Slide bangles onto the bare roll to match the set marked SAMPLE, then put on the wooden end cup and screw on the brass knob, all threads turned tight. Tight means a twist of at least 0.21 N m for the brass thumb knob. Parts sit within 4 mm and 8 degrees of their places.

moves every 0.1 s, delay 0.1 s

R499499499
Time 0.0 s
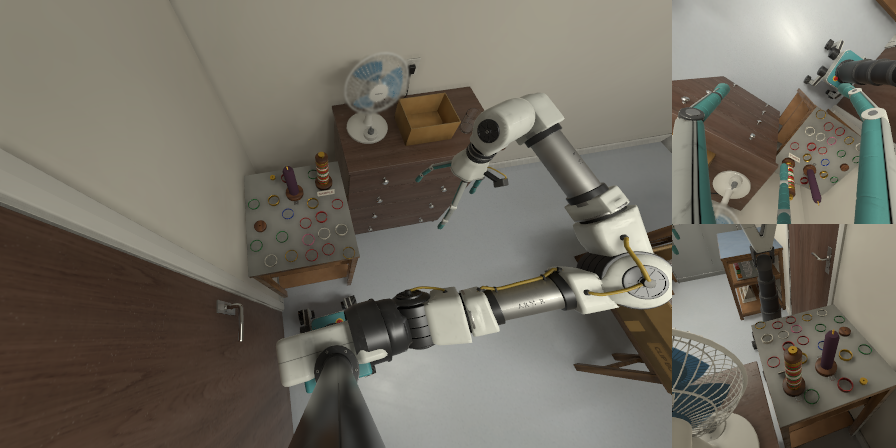C566 R580664345500600500403500475175t500404700i583548700m417548700e628613273 E485566

hold
Re503503500
Re504502500
R498499498e506500500
R498500498e507499501
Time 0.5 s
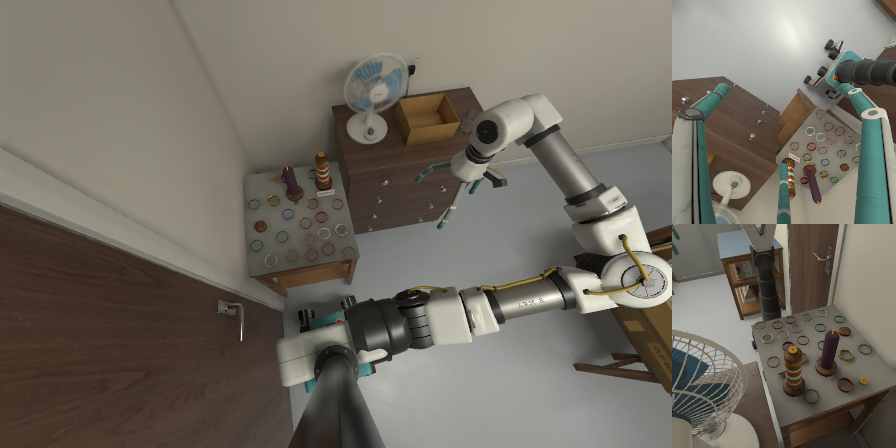C566 R580665345500600500403500475175t500404700i583548700m417548700e629614274 E485566

Re507497501
Re507495501
Re507494500
Re507493500
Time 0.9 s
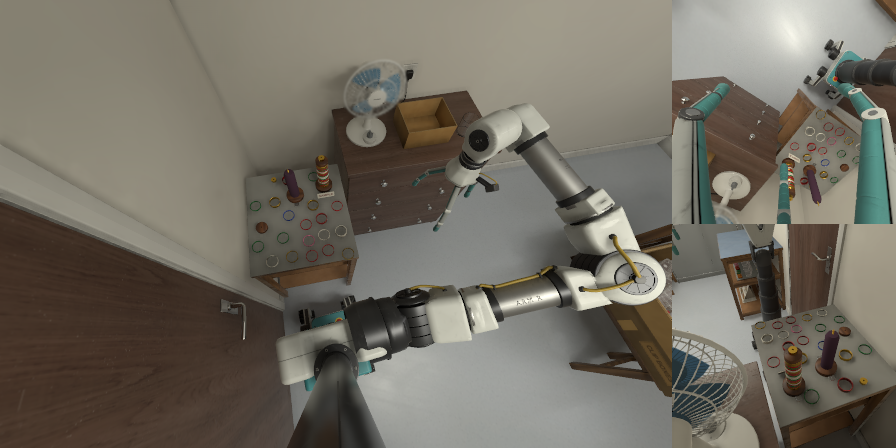C566 R580672346500600500403500475175t500404700i583548700m417548700e630618275 E485566

Re506492499
Re505491499
R499498499e504490498
Re503490498
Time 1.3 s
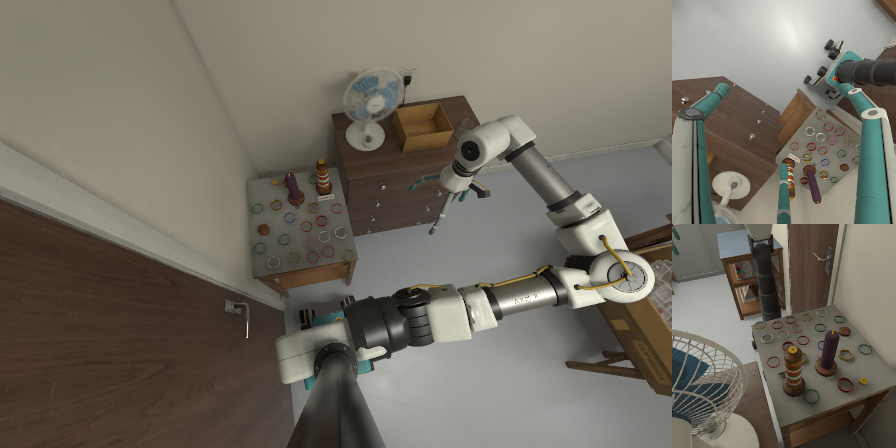C566 R579681347500600500403500475175t500404700i583548700m417548700e631623277 E485566

Re503491498
R498498499
hold
hold
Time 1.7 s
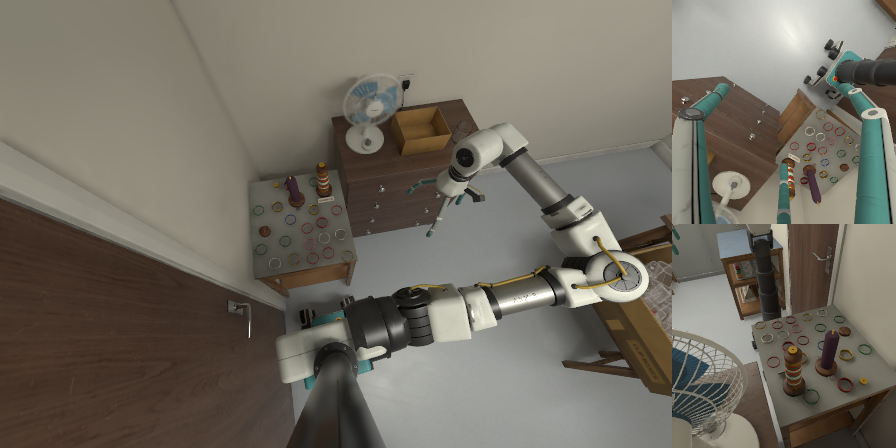C566 R579686347500600500403500475175t500404700i583548700m417548700e632625277 E485566

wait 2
R499500500
R500504503500499501500
R500510506500498503500e504513500
R500517510500498505500e505521503
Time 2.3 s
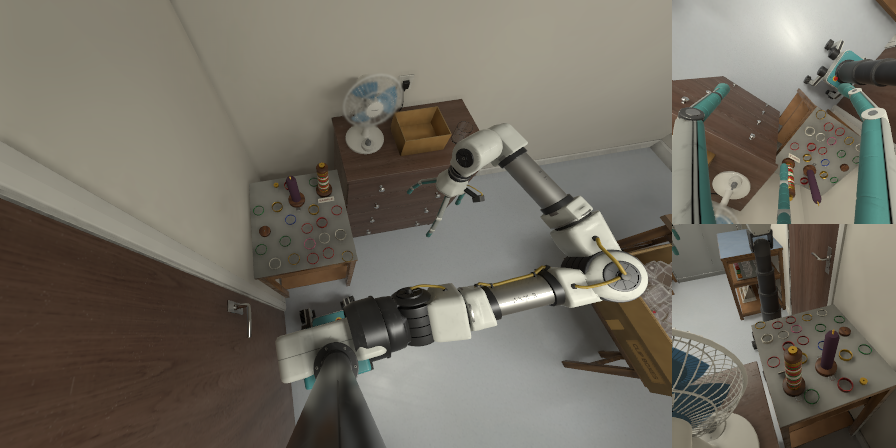C566 R580687347499600500403499474175t500404700i583548700m417548700e632626277 E485566

R498524514500496506500e505529508
R496531518500495507500e504535512
R491537522500493507500e502537517
R486542525500491507500e500538521
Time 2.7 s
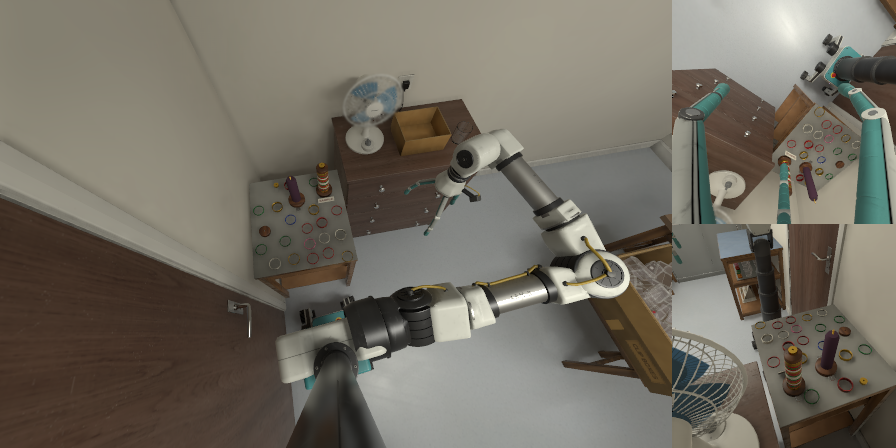C566 R579695352493600499405493470175t500404700i583548700m417548700e634635280 E485566

R480546527500488506500e496538527
R473548529501486505500e492538532
R467547530501484504500
R463545531502482502500e483535541
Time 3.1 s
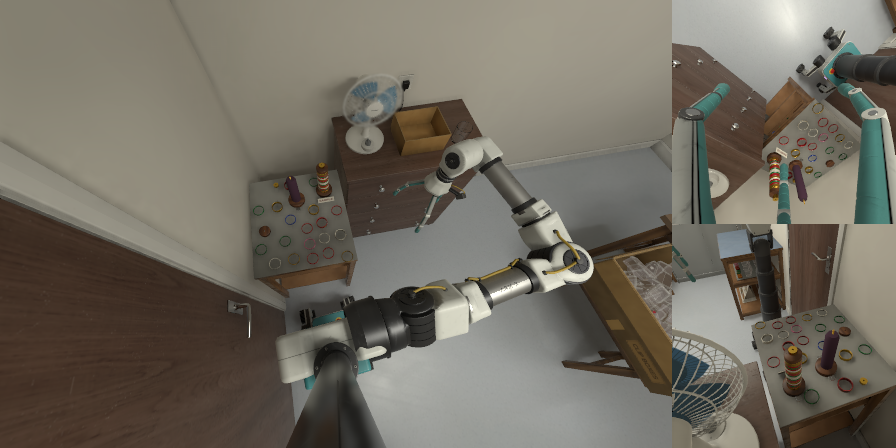C566 R573710361485599497410485458175t500404700i583548700m417548700e632650290 E485566

R460542530502480500500e480519543
R459537530503480497500e477508544
R460533530504479495500e474503545
R463528528504479494500e473502542
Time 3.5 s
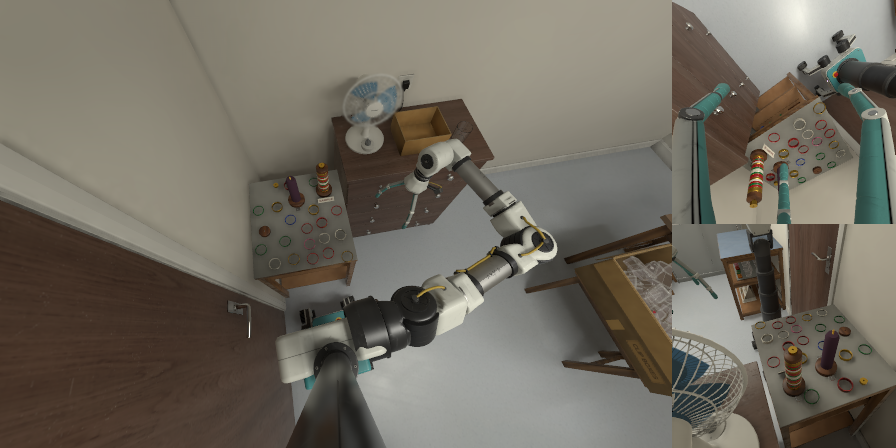C566 R560725371484599495422484440175t500404700i583548700m417548700e625659305 E485566

R470522525504481493500e474498537
R475516522505484493500e477493531
R481511519505486493500e480493525
R486506515504489494500e484494519
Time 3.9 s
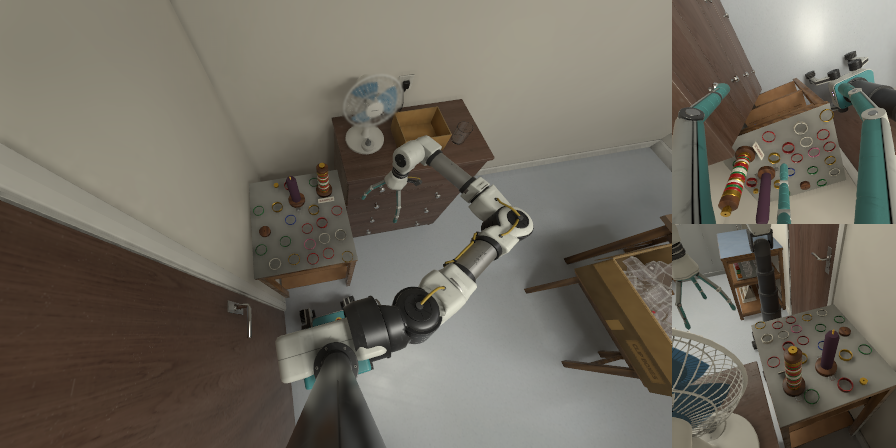C566 R550735381493600496437492423175t500404700i583548700m417548700e616659319 E485566

R490504511503492495500e488493514
R494502506502495497500e493495508
Re497499503
R499498499501499499500
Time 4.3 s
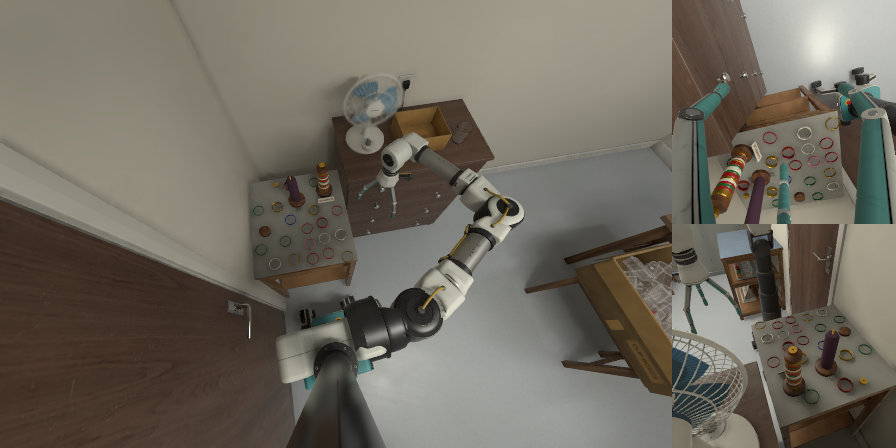C566 R547737386499600499446499416175t500404700i583548700m417548700e611656325 E485566

hold
hold
R499499499
hold
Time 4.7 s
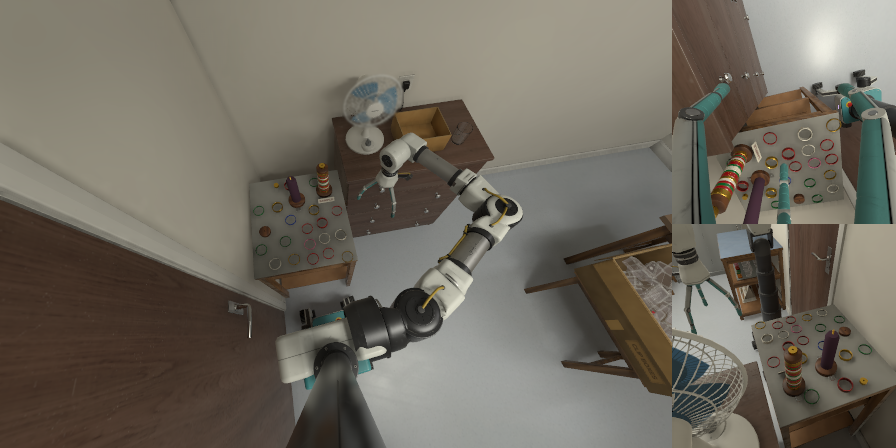C566 R547737387500600500447500415175t500404700i583548700m417548700e611657325 E485566

hold
R500499498 B500500501
R502498497500501500500 B500500502
R503498497 B500500504
R505498496500502500500 B500499505
R506499496 B499499506
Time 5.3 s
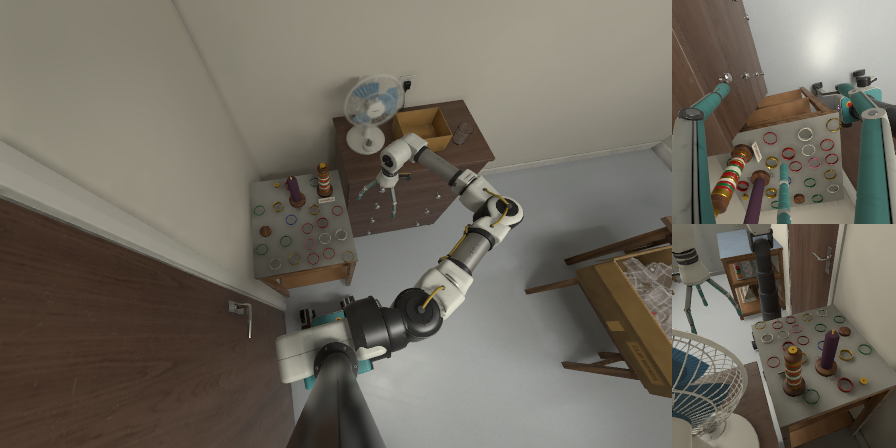C566 R548737386500600500446500416175t500404700i583548700m417548700e611657325 E485566

R509499495500502500500 B499499508
R510499494500502500500 B499499510
R511498494500503500500 B499499511
R512499494500503500500 B499499512
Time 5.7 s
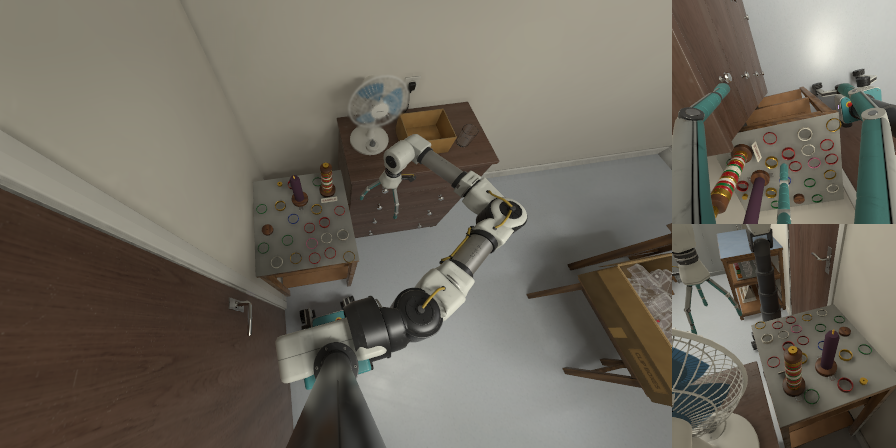C566 R551737385500600500444500417175t500404700i583548700m417548700e613657323 E485566

R514498493500503500500 B500499513
R515498492500504500500 B499499515
R517499491500504500500 B499498516
R517499489500504500500 B499498517
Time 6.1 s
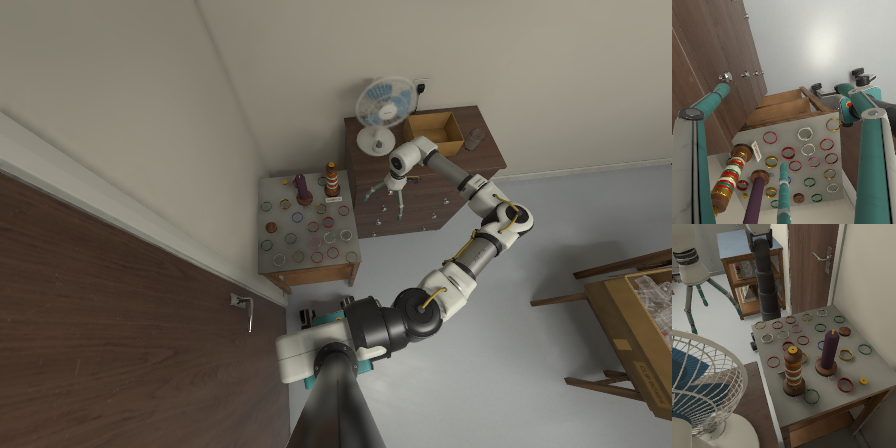C566 R555737383500600500441500419175t500404700i583548700m417548700e616657319 E485566

R519499489500504500500 B499498518
R520499489500505500500 B499498519
R521498488500505500500 B499498520
R521498487500506500500 B498498521
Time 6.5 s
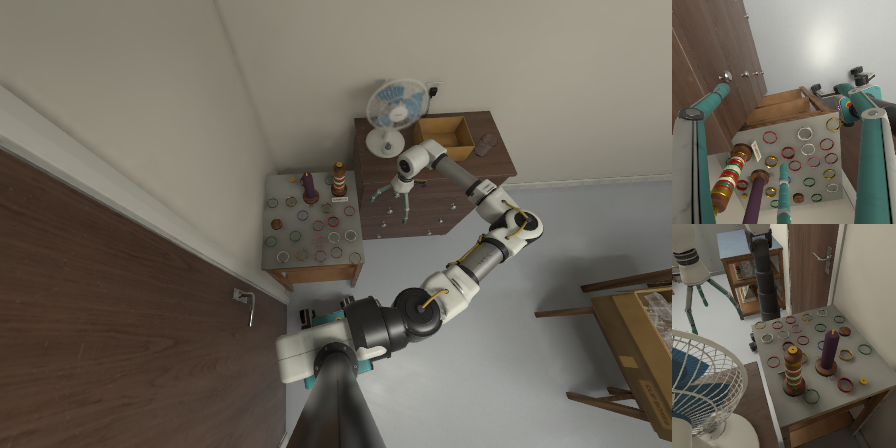C566 R562737380500600500437500422175t500404700i583548700m417548700e621656314 E485566

R522498486500506499500 B498498521
R522498485500506499500 B499498522
R523499484500506500500 B499498523
R523499484500506500500 B498498523
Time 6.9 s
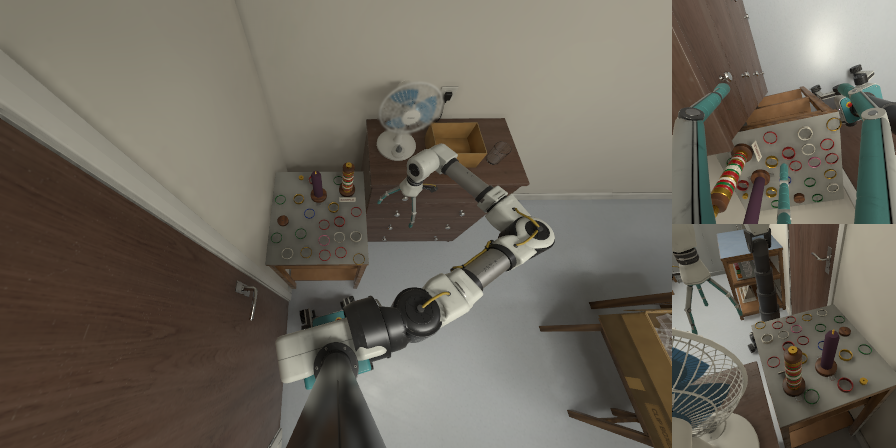C566 R570737376500600500432500427175t500404700i583548700m417548700e625655307 E485566

R524499482500506500500 B498498524
R524498482500506500500 B499497524
R523499482500506500500 B499497524
R523499482500506500500 B498498524
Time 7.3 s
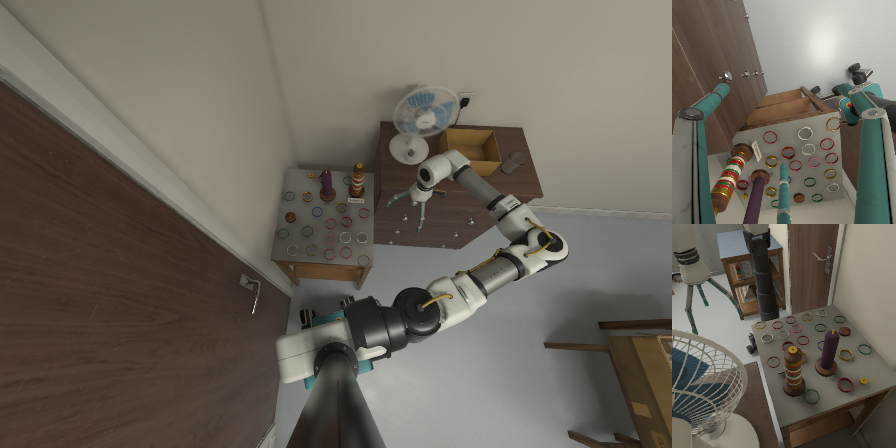C566 R578737371500600500427500432175t500404700i583548700m417548700e629654299 E485566

R524499480500506500500 B498498525
R523498479500506500500 B498498525
R522498480500506500500 B498497524
R522498480500506500500 B498497524
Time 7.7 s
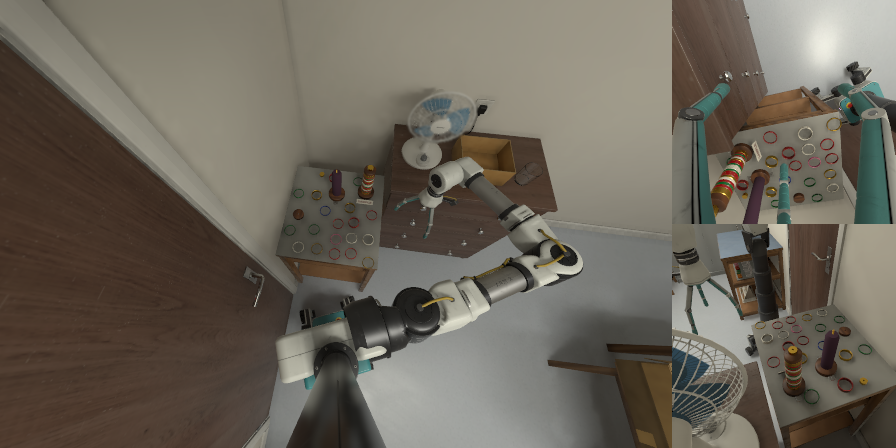C566 R586738365500600500422500438175t500404700i583548700m417548700e633653289 E485566

R521498479500506500500e508498473 B499498524
R521499479500506500500e507499473 B499498523
R519498479500506499500e506499473 B498498523
R519498479500506500500e505498474 B498498523
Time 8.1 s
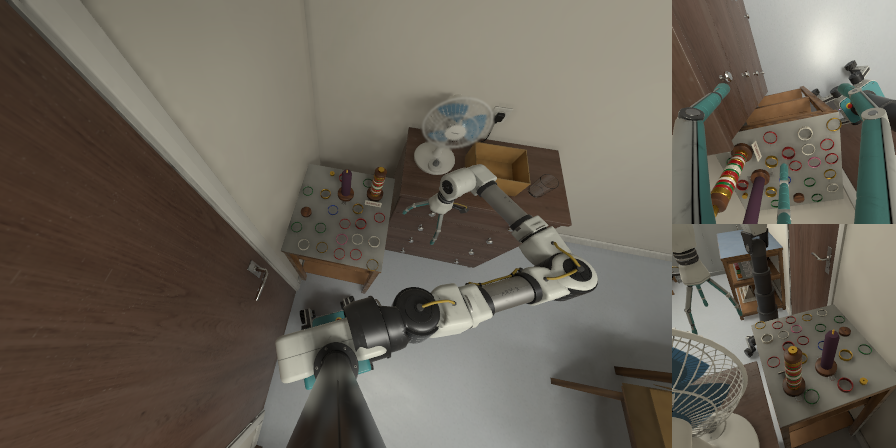C566 R594737358500600500418500443175t500404700i583548700m417548700e635651280 E485566

R518499479500506500500 B499498522
R517499480500506500500 B499497521
R516499481500505500500 B499498520
R516499480499505500500 B499498519
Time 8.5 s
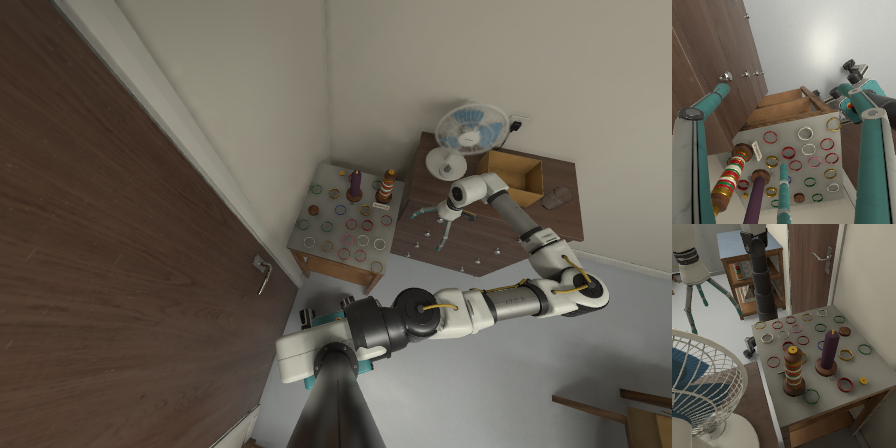C566 R601737351500600500414500450175t500404700i583548700m417548700e637650271 E485566

R514498481499505500500 B498498518
R512498482500504500500 B498498518
R512499482500504500500 B499499517
R511499483500504500500 B499499515
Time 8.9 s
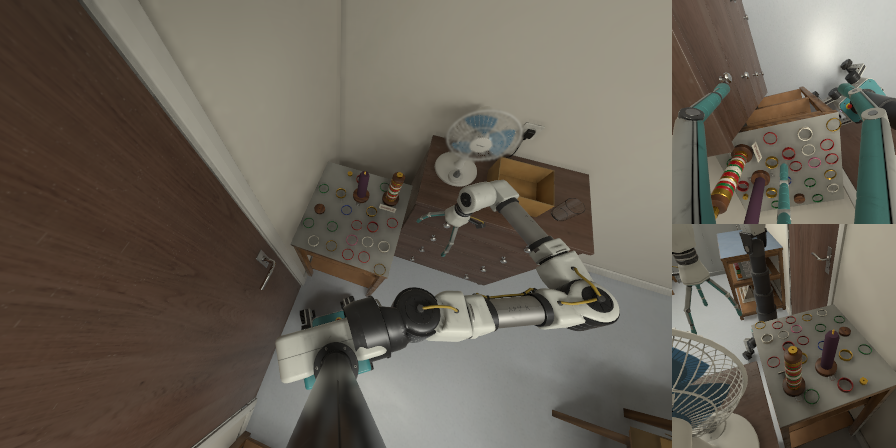C566 R606737345500600500411500455175t500404700i583548700m417548700e637649263 E485566

R509499485500504500500 B499499514
R509498486500504500500 B499498513
R508499488500503500500 B500498511
R507499489500503500500 B500499510
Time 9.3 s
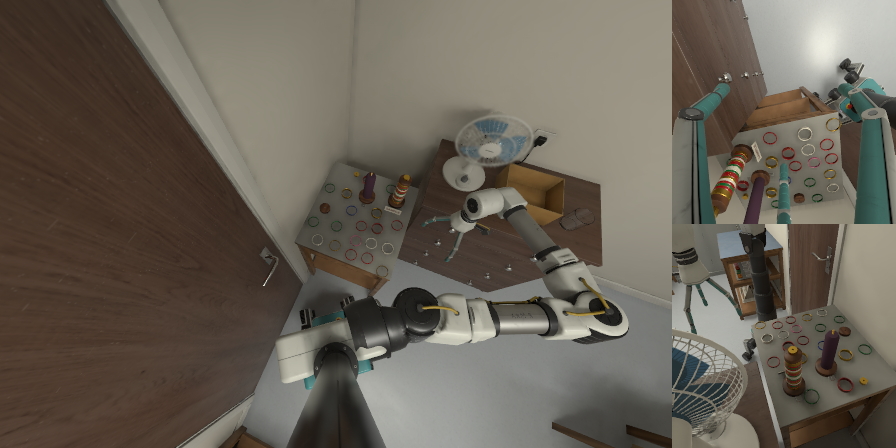C566 R610737340500600500409500459175t500404700i583548700m417548700e638647257 E485566

R505499490 B499499509
R504498491500502499500 B499499507
R503498492e500503492 B500500506
R503499495500501500500 B500500505
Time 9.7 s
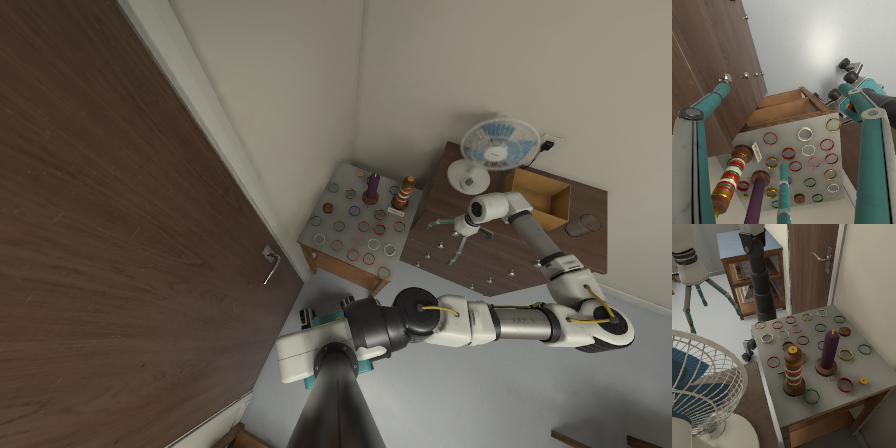C566 R612737337500600500408500462175t500404700i583548700m417548700e637646253 E485566

R501499497500501500500
hold
hold
hold
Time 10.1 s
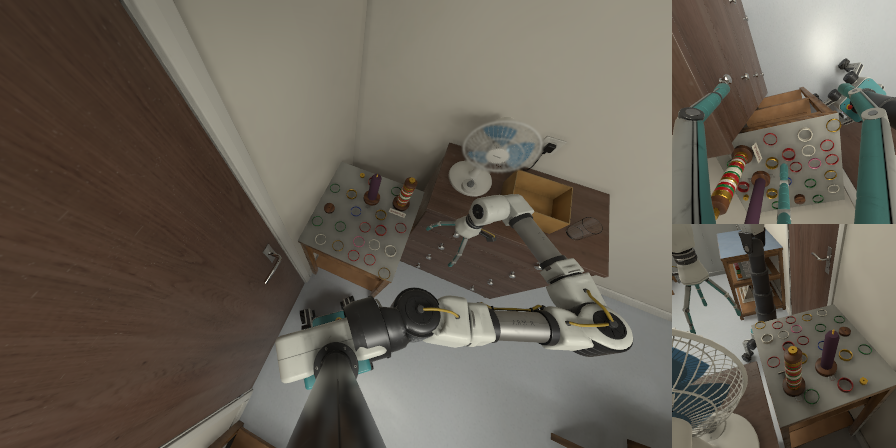C566 R613738336500600500407500463175t500404700i583548700m417548700e637648251 E485566

hold
R489508510500497500500t500503500i497499500m503499500
R479517521500494500500t500509500i492496500m508496500
R469527532500490500500t500512500i490494500m510494500
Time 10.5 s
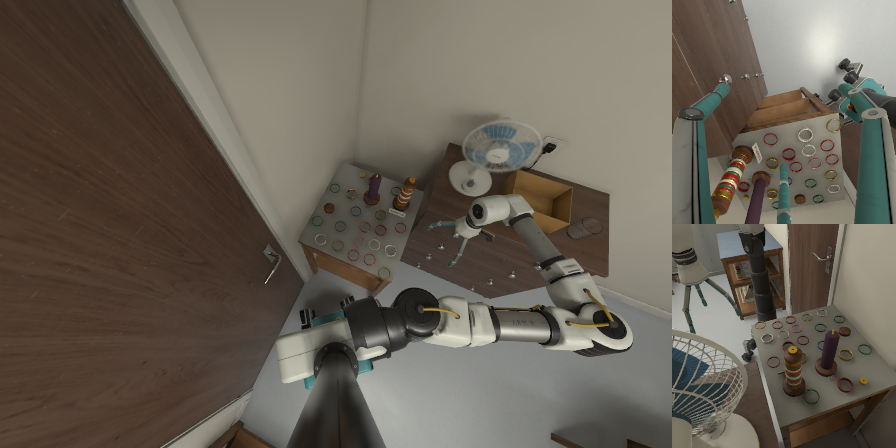C566 R613738337500600500407500462175t500405700i583548700m418548700e637648253 E485566

R463532538500487500500t500511500i491494500m509494500
R460534540500483500500t500511500i491494500m509494500
R459534541500481500500t500511500i490495500m509495500
R459534541501480500500t500511500i490495500m509495500
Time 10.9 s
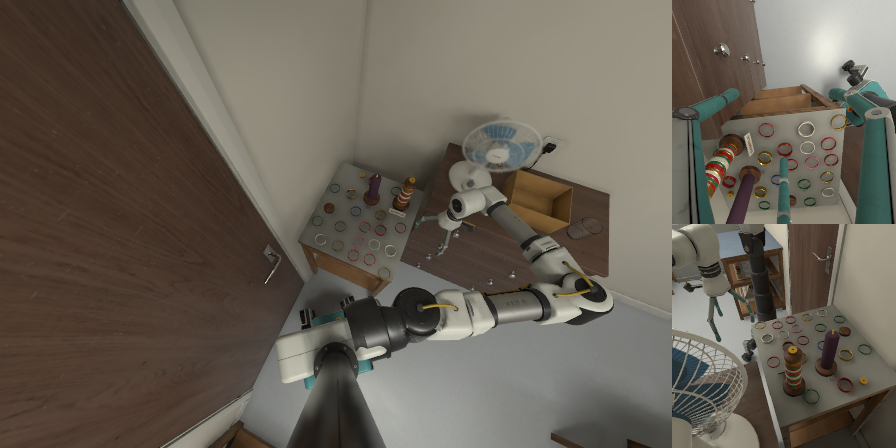C566 R602749348500600499414500449147t500420700i570540700m430540700e637650271 E485566

R459534541501479500500t500511500i490495500m510495500
R459534540501478500500t500511500i491494500m510495500
R460535540501478500500t500511500i491494500m510494500
R460535540501478500500t500511500i490494500m510494500e472516557
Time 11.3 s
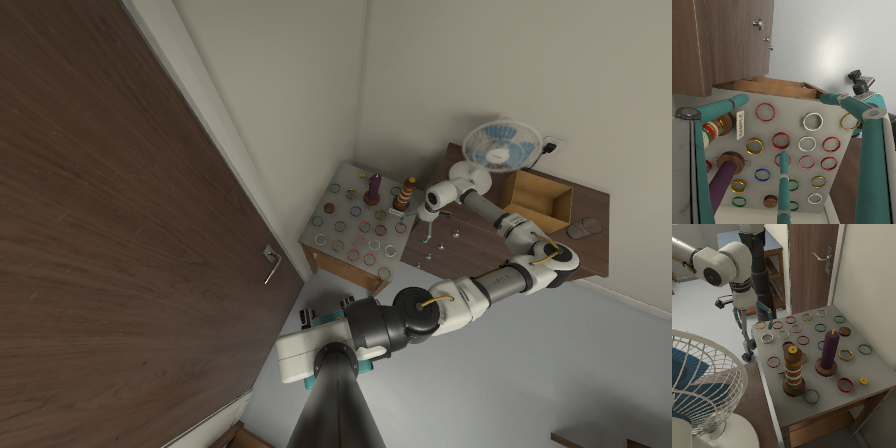C566 R588761363500600499429499429118t500435700i557533700m443533700e631655293 E485566

R460534540501478500500t500511500i490494500m510494500
R460533540501479500500t500512500i490494500m510494500
R460534540501480500500t500512500i490494500m510494500
R460534540501482500500t500501500i498499500m502499500
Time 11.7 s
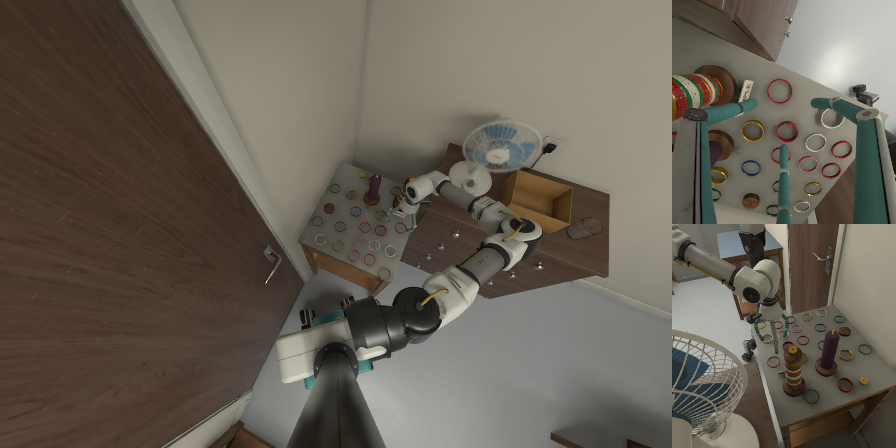C566 R573775379500600499453499412085t500452700i543524700m457525700e617663317 E485566

R461533539501484500500t500512498i484491498m515491498
R466528534501488500500t500503500i498499500m502499500
R473522526501491500500t500507499i492496499m508495499
R483513515t500497501i504502501m497502501
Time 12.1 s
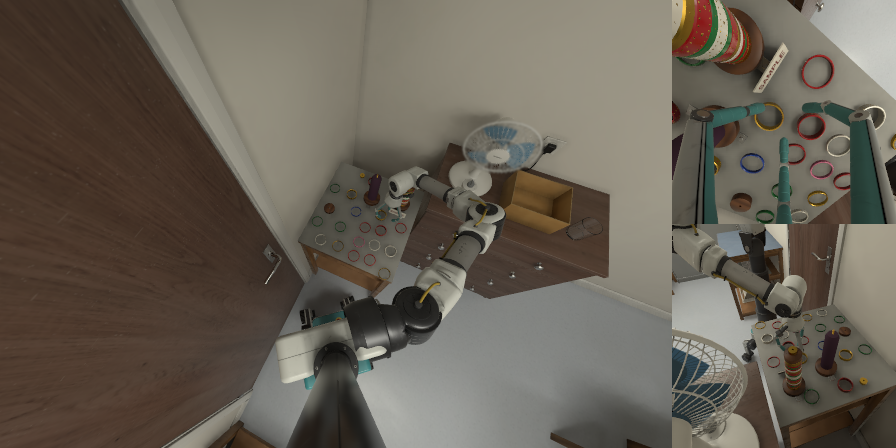C566 R562786390500600499468499405062t500462699i532518699m468519699e607670327 E485566

hold
hold
Ri501501500
R499498498501500500500
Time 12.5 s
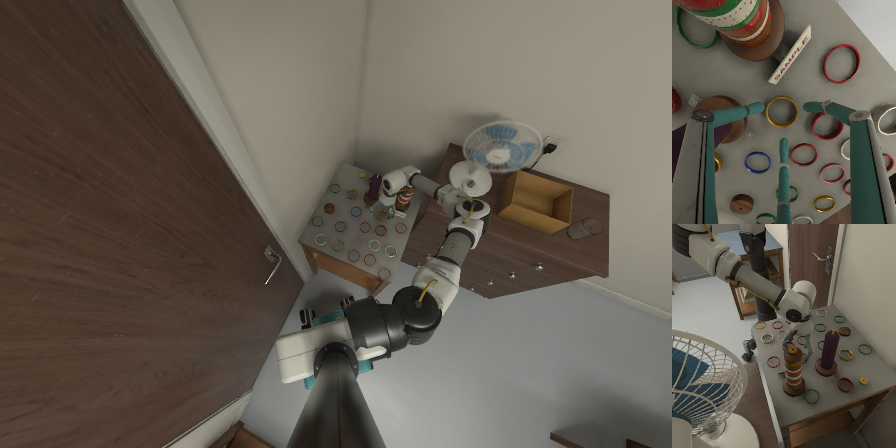C566 R558790395500600499472499404068t500459700i535520700m465520700e602672331 E485566

hold
hold
hold
hold
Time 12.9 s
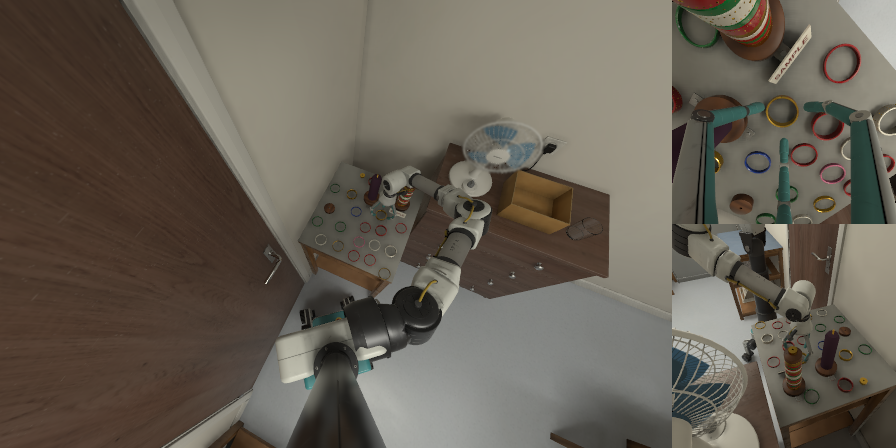C566 R558790395500600500472500404069t500459700i535521700m465520700e602672330 E485566

hold
R499497498
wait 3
R498507499
R498516500
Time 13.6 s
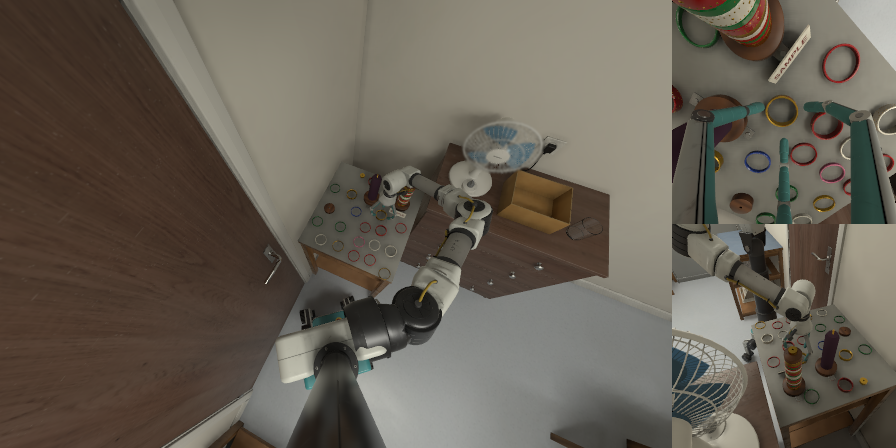C566 R558789395500600500472500404069t500459700i535521700m465520700e602672330 E485566

R498521500
R499519500
R500512499
hold
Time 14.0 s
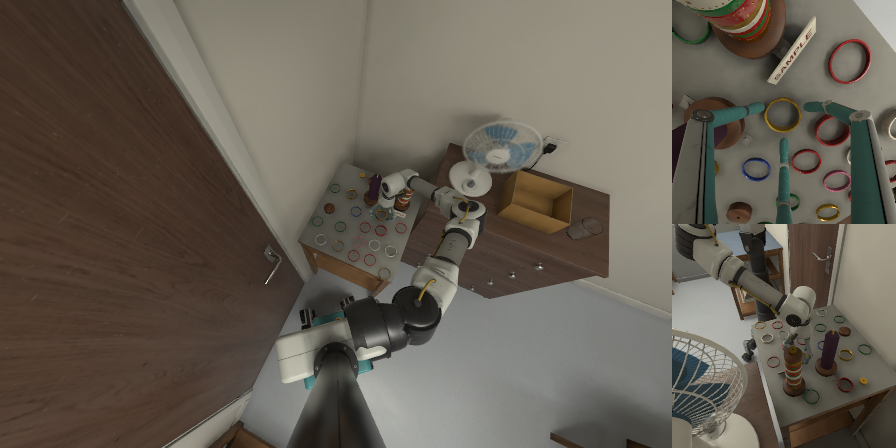C566 R558795395500600500472500404069t500459700i535521700m465520700e600675331 E485566

hold
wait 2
R499499499
R499501499
R499504499
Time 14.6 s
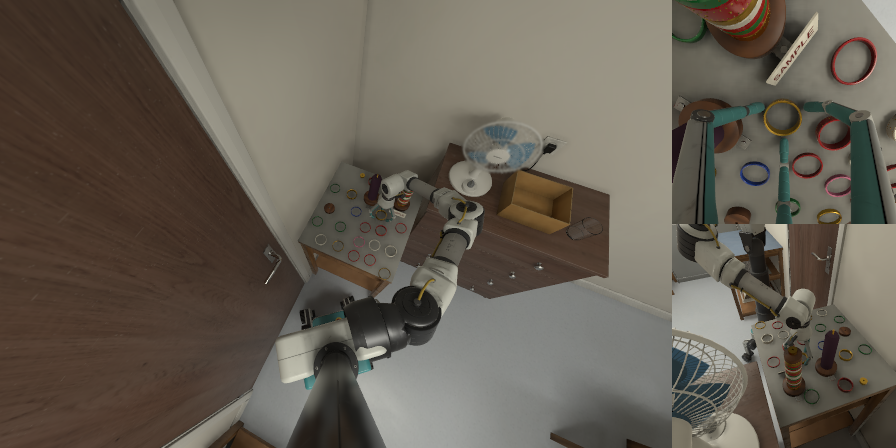C566 R558797395500600500472500404069t500459700i535521700m465520700e599676332 E485566

R499505498
R499505498
R500498498m499500500
R500498499
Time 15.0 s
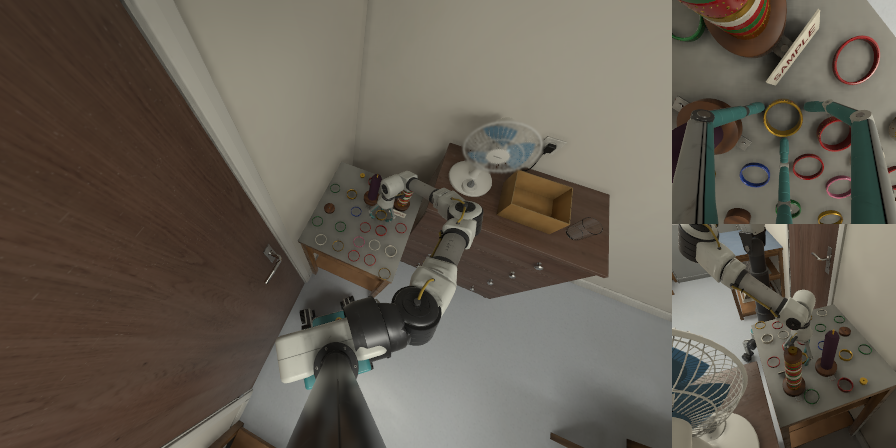C566 R558798396500600500472500404069t500459700i536520699m466520699e599677332 E485566

Ri499500500
hold
Rm499500500
hold
R499498498t500505500i496498500m504497500
Rt500511500i491495500m509495500
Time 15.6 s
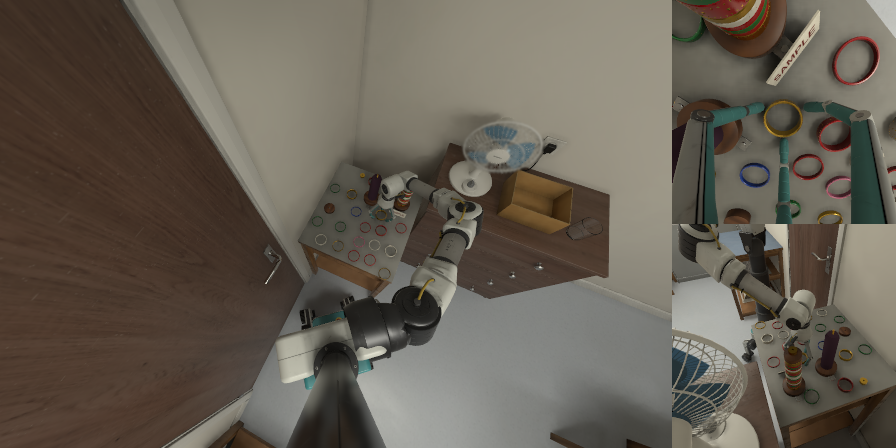C566 R558798395500600500472500404069t500459700i535520699m465520699e599677332 E485566

Rt500512500i490494500m510494500
Rt500504499i495497499m505497499
Rt500506498i490494498m509495498
Rt500508497i488493496m512493496
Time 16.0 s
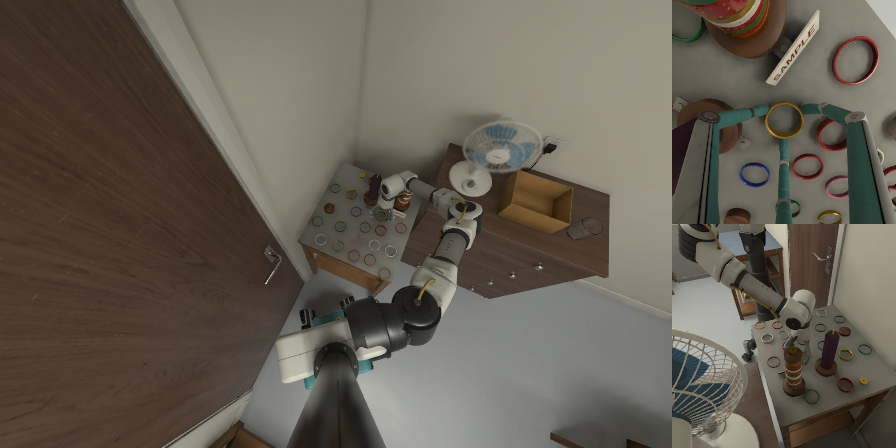C566 R558798395500600500472500404055t500467700i530518700m470517700e599677332 E485566

R499491499i489493497m511494497
R499476499
R499459499
R499445499
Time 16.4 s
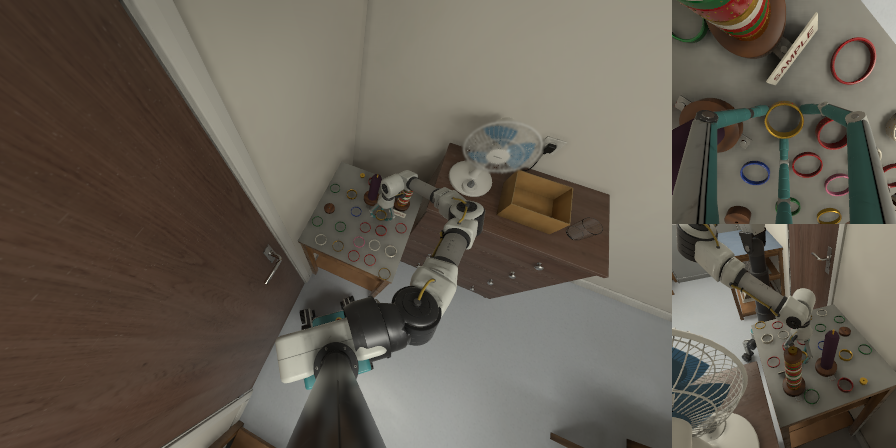C566 R558795395500600500472500404053t500467699i529517699m471517699e600676331 E485566

R499438498
R499434498
R499434498
R499434499
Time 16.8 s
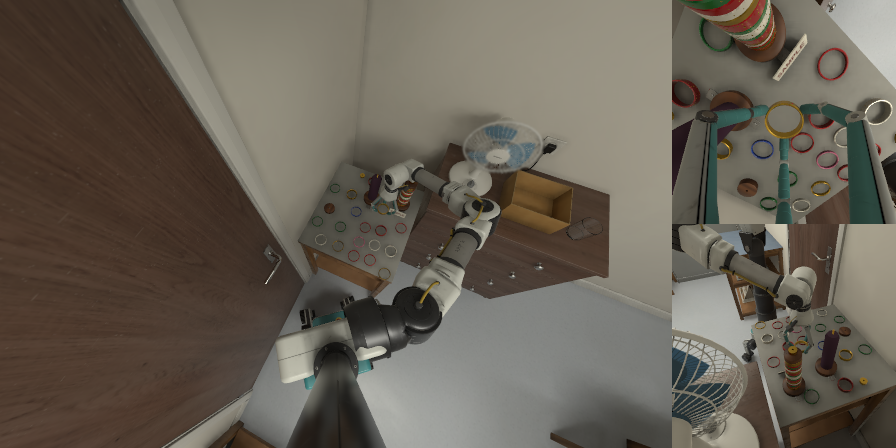C566 R558773395500600501472501404053t500467699i529517699m471517699e607665328 E485566

R499434499
R499433499e508476495
R499433499
R498433501i488495498m510493498
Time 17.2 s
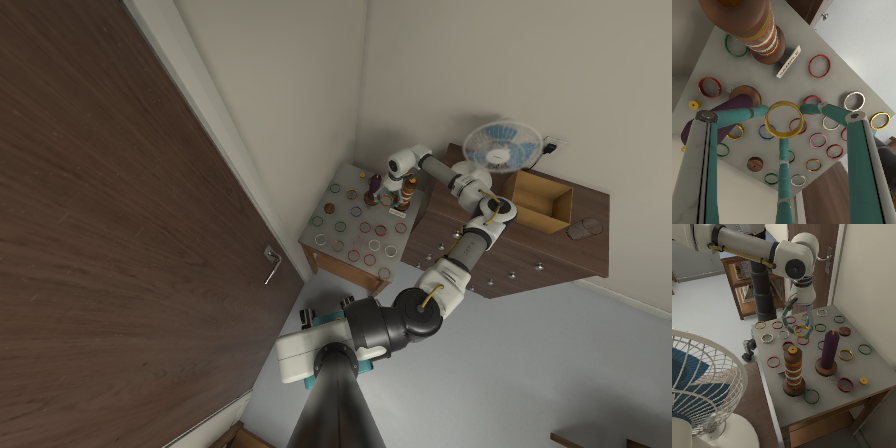C566 R558751395500600501472501404053t500467699i529517699m471517699e611656325 E485566

R494443510
R488460527
R481481542
R477499552t500507499i490493497m511494497
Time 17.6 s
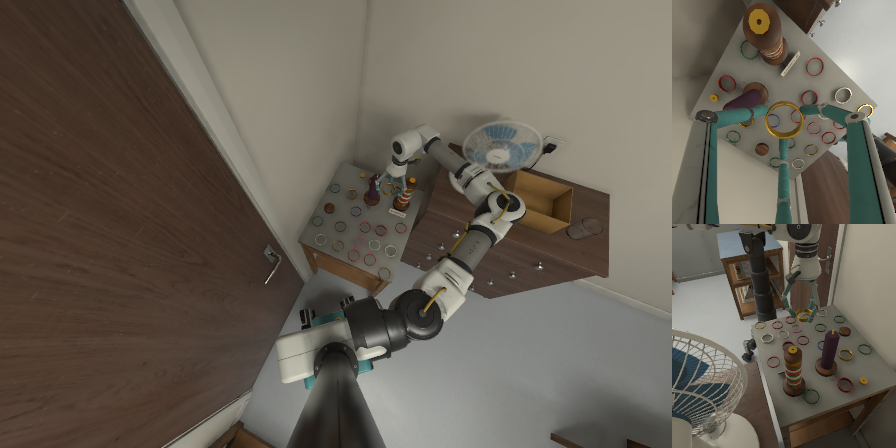C566 R555733401500600500472500404054t500467699i528518699m471516699e605652331 E485566

R477509552
R481511543
R487507530
R493504516
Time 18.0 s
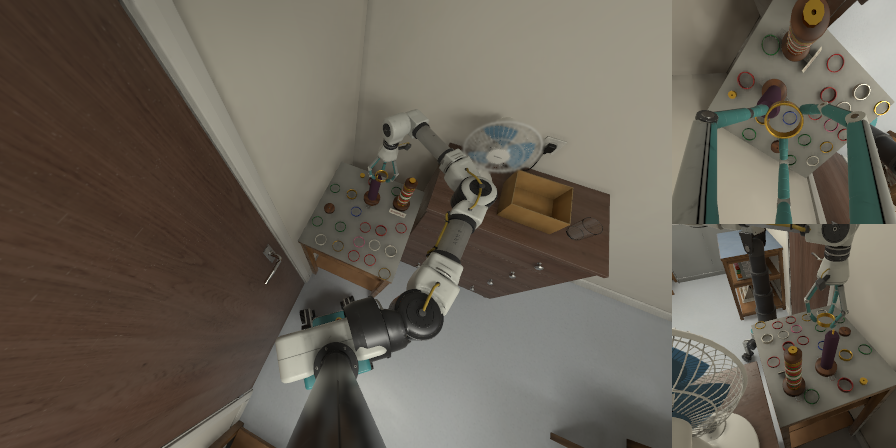C566 R549735416500600499472499404054t500467699i529517699m471516699e594654339 E485566

hold
R499499500
hold
hold
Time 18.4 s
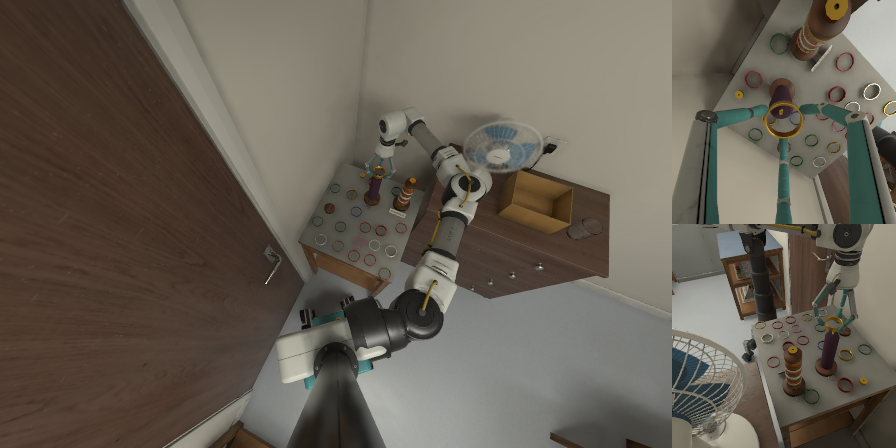C566 R548737421500600500472500404054t500467699i529517699m471516699e590655342 E485566

R500511501
R500523503
R500530503
R499530502
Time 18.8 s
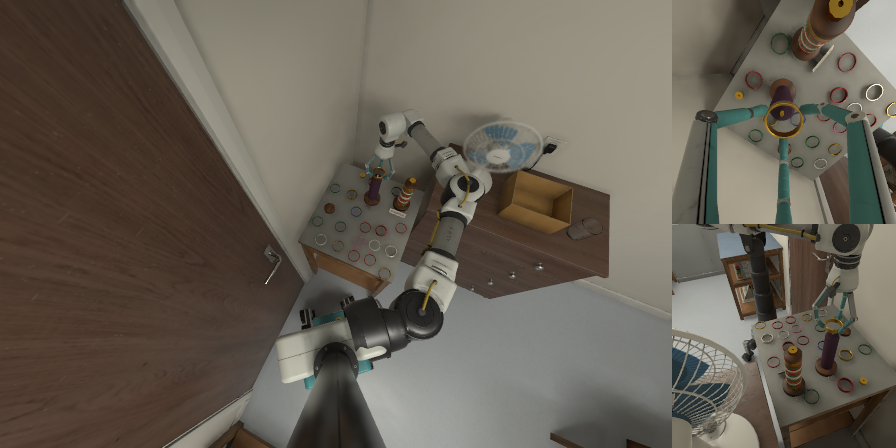C566 R548740421500600500472500404054t500467699i529517699m471516699e589656342 E485566

R499531500
R499535498
R499541498
R499546498
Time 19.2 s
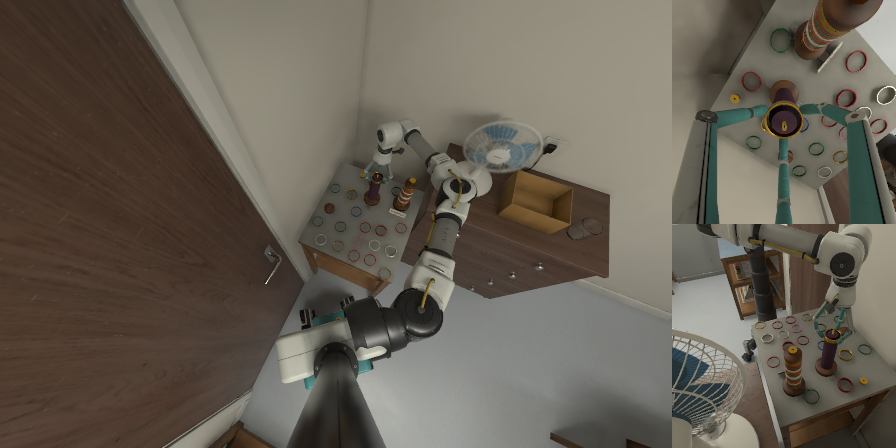C566 R548751422500600500472500404054t500467699i529517699m471516699e587662343 E485566

R499549499
R500549498
R500544498
R500535498
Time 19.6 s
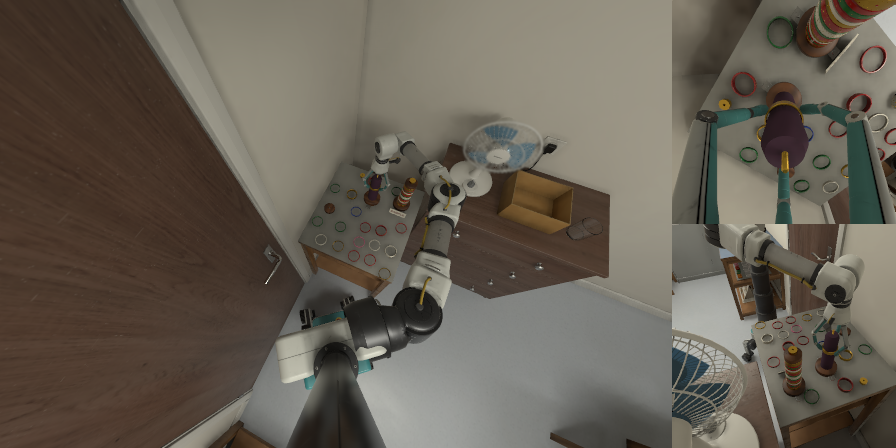C566 R548768422500600500472500404053t500467699i529517699m471516699e583670344 E485566

R499521498
R499509498
hold
hold
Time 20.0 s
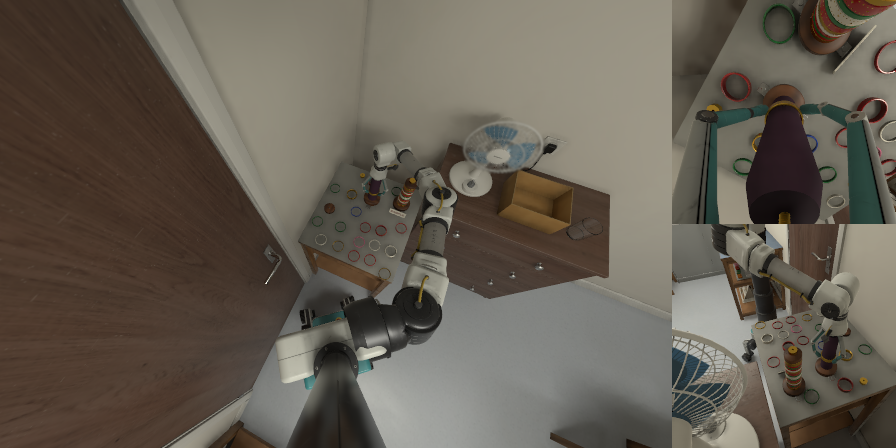C566 R548778422500600500472500404053t500467699i529517699m471516699e580675343 E485566

hold
Rt500504500i494497499m505497499
Rt500499500i500500501m500500501
Ri501501500m499501500
Rt500499500i501501500m499501500
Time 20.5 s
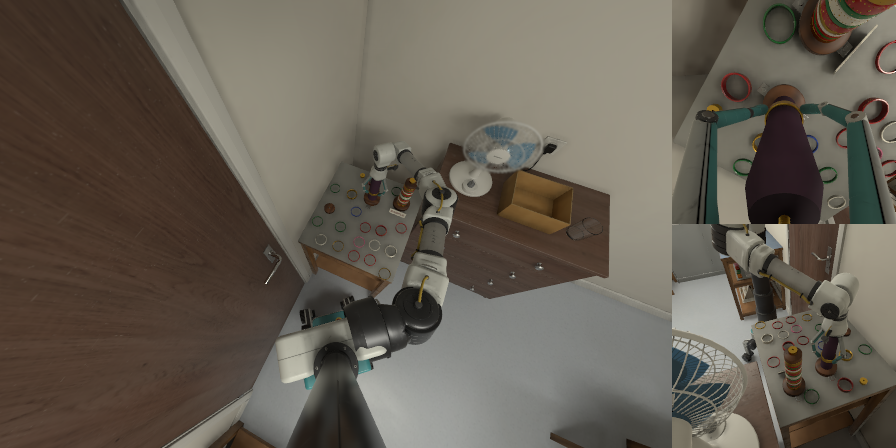C566 R548778422500600500472500404056t500466699i530517700m470517700e580675344 E485566

Rt500498500i502501499m498501499
Rt500497500i502501500
Rt500495500i504502500m496503500
hold
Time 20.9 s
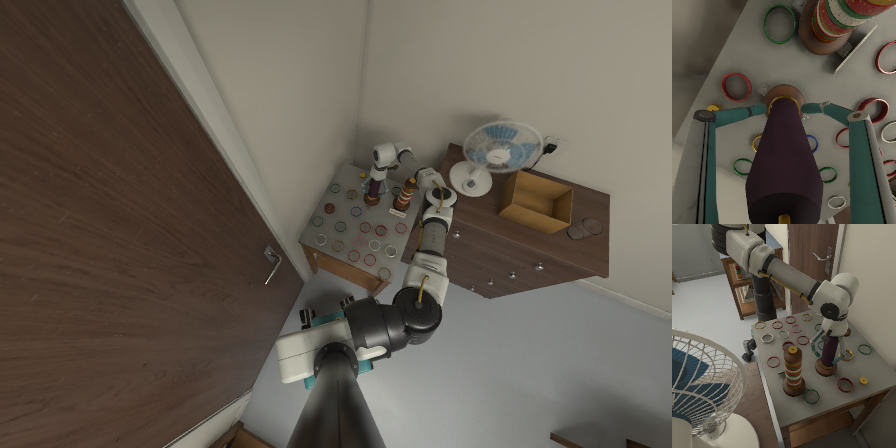C566 R548778422500600500472500404061t500463699i532519699m468518699e580675344 E485566

hold
Rt500499500
R499489498e499494503
R499472498500501500500m499500500
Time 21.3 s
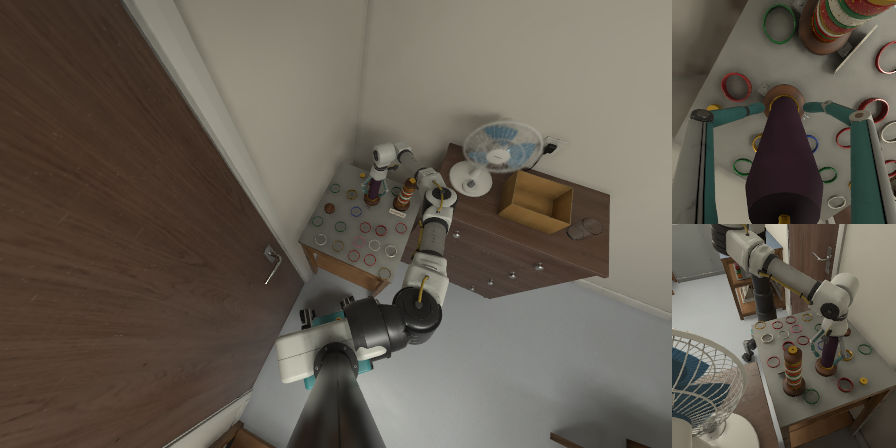C566 R548778422500600500472500404067t500460699i534520699m465520699e580675344 E485566

R499453499500503500500
R499440498500504500500
R499433498500505500500
R499430498500506500500
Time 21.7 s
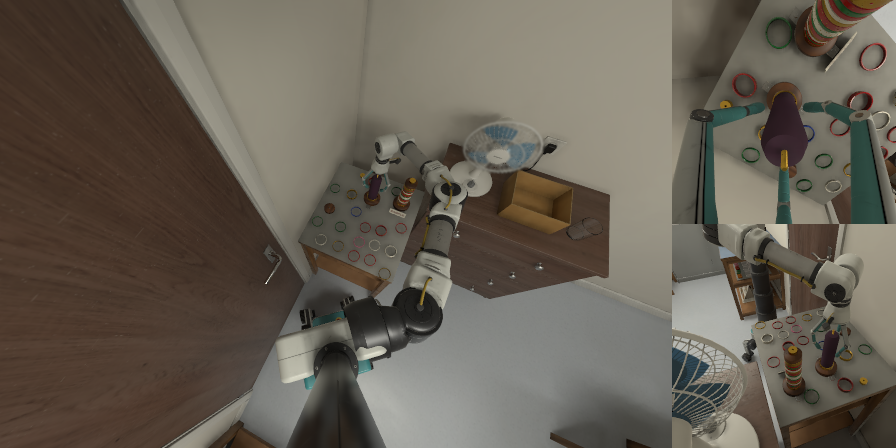C566 R548763422500600500469500405068t500460699i535520699m465520699e584667343 E485566

R502434491499506500500
R507441478499507500500
R512457462499507500500
R516477447500507500500
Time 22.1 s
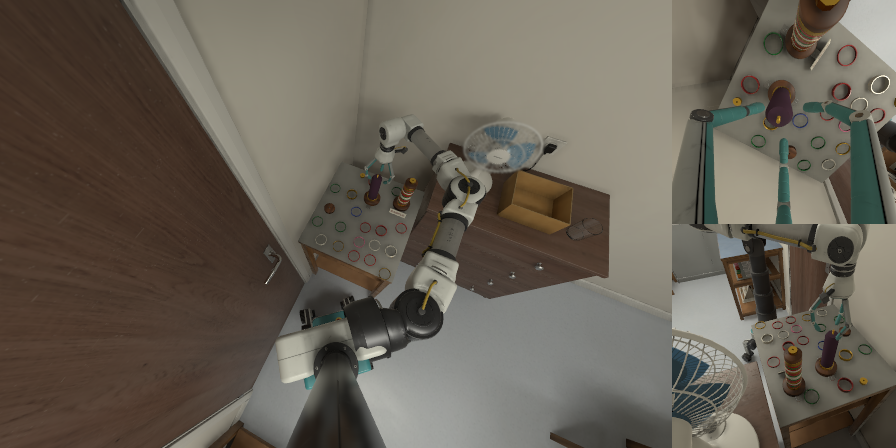C566 R549741418500600500462500408068t500460699i535520699m465520699e591657341 E485566

R513497438499507500500
R505512436499508500500
R492524439499508500500
R481532444499508500500e516508484
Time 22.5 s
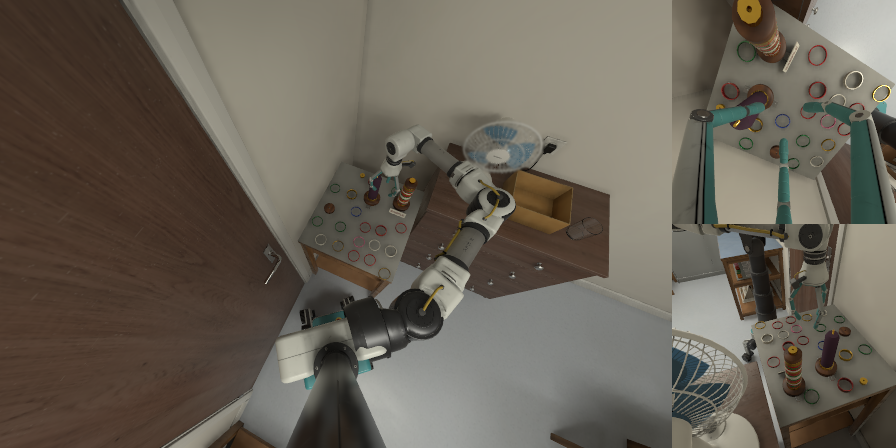C566 R553741399500600501454501411068t500460699i535520699m465520699e606655330 E485566

R474537447499508500500e508509491
R471538449499508500500e503510496
R471540450499508500500
R471539451500508500500
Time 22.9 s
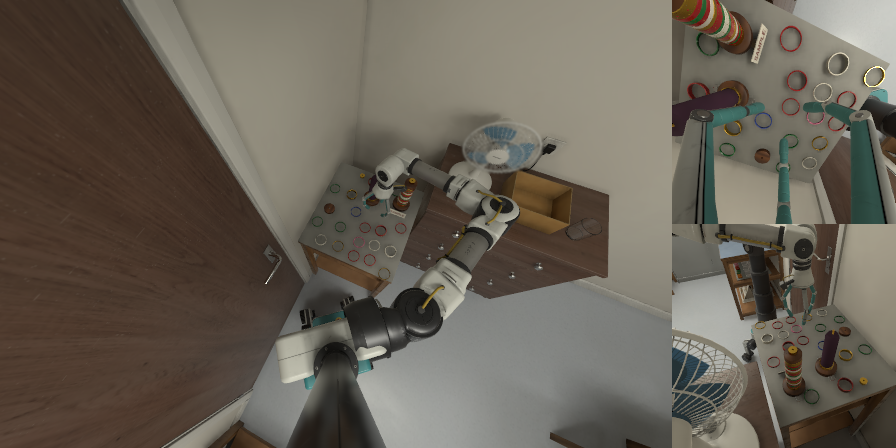C566 R544754381501600501445501416068t500460699i535520699m465520699e610658326 E485566

R471539450500508501500
R470539450500507501500
R471539450499507501500
R470539450499506500500
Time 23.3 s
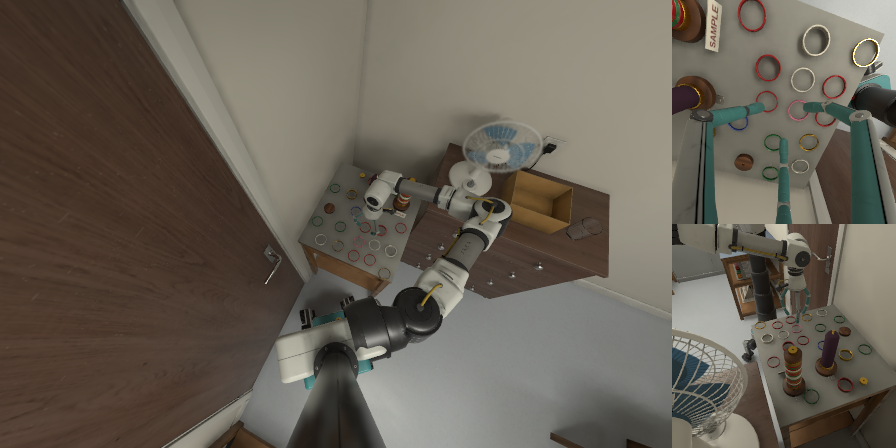C566 R535768364500600501438501422068t500460699i535520699m465520699e609663327 E485566

R470540450500506500500e485519510
R471539450500505500500
R473535455500505500500
R478530462
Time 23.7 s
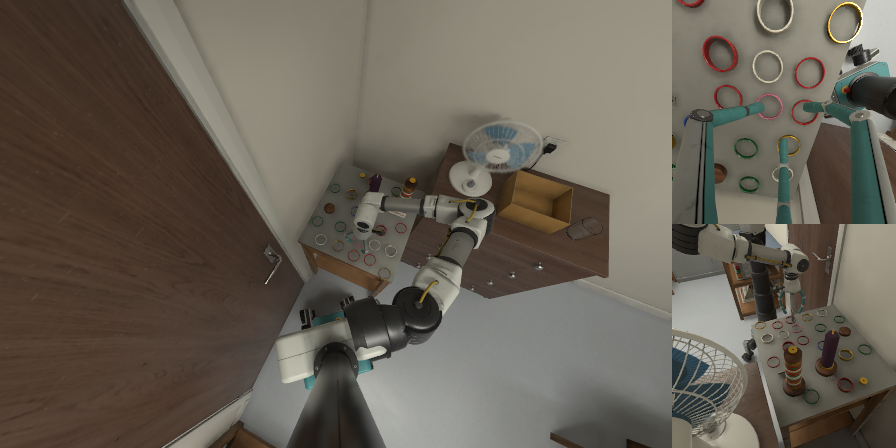C566 R525782348501600500432501426068t500460699i535520699m465520699e603670330 E485566

R484521472500502501500
R491511484
hold
hold
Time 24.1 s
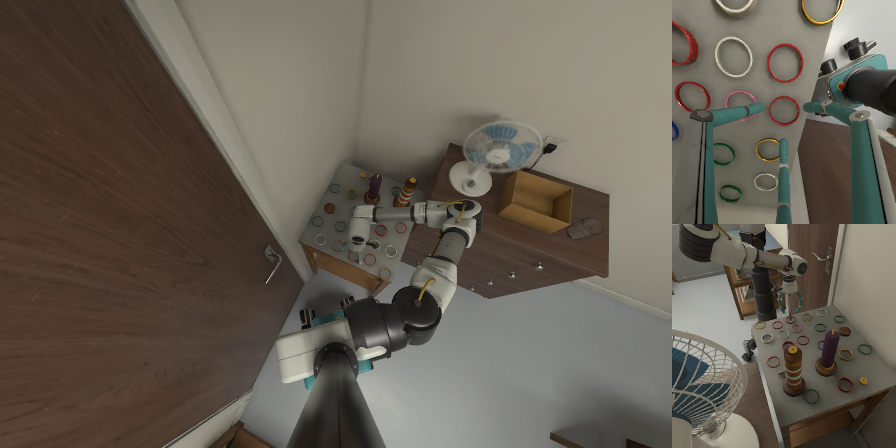C566 R520789339500600500431500428068t500460699i535520699m465520699e599676333 E485566

hold
R500510500
R500521500
R500527499
R499524499
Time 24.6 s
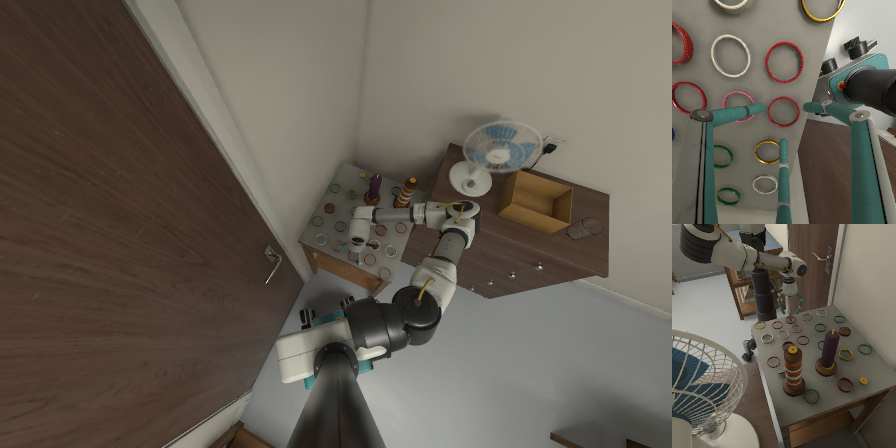C566 R520792339500600500431500428068t500460699i535520699m465520699e598678333 E485566

R499515499
hold
hold
Ri501501501
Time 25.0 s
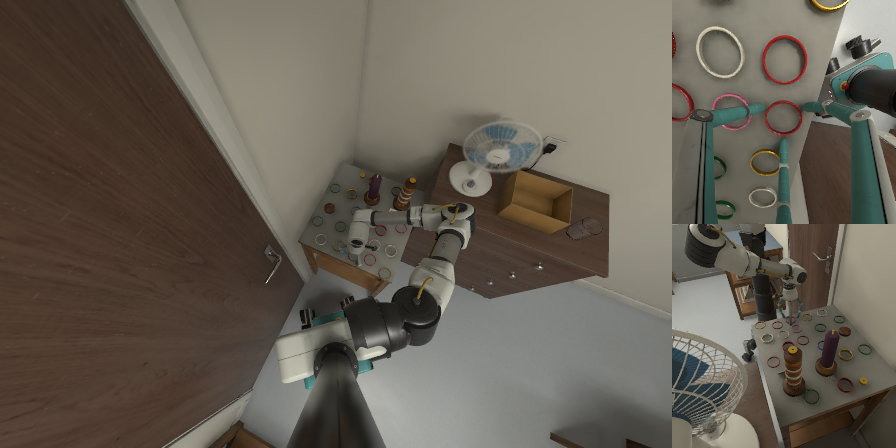C566 R520798339500600500431500428068t500460699i535520699m465520699e597681333 E485566

Rm499501501
Rt500499501
Rt500505501i495498501m504498501
Rt500511500i490495500m509495500
Rt500507500i494497500m505497500
Rt500505499i492496499m507496499
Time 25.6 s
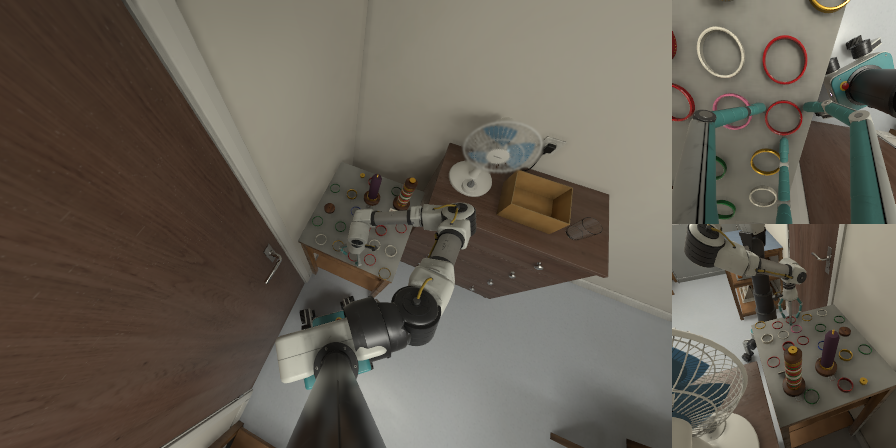C566 R520798340500600500431500428061t500464700i533519700m468519700e597681333 E485566

Rt500508498i488493498m512493498
Rt500509498i486492497m513492497
R501492500t500509498m513492497
R502475502e508485499
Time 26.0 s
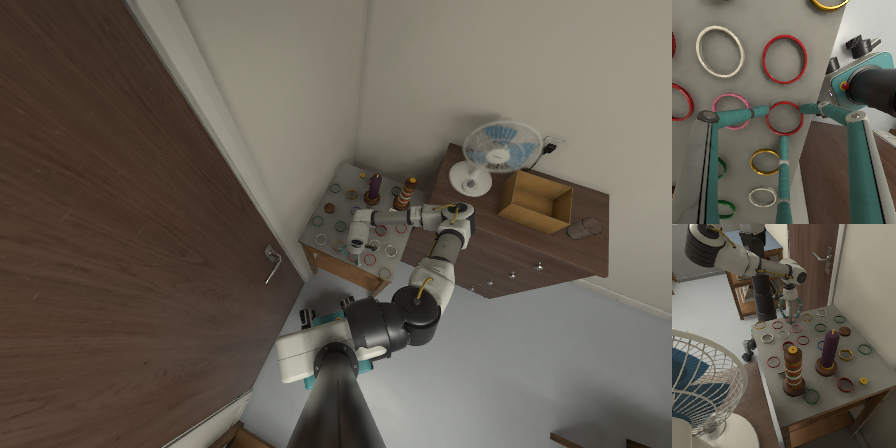C566 R520798340499600500431499428053t500468699i530517699m471517699e597681333 E485566

R504458511m513493497e513476498
R508449525e516472496
R512448538e517470495
R515450546e514473495
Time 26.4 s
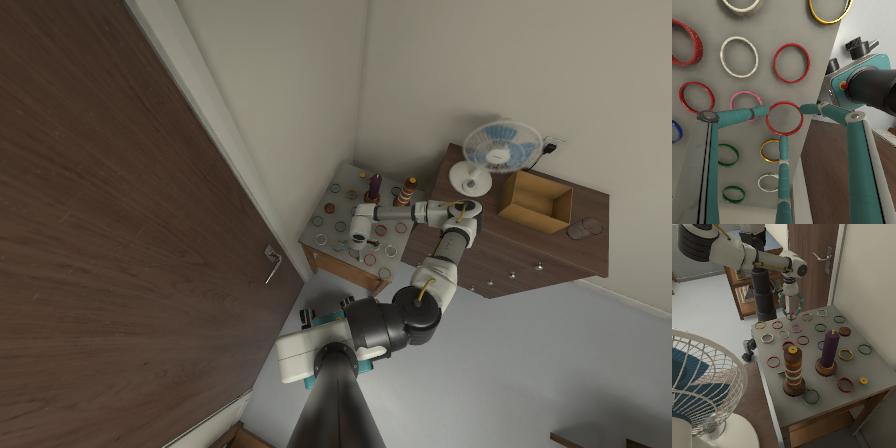C566 R522787343500600500431500428053t500468699i529517699m471516699e600675332 E485566

R516452549
R516453550
R516453550
R516452551
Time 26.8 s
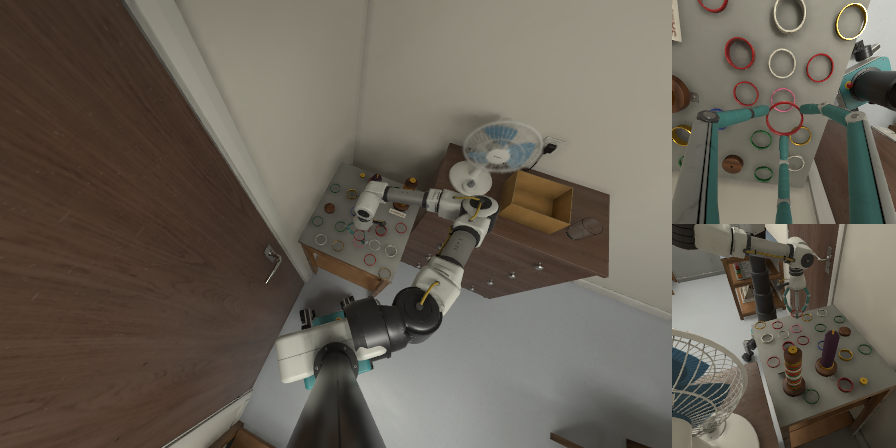C566 R527771360500600500431500428053t500468699i529517699m471516699e605666331 E485566

R516453551
R516453551
R517453550
R517454551
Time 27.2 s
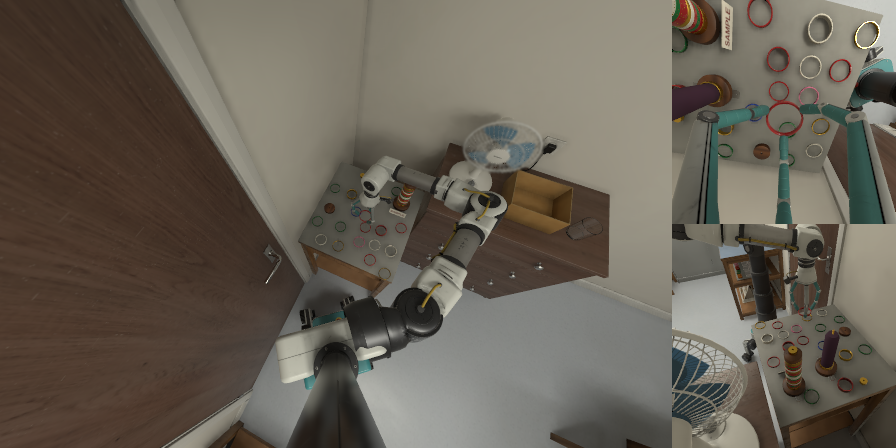C566 R533755378500600500431500428053t500468699i529517699m471516699e605660331 E485566

R517458553
R518464557e483488514
R519473560e477490519
R521483563
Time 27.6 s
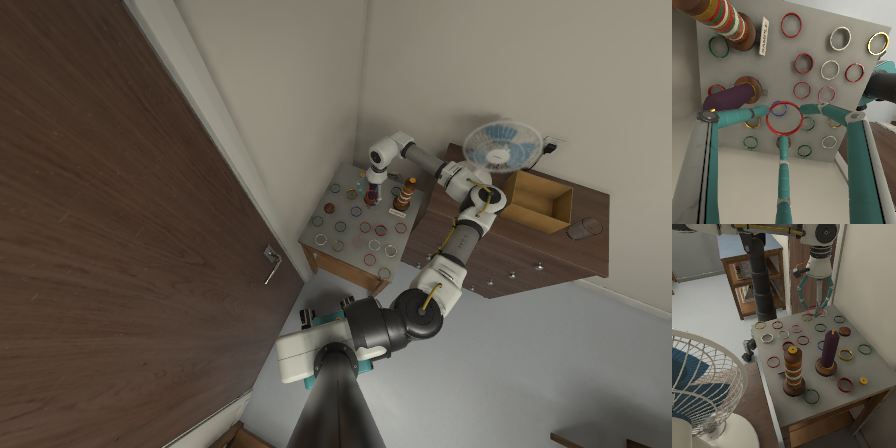C566 R539741397499600500431499428053t500468699i529517699m471516699e601656334 E485566

R520491559
R517494551501501499500
R511497535
R506499518
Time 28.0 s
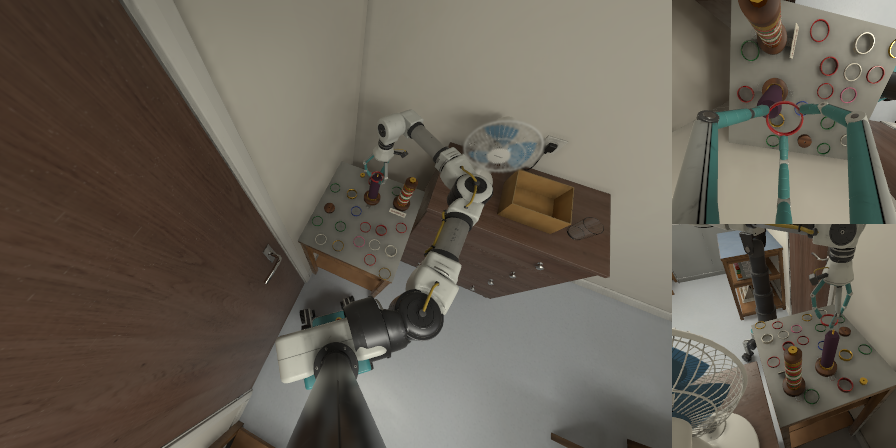C566 R547735419499600499430499428053t500468699i529517699m471516699e589653342 E485566

hold
hold
hold
R499511498
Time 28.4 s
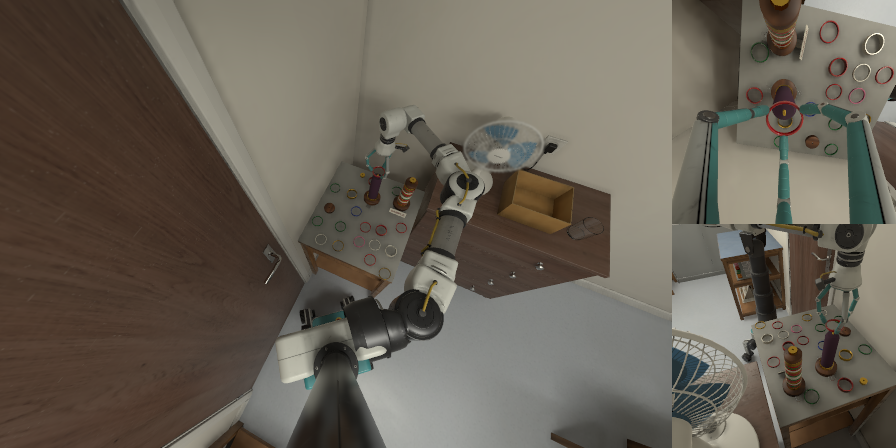C566 R548736422500600500430500429053t500468699i529517699m471516699e588654343 E485566

R499523499
R499531499
R499531499
R500532498
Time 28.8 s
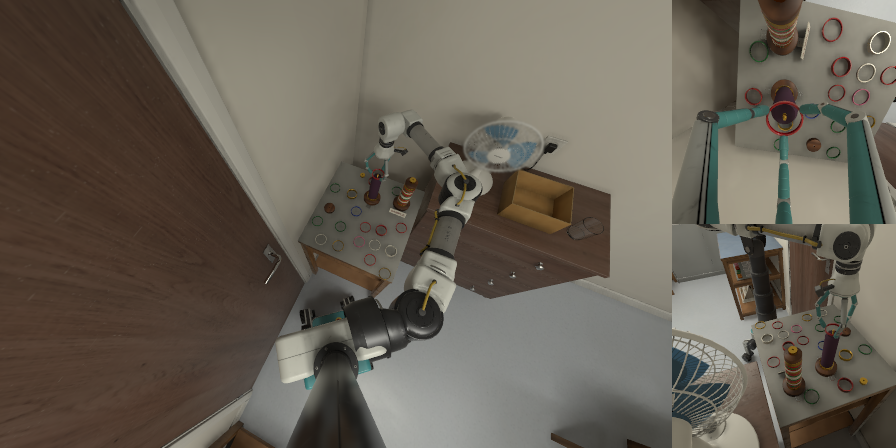C566 R548742422500600500430500428053t500468699i529517699m471516699e587656343 E485566

R500535498
R499540498
R499545499
R499549498
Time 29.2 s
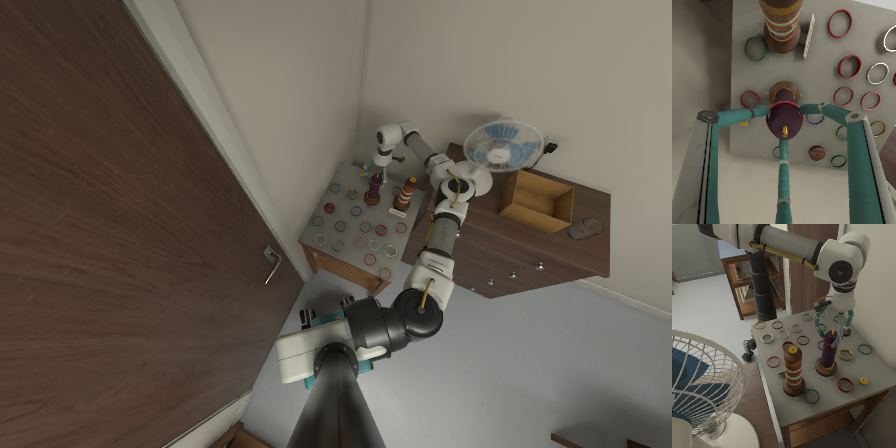C566 R548754422500600500430500429053t500468699i529517699m471516699e586662343 E485566

R499549498
R499544498
R499535498i488492497m514494497
R499521499
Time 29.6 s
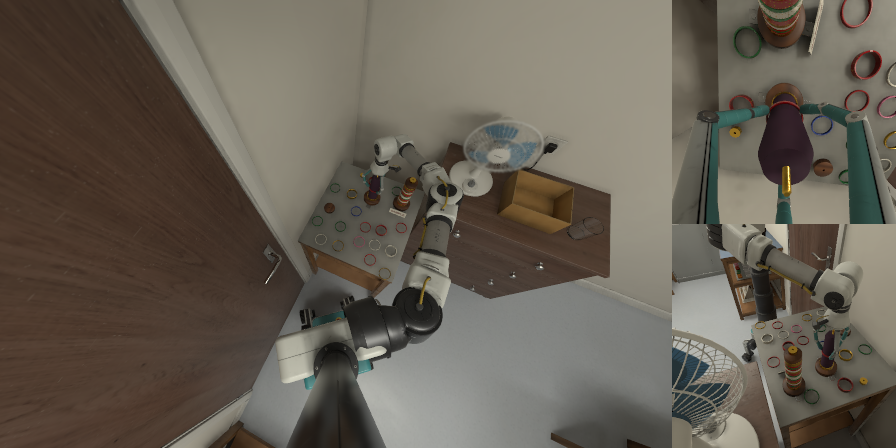C566 R548771422500600499430500429053t500468699i529517699m471516699e581671344 E485566

R500509498501500500500
hold
R500499498
hold
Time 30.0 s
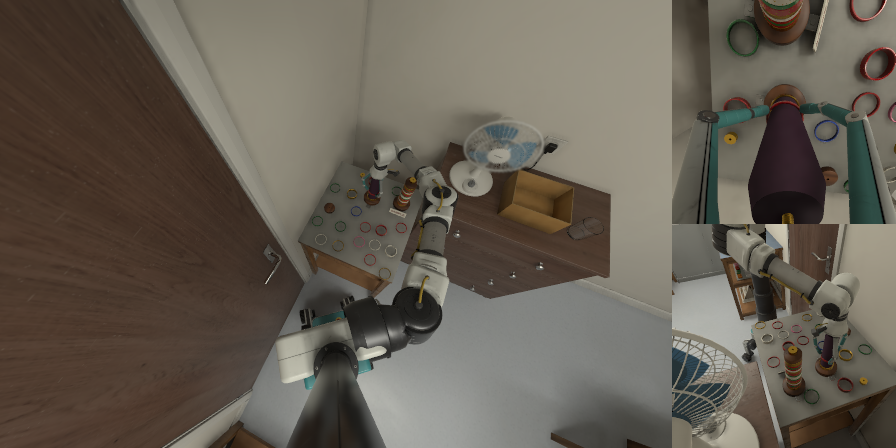C566 R548777422500600500430500428053t500468699i530516699m472517699e580674344 E485566

hold
Rt500504500i493496499m506496499
Rt500499500i500500501m500499500
Ri501500500m499501500
Rt500499500i501501500m499501500
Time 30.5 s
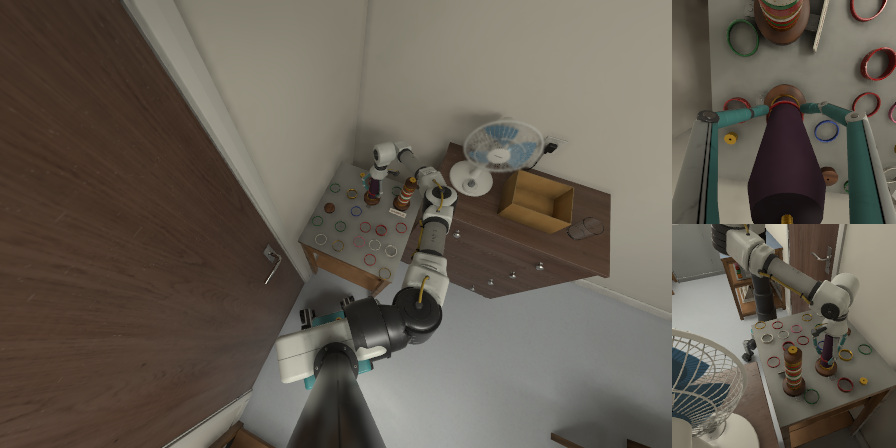C566 R548777423500600500430500428055t500467699i531517700m471517699e580674344 E485566

Rt500498500i501501499m498501500
Rt500497500i502501500m498501500
Rt500494500i504503500m495503500
Rt500495500
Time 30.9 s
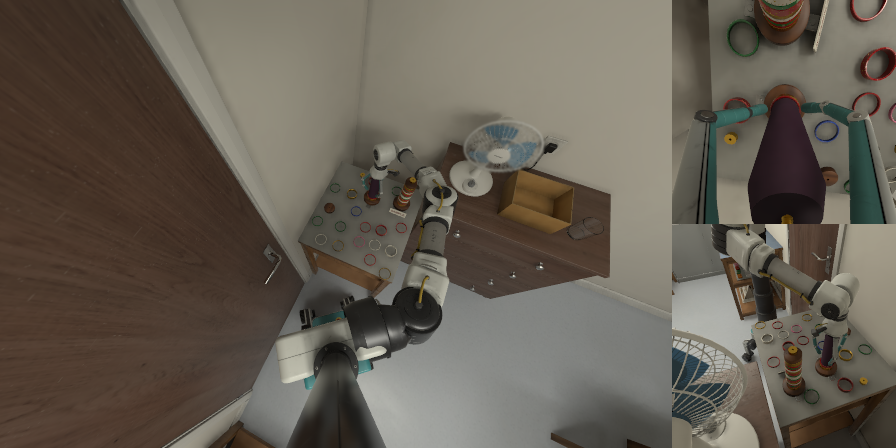C566 R548777423500600500430500428060t500464699i533518699m469518699e580674344 E485566

Ri502502500
hold
R499490498t500499500m499500500
R499474498
R499457498
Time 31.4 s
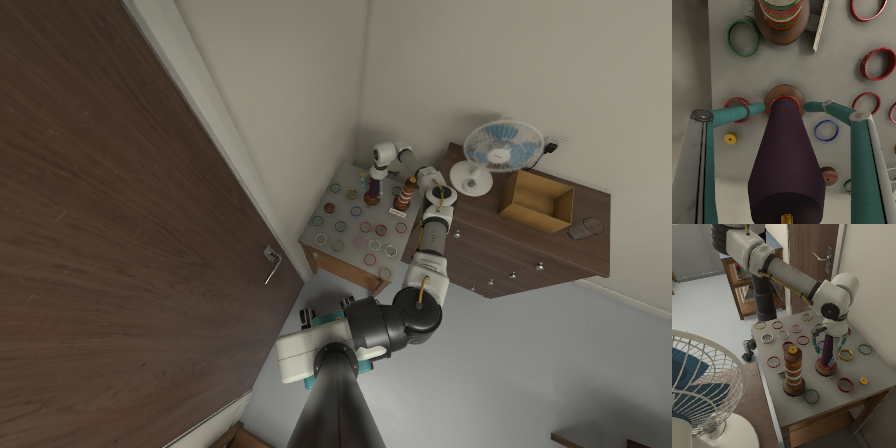C566 R548777422500600500430500428068t500460699i535520699m465521699e580673344 E485566

R499443499
R499436498
R499433498
R500435493
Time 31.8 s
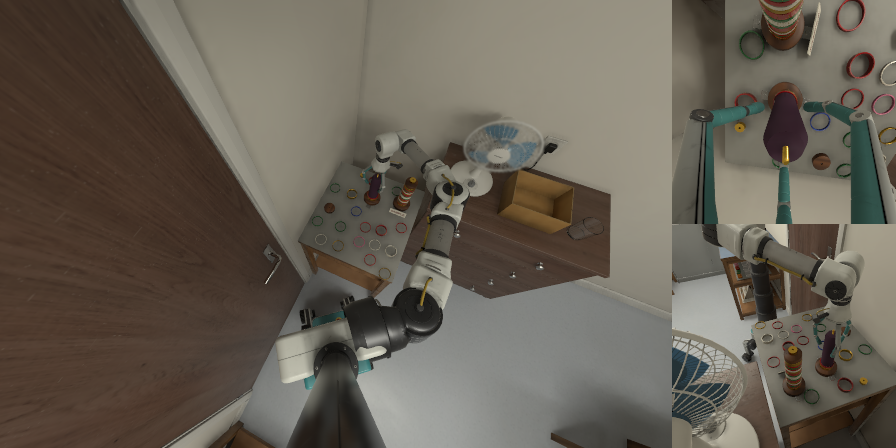C566 R548760423500600501430501428069t500459699i535520699m465520699e585665343 E485566

R500439484
R501453469e527477486
R501473453
R495497445
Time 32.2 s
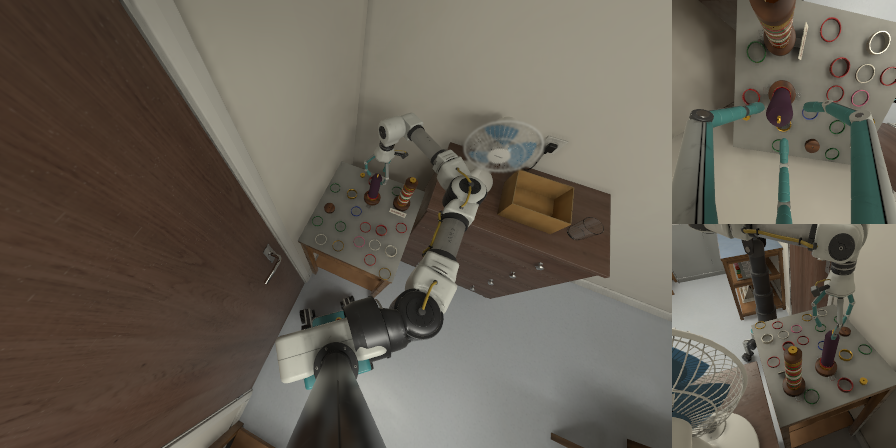C566 R548740418500600501430501428069t500459699i535520699m465520699e593655340 E485566

R484516447
R472531457
R464539467
R459543473
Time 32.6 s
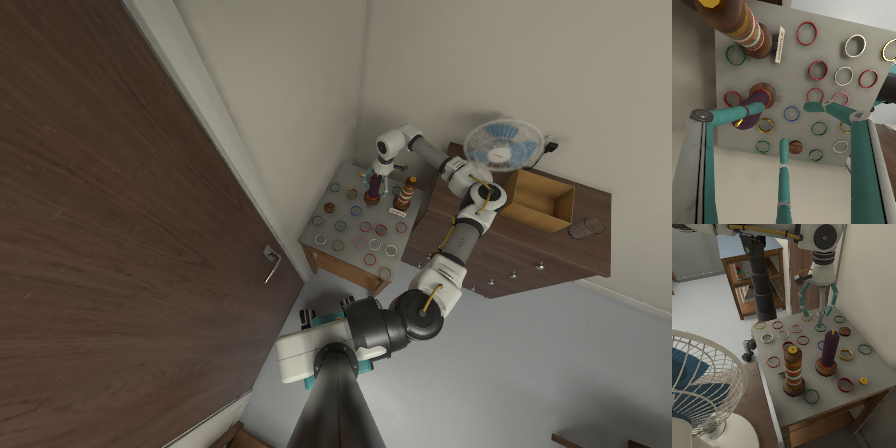C566 R544742402500600501430501429069t500459699i535520699m465520699e601654334 E485566

R458544475
R458545475
R458545476
R458545476
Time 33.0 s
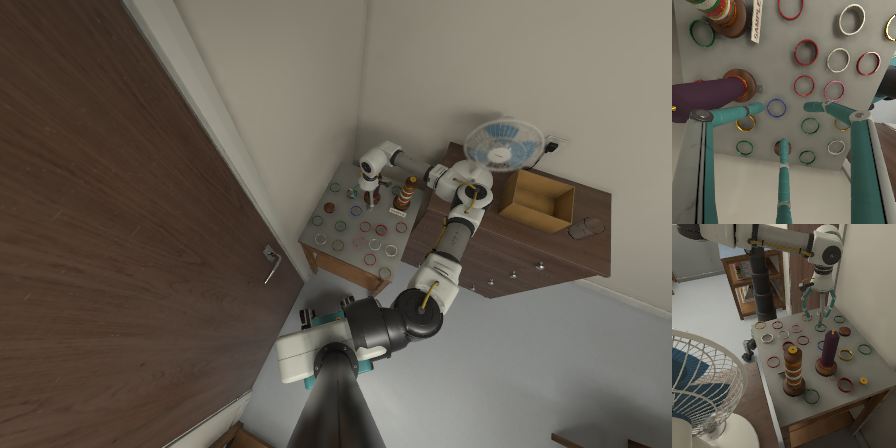C566 R530757393501600500430501429069t500459699i535520699m465520699e596661338 E485566

R458545477e474522511
R458545476e472520511
R459544476e470522510
R462540478
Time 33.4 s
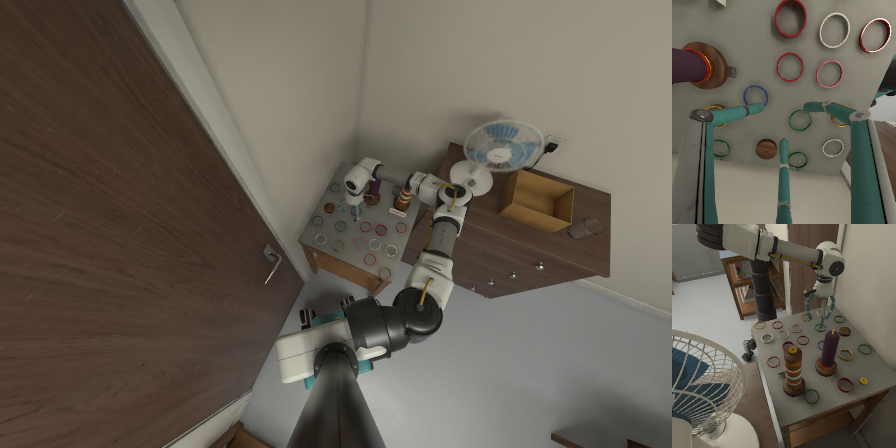C566 R516774385500600500430500428069t500459699i535520699m465520699e586669342 E485566

R468534482
R477523487
R488512492
hold
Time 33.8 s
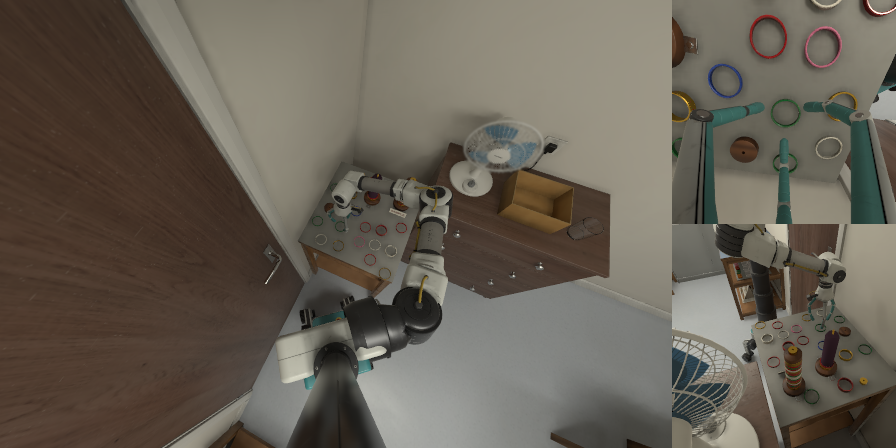C566 R505787379500600500430500428069t500459699i535520699m465520699e578676345 E485566

hold
hold
hold
R499509501
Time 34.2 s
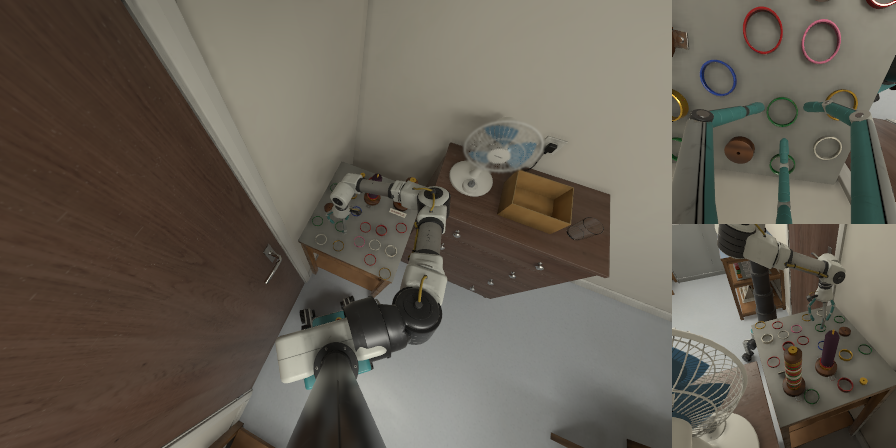C566 R504788378500600500430500429069t500459699i535520699m465520699e577677345 E485566

R498519502
R498525502
R499523500
R500515500
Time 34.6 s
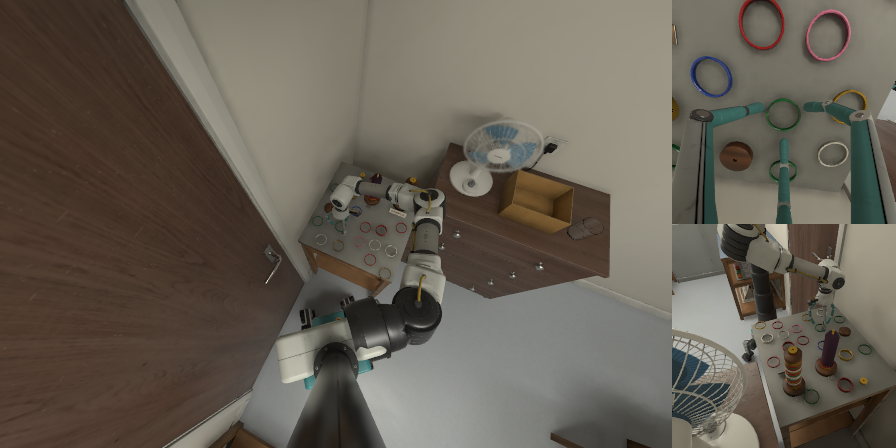C566 R504795379500600500430500429069t500459699i535520699m465520699e575680345 E485566

hold
hold
hold
Rt500502500i498499500m502498500
Rt500508500i493496500m507496500
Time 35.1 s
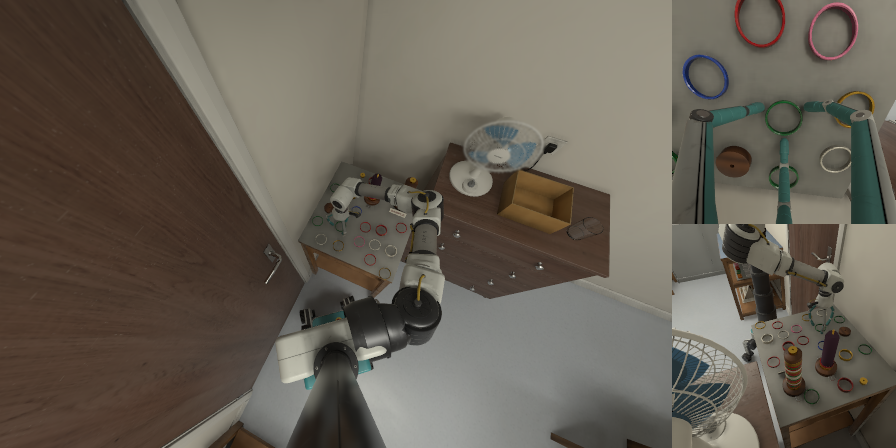C566 R504797380500600500430500428069t500459699i536520699m465521699e574682345 E485566

Rt500512500i490494500m510494500
Rt500504500i490494500
Ri500500501m500500501
Rt500504499i495498499m505497499
Rt500509499i490495498m510494498
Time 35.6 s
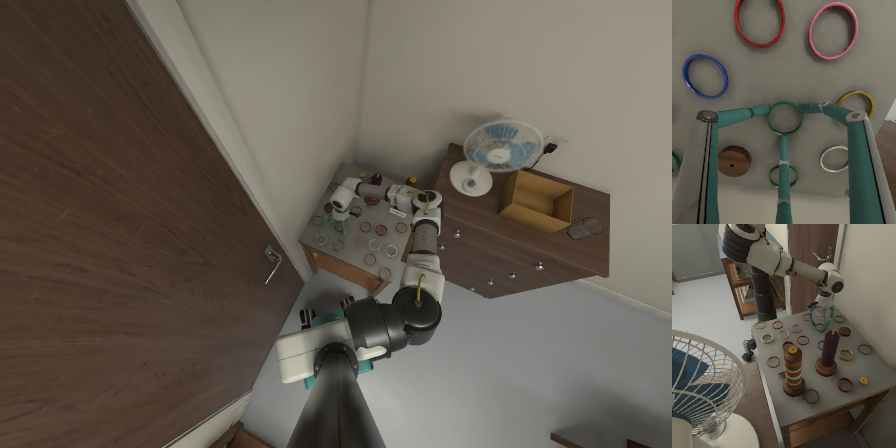C566 R504797380500600500430500428055t500468699i531518699m471517699e574682345 E485566

Rt500510498i487493497m512493497
R501498499i487493497m513492497
R501484499m512493497
R503467501
R508450508
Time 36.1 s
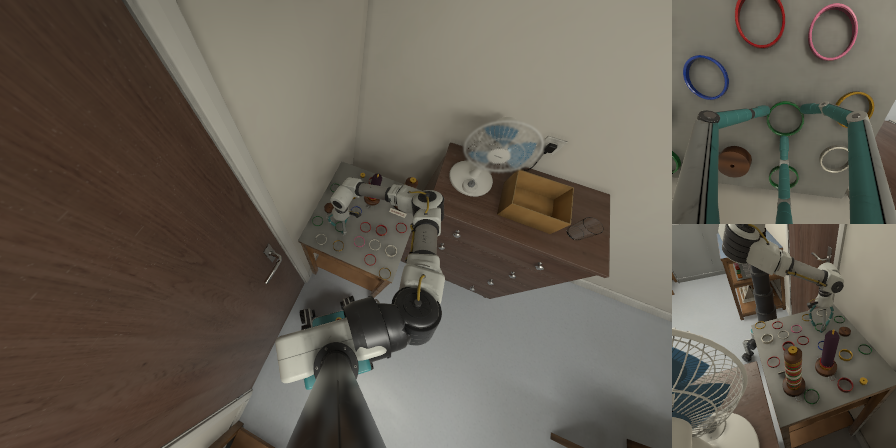C566 R504795379500600500430500428053t500469699i530517699m471517699e576680344 E485566

R515444514
R521442521
R525442524e521472497
R527443525e519471497
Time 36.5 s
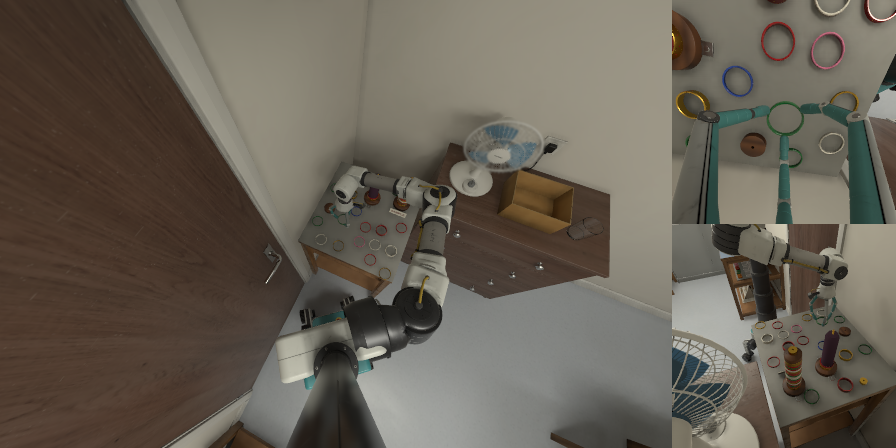C566 R509779384500600501430500428053t500469699i530517699m471517699e581673344 E485566

R527443525
R527443526
R527443526
R528445527
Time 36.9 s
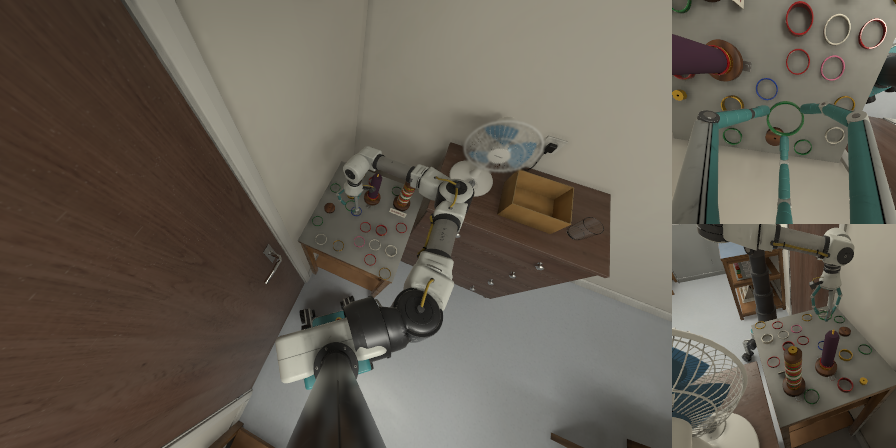C566 R518759393500600500430500428053t500469699i530517699m471517699e588662343 E485566

R530447528
R533454532
R538463537
R542475541
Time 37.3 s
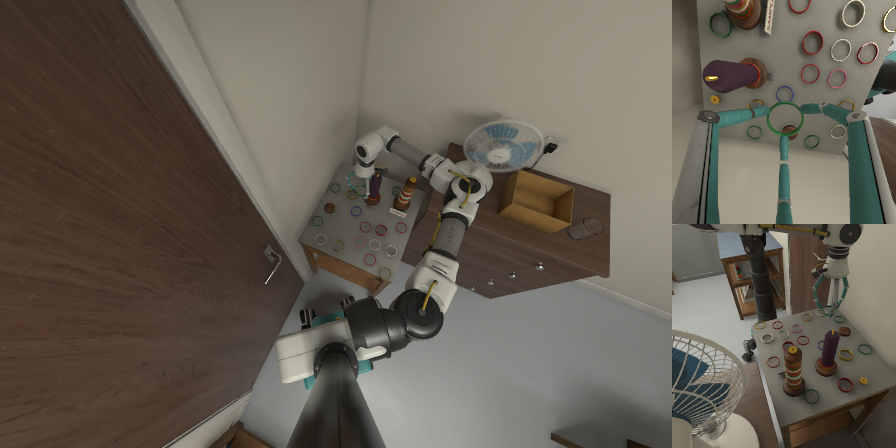C566 R530740405500600500430500428053t500469699i530517699m471517699e592655341 E485566

R543486542m513494497
R539493537
R531497529
R519498517i486494497
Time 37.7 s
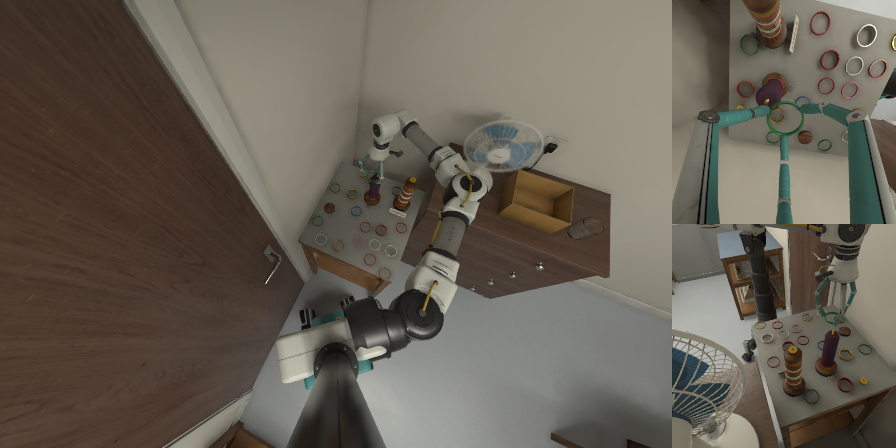C566 R543735418500600500430499428053t500469699i530517699m472518699e590654342 E485566

hold
hold
hold
hold
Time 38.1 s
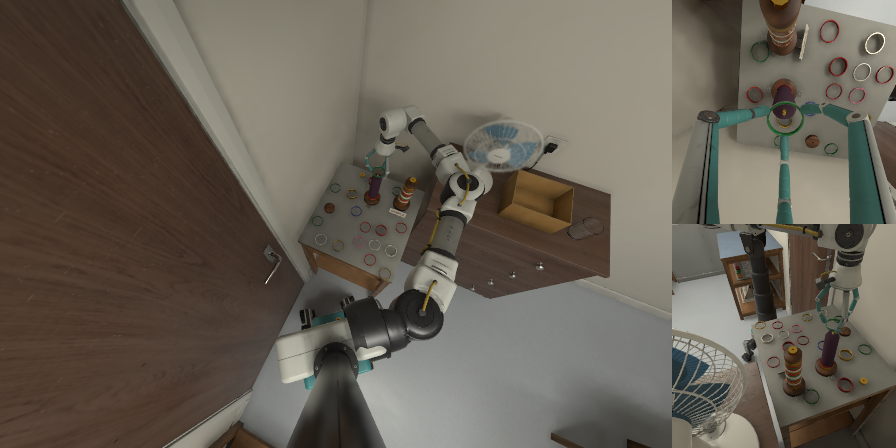C566 R548735422500600500430500428053t500469699i530518699m472518699e588654342 E485566

R500511500
R501524500
R501532500
R500531499
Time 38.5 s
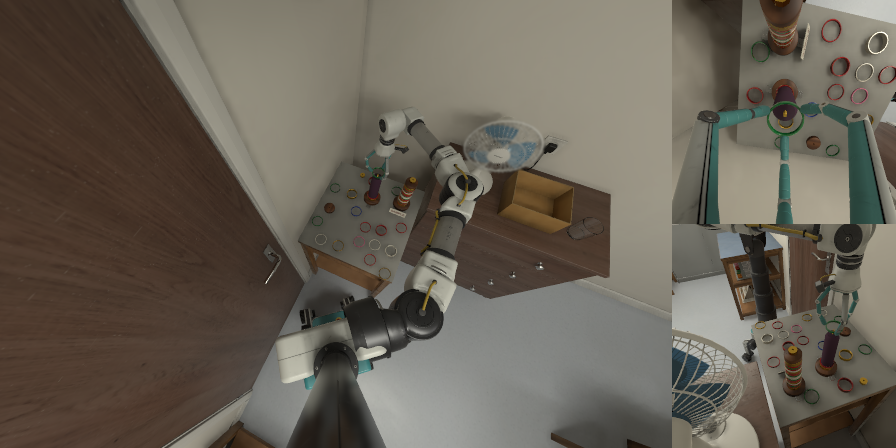C566 R548739423500600500430500428053t500469699i530518699m472518699e588656343 E485566

R500531499
R499534498
R499541498
R499546499
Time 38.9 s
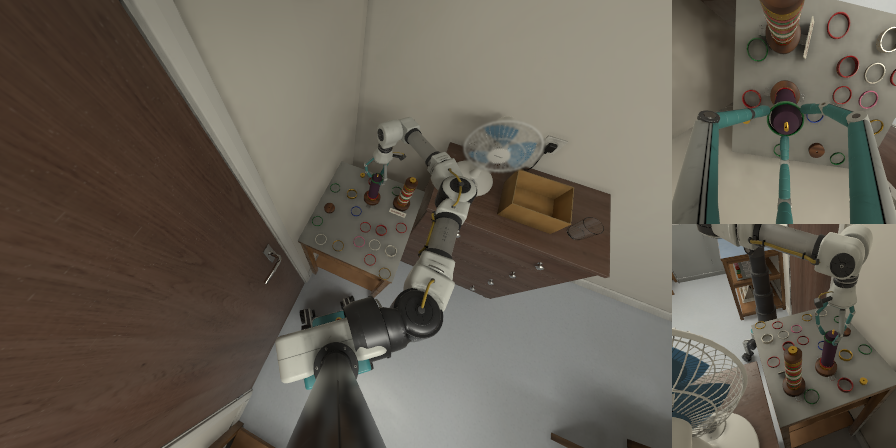C566 R548751423500600500430500428053t500469699i530518699m472518699e586661343 E485566

R499549498
R499549498
R499544498
R499536498
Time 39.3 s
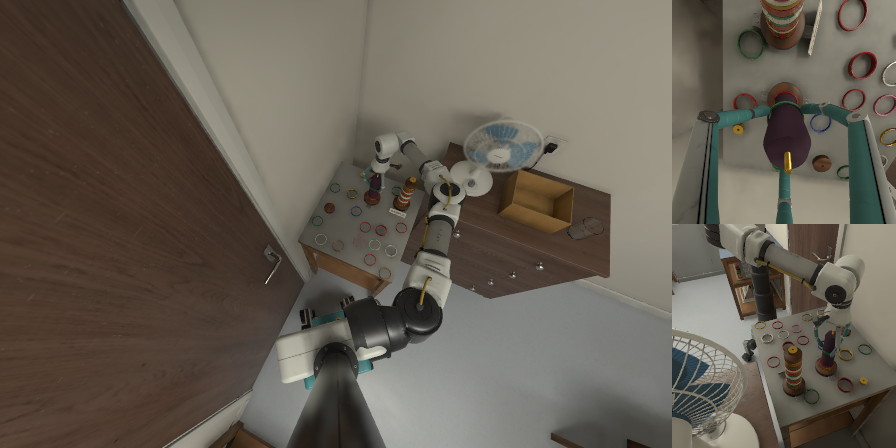C566 R548767423500600500430500428053t500469699i530518699m472518699e583669344 E485566

R499522498
hold
hold
Ri486495497
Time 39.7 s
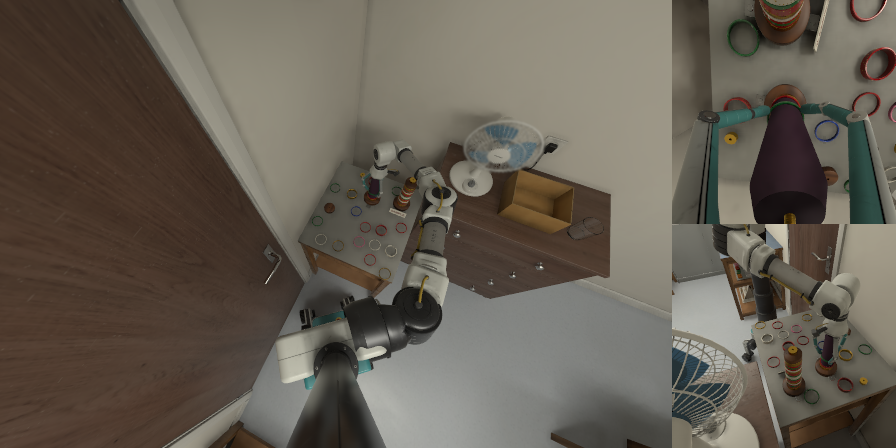C566 R548777423500600500430500428053t500469699i530518699m472518699e580674344 E485566

hold
hold
Rt500504499i493497499m506497499
Rt500499500i500499500m501500500
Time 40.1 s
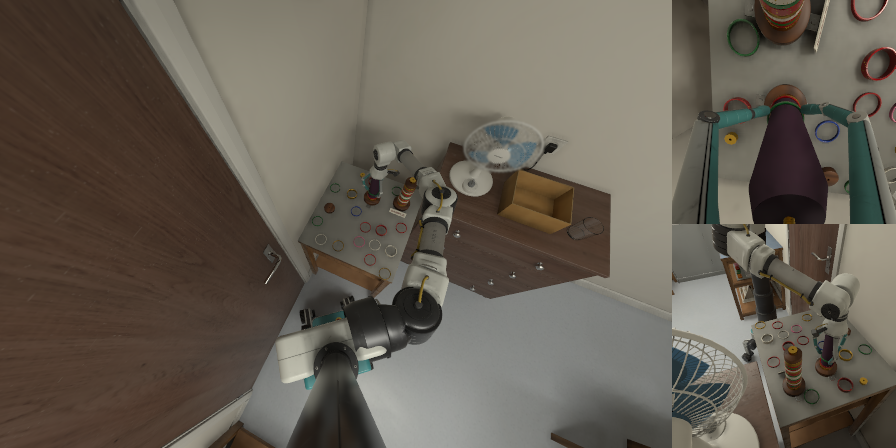C566 R548778423500600500430500428053t500469699i530518699m471518699e580674344 E485566

Ri501500500m499500500
Rt500498500i501501500m499501500
Rt500498500i502501500m498501500
Rt500497500i502501500m498501500
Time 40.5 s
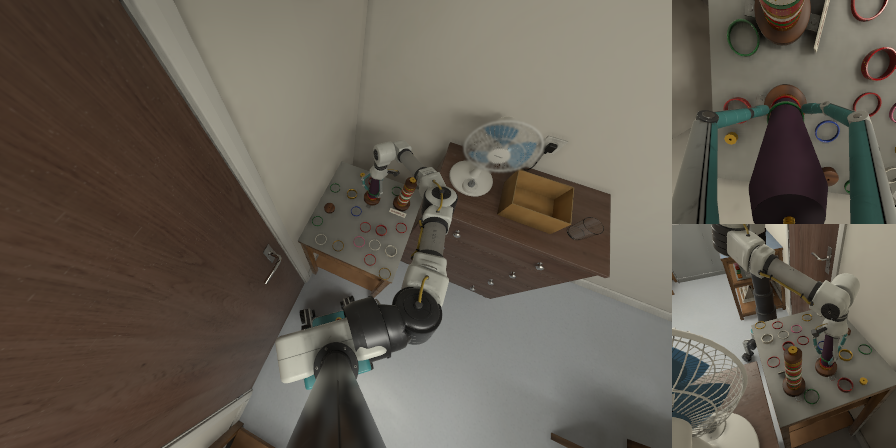C566 R548777423500600500430500428058t500467699i532519699m469519699e580674344 E485566

Rt500493500i504502500m496502500
Ri502501500
Rm497501500
hold
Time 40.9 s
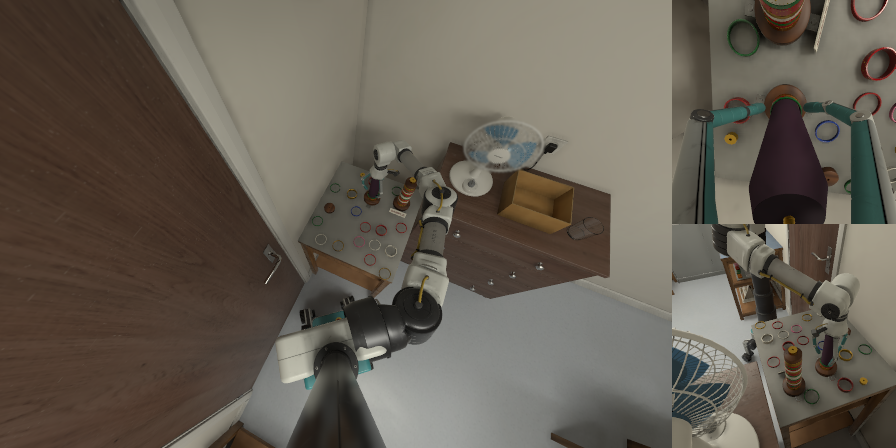C566 R548777423500600500430500428067t500460699i535521699m466521699e580674344 E485566

R500489499i501500500
R499473499e505486501
R499455499e510476501
R499441498
R499434497
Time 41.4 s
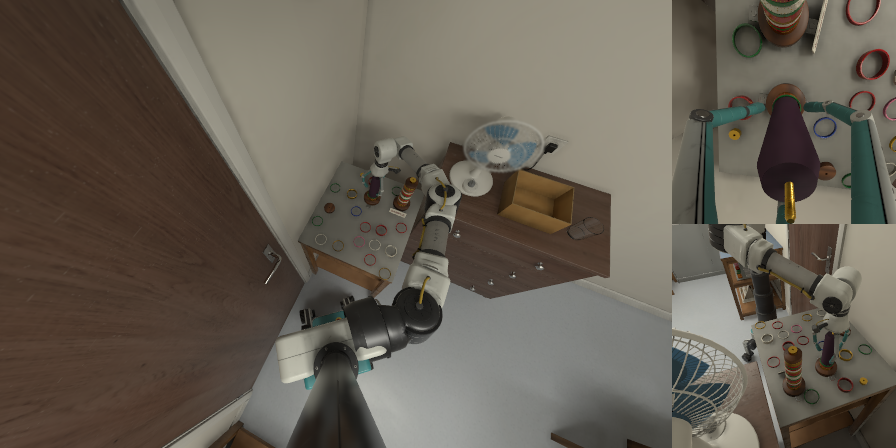C566 R548770423500600501430500429068t500460699i535520699m465521699e582670344 E485566

R500431498
R499434492
R498440481
R496455464
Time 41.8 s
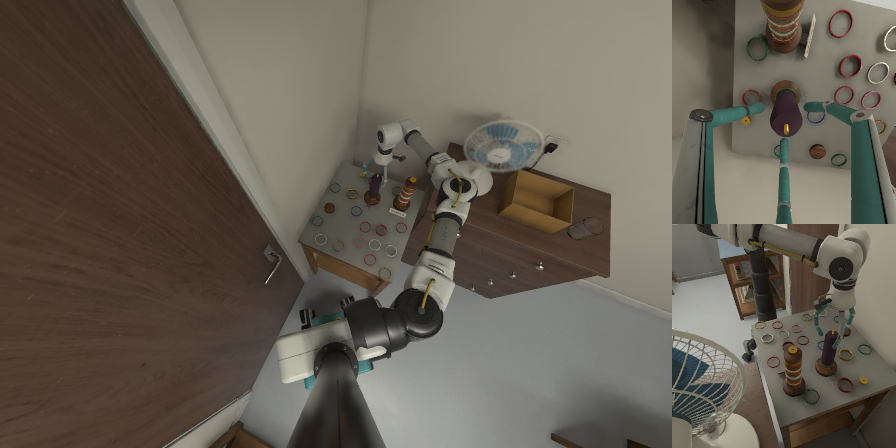C566 R548748422500600501430501429068t500460699i535520699m465521699e588659343 E485566

R495475449
R495497439
R494515437
R494527439
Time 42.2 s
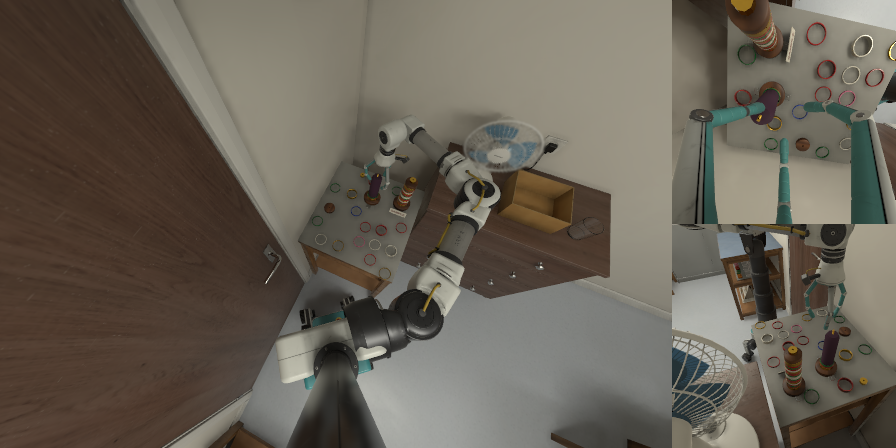C566 R547738405500600501430501429068t500460699i535520699m465521699e602654333 E485566

R494533441
R494536443
R494538444e518509482
R494538444e516508483
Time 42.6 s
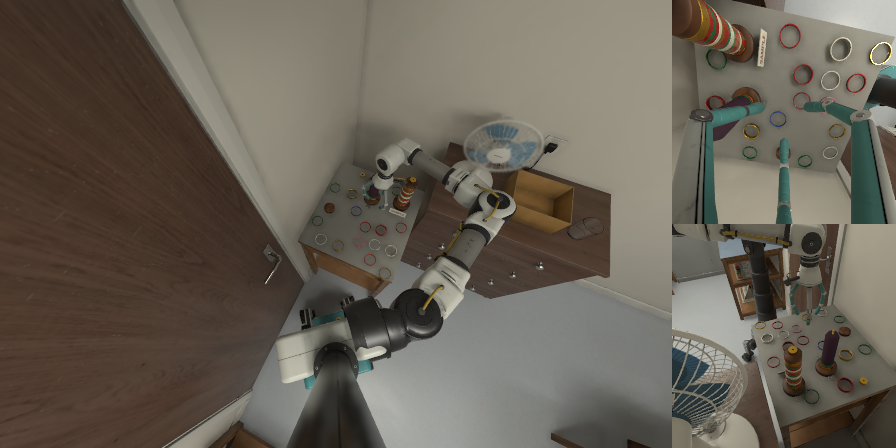C566 R545750386501600501430501429068t500460699i535520699m465521699e610658326 E485566

R495539444
R494538444
R495538444
R494538444
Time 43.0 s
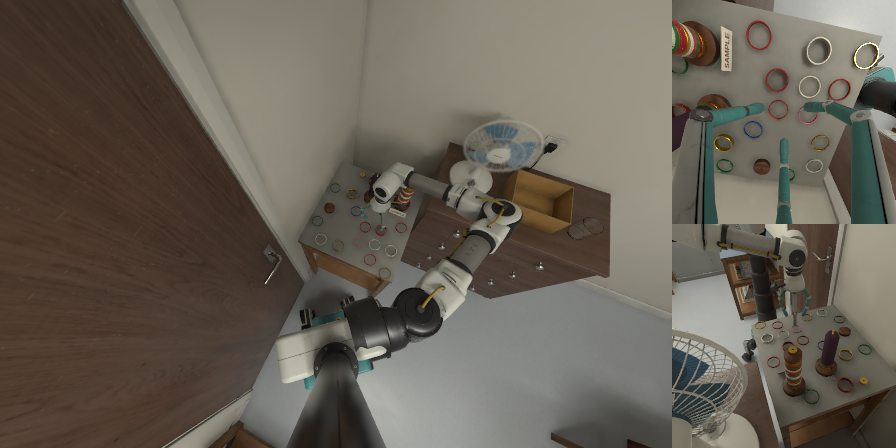C566 R543762369500600501430501429068t500460699i535520699m465521699e613660323 E485566

R495538444
R494538444
R495538444e503512494
R495535449
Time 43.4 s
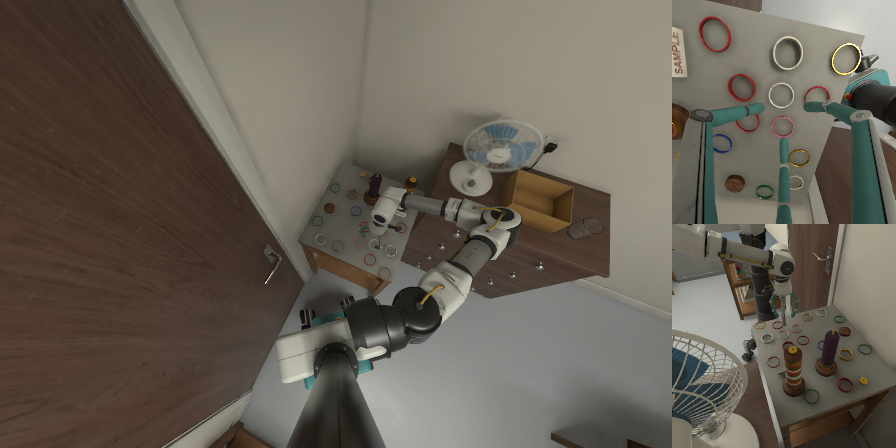C566 R542776350500600500430501429068t500460699i535520699m465521699e615665319 E485566

R495529457
R496520469
hold
R499503492
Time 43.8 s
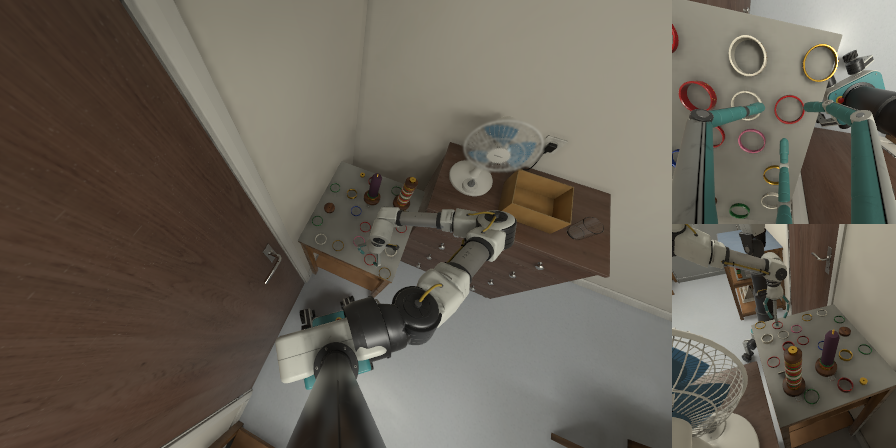C566 R540787336500600500430500428068t500460699i535520699m465521699e615669319 E485566

hold
hold
hold
R499511499
R498521500
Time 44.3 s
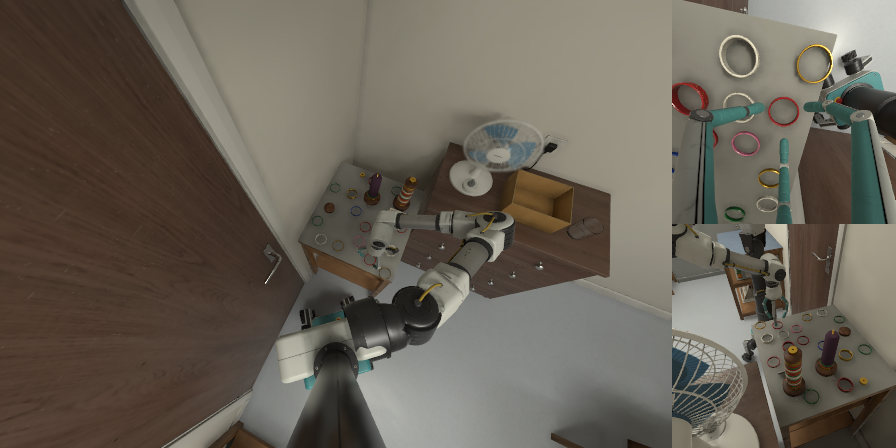C566 R540788334500600500430500429068t500460699i535520699m465521699e615670319 E485566

R498527499
R498524499
R499515499
hold
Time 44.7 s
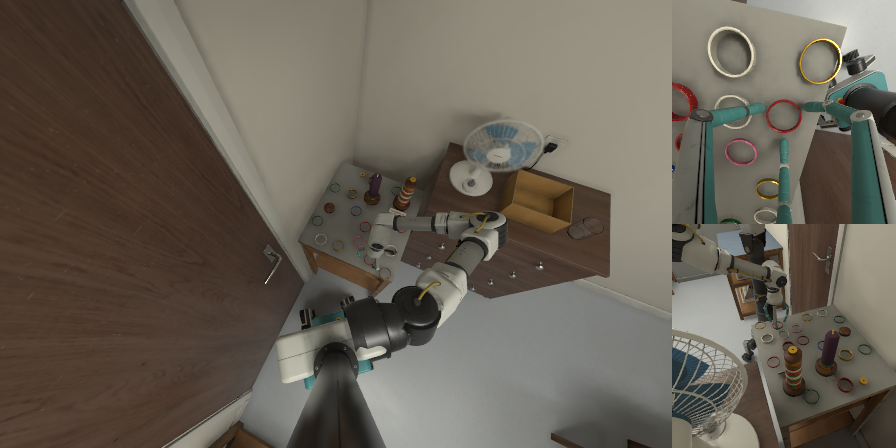C566 R540796334500600500430500428068t500460699i535520699m465521699e612673321 E485566

Rt500499501
R500501499
Ri499500501m499500501
hold
Rt500505500i496498501m504497501
Rt500511500i491495500m509495500
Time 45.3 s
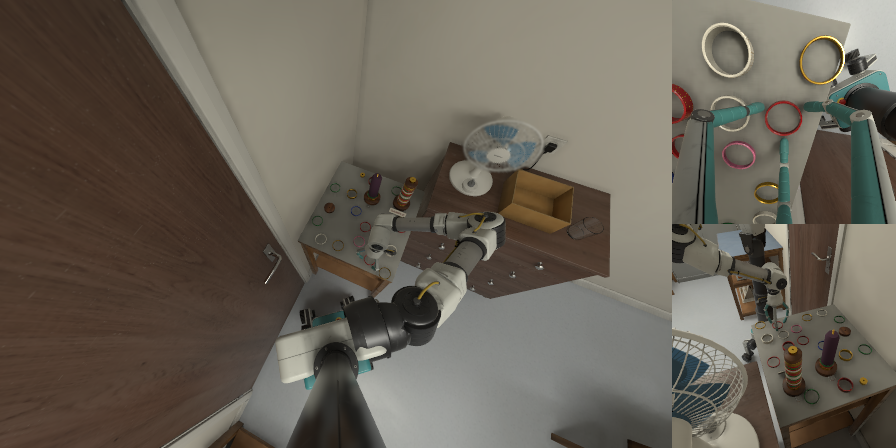C566 R540797334500600500430500428068t500459700i536520699m465520699e612674321 E485566

R500502499t500512500i489494500m510494500
Rt500505500m505497500
Ri498499500
Rt500506498i493496498m508495498
Rt500511497i488493497m513492497
Ri487493497
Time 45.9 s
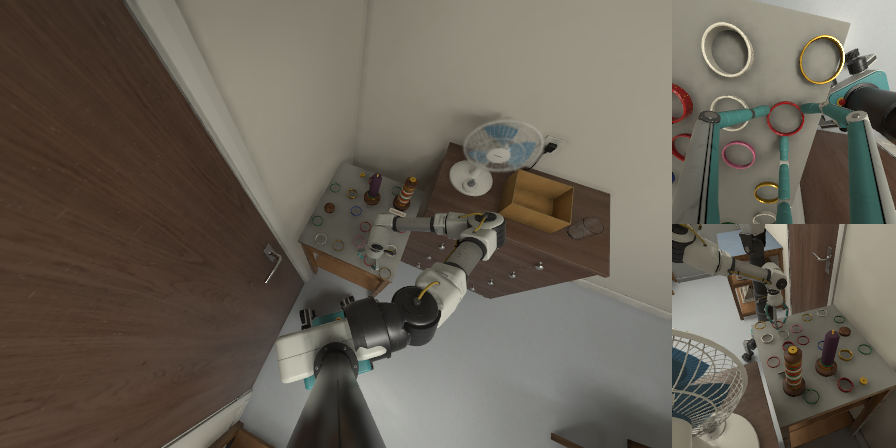C566 R540797334500600500430500428054t500469699i531517699m470517699e612674321 E485566

R501492500t500509498
R501475502e508486495
R500459513m513493497e510478495
R501450527
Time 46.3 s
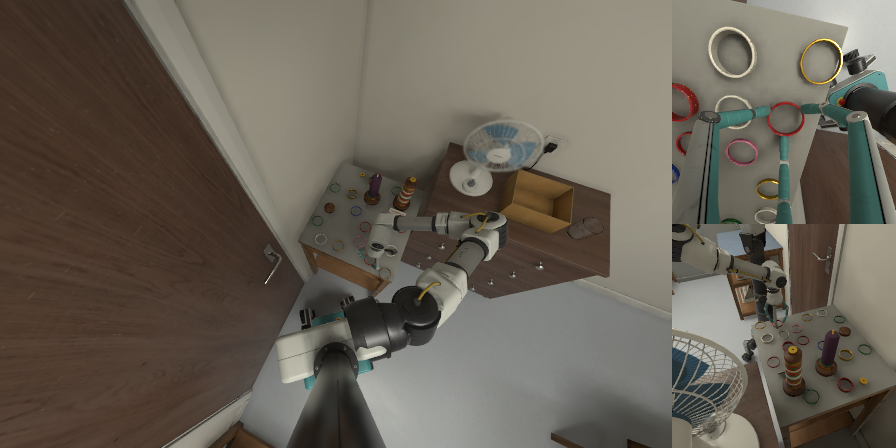C566 R540793335500600500430500428053t500470699i530518699m471517699e613673320 E485566

R502451541
R503453550
R504455555
R504455556
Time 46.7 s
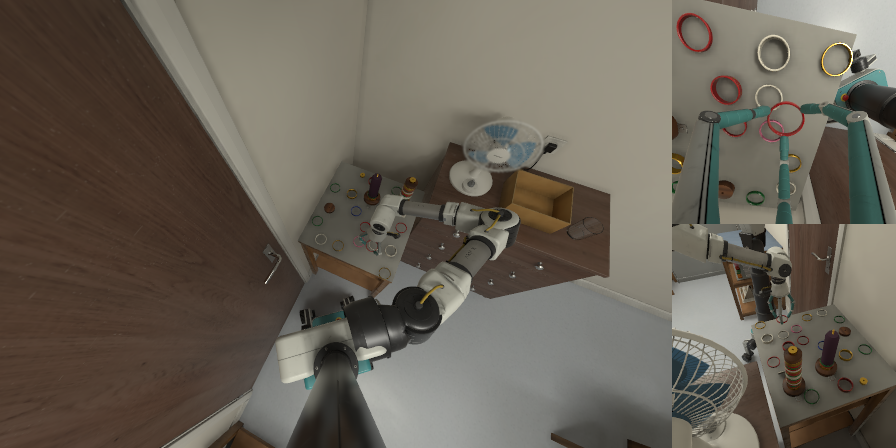C566 R541777349500600500430500429053t500470699i530518699m471517699e615666320 E485566

R504456556
R503456555
R504456555e491486512
R504456555
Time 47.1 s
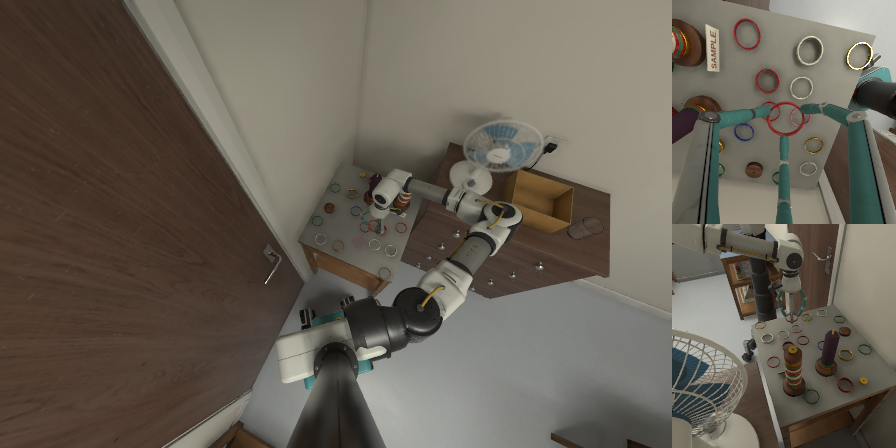C566 R543762369500600500430500428053t500470699i530518699m471517699e614661322 E485566

R504455556
R503456555
R504458556
R504461558
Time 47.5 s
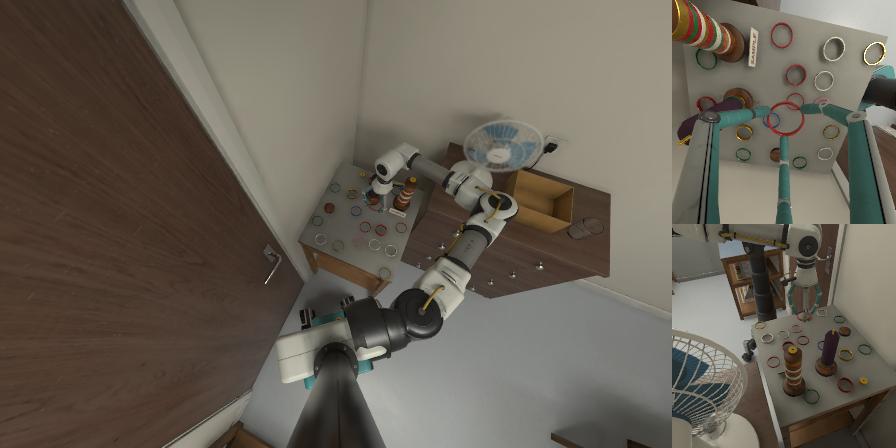C566 R544747388500600500430500428053t500470699i530518699m471517699e609657328 E485566

R504467561
R504475564
R504484560
R504492552
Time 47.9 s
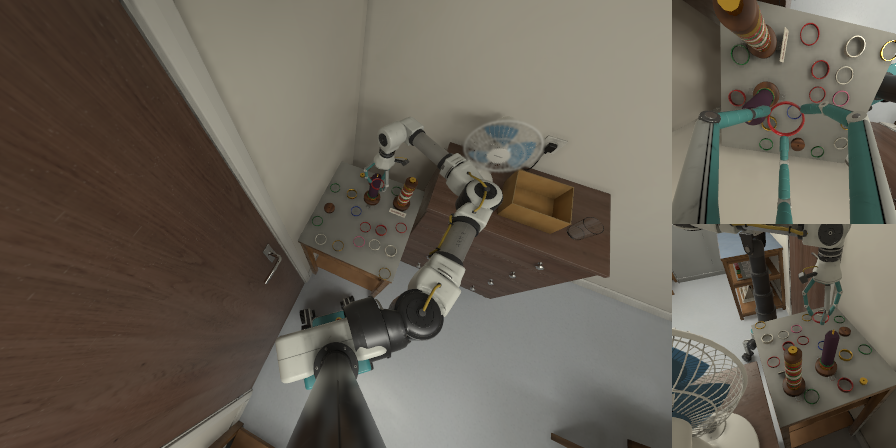C566 R546737410500600499430499428053t500470699i530518699m471517699e599654336 E485566

R502496536
R501498519
hold
hold
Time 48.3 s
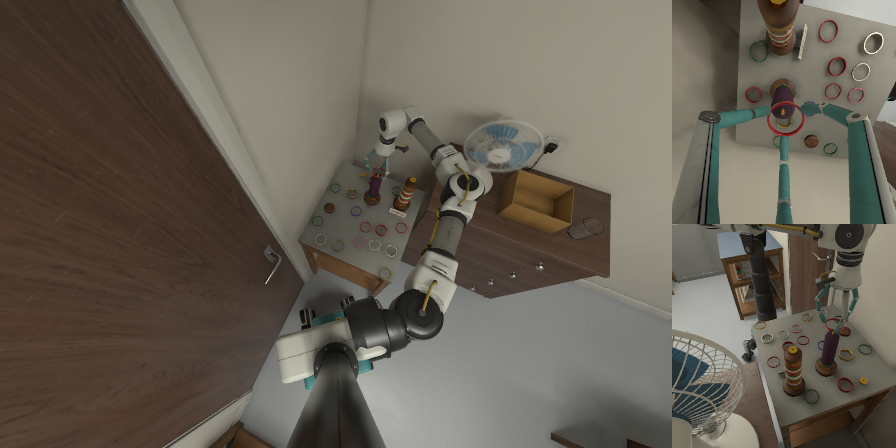C566 R548736422500600499430499428053t500470699i530518699m471517699e589654342 E485566

hold
hold
R501511500
R502523501
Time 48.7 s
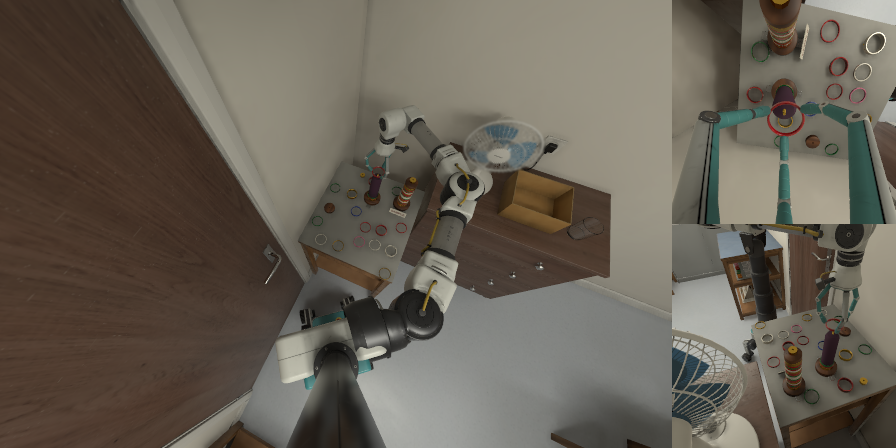C566 R548736422500600500430500428053t500470699i530518699m471517699e588654342 E485566

R502531500
R500531500e494513502
R500532499e493513503
R499534498
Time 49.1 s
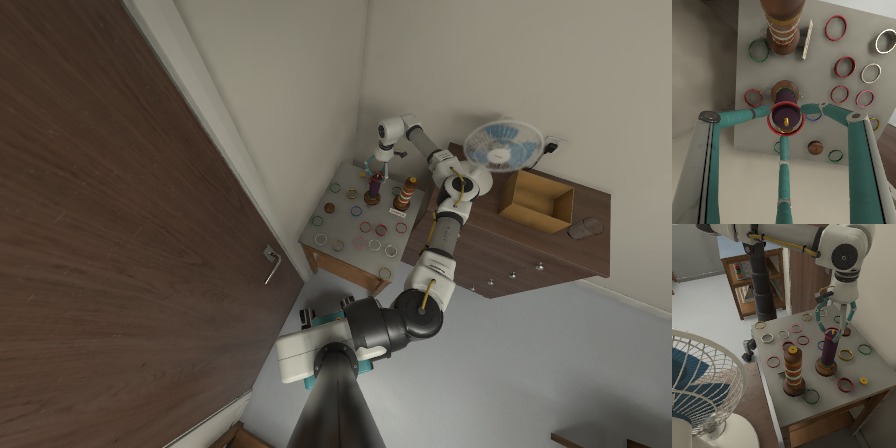C566 R548746423500600500430500428053t500470699i530518699m471517699e587658343 E485566

R499541498
R499546498
R499549498
R499549498
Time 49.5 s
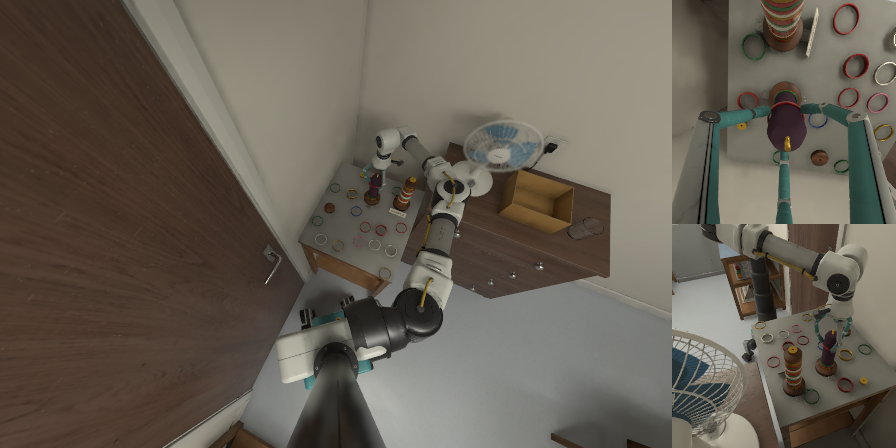C566 R548761423500600500430500428053t500470699i530518699m471517699e585664344 E485566

R499543498
R500535498
R499521499t500508499m514493497
hold
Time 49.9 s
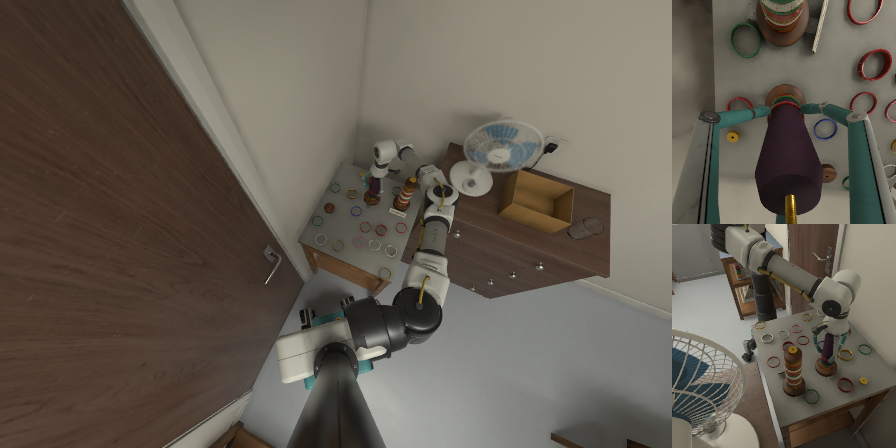C566 R548776423500600500430500428053t500470699i530518699m471517699e580672344 E485566

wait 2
Rt500506499i490495498m510495498
Rt500502499i497498499m503498499
Rt500499500i501500500m499500500
Rt500499500i501501500m499501500
Rt500498500i501501500m499501500
Rt500498500i502501500m498501500
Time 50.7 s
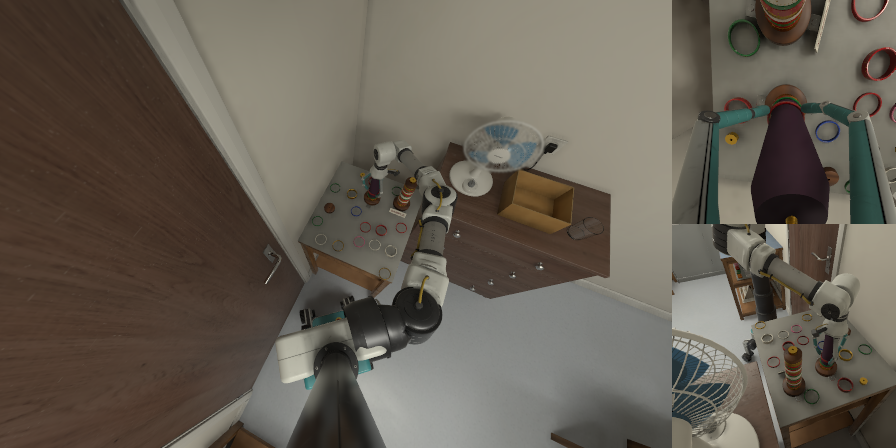C566 R548777423500600500430500428056t500468699i532518699m470518699e579674344 E485566

Rt500493500i505503500m495502500
Rt500492500
Ri502501500
Ri499500500
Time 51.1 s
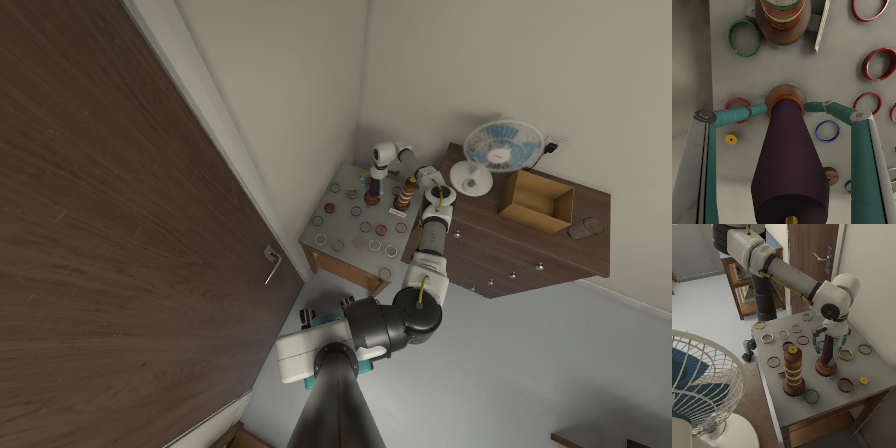C566 R548777423500600500430500428067t500462699i536521699m466520699e579674344 E485566

R500496498
R500482498
R499466498500501500500
R499449498500503500500
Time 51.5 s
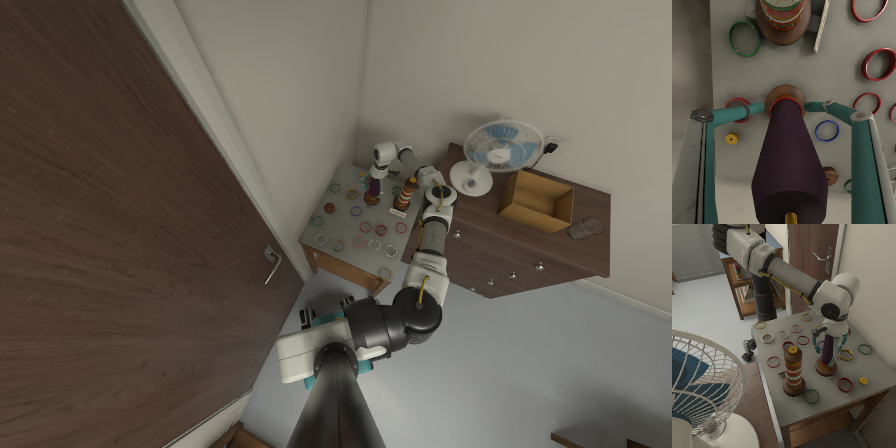C566 R548776423500600500430500428069t500459699i536521699m465521699e580673344 E485566

R499439498500504500500
R500434499500504500500
R499433497499504500500
R499436491499505500500
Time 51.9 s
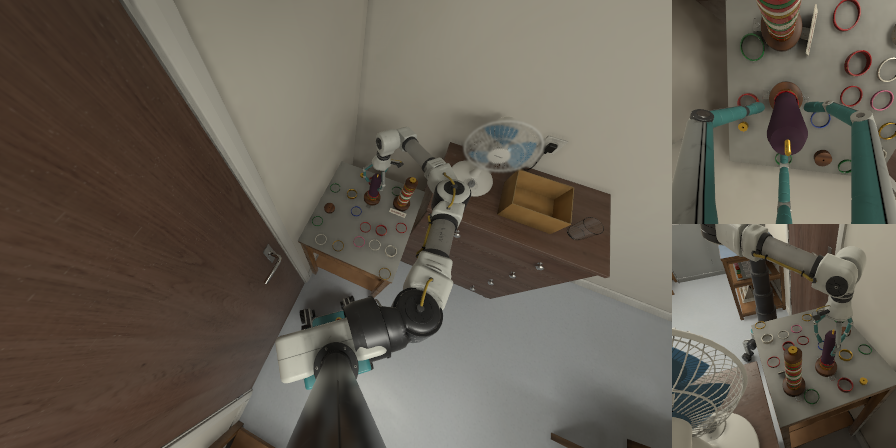C566 R548755423500600501427501432069t500459699i535521699m465521699e587661343 E485566

R498443481499506500500
R499465464500506500500
R499489450500506500500
R499514444500506500500e534501477
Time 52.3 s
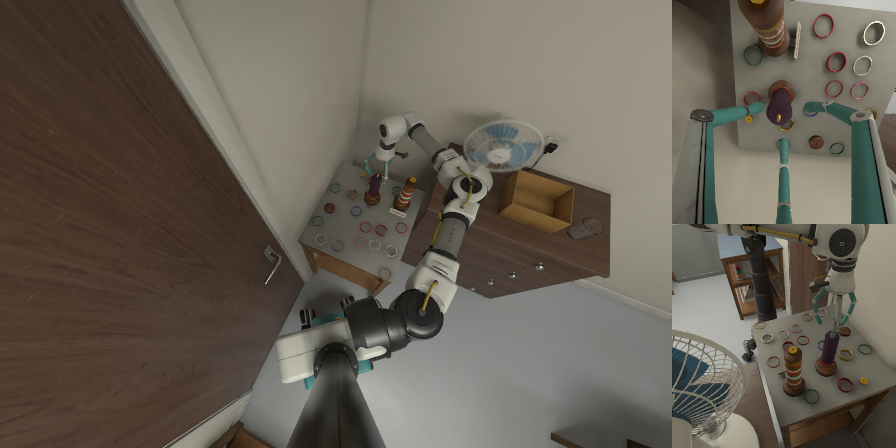C566 R548739418500600501423500436069t500459699i535521699m465521699e593655340 E485566

R499530445499506500500
R498539448499506500500
R498542449499506500500
R499542449499506500500
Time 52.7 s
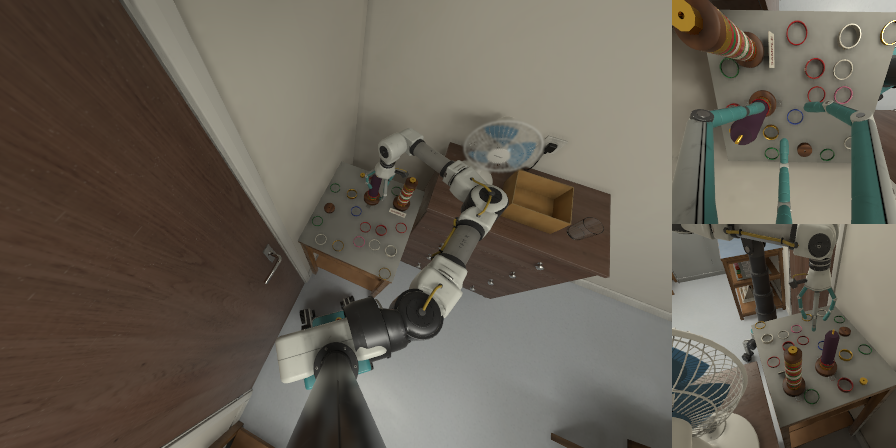C566 R548747400500600501419501442069t500459699i535521699m465521699e604656332 E485566

R499542449499506501500
R499542449499506501500
R498542449500506501500
R498542450500506500500
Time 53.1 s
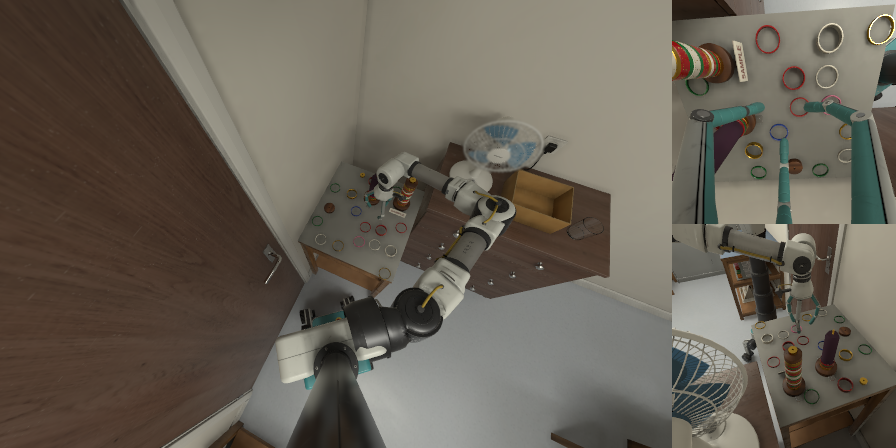C566 R548762383500600500415500448069t500459699i535521699m465521699e610661326 E485566

R498542450500505500500
R499542450500505500500e508510489
R499541451500504500500
R499535458500503500500
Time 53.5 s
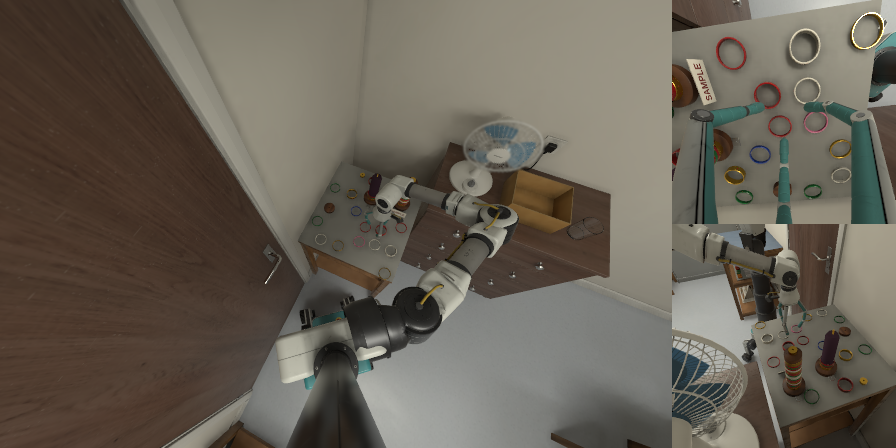C566 R547777366500600500411500454069t500459699i535521699m465521699e614665321 E485566

R499527466
R499516479
R499507489
hold
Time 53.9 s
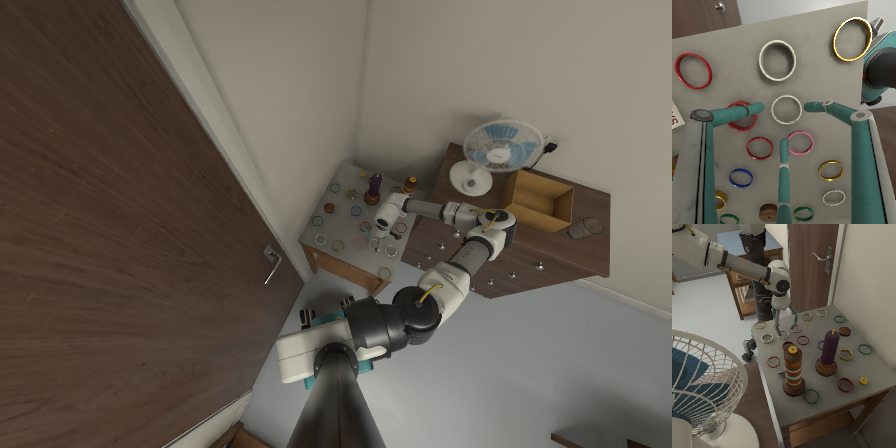C566 R547788353500600500410500456069t500459699i535521699m465521699e615668320 E485566

hold
hold
R498510500
R498520500500501500500
R498526500
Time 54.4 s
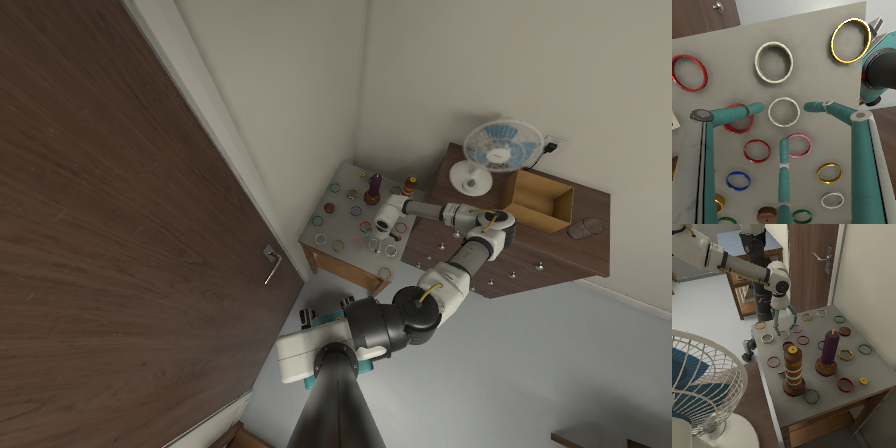C566 R547789353500600500410500456069t500459699i535521699m465521699e614669320 E485566

R499523500
R499515499
hold
hold
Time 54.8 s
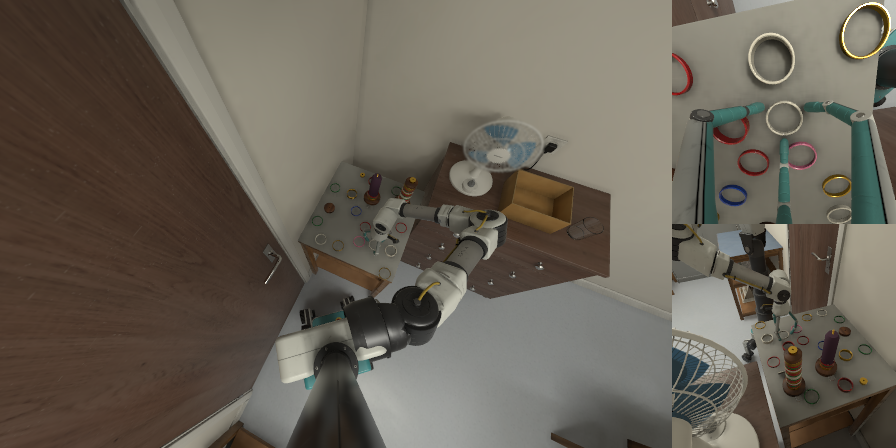C566 R547797353500600500410500457069t500459699i535521699m465521699e612672322 E485566

Ri500500501
hold
Rm499501501
Rt500505501i496498501m504498501
Rt500511500i491495500m509495500
Rt500511500i489495500m510495500
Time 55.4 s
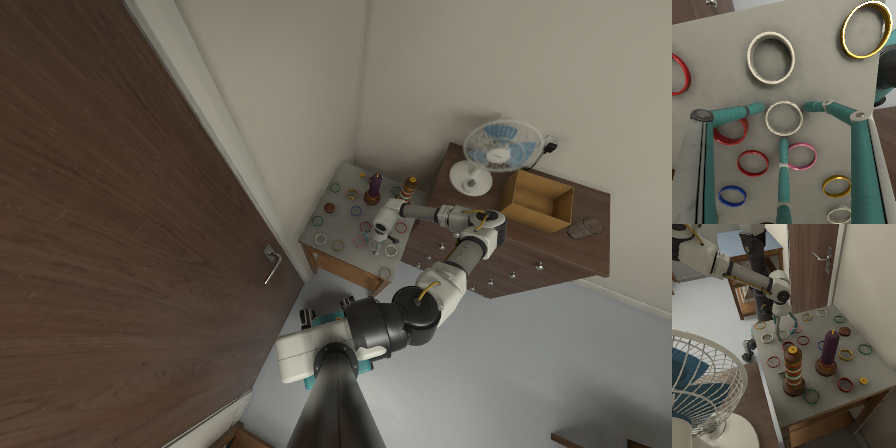C566 R547797354500600500410500457067t500460700i536520699m465520699e612673322 E485566

Rt500506500i491495500m505498500
Rt500502500i498499500m502499500
Rt500506498i493496498m508496498
Rt500510497i487493497m513493497
Rm513492497
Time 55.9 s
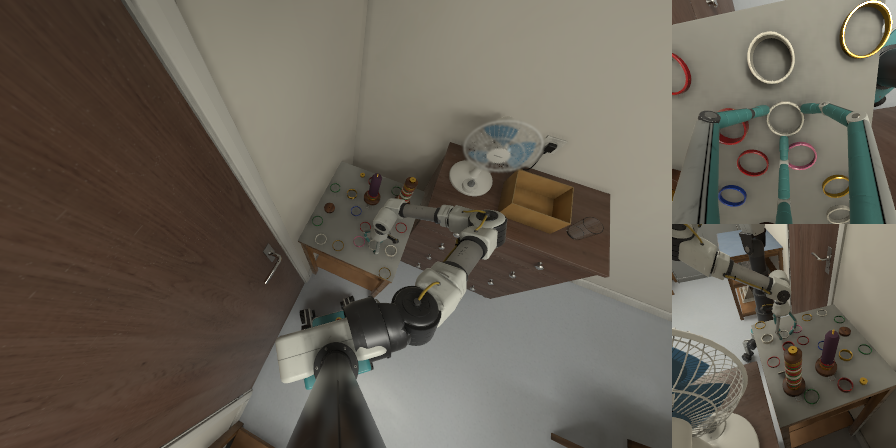C566 R547797354500600500410500457054t500469699i531517699m471517699e612673322 E485566

R500491499
R500475501
R499457509e511479494
R499445521
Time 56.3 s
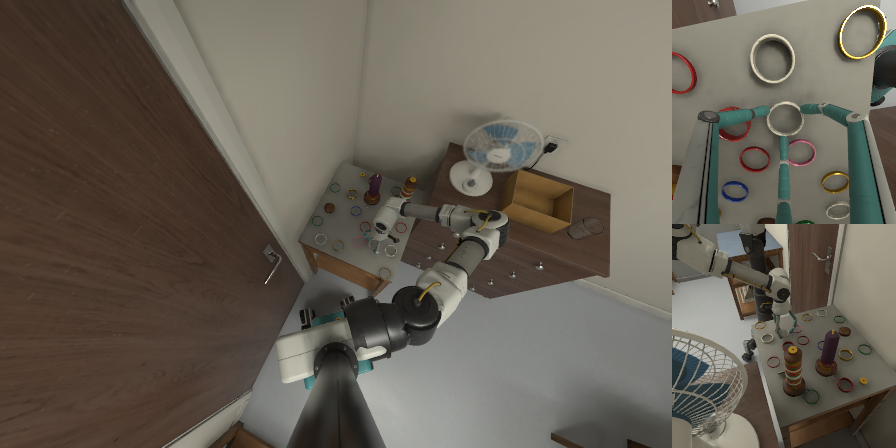C566 R547793354500600500410500457053t500469699i530517699m471517699e612671321 E485566

R499442532
R499443539
R500444542
R500444543
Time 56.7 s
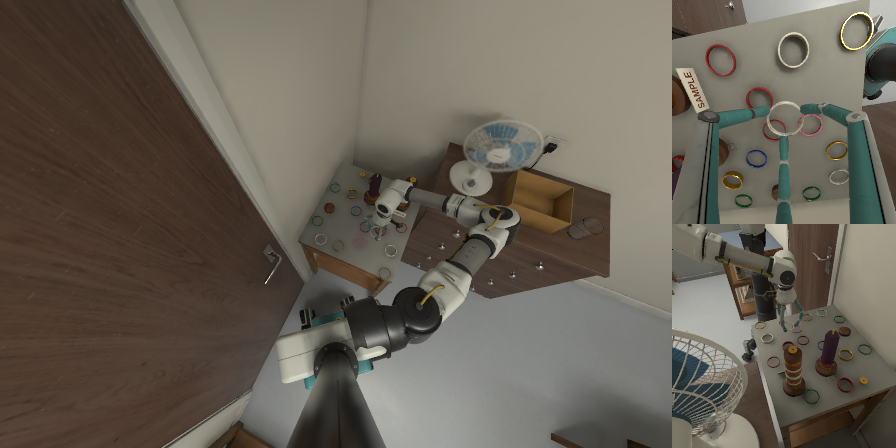C566 R547774365500600500410500457053t500469699i530517699m471517699e614664321 E485566

R500444544
R499445544
R499445545e488485514
R499446545e486483516
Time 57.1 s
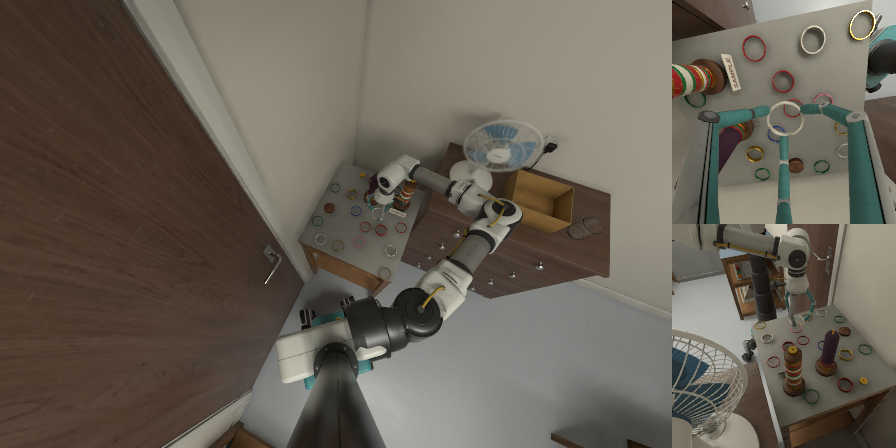C566 R547755381500600500410500457053t500469699i530517699m471517699e612659324 E485566

R500450549
R499458553i488492497m513493497
R500467559
R499479564500500500500
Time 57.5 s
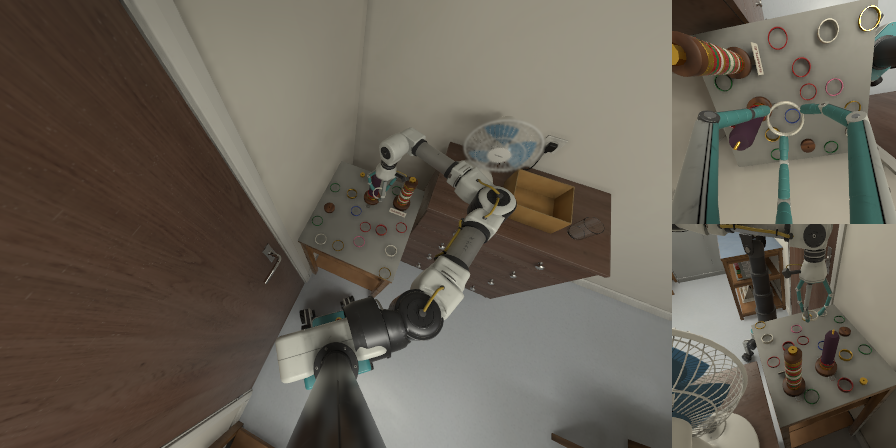C566 R547737401500600500410500457053t500469699i530517699m471517699e603653333 E485566

R500489561
R499496552
R500499536
R500499519
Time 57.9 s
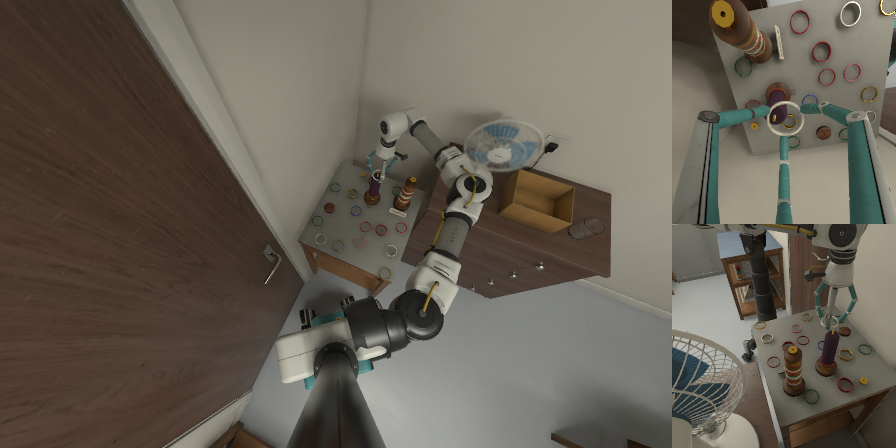C566 R548735419499600499410499457053t500469699i530517699m471517699e592653340 E485566

hold
Ri487494497
hold
hold
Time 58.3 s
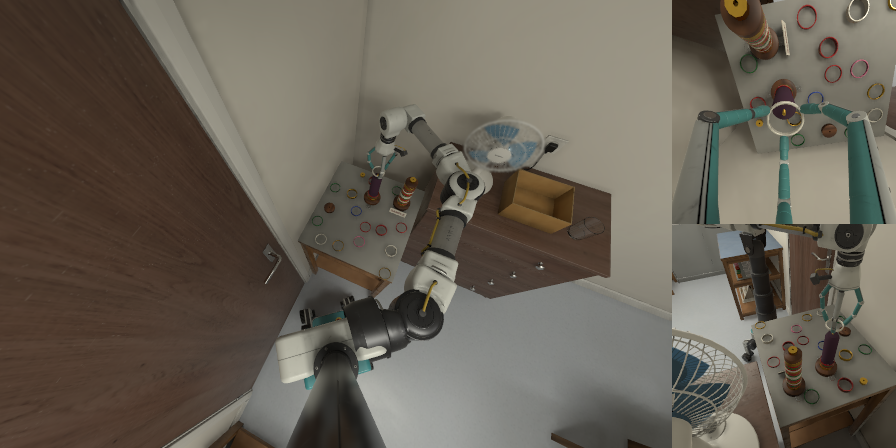C566 R548735422500600499410500457053t500469699i530517699m471517699e588653343 E485566

R500511499
R500523500501500500500
R500531500
R500532499
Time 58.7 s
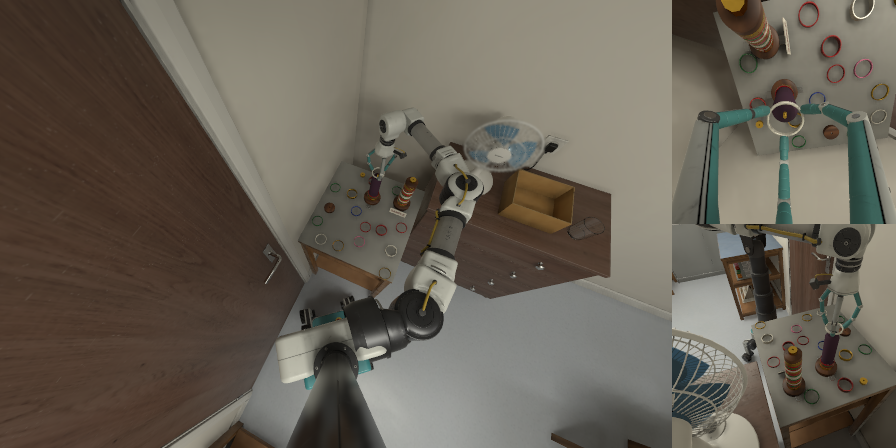C566 R548740423500600500410500457053t500470699i530518699m471517699e588655343 E485566

R500532499
R500535498
R499540498
R499546498
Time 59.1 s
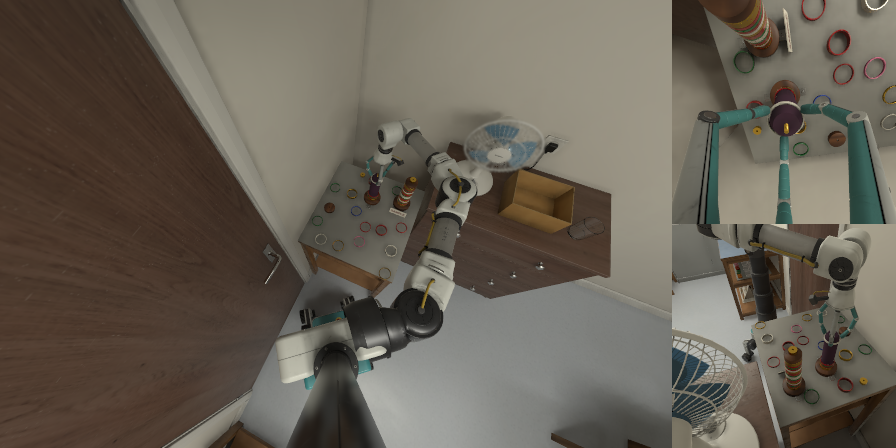C566 R548752423500600500410500457053t500470699i530518699m471517699e587660343 E485566

R499549498
R499549498
R499543498
R499535499
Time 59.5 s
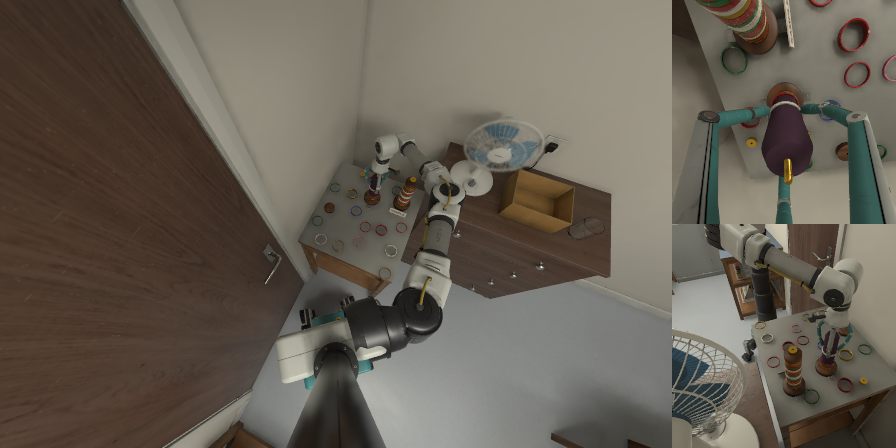C566 R548769423500600500410500457053t500470699i530518699m471517699e583668344 E485566

R500521499
R499510498
hold
hold
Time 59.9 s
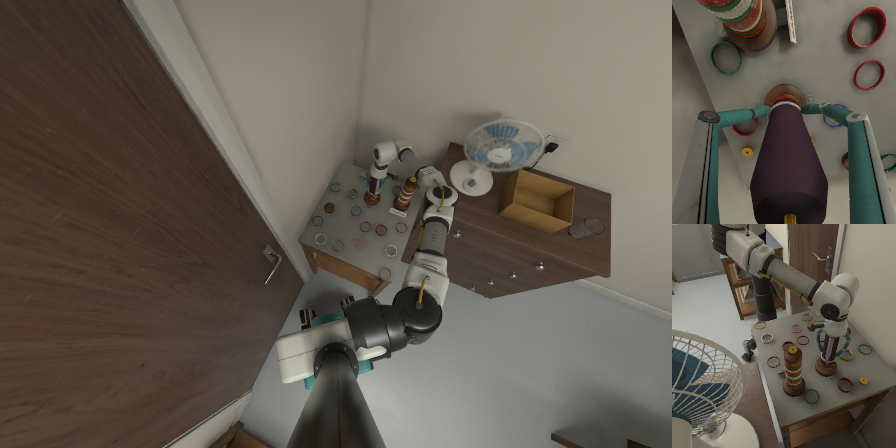C566 R548777423500600500410500457053t500470699i530518699m471517699e580674344 E485566

hold
Rt500506499i490494498m510495498
Rt500502500i497498500m503498500
Rt500499500i501500500m499500500
Rt500499500i501501500m499501500
Rt500498500i501501500m499501500
Rt500498500i502501500m498501500
Rt500493500i505503500m495502500
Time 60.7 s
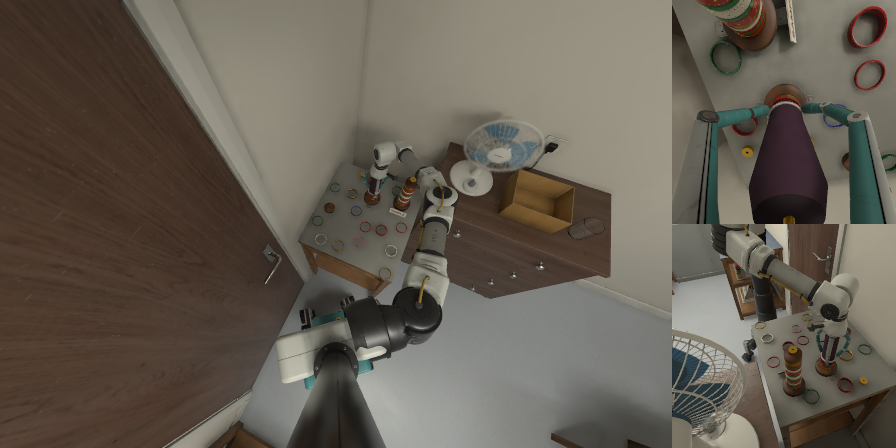C566 R548777423500600500410500457057t500468699i532519699m469518699e580674344 E485566

Rt500493500i504502500m496502500
Ri502501500
hold
R500495499
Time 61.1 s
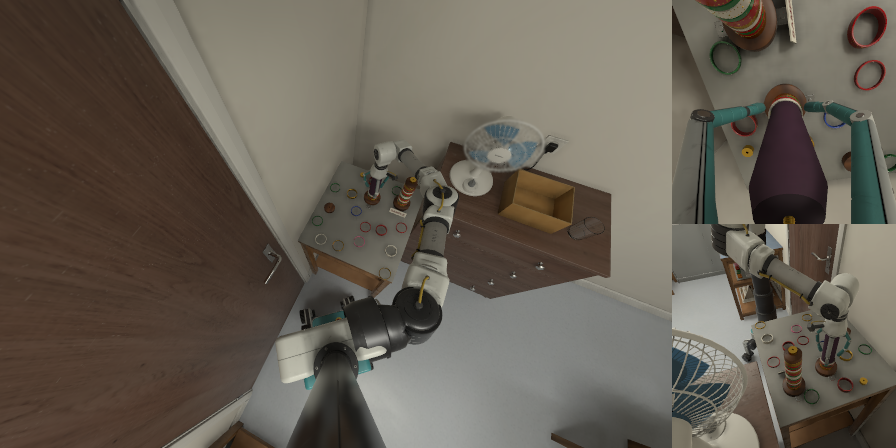C566 R548777423500600500410500457068t500460699i535521699m465520699e580674344 E485566

R500481499
R499463499t500499500
R499446498e511472501
R499436498m499500500
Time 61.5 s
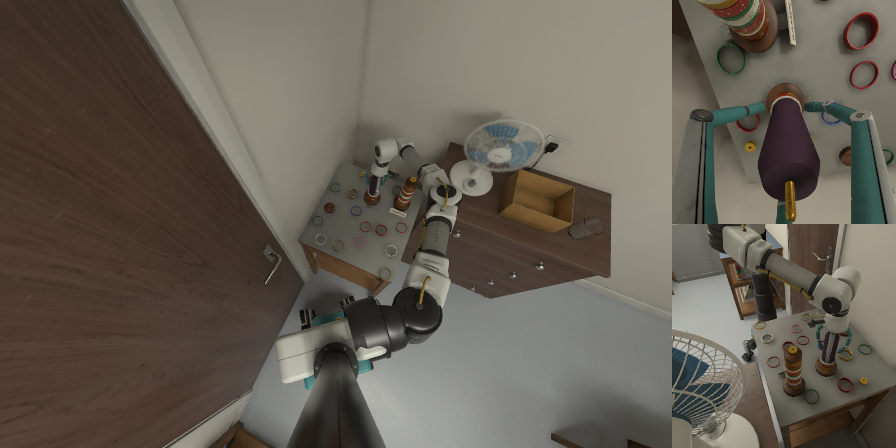C566 R548770423500600501410500457068t500460699i535521699m465520699e582671343 E485566

R499431498
R499432495
R500443483
R502459467
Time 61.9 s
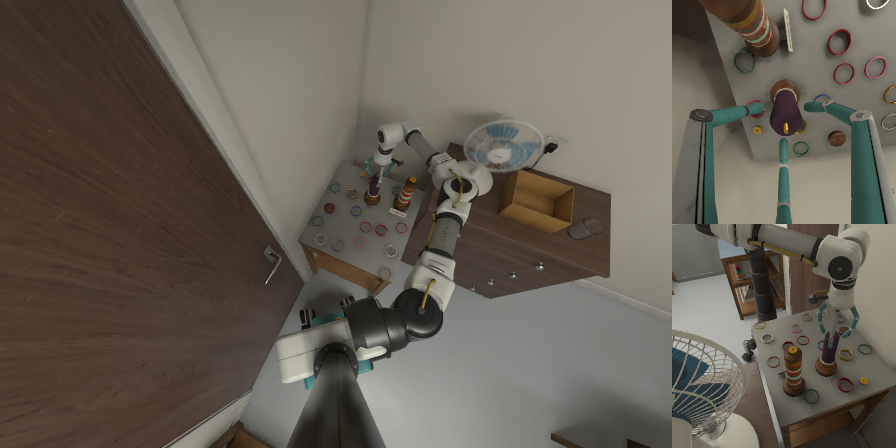C566 R548748422500600501410500457069t500459699i535521699m465520699e587660343 E485566

R504484452
R505505442
R504519437
R504524435
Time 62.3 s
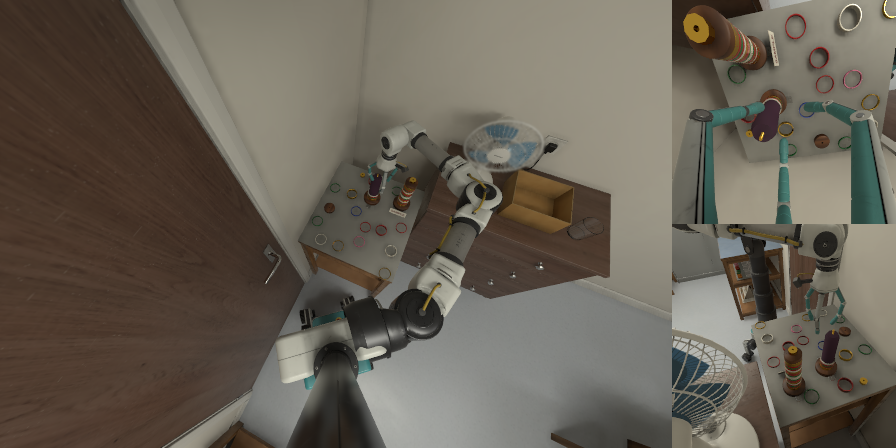C566 R550743407500600501410501457069t500459699i535521699m465520699e600655335 E485566

R504525435
R505525435
R504525435
R504525435e524503471
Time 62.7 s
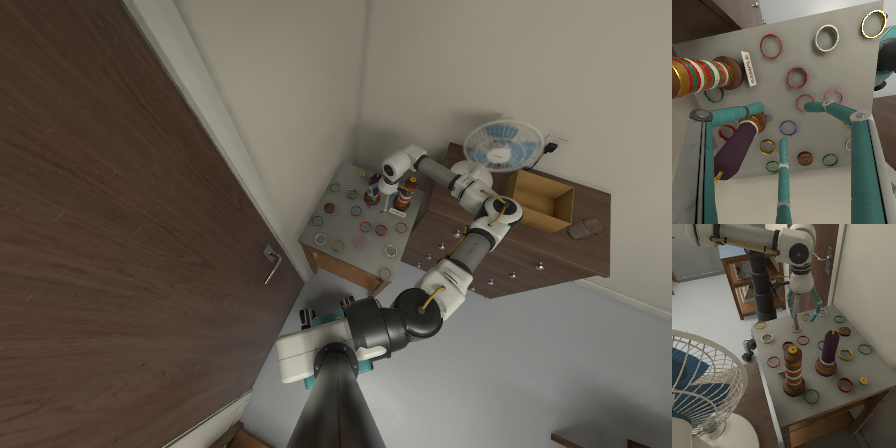C566 R551752385500600501410501457069t500459699i535521699m465520699e612658325 E485566

R504525435e523500471
R504524435
R505524435499500500500
R505524435
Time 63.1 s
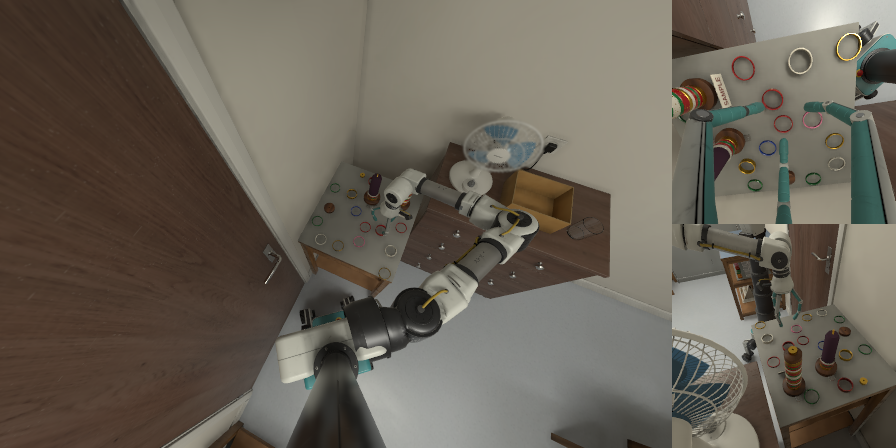C566 R553761363500600501410500457069t500459699i535521699m465520699e620658315 E485566

R505525436
R504525435
R504525436
R504525436
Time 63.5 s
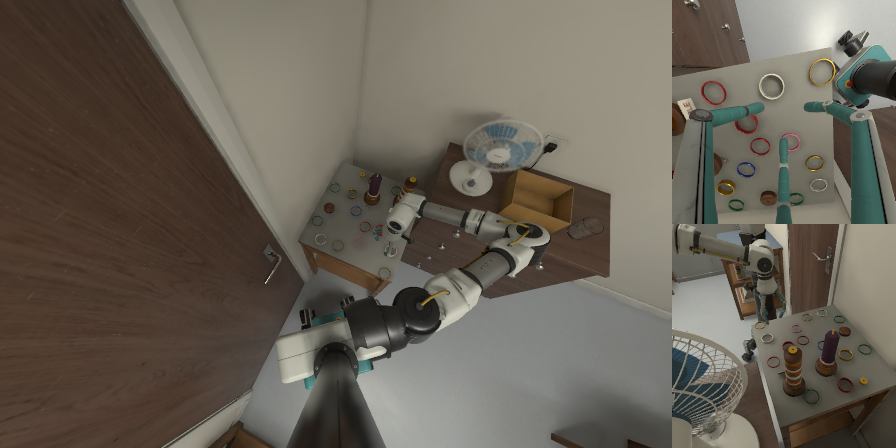C566 R555770341500600501410500457069t500459699i535521699m465520699e625660305 E485566

R505527437
R504530441
R502532457
R501532474
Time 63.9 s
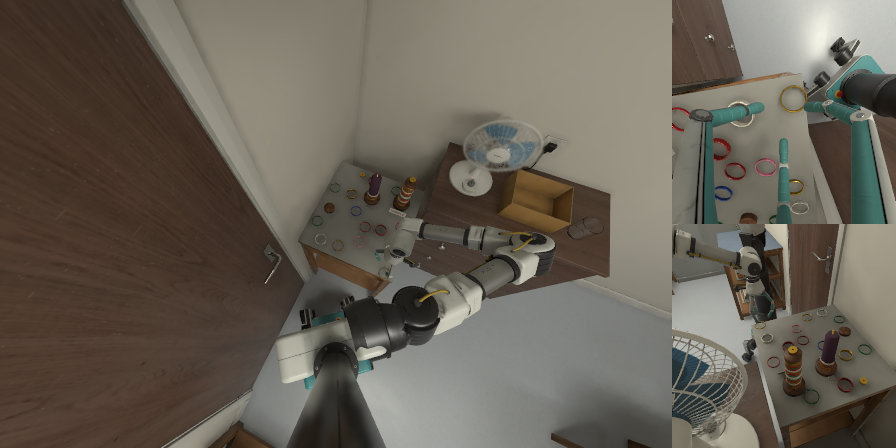C566 R557782319500600501410500457069t500459699i535521699m465520699e629662299 E485566

R499523489
hold
hold
hold
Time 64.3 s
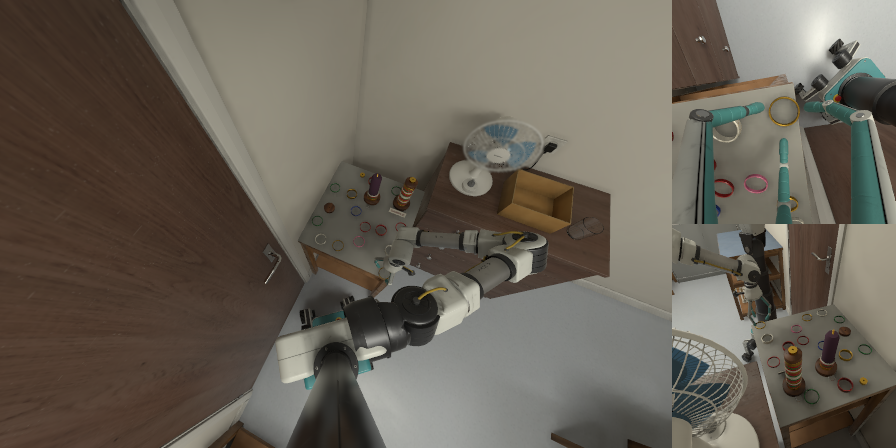C566 R557788317500600500410500457069t500459699i535521699m465520699e627664301 E485566

hold
R499510499e496502506
R498520499
R498526499
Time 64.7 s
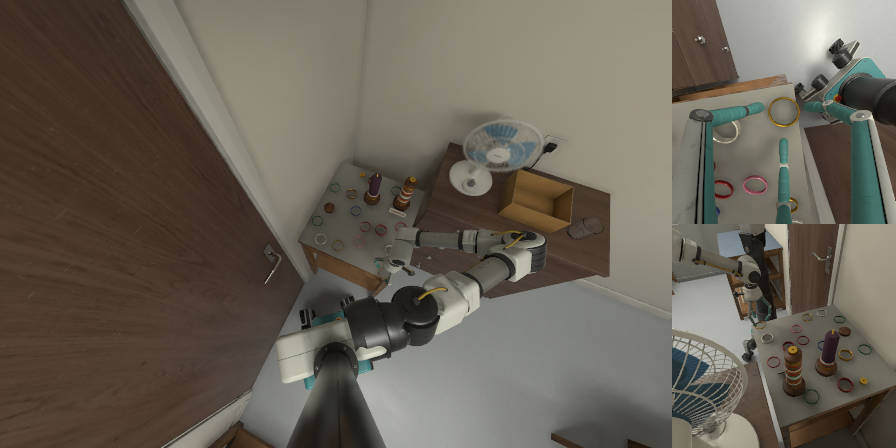C566 R556790317500600500410500457069t500459699i535521699m465520699e627664302 E485566

R499523500
R499515498
hold
hold
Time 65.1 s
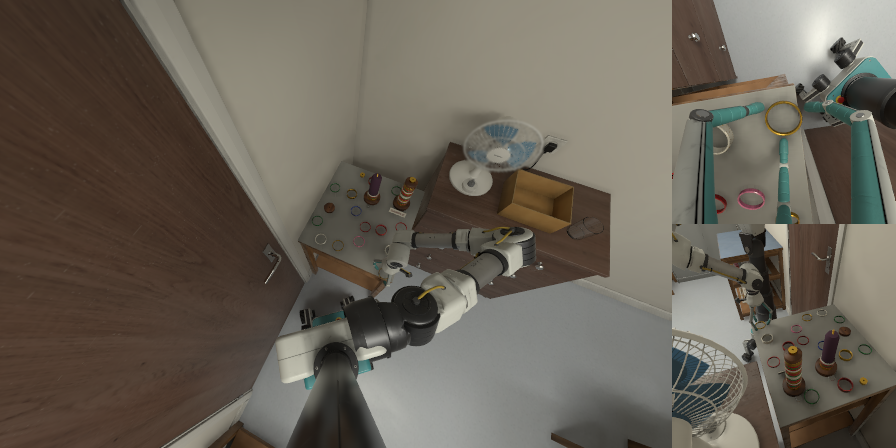C566 R556797317500600500410500457068t500459699i535521699m465519699e624668306 E485566

Rm499502501
Rt500500501
hold
R500501499t500505500i495497500m505498500
Rt500510500i491494500m510495500
Rt500512500i490494500
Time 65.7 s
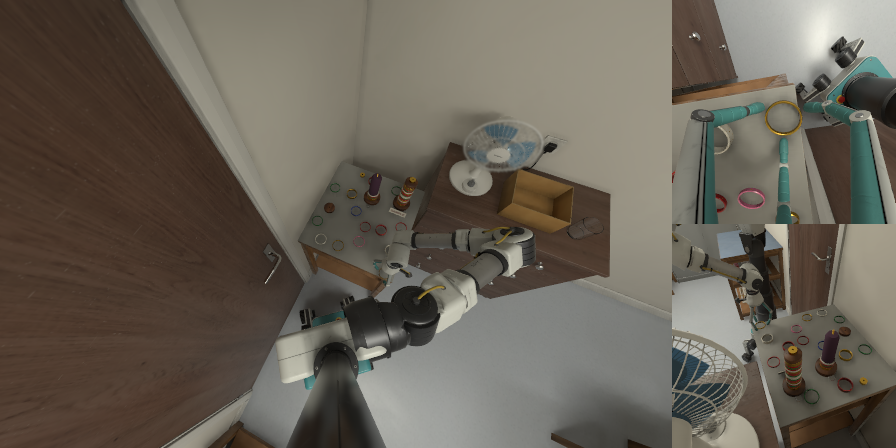C566 R556797317500600501410500457065t500461699i533519699m466520699e624668306 E485566

Rt500504499i496497499m506497499
Rt500508498i491495498m510494498
Rt500509498i488493497m512492497
R500491499t500510498
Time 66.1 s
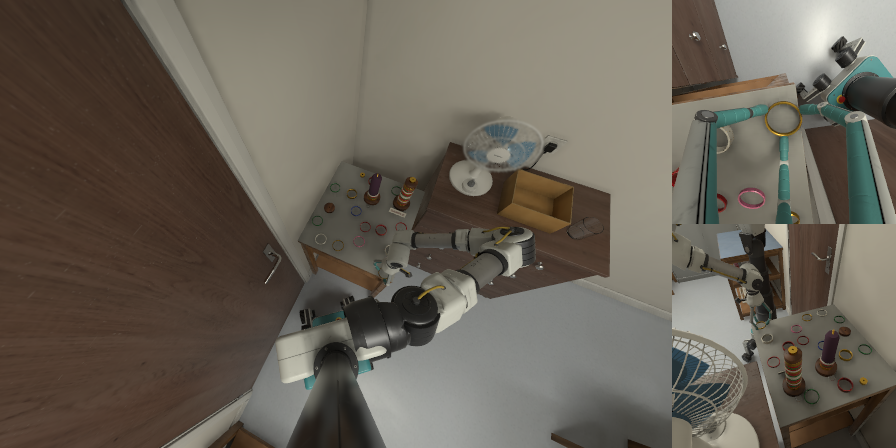C566 R556797317500600501410500457054t500466699i528516699m471517699e624668306 E485566

R500475501m512493498
R496461512
R491455527
R487456541
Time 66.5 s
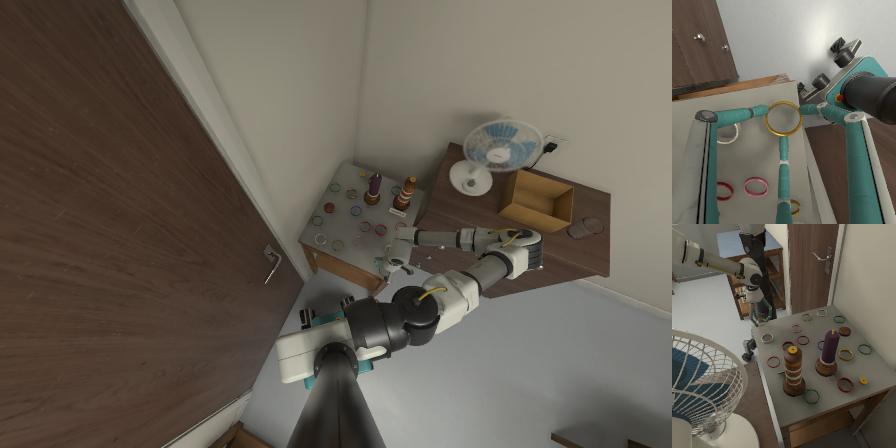C566 R556789319500600500410500457053t500467699i528516699m471517699e626665304 E485566

R485460551
R484462555e491492517
R484464556e487492522
R484464556
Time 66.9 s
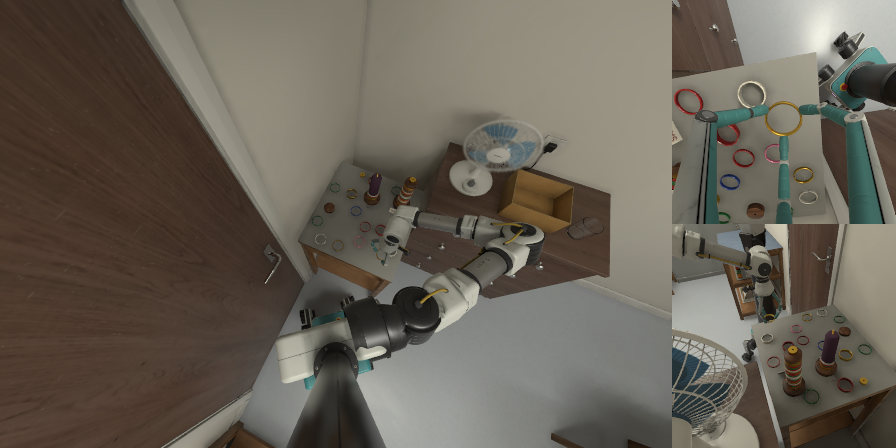C566 R551775337500600500410500457053t500467699i528516699m471517699e625662307 E485566

R484464556
R484463556
R484463555
R483464555
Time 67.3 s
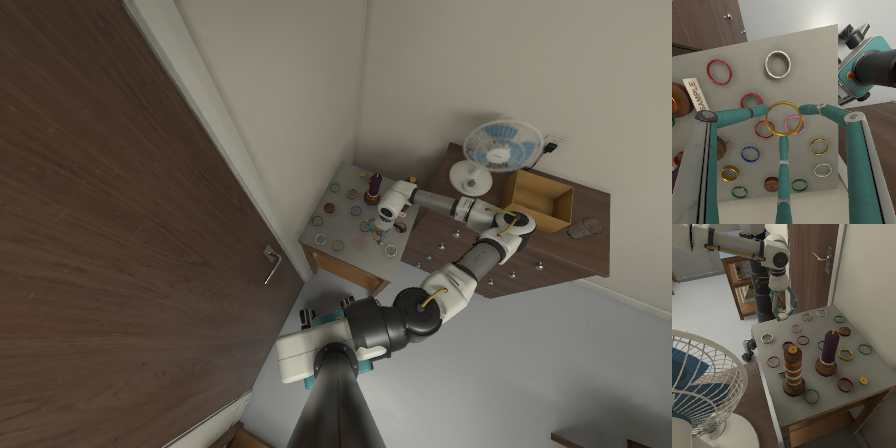C566 R546763356500600500410500457053t500467699i528516699m471517699e619660315 E485566

R483464555
R484464555
R484463556t500509499i489493497m513494497e475489527
R484464556
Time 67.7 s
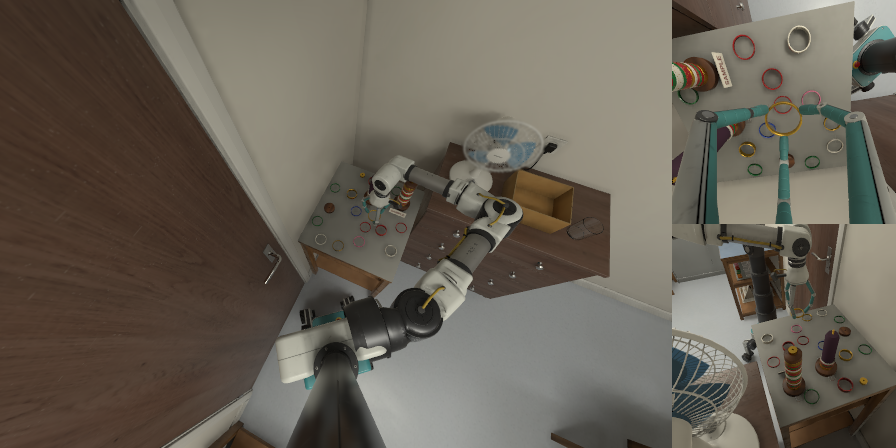C566 R541752376500600500410500457053t500467699i528516699m471517699e612658324 E485566

R485464557
R490467557
R498471559
R509478560
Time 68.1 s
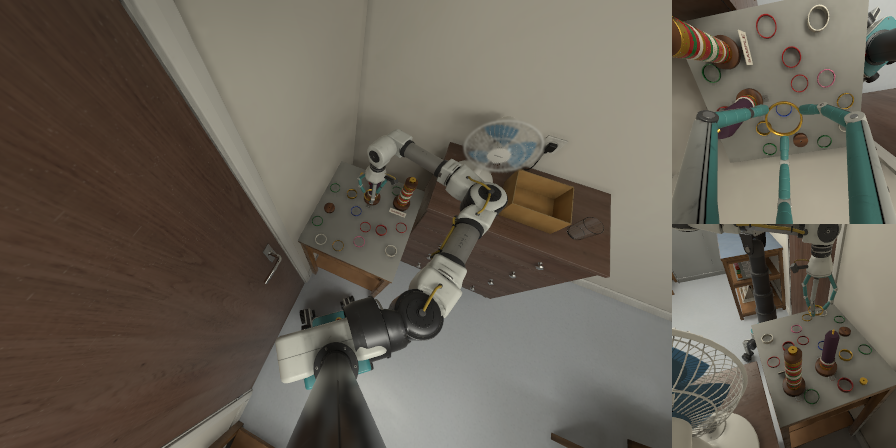C566 R537740396500600499410500457053t500467699i528516699m472517699e602654334 E485566

R519485560
R525492554
R525497543i488493497m512492497
R520498529
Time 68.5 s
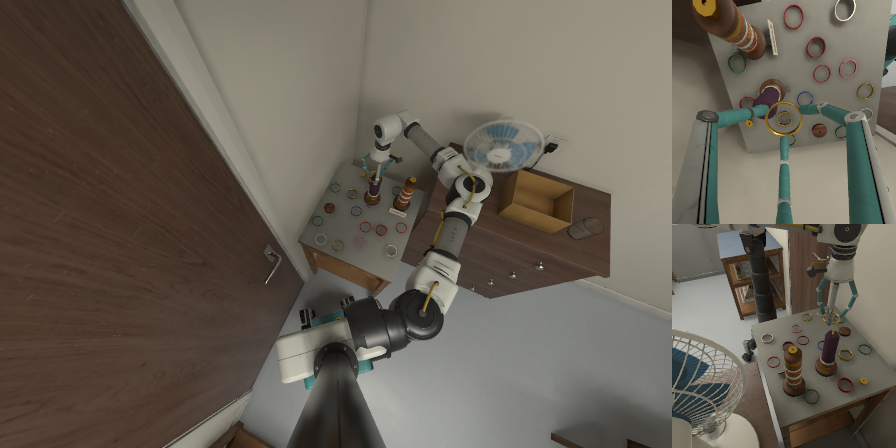C566 R544735416500600499410499457053t500467699i528516699m472517699e592653340 E485566

R511498515
hold
hold
hold
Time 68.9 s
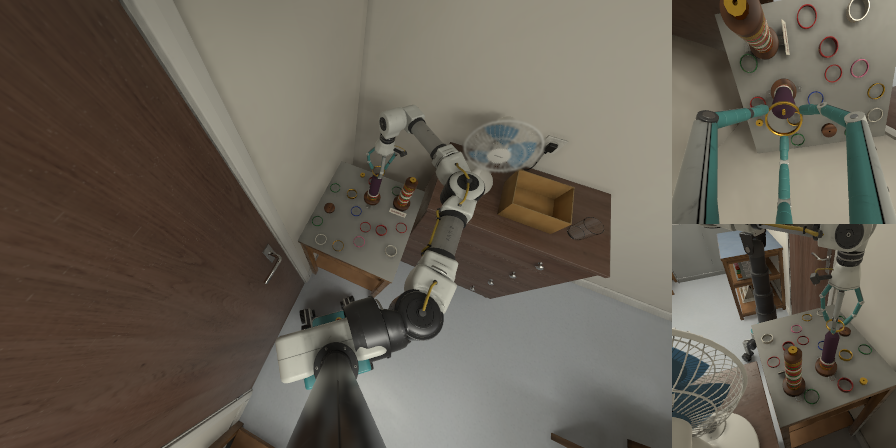C566 R548735422500600500410500457053t500467699i528516699m471517699e588654342 E485566

R500511498
R500524497
R500532497
R500531498
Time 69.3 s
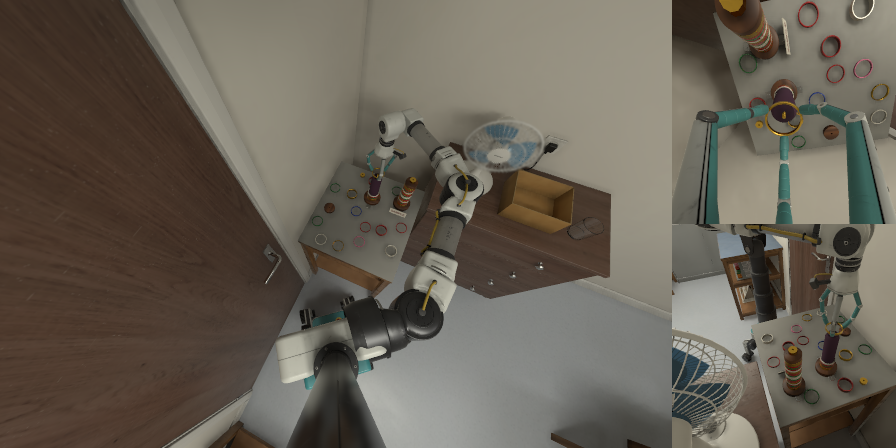C566 R548740422500600500410500457053t500467699i528516699m471517699e588655343 E485566

R499531498
R499534498
R500541498
R500546499
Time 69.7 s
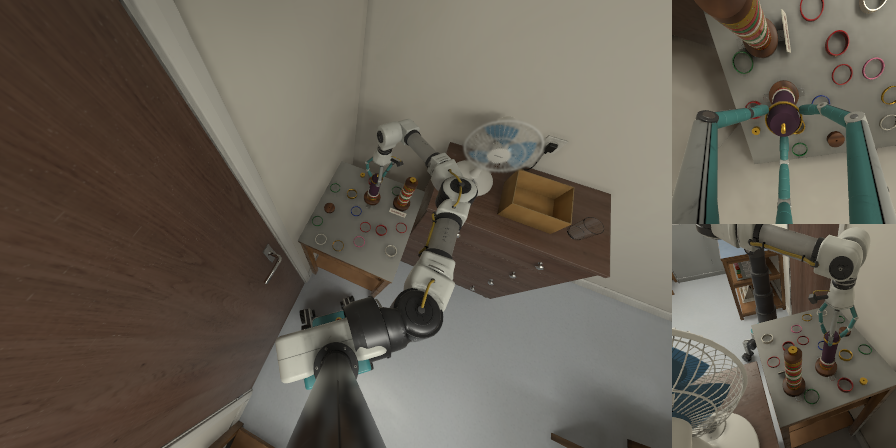C566 R548754422500600500410500457053t500467699i528516699m471517699e586662343 E485566

R499549498
R499549498
R500543498
R499535498
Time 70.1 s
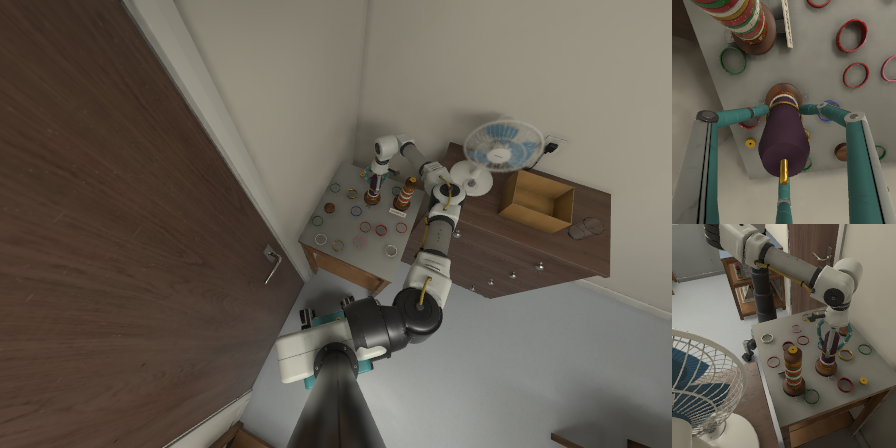C566 R548771422500600500410500457053t500467699i528516699m471517699e582671343 E485566

R499521499
R499510498
hold
hold
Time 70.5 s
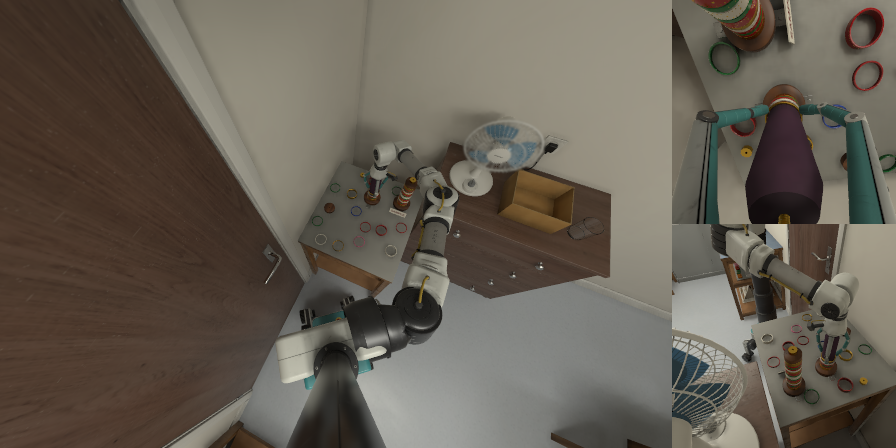C566 R548777422500600500410500457053t500467699i528516699m471517699e581674344 E485566

hold
hold
Rt500504499i494497499m506496499
Rt500501500i500500501m500500501
Rt500499500i501500500m499501500
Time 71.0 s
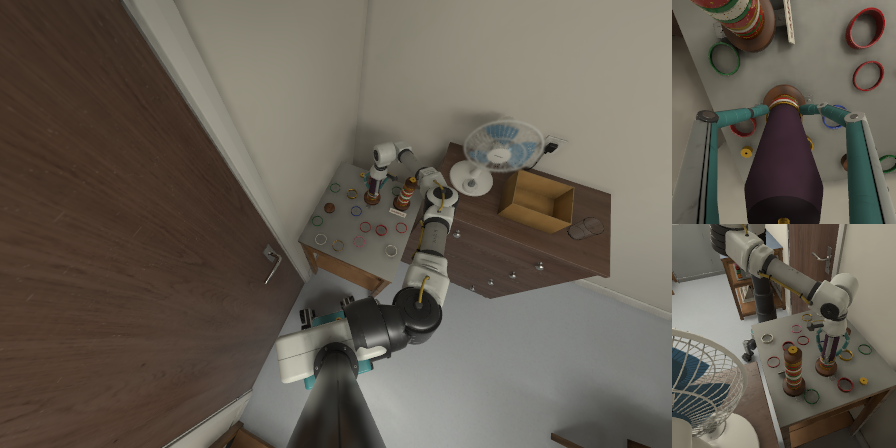C566 R548777422500600500410500457054t500467699i528517699m471517699e581674343 E485566

Rt500498500i501500500m499501500
Rt500498500i502501499m498501499
Rt500497500i502501500
Rt500495500i505503500m496502500
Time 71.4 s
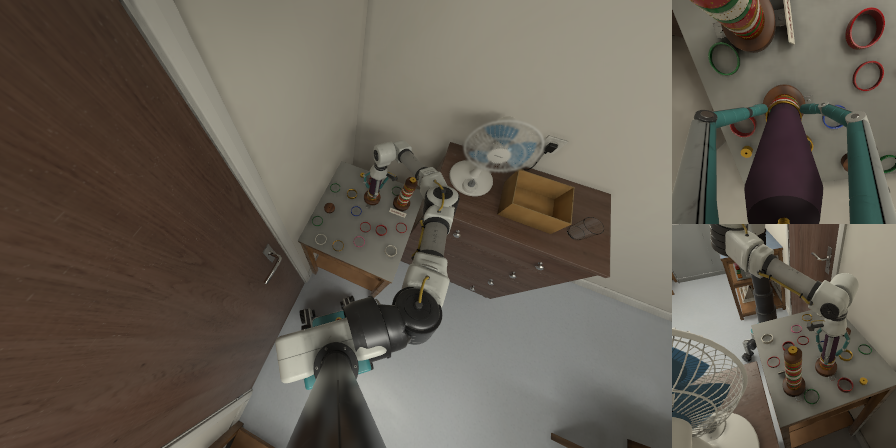C566 R548777422500600500410500457058t500464699i530518699m469519699e581674343 E485566

hold
hold
Ri502501500m498500500
R499488498m499500500
R499471498
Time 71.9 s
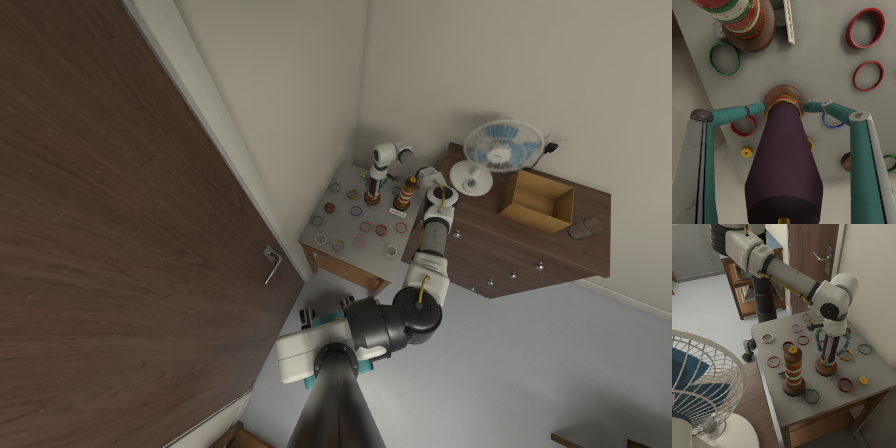C566 R548777422500600500410500457067t500460699i535520699m465520699e581674343 E485566

R499452499e509475502
R499439499
R499431498
R499429498
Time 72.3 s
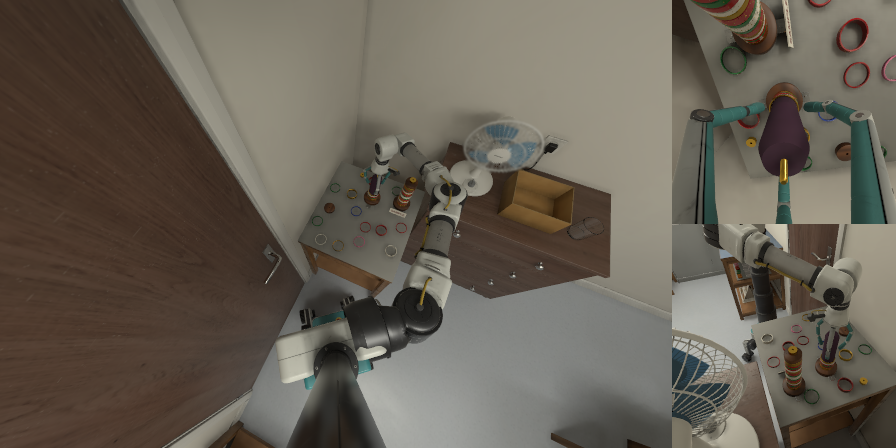C566 R548764422500600501410500457068t500460699i535520699m465520699e585666343 E485566

R501433491
R503442477
R506465462
R508494451
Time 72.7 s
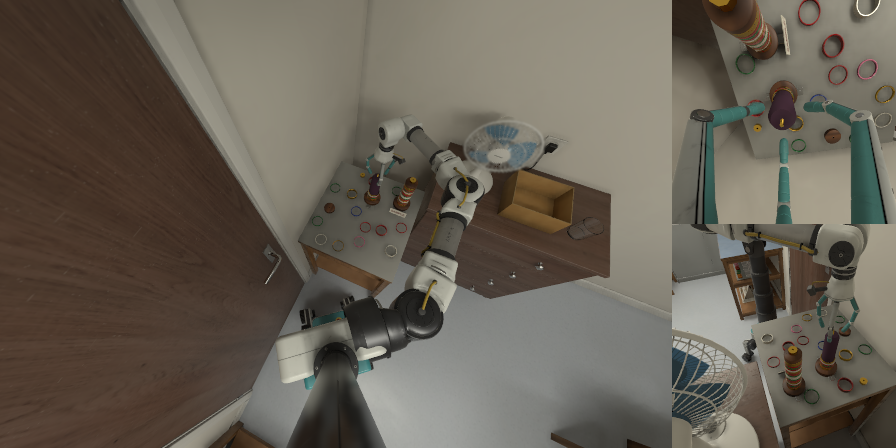C566 R548742419500600501410500457068t500460699i535520699m465520699e591656341 E485566

R509523448
R508542451
R507552455
R507555457
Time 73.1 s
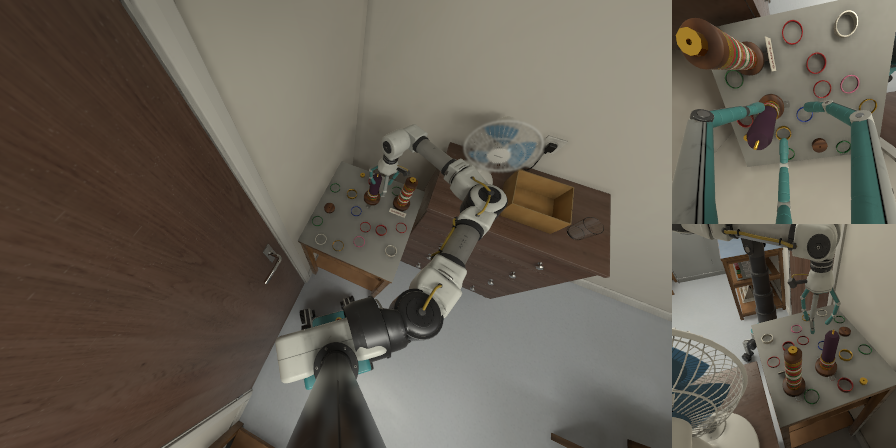C566 R551746404500600501410501457068t500460699i535520699m465520699e603656332 E485566

R507556458
R507556457e514516484
R507555457e512513486
R506555458
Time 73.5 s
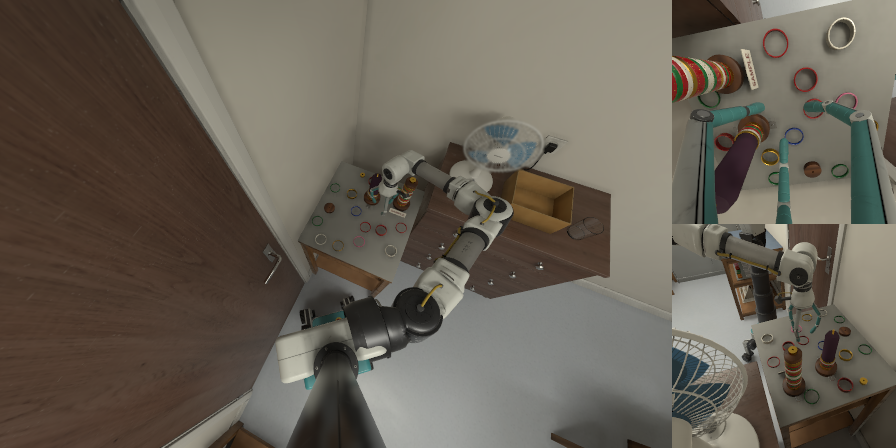C566 R554765389500600500410500457068t500460699i535520699m465520699e609662326 E485566

R506551461
R505543467
R504530476
R502515486
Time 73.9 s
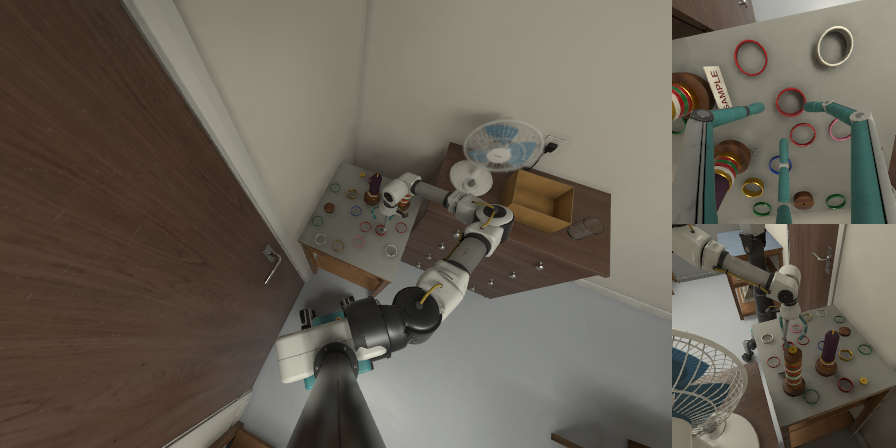C566 R556783376500600500410500457068t500460699i535520699m465520699e612667323 E485566

R500505494
hold
hold
hold
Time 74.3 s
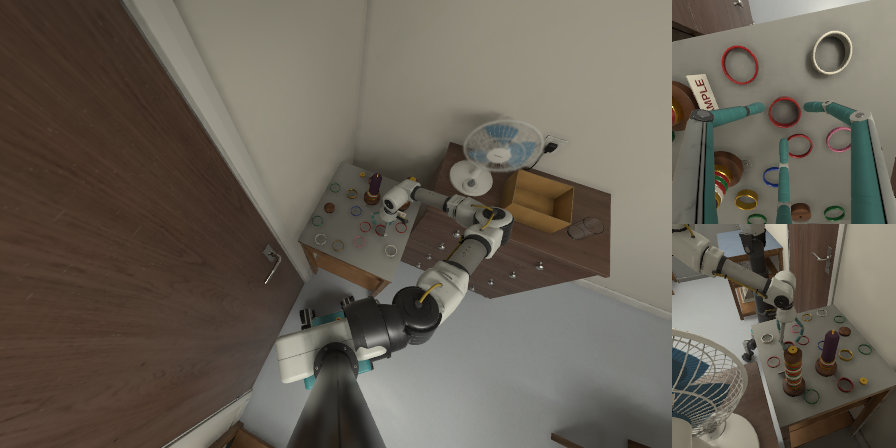C566 R557788373500600500410500457068t500460699i535520699m465520699e613668322 E485566

R498508498
R498517498
R498522498
R499520499
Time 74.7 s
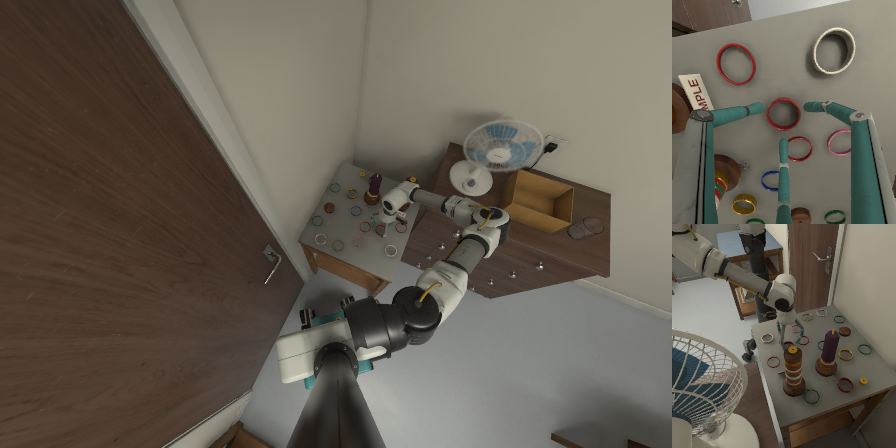C566 R556792373500600500410500457068t500460699i535520699m465520699e611670323 E485566

R498513498
hold
hold
hold
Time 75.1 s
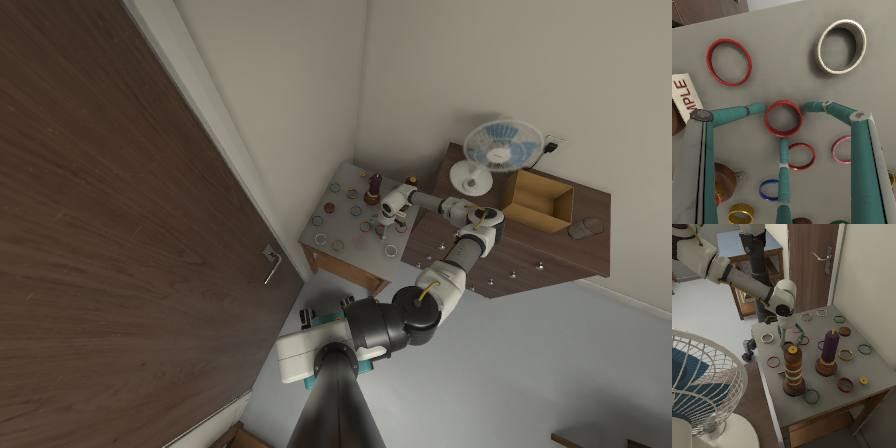C566 R556796373500600500410500457068t500460699i535520699m465520699e610672323 E485566

hold
Rt500505500i495497500m505498500
Rt500511500i490494500m509495500
Rt500506500i495497500m505497500
Rt500504499i494497499m506496499
Rt500507498i490494497m511494497
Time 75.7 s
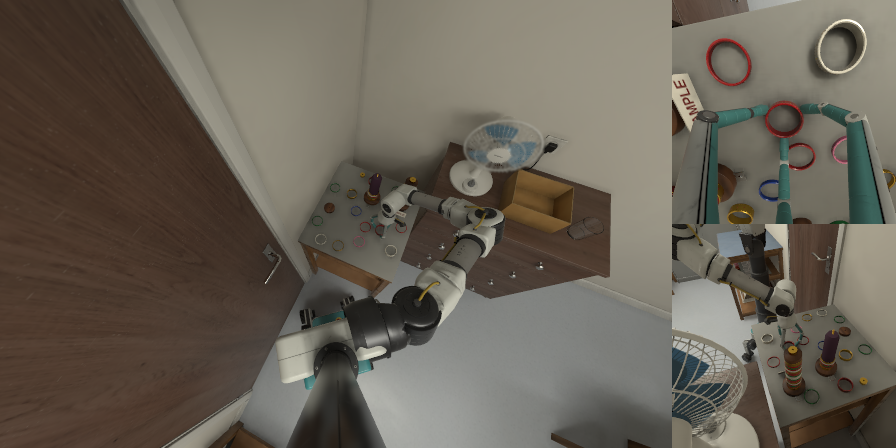C566 R556796373500600500410500457055t500467699i530517700m470517699e610672323 E485566

Rt500509498i488493497m512493497
R500489499
R500472499
R499452499
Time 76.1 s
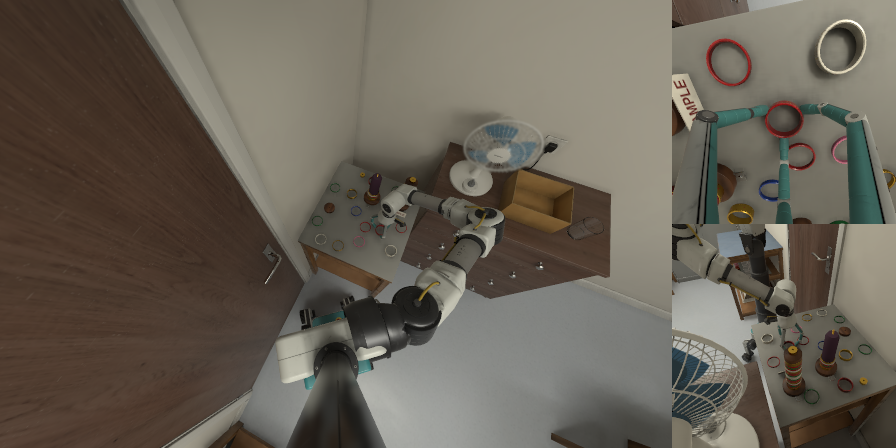C566 R556795373500600500410500457053t500467699i529517699m471517699e610672323 E485566

R499438499
R499431499e516473487
R499428499
R498428499
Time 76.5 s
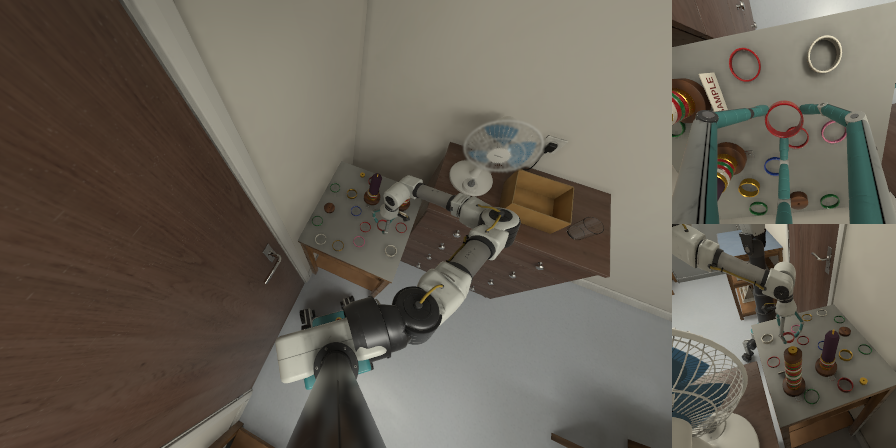C566 R556777373500600501410500457053t500467699i529517699m471517699e615664319 E485566

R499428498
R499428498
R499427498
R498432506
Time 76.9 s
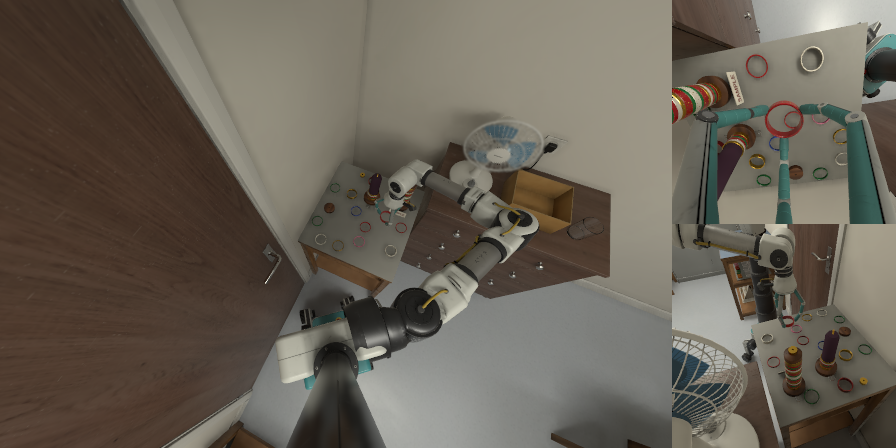C566 R556753373500600501410500457053t500467699i529517699m471517699e620657315 E485566

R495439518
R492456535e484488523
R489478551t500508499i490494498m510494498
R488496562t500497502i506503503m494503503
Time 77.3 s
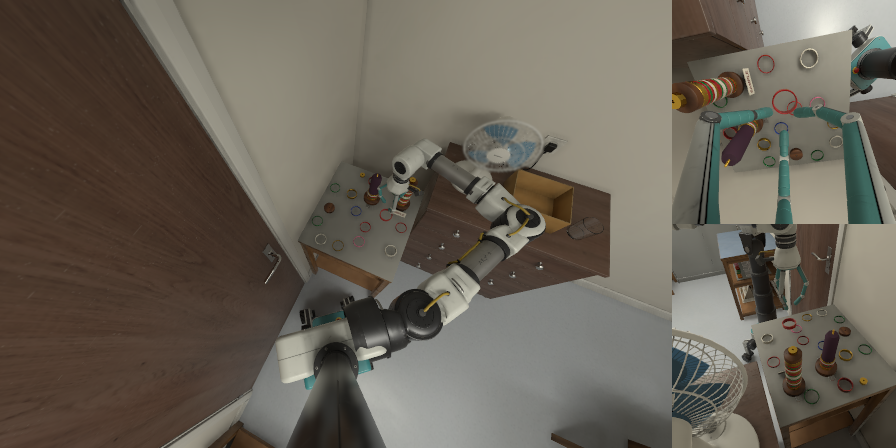C566 R555732379500600501410500457033t500475697i519511697m481511697e618653317 E485566

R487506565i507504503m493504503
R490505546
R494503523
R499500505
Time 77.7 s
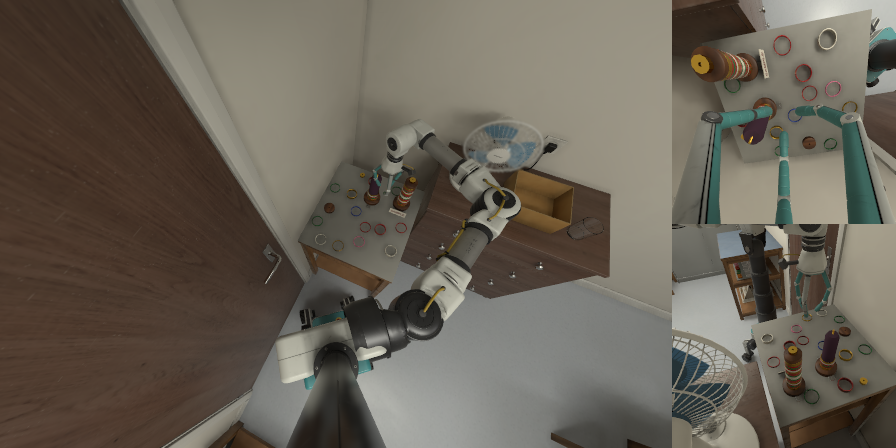C566 R551732399500600499410499457042t500472699i524513700m476514699e606653329 E485566

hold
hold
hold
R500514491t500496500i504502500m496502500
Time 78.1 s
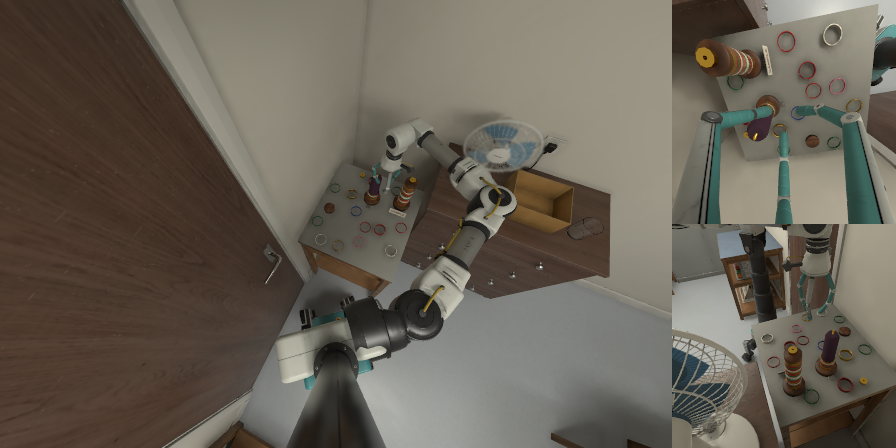C566 R551732401500600500410500457043t500472699i524514700m476514699e606653330 E485566

R501530483t500490500i509505500m491505500
R503546475t500488500i511506500m490506500
R504554472
R504558470
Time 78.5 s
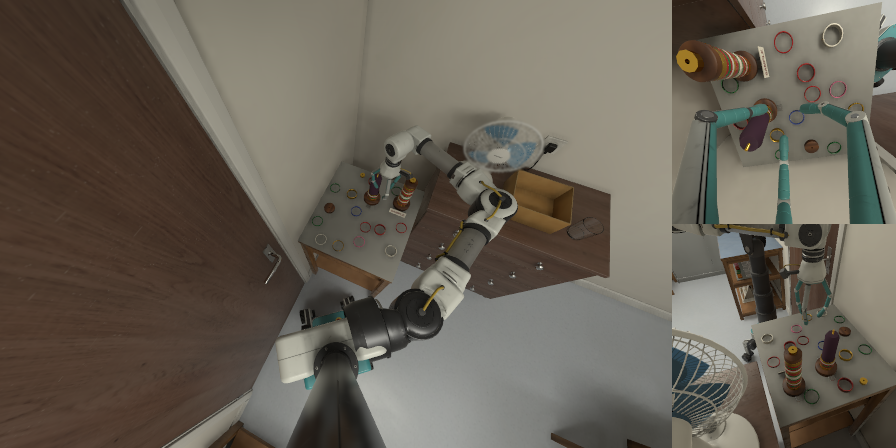C566 R552741397500600500410500457061t500463699i532518700m468518699e608656328 E485566

R503559469i501501500
R503559469
R503559469
R503559469e504515493
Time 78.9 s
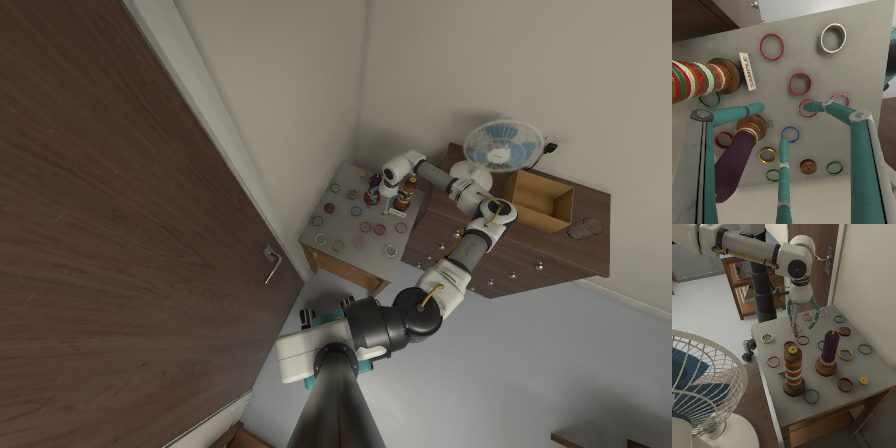C566 R553762387500600500410500457068t500459699i535520700m465520699e611662325 E485566

R503557470
R503550473
R502540478
R501524486
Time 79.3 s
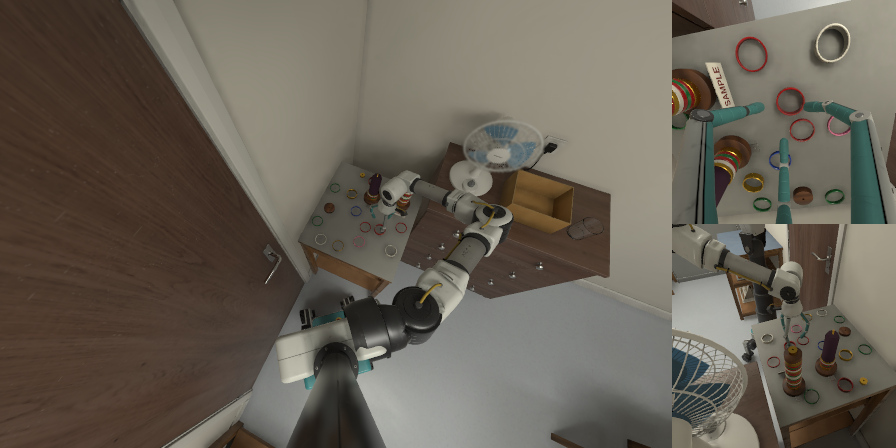C566 R555782377500600500410500457068t500459699i535520700m465520699e612667323 E485566

hold
hold
hold
hold
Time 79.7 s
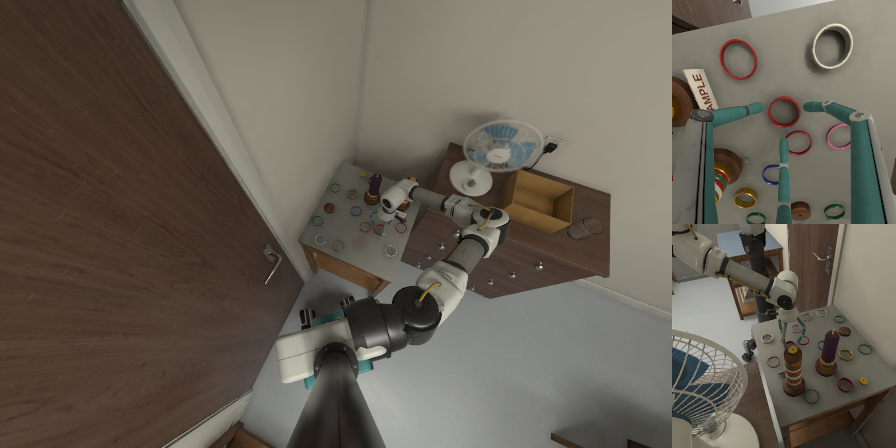C566 R555788374500600500410500457068t500459699i535520700m465520699e612670322 E485566

R499508499
R499517499
R499522498
R499520499
R500513498
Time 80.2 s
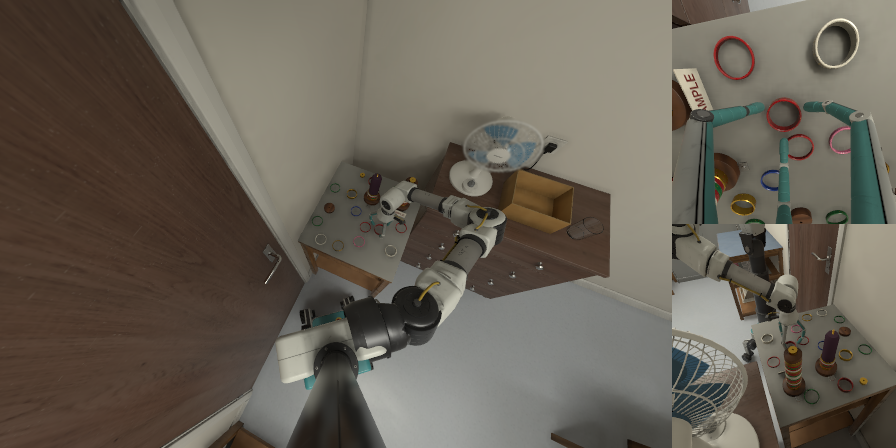C566 R555793374500600500410500457068t500459699i535520700m465520699e610672323 E485566

R499505499
hold
hold
Rt500503500i497499500m502499500
Rt500508500i493496500m507496500
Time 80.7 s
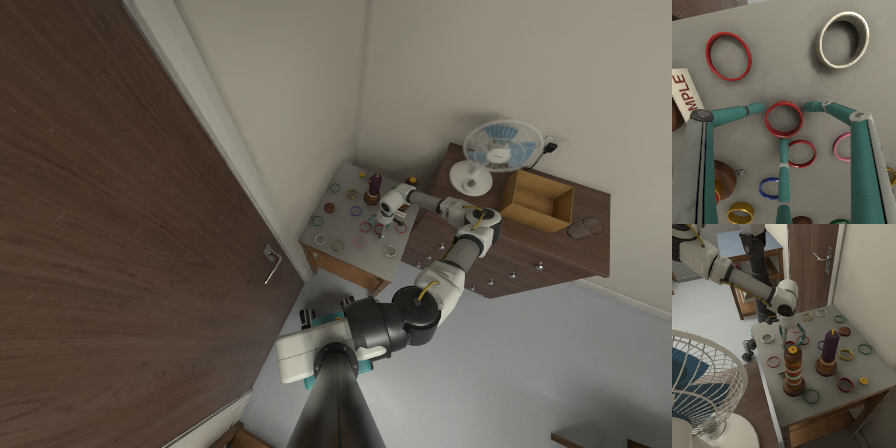C566 R555796374500600500410500457068t500459699i535520700m465520699e609673324 E485566

Rt500512500i490494500m510494500
Rt500504499i495497499m505497499
Rt500506499i490494498m509495498
Rt500508498i488493497m512493497
R499496499t500509498
R499481498
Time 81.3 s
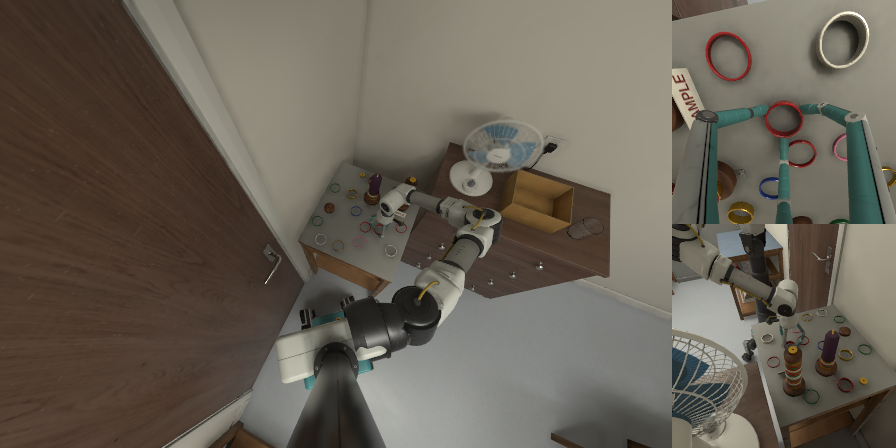C566 R555796374500600500410500457053t500467699i529517699m471516699e609673324 E485566

R499462499
R499445499
R500435499
R499430498e516474487
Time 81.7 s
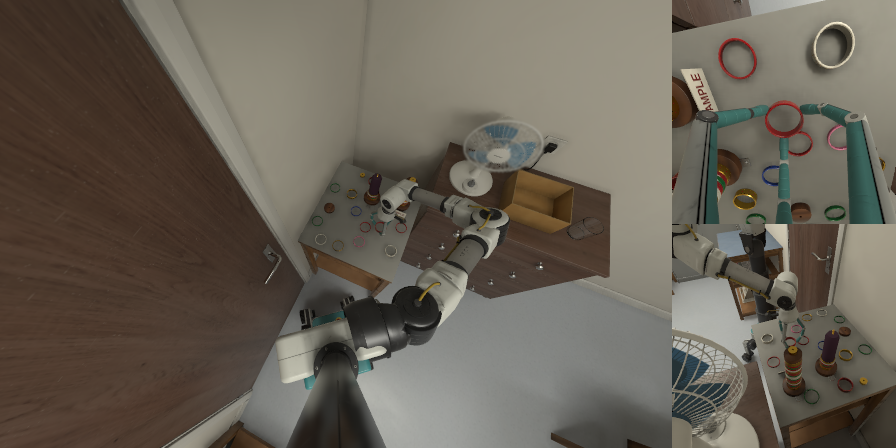C566 R555786374500600501410500457053t500467699i529517699m471517699e612669322 E485566

R499428498e514474488
R499428499
R499428499
R499429498
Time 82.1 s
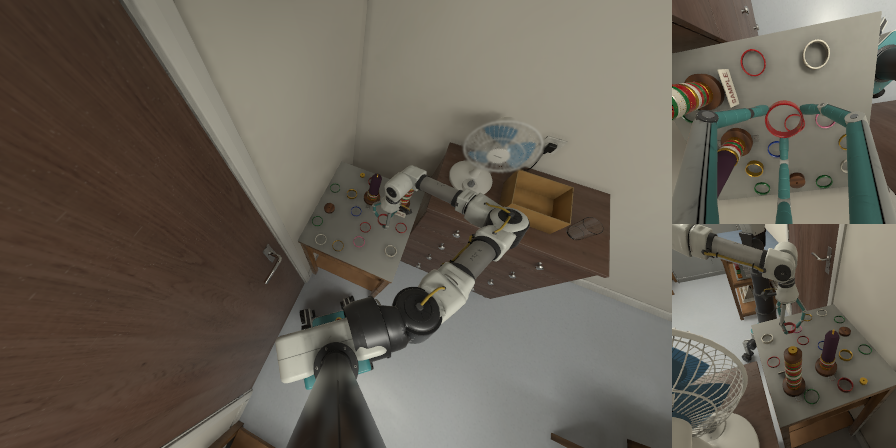C566 R555763374500600501410500457053t500467699i529517699m471517699e617661317 E485566

R499430500
R498435510
R495443523
R492464541e480491526
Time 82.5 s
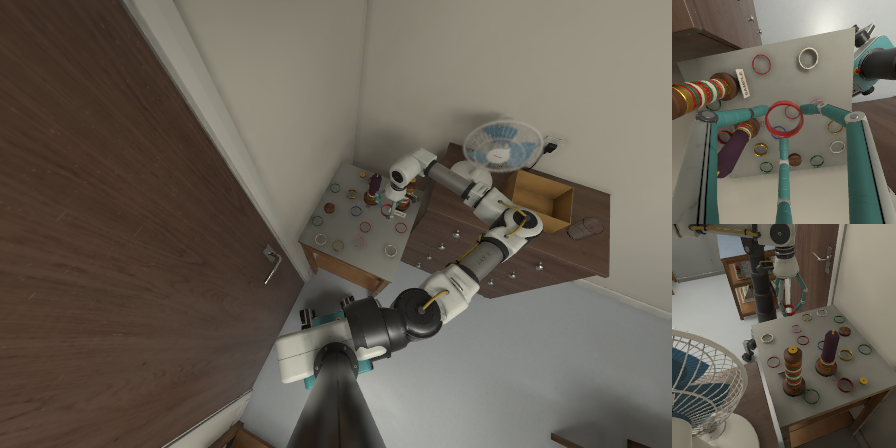C566 R555739376500600501410500457053t500467699i529517699m471517699e620655315 E485566

R489486556e470494536
R488502564e463499540
R488507567
R489509567
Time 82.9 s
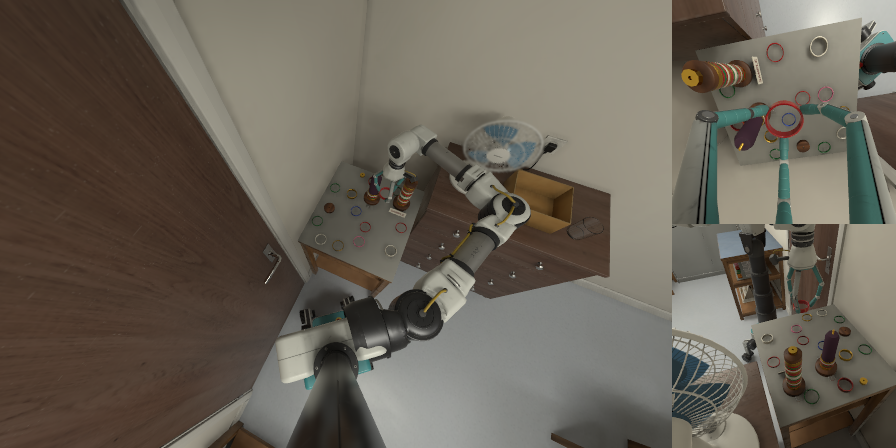C566 R552731392500600499410500457053t500468699i529517699m471517699e610652326 E485566

R489509565
R490508557
R492506545
R495504526
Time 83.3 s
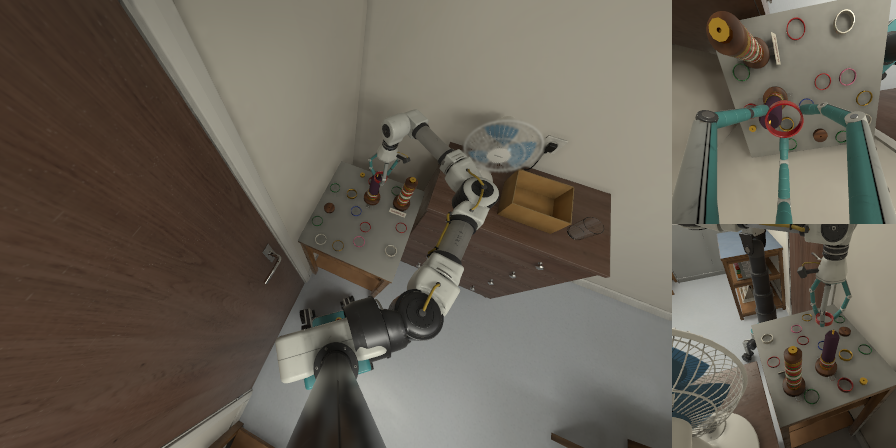C566 R548734415500600499410499457053t500468699i529517699m471517699e594654339 E485566

R498501511
hold
R500499499
hold
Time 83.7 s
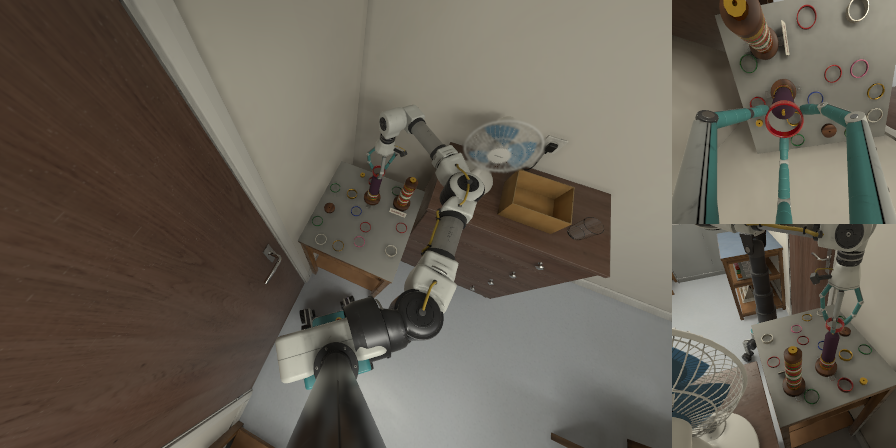C566 R548735422500600500410500457053t500468699i529517699m471517699e589655342 E485566

hold
hold
R500510499
R500522499
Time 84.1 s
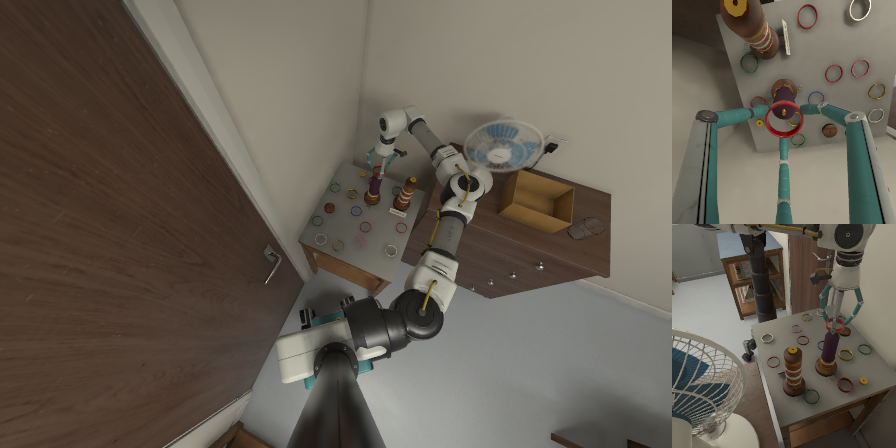C566 R548735422500600500410500457053t500468699i529517699m471517699e589655342 E485566

R500530499
R499530498
R499531498
R500535498
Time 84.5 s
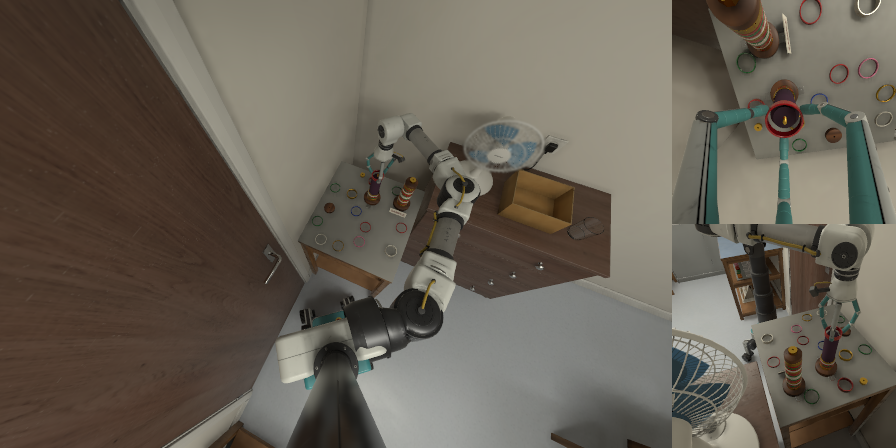C566 R548745422500600500410500457053t500468699i529517699m471517699e588659342 E485566

R500541499
R499546498
R499548498
R499548498
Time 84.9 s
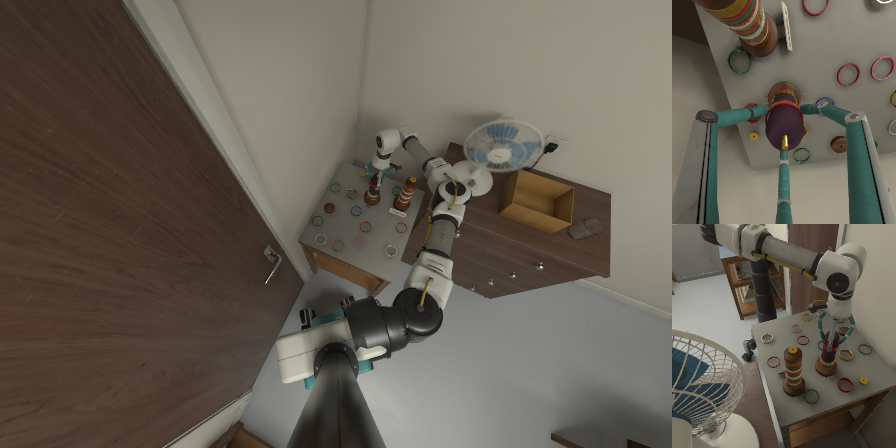C566 R548762422500600500410500457053t500468699i529517699m472517699e585667343 E485566

R499543498
R499535498
R500521498
hold
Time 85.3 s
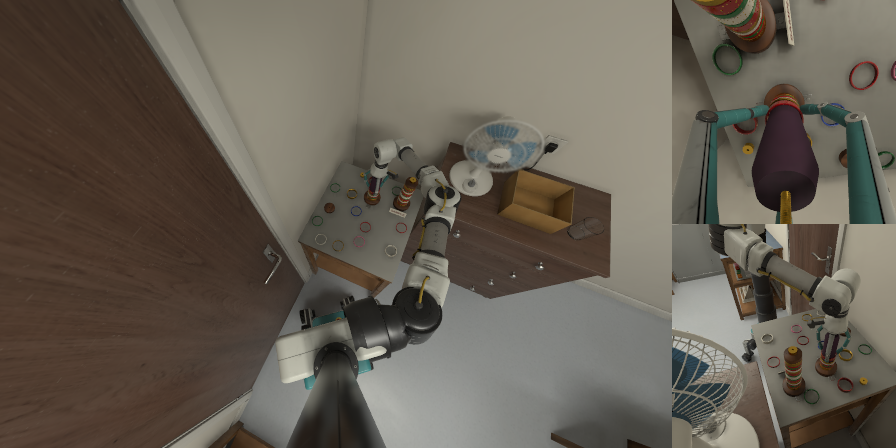C566 R548775422500600500410500457053t500468699i529517699m471517699e581673343 E485566

hold
hold
R499498499500500500500t500505499i491495498m509495498
Rt500502500i497498500m503498500
Rt500499500i501500500m499500500
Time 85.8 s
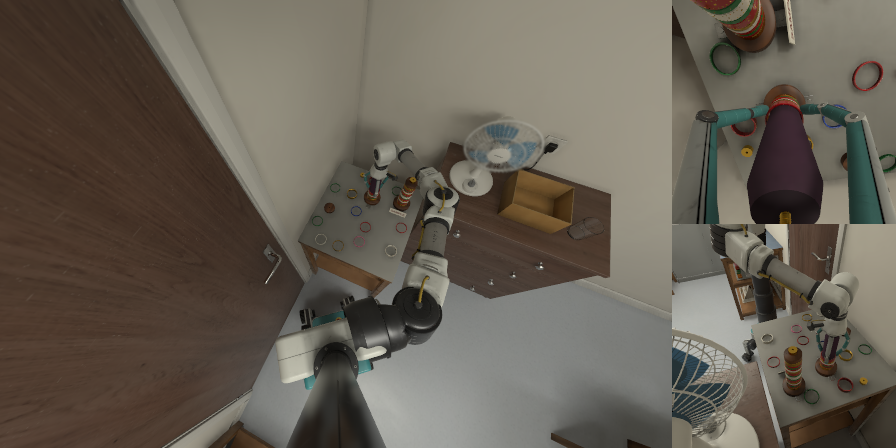C566 R548776422500600500410500457053t500467699i529517699m471517699e581674343 E485566

R499498498t500499500i501501500m499501500
Rt500498500i502501500m498501500
Rt500498500i502501500m498501500
Rt500495500i505503500m495503500
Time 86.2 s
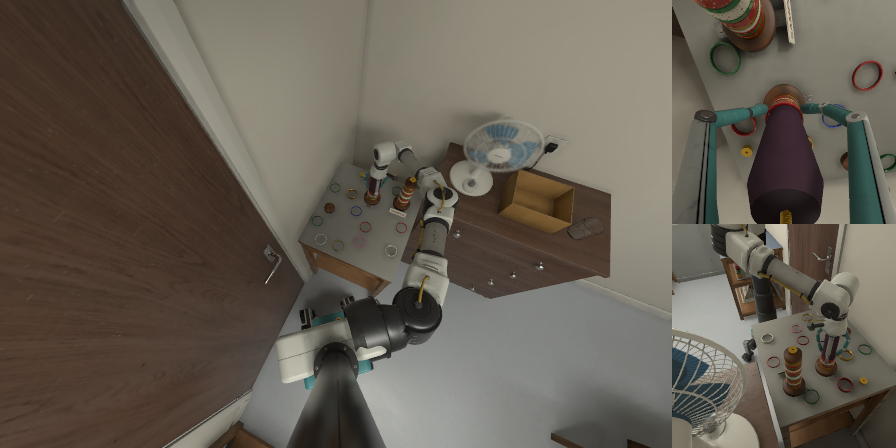C566 R548776422500600500410500457058t500465699i531518700m469518699e581674343 E485566

Rt500495500
hold
Rt500498501
R499495498
R499481498500498500500
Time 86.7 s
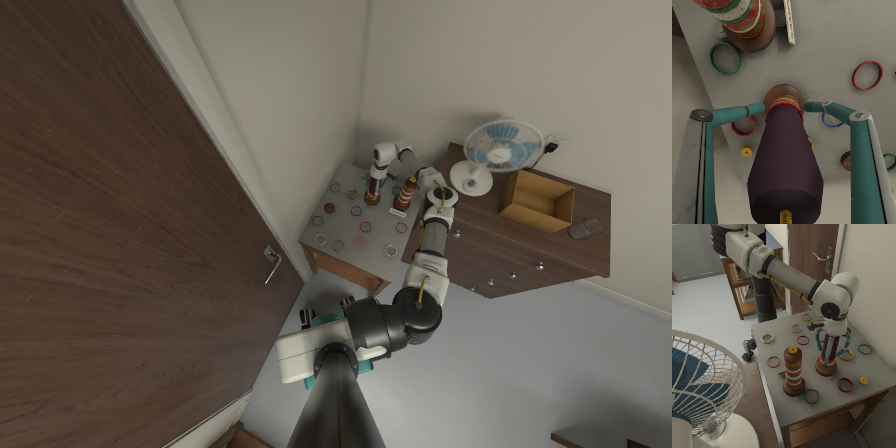C566 R548776422500600500410500457068t500460699i535521700m465520699e581674343 E485566

R499463499500495500500
R500445499500491500500
R499435498500488500500
R499430498500485500500
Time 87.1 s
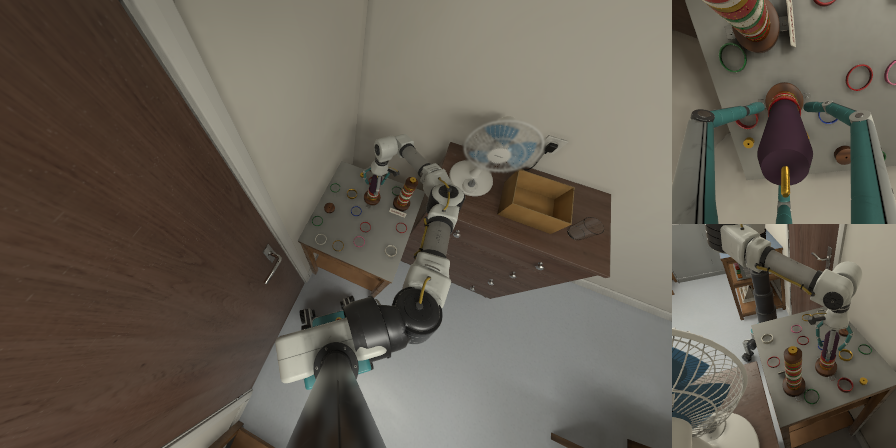C566 R548764422500600500413500451069t500459700i535521700m465520699e585667343 E485566

R496430497500484500500
R484438491499483500500e503472501
R469451484499481499500
R453473477499480499500
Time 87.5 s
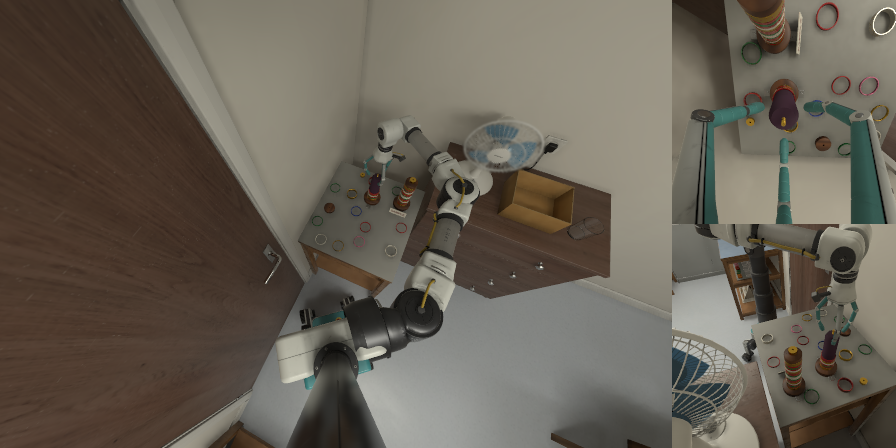C566 R546744422500600501422500437069t500459700i535521700m465520699e588659342 E485566

R444495473500479500500
R442516471500479500500
R444529472500479500500
R447538473499479500500
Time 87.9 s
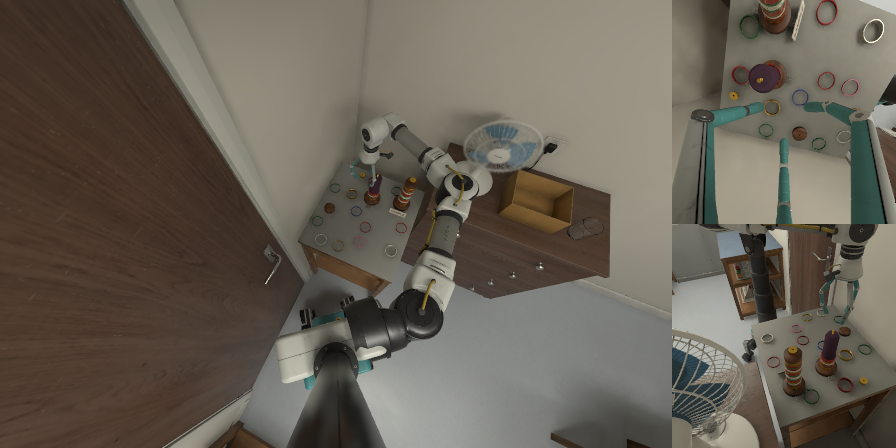C566 R530740414500600500440500420069t500459700i535521700m465520699e585657344 E485566

R448541475499479500500
R450542475500479500500
R450542475500479501500
R450542475500479501500
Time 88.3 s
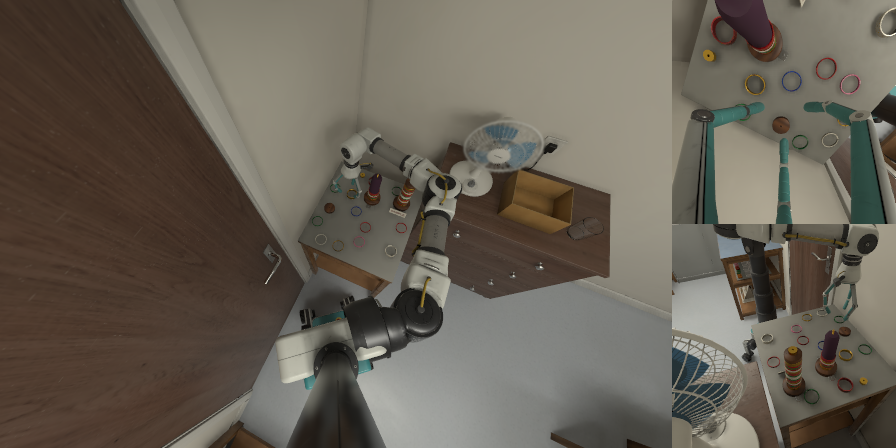C566 R510756404501600500465500406069t500459700i535521700m465520699e574665348 E485566

R450543475500480501500
R449543475501482500500
R449543475501483500500
R449542474500484500500e460523502
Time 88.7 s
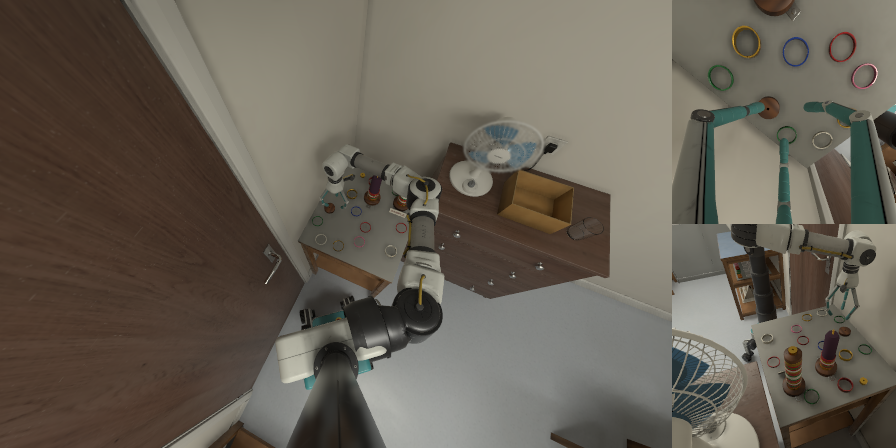C566 R495769397500600500485500401069t500459700i535521700m465520699e566672349 E485566

R451541476500486501500e459522501
R458536478500489501500e464520499
R466528483501492501500e472519497
R479517489e482512498
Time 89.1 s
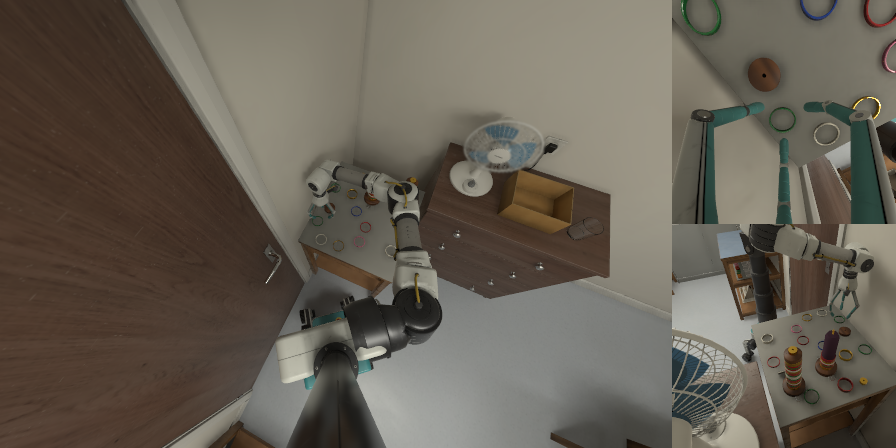C566 R479783389500600499503499400069t500459700i535521700m465520699e552679350 E485566

Re491506499
hold
R499499498500500500500
hold
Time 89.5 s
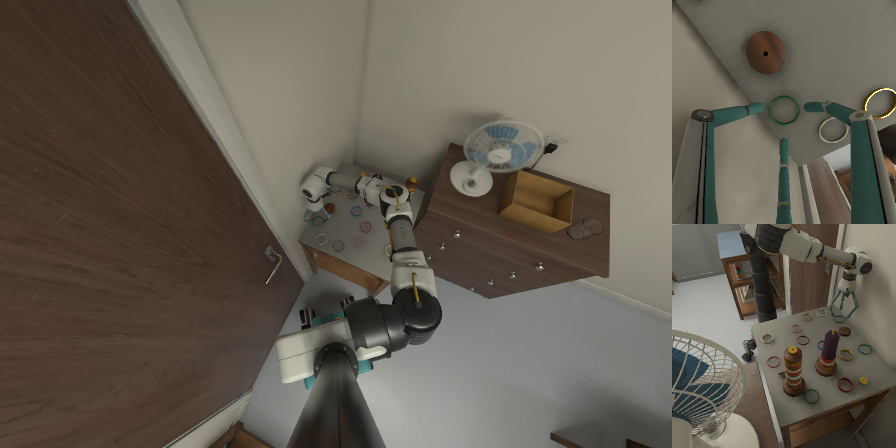C566 R474788387500600500506500400069t500459700i535521700m465520699e548682350 E485566

hold
R500510499
R500520499
R500526498
R500523499
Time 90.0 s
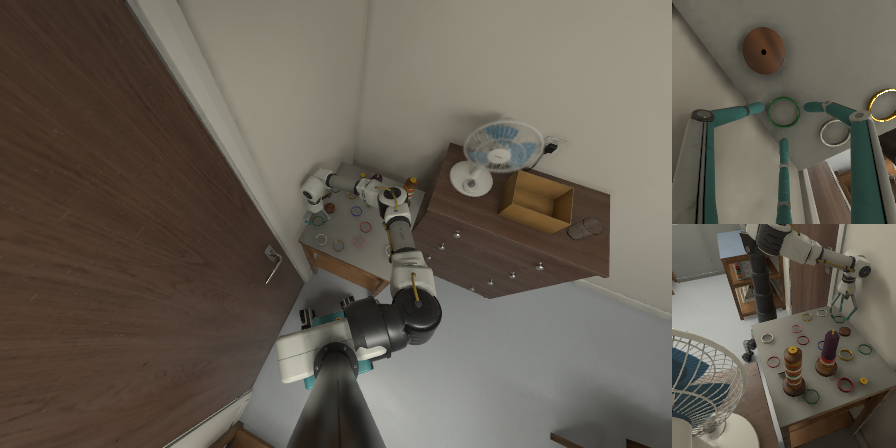C566 R474793387500600500507500400069t500459700i535521700m465520699e546684349 E485566

R499515498
R499507499
hold
Ri500499500
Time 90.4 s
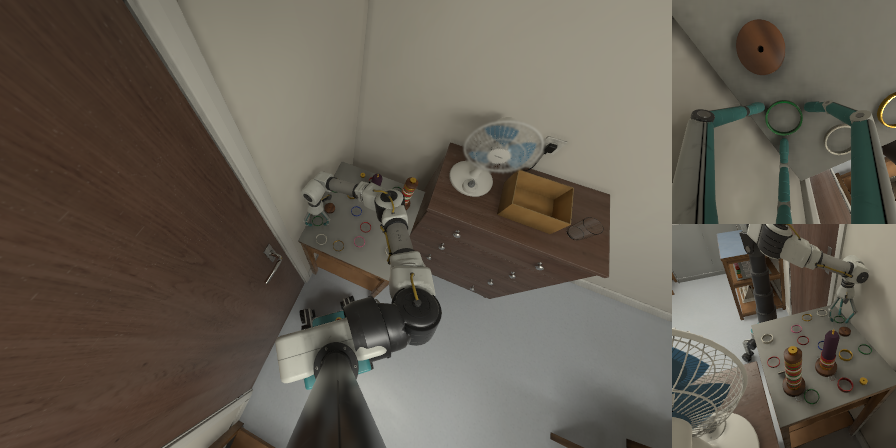C566 R473797387500600500506500400069t500459700i536521699m465521699e544687348 E485566

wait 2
Rt500506500i495497500m504497500
Rt500511500i490494500m509494500
Rt500512500m510494500
Rt500505500i496497500m504498500
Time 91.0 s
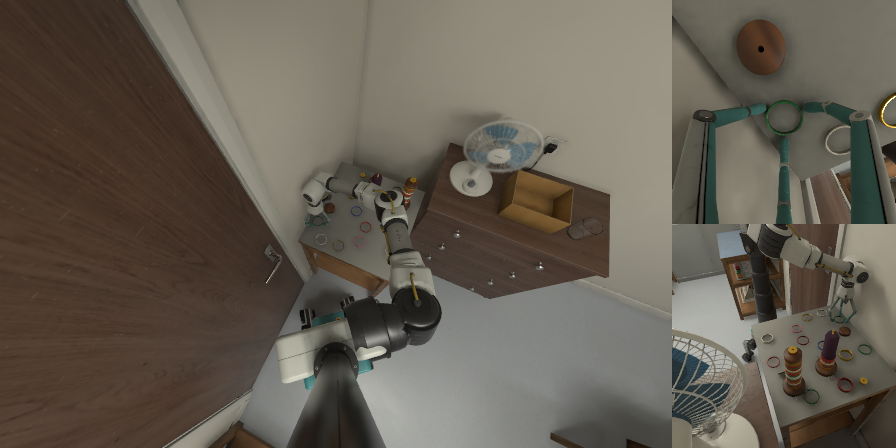C566 R473797388500600500506500400061t500464700i533519699m468518699e544687348 E485566

Rt500503499i496497499m503498499
Rt500507498i491494498m509495498
Rt500510497i487492497m513492497
hold
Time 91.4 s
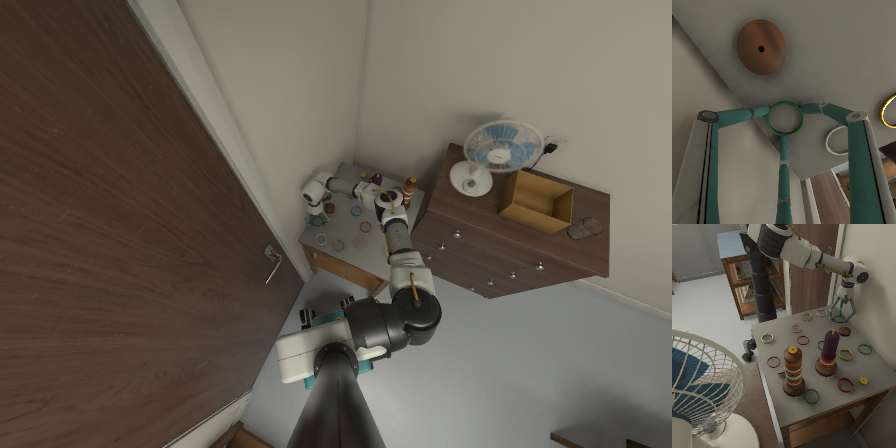C566 R473797388500600500506500400055t500468699i530518699m471517699e544687348 E485566

R501491498
R503474499
R513458502
R527449505
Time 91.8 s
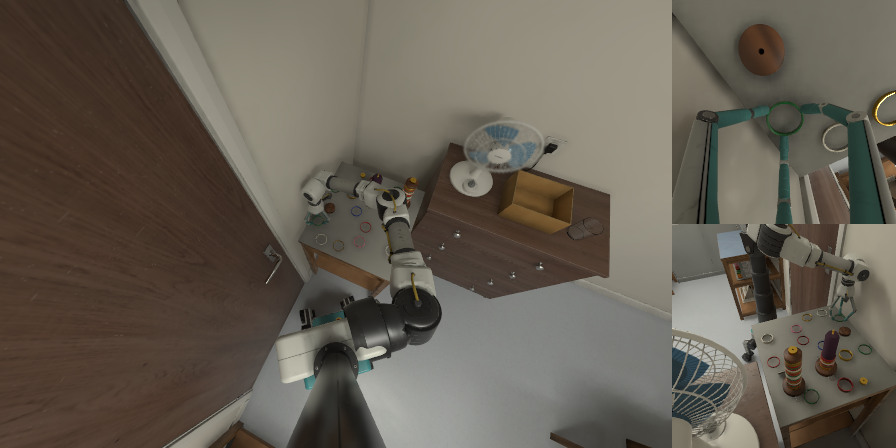C566 R475791387500600500507500400054t500468699i530517699m471517699e548683349 E485566

R541449507
R549451509
R553453510
R554454510
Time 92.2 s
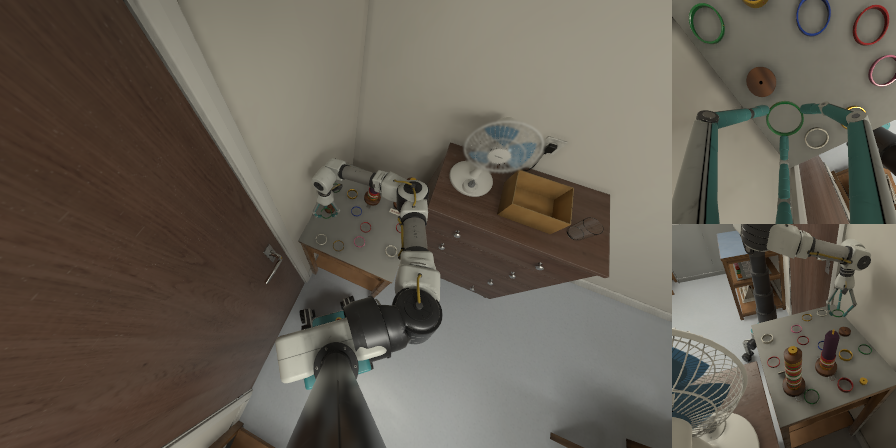C566 R488776390500600500506500400054t500468699i530517699m471517699e561676350 E485566

R554454510i487494497m512493497
R553454510
R553454510
R553455510
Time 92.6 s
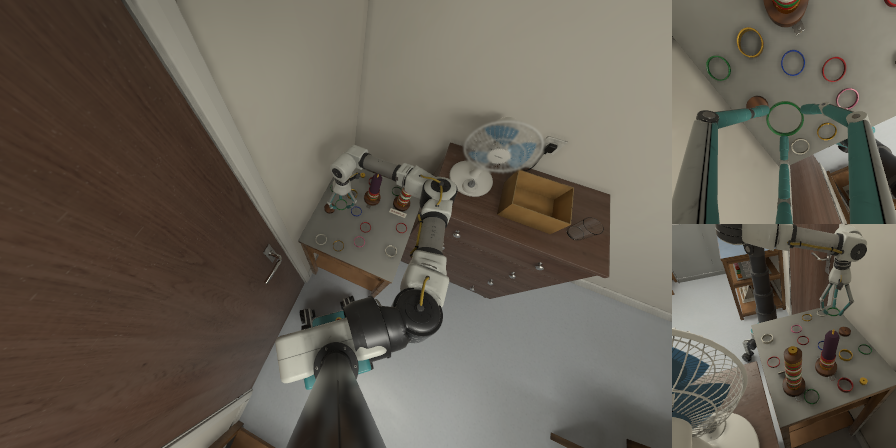C566 R507761394500600500506500400054t500468699i530518699m471517699e577667347 E485566

R553454510
R554455511
R553457516
R553462524
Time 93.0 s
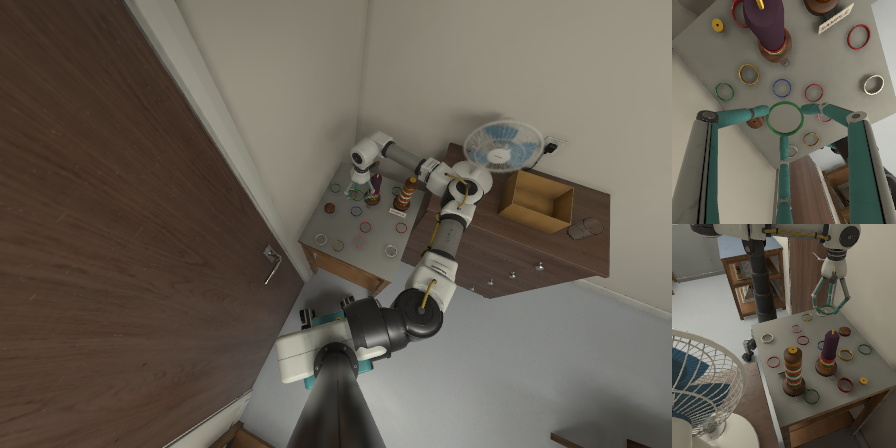C566 R525745398500600500507500400054t500468699i530518699m471517699e591660341 E485566

R548470535e507487497
R543480545
R536489549
R527494545
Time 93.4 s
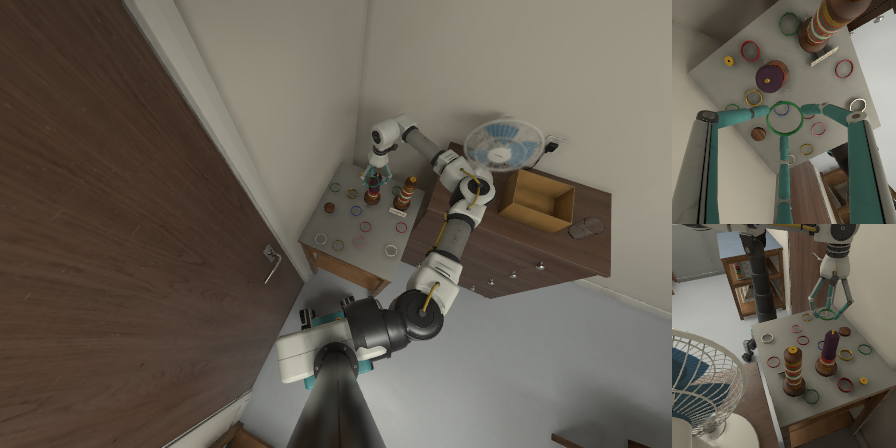C566 R541735411500600499506499400054t500468699i530518699m471517699e595653339 E485566

R517497533
hold
R503499505
hold
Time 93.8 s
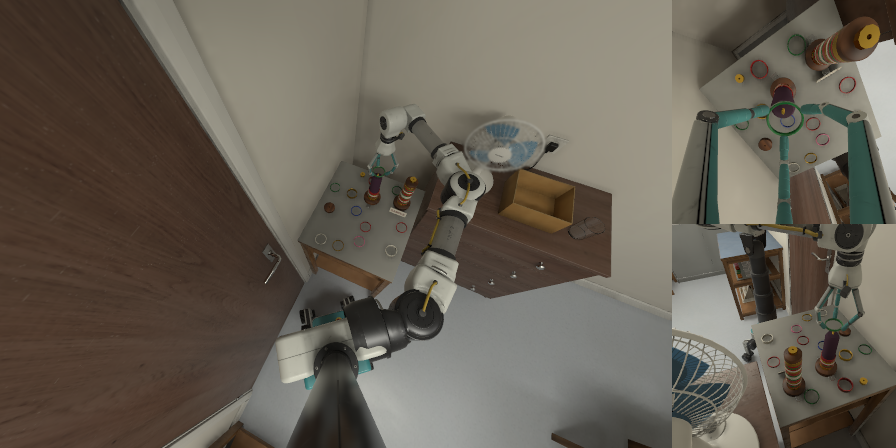C566 R548734422500600499506499400054t500468699i530518699m471517699e589653342 E485566

hold
hold
R499510500
R499521501
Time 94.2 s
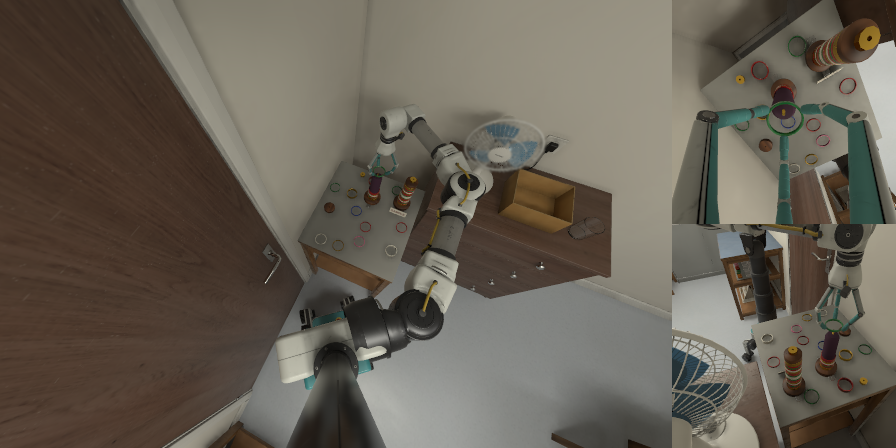C566 R548734422500600500507500400054t500468699i530518699m471517699e589654342 E485566

R499528500
R499529500
R500528499501500500500
R500530498
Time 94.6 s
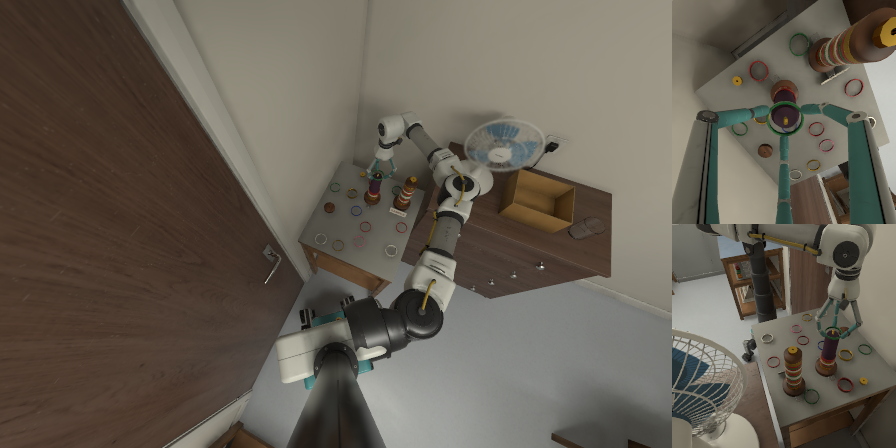C566 R548744423500600500506500400054t500468699i530518699m471517699e587657343 E485566

R499535498
R499541498
R499545499
R499545499
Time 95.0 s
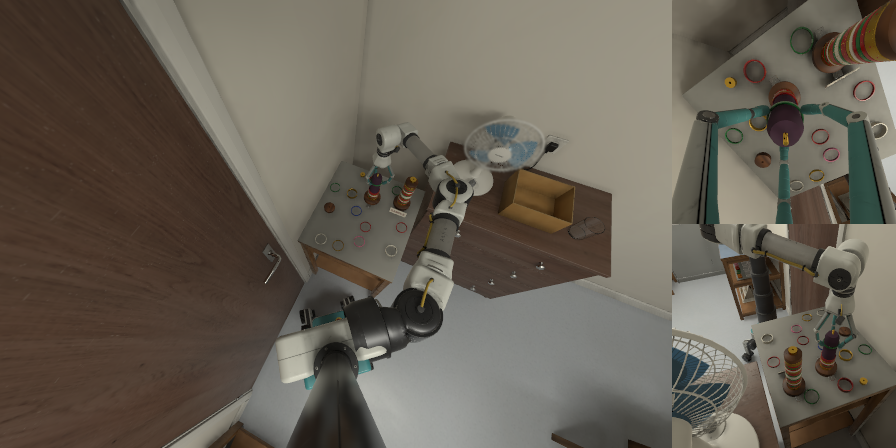C566 R548757423500600500507500400054t500468699i530518699m471517699e586663343 E485566

R500540498
R499532498t500507499i487492497m514493497
R499519498
hold
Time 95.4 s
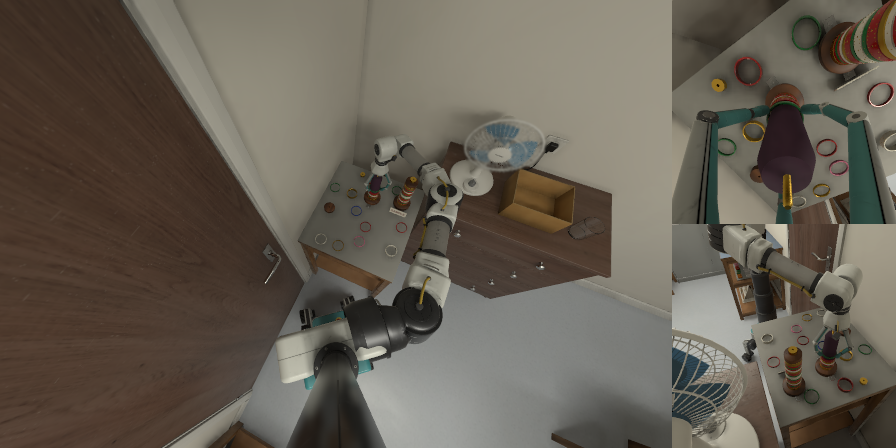C566 R548771423500600500506500400054t500468699i530518699m471517699e582670344 E485566

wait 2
Rt500506499i490495498m510495498
Rt500502500i497498500m503498500
Rt500499500i501500500m499500500
Rt500499500i501501500m499501500
Rt500498500i501501500m499501500
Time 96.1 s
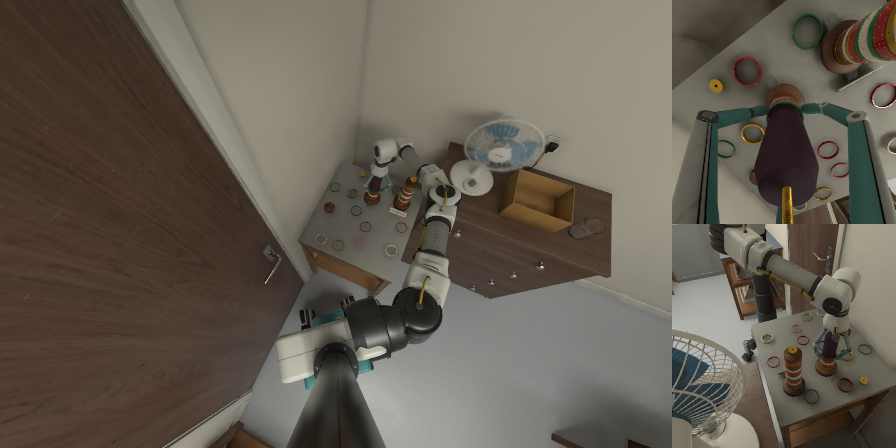C566 R548772423500600500506500400057t500467699i531518699m470518699e582671344 E485566

Rt500498500i502501500m498501500
Rt500494500i504502500m496502500
Rm496502500
Rt500496500i502501500m497501500
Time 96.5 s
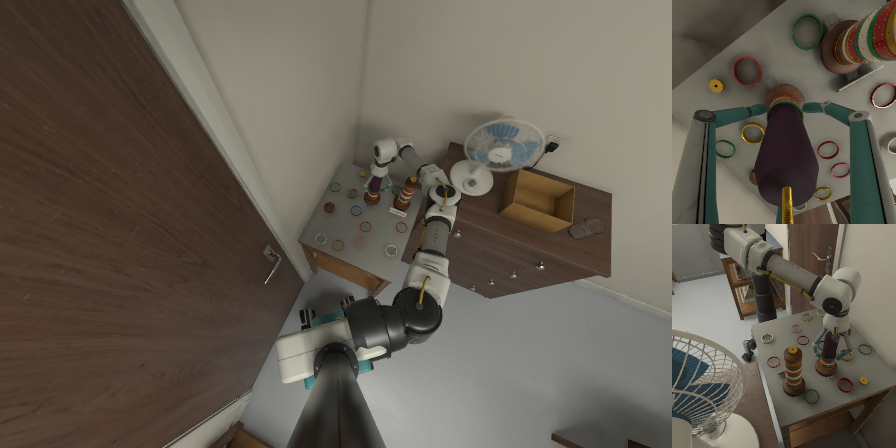C566 R548772423500600500506500400064t500462699i534520699m467520699e582671344 E485566

hold
R499496498m499500500
R499481498
R499463499
R500445499
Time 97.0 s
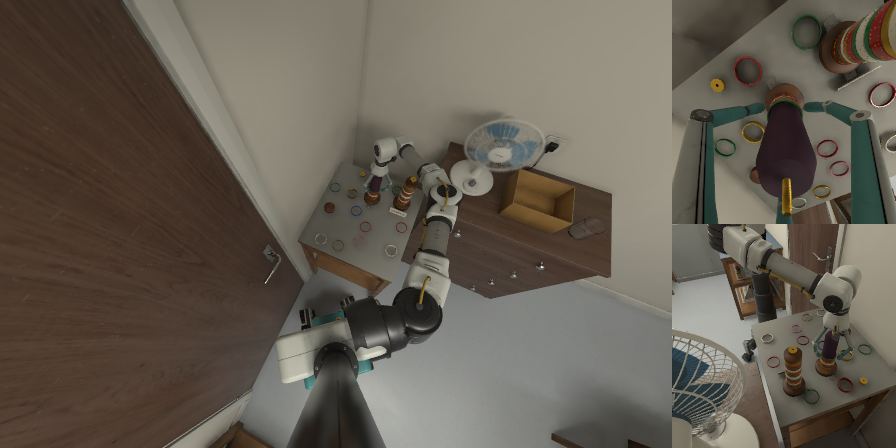C566 R548769422500600500507500400068t500460699i535521699m465520699e582671343 E485566

R500435498t500499500
R498430496
R496432491
R488445475
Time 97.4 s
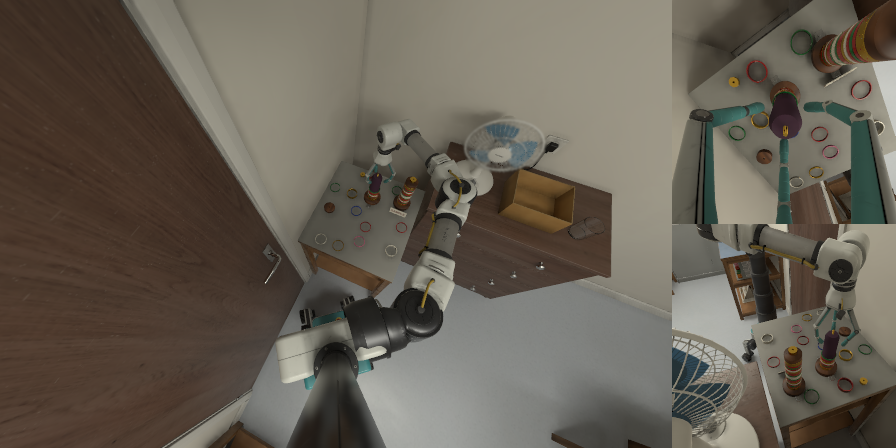C566 R547748422500600501506501400068t500459699i535521699m465520699e587661343 E485566

R482463458e523482488
R479484444e527490484
R482501437e530496480
R493518437
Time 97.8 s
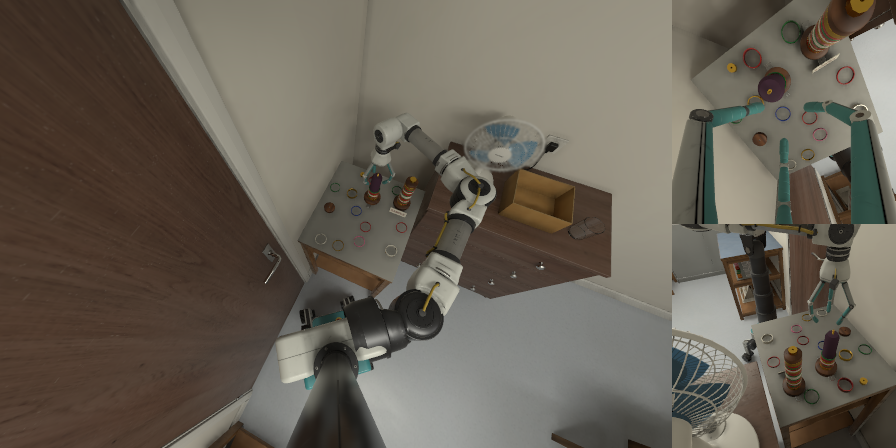C566 R542736409500600501507501400069t500459699i535521699m465520699e595654339 E485566

R505529440
R516538444
R521541447
R523543449
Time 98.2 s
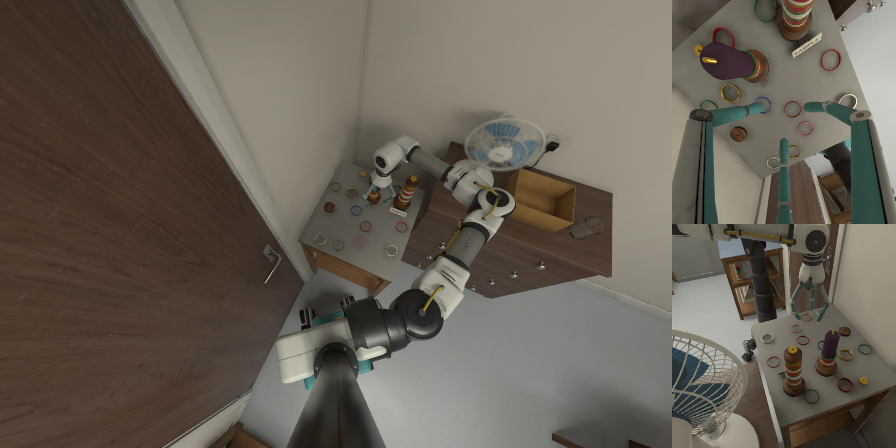C566 R544746389500600501507501400069t500459699i535521699m465520699e606655330 E485566

R524543450
R524543450
R524543450
R524542450e521503471
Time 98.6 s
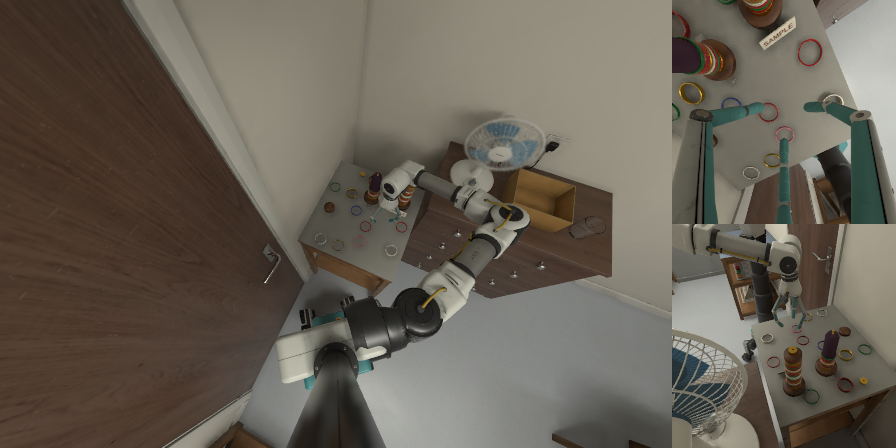C566 R552761372500600500506500400069t500459699i535521699m465520699e616659319 E485566

R524542450e519504471
R524542450e517502473
R523542451
R520536457
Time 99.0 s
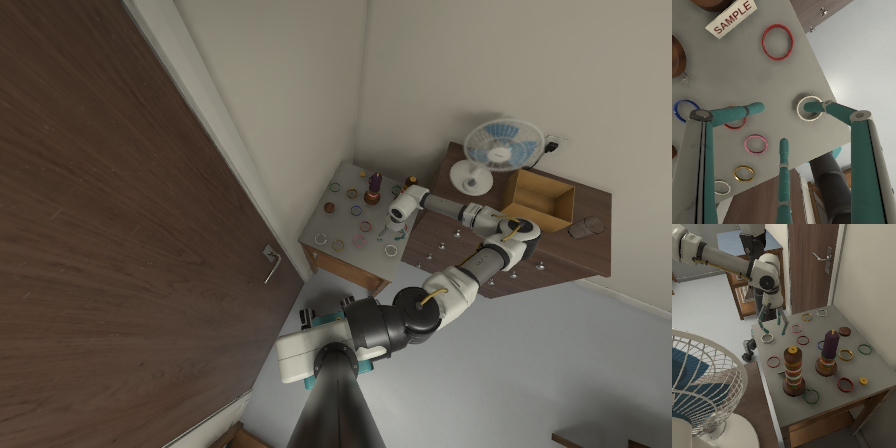C566 R561777355500600500506500400069t500459699i535521699m465520699e623662310 E485566

R516528465
R510517478
hold
hold
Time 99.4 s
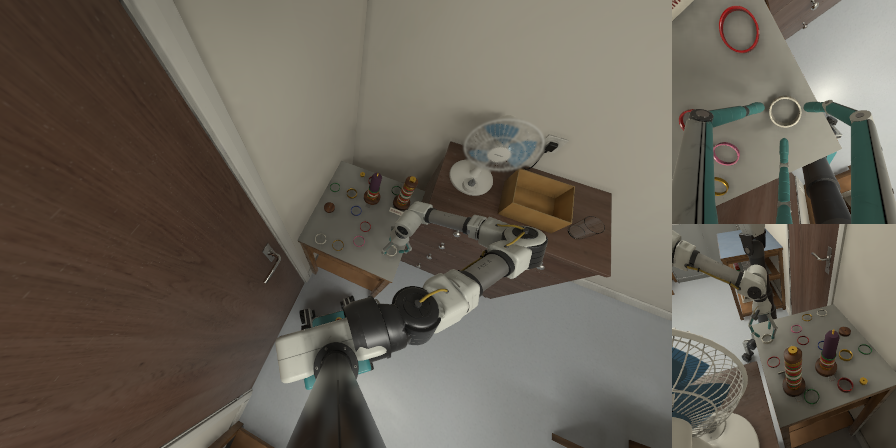C566 R566787345500600500507500400069t500459699i535521699m465520699e626662304 E485566

hold
hold
R499508499
R499517500
R499522500
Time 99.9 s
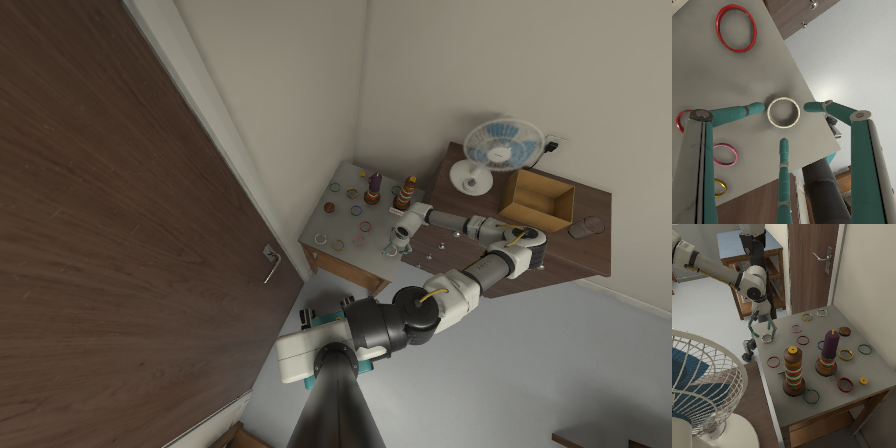C566 R566788345500600500506500400069t500459699i535521699m465520699e626663304 E485566

R499519500
R499512498
R499505498
hold
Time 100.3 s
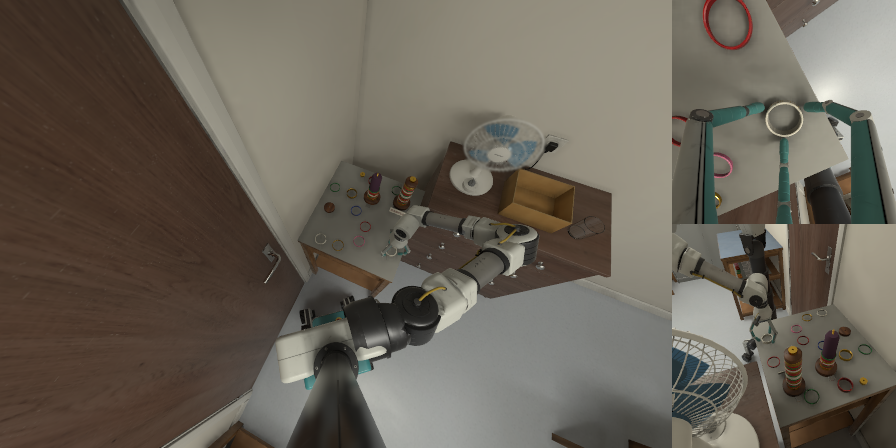C566 R566794345500600500506500400069t500459699i535521699m465520699e624665307 E485566

hold
hold
Rt500505500i495497500m505497500
Rt500511500i491494500m510494500
Rt500511500i490494500
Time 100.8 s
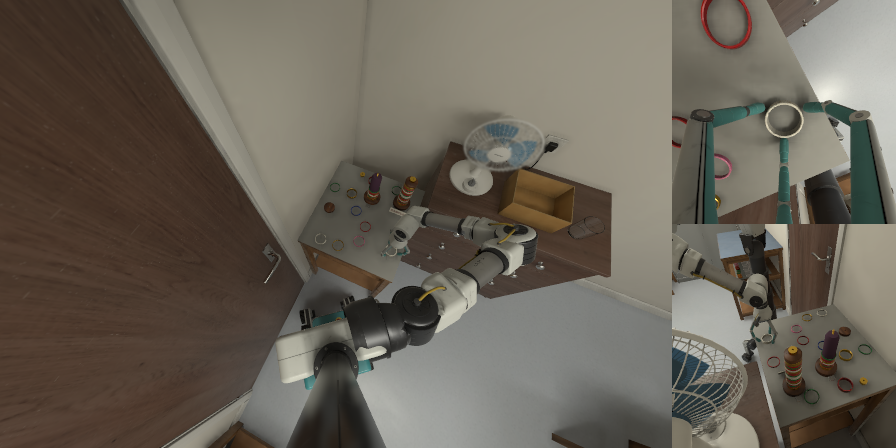C566 R566795345500600500506500400063t500462699i533519699m468519699e624666307 E485566

Rt500503500i495497499m505497499
Rt500505498i491495497m509495497
Rt500508498i488493497m512493497
R499489499
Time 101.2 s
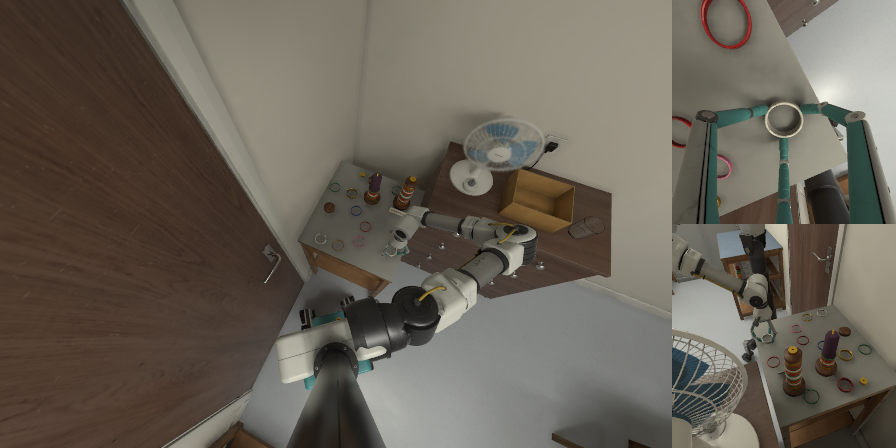C566 R566795345500600500506500400053t500466699i529516699m472516699e624666307 E485566

R499472500
R499454505
R499441511
R499437521
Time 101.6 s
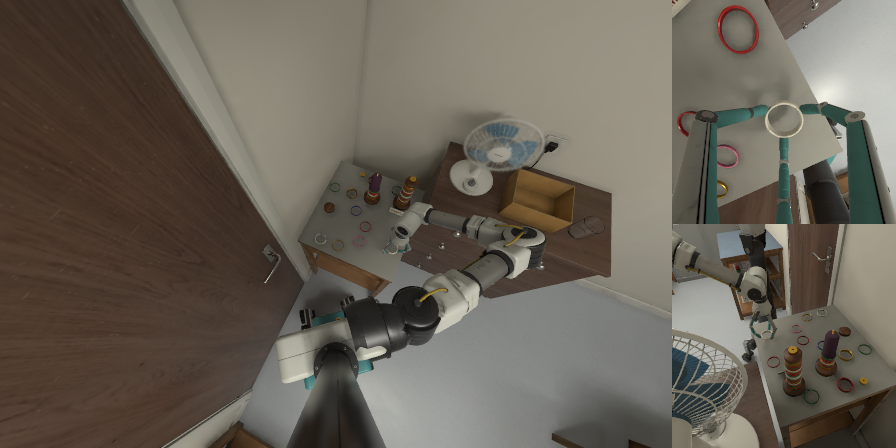C566 R566785346500600500506500400053t500467699i529516699m472516699e626663304 E485566

R499439533
R499446543
R499453552
R499458556e487495524
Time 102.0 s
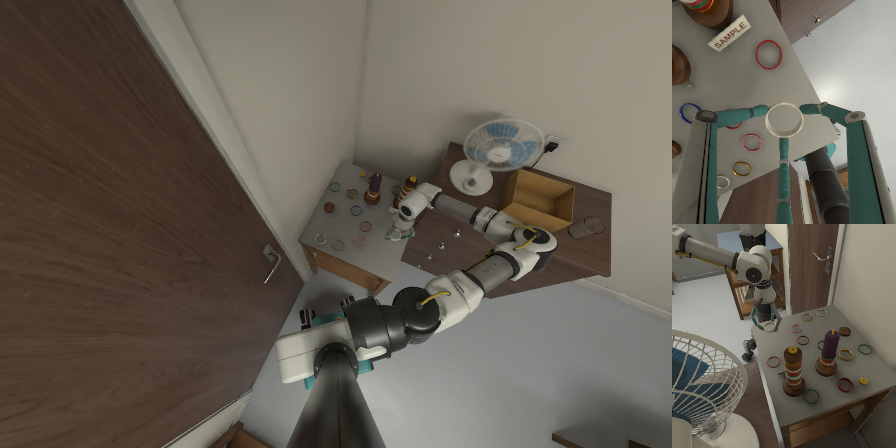C566 R566765358500600500506500400053t500467699i529516699m472516699e627659302 E485566

R499460559e484495528
R499460559e481494531
R499461559
R499461559
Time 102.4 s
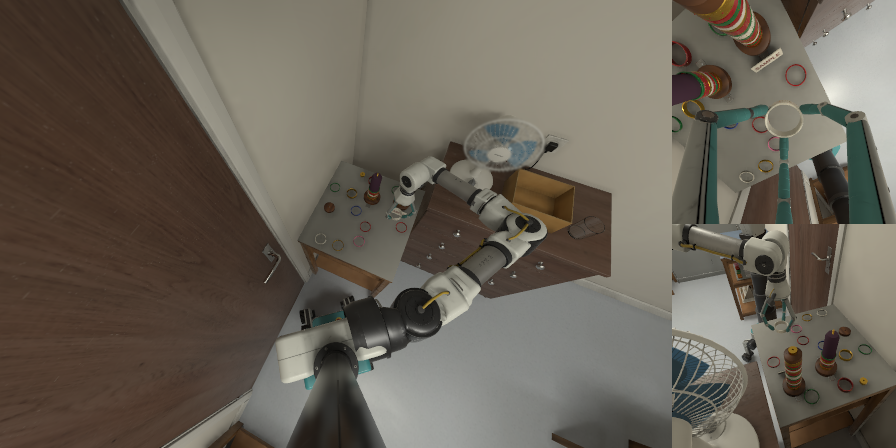C566 R566752379500600500507500400053t500467699i529516699m472516699e622657311 E485566

R498461559
R493463559
R485467559
R473475557
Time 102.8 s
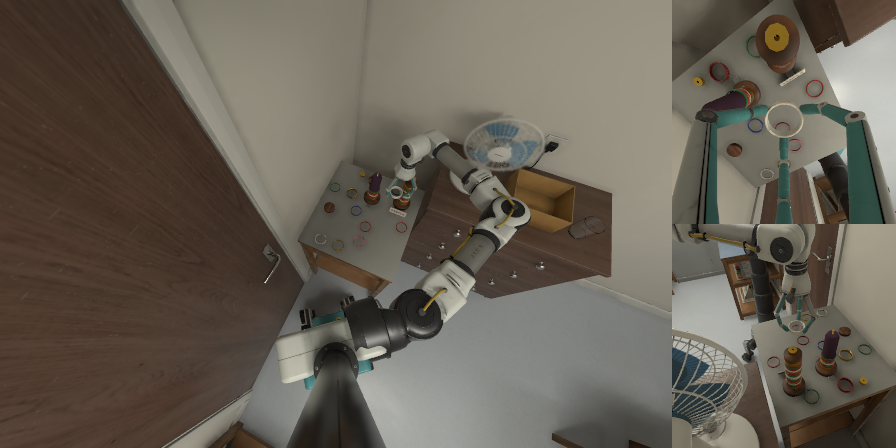C566 R565739399499600499506500400053t500467699i529516699m472516699e613655322 E485566

R461483553
R457491545
R459495535
R469498523
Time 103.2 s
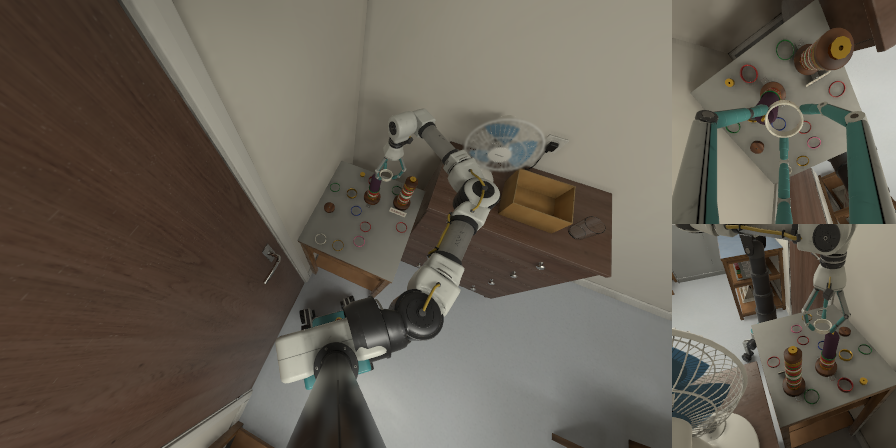C566 R553734417500600499507499400053t500467699i529516699m472516699e597654337 E485566

hold
R493499503
R499498499
hold
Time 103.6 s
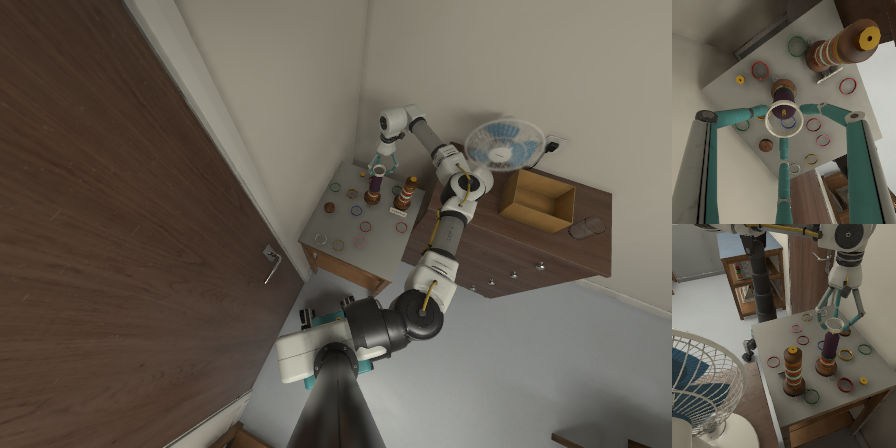C566 R548734422500600500506500400053t500467699i529516699m472516699e589654342 E485566

hold
R499511498
R499524498
R499532498
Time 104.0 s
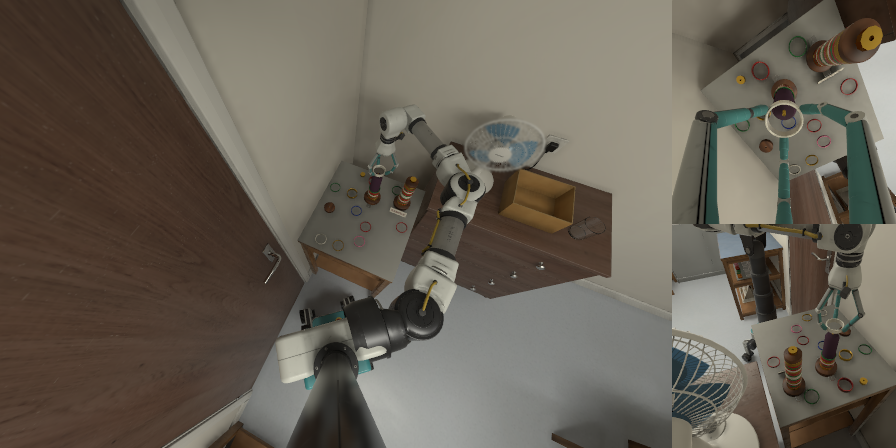C566 R548736422500600500506500400053t500467699i529516699m472516699e589655342 E485566

R499532499
R499534498e494515502
R499539498e492516503
R499545498
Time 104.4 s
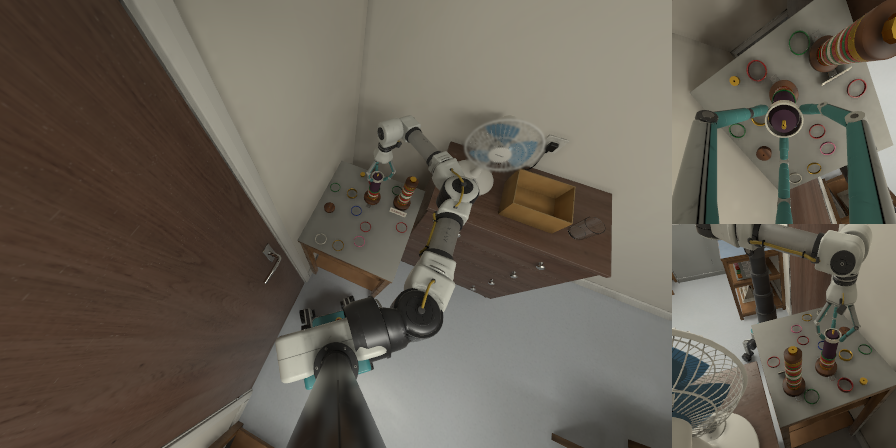C566 R548748422500600500507500400053t500467699i529516699m472516699e588660343 E485566

R499549499
R499545499
R500538498
R500523498
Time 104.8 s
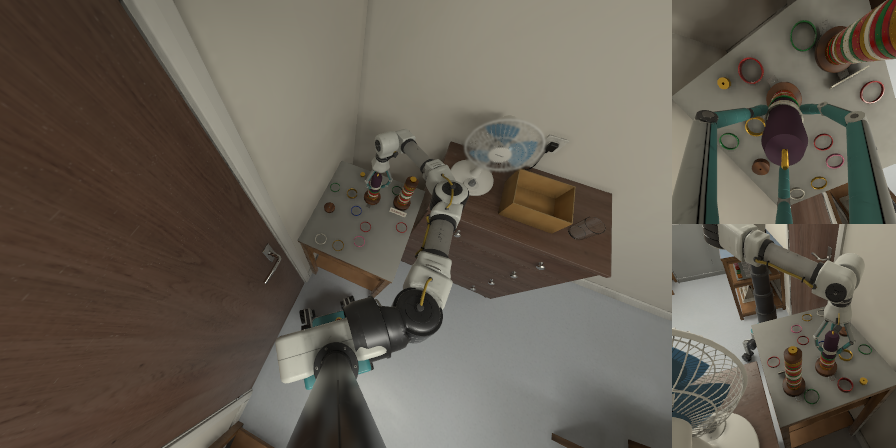C566 R548765422500600500506500400053t500467699i529516699m472516699e584666343 E485566

R499510498
hold
hold
hold
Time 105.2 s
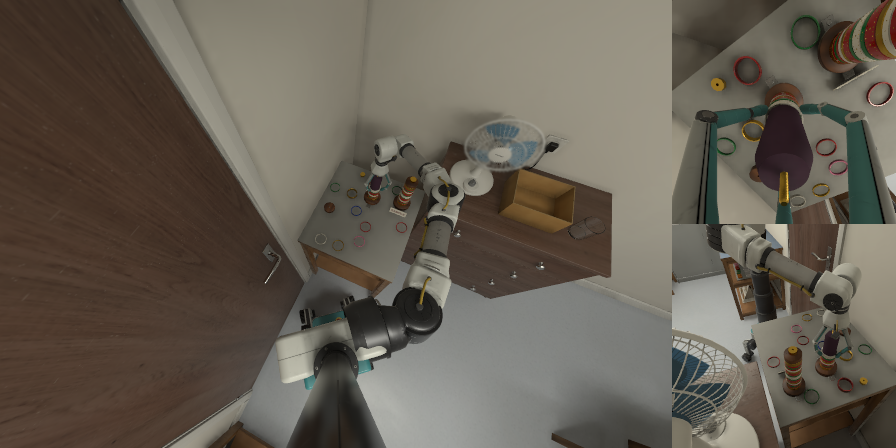C566 R548769422500600500507500400053t500467699i529516699m472516699e583670343 E485566

Rt500506499i492496498m508495498
Rt500502500i497498500m503498500
Rt500499500i501500500m499500500
Rt500499500i501501500m499501500
Rt500498500i502501500m498501500
Rt500498500i502501500m498501500
Rt500495500i504502500m495503500
Ri504503500
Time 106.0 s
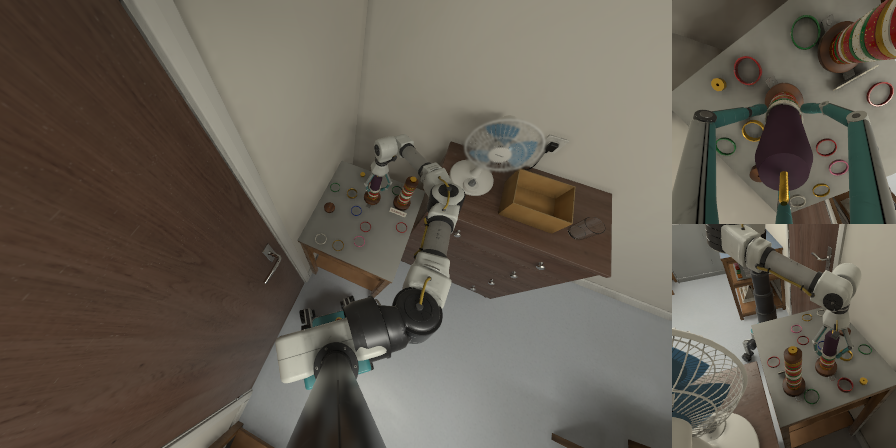C566 R548769422500600500507500400061t500463699i532518699m468518699e583670343 E485566

Ri503502500
Rt500499500
R499496498
R499483498
R500467498
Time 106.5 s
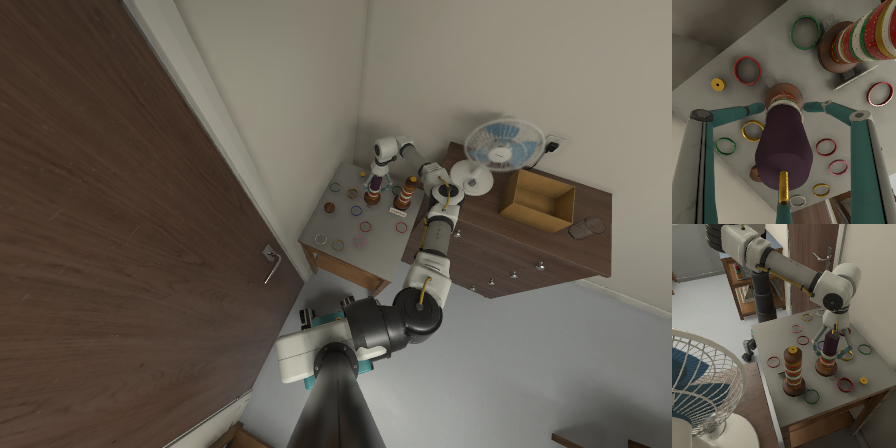C566 R548769422500600500507500400067t500460699i535520699m465520699e583669343 E485566

R500451499
R499442498
R499438498
R499438498
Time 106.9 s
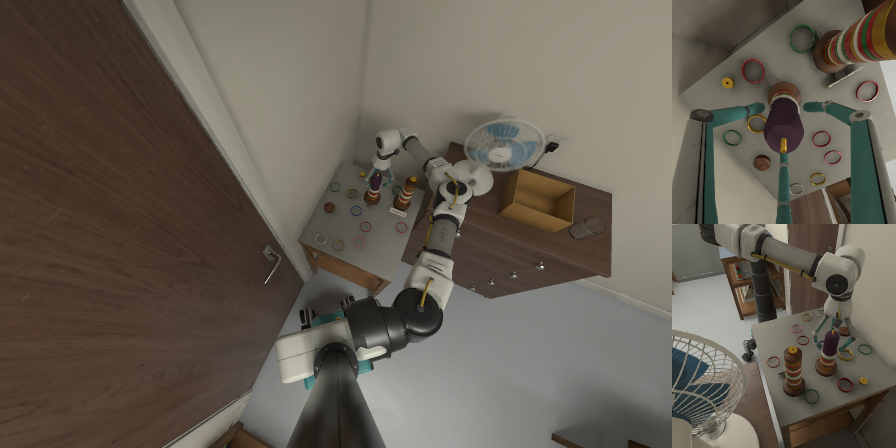C566 R548755422500600501506501400067t500460699i535520699m465520699e587663343 E485566

R499446498
R499457498
R499474498
hold
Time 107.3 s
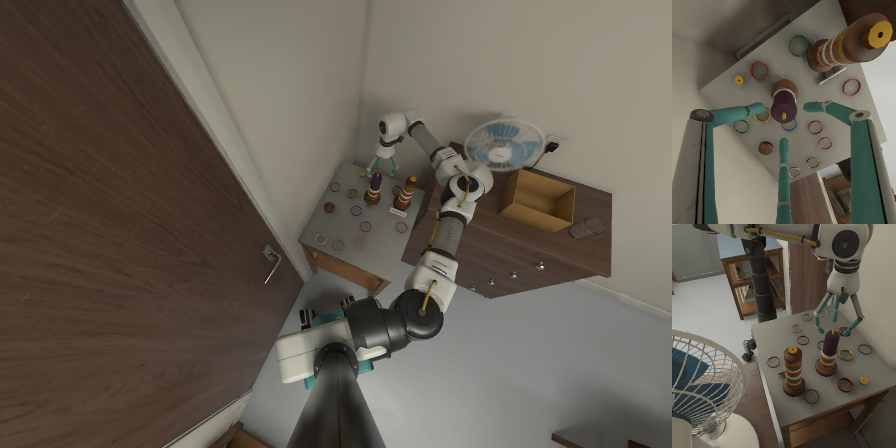C566 R548737422500600501507501400067t500460699i535520699m465520699e589655342 E485566

hold
hold
R499498498
R501498497 B500500501
R503498496500501500500 B501499503
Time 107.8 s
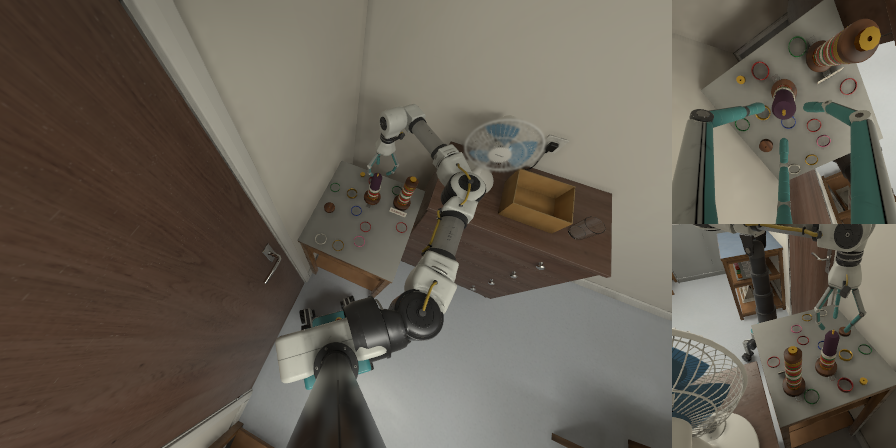C566 R548734422500600500507500400067t500460699i535520699m465520699e589654342 E485566

R506498494 B502498505
R509499492500502500500 B503498508
R513499490500502500500 B503497510
R515499488500503500500 B503496512
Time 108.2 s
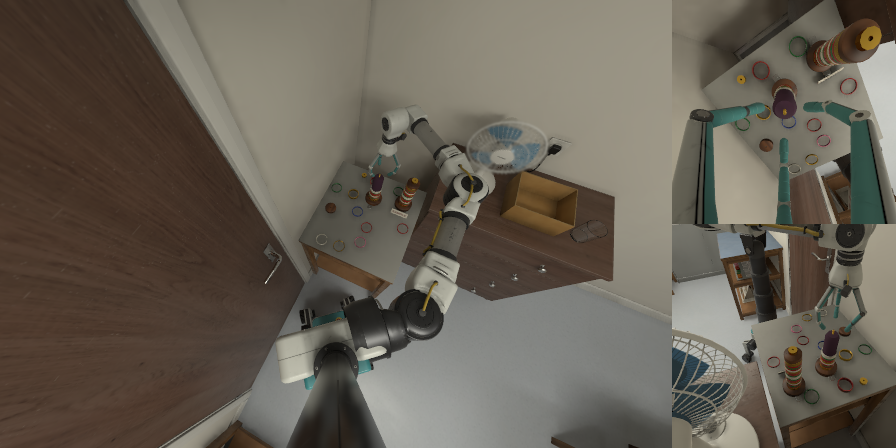C566 R550734421500600500505500400067t500460699i535520699m465520699e591654341 E485566

R517498485500504500500 B504496514
R519499483500504500500 B505496516
R520499482500504500500 B505495517
R522498480500505500500 B505495519
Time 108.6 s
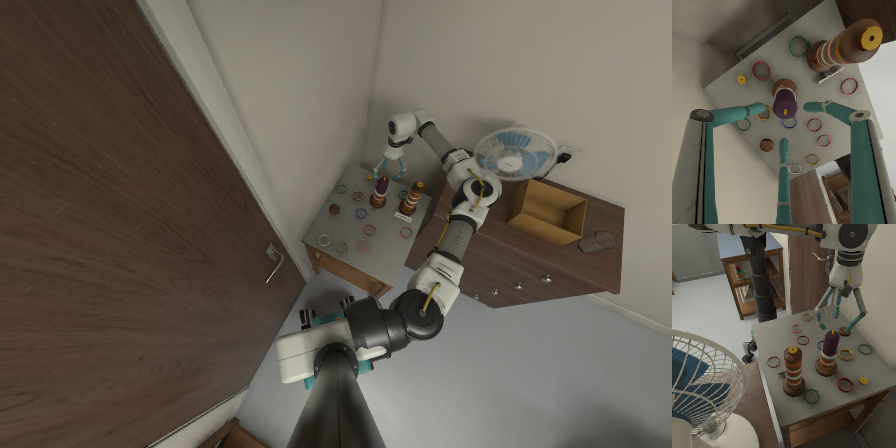C566 R556734417500600500501500400067t500460699i535520699m465520699e597654337 E485566

R524498478500505500500 B506495520
R525498477500505500500 B506494521
R525499476499505500500 B506493522
R527499474499506500500 B507493523
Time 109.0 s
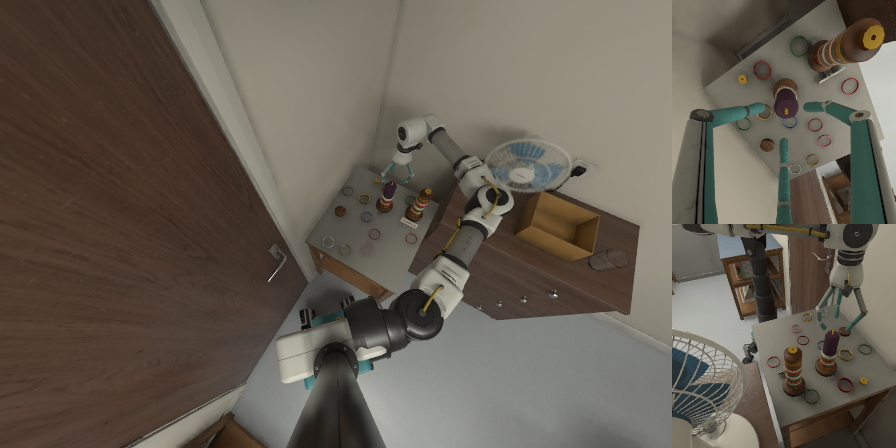C566 R564734410500600501496501400067t500460699i535520699m465520699e606654330 E485566

R528499472499506500500 B507494523
R527498472500506500500 B507494523
R525498471500506499500e524496472 B507493524
R525498470500506499500 B507493524
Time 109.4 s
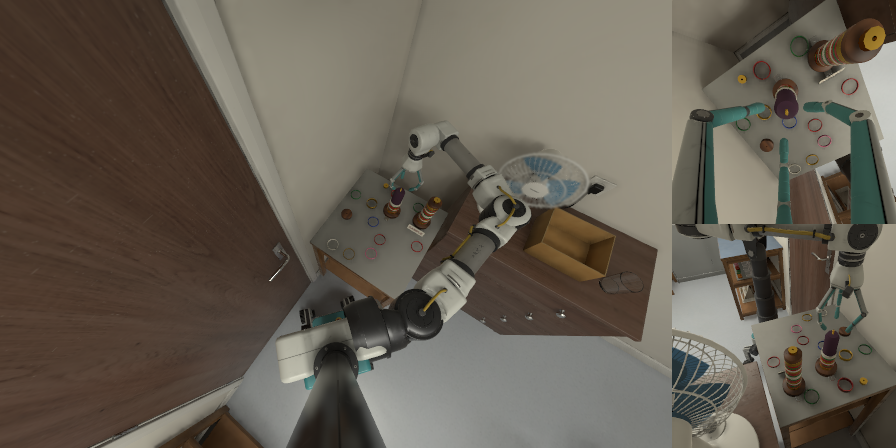C566 R573734401500600500489500401067t500460699i535520699m465520699e614654321 E485566

R525499471499506500500 B507494523
R524499471499506500500 B507494522
R522498472500506500500 B506494521
R520498473500505500500 B506494521
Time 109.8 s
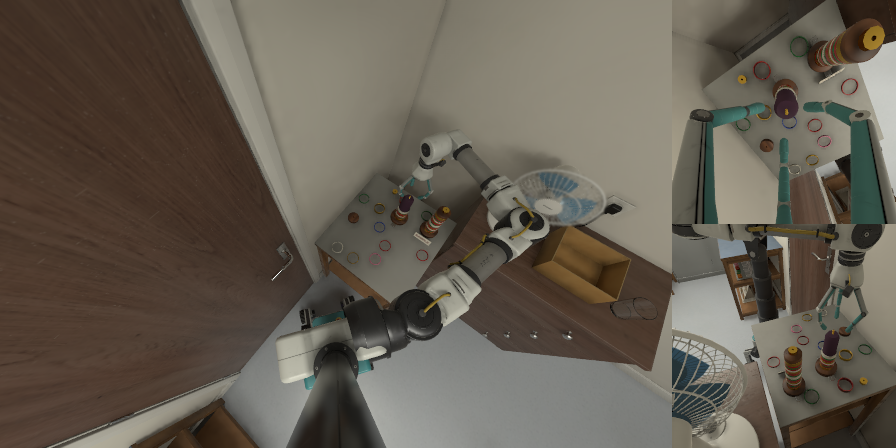C566 R583734390500600500481500402067t500460699i535520699m465520699e623653311 E485566

R519498473500505500500 B506494520
R517498475500505500500 B505495518
R516499477500504500500 B504495516
R514498478500504500500 B504496514
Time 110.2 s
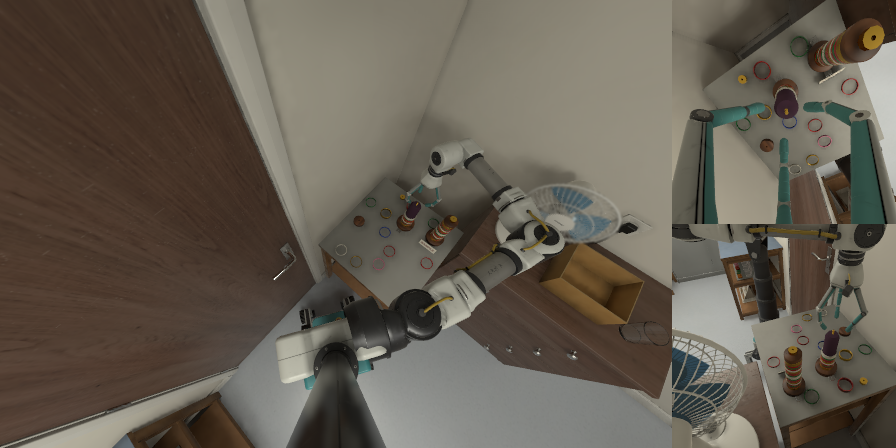C566 R589734383500600500475501403067t500460699i535520699m465520699e627653302 E485566

R512498481499503500500 B504496512
R510499484499503500500 B503497511
R507499487 B503498509
R505498489500502500500 B502498506
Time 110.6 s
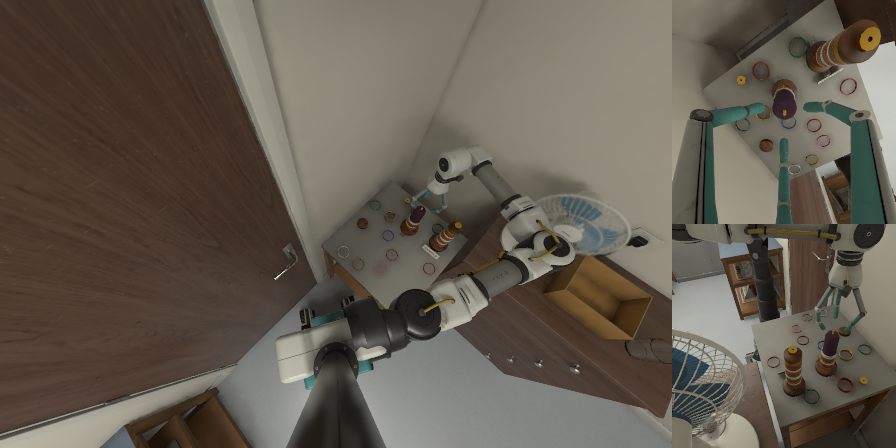C566 R593734377500600500471500404067t500460699i535520699m465520699e630653296 E485566

R503498492 B501499504
hold
hold
hold
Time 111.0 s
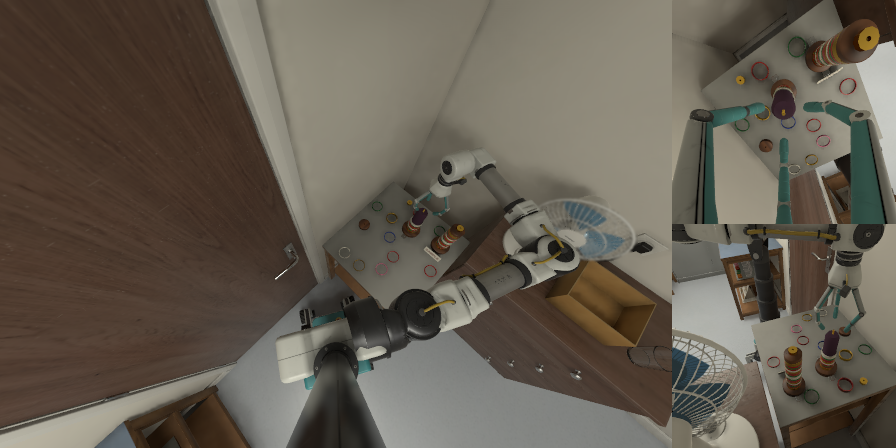C566 R595734374500600500469500405067t500460699i535520699m465520699e631653293 E485566

hold
E499500
E486499
E458497
E425495
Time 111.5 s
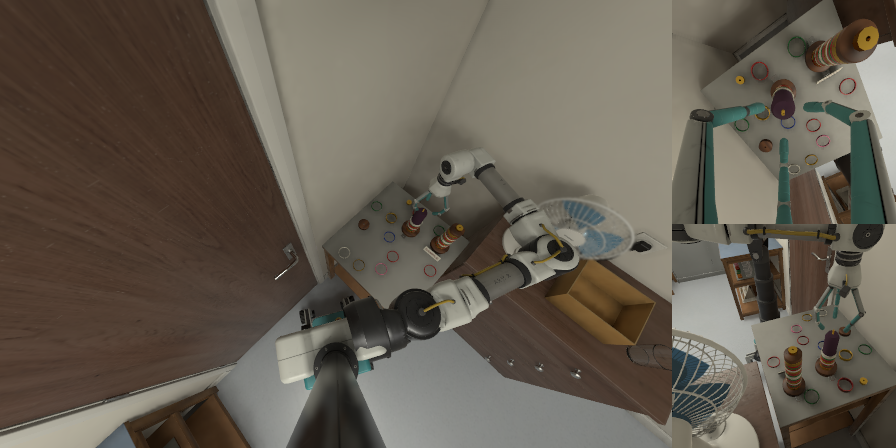C566 R593734375500600500471500404067t500460699i535520699m465520699e630653295 E484566

E399493
E389493
E400493
E429495
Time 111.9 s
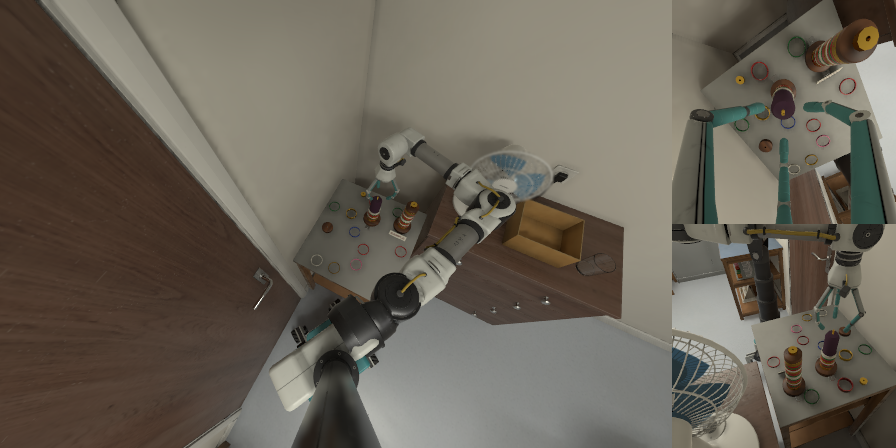C565 R536735400500600500508500400067t500460699i535520699m465520699e600653338 E463564

hold
hold
hold
hold
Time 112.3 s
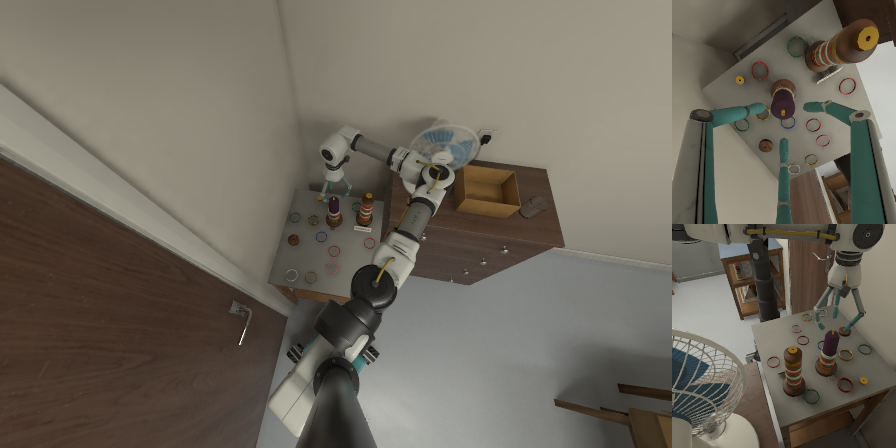C564 R495735404500600500531500405067t500460699i535520699m465520699e572653359 E449563

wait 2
R503498500
R515498508500498500500
R530499517500496500500
R544503526500494500500
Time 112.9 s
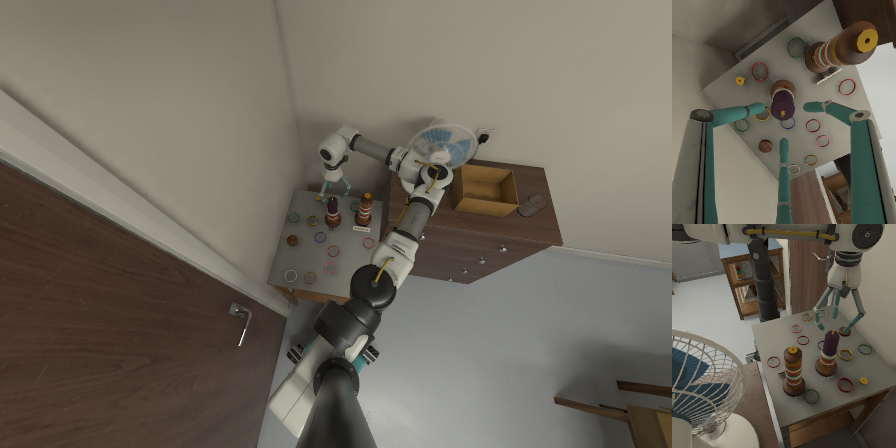C564 R496735405500600500533500405067t500460699i535520699m465520699e572653359 E449563

R550510530500492500500
R548524529500490500500
R542538525501488500500
R532551519501488500500
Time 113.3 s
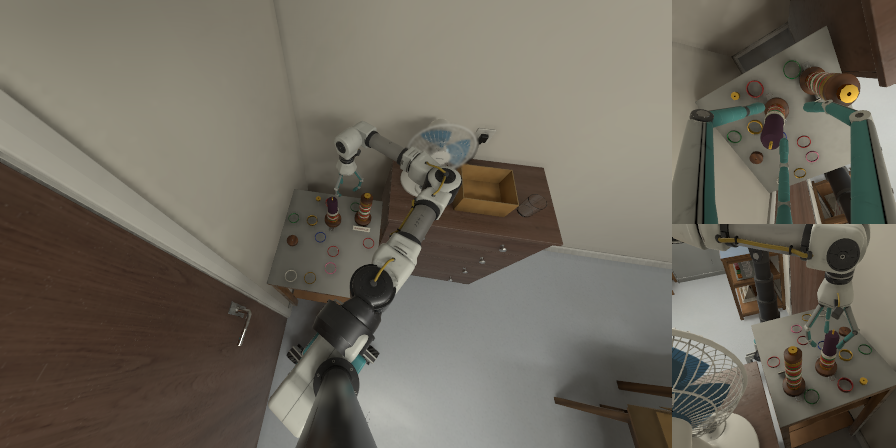C564 R512740416500600499542499409067t500460699i535520699m465520699e577653356 E449563

R524559514501488500500
R518563510501488500500
R516564509501489500500
R515564508501490500500
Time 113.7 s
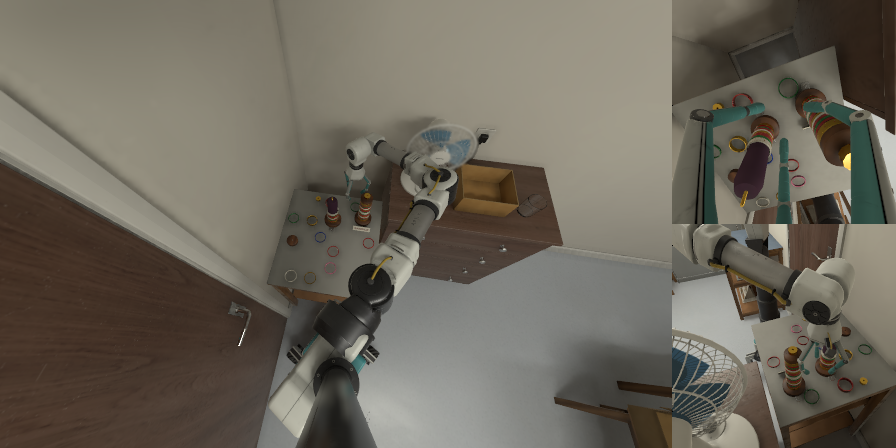C564 R520758421500600499554499416068t500460699i535520699m465520699e575655357 E449563

R514563507501492500500
R510555504
R505544501
R502527499
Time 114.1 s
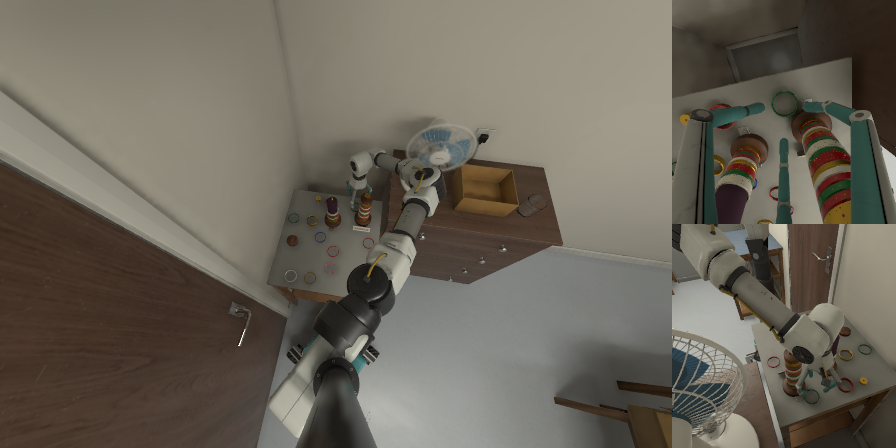C564 R525780424500600499562499421068t500460699i535520699m465520699e568660361 E449563

hold
hold
hold
hold
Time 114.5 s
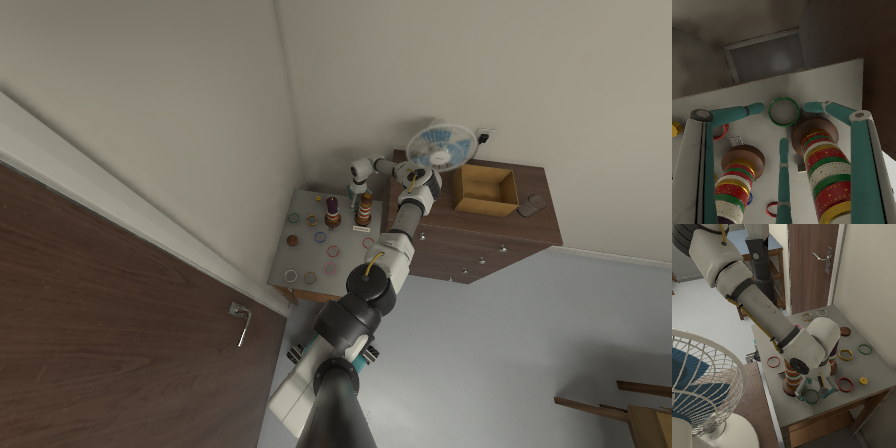C564 R525787424500600500562500422068t500460699i535520699m465520699e566662362 E449563

hold
hold
hold
R499498497
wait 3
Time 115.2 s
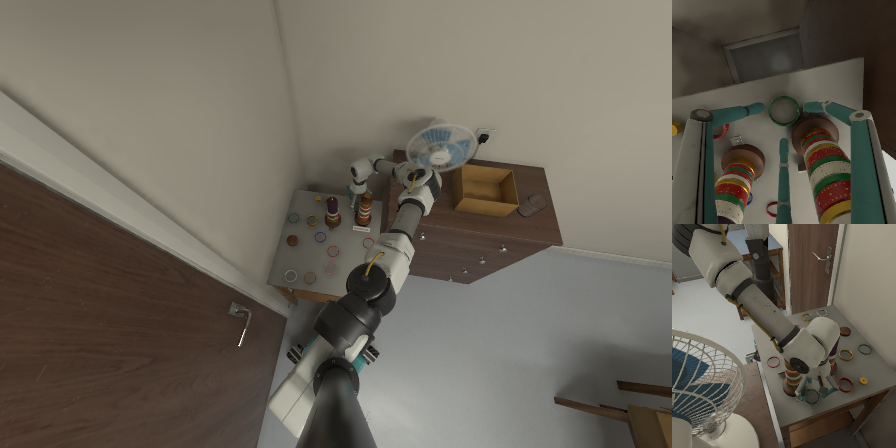C564 R525787424500600500562500422068t500460699i535520699m465520699e566662362 E449563

R500508498e491503504
R500519498
R499524499
R500523499
R501514498
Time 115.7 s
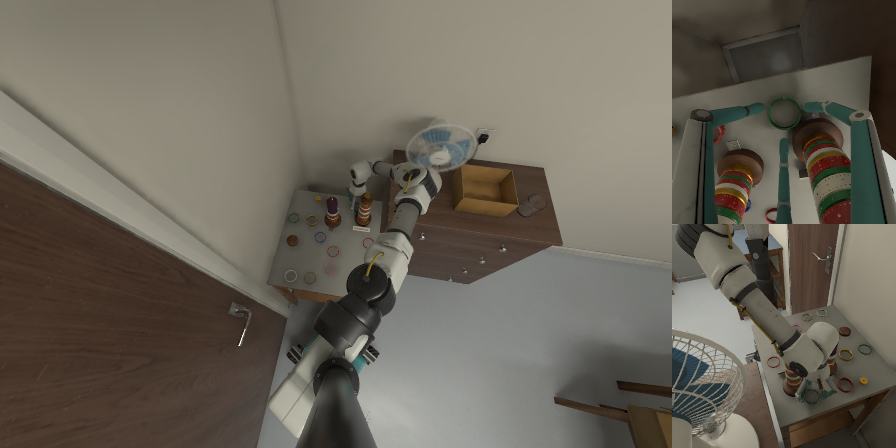C564 R525793424500600500562500422068t500460699i535520699m465520699e563664364 E449563

hold
hold
hold
Rt500505500i495498500m505498500
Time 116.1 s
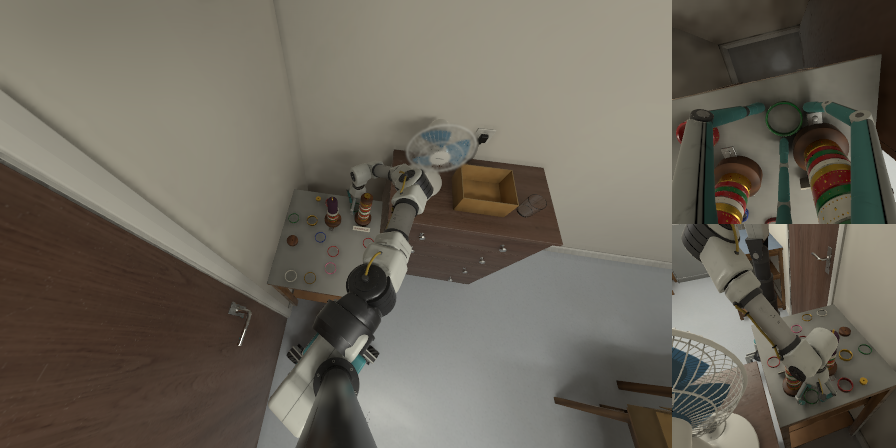C564 R525797424500600500562500422067t500460699i535520699m465520699e561666364 E449563

Rt500511500i490495500m509495500
Rt500500501i498499500m502499500
R499500498t500504499i493496499m508495499
Rt500508498i488493497m512493497
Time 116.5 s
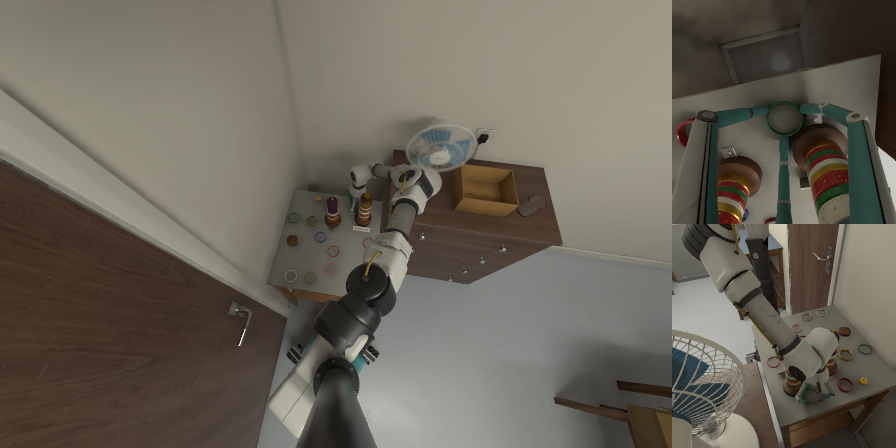C564 R526797424500600500562500422057t500465699i530518699m469518699e561666365 E449563

Rt500510498i487492497m513492497
R500491498m512493498
R500476498
R500458498
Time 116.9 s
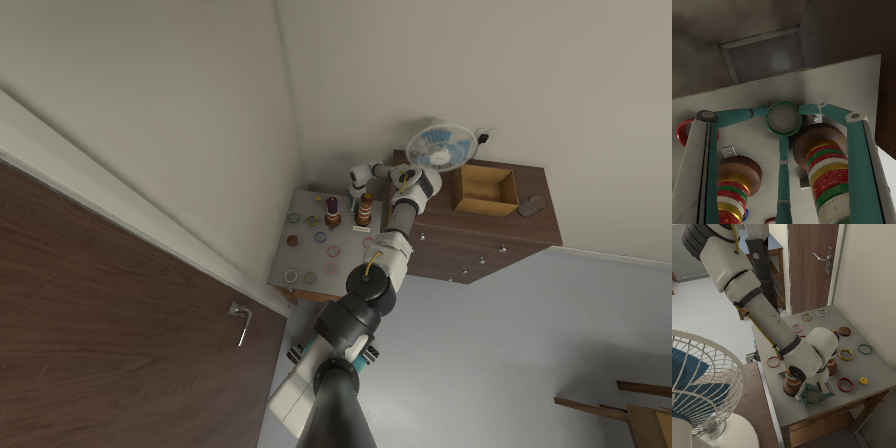C564 R526796424500600500562500422053t500467699i529516699m471517699e561666364 E449563

R500444498
R500436497
R500434498
R500434498
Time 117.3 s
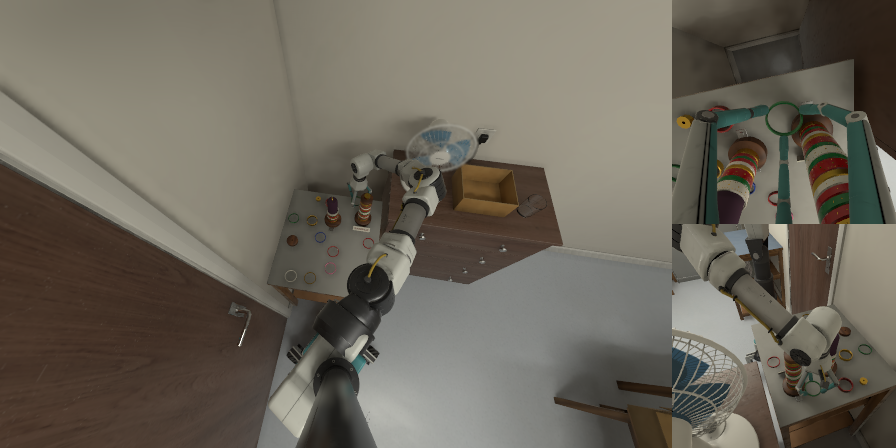C564 R525777424500600501562501422053t500467699i529516699m471517699e569659361 E449563

R500434498
R500434498
R501434498
R500434498
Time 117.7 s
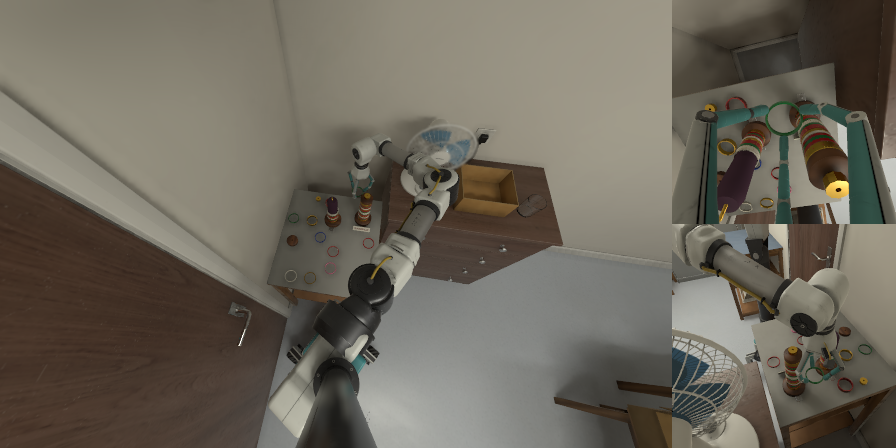C564 R525752424500600501562501422053t500467699i529516699m471517699e578654355 E449563

R499434497
R490442491
R476455483
R462474474
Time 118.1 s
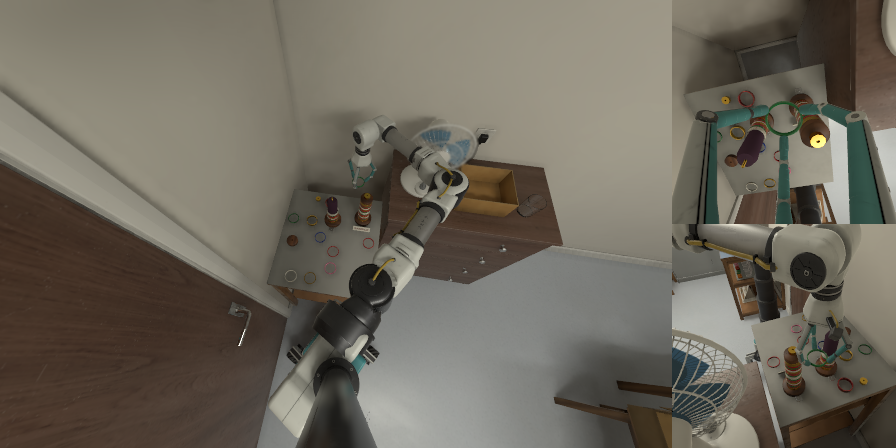C564 R522733422500600500562500422053t500467699i529516699m471517699e580652353 E449563

R452492469
R448504466
R447509465
R451510467
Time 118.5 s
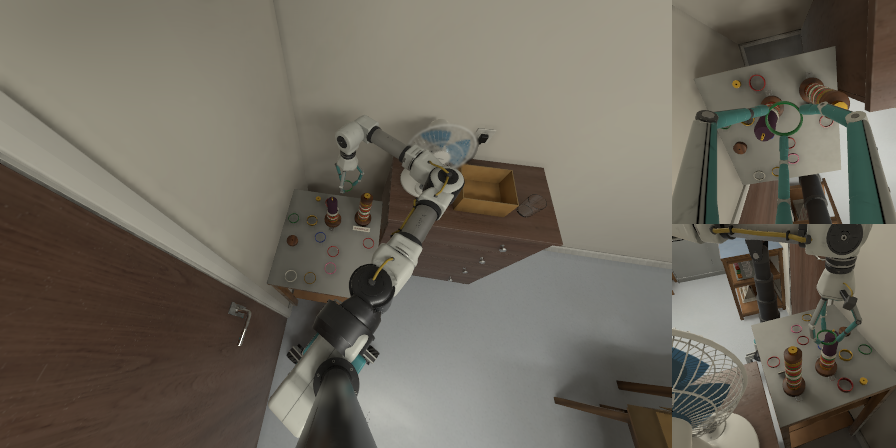C564 R507732413500600500562500422053t500467699i529516699m471517699e577652355 E449563

R460508472
R472505480
R485502489
R495500495500500501500
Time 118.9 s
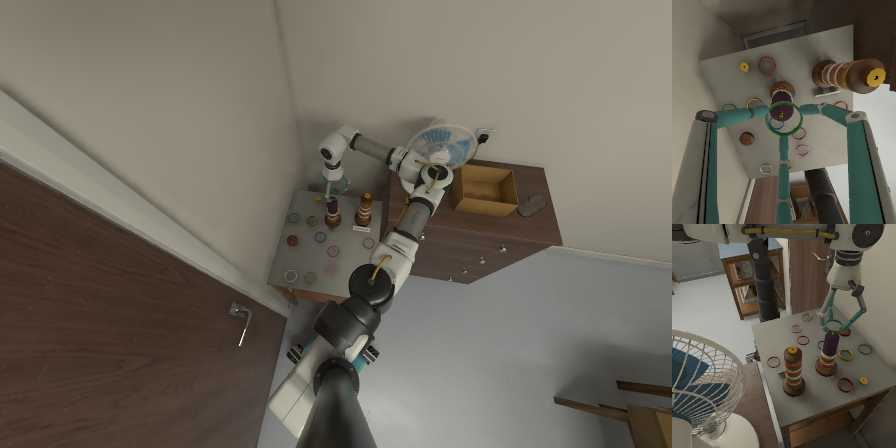C564 R495735404501600500562500422053t500467699i529516699m471517699e572653359 E449563

hold
hold
R500499498i488494498m513494497
hold
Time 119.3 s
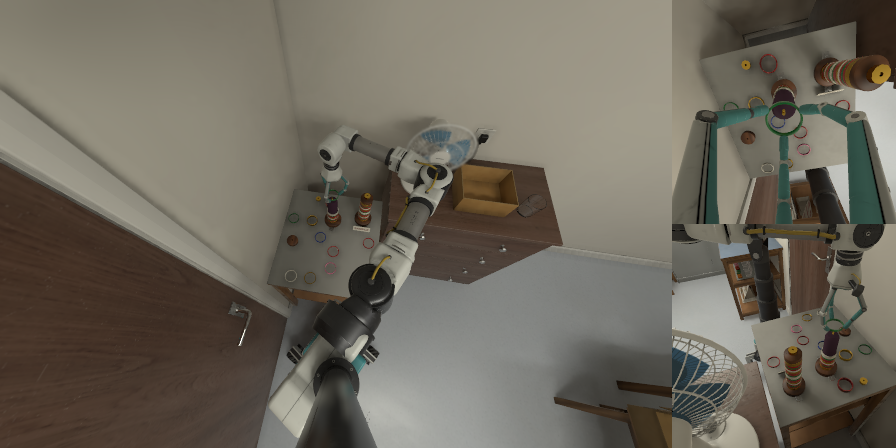C564 R494735404500600500562500422053t500467699i529516699m471517699e571654360 E449563

hold
hold
hold
R500499499
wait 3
R500511498
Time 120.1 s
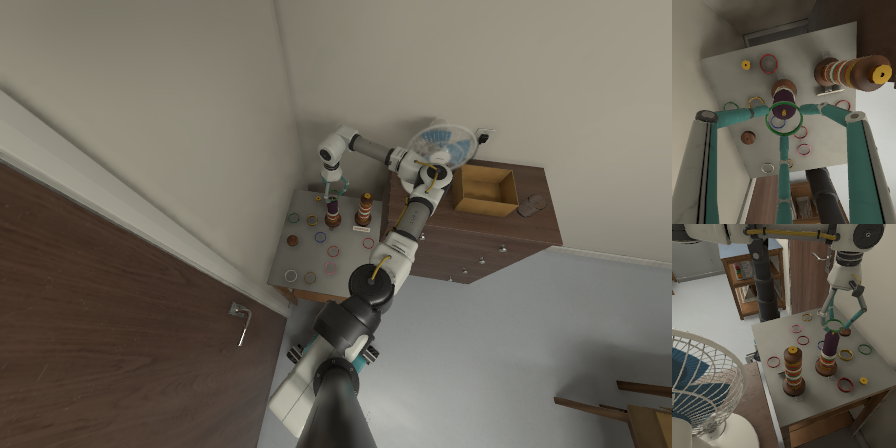C564 R494735404500600500562500422053t500467699i529517699m471517699e571654360 E449563

R500523498
R500530498
R500530499m512492497
R500531499
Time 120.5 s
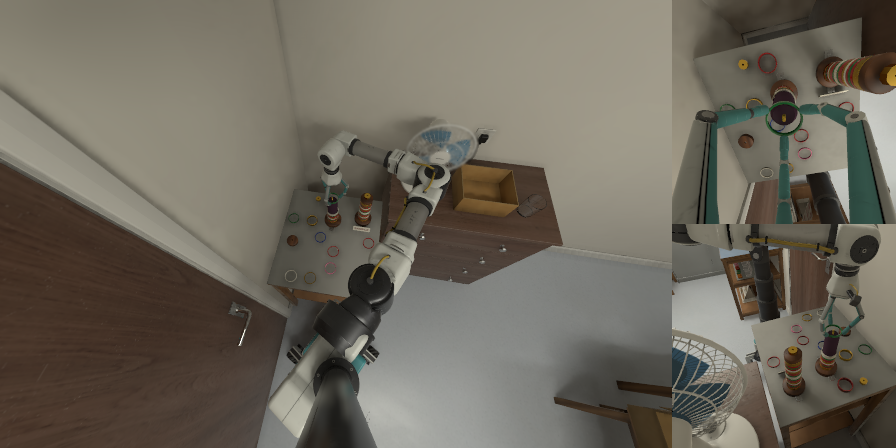C564 R494744404500600500562500422053t500467699i529517699m471517699e570655360 E449563

R500533499
R501539498
R501544498
R500542498
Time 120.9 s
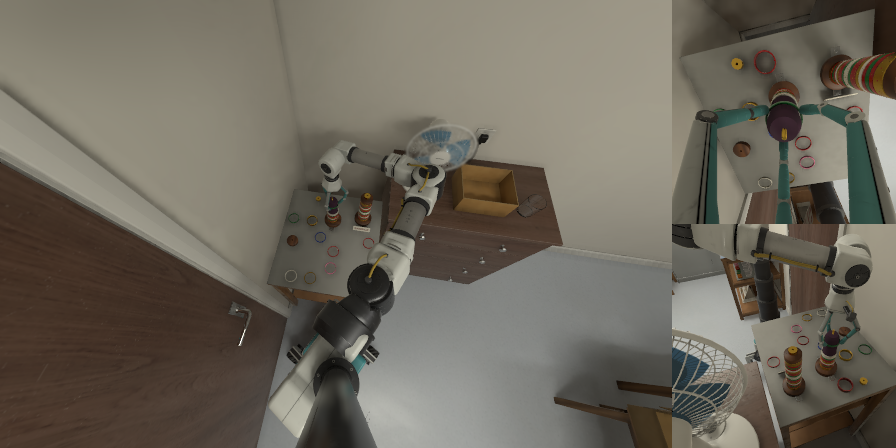C564 R494755404500600500562500422053t500467699i528517699m471516699e569656361 E449563

R500535498
R500521498
hold
hold
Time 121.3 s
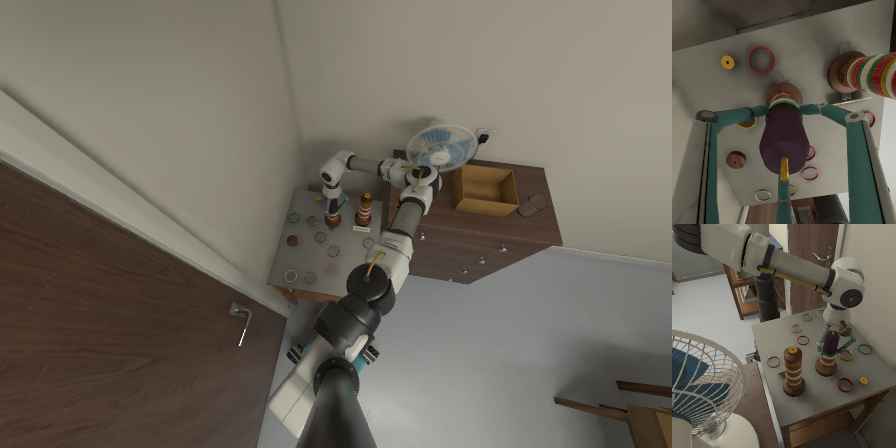C564 R494767404500600500562500422053t500467699i528517699m471516699e566659363 E449563

Rm513494497
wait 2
Rt500504500i494497499m506497499
Rt500499500i499500500m500499500
Ri501500500m499500500
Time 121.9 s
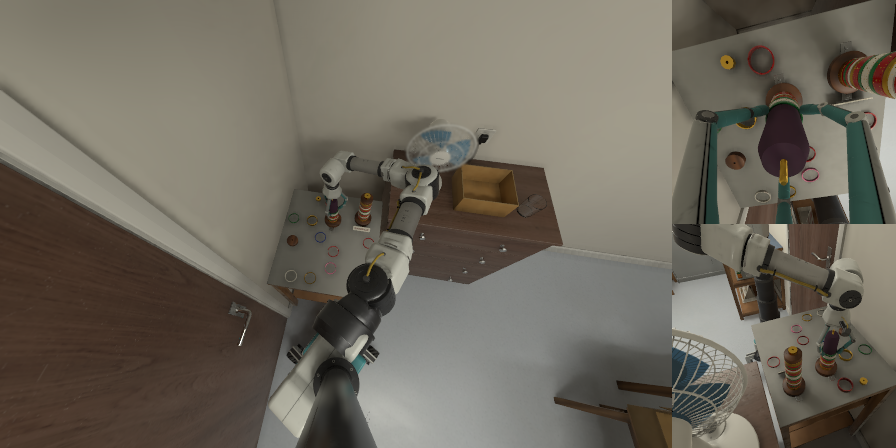C564 R494767404500600500562500422053t500467699i529517699m471517699e566659363 E449563

Rt500498500i501501500m499501500
Rt500498500i502501500m498501500
Rt500497500i502501500m498501500
Rt500495500i505503500m496502500
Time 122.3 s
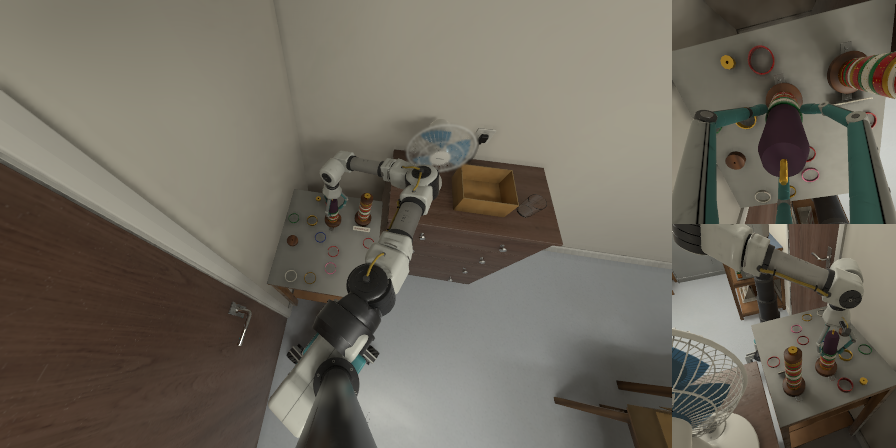C564 R494767404500600500562500422058t500465699i530518699m469518699e566659363 E449563

Rm497502500
hold
Rm499501500
R500490499
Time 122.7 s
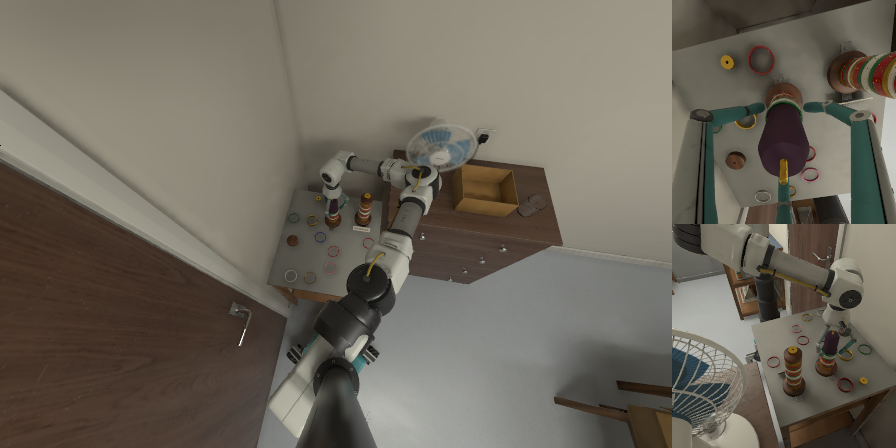C564 R494767404500600500562500422067t500460699i535520699m466520699e566659363 E449563

R500474499500501500500
R500456499500502500500
R500442498500504500500
R500437502500505500500
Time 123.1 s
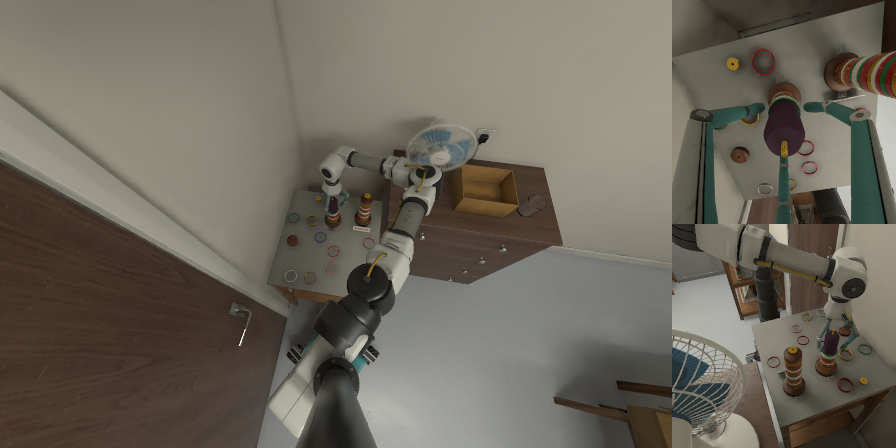C564 R494758404500600500561500421068t500460699i535520699m465520699e567658362 E449563

R498437509500505500500
R496450524500506500500
R494470541499506499500
R493498548499507499500
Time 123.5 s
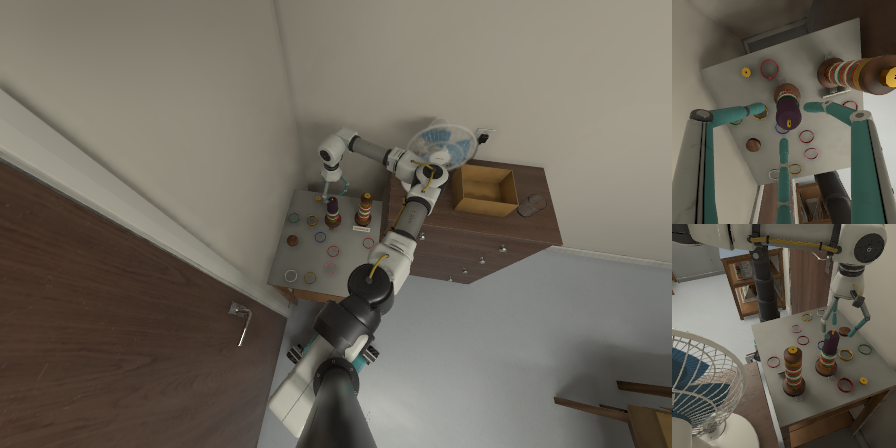C564 R493738412499600500555501416068t500460699i535521699m465520699e567655363 E449563

R493525543500507499500e469508516
R496546531501507500500
R498557520502507500500
R499562513501507500500
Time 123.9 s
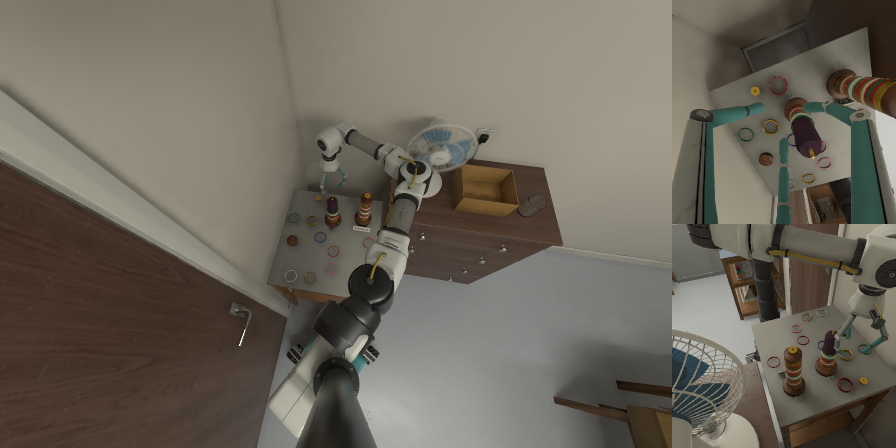C564 R491747424500600499549499413068t500460699i535521699m465520699e559657366 E449563

R499564510501506500500
R499565509501505500500
R499565508501505500500
R500559507501505500500
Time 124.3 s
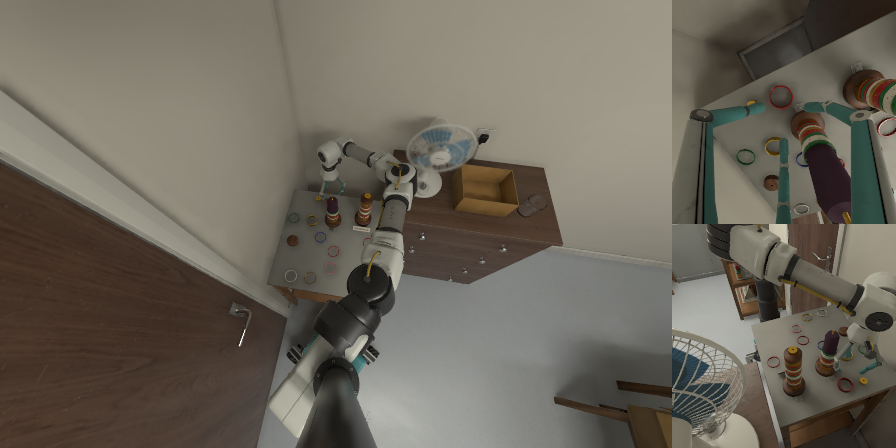C564 R491770428500600499542499409068t500460699i535521699m465520699e551664369 E449563

R500549505
R500533503
R500517501502501501500
hold
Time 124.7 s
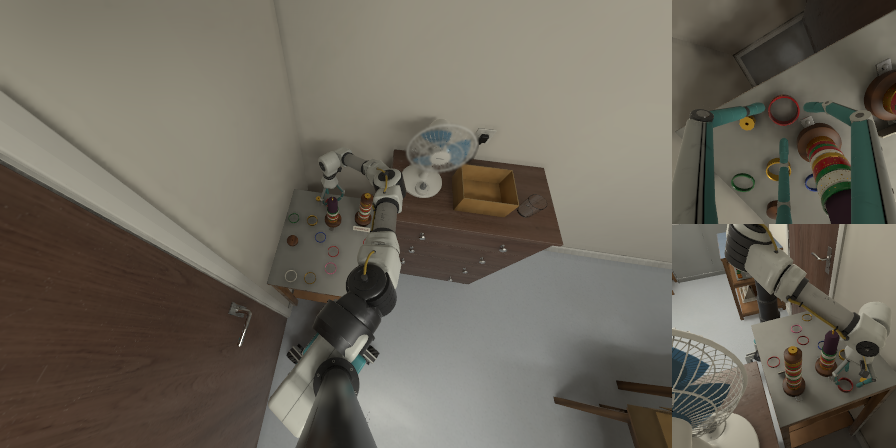C564 R491787430500600499539499408068t500460699i535521699m465520699e544673369 E449563

hold
R500498498500500500500
hold
hold
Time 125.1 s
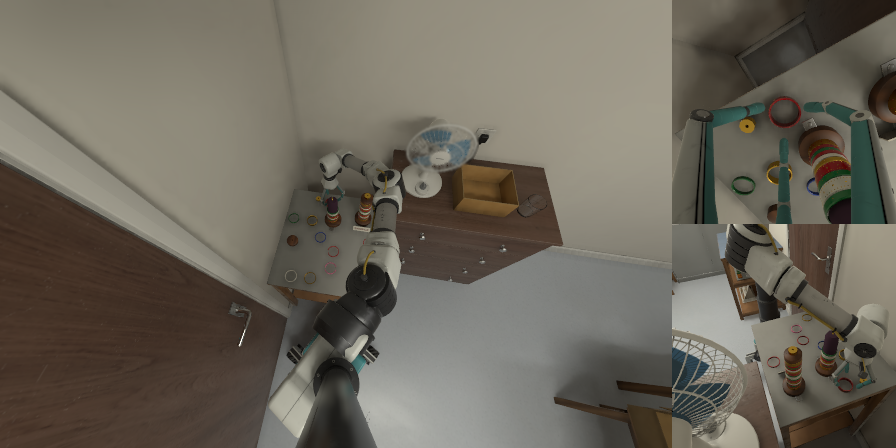C564 R491788431500600500538500408068t500460699i535521699m465520699e543673369 E449563

R500508497
R501517497
R501522497
R500519498
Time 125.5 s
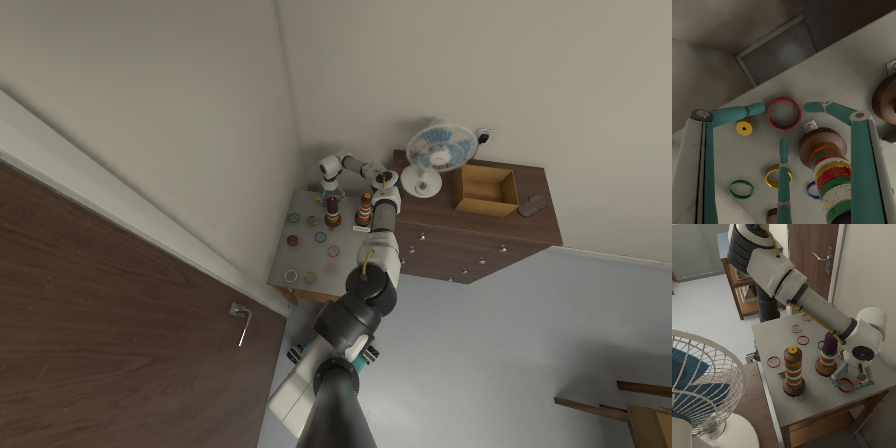C564 R491791430500600500539500408068t500460699i535521699m465520699e542675369 E449563

R500512498
hold
hold
hold
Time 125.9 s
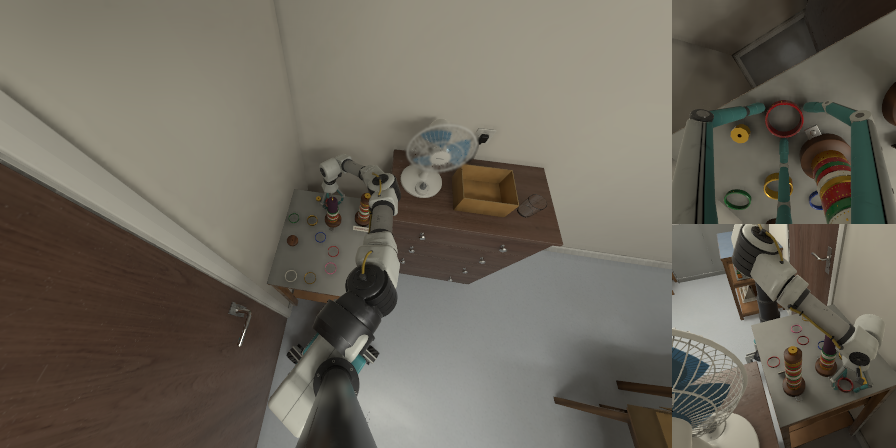C564 R491796430500600500538500408068t500460699i535521699m465520699e540678369 E449563

Rt500502500i498498500m502499500
Rt500508500i493496500m507496500
Rt500511500i490494500m510494500
Rt500503500i495497500m505497500
Rt500506499i491494498m509495498
Rt500508498i488493497m512493497
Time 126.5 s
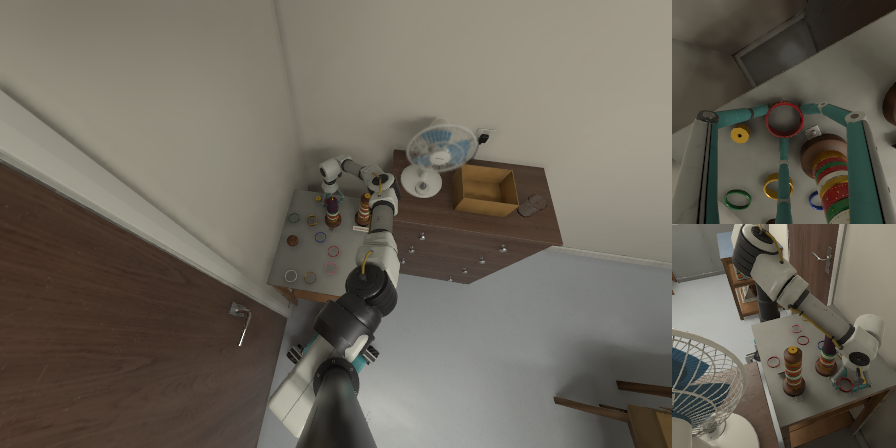C564 R491796430500600500539500408055t500467699i530517700m471517700e540678369 E449563

R500495498t500509498
R500482498
R501466498
R500450498
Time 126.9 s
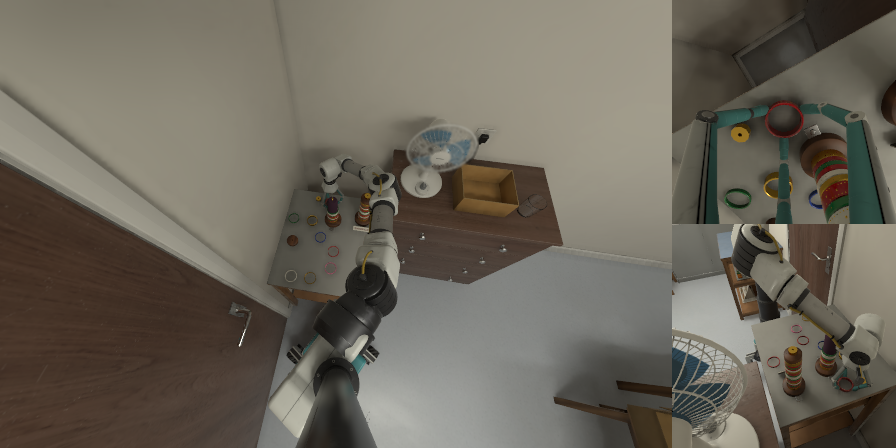C564 R491794430500600500539500408053t500467699i529517699m471516699e541677369 E449563

R501441498
R500436498
R500435498
R500434498
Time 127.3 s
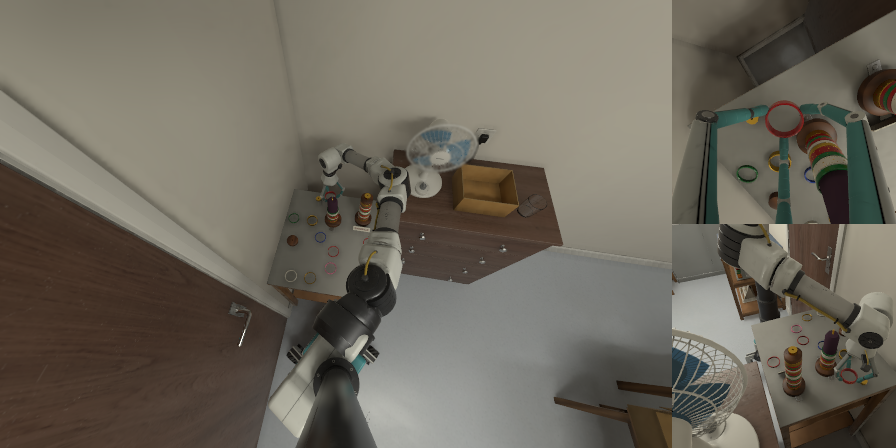C564 R491776430500600500539501408053t500467699i529517699m471516699e548668369 E449563

R500434498
R500434498
R501435498e506481500
R500435496
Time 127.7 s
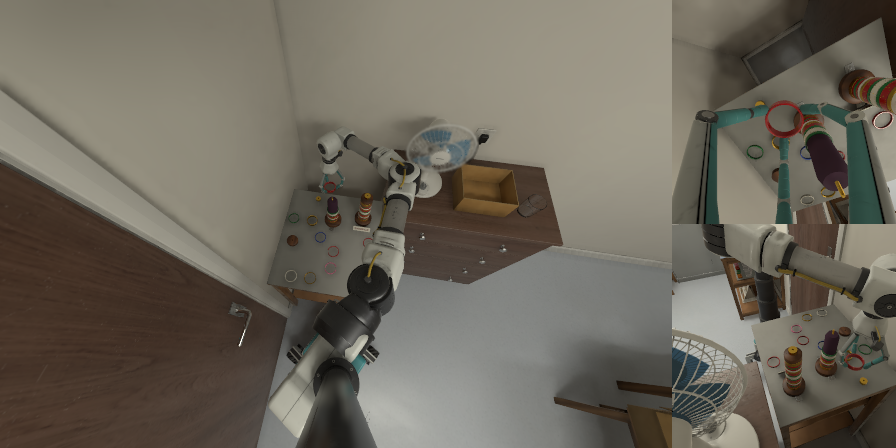C564 R491754430500600500538501408053t500467699i529517699m471516699e554661368 E449563

R501438492
R503452476
R505470460
R508490447
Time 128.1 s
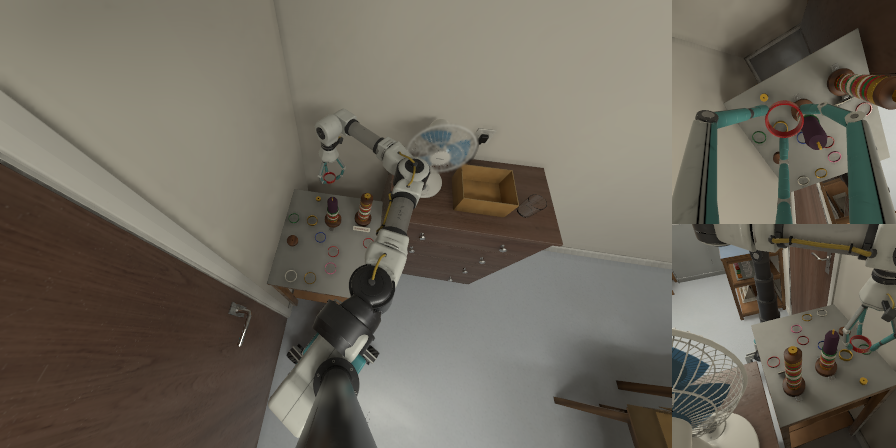C564 R491734428499600500538501408053t500467699i529517699m471516699e558655367 E449563

R508503442
R507510448
R505510458
R503506474
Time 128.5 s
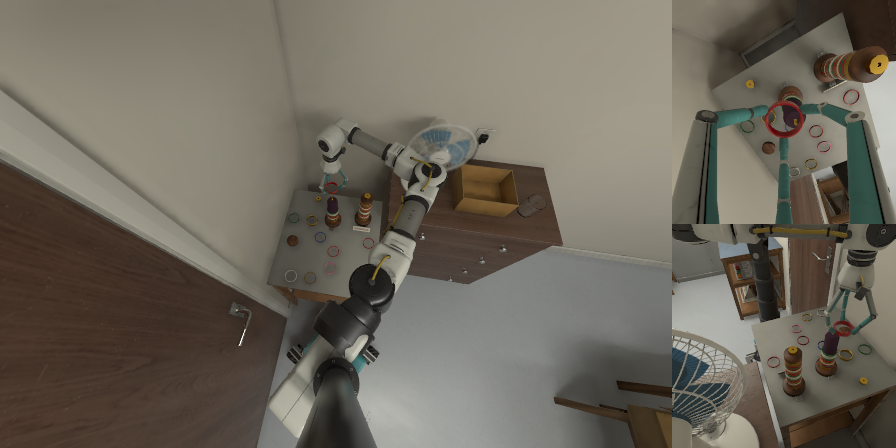C564 R493733410500600501539501408053t500467699i529517699m471516699e568654361 E449563

R501502487
hold
hold
hold
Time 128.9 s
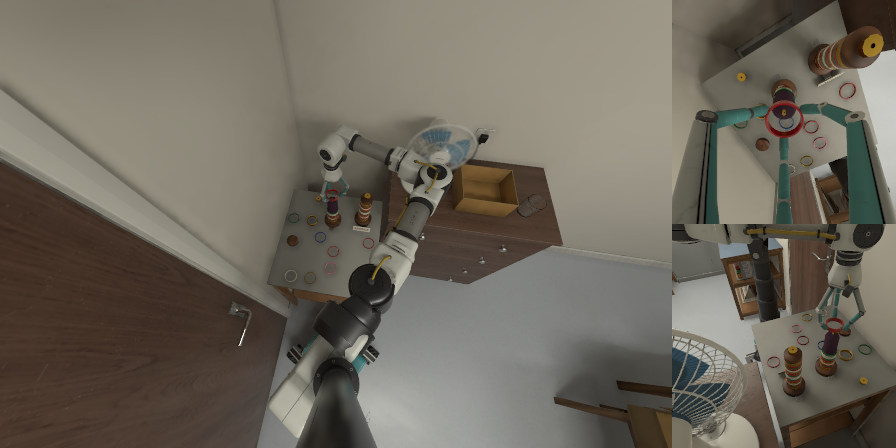C564 R494735404500600500538500408053t500467699i529517699m471516699e571654360 E449563

R500510498
R500521499
R500528499
R500528499
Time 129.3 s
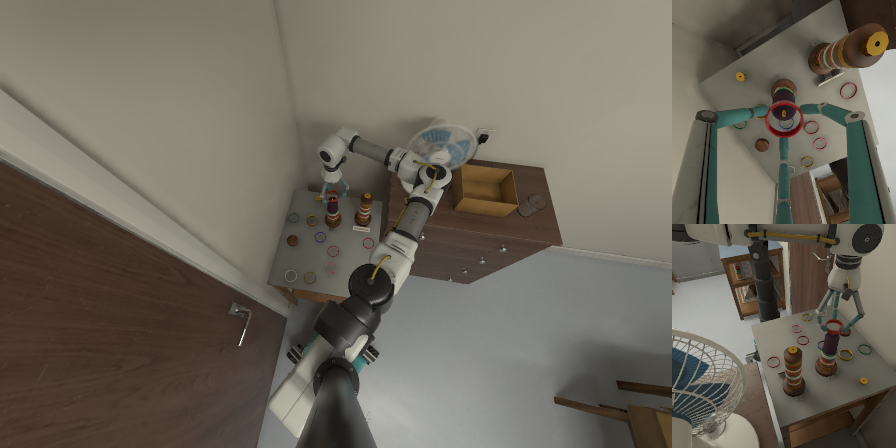C564 R494740404500600500539500408053t500467699i529517699m471516699e570654360 E449563

R500528498
R500530498
R500536498
R500540499
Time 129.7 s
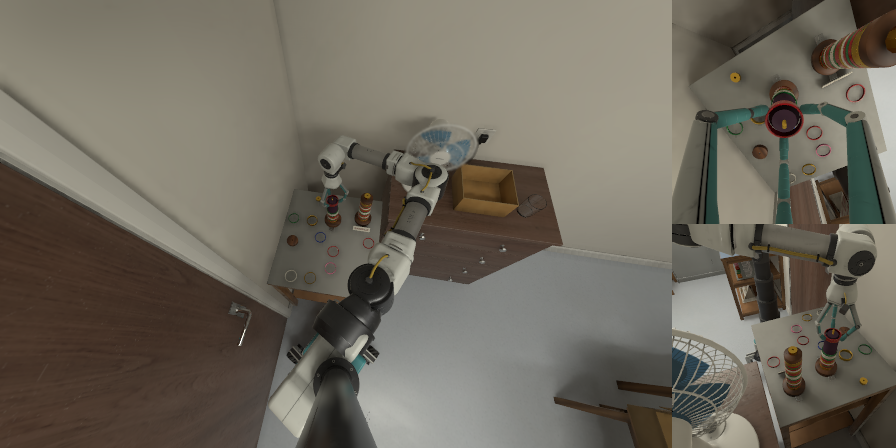C564 R494749404500600500539500408053t500467699i529517699m471516699e569656361 E449563

R500538499
R500531498
R501518498
hold
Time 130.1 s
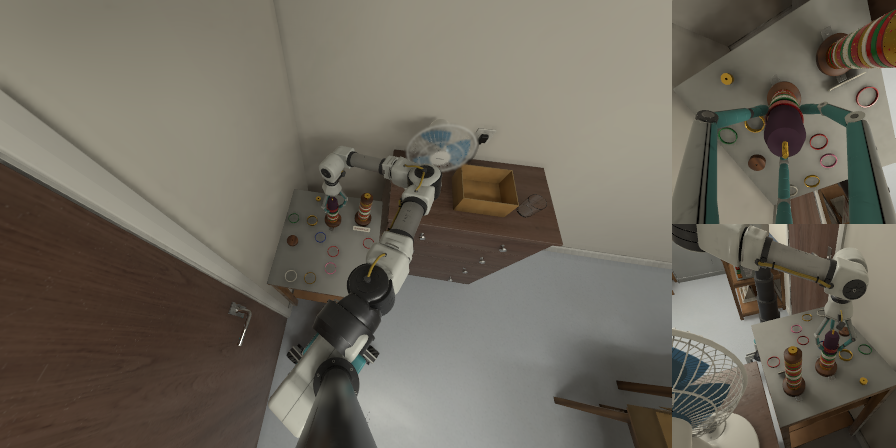C564 R494762404500600499538499408053t500467699i529517699m471516699e567658362 E449563

R500501498
hold
hold
hold
Rt500504500i494497499m505496499
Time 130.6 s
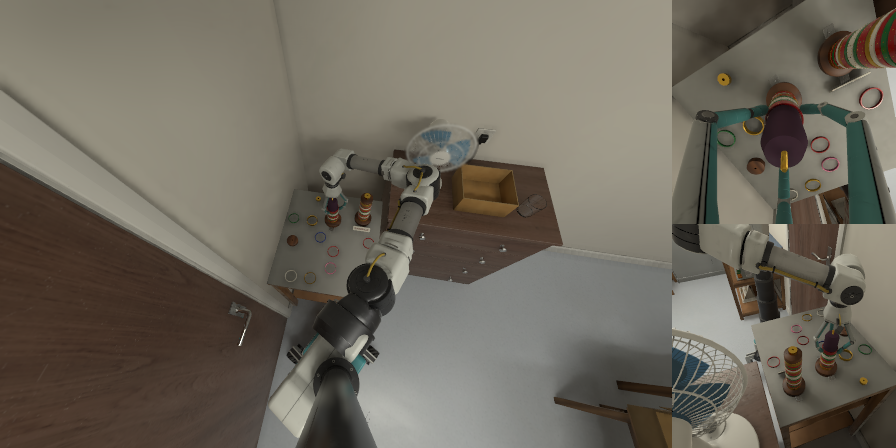C564 R494765404500600500538500408053t500467699i529517699m471516699e566659362 E449563

Rt500501500i500500501m500500501
Rt500499500i501500500m499501500
Rt500498500i501501500m499501500
Ri502501499m498501499
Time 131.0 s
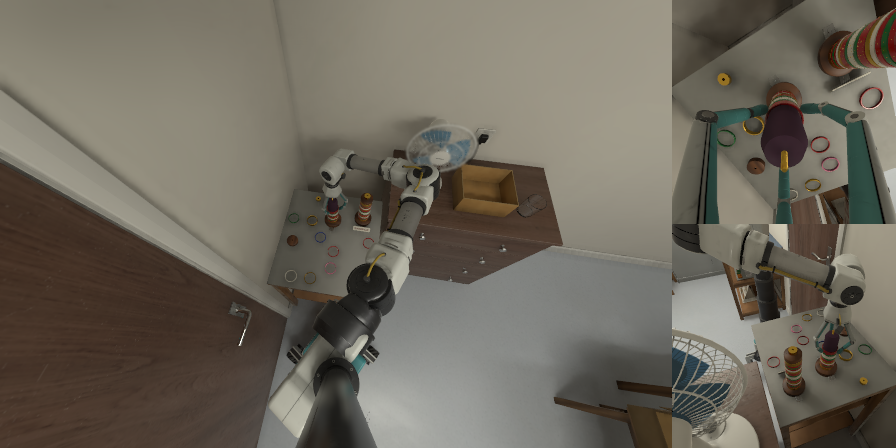C564 R494765404500600500538500408056t500466699i531518700m470517700e566659363 E449563

Rt500497500i502501500
Rt500495500i504502500m496502500
Rm496502500
Rt500497500
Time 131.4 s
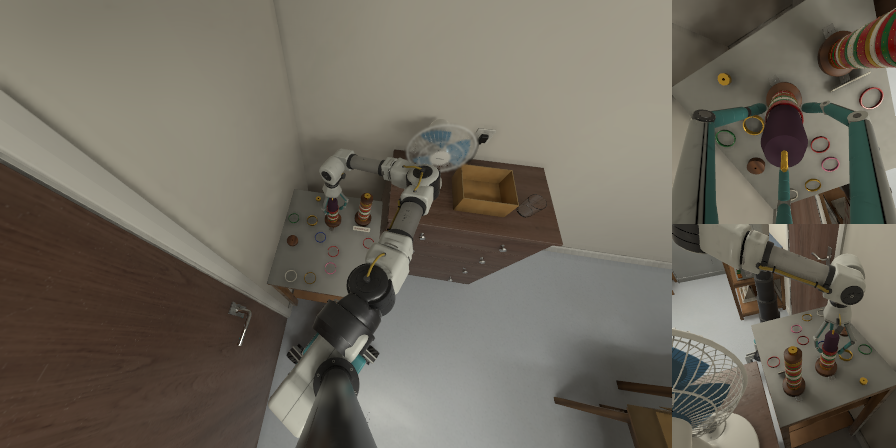C564 R494764404500600500538500408065t500461699i534520700m466519699e566659363 E449563

Ri501501500
R500489498
R500471498
R500452499
R500438499
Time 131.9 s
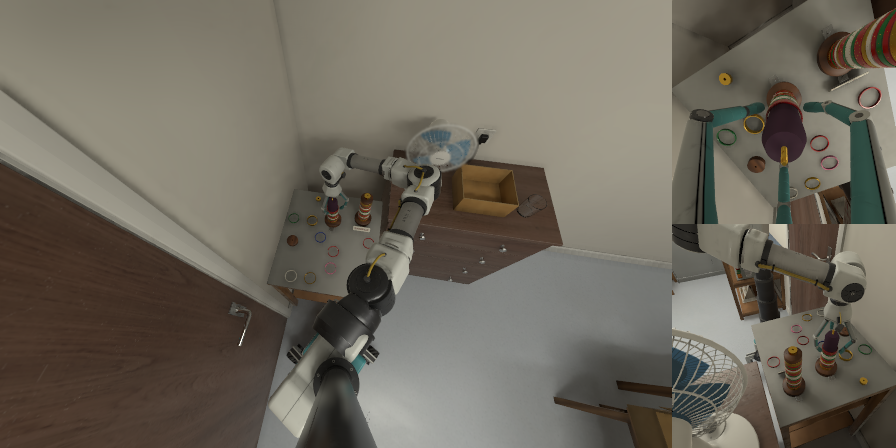C564 R494759404500600500539500408068t500460699i535520700m465520699e568657361 E449563

R497437490
R492445476
R487465461
R483491448500500499500
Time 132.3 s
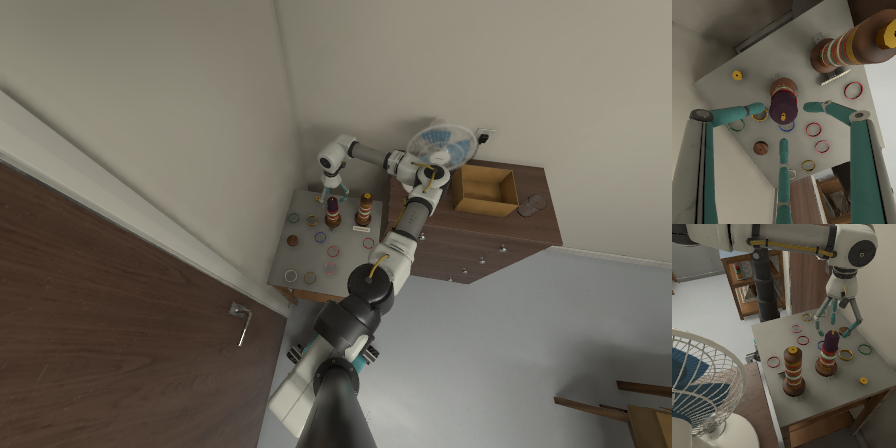C564 R493741401499600500538500408068t500460699i535520700m465520699e571654360 E449563

R481514443
R481530442
R481537443
R481540443
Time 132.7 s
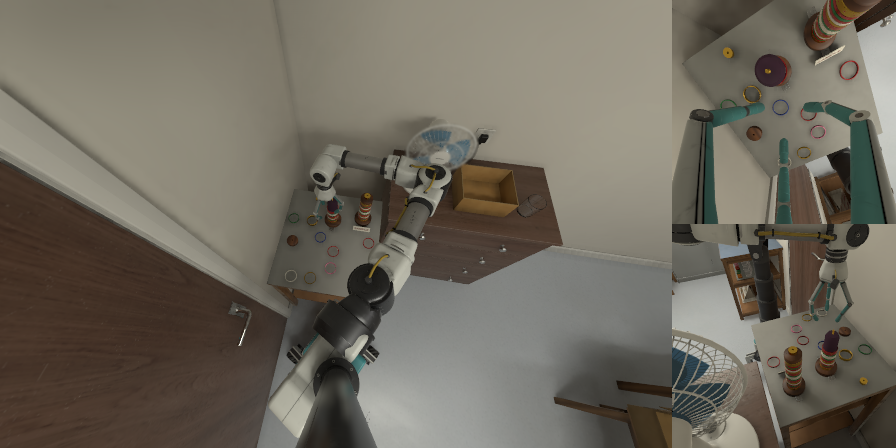C564 R487743384500600501538501408068t500460699i535520700m465520699e571655360 E449563

R481540443e483510510
R481540443e480511511
R481539444e475513512
R482540444e472517512
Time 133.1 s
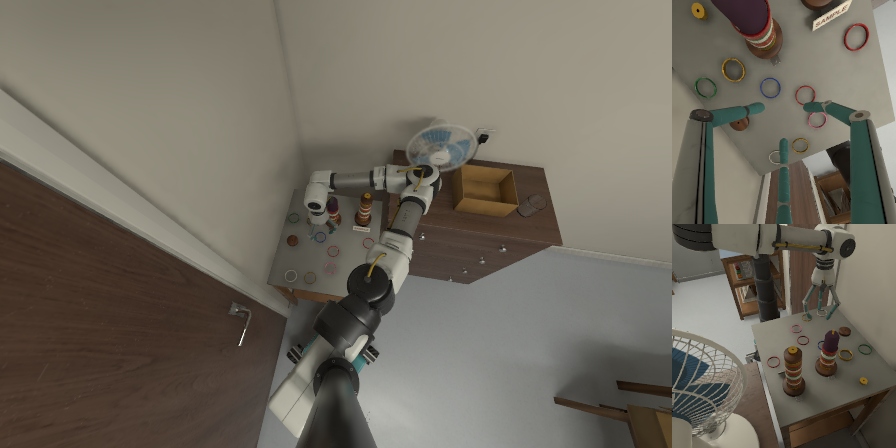C564 R480757365500600501538500408068t500460699i535520700m465520699e564659364 E449563

R482540444e468520512
R481540444e463523512
R481540443
R481540443
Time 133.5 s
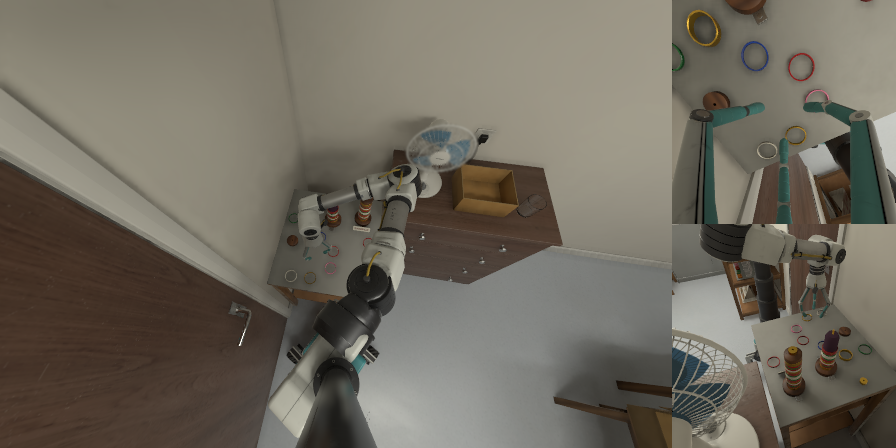C564 R474771346501600500538500408068t500460699i535520700m465520699e552666369 E449563

R483536448
R486531456
R490521468
R495511482
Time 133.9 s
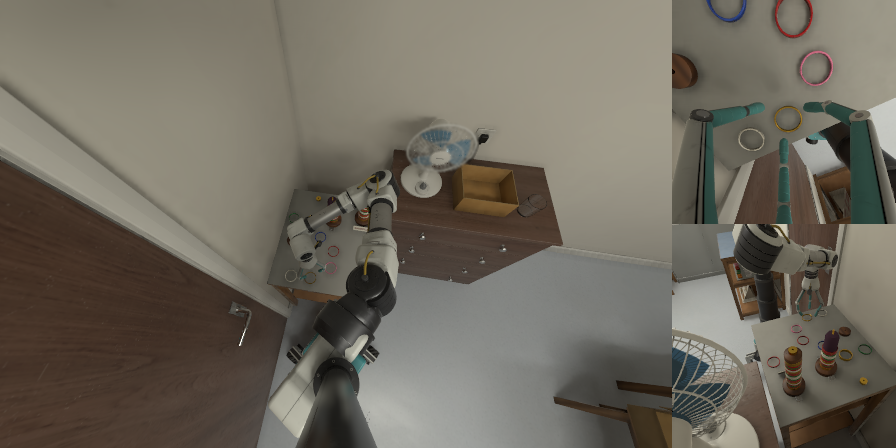C564 R468784329501600500538500408068t500460699i535520700m465520699e537676371 E449563

hold
R500500497
hold
hold
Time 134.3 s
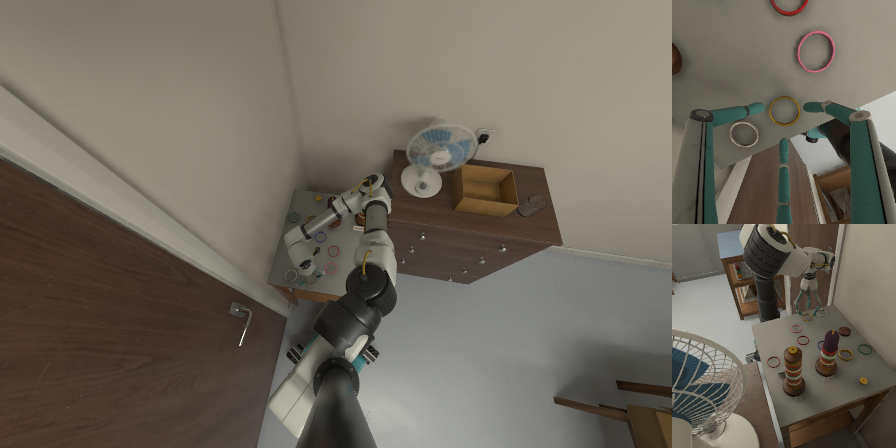C564 R467787325500600500538500408068t500460699i535520700m465520699e533679371 E449563

R501510498
R501521498
R501527498
R500524499
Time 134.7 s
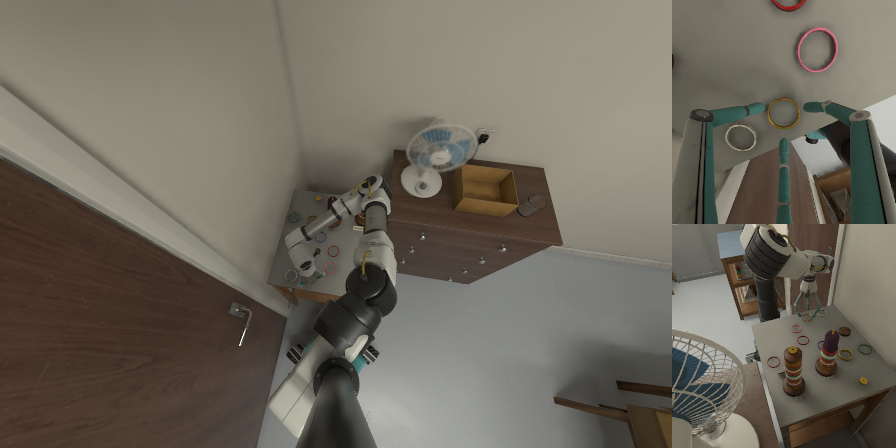C564 R467792325500600500538500408068t500460699i535520700m465520699e533681370 E449563

R501515498e497503499
Re500499500
R500502499
hold
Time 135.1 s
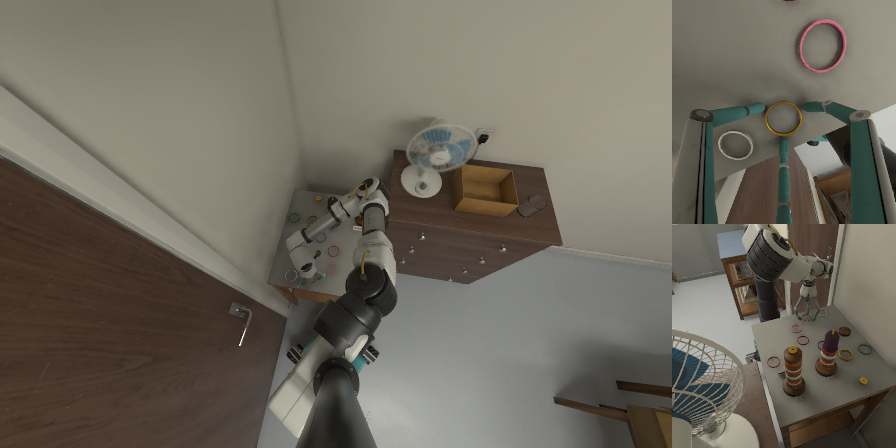C564 R467797325500600500539500408068t500460699i535520699m465520699e531683370 E449563

Rm499501501
Ri500501501
Rt500505501i495498501m504498501
Rt500511501i490495501m509495501
Rt500511500i489495500m510495500
Rt500502499i496498499m503498499
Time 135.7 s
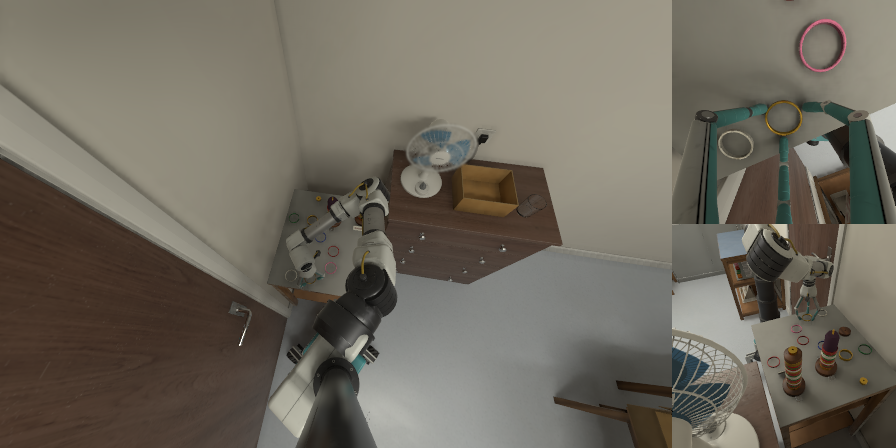C564 R467797325500600500539500408056t500468700i531518700m470517700e531683370 E449563

Rt500505498i491495498m508496498
Rt500509498i486492497m513493497
R501492500i487493498
R501475502
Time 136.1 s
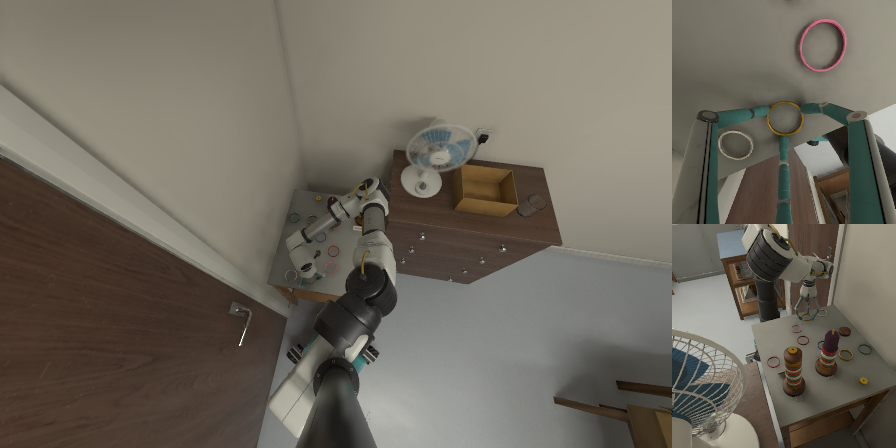C564 R467797325500600500539500408054t500469699i530517699m471516699e531683370 E449563

R504459510
R508449523
R513448535
R516450543
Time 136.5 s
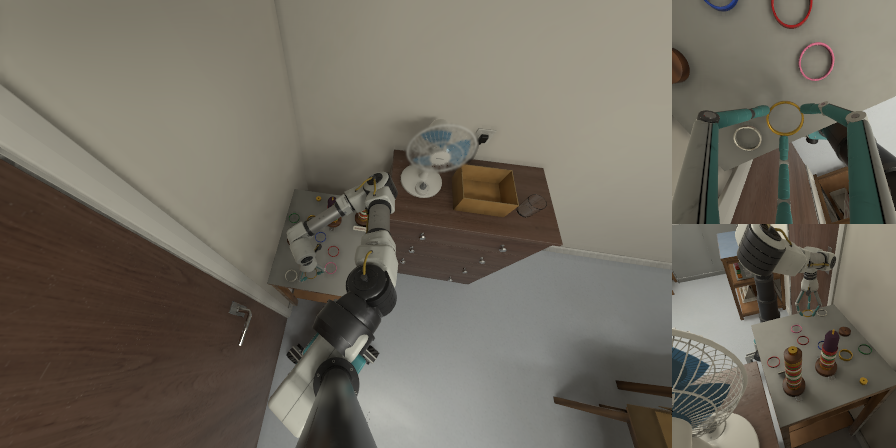C564 R469784330500600500538500408053t500469699i530517699m471516699e537677371 E449563

R517452546
R517452547
R517452548
R517452548
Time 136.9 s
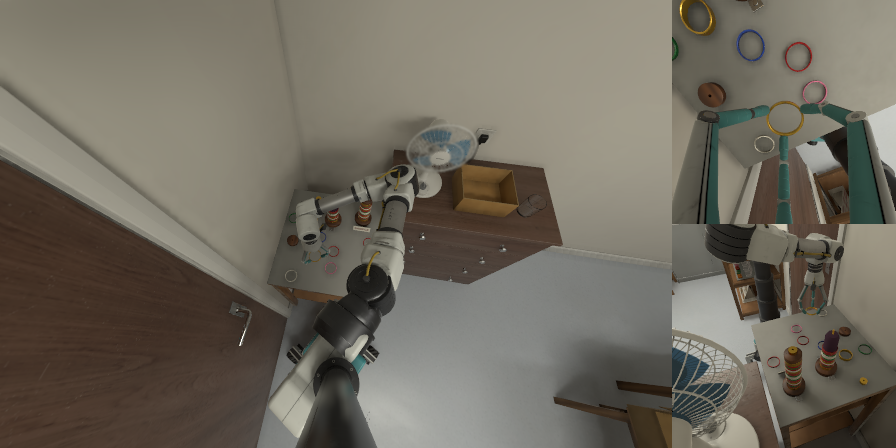C564 R474767346500600500538500408053t500469699i530517699m471516699e553666369 E449563

R517453548
R517453548
R517453548
R517454549
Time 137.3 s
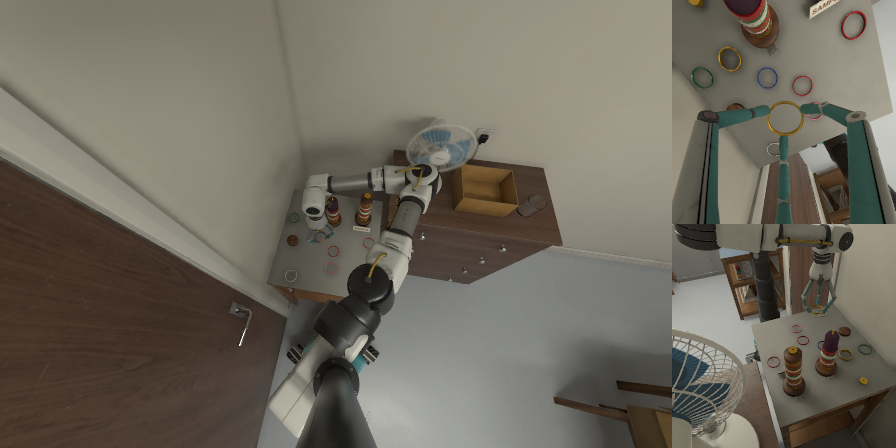C564 R480751363500600500538500408053t500469699i530517699m471516699e565658364 E449563

R518458551
R520465555
R521474558
R522483561
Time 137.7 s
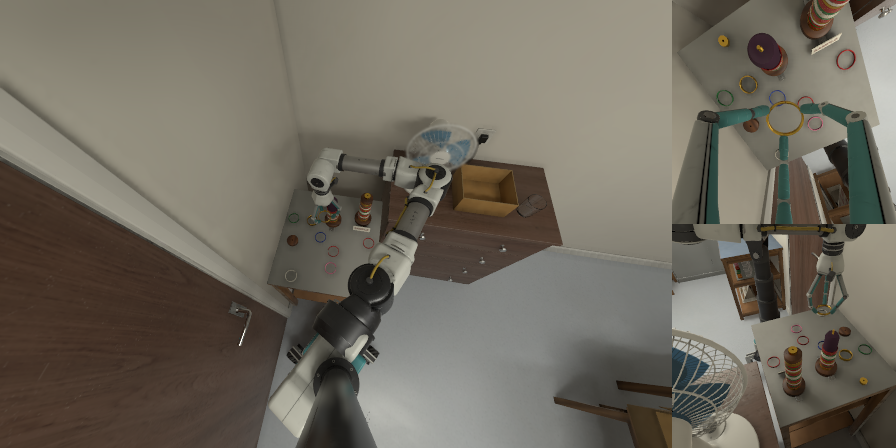C564 R486738382500600500538500408053t500469699i530517699m471516699e571654360 E449563

R521491558
R518496549
R512499534
R506499518
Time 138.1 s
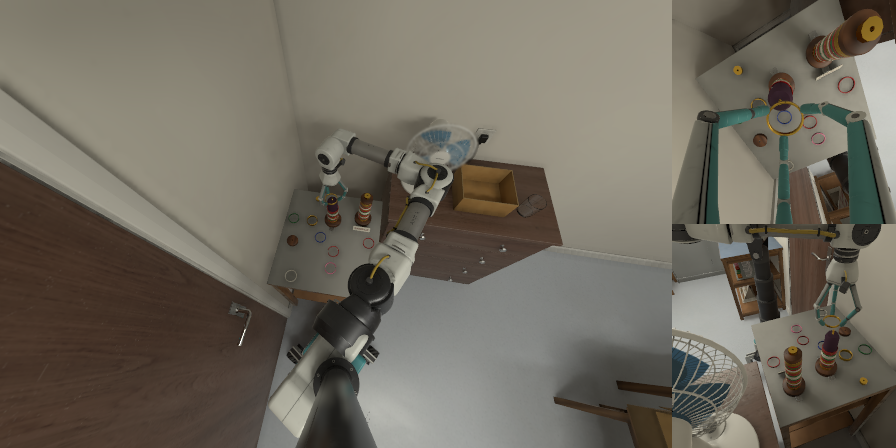C564 R493735402500600499538499408053t500469699i530517699m471516699e571654360 E449563

hold
hold
R500498498
hold
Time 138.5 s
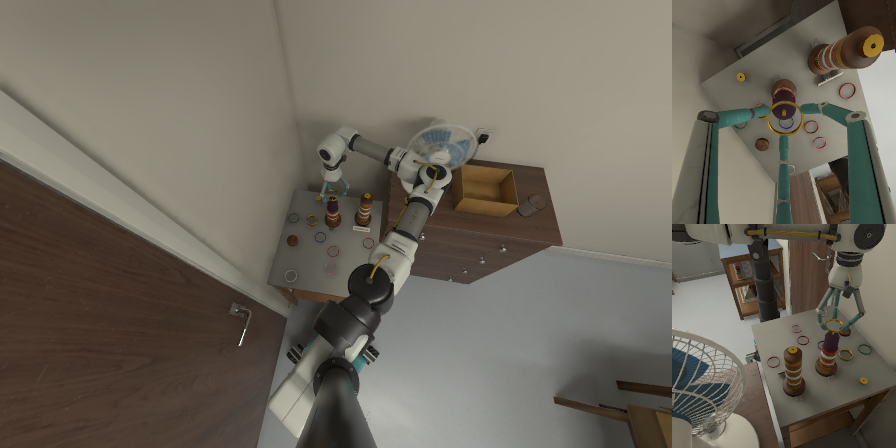C564 R494735404500600500539500408053t500469699i530517699m471516699e571654360 E449563

R500500498
R499512498
R499524499
R499531499
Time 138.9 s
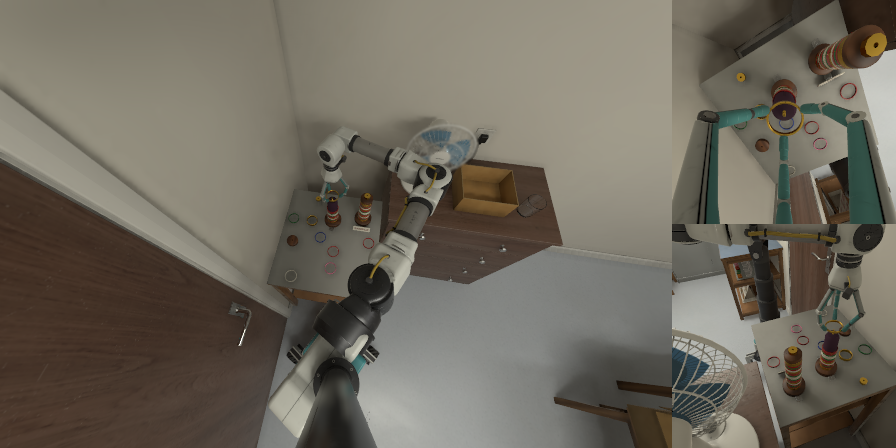C564 R494738404500600500538500408053t500469699i530517699m471516699e571654360 E449563

R499532499
R500535498i488492497
R500538498
R501539498
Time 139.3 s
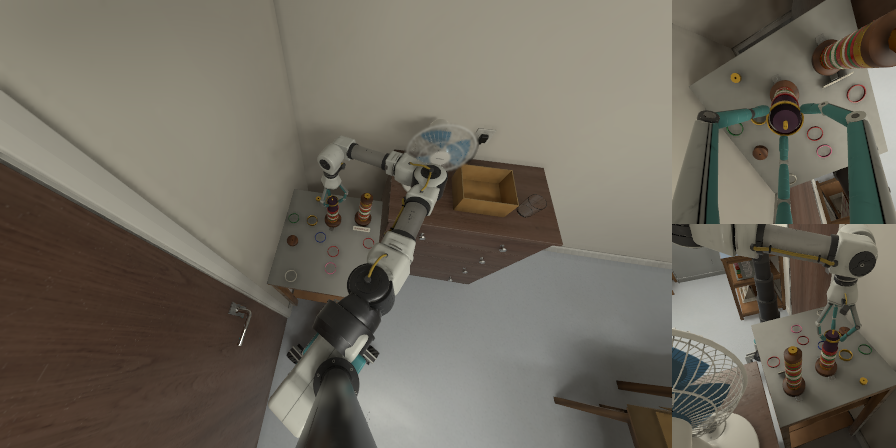C564 R494750404500600500538500408053t500469699i530517699m471516699e569656361 E449563

R500535498
R500522498
R501510498
hold
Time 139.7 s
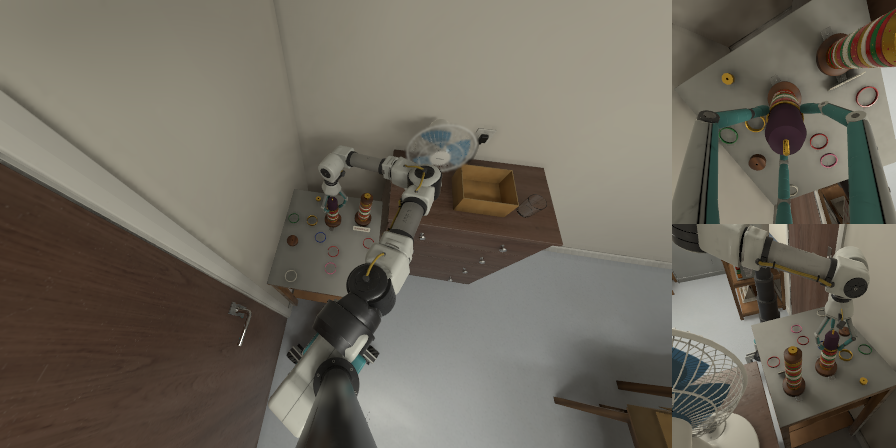C564 R494761404500600500538500408053t500468699i530517699m471516699e567658362 E449563

hold
hold
Rt500506499i490495498m509495499
Rt500502500i497498500m503498500
Rt500499500i501500500m499500500
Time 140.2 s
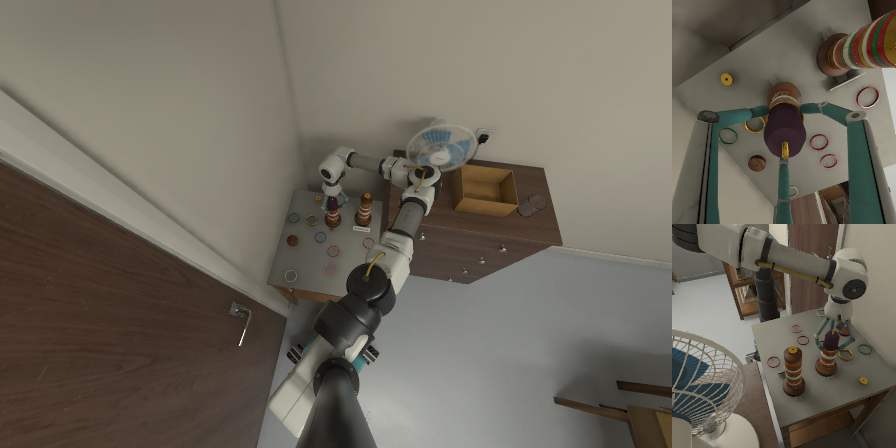C564 R494761404500600500538500408053t500468699i530517699m471516699e567658362 E449563

Rt500499500i501500500m499501500
Rt500498500i502501500m499501500
Rt500498500i502501500m498501500
Rt500494500i504503500m495503500
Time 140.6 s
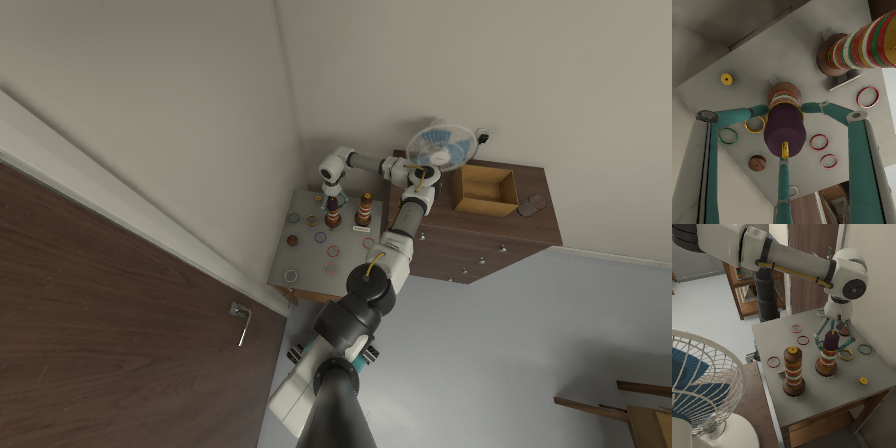C564 R494761404500600500538500408058t500466699i532518700m469517699e567658362 E449563

Rt500494500i503502500m496503500
hold
Rt500498500
R500496498m499500500
R500481498
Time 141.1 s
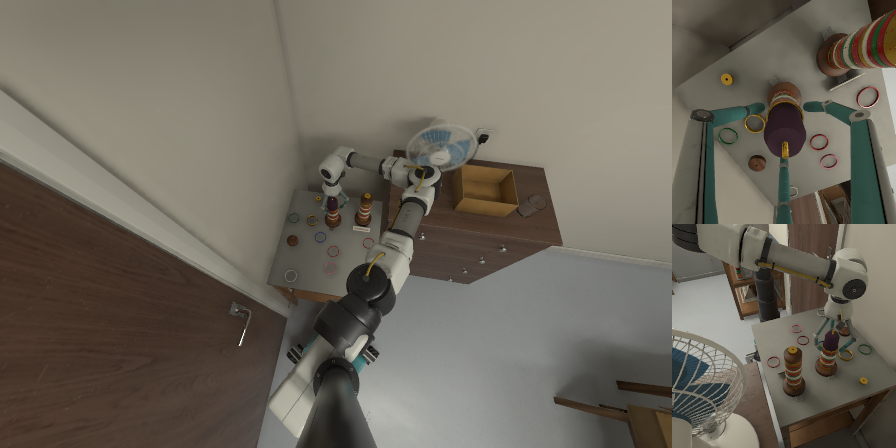C564 R494761404500600500538500408068t500460699i535520699m465520699e567658362 E449563

R499462498
R498445496
R496440492
R486460477
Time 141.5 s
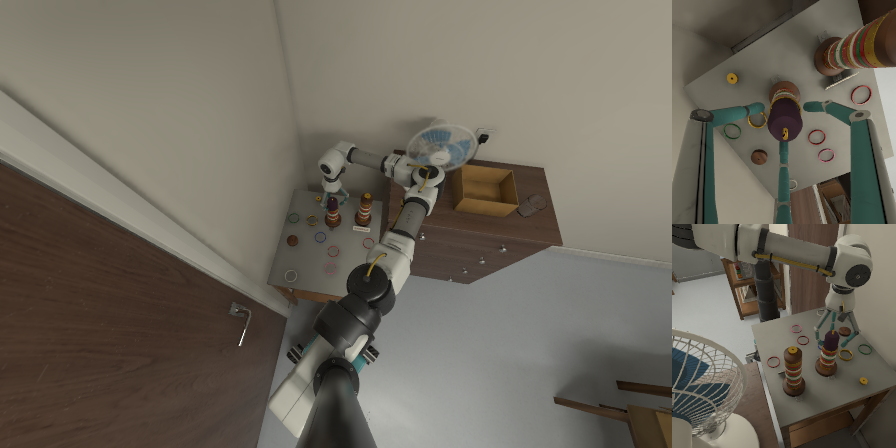C564 R493751404500600500538500408068t500459699i535520699m465520699e569656361 E449563

R476487462
R468513450
R466526447
R466531446
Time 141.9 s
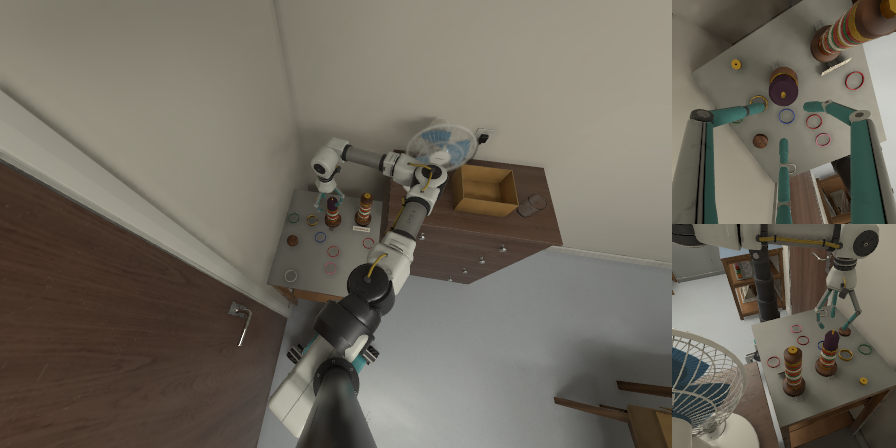C564 R487743394500600501538501408068t500459699i535520699m465520699e568656361 E449563

R467532447
R466533447
R466533446e470516512
R465533446
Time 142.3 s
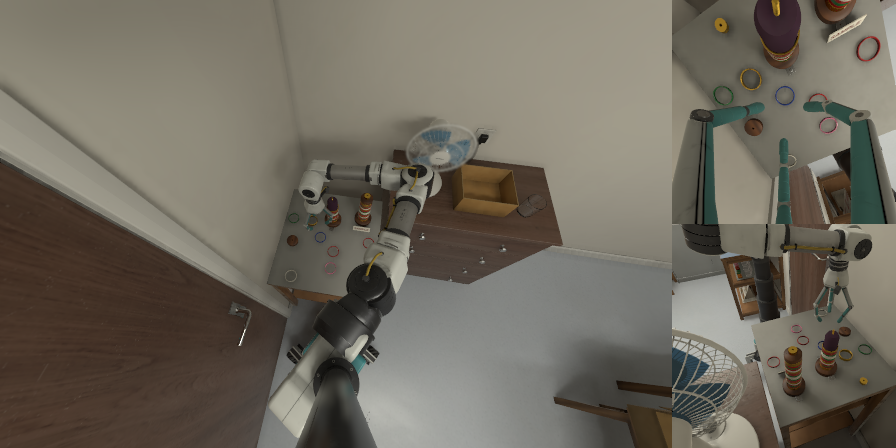C564 R475755376501600500538500408068t500459699i535520699m465520699e560661366 E449563

R466532447
R466533447
R467533446
R466533446500500501500
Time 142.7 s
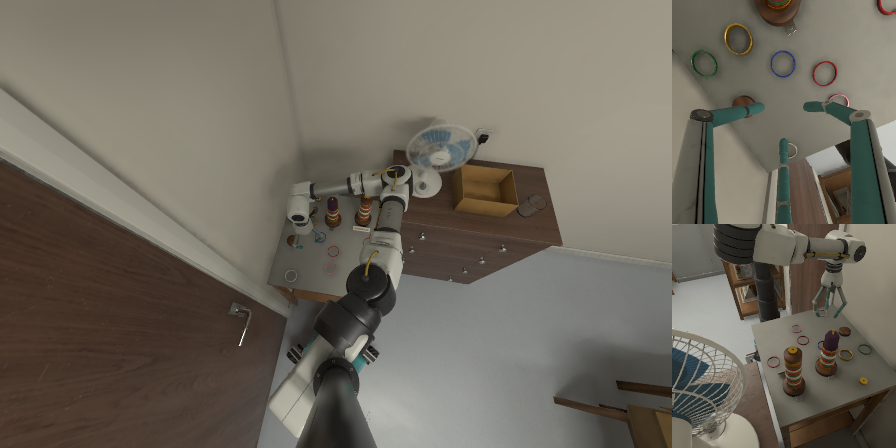C564 R463767358501600500538500408068t500459699i535520699m465520699e547669370 E449563

R466532447e454528502
R466533447e451529499
R467532449e452529496
R472528454e458526494
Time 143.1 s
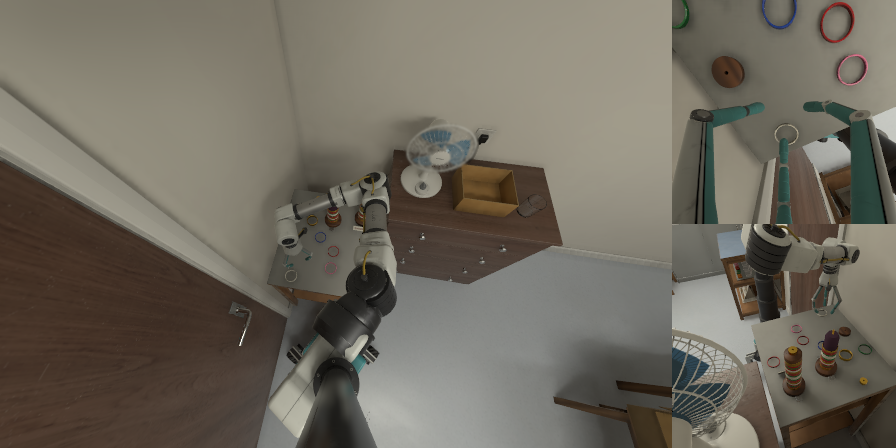C564 R452779341500600500538500408068t500459699i535520699m465520699e530679371 E449563

R478522463e468522493
R486513477
R494505489
hold
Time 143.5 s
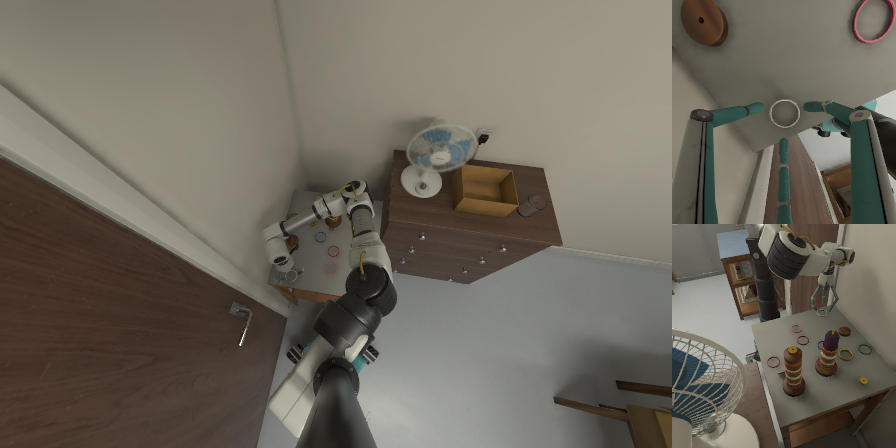C564 R443787328500600500538500408068t500459699i535520699m465520699e517687369 E449563

R501499498
hold
hold
R500510499
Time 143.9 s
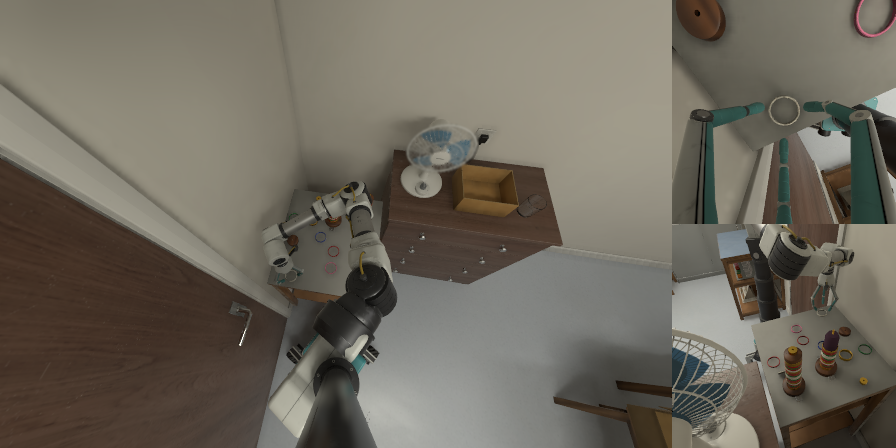C564 R443788327500600500538500408068t500459699i535520699m465520699e517687369 E449563

R501521499
R501527498
R500524499
R500515498
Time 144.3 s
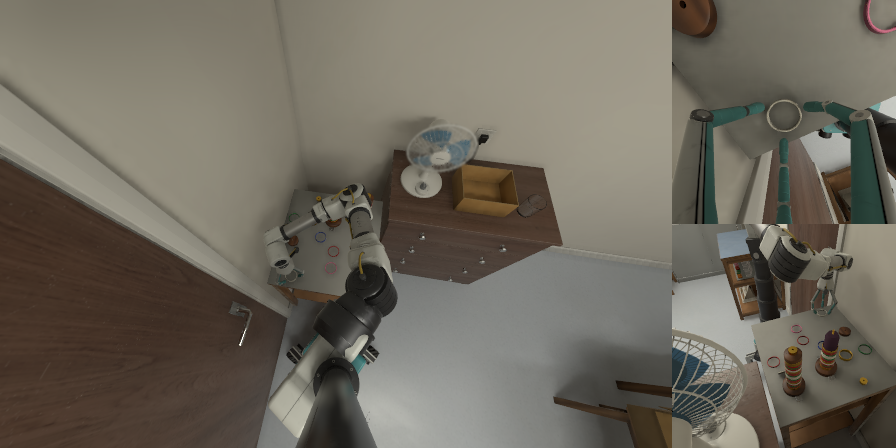C564 R444794327500600500538500408068t500459699i535520699m465520699e516690368 E449563

hold
hold
hold
Rt500505500i495498500m505498500
Rt500511500i490495500m509495500
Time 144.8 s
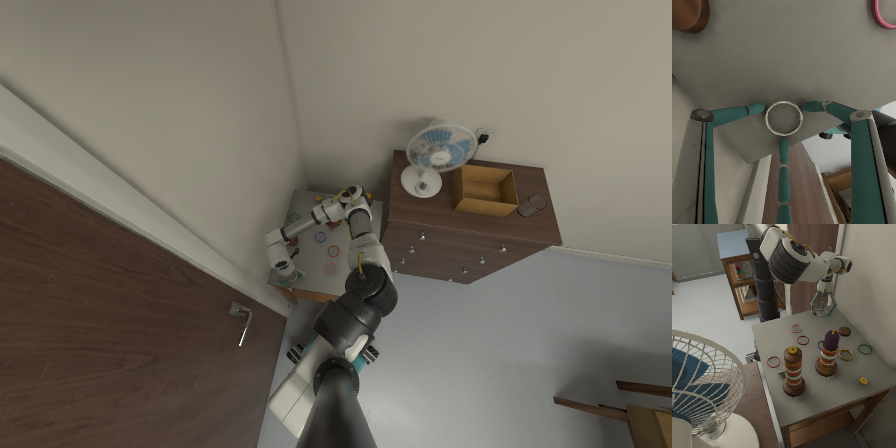C564 R443797327500600500538500408068t500459699i536520699m465520699e515692367 E449563

Rt500511500m510494500
Rt500505500i491496500m504498500
Rt500501500i497499500m502499500
Rt500505499i492496499m508496499
Rt500510497i487493497m513493497
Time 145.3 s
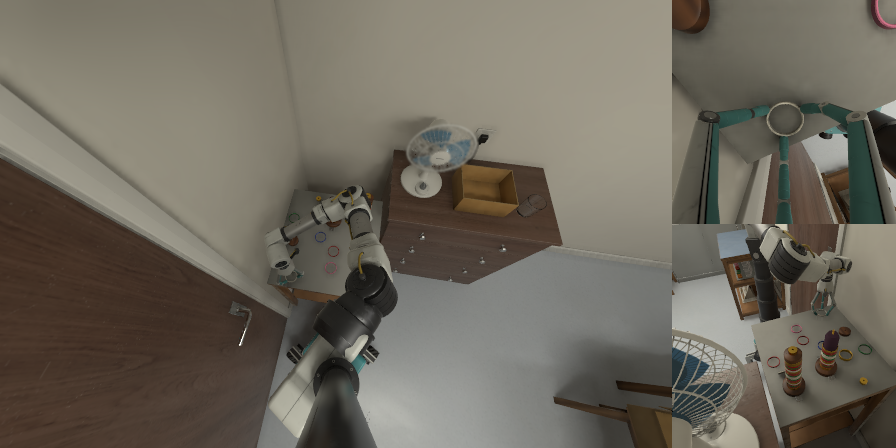C564 R443797327500600500538500408055t500468699i531517699m470517699e515692367 E449563

hold
R501493500t500509498i487493497m513492497
R502476502
R505460511i487492497
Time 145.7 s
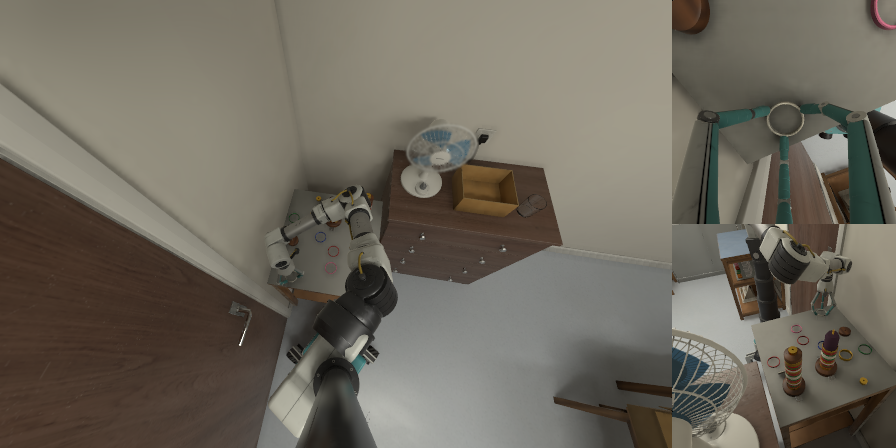C564 R444796327500600500538500408053t500469699i530517699m471517699e516692367 E449563

R510452525
R517453537
R519456546e540465509
R522458549e541465506
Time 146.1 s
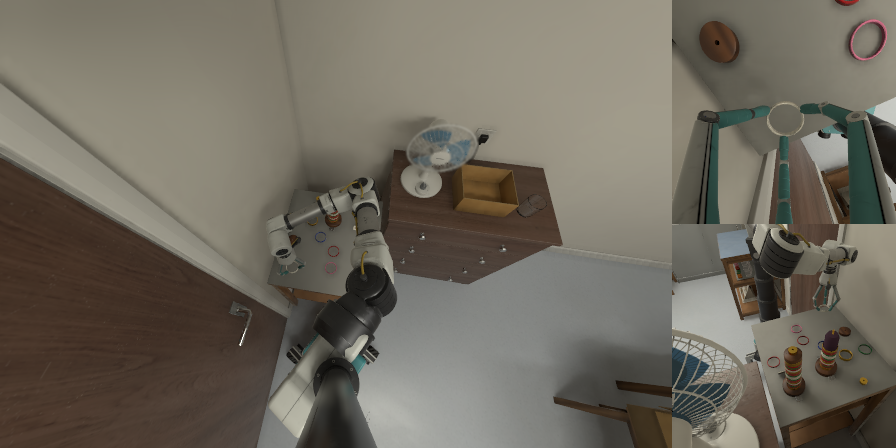C564 R447781337499600500538500408053t500469699i530517699m471517699e523684371 E449563

R521459550
R521459551
R521459551
R521460551
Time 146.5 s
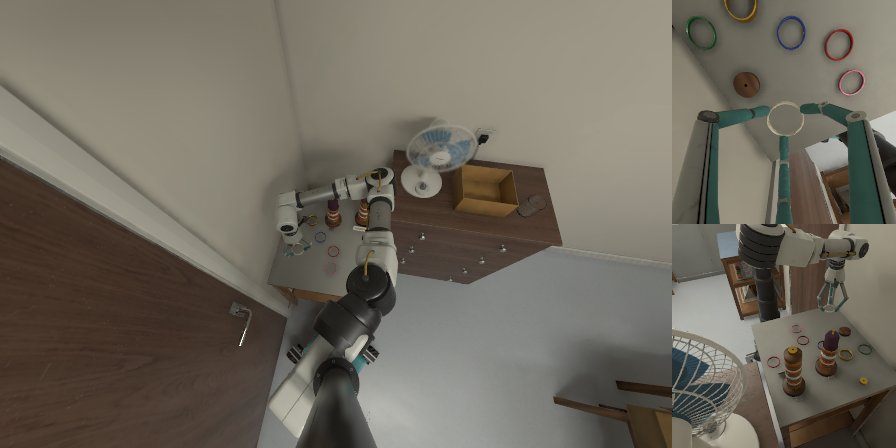C564 R454767354499600500538500408053t500469699i530517699m471517699e537672372 E449563

R521459551
R522460550
R522459551
R522460550
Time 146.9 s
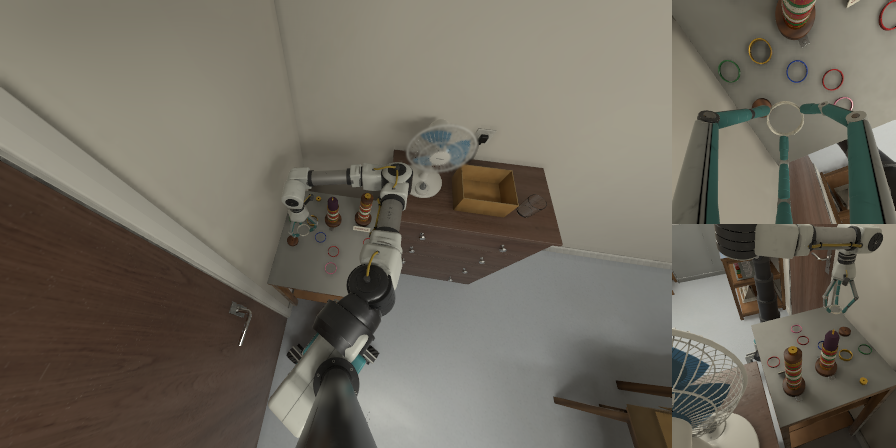C564 R462754372500600500538500408053t500469699i530517699m471517699e548665370 E449563

R523460551
R527463549
R535467546
R545475540
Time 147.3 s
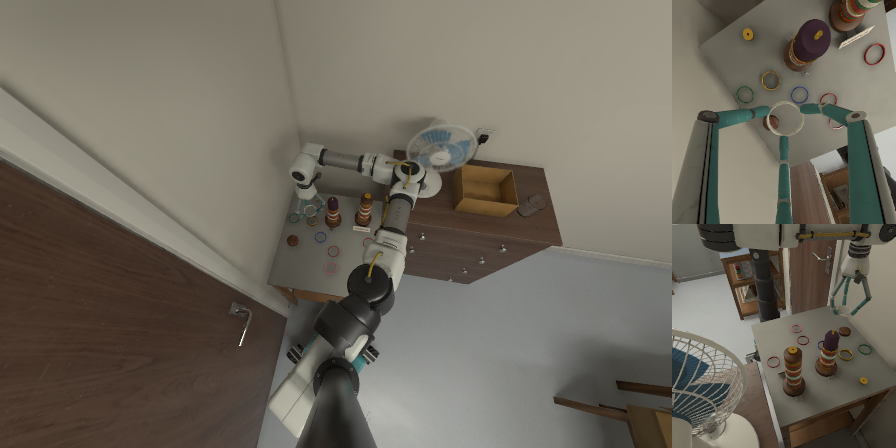C564 R470741390499600500538500408053t500469699i530517699m471517699e555660368 E449563

R554483533
R555491525
R549496518i487493497m514493497
R535498511
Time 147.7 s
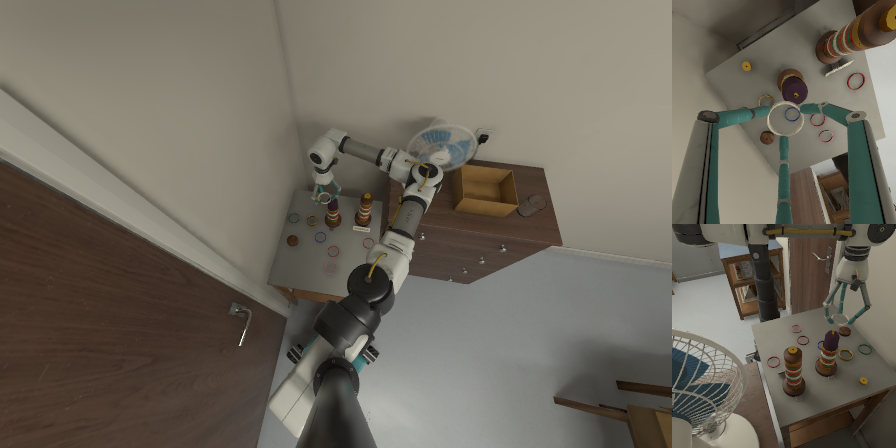C564 R487735402499600500538500408053t500469699i530517699m471517699e566656363 E449563

R519499505
hold
R501499499500500499500
hold
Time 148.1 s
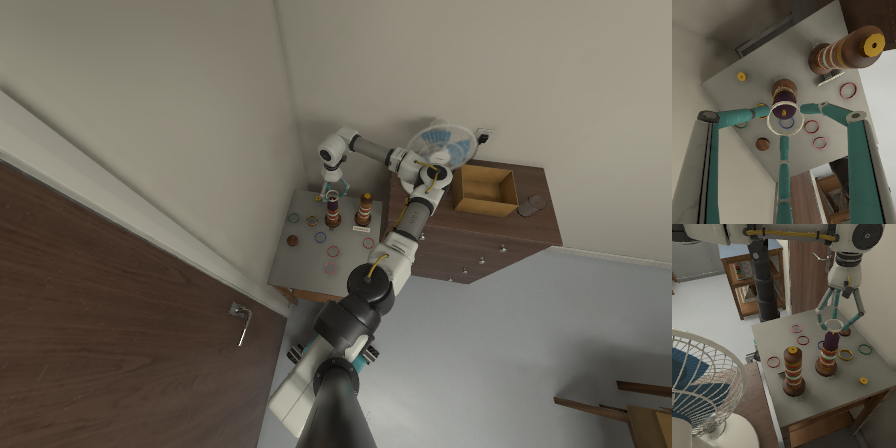C564 R494736404499600500538500408053t500469699i530517699m471517699e571654360 E449563

hold
R499511499
R498523500
R498530500
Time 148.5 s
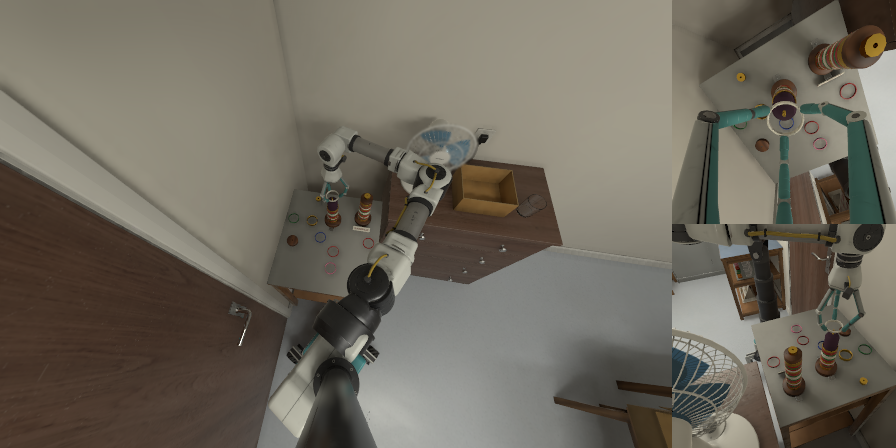C564 R494738404500600500538500408053t500469699i530517699m471517699e571654360 E449563

R499530499
R500531498
R500534498
R500534498
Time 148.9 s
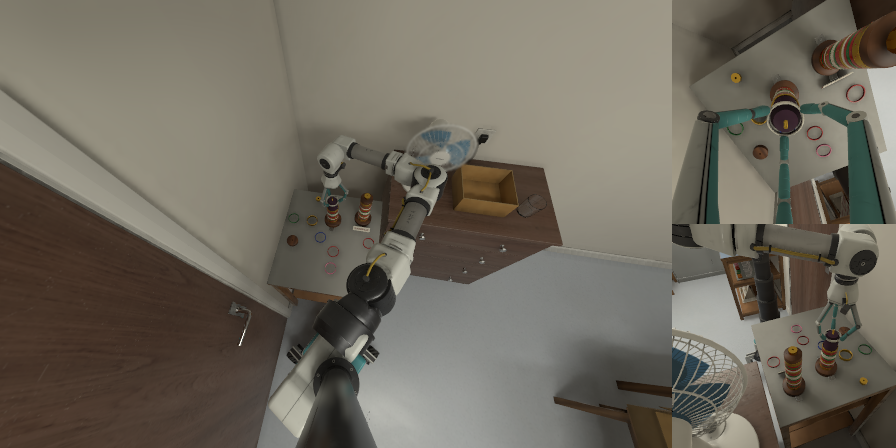C564 R493749404500600500538500408053t500469699i530517699m471517699e569656361 E449563

R500531499
R500521498
hold
hold
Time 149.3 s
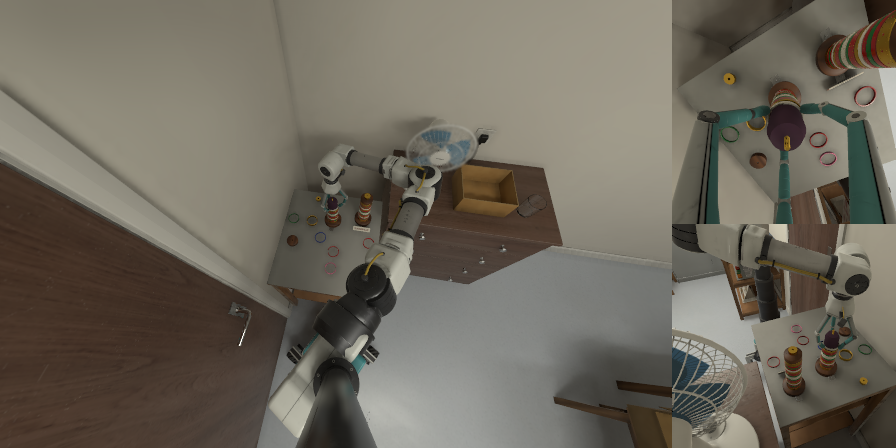C564 R493759404500600500538500408053t500469699i530517699m472517699e567659362 E449563

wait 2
Rt500504500i493497499m507496499
Rt500499500i500500501m500500501
Ri501500500m499501500
Rt500499500i501501500m499501500
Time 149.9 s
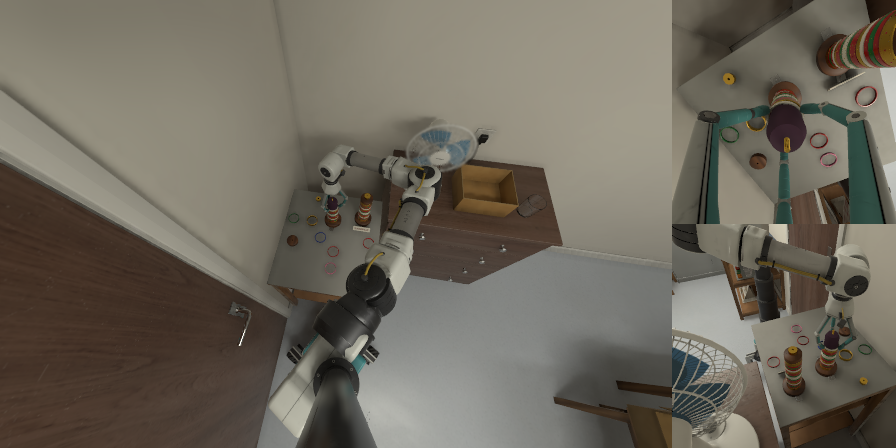C564 R493759404500600500538500408054t500469699i531518699m471517700e567659362 E449563

Rt500498500i502501499m499501499
Rt500497500m498501500
Rt500493500i504503500m495502500
Rt500494500i503502500m496502500
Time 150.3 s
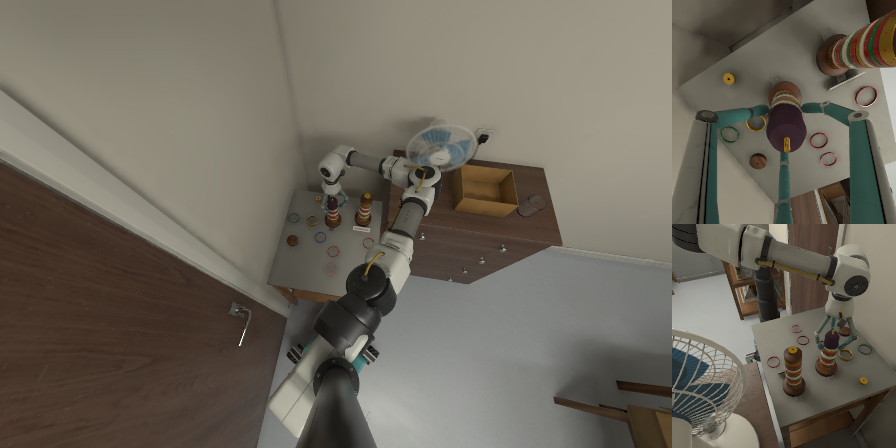C564 R493759404500600500538500408059t500466699i533519699m469519699e567659362 E449563

hold
hold
R500490499t500499500
R500474499
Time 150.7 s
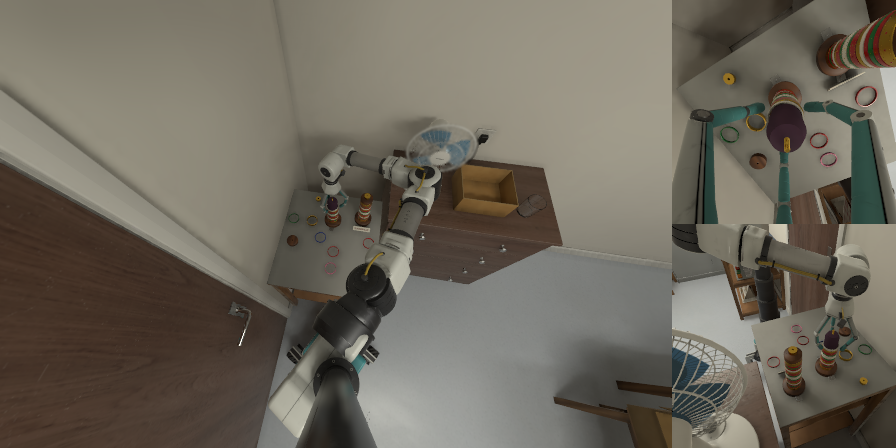C564 R493759404500600500538500408068t500460699i536521699m465520699e567659362 E449563

R500456497
R501444493
R501445482
R501458464
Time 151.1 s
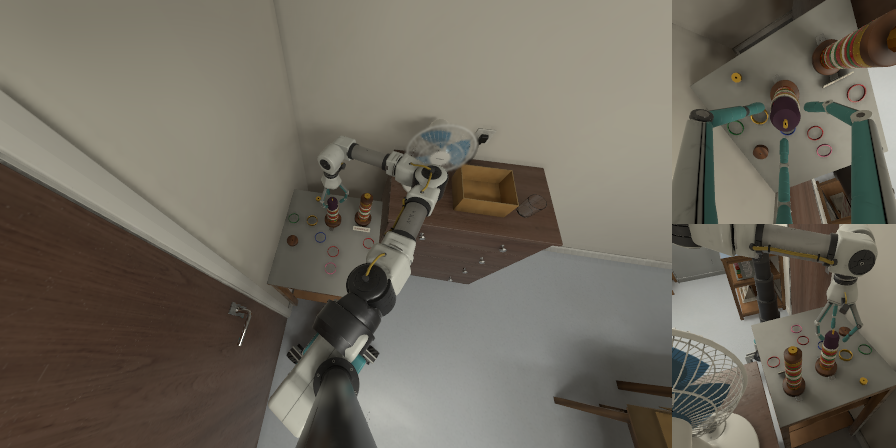C564 R493745404500600500538500408069t500459699i536521699m465521699e570656361 E449563

R501480450
R501503443
R501525446
R502542454
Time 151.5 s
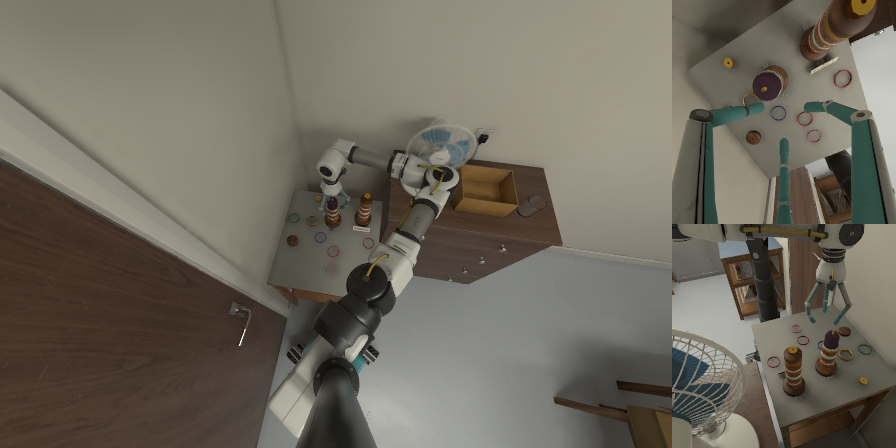C564 R494741386500600501538501408069t500459699i536521699m465521699e576652357 E449563

R501552461
R501556465
R501557467
R501557467500500501500
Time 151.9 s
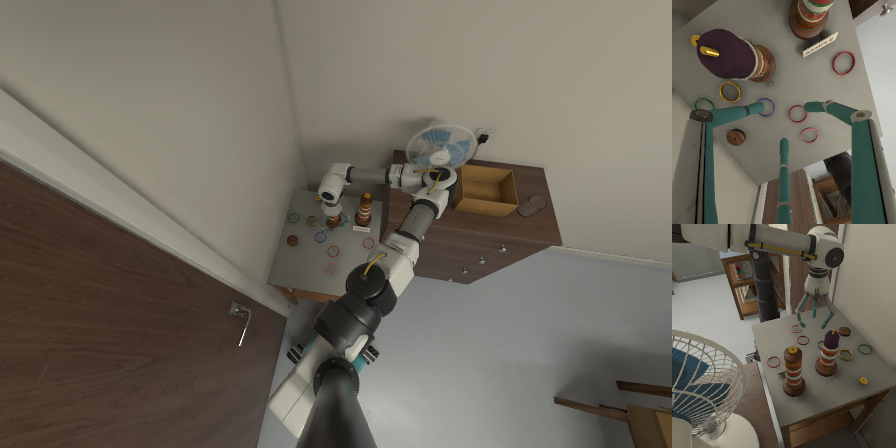C564 R494757375501600500538500408069t500459699i536521699m465521699e576654357 E449563

R501557467
R501557467
R500552470e484516510
R500543474
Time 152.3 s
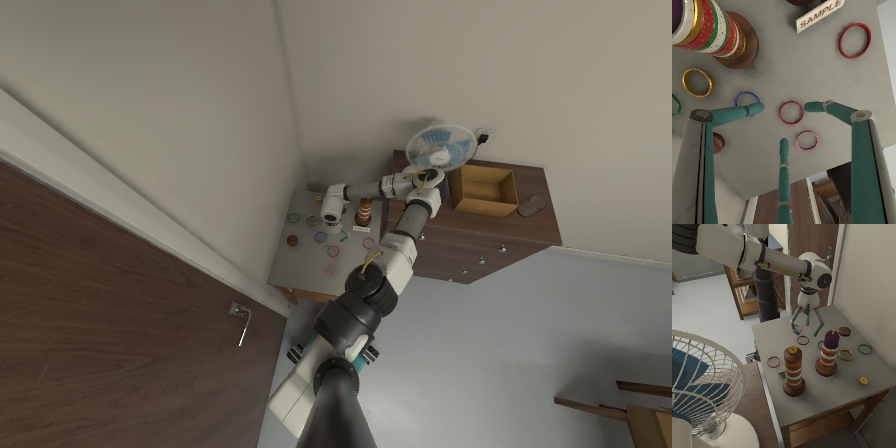C564 R494778364500600500538500408069t500459699i536521699m465521699e572659360 E449563

R500529482
hold
R501505495
hold
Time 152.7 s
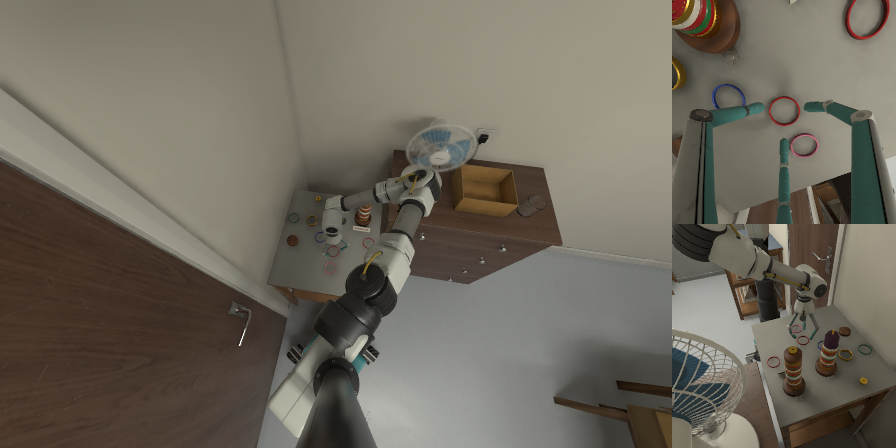C564 R494787359500600500538500408069t500459699i536521699m465521699e567663362 E449563

hold
hold
R500510498
R499521497
R499527497
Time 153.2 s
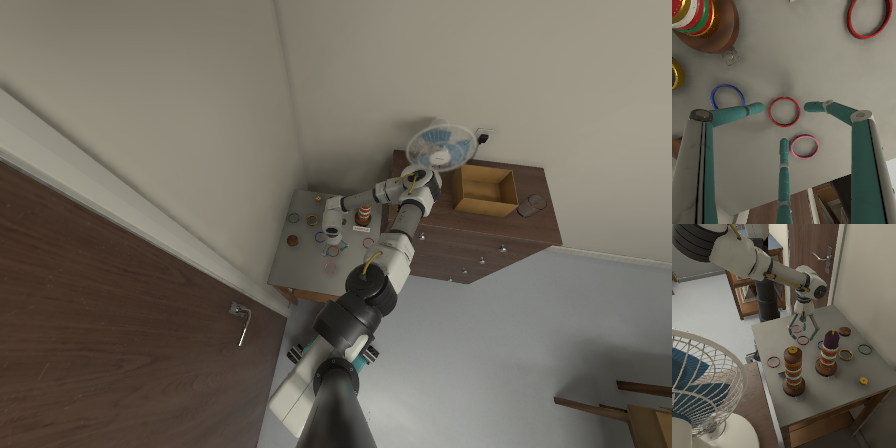C564 R494789359500600500538500408069t500459699i536521699m465521699e566663362 E449563

R500524497
R500515498
hold
R500501499i499500501m499500501
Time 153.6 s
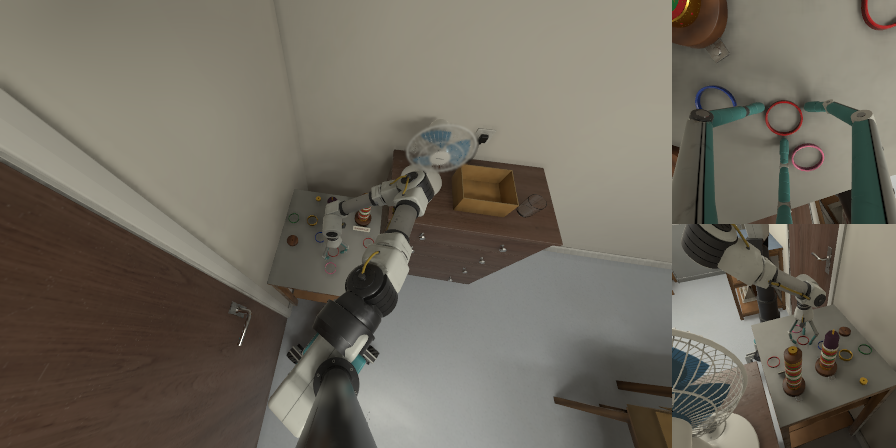C564 R494797358500600500538500408068t500459699i536521699m465520699e563667364 E449563

hold
hold
Rt500505501i496498501m504497501
Rt500511500i491495500m509494500
Rt500511500i490494500m510494500
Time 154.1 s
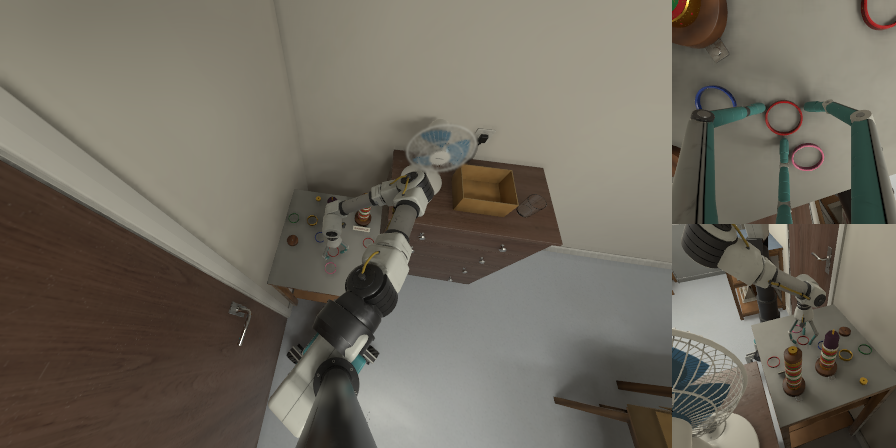C564 R494797359500600500538500408066t500462700i536520699m466520699e563667364 E449563

Rt500505500i490495500m504497500
Rt500501500i498499500m502499500
Rt500505499i493496499m508496499
Rt500510497i488493497m514492497
Ri487492497
R501492499t500509498i487492497
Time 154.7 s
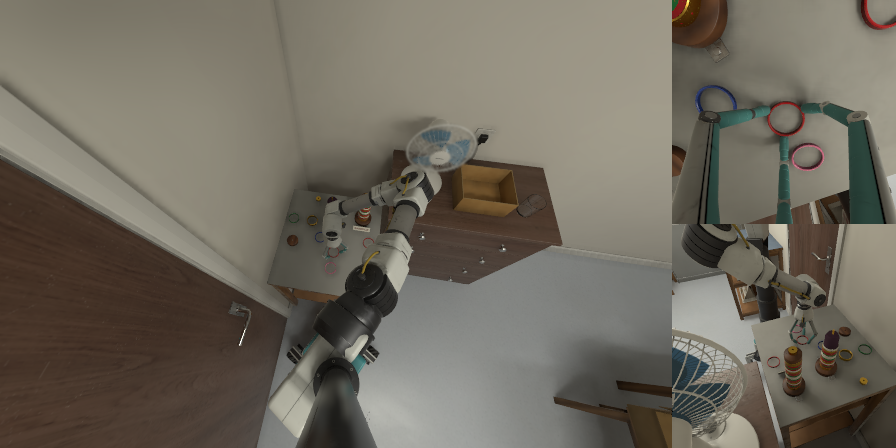C564 R494797359500600500538500408054t500470699i531518699m470517699e563667364 E449563

R501475499
R500455499i486492497m513492497
R500440498m513493497
R500433498
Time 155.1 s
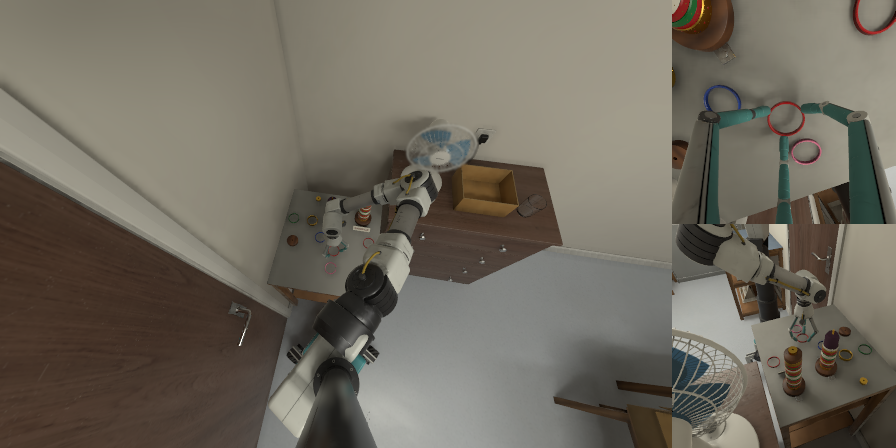C564 R495790358500600500538500408053t500470699i531518699m471517699e566664362 E449563

R500430498
R500430498
R500430498
R500430498
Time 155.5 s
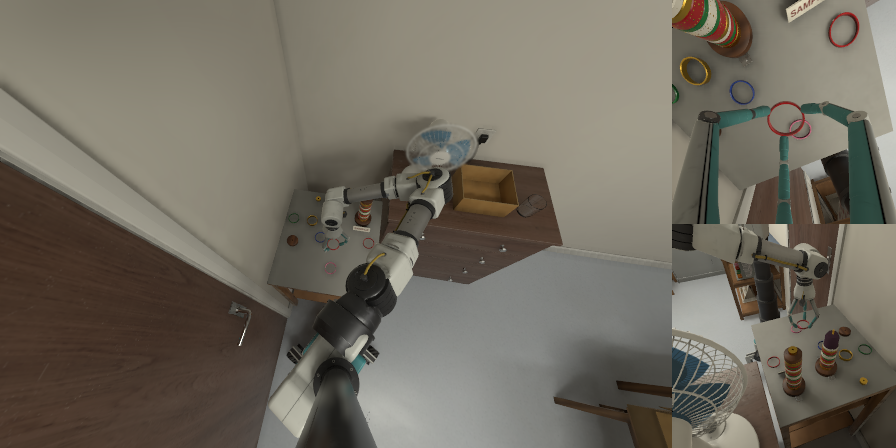C564 R494767359499600501538501408053t500470699i531518699m471517699e575656358 E449563

R500429498
R500431502
R500434509e513495491
R500448524
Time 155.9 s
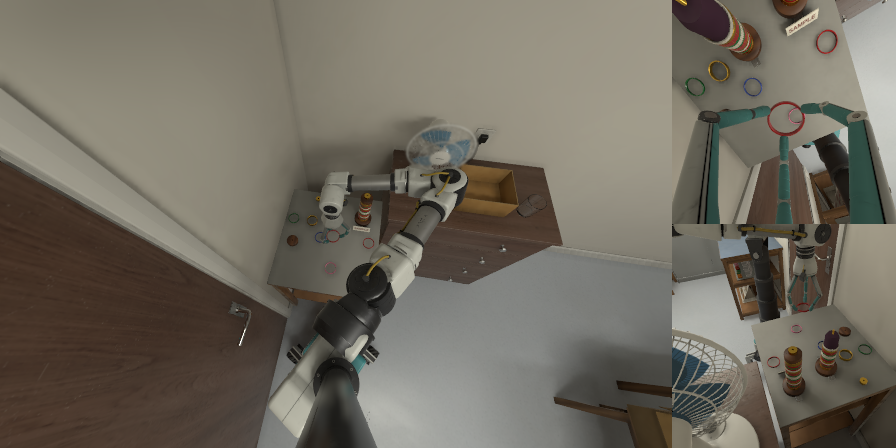C564 R494743359499600501538501408053t500470699i531518699m471517699e581650353 E449563

R499470543
R499491557
R499503565
R500508567
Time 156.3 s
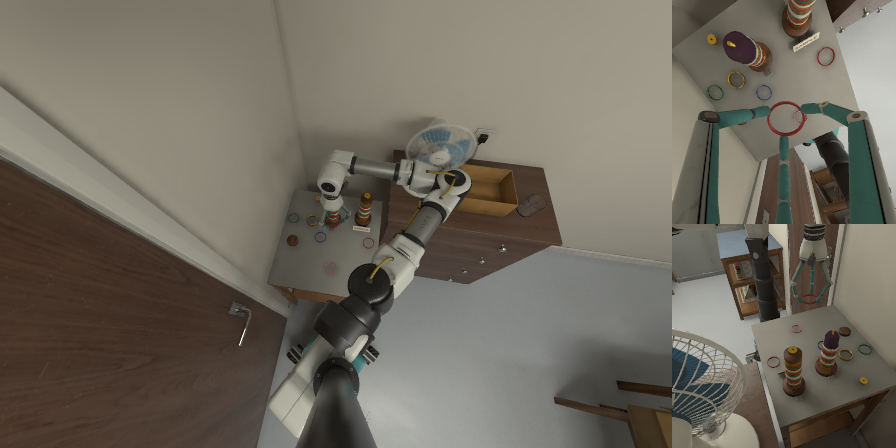C564 R494730372499600500538500408053t500470699i531518699m471517699e581651354 E449563

R500509567
R500509561
R499507551
R499505535
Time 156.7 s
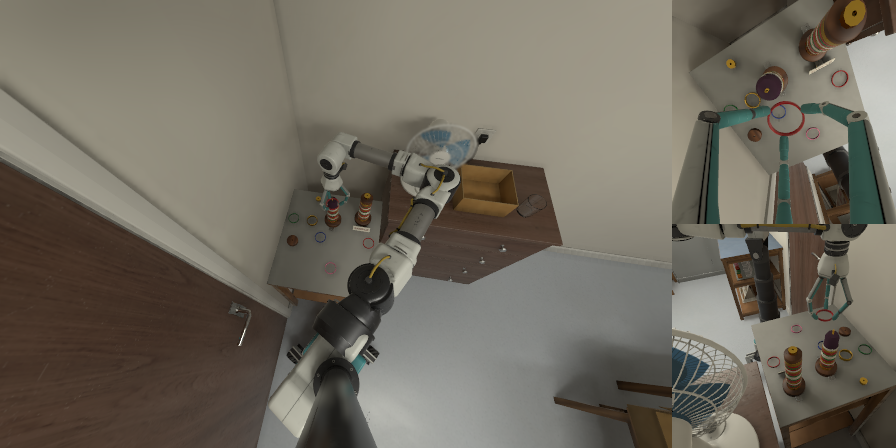C564 R494734395500600499538499408053t500470699i531518699m471517699e575653358 E449563

R500502518
hold
R500498500
hold
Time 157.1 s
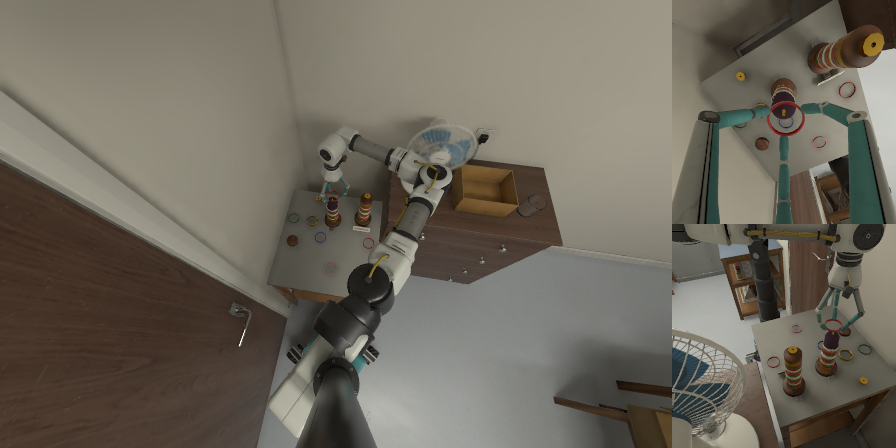C564 R494735404500600500538500408053t500470699i531518699m471517699e571654360 E449563

hold
hold
Ri486493497m514494497
R500505498
R499517500
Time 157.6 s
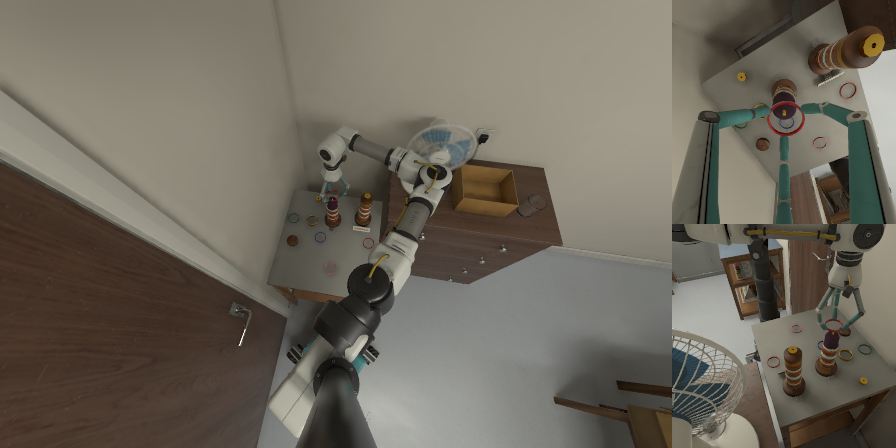C564 R494735404500600500538500408053t500470699i531518699m471518699e571654360 E449563

R499526500
R499529500
R499529499
R500530498
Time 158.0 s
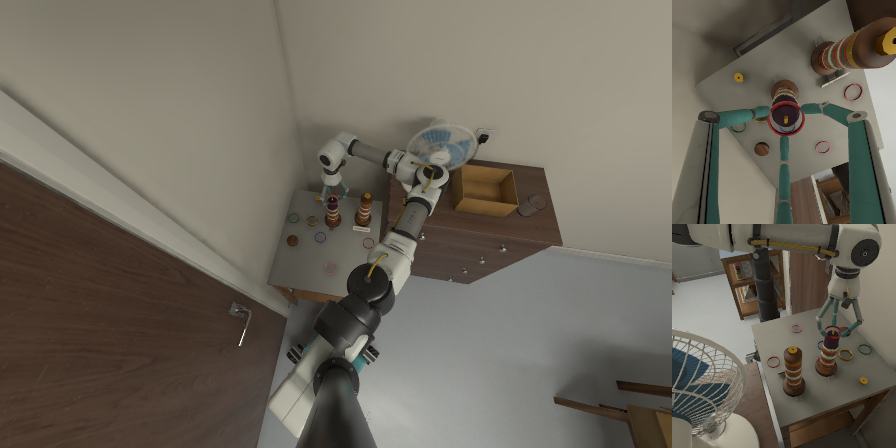C564 R493744405500600500538500408053t500470699i531518699m471518699e570655360 E449563

R500530498
R500530498
R500523498
R500514498
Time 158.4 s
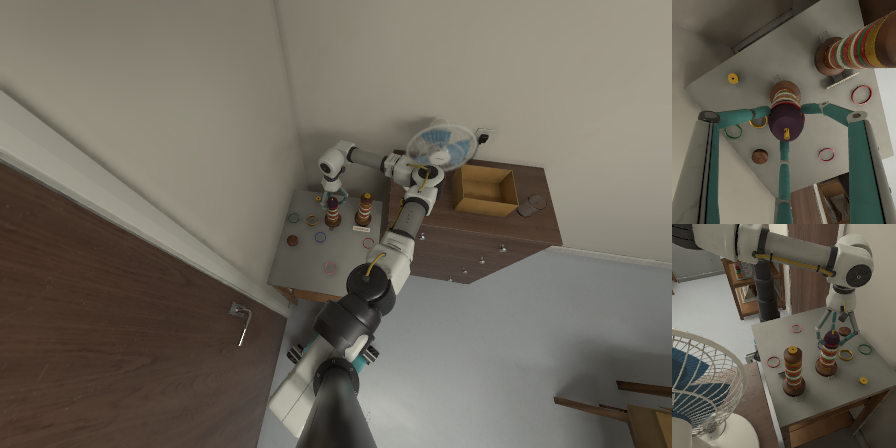C564 R493755405500600500538500408053t500470699i531518699m471518699e568657361 E449563

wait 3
Rt500506499i490495498m510494498
Rt500502500i497498500m503498500
Rt500499500i501500500m499500500
Rt500499500i501501500m499501500
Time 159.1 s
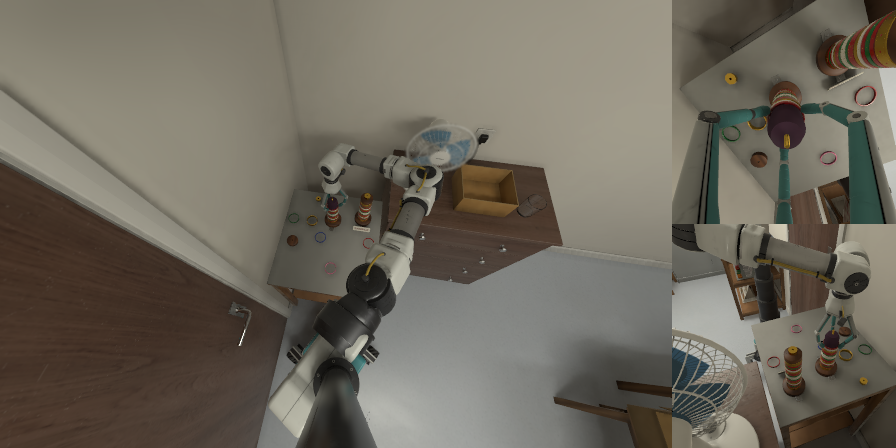C564 R493757405500600500538500408055t500469699i531518699m470518699e568658362 E449563

Rt500498500i501501500m499501500
Rt500498500i502501500m498501500
Rt500493500i505503500m496503500
Rt500493500i504502500m496502500
Rt500494500i502501500
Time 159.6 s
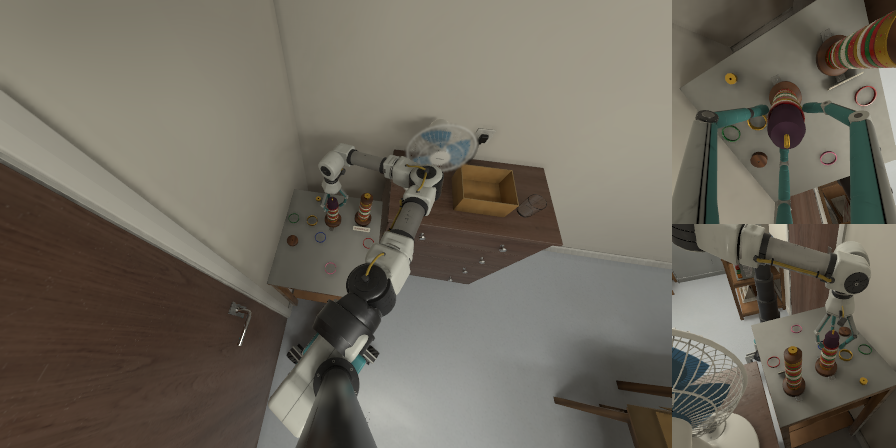C564 R493757405500600500538500408062t500465699i534520699m467519699e568658362 E449563

Ri499499500
R500495498
R500480498
R499462498
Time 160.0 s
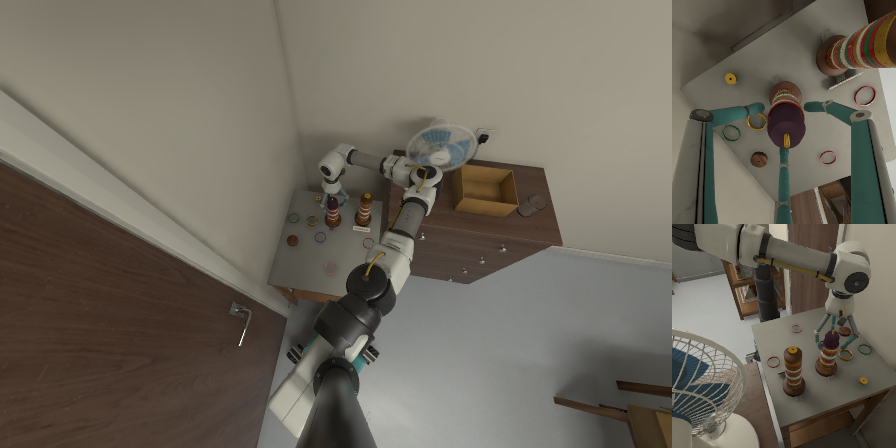C564 R493757404500600500538500408068t500460699i536520699m465521699e568658362 E449563

R495447493
R489443486
R475458473
R463480464
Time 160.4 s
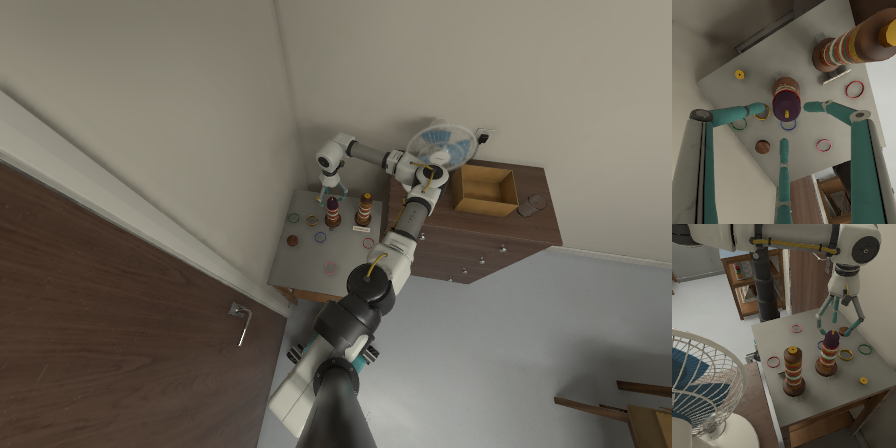C564 R491740402499600501538501408068t500460699i535520699m465521699e570655361 E449563

R453507468
R450527482e462514519
R452542497e456518519
R455549509e454520517
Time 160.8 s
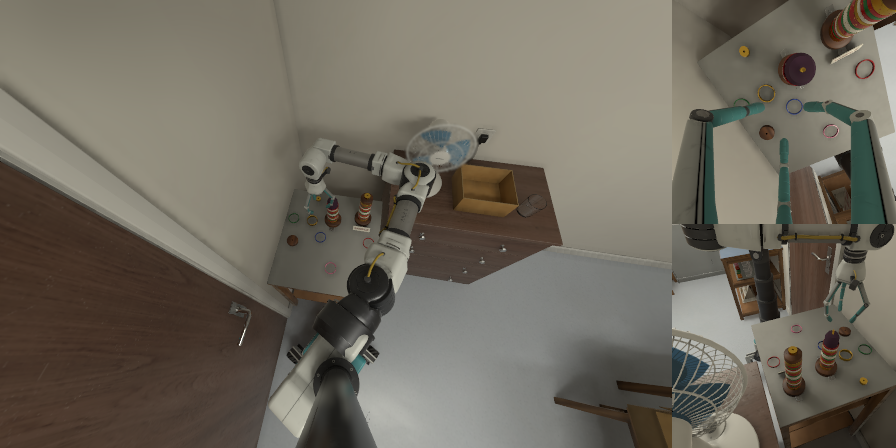C564 R476743394500600500538500408068t500460699i535520699m465521699e561658365 E449563

R458552514500500500500e453524514
R459553515e450525512
R459553515
R458553515
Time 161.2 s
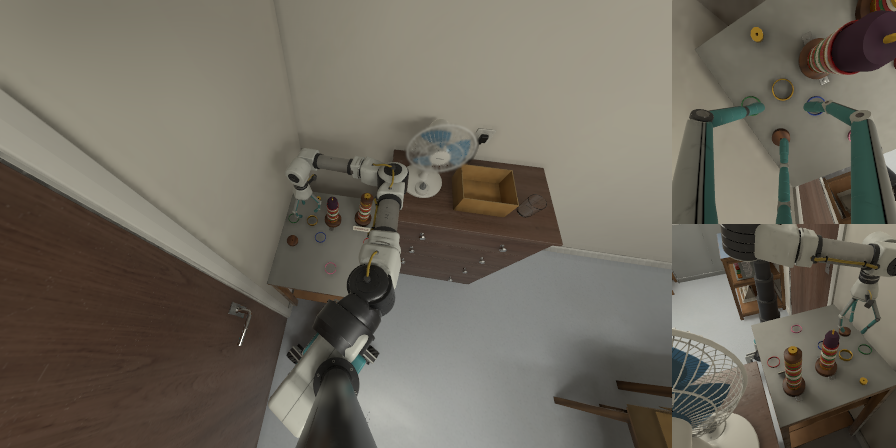C564 R461761398501600499538499408068t500460699i535520699m465521699e545666371 E449563

R458553516
R460551515
R465544513
R472535510
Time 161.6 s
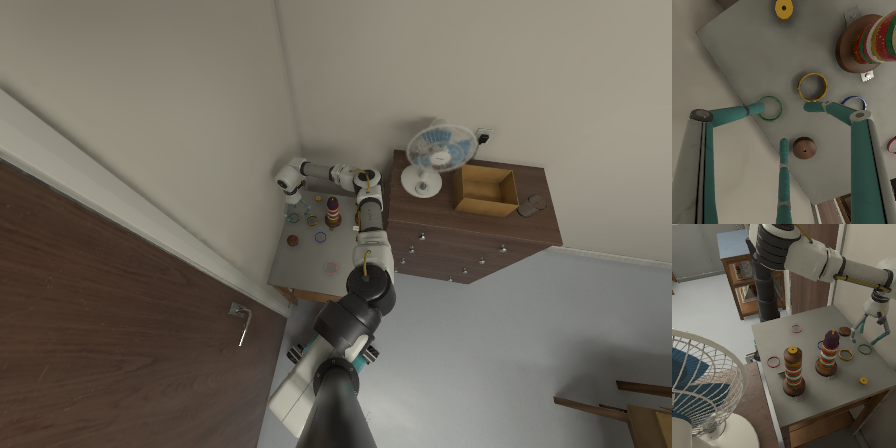C564 R447780404501600499538499408068t500460699i535520699m465521699e526675372 E449563

R483521505
hold
R498501500
hold
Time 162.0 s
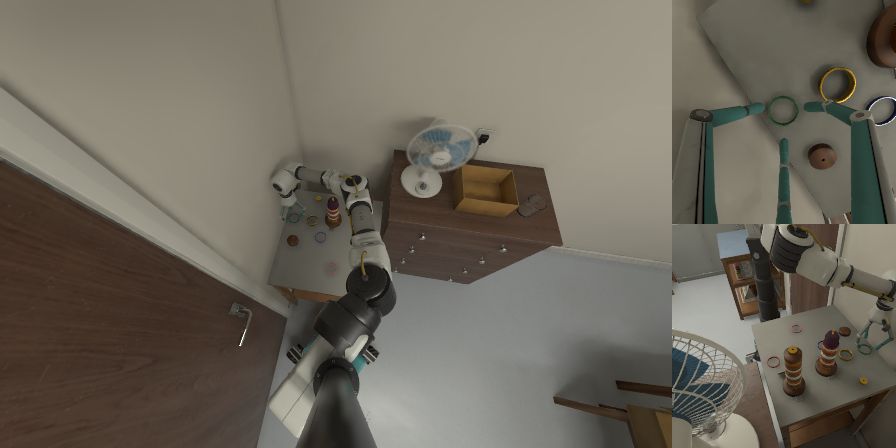C564 R441788407500600500538499408068t500460699i535520699m465521699e516681370 E449563

hold
hold
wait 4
R500509498
R500519498
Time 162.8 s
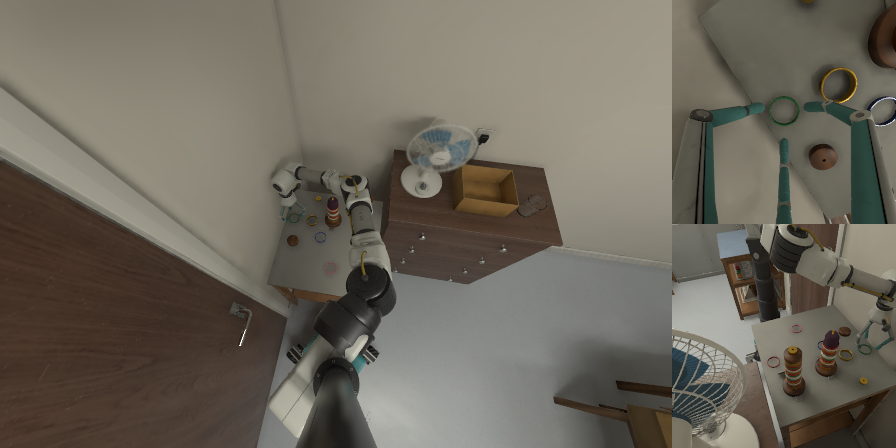C564 R441788407500600500538500408068t500460699i535520699m465521699e516681371 E449563

R500525497
R501523498
R501514498
R501506498
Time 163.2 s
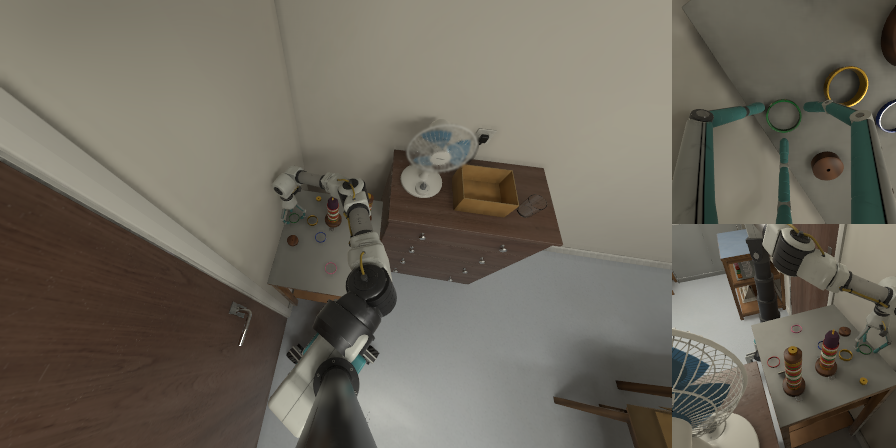C564 R441795407500600500538500408068t500460699i535520699m465521699e514685369 E449563

hold
hold
Rt500502500i498499500m502499500
Rt500508500i493496500m507496500
Rt500511500i490494500m510494500
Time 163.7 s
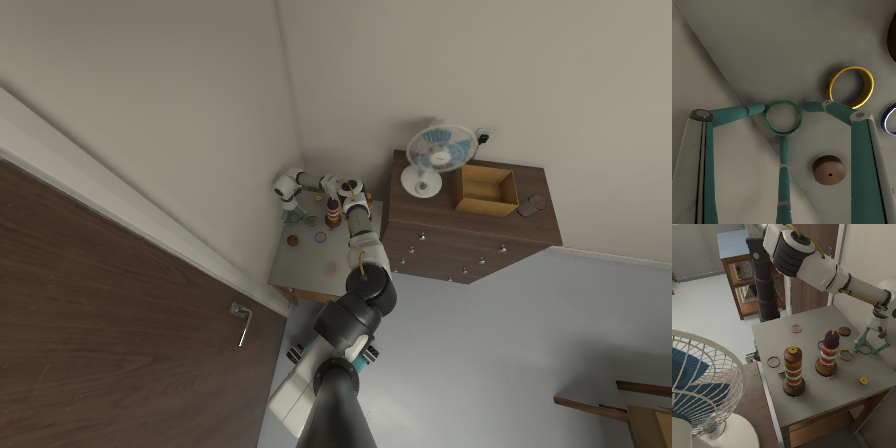C564 R441797407500600500538500408068t500460699i535520699m465520699e513686369 E449563

Rt500500501i499500500m501499500
Rt500503499i494497499m506497499
Rt500508498i489494498m511494498
R501497499t500510498i488493498m512493498
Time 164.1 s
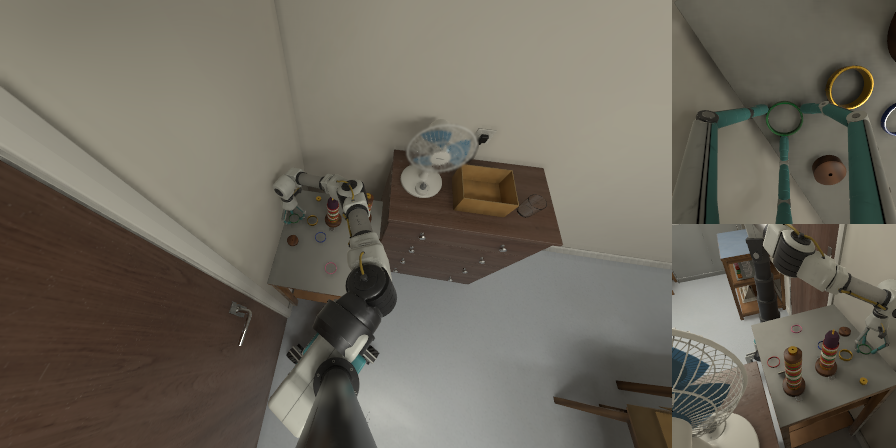C564 R441797407500600500538500408057t500466699i531518699m470518699e513686369 E449563

R501483499i488493497m512493497
R500466499
R500447498i488493497m512493497
R500437498
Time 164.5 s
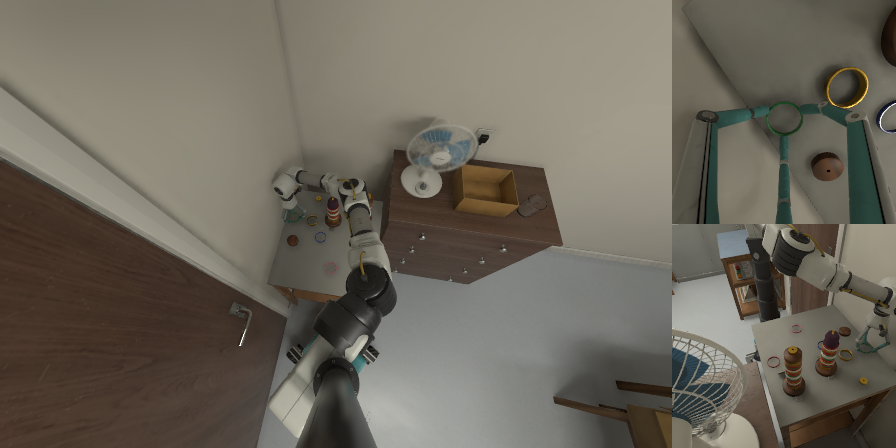C564 R441792407500600500538500408053t500468699i529517699m471517699e515684370 E449563

R500432498
R500431498
R500431498
R500431498
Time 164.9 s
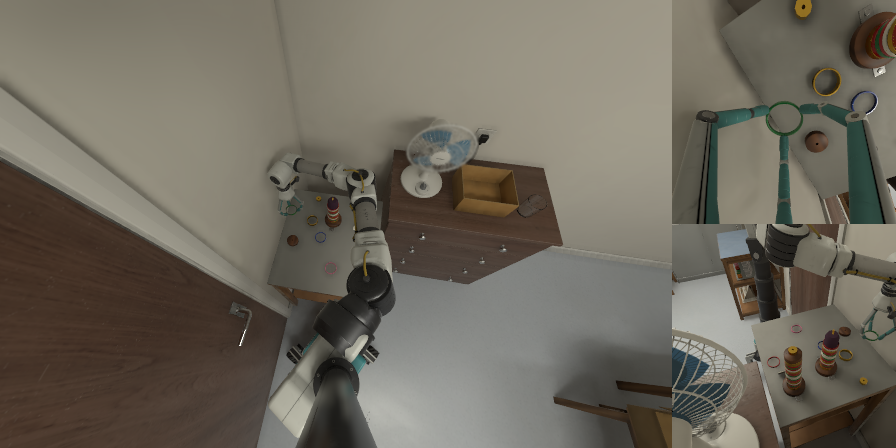C564 R441771407500600501538501408053t500468699i529516699m471517699e521674373 E449563

R500431499
R501432498e504473504
R504433498
R511436497
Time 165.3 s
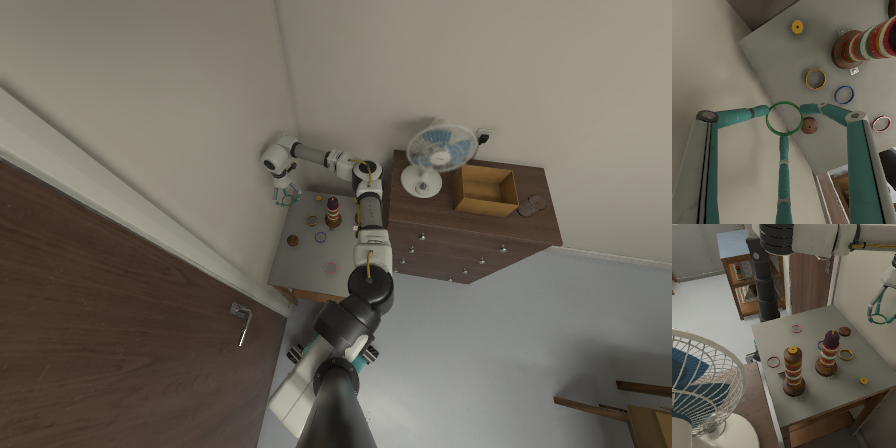C564 R441745407500600500538500408053t500468699i529516699m471517699e525662374 E449563

R528452497
R547471496
R561490496
R566500496
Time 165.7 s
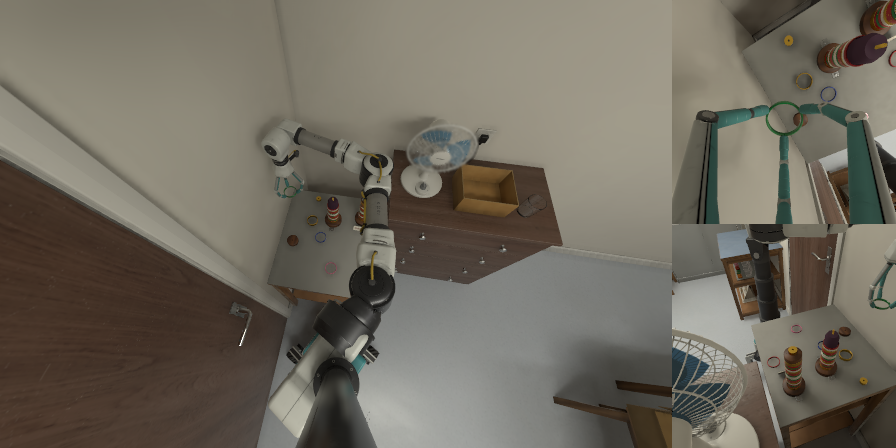C564 R452730406500600500538501408053t500468699i529516699m471517699e538658373 E449563

R566506496
R566508495
R566508495
R565508494
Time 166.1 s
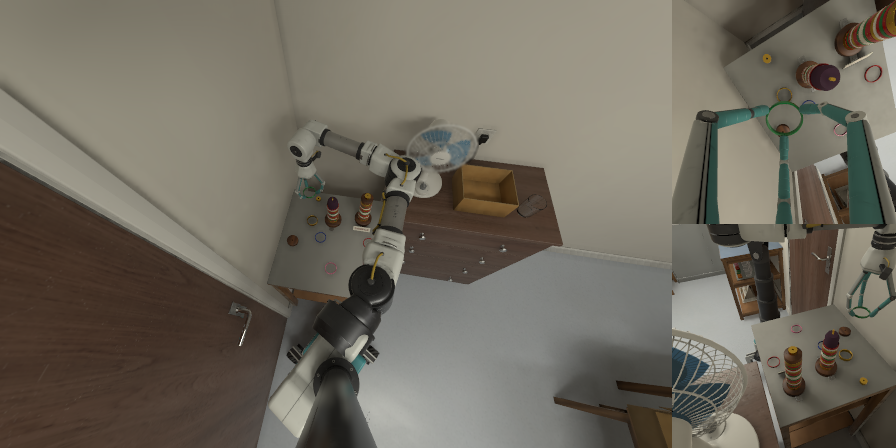C564 R471732405500600500538501408053t500468699i529516699m471517699e553657369 E449563

R556506495i487494497
R544505496
R526502497
hold
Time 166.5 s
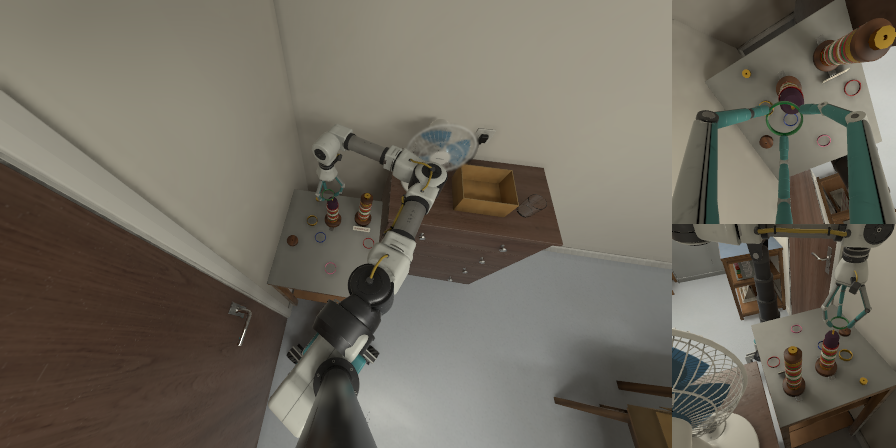C564 R491734404500600500538500408053t500468699i529517699m471517699e569654361 E449563

hold
hold
R500510499
R500521499
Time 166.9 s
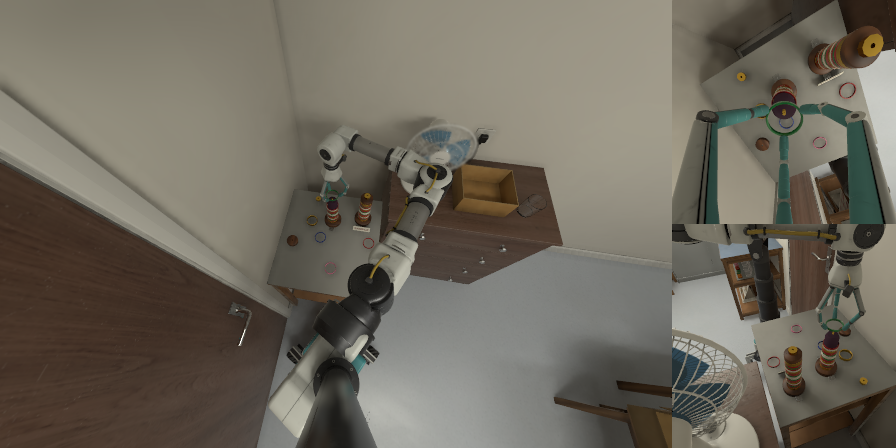C564 R494735404500600500538500408053t500468699i529517699m471517699e571654360 E449563

R501528499
R500528499
R500527499
R500526498
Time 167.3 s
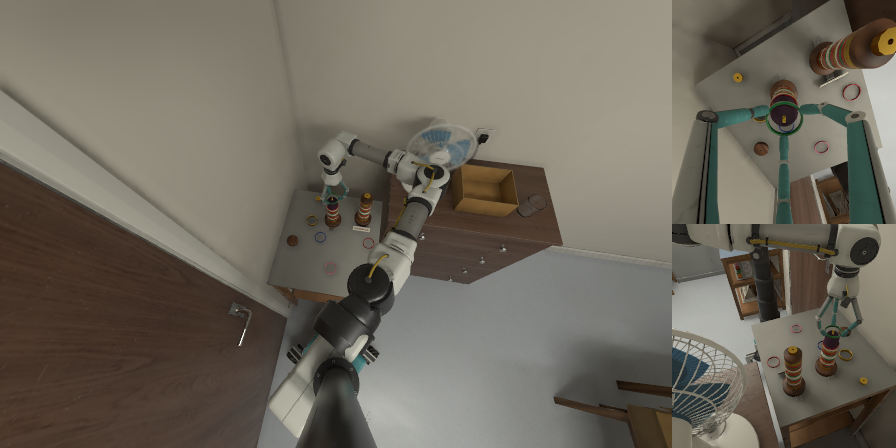C564 R494744404500600500538500408053t500468699i529517699m471517699e570655361 E449563

R500526498
R501524498
R501516498
hold
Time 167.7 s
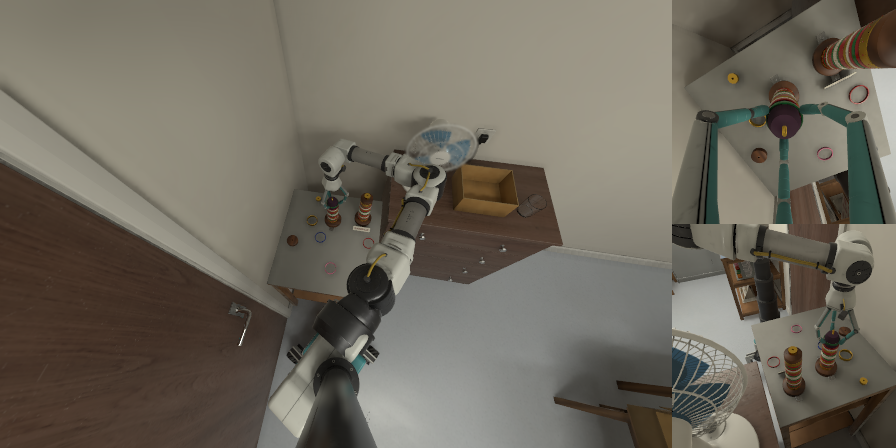C564 R494753404500600500538500408053t500468699i529517699m471517699e569657361 E449563

R500501498
hold
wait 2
Rt500504500i494497499m506497499
Rt500499500i500500501m500500501
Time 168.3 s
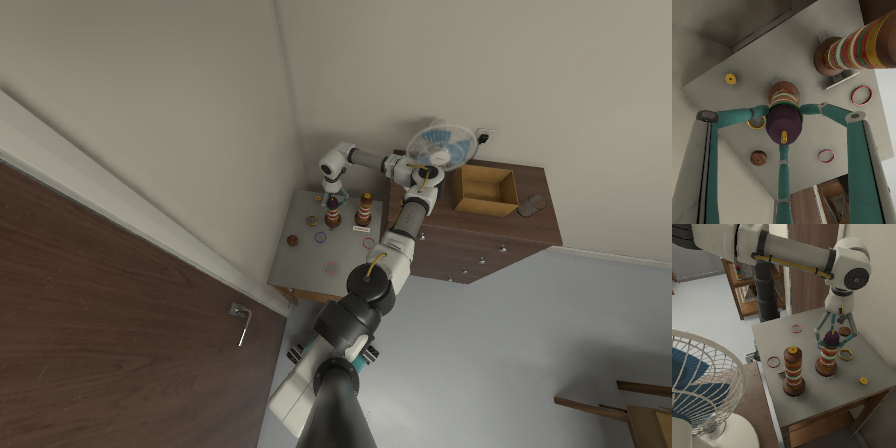C564 R494755404500600500538500408053t500468699i529517699m471517699e569657361 E449563

Ri501501500m499500500
Rt500498500i501501500m499501500
Rt500498500i502501499m499501499
Rt500497500m498501500
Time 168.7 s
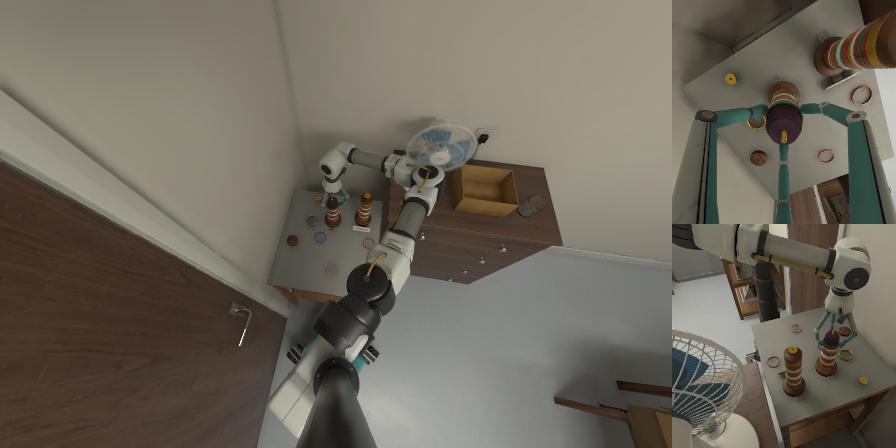C564 R494755404500600500538500408057t500466699i531518699m469518700e569657361 E449563

Rt500495500i504502500m496502500
Rt500495500m496502500
hold
hold
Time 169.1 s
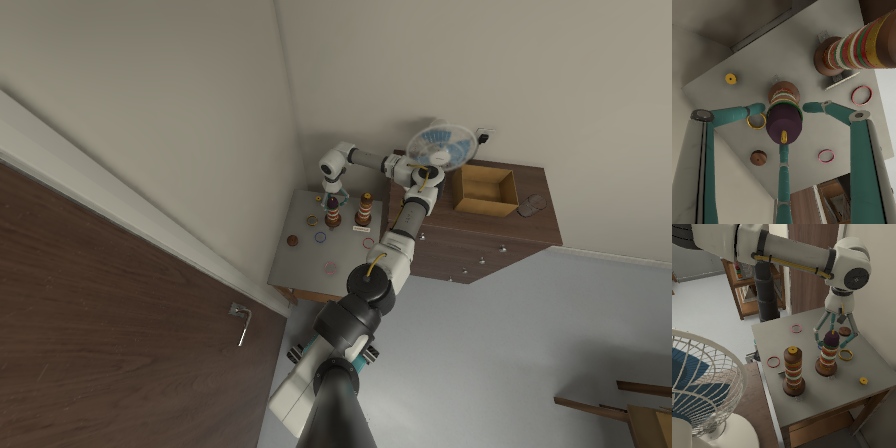C564 R494755404500600500538500408067t500460699i534520699m465520699e569657361 E449563

R500489499500499500500
R500473499500497500500
R504457495500495500500
R513448488500493499500
R525455479500491500500
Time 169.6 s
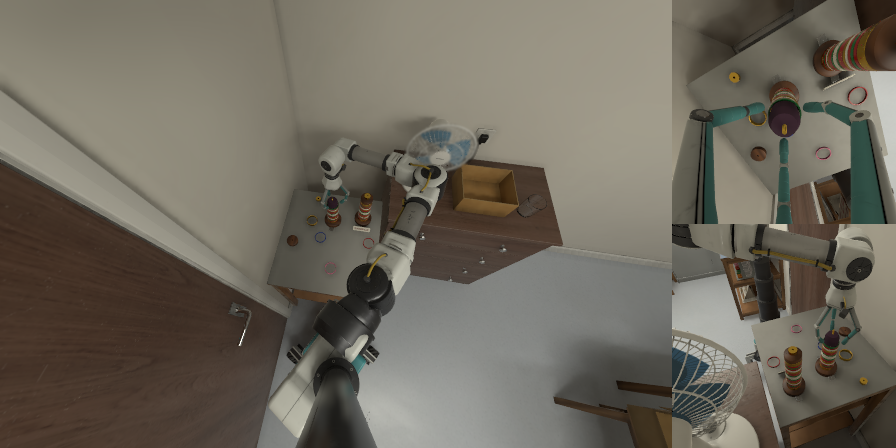C564 R494748404500600500541500409068t500460699i535520699m465520699e570656360 E449563

R539474470500490500500
R547498464500489500500e543486466
R548519463500488499500e540490465
R544535465499487500500e532492469
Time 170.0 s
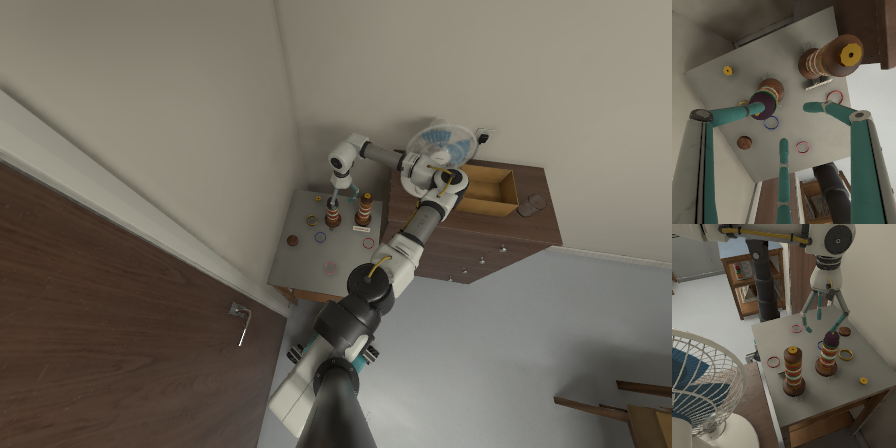C564 R506738396500600501551501414068t500460699i535520699m465520699e582650352 E449563

R540544469499487500500
R538548470499487500500
R537550471500487500500
R537550471500488500500
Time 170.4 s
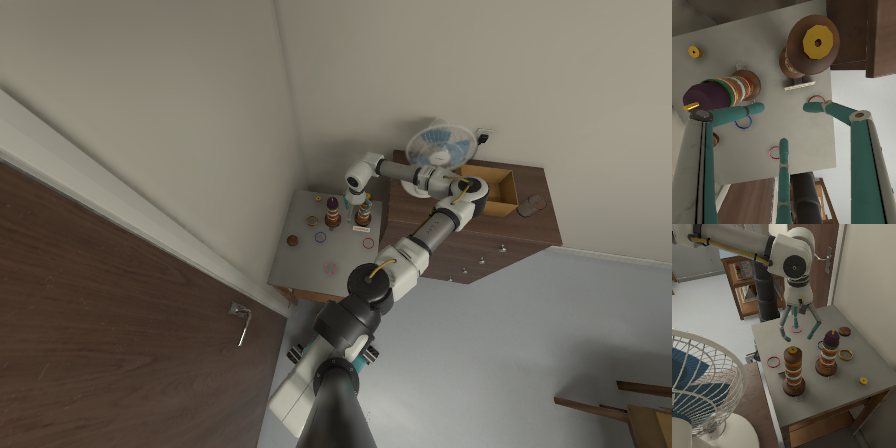C564 R520752385500600500564500423068t500460699i535520699m465520699e591647342 E449563

R537550471500489500500
R536550472500490500500e505498493
R534552473500492500500e503501497
R528550478500494500500e497507504
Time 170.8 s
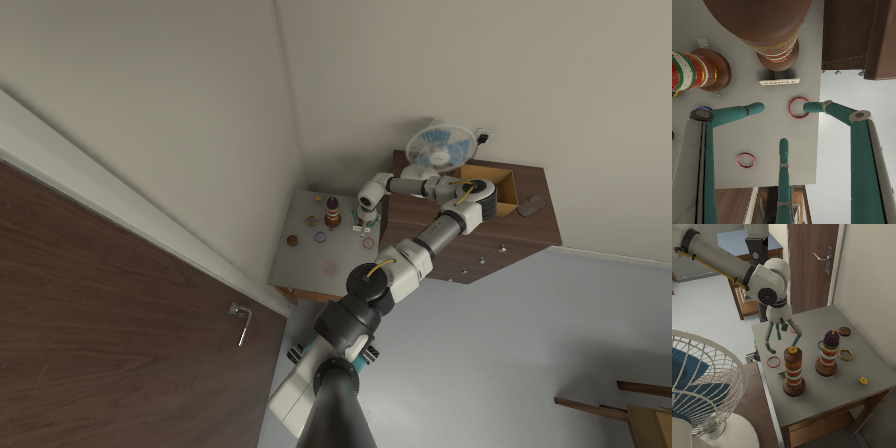C564 R532770376500600500574500432068t500460699i535520699m465520699e594645338 E449563

R518545485
R509533492
hold
R500506498
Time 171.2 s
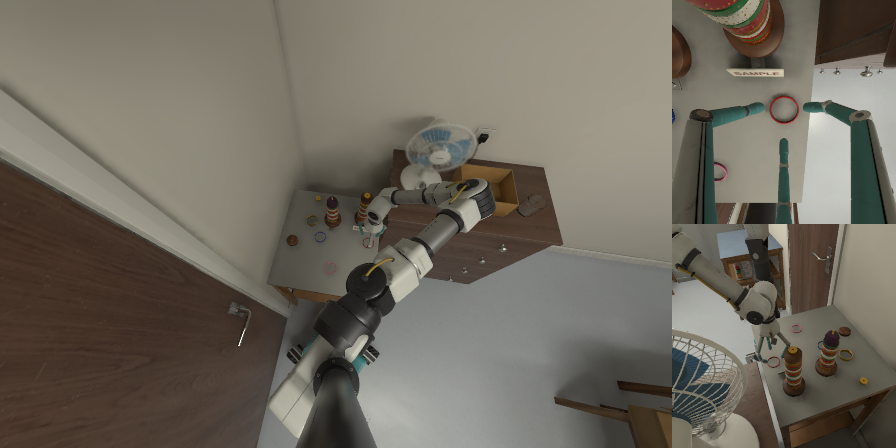C564 R540785370500600500577500436068t500460699i535520699m465520699e592646341 E449563

hold
hold
hold
hold
hold
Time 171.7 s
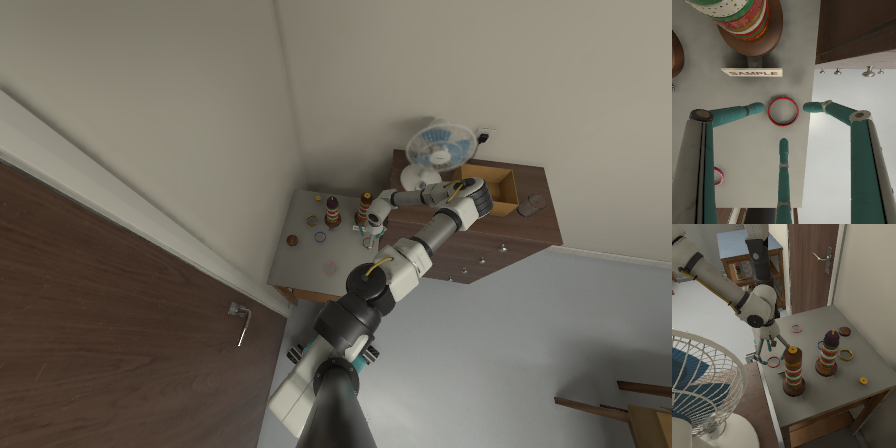C564 R540787370500600500577500436068t500460699i535520699m465520699e592647342 E449563

R499499499
R498499499
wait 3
R499510498
R499520497
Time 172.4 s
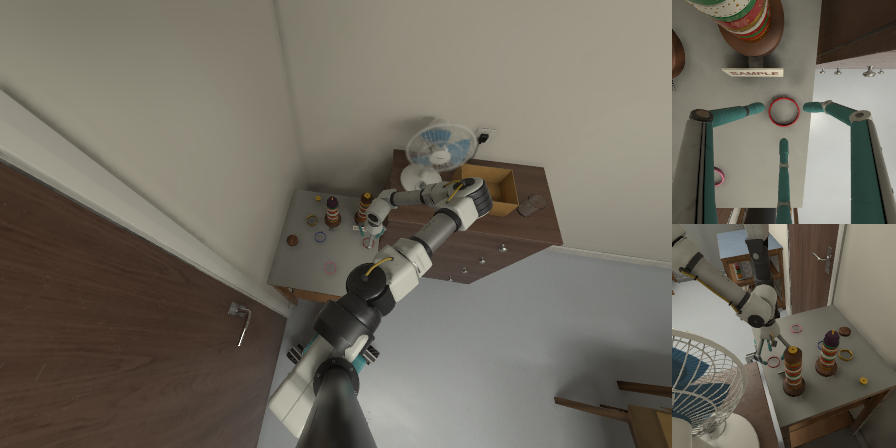C564 R540787370500600500577500436068t500460699i535520699m465520699e592647342 E449563

R499526497
R500523498
R500515498
hold
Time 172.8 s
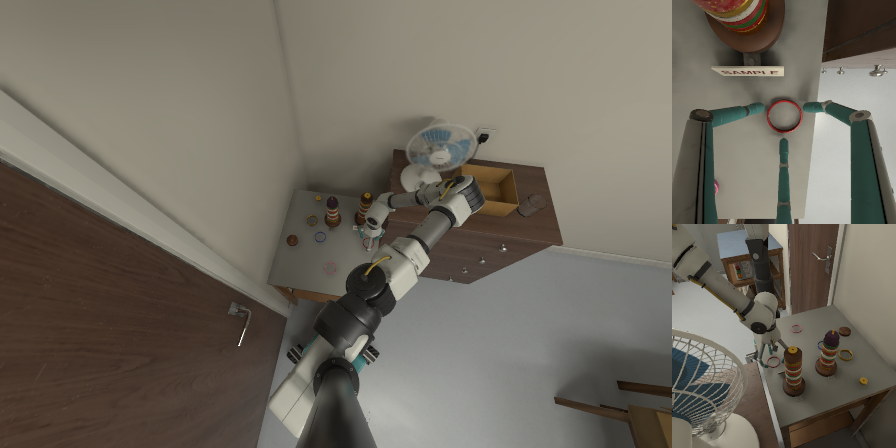C564 R540796370500600500577499436068t500460699i535520699m465520699e587651347 E449563

hold
hold
Rt500502501i498499501m502499501
Rt500508501i493496501m507496501
Rt500512500i490494500m510494500
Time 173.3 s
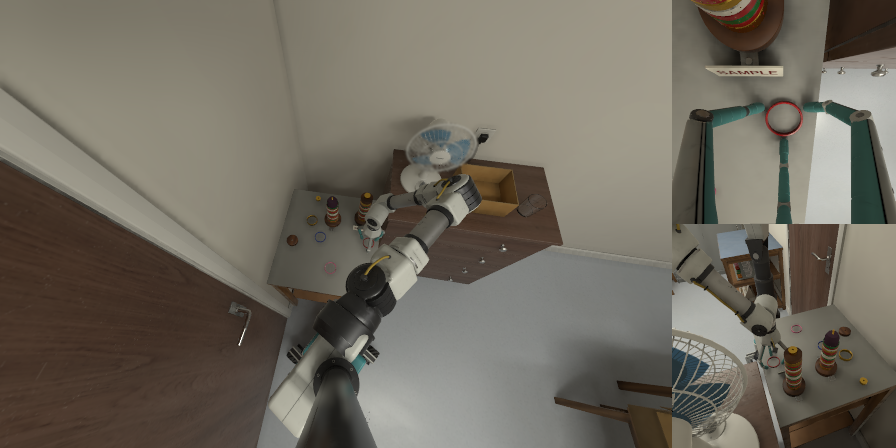C564 R540796370500600500577500436068t500460699i535520699m465520699e587651347 E449563

Rt500502500i497498500m503498500
Rt500505498i492495498m508495498
Rt500509498i487492497m513492497
R499498499t500510498i487493497
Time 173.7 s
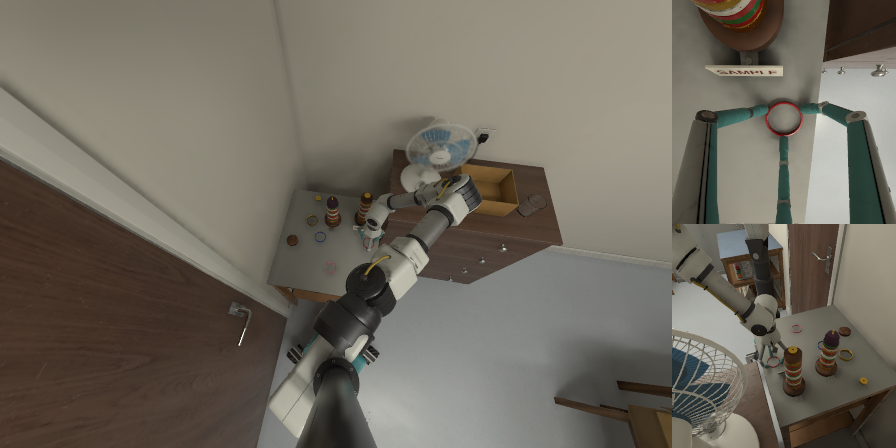C564 R540796370500600500577500436055t500467699i530517699m470517699e587651348 E449563

R499483499
R499465499
R499446498e526480470
R500436497e530477463
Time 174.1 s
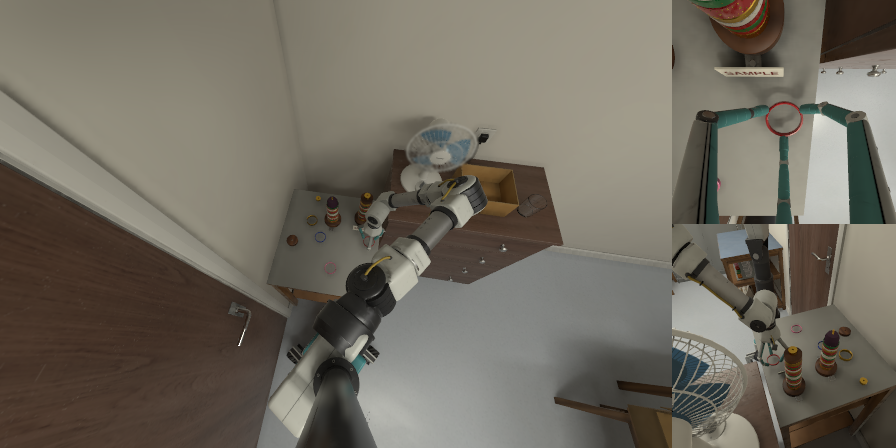C564 R540790370500600500577500436054t500467699i529517699m471517699e589649344 E449563

R499431497e528480461
R499430498
R499430498
R500429499
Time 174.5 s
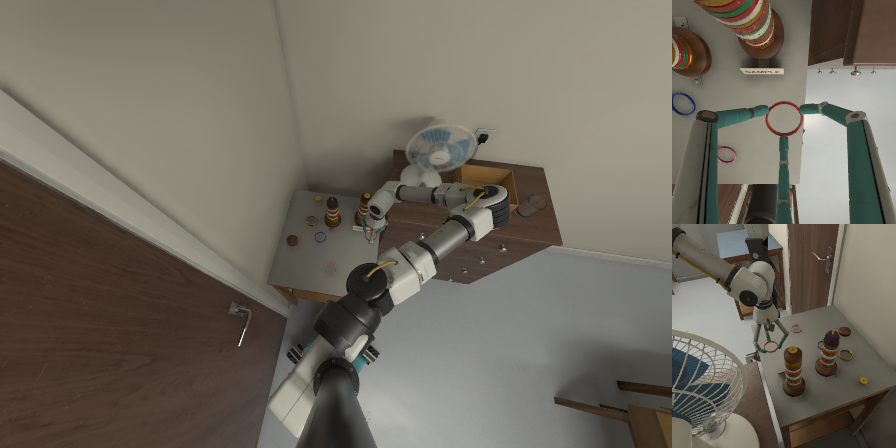C564 R540764370500600500577500436054t500467699i529517699m471517699e600640329 E449563

R500430499e515484469
R499430500e513489472
R493432503
R485439508
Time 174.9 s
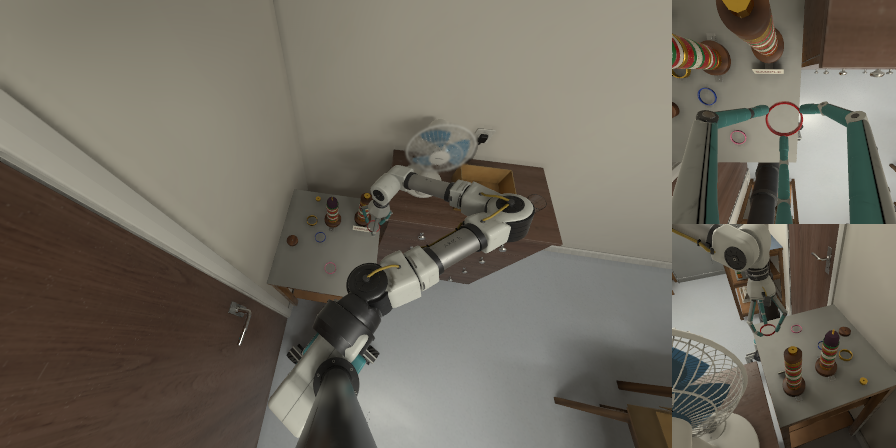C564 R540743370500600501577500436054t500467699i529517699m471517699e604636321 E449563

R470458520
R457479531
R447496538
R444505541500500500500e463526560
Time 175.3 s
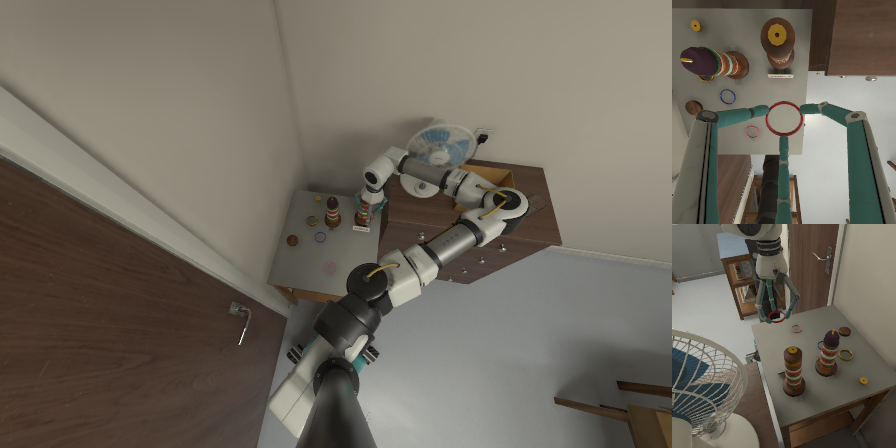C564 R529730378500600500577500436054t500467699i529517699m471517699e602636326 E449563

R443507540e461530556
R443508539
R443507539
R445507538
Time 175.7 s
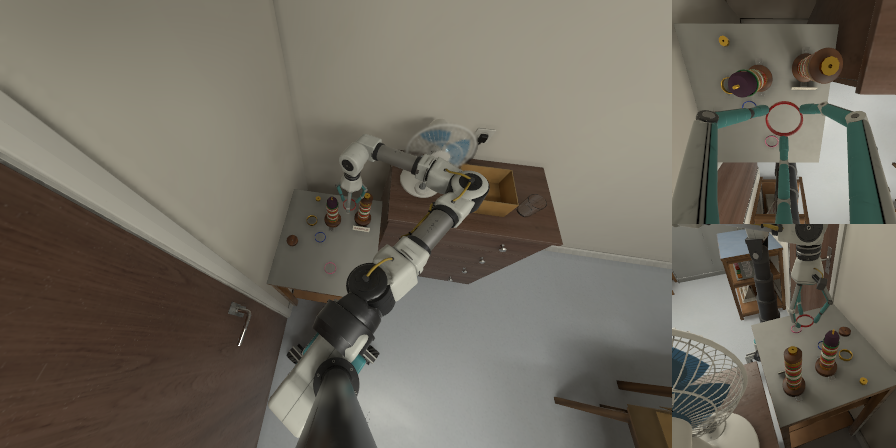C564 R510732391500600499577500437054t500467699i529517699m471517699e588645345 E449563

R452506532
R462505525
R477502514
R490500506
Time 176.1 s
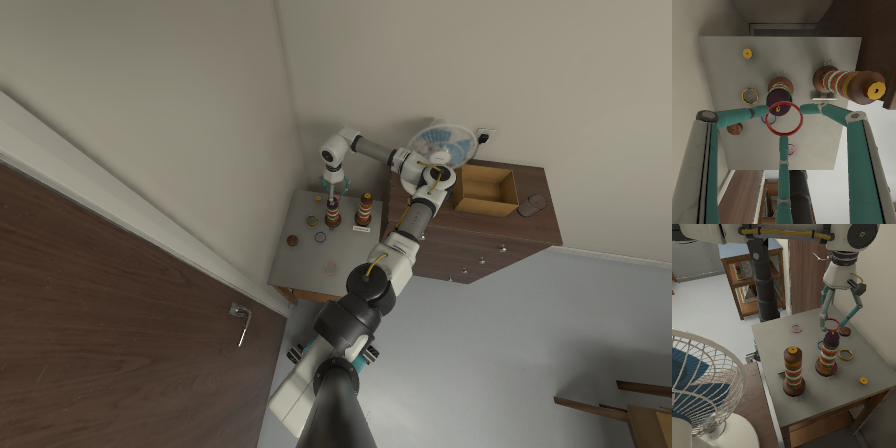C564 R495735402500600499577499437054t500467699i529517699m471517699e573653358 E449563

hold
hold
hold
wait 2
R501498498
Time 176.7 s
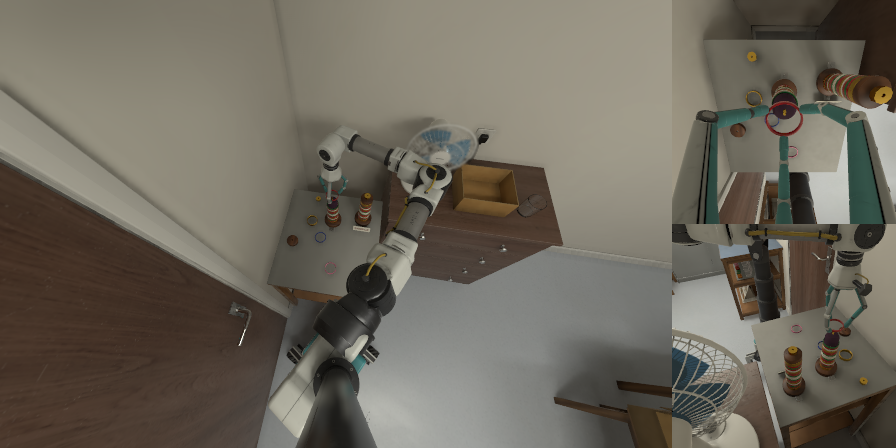C564 R494735404500600500577500437054t500467699i529517699m471517699e571654360 E449563

hold
hold
hold
R500513499
R500526499
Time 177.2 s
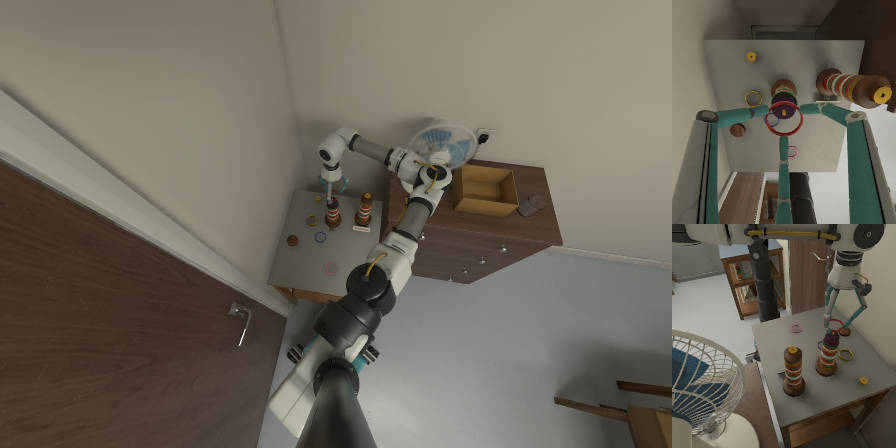C564 R494735404500600500577500437054t500467699i529517699m471517699e571654360 E449563

R500534499
R501533499
R501531499
R501528498
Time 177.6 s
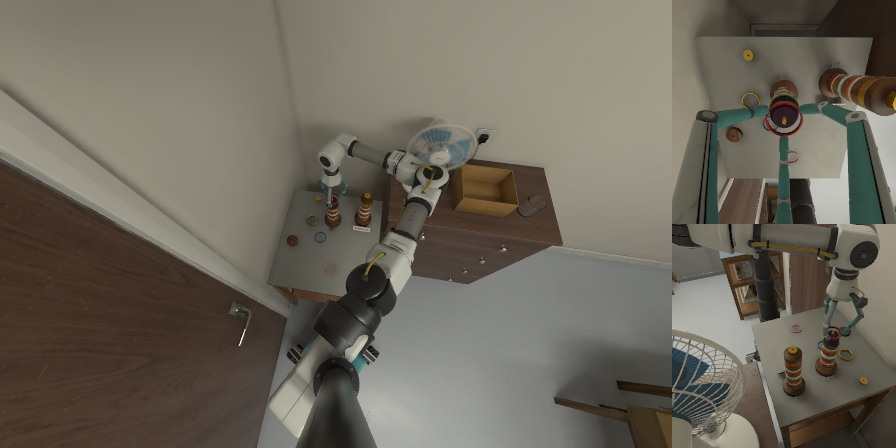C564 R494746404500600500577500437054t500467699i529517699m471517699e570656361 E449563

R500519498
hold
hold
hold
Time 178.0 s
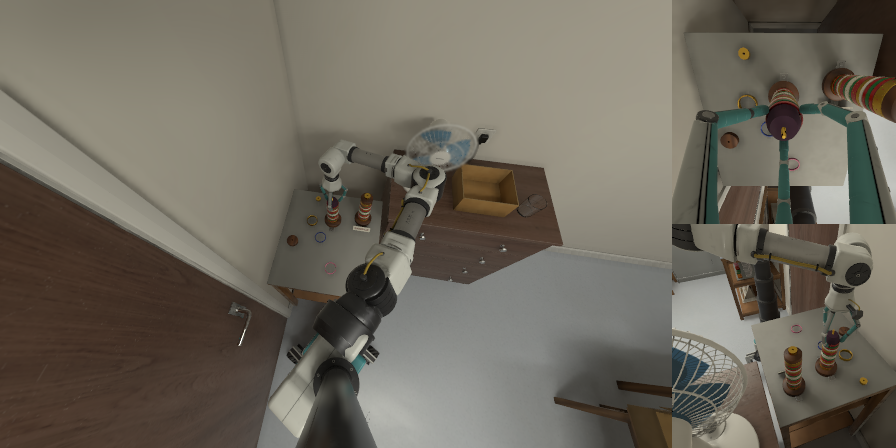C564 R494753404500600500577500437054t500467699i529517699m471517699e569657361 E449563

hold
Rt500504499i494497499m506497499
Rt500499500i500500501m500500501
Ri501500500m499500500
Rt500498500i501501500m499501500
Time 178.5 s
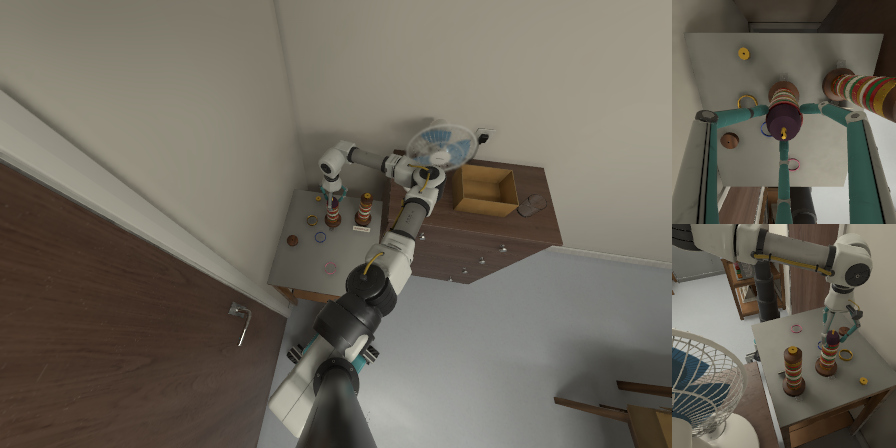C564 R494753404500600500577500437056t500466699i530517700m470517700e569657361 E449563

Rt500498500i502501499m498501499
Rt500497500i502501500
Rt500495500i504502500m496502500
Ri503502500
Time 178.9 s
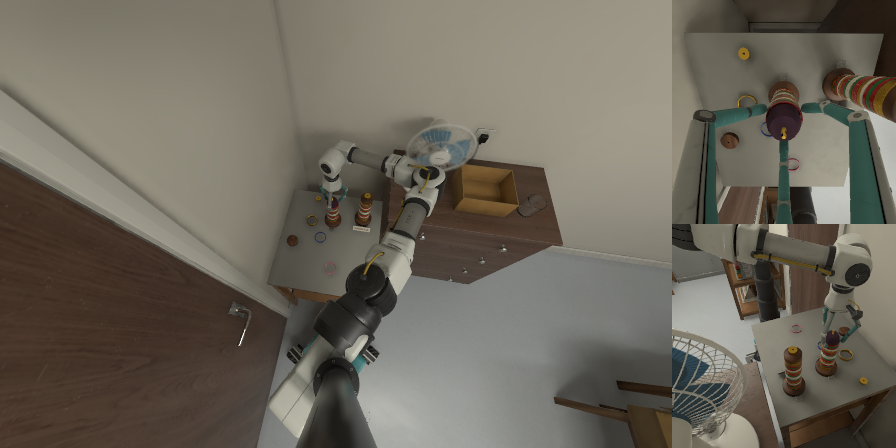C564 R494753404500600500577500437063t500462699i533519699m467519699e569657361 E449563

hold
Ri501501500
R500490499500499500500
R500475499500498500500
R494460498500496500500
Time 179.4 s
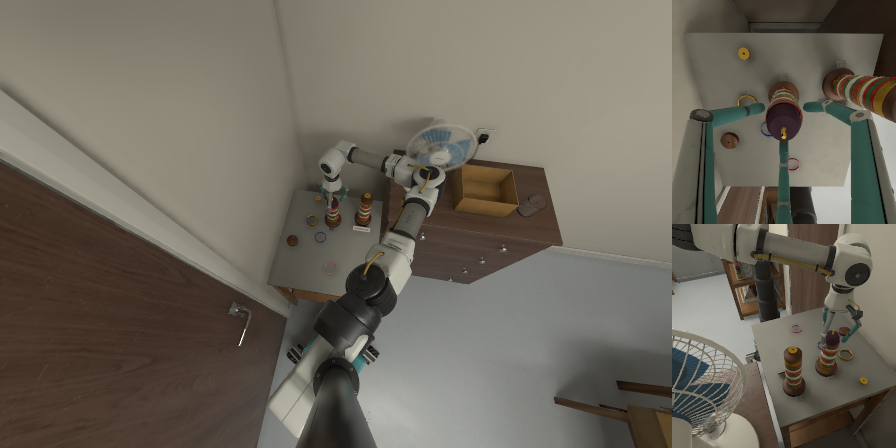C564 R494752404500600500578500437067t500460699i535520699m465520699e569657361 E449563

R483452497500494500500
R468461496500492500500
R452480496500491500500e466509518
R449506495500490500500
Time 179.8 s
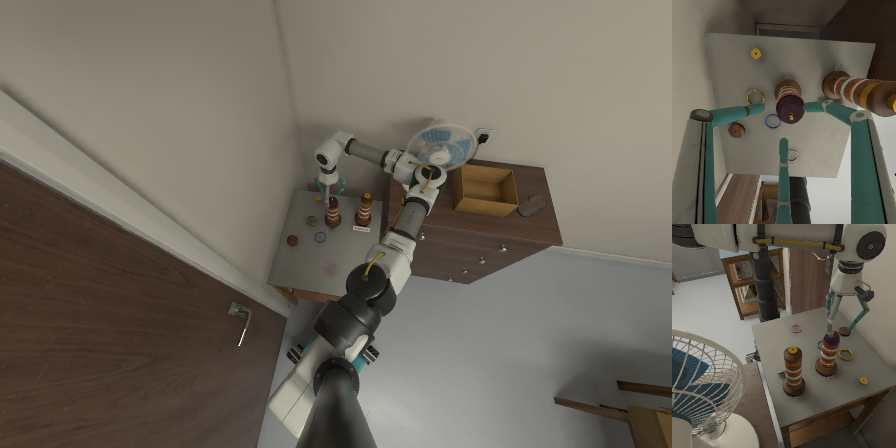C564 R489739404500600500581500442067t500460699i535520699m465520699e567657362 E449563

R456530496500490500500
R469548496500489500500
R479557497500489500500
R484561497500490500500
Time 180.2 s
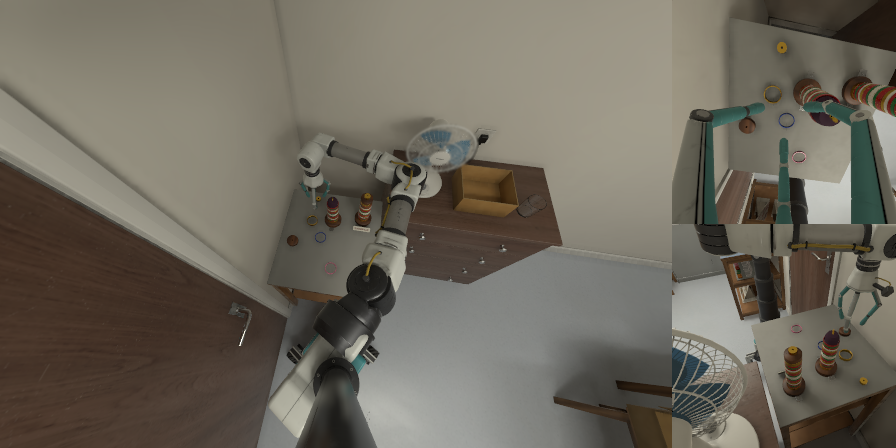C564 R474747403500600500588500452067t500460699i535520699m465520699e555662368 E449563

R486562497501491500500
R487563497501492501500
R488562497501493501500
R491557498501495501500
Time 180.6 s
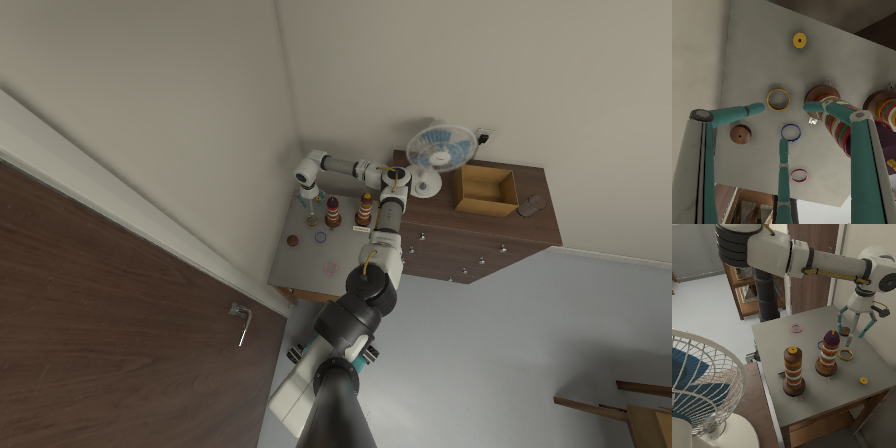C564 R469768403501600499593499462067t500460699i535520699m465520699e547671369 E449563

R494548498
R498533498
R499517498
hold
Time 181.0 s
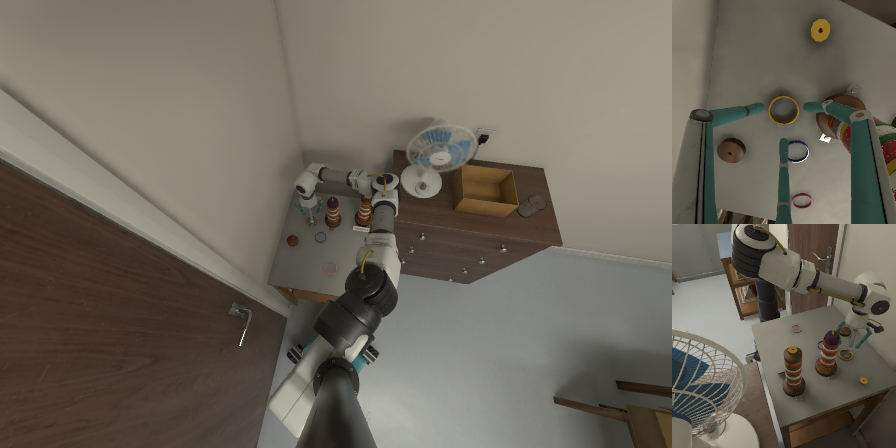C564 R466786402500600499594500467067t500460699i535520699m465520699e541678369 E449563

hold
R500499498
hold
R500500499
R500508499
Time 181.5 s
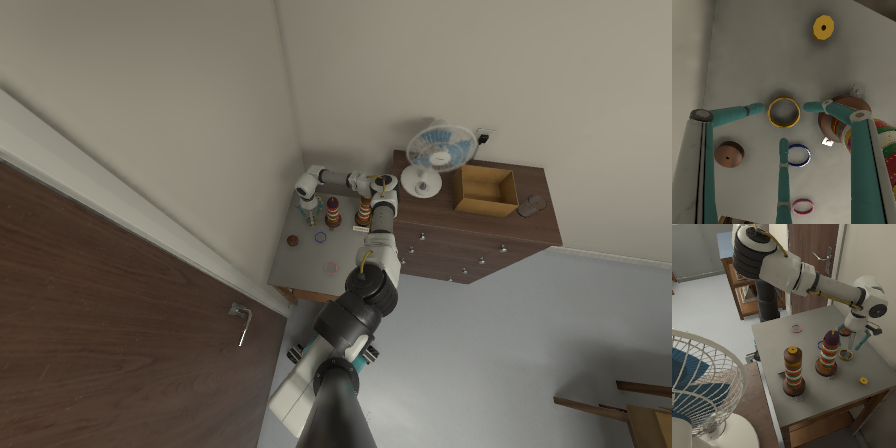C564 R466788402500600500594500466067t500460699i535520699m465520699e541679369 E449563

R500517498
R500521498
R500519499
R500512499
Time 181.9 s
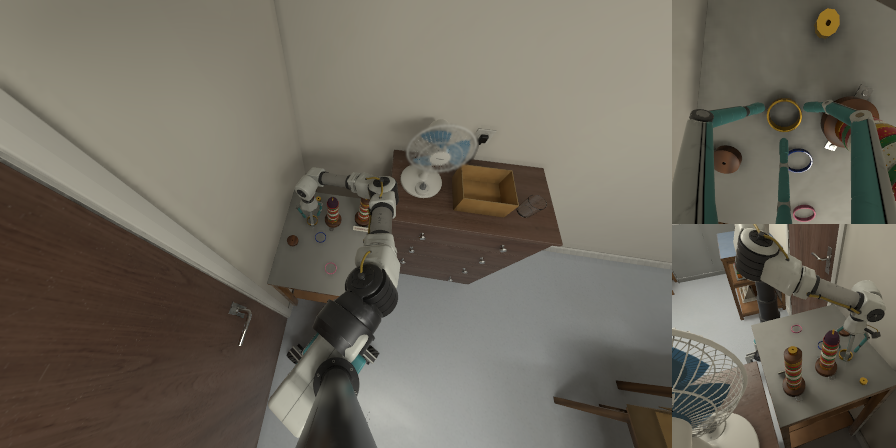C564 R466793402500600500594500466067t500460699i535520699m465520699e539681368 E449563

hold
hold
hold
hold
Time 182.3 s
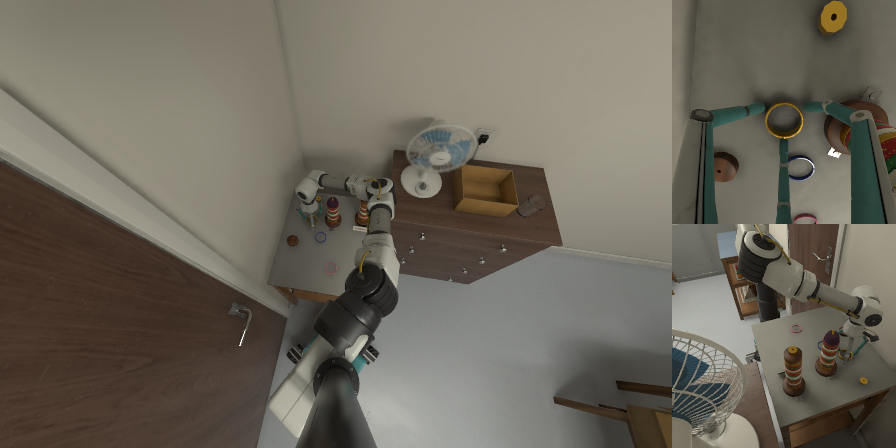C564 R466796403500600500594500466067t500460699i535520699m465520699e538683368 E449563

Rt500505500i495498500m505498500
Rt500510500i491495500m509495500
Rt500506500i495497500m505497500
Rt500504500i494496499m506497499
Rt500507499i490494498m510494498
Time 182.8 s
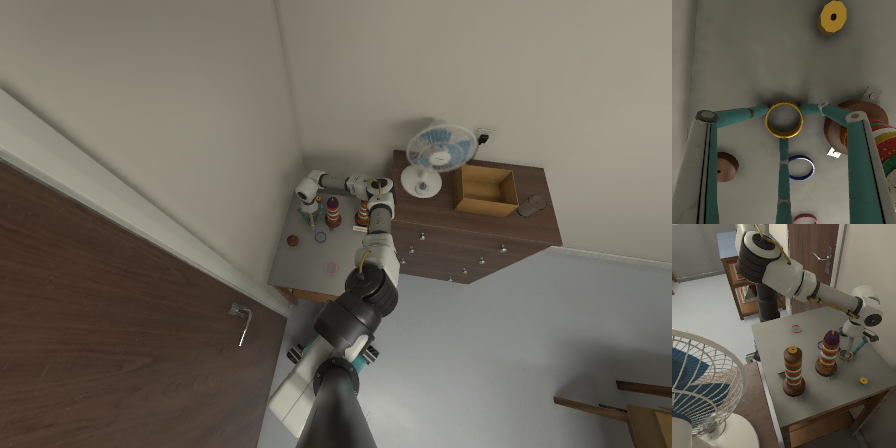C564 R466796403500600500594500466055t500467699i530517699m470517699e538683368 E449563

Rt500508498i488493497m512493497
R500489498t500508498
R500474498e506488503
R500457499e511480504
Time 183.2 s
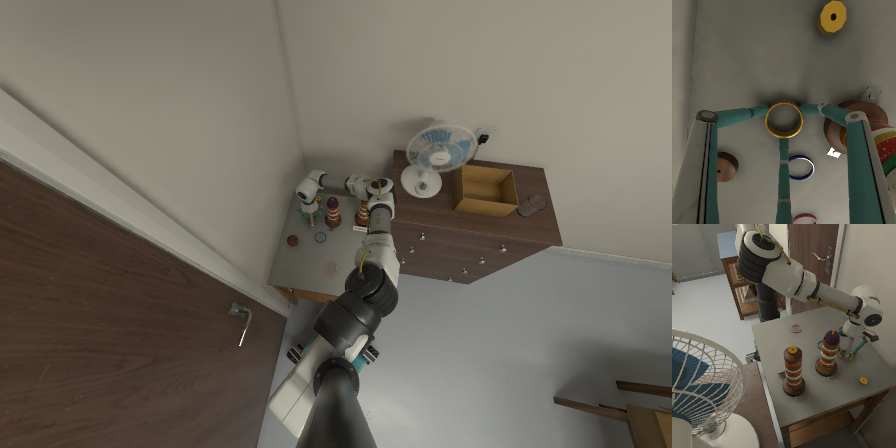C564 R466796402500600500594500466053t500467699i529517699m471517699e539683368 E449563

R500444498e513476504
R500437498
R500434498
R500433498
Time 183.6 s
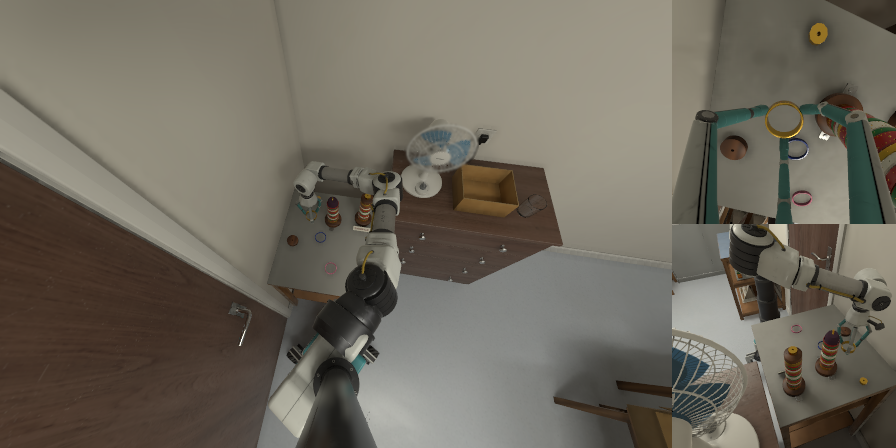C564 R466779403499600501594501466053t500467699i529517699m471517699e543674369 E449563

R500433498
R500433499
R500434498
R502434499
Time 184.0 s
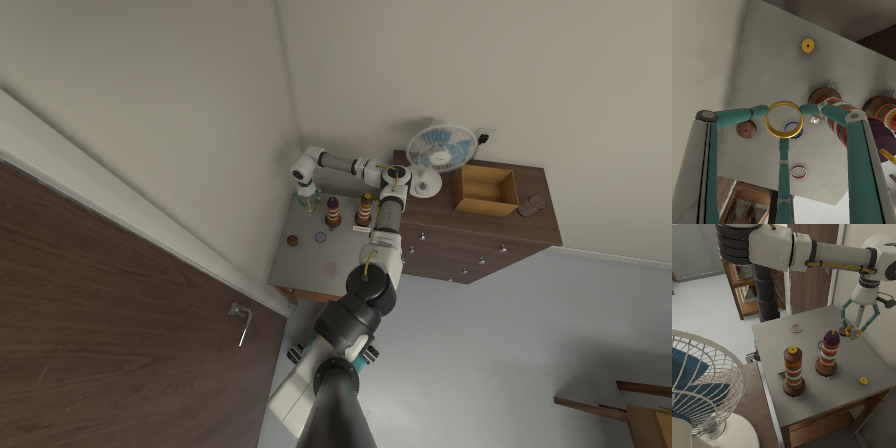C564 R466754403499600501594501466053t500467699i529517699m471517699e549665370 E449563

R504434498
R516445499
R534463500500500499500
R551485501
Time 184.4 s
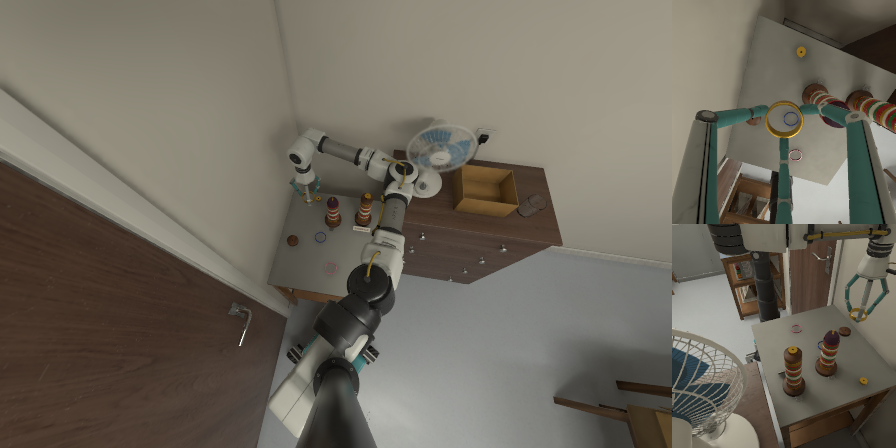C564 R468735403499600500594501466053t500467699i529517699m471517699e551661369 E449563

R559501501
R557509501
R548510501
R533507500
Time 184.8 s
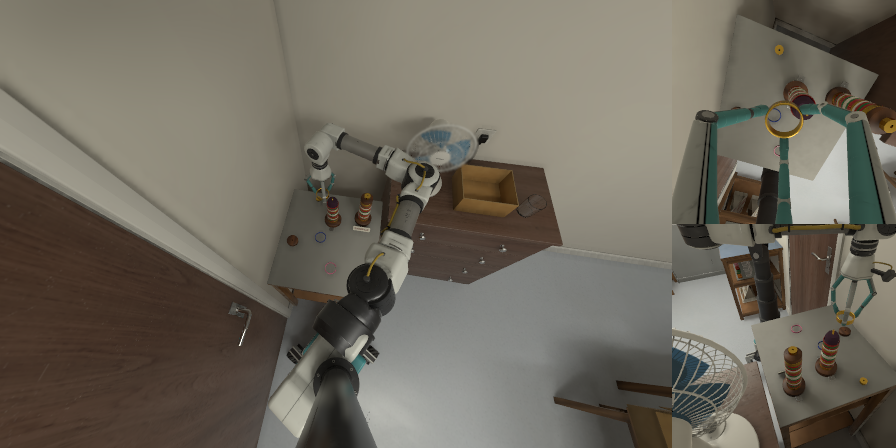C564 R485733404500600500594500466053t500467699i529517699m471517699e565656363 E449563

R517503500
hold
R501499498
hold
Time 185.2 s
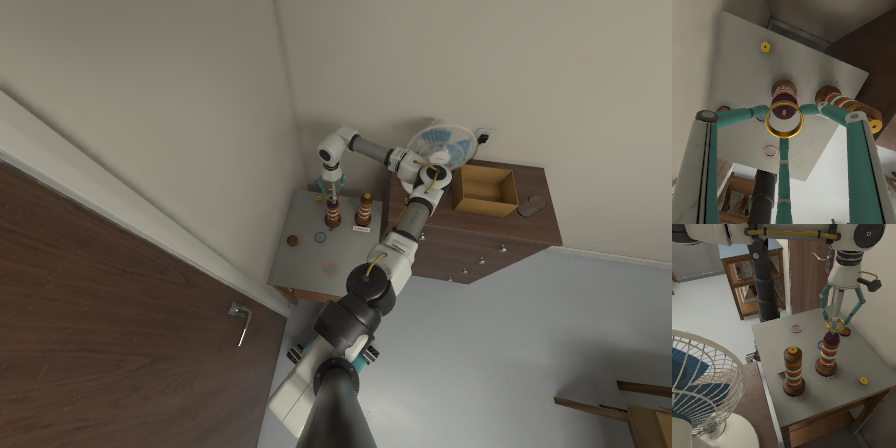C564 R494735404500600500594500466053t500467699i529517699m471517699e571654360 E449563

hold
R500510498
R500522498
R500530498
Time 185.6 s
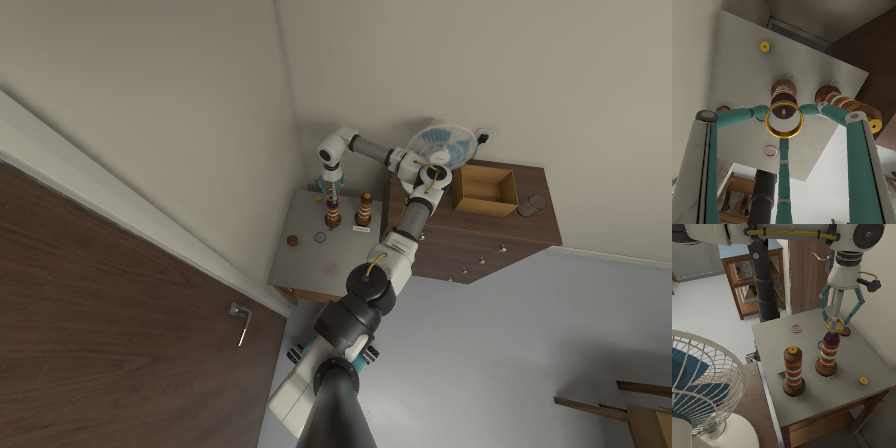C564 R494736404500600500594500466053t500467699i529517699m471517699e571654360 E449563

R500529498i489495498m510492498
R500526499
R501523498
R501515498m512493497
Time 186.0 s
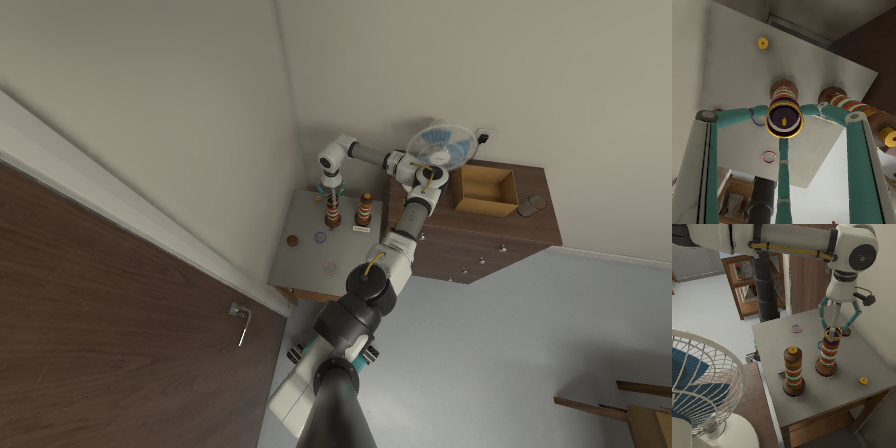C564 R494746404500600500594500467053t500467699i528517699m471516699e570656360 E449563

R501507498
hold
hold
Ri490493498m512494498
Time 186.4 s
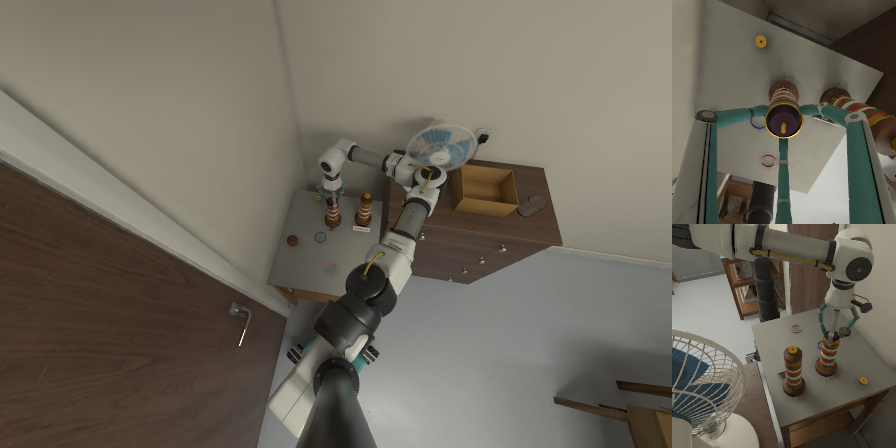C564 R494751404500600500594500466053t500467699i528517699m471516699e570657361 E449563

hold
Rt500504500i495497499m506497499
Rt500501500i499501500m499500500
Rt500499500i500501500m498500500
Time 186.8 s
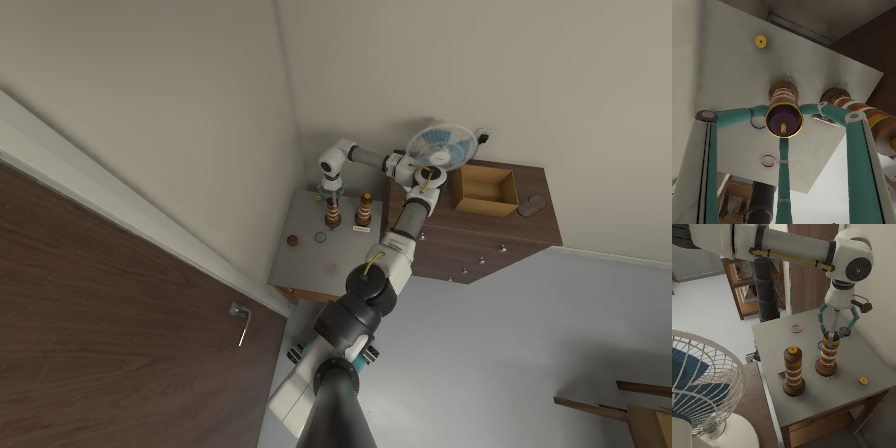C564 R494751404500600500594500466053t500467699i529516699m471517699e570657361 E449563

Rt500499500i501501500
Rt500498500i502501500m498501500
Rt500497500i502502500m498501500
Rt500494500i505503500m496503500
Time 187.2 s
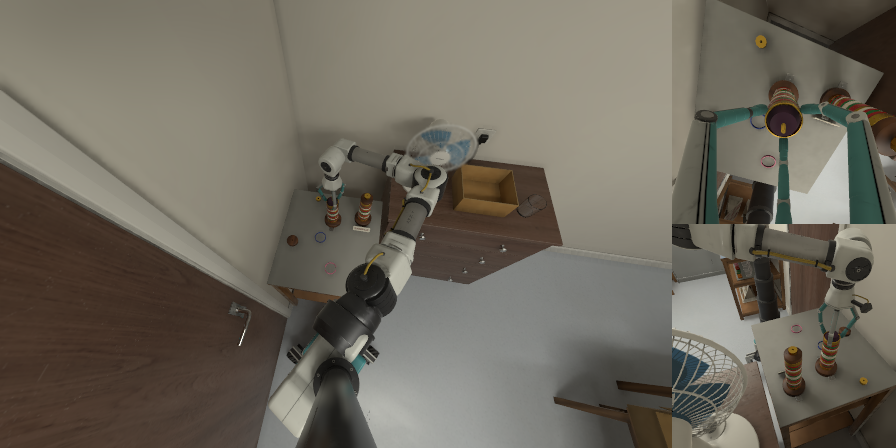C564 R494751404500600500594500466058t500465699i530518699m469517700e570657361 E449563

Rt500496500i504502500
Rt500497500i503501500
Rm499501500
R499489499500501500500i501500500
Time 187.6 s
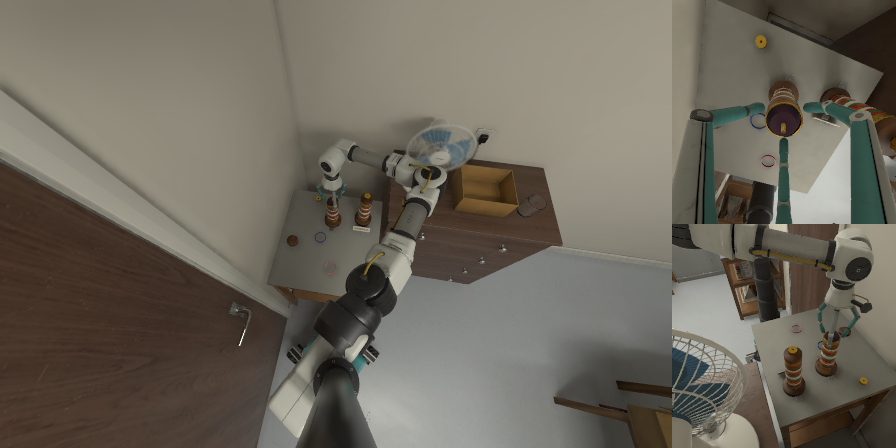C564 R494751404500600500594500466067t500460699i535520699m465520700e570657361 E449563

R498473499500503500500
R488461502500506500500
R473460508500509500500
R456473510500511500500e465510519
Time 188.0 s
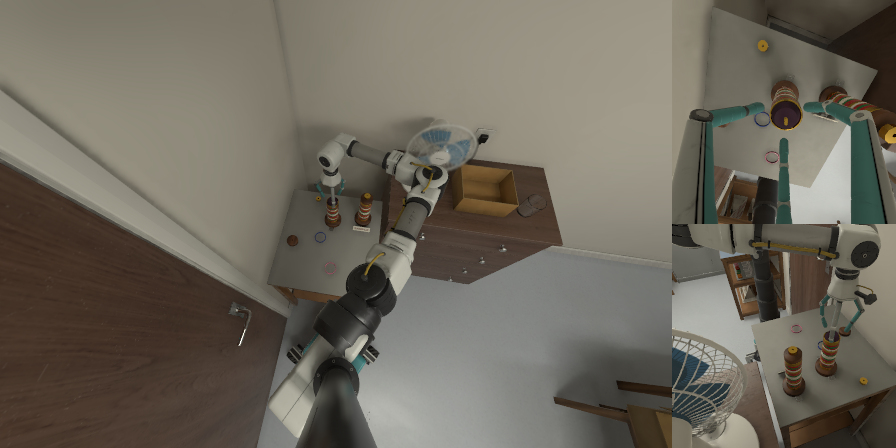C564 R490740406500600500592500461068t500459699i535520699m465520699e567656362 E449563

R444494507500513500500e454514522
R443514497500515500500
R451531482500516500500
R459542471501517500500
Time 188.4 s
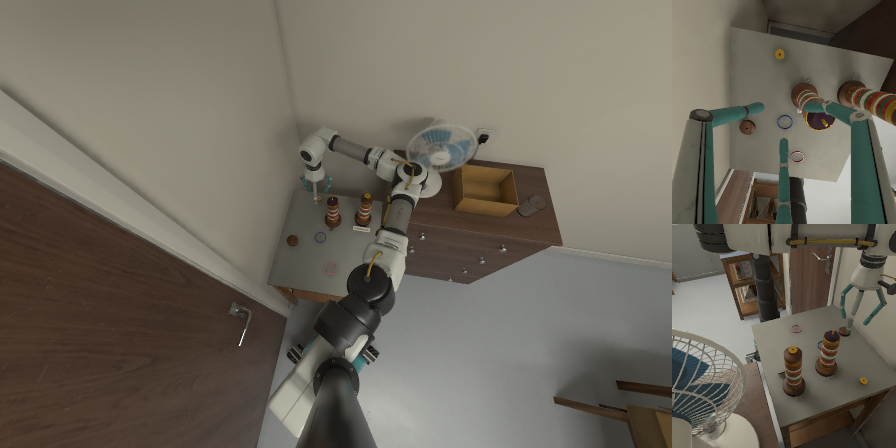C564 R474741406500600499585500448068t500459699i535520699m465520699e556660367 E449563

R465547464501517500500
R467548462501517500500
R467548462500517500500
R467548462500516501500
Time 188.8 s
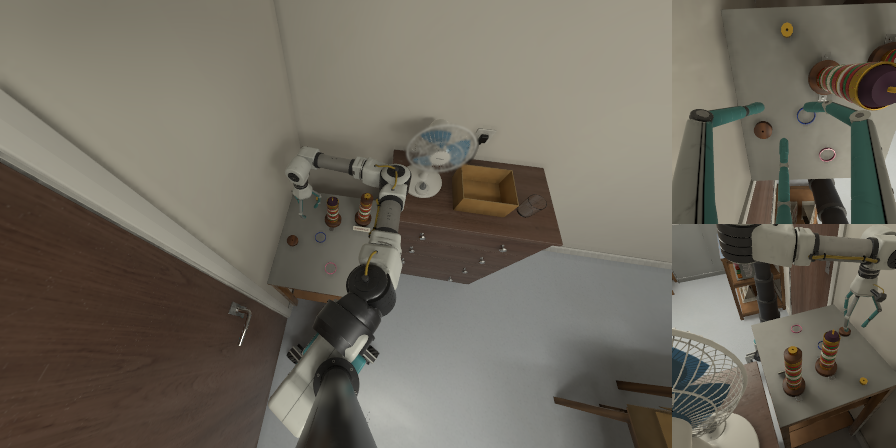C564 R460760394501600500571500430068t500459699i535520699m465520699e544669370 E449563

R467548462500516501500
R468549462500515500500
R467548462500513500500
R470544465500511500500e467523498
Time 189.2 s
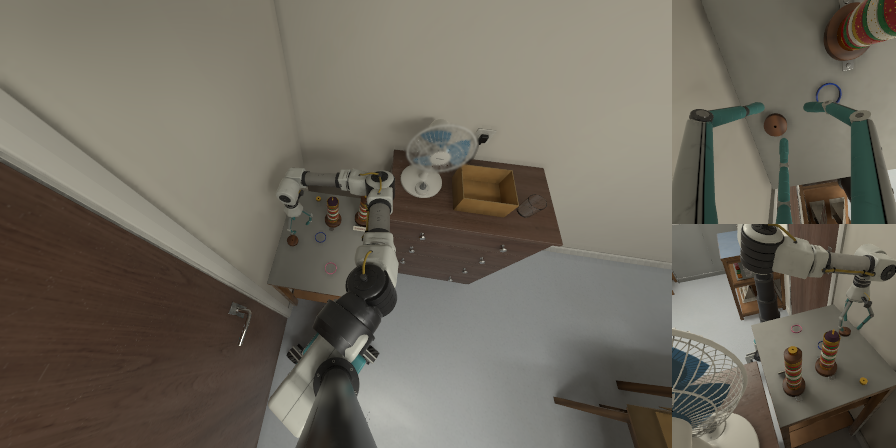C564 R450775383501600500559499419068t500459699i535520699m465520699e536676371 E449563

R475537470501508501500e473520497
R482525479501505501500
R491513487
hold
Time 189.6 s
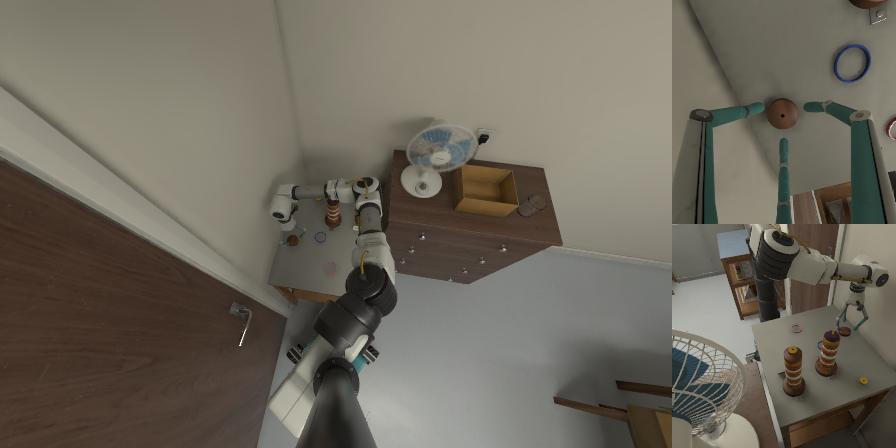C564 R443787374501600500551500414068t500459699i535520699m465520699e526683370 E449563

hold
hold
R500499499
R500501499
R500509499
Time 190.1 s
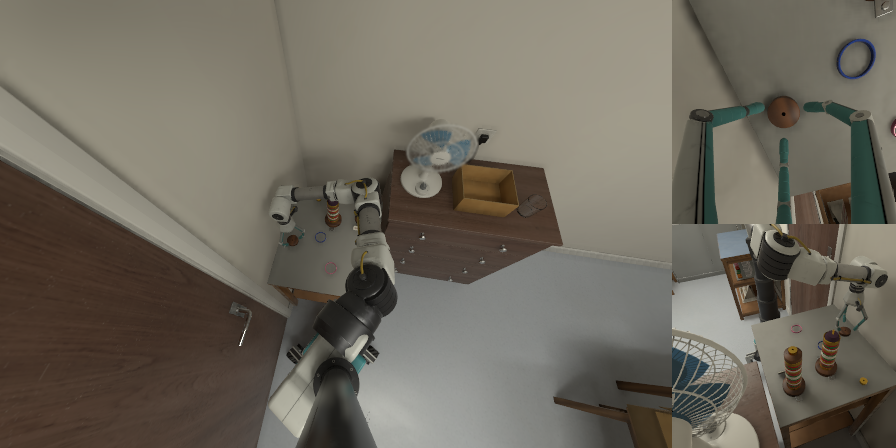C564 R442788373500600500551500414068t500459699i535520699m465520699e526684370 E449563

R500517499
R500521499
R499519499
R499512498
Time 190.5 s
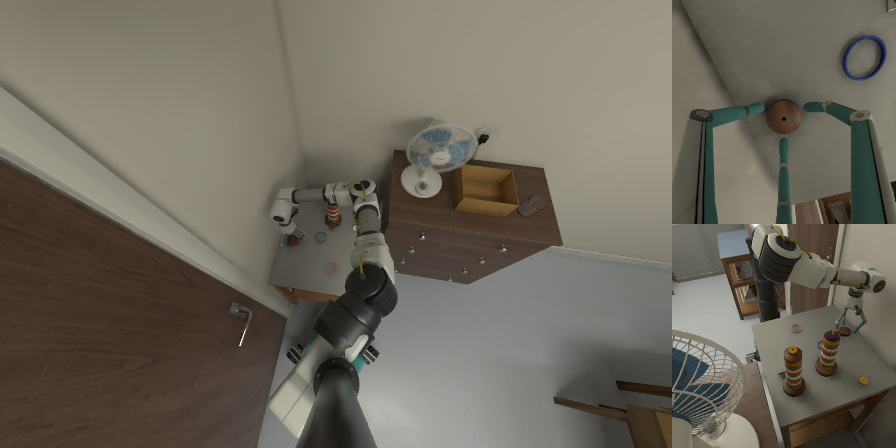C564 R442793374500600500551500414068t500459699i535520699m465520699e524686369 E449563

hold
hold
R501499499
hold
hold
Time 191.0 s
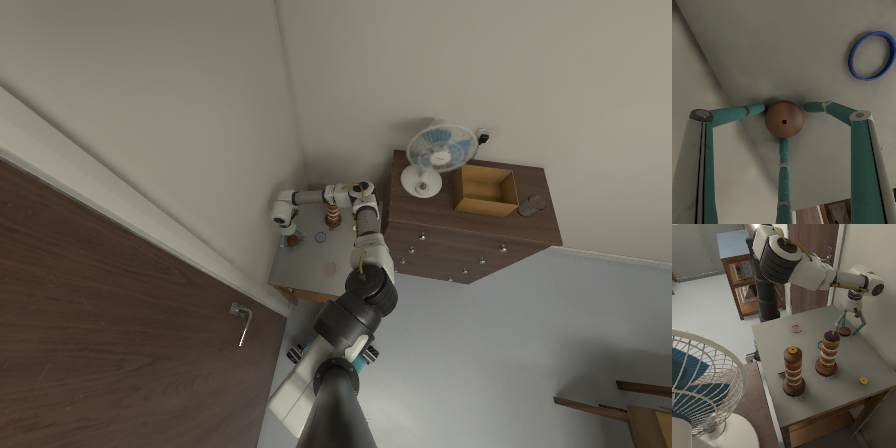C564 R442796374500600500551500414068t500459699i535520699m465520699e523688368 E449563

hold
Rt500502500i498499500m502499500
Rt500508500i493496500m507496500
Rt500511500i490494500m510494500
Rt500502500i497498500m503498500
Rt500504499i493496498m507496498
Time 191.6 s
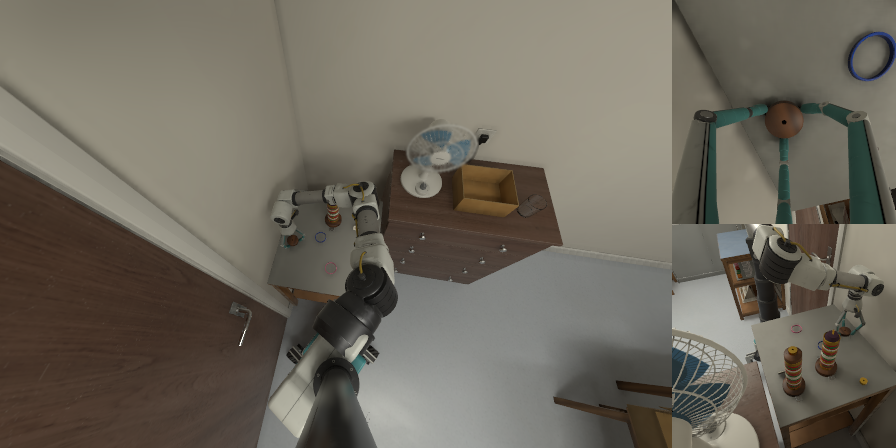C564 R442796374500600500551500414054t500467699i529517700m471517700e524688368 E449563

Rt500509498i487493497m513493497
R500496498t500511498i486493497m514493497
R500481498i487493497m513493497
R500463499
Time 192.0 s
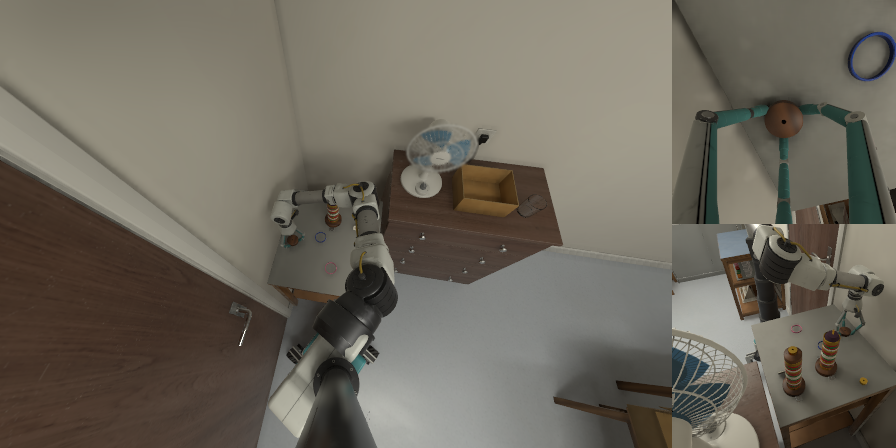C564 R442796373500600500551500414052t500467699i528516699m472516699e524688368 E449563

R500445499i488492497
R500435498
R500430498
R500428499
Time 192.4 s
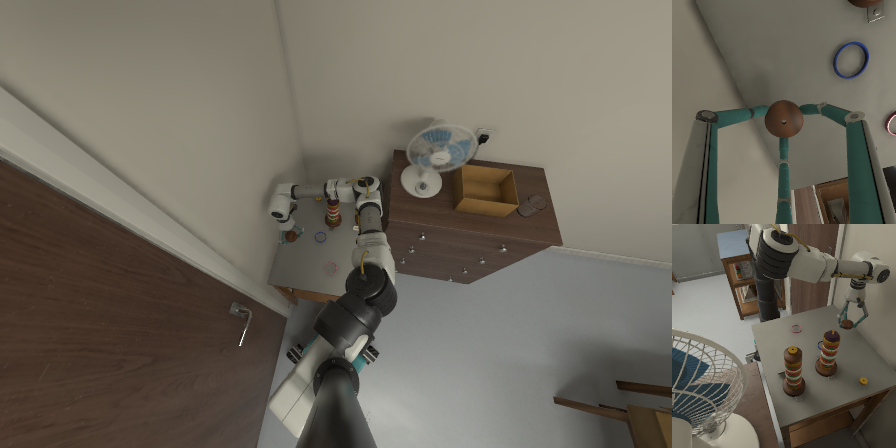C564 R442780373500600500551500414052t500467699i528516699m472516699e527681370 E449563

R500428499
R500428499
R500428498e504473505
R502429499
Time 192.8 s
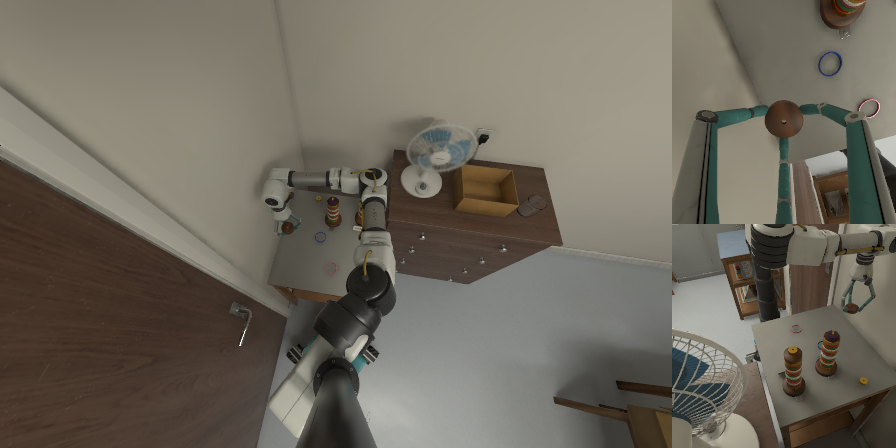C564 R442756374499600500551501414052t500467699i528516699m472516699e530673372 E449563

R510434504
R521443511
R537464520
R550484527
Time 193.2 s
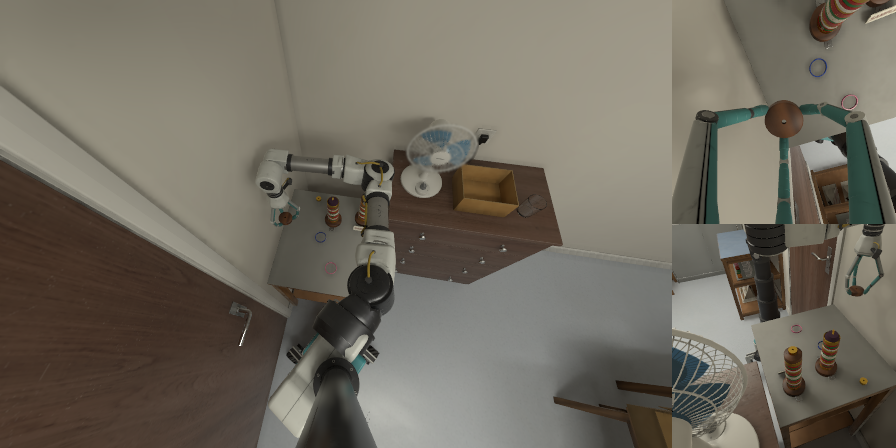C564 R445734375500600500551500414052t500467699i528516699m472516699e534664374 E449563

R558499532
R561505533
R561507533
R560507533
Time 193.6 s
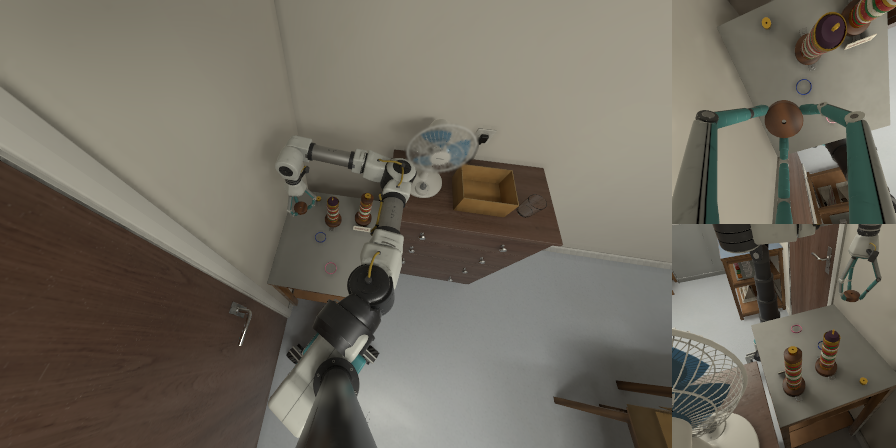C564 R465731387500600500551500414052t500467699i528516699m472516699e555659368 E449563

R560507533
R559506533
R552505528
R541504522
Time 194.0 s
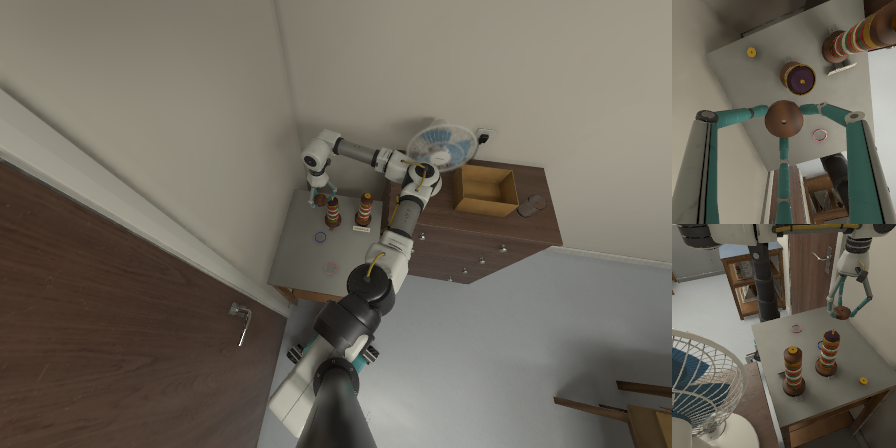C564 R483734398500600500551500414052t500467699i528516699m472516699e565656363 E449563

R525502513
hold
hold
hold
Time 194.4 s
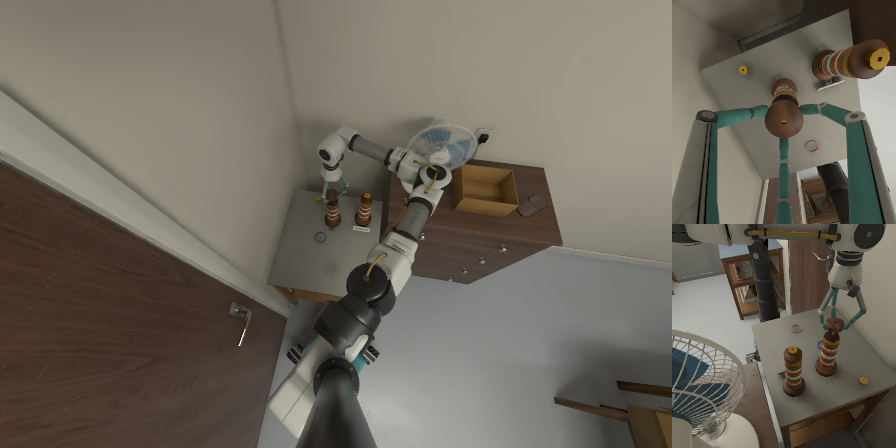C564 R494735404500600500551500414052t500467699i528516699m472516699e571654360 E449563

hold
R500504498
R500510498
R500513498
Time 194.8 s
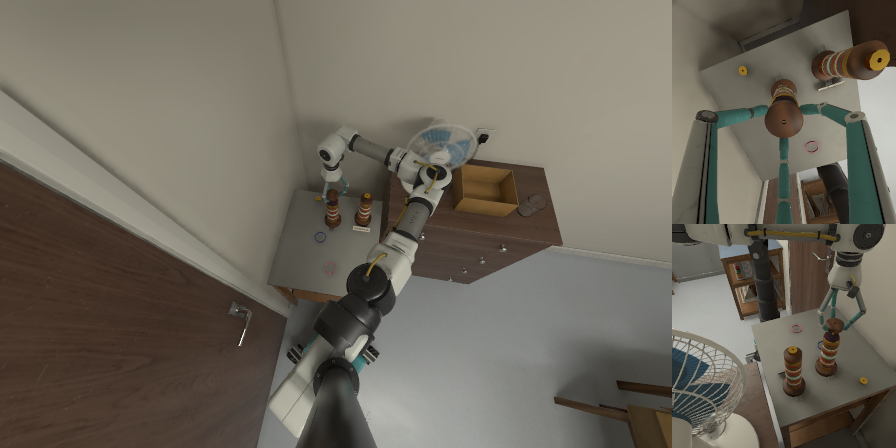C564 R494736404500600500551500414052t500467699i528516699m472516699e571654360 E449563

R499511498
R500507498
hold
Ri487493497m512492497
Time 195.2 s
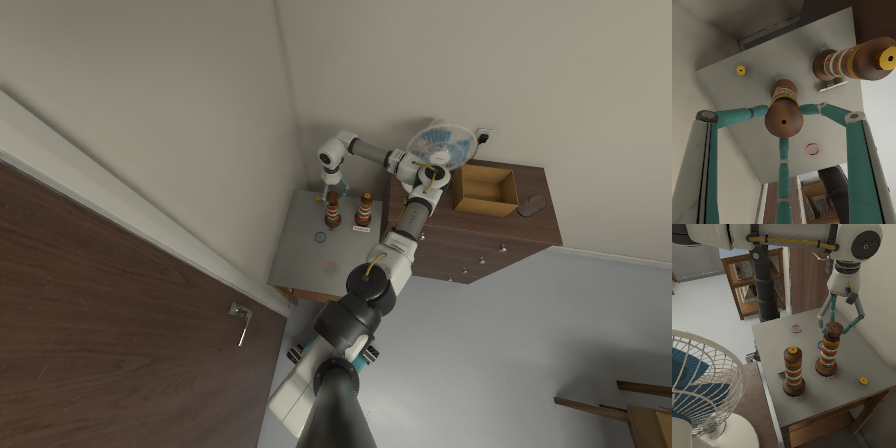C564 R494740404500600500551500414052t500467699i528516699m472516699e571655360 E449563

hold
hold
hold
R500499498
R500501498
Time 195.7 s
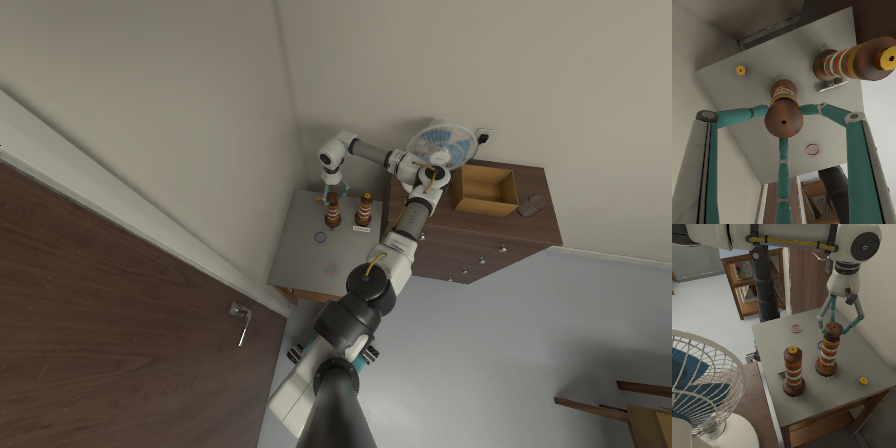C564 R494740404500600500551500414052t500467699i528517699m471516699e571655360 E449563

R500503498
R499504499
R499504499
R500504499
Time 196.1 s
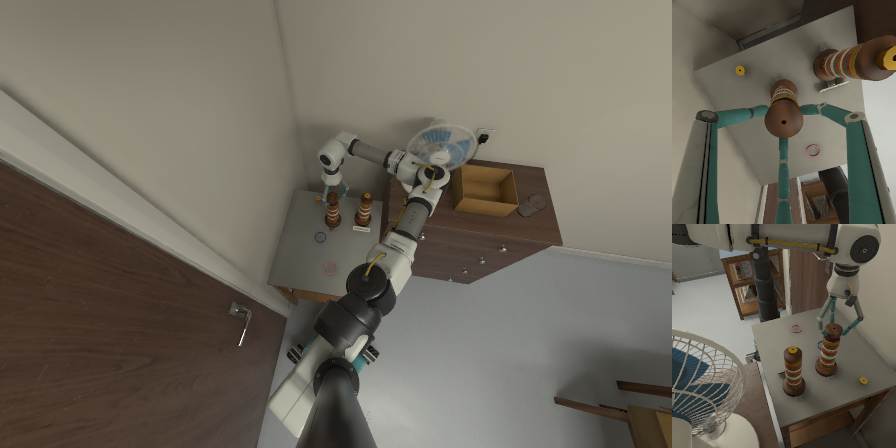C564 R494742404500600500551500414052t500467699i528517699m471516699e571655360 E449563

R500504498i488492497m513493497
R500504498
R500504498
R500505498
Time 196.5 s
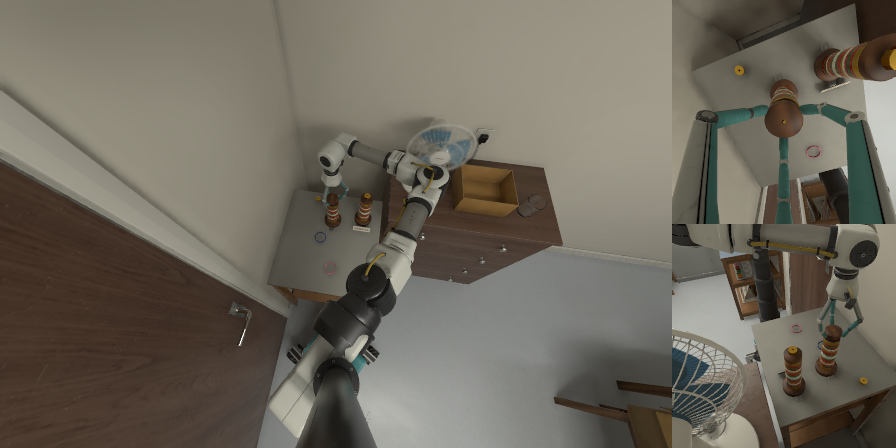C564 R494744404500600500551500414052t500467699i528516699m472516699e570656360 E449563

R500505498
R500505498
R500504499
R500504499
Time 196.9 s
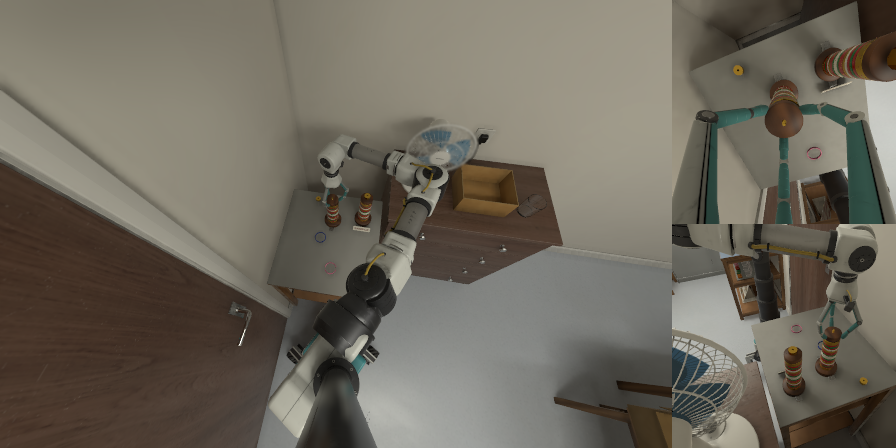C564 R494746404500600500551500414052t500467699i528516699m472516699e570656360 E449563

R500504498
R500504498
hold
R500498499
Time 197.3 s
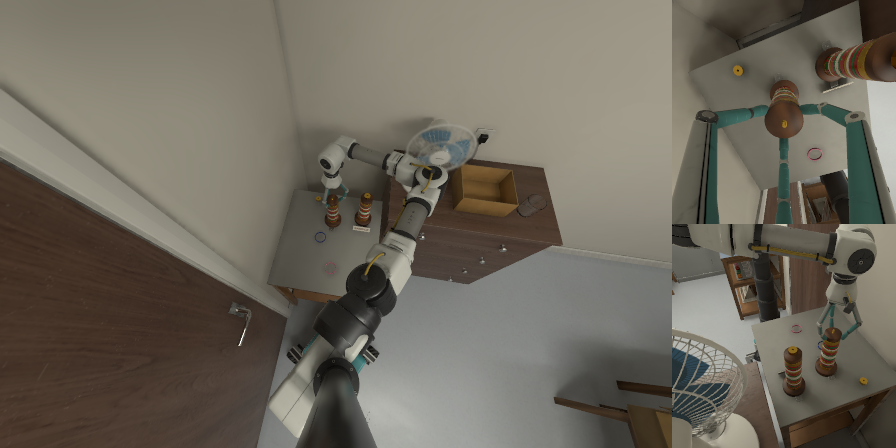C564 R494747404500600500551500414052t500467699i528516699m472516699e570656361 E449563

hold
hold
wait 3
R500499498t500505499i494496499m506496499
Rt500499500i500500501m500500501
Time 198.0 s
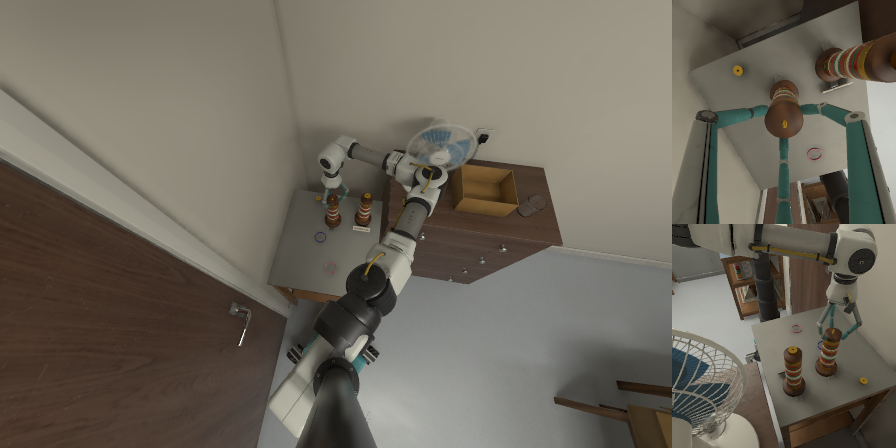C564 R494747404500600500551500414055t500466699i530517700m471517700e570656361 E449563

Ri501500500m499500500
Rt500499500i501501500m499501500
Rt500498500i502501499m498501499
Rt500497500i502501500m498501500
Rt500495500i504502500m496502500
R500498498
Rm497502500
Rt500500501i501501500
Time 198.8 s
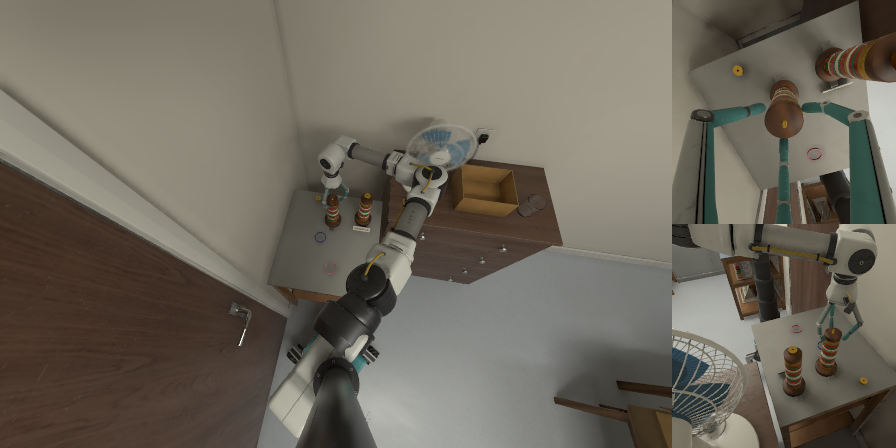C564 R494747404500600500551500414064t500461699i534519699m467519699e570656361 E449563

R499490500500499500500t500500501
R497475503500496500500
R490468513500491500500
R481472527500486500500
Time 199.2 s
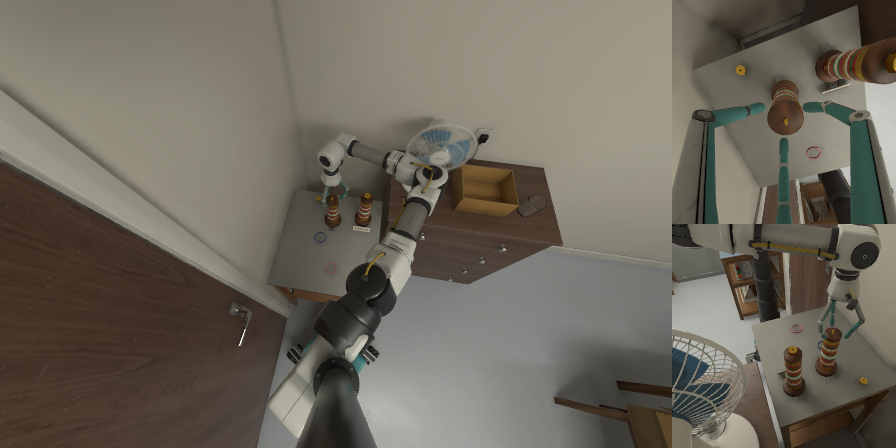C564 R493742405500600500553500415066t500460700i534520699m466520699e570656361 E449563

R474488539500483500500
R471508543500480500500
R475527538500479500500
R481540528501478500500
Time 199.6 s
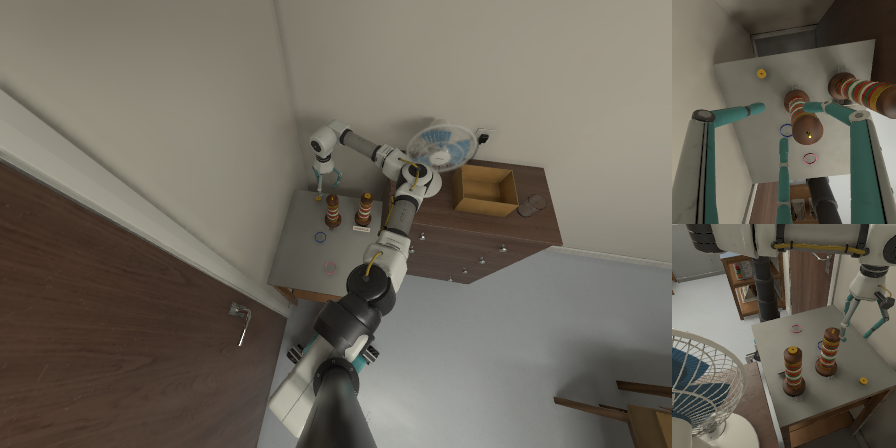C564 R485740418500600499570499428066t500460700i534520699m466520699e560660366 E449563

R486549521501478500500
R488552517502478500500
R489554516501478500500
R489556516501478500500
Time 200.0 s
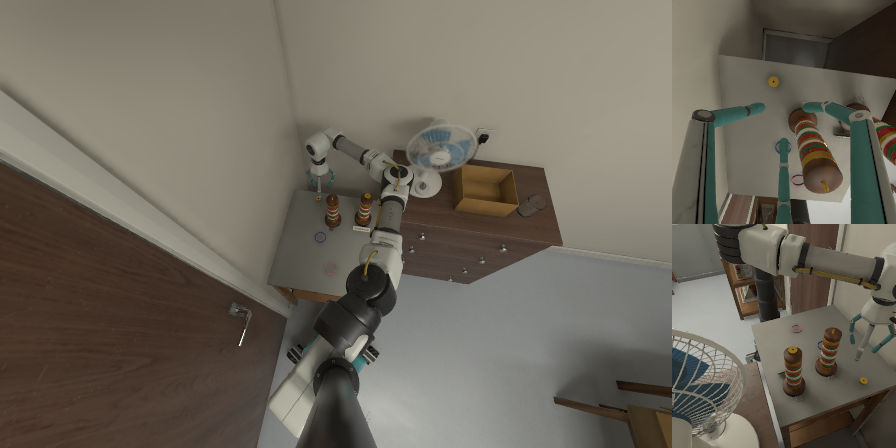C564 R479757426500600499586499449066t500460700i534520699m466520699e548667369 E449563

R489557516501479500500
R488558517501481500500
R489553516502484501500
R491545513502488501500
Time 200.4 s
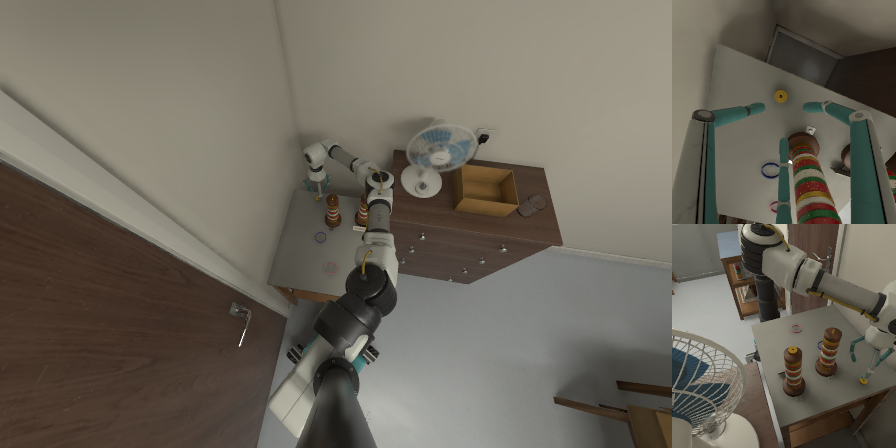C564 R475777433501600499596499472066t500460700i534520699m466520699e536676370 E449563

R494531508502492500500
R497516503501496500500
hold
hold
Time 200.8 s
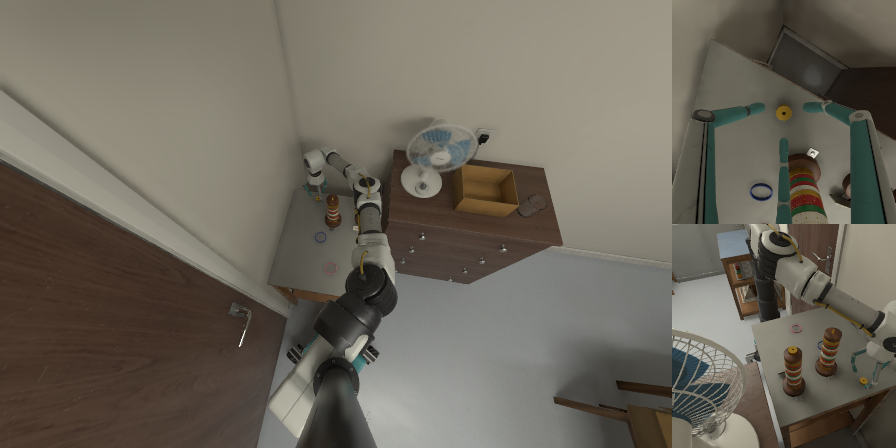C564 R474788436500600499598499481066t500460700i534520699m466520699e526683369 E449563

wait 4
R500497498
hold
hold
R500506498t500506500i495497500m505497500
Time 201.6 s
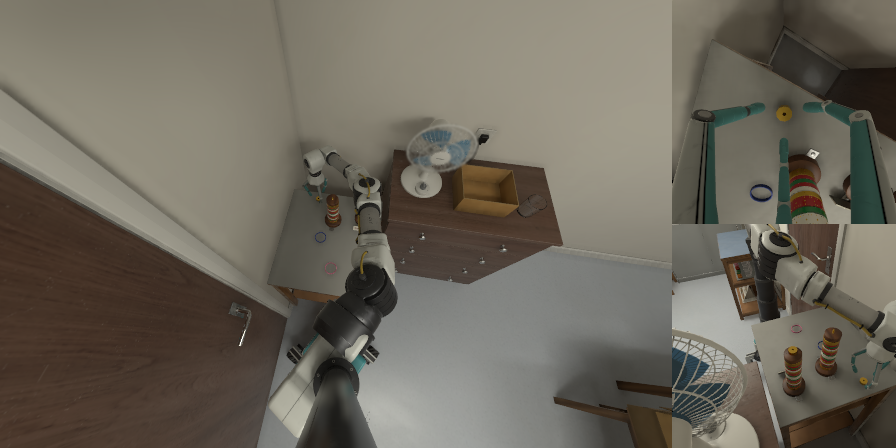C564 R473788436500600500598500481066t500460700i534520699m466520699e526683369 E449563

R500514498t500512500i490495500m510495500
R500519497t500512500i490494500m510494500
R501517498t500504499i496498499m504498499
R501510497t500508498i491494498m509494498
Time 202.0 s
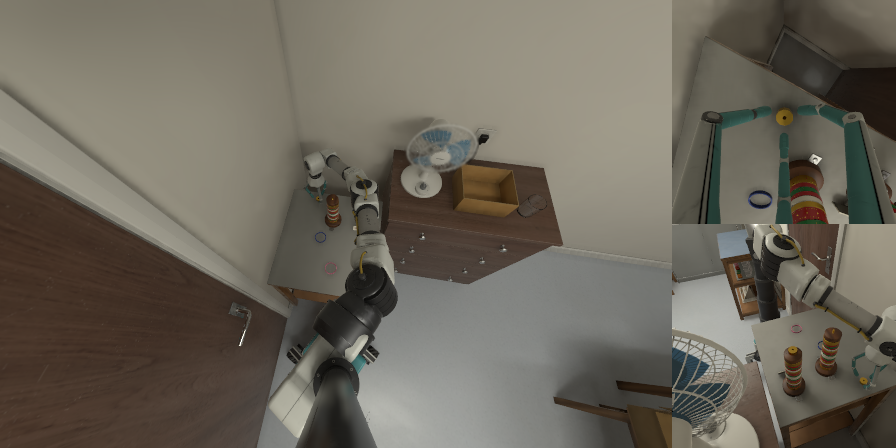C564 R473793436500600499598500481044t500472700i525514699m475515699e524685369 E449563

Rt500501500i499500500m501500500
Rt500505499i495497499m505497499
Rt500497501i502501501m498501501
hold
hold
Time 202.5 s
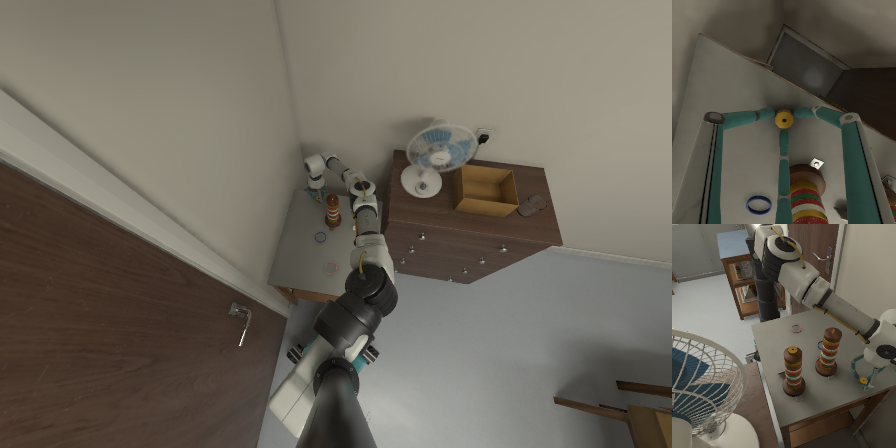C564 R474795436500600500598500481036t500475699i521512699m479512699e522687368 E449563

Rt500505500i496498500m504498500
Rt500511500i491495500m509495500
R500498498t500512500i490495500m510495500
Rt500503499i496498499m504498499
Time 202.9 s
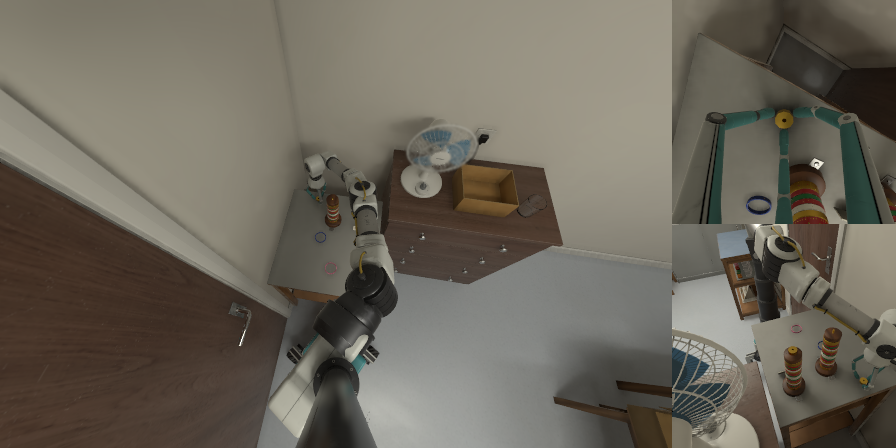C564 R474795436500600500598500481029t500479699i518510699m482510699e522687368 E449563

Rt500505497i492495497m507496497
Rt500507496i489492495m510494495
R500489498500499500500
R500474498500496500500m509495497
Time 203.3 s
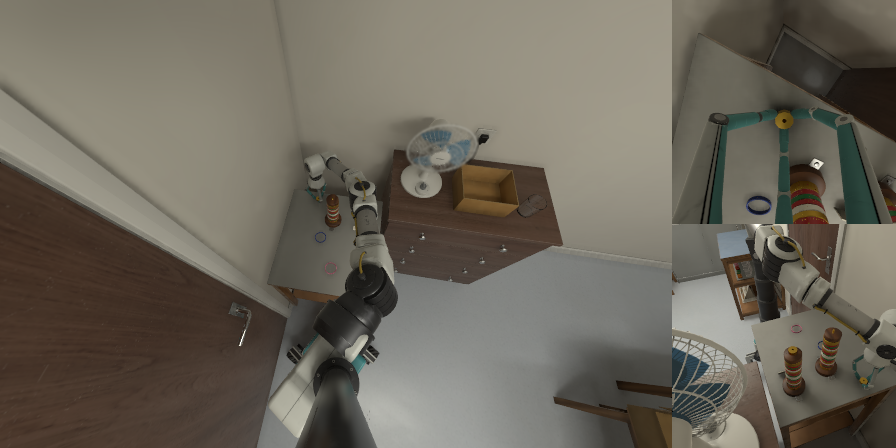C564 R474795436500600500598500480024t500482698i516510699m485509699e522687368 E449563

R500456498501492500500t500508498
R501443498501488500500
R501435498500485500500t500509498i488492496m510495497
R501433498499482500500
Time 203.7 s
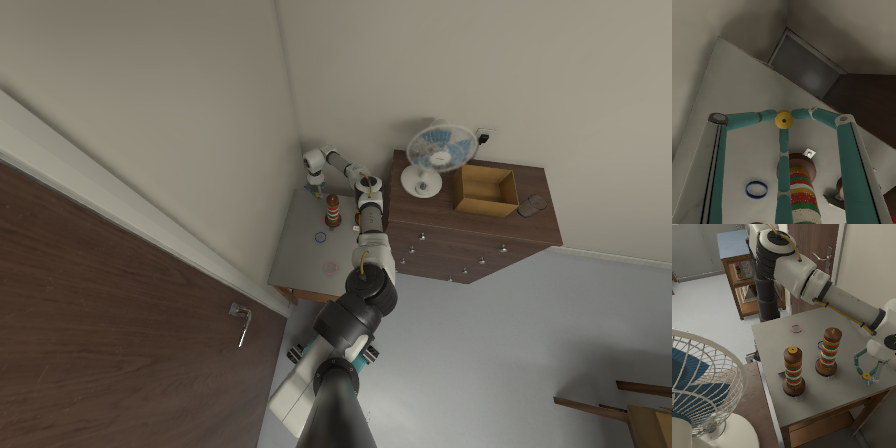C564 R473783436500600501599500488023t500482698i516509699m485509698e528681370 E449563

R500433498499480500500
R500434498499479500500i488492495m510494496
R500435498500478500500
R500437498500478500500
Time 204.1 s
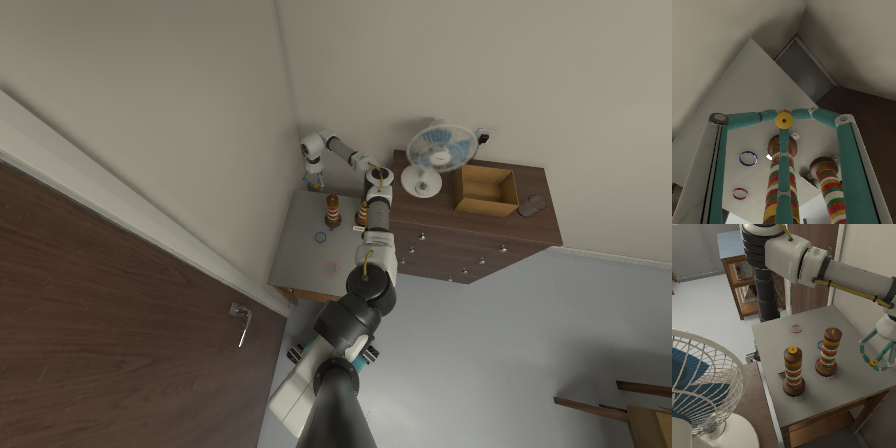C564 R474761436500600500599500511023t500482699i516510699m485509698e535671372 E449563

R501438497500478500500
R502439495500478500500
R507447487500478499500e512480500
R517460473500479499500
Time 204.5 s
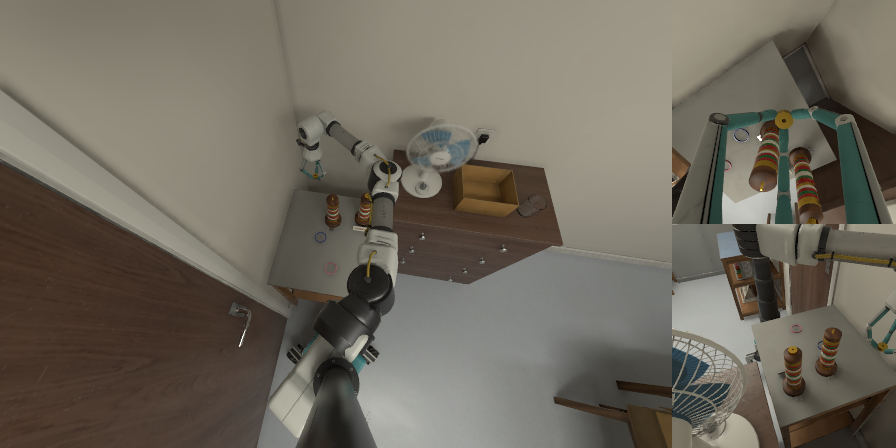C564 R474738435499600501592500540023t500482699i516509699m485508698e540662372 E449563

R526477459499479499500
R532493450499480500500i489491496m510495497
R534505446499481500500
R534510445499482500500
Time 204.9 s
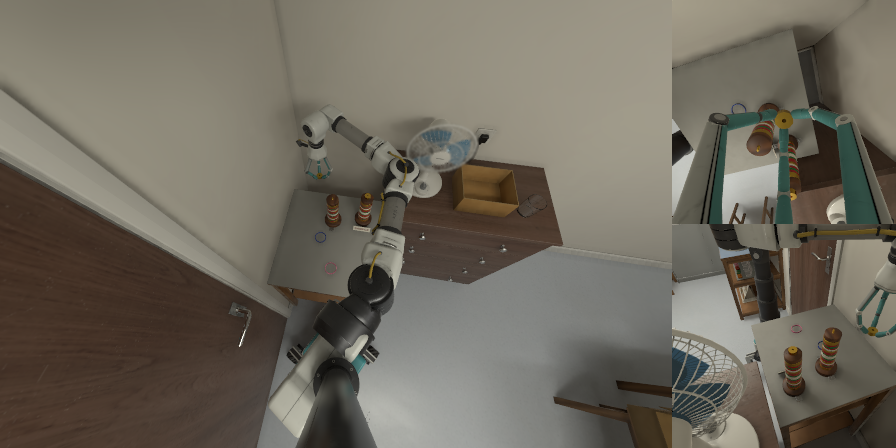C564 R481730425500600501581499559023t500482699i516509699m485508698e552659369 E449563

R531510449499485500500
R527508456499489500500
R518505468499493500500
R510503482
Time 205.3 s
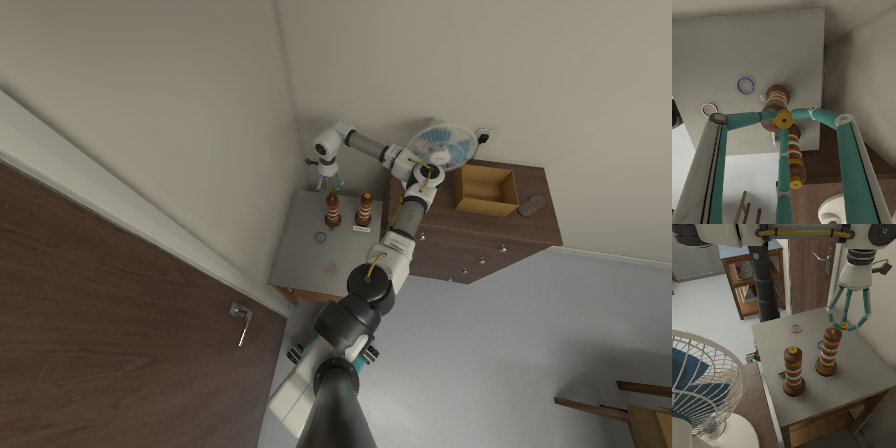C564 R491734408500600501568499573023t500482699i516509699m485509698e568655362 E449563

hold
hold
R500498498499500500500
R500498498
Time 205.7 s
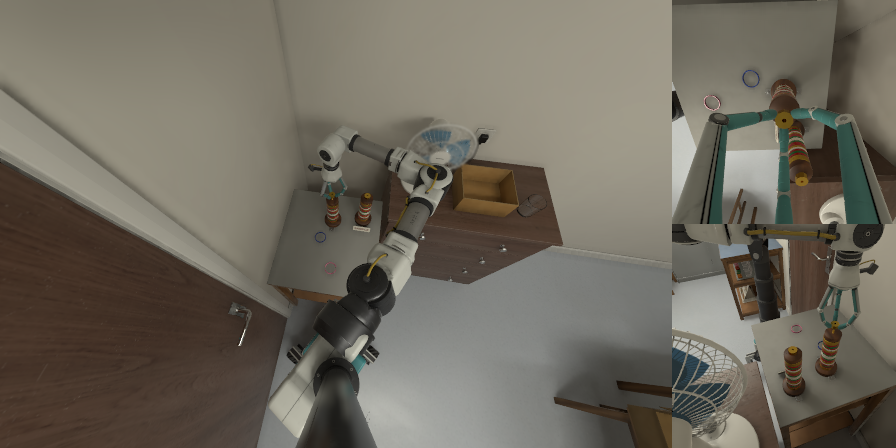C564 R494735404500600500566500575023t500482699i516509699m485509698e571654360 E449563

R500498499500498500500
R500498499500488500500
R500498499500474500500
R500498498500460500500
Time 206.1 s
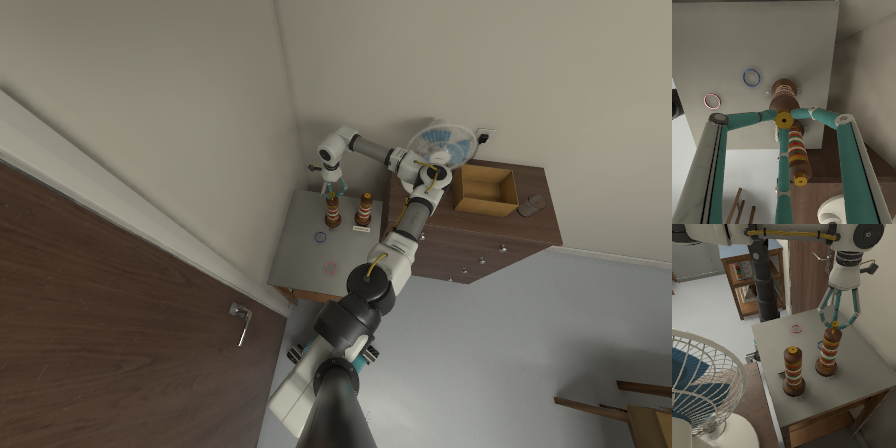C564 R494735404500600500563500578023t500482699i516509699m485509698e571654360 E449563

R500499498500449500500
R500499498500444500500
R500498498500443500500
R500498498500448500500i488491495
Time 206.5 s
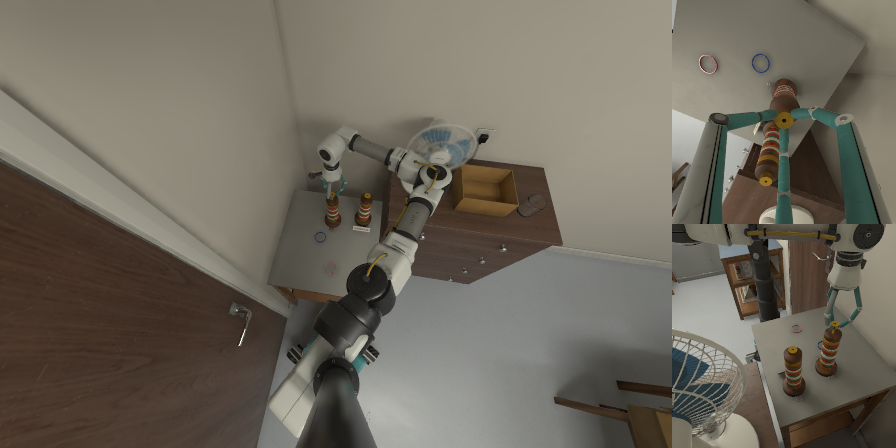C564 R494735404500600500514500599023t500482699i516509699m485509698e571654360 E449563

R500498498500456500500
R500498498500472500500
R500498499500486500500
hold
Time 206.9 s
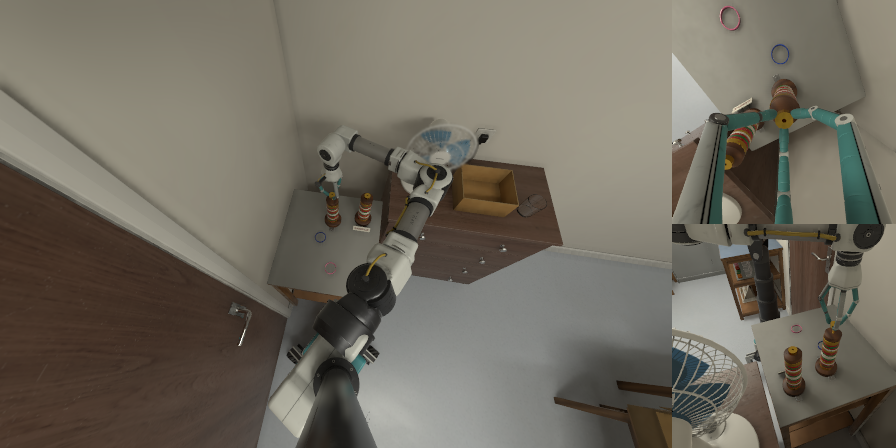C564 R494735404500600500461500592023t500482699i516509699m485509698e571654360 E449563

hold
hold
R500501498
R500504498
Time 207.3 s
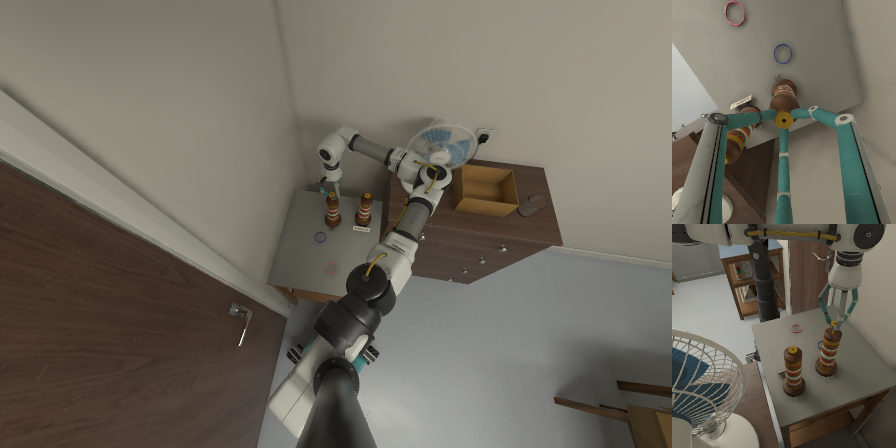C564 R494735404500600500457500590023t500482699i516509699m485509698e571654360 E449563

hold
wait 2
R500499498
hold
hold
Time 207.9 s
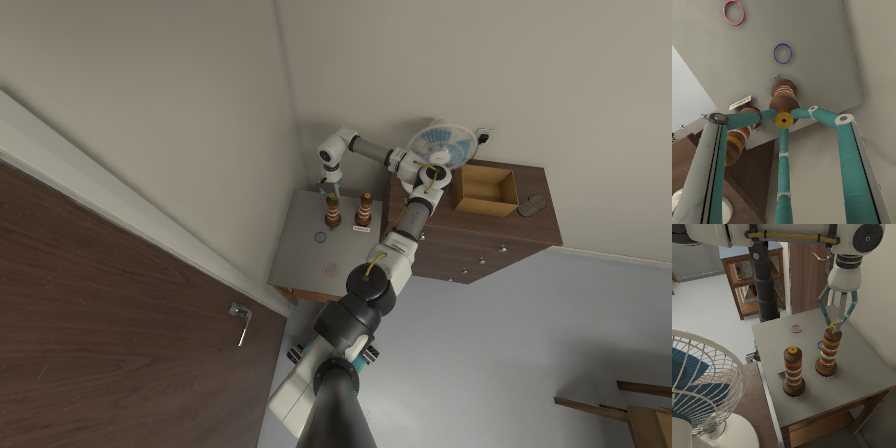C564 R494736404500600500457500590023t500482699i516509699m485509698e571654360 E449563

hold
hold
R500499499i488490495m509494497
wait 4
R500499498
R500500498
R501502498
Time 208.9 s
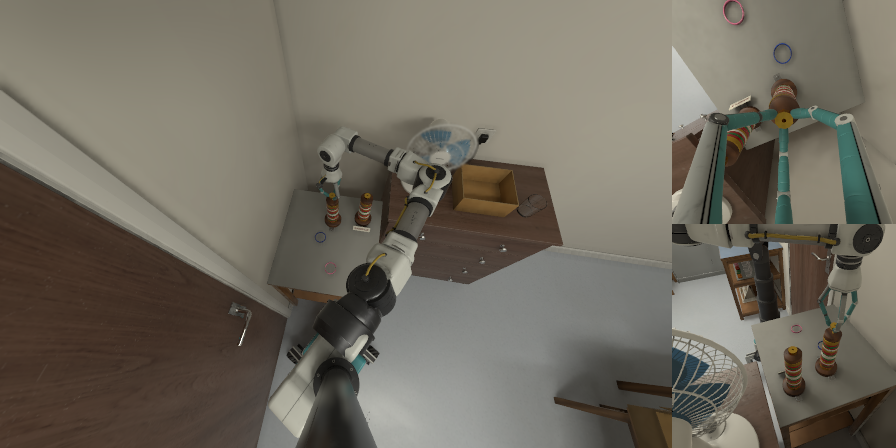C564 R494737404500600500457500590023t500481699i516509699m485508698e571655360 E449563

R501503498
R501504498
R500504498
R500504498
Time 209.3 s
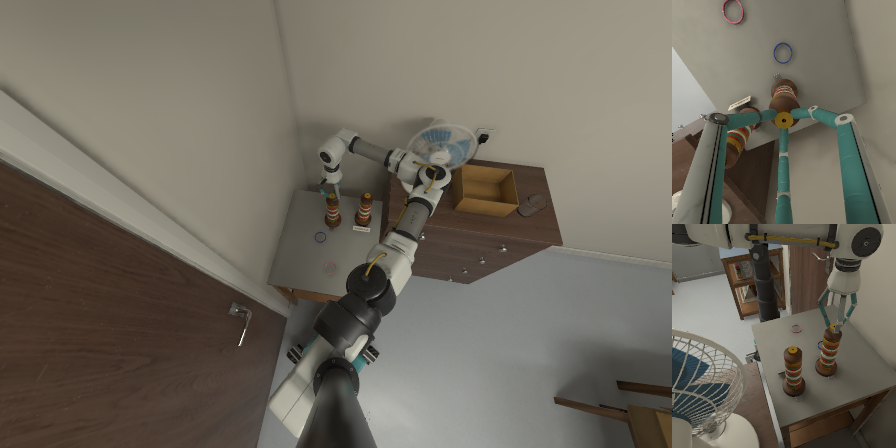C564 R494739404500600500457500590023t500481699i516509699m485508698e571655360 E449563

R500504498
R500504498
R500504498
R500503498
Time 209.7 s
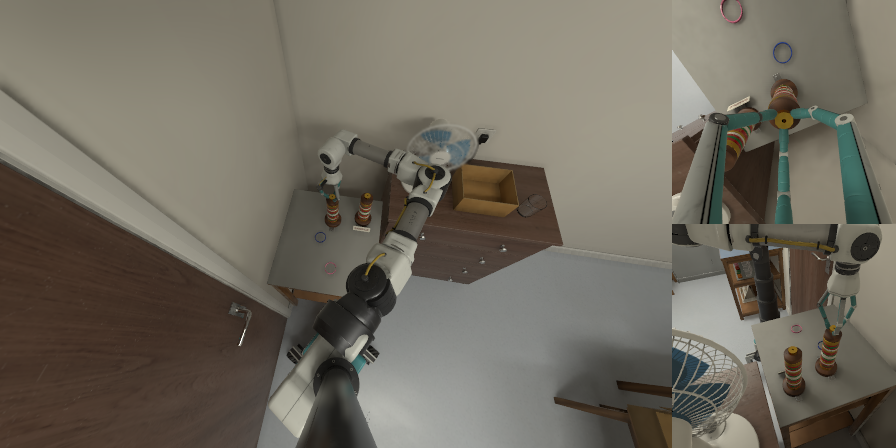C564 R494740404500600500457500591023t500482699i516509699m485508698e571655360 E449563

R500498498
hold
hold
hold
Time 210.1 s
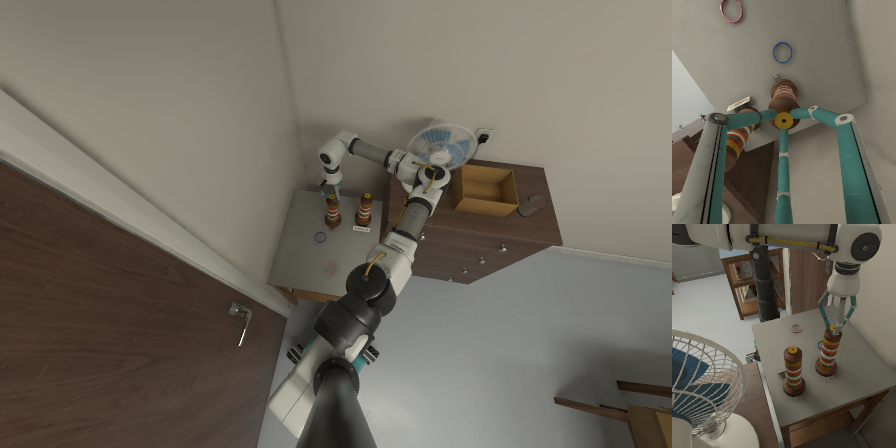C564 R494740404500600500457500590023t500481699i516509698m485508698e571655360 E449563

Rm508495498
hold
R500498498501508500500
R500498498501522500500
R500499498500539500500
R500499498500554501500
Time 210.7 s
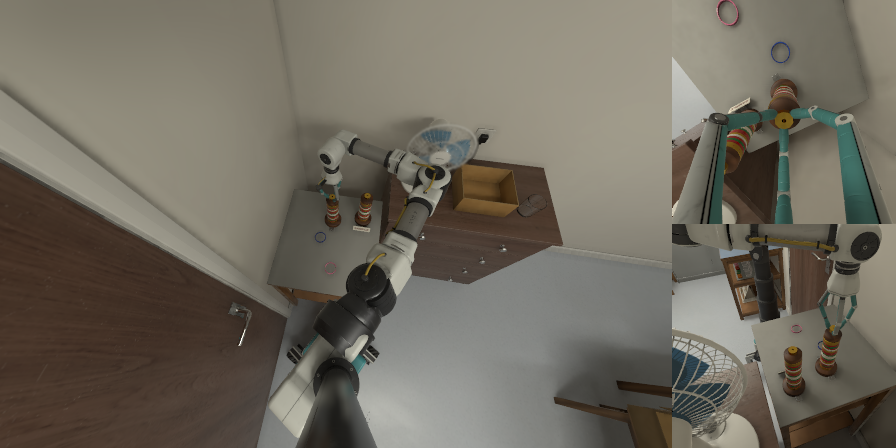C564 R494740404500600500466500594023t500481699i516508699m485509699e571655360 E449563

R500499497500563501500
R500499497500567501500
R500499497500568500500
R499499498500569500500
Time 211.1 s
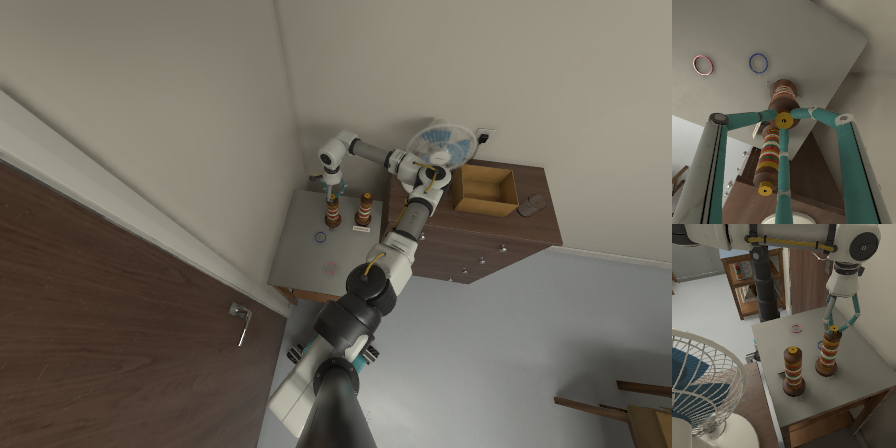C564 R494740404500600500533500594023t500482699i516509699m485509699e571655360 E449563

R499499498500569500500
R499499498500569500500i487491495m508493497
R499499498500569500500
R499499498500569500500
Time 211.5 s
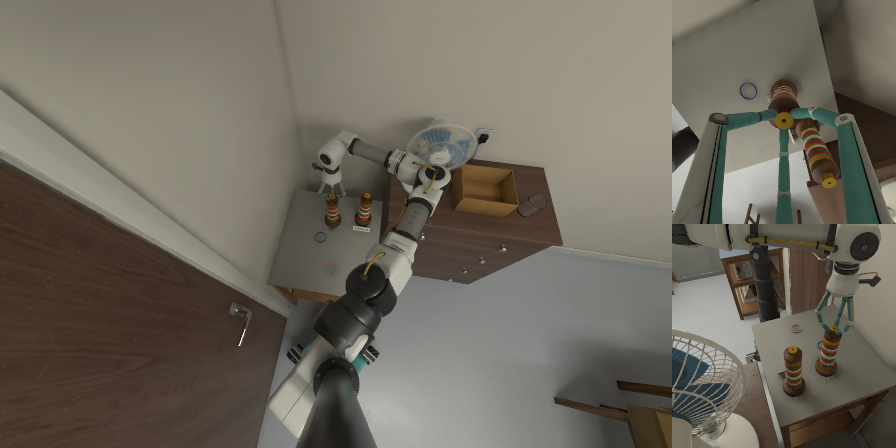C564 R494740404500600500592500540023t500482699i516509699m485509699e571655360 E449563

R499499498500569500500
R499499498500569500500
R499499498501569500500
R499499499501569500500
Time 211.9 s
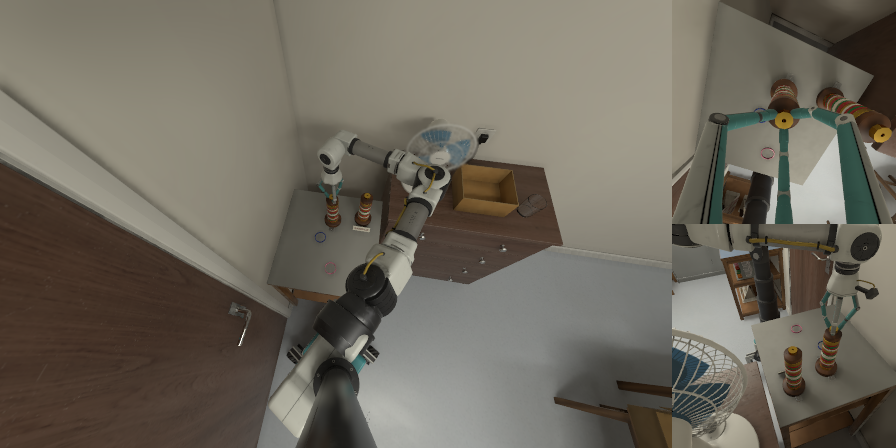C564 R494740404500600500592500460023t500482699i516509699m485508699e571655360 E449563

R499499499501569500500
R500499499500569501500
R500499499500569501500
R500498499500569501500
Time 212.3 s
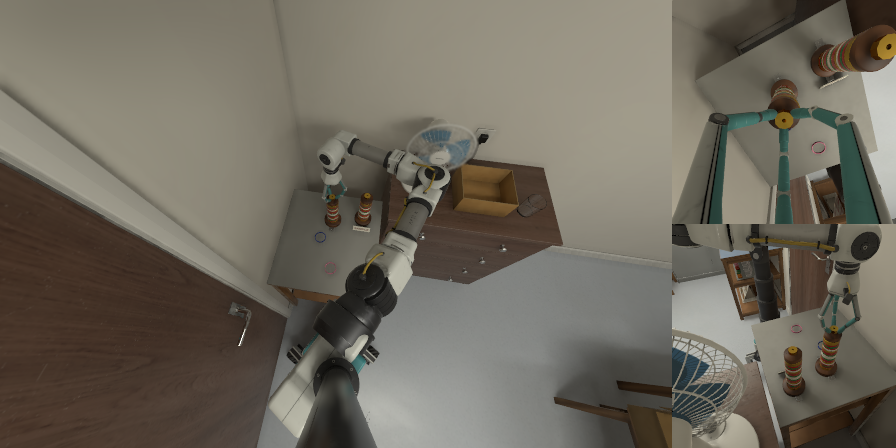C564 R493740404500600500534500406023t500482699i516509699m485508699e571655360 E449563

R500499499500569500500
R500499499500569500500
R500499499500569500500
R500499499500569500500
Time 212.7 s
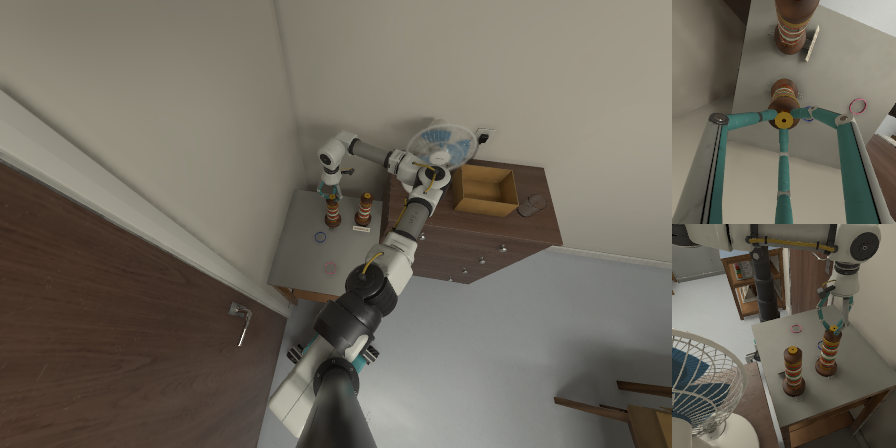C564 R494740404500600500454500411023t500481699i516509699m485508699e571655360 E449563

R500499499500569500500
R501499499500569500500
R501499499500565501500
R501499498500557501500
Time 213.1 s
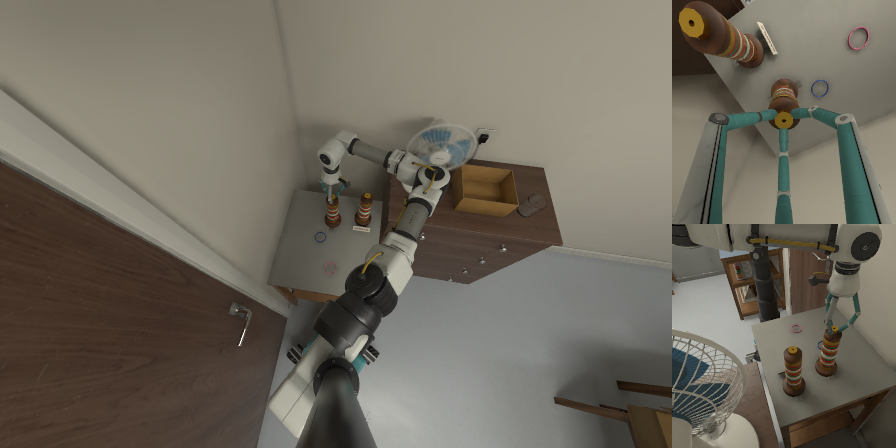C564 R494740404500600500404500473023t500481699i516508698m485508699e571656360 E449563

R501499498500542500500
R500499498500524500500
hold
hold
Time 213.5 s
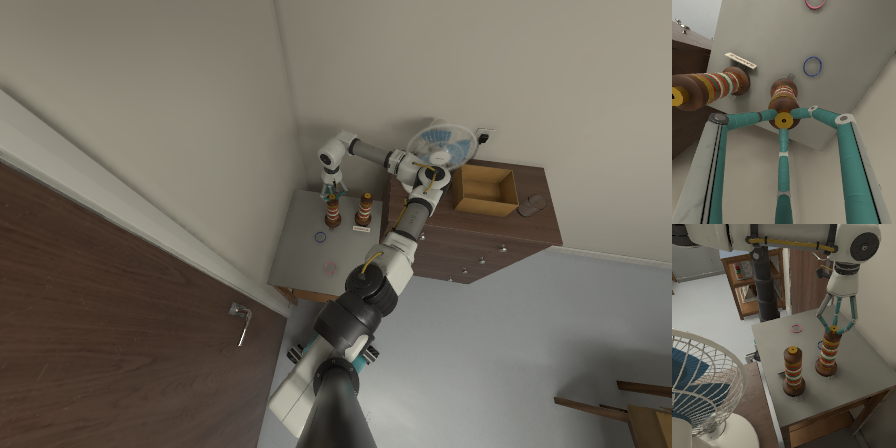C564 R494740404500600500404500529023t500481699i516509698m485508699e571656360 E449563

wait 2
Rt500504499i493495498m504497499
Rt500501500i500500501m500500501
Rt500499500i501500500m499500500
Rt500498500i501501500m499501500
Ri502501499m498501499
Rt500498500m498501500
Ri502501500m498501500
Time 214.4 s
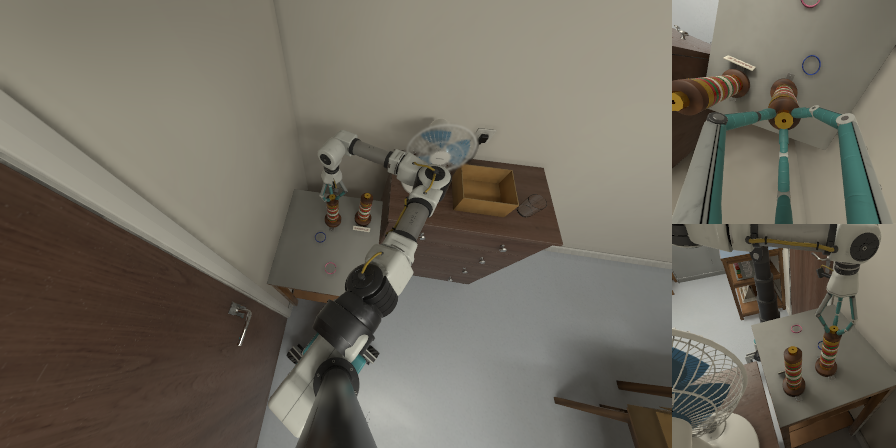C564 R494740404500600500404500529028t500479699i518510699m483510699e571656360 E449563

Rt500498500m497502500
R500498498500493500500i501501501
R500498498500479500500
R500498499500462500500t500499500i501501500
R500498499500448500500i501501500
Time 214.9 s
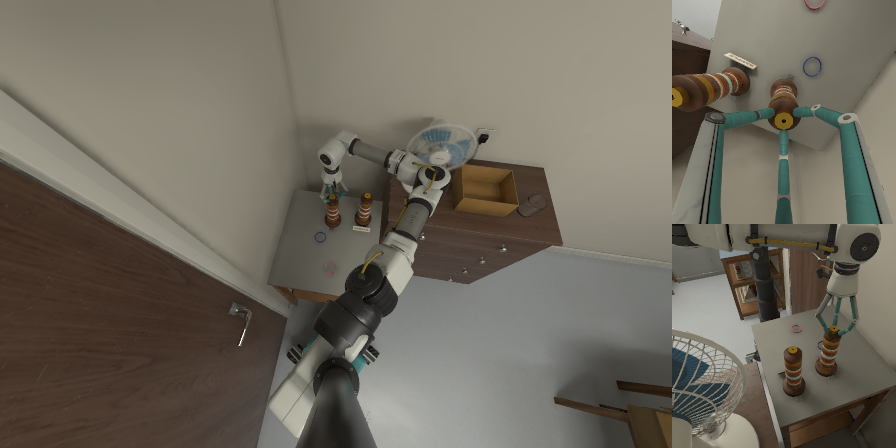C564 R494740404500600500401500516034t500477699i520511699m479512699e571656360 E449563

R500498499500439500500
R500499498500435500500
R500499498500433499500
R500499498501433499500
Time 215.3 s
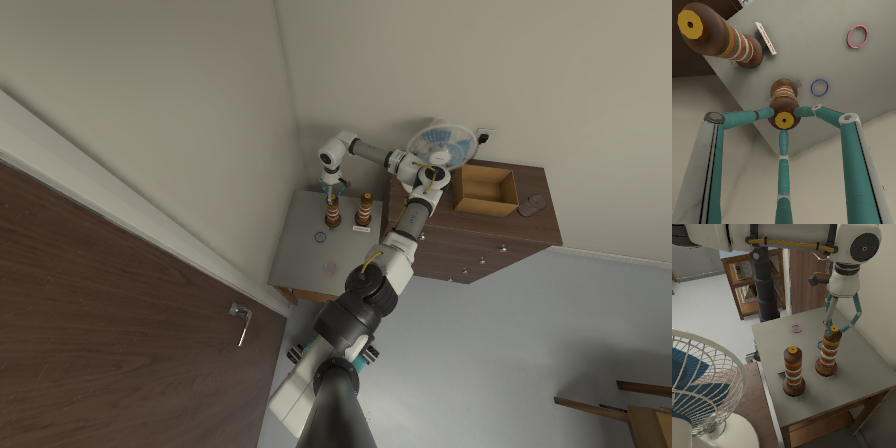C564 R494740404499600500410499456035t500476699i521512699m479512699e571656360 E449563

R500499498501433500500
R500498498500433500500
R500498498500433500500
R500498498500433500500
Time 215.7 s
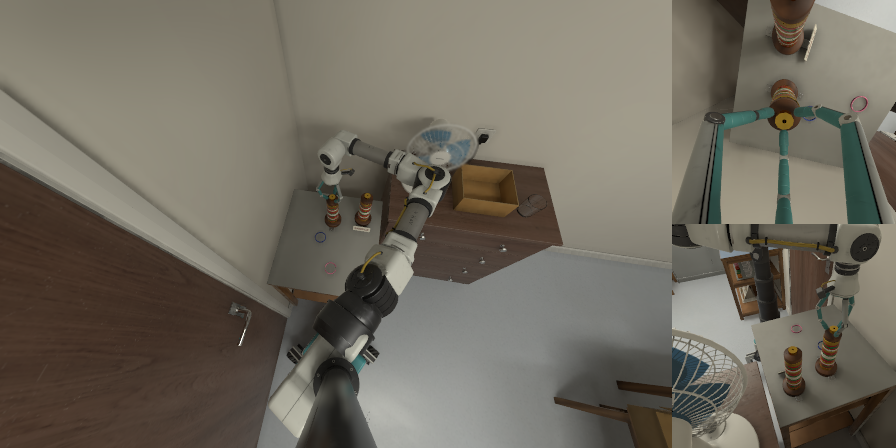C564 R494740404500600500469500405035t500476699i521512699m479512699e571656360 E449563

R500499499500433500500
R500499499501433500500
R500499498501433500500
R500498498501433500500
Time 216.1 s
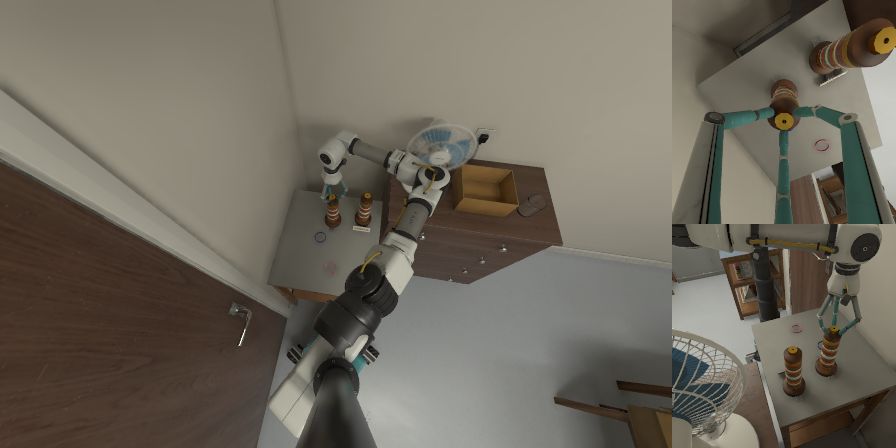C564 R494740404500600500546500411035t500476699i521512699m479512699e571656360 E449563

R500498498500433500500
R500498498500433500500
R500499498500433500500
R500499498500433500500
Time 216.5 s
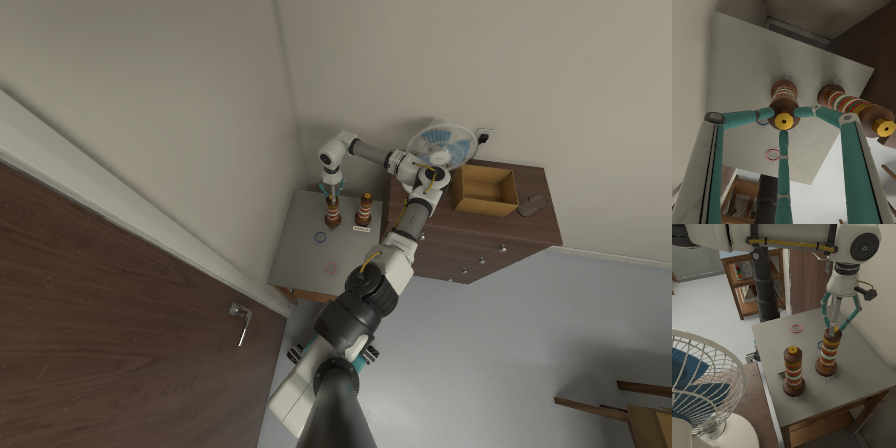C564 R494740404500600500598500481035t500476699i521512699m479512699e571656360 E449563

R500498499500433500500
R500498499500433500500
R500498499501433500500
R500499498501433500500
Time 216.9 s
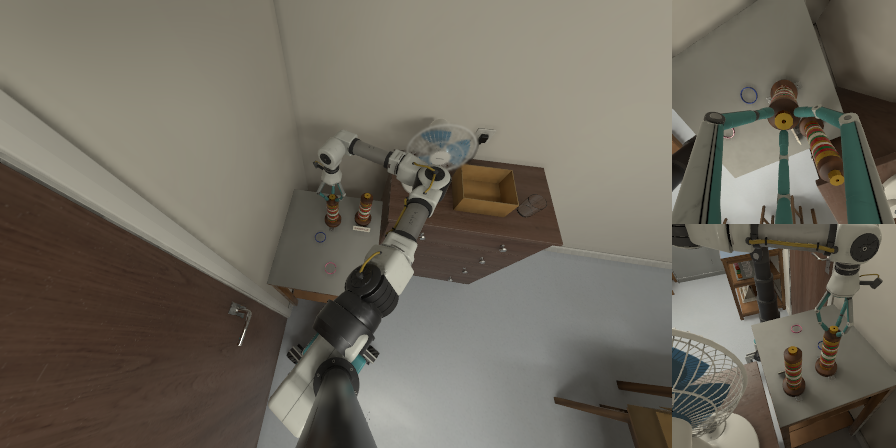C564 R494740404500600500587500549035t500476699i521512699m479512699e571656360 E449563

R500498498501433500500
R500499498500434499500
R500499498500434499500
R500499498500433499500
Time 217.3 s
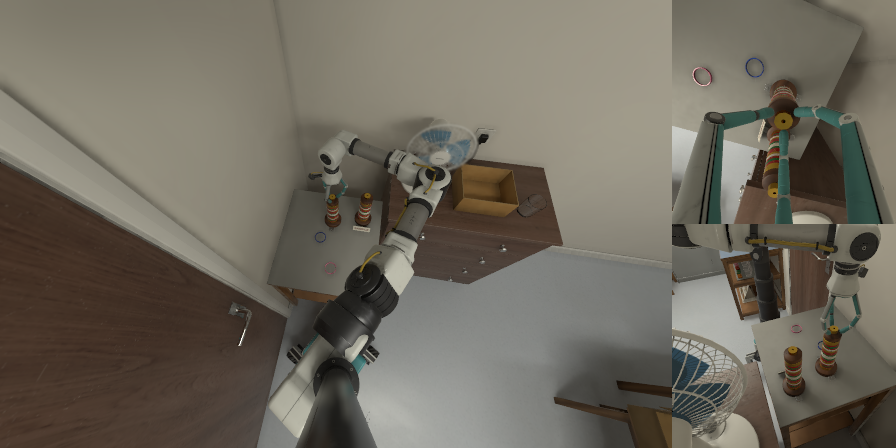C564 R494740404500600501526500596035t500476699i521512699m479512699e571656360 E449563

R500498499500437500500
R500498498500444500500
R500498499500459500500
R500499498500477500500
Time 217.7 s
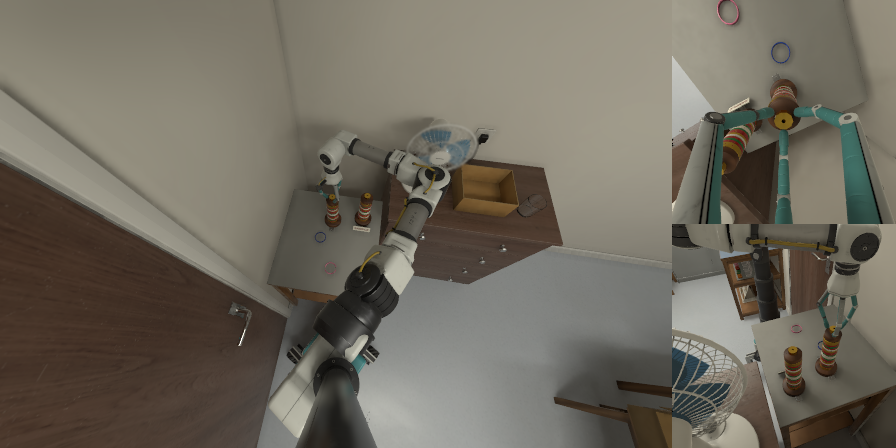C564 R494740404500600500454500589035t500476699i521512699m479512699e571656360 E449563

hold
hold
hold
R500498499
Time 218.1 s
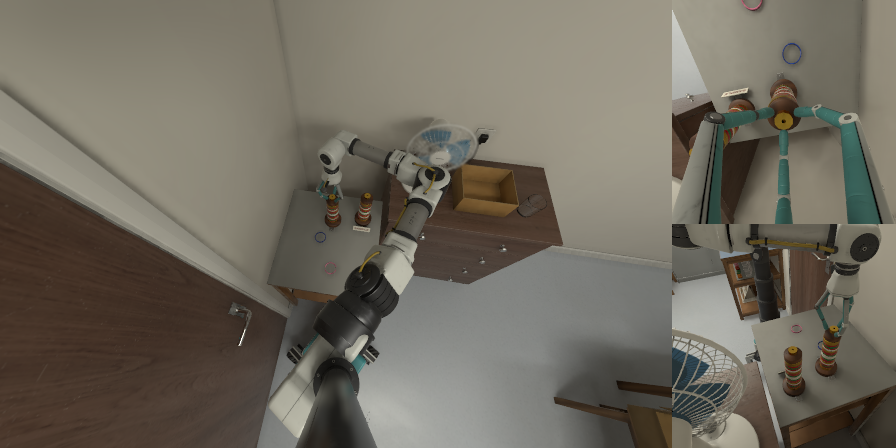C564 R494740404500600500437500577035t500476699i521512699m479512699e571656360 E449563

Rt500502500i498499500m501500500
Rt500507500i493496500m506497500
Rt500501500i499499500m501500500
Rt500504499i494496498m506496499
Rt500508497i490494496m510494496
Rt500512497i486492496m514492496
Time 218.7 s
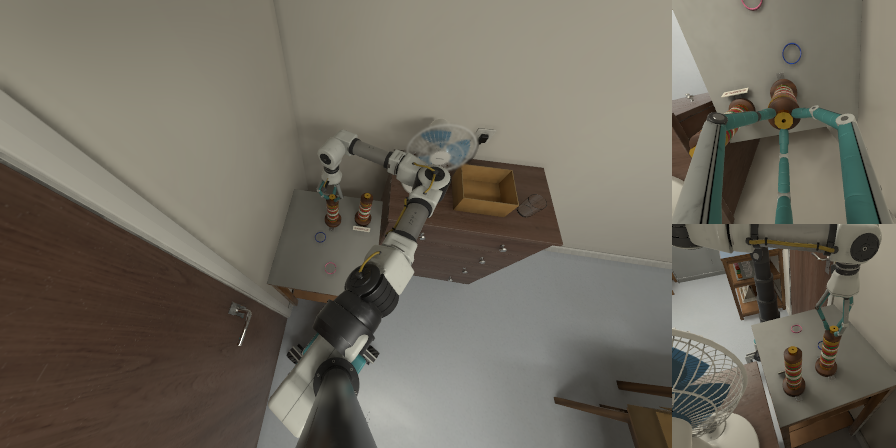C564 R494740404500600500437500578028t500479699i517510699m483510699e571656360 E449563

R500498498500502500500t500507499i492495498m507496498
R500498498500514500500
R500498498500529500500
R500499498500546500500t500506498
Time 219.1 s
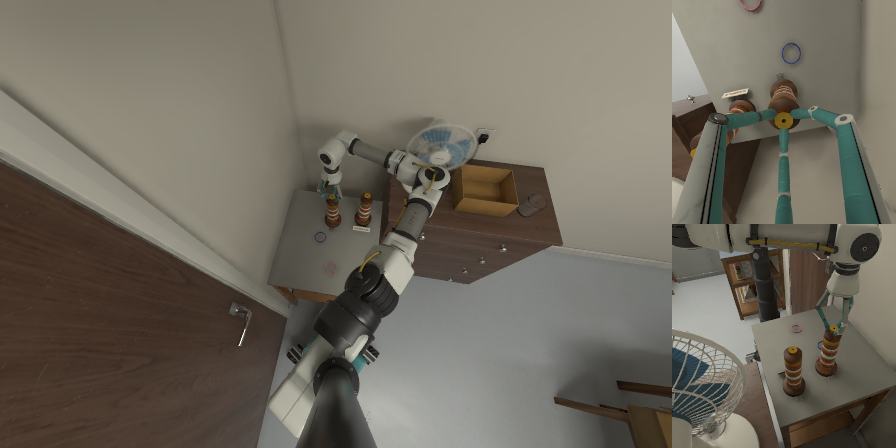C564 R494740404500600500440500580024t500481699i516509699m485509698e571656360 E449563

R500499498500557500500
R500499498500563500500
R500499498500566500500
R500499498500567500500
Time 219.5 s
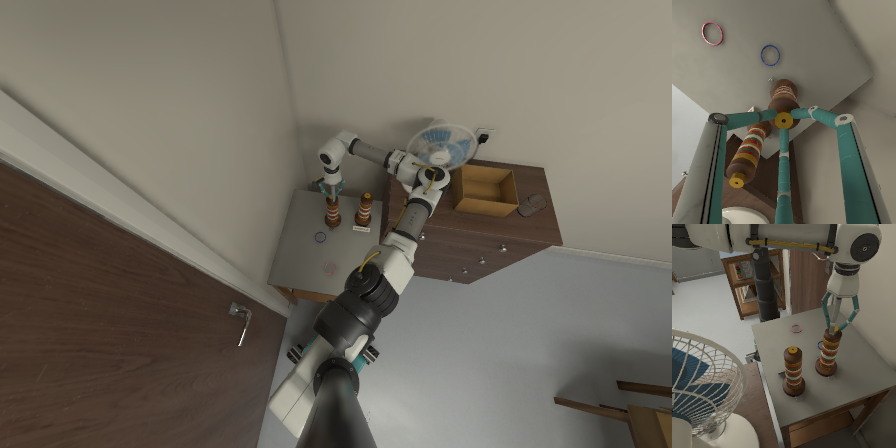C564 R494740404500600500507500600024t500481699i516509699m485509698e571656360 E449563

R500498498501567500500
R499498499501567500500
R499499499500567500500
R499499499500567501500
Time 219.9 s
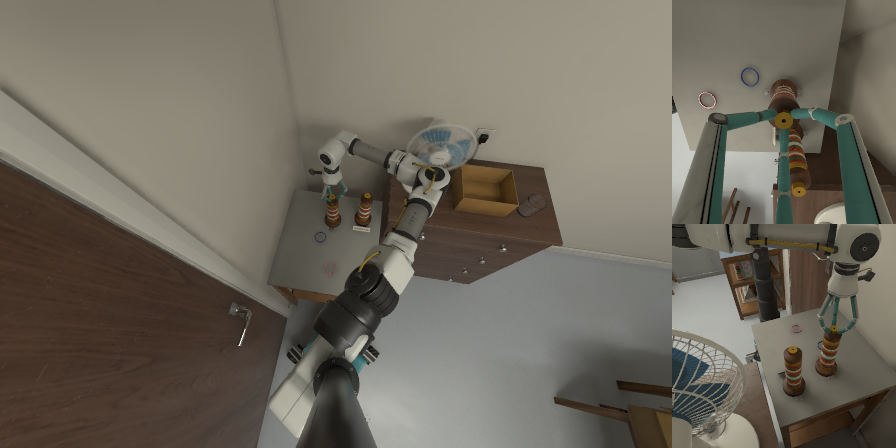C564 R494740404500600500569500572024t500481699i516509699m485509698e571656360 E449563

R500499499500567501500t500507498i491495497m507494497
R500498499500567500500t500508498i490494496m509493497
R500498499500567500500t500509498i489493496m511493497
R500499499500567500500t500508498i490493497m509494497
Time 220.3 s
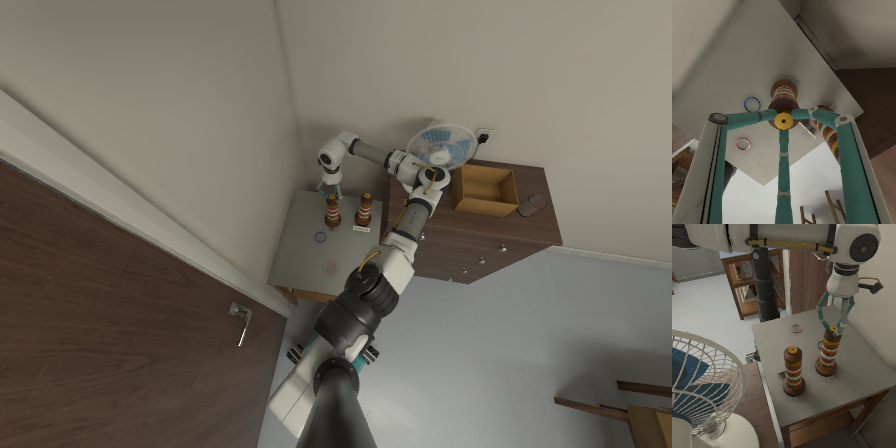C564 R494740404500600500600500491023t500481699i515509699m484509699e571656360 E449563

R500499499501567500500t500505498i493494497m507495497
R500499499500567500500t500506498i491493497m509494497
R500499499500567500500t500508497i490492496m510493496
R500498499500567500500t500509498i488492496m512492496
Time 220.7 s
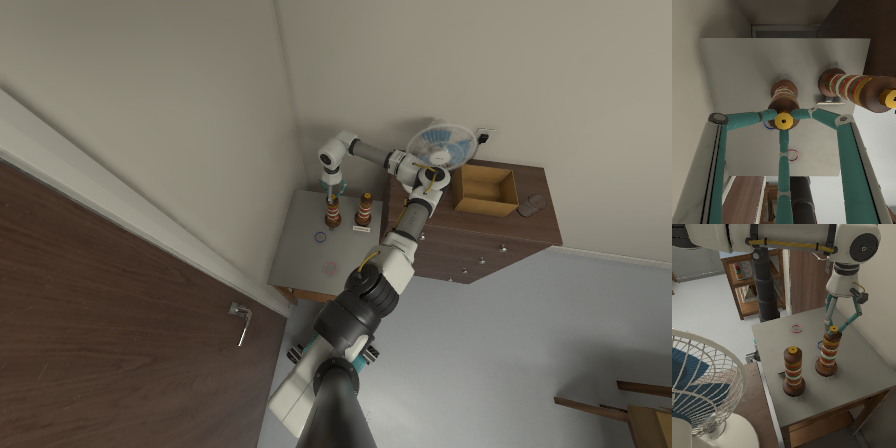C564 R494740404500600500571500429024t500481699i516509699m485509699e571656360 E449563

R500498499500567500500
R500499499500567500500
R500499499500567500500i488491495
R500499499500567500500
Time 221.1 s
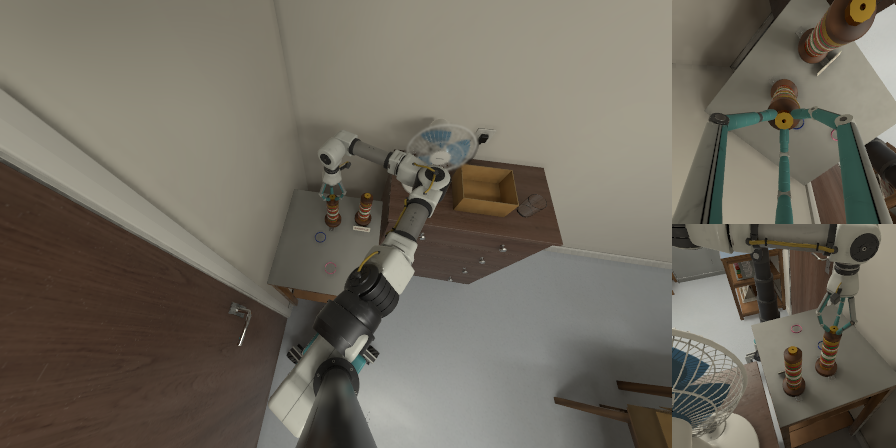C564 R494740404500600500499500400023t500482699i516510699m485509699e571657360 E449563

R500499499500567500500
R501499499500567500500
R501499499500567500500
R501499498500567500500
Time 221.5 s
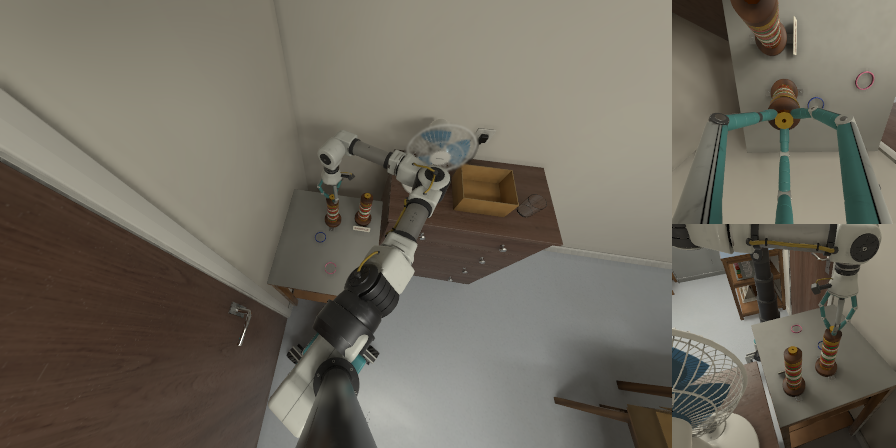C564 R494741404500600500428500431023t500482699i516509699m486509698e571657360 E449563

R501499498500566500500
R500499498500559500500
R500498498500550500500
R500498498500532500500t500509497i487493495m510492496
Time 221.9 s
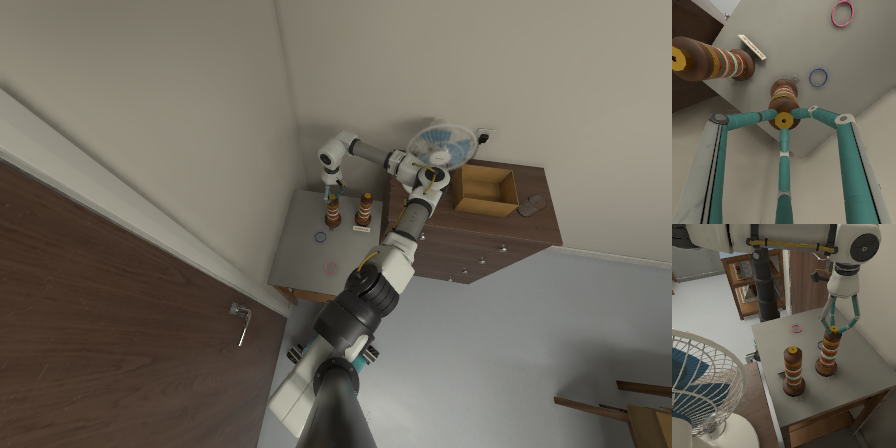C564 R494741404500600500400500501023t500482699i516509699m486509698e571657360 E449563

R500499498500516500500
hold
hold
hold
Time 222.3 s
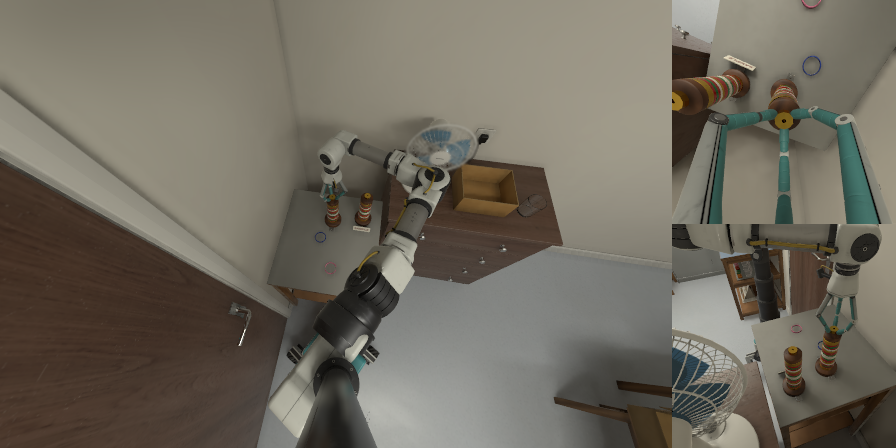C564 R494741404500600500404500529023t500482699i516509699m485509698e571657360 E449563

Rt500507498i491494497m508494497
Rt500502499i497498499m503498499
Rt500499500i501500500m499500500
Rt500499500i501501500m499501500
Rt500498500i501501500m498501500
Rt500498500i502501500m498501500
Rt500498500
Ri502501500m498501500
R500498499500498500500t500498500m497501500
R500498499500486500500i502501501
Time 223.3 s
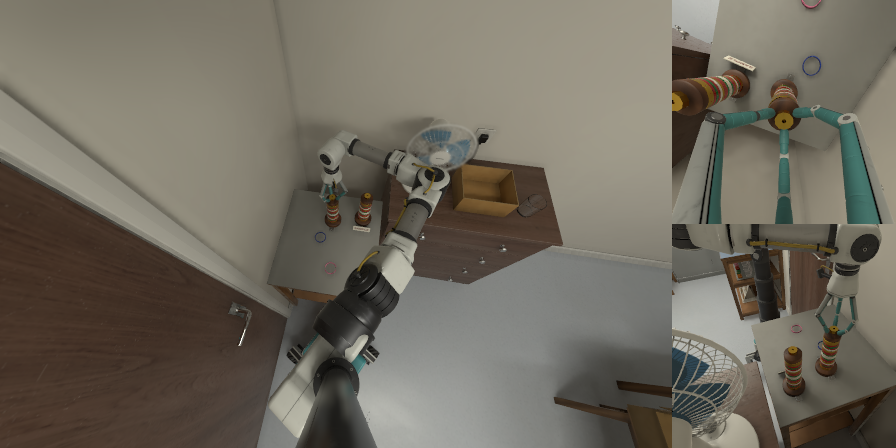C564 R494741404500600500404500529032t500477699i520511699m481511699e571657360 E449563

R500498498500471500500t500499501m498501501
R500498498500454500500
R500498498500443500500
R500498498501437500500
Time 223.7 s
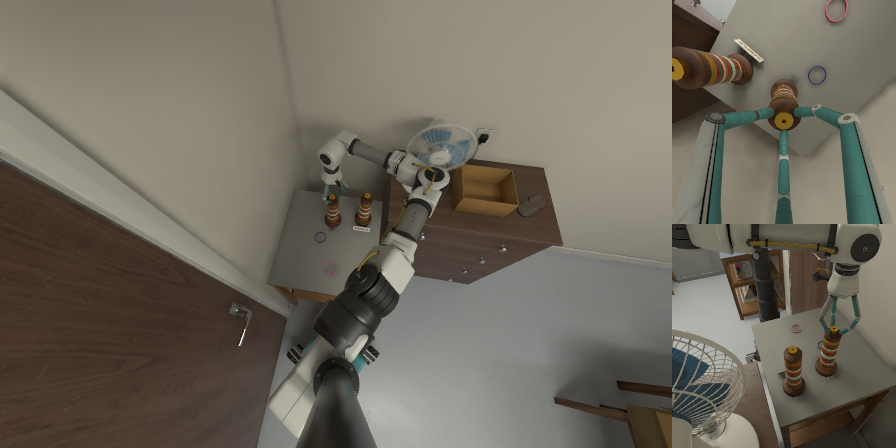C564 R494741404500600500400500492036t500476700i521512700m479512700e571657360 E449563

R500499498501434500500
R500499498500433500500
R500498499500433500500
R500498499500433500500
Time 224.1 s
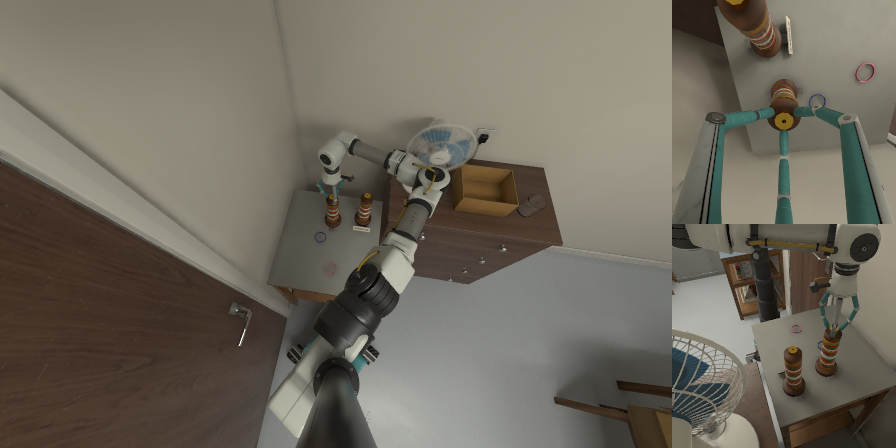C564 R494741404500600500435500424036t500476700i521512700m479512700e571657360 E449563

R500498499501433500500
R500499498501433500500
R500499498501433500500
R500499498500433499500
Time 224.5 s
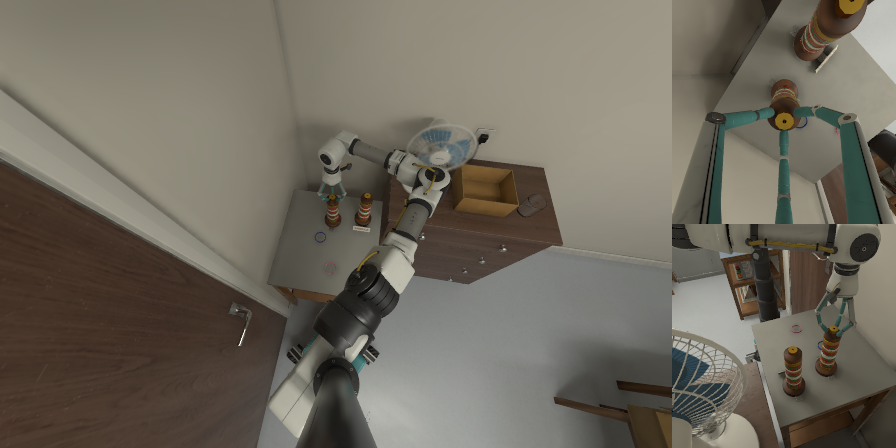C564 R494741404500600500509500400036t500476700i521512700m479512700e571657360 E449563

R500498498500433499500
R500498498500434500500
R500498498500434500500
R500499498500433500500
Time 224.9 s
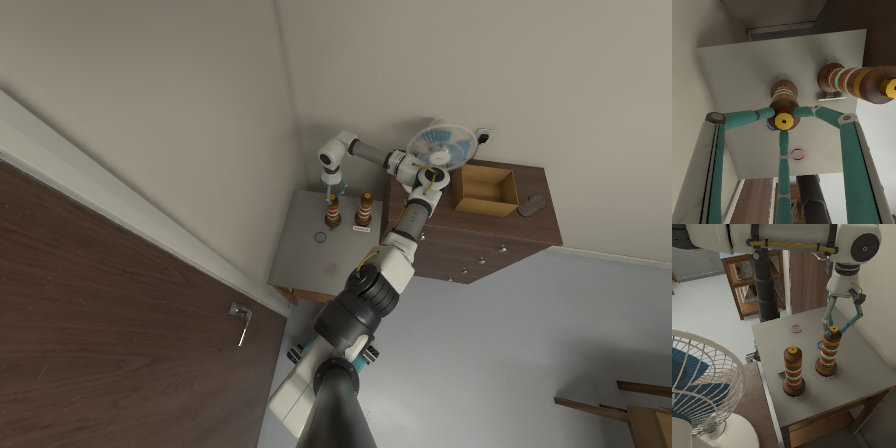C564 R494741404500600500577500436036t500476700i521512700m479512700e571657360 E449563

R500499499500433500500
R500499499500433500500
R500498499500433500500
R500498498501433500500
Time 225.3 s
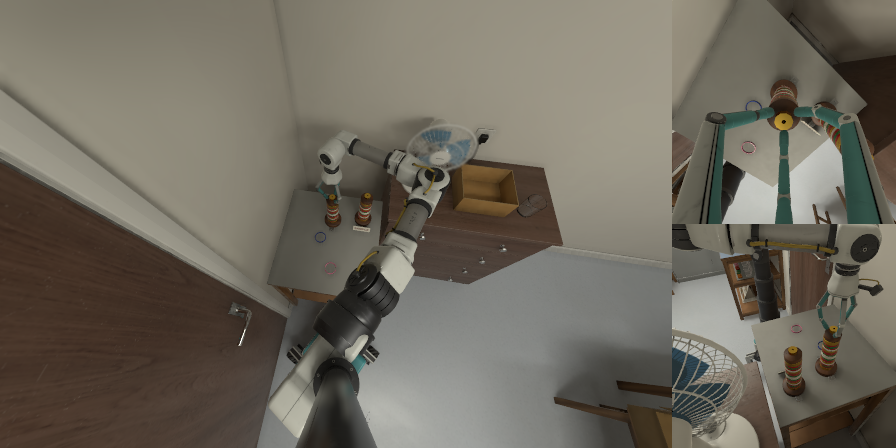C564 R494741404500600500599500511036t500476700i521512700m479512700e571657360 E449563

R500498498501433500500
R500498498500433500500
R500498498500433500500
R500499498500433500500
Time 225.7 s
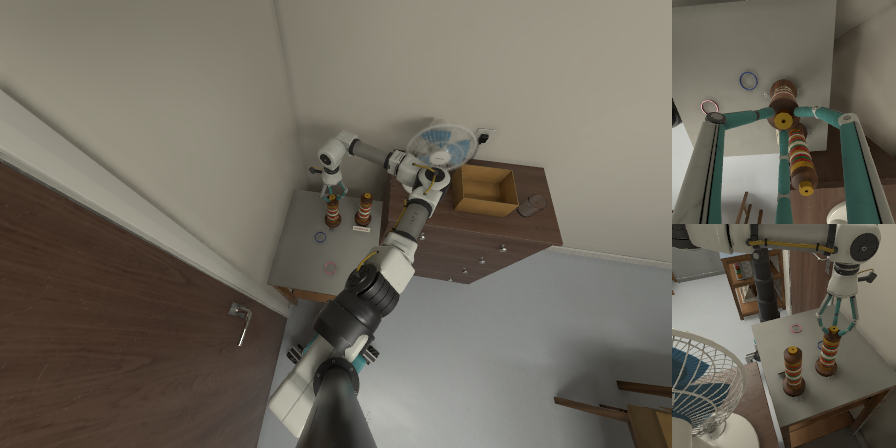C564 R494740404500600500562500579036t500476700i521512700m479512700e571657360 E449563

R500499499500433500500
R500499498500433500500
R500499498500435500500
R500499498500441500500
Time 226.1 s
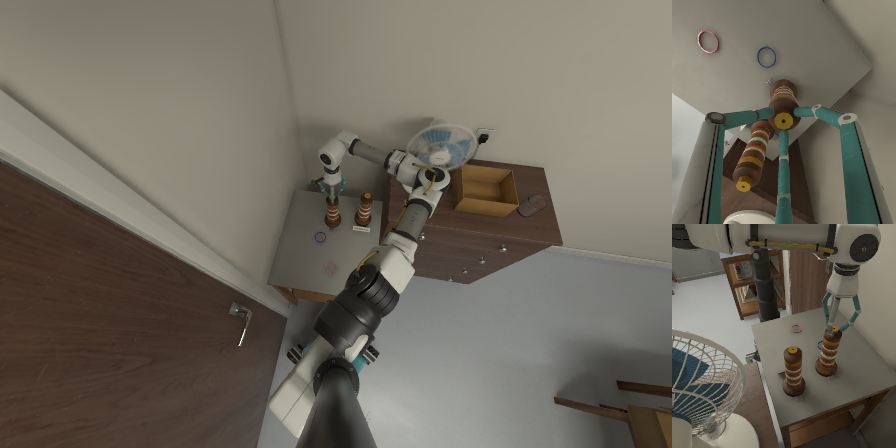C564 R494741404500600500487500599036t500476700i521512700m479512700e571657360 E449563

R500498499501451500500
R500498499501468500500
hold
hold
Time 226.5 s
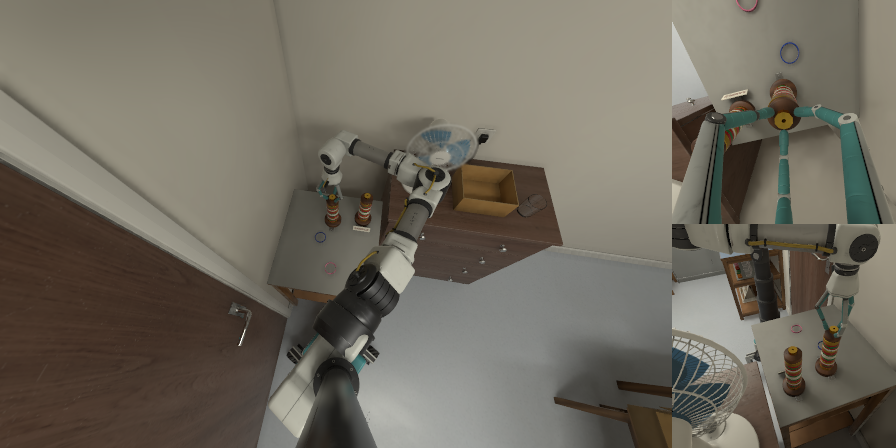C564 R494741404499600500439499579036t500476700i521512700m479512700e571657360 E449563

hold
hold
Rt500503500i497498500m503498500
Rt500506500i492495500m508496500
Ri495497500m505497500
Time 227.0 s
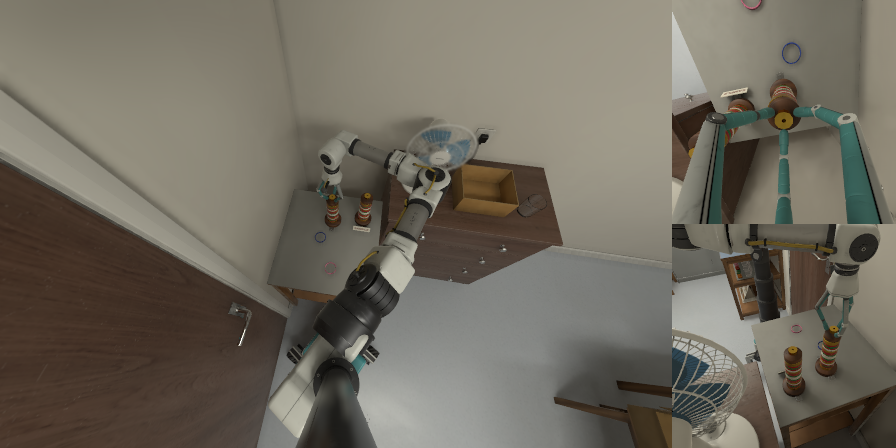C564 R494741404499600501437499578032t500478700i519511700m480511700e571657360 E449563

Rt500506500i495497500m505497500
Rt500503499i496498499m503498499
Rt500507498i490494497m508495497
Rt500511496i485491494m513492495
Rt500512496i484490494m514492495
R500498498500502500500i485491494m514492495
R500498498500514500500
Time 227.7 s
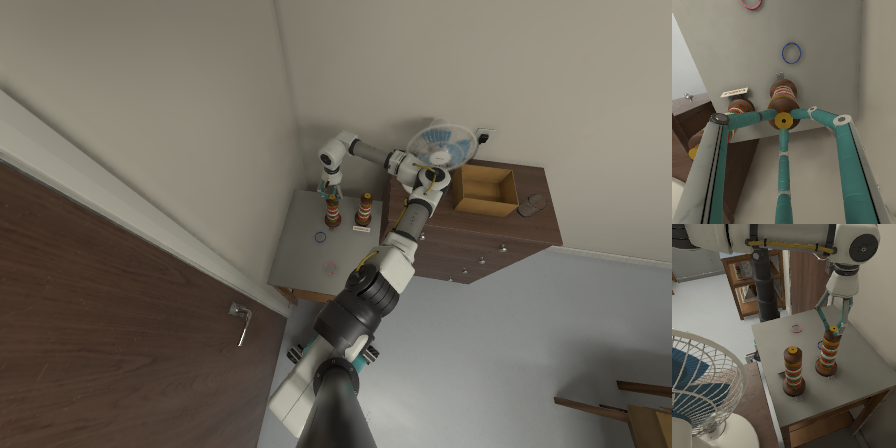C564 R494741404499600500437499578023t500482699i515509700m485509699e571657360 E449563

R500498498500529500500
R500498498500546500500
R500498498500557500500
R500498498500564500500
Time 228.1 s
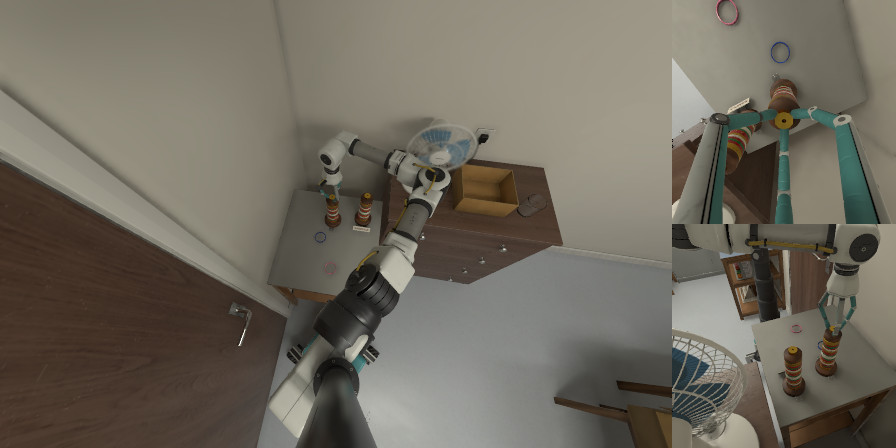C564 R494741404500600500470499595023t500482699i516509700m486509699e571657360 E449563

R499498498500566500500
R499498499500567500500
R499498499500567500500
R500498499500567501500
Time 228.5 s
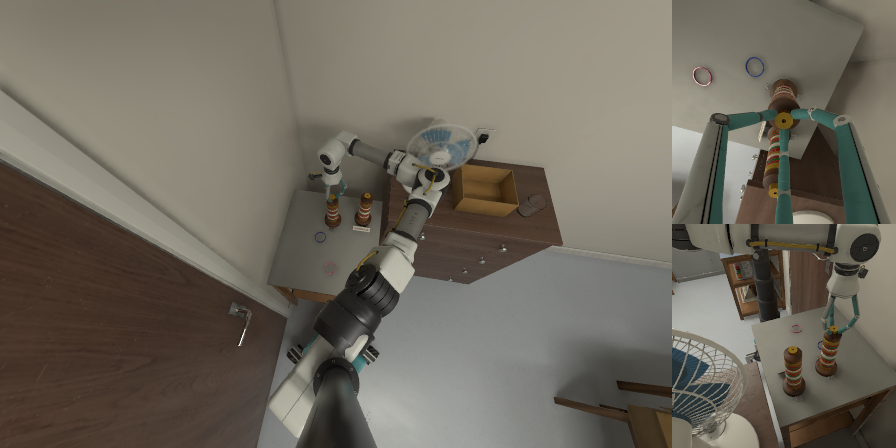C564 R494741404500600500545500589023t500481699i515509700m485509699e571657360 E449563

R500498499500567501500
R500498499500567501500
R499498499500567500500
R499498499500567500500i486490494
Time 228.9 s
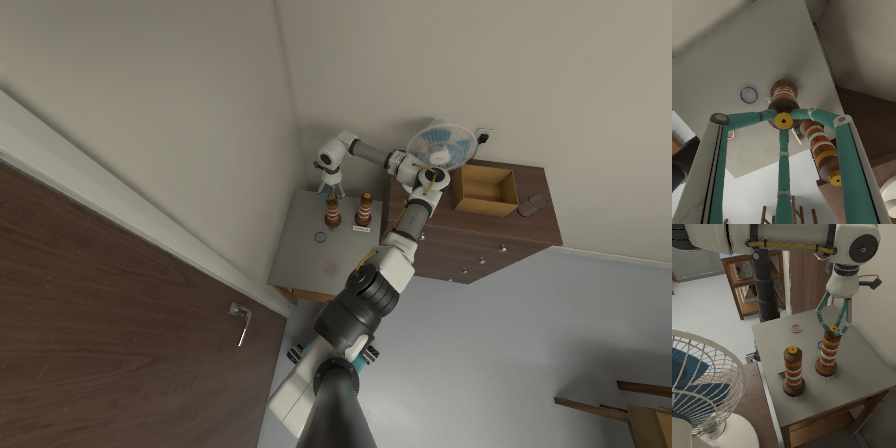C564 R494741404500600500595501530023t500482699i515509700m485509699e571657360 E449563

R499498499500567500500
R500498499500567500500
R500498499500567500500
R500498499501567500500
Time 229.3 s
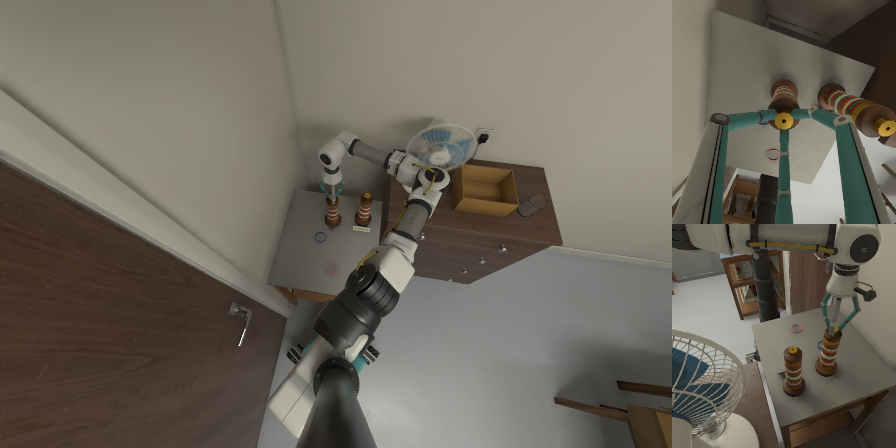C564 R494741404500600500588500453023t500482699i515509700m485509700e571657360 E449563

R500498499501567500500
R500498499500567500500
R500498499500567500500
R500498499500567500500
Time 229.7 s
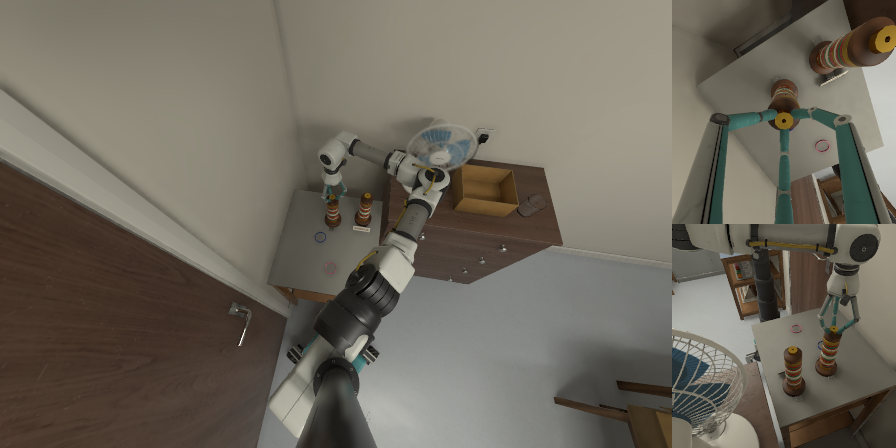C564 R494741404500600500528500404023t500482699i516509700m486509700e571657360 E449563

R501498499500567500500
R501498499500567500500
R501498499500567500500
R501498499500567500500
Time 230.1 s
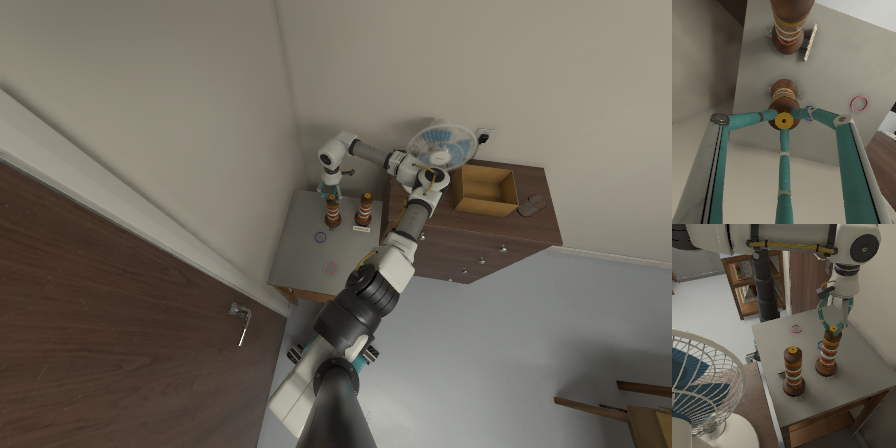C564 R494741404500600500451500413023t500482699i516509700m486510700e571658360 E449563

R501498498500567500500
R500498498500567500500
R500498498500566500500
R500498498500559500500
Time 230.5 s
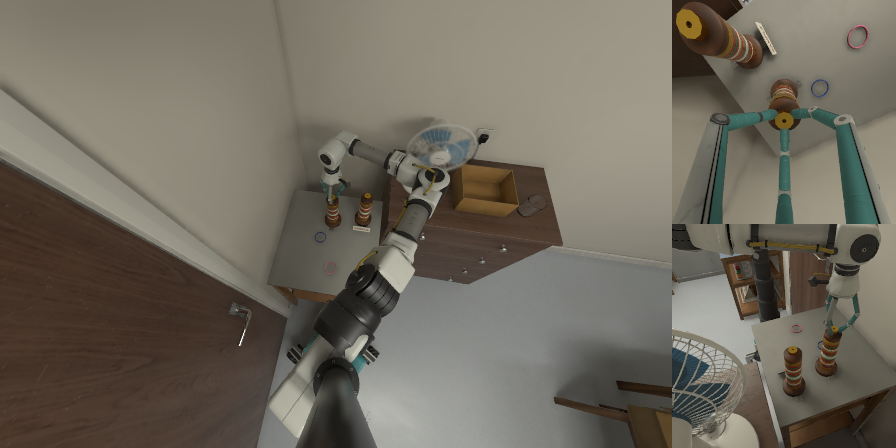C564 R494741404500600500403500474023t500482699i516509700m486510699e571658360 E449563

R500498498500550500500
R500498498500532500500
R500498498500516500500
Rm512490495
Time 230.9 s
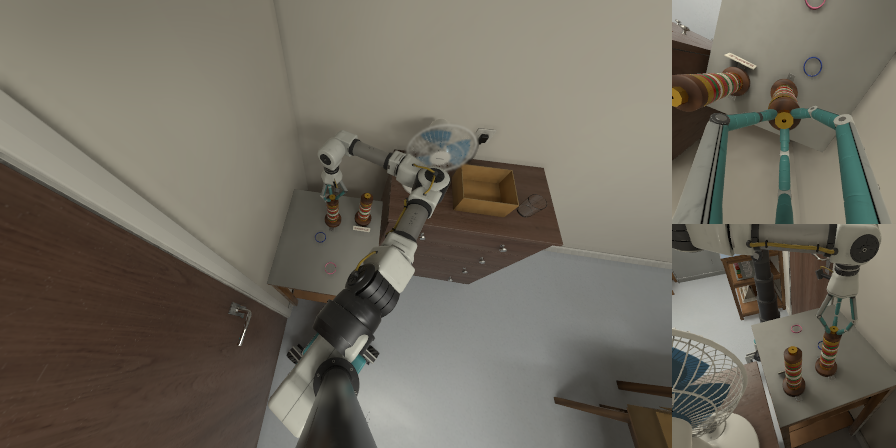C564 R494741404500600500404500527023t500482699i516509700m486509699e571658360 E449563

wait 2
Rt500508498i489493496m510493496
Rt500503499i496498499m503498499
Rt500499500i501500500m500501500
Rt500499500i501501500m499501500
Rt500498500i502501500m498501500
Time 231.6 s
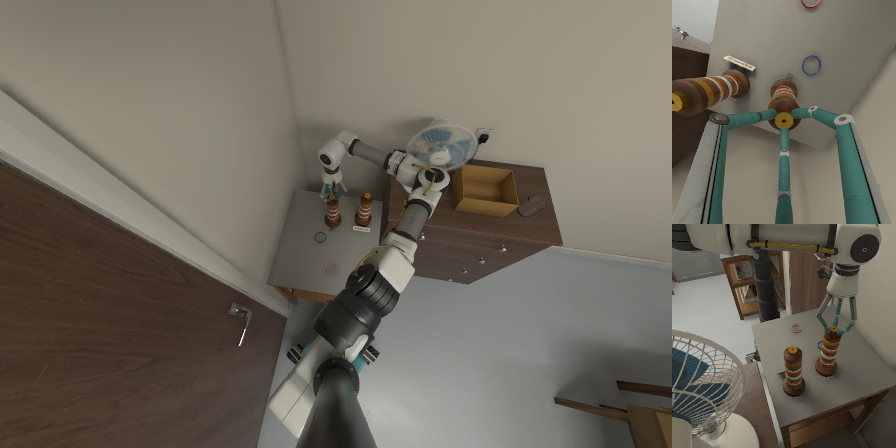C564 R494741404500600500404500529027t500480700i518511700m484511700e571658360 E449563

Rt500498500i502501500m498501500
Rt500496500i504502500m495502500
hold
hold
hold
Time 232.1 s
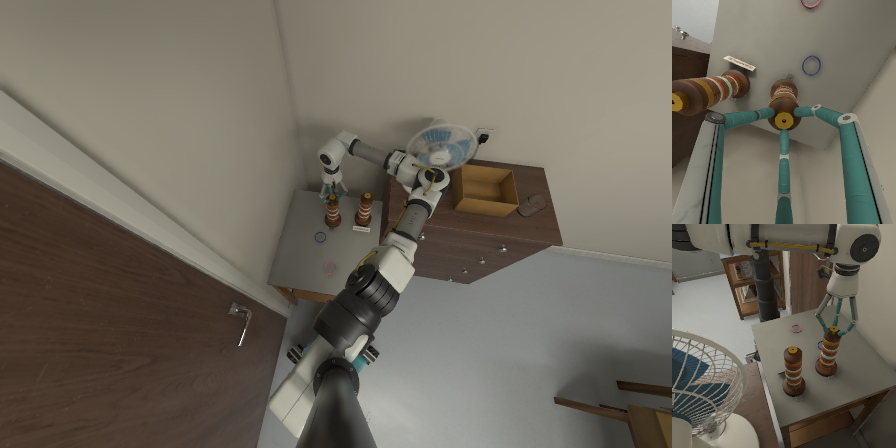C564 R494741404500600500404500529036t500476700i522513700m479512700e571658360 E449563

R500499498500498500500
R500499498500486500500i499500500
R500499498500471500500
R500498499500454500500
R500498499501443500500
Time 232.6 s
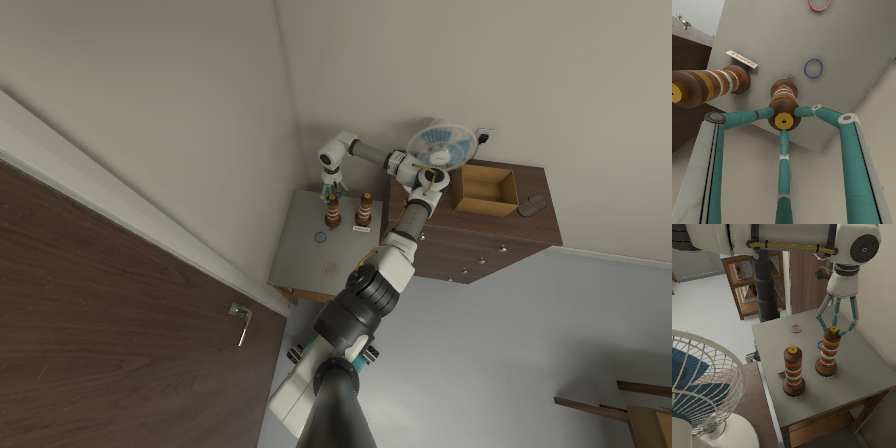C564 R494741404500600500401500515036t500476700i521513700m479513700e571658360 E449563

R500498498501437500500
R500499498500434500500
R500499498500433500500
R500499499500433500500
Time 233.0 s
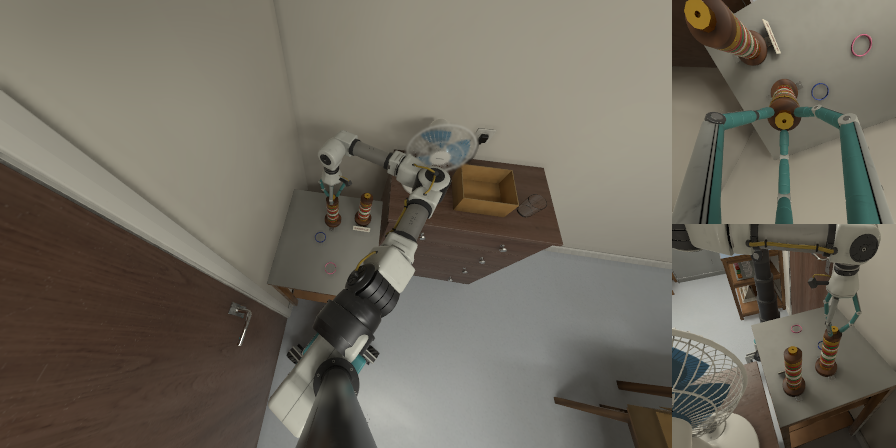C564 R494741404500600500415500447036t500476700i521513700m479513700e571658360 E449563

R500498499501433500500
R500498498501433500500
R500498498501433499500
R500499498500433499500
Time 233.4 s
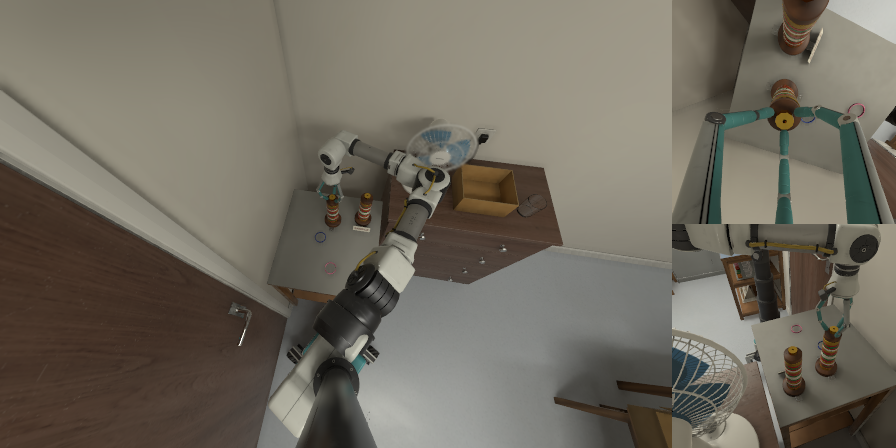C564 R494741404499600500479500402036t500476700i521513700m479513700e571658360 E449563

R500499498500433500500
R500499498500433500500
R500498498500433500500
R500498498500433500500
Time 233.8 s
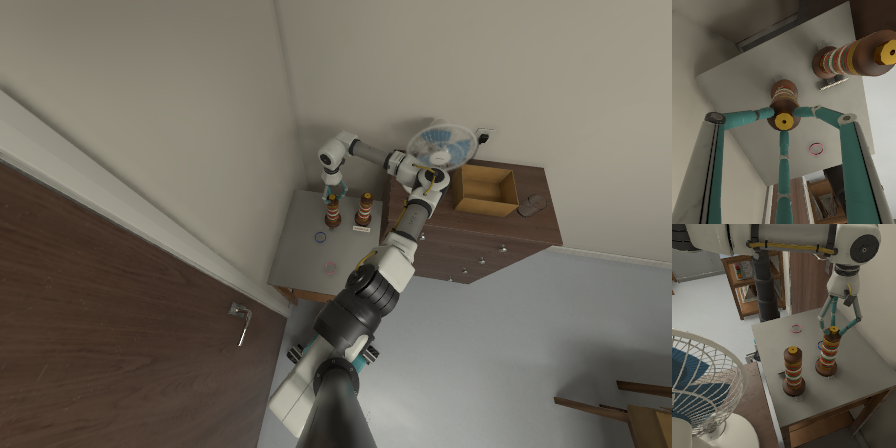C564 R494741404500600500555500416036t500476700i521513700m479513700e571658360 E449563

R500499499500434500500
R500499499500434500500
R500499498501433500500
R500498498501433500500
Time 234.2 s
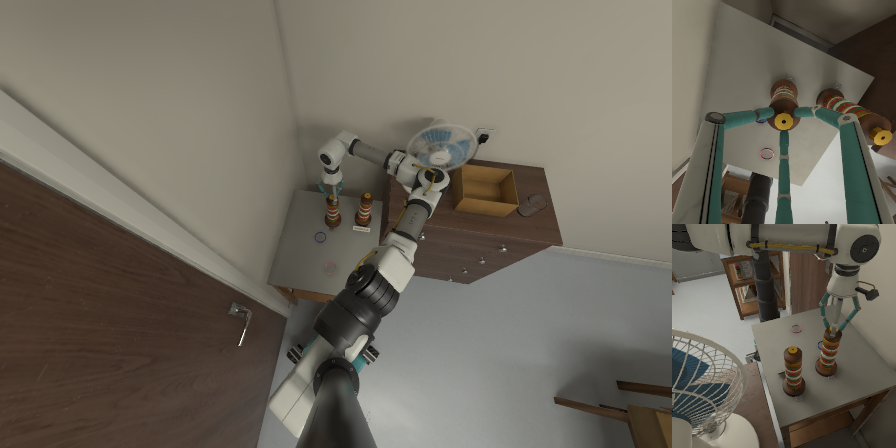C564 R494741404500600500598500480036t500476700i521513700m479513700e571658360 E449563

R500498498501433500500
R500498498500433500500
R500498498500433500500
R500498499500433500500
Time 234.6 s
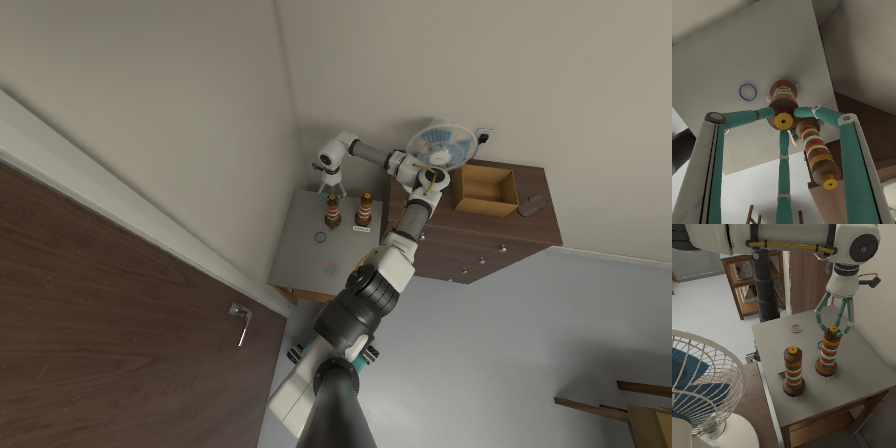C564 R494741404500600500576500565036t500476700i521513700m479513700e571658360 E449563

R500498499500433500500
R500499499500433500500
R500499498500433499500
R500499498501435499500
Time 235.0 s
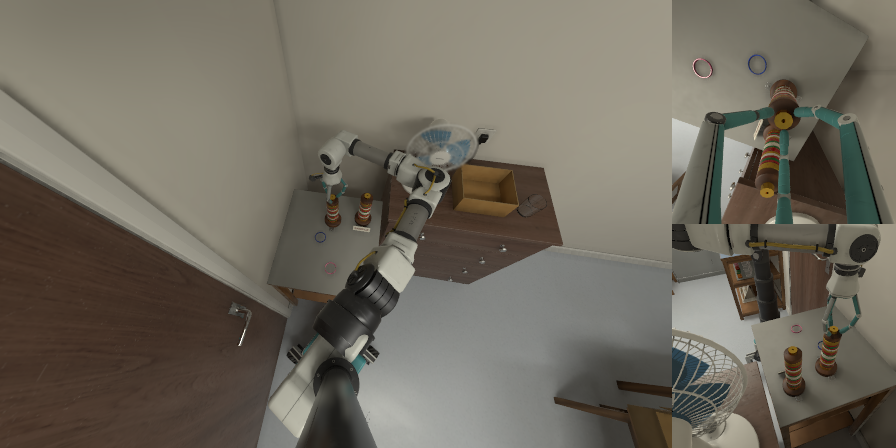C564 R494741404499600500517500599036t500476700i521513700m479513700e571658360 E449563

R500498498501441500500
R500498498500451500500
R500498498500468500500
R499499499500484500500
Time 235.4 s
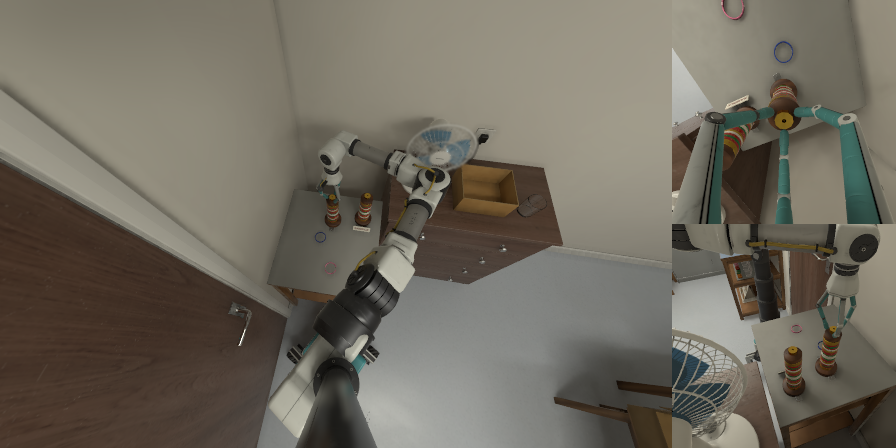C564 R494741404500600501448499586036t500476700i521513700m479513700e571658360 E449563

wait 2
R500498498
hold
Rt500506500i495496500m505497500
Rt500511500m509494500
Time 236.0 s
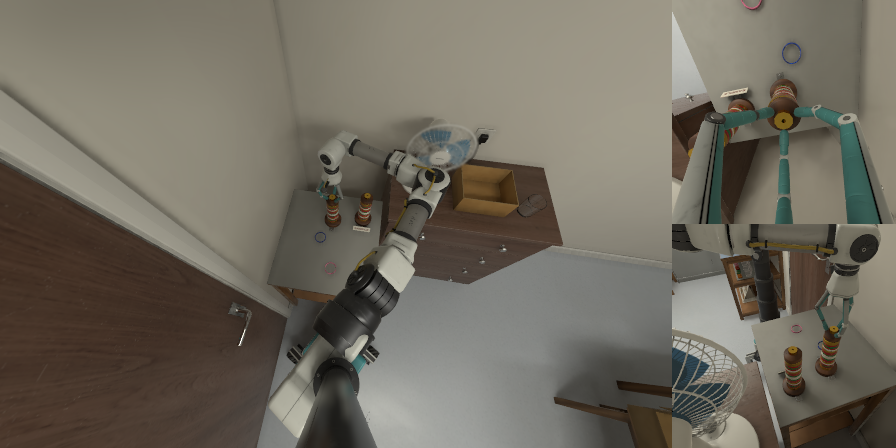C564 R494741404500600500437499578036t500476700i521513700m479513700e571658360 E449563

Rt500505500i495497500m505497500
Rt500500499i498499500m501499500
Rt500505498i493496497m506496497
Rt500510497i488493496m511493496
hold
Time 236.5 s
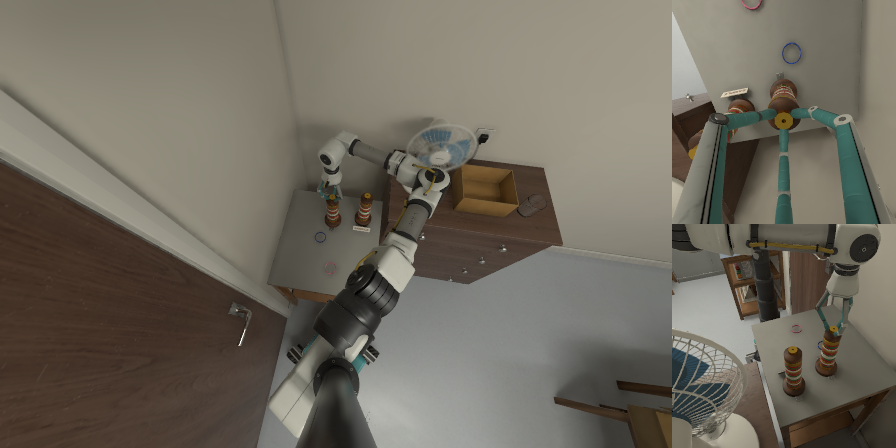C564 R494741404500600500437500578024t500481699i516509700m485509700e571658360 E449563

Ri490494496
R500498499500508500500i490493496
R500498499500521500500
R500498498500538500500
R500498498500552500500
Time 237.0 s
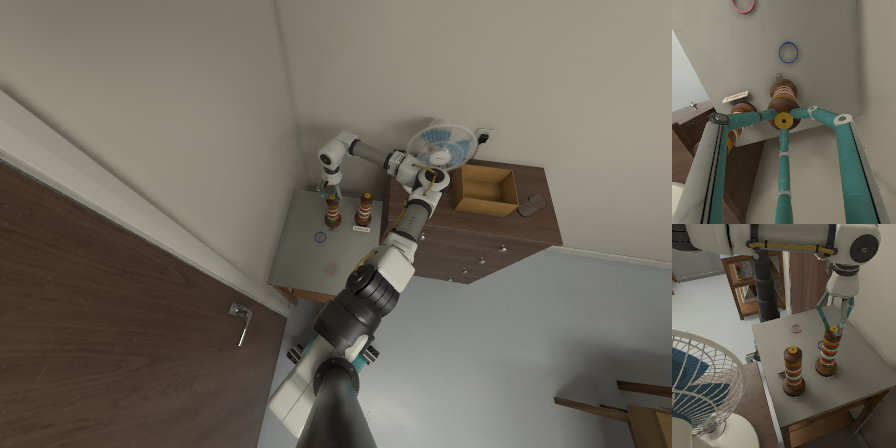C564 R494741404500600500449500586023t500481699i516509700m485509700e571658360 E449563

R500498498500561500500
R500498498500565500500
R500498498500567500500
R499498498500567500500
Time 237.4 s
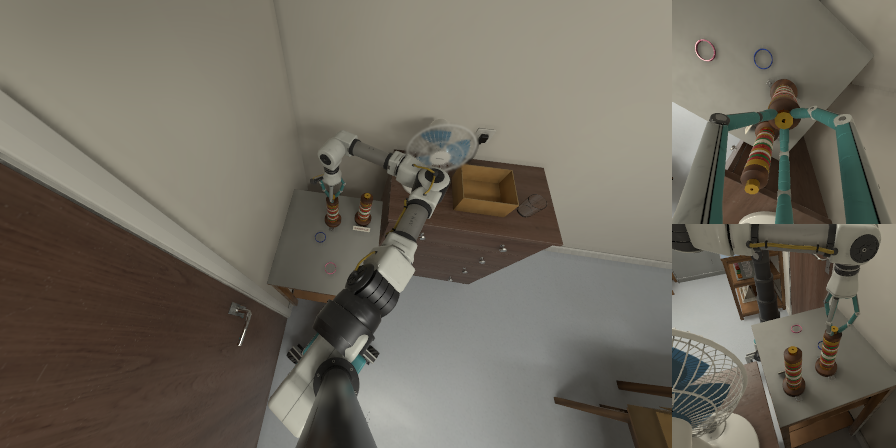C564 R494741404500600500517500599023t500481699i516509700m485509700e571658360 E449563

R499498499500567500500
R500498499501567500500m508493496
R500498499501567501500
R500498499501567501500t500510497i488493496m510492496
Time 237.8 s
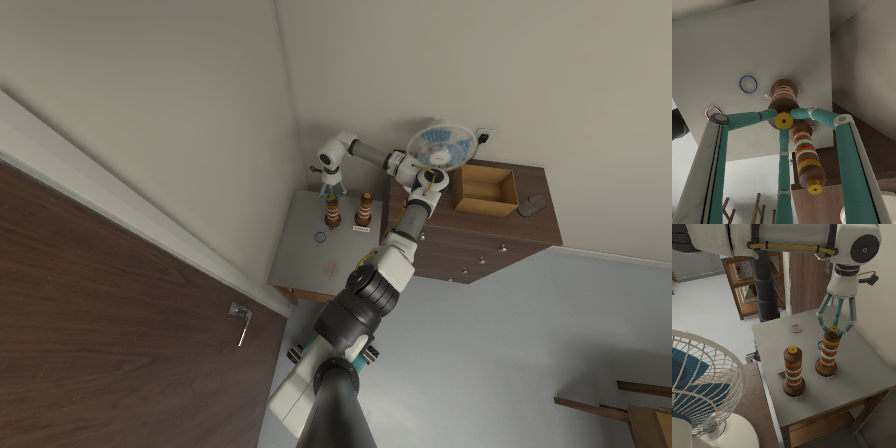C564 R494741404500600500583500556023t500481699i516509700m485509699e571658360 E449563

R500498499500567500500t500511497i488492496m512491496
R500498499500567500500t500512496i486491495m514491495
R499498499500567500500i487491495
R500498499500567500500
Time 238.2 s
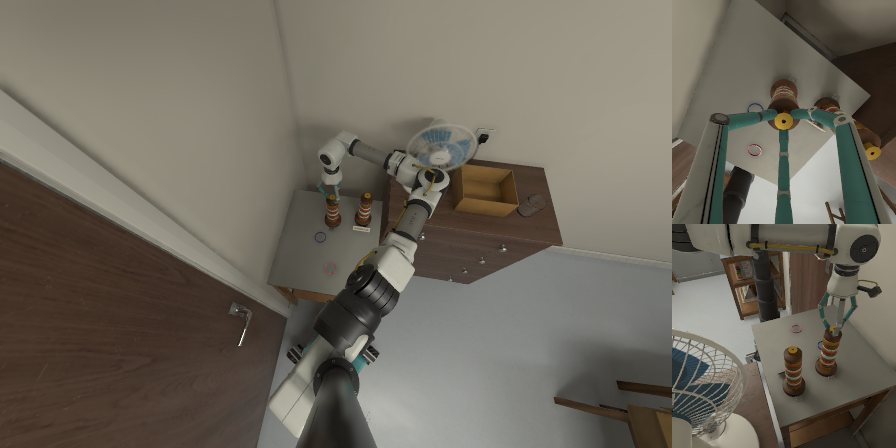C564 R494741404500600500596500471023t500482699i515509700m485509699e571658360 E449563

R500498499500567500500i487490495
R500498499500567500500
R500498499501567500500e501496501
R500498499501567500500
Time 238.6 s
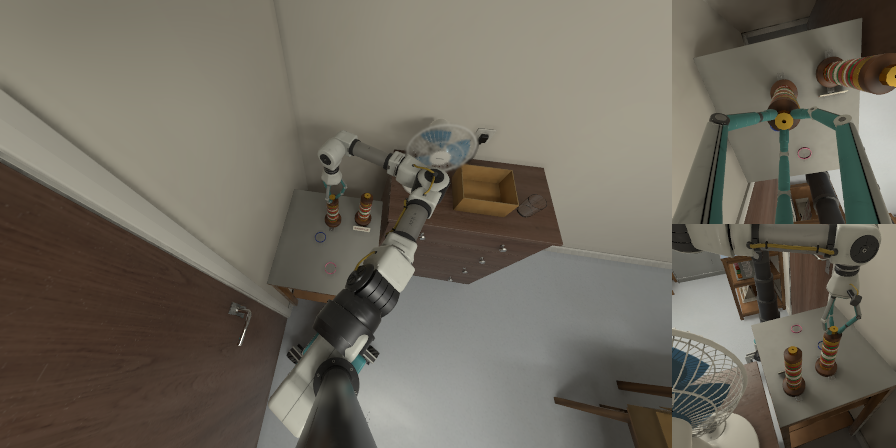C564 R494741404500600500555500416023t500482699i515509700m485509699e571658360 E449563

R500498499500567500500
R500498499500567501500
R500498499500567500500
R501498498500567500500
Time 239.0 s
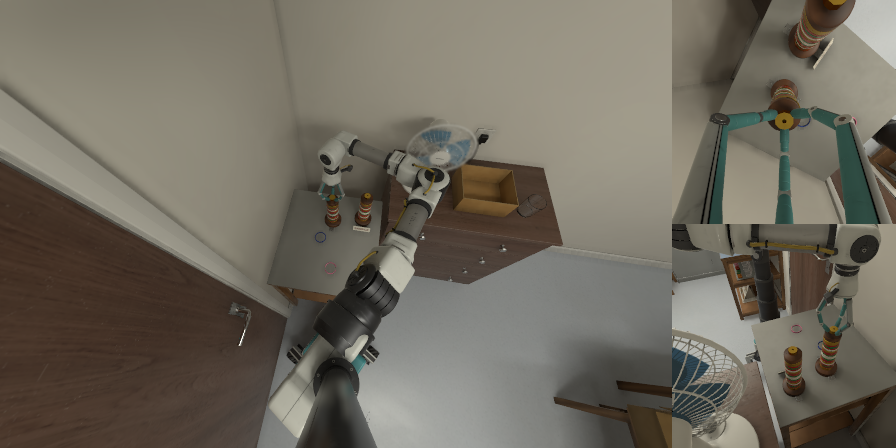C564 R494741404500600500478500402023t500482699i516509700m485510699e571658360 E449563

R500498498500567500500
R500498498500567500500t500509498i488491496m510490496
R500498498500567500500t500508498i490493496m508492496
R500498498500567500500
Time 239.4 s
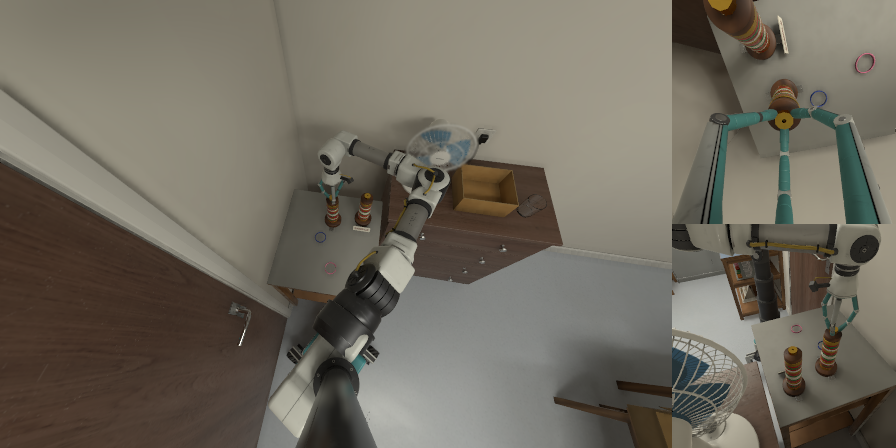C564 R494741404500600500415500447023t500482699i516509700m485509699e571658360 E449563

R501498499500563500500
R501498498500555500500m508492497
R500498498500541500500
R500498498500524500500
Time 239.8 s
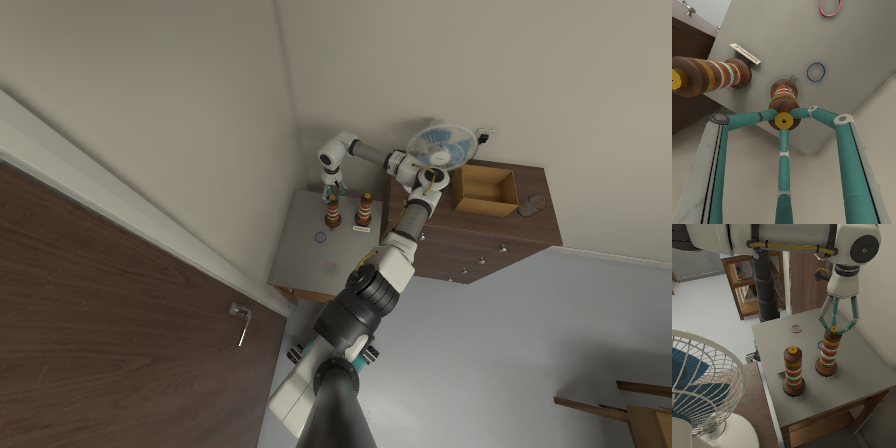C564 R494741404500600500401500516023t500482699i516509700m485509699e571658360 E449563

hold
hold
hold
hold
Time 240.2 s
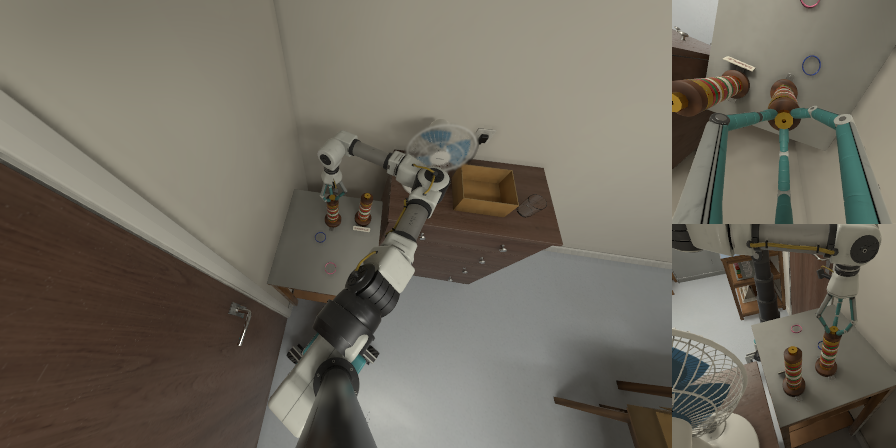C564 R494741404500600500405500530025t500481699i517509700m485509699e571658360 E449563

Rt500504499i495496498m504496498
Rt500499500i500500501m501500500
Ri501500500m499500500
Rt500499500i501501500m499501500
Rt500498500i502501499m498501500
Rt500497500i502501500m498501500
Rt500497500i503502500m496502500
Rt500498500
hold
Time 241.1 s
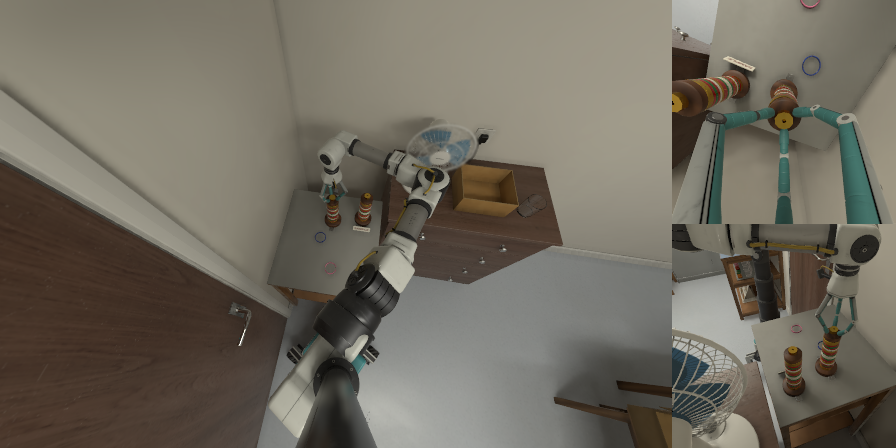C564 R494741404500600500405500530033t500477700i520511700m481511700e571658360 E449563

hold
R500499498501492500500
R500499498501478500500
R500499498500462500500
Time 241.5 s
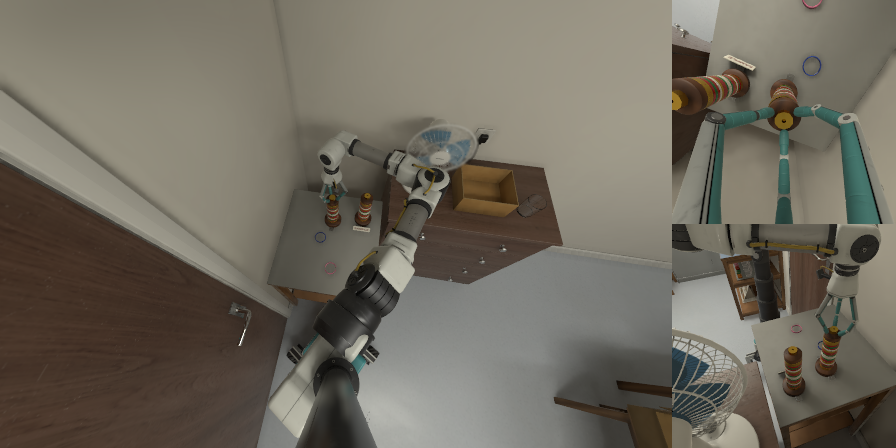C564 R494741404500600500403500525035t500476700i521512700m479512700e571658360 E449563

R500498499500448500500
R500498499500439500500
R500498499500435500500
R500498498500434500500
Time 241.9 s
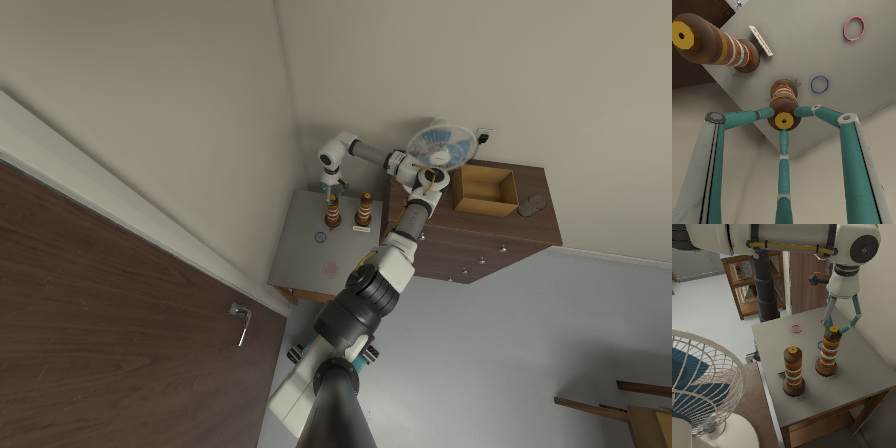C564 R494741404500600500406500465035t500476700i521512700m479512700e571658360 E449563

R500499498500433500500
R500499498501433500500
R500499499501433500500
R500498499501433500500
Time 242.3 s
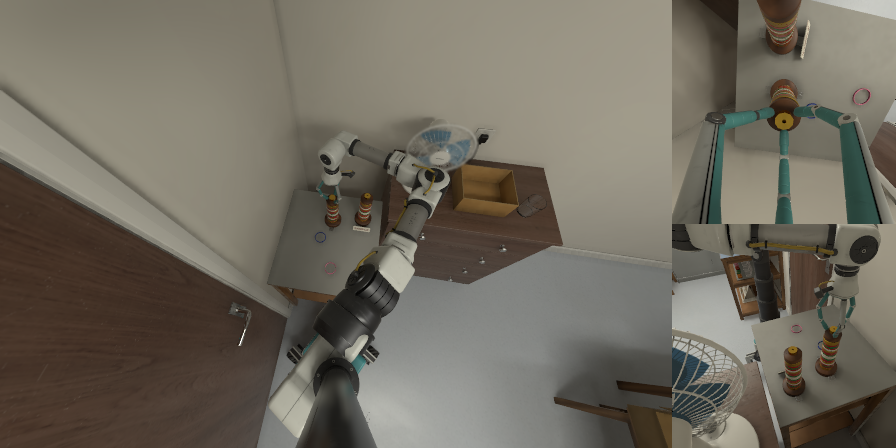C564 R494741404500600500460500409035t500476700i521512700m479512700e571658360 E449563

R500498498500433500500
R500498498500433500500
R500498498500433500500
R500498498501433500500
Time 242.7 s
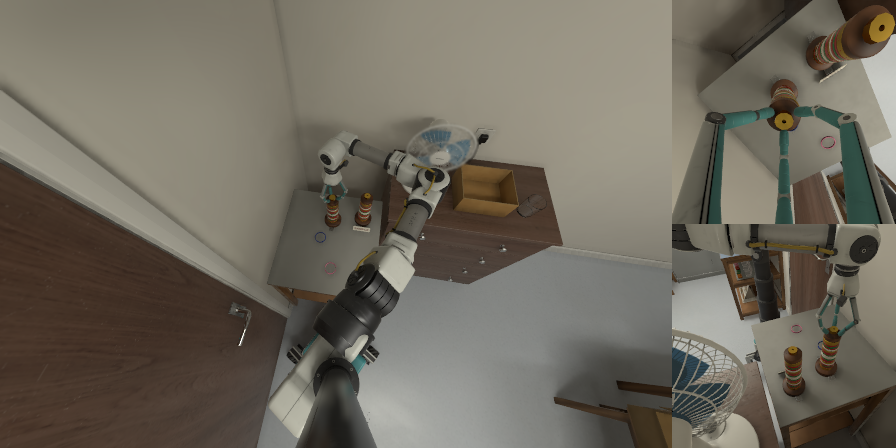C564 R494741404500600500537500407035t500476700i521512700m479512700e571658360 E449563

R500499498501433500500
R500499499501433500500
R500499499500433500500
R500498499500433500500
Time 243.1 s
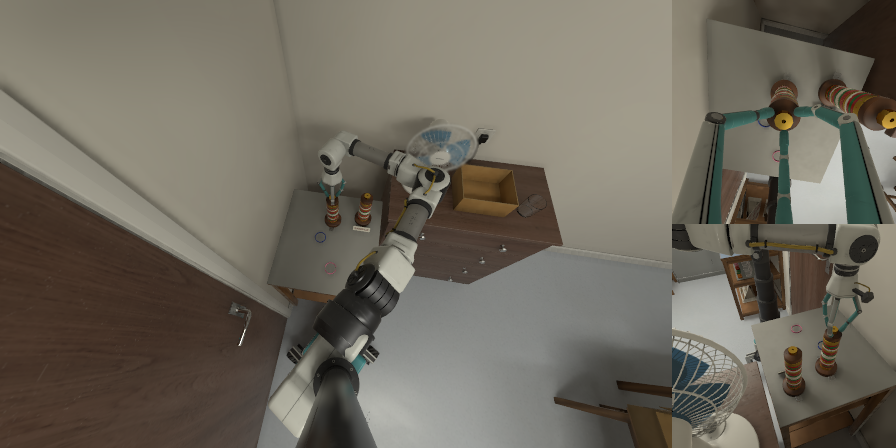C564 R494741404500600500592500462035t500476700i521512700m479512700e571658360 E449563

R500498498500433500500
R500498498501433500500
R500499498501433500500
R500499498501434500500
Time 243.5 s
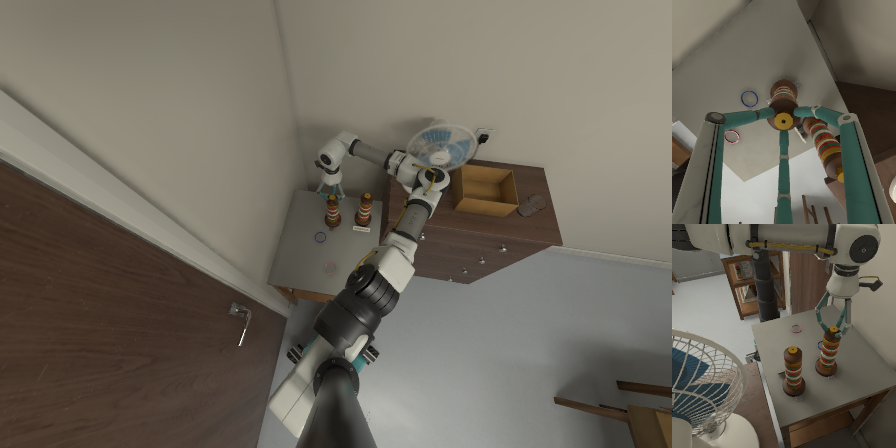C564 R494741404500600500592500540035t500476700i521512700m479512700e571658360 E449563

R500499498500434499500
R500498498500433499500
R499498498500433500500
R500498499500433500500
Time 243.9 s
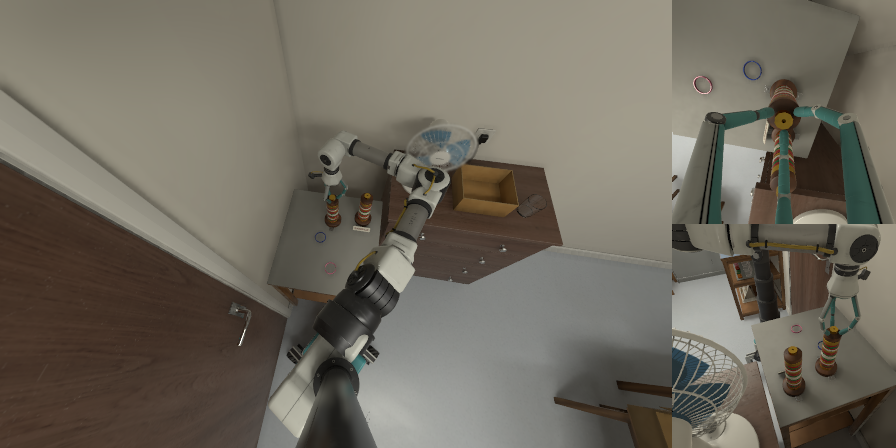C564 R494741404500600500536500593035t500476700i521512700m479512700e571658360 E449563

R500499498500433500500
R500499499500437500500
R500499498500445500500
R500498498500459500500
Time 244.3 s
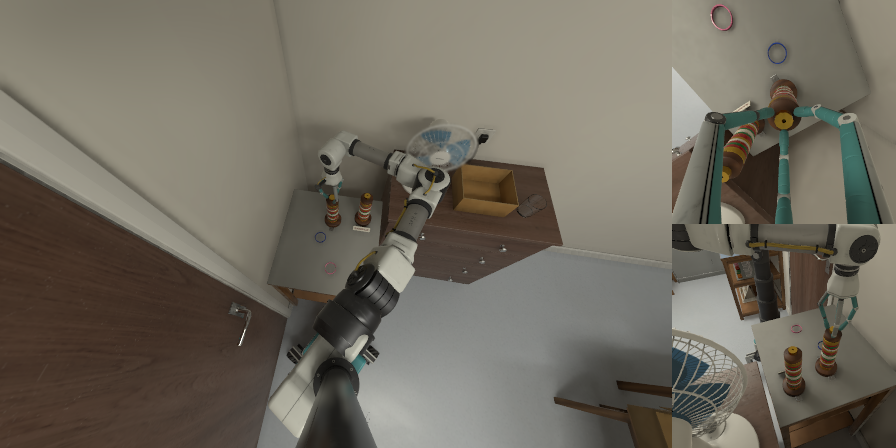C564 R494741404499600500454500589035t500476700i521512700m479512700e571658360 E449563

R500498498500477500500
R500498499500490500500
hold
hold
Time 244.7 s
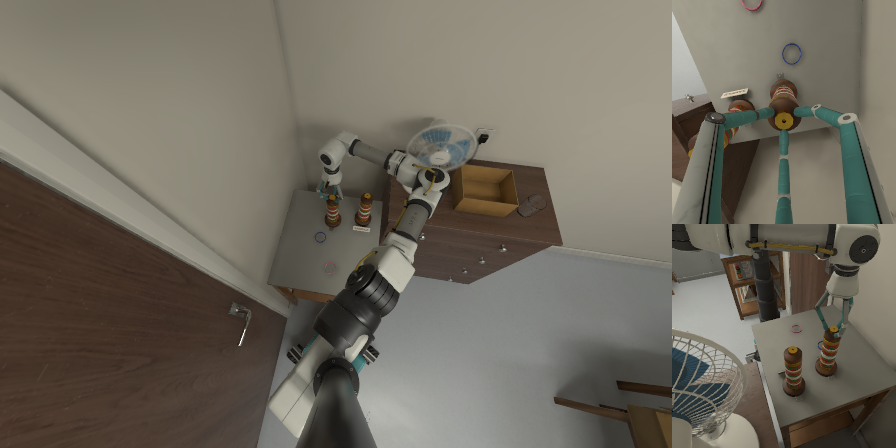C564 R494741404499600500437500577035t500476700i521512700m479512700e571658360 E449563

hold
Rt500503500i497498500m503498500
Rt500509500i495497500m507495500
Rt500505500i495497500m504497500
Rt500501500i495497500m505497500
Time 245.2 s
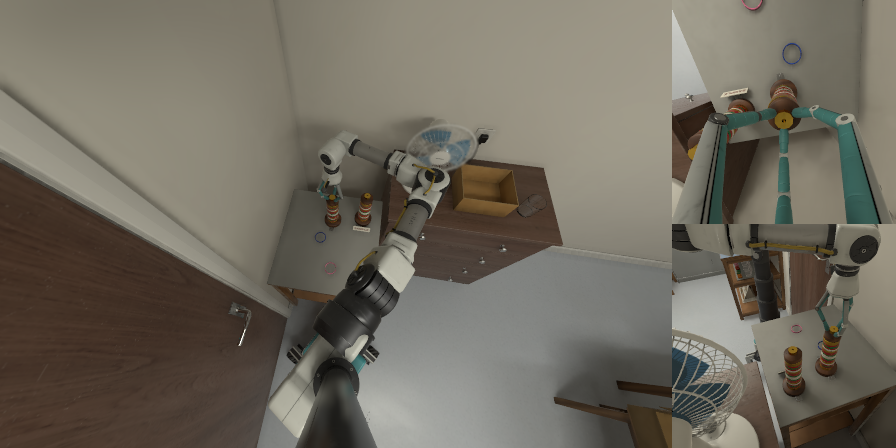C564 R494741404500600500437500577026t500481700i518510700m484509700e571658360 E449563

Rt500503499i496498499m503498499
Rt500508498i492495497m509495497
Rt500511497i490494496m510494496
Rt500510497
R500499498501502500500
R500498498501514500500
R500498498500530500500
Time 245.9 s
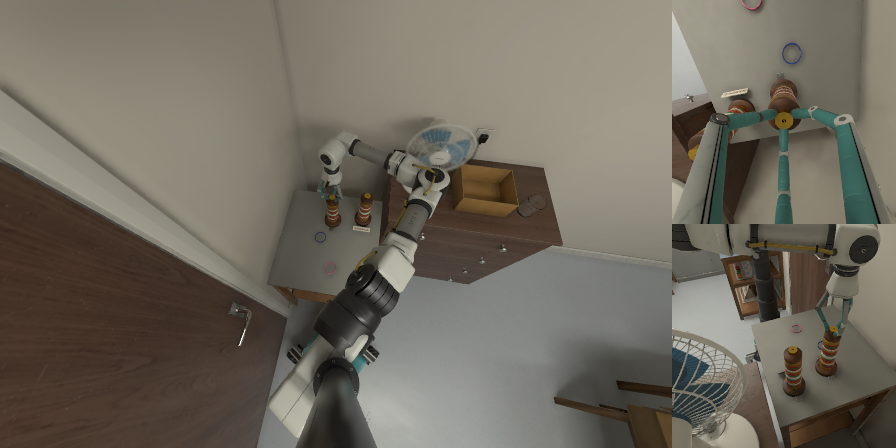C564 R494741404500600500438500578023t500482699i516509700m485509699e571658360 E449563

R499498498500546500500i489493496
R499499498500557500500
R499498498500564500500
R499498499500566500500m510493496
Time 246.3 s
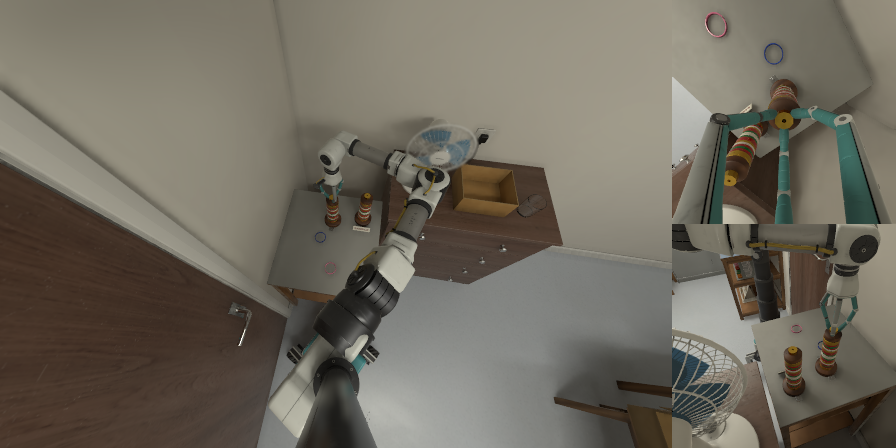C564 R494741404500600500487500599023t500482699i516509700m485509699e571658360 E449563

R499498499500567500500
R499498499500567500500t500510497m511492496
R500498499500567501500t500511496i488492495m512492495
R500499499501567501500t500512497i486491495m513491495
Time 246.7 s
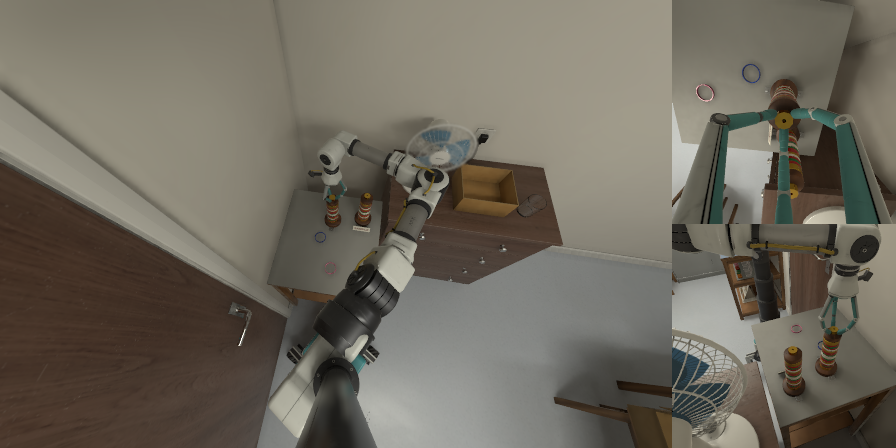C564 R494741404500600500562500578023t500482699i516509700m485508699e571658360 E449563

R500498499501567500500
R499498499500567500500t500512497i487491495
R499498499500568500500t500512496
R500499499500568500500
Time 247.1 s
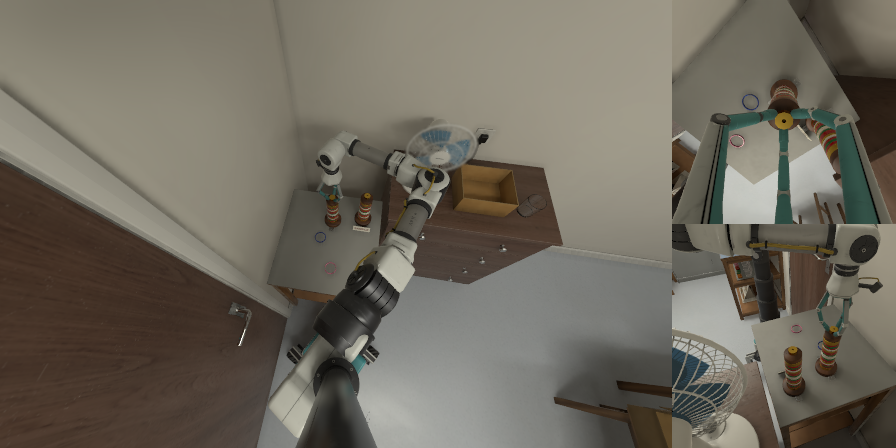C564 R494741404500600500599500511023t500482700i516509699m485508699e571658360 E449563

R500499499500567500500
R500498499500567500500
R500498499500567500500
R500498499500567500500
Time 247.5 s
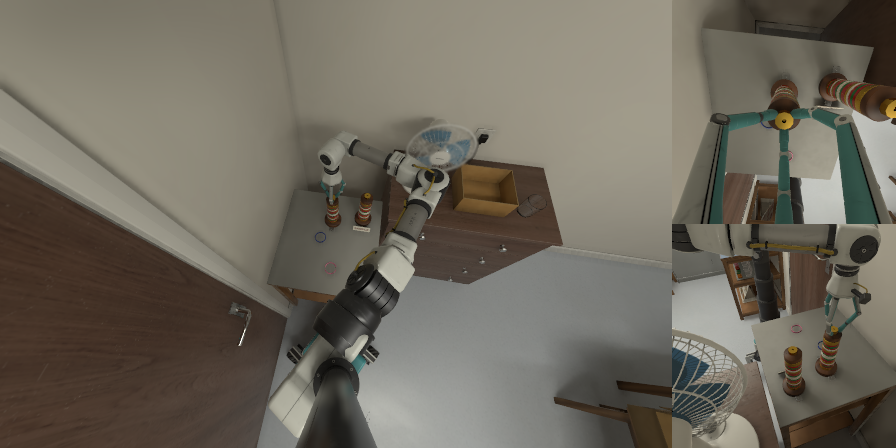C564 R494741404500600500577500436023t500482699i516509699m485509699e571658360 E449563

R501498499500567500500
R501498499500567500500
R501498499500568500500i485492495m511488495
R501498499500568500500i484495495m510486495
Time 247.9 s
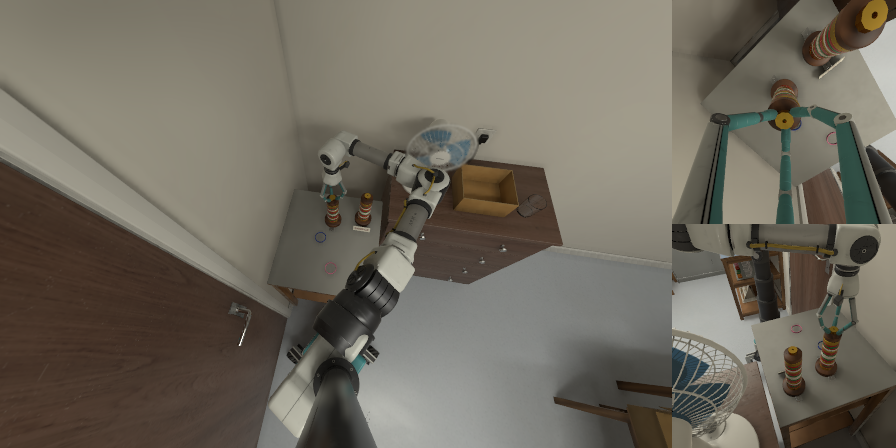C564 R494741404500600500508500400023t500483699i517506699m487512699e571658360 E449563

R500498498500567500500t500510497i485500496m507483495
R500498498500565500500t500511497i483502496m507480495
R500498498500553500500i483504496
R500498498500483500500i483505496
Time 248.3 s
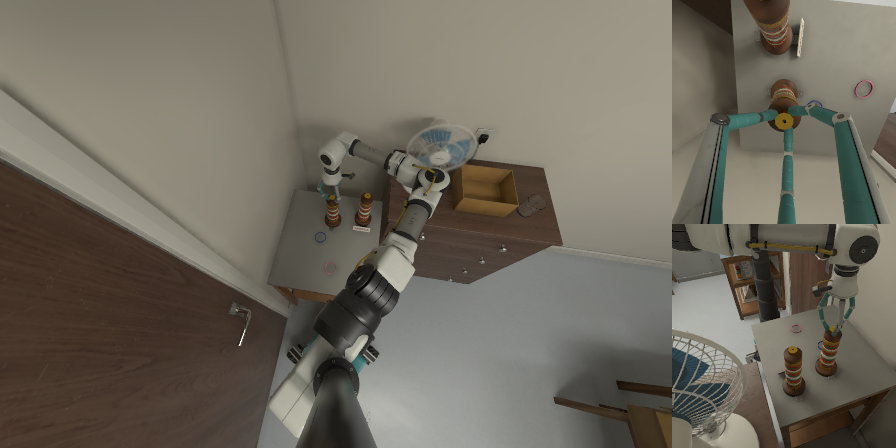C564 R494741404500600500436500423023t500482699i517503699m490515699e571658360 E449563

Ri484507497
hold
hold
R498499500
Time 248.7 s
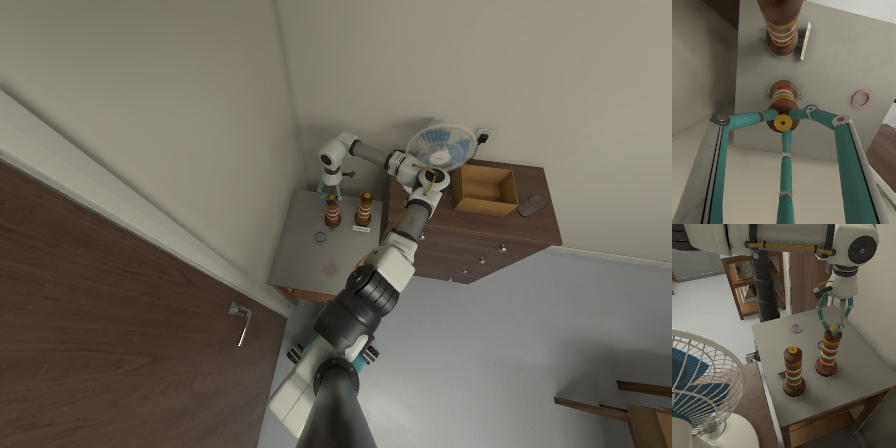C564 R494741404500600500454500411023t500482699i514508699m485513700e571658360 E449563

Rt500516495i480497493m517473489
Rt500522492i474493489m523469485
Ri473493489m523468485
R498499500501503500500m521468486
R498498500501506500500i474494490
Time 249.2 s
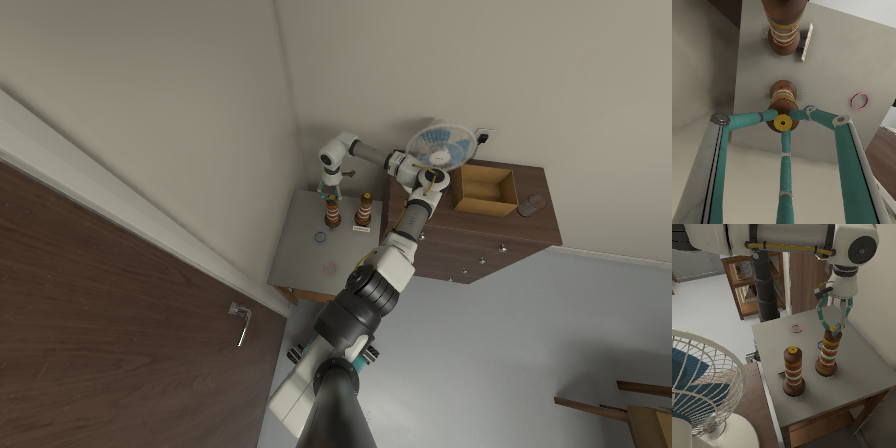C564 R494741404500600500455500411021t500483699i513508699m485513700e571658360 E449563

R498498500500509500500
R498498500500510500500i474496490m521467485
R498498500500511501500
R498498500501510501500i475498491m520466485
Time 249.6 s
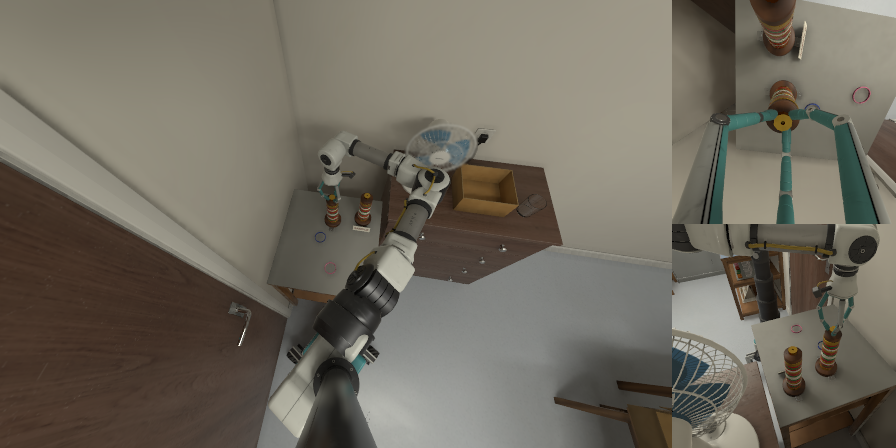C564 R494741404500600500447500415022t500482699i513507699m486513700e571658360 E449563

R498498501501508501500
R498498501501506500500
R498498501500505500500i474500491
R498498501500505500500
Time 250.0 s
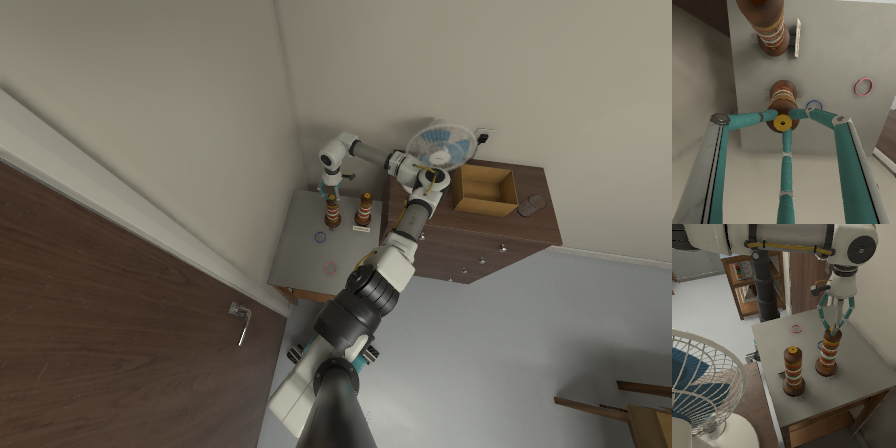C564 R494741404500600500439500421021t500483699i513506698m487514699e571658360 E449563

R498498501500505500500t500522492i474501492
R498498501501504500500
R499498501501504500500i482491493
R499498501501504501500
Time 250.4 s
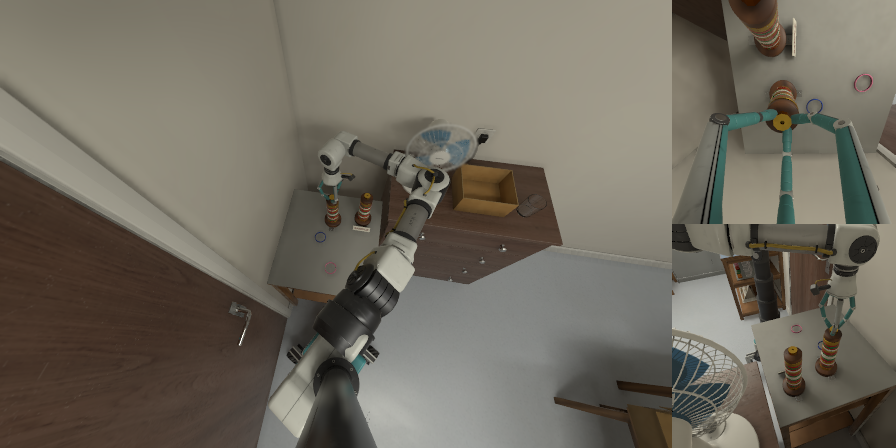C564 R494741404500600500435500424022t500482699i508513698m488513699e571658360 E449563

R499498502500504501500i483490493m518466486
R499498502500504500500
R499498502501504500500
R500498502501506500500i483491493
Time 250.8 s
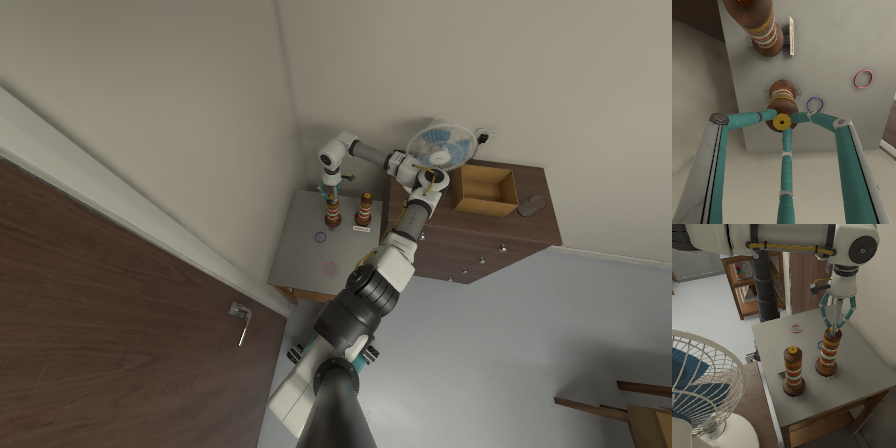C564 R494741404500600499432499426021t500481699i510511698m489513699e571658360 E449563

R500498502501508501500
R500498502500510501500
R500498502500511500500i483491493
R500498501501511500500
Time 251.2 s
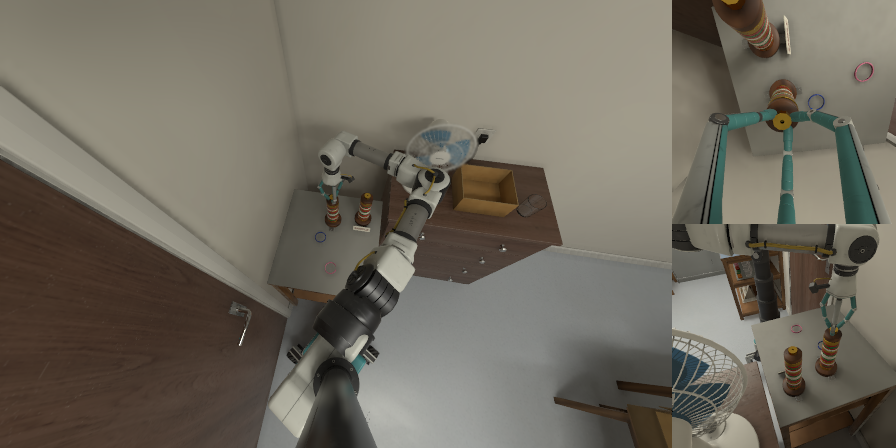C564 R494741404499600499426499433021t500481699i511510698m490514699e571658360 E449563

R500498501501509500500
R501498501501506500500
R501498501500505500500
R501498501500504500500
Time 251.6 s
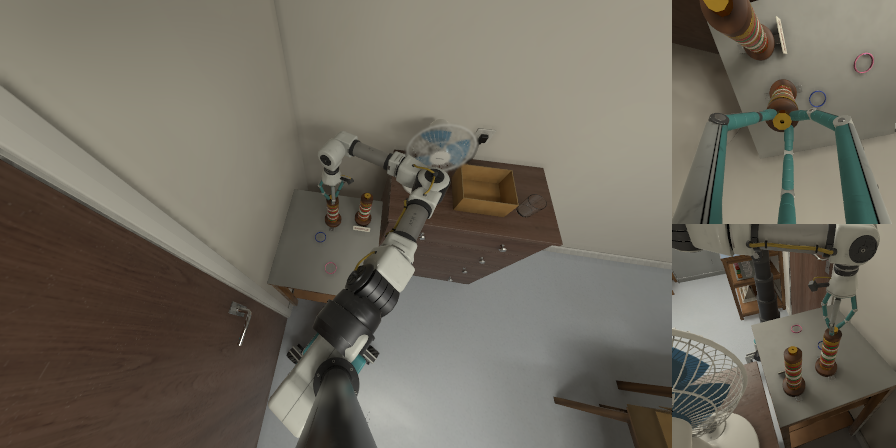C564 R494741404500600500420500440021t500481699i512509698m492514698e571658360 E449563

R501498501500504500500
R501498501501504500500
R501498501501504500500
R501498501501504500500
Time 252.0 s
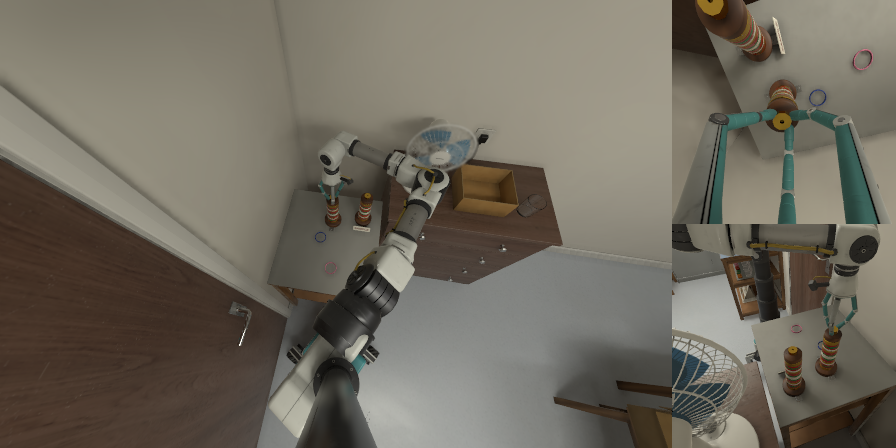C564 R494741404500600500418500443021t500481699i513508698m493514698e571659360 E449563

hold
R501498502500503501500i481492493m512465488
R501498502500503501500
hold
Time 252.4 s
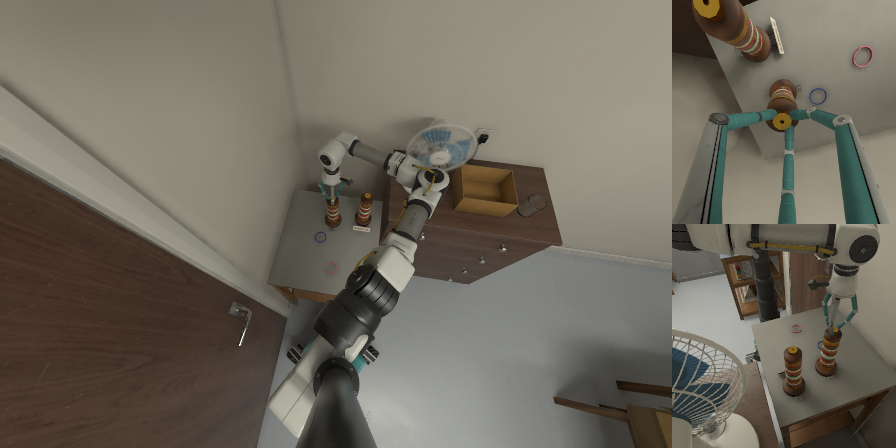C564 R494741404500600500416499446021t500481699i513508698m493514698e571659360 E449563

R501498501501502500500
hold
hold
hold
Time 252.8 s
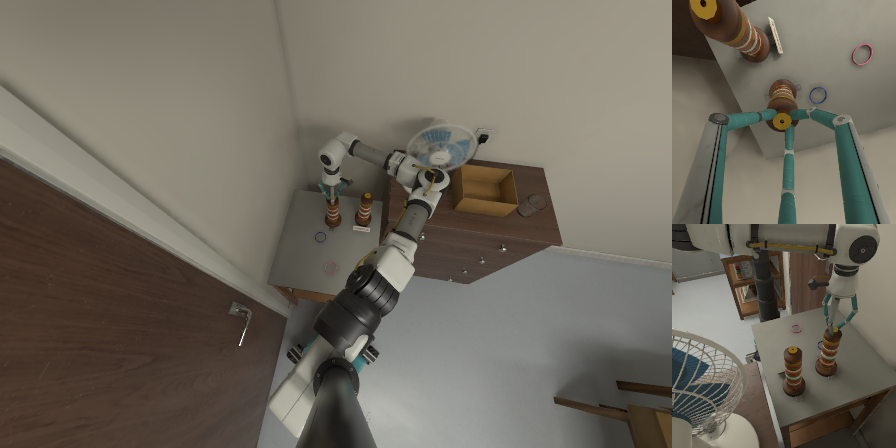C564 R494741404500600500415500447021t500481699i513507698m494514698e572658360 E449563

R501498501500503500500
R501498501500505500500t500525491i479493492m510466488
R501498501500507500500
R501498501501507500500
hold
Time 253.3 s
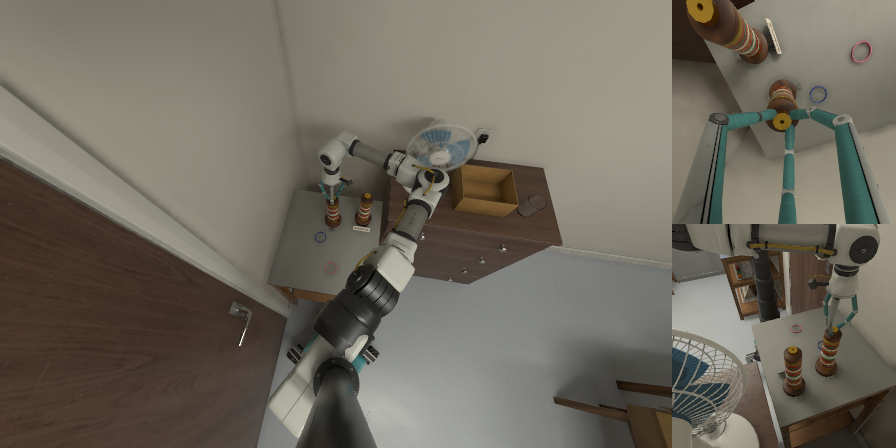C564 R494741404500600499413499451021t500481699i513507698m494515698e571659360 E449563

R501498501501503500500
hold
hold
Rt501524491i476493491
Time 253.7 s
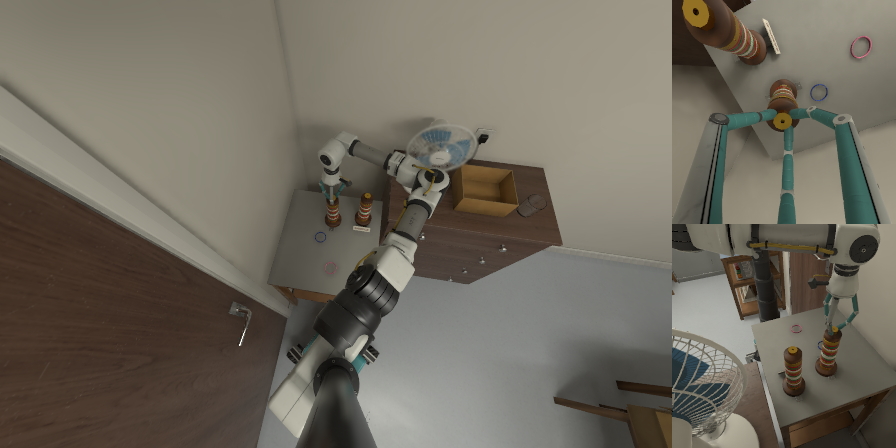C564 R494741404500600500411500455021t500481699i515507699m491513698e571659360 E449563

hold
R501499500500502500500
R501498500500504500500
R501498500500507500500
R501498500500509500500t501524491i475494491
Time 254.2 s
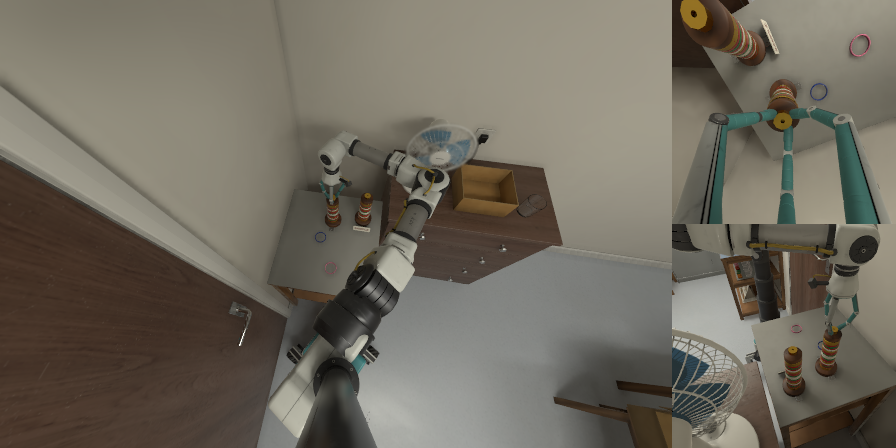C564 R494741404500600500410499457021t500481699i515507699m491513698e571658360 E449563

R501498500501510500500
R501499500501510500500
R502499500501508500500
R502498499t501525491i477490491m511467489
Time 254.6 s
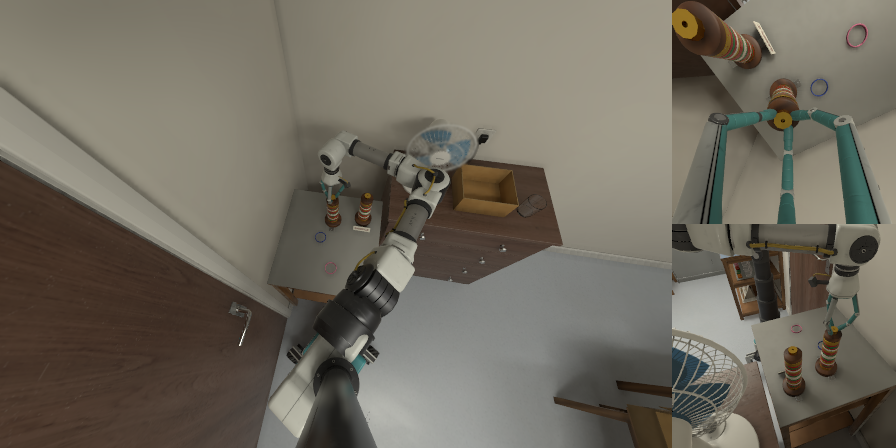C564 R494741404499600500406499467021t500481699i513510699m492513698e572658360 E449563

hold
hold
R500498498500500500500
hold
Rt501525491i477489491m510468490
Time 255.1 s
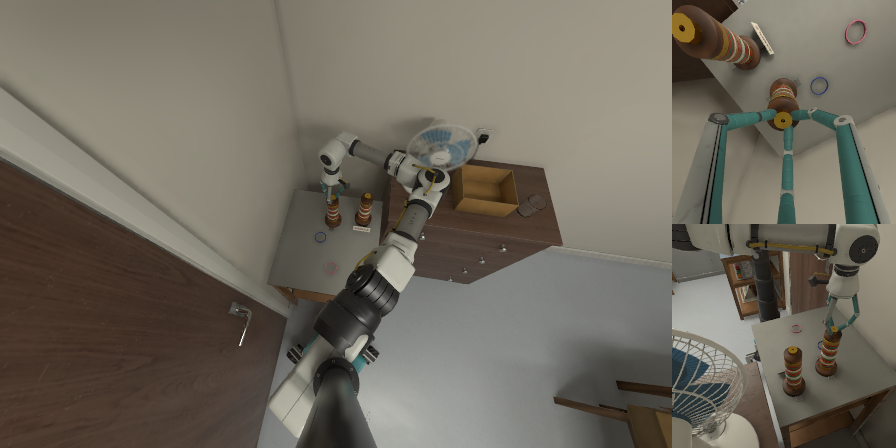C564 R494741404499600500405499469021t500481699i513510699m492513698e572658360 E449563

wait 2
Rt501517495i485492495m509482494
Rt500504499i496498499m502495499
Rt500499500i500501500m499500500
R501499498t500499500i501501500m498500500
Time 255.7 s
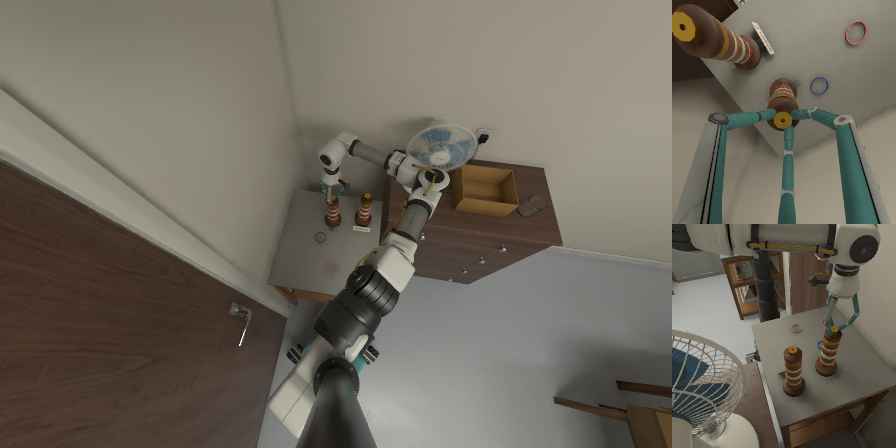C564 R494741404499600500405499468023t500480699i515509699m493514698e571658360 E449563

Rt500498500i501501500m497500500
Rt500498500i502501500m497500500
Rt500493500i506503500m490502501
Rt500488500i512506500m481503501
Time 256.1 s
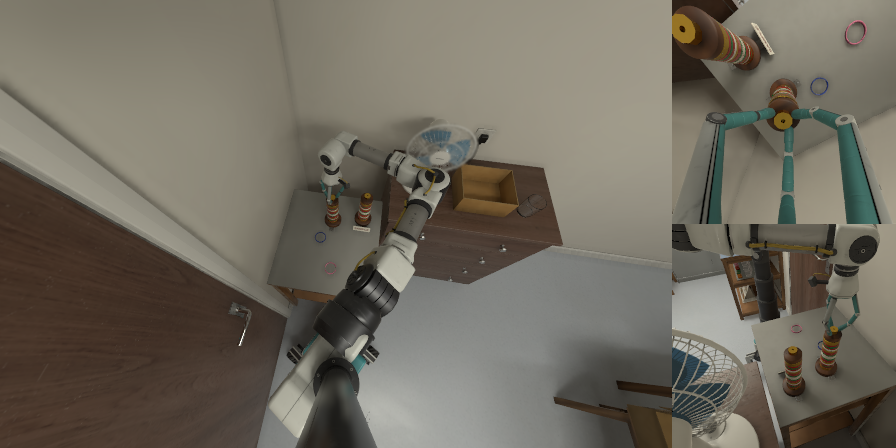C564 R494741404499600500405499469029t500477699i517511699m489516698e571658360 E449563

Rt500487500i513507500m481504501
Rt500493500m488502500
hold
Ri502500500
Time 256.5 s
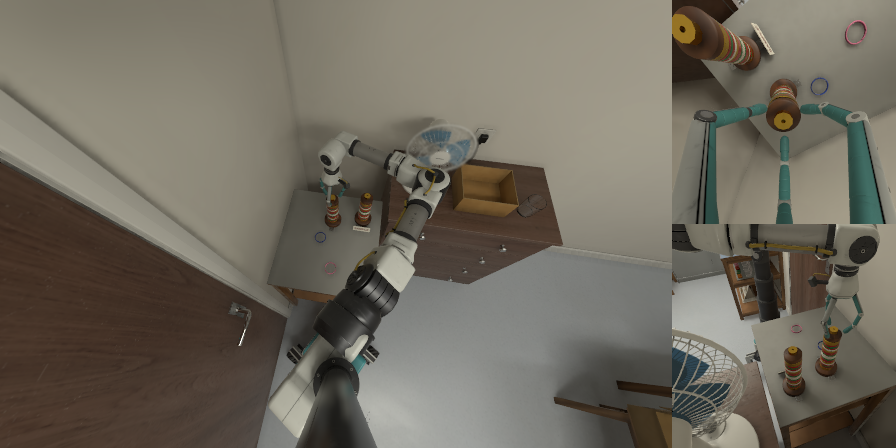C564 R494741404499600500405499469059t500464699i530518699m469519699e571658360 E449563

R500493498
R500477498
R500463492
R499456477
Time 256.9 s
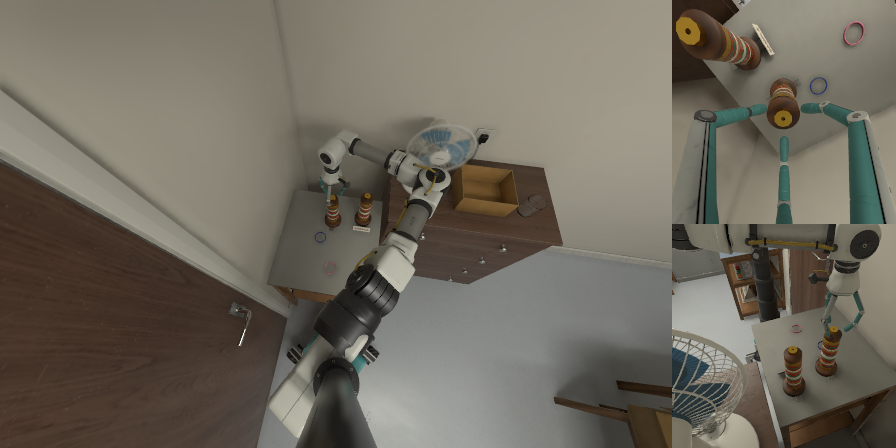C564 R494738404499600500405499469060t500464699i531518699m469519699e571657359 E449563

R499460459
R499470444
R499480438
R500487443
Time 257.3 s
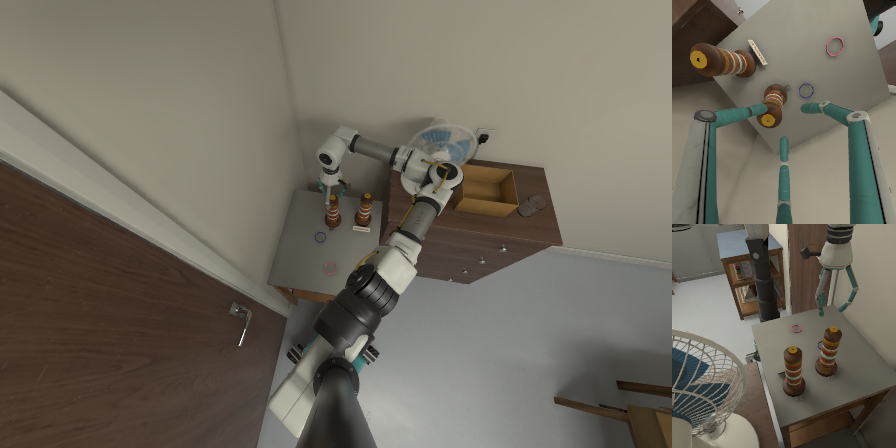C564 R493725390499600501405500469060t500464699i531518699m469519699e575648357 E449563

R499491456
R499494473
hold
hold
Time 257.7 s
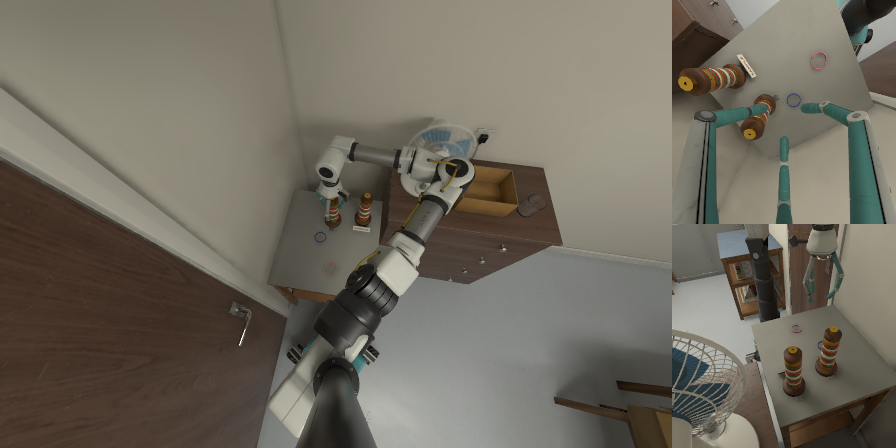C564 R493723377499600501405500469060t500464699i531518699m469519699e579639354 E449563

hold
hold
hold
hold
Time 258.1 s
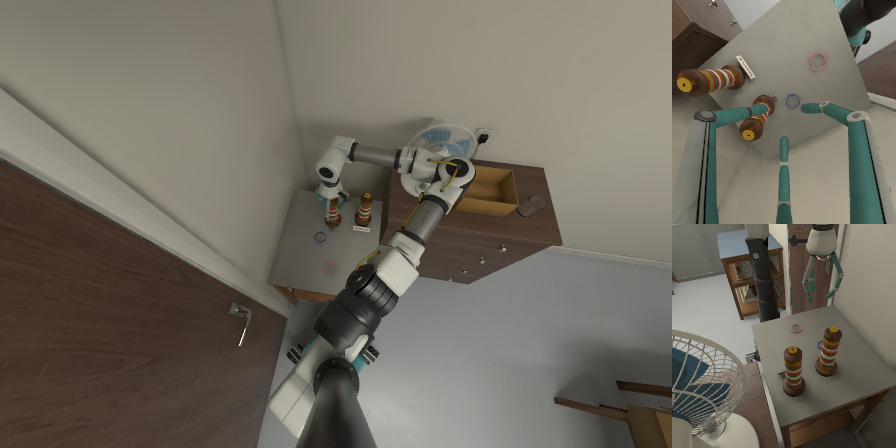C564 R493723377499600500405499469060t500464699i531518699m469519699e579639353 E449563

hold
hold
hold
hold
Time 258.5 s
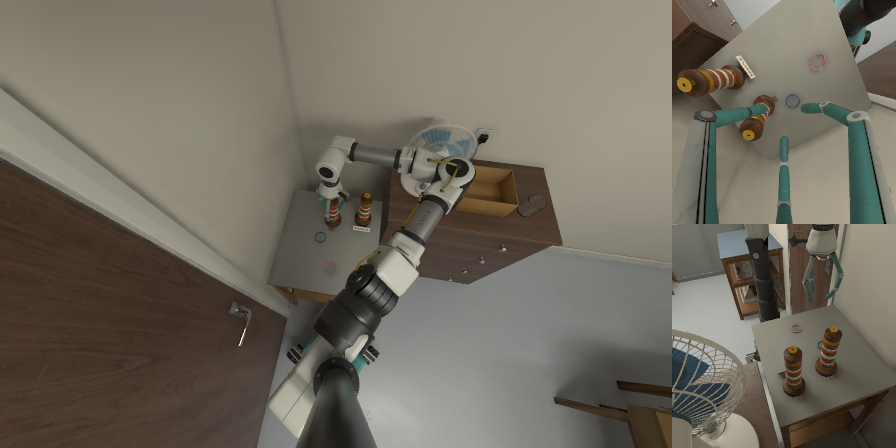C564 R493723377499600500405499469060t500464699i531518699m469519699e579639353 E449563

hold
hold
hold
hold
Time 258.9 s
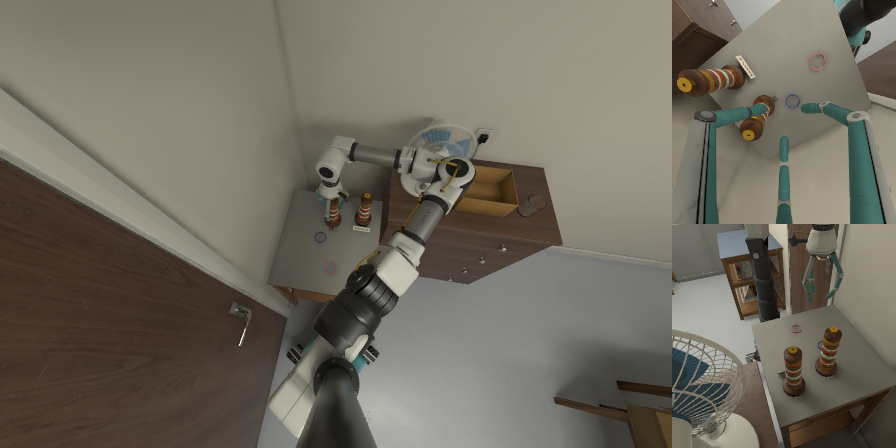C564 R493723377499600500405499469060t500464699i531518699m469519699e579639353 E449563

done
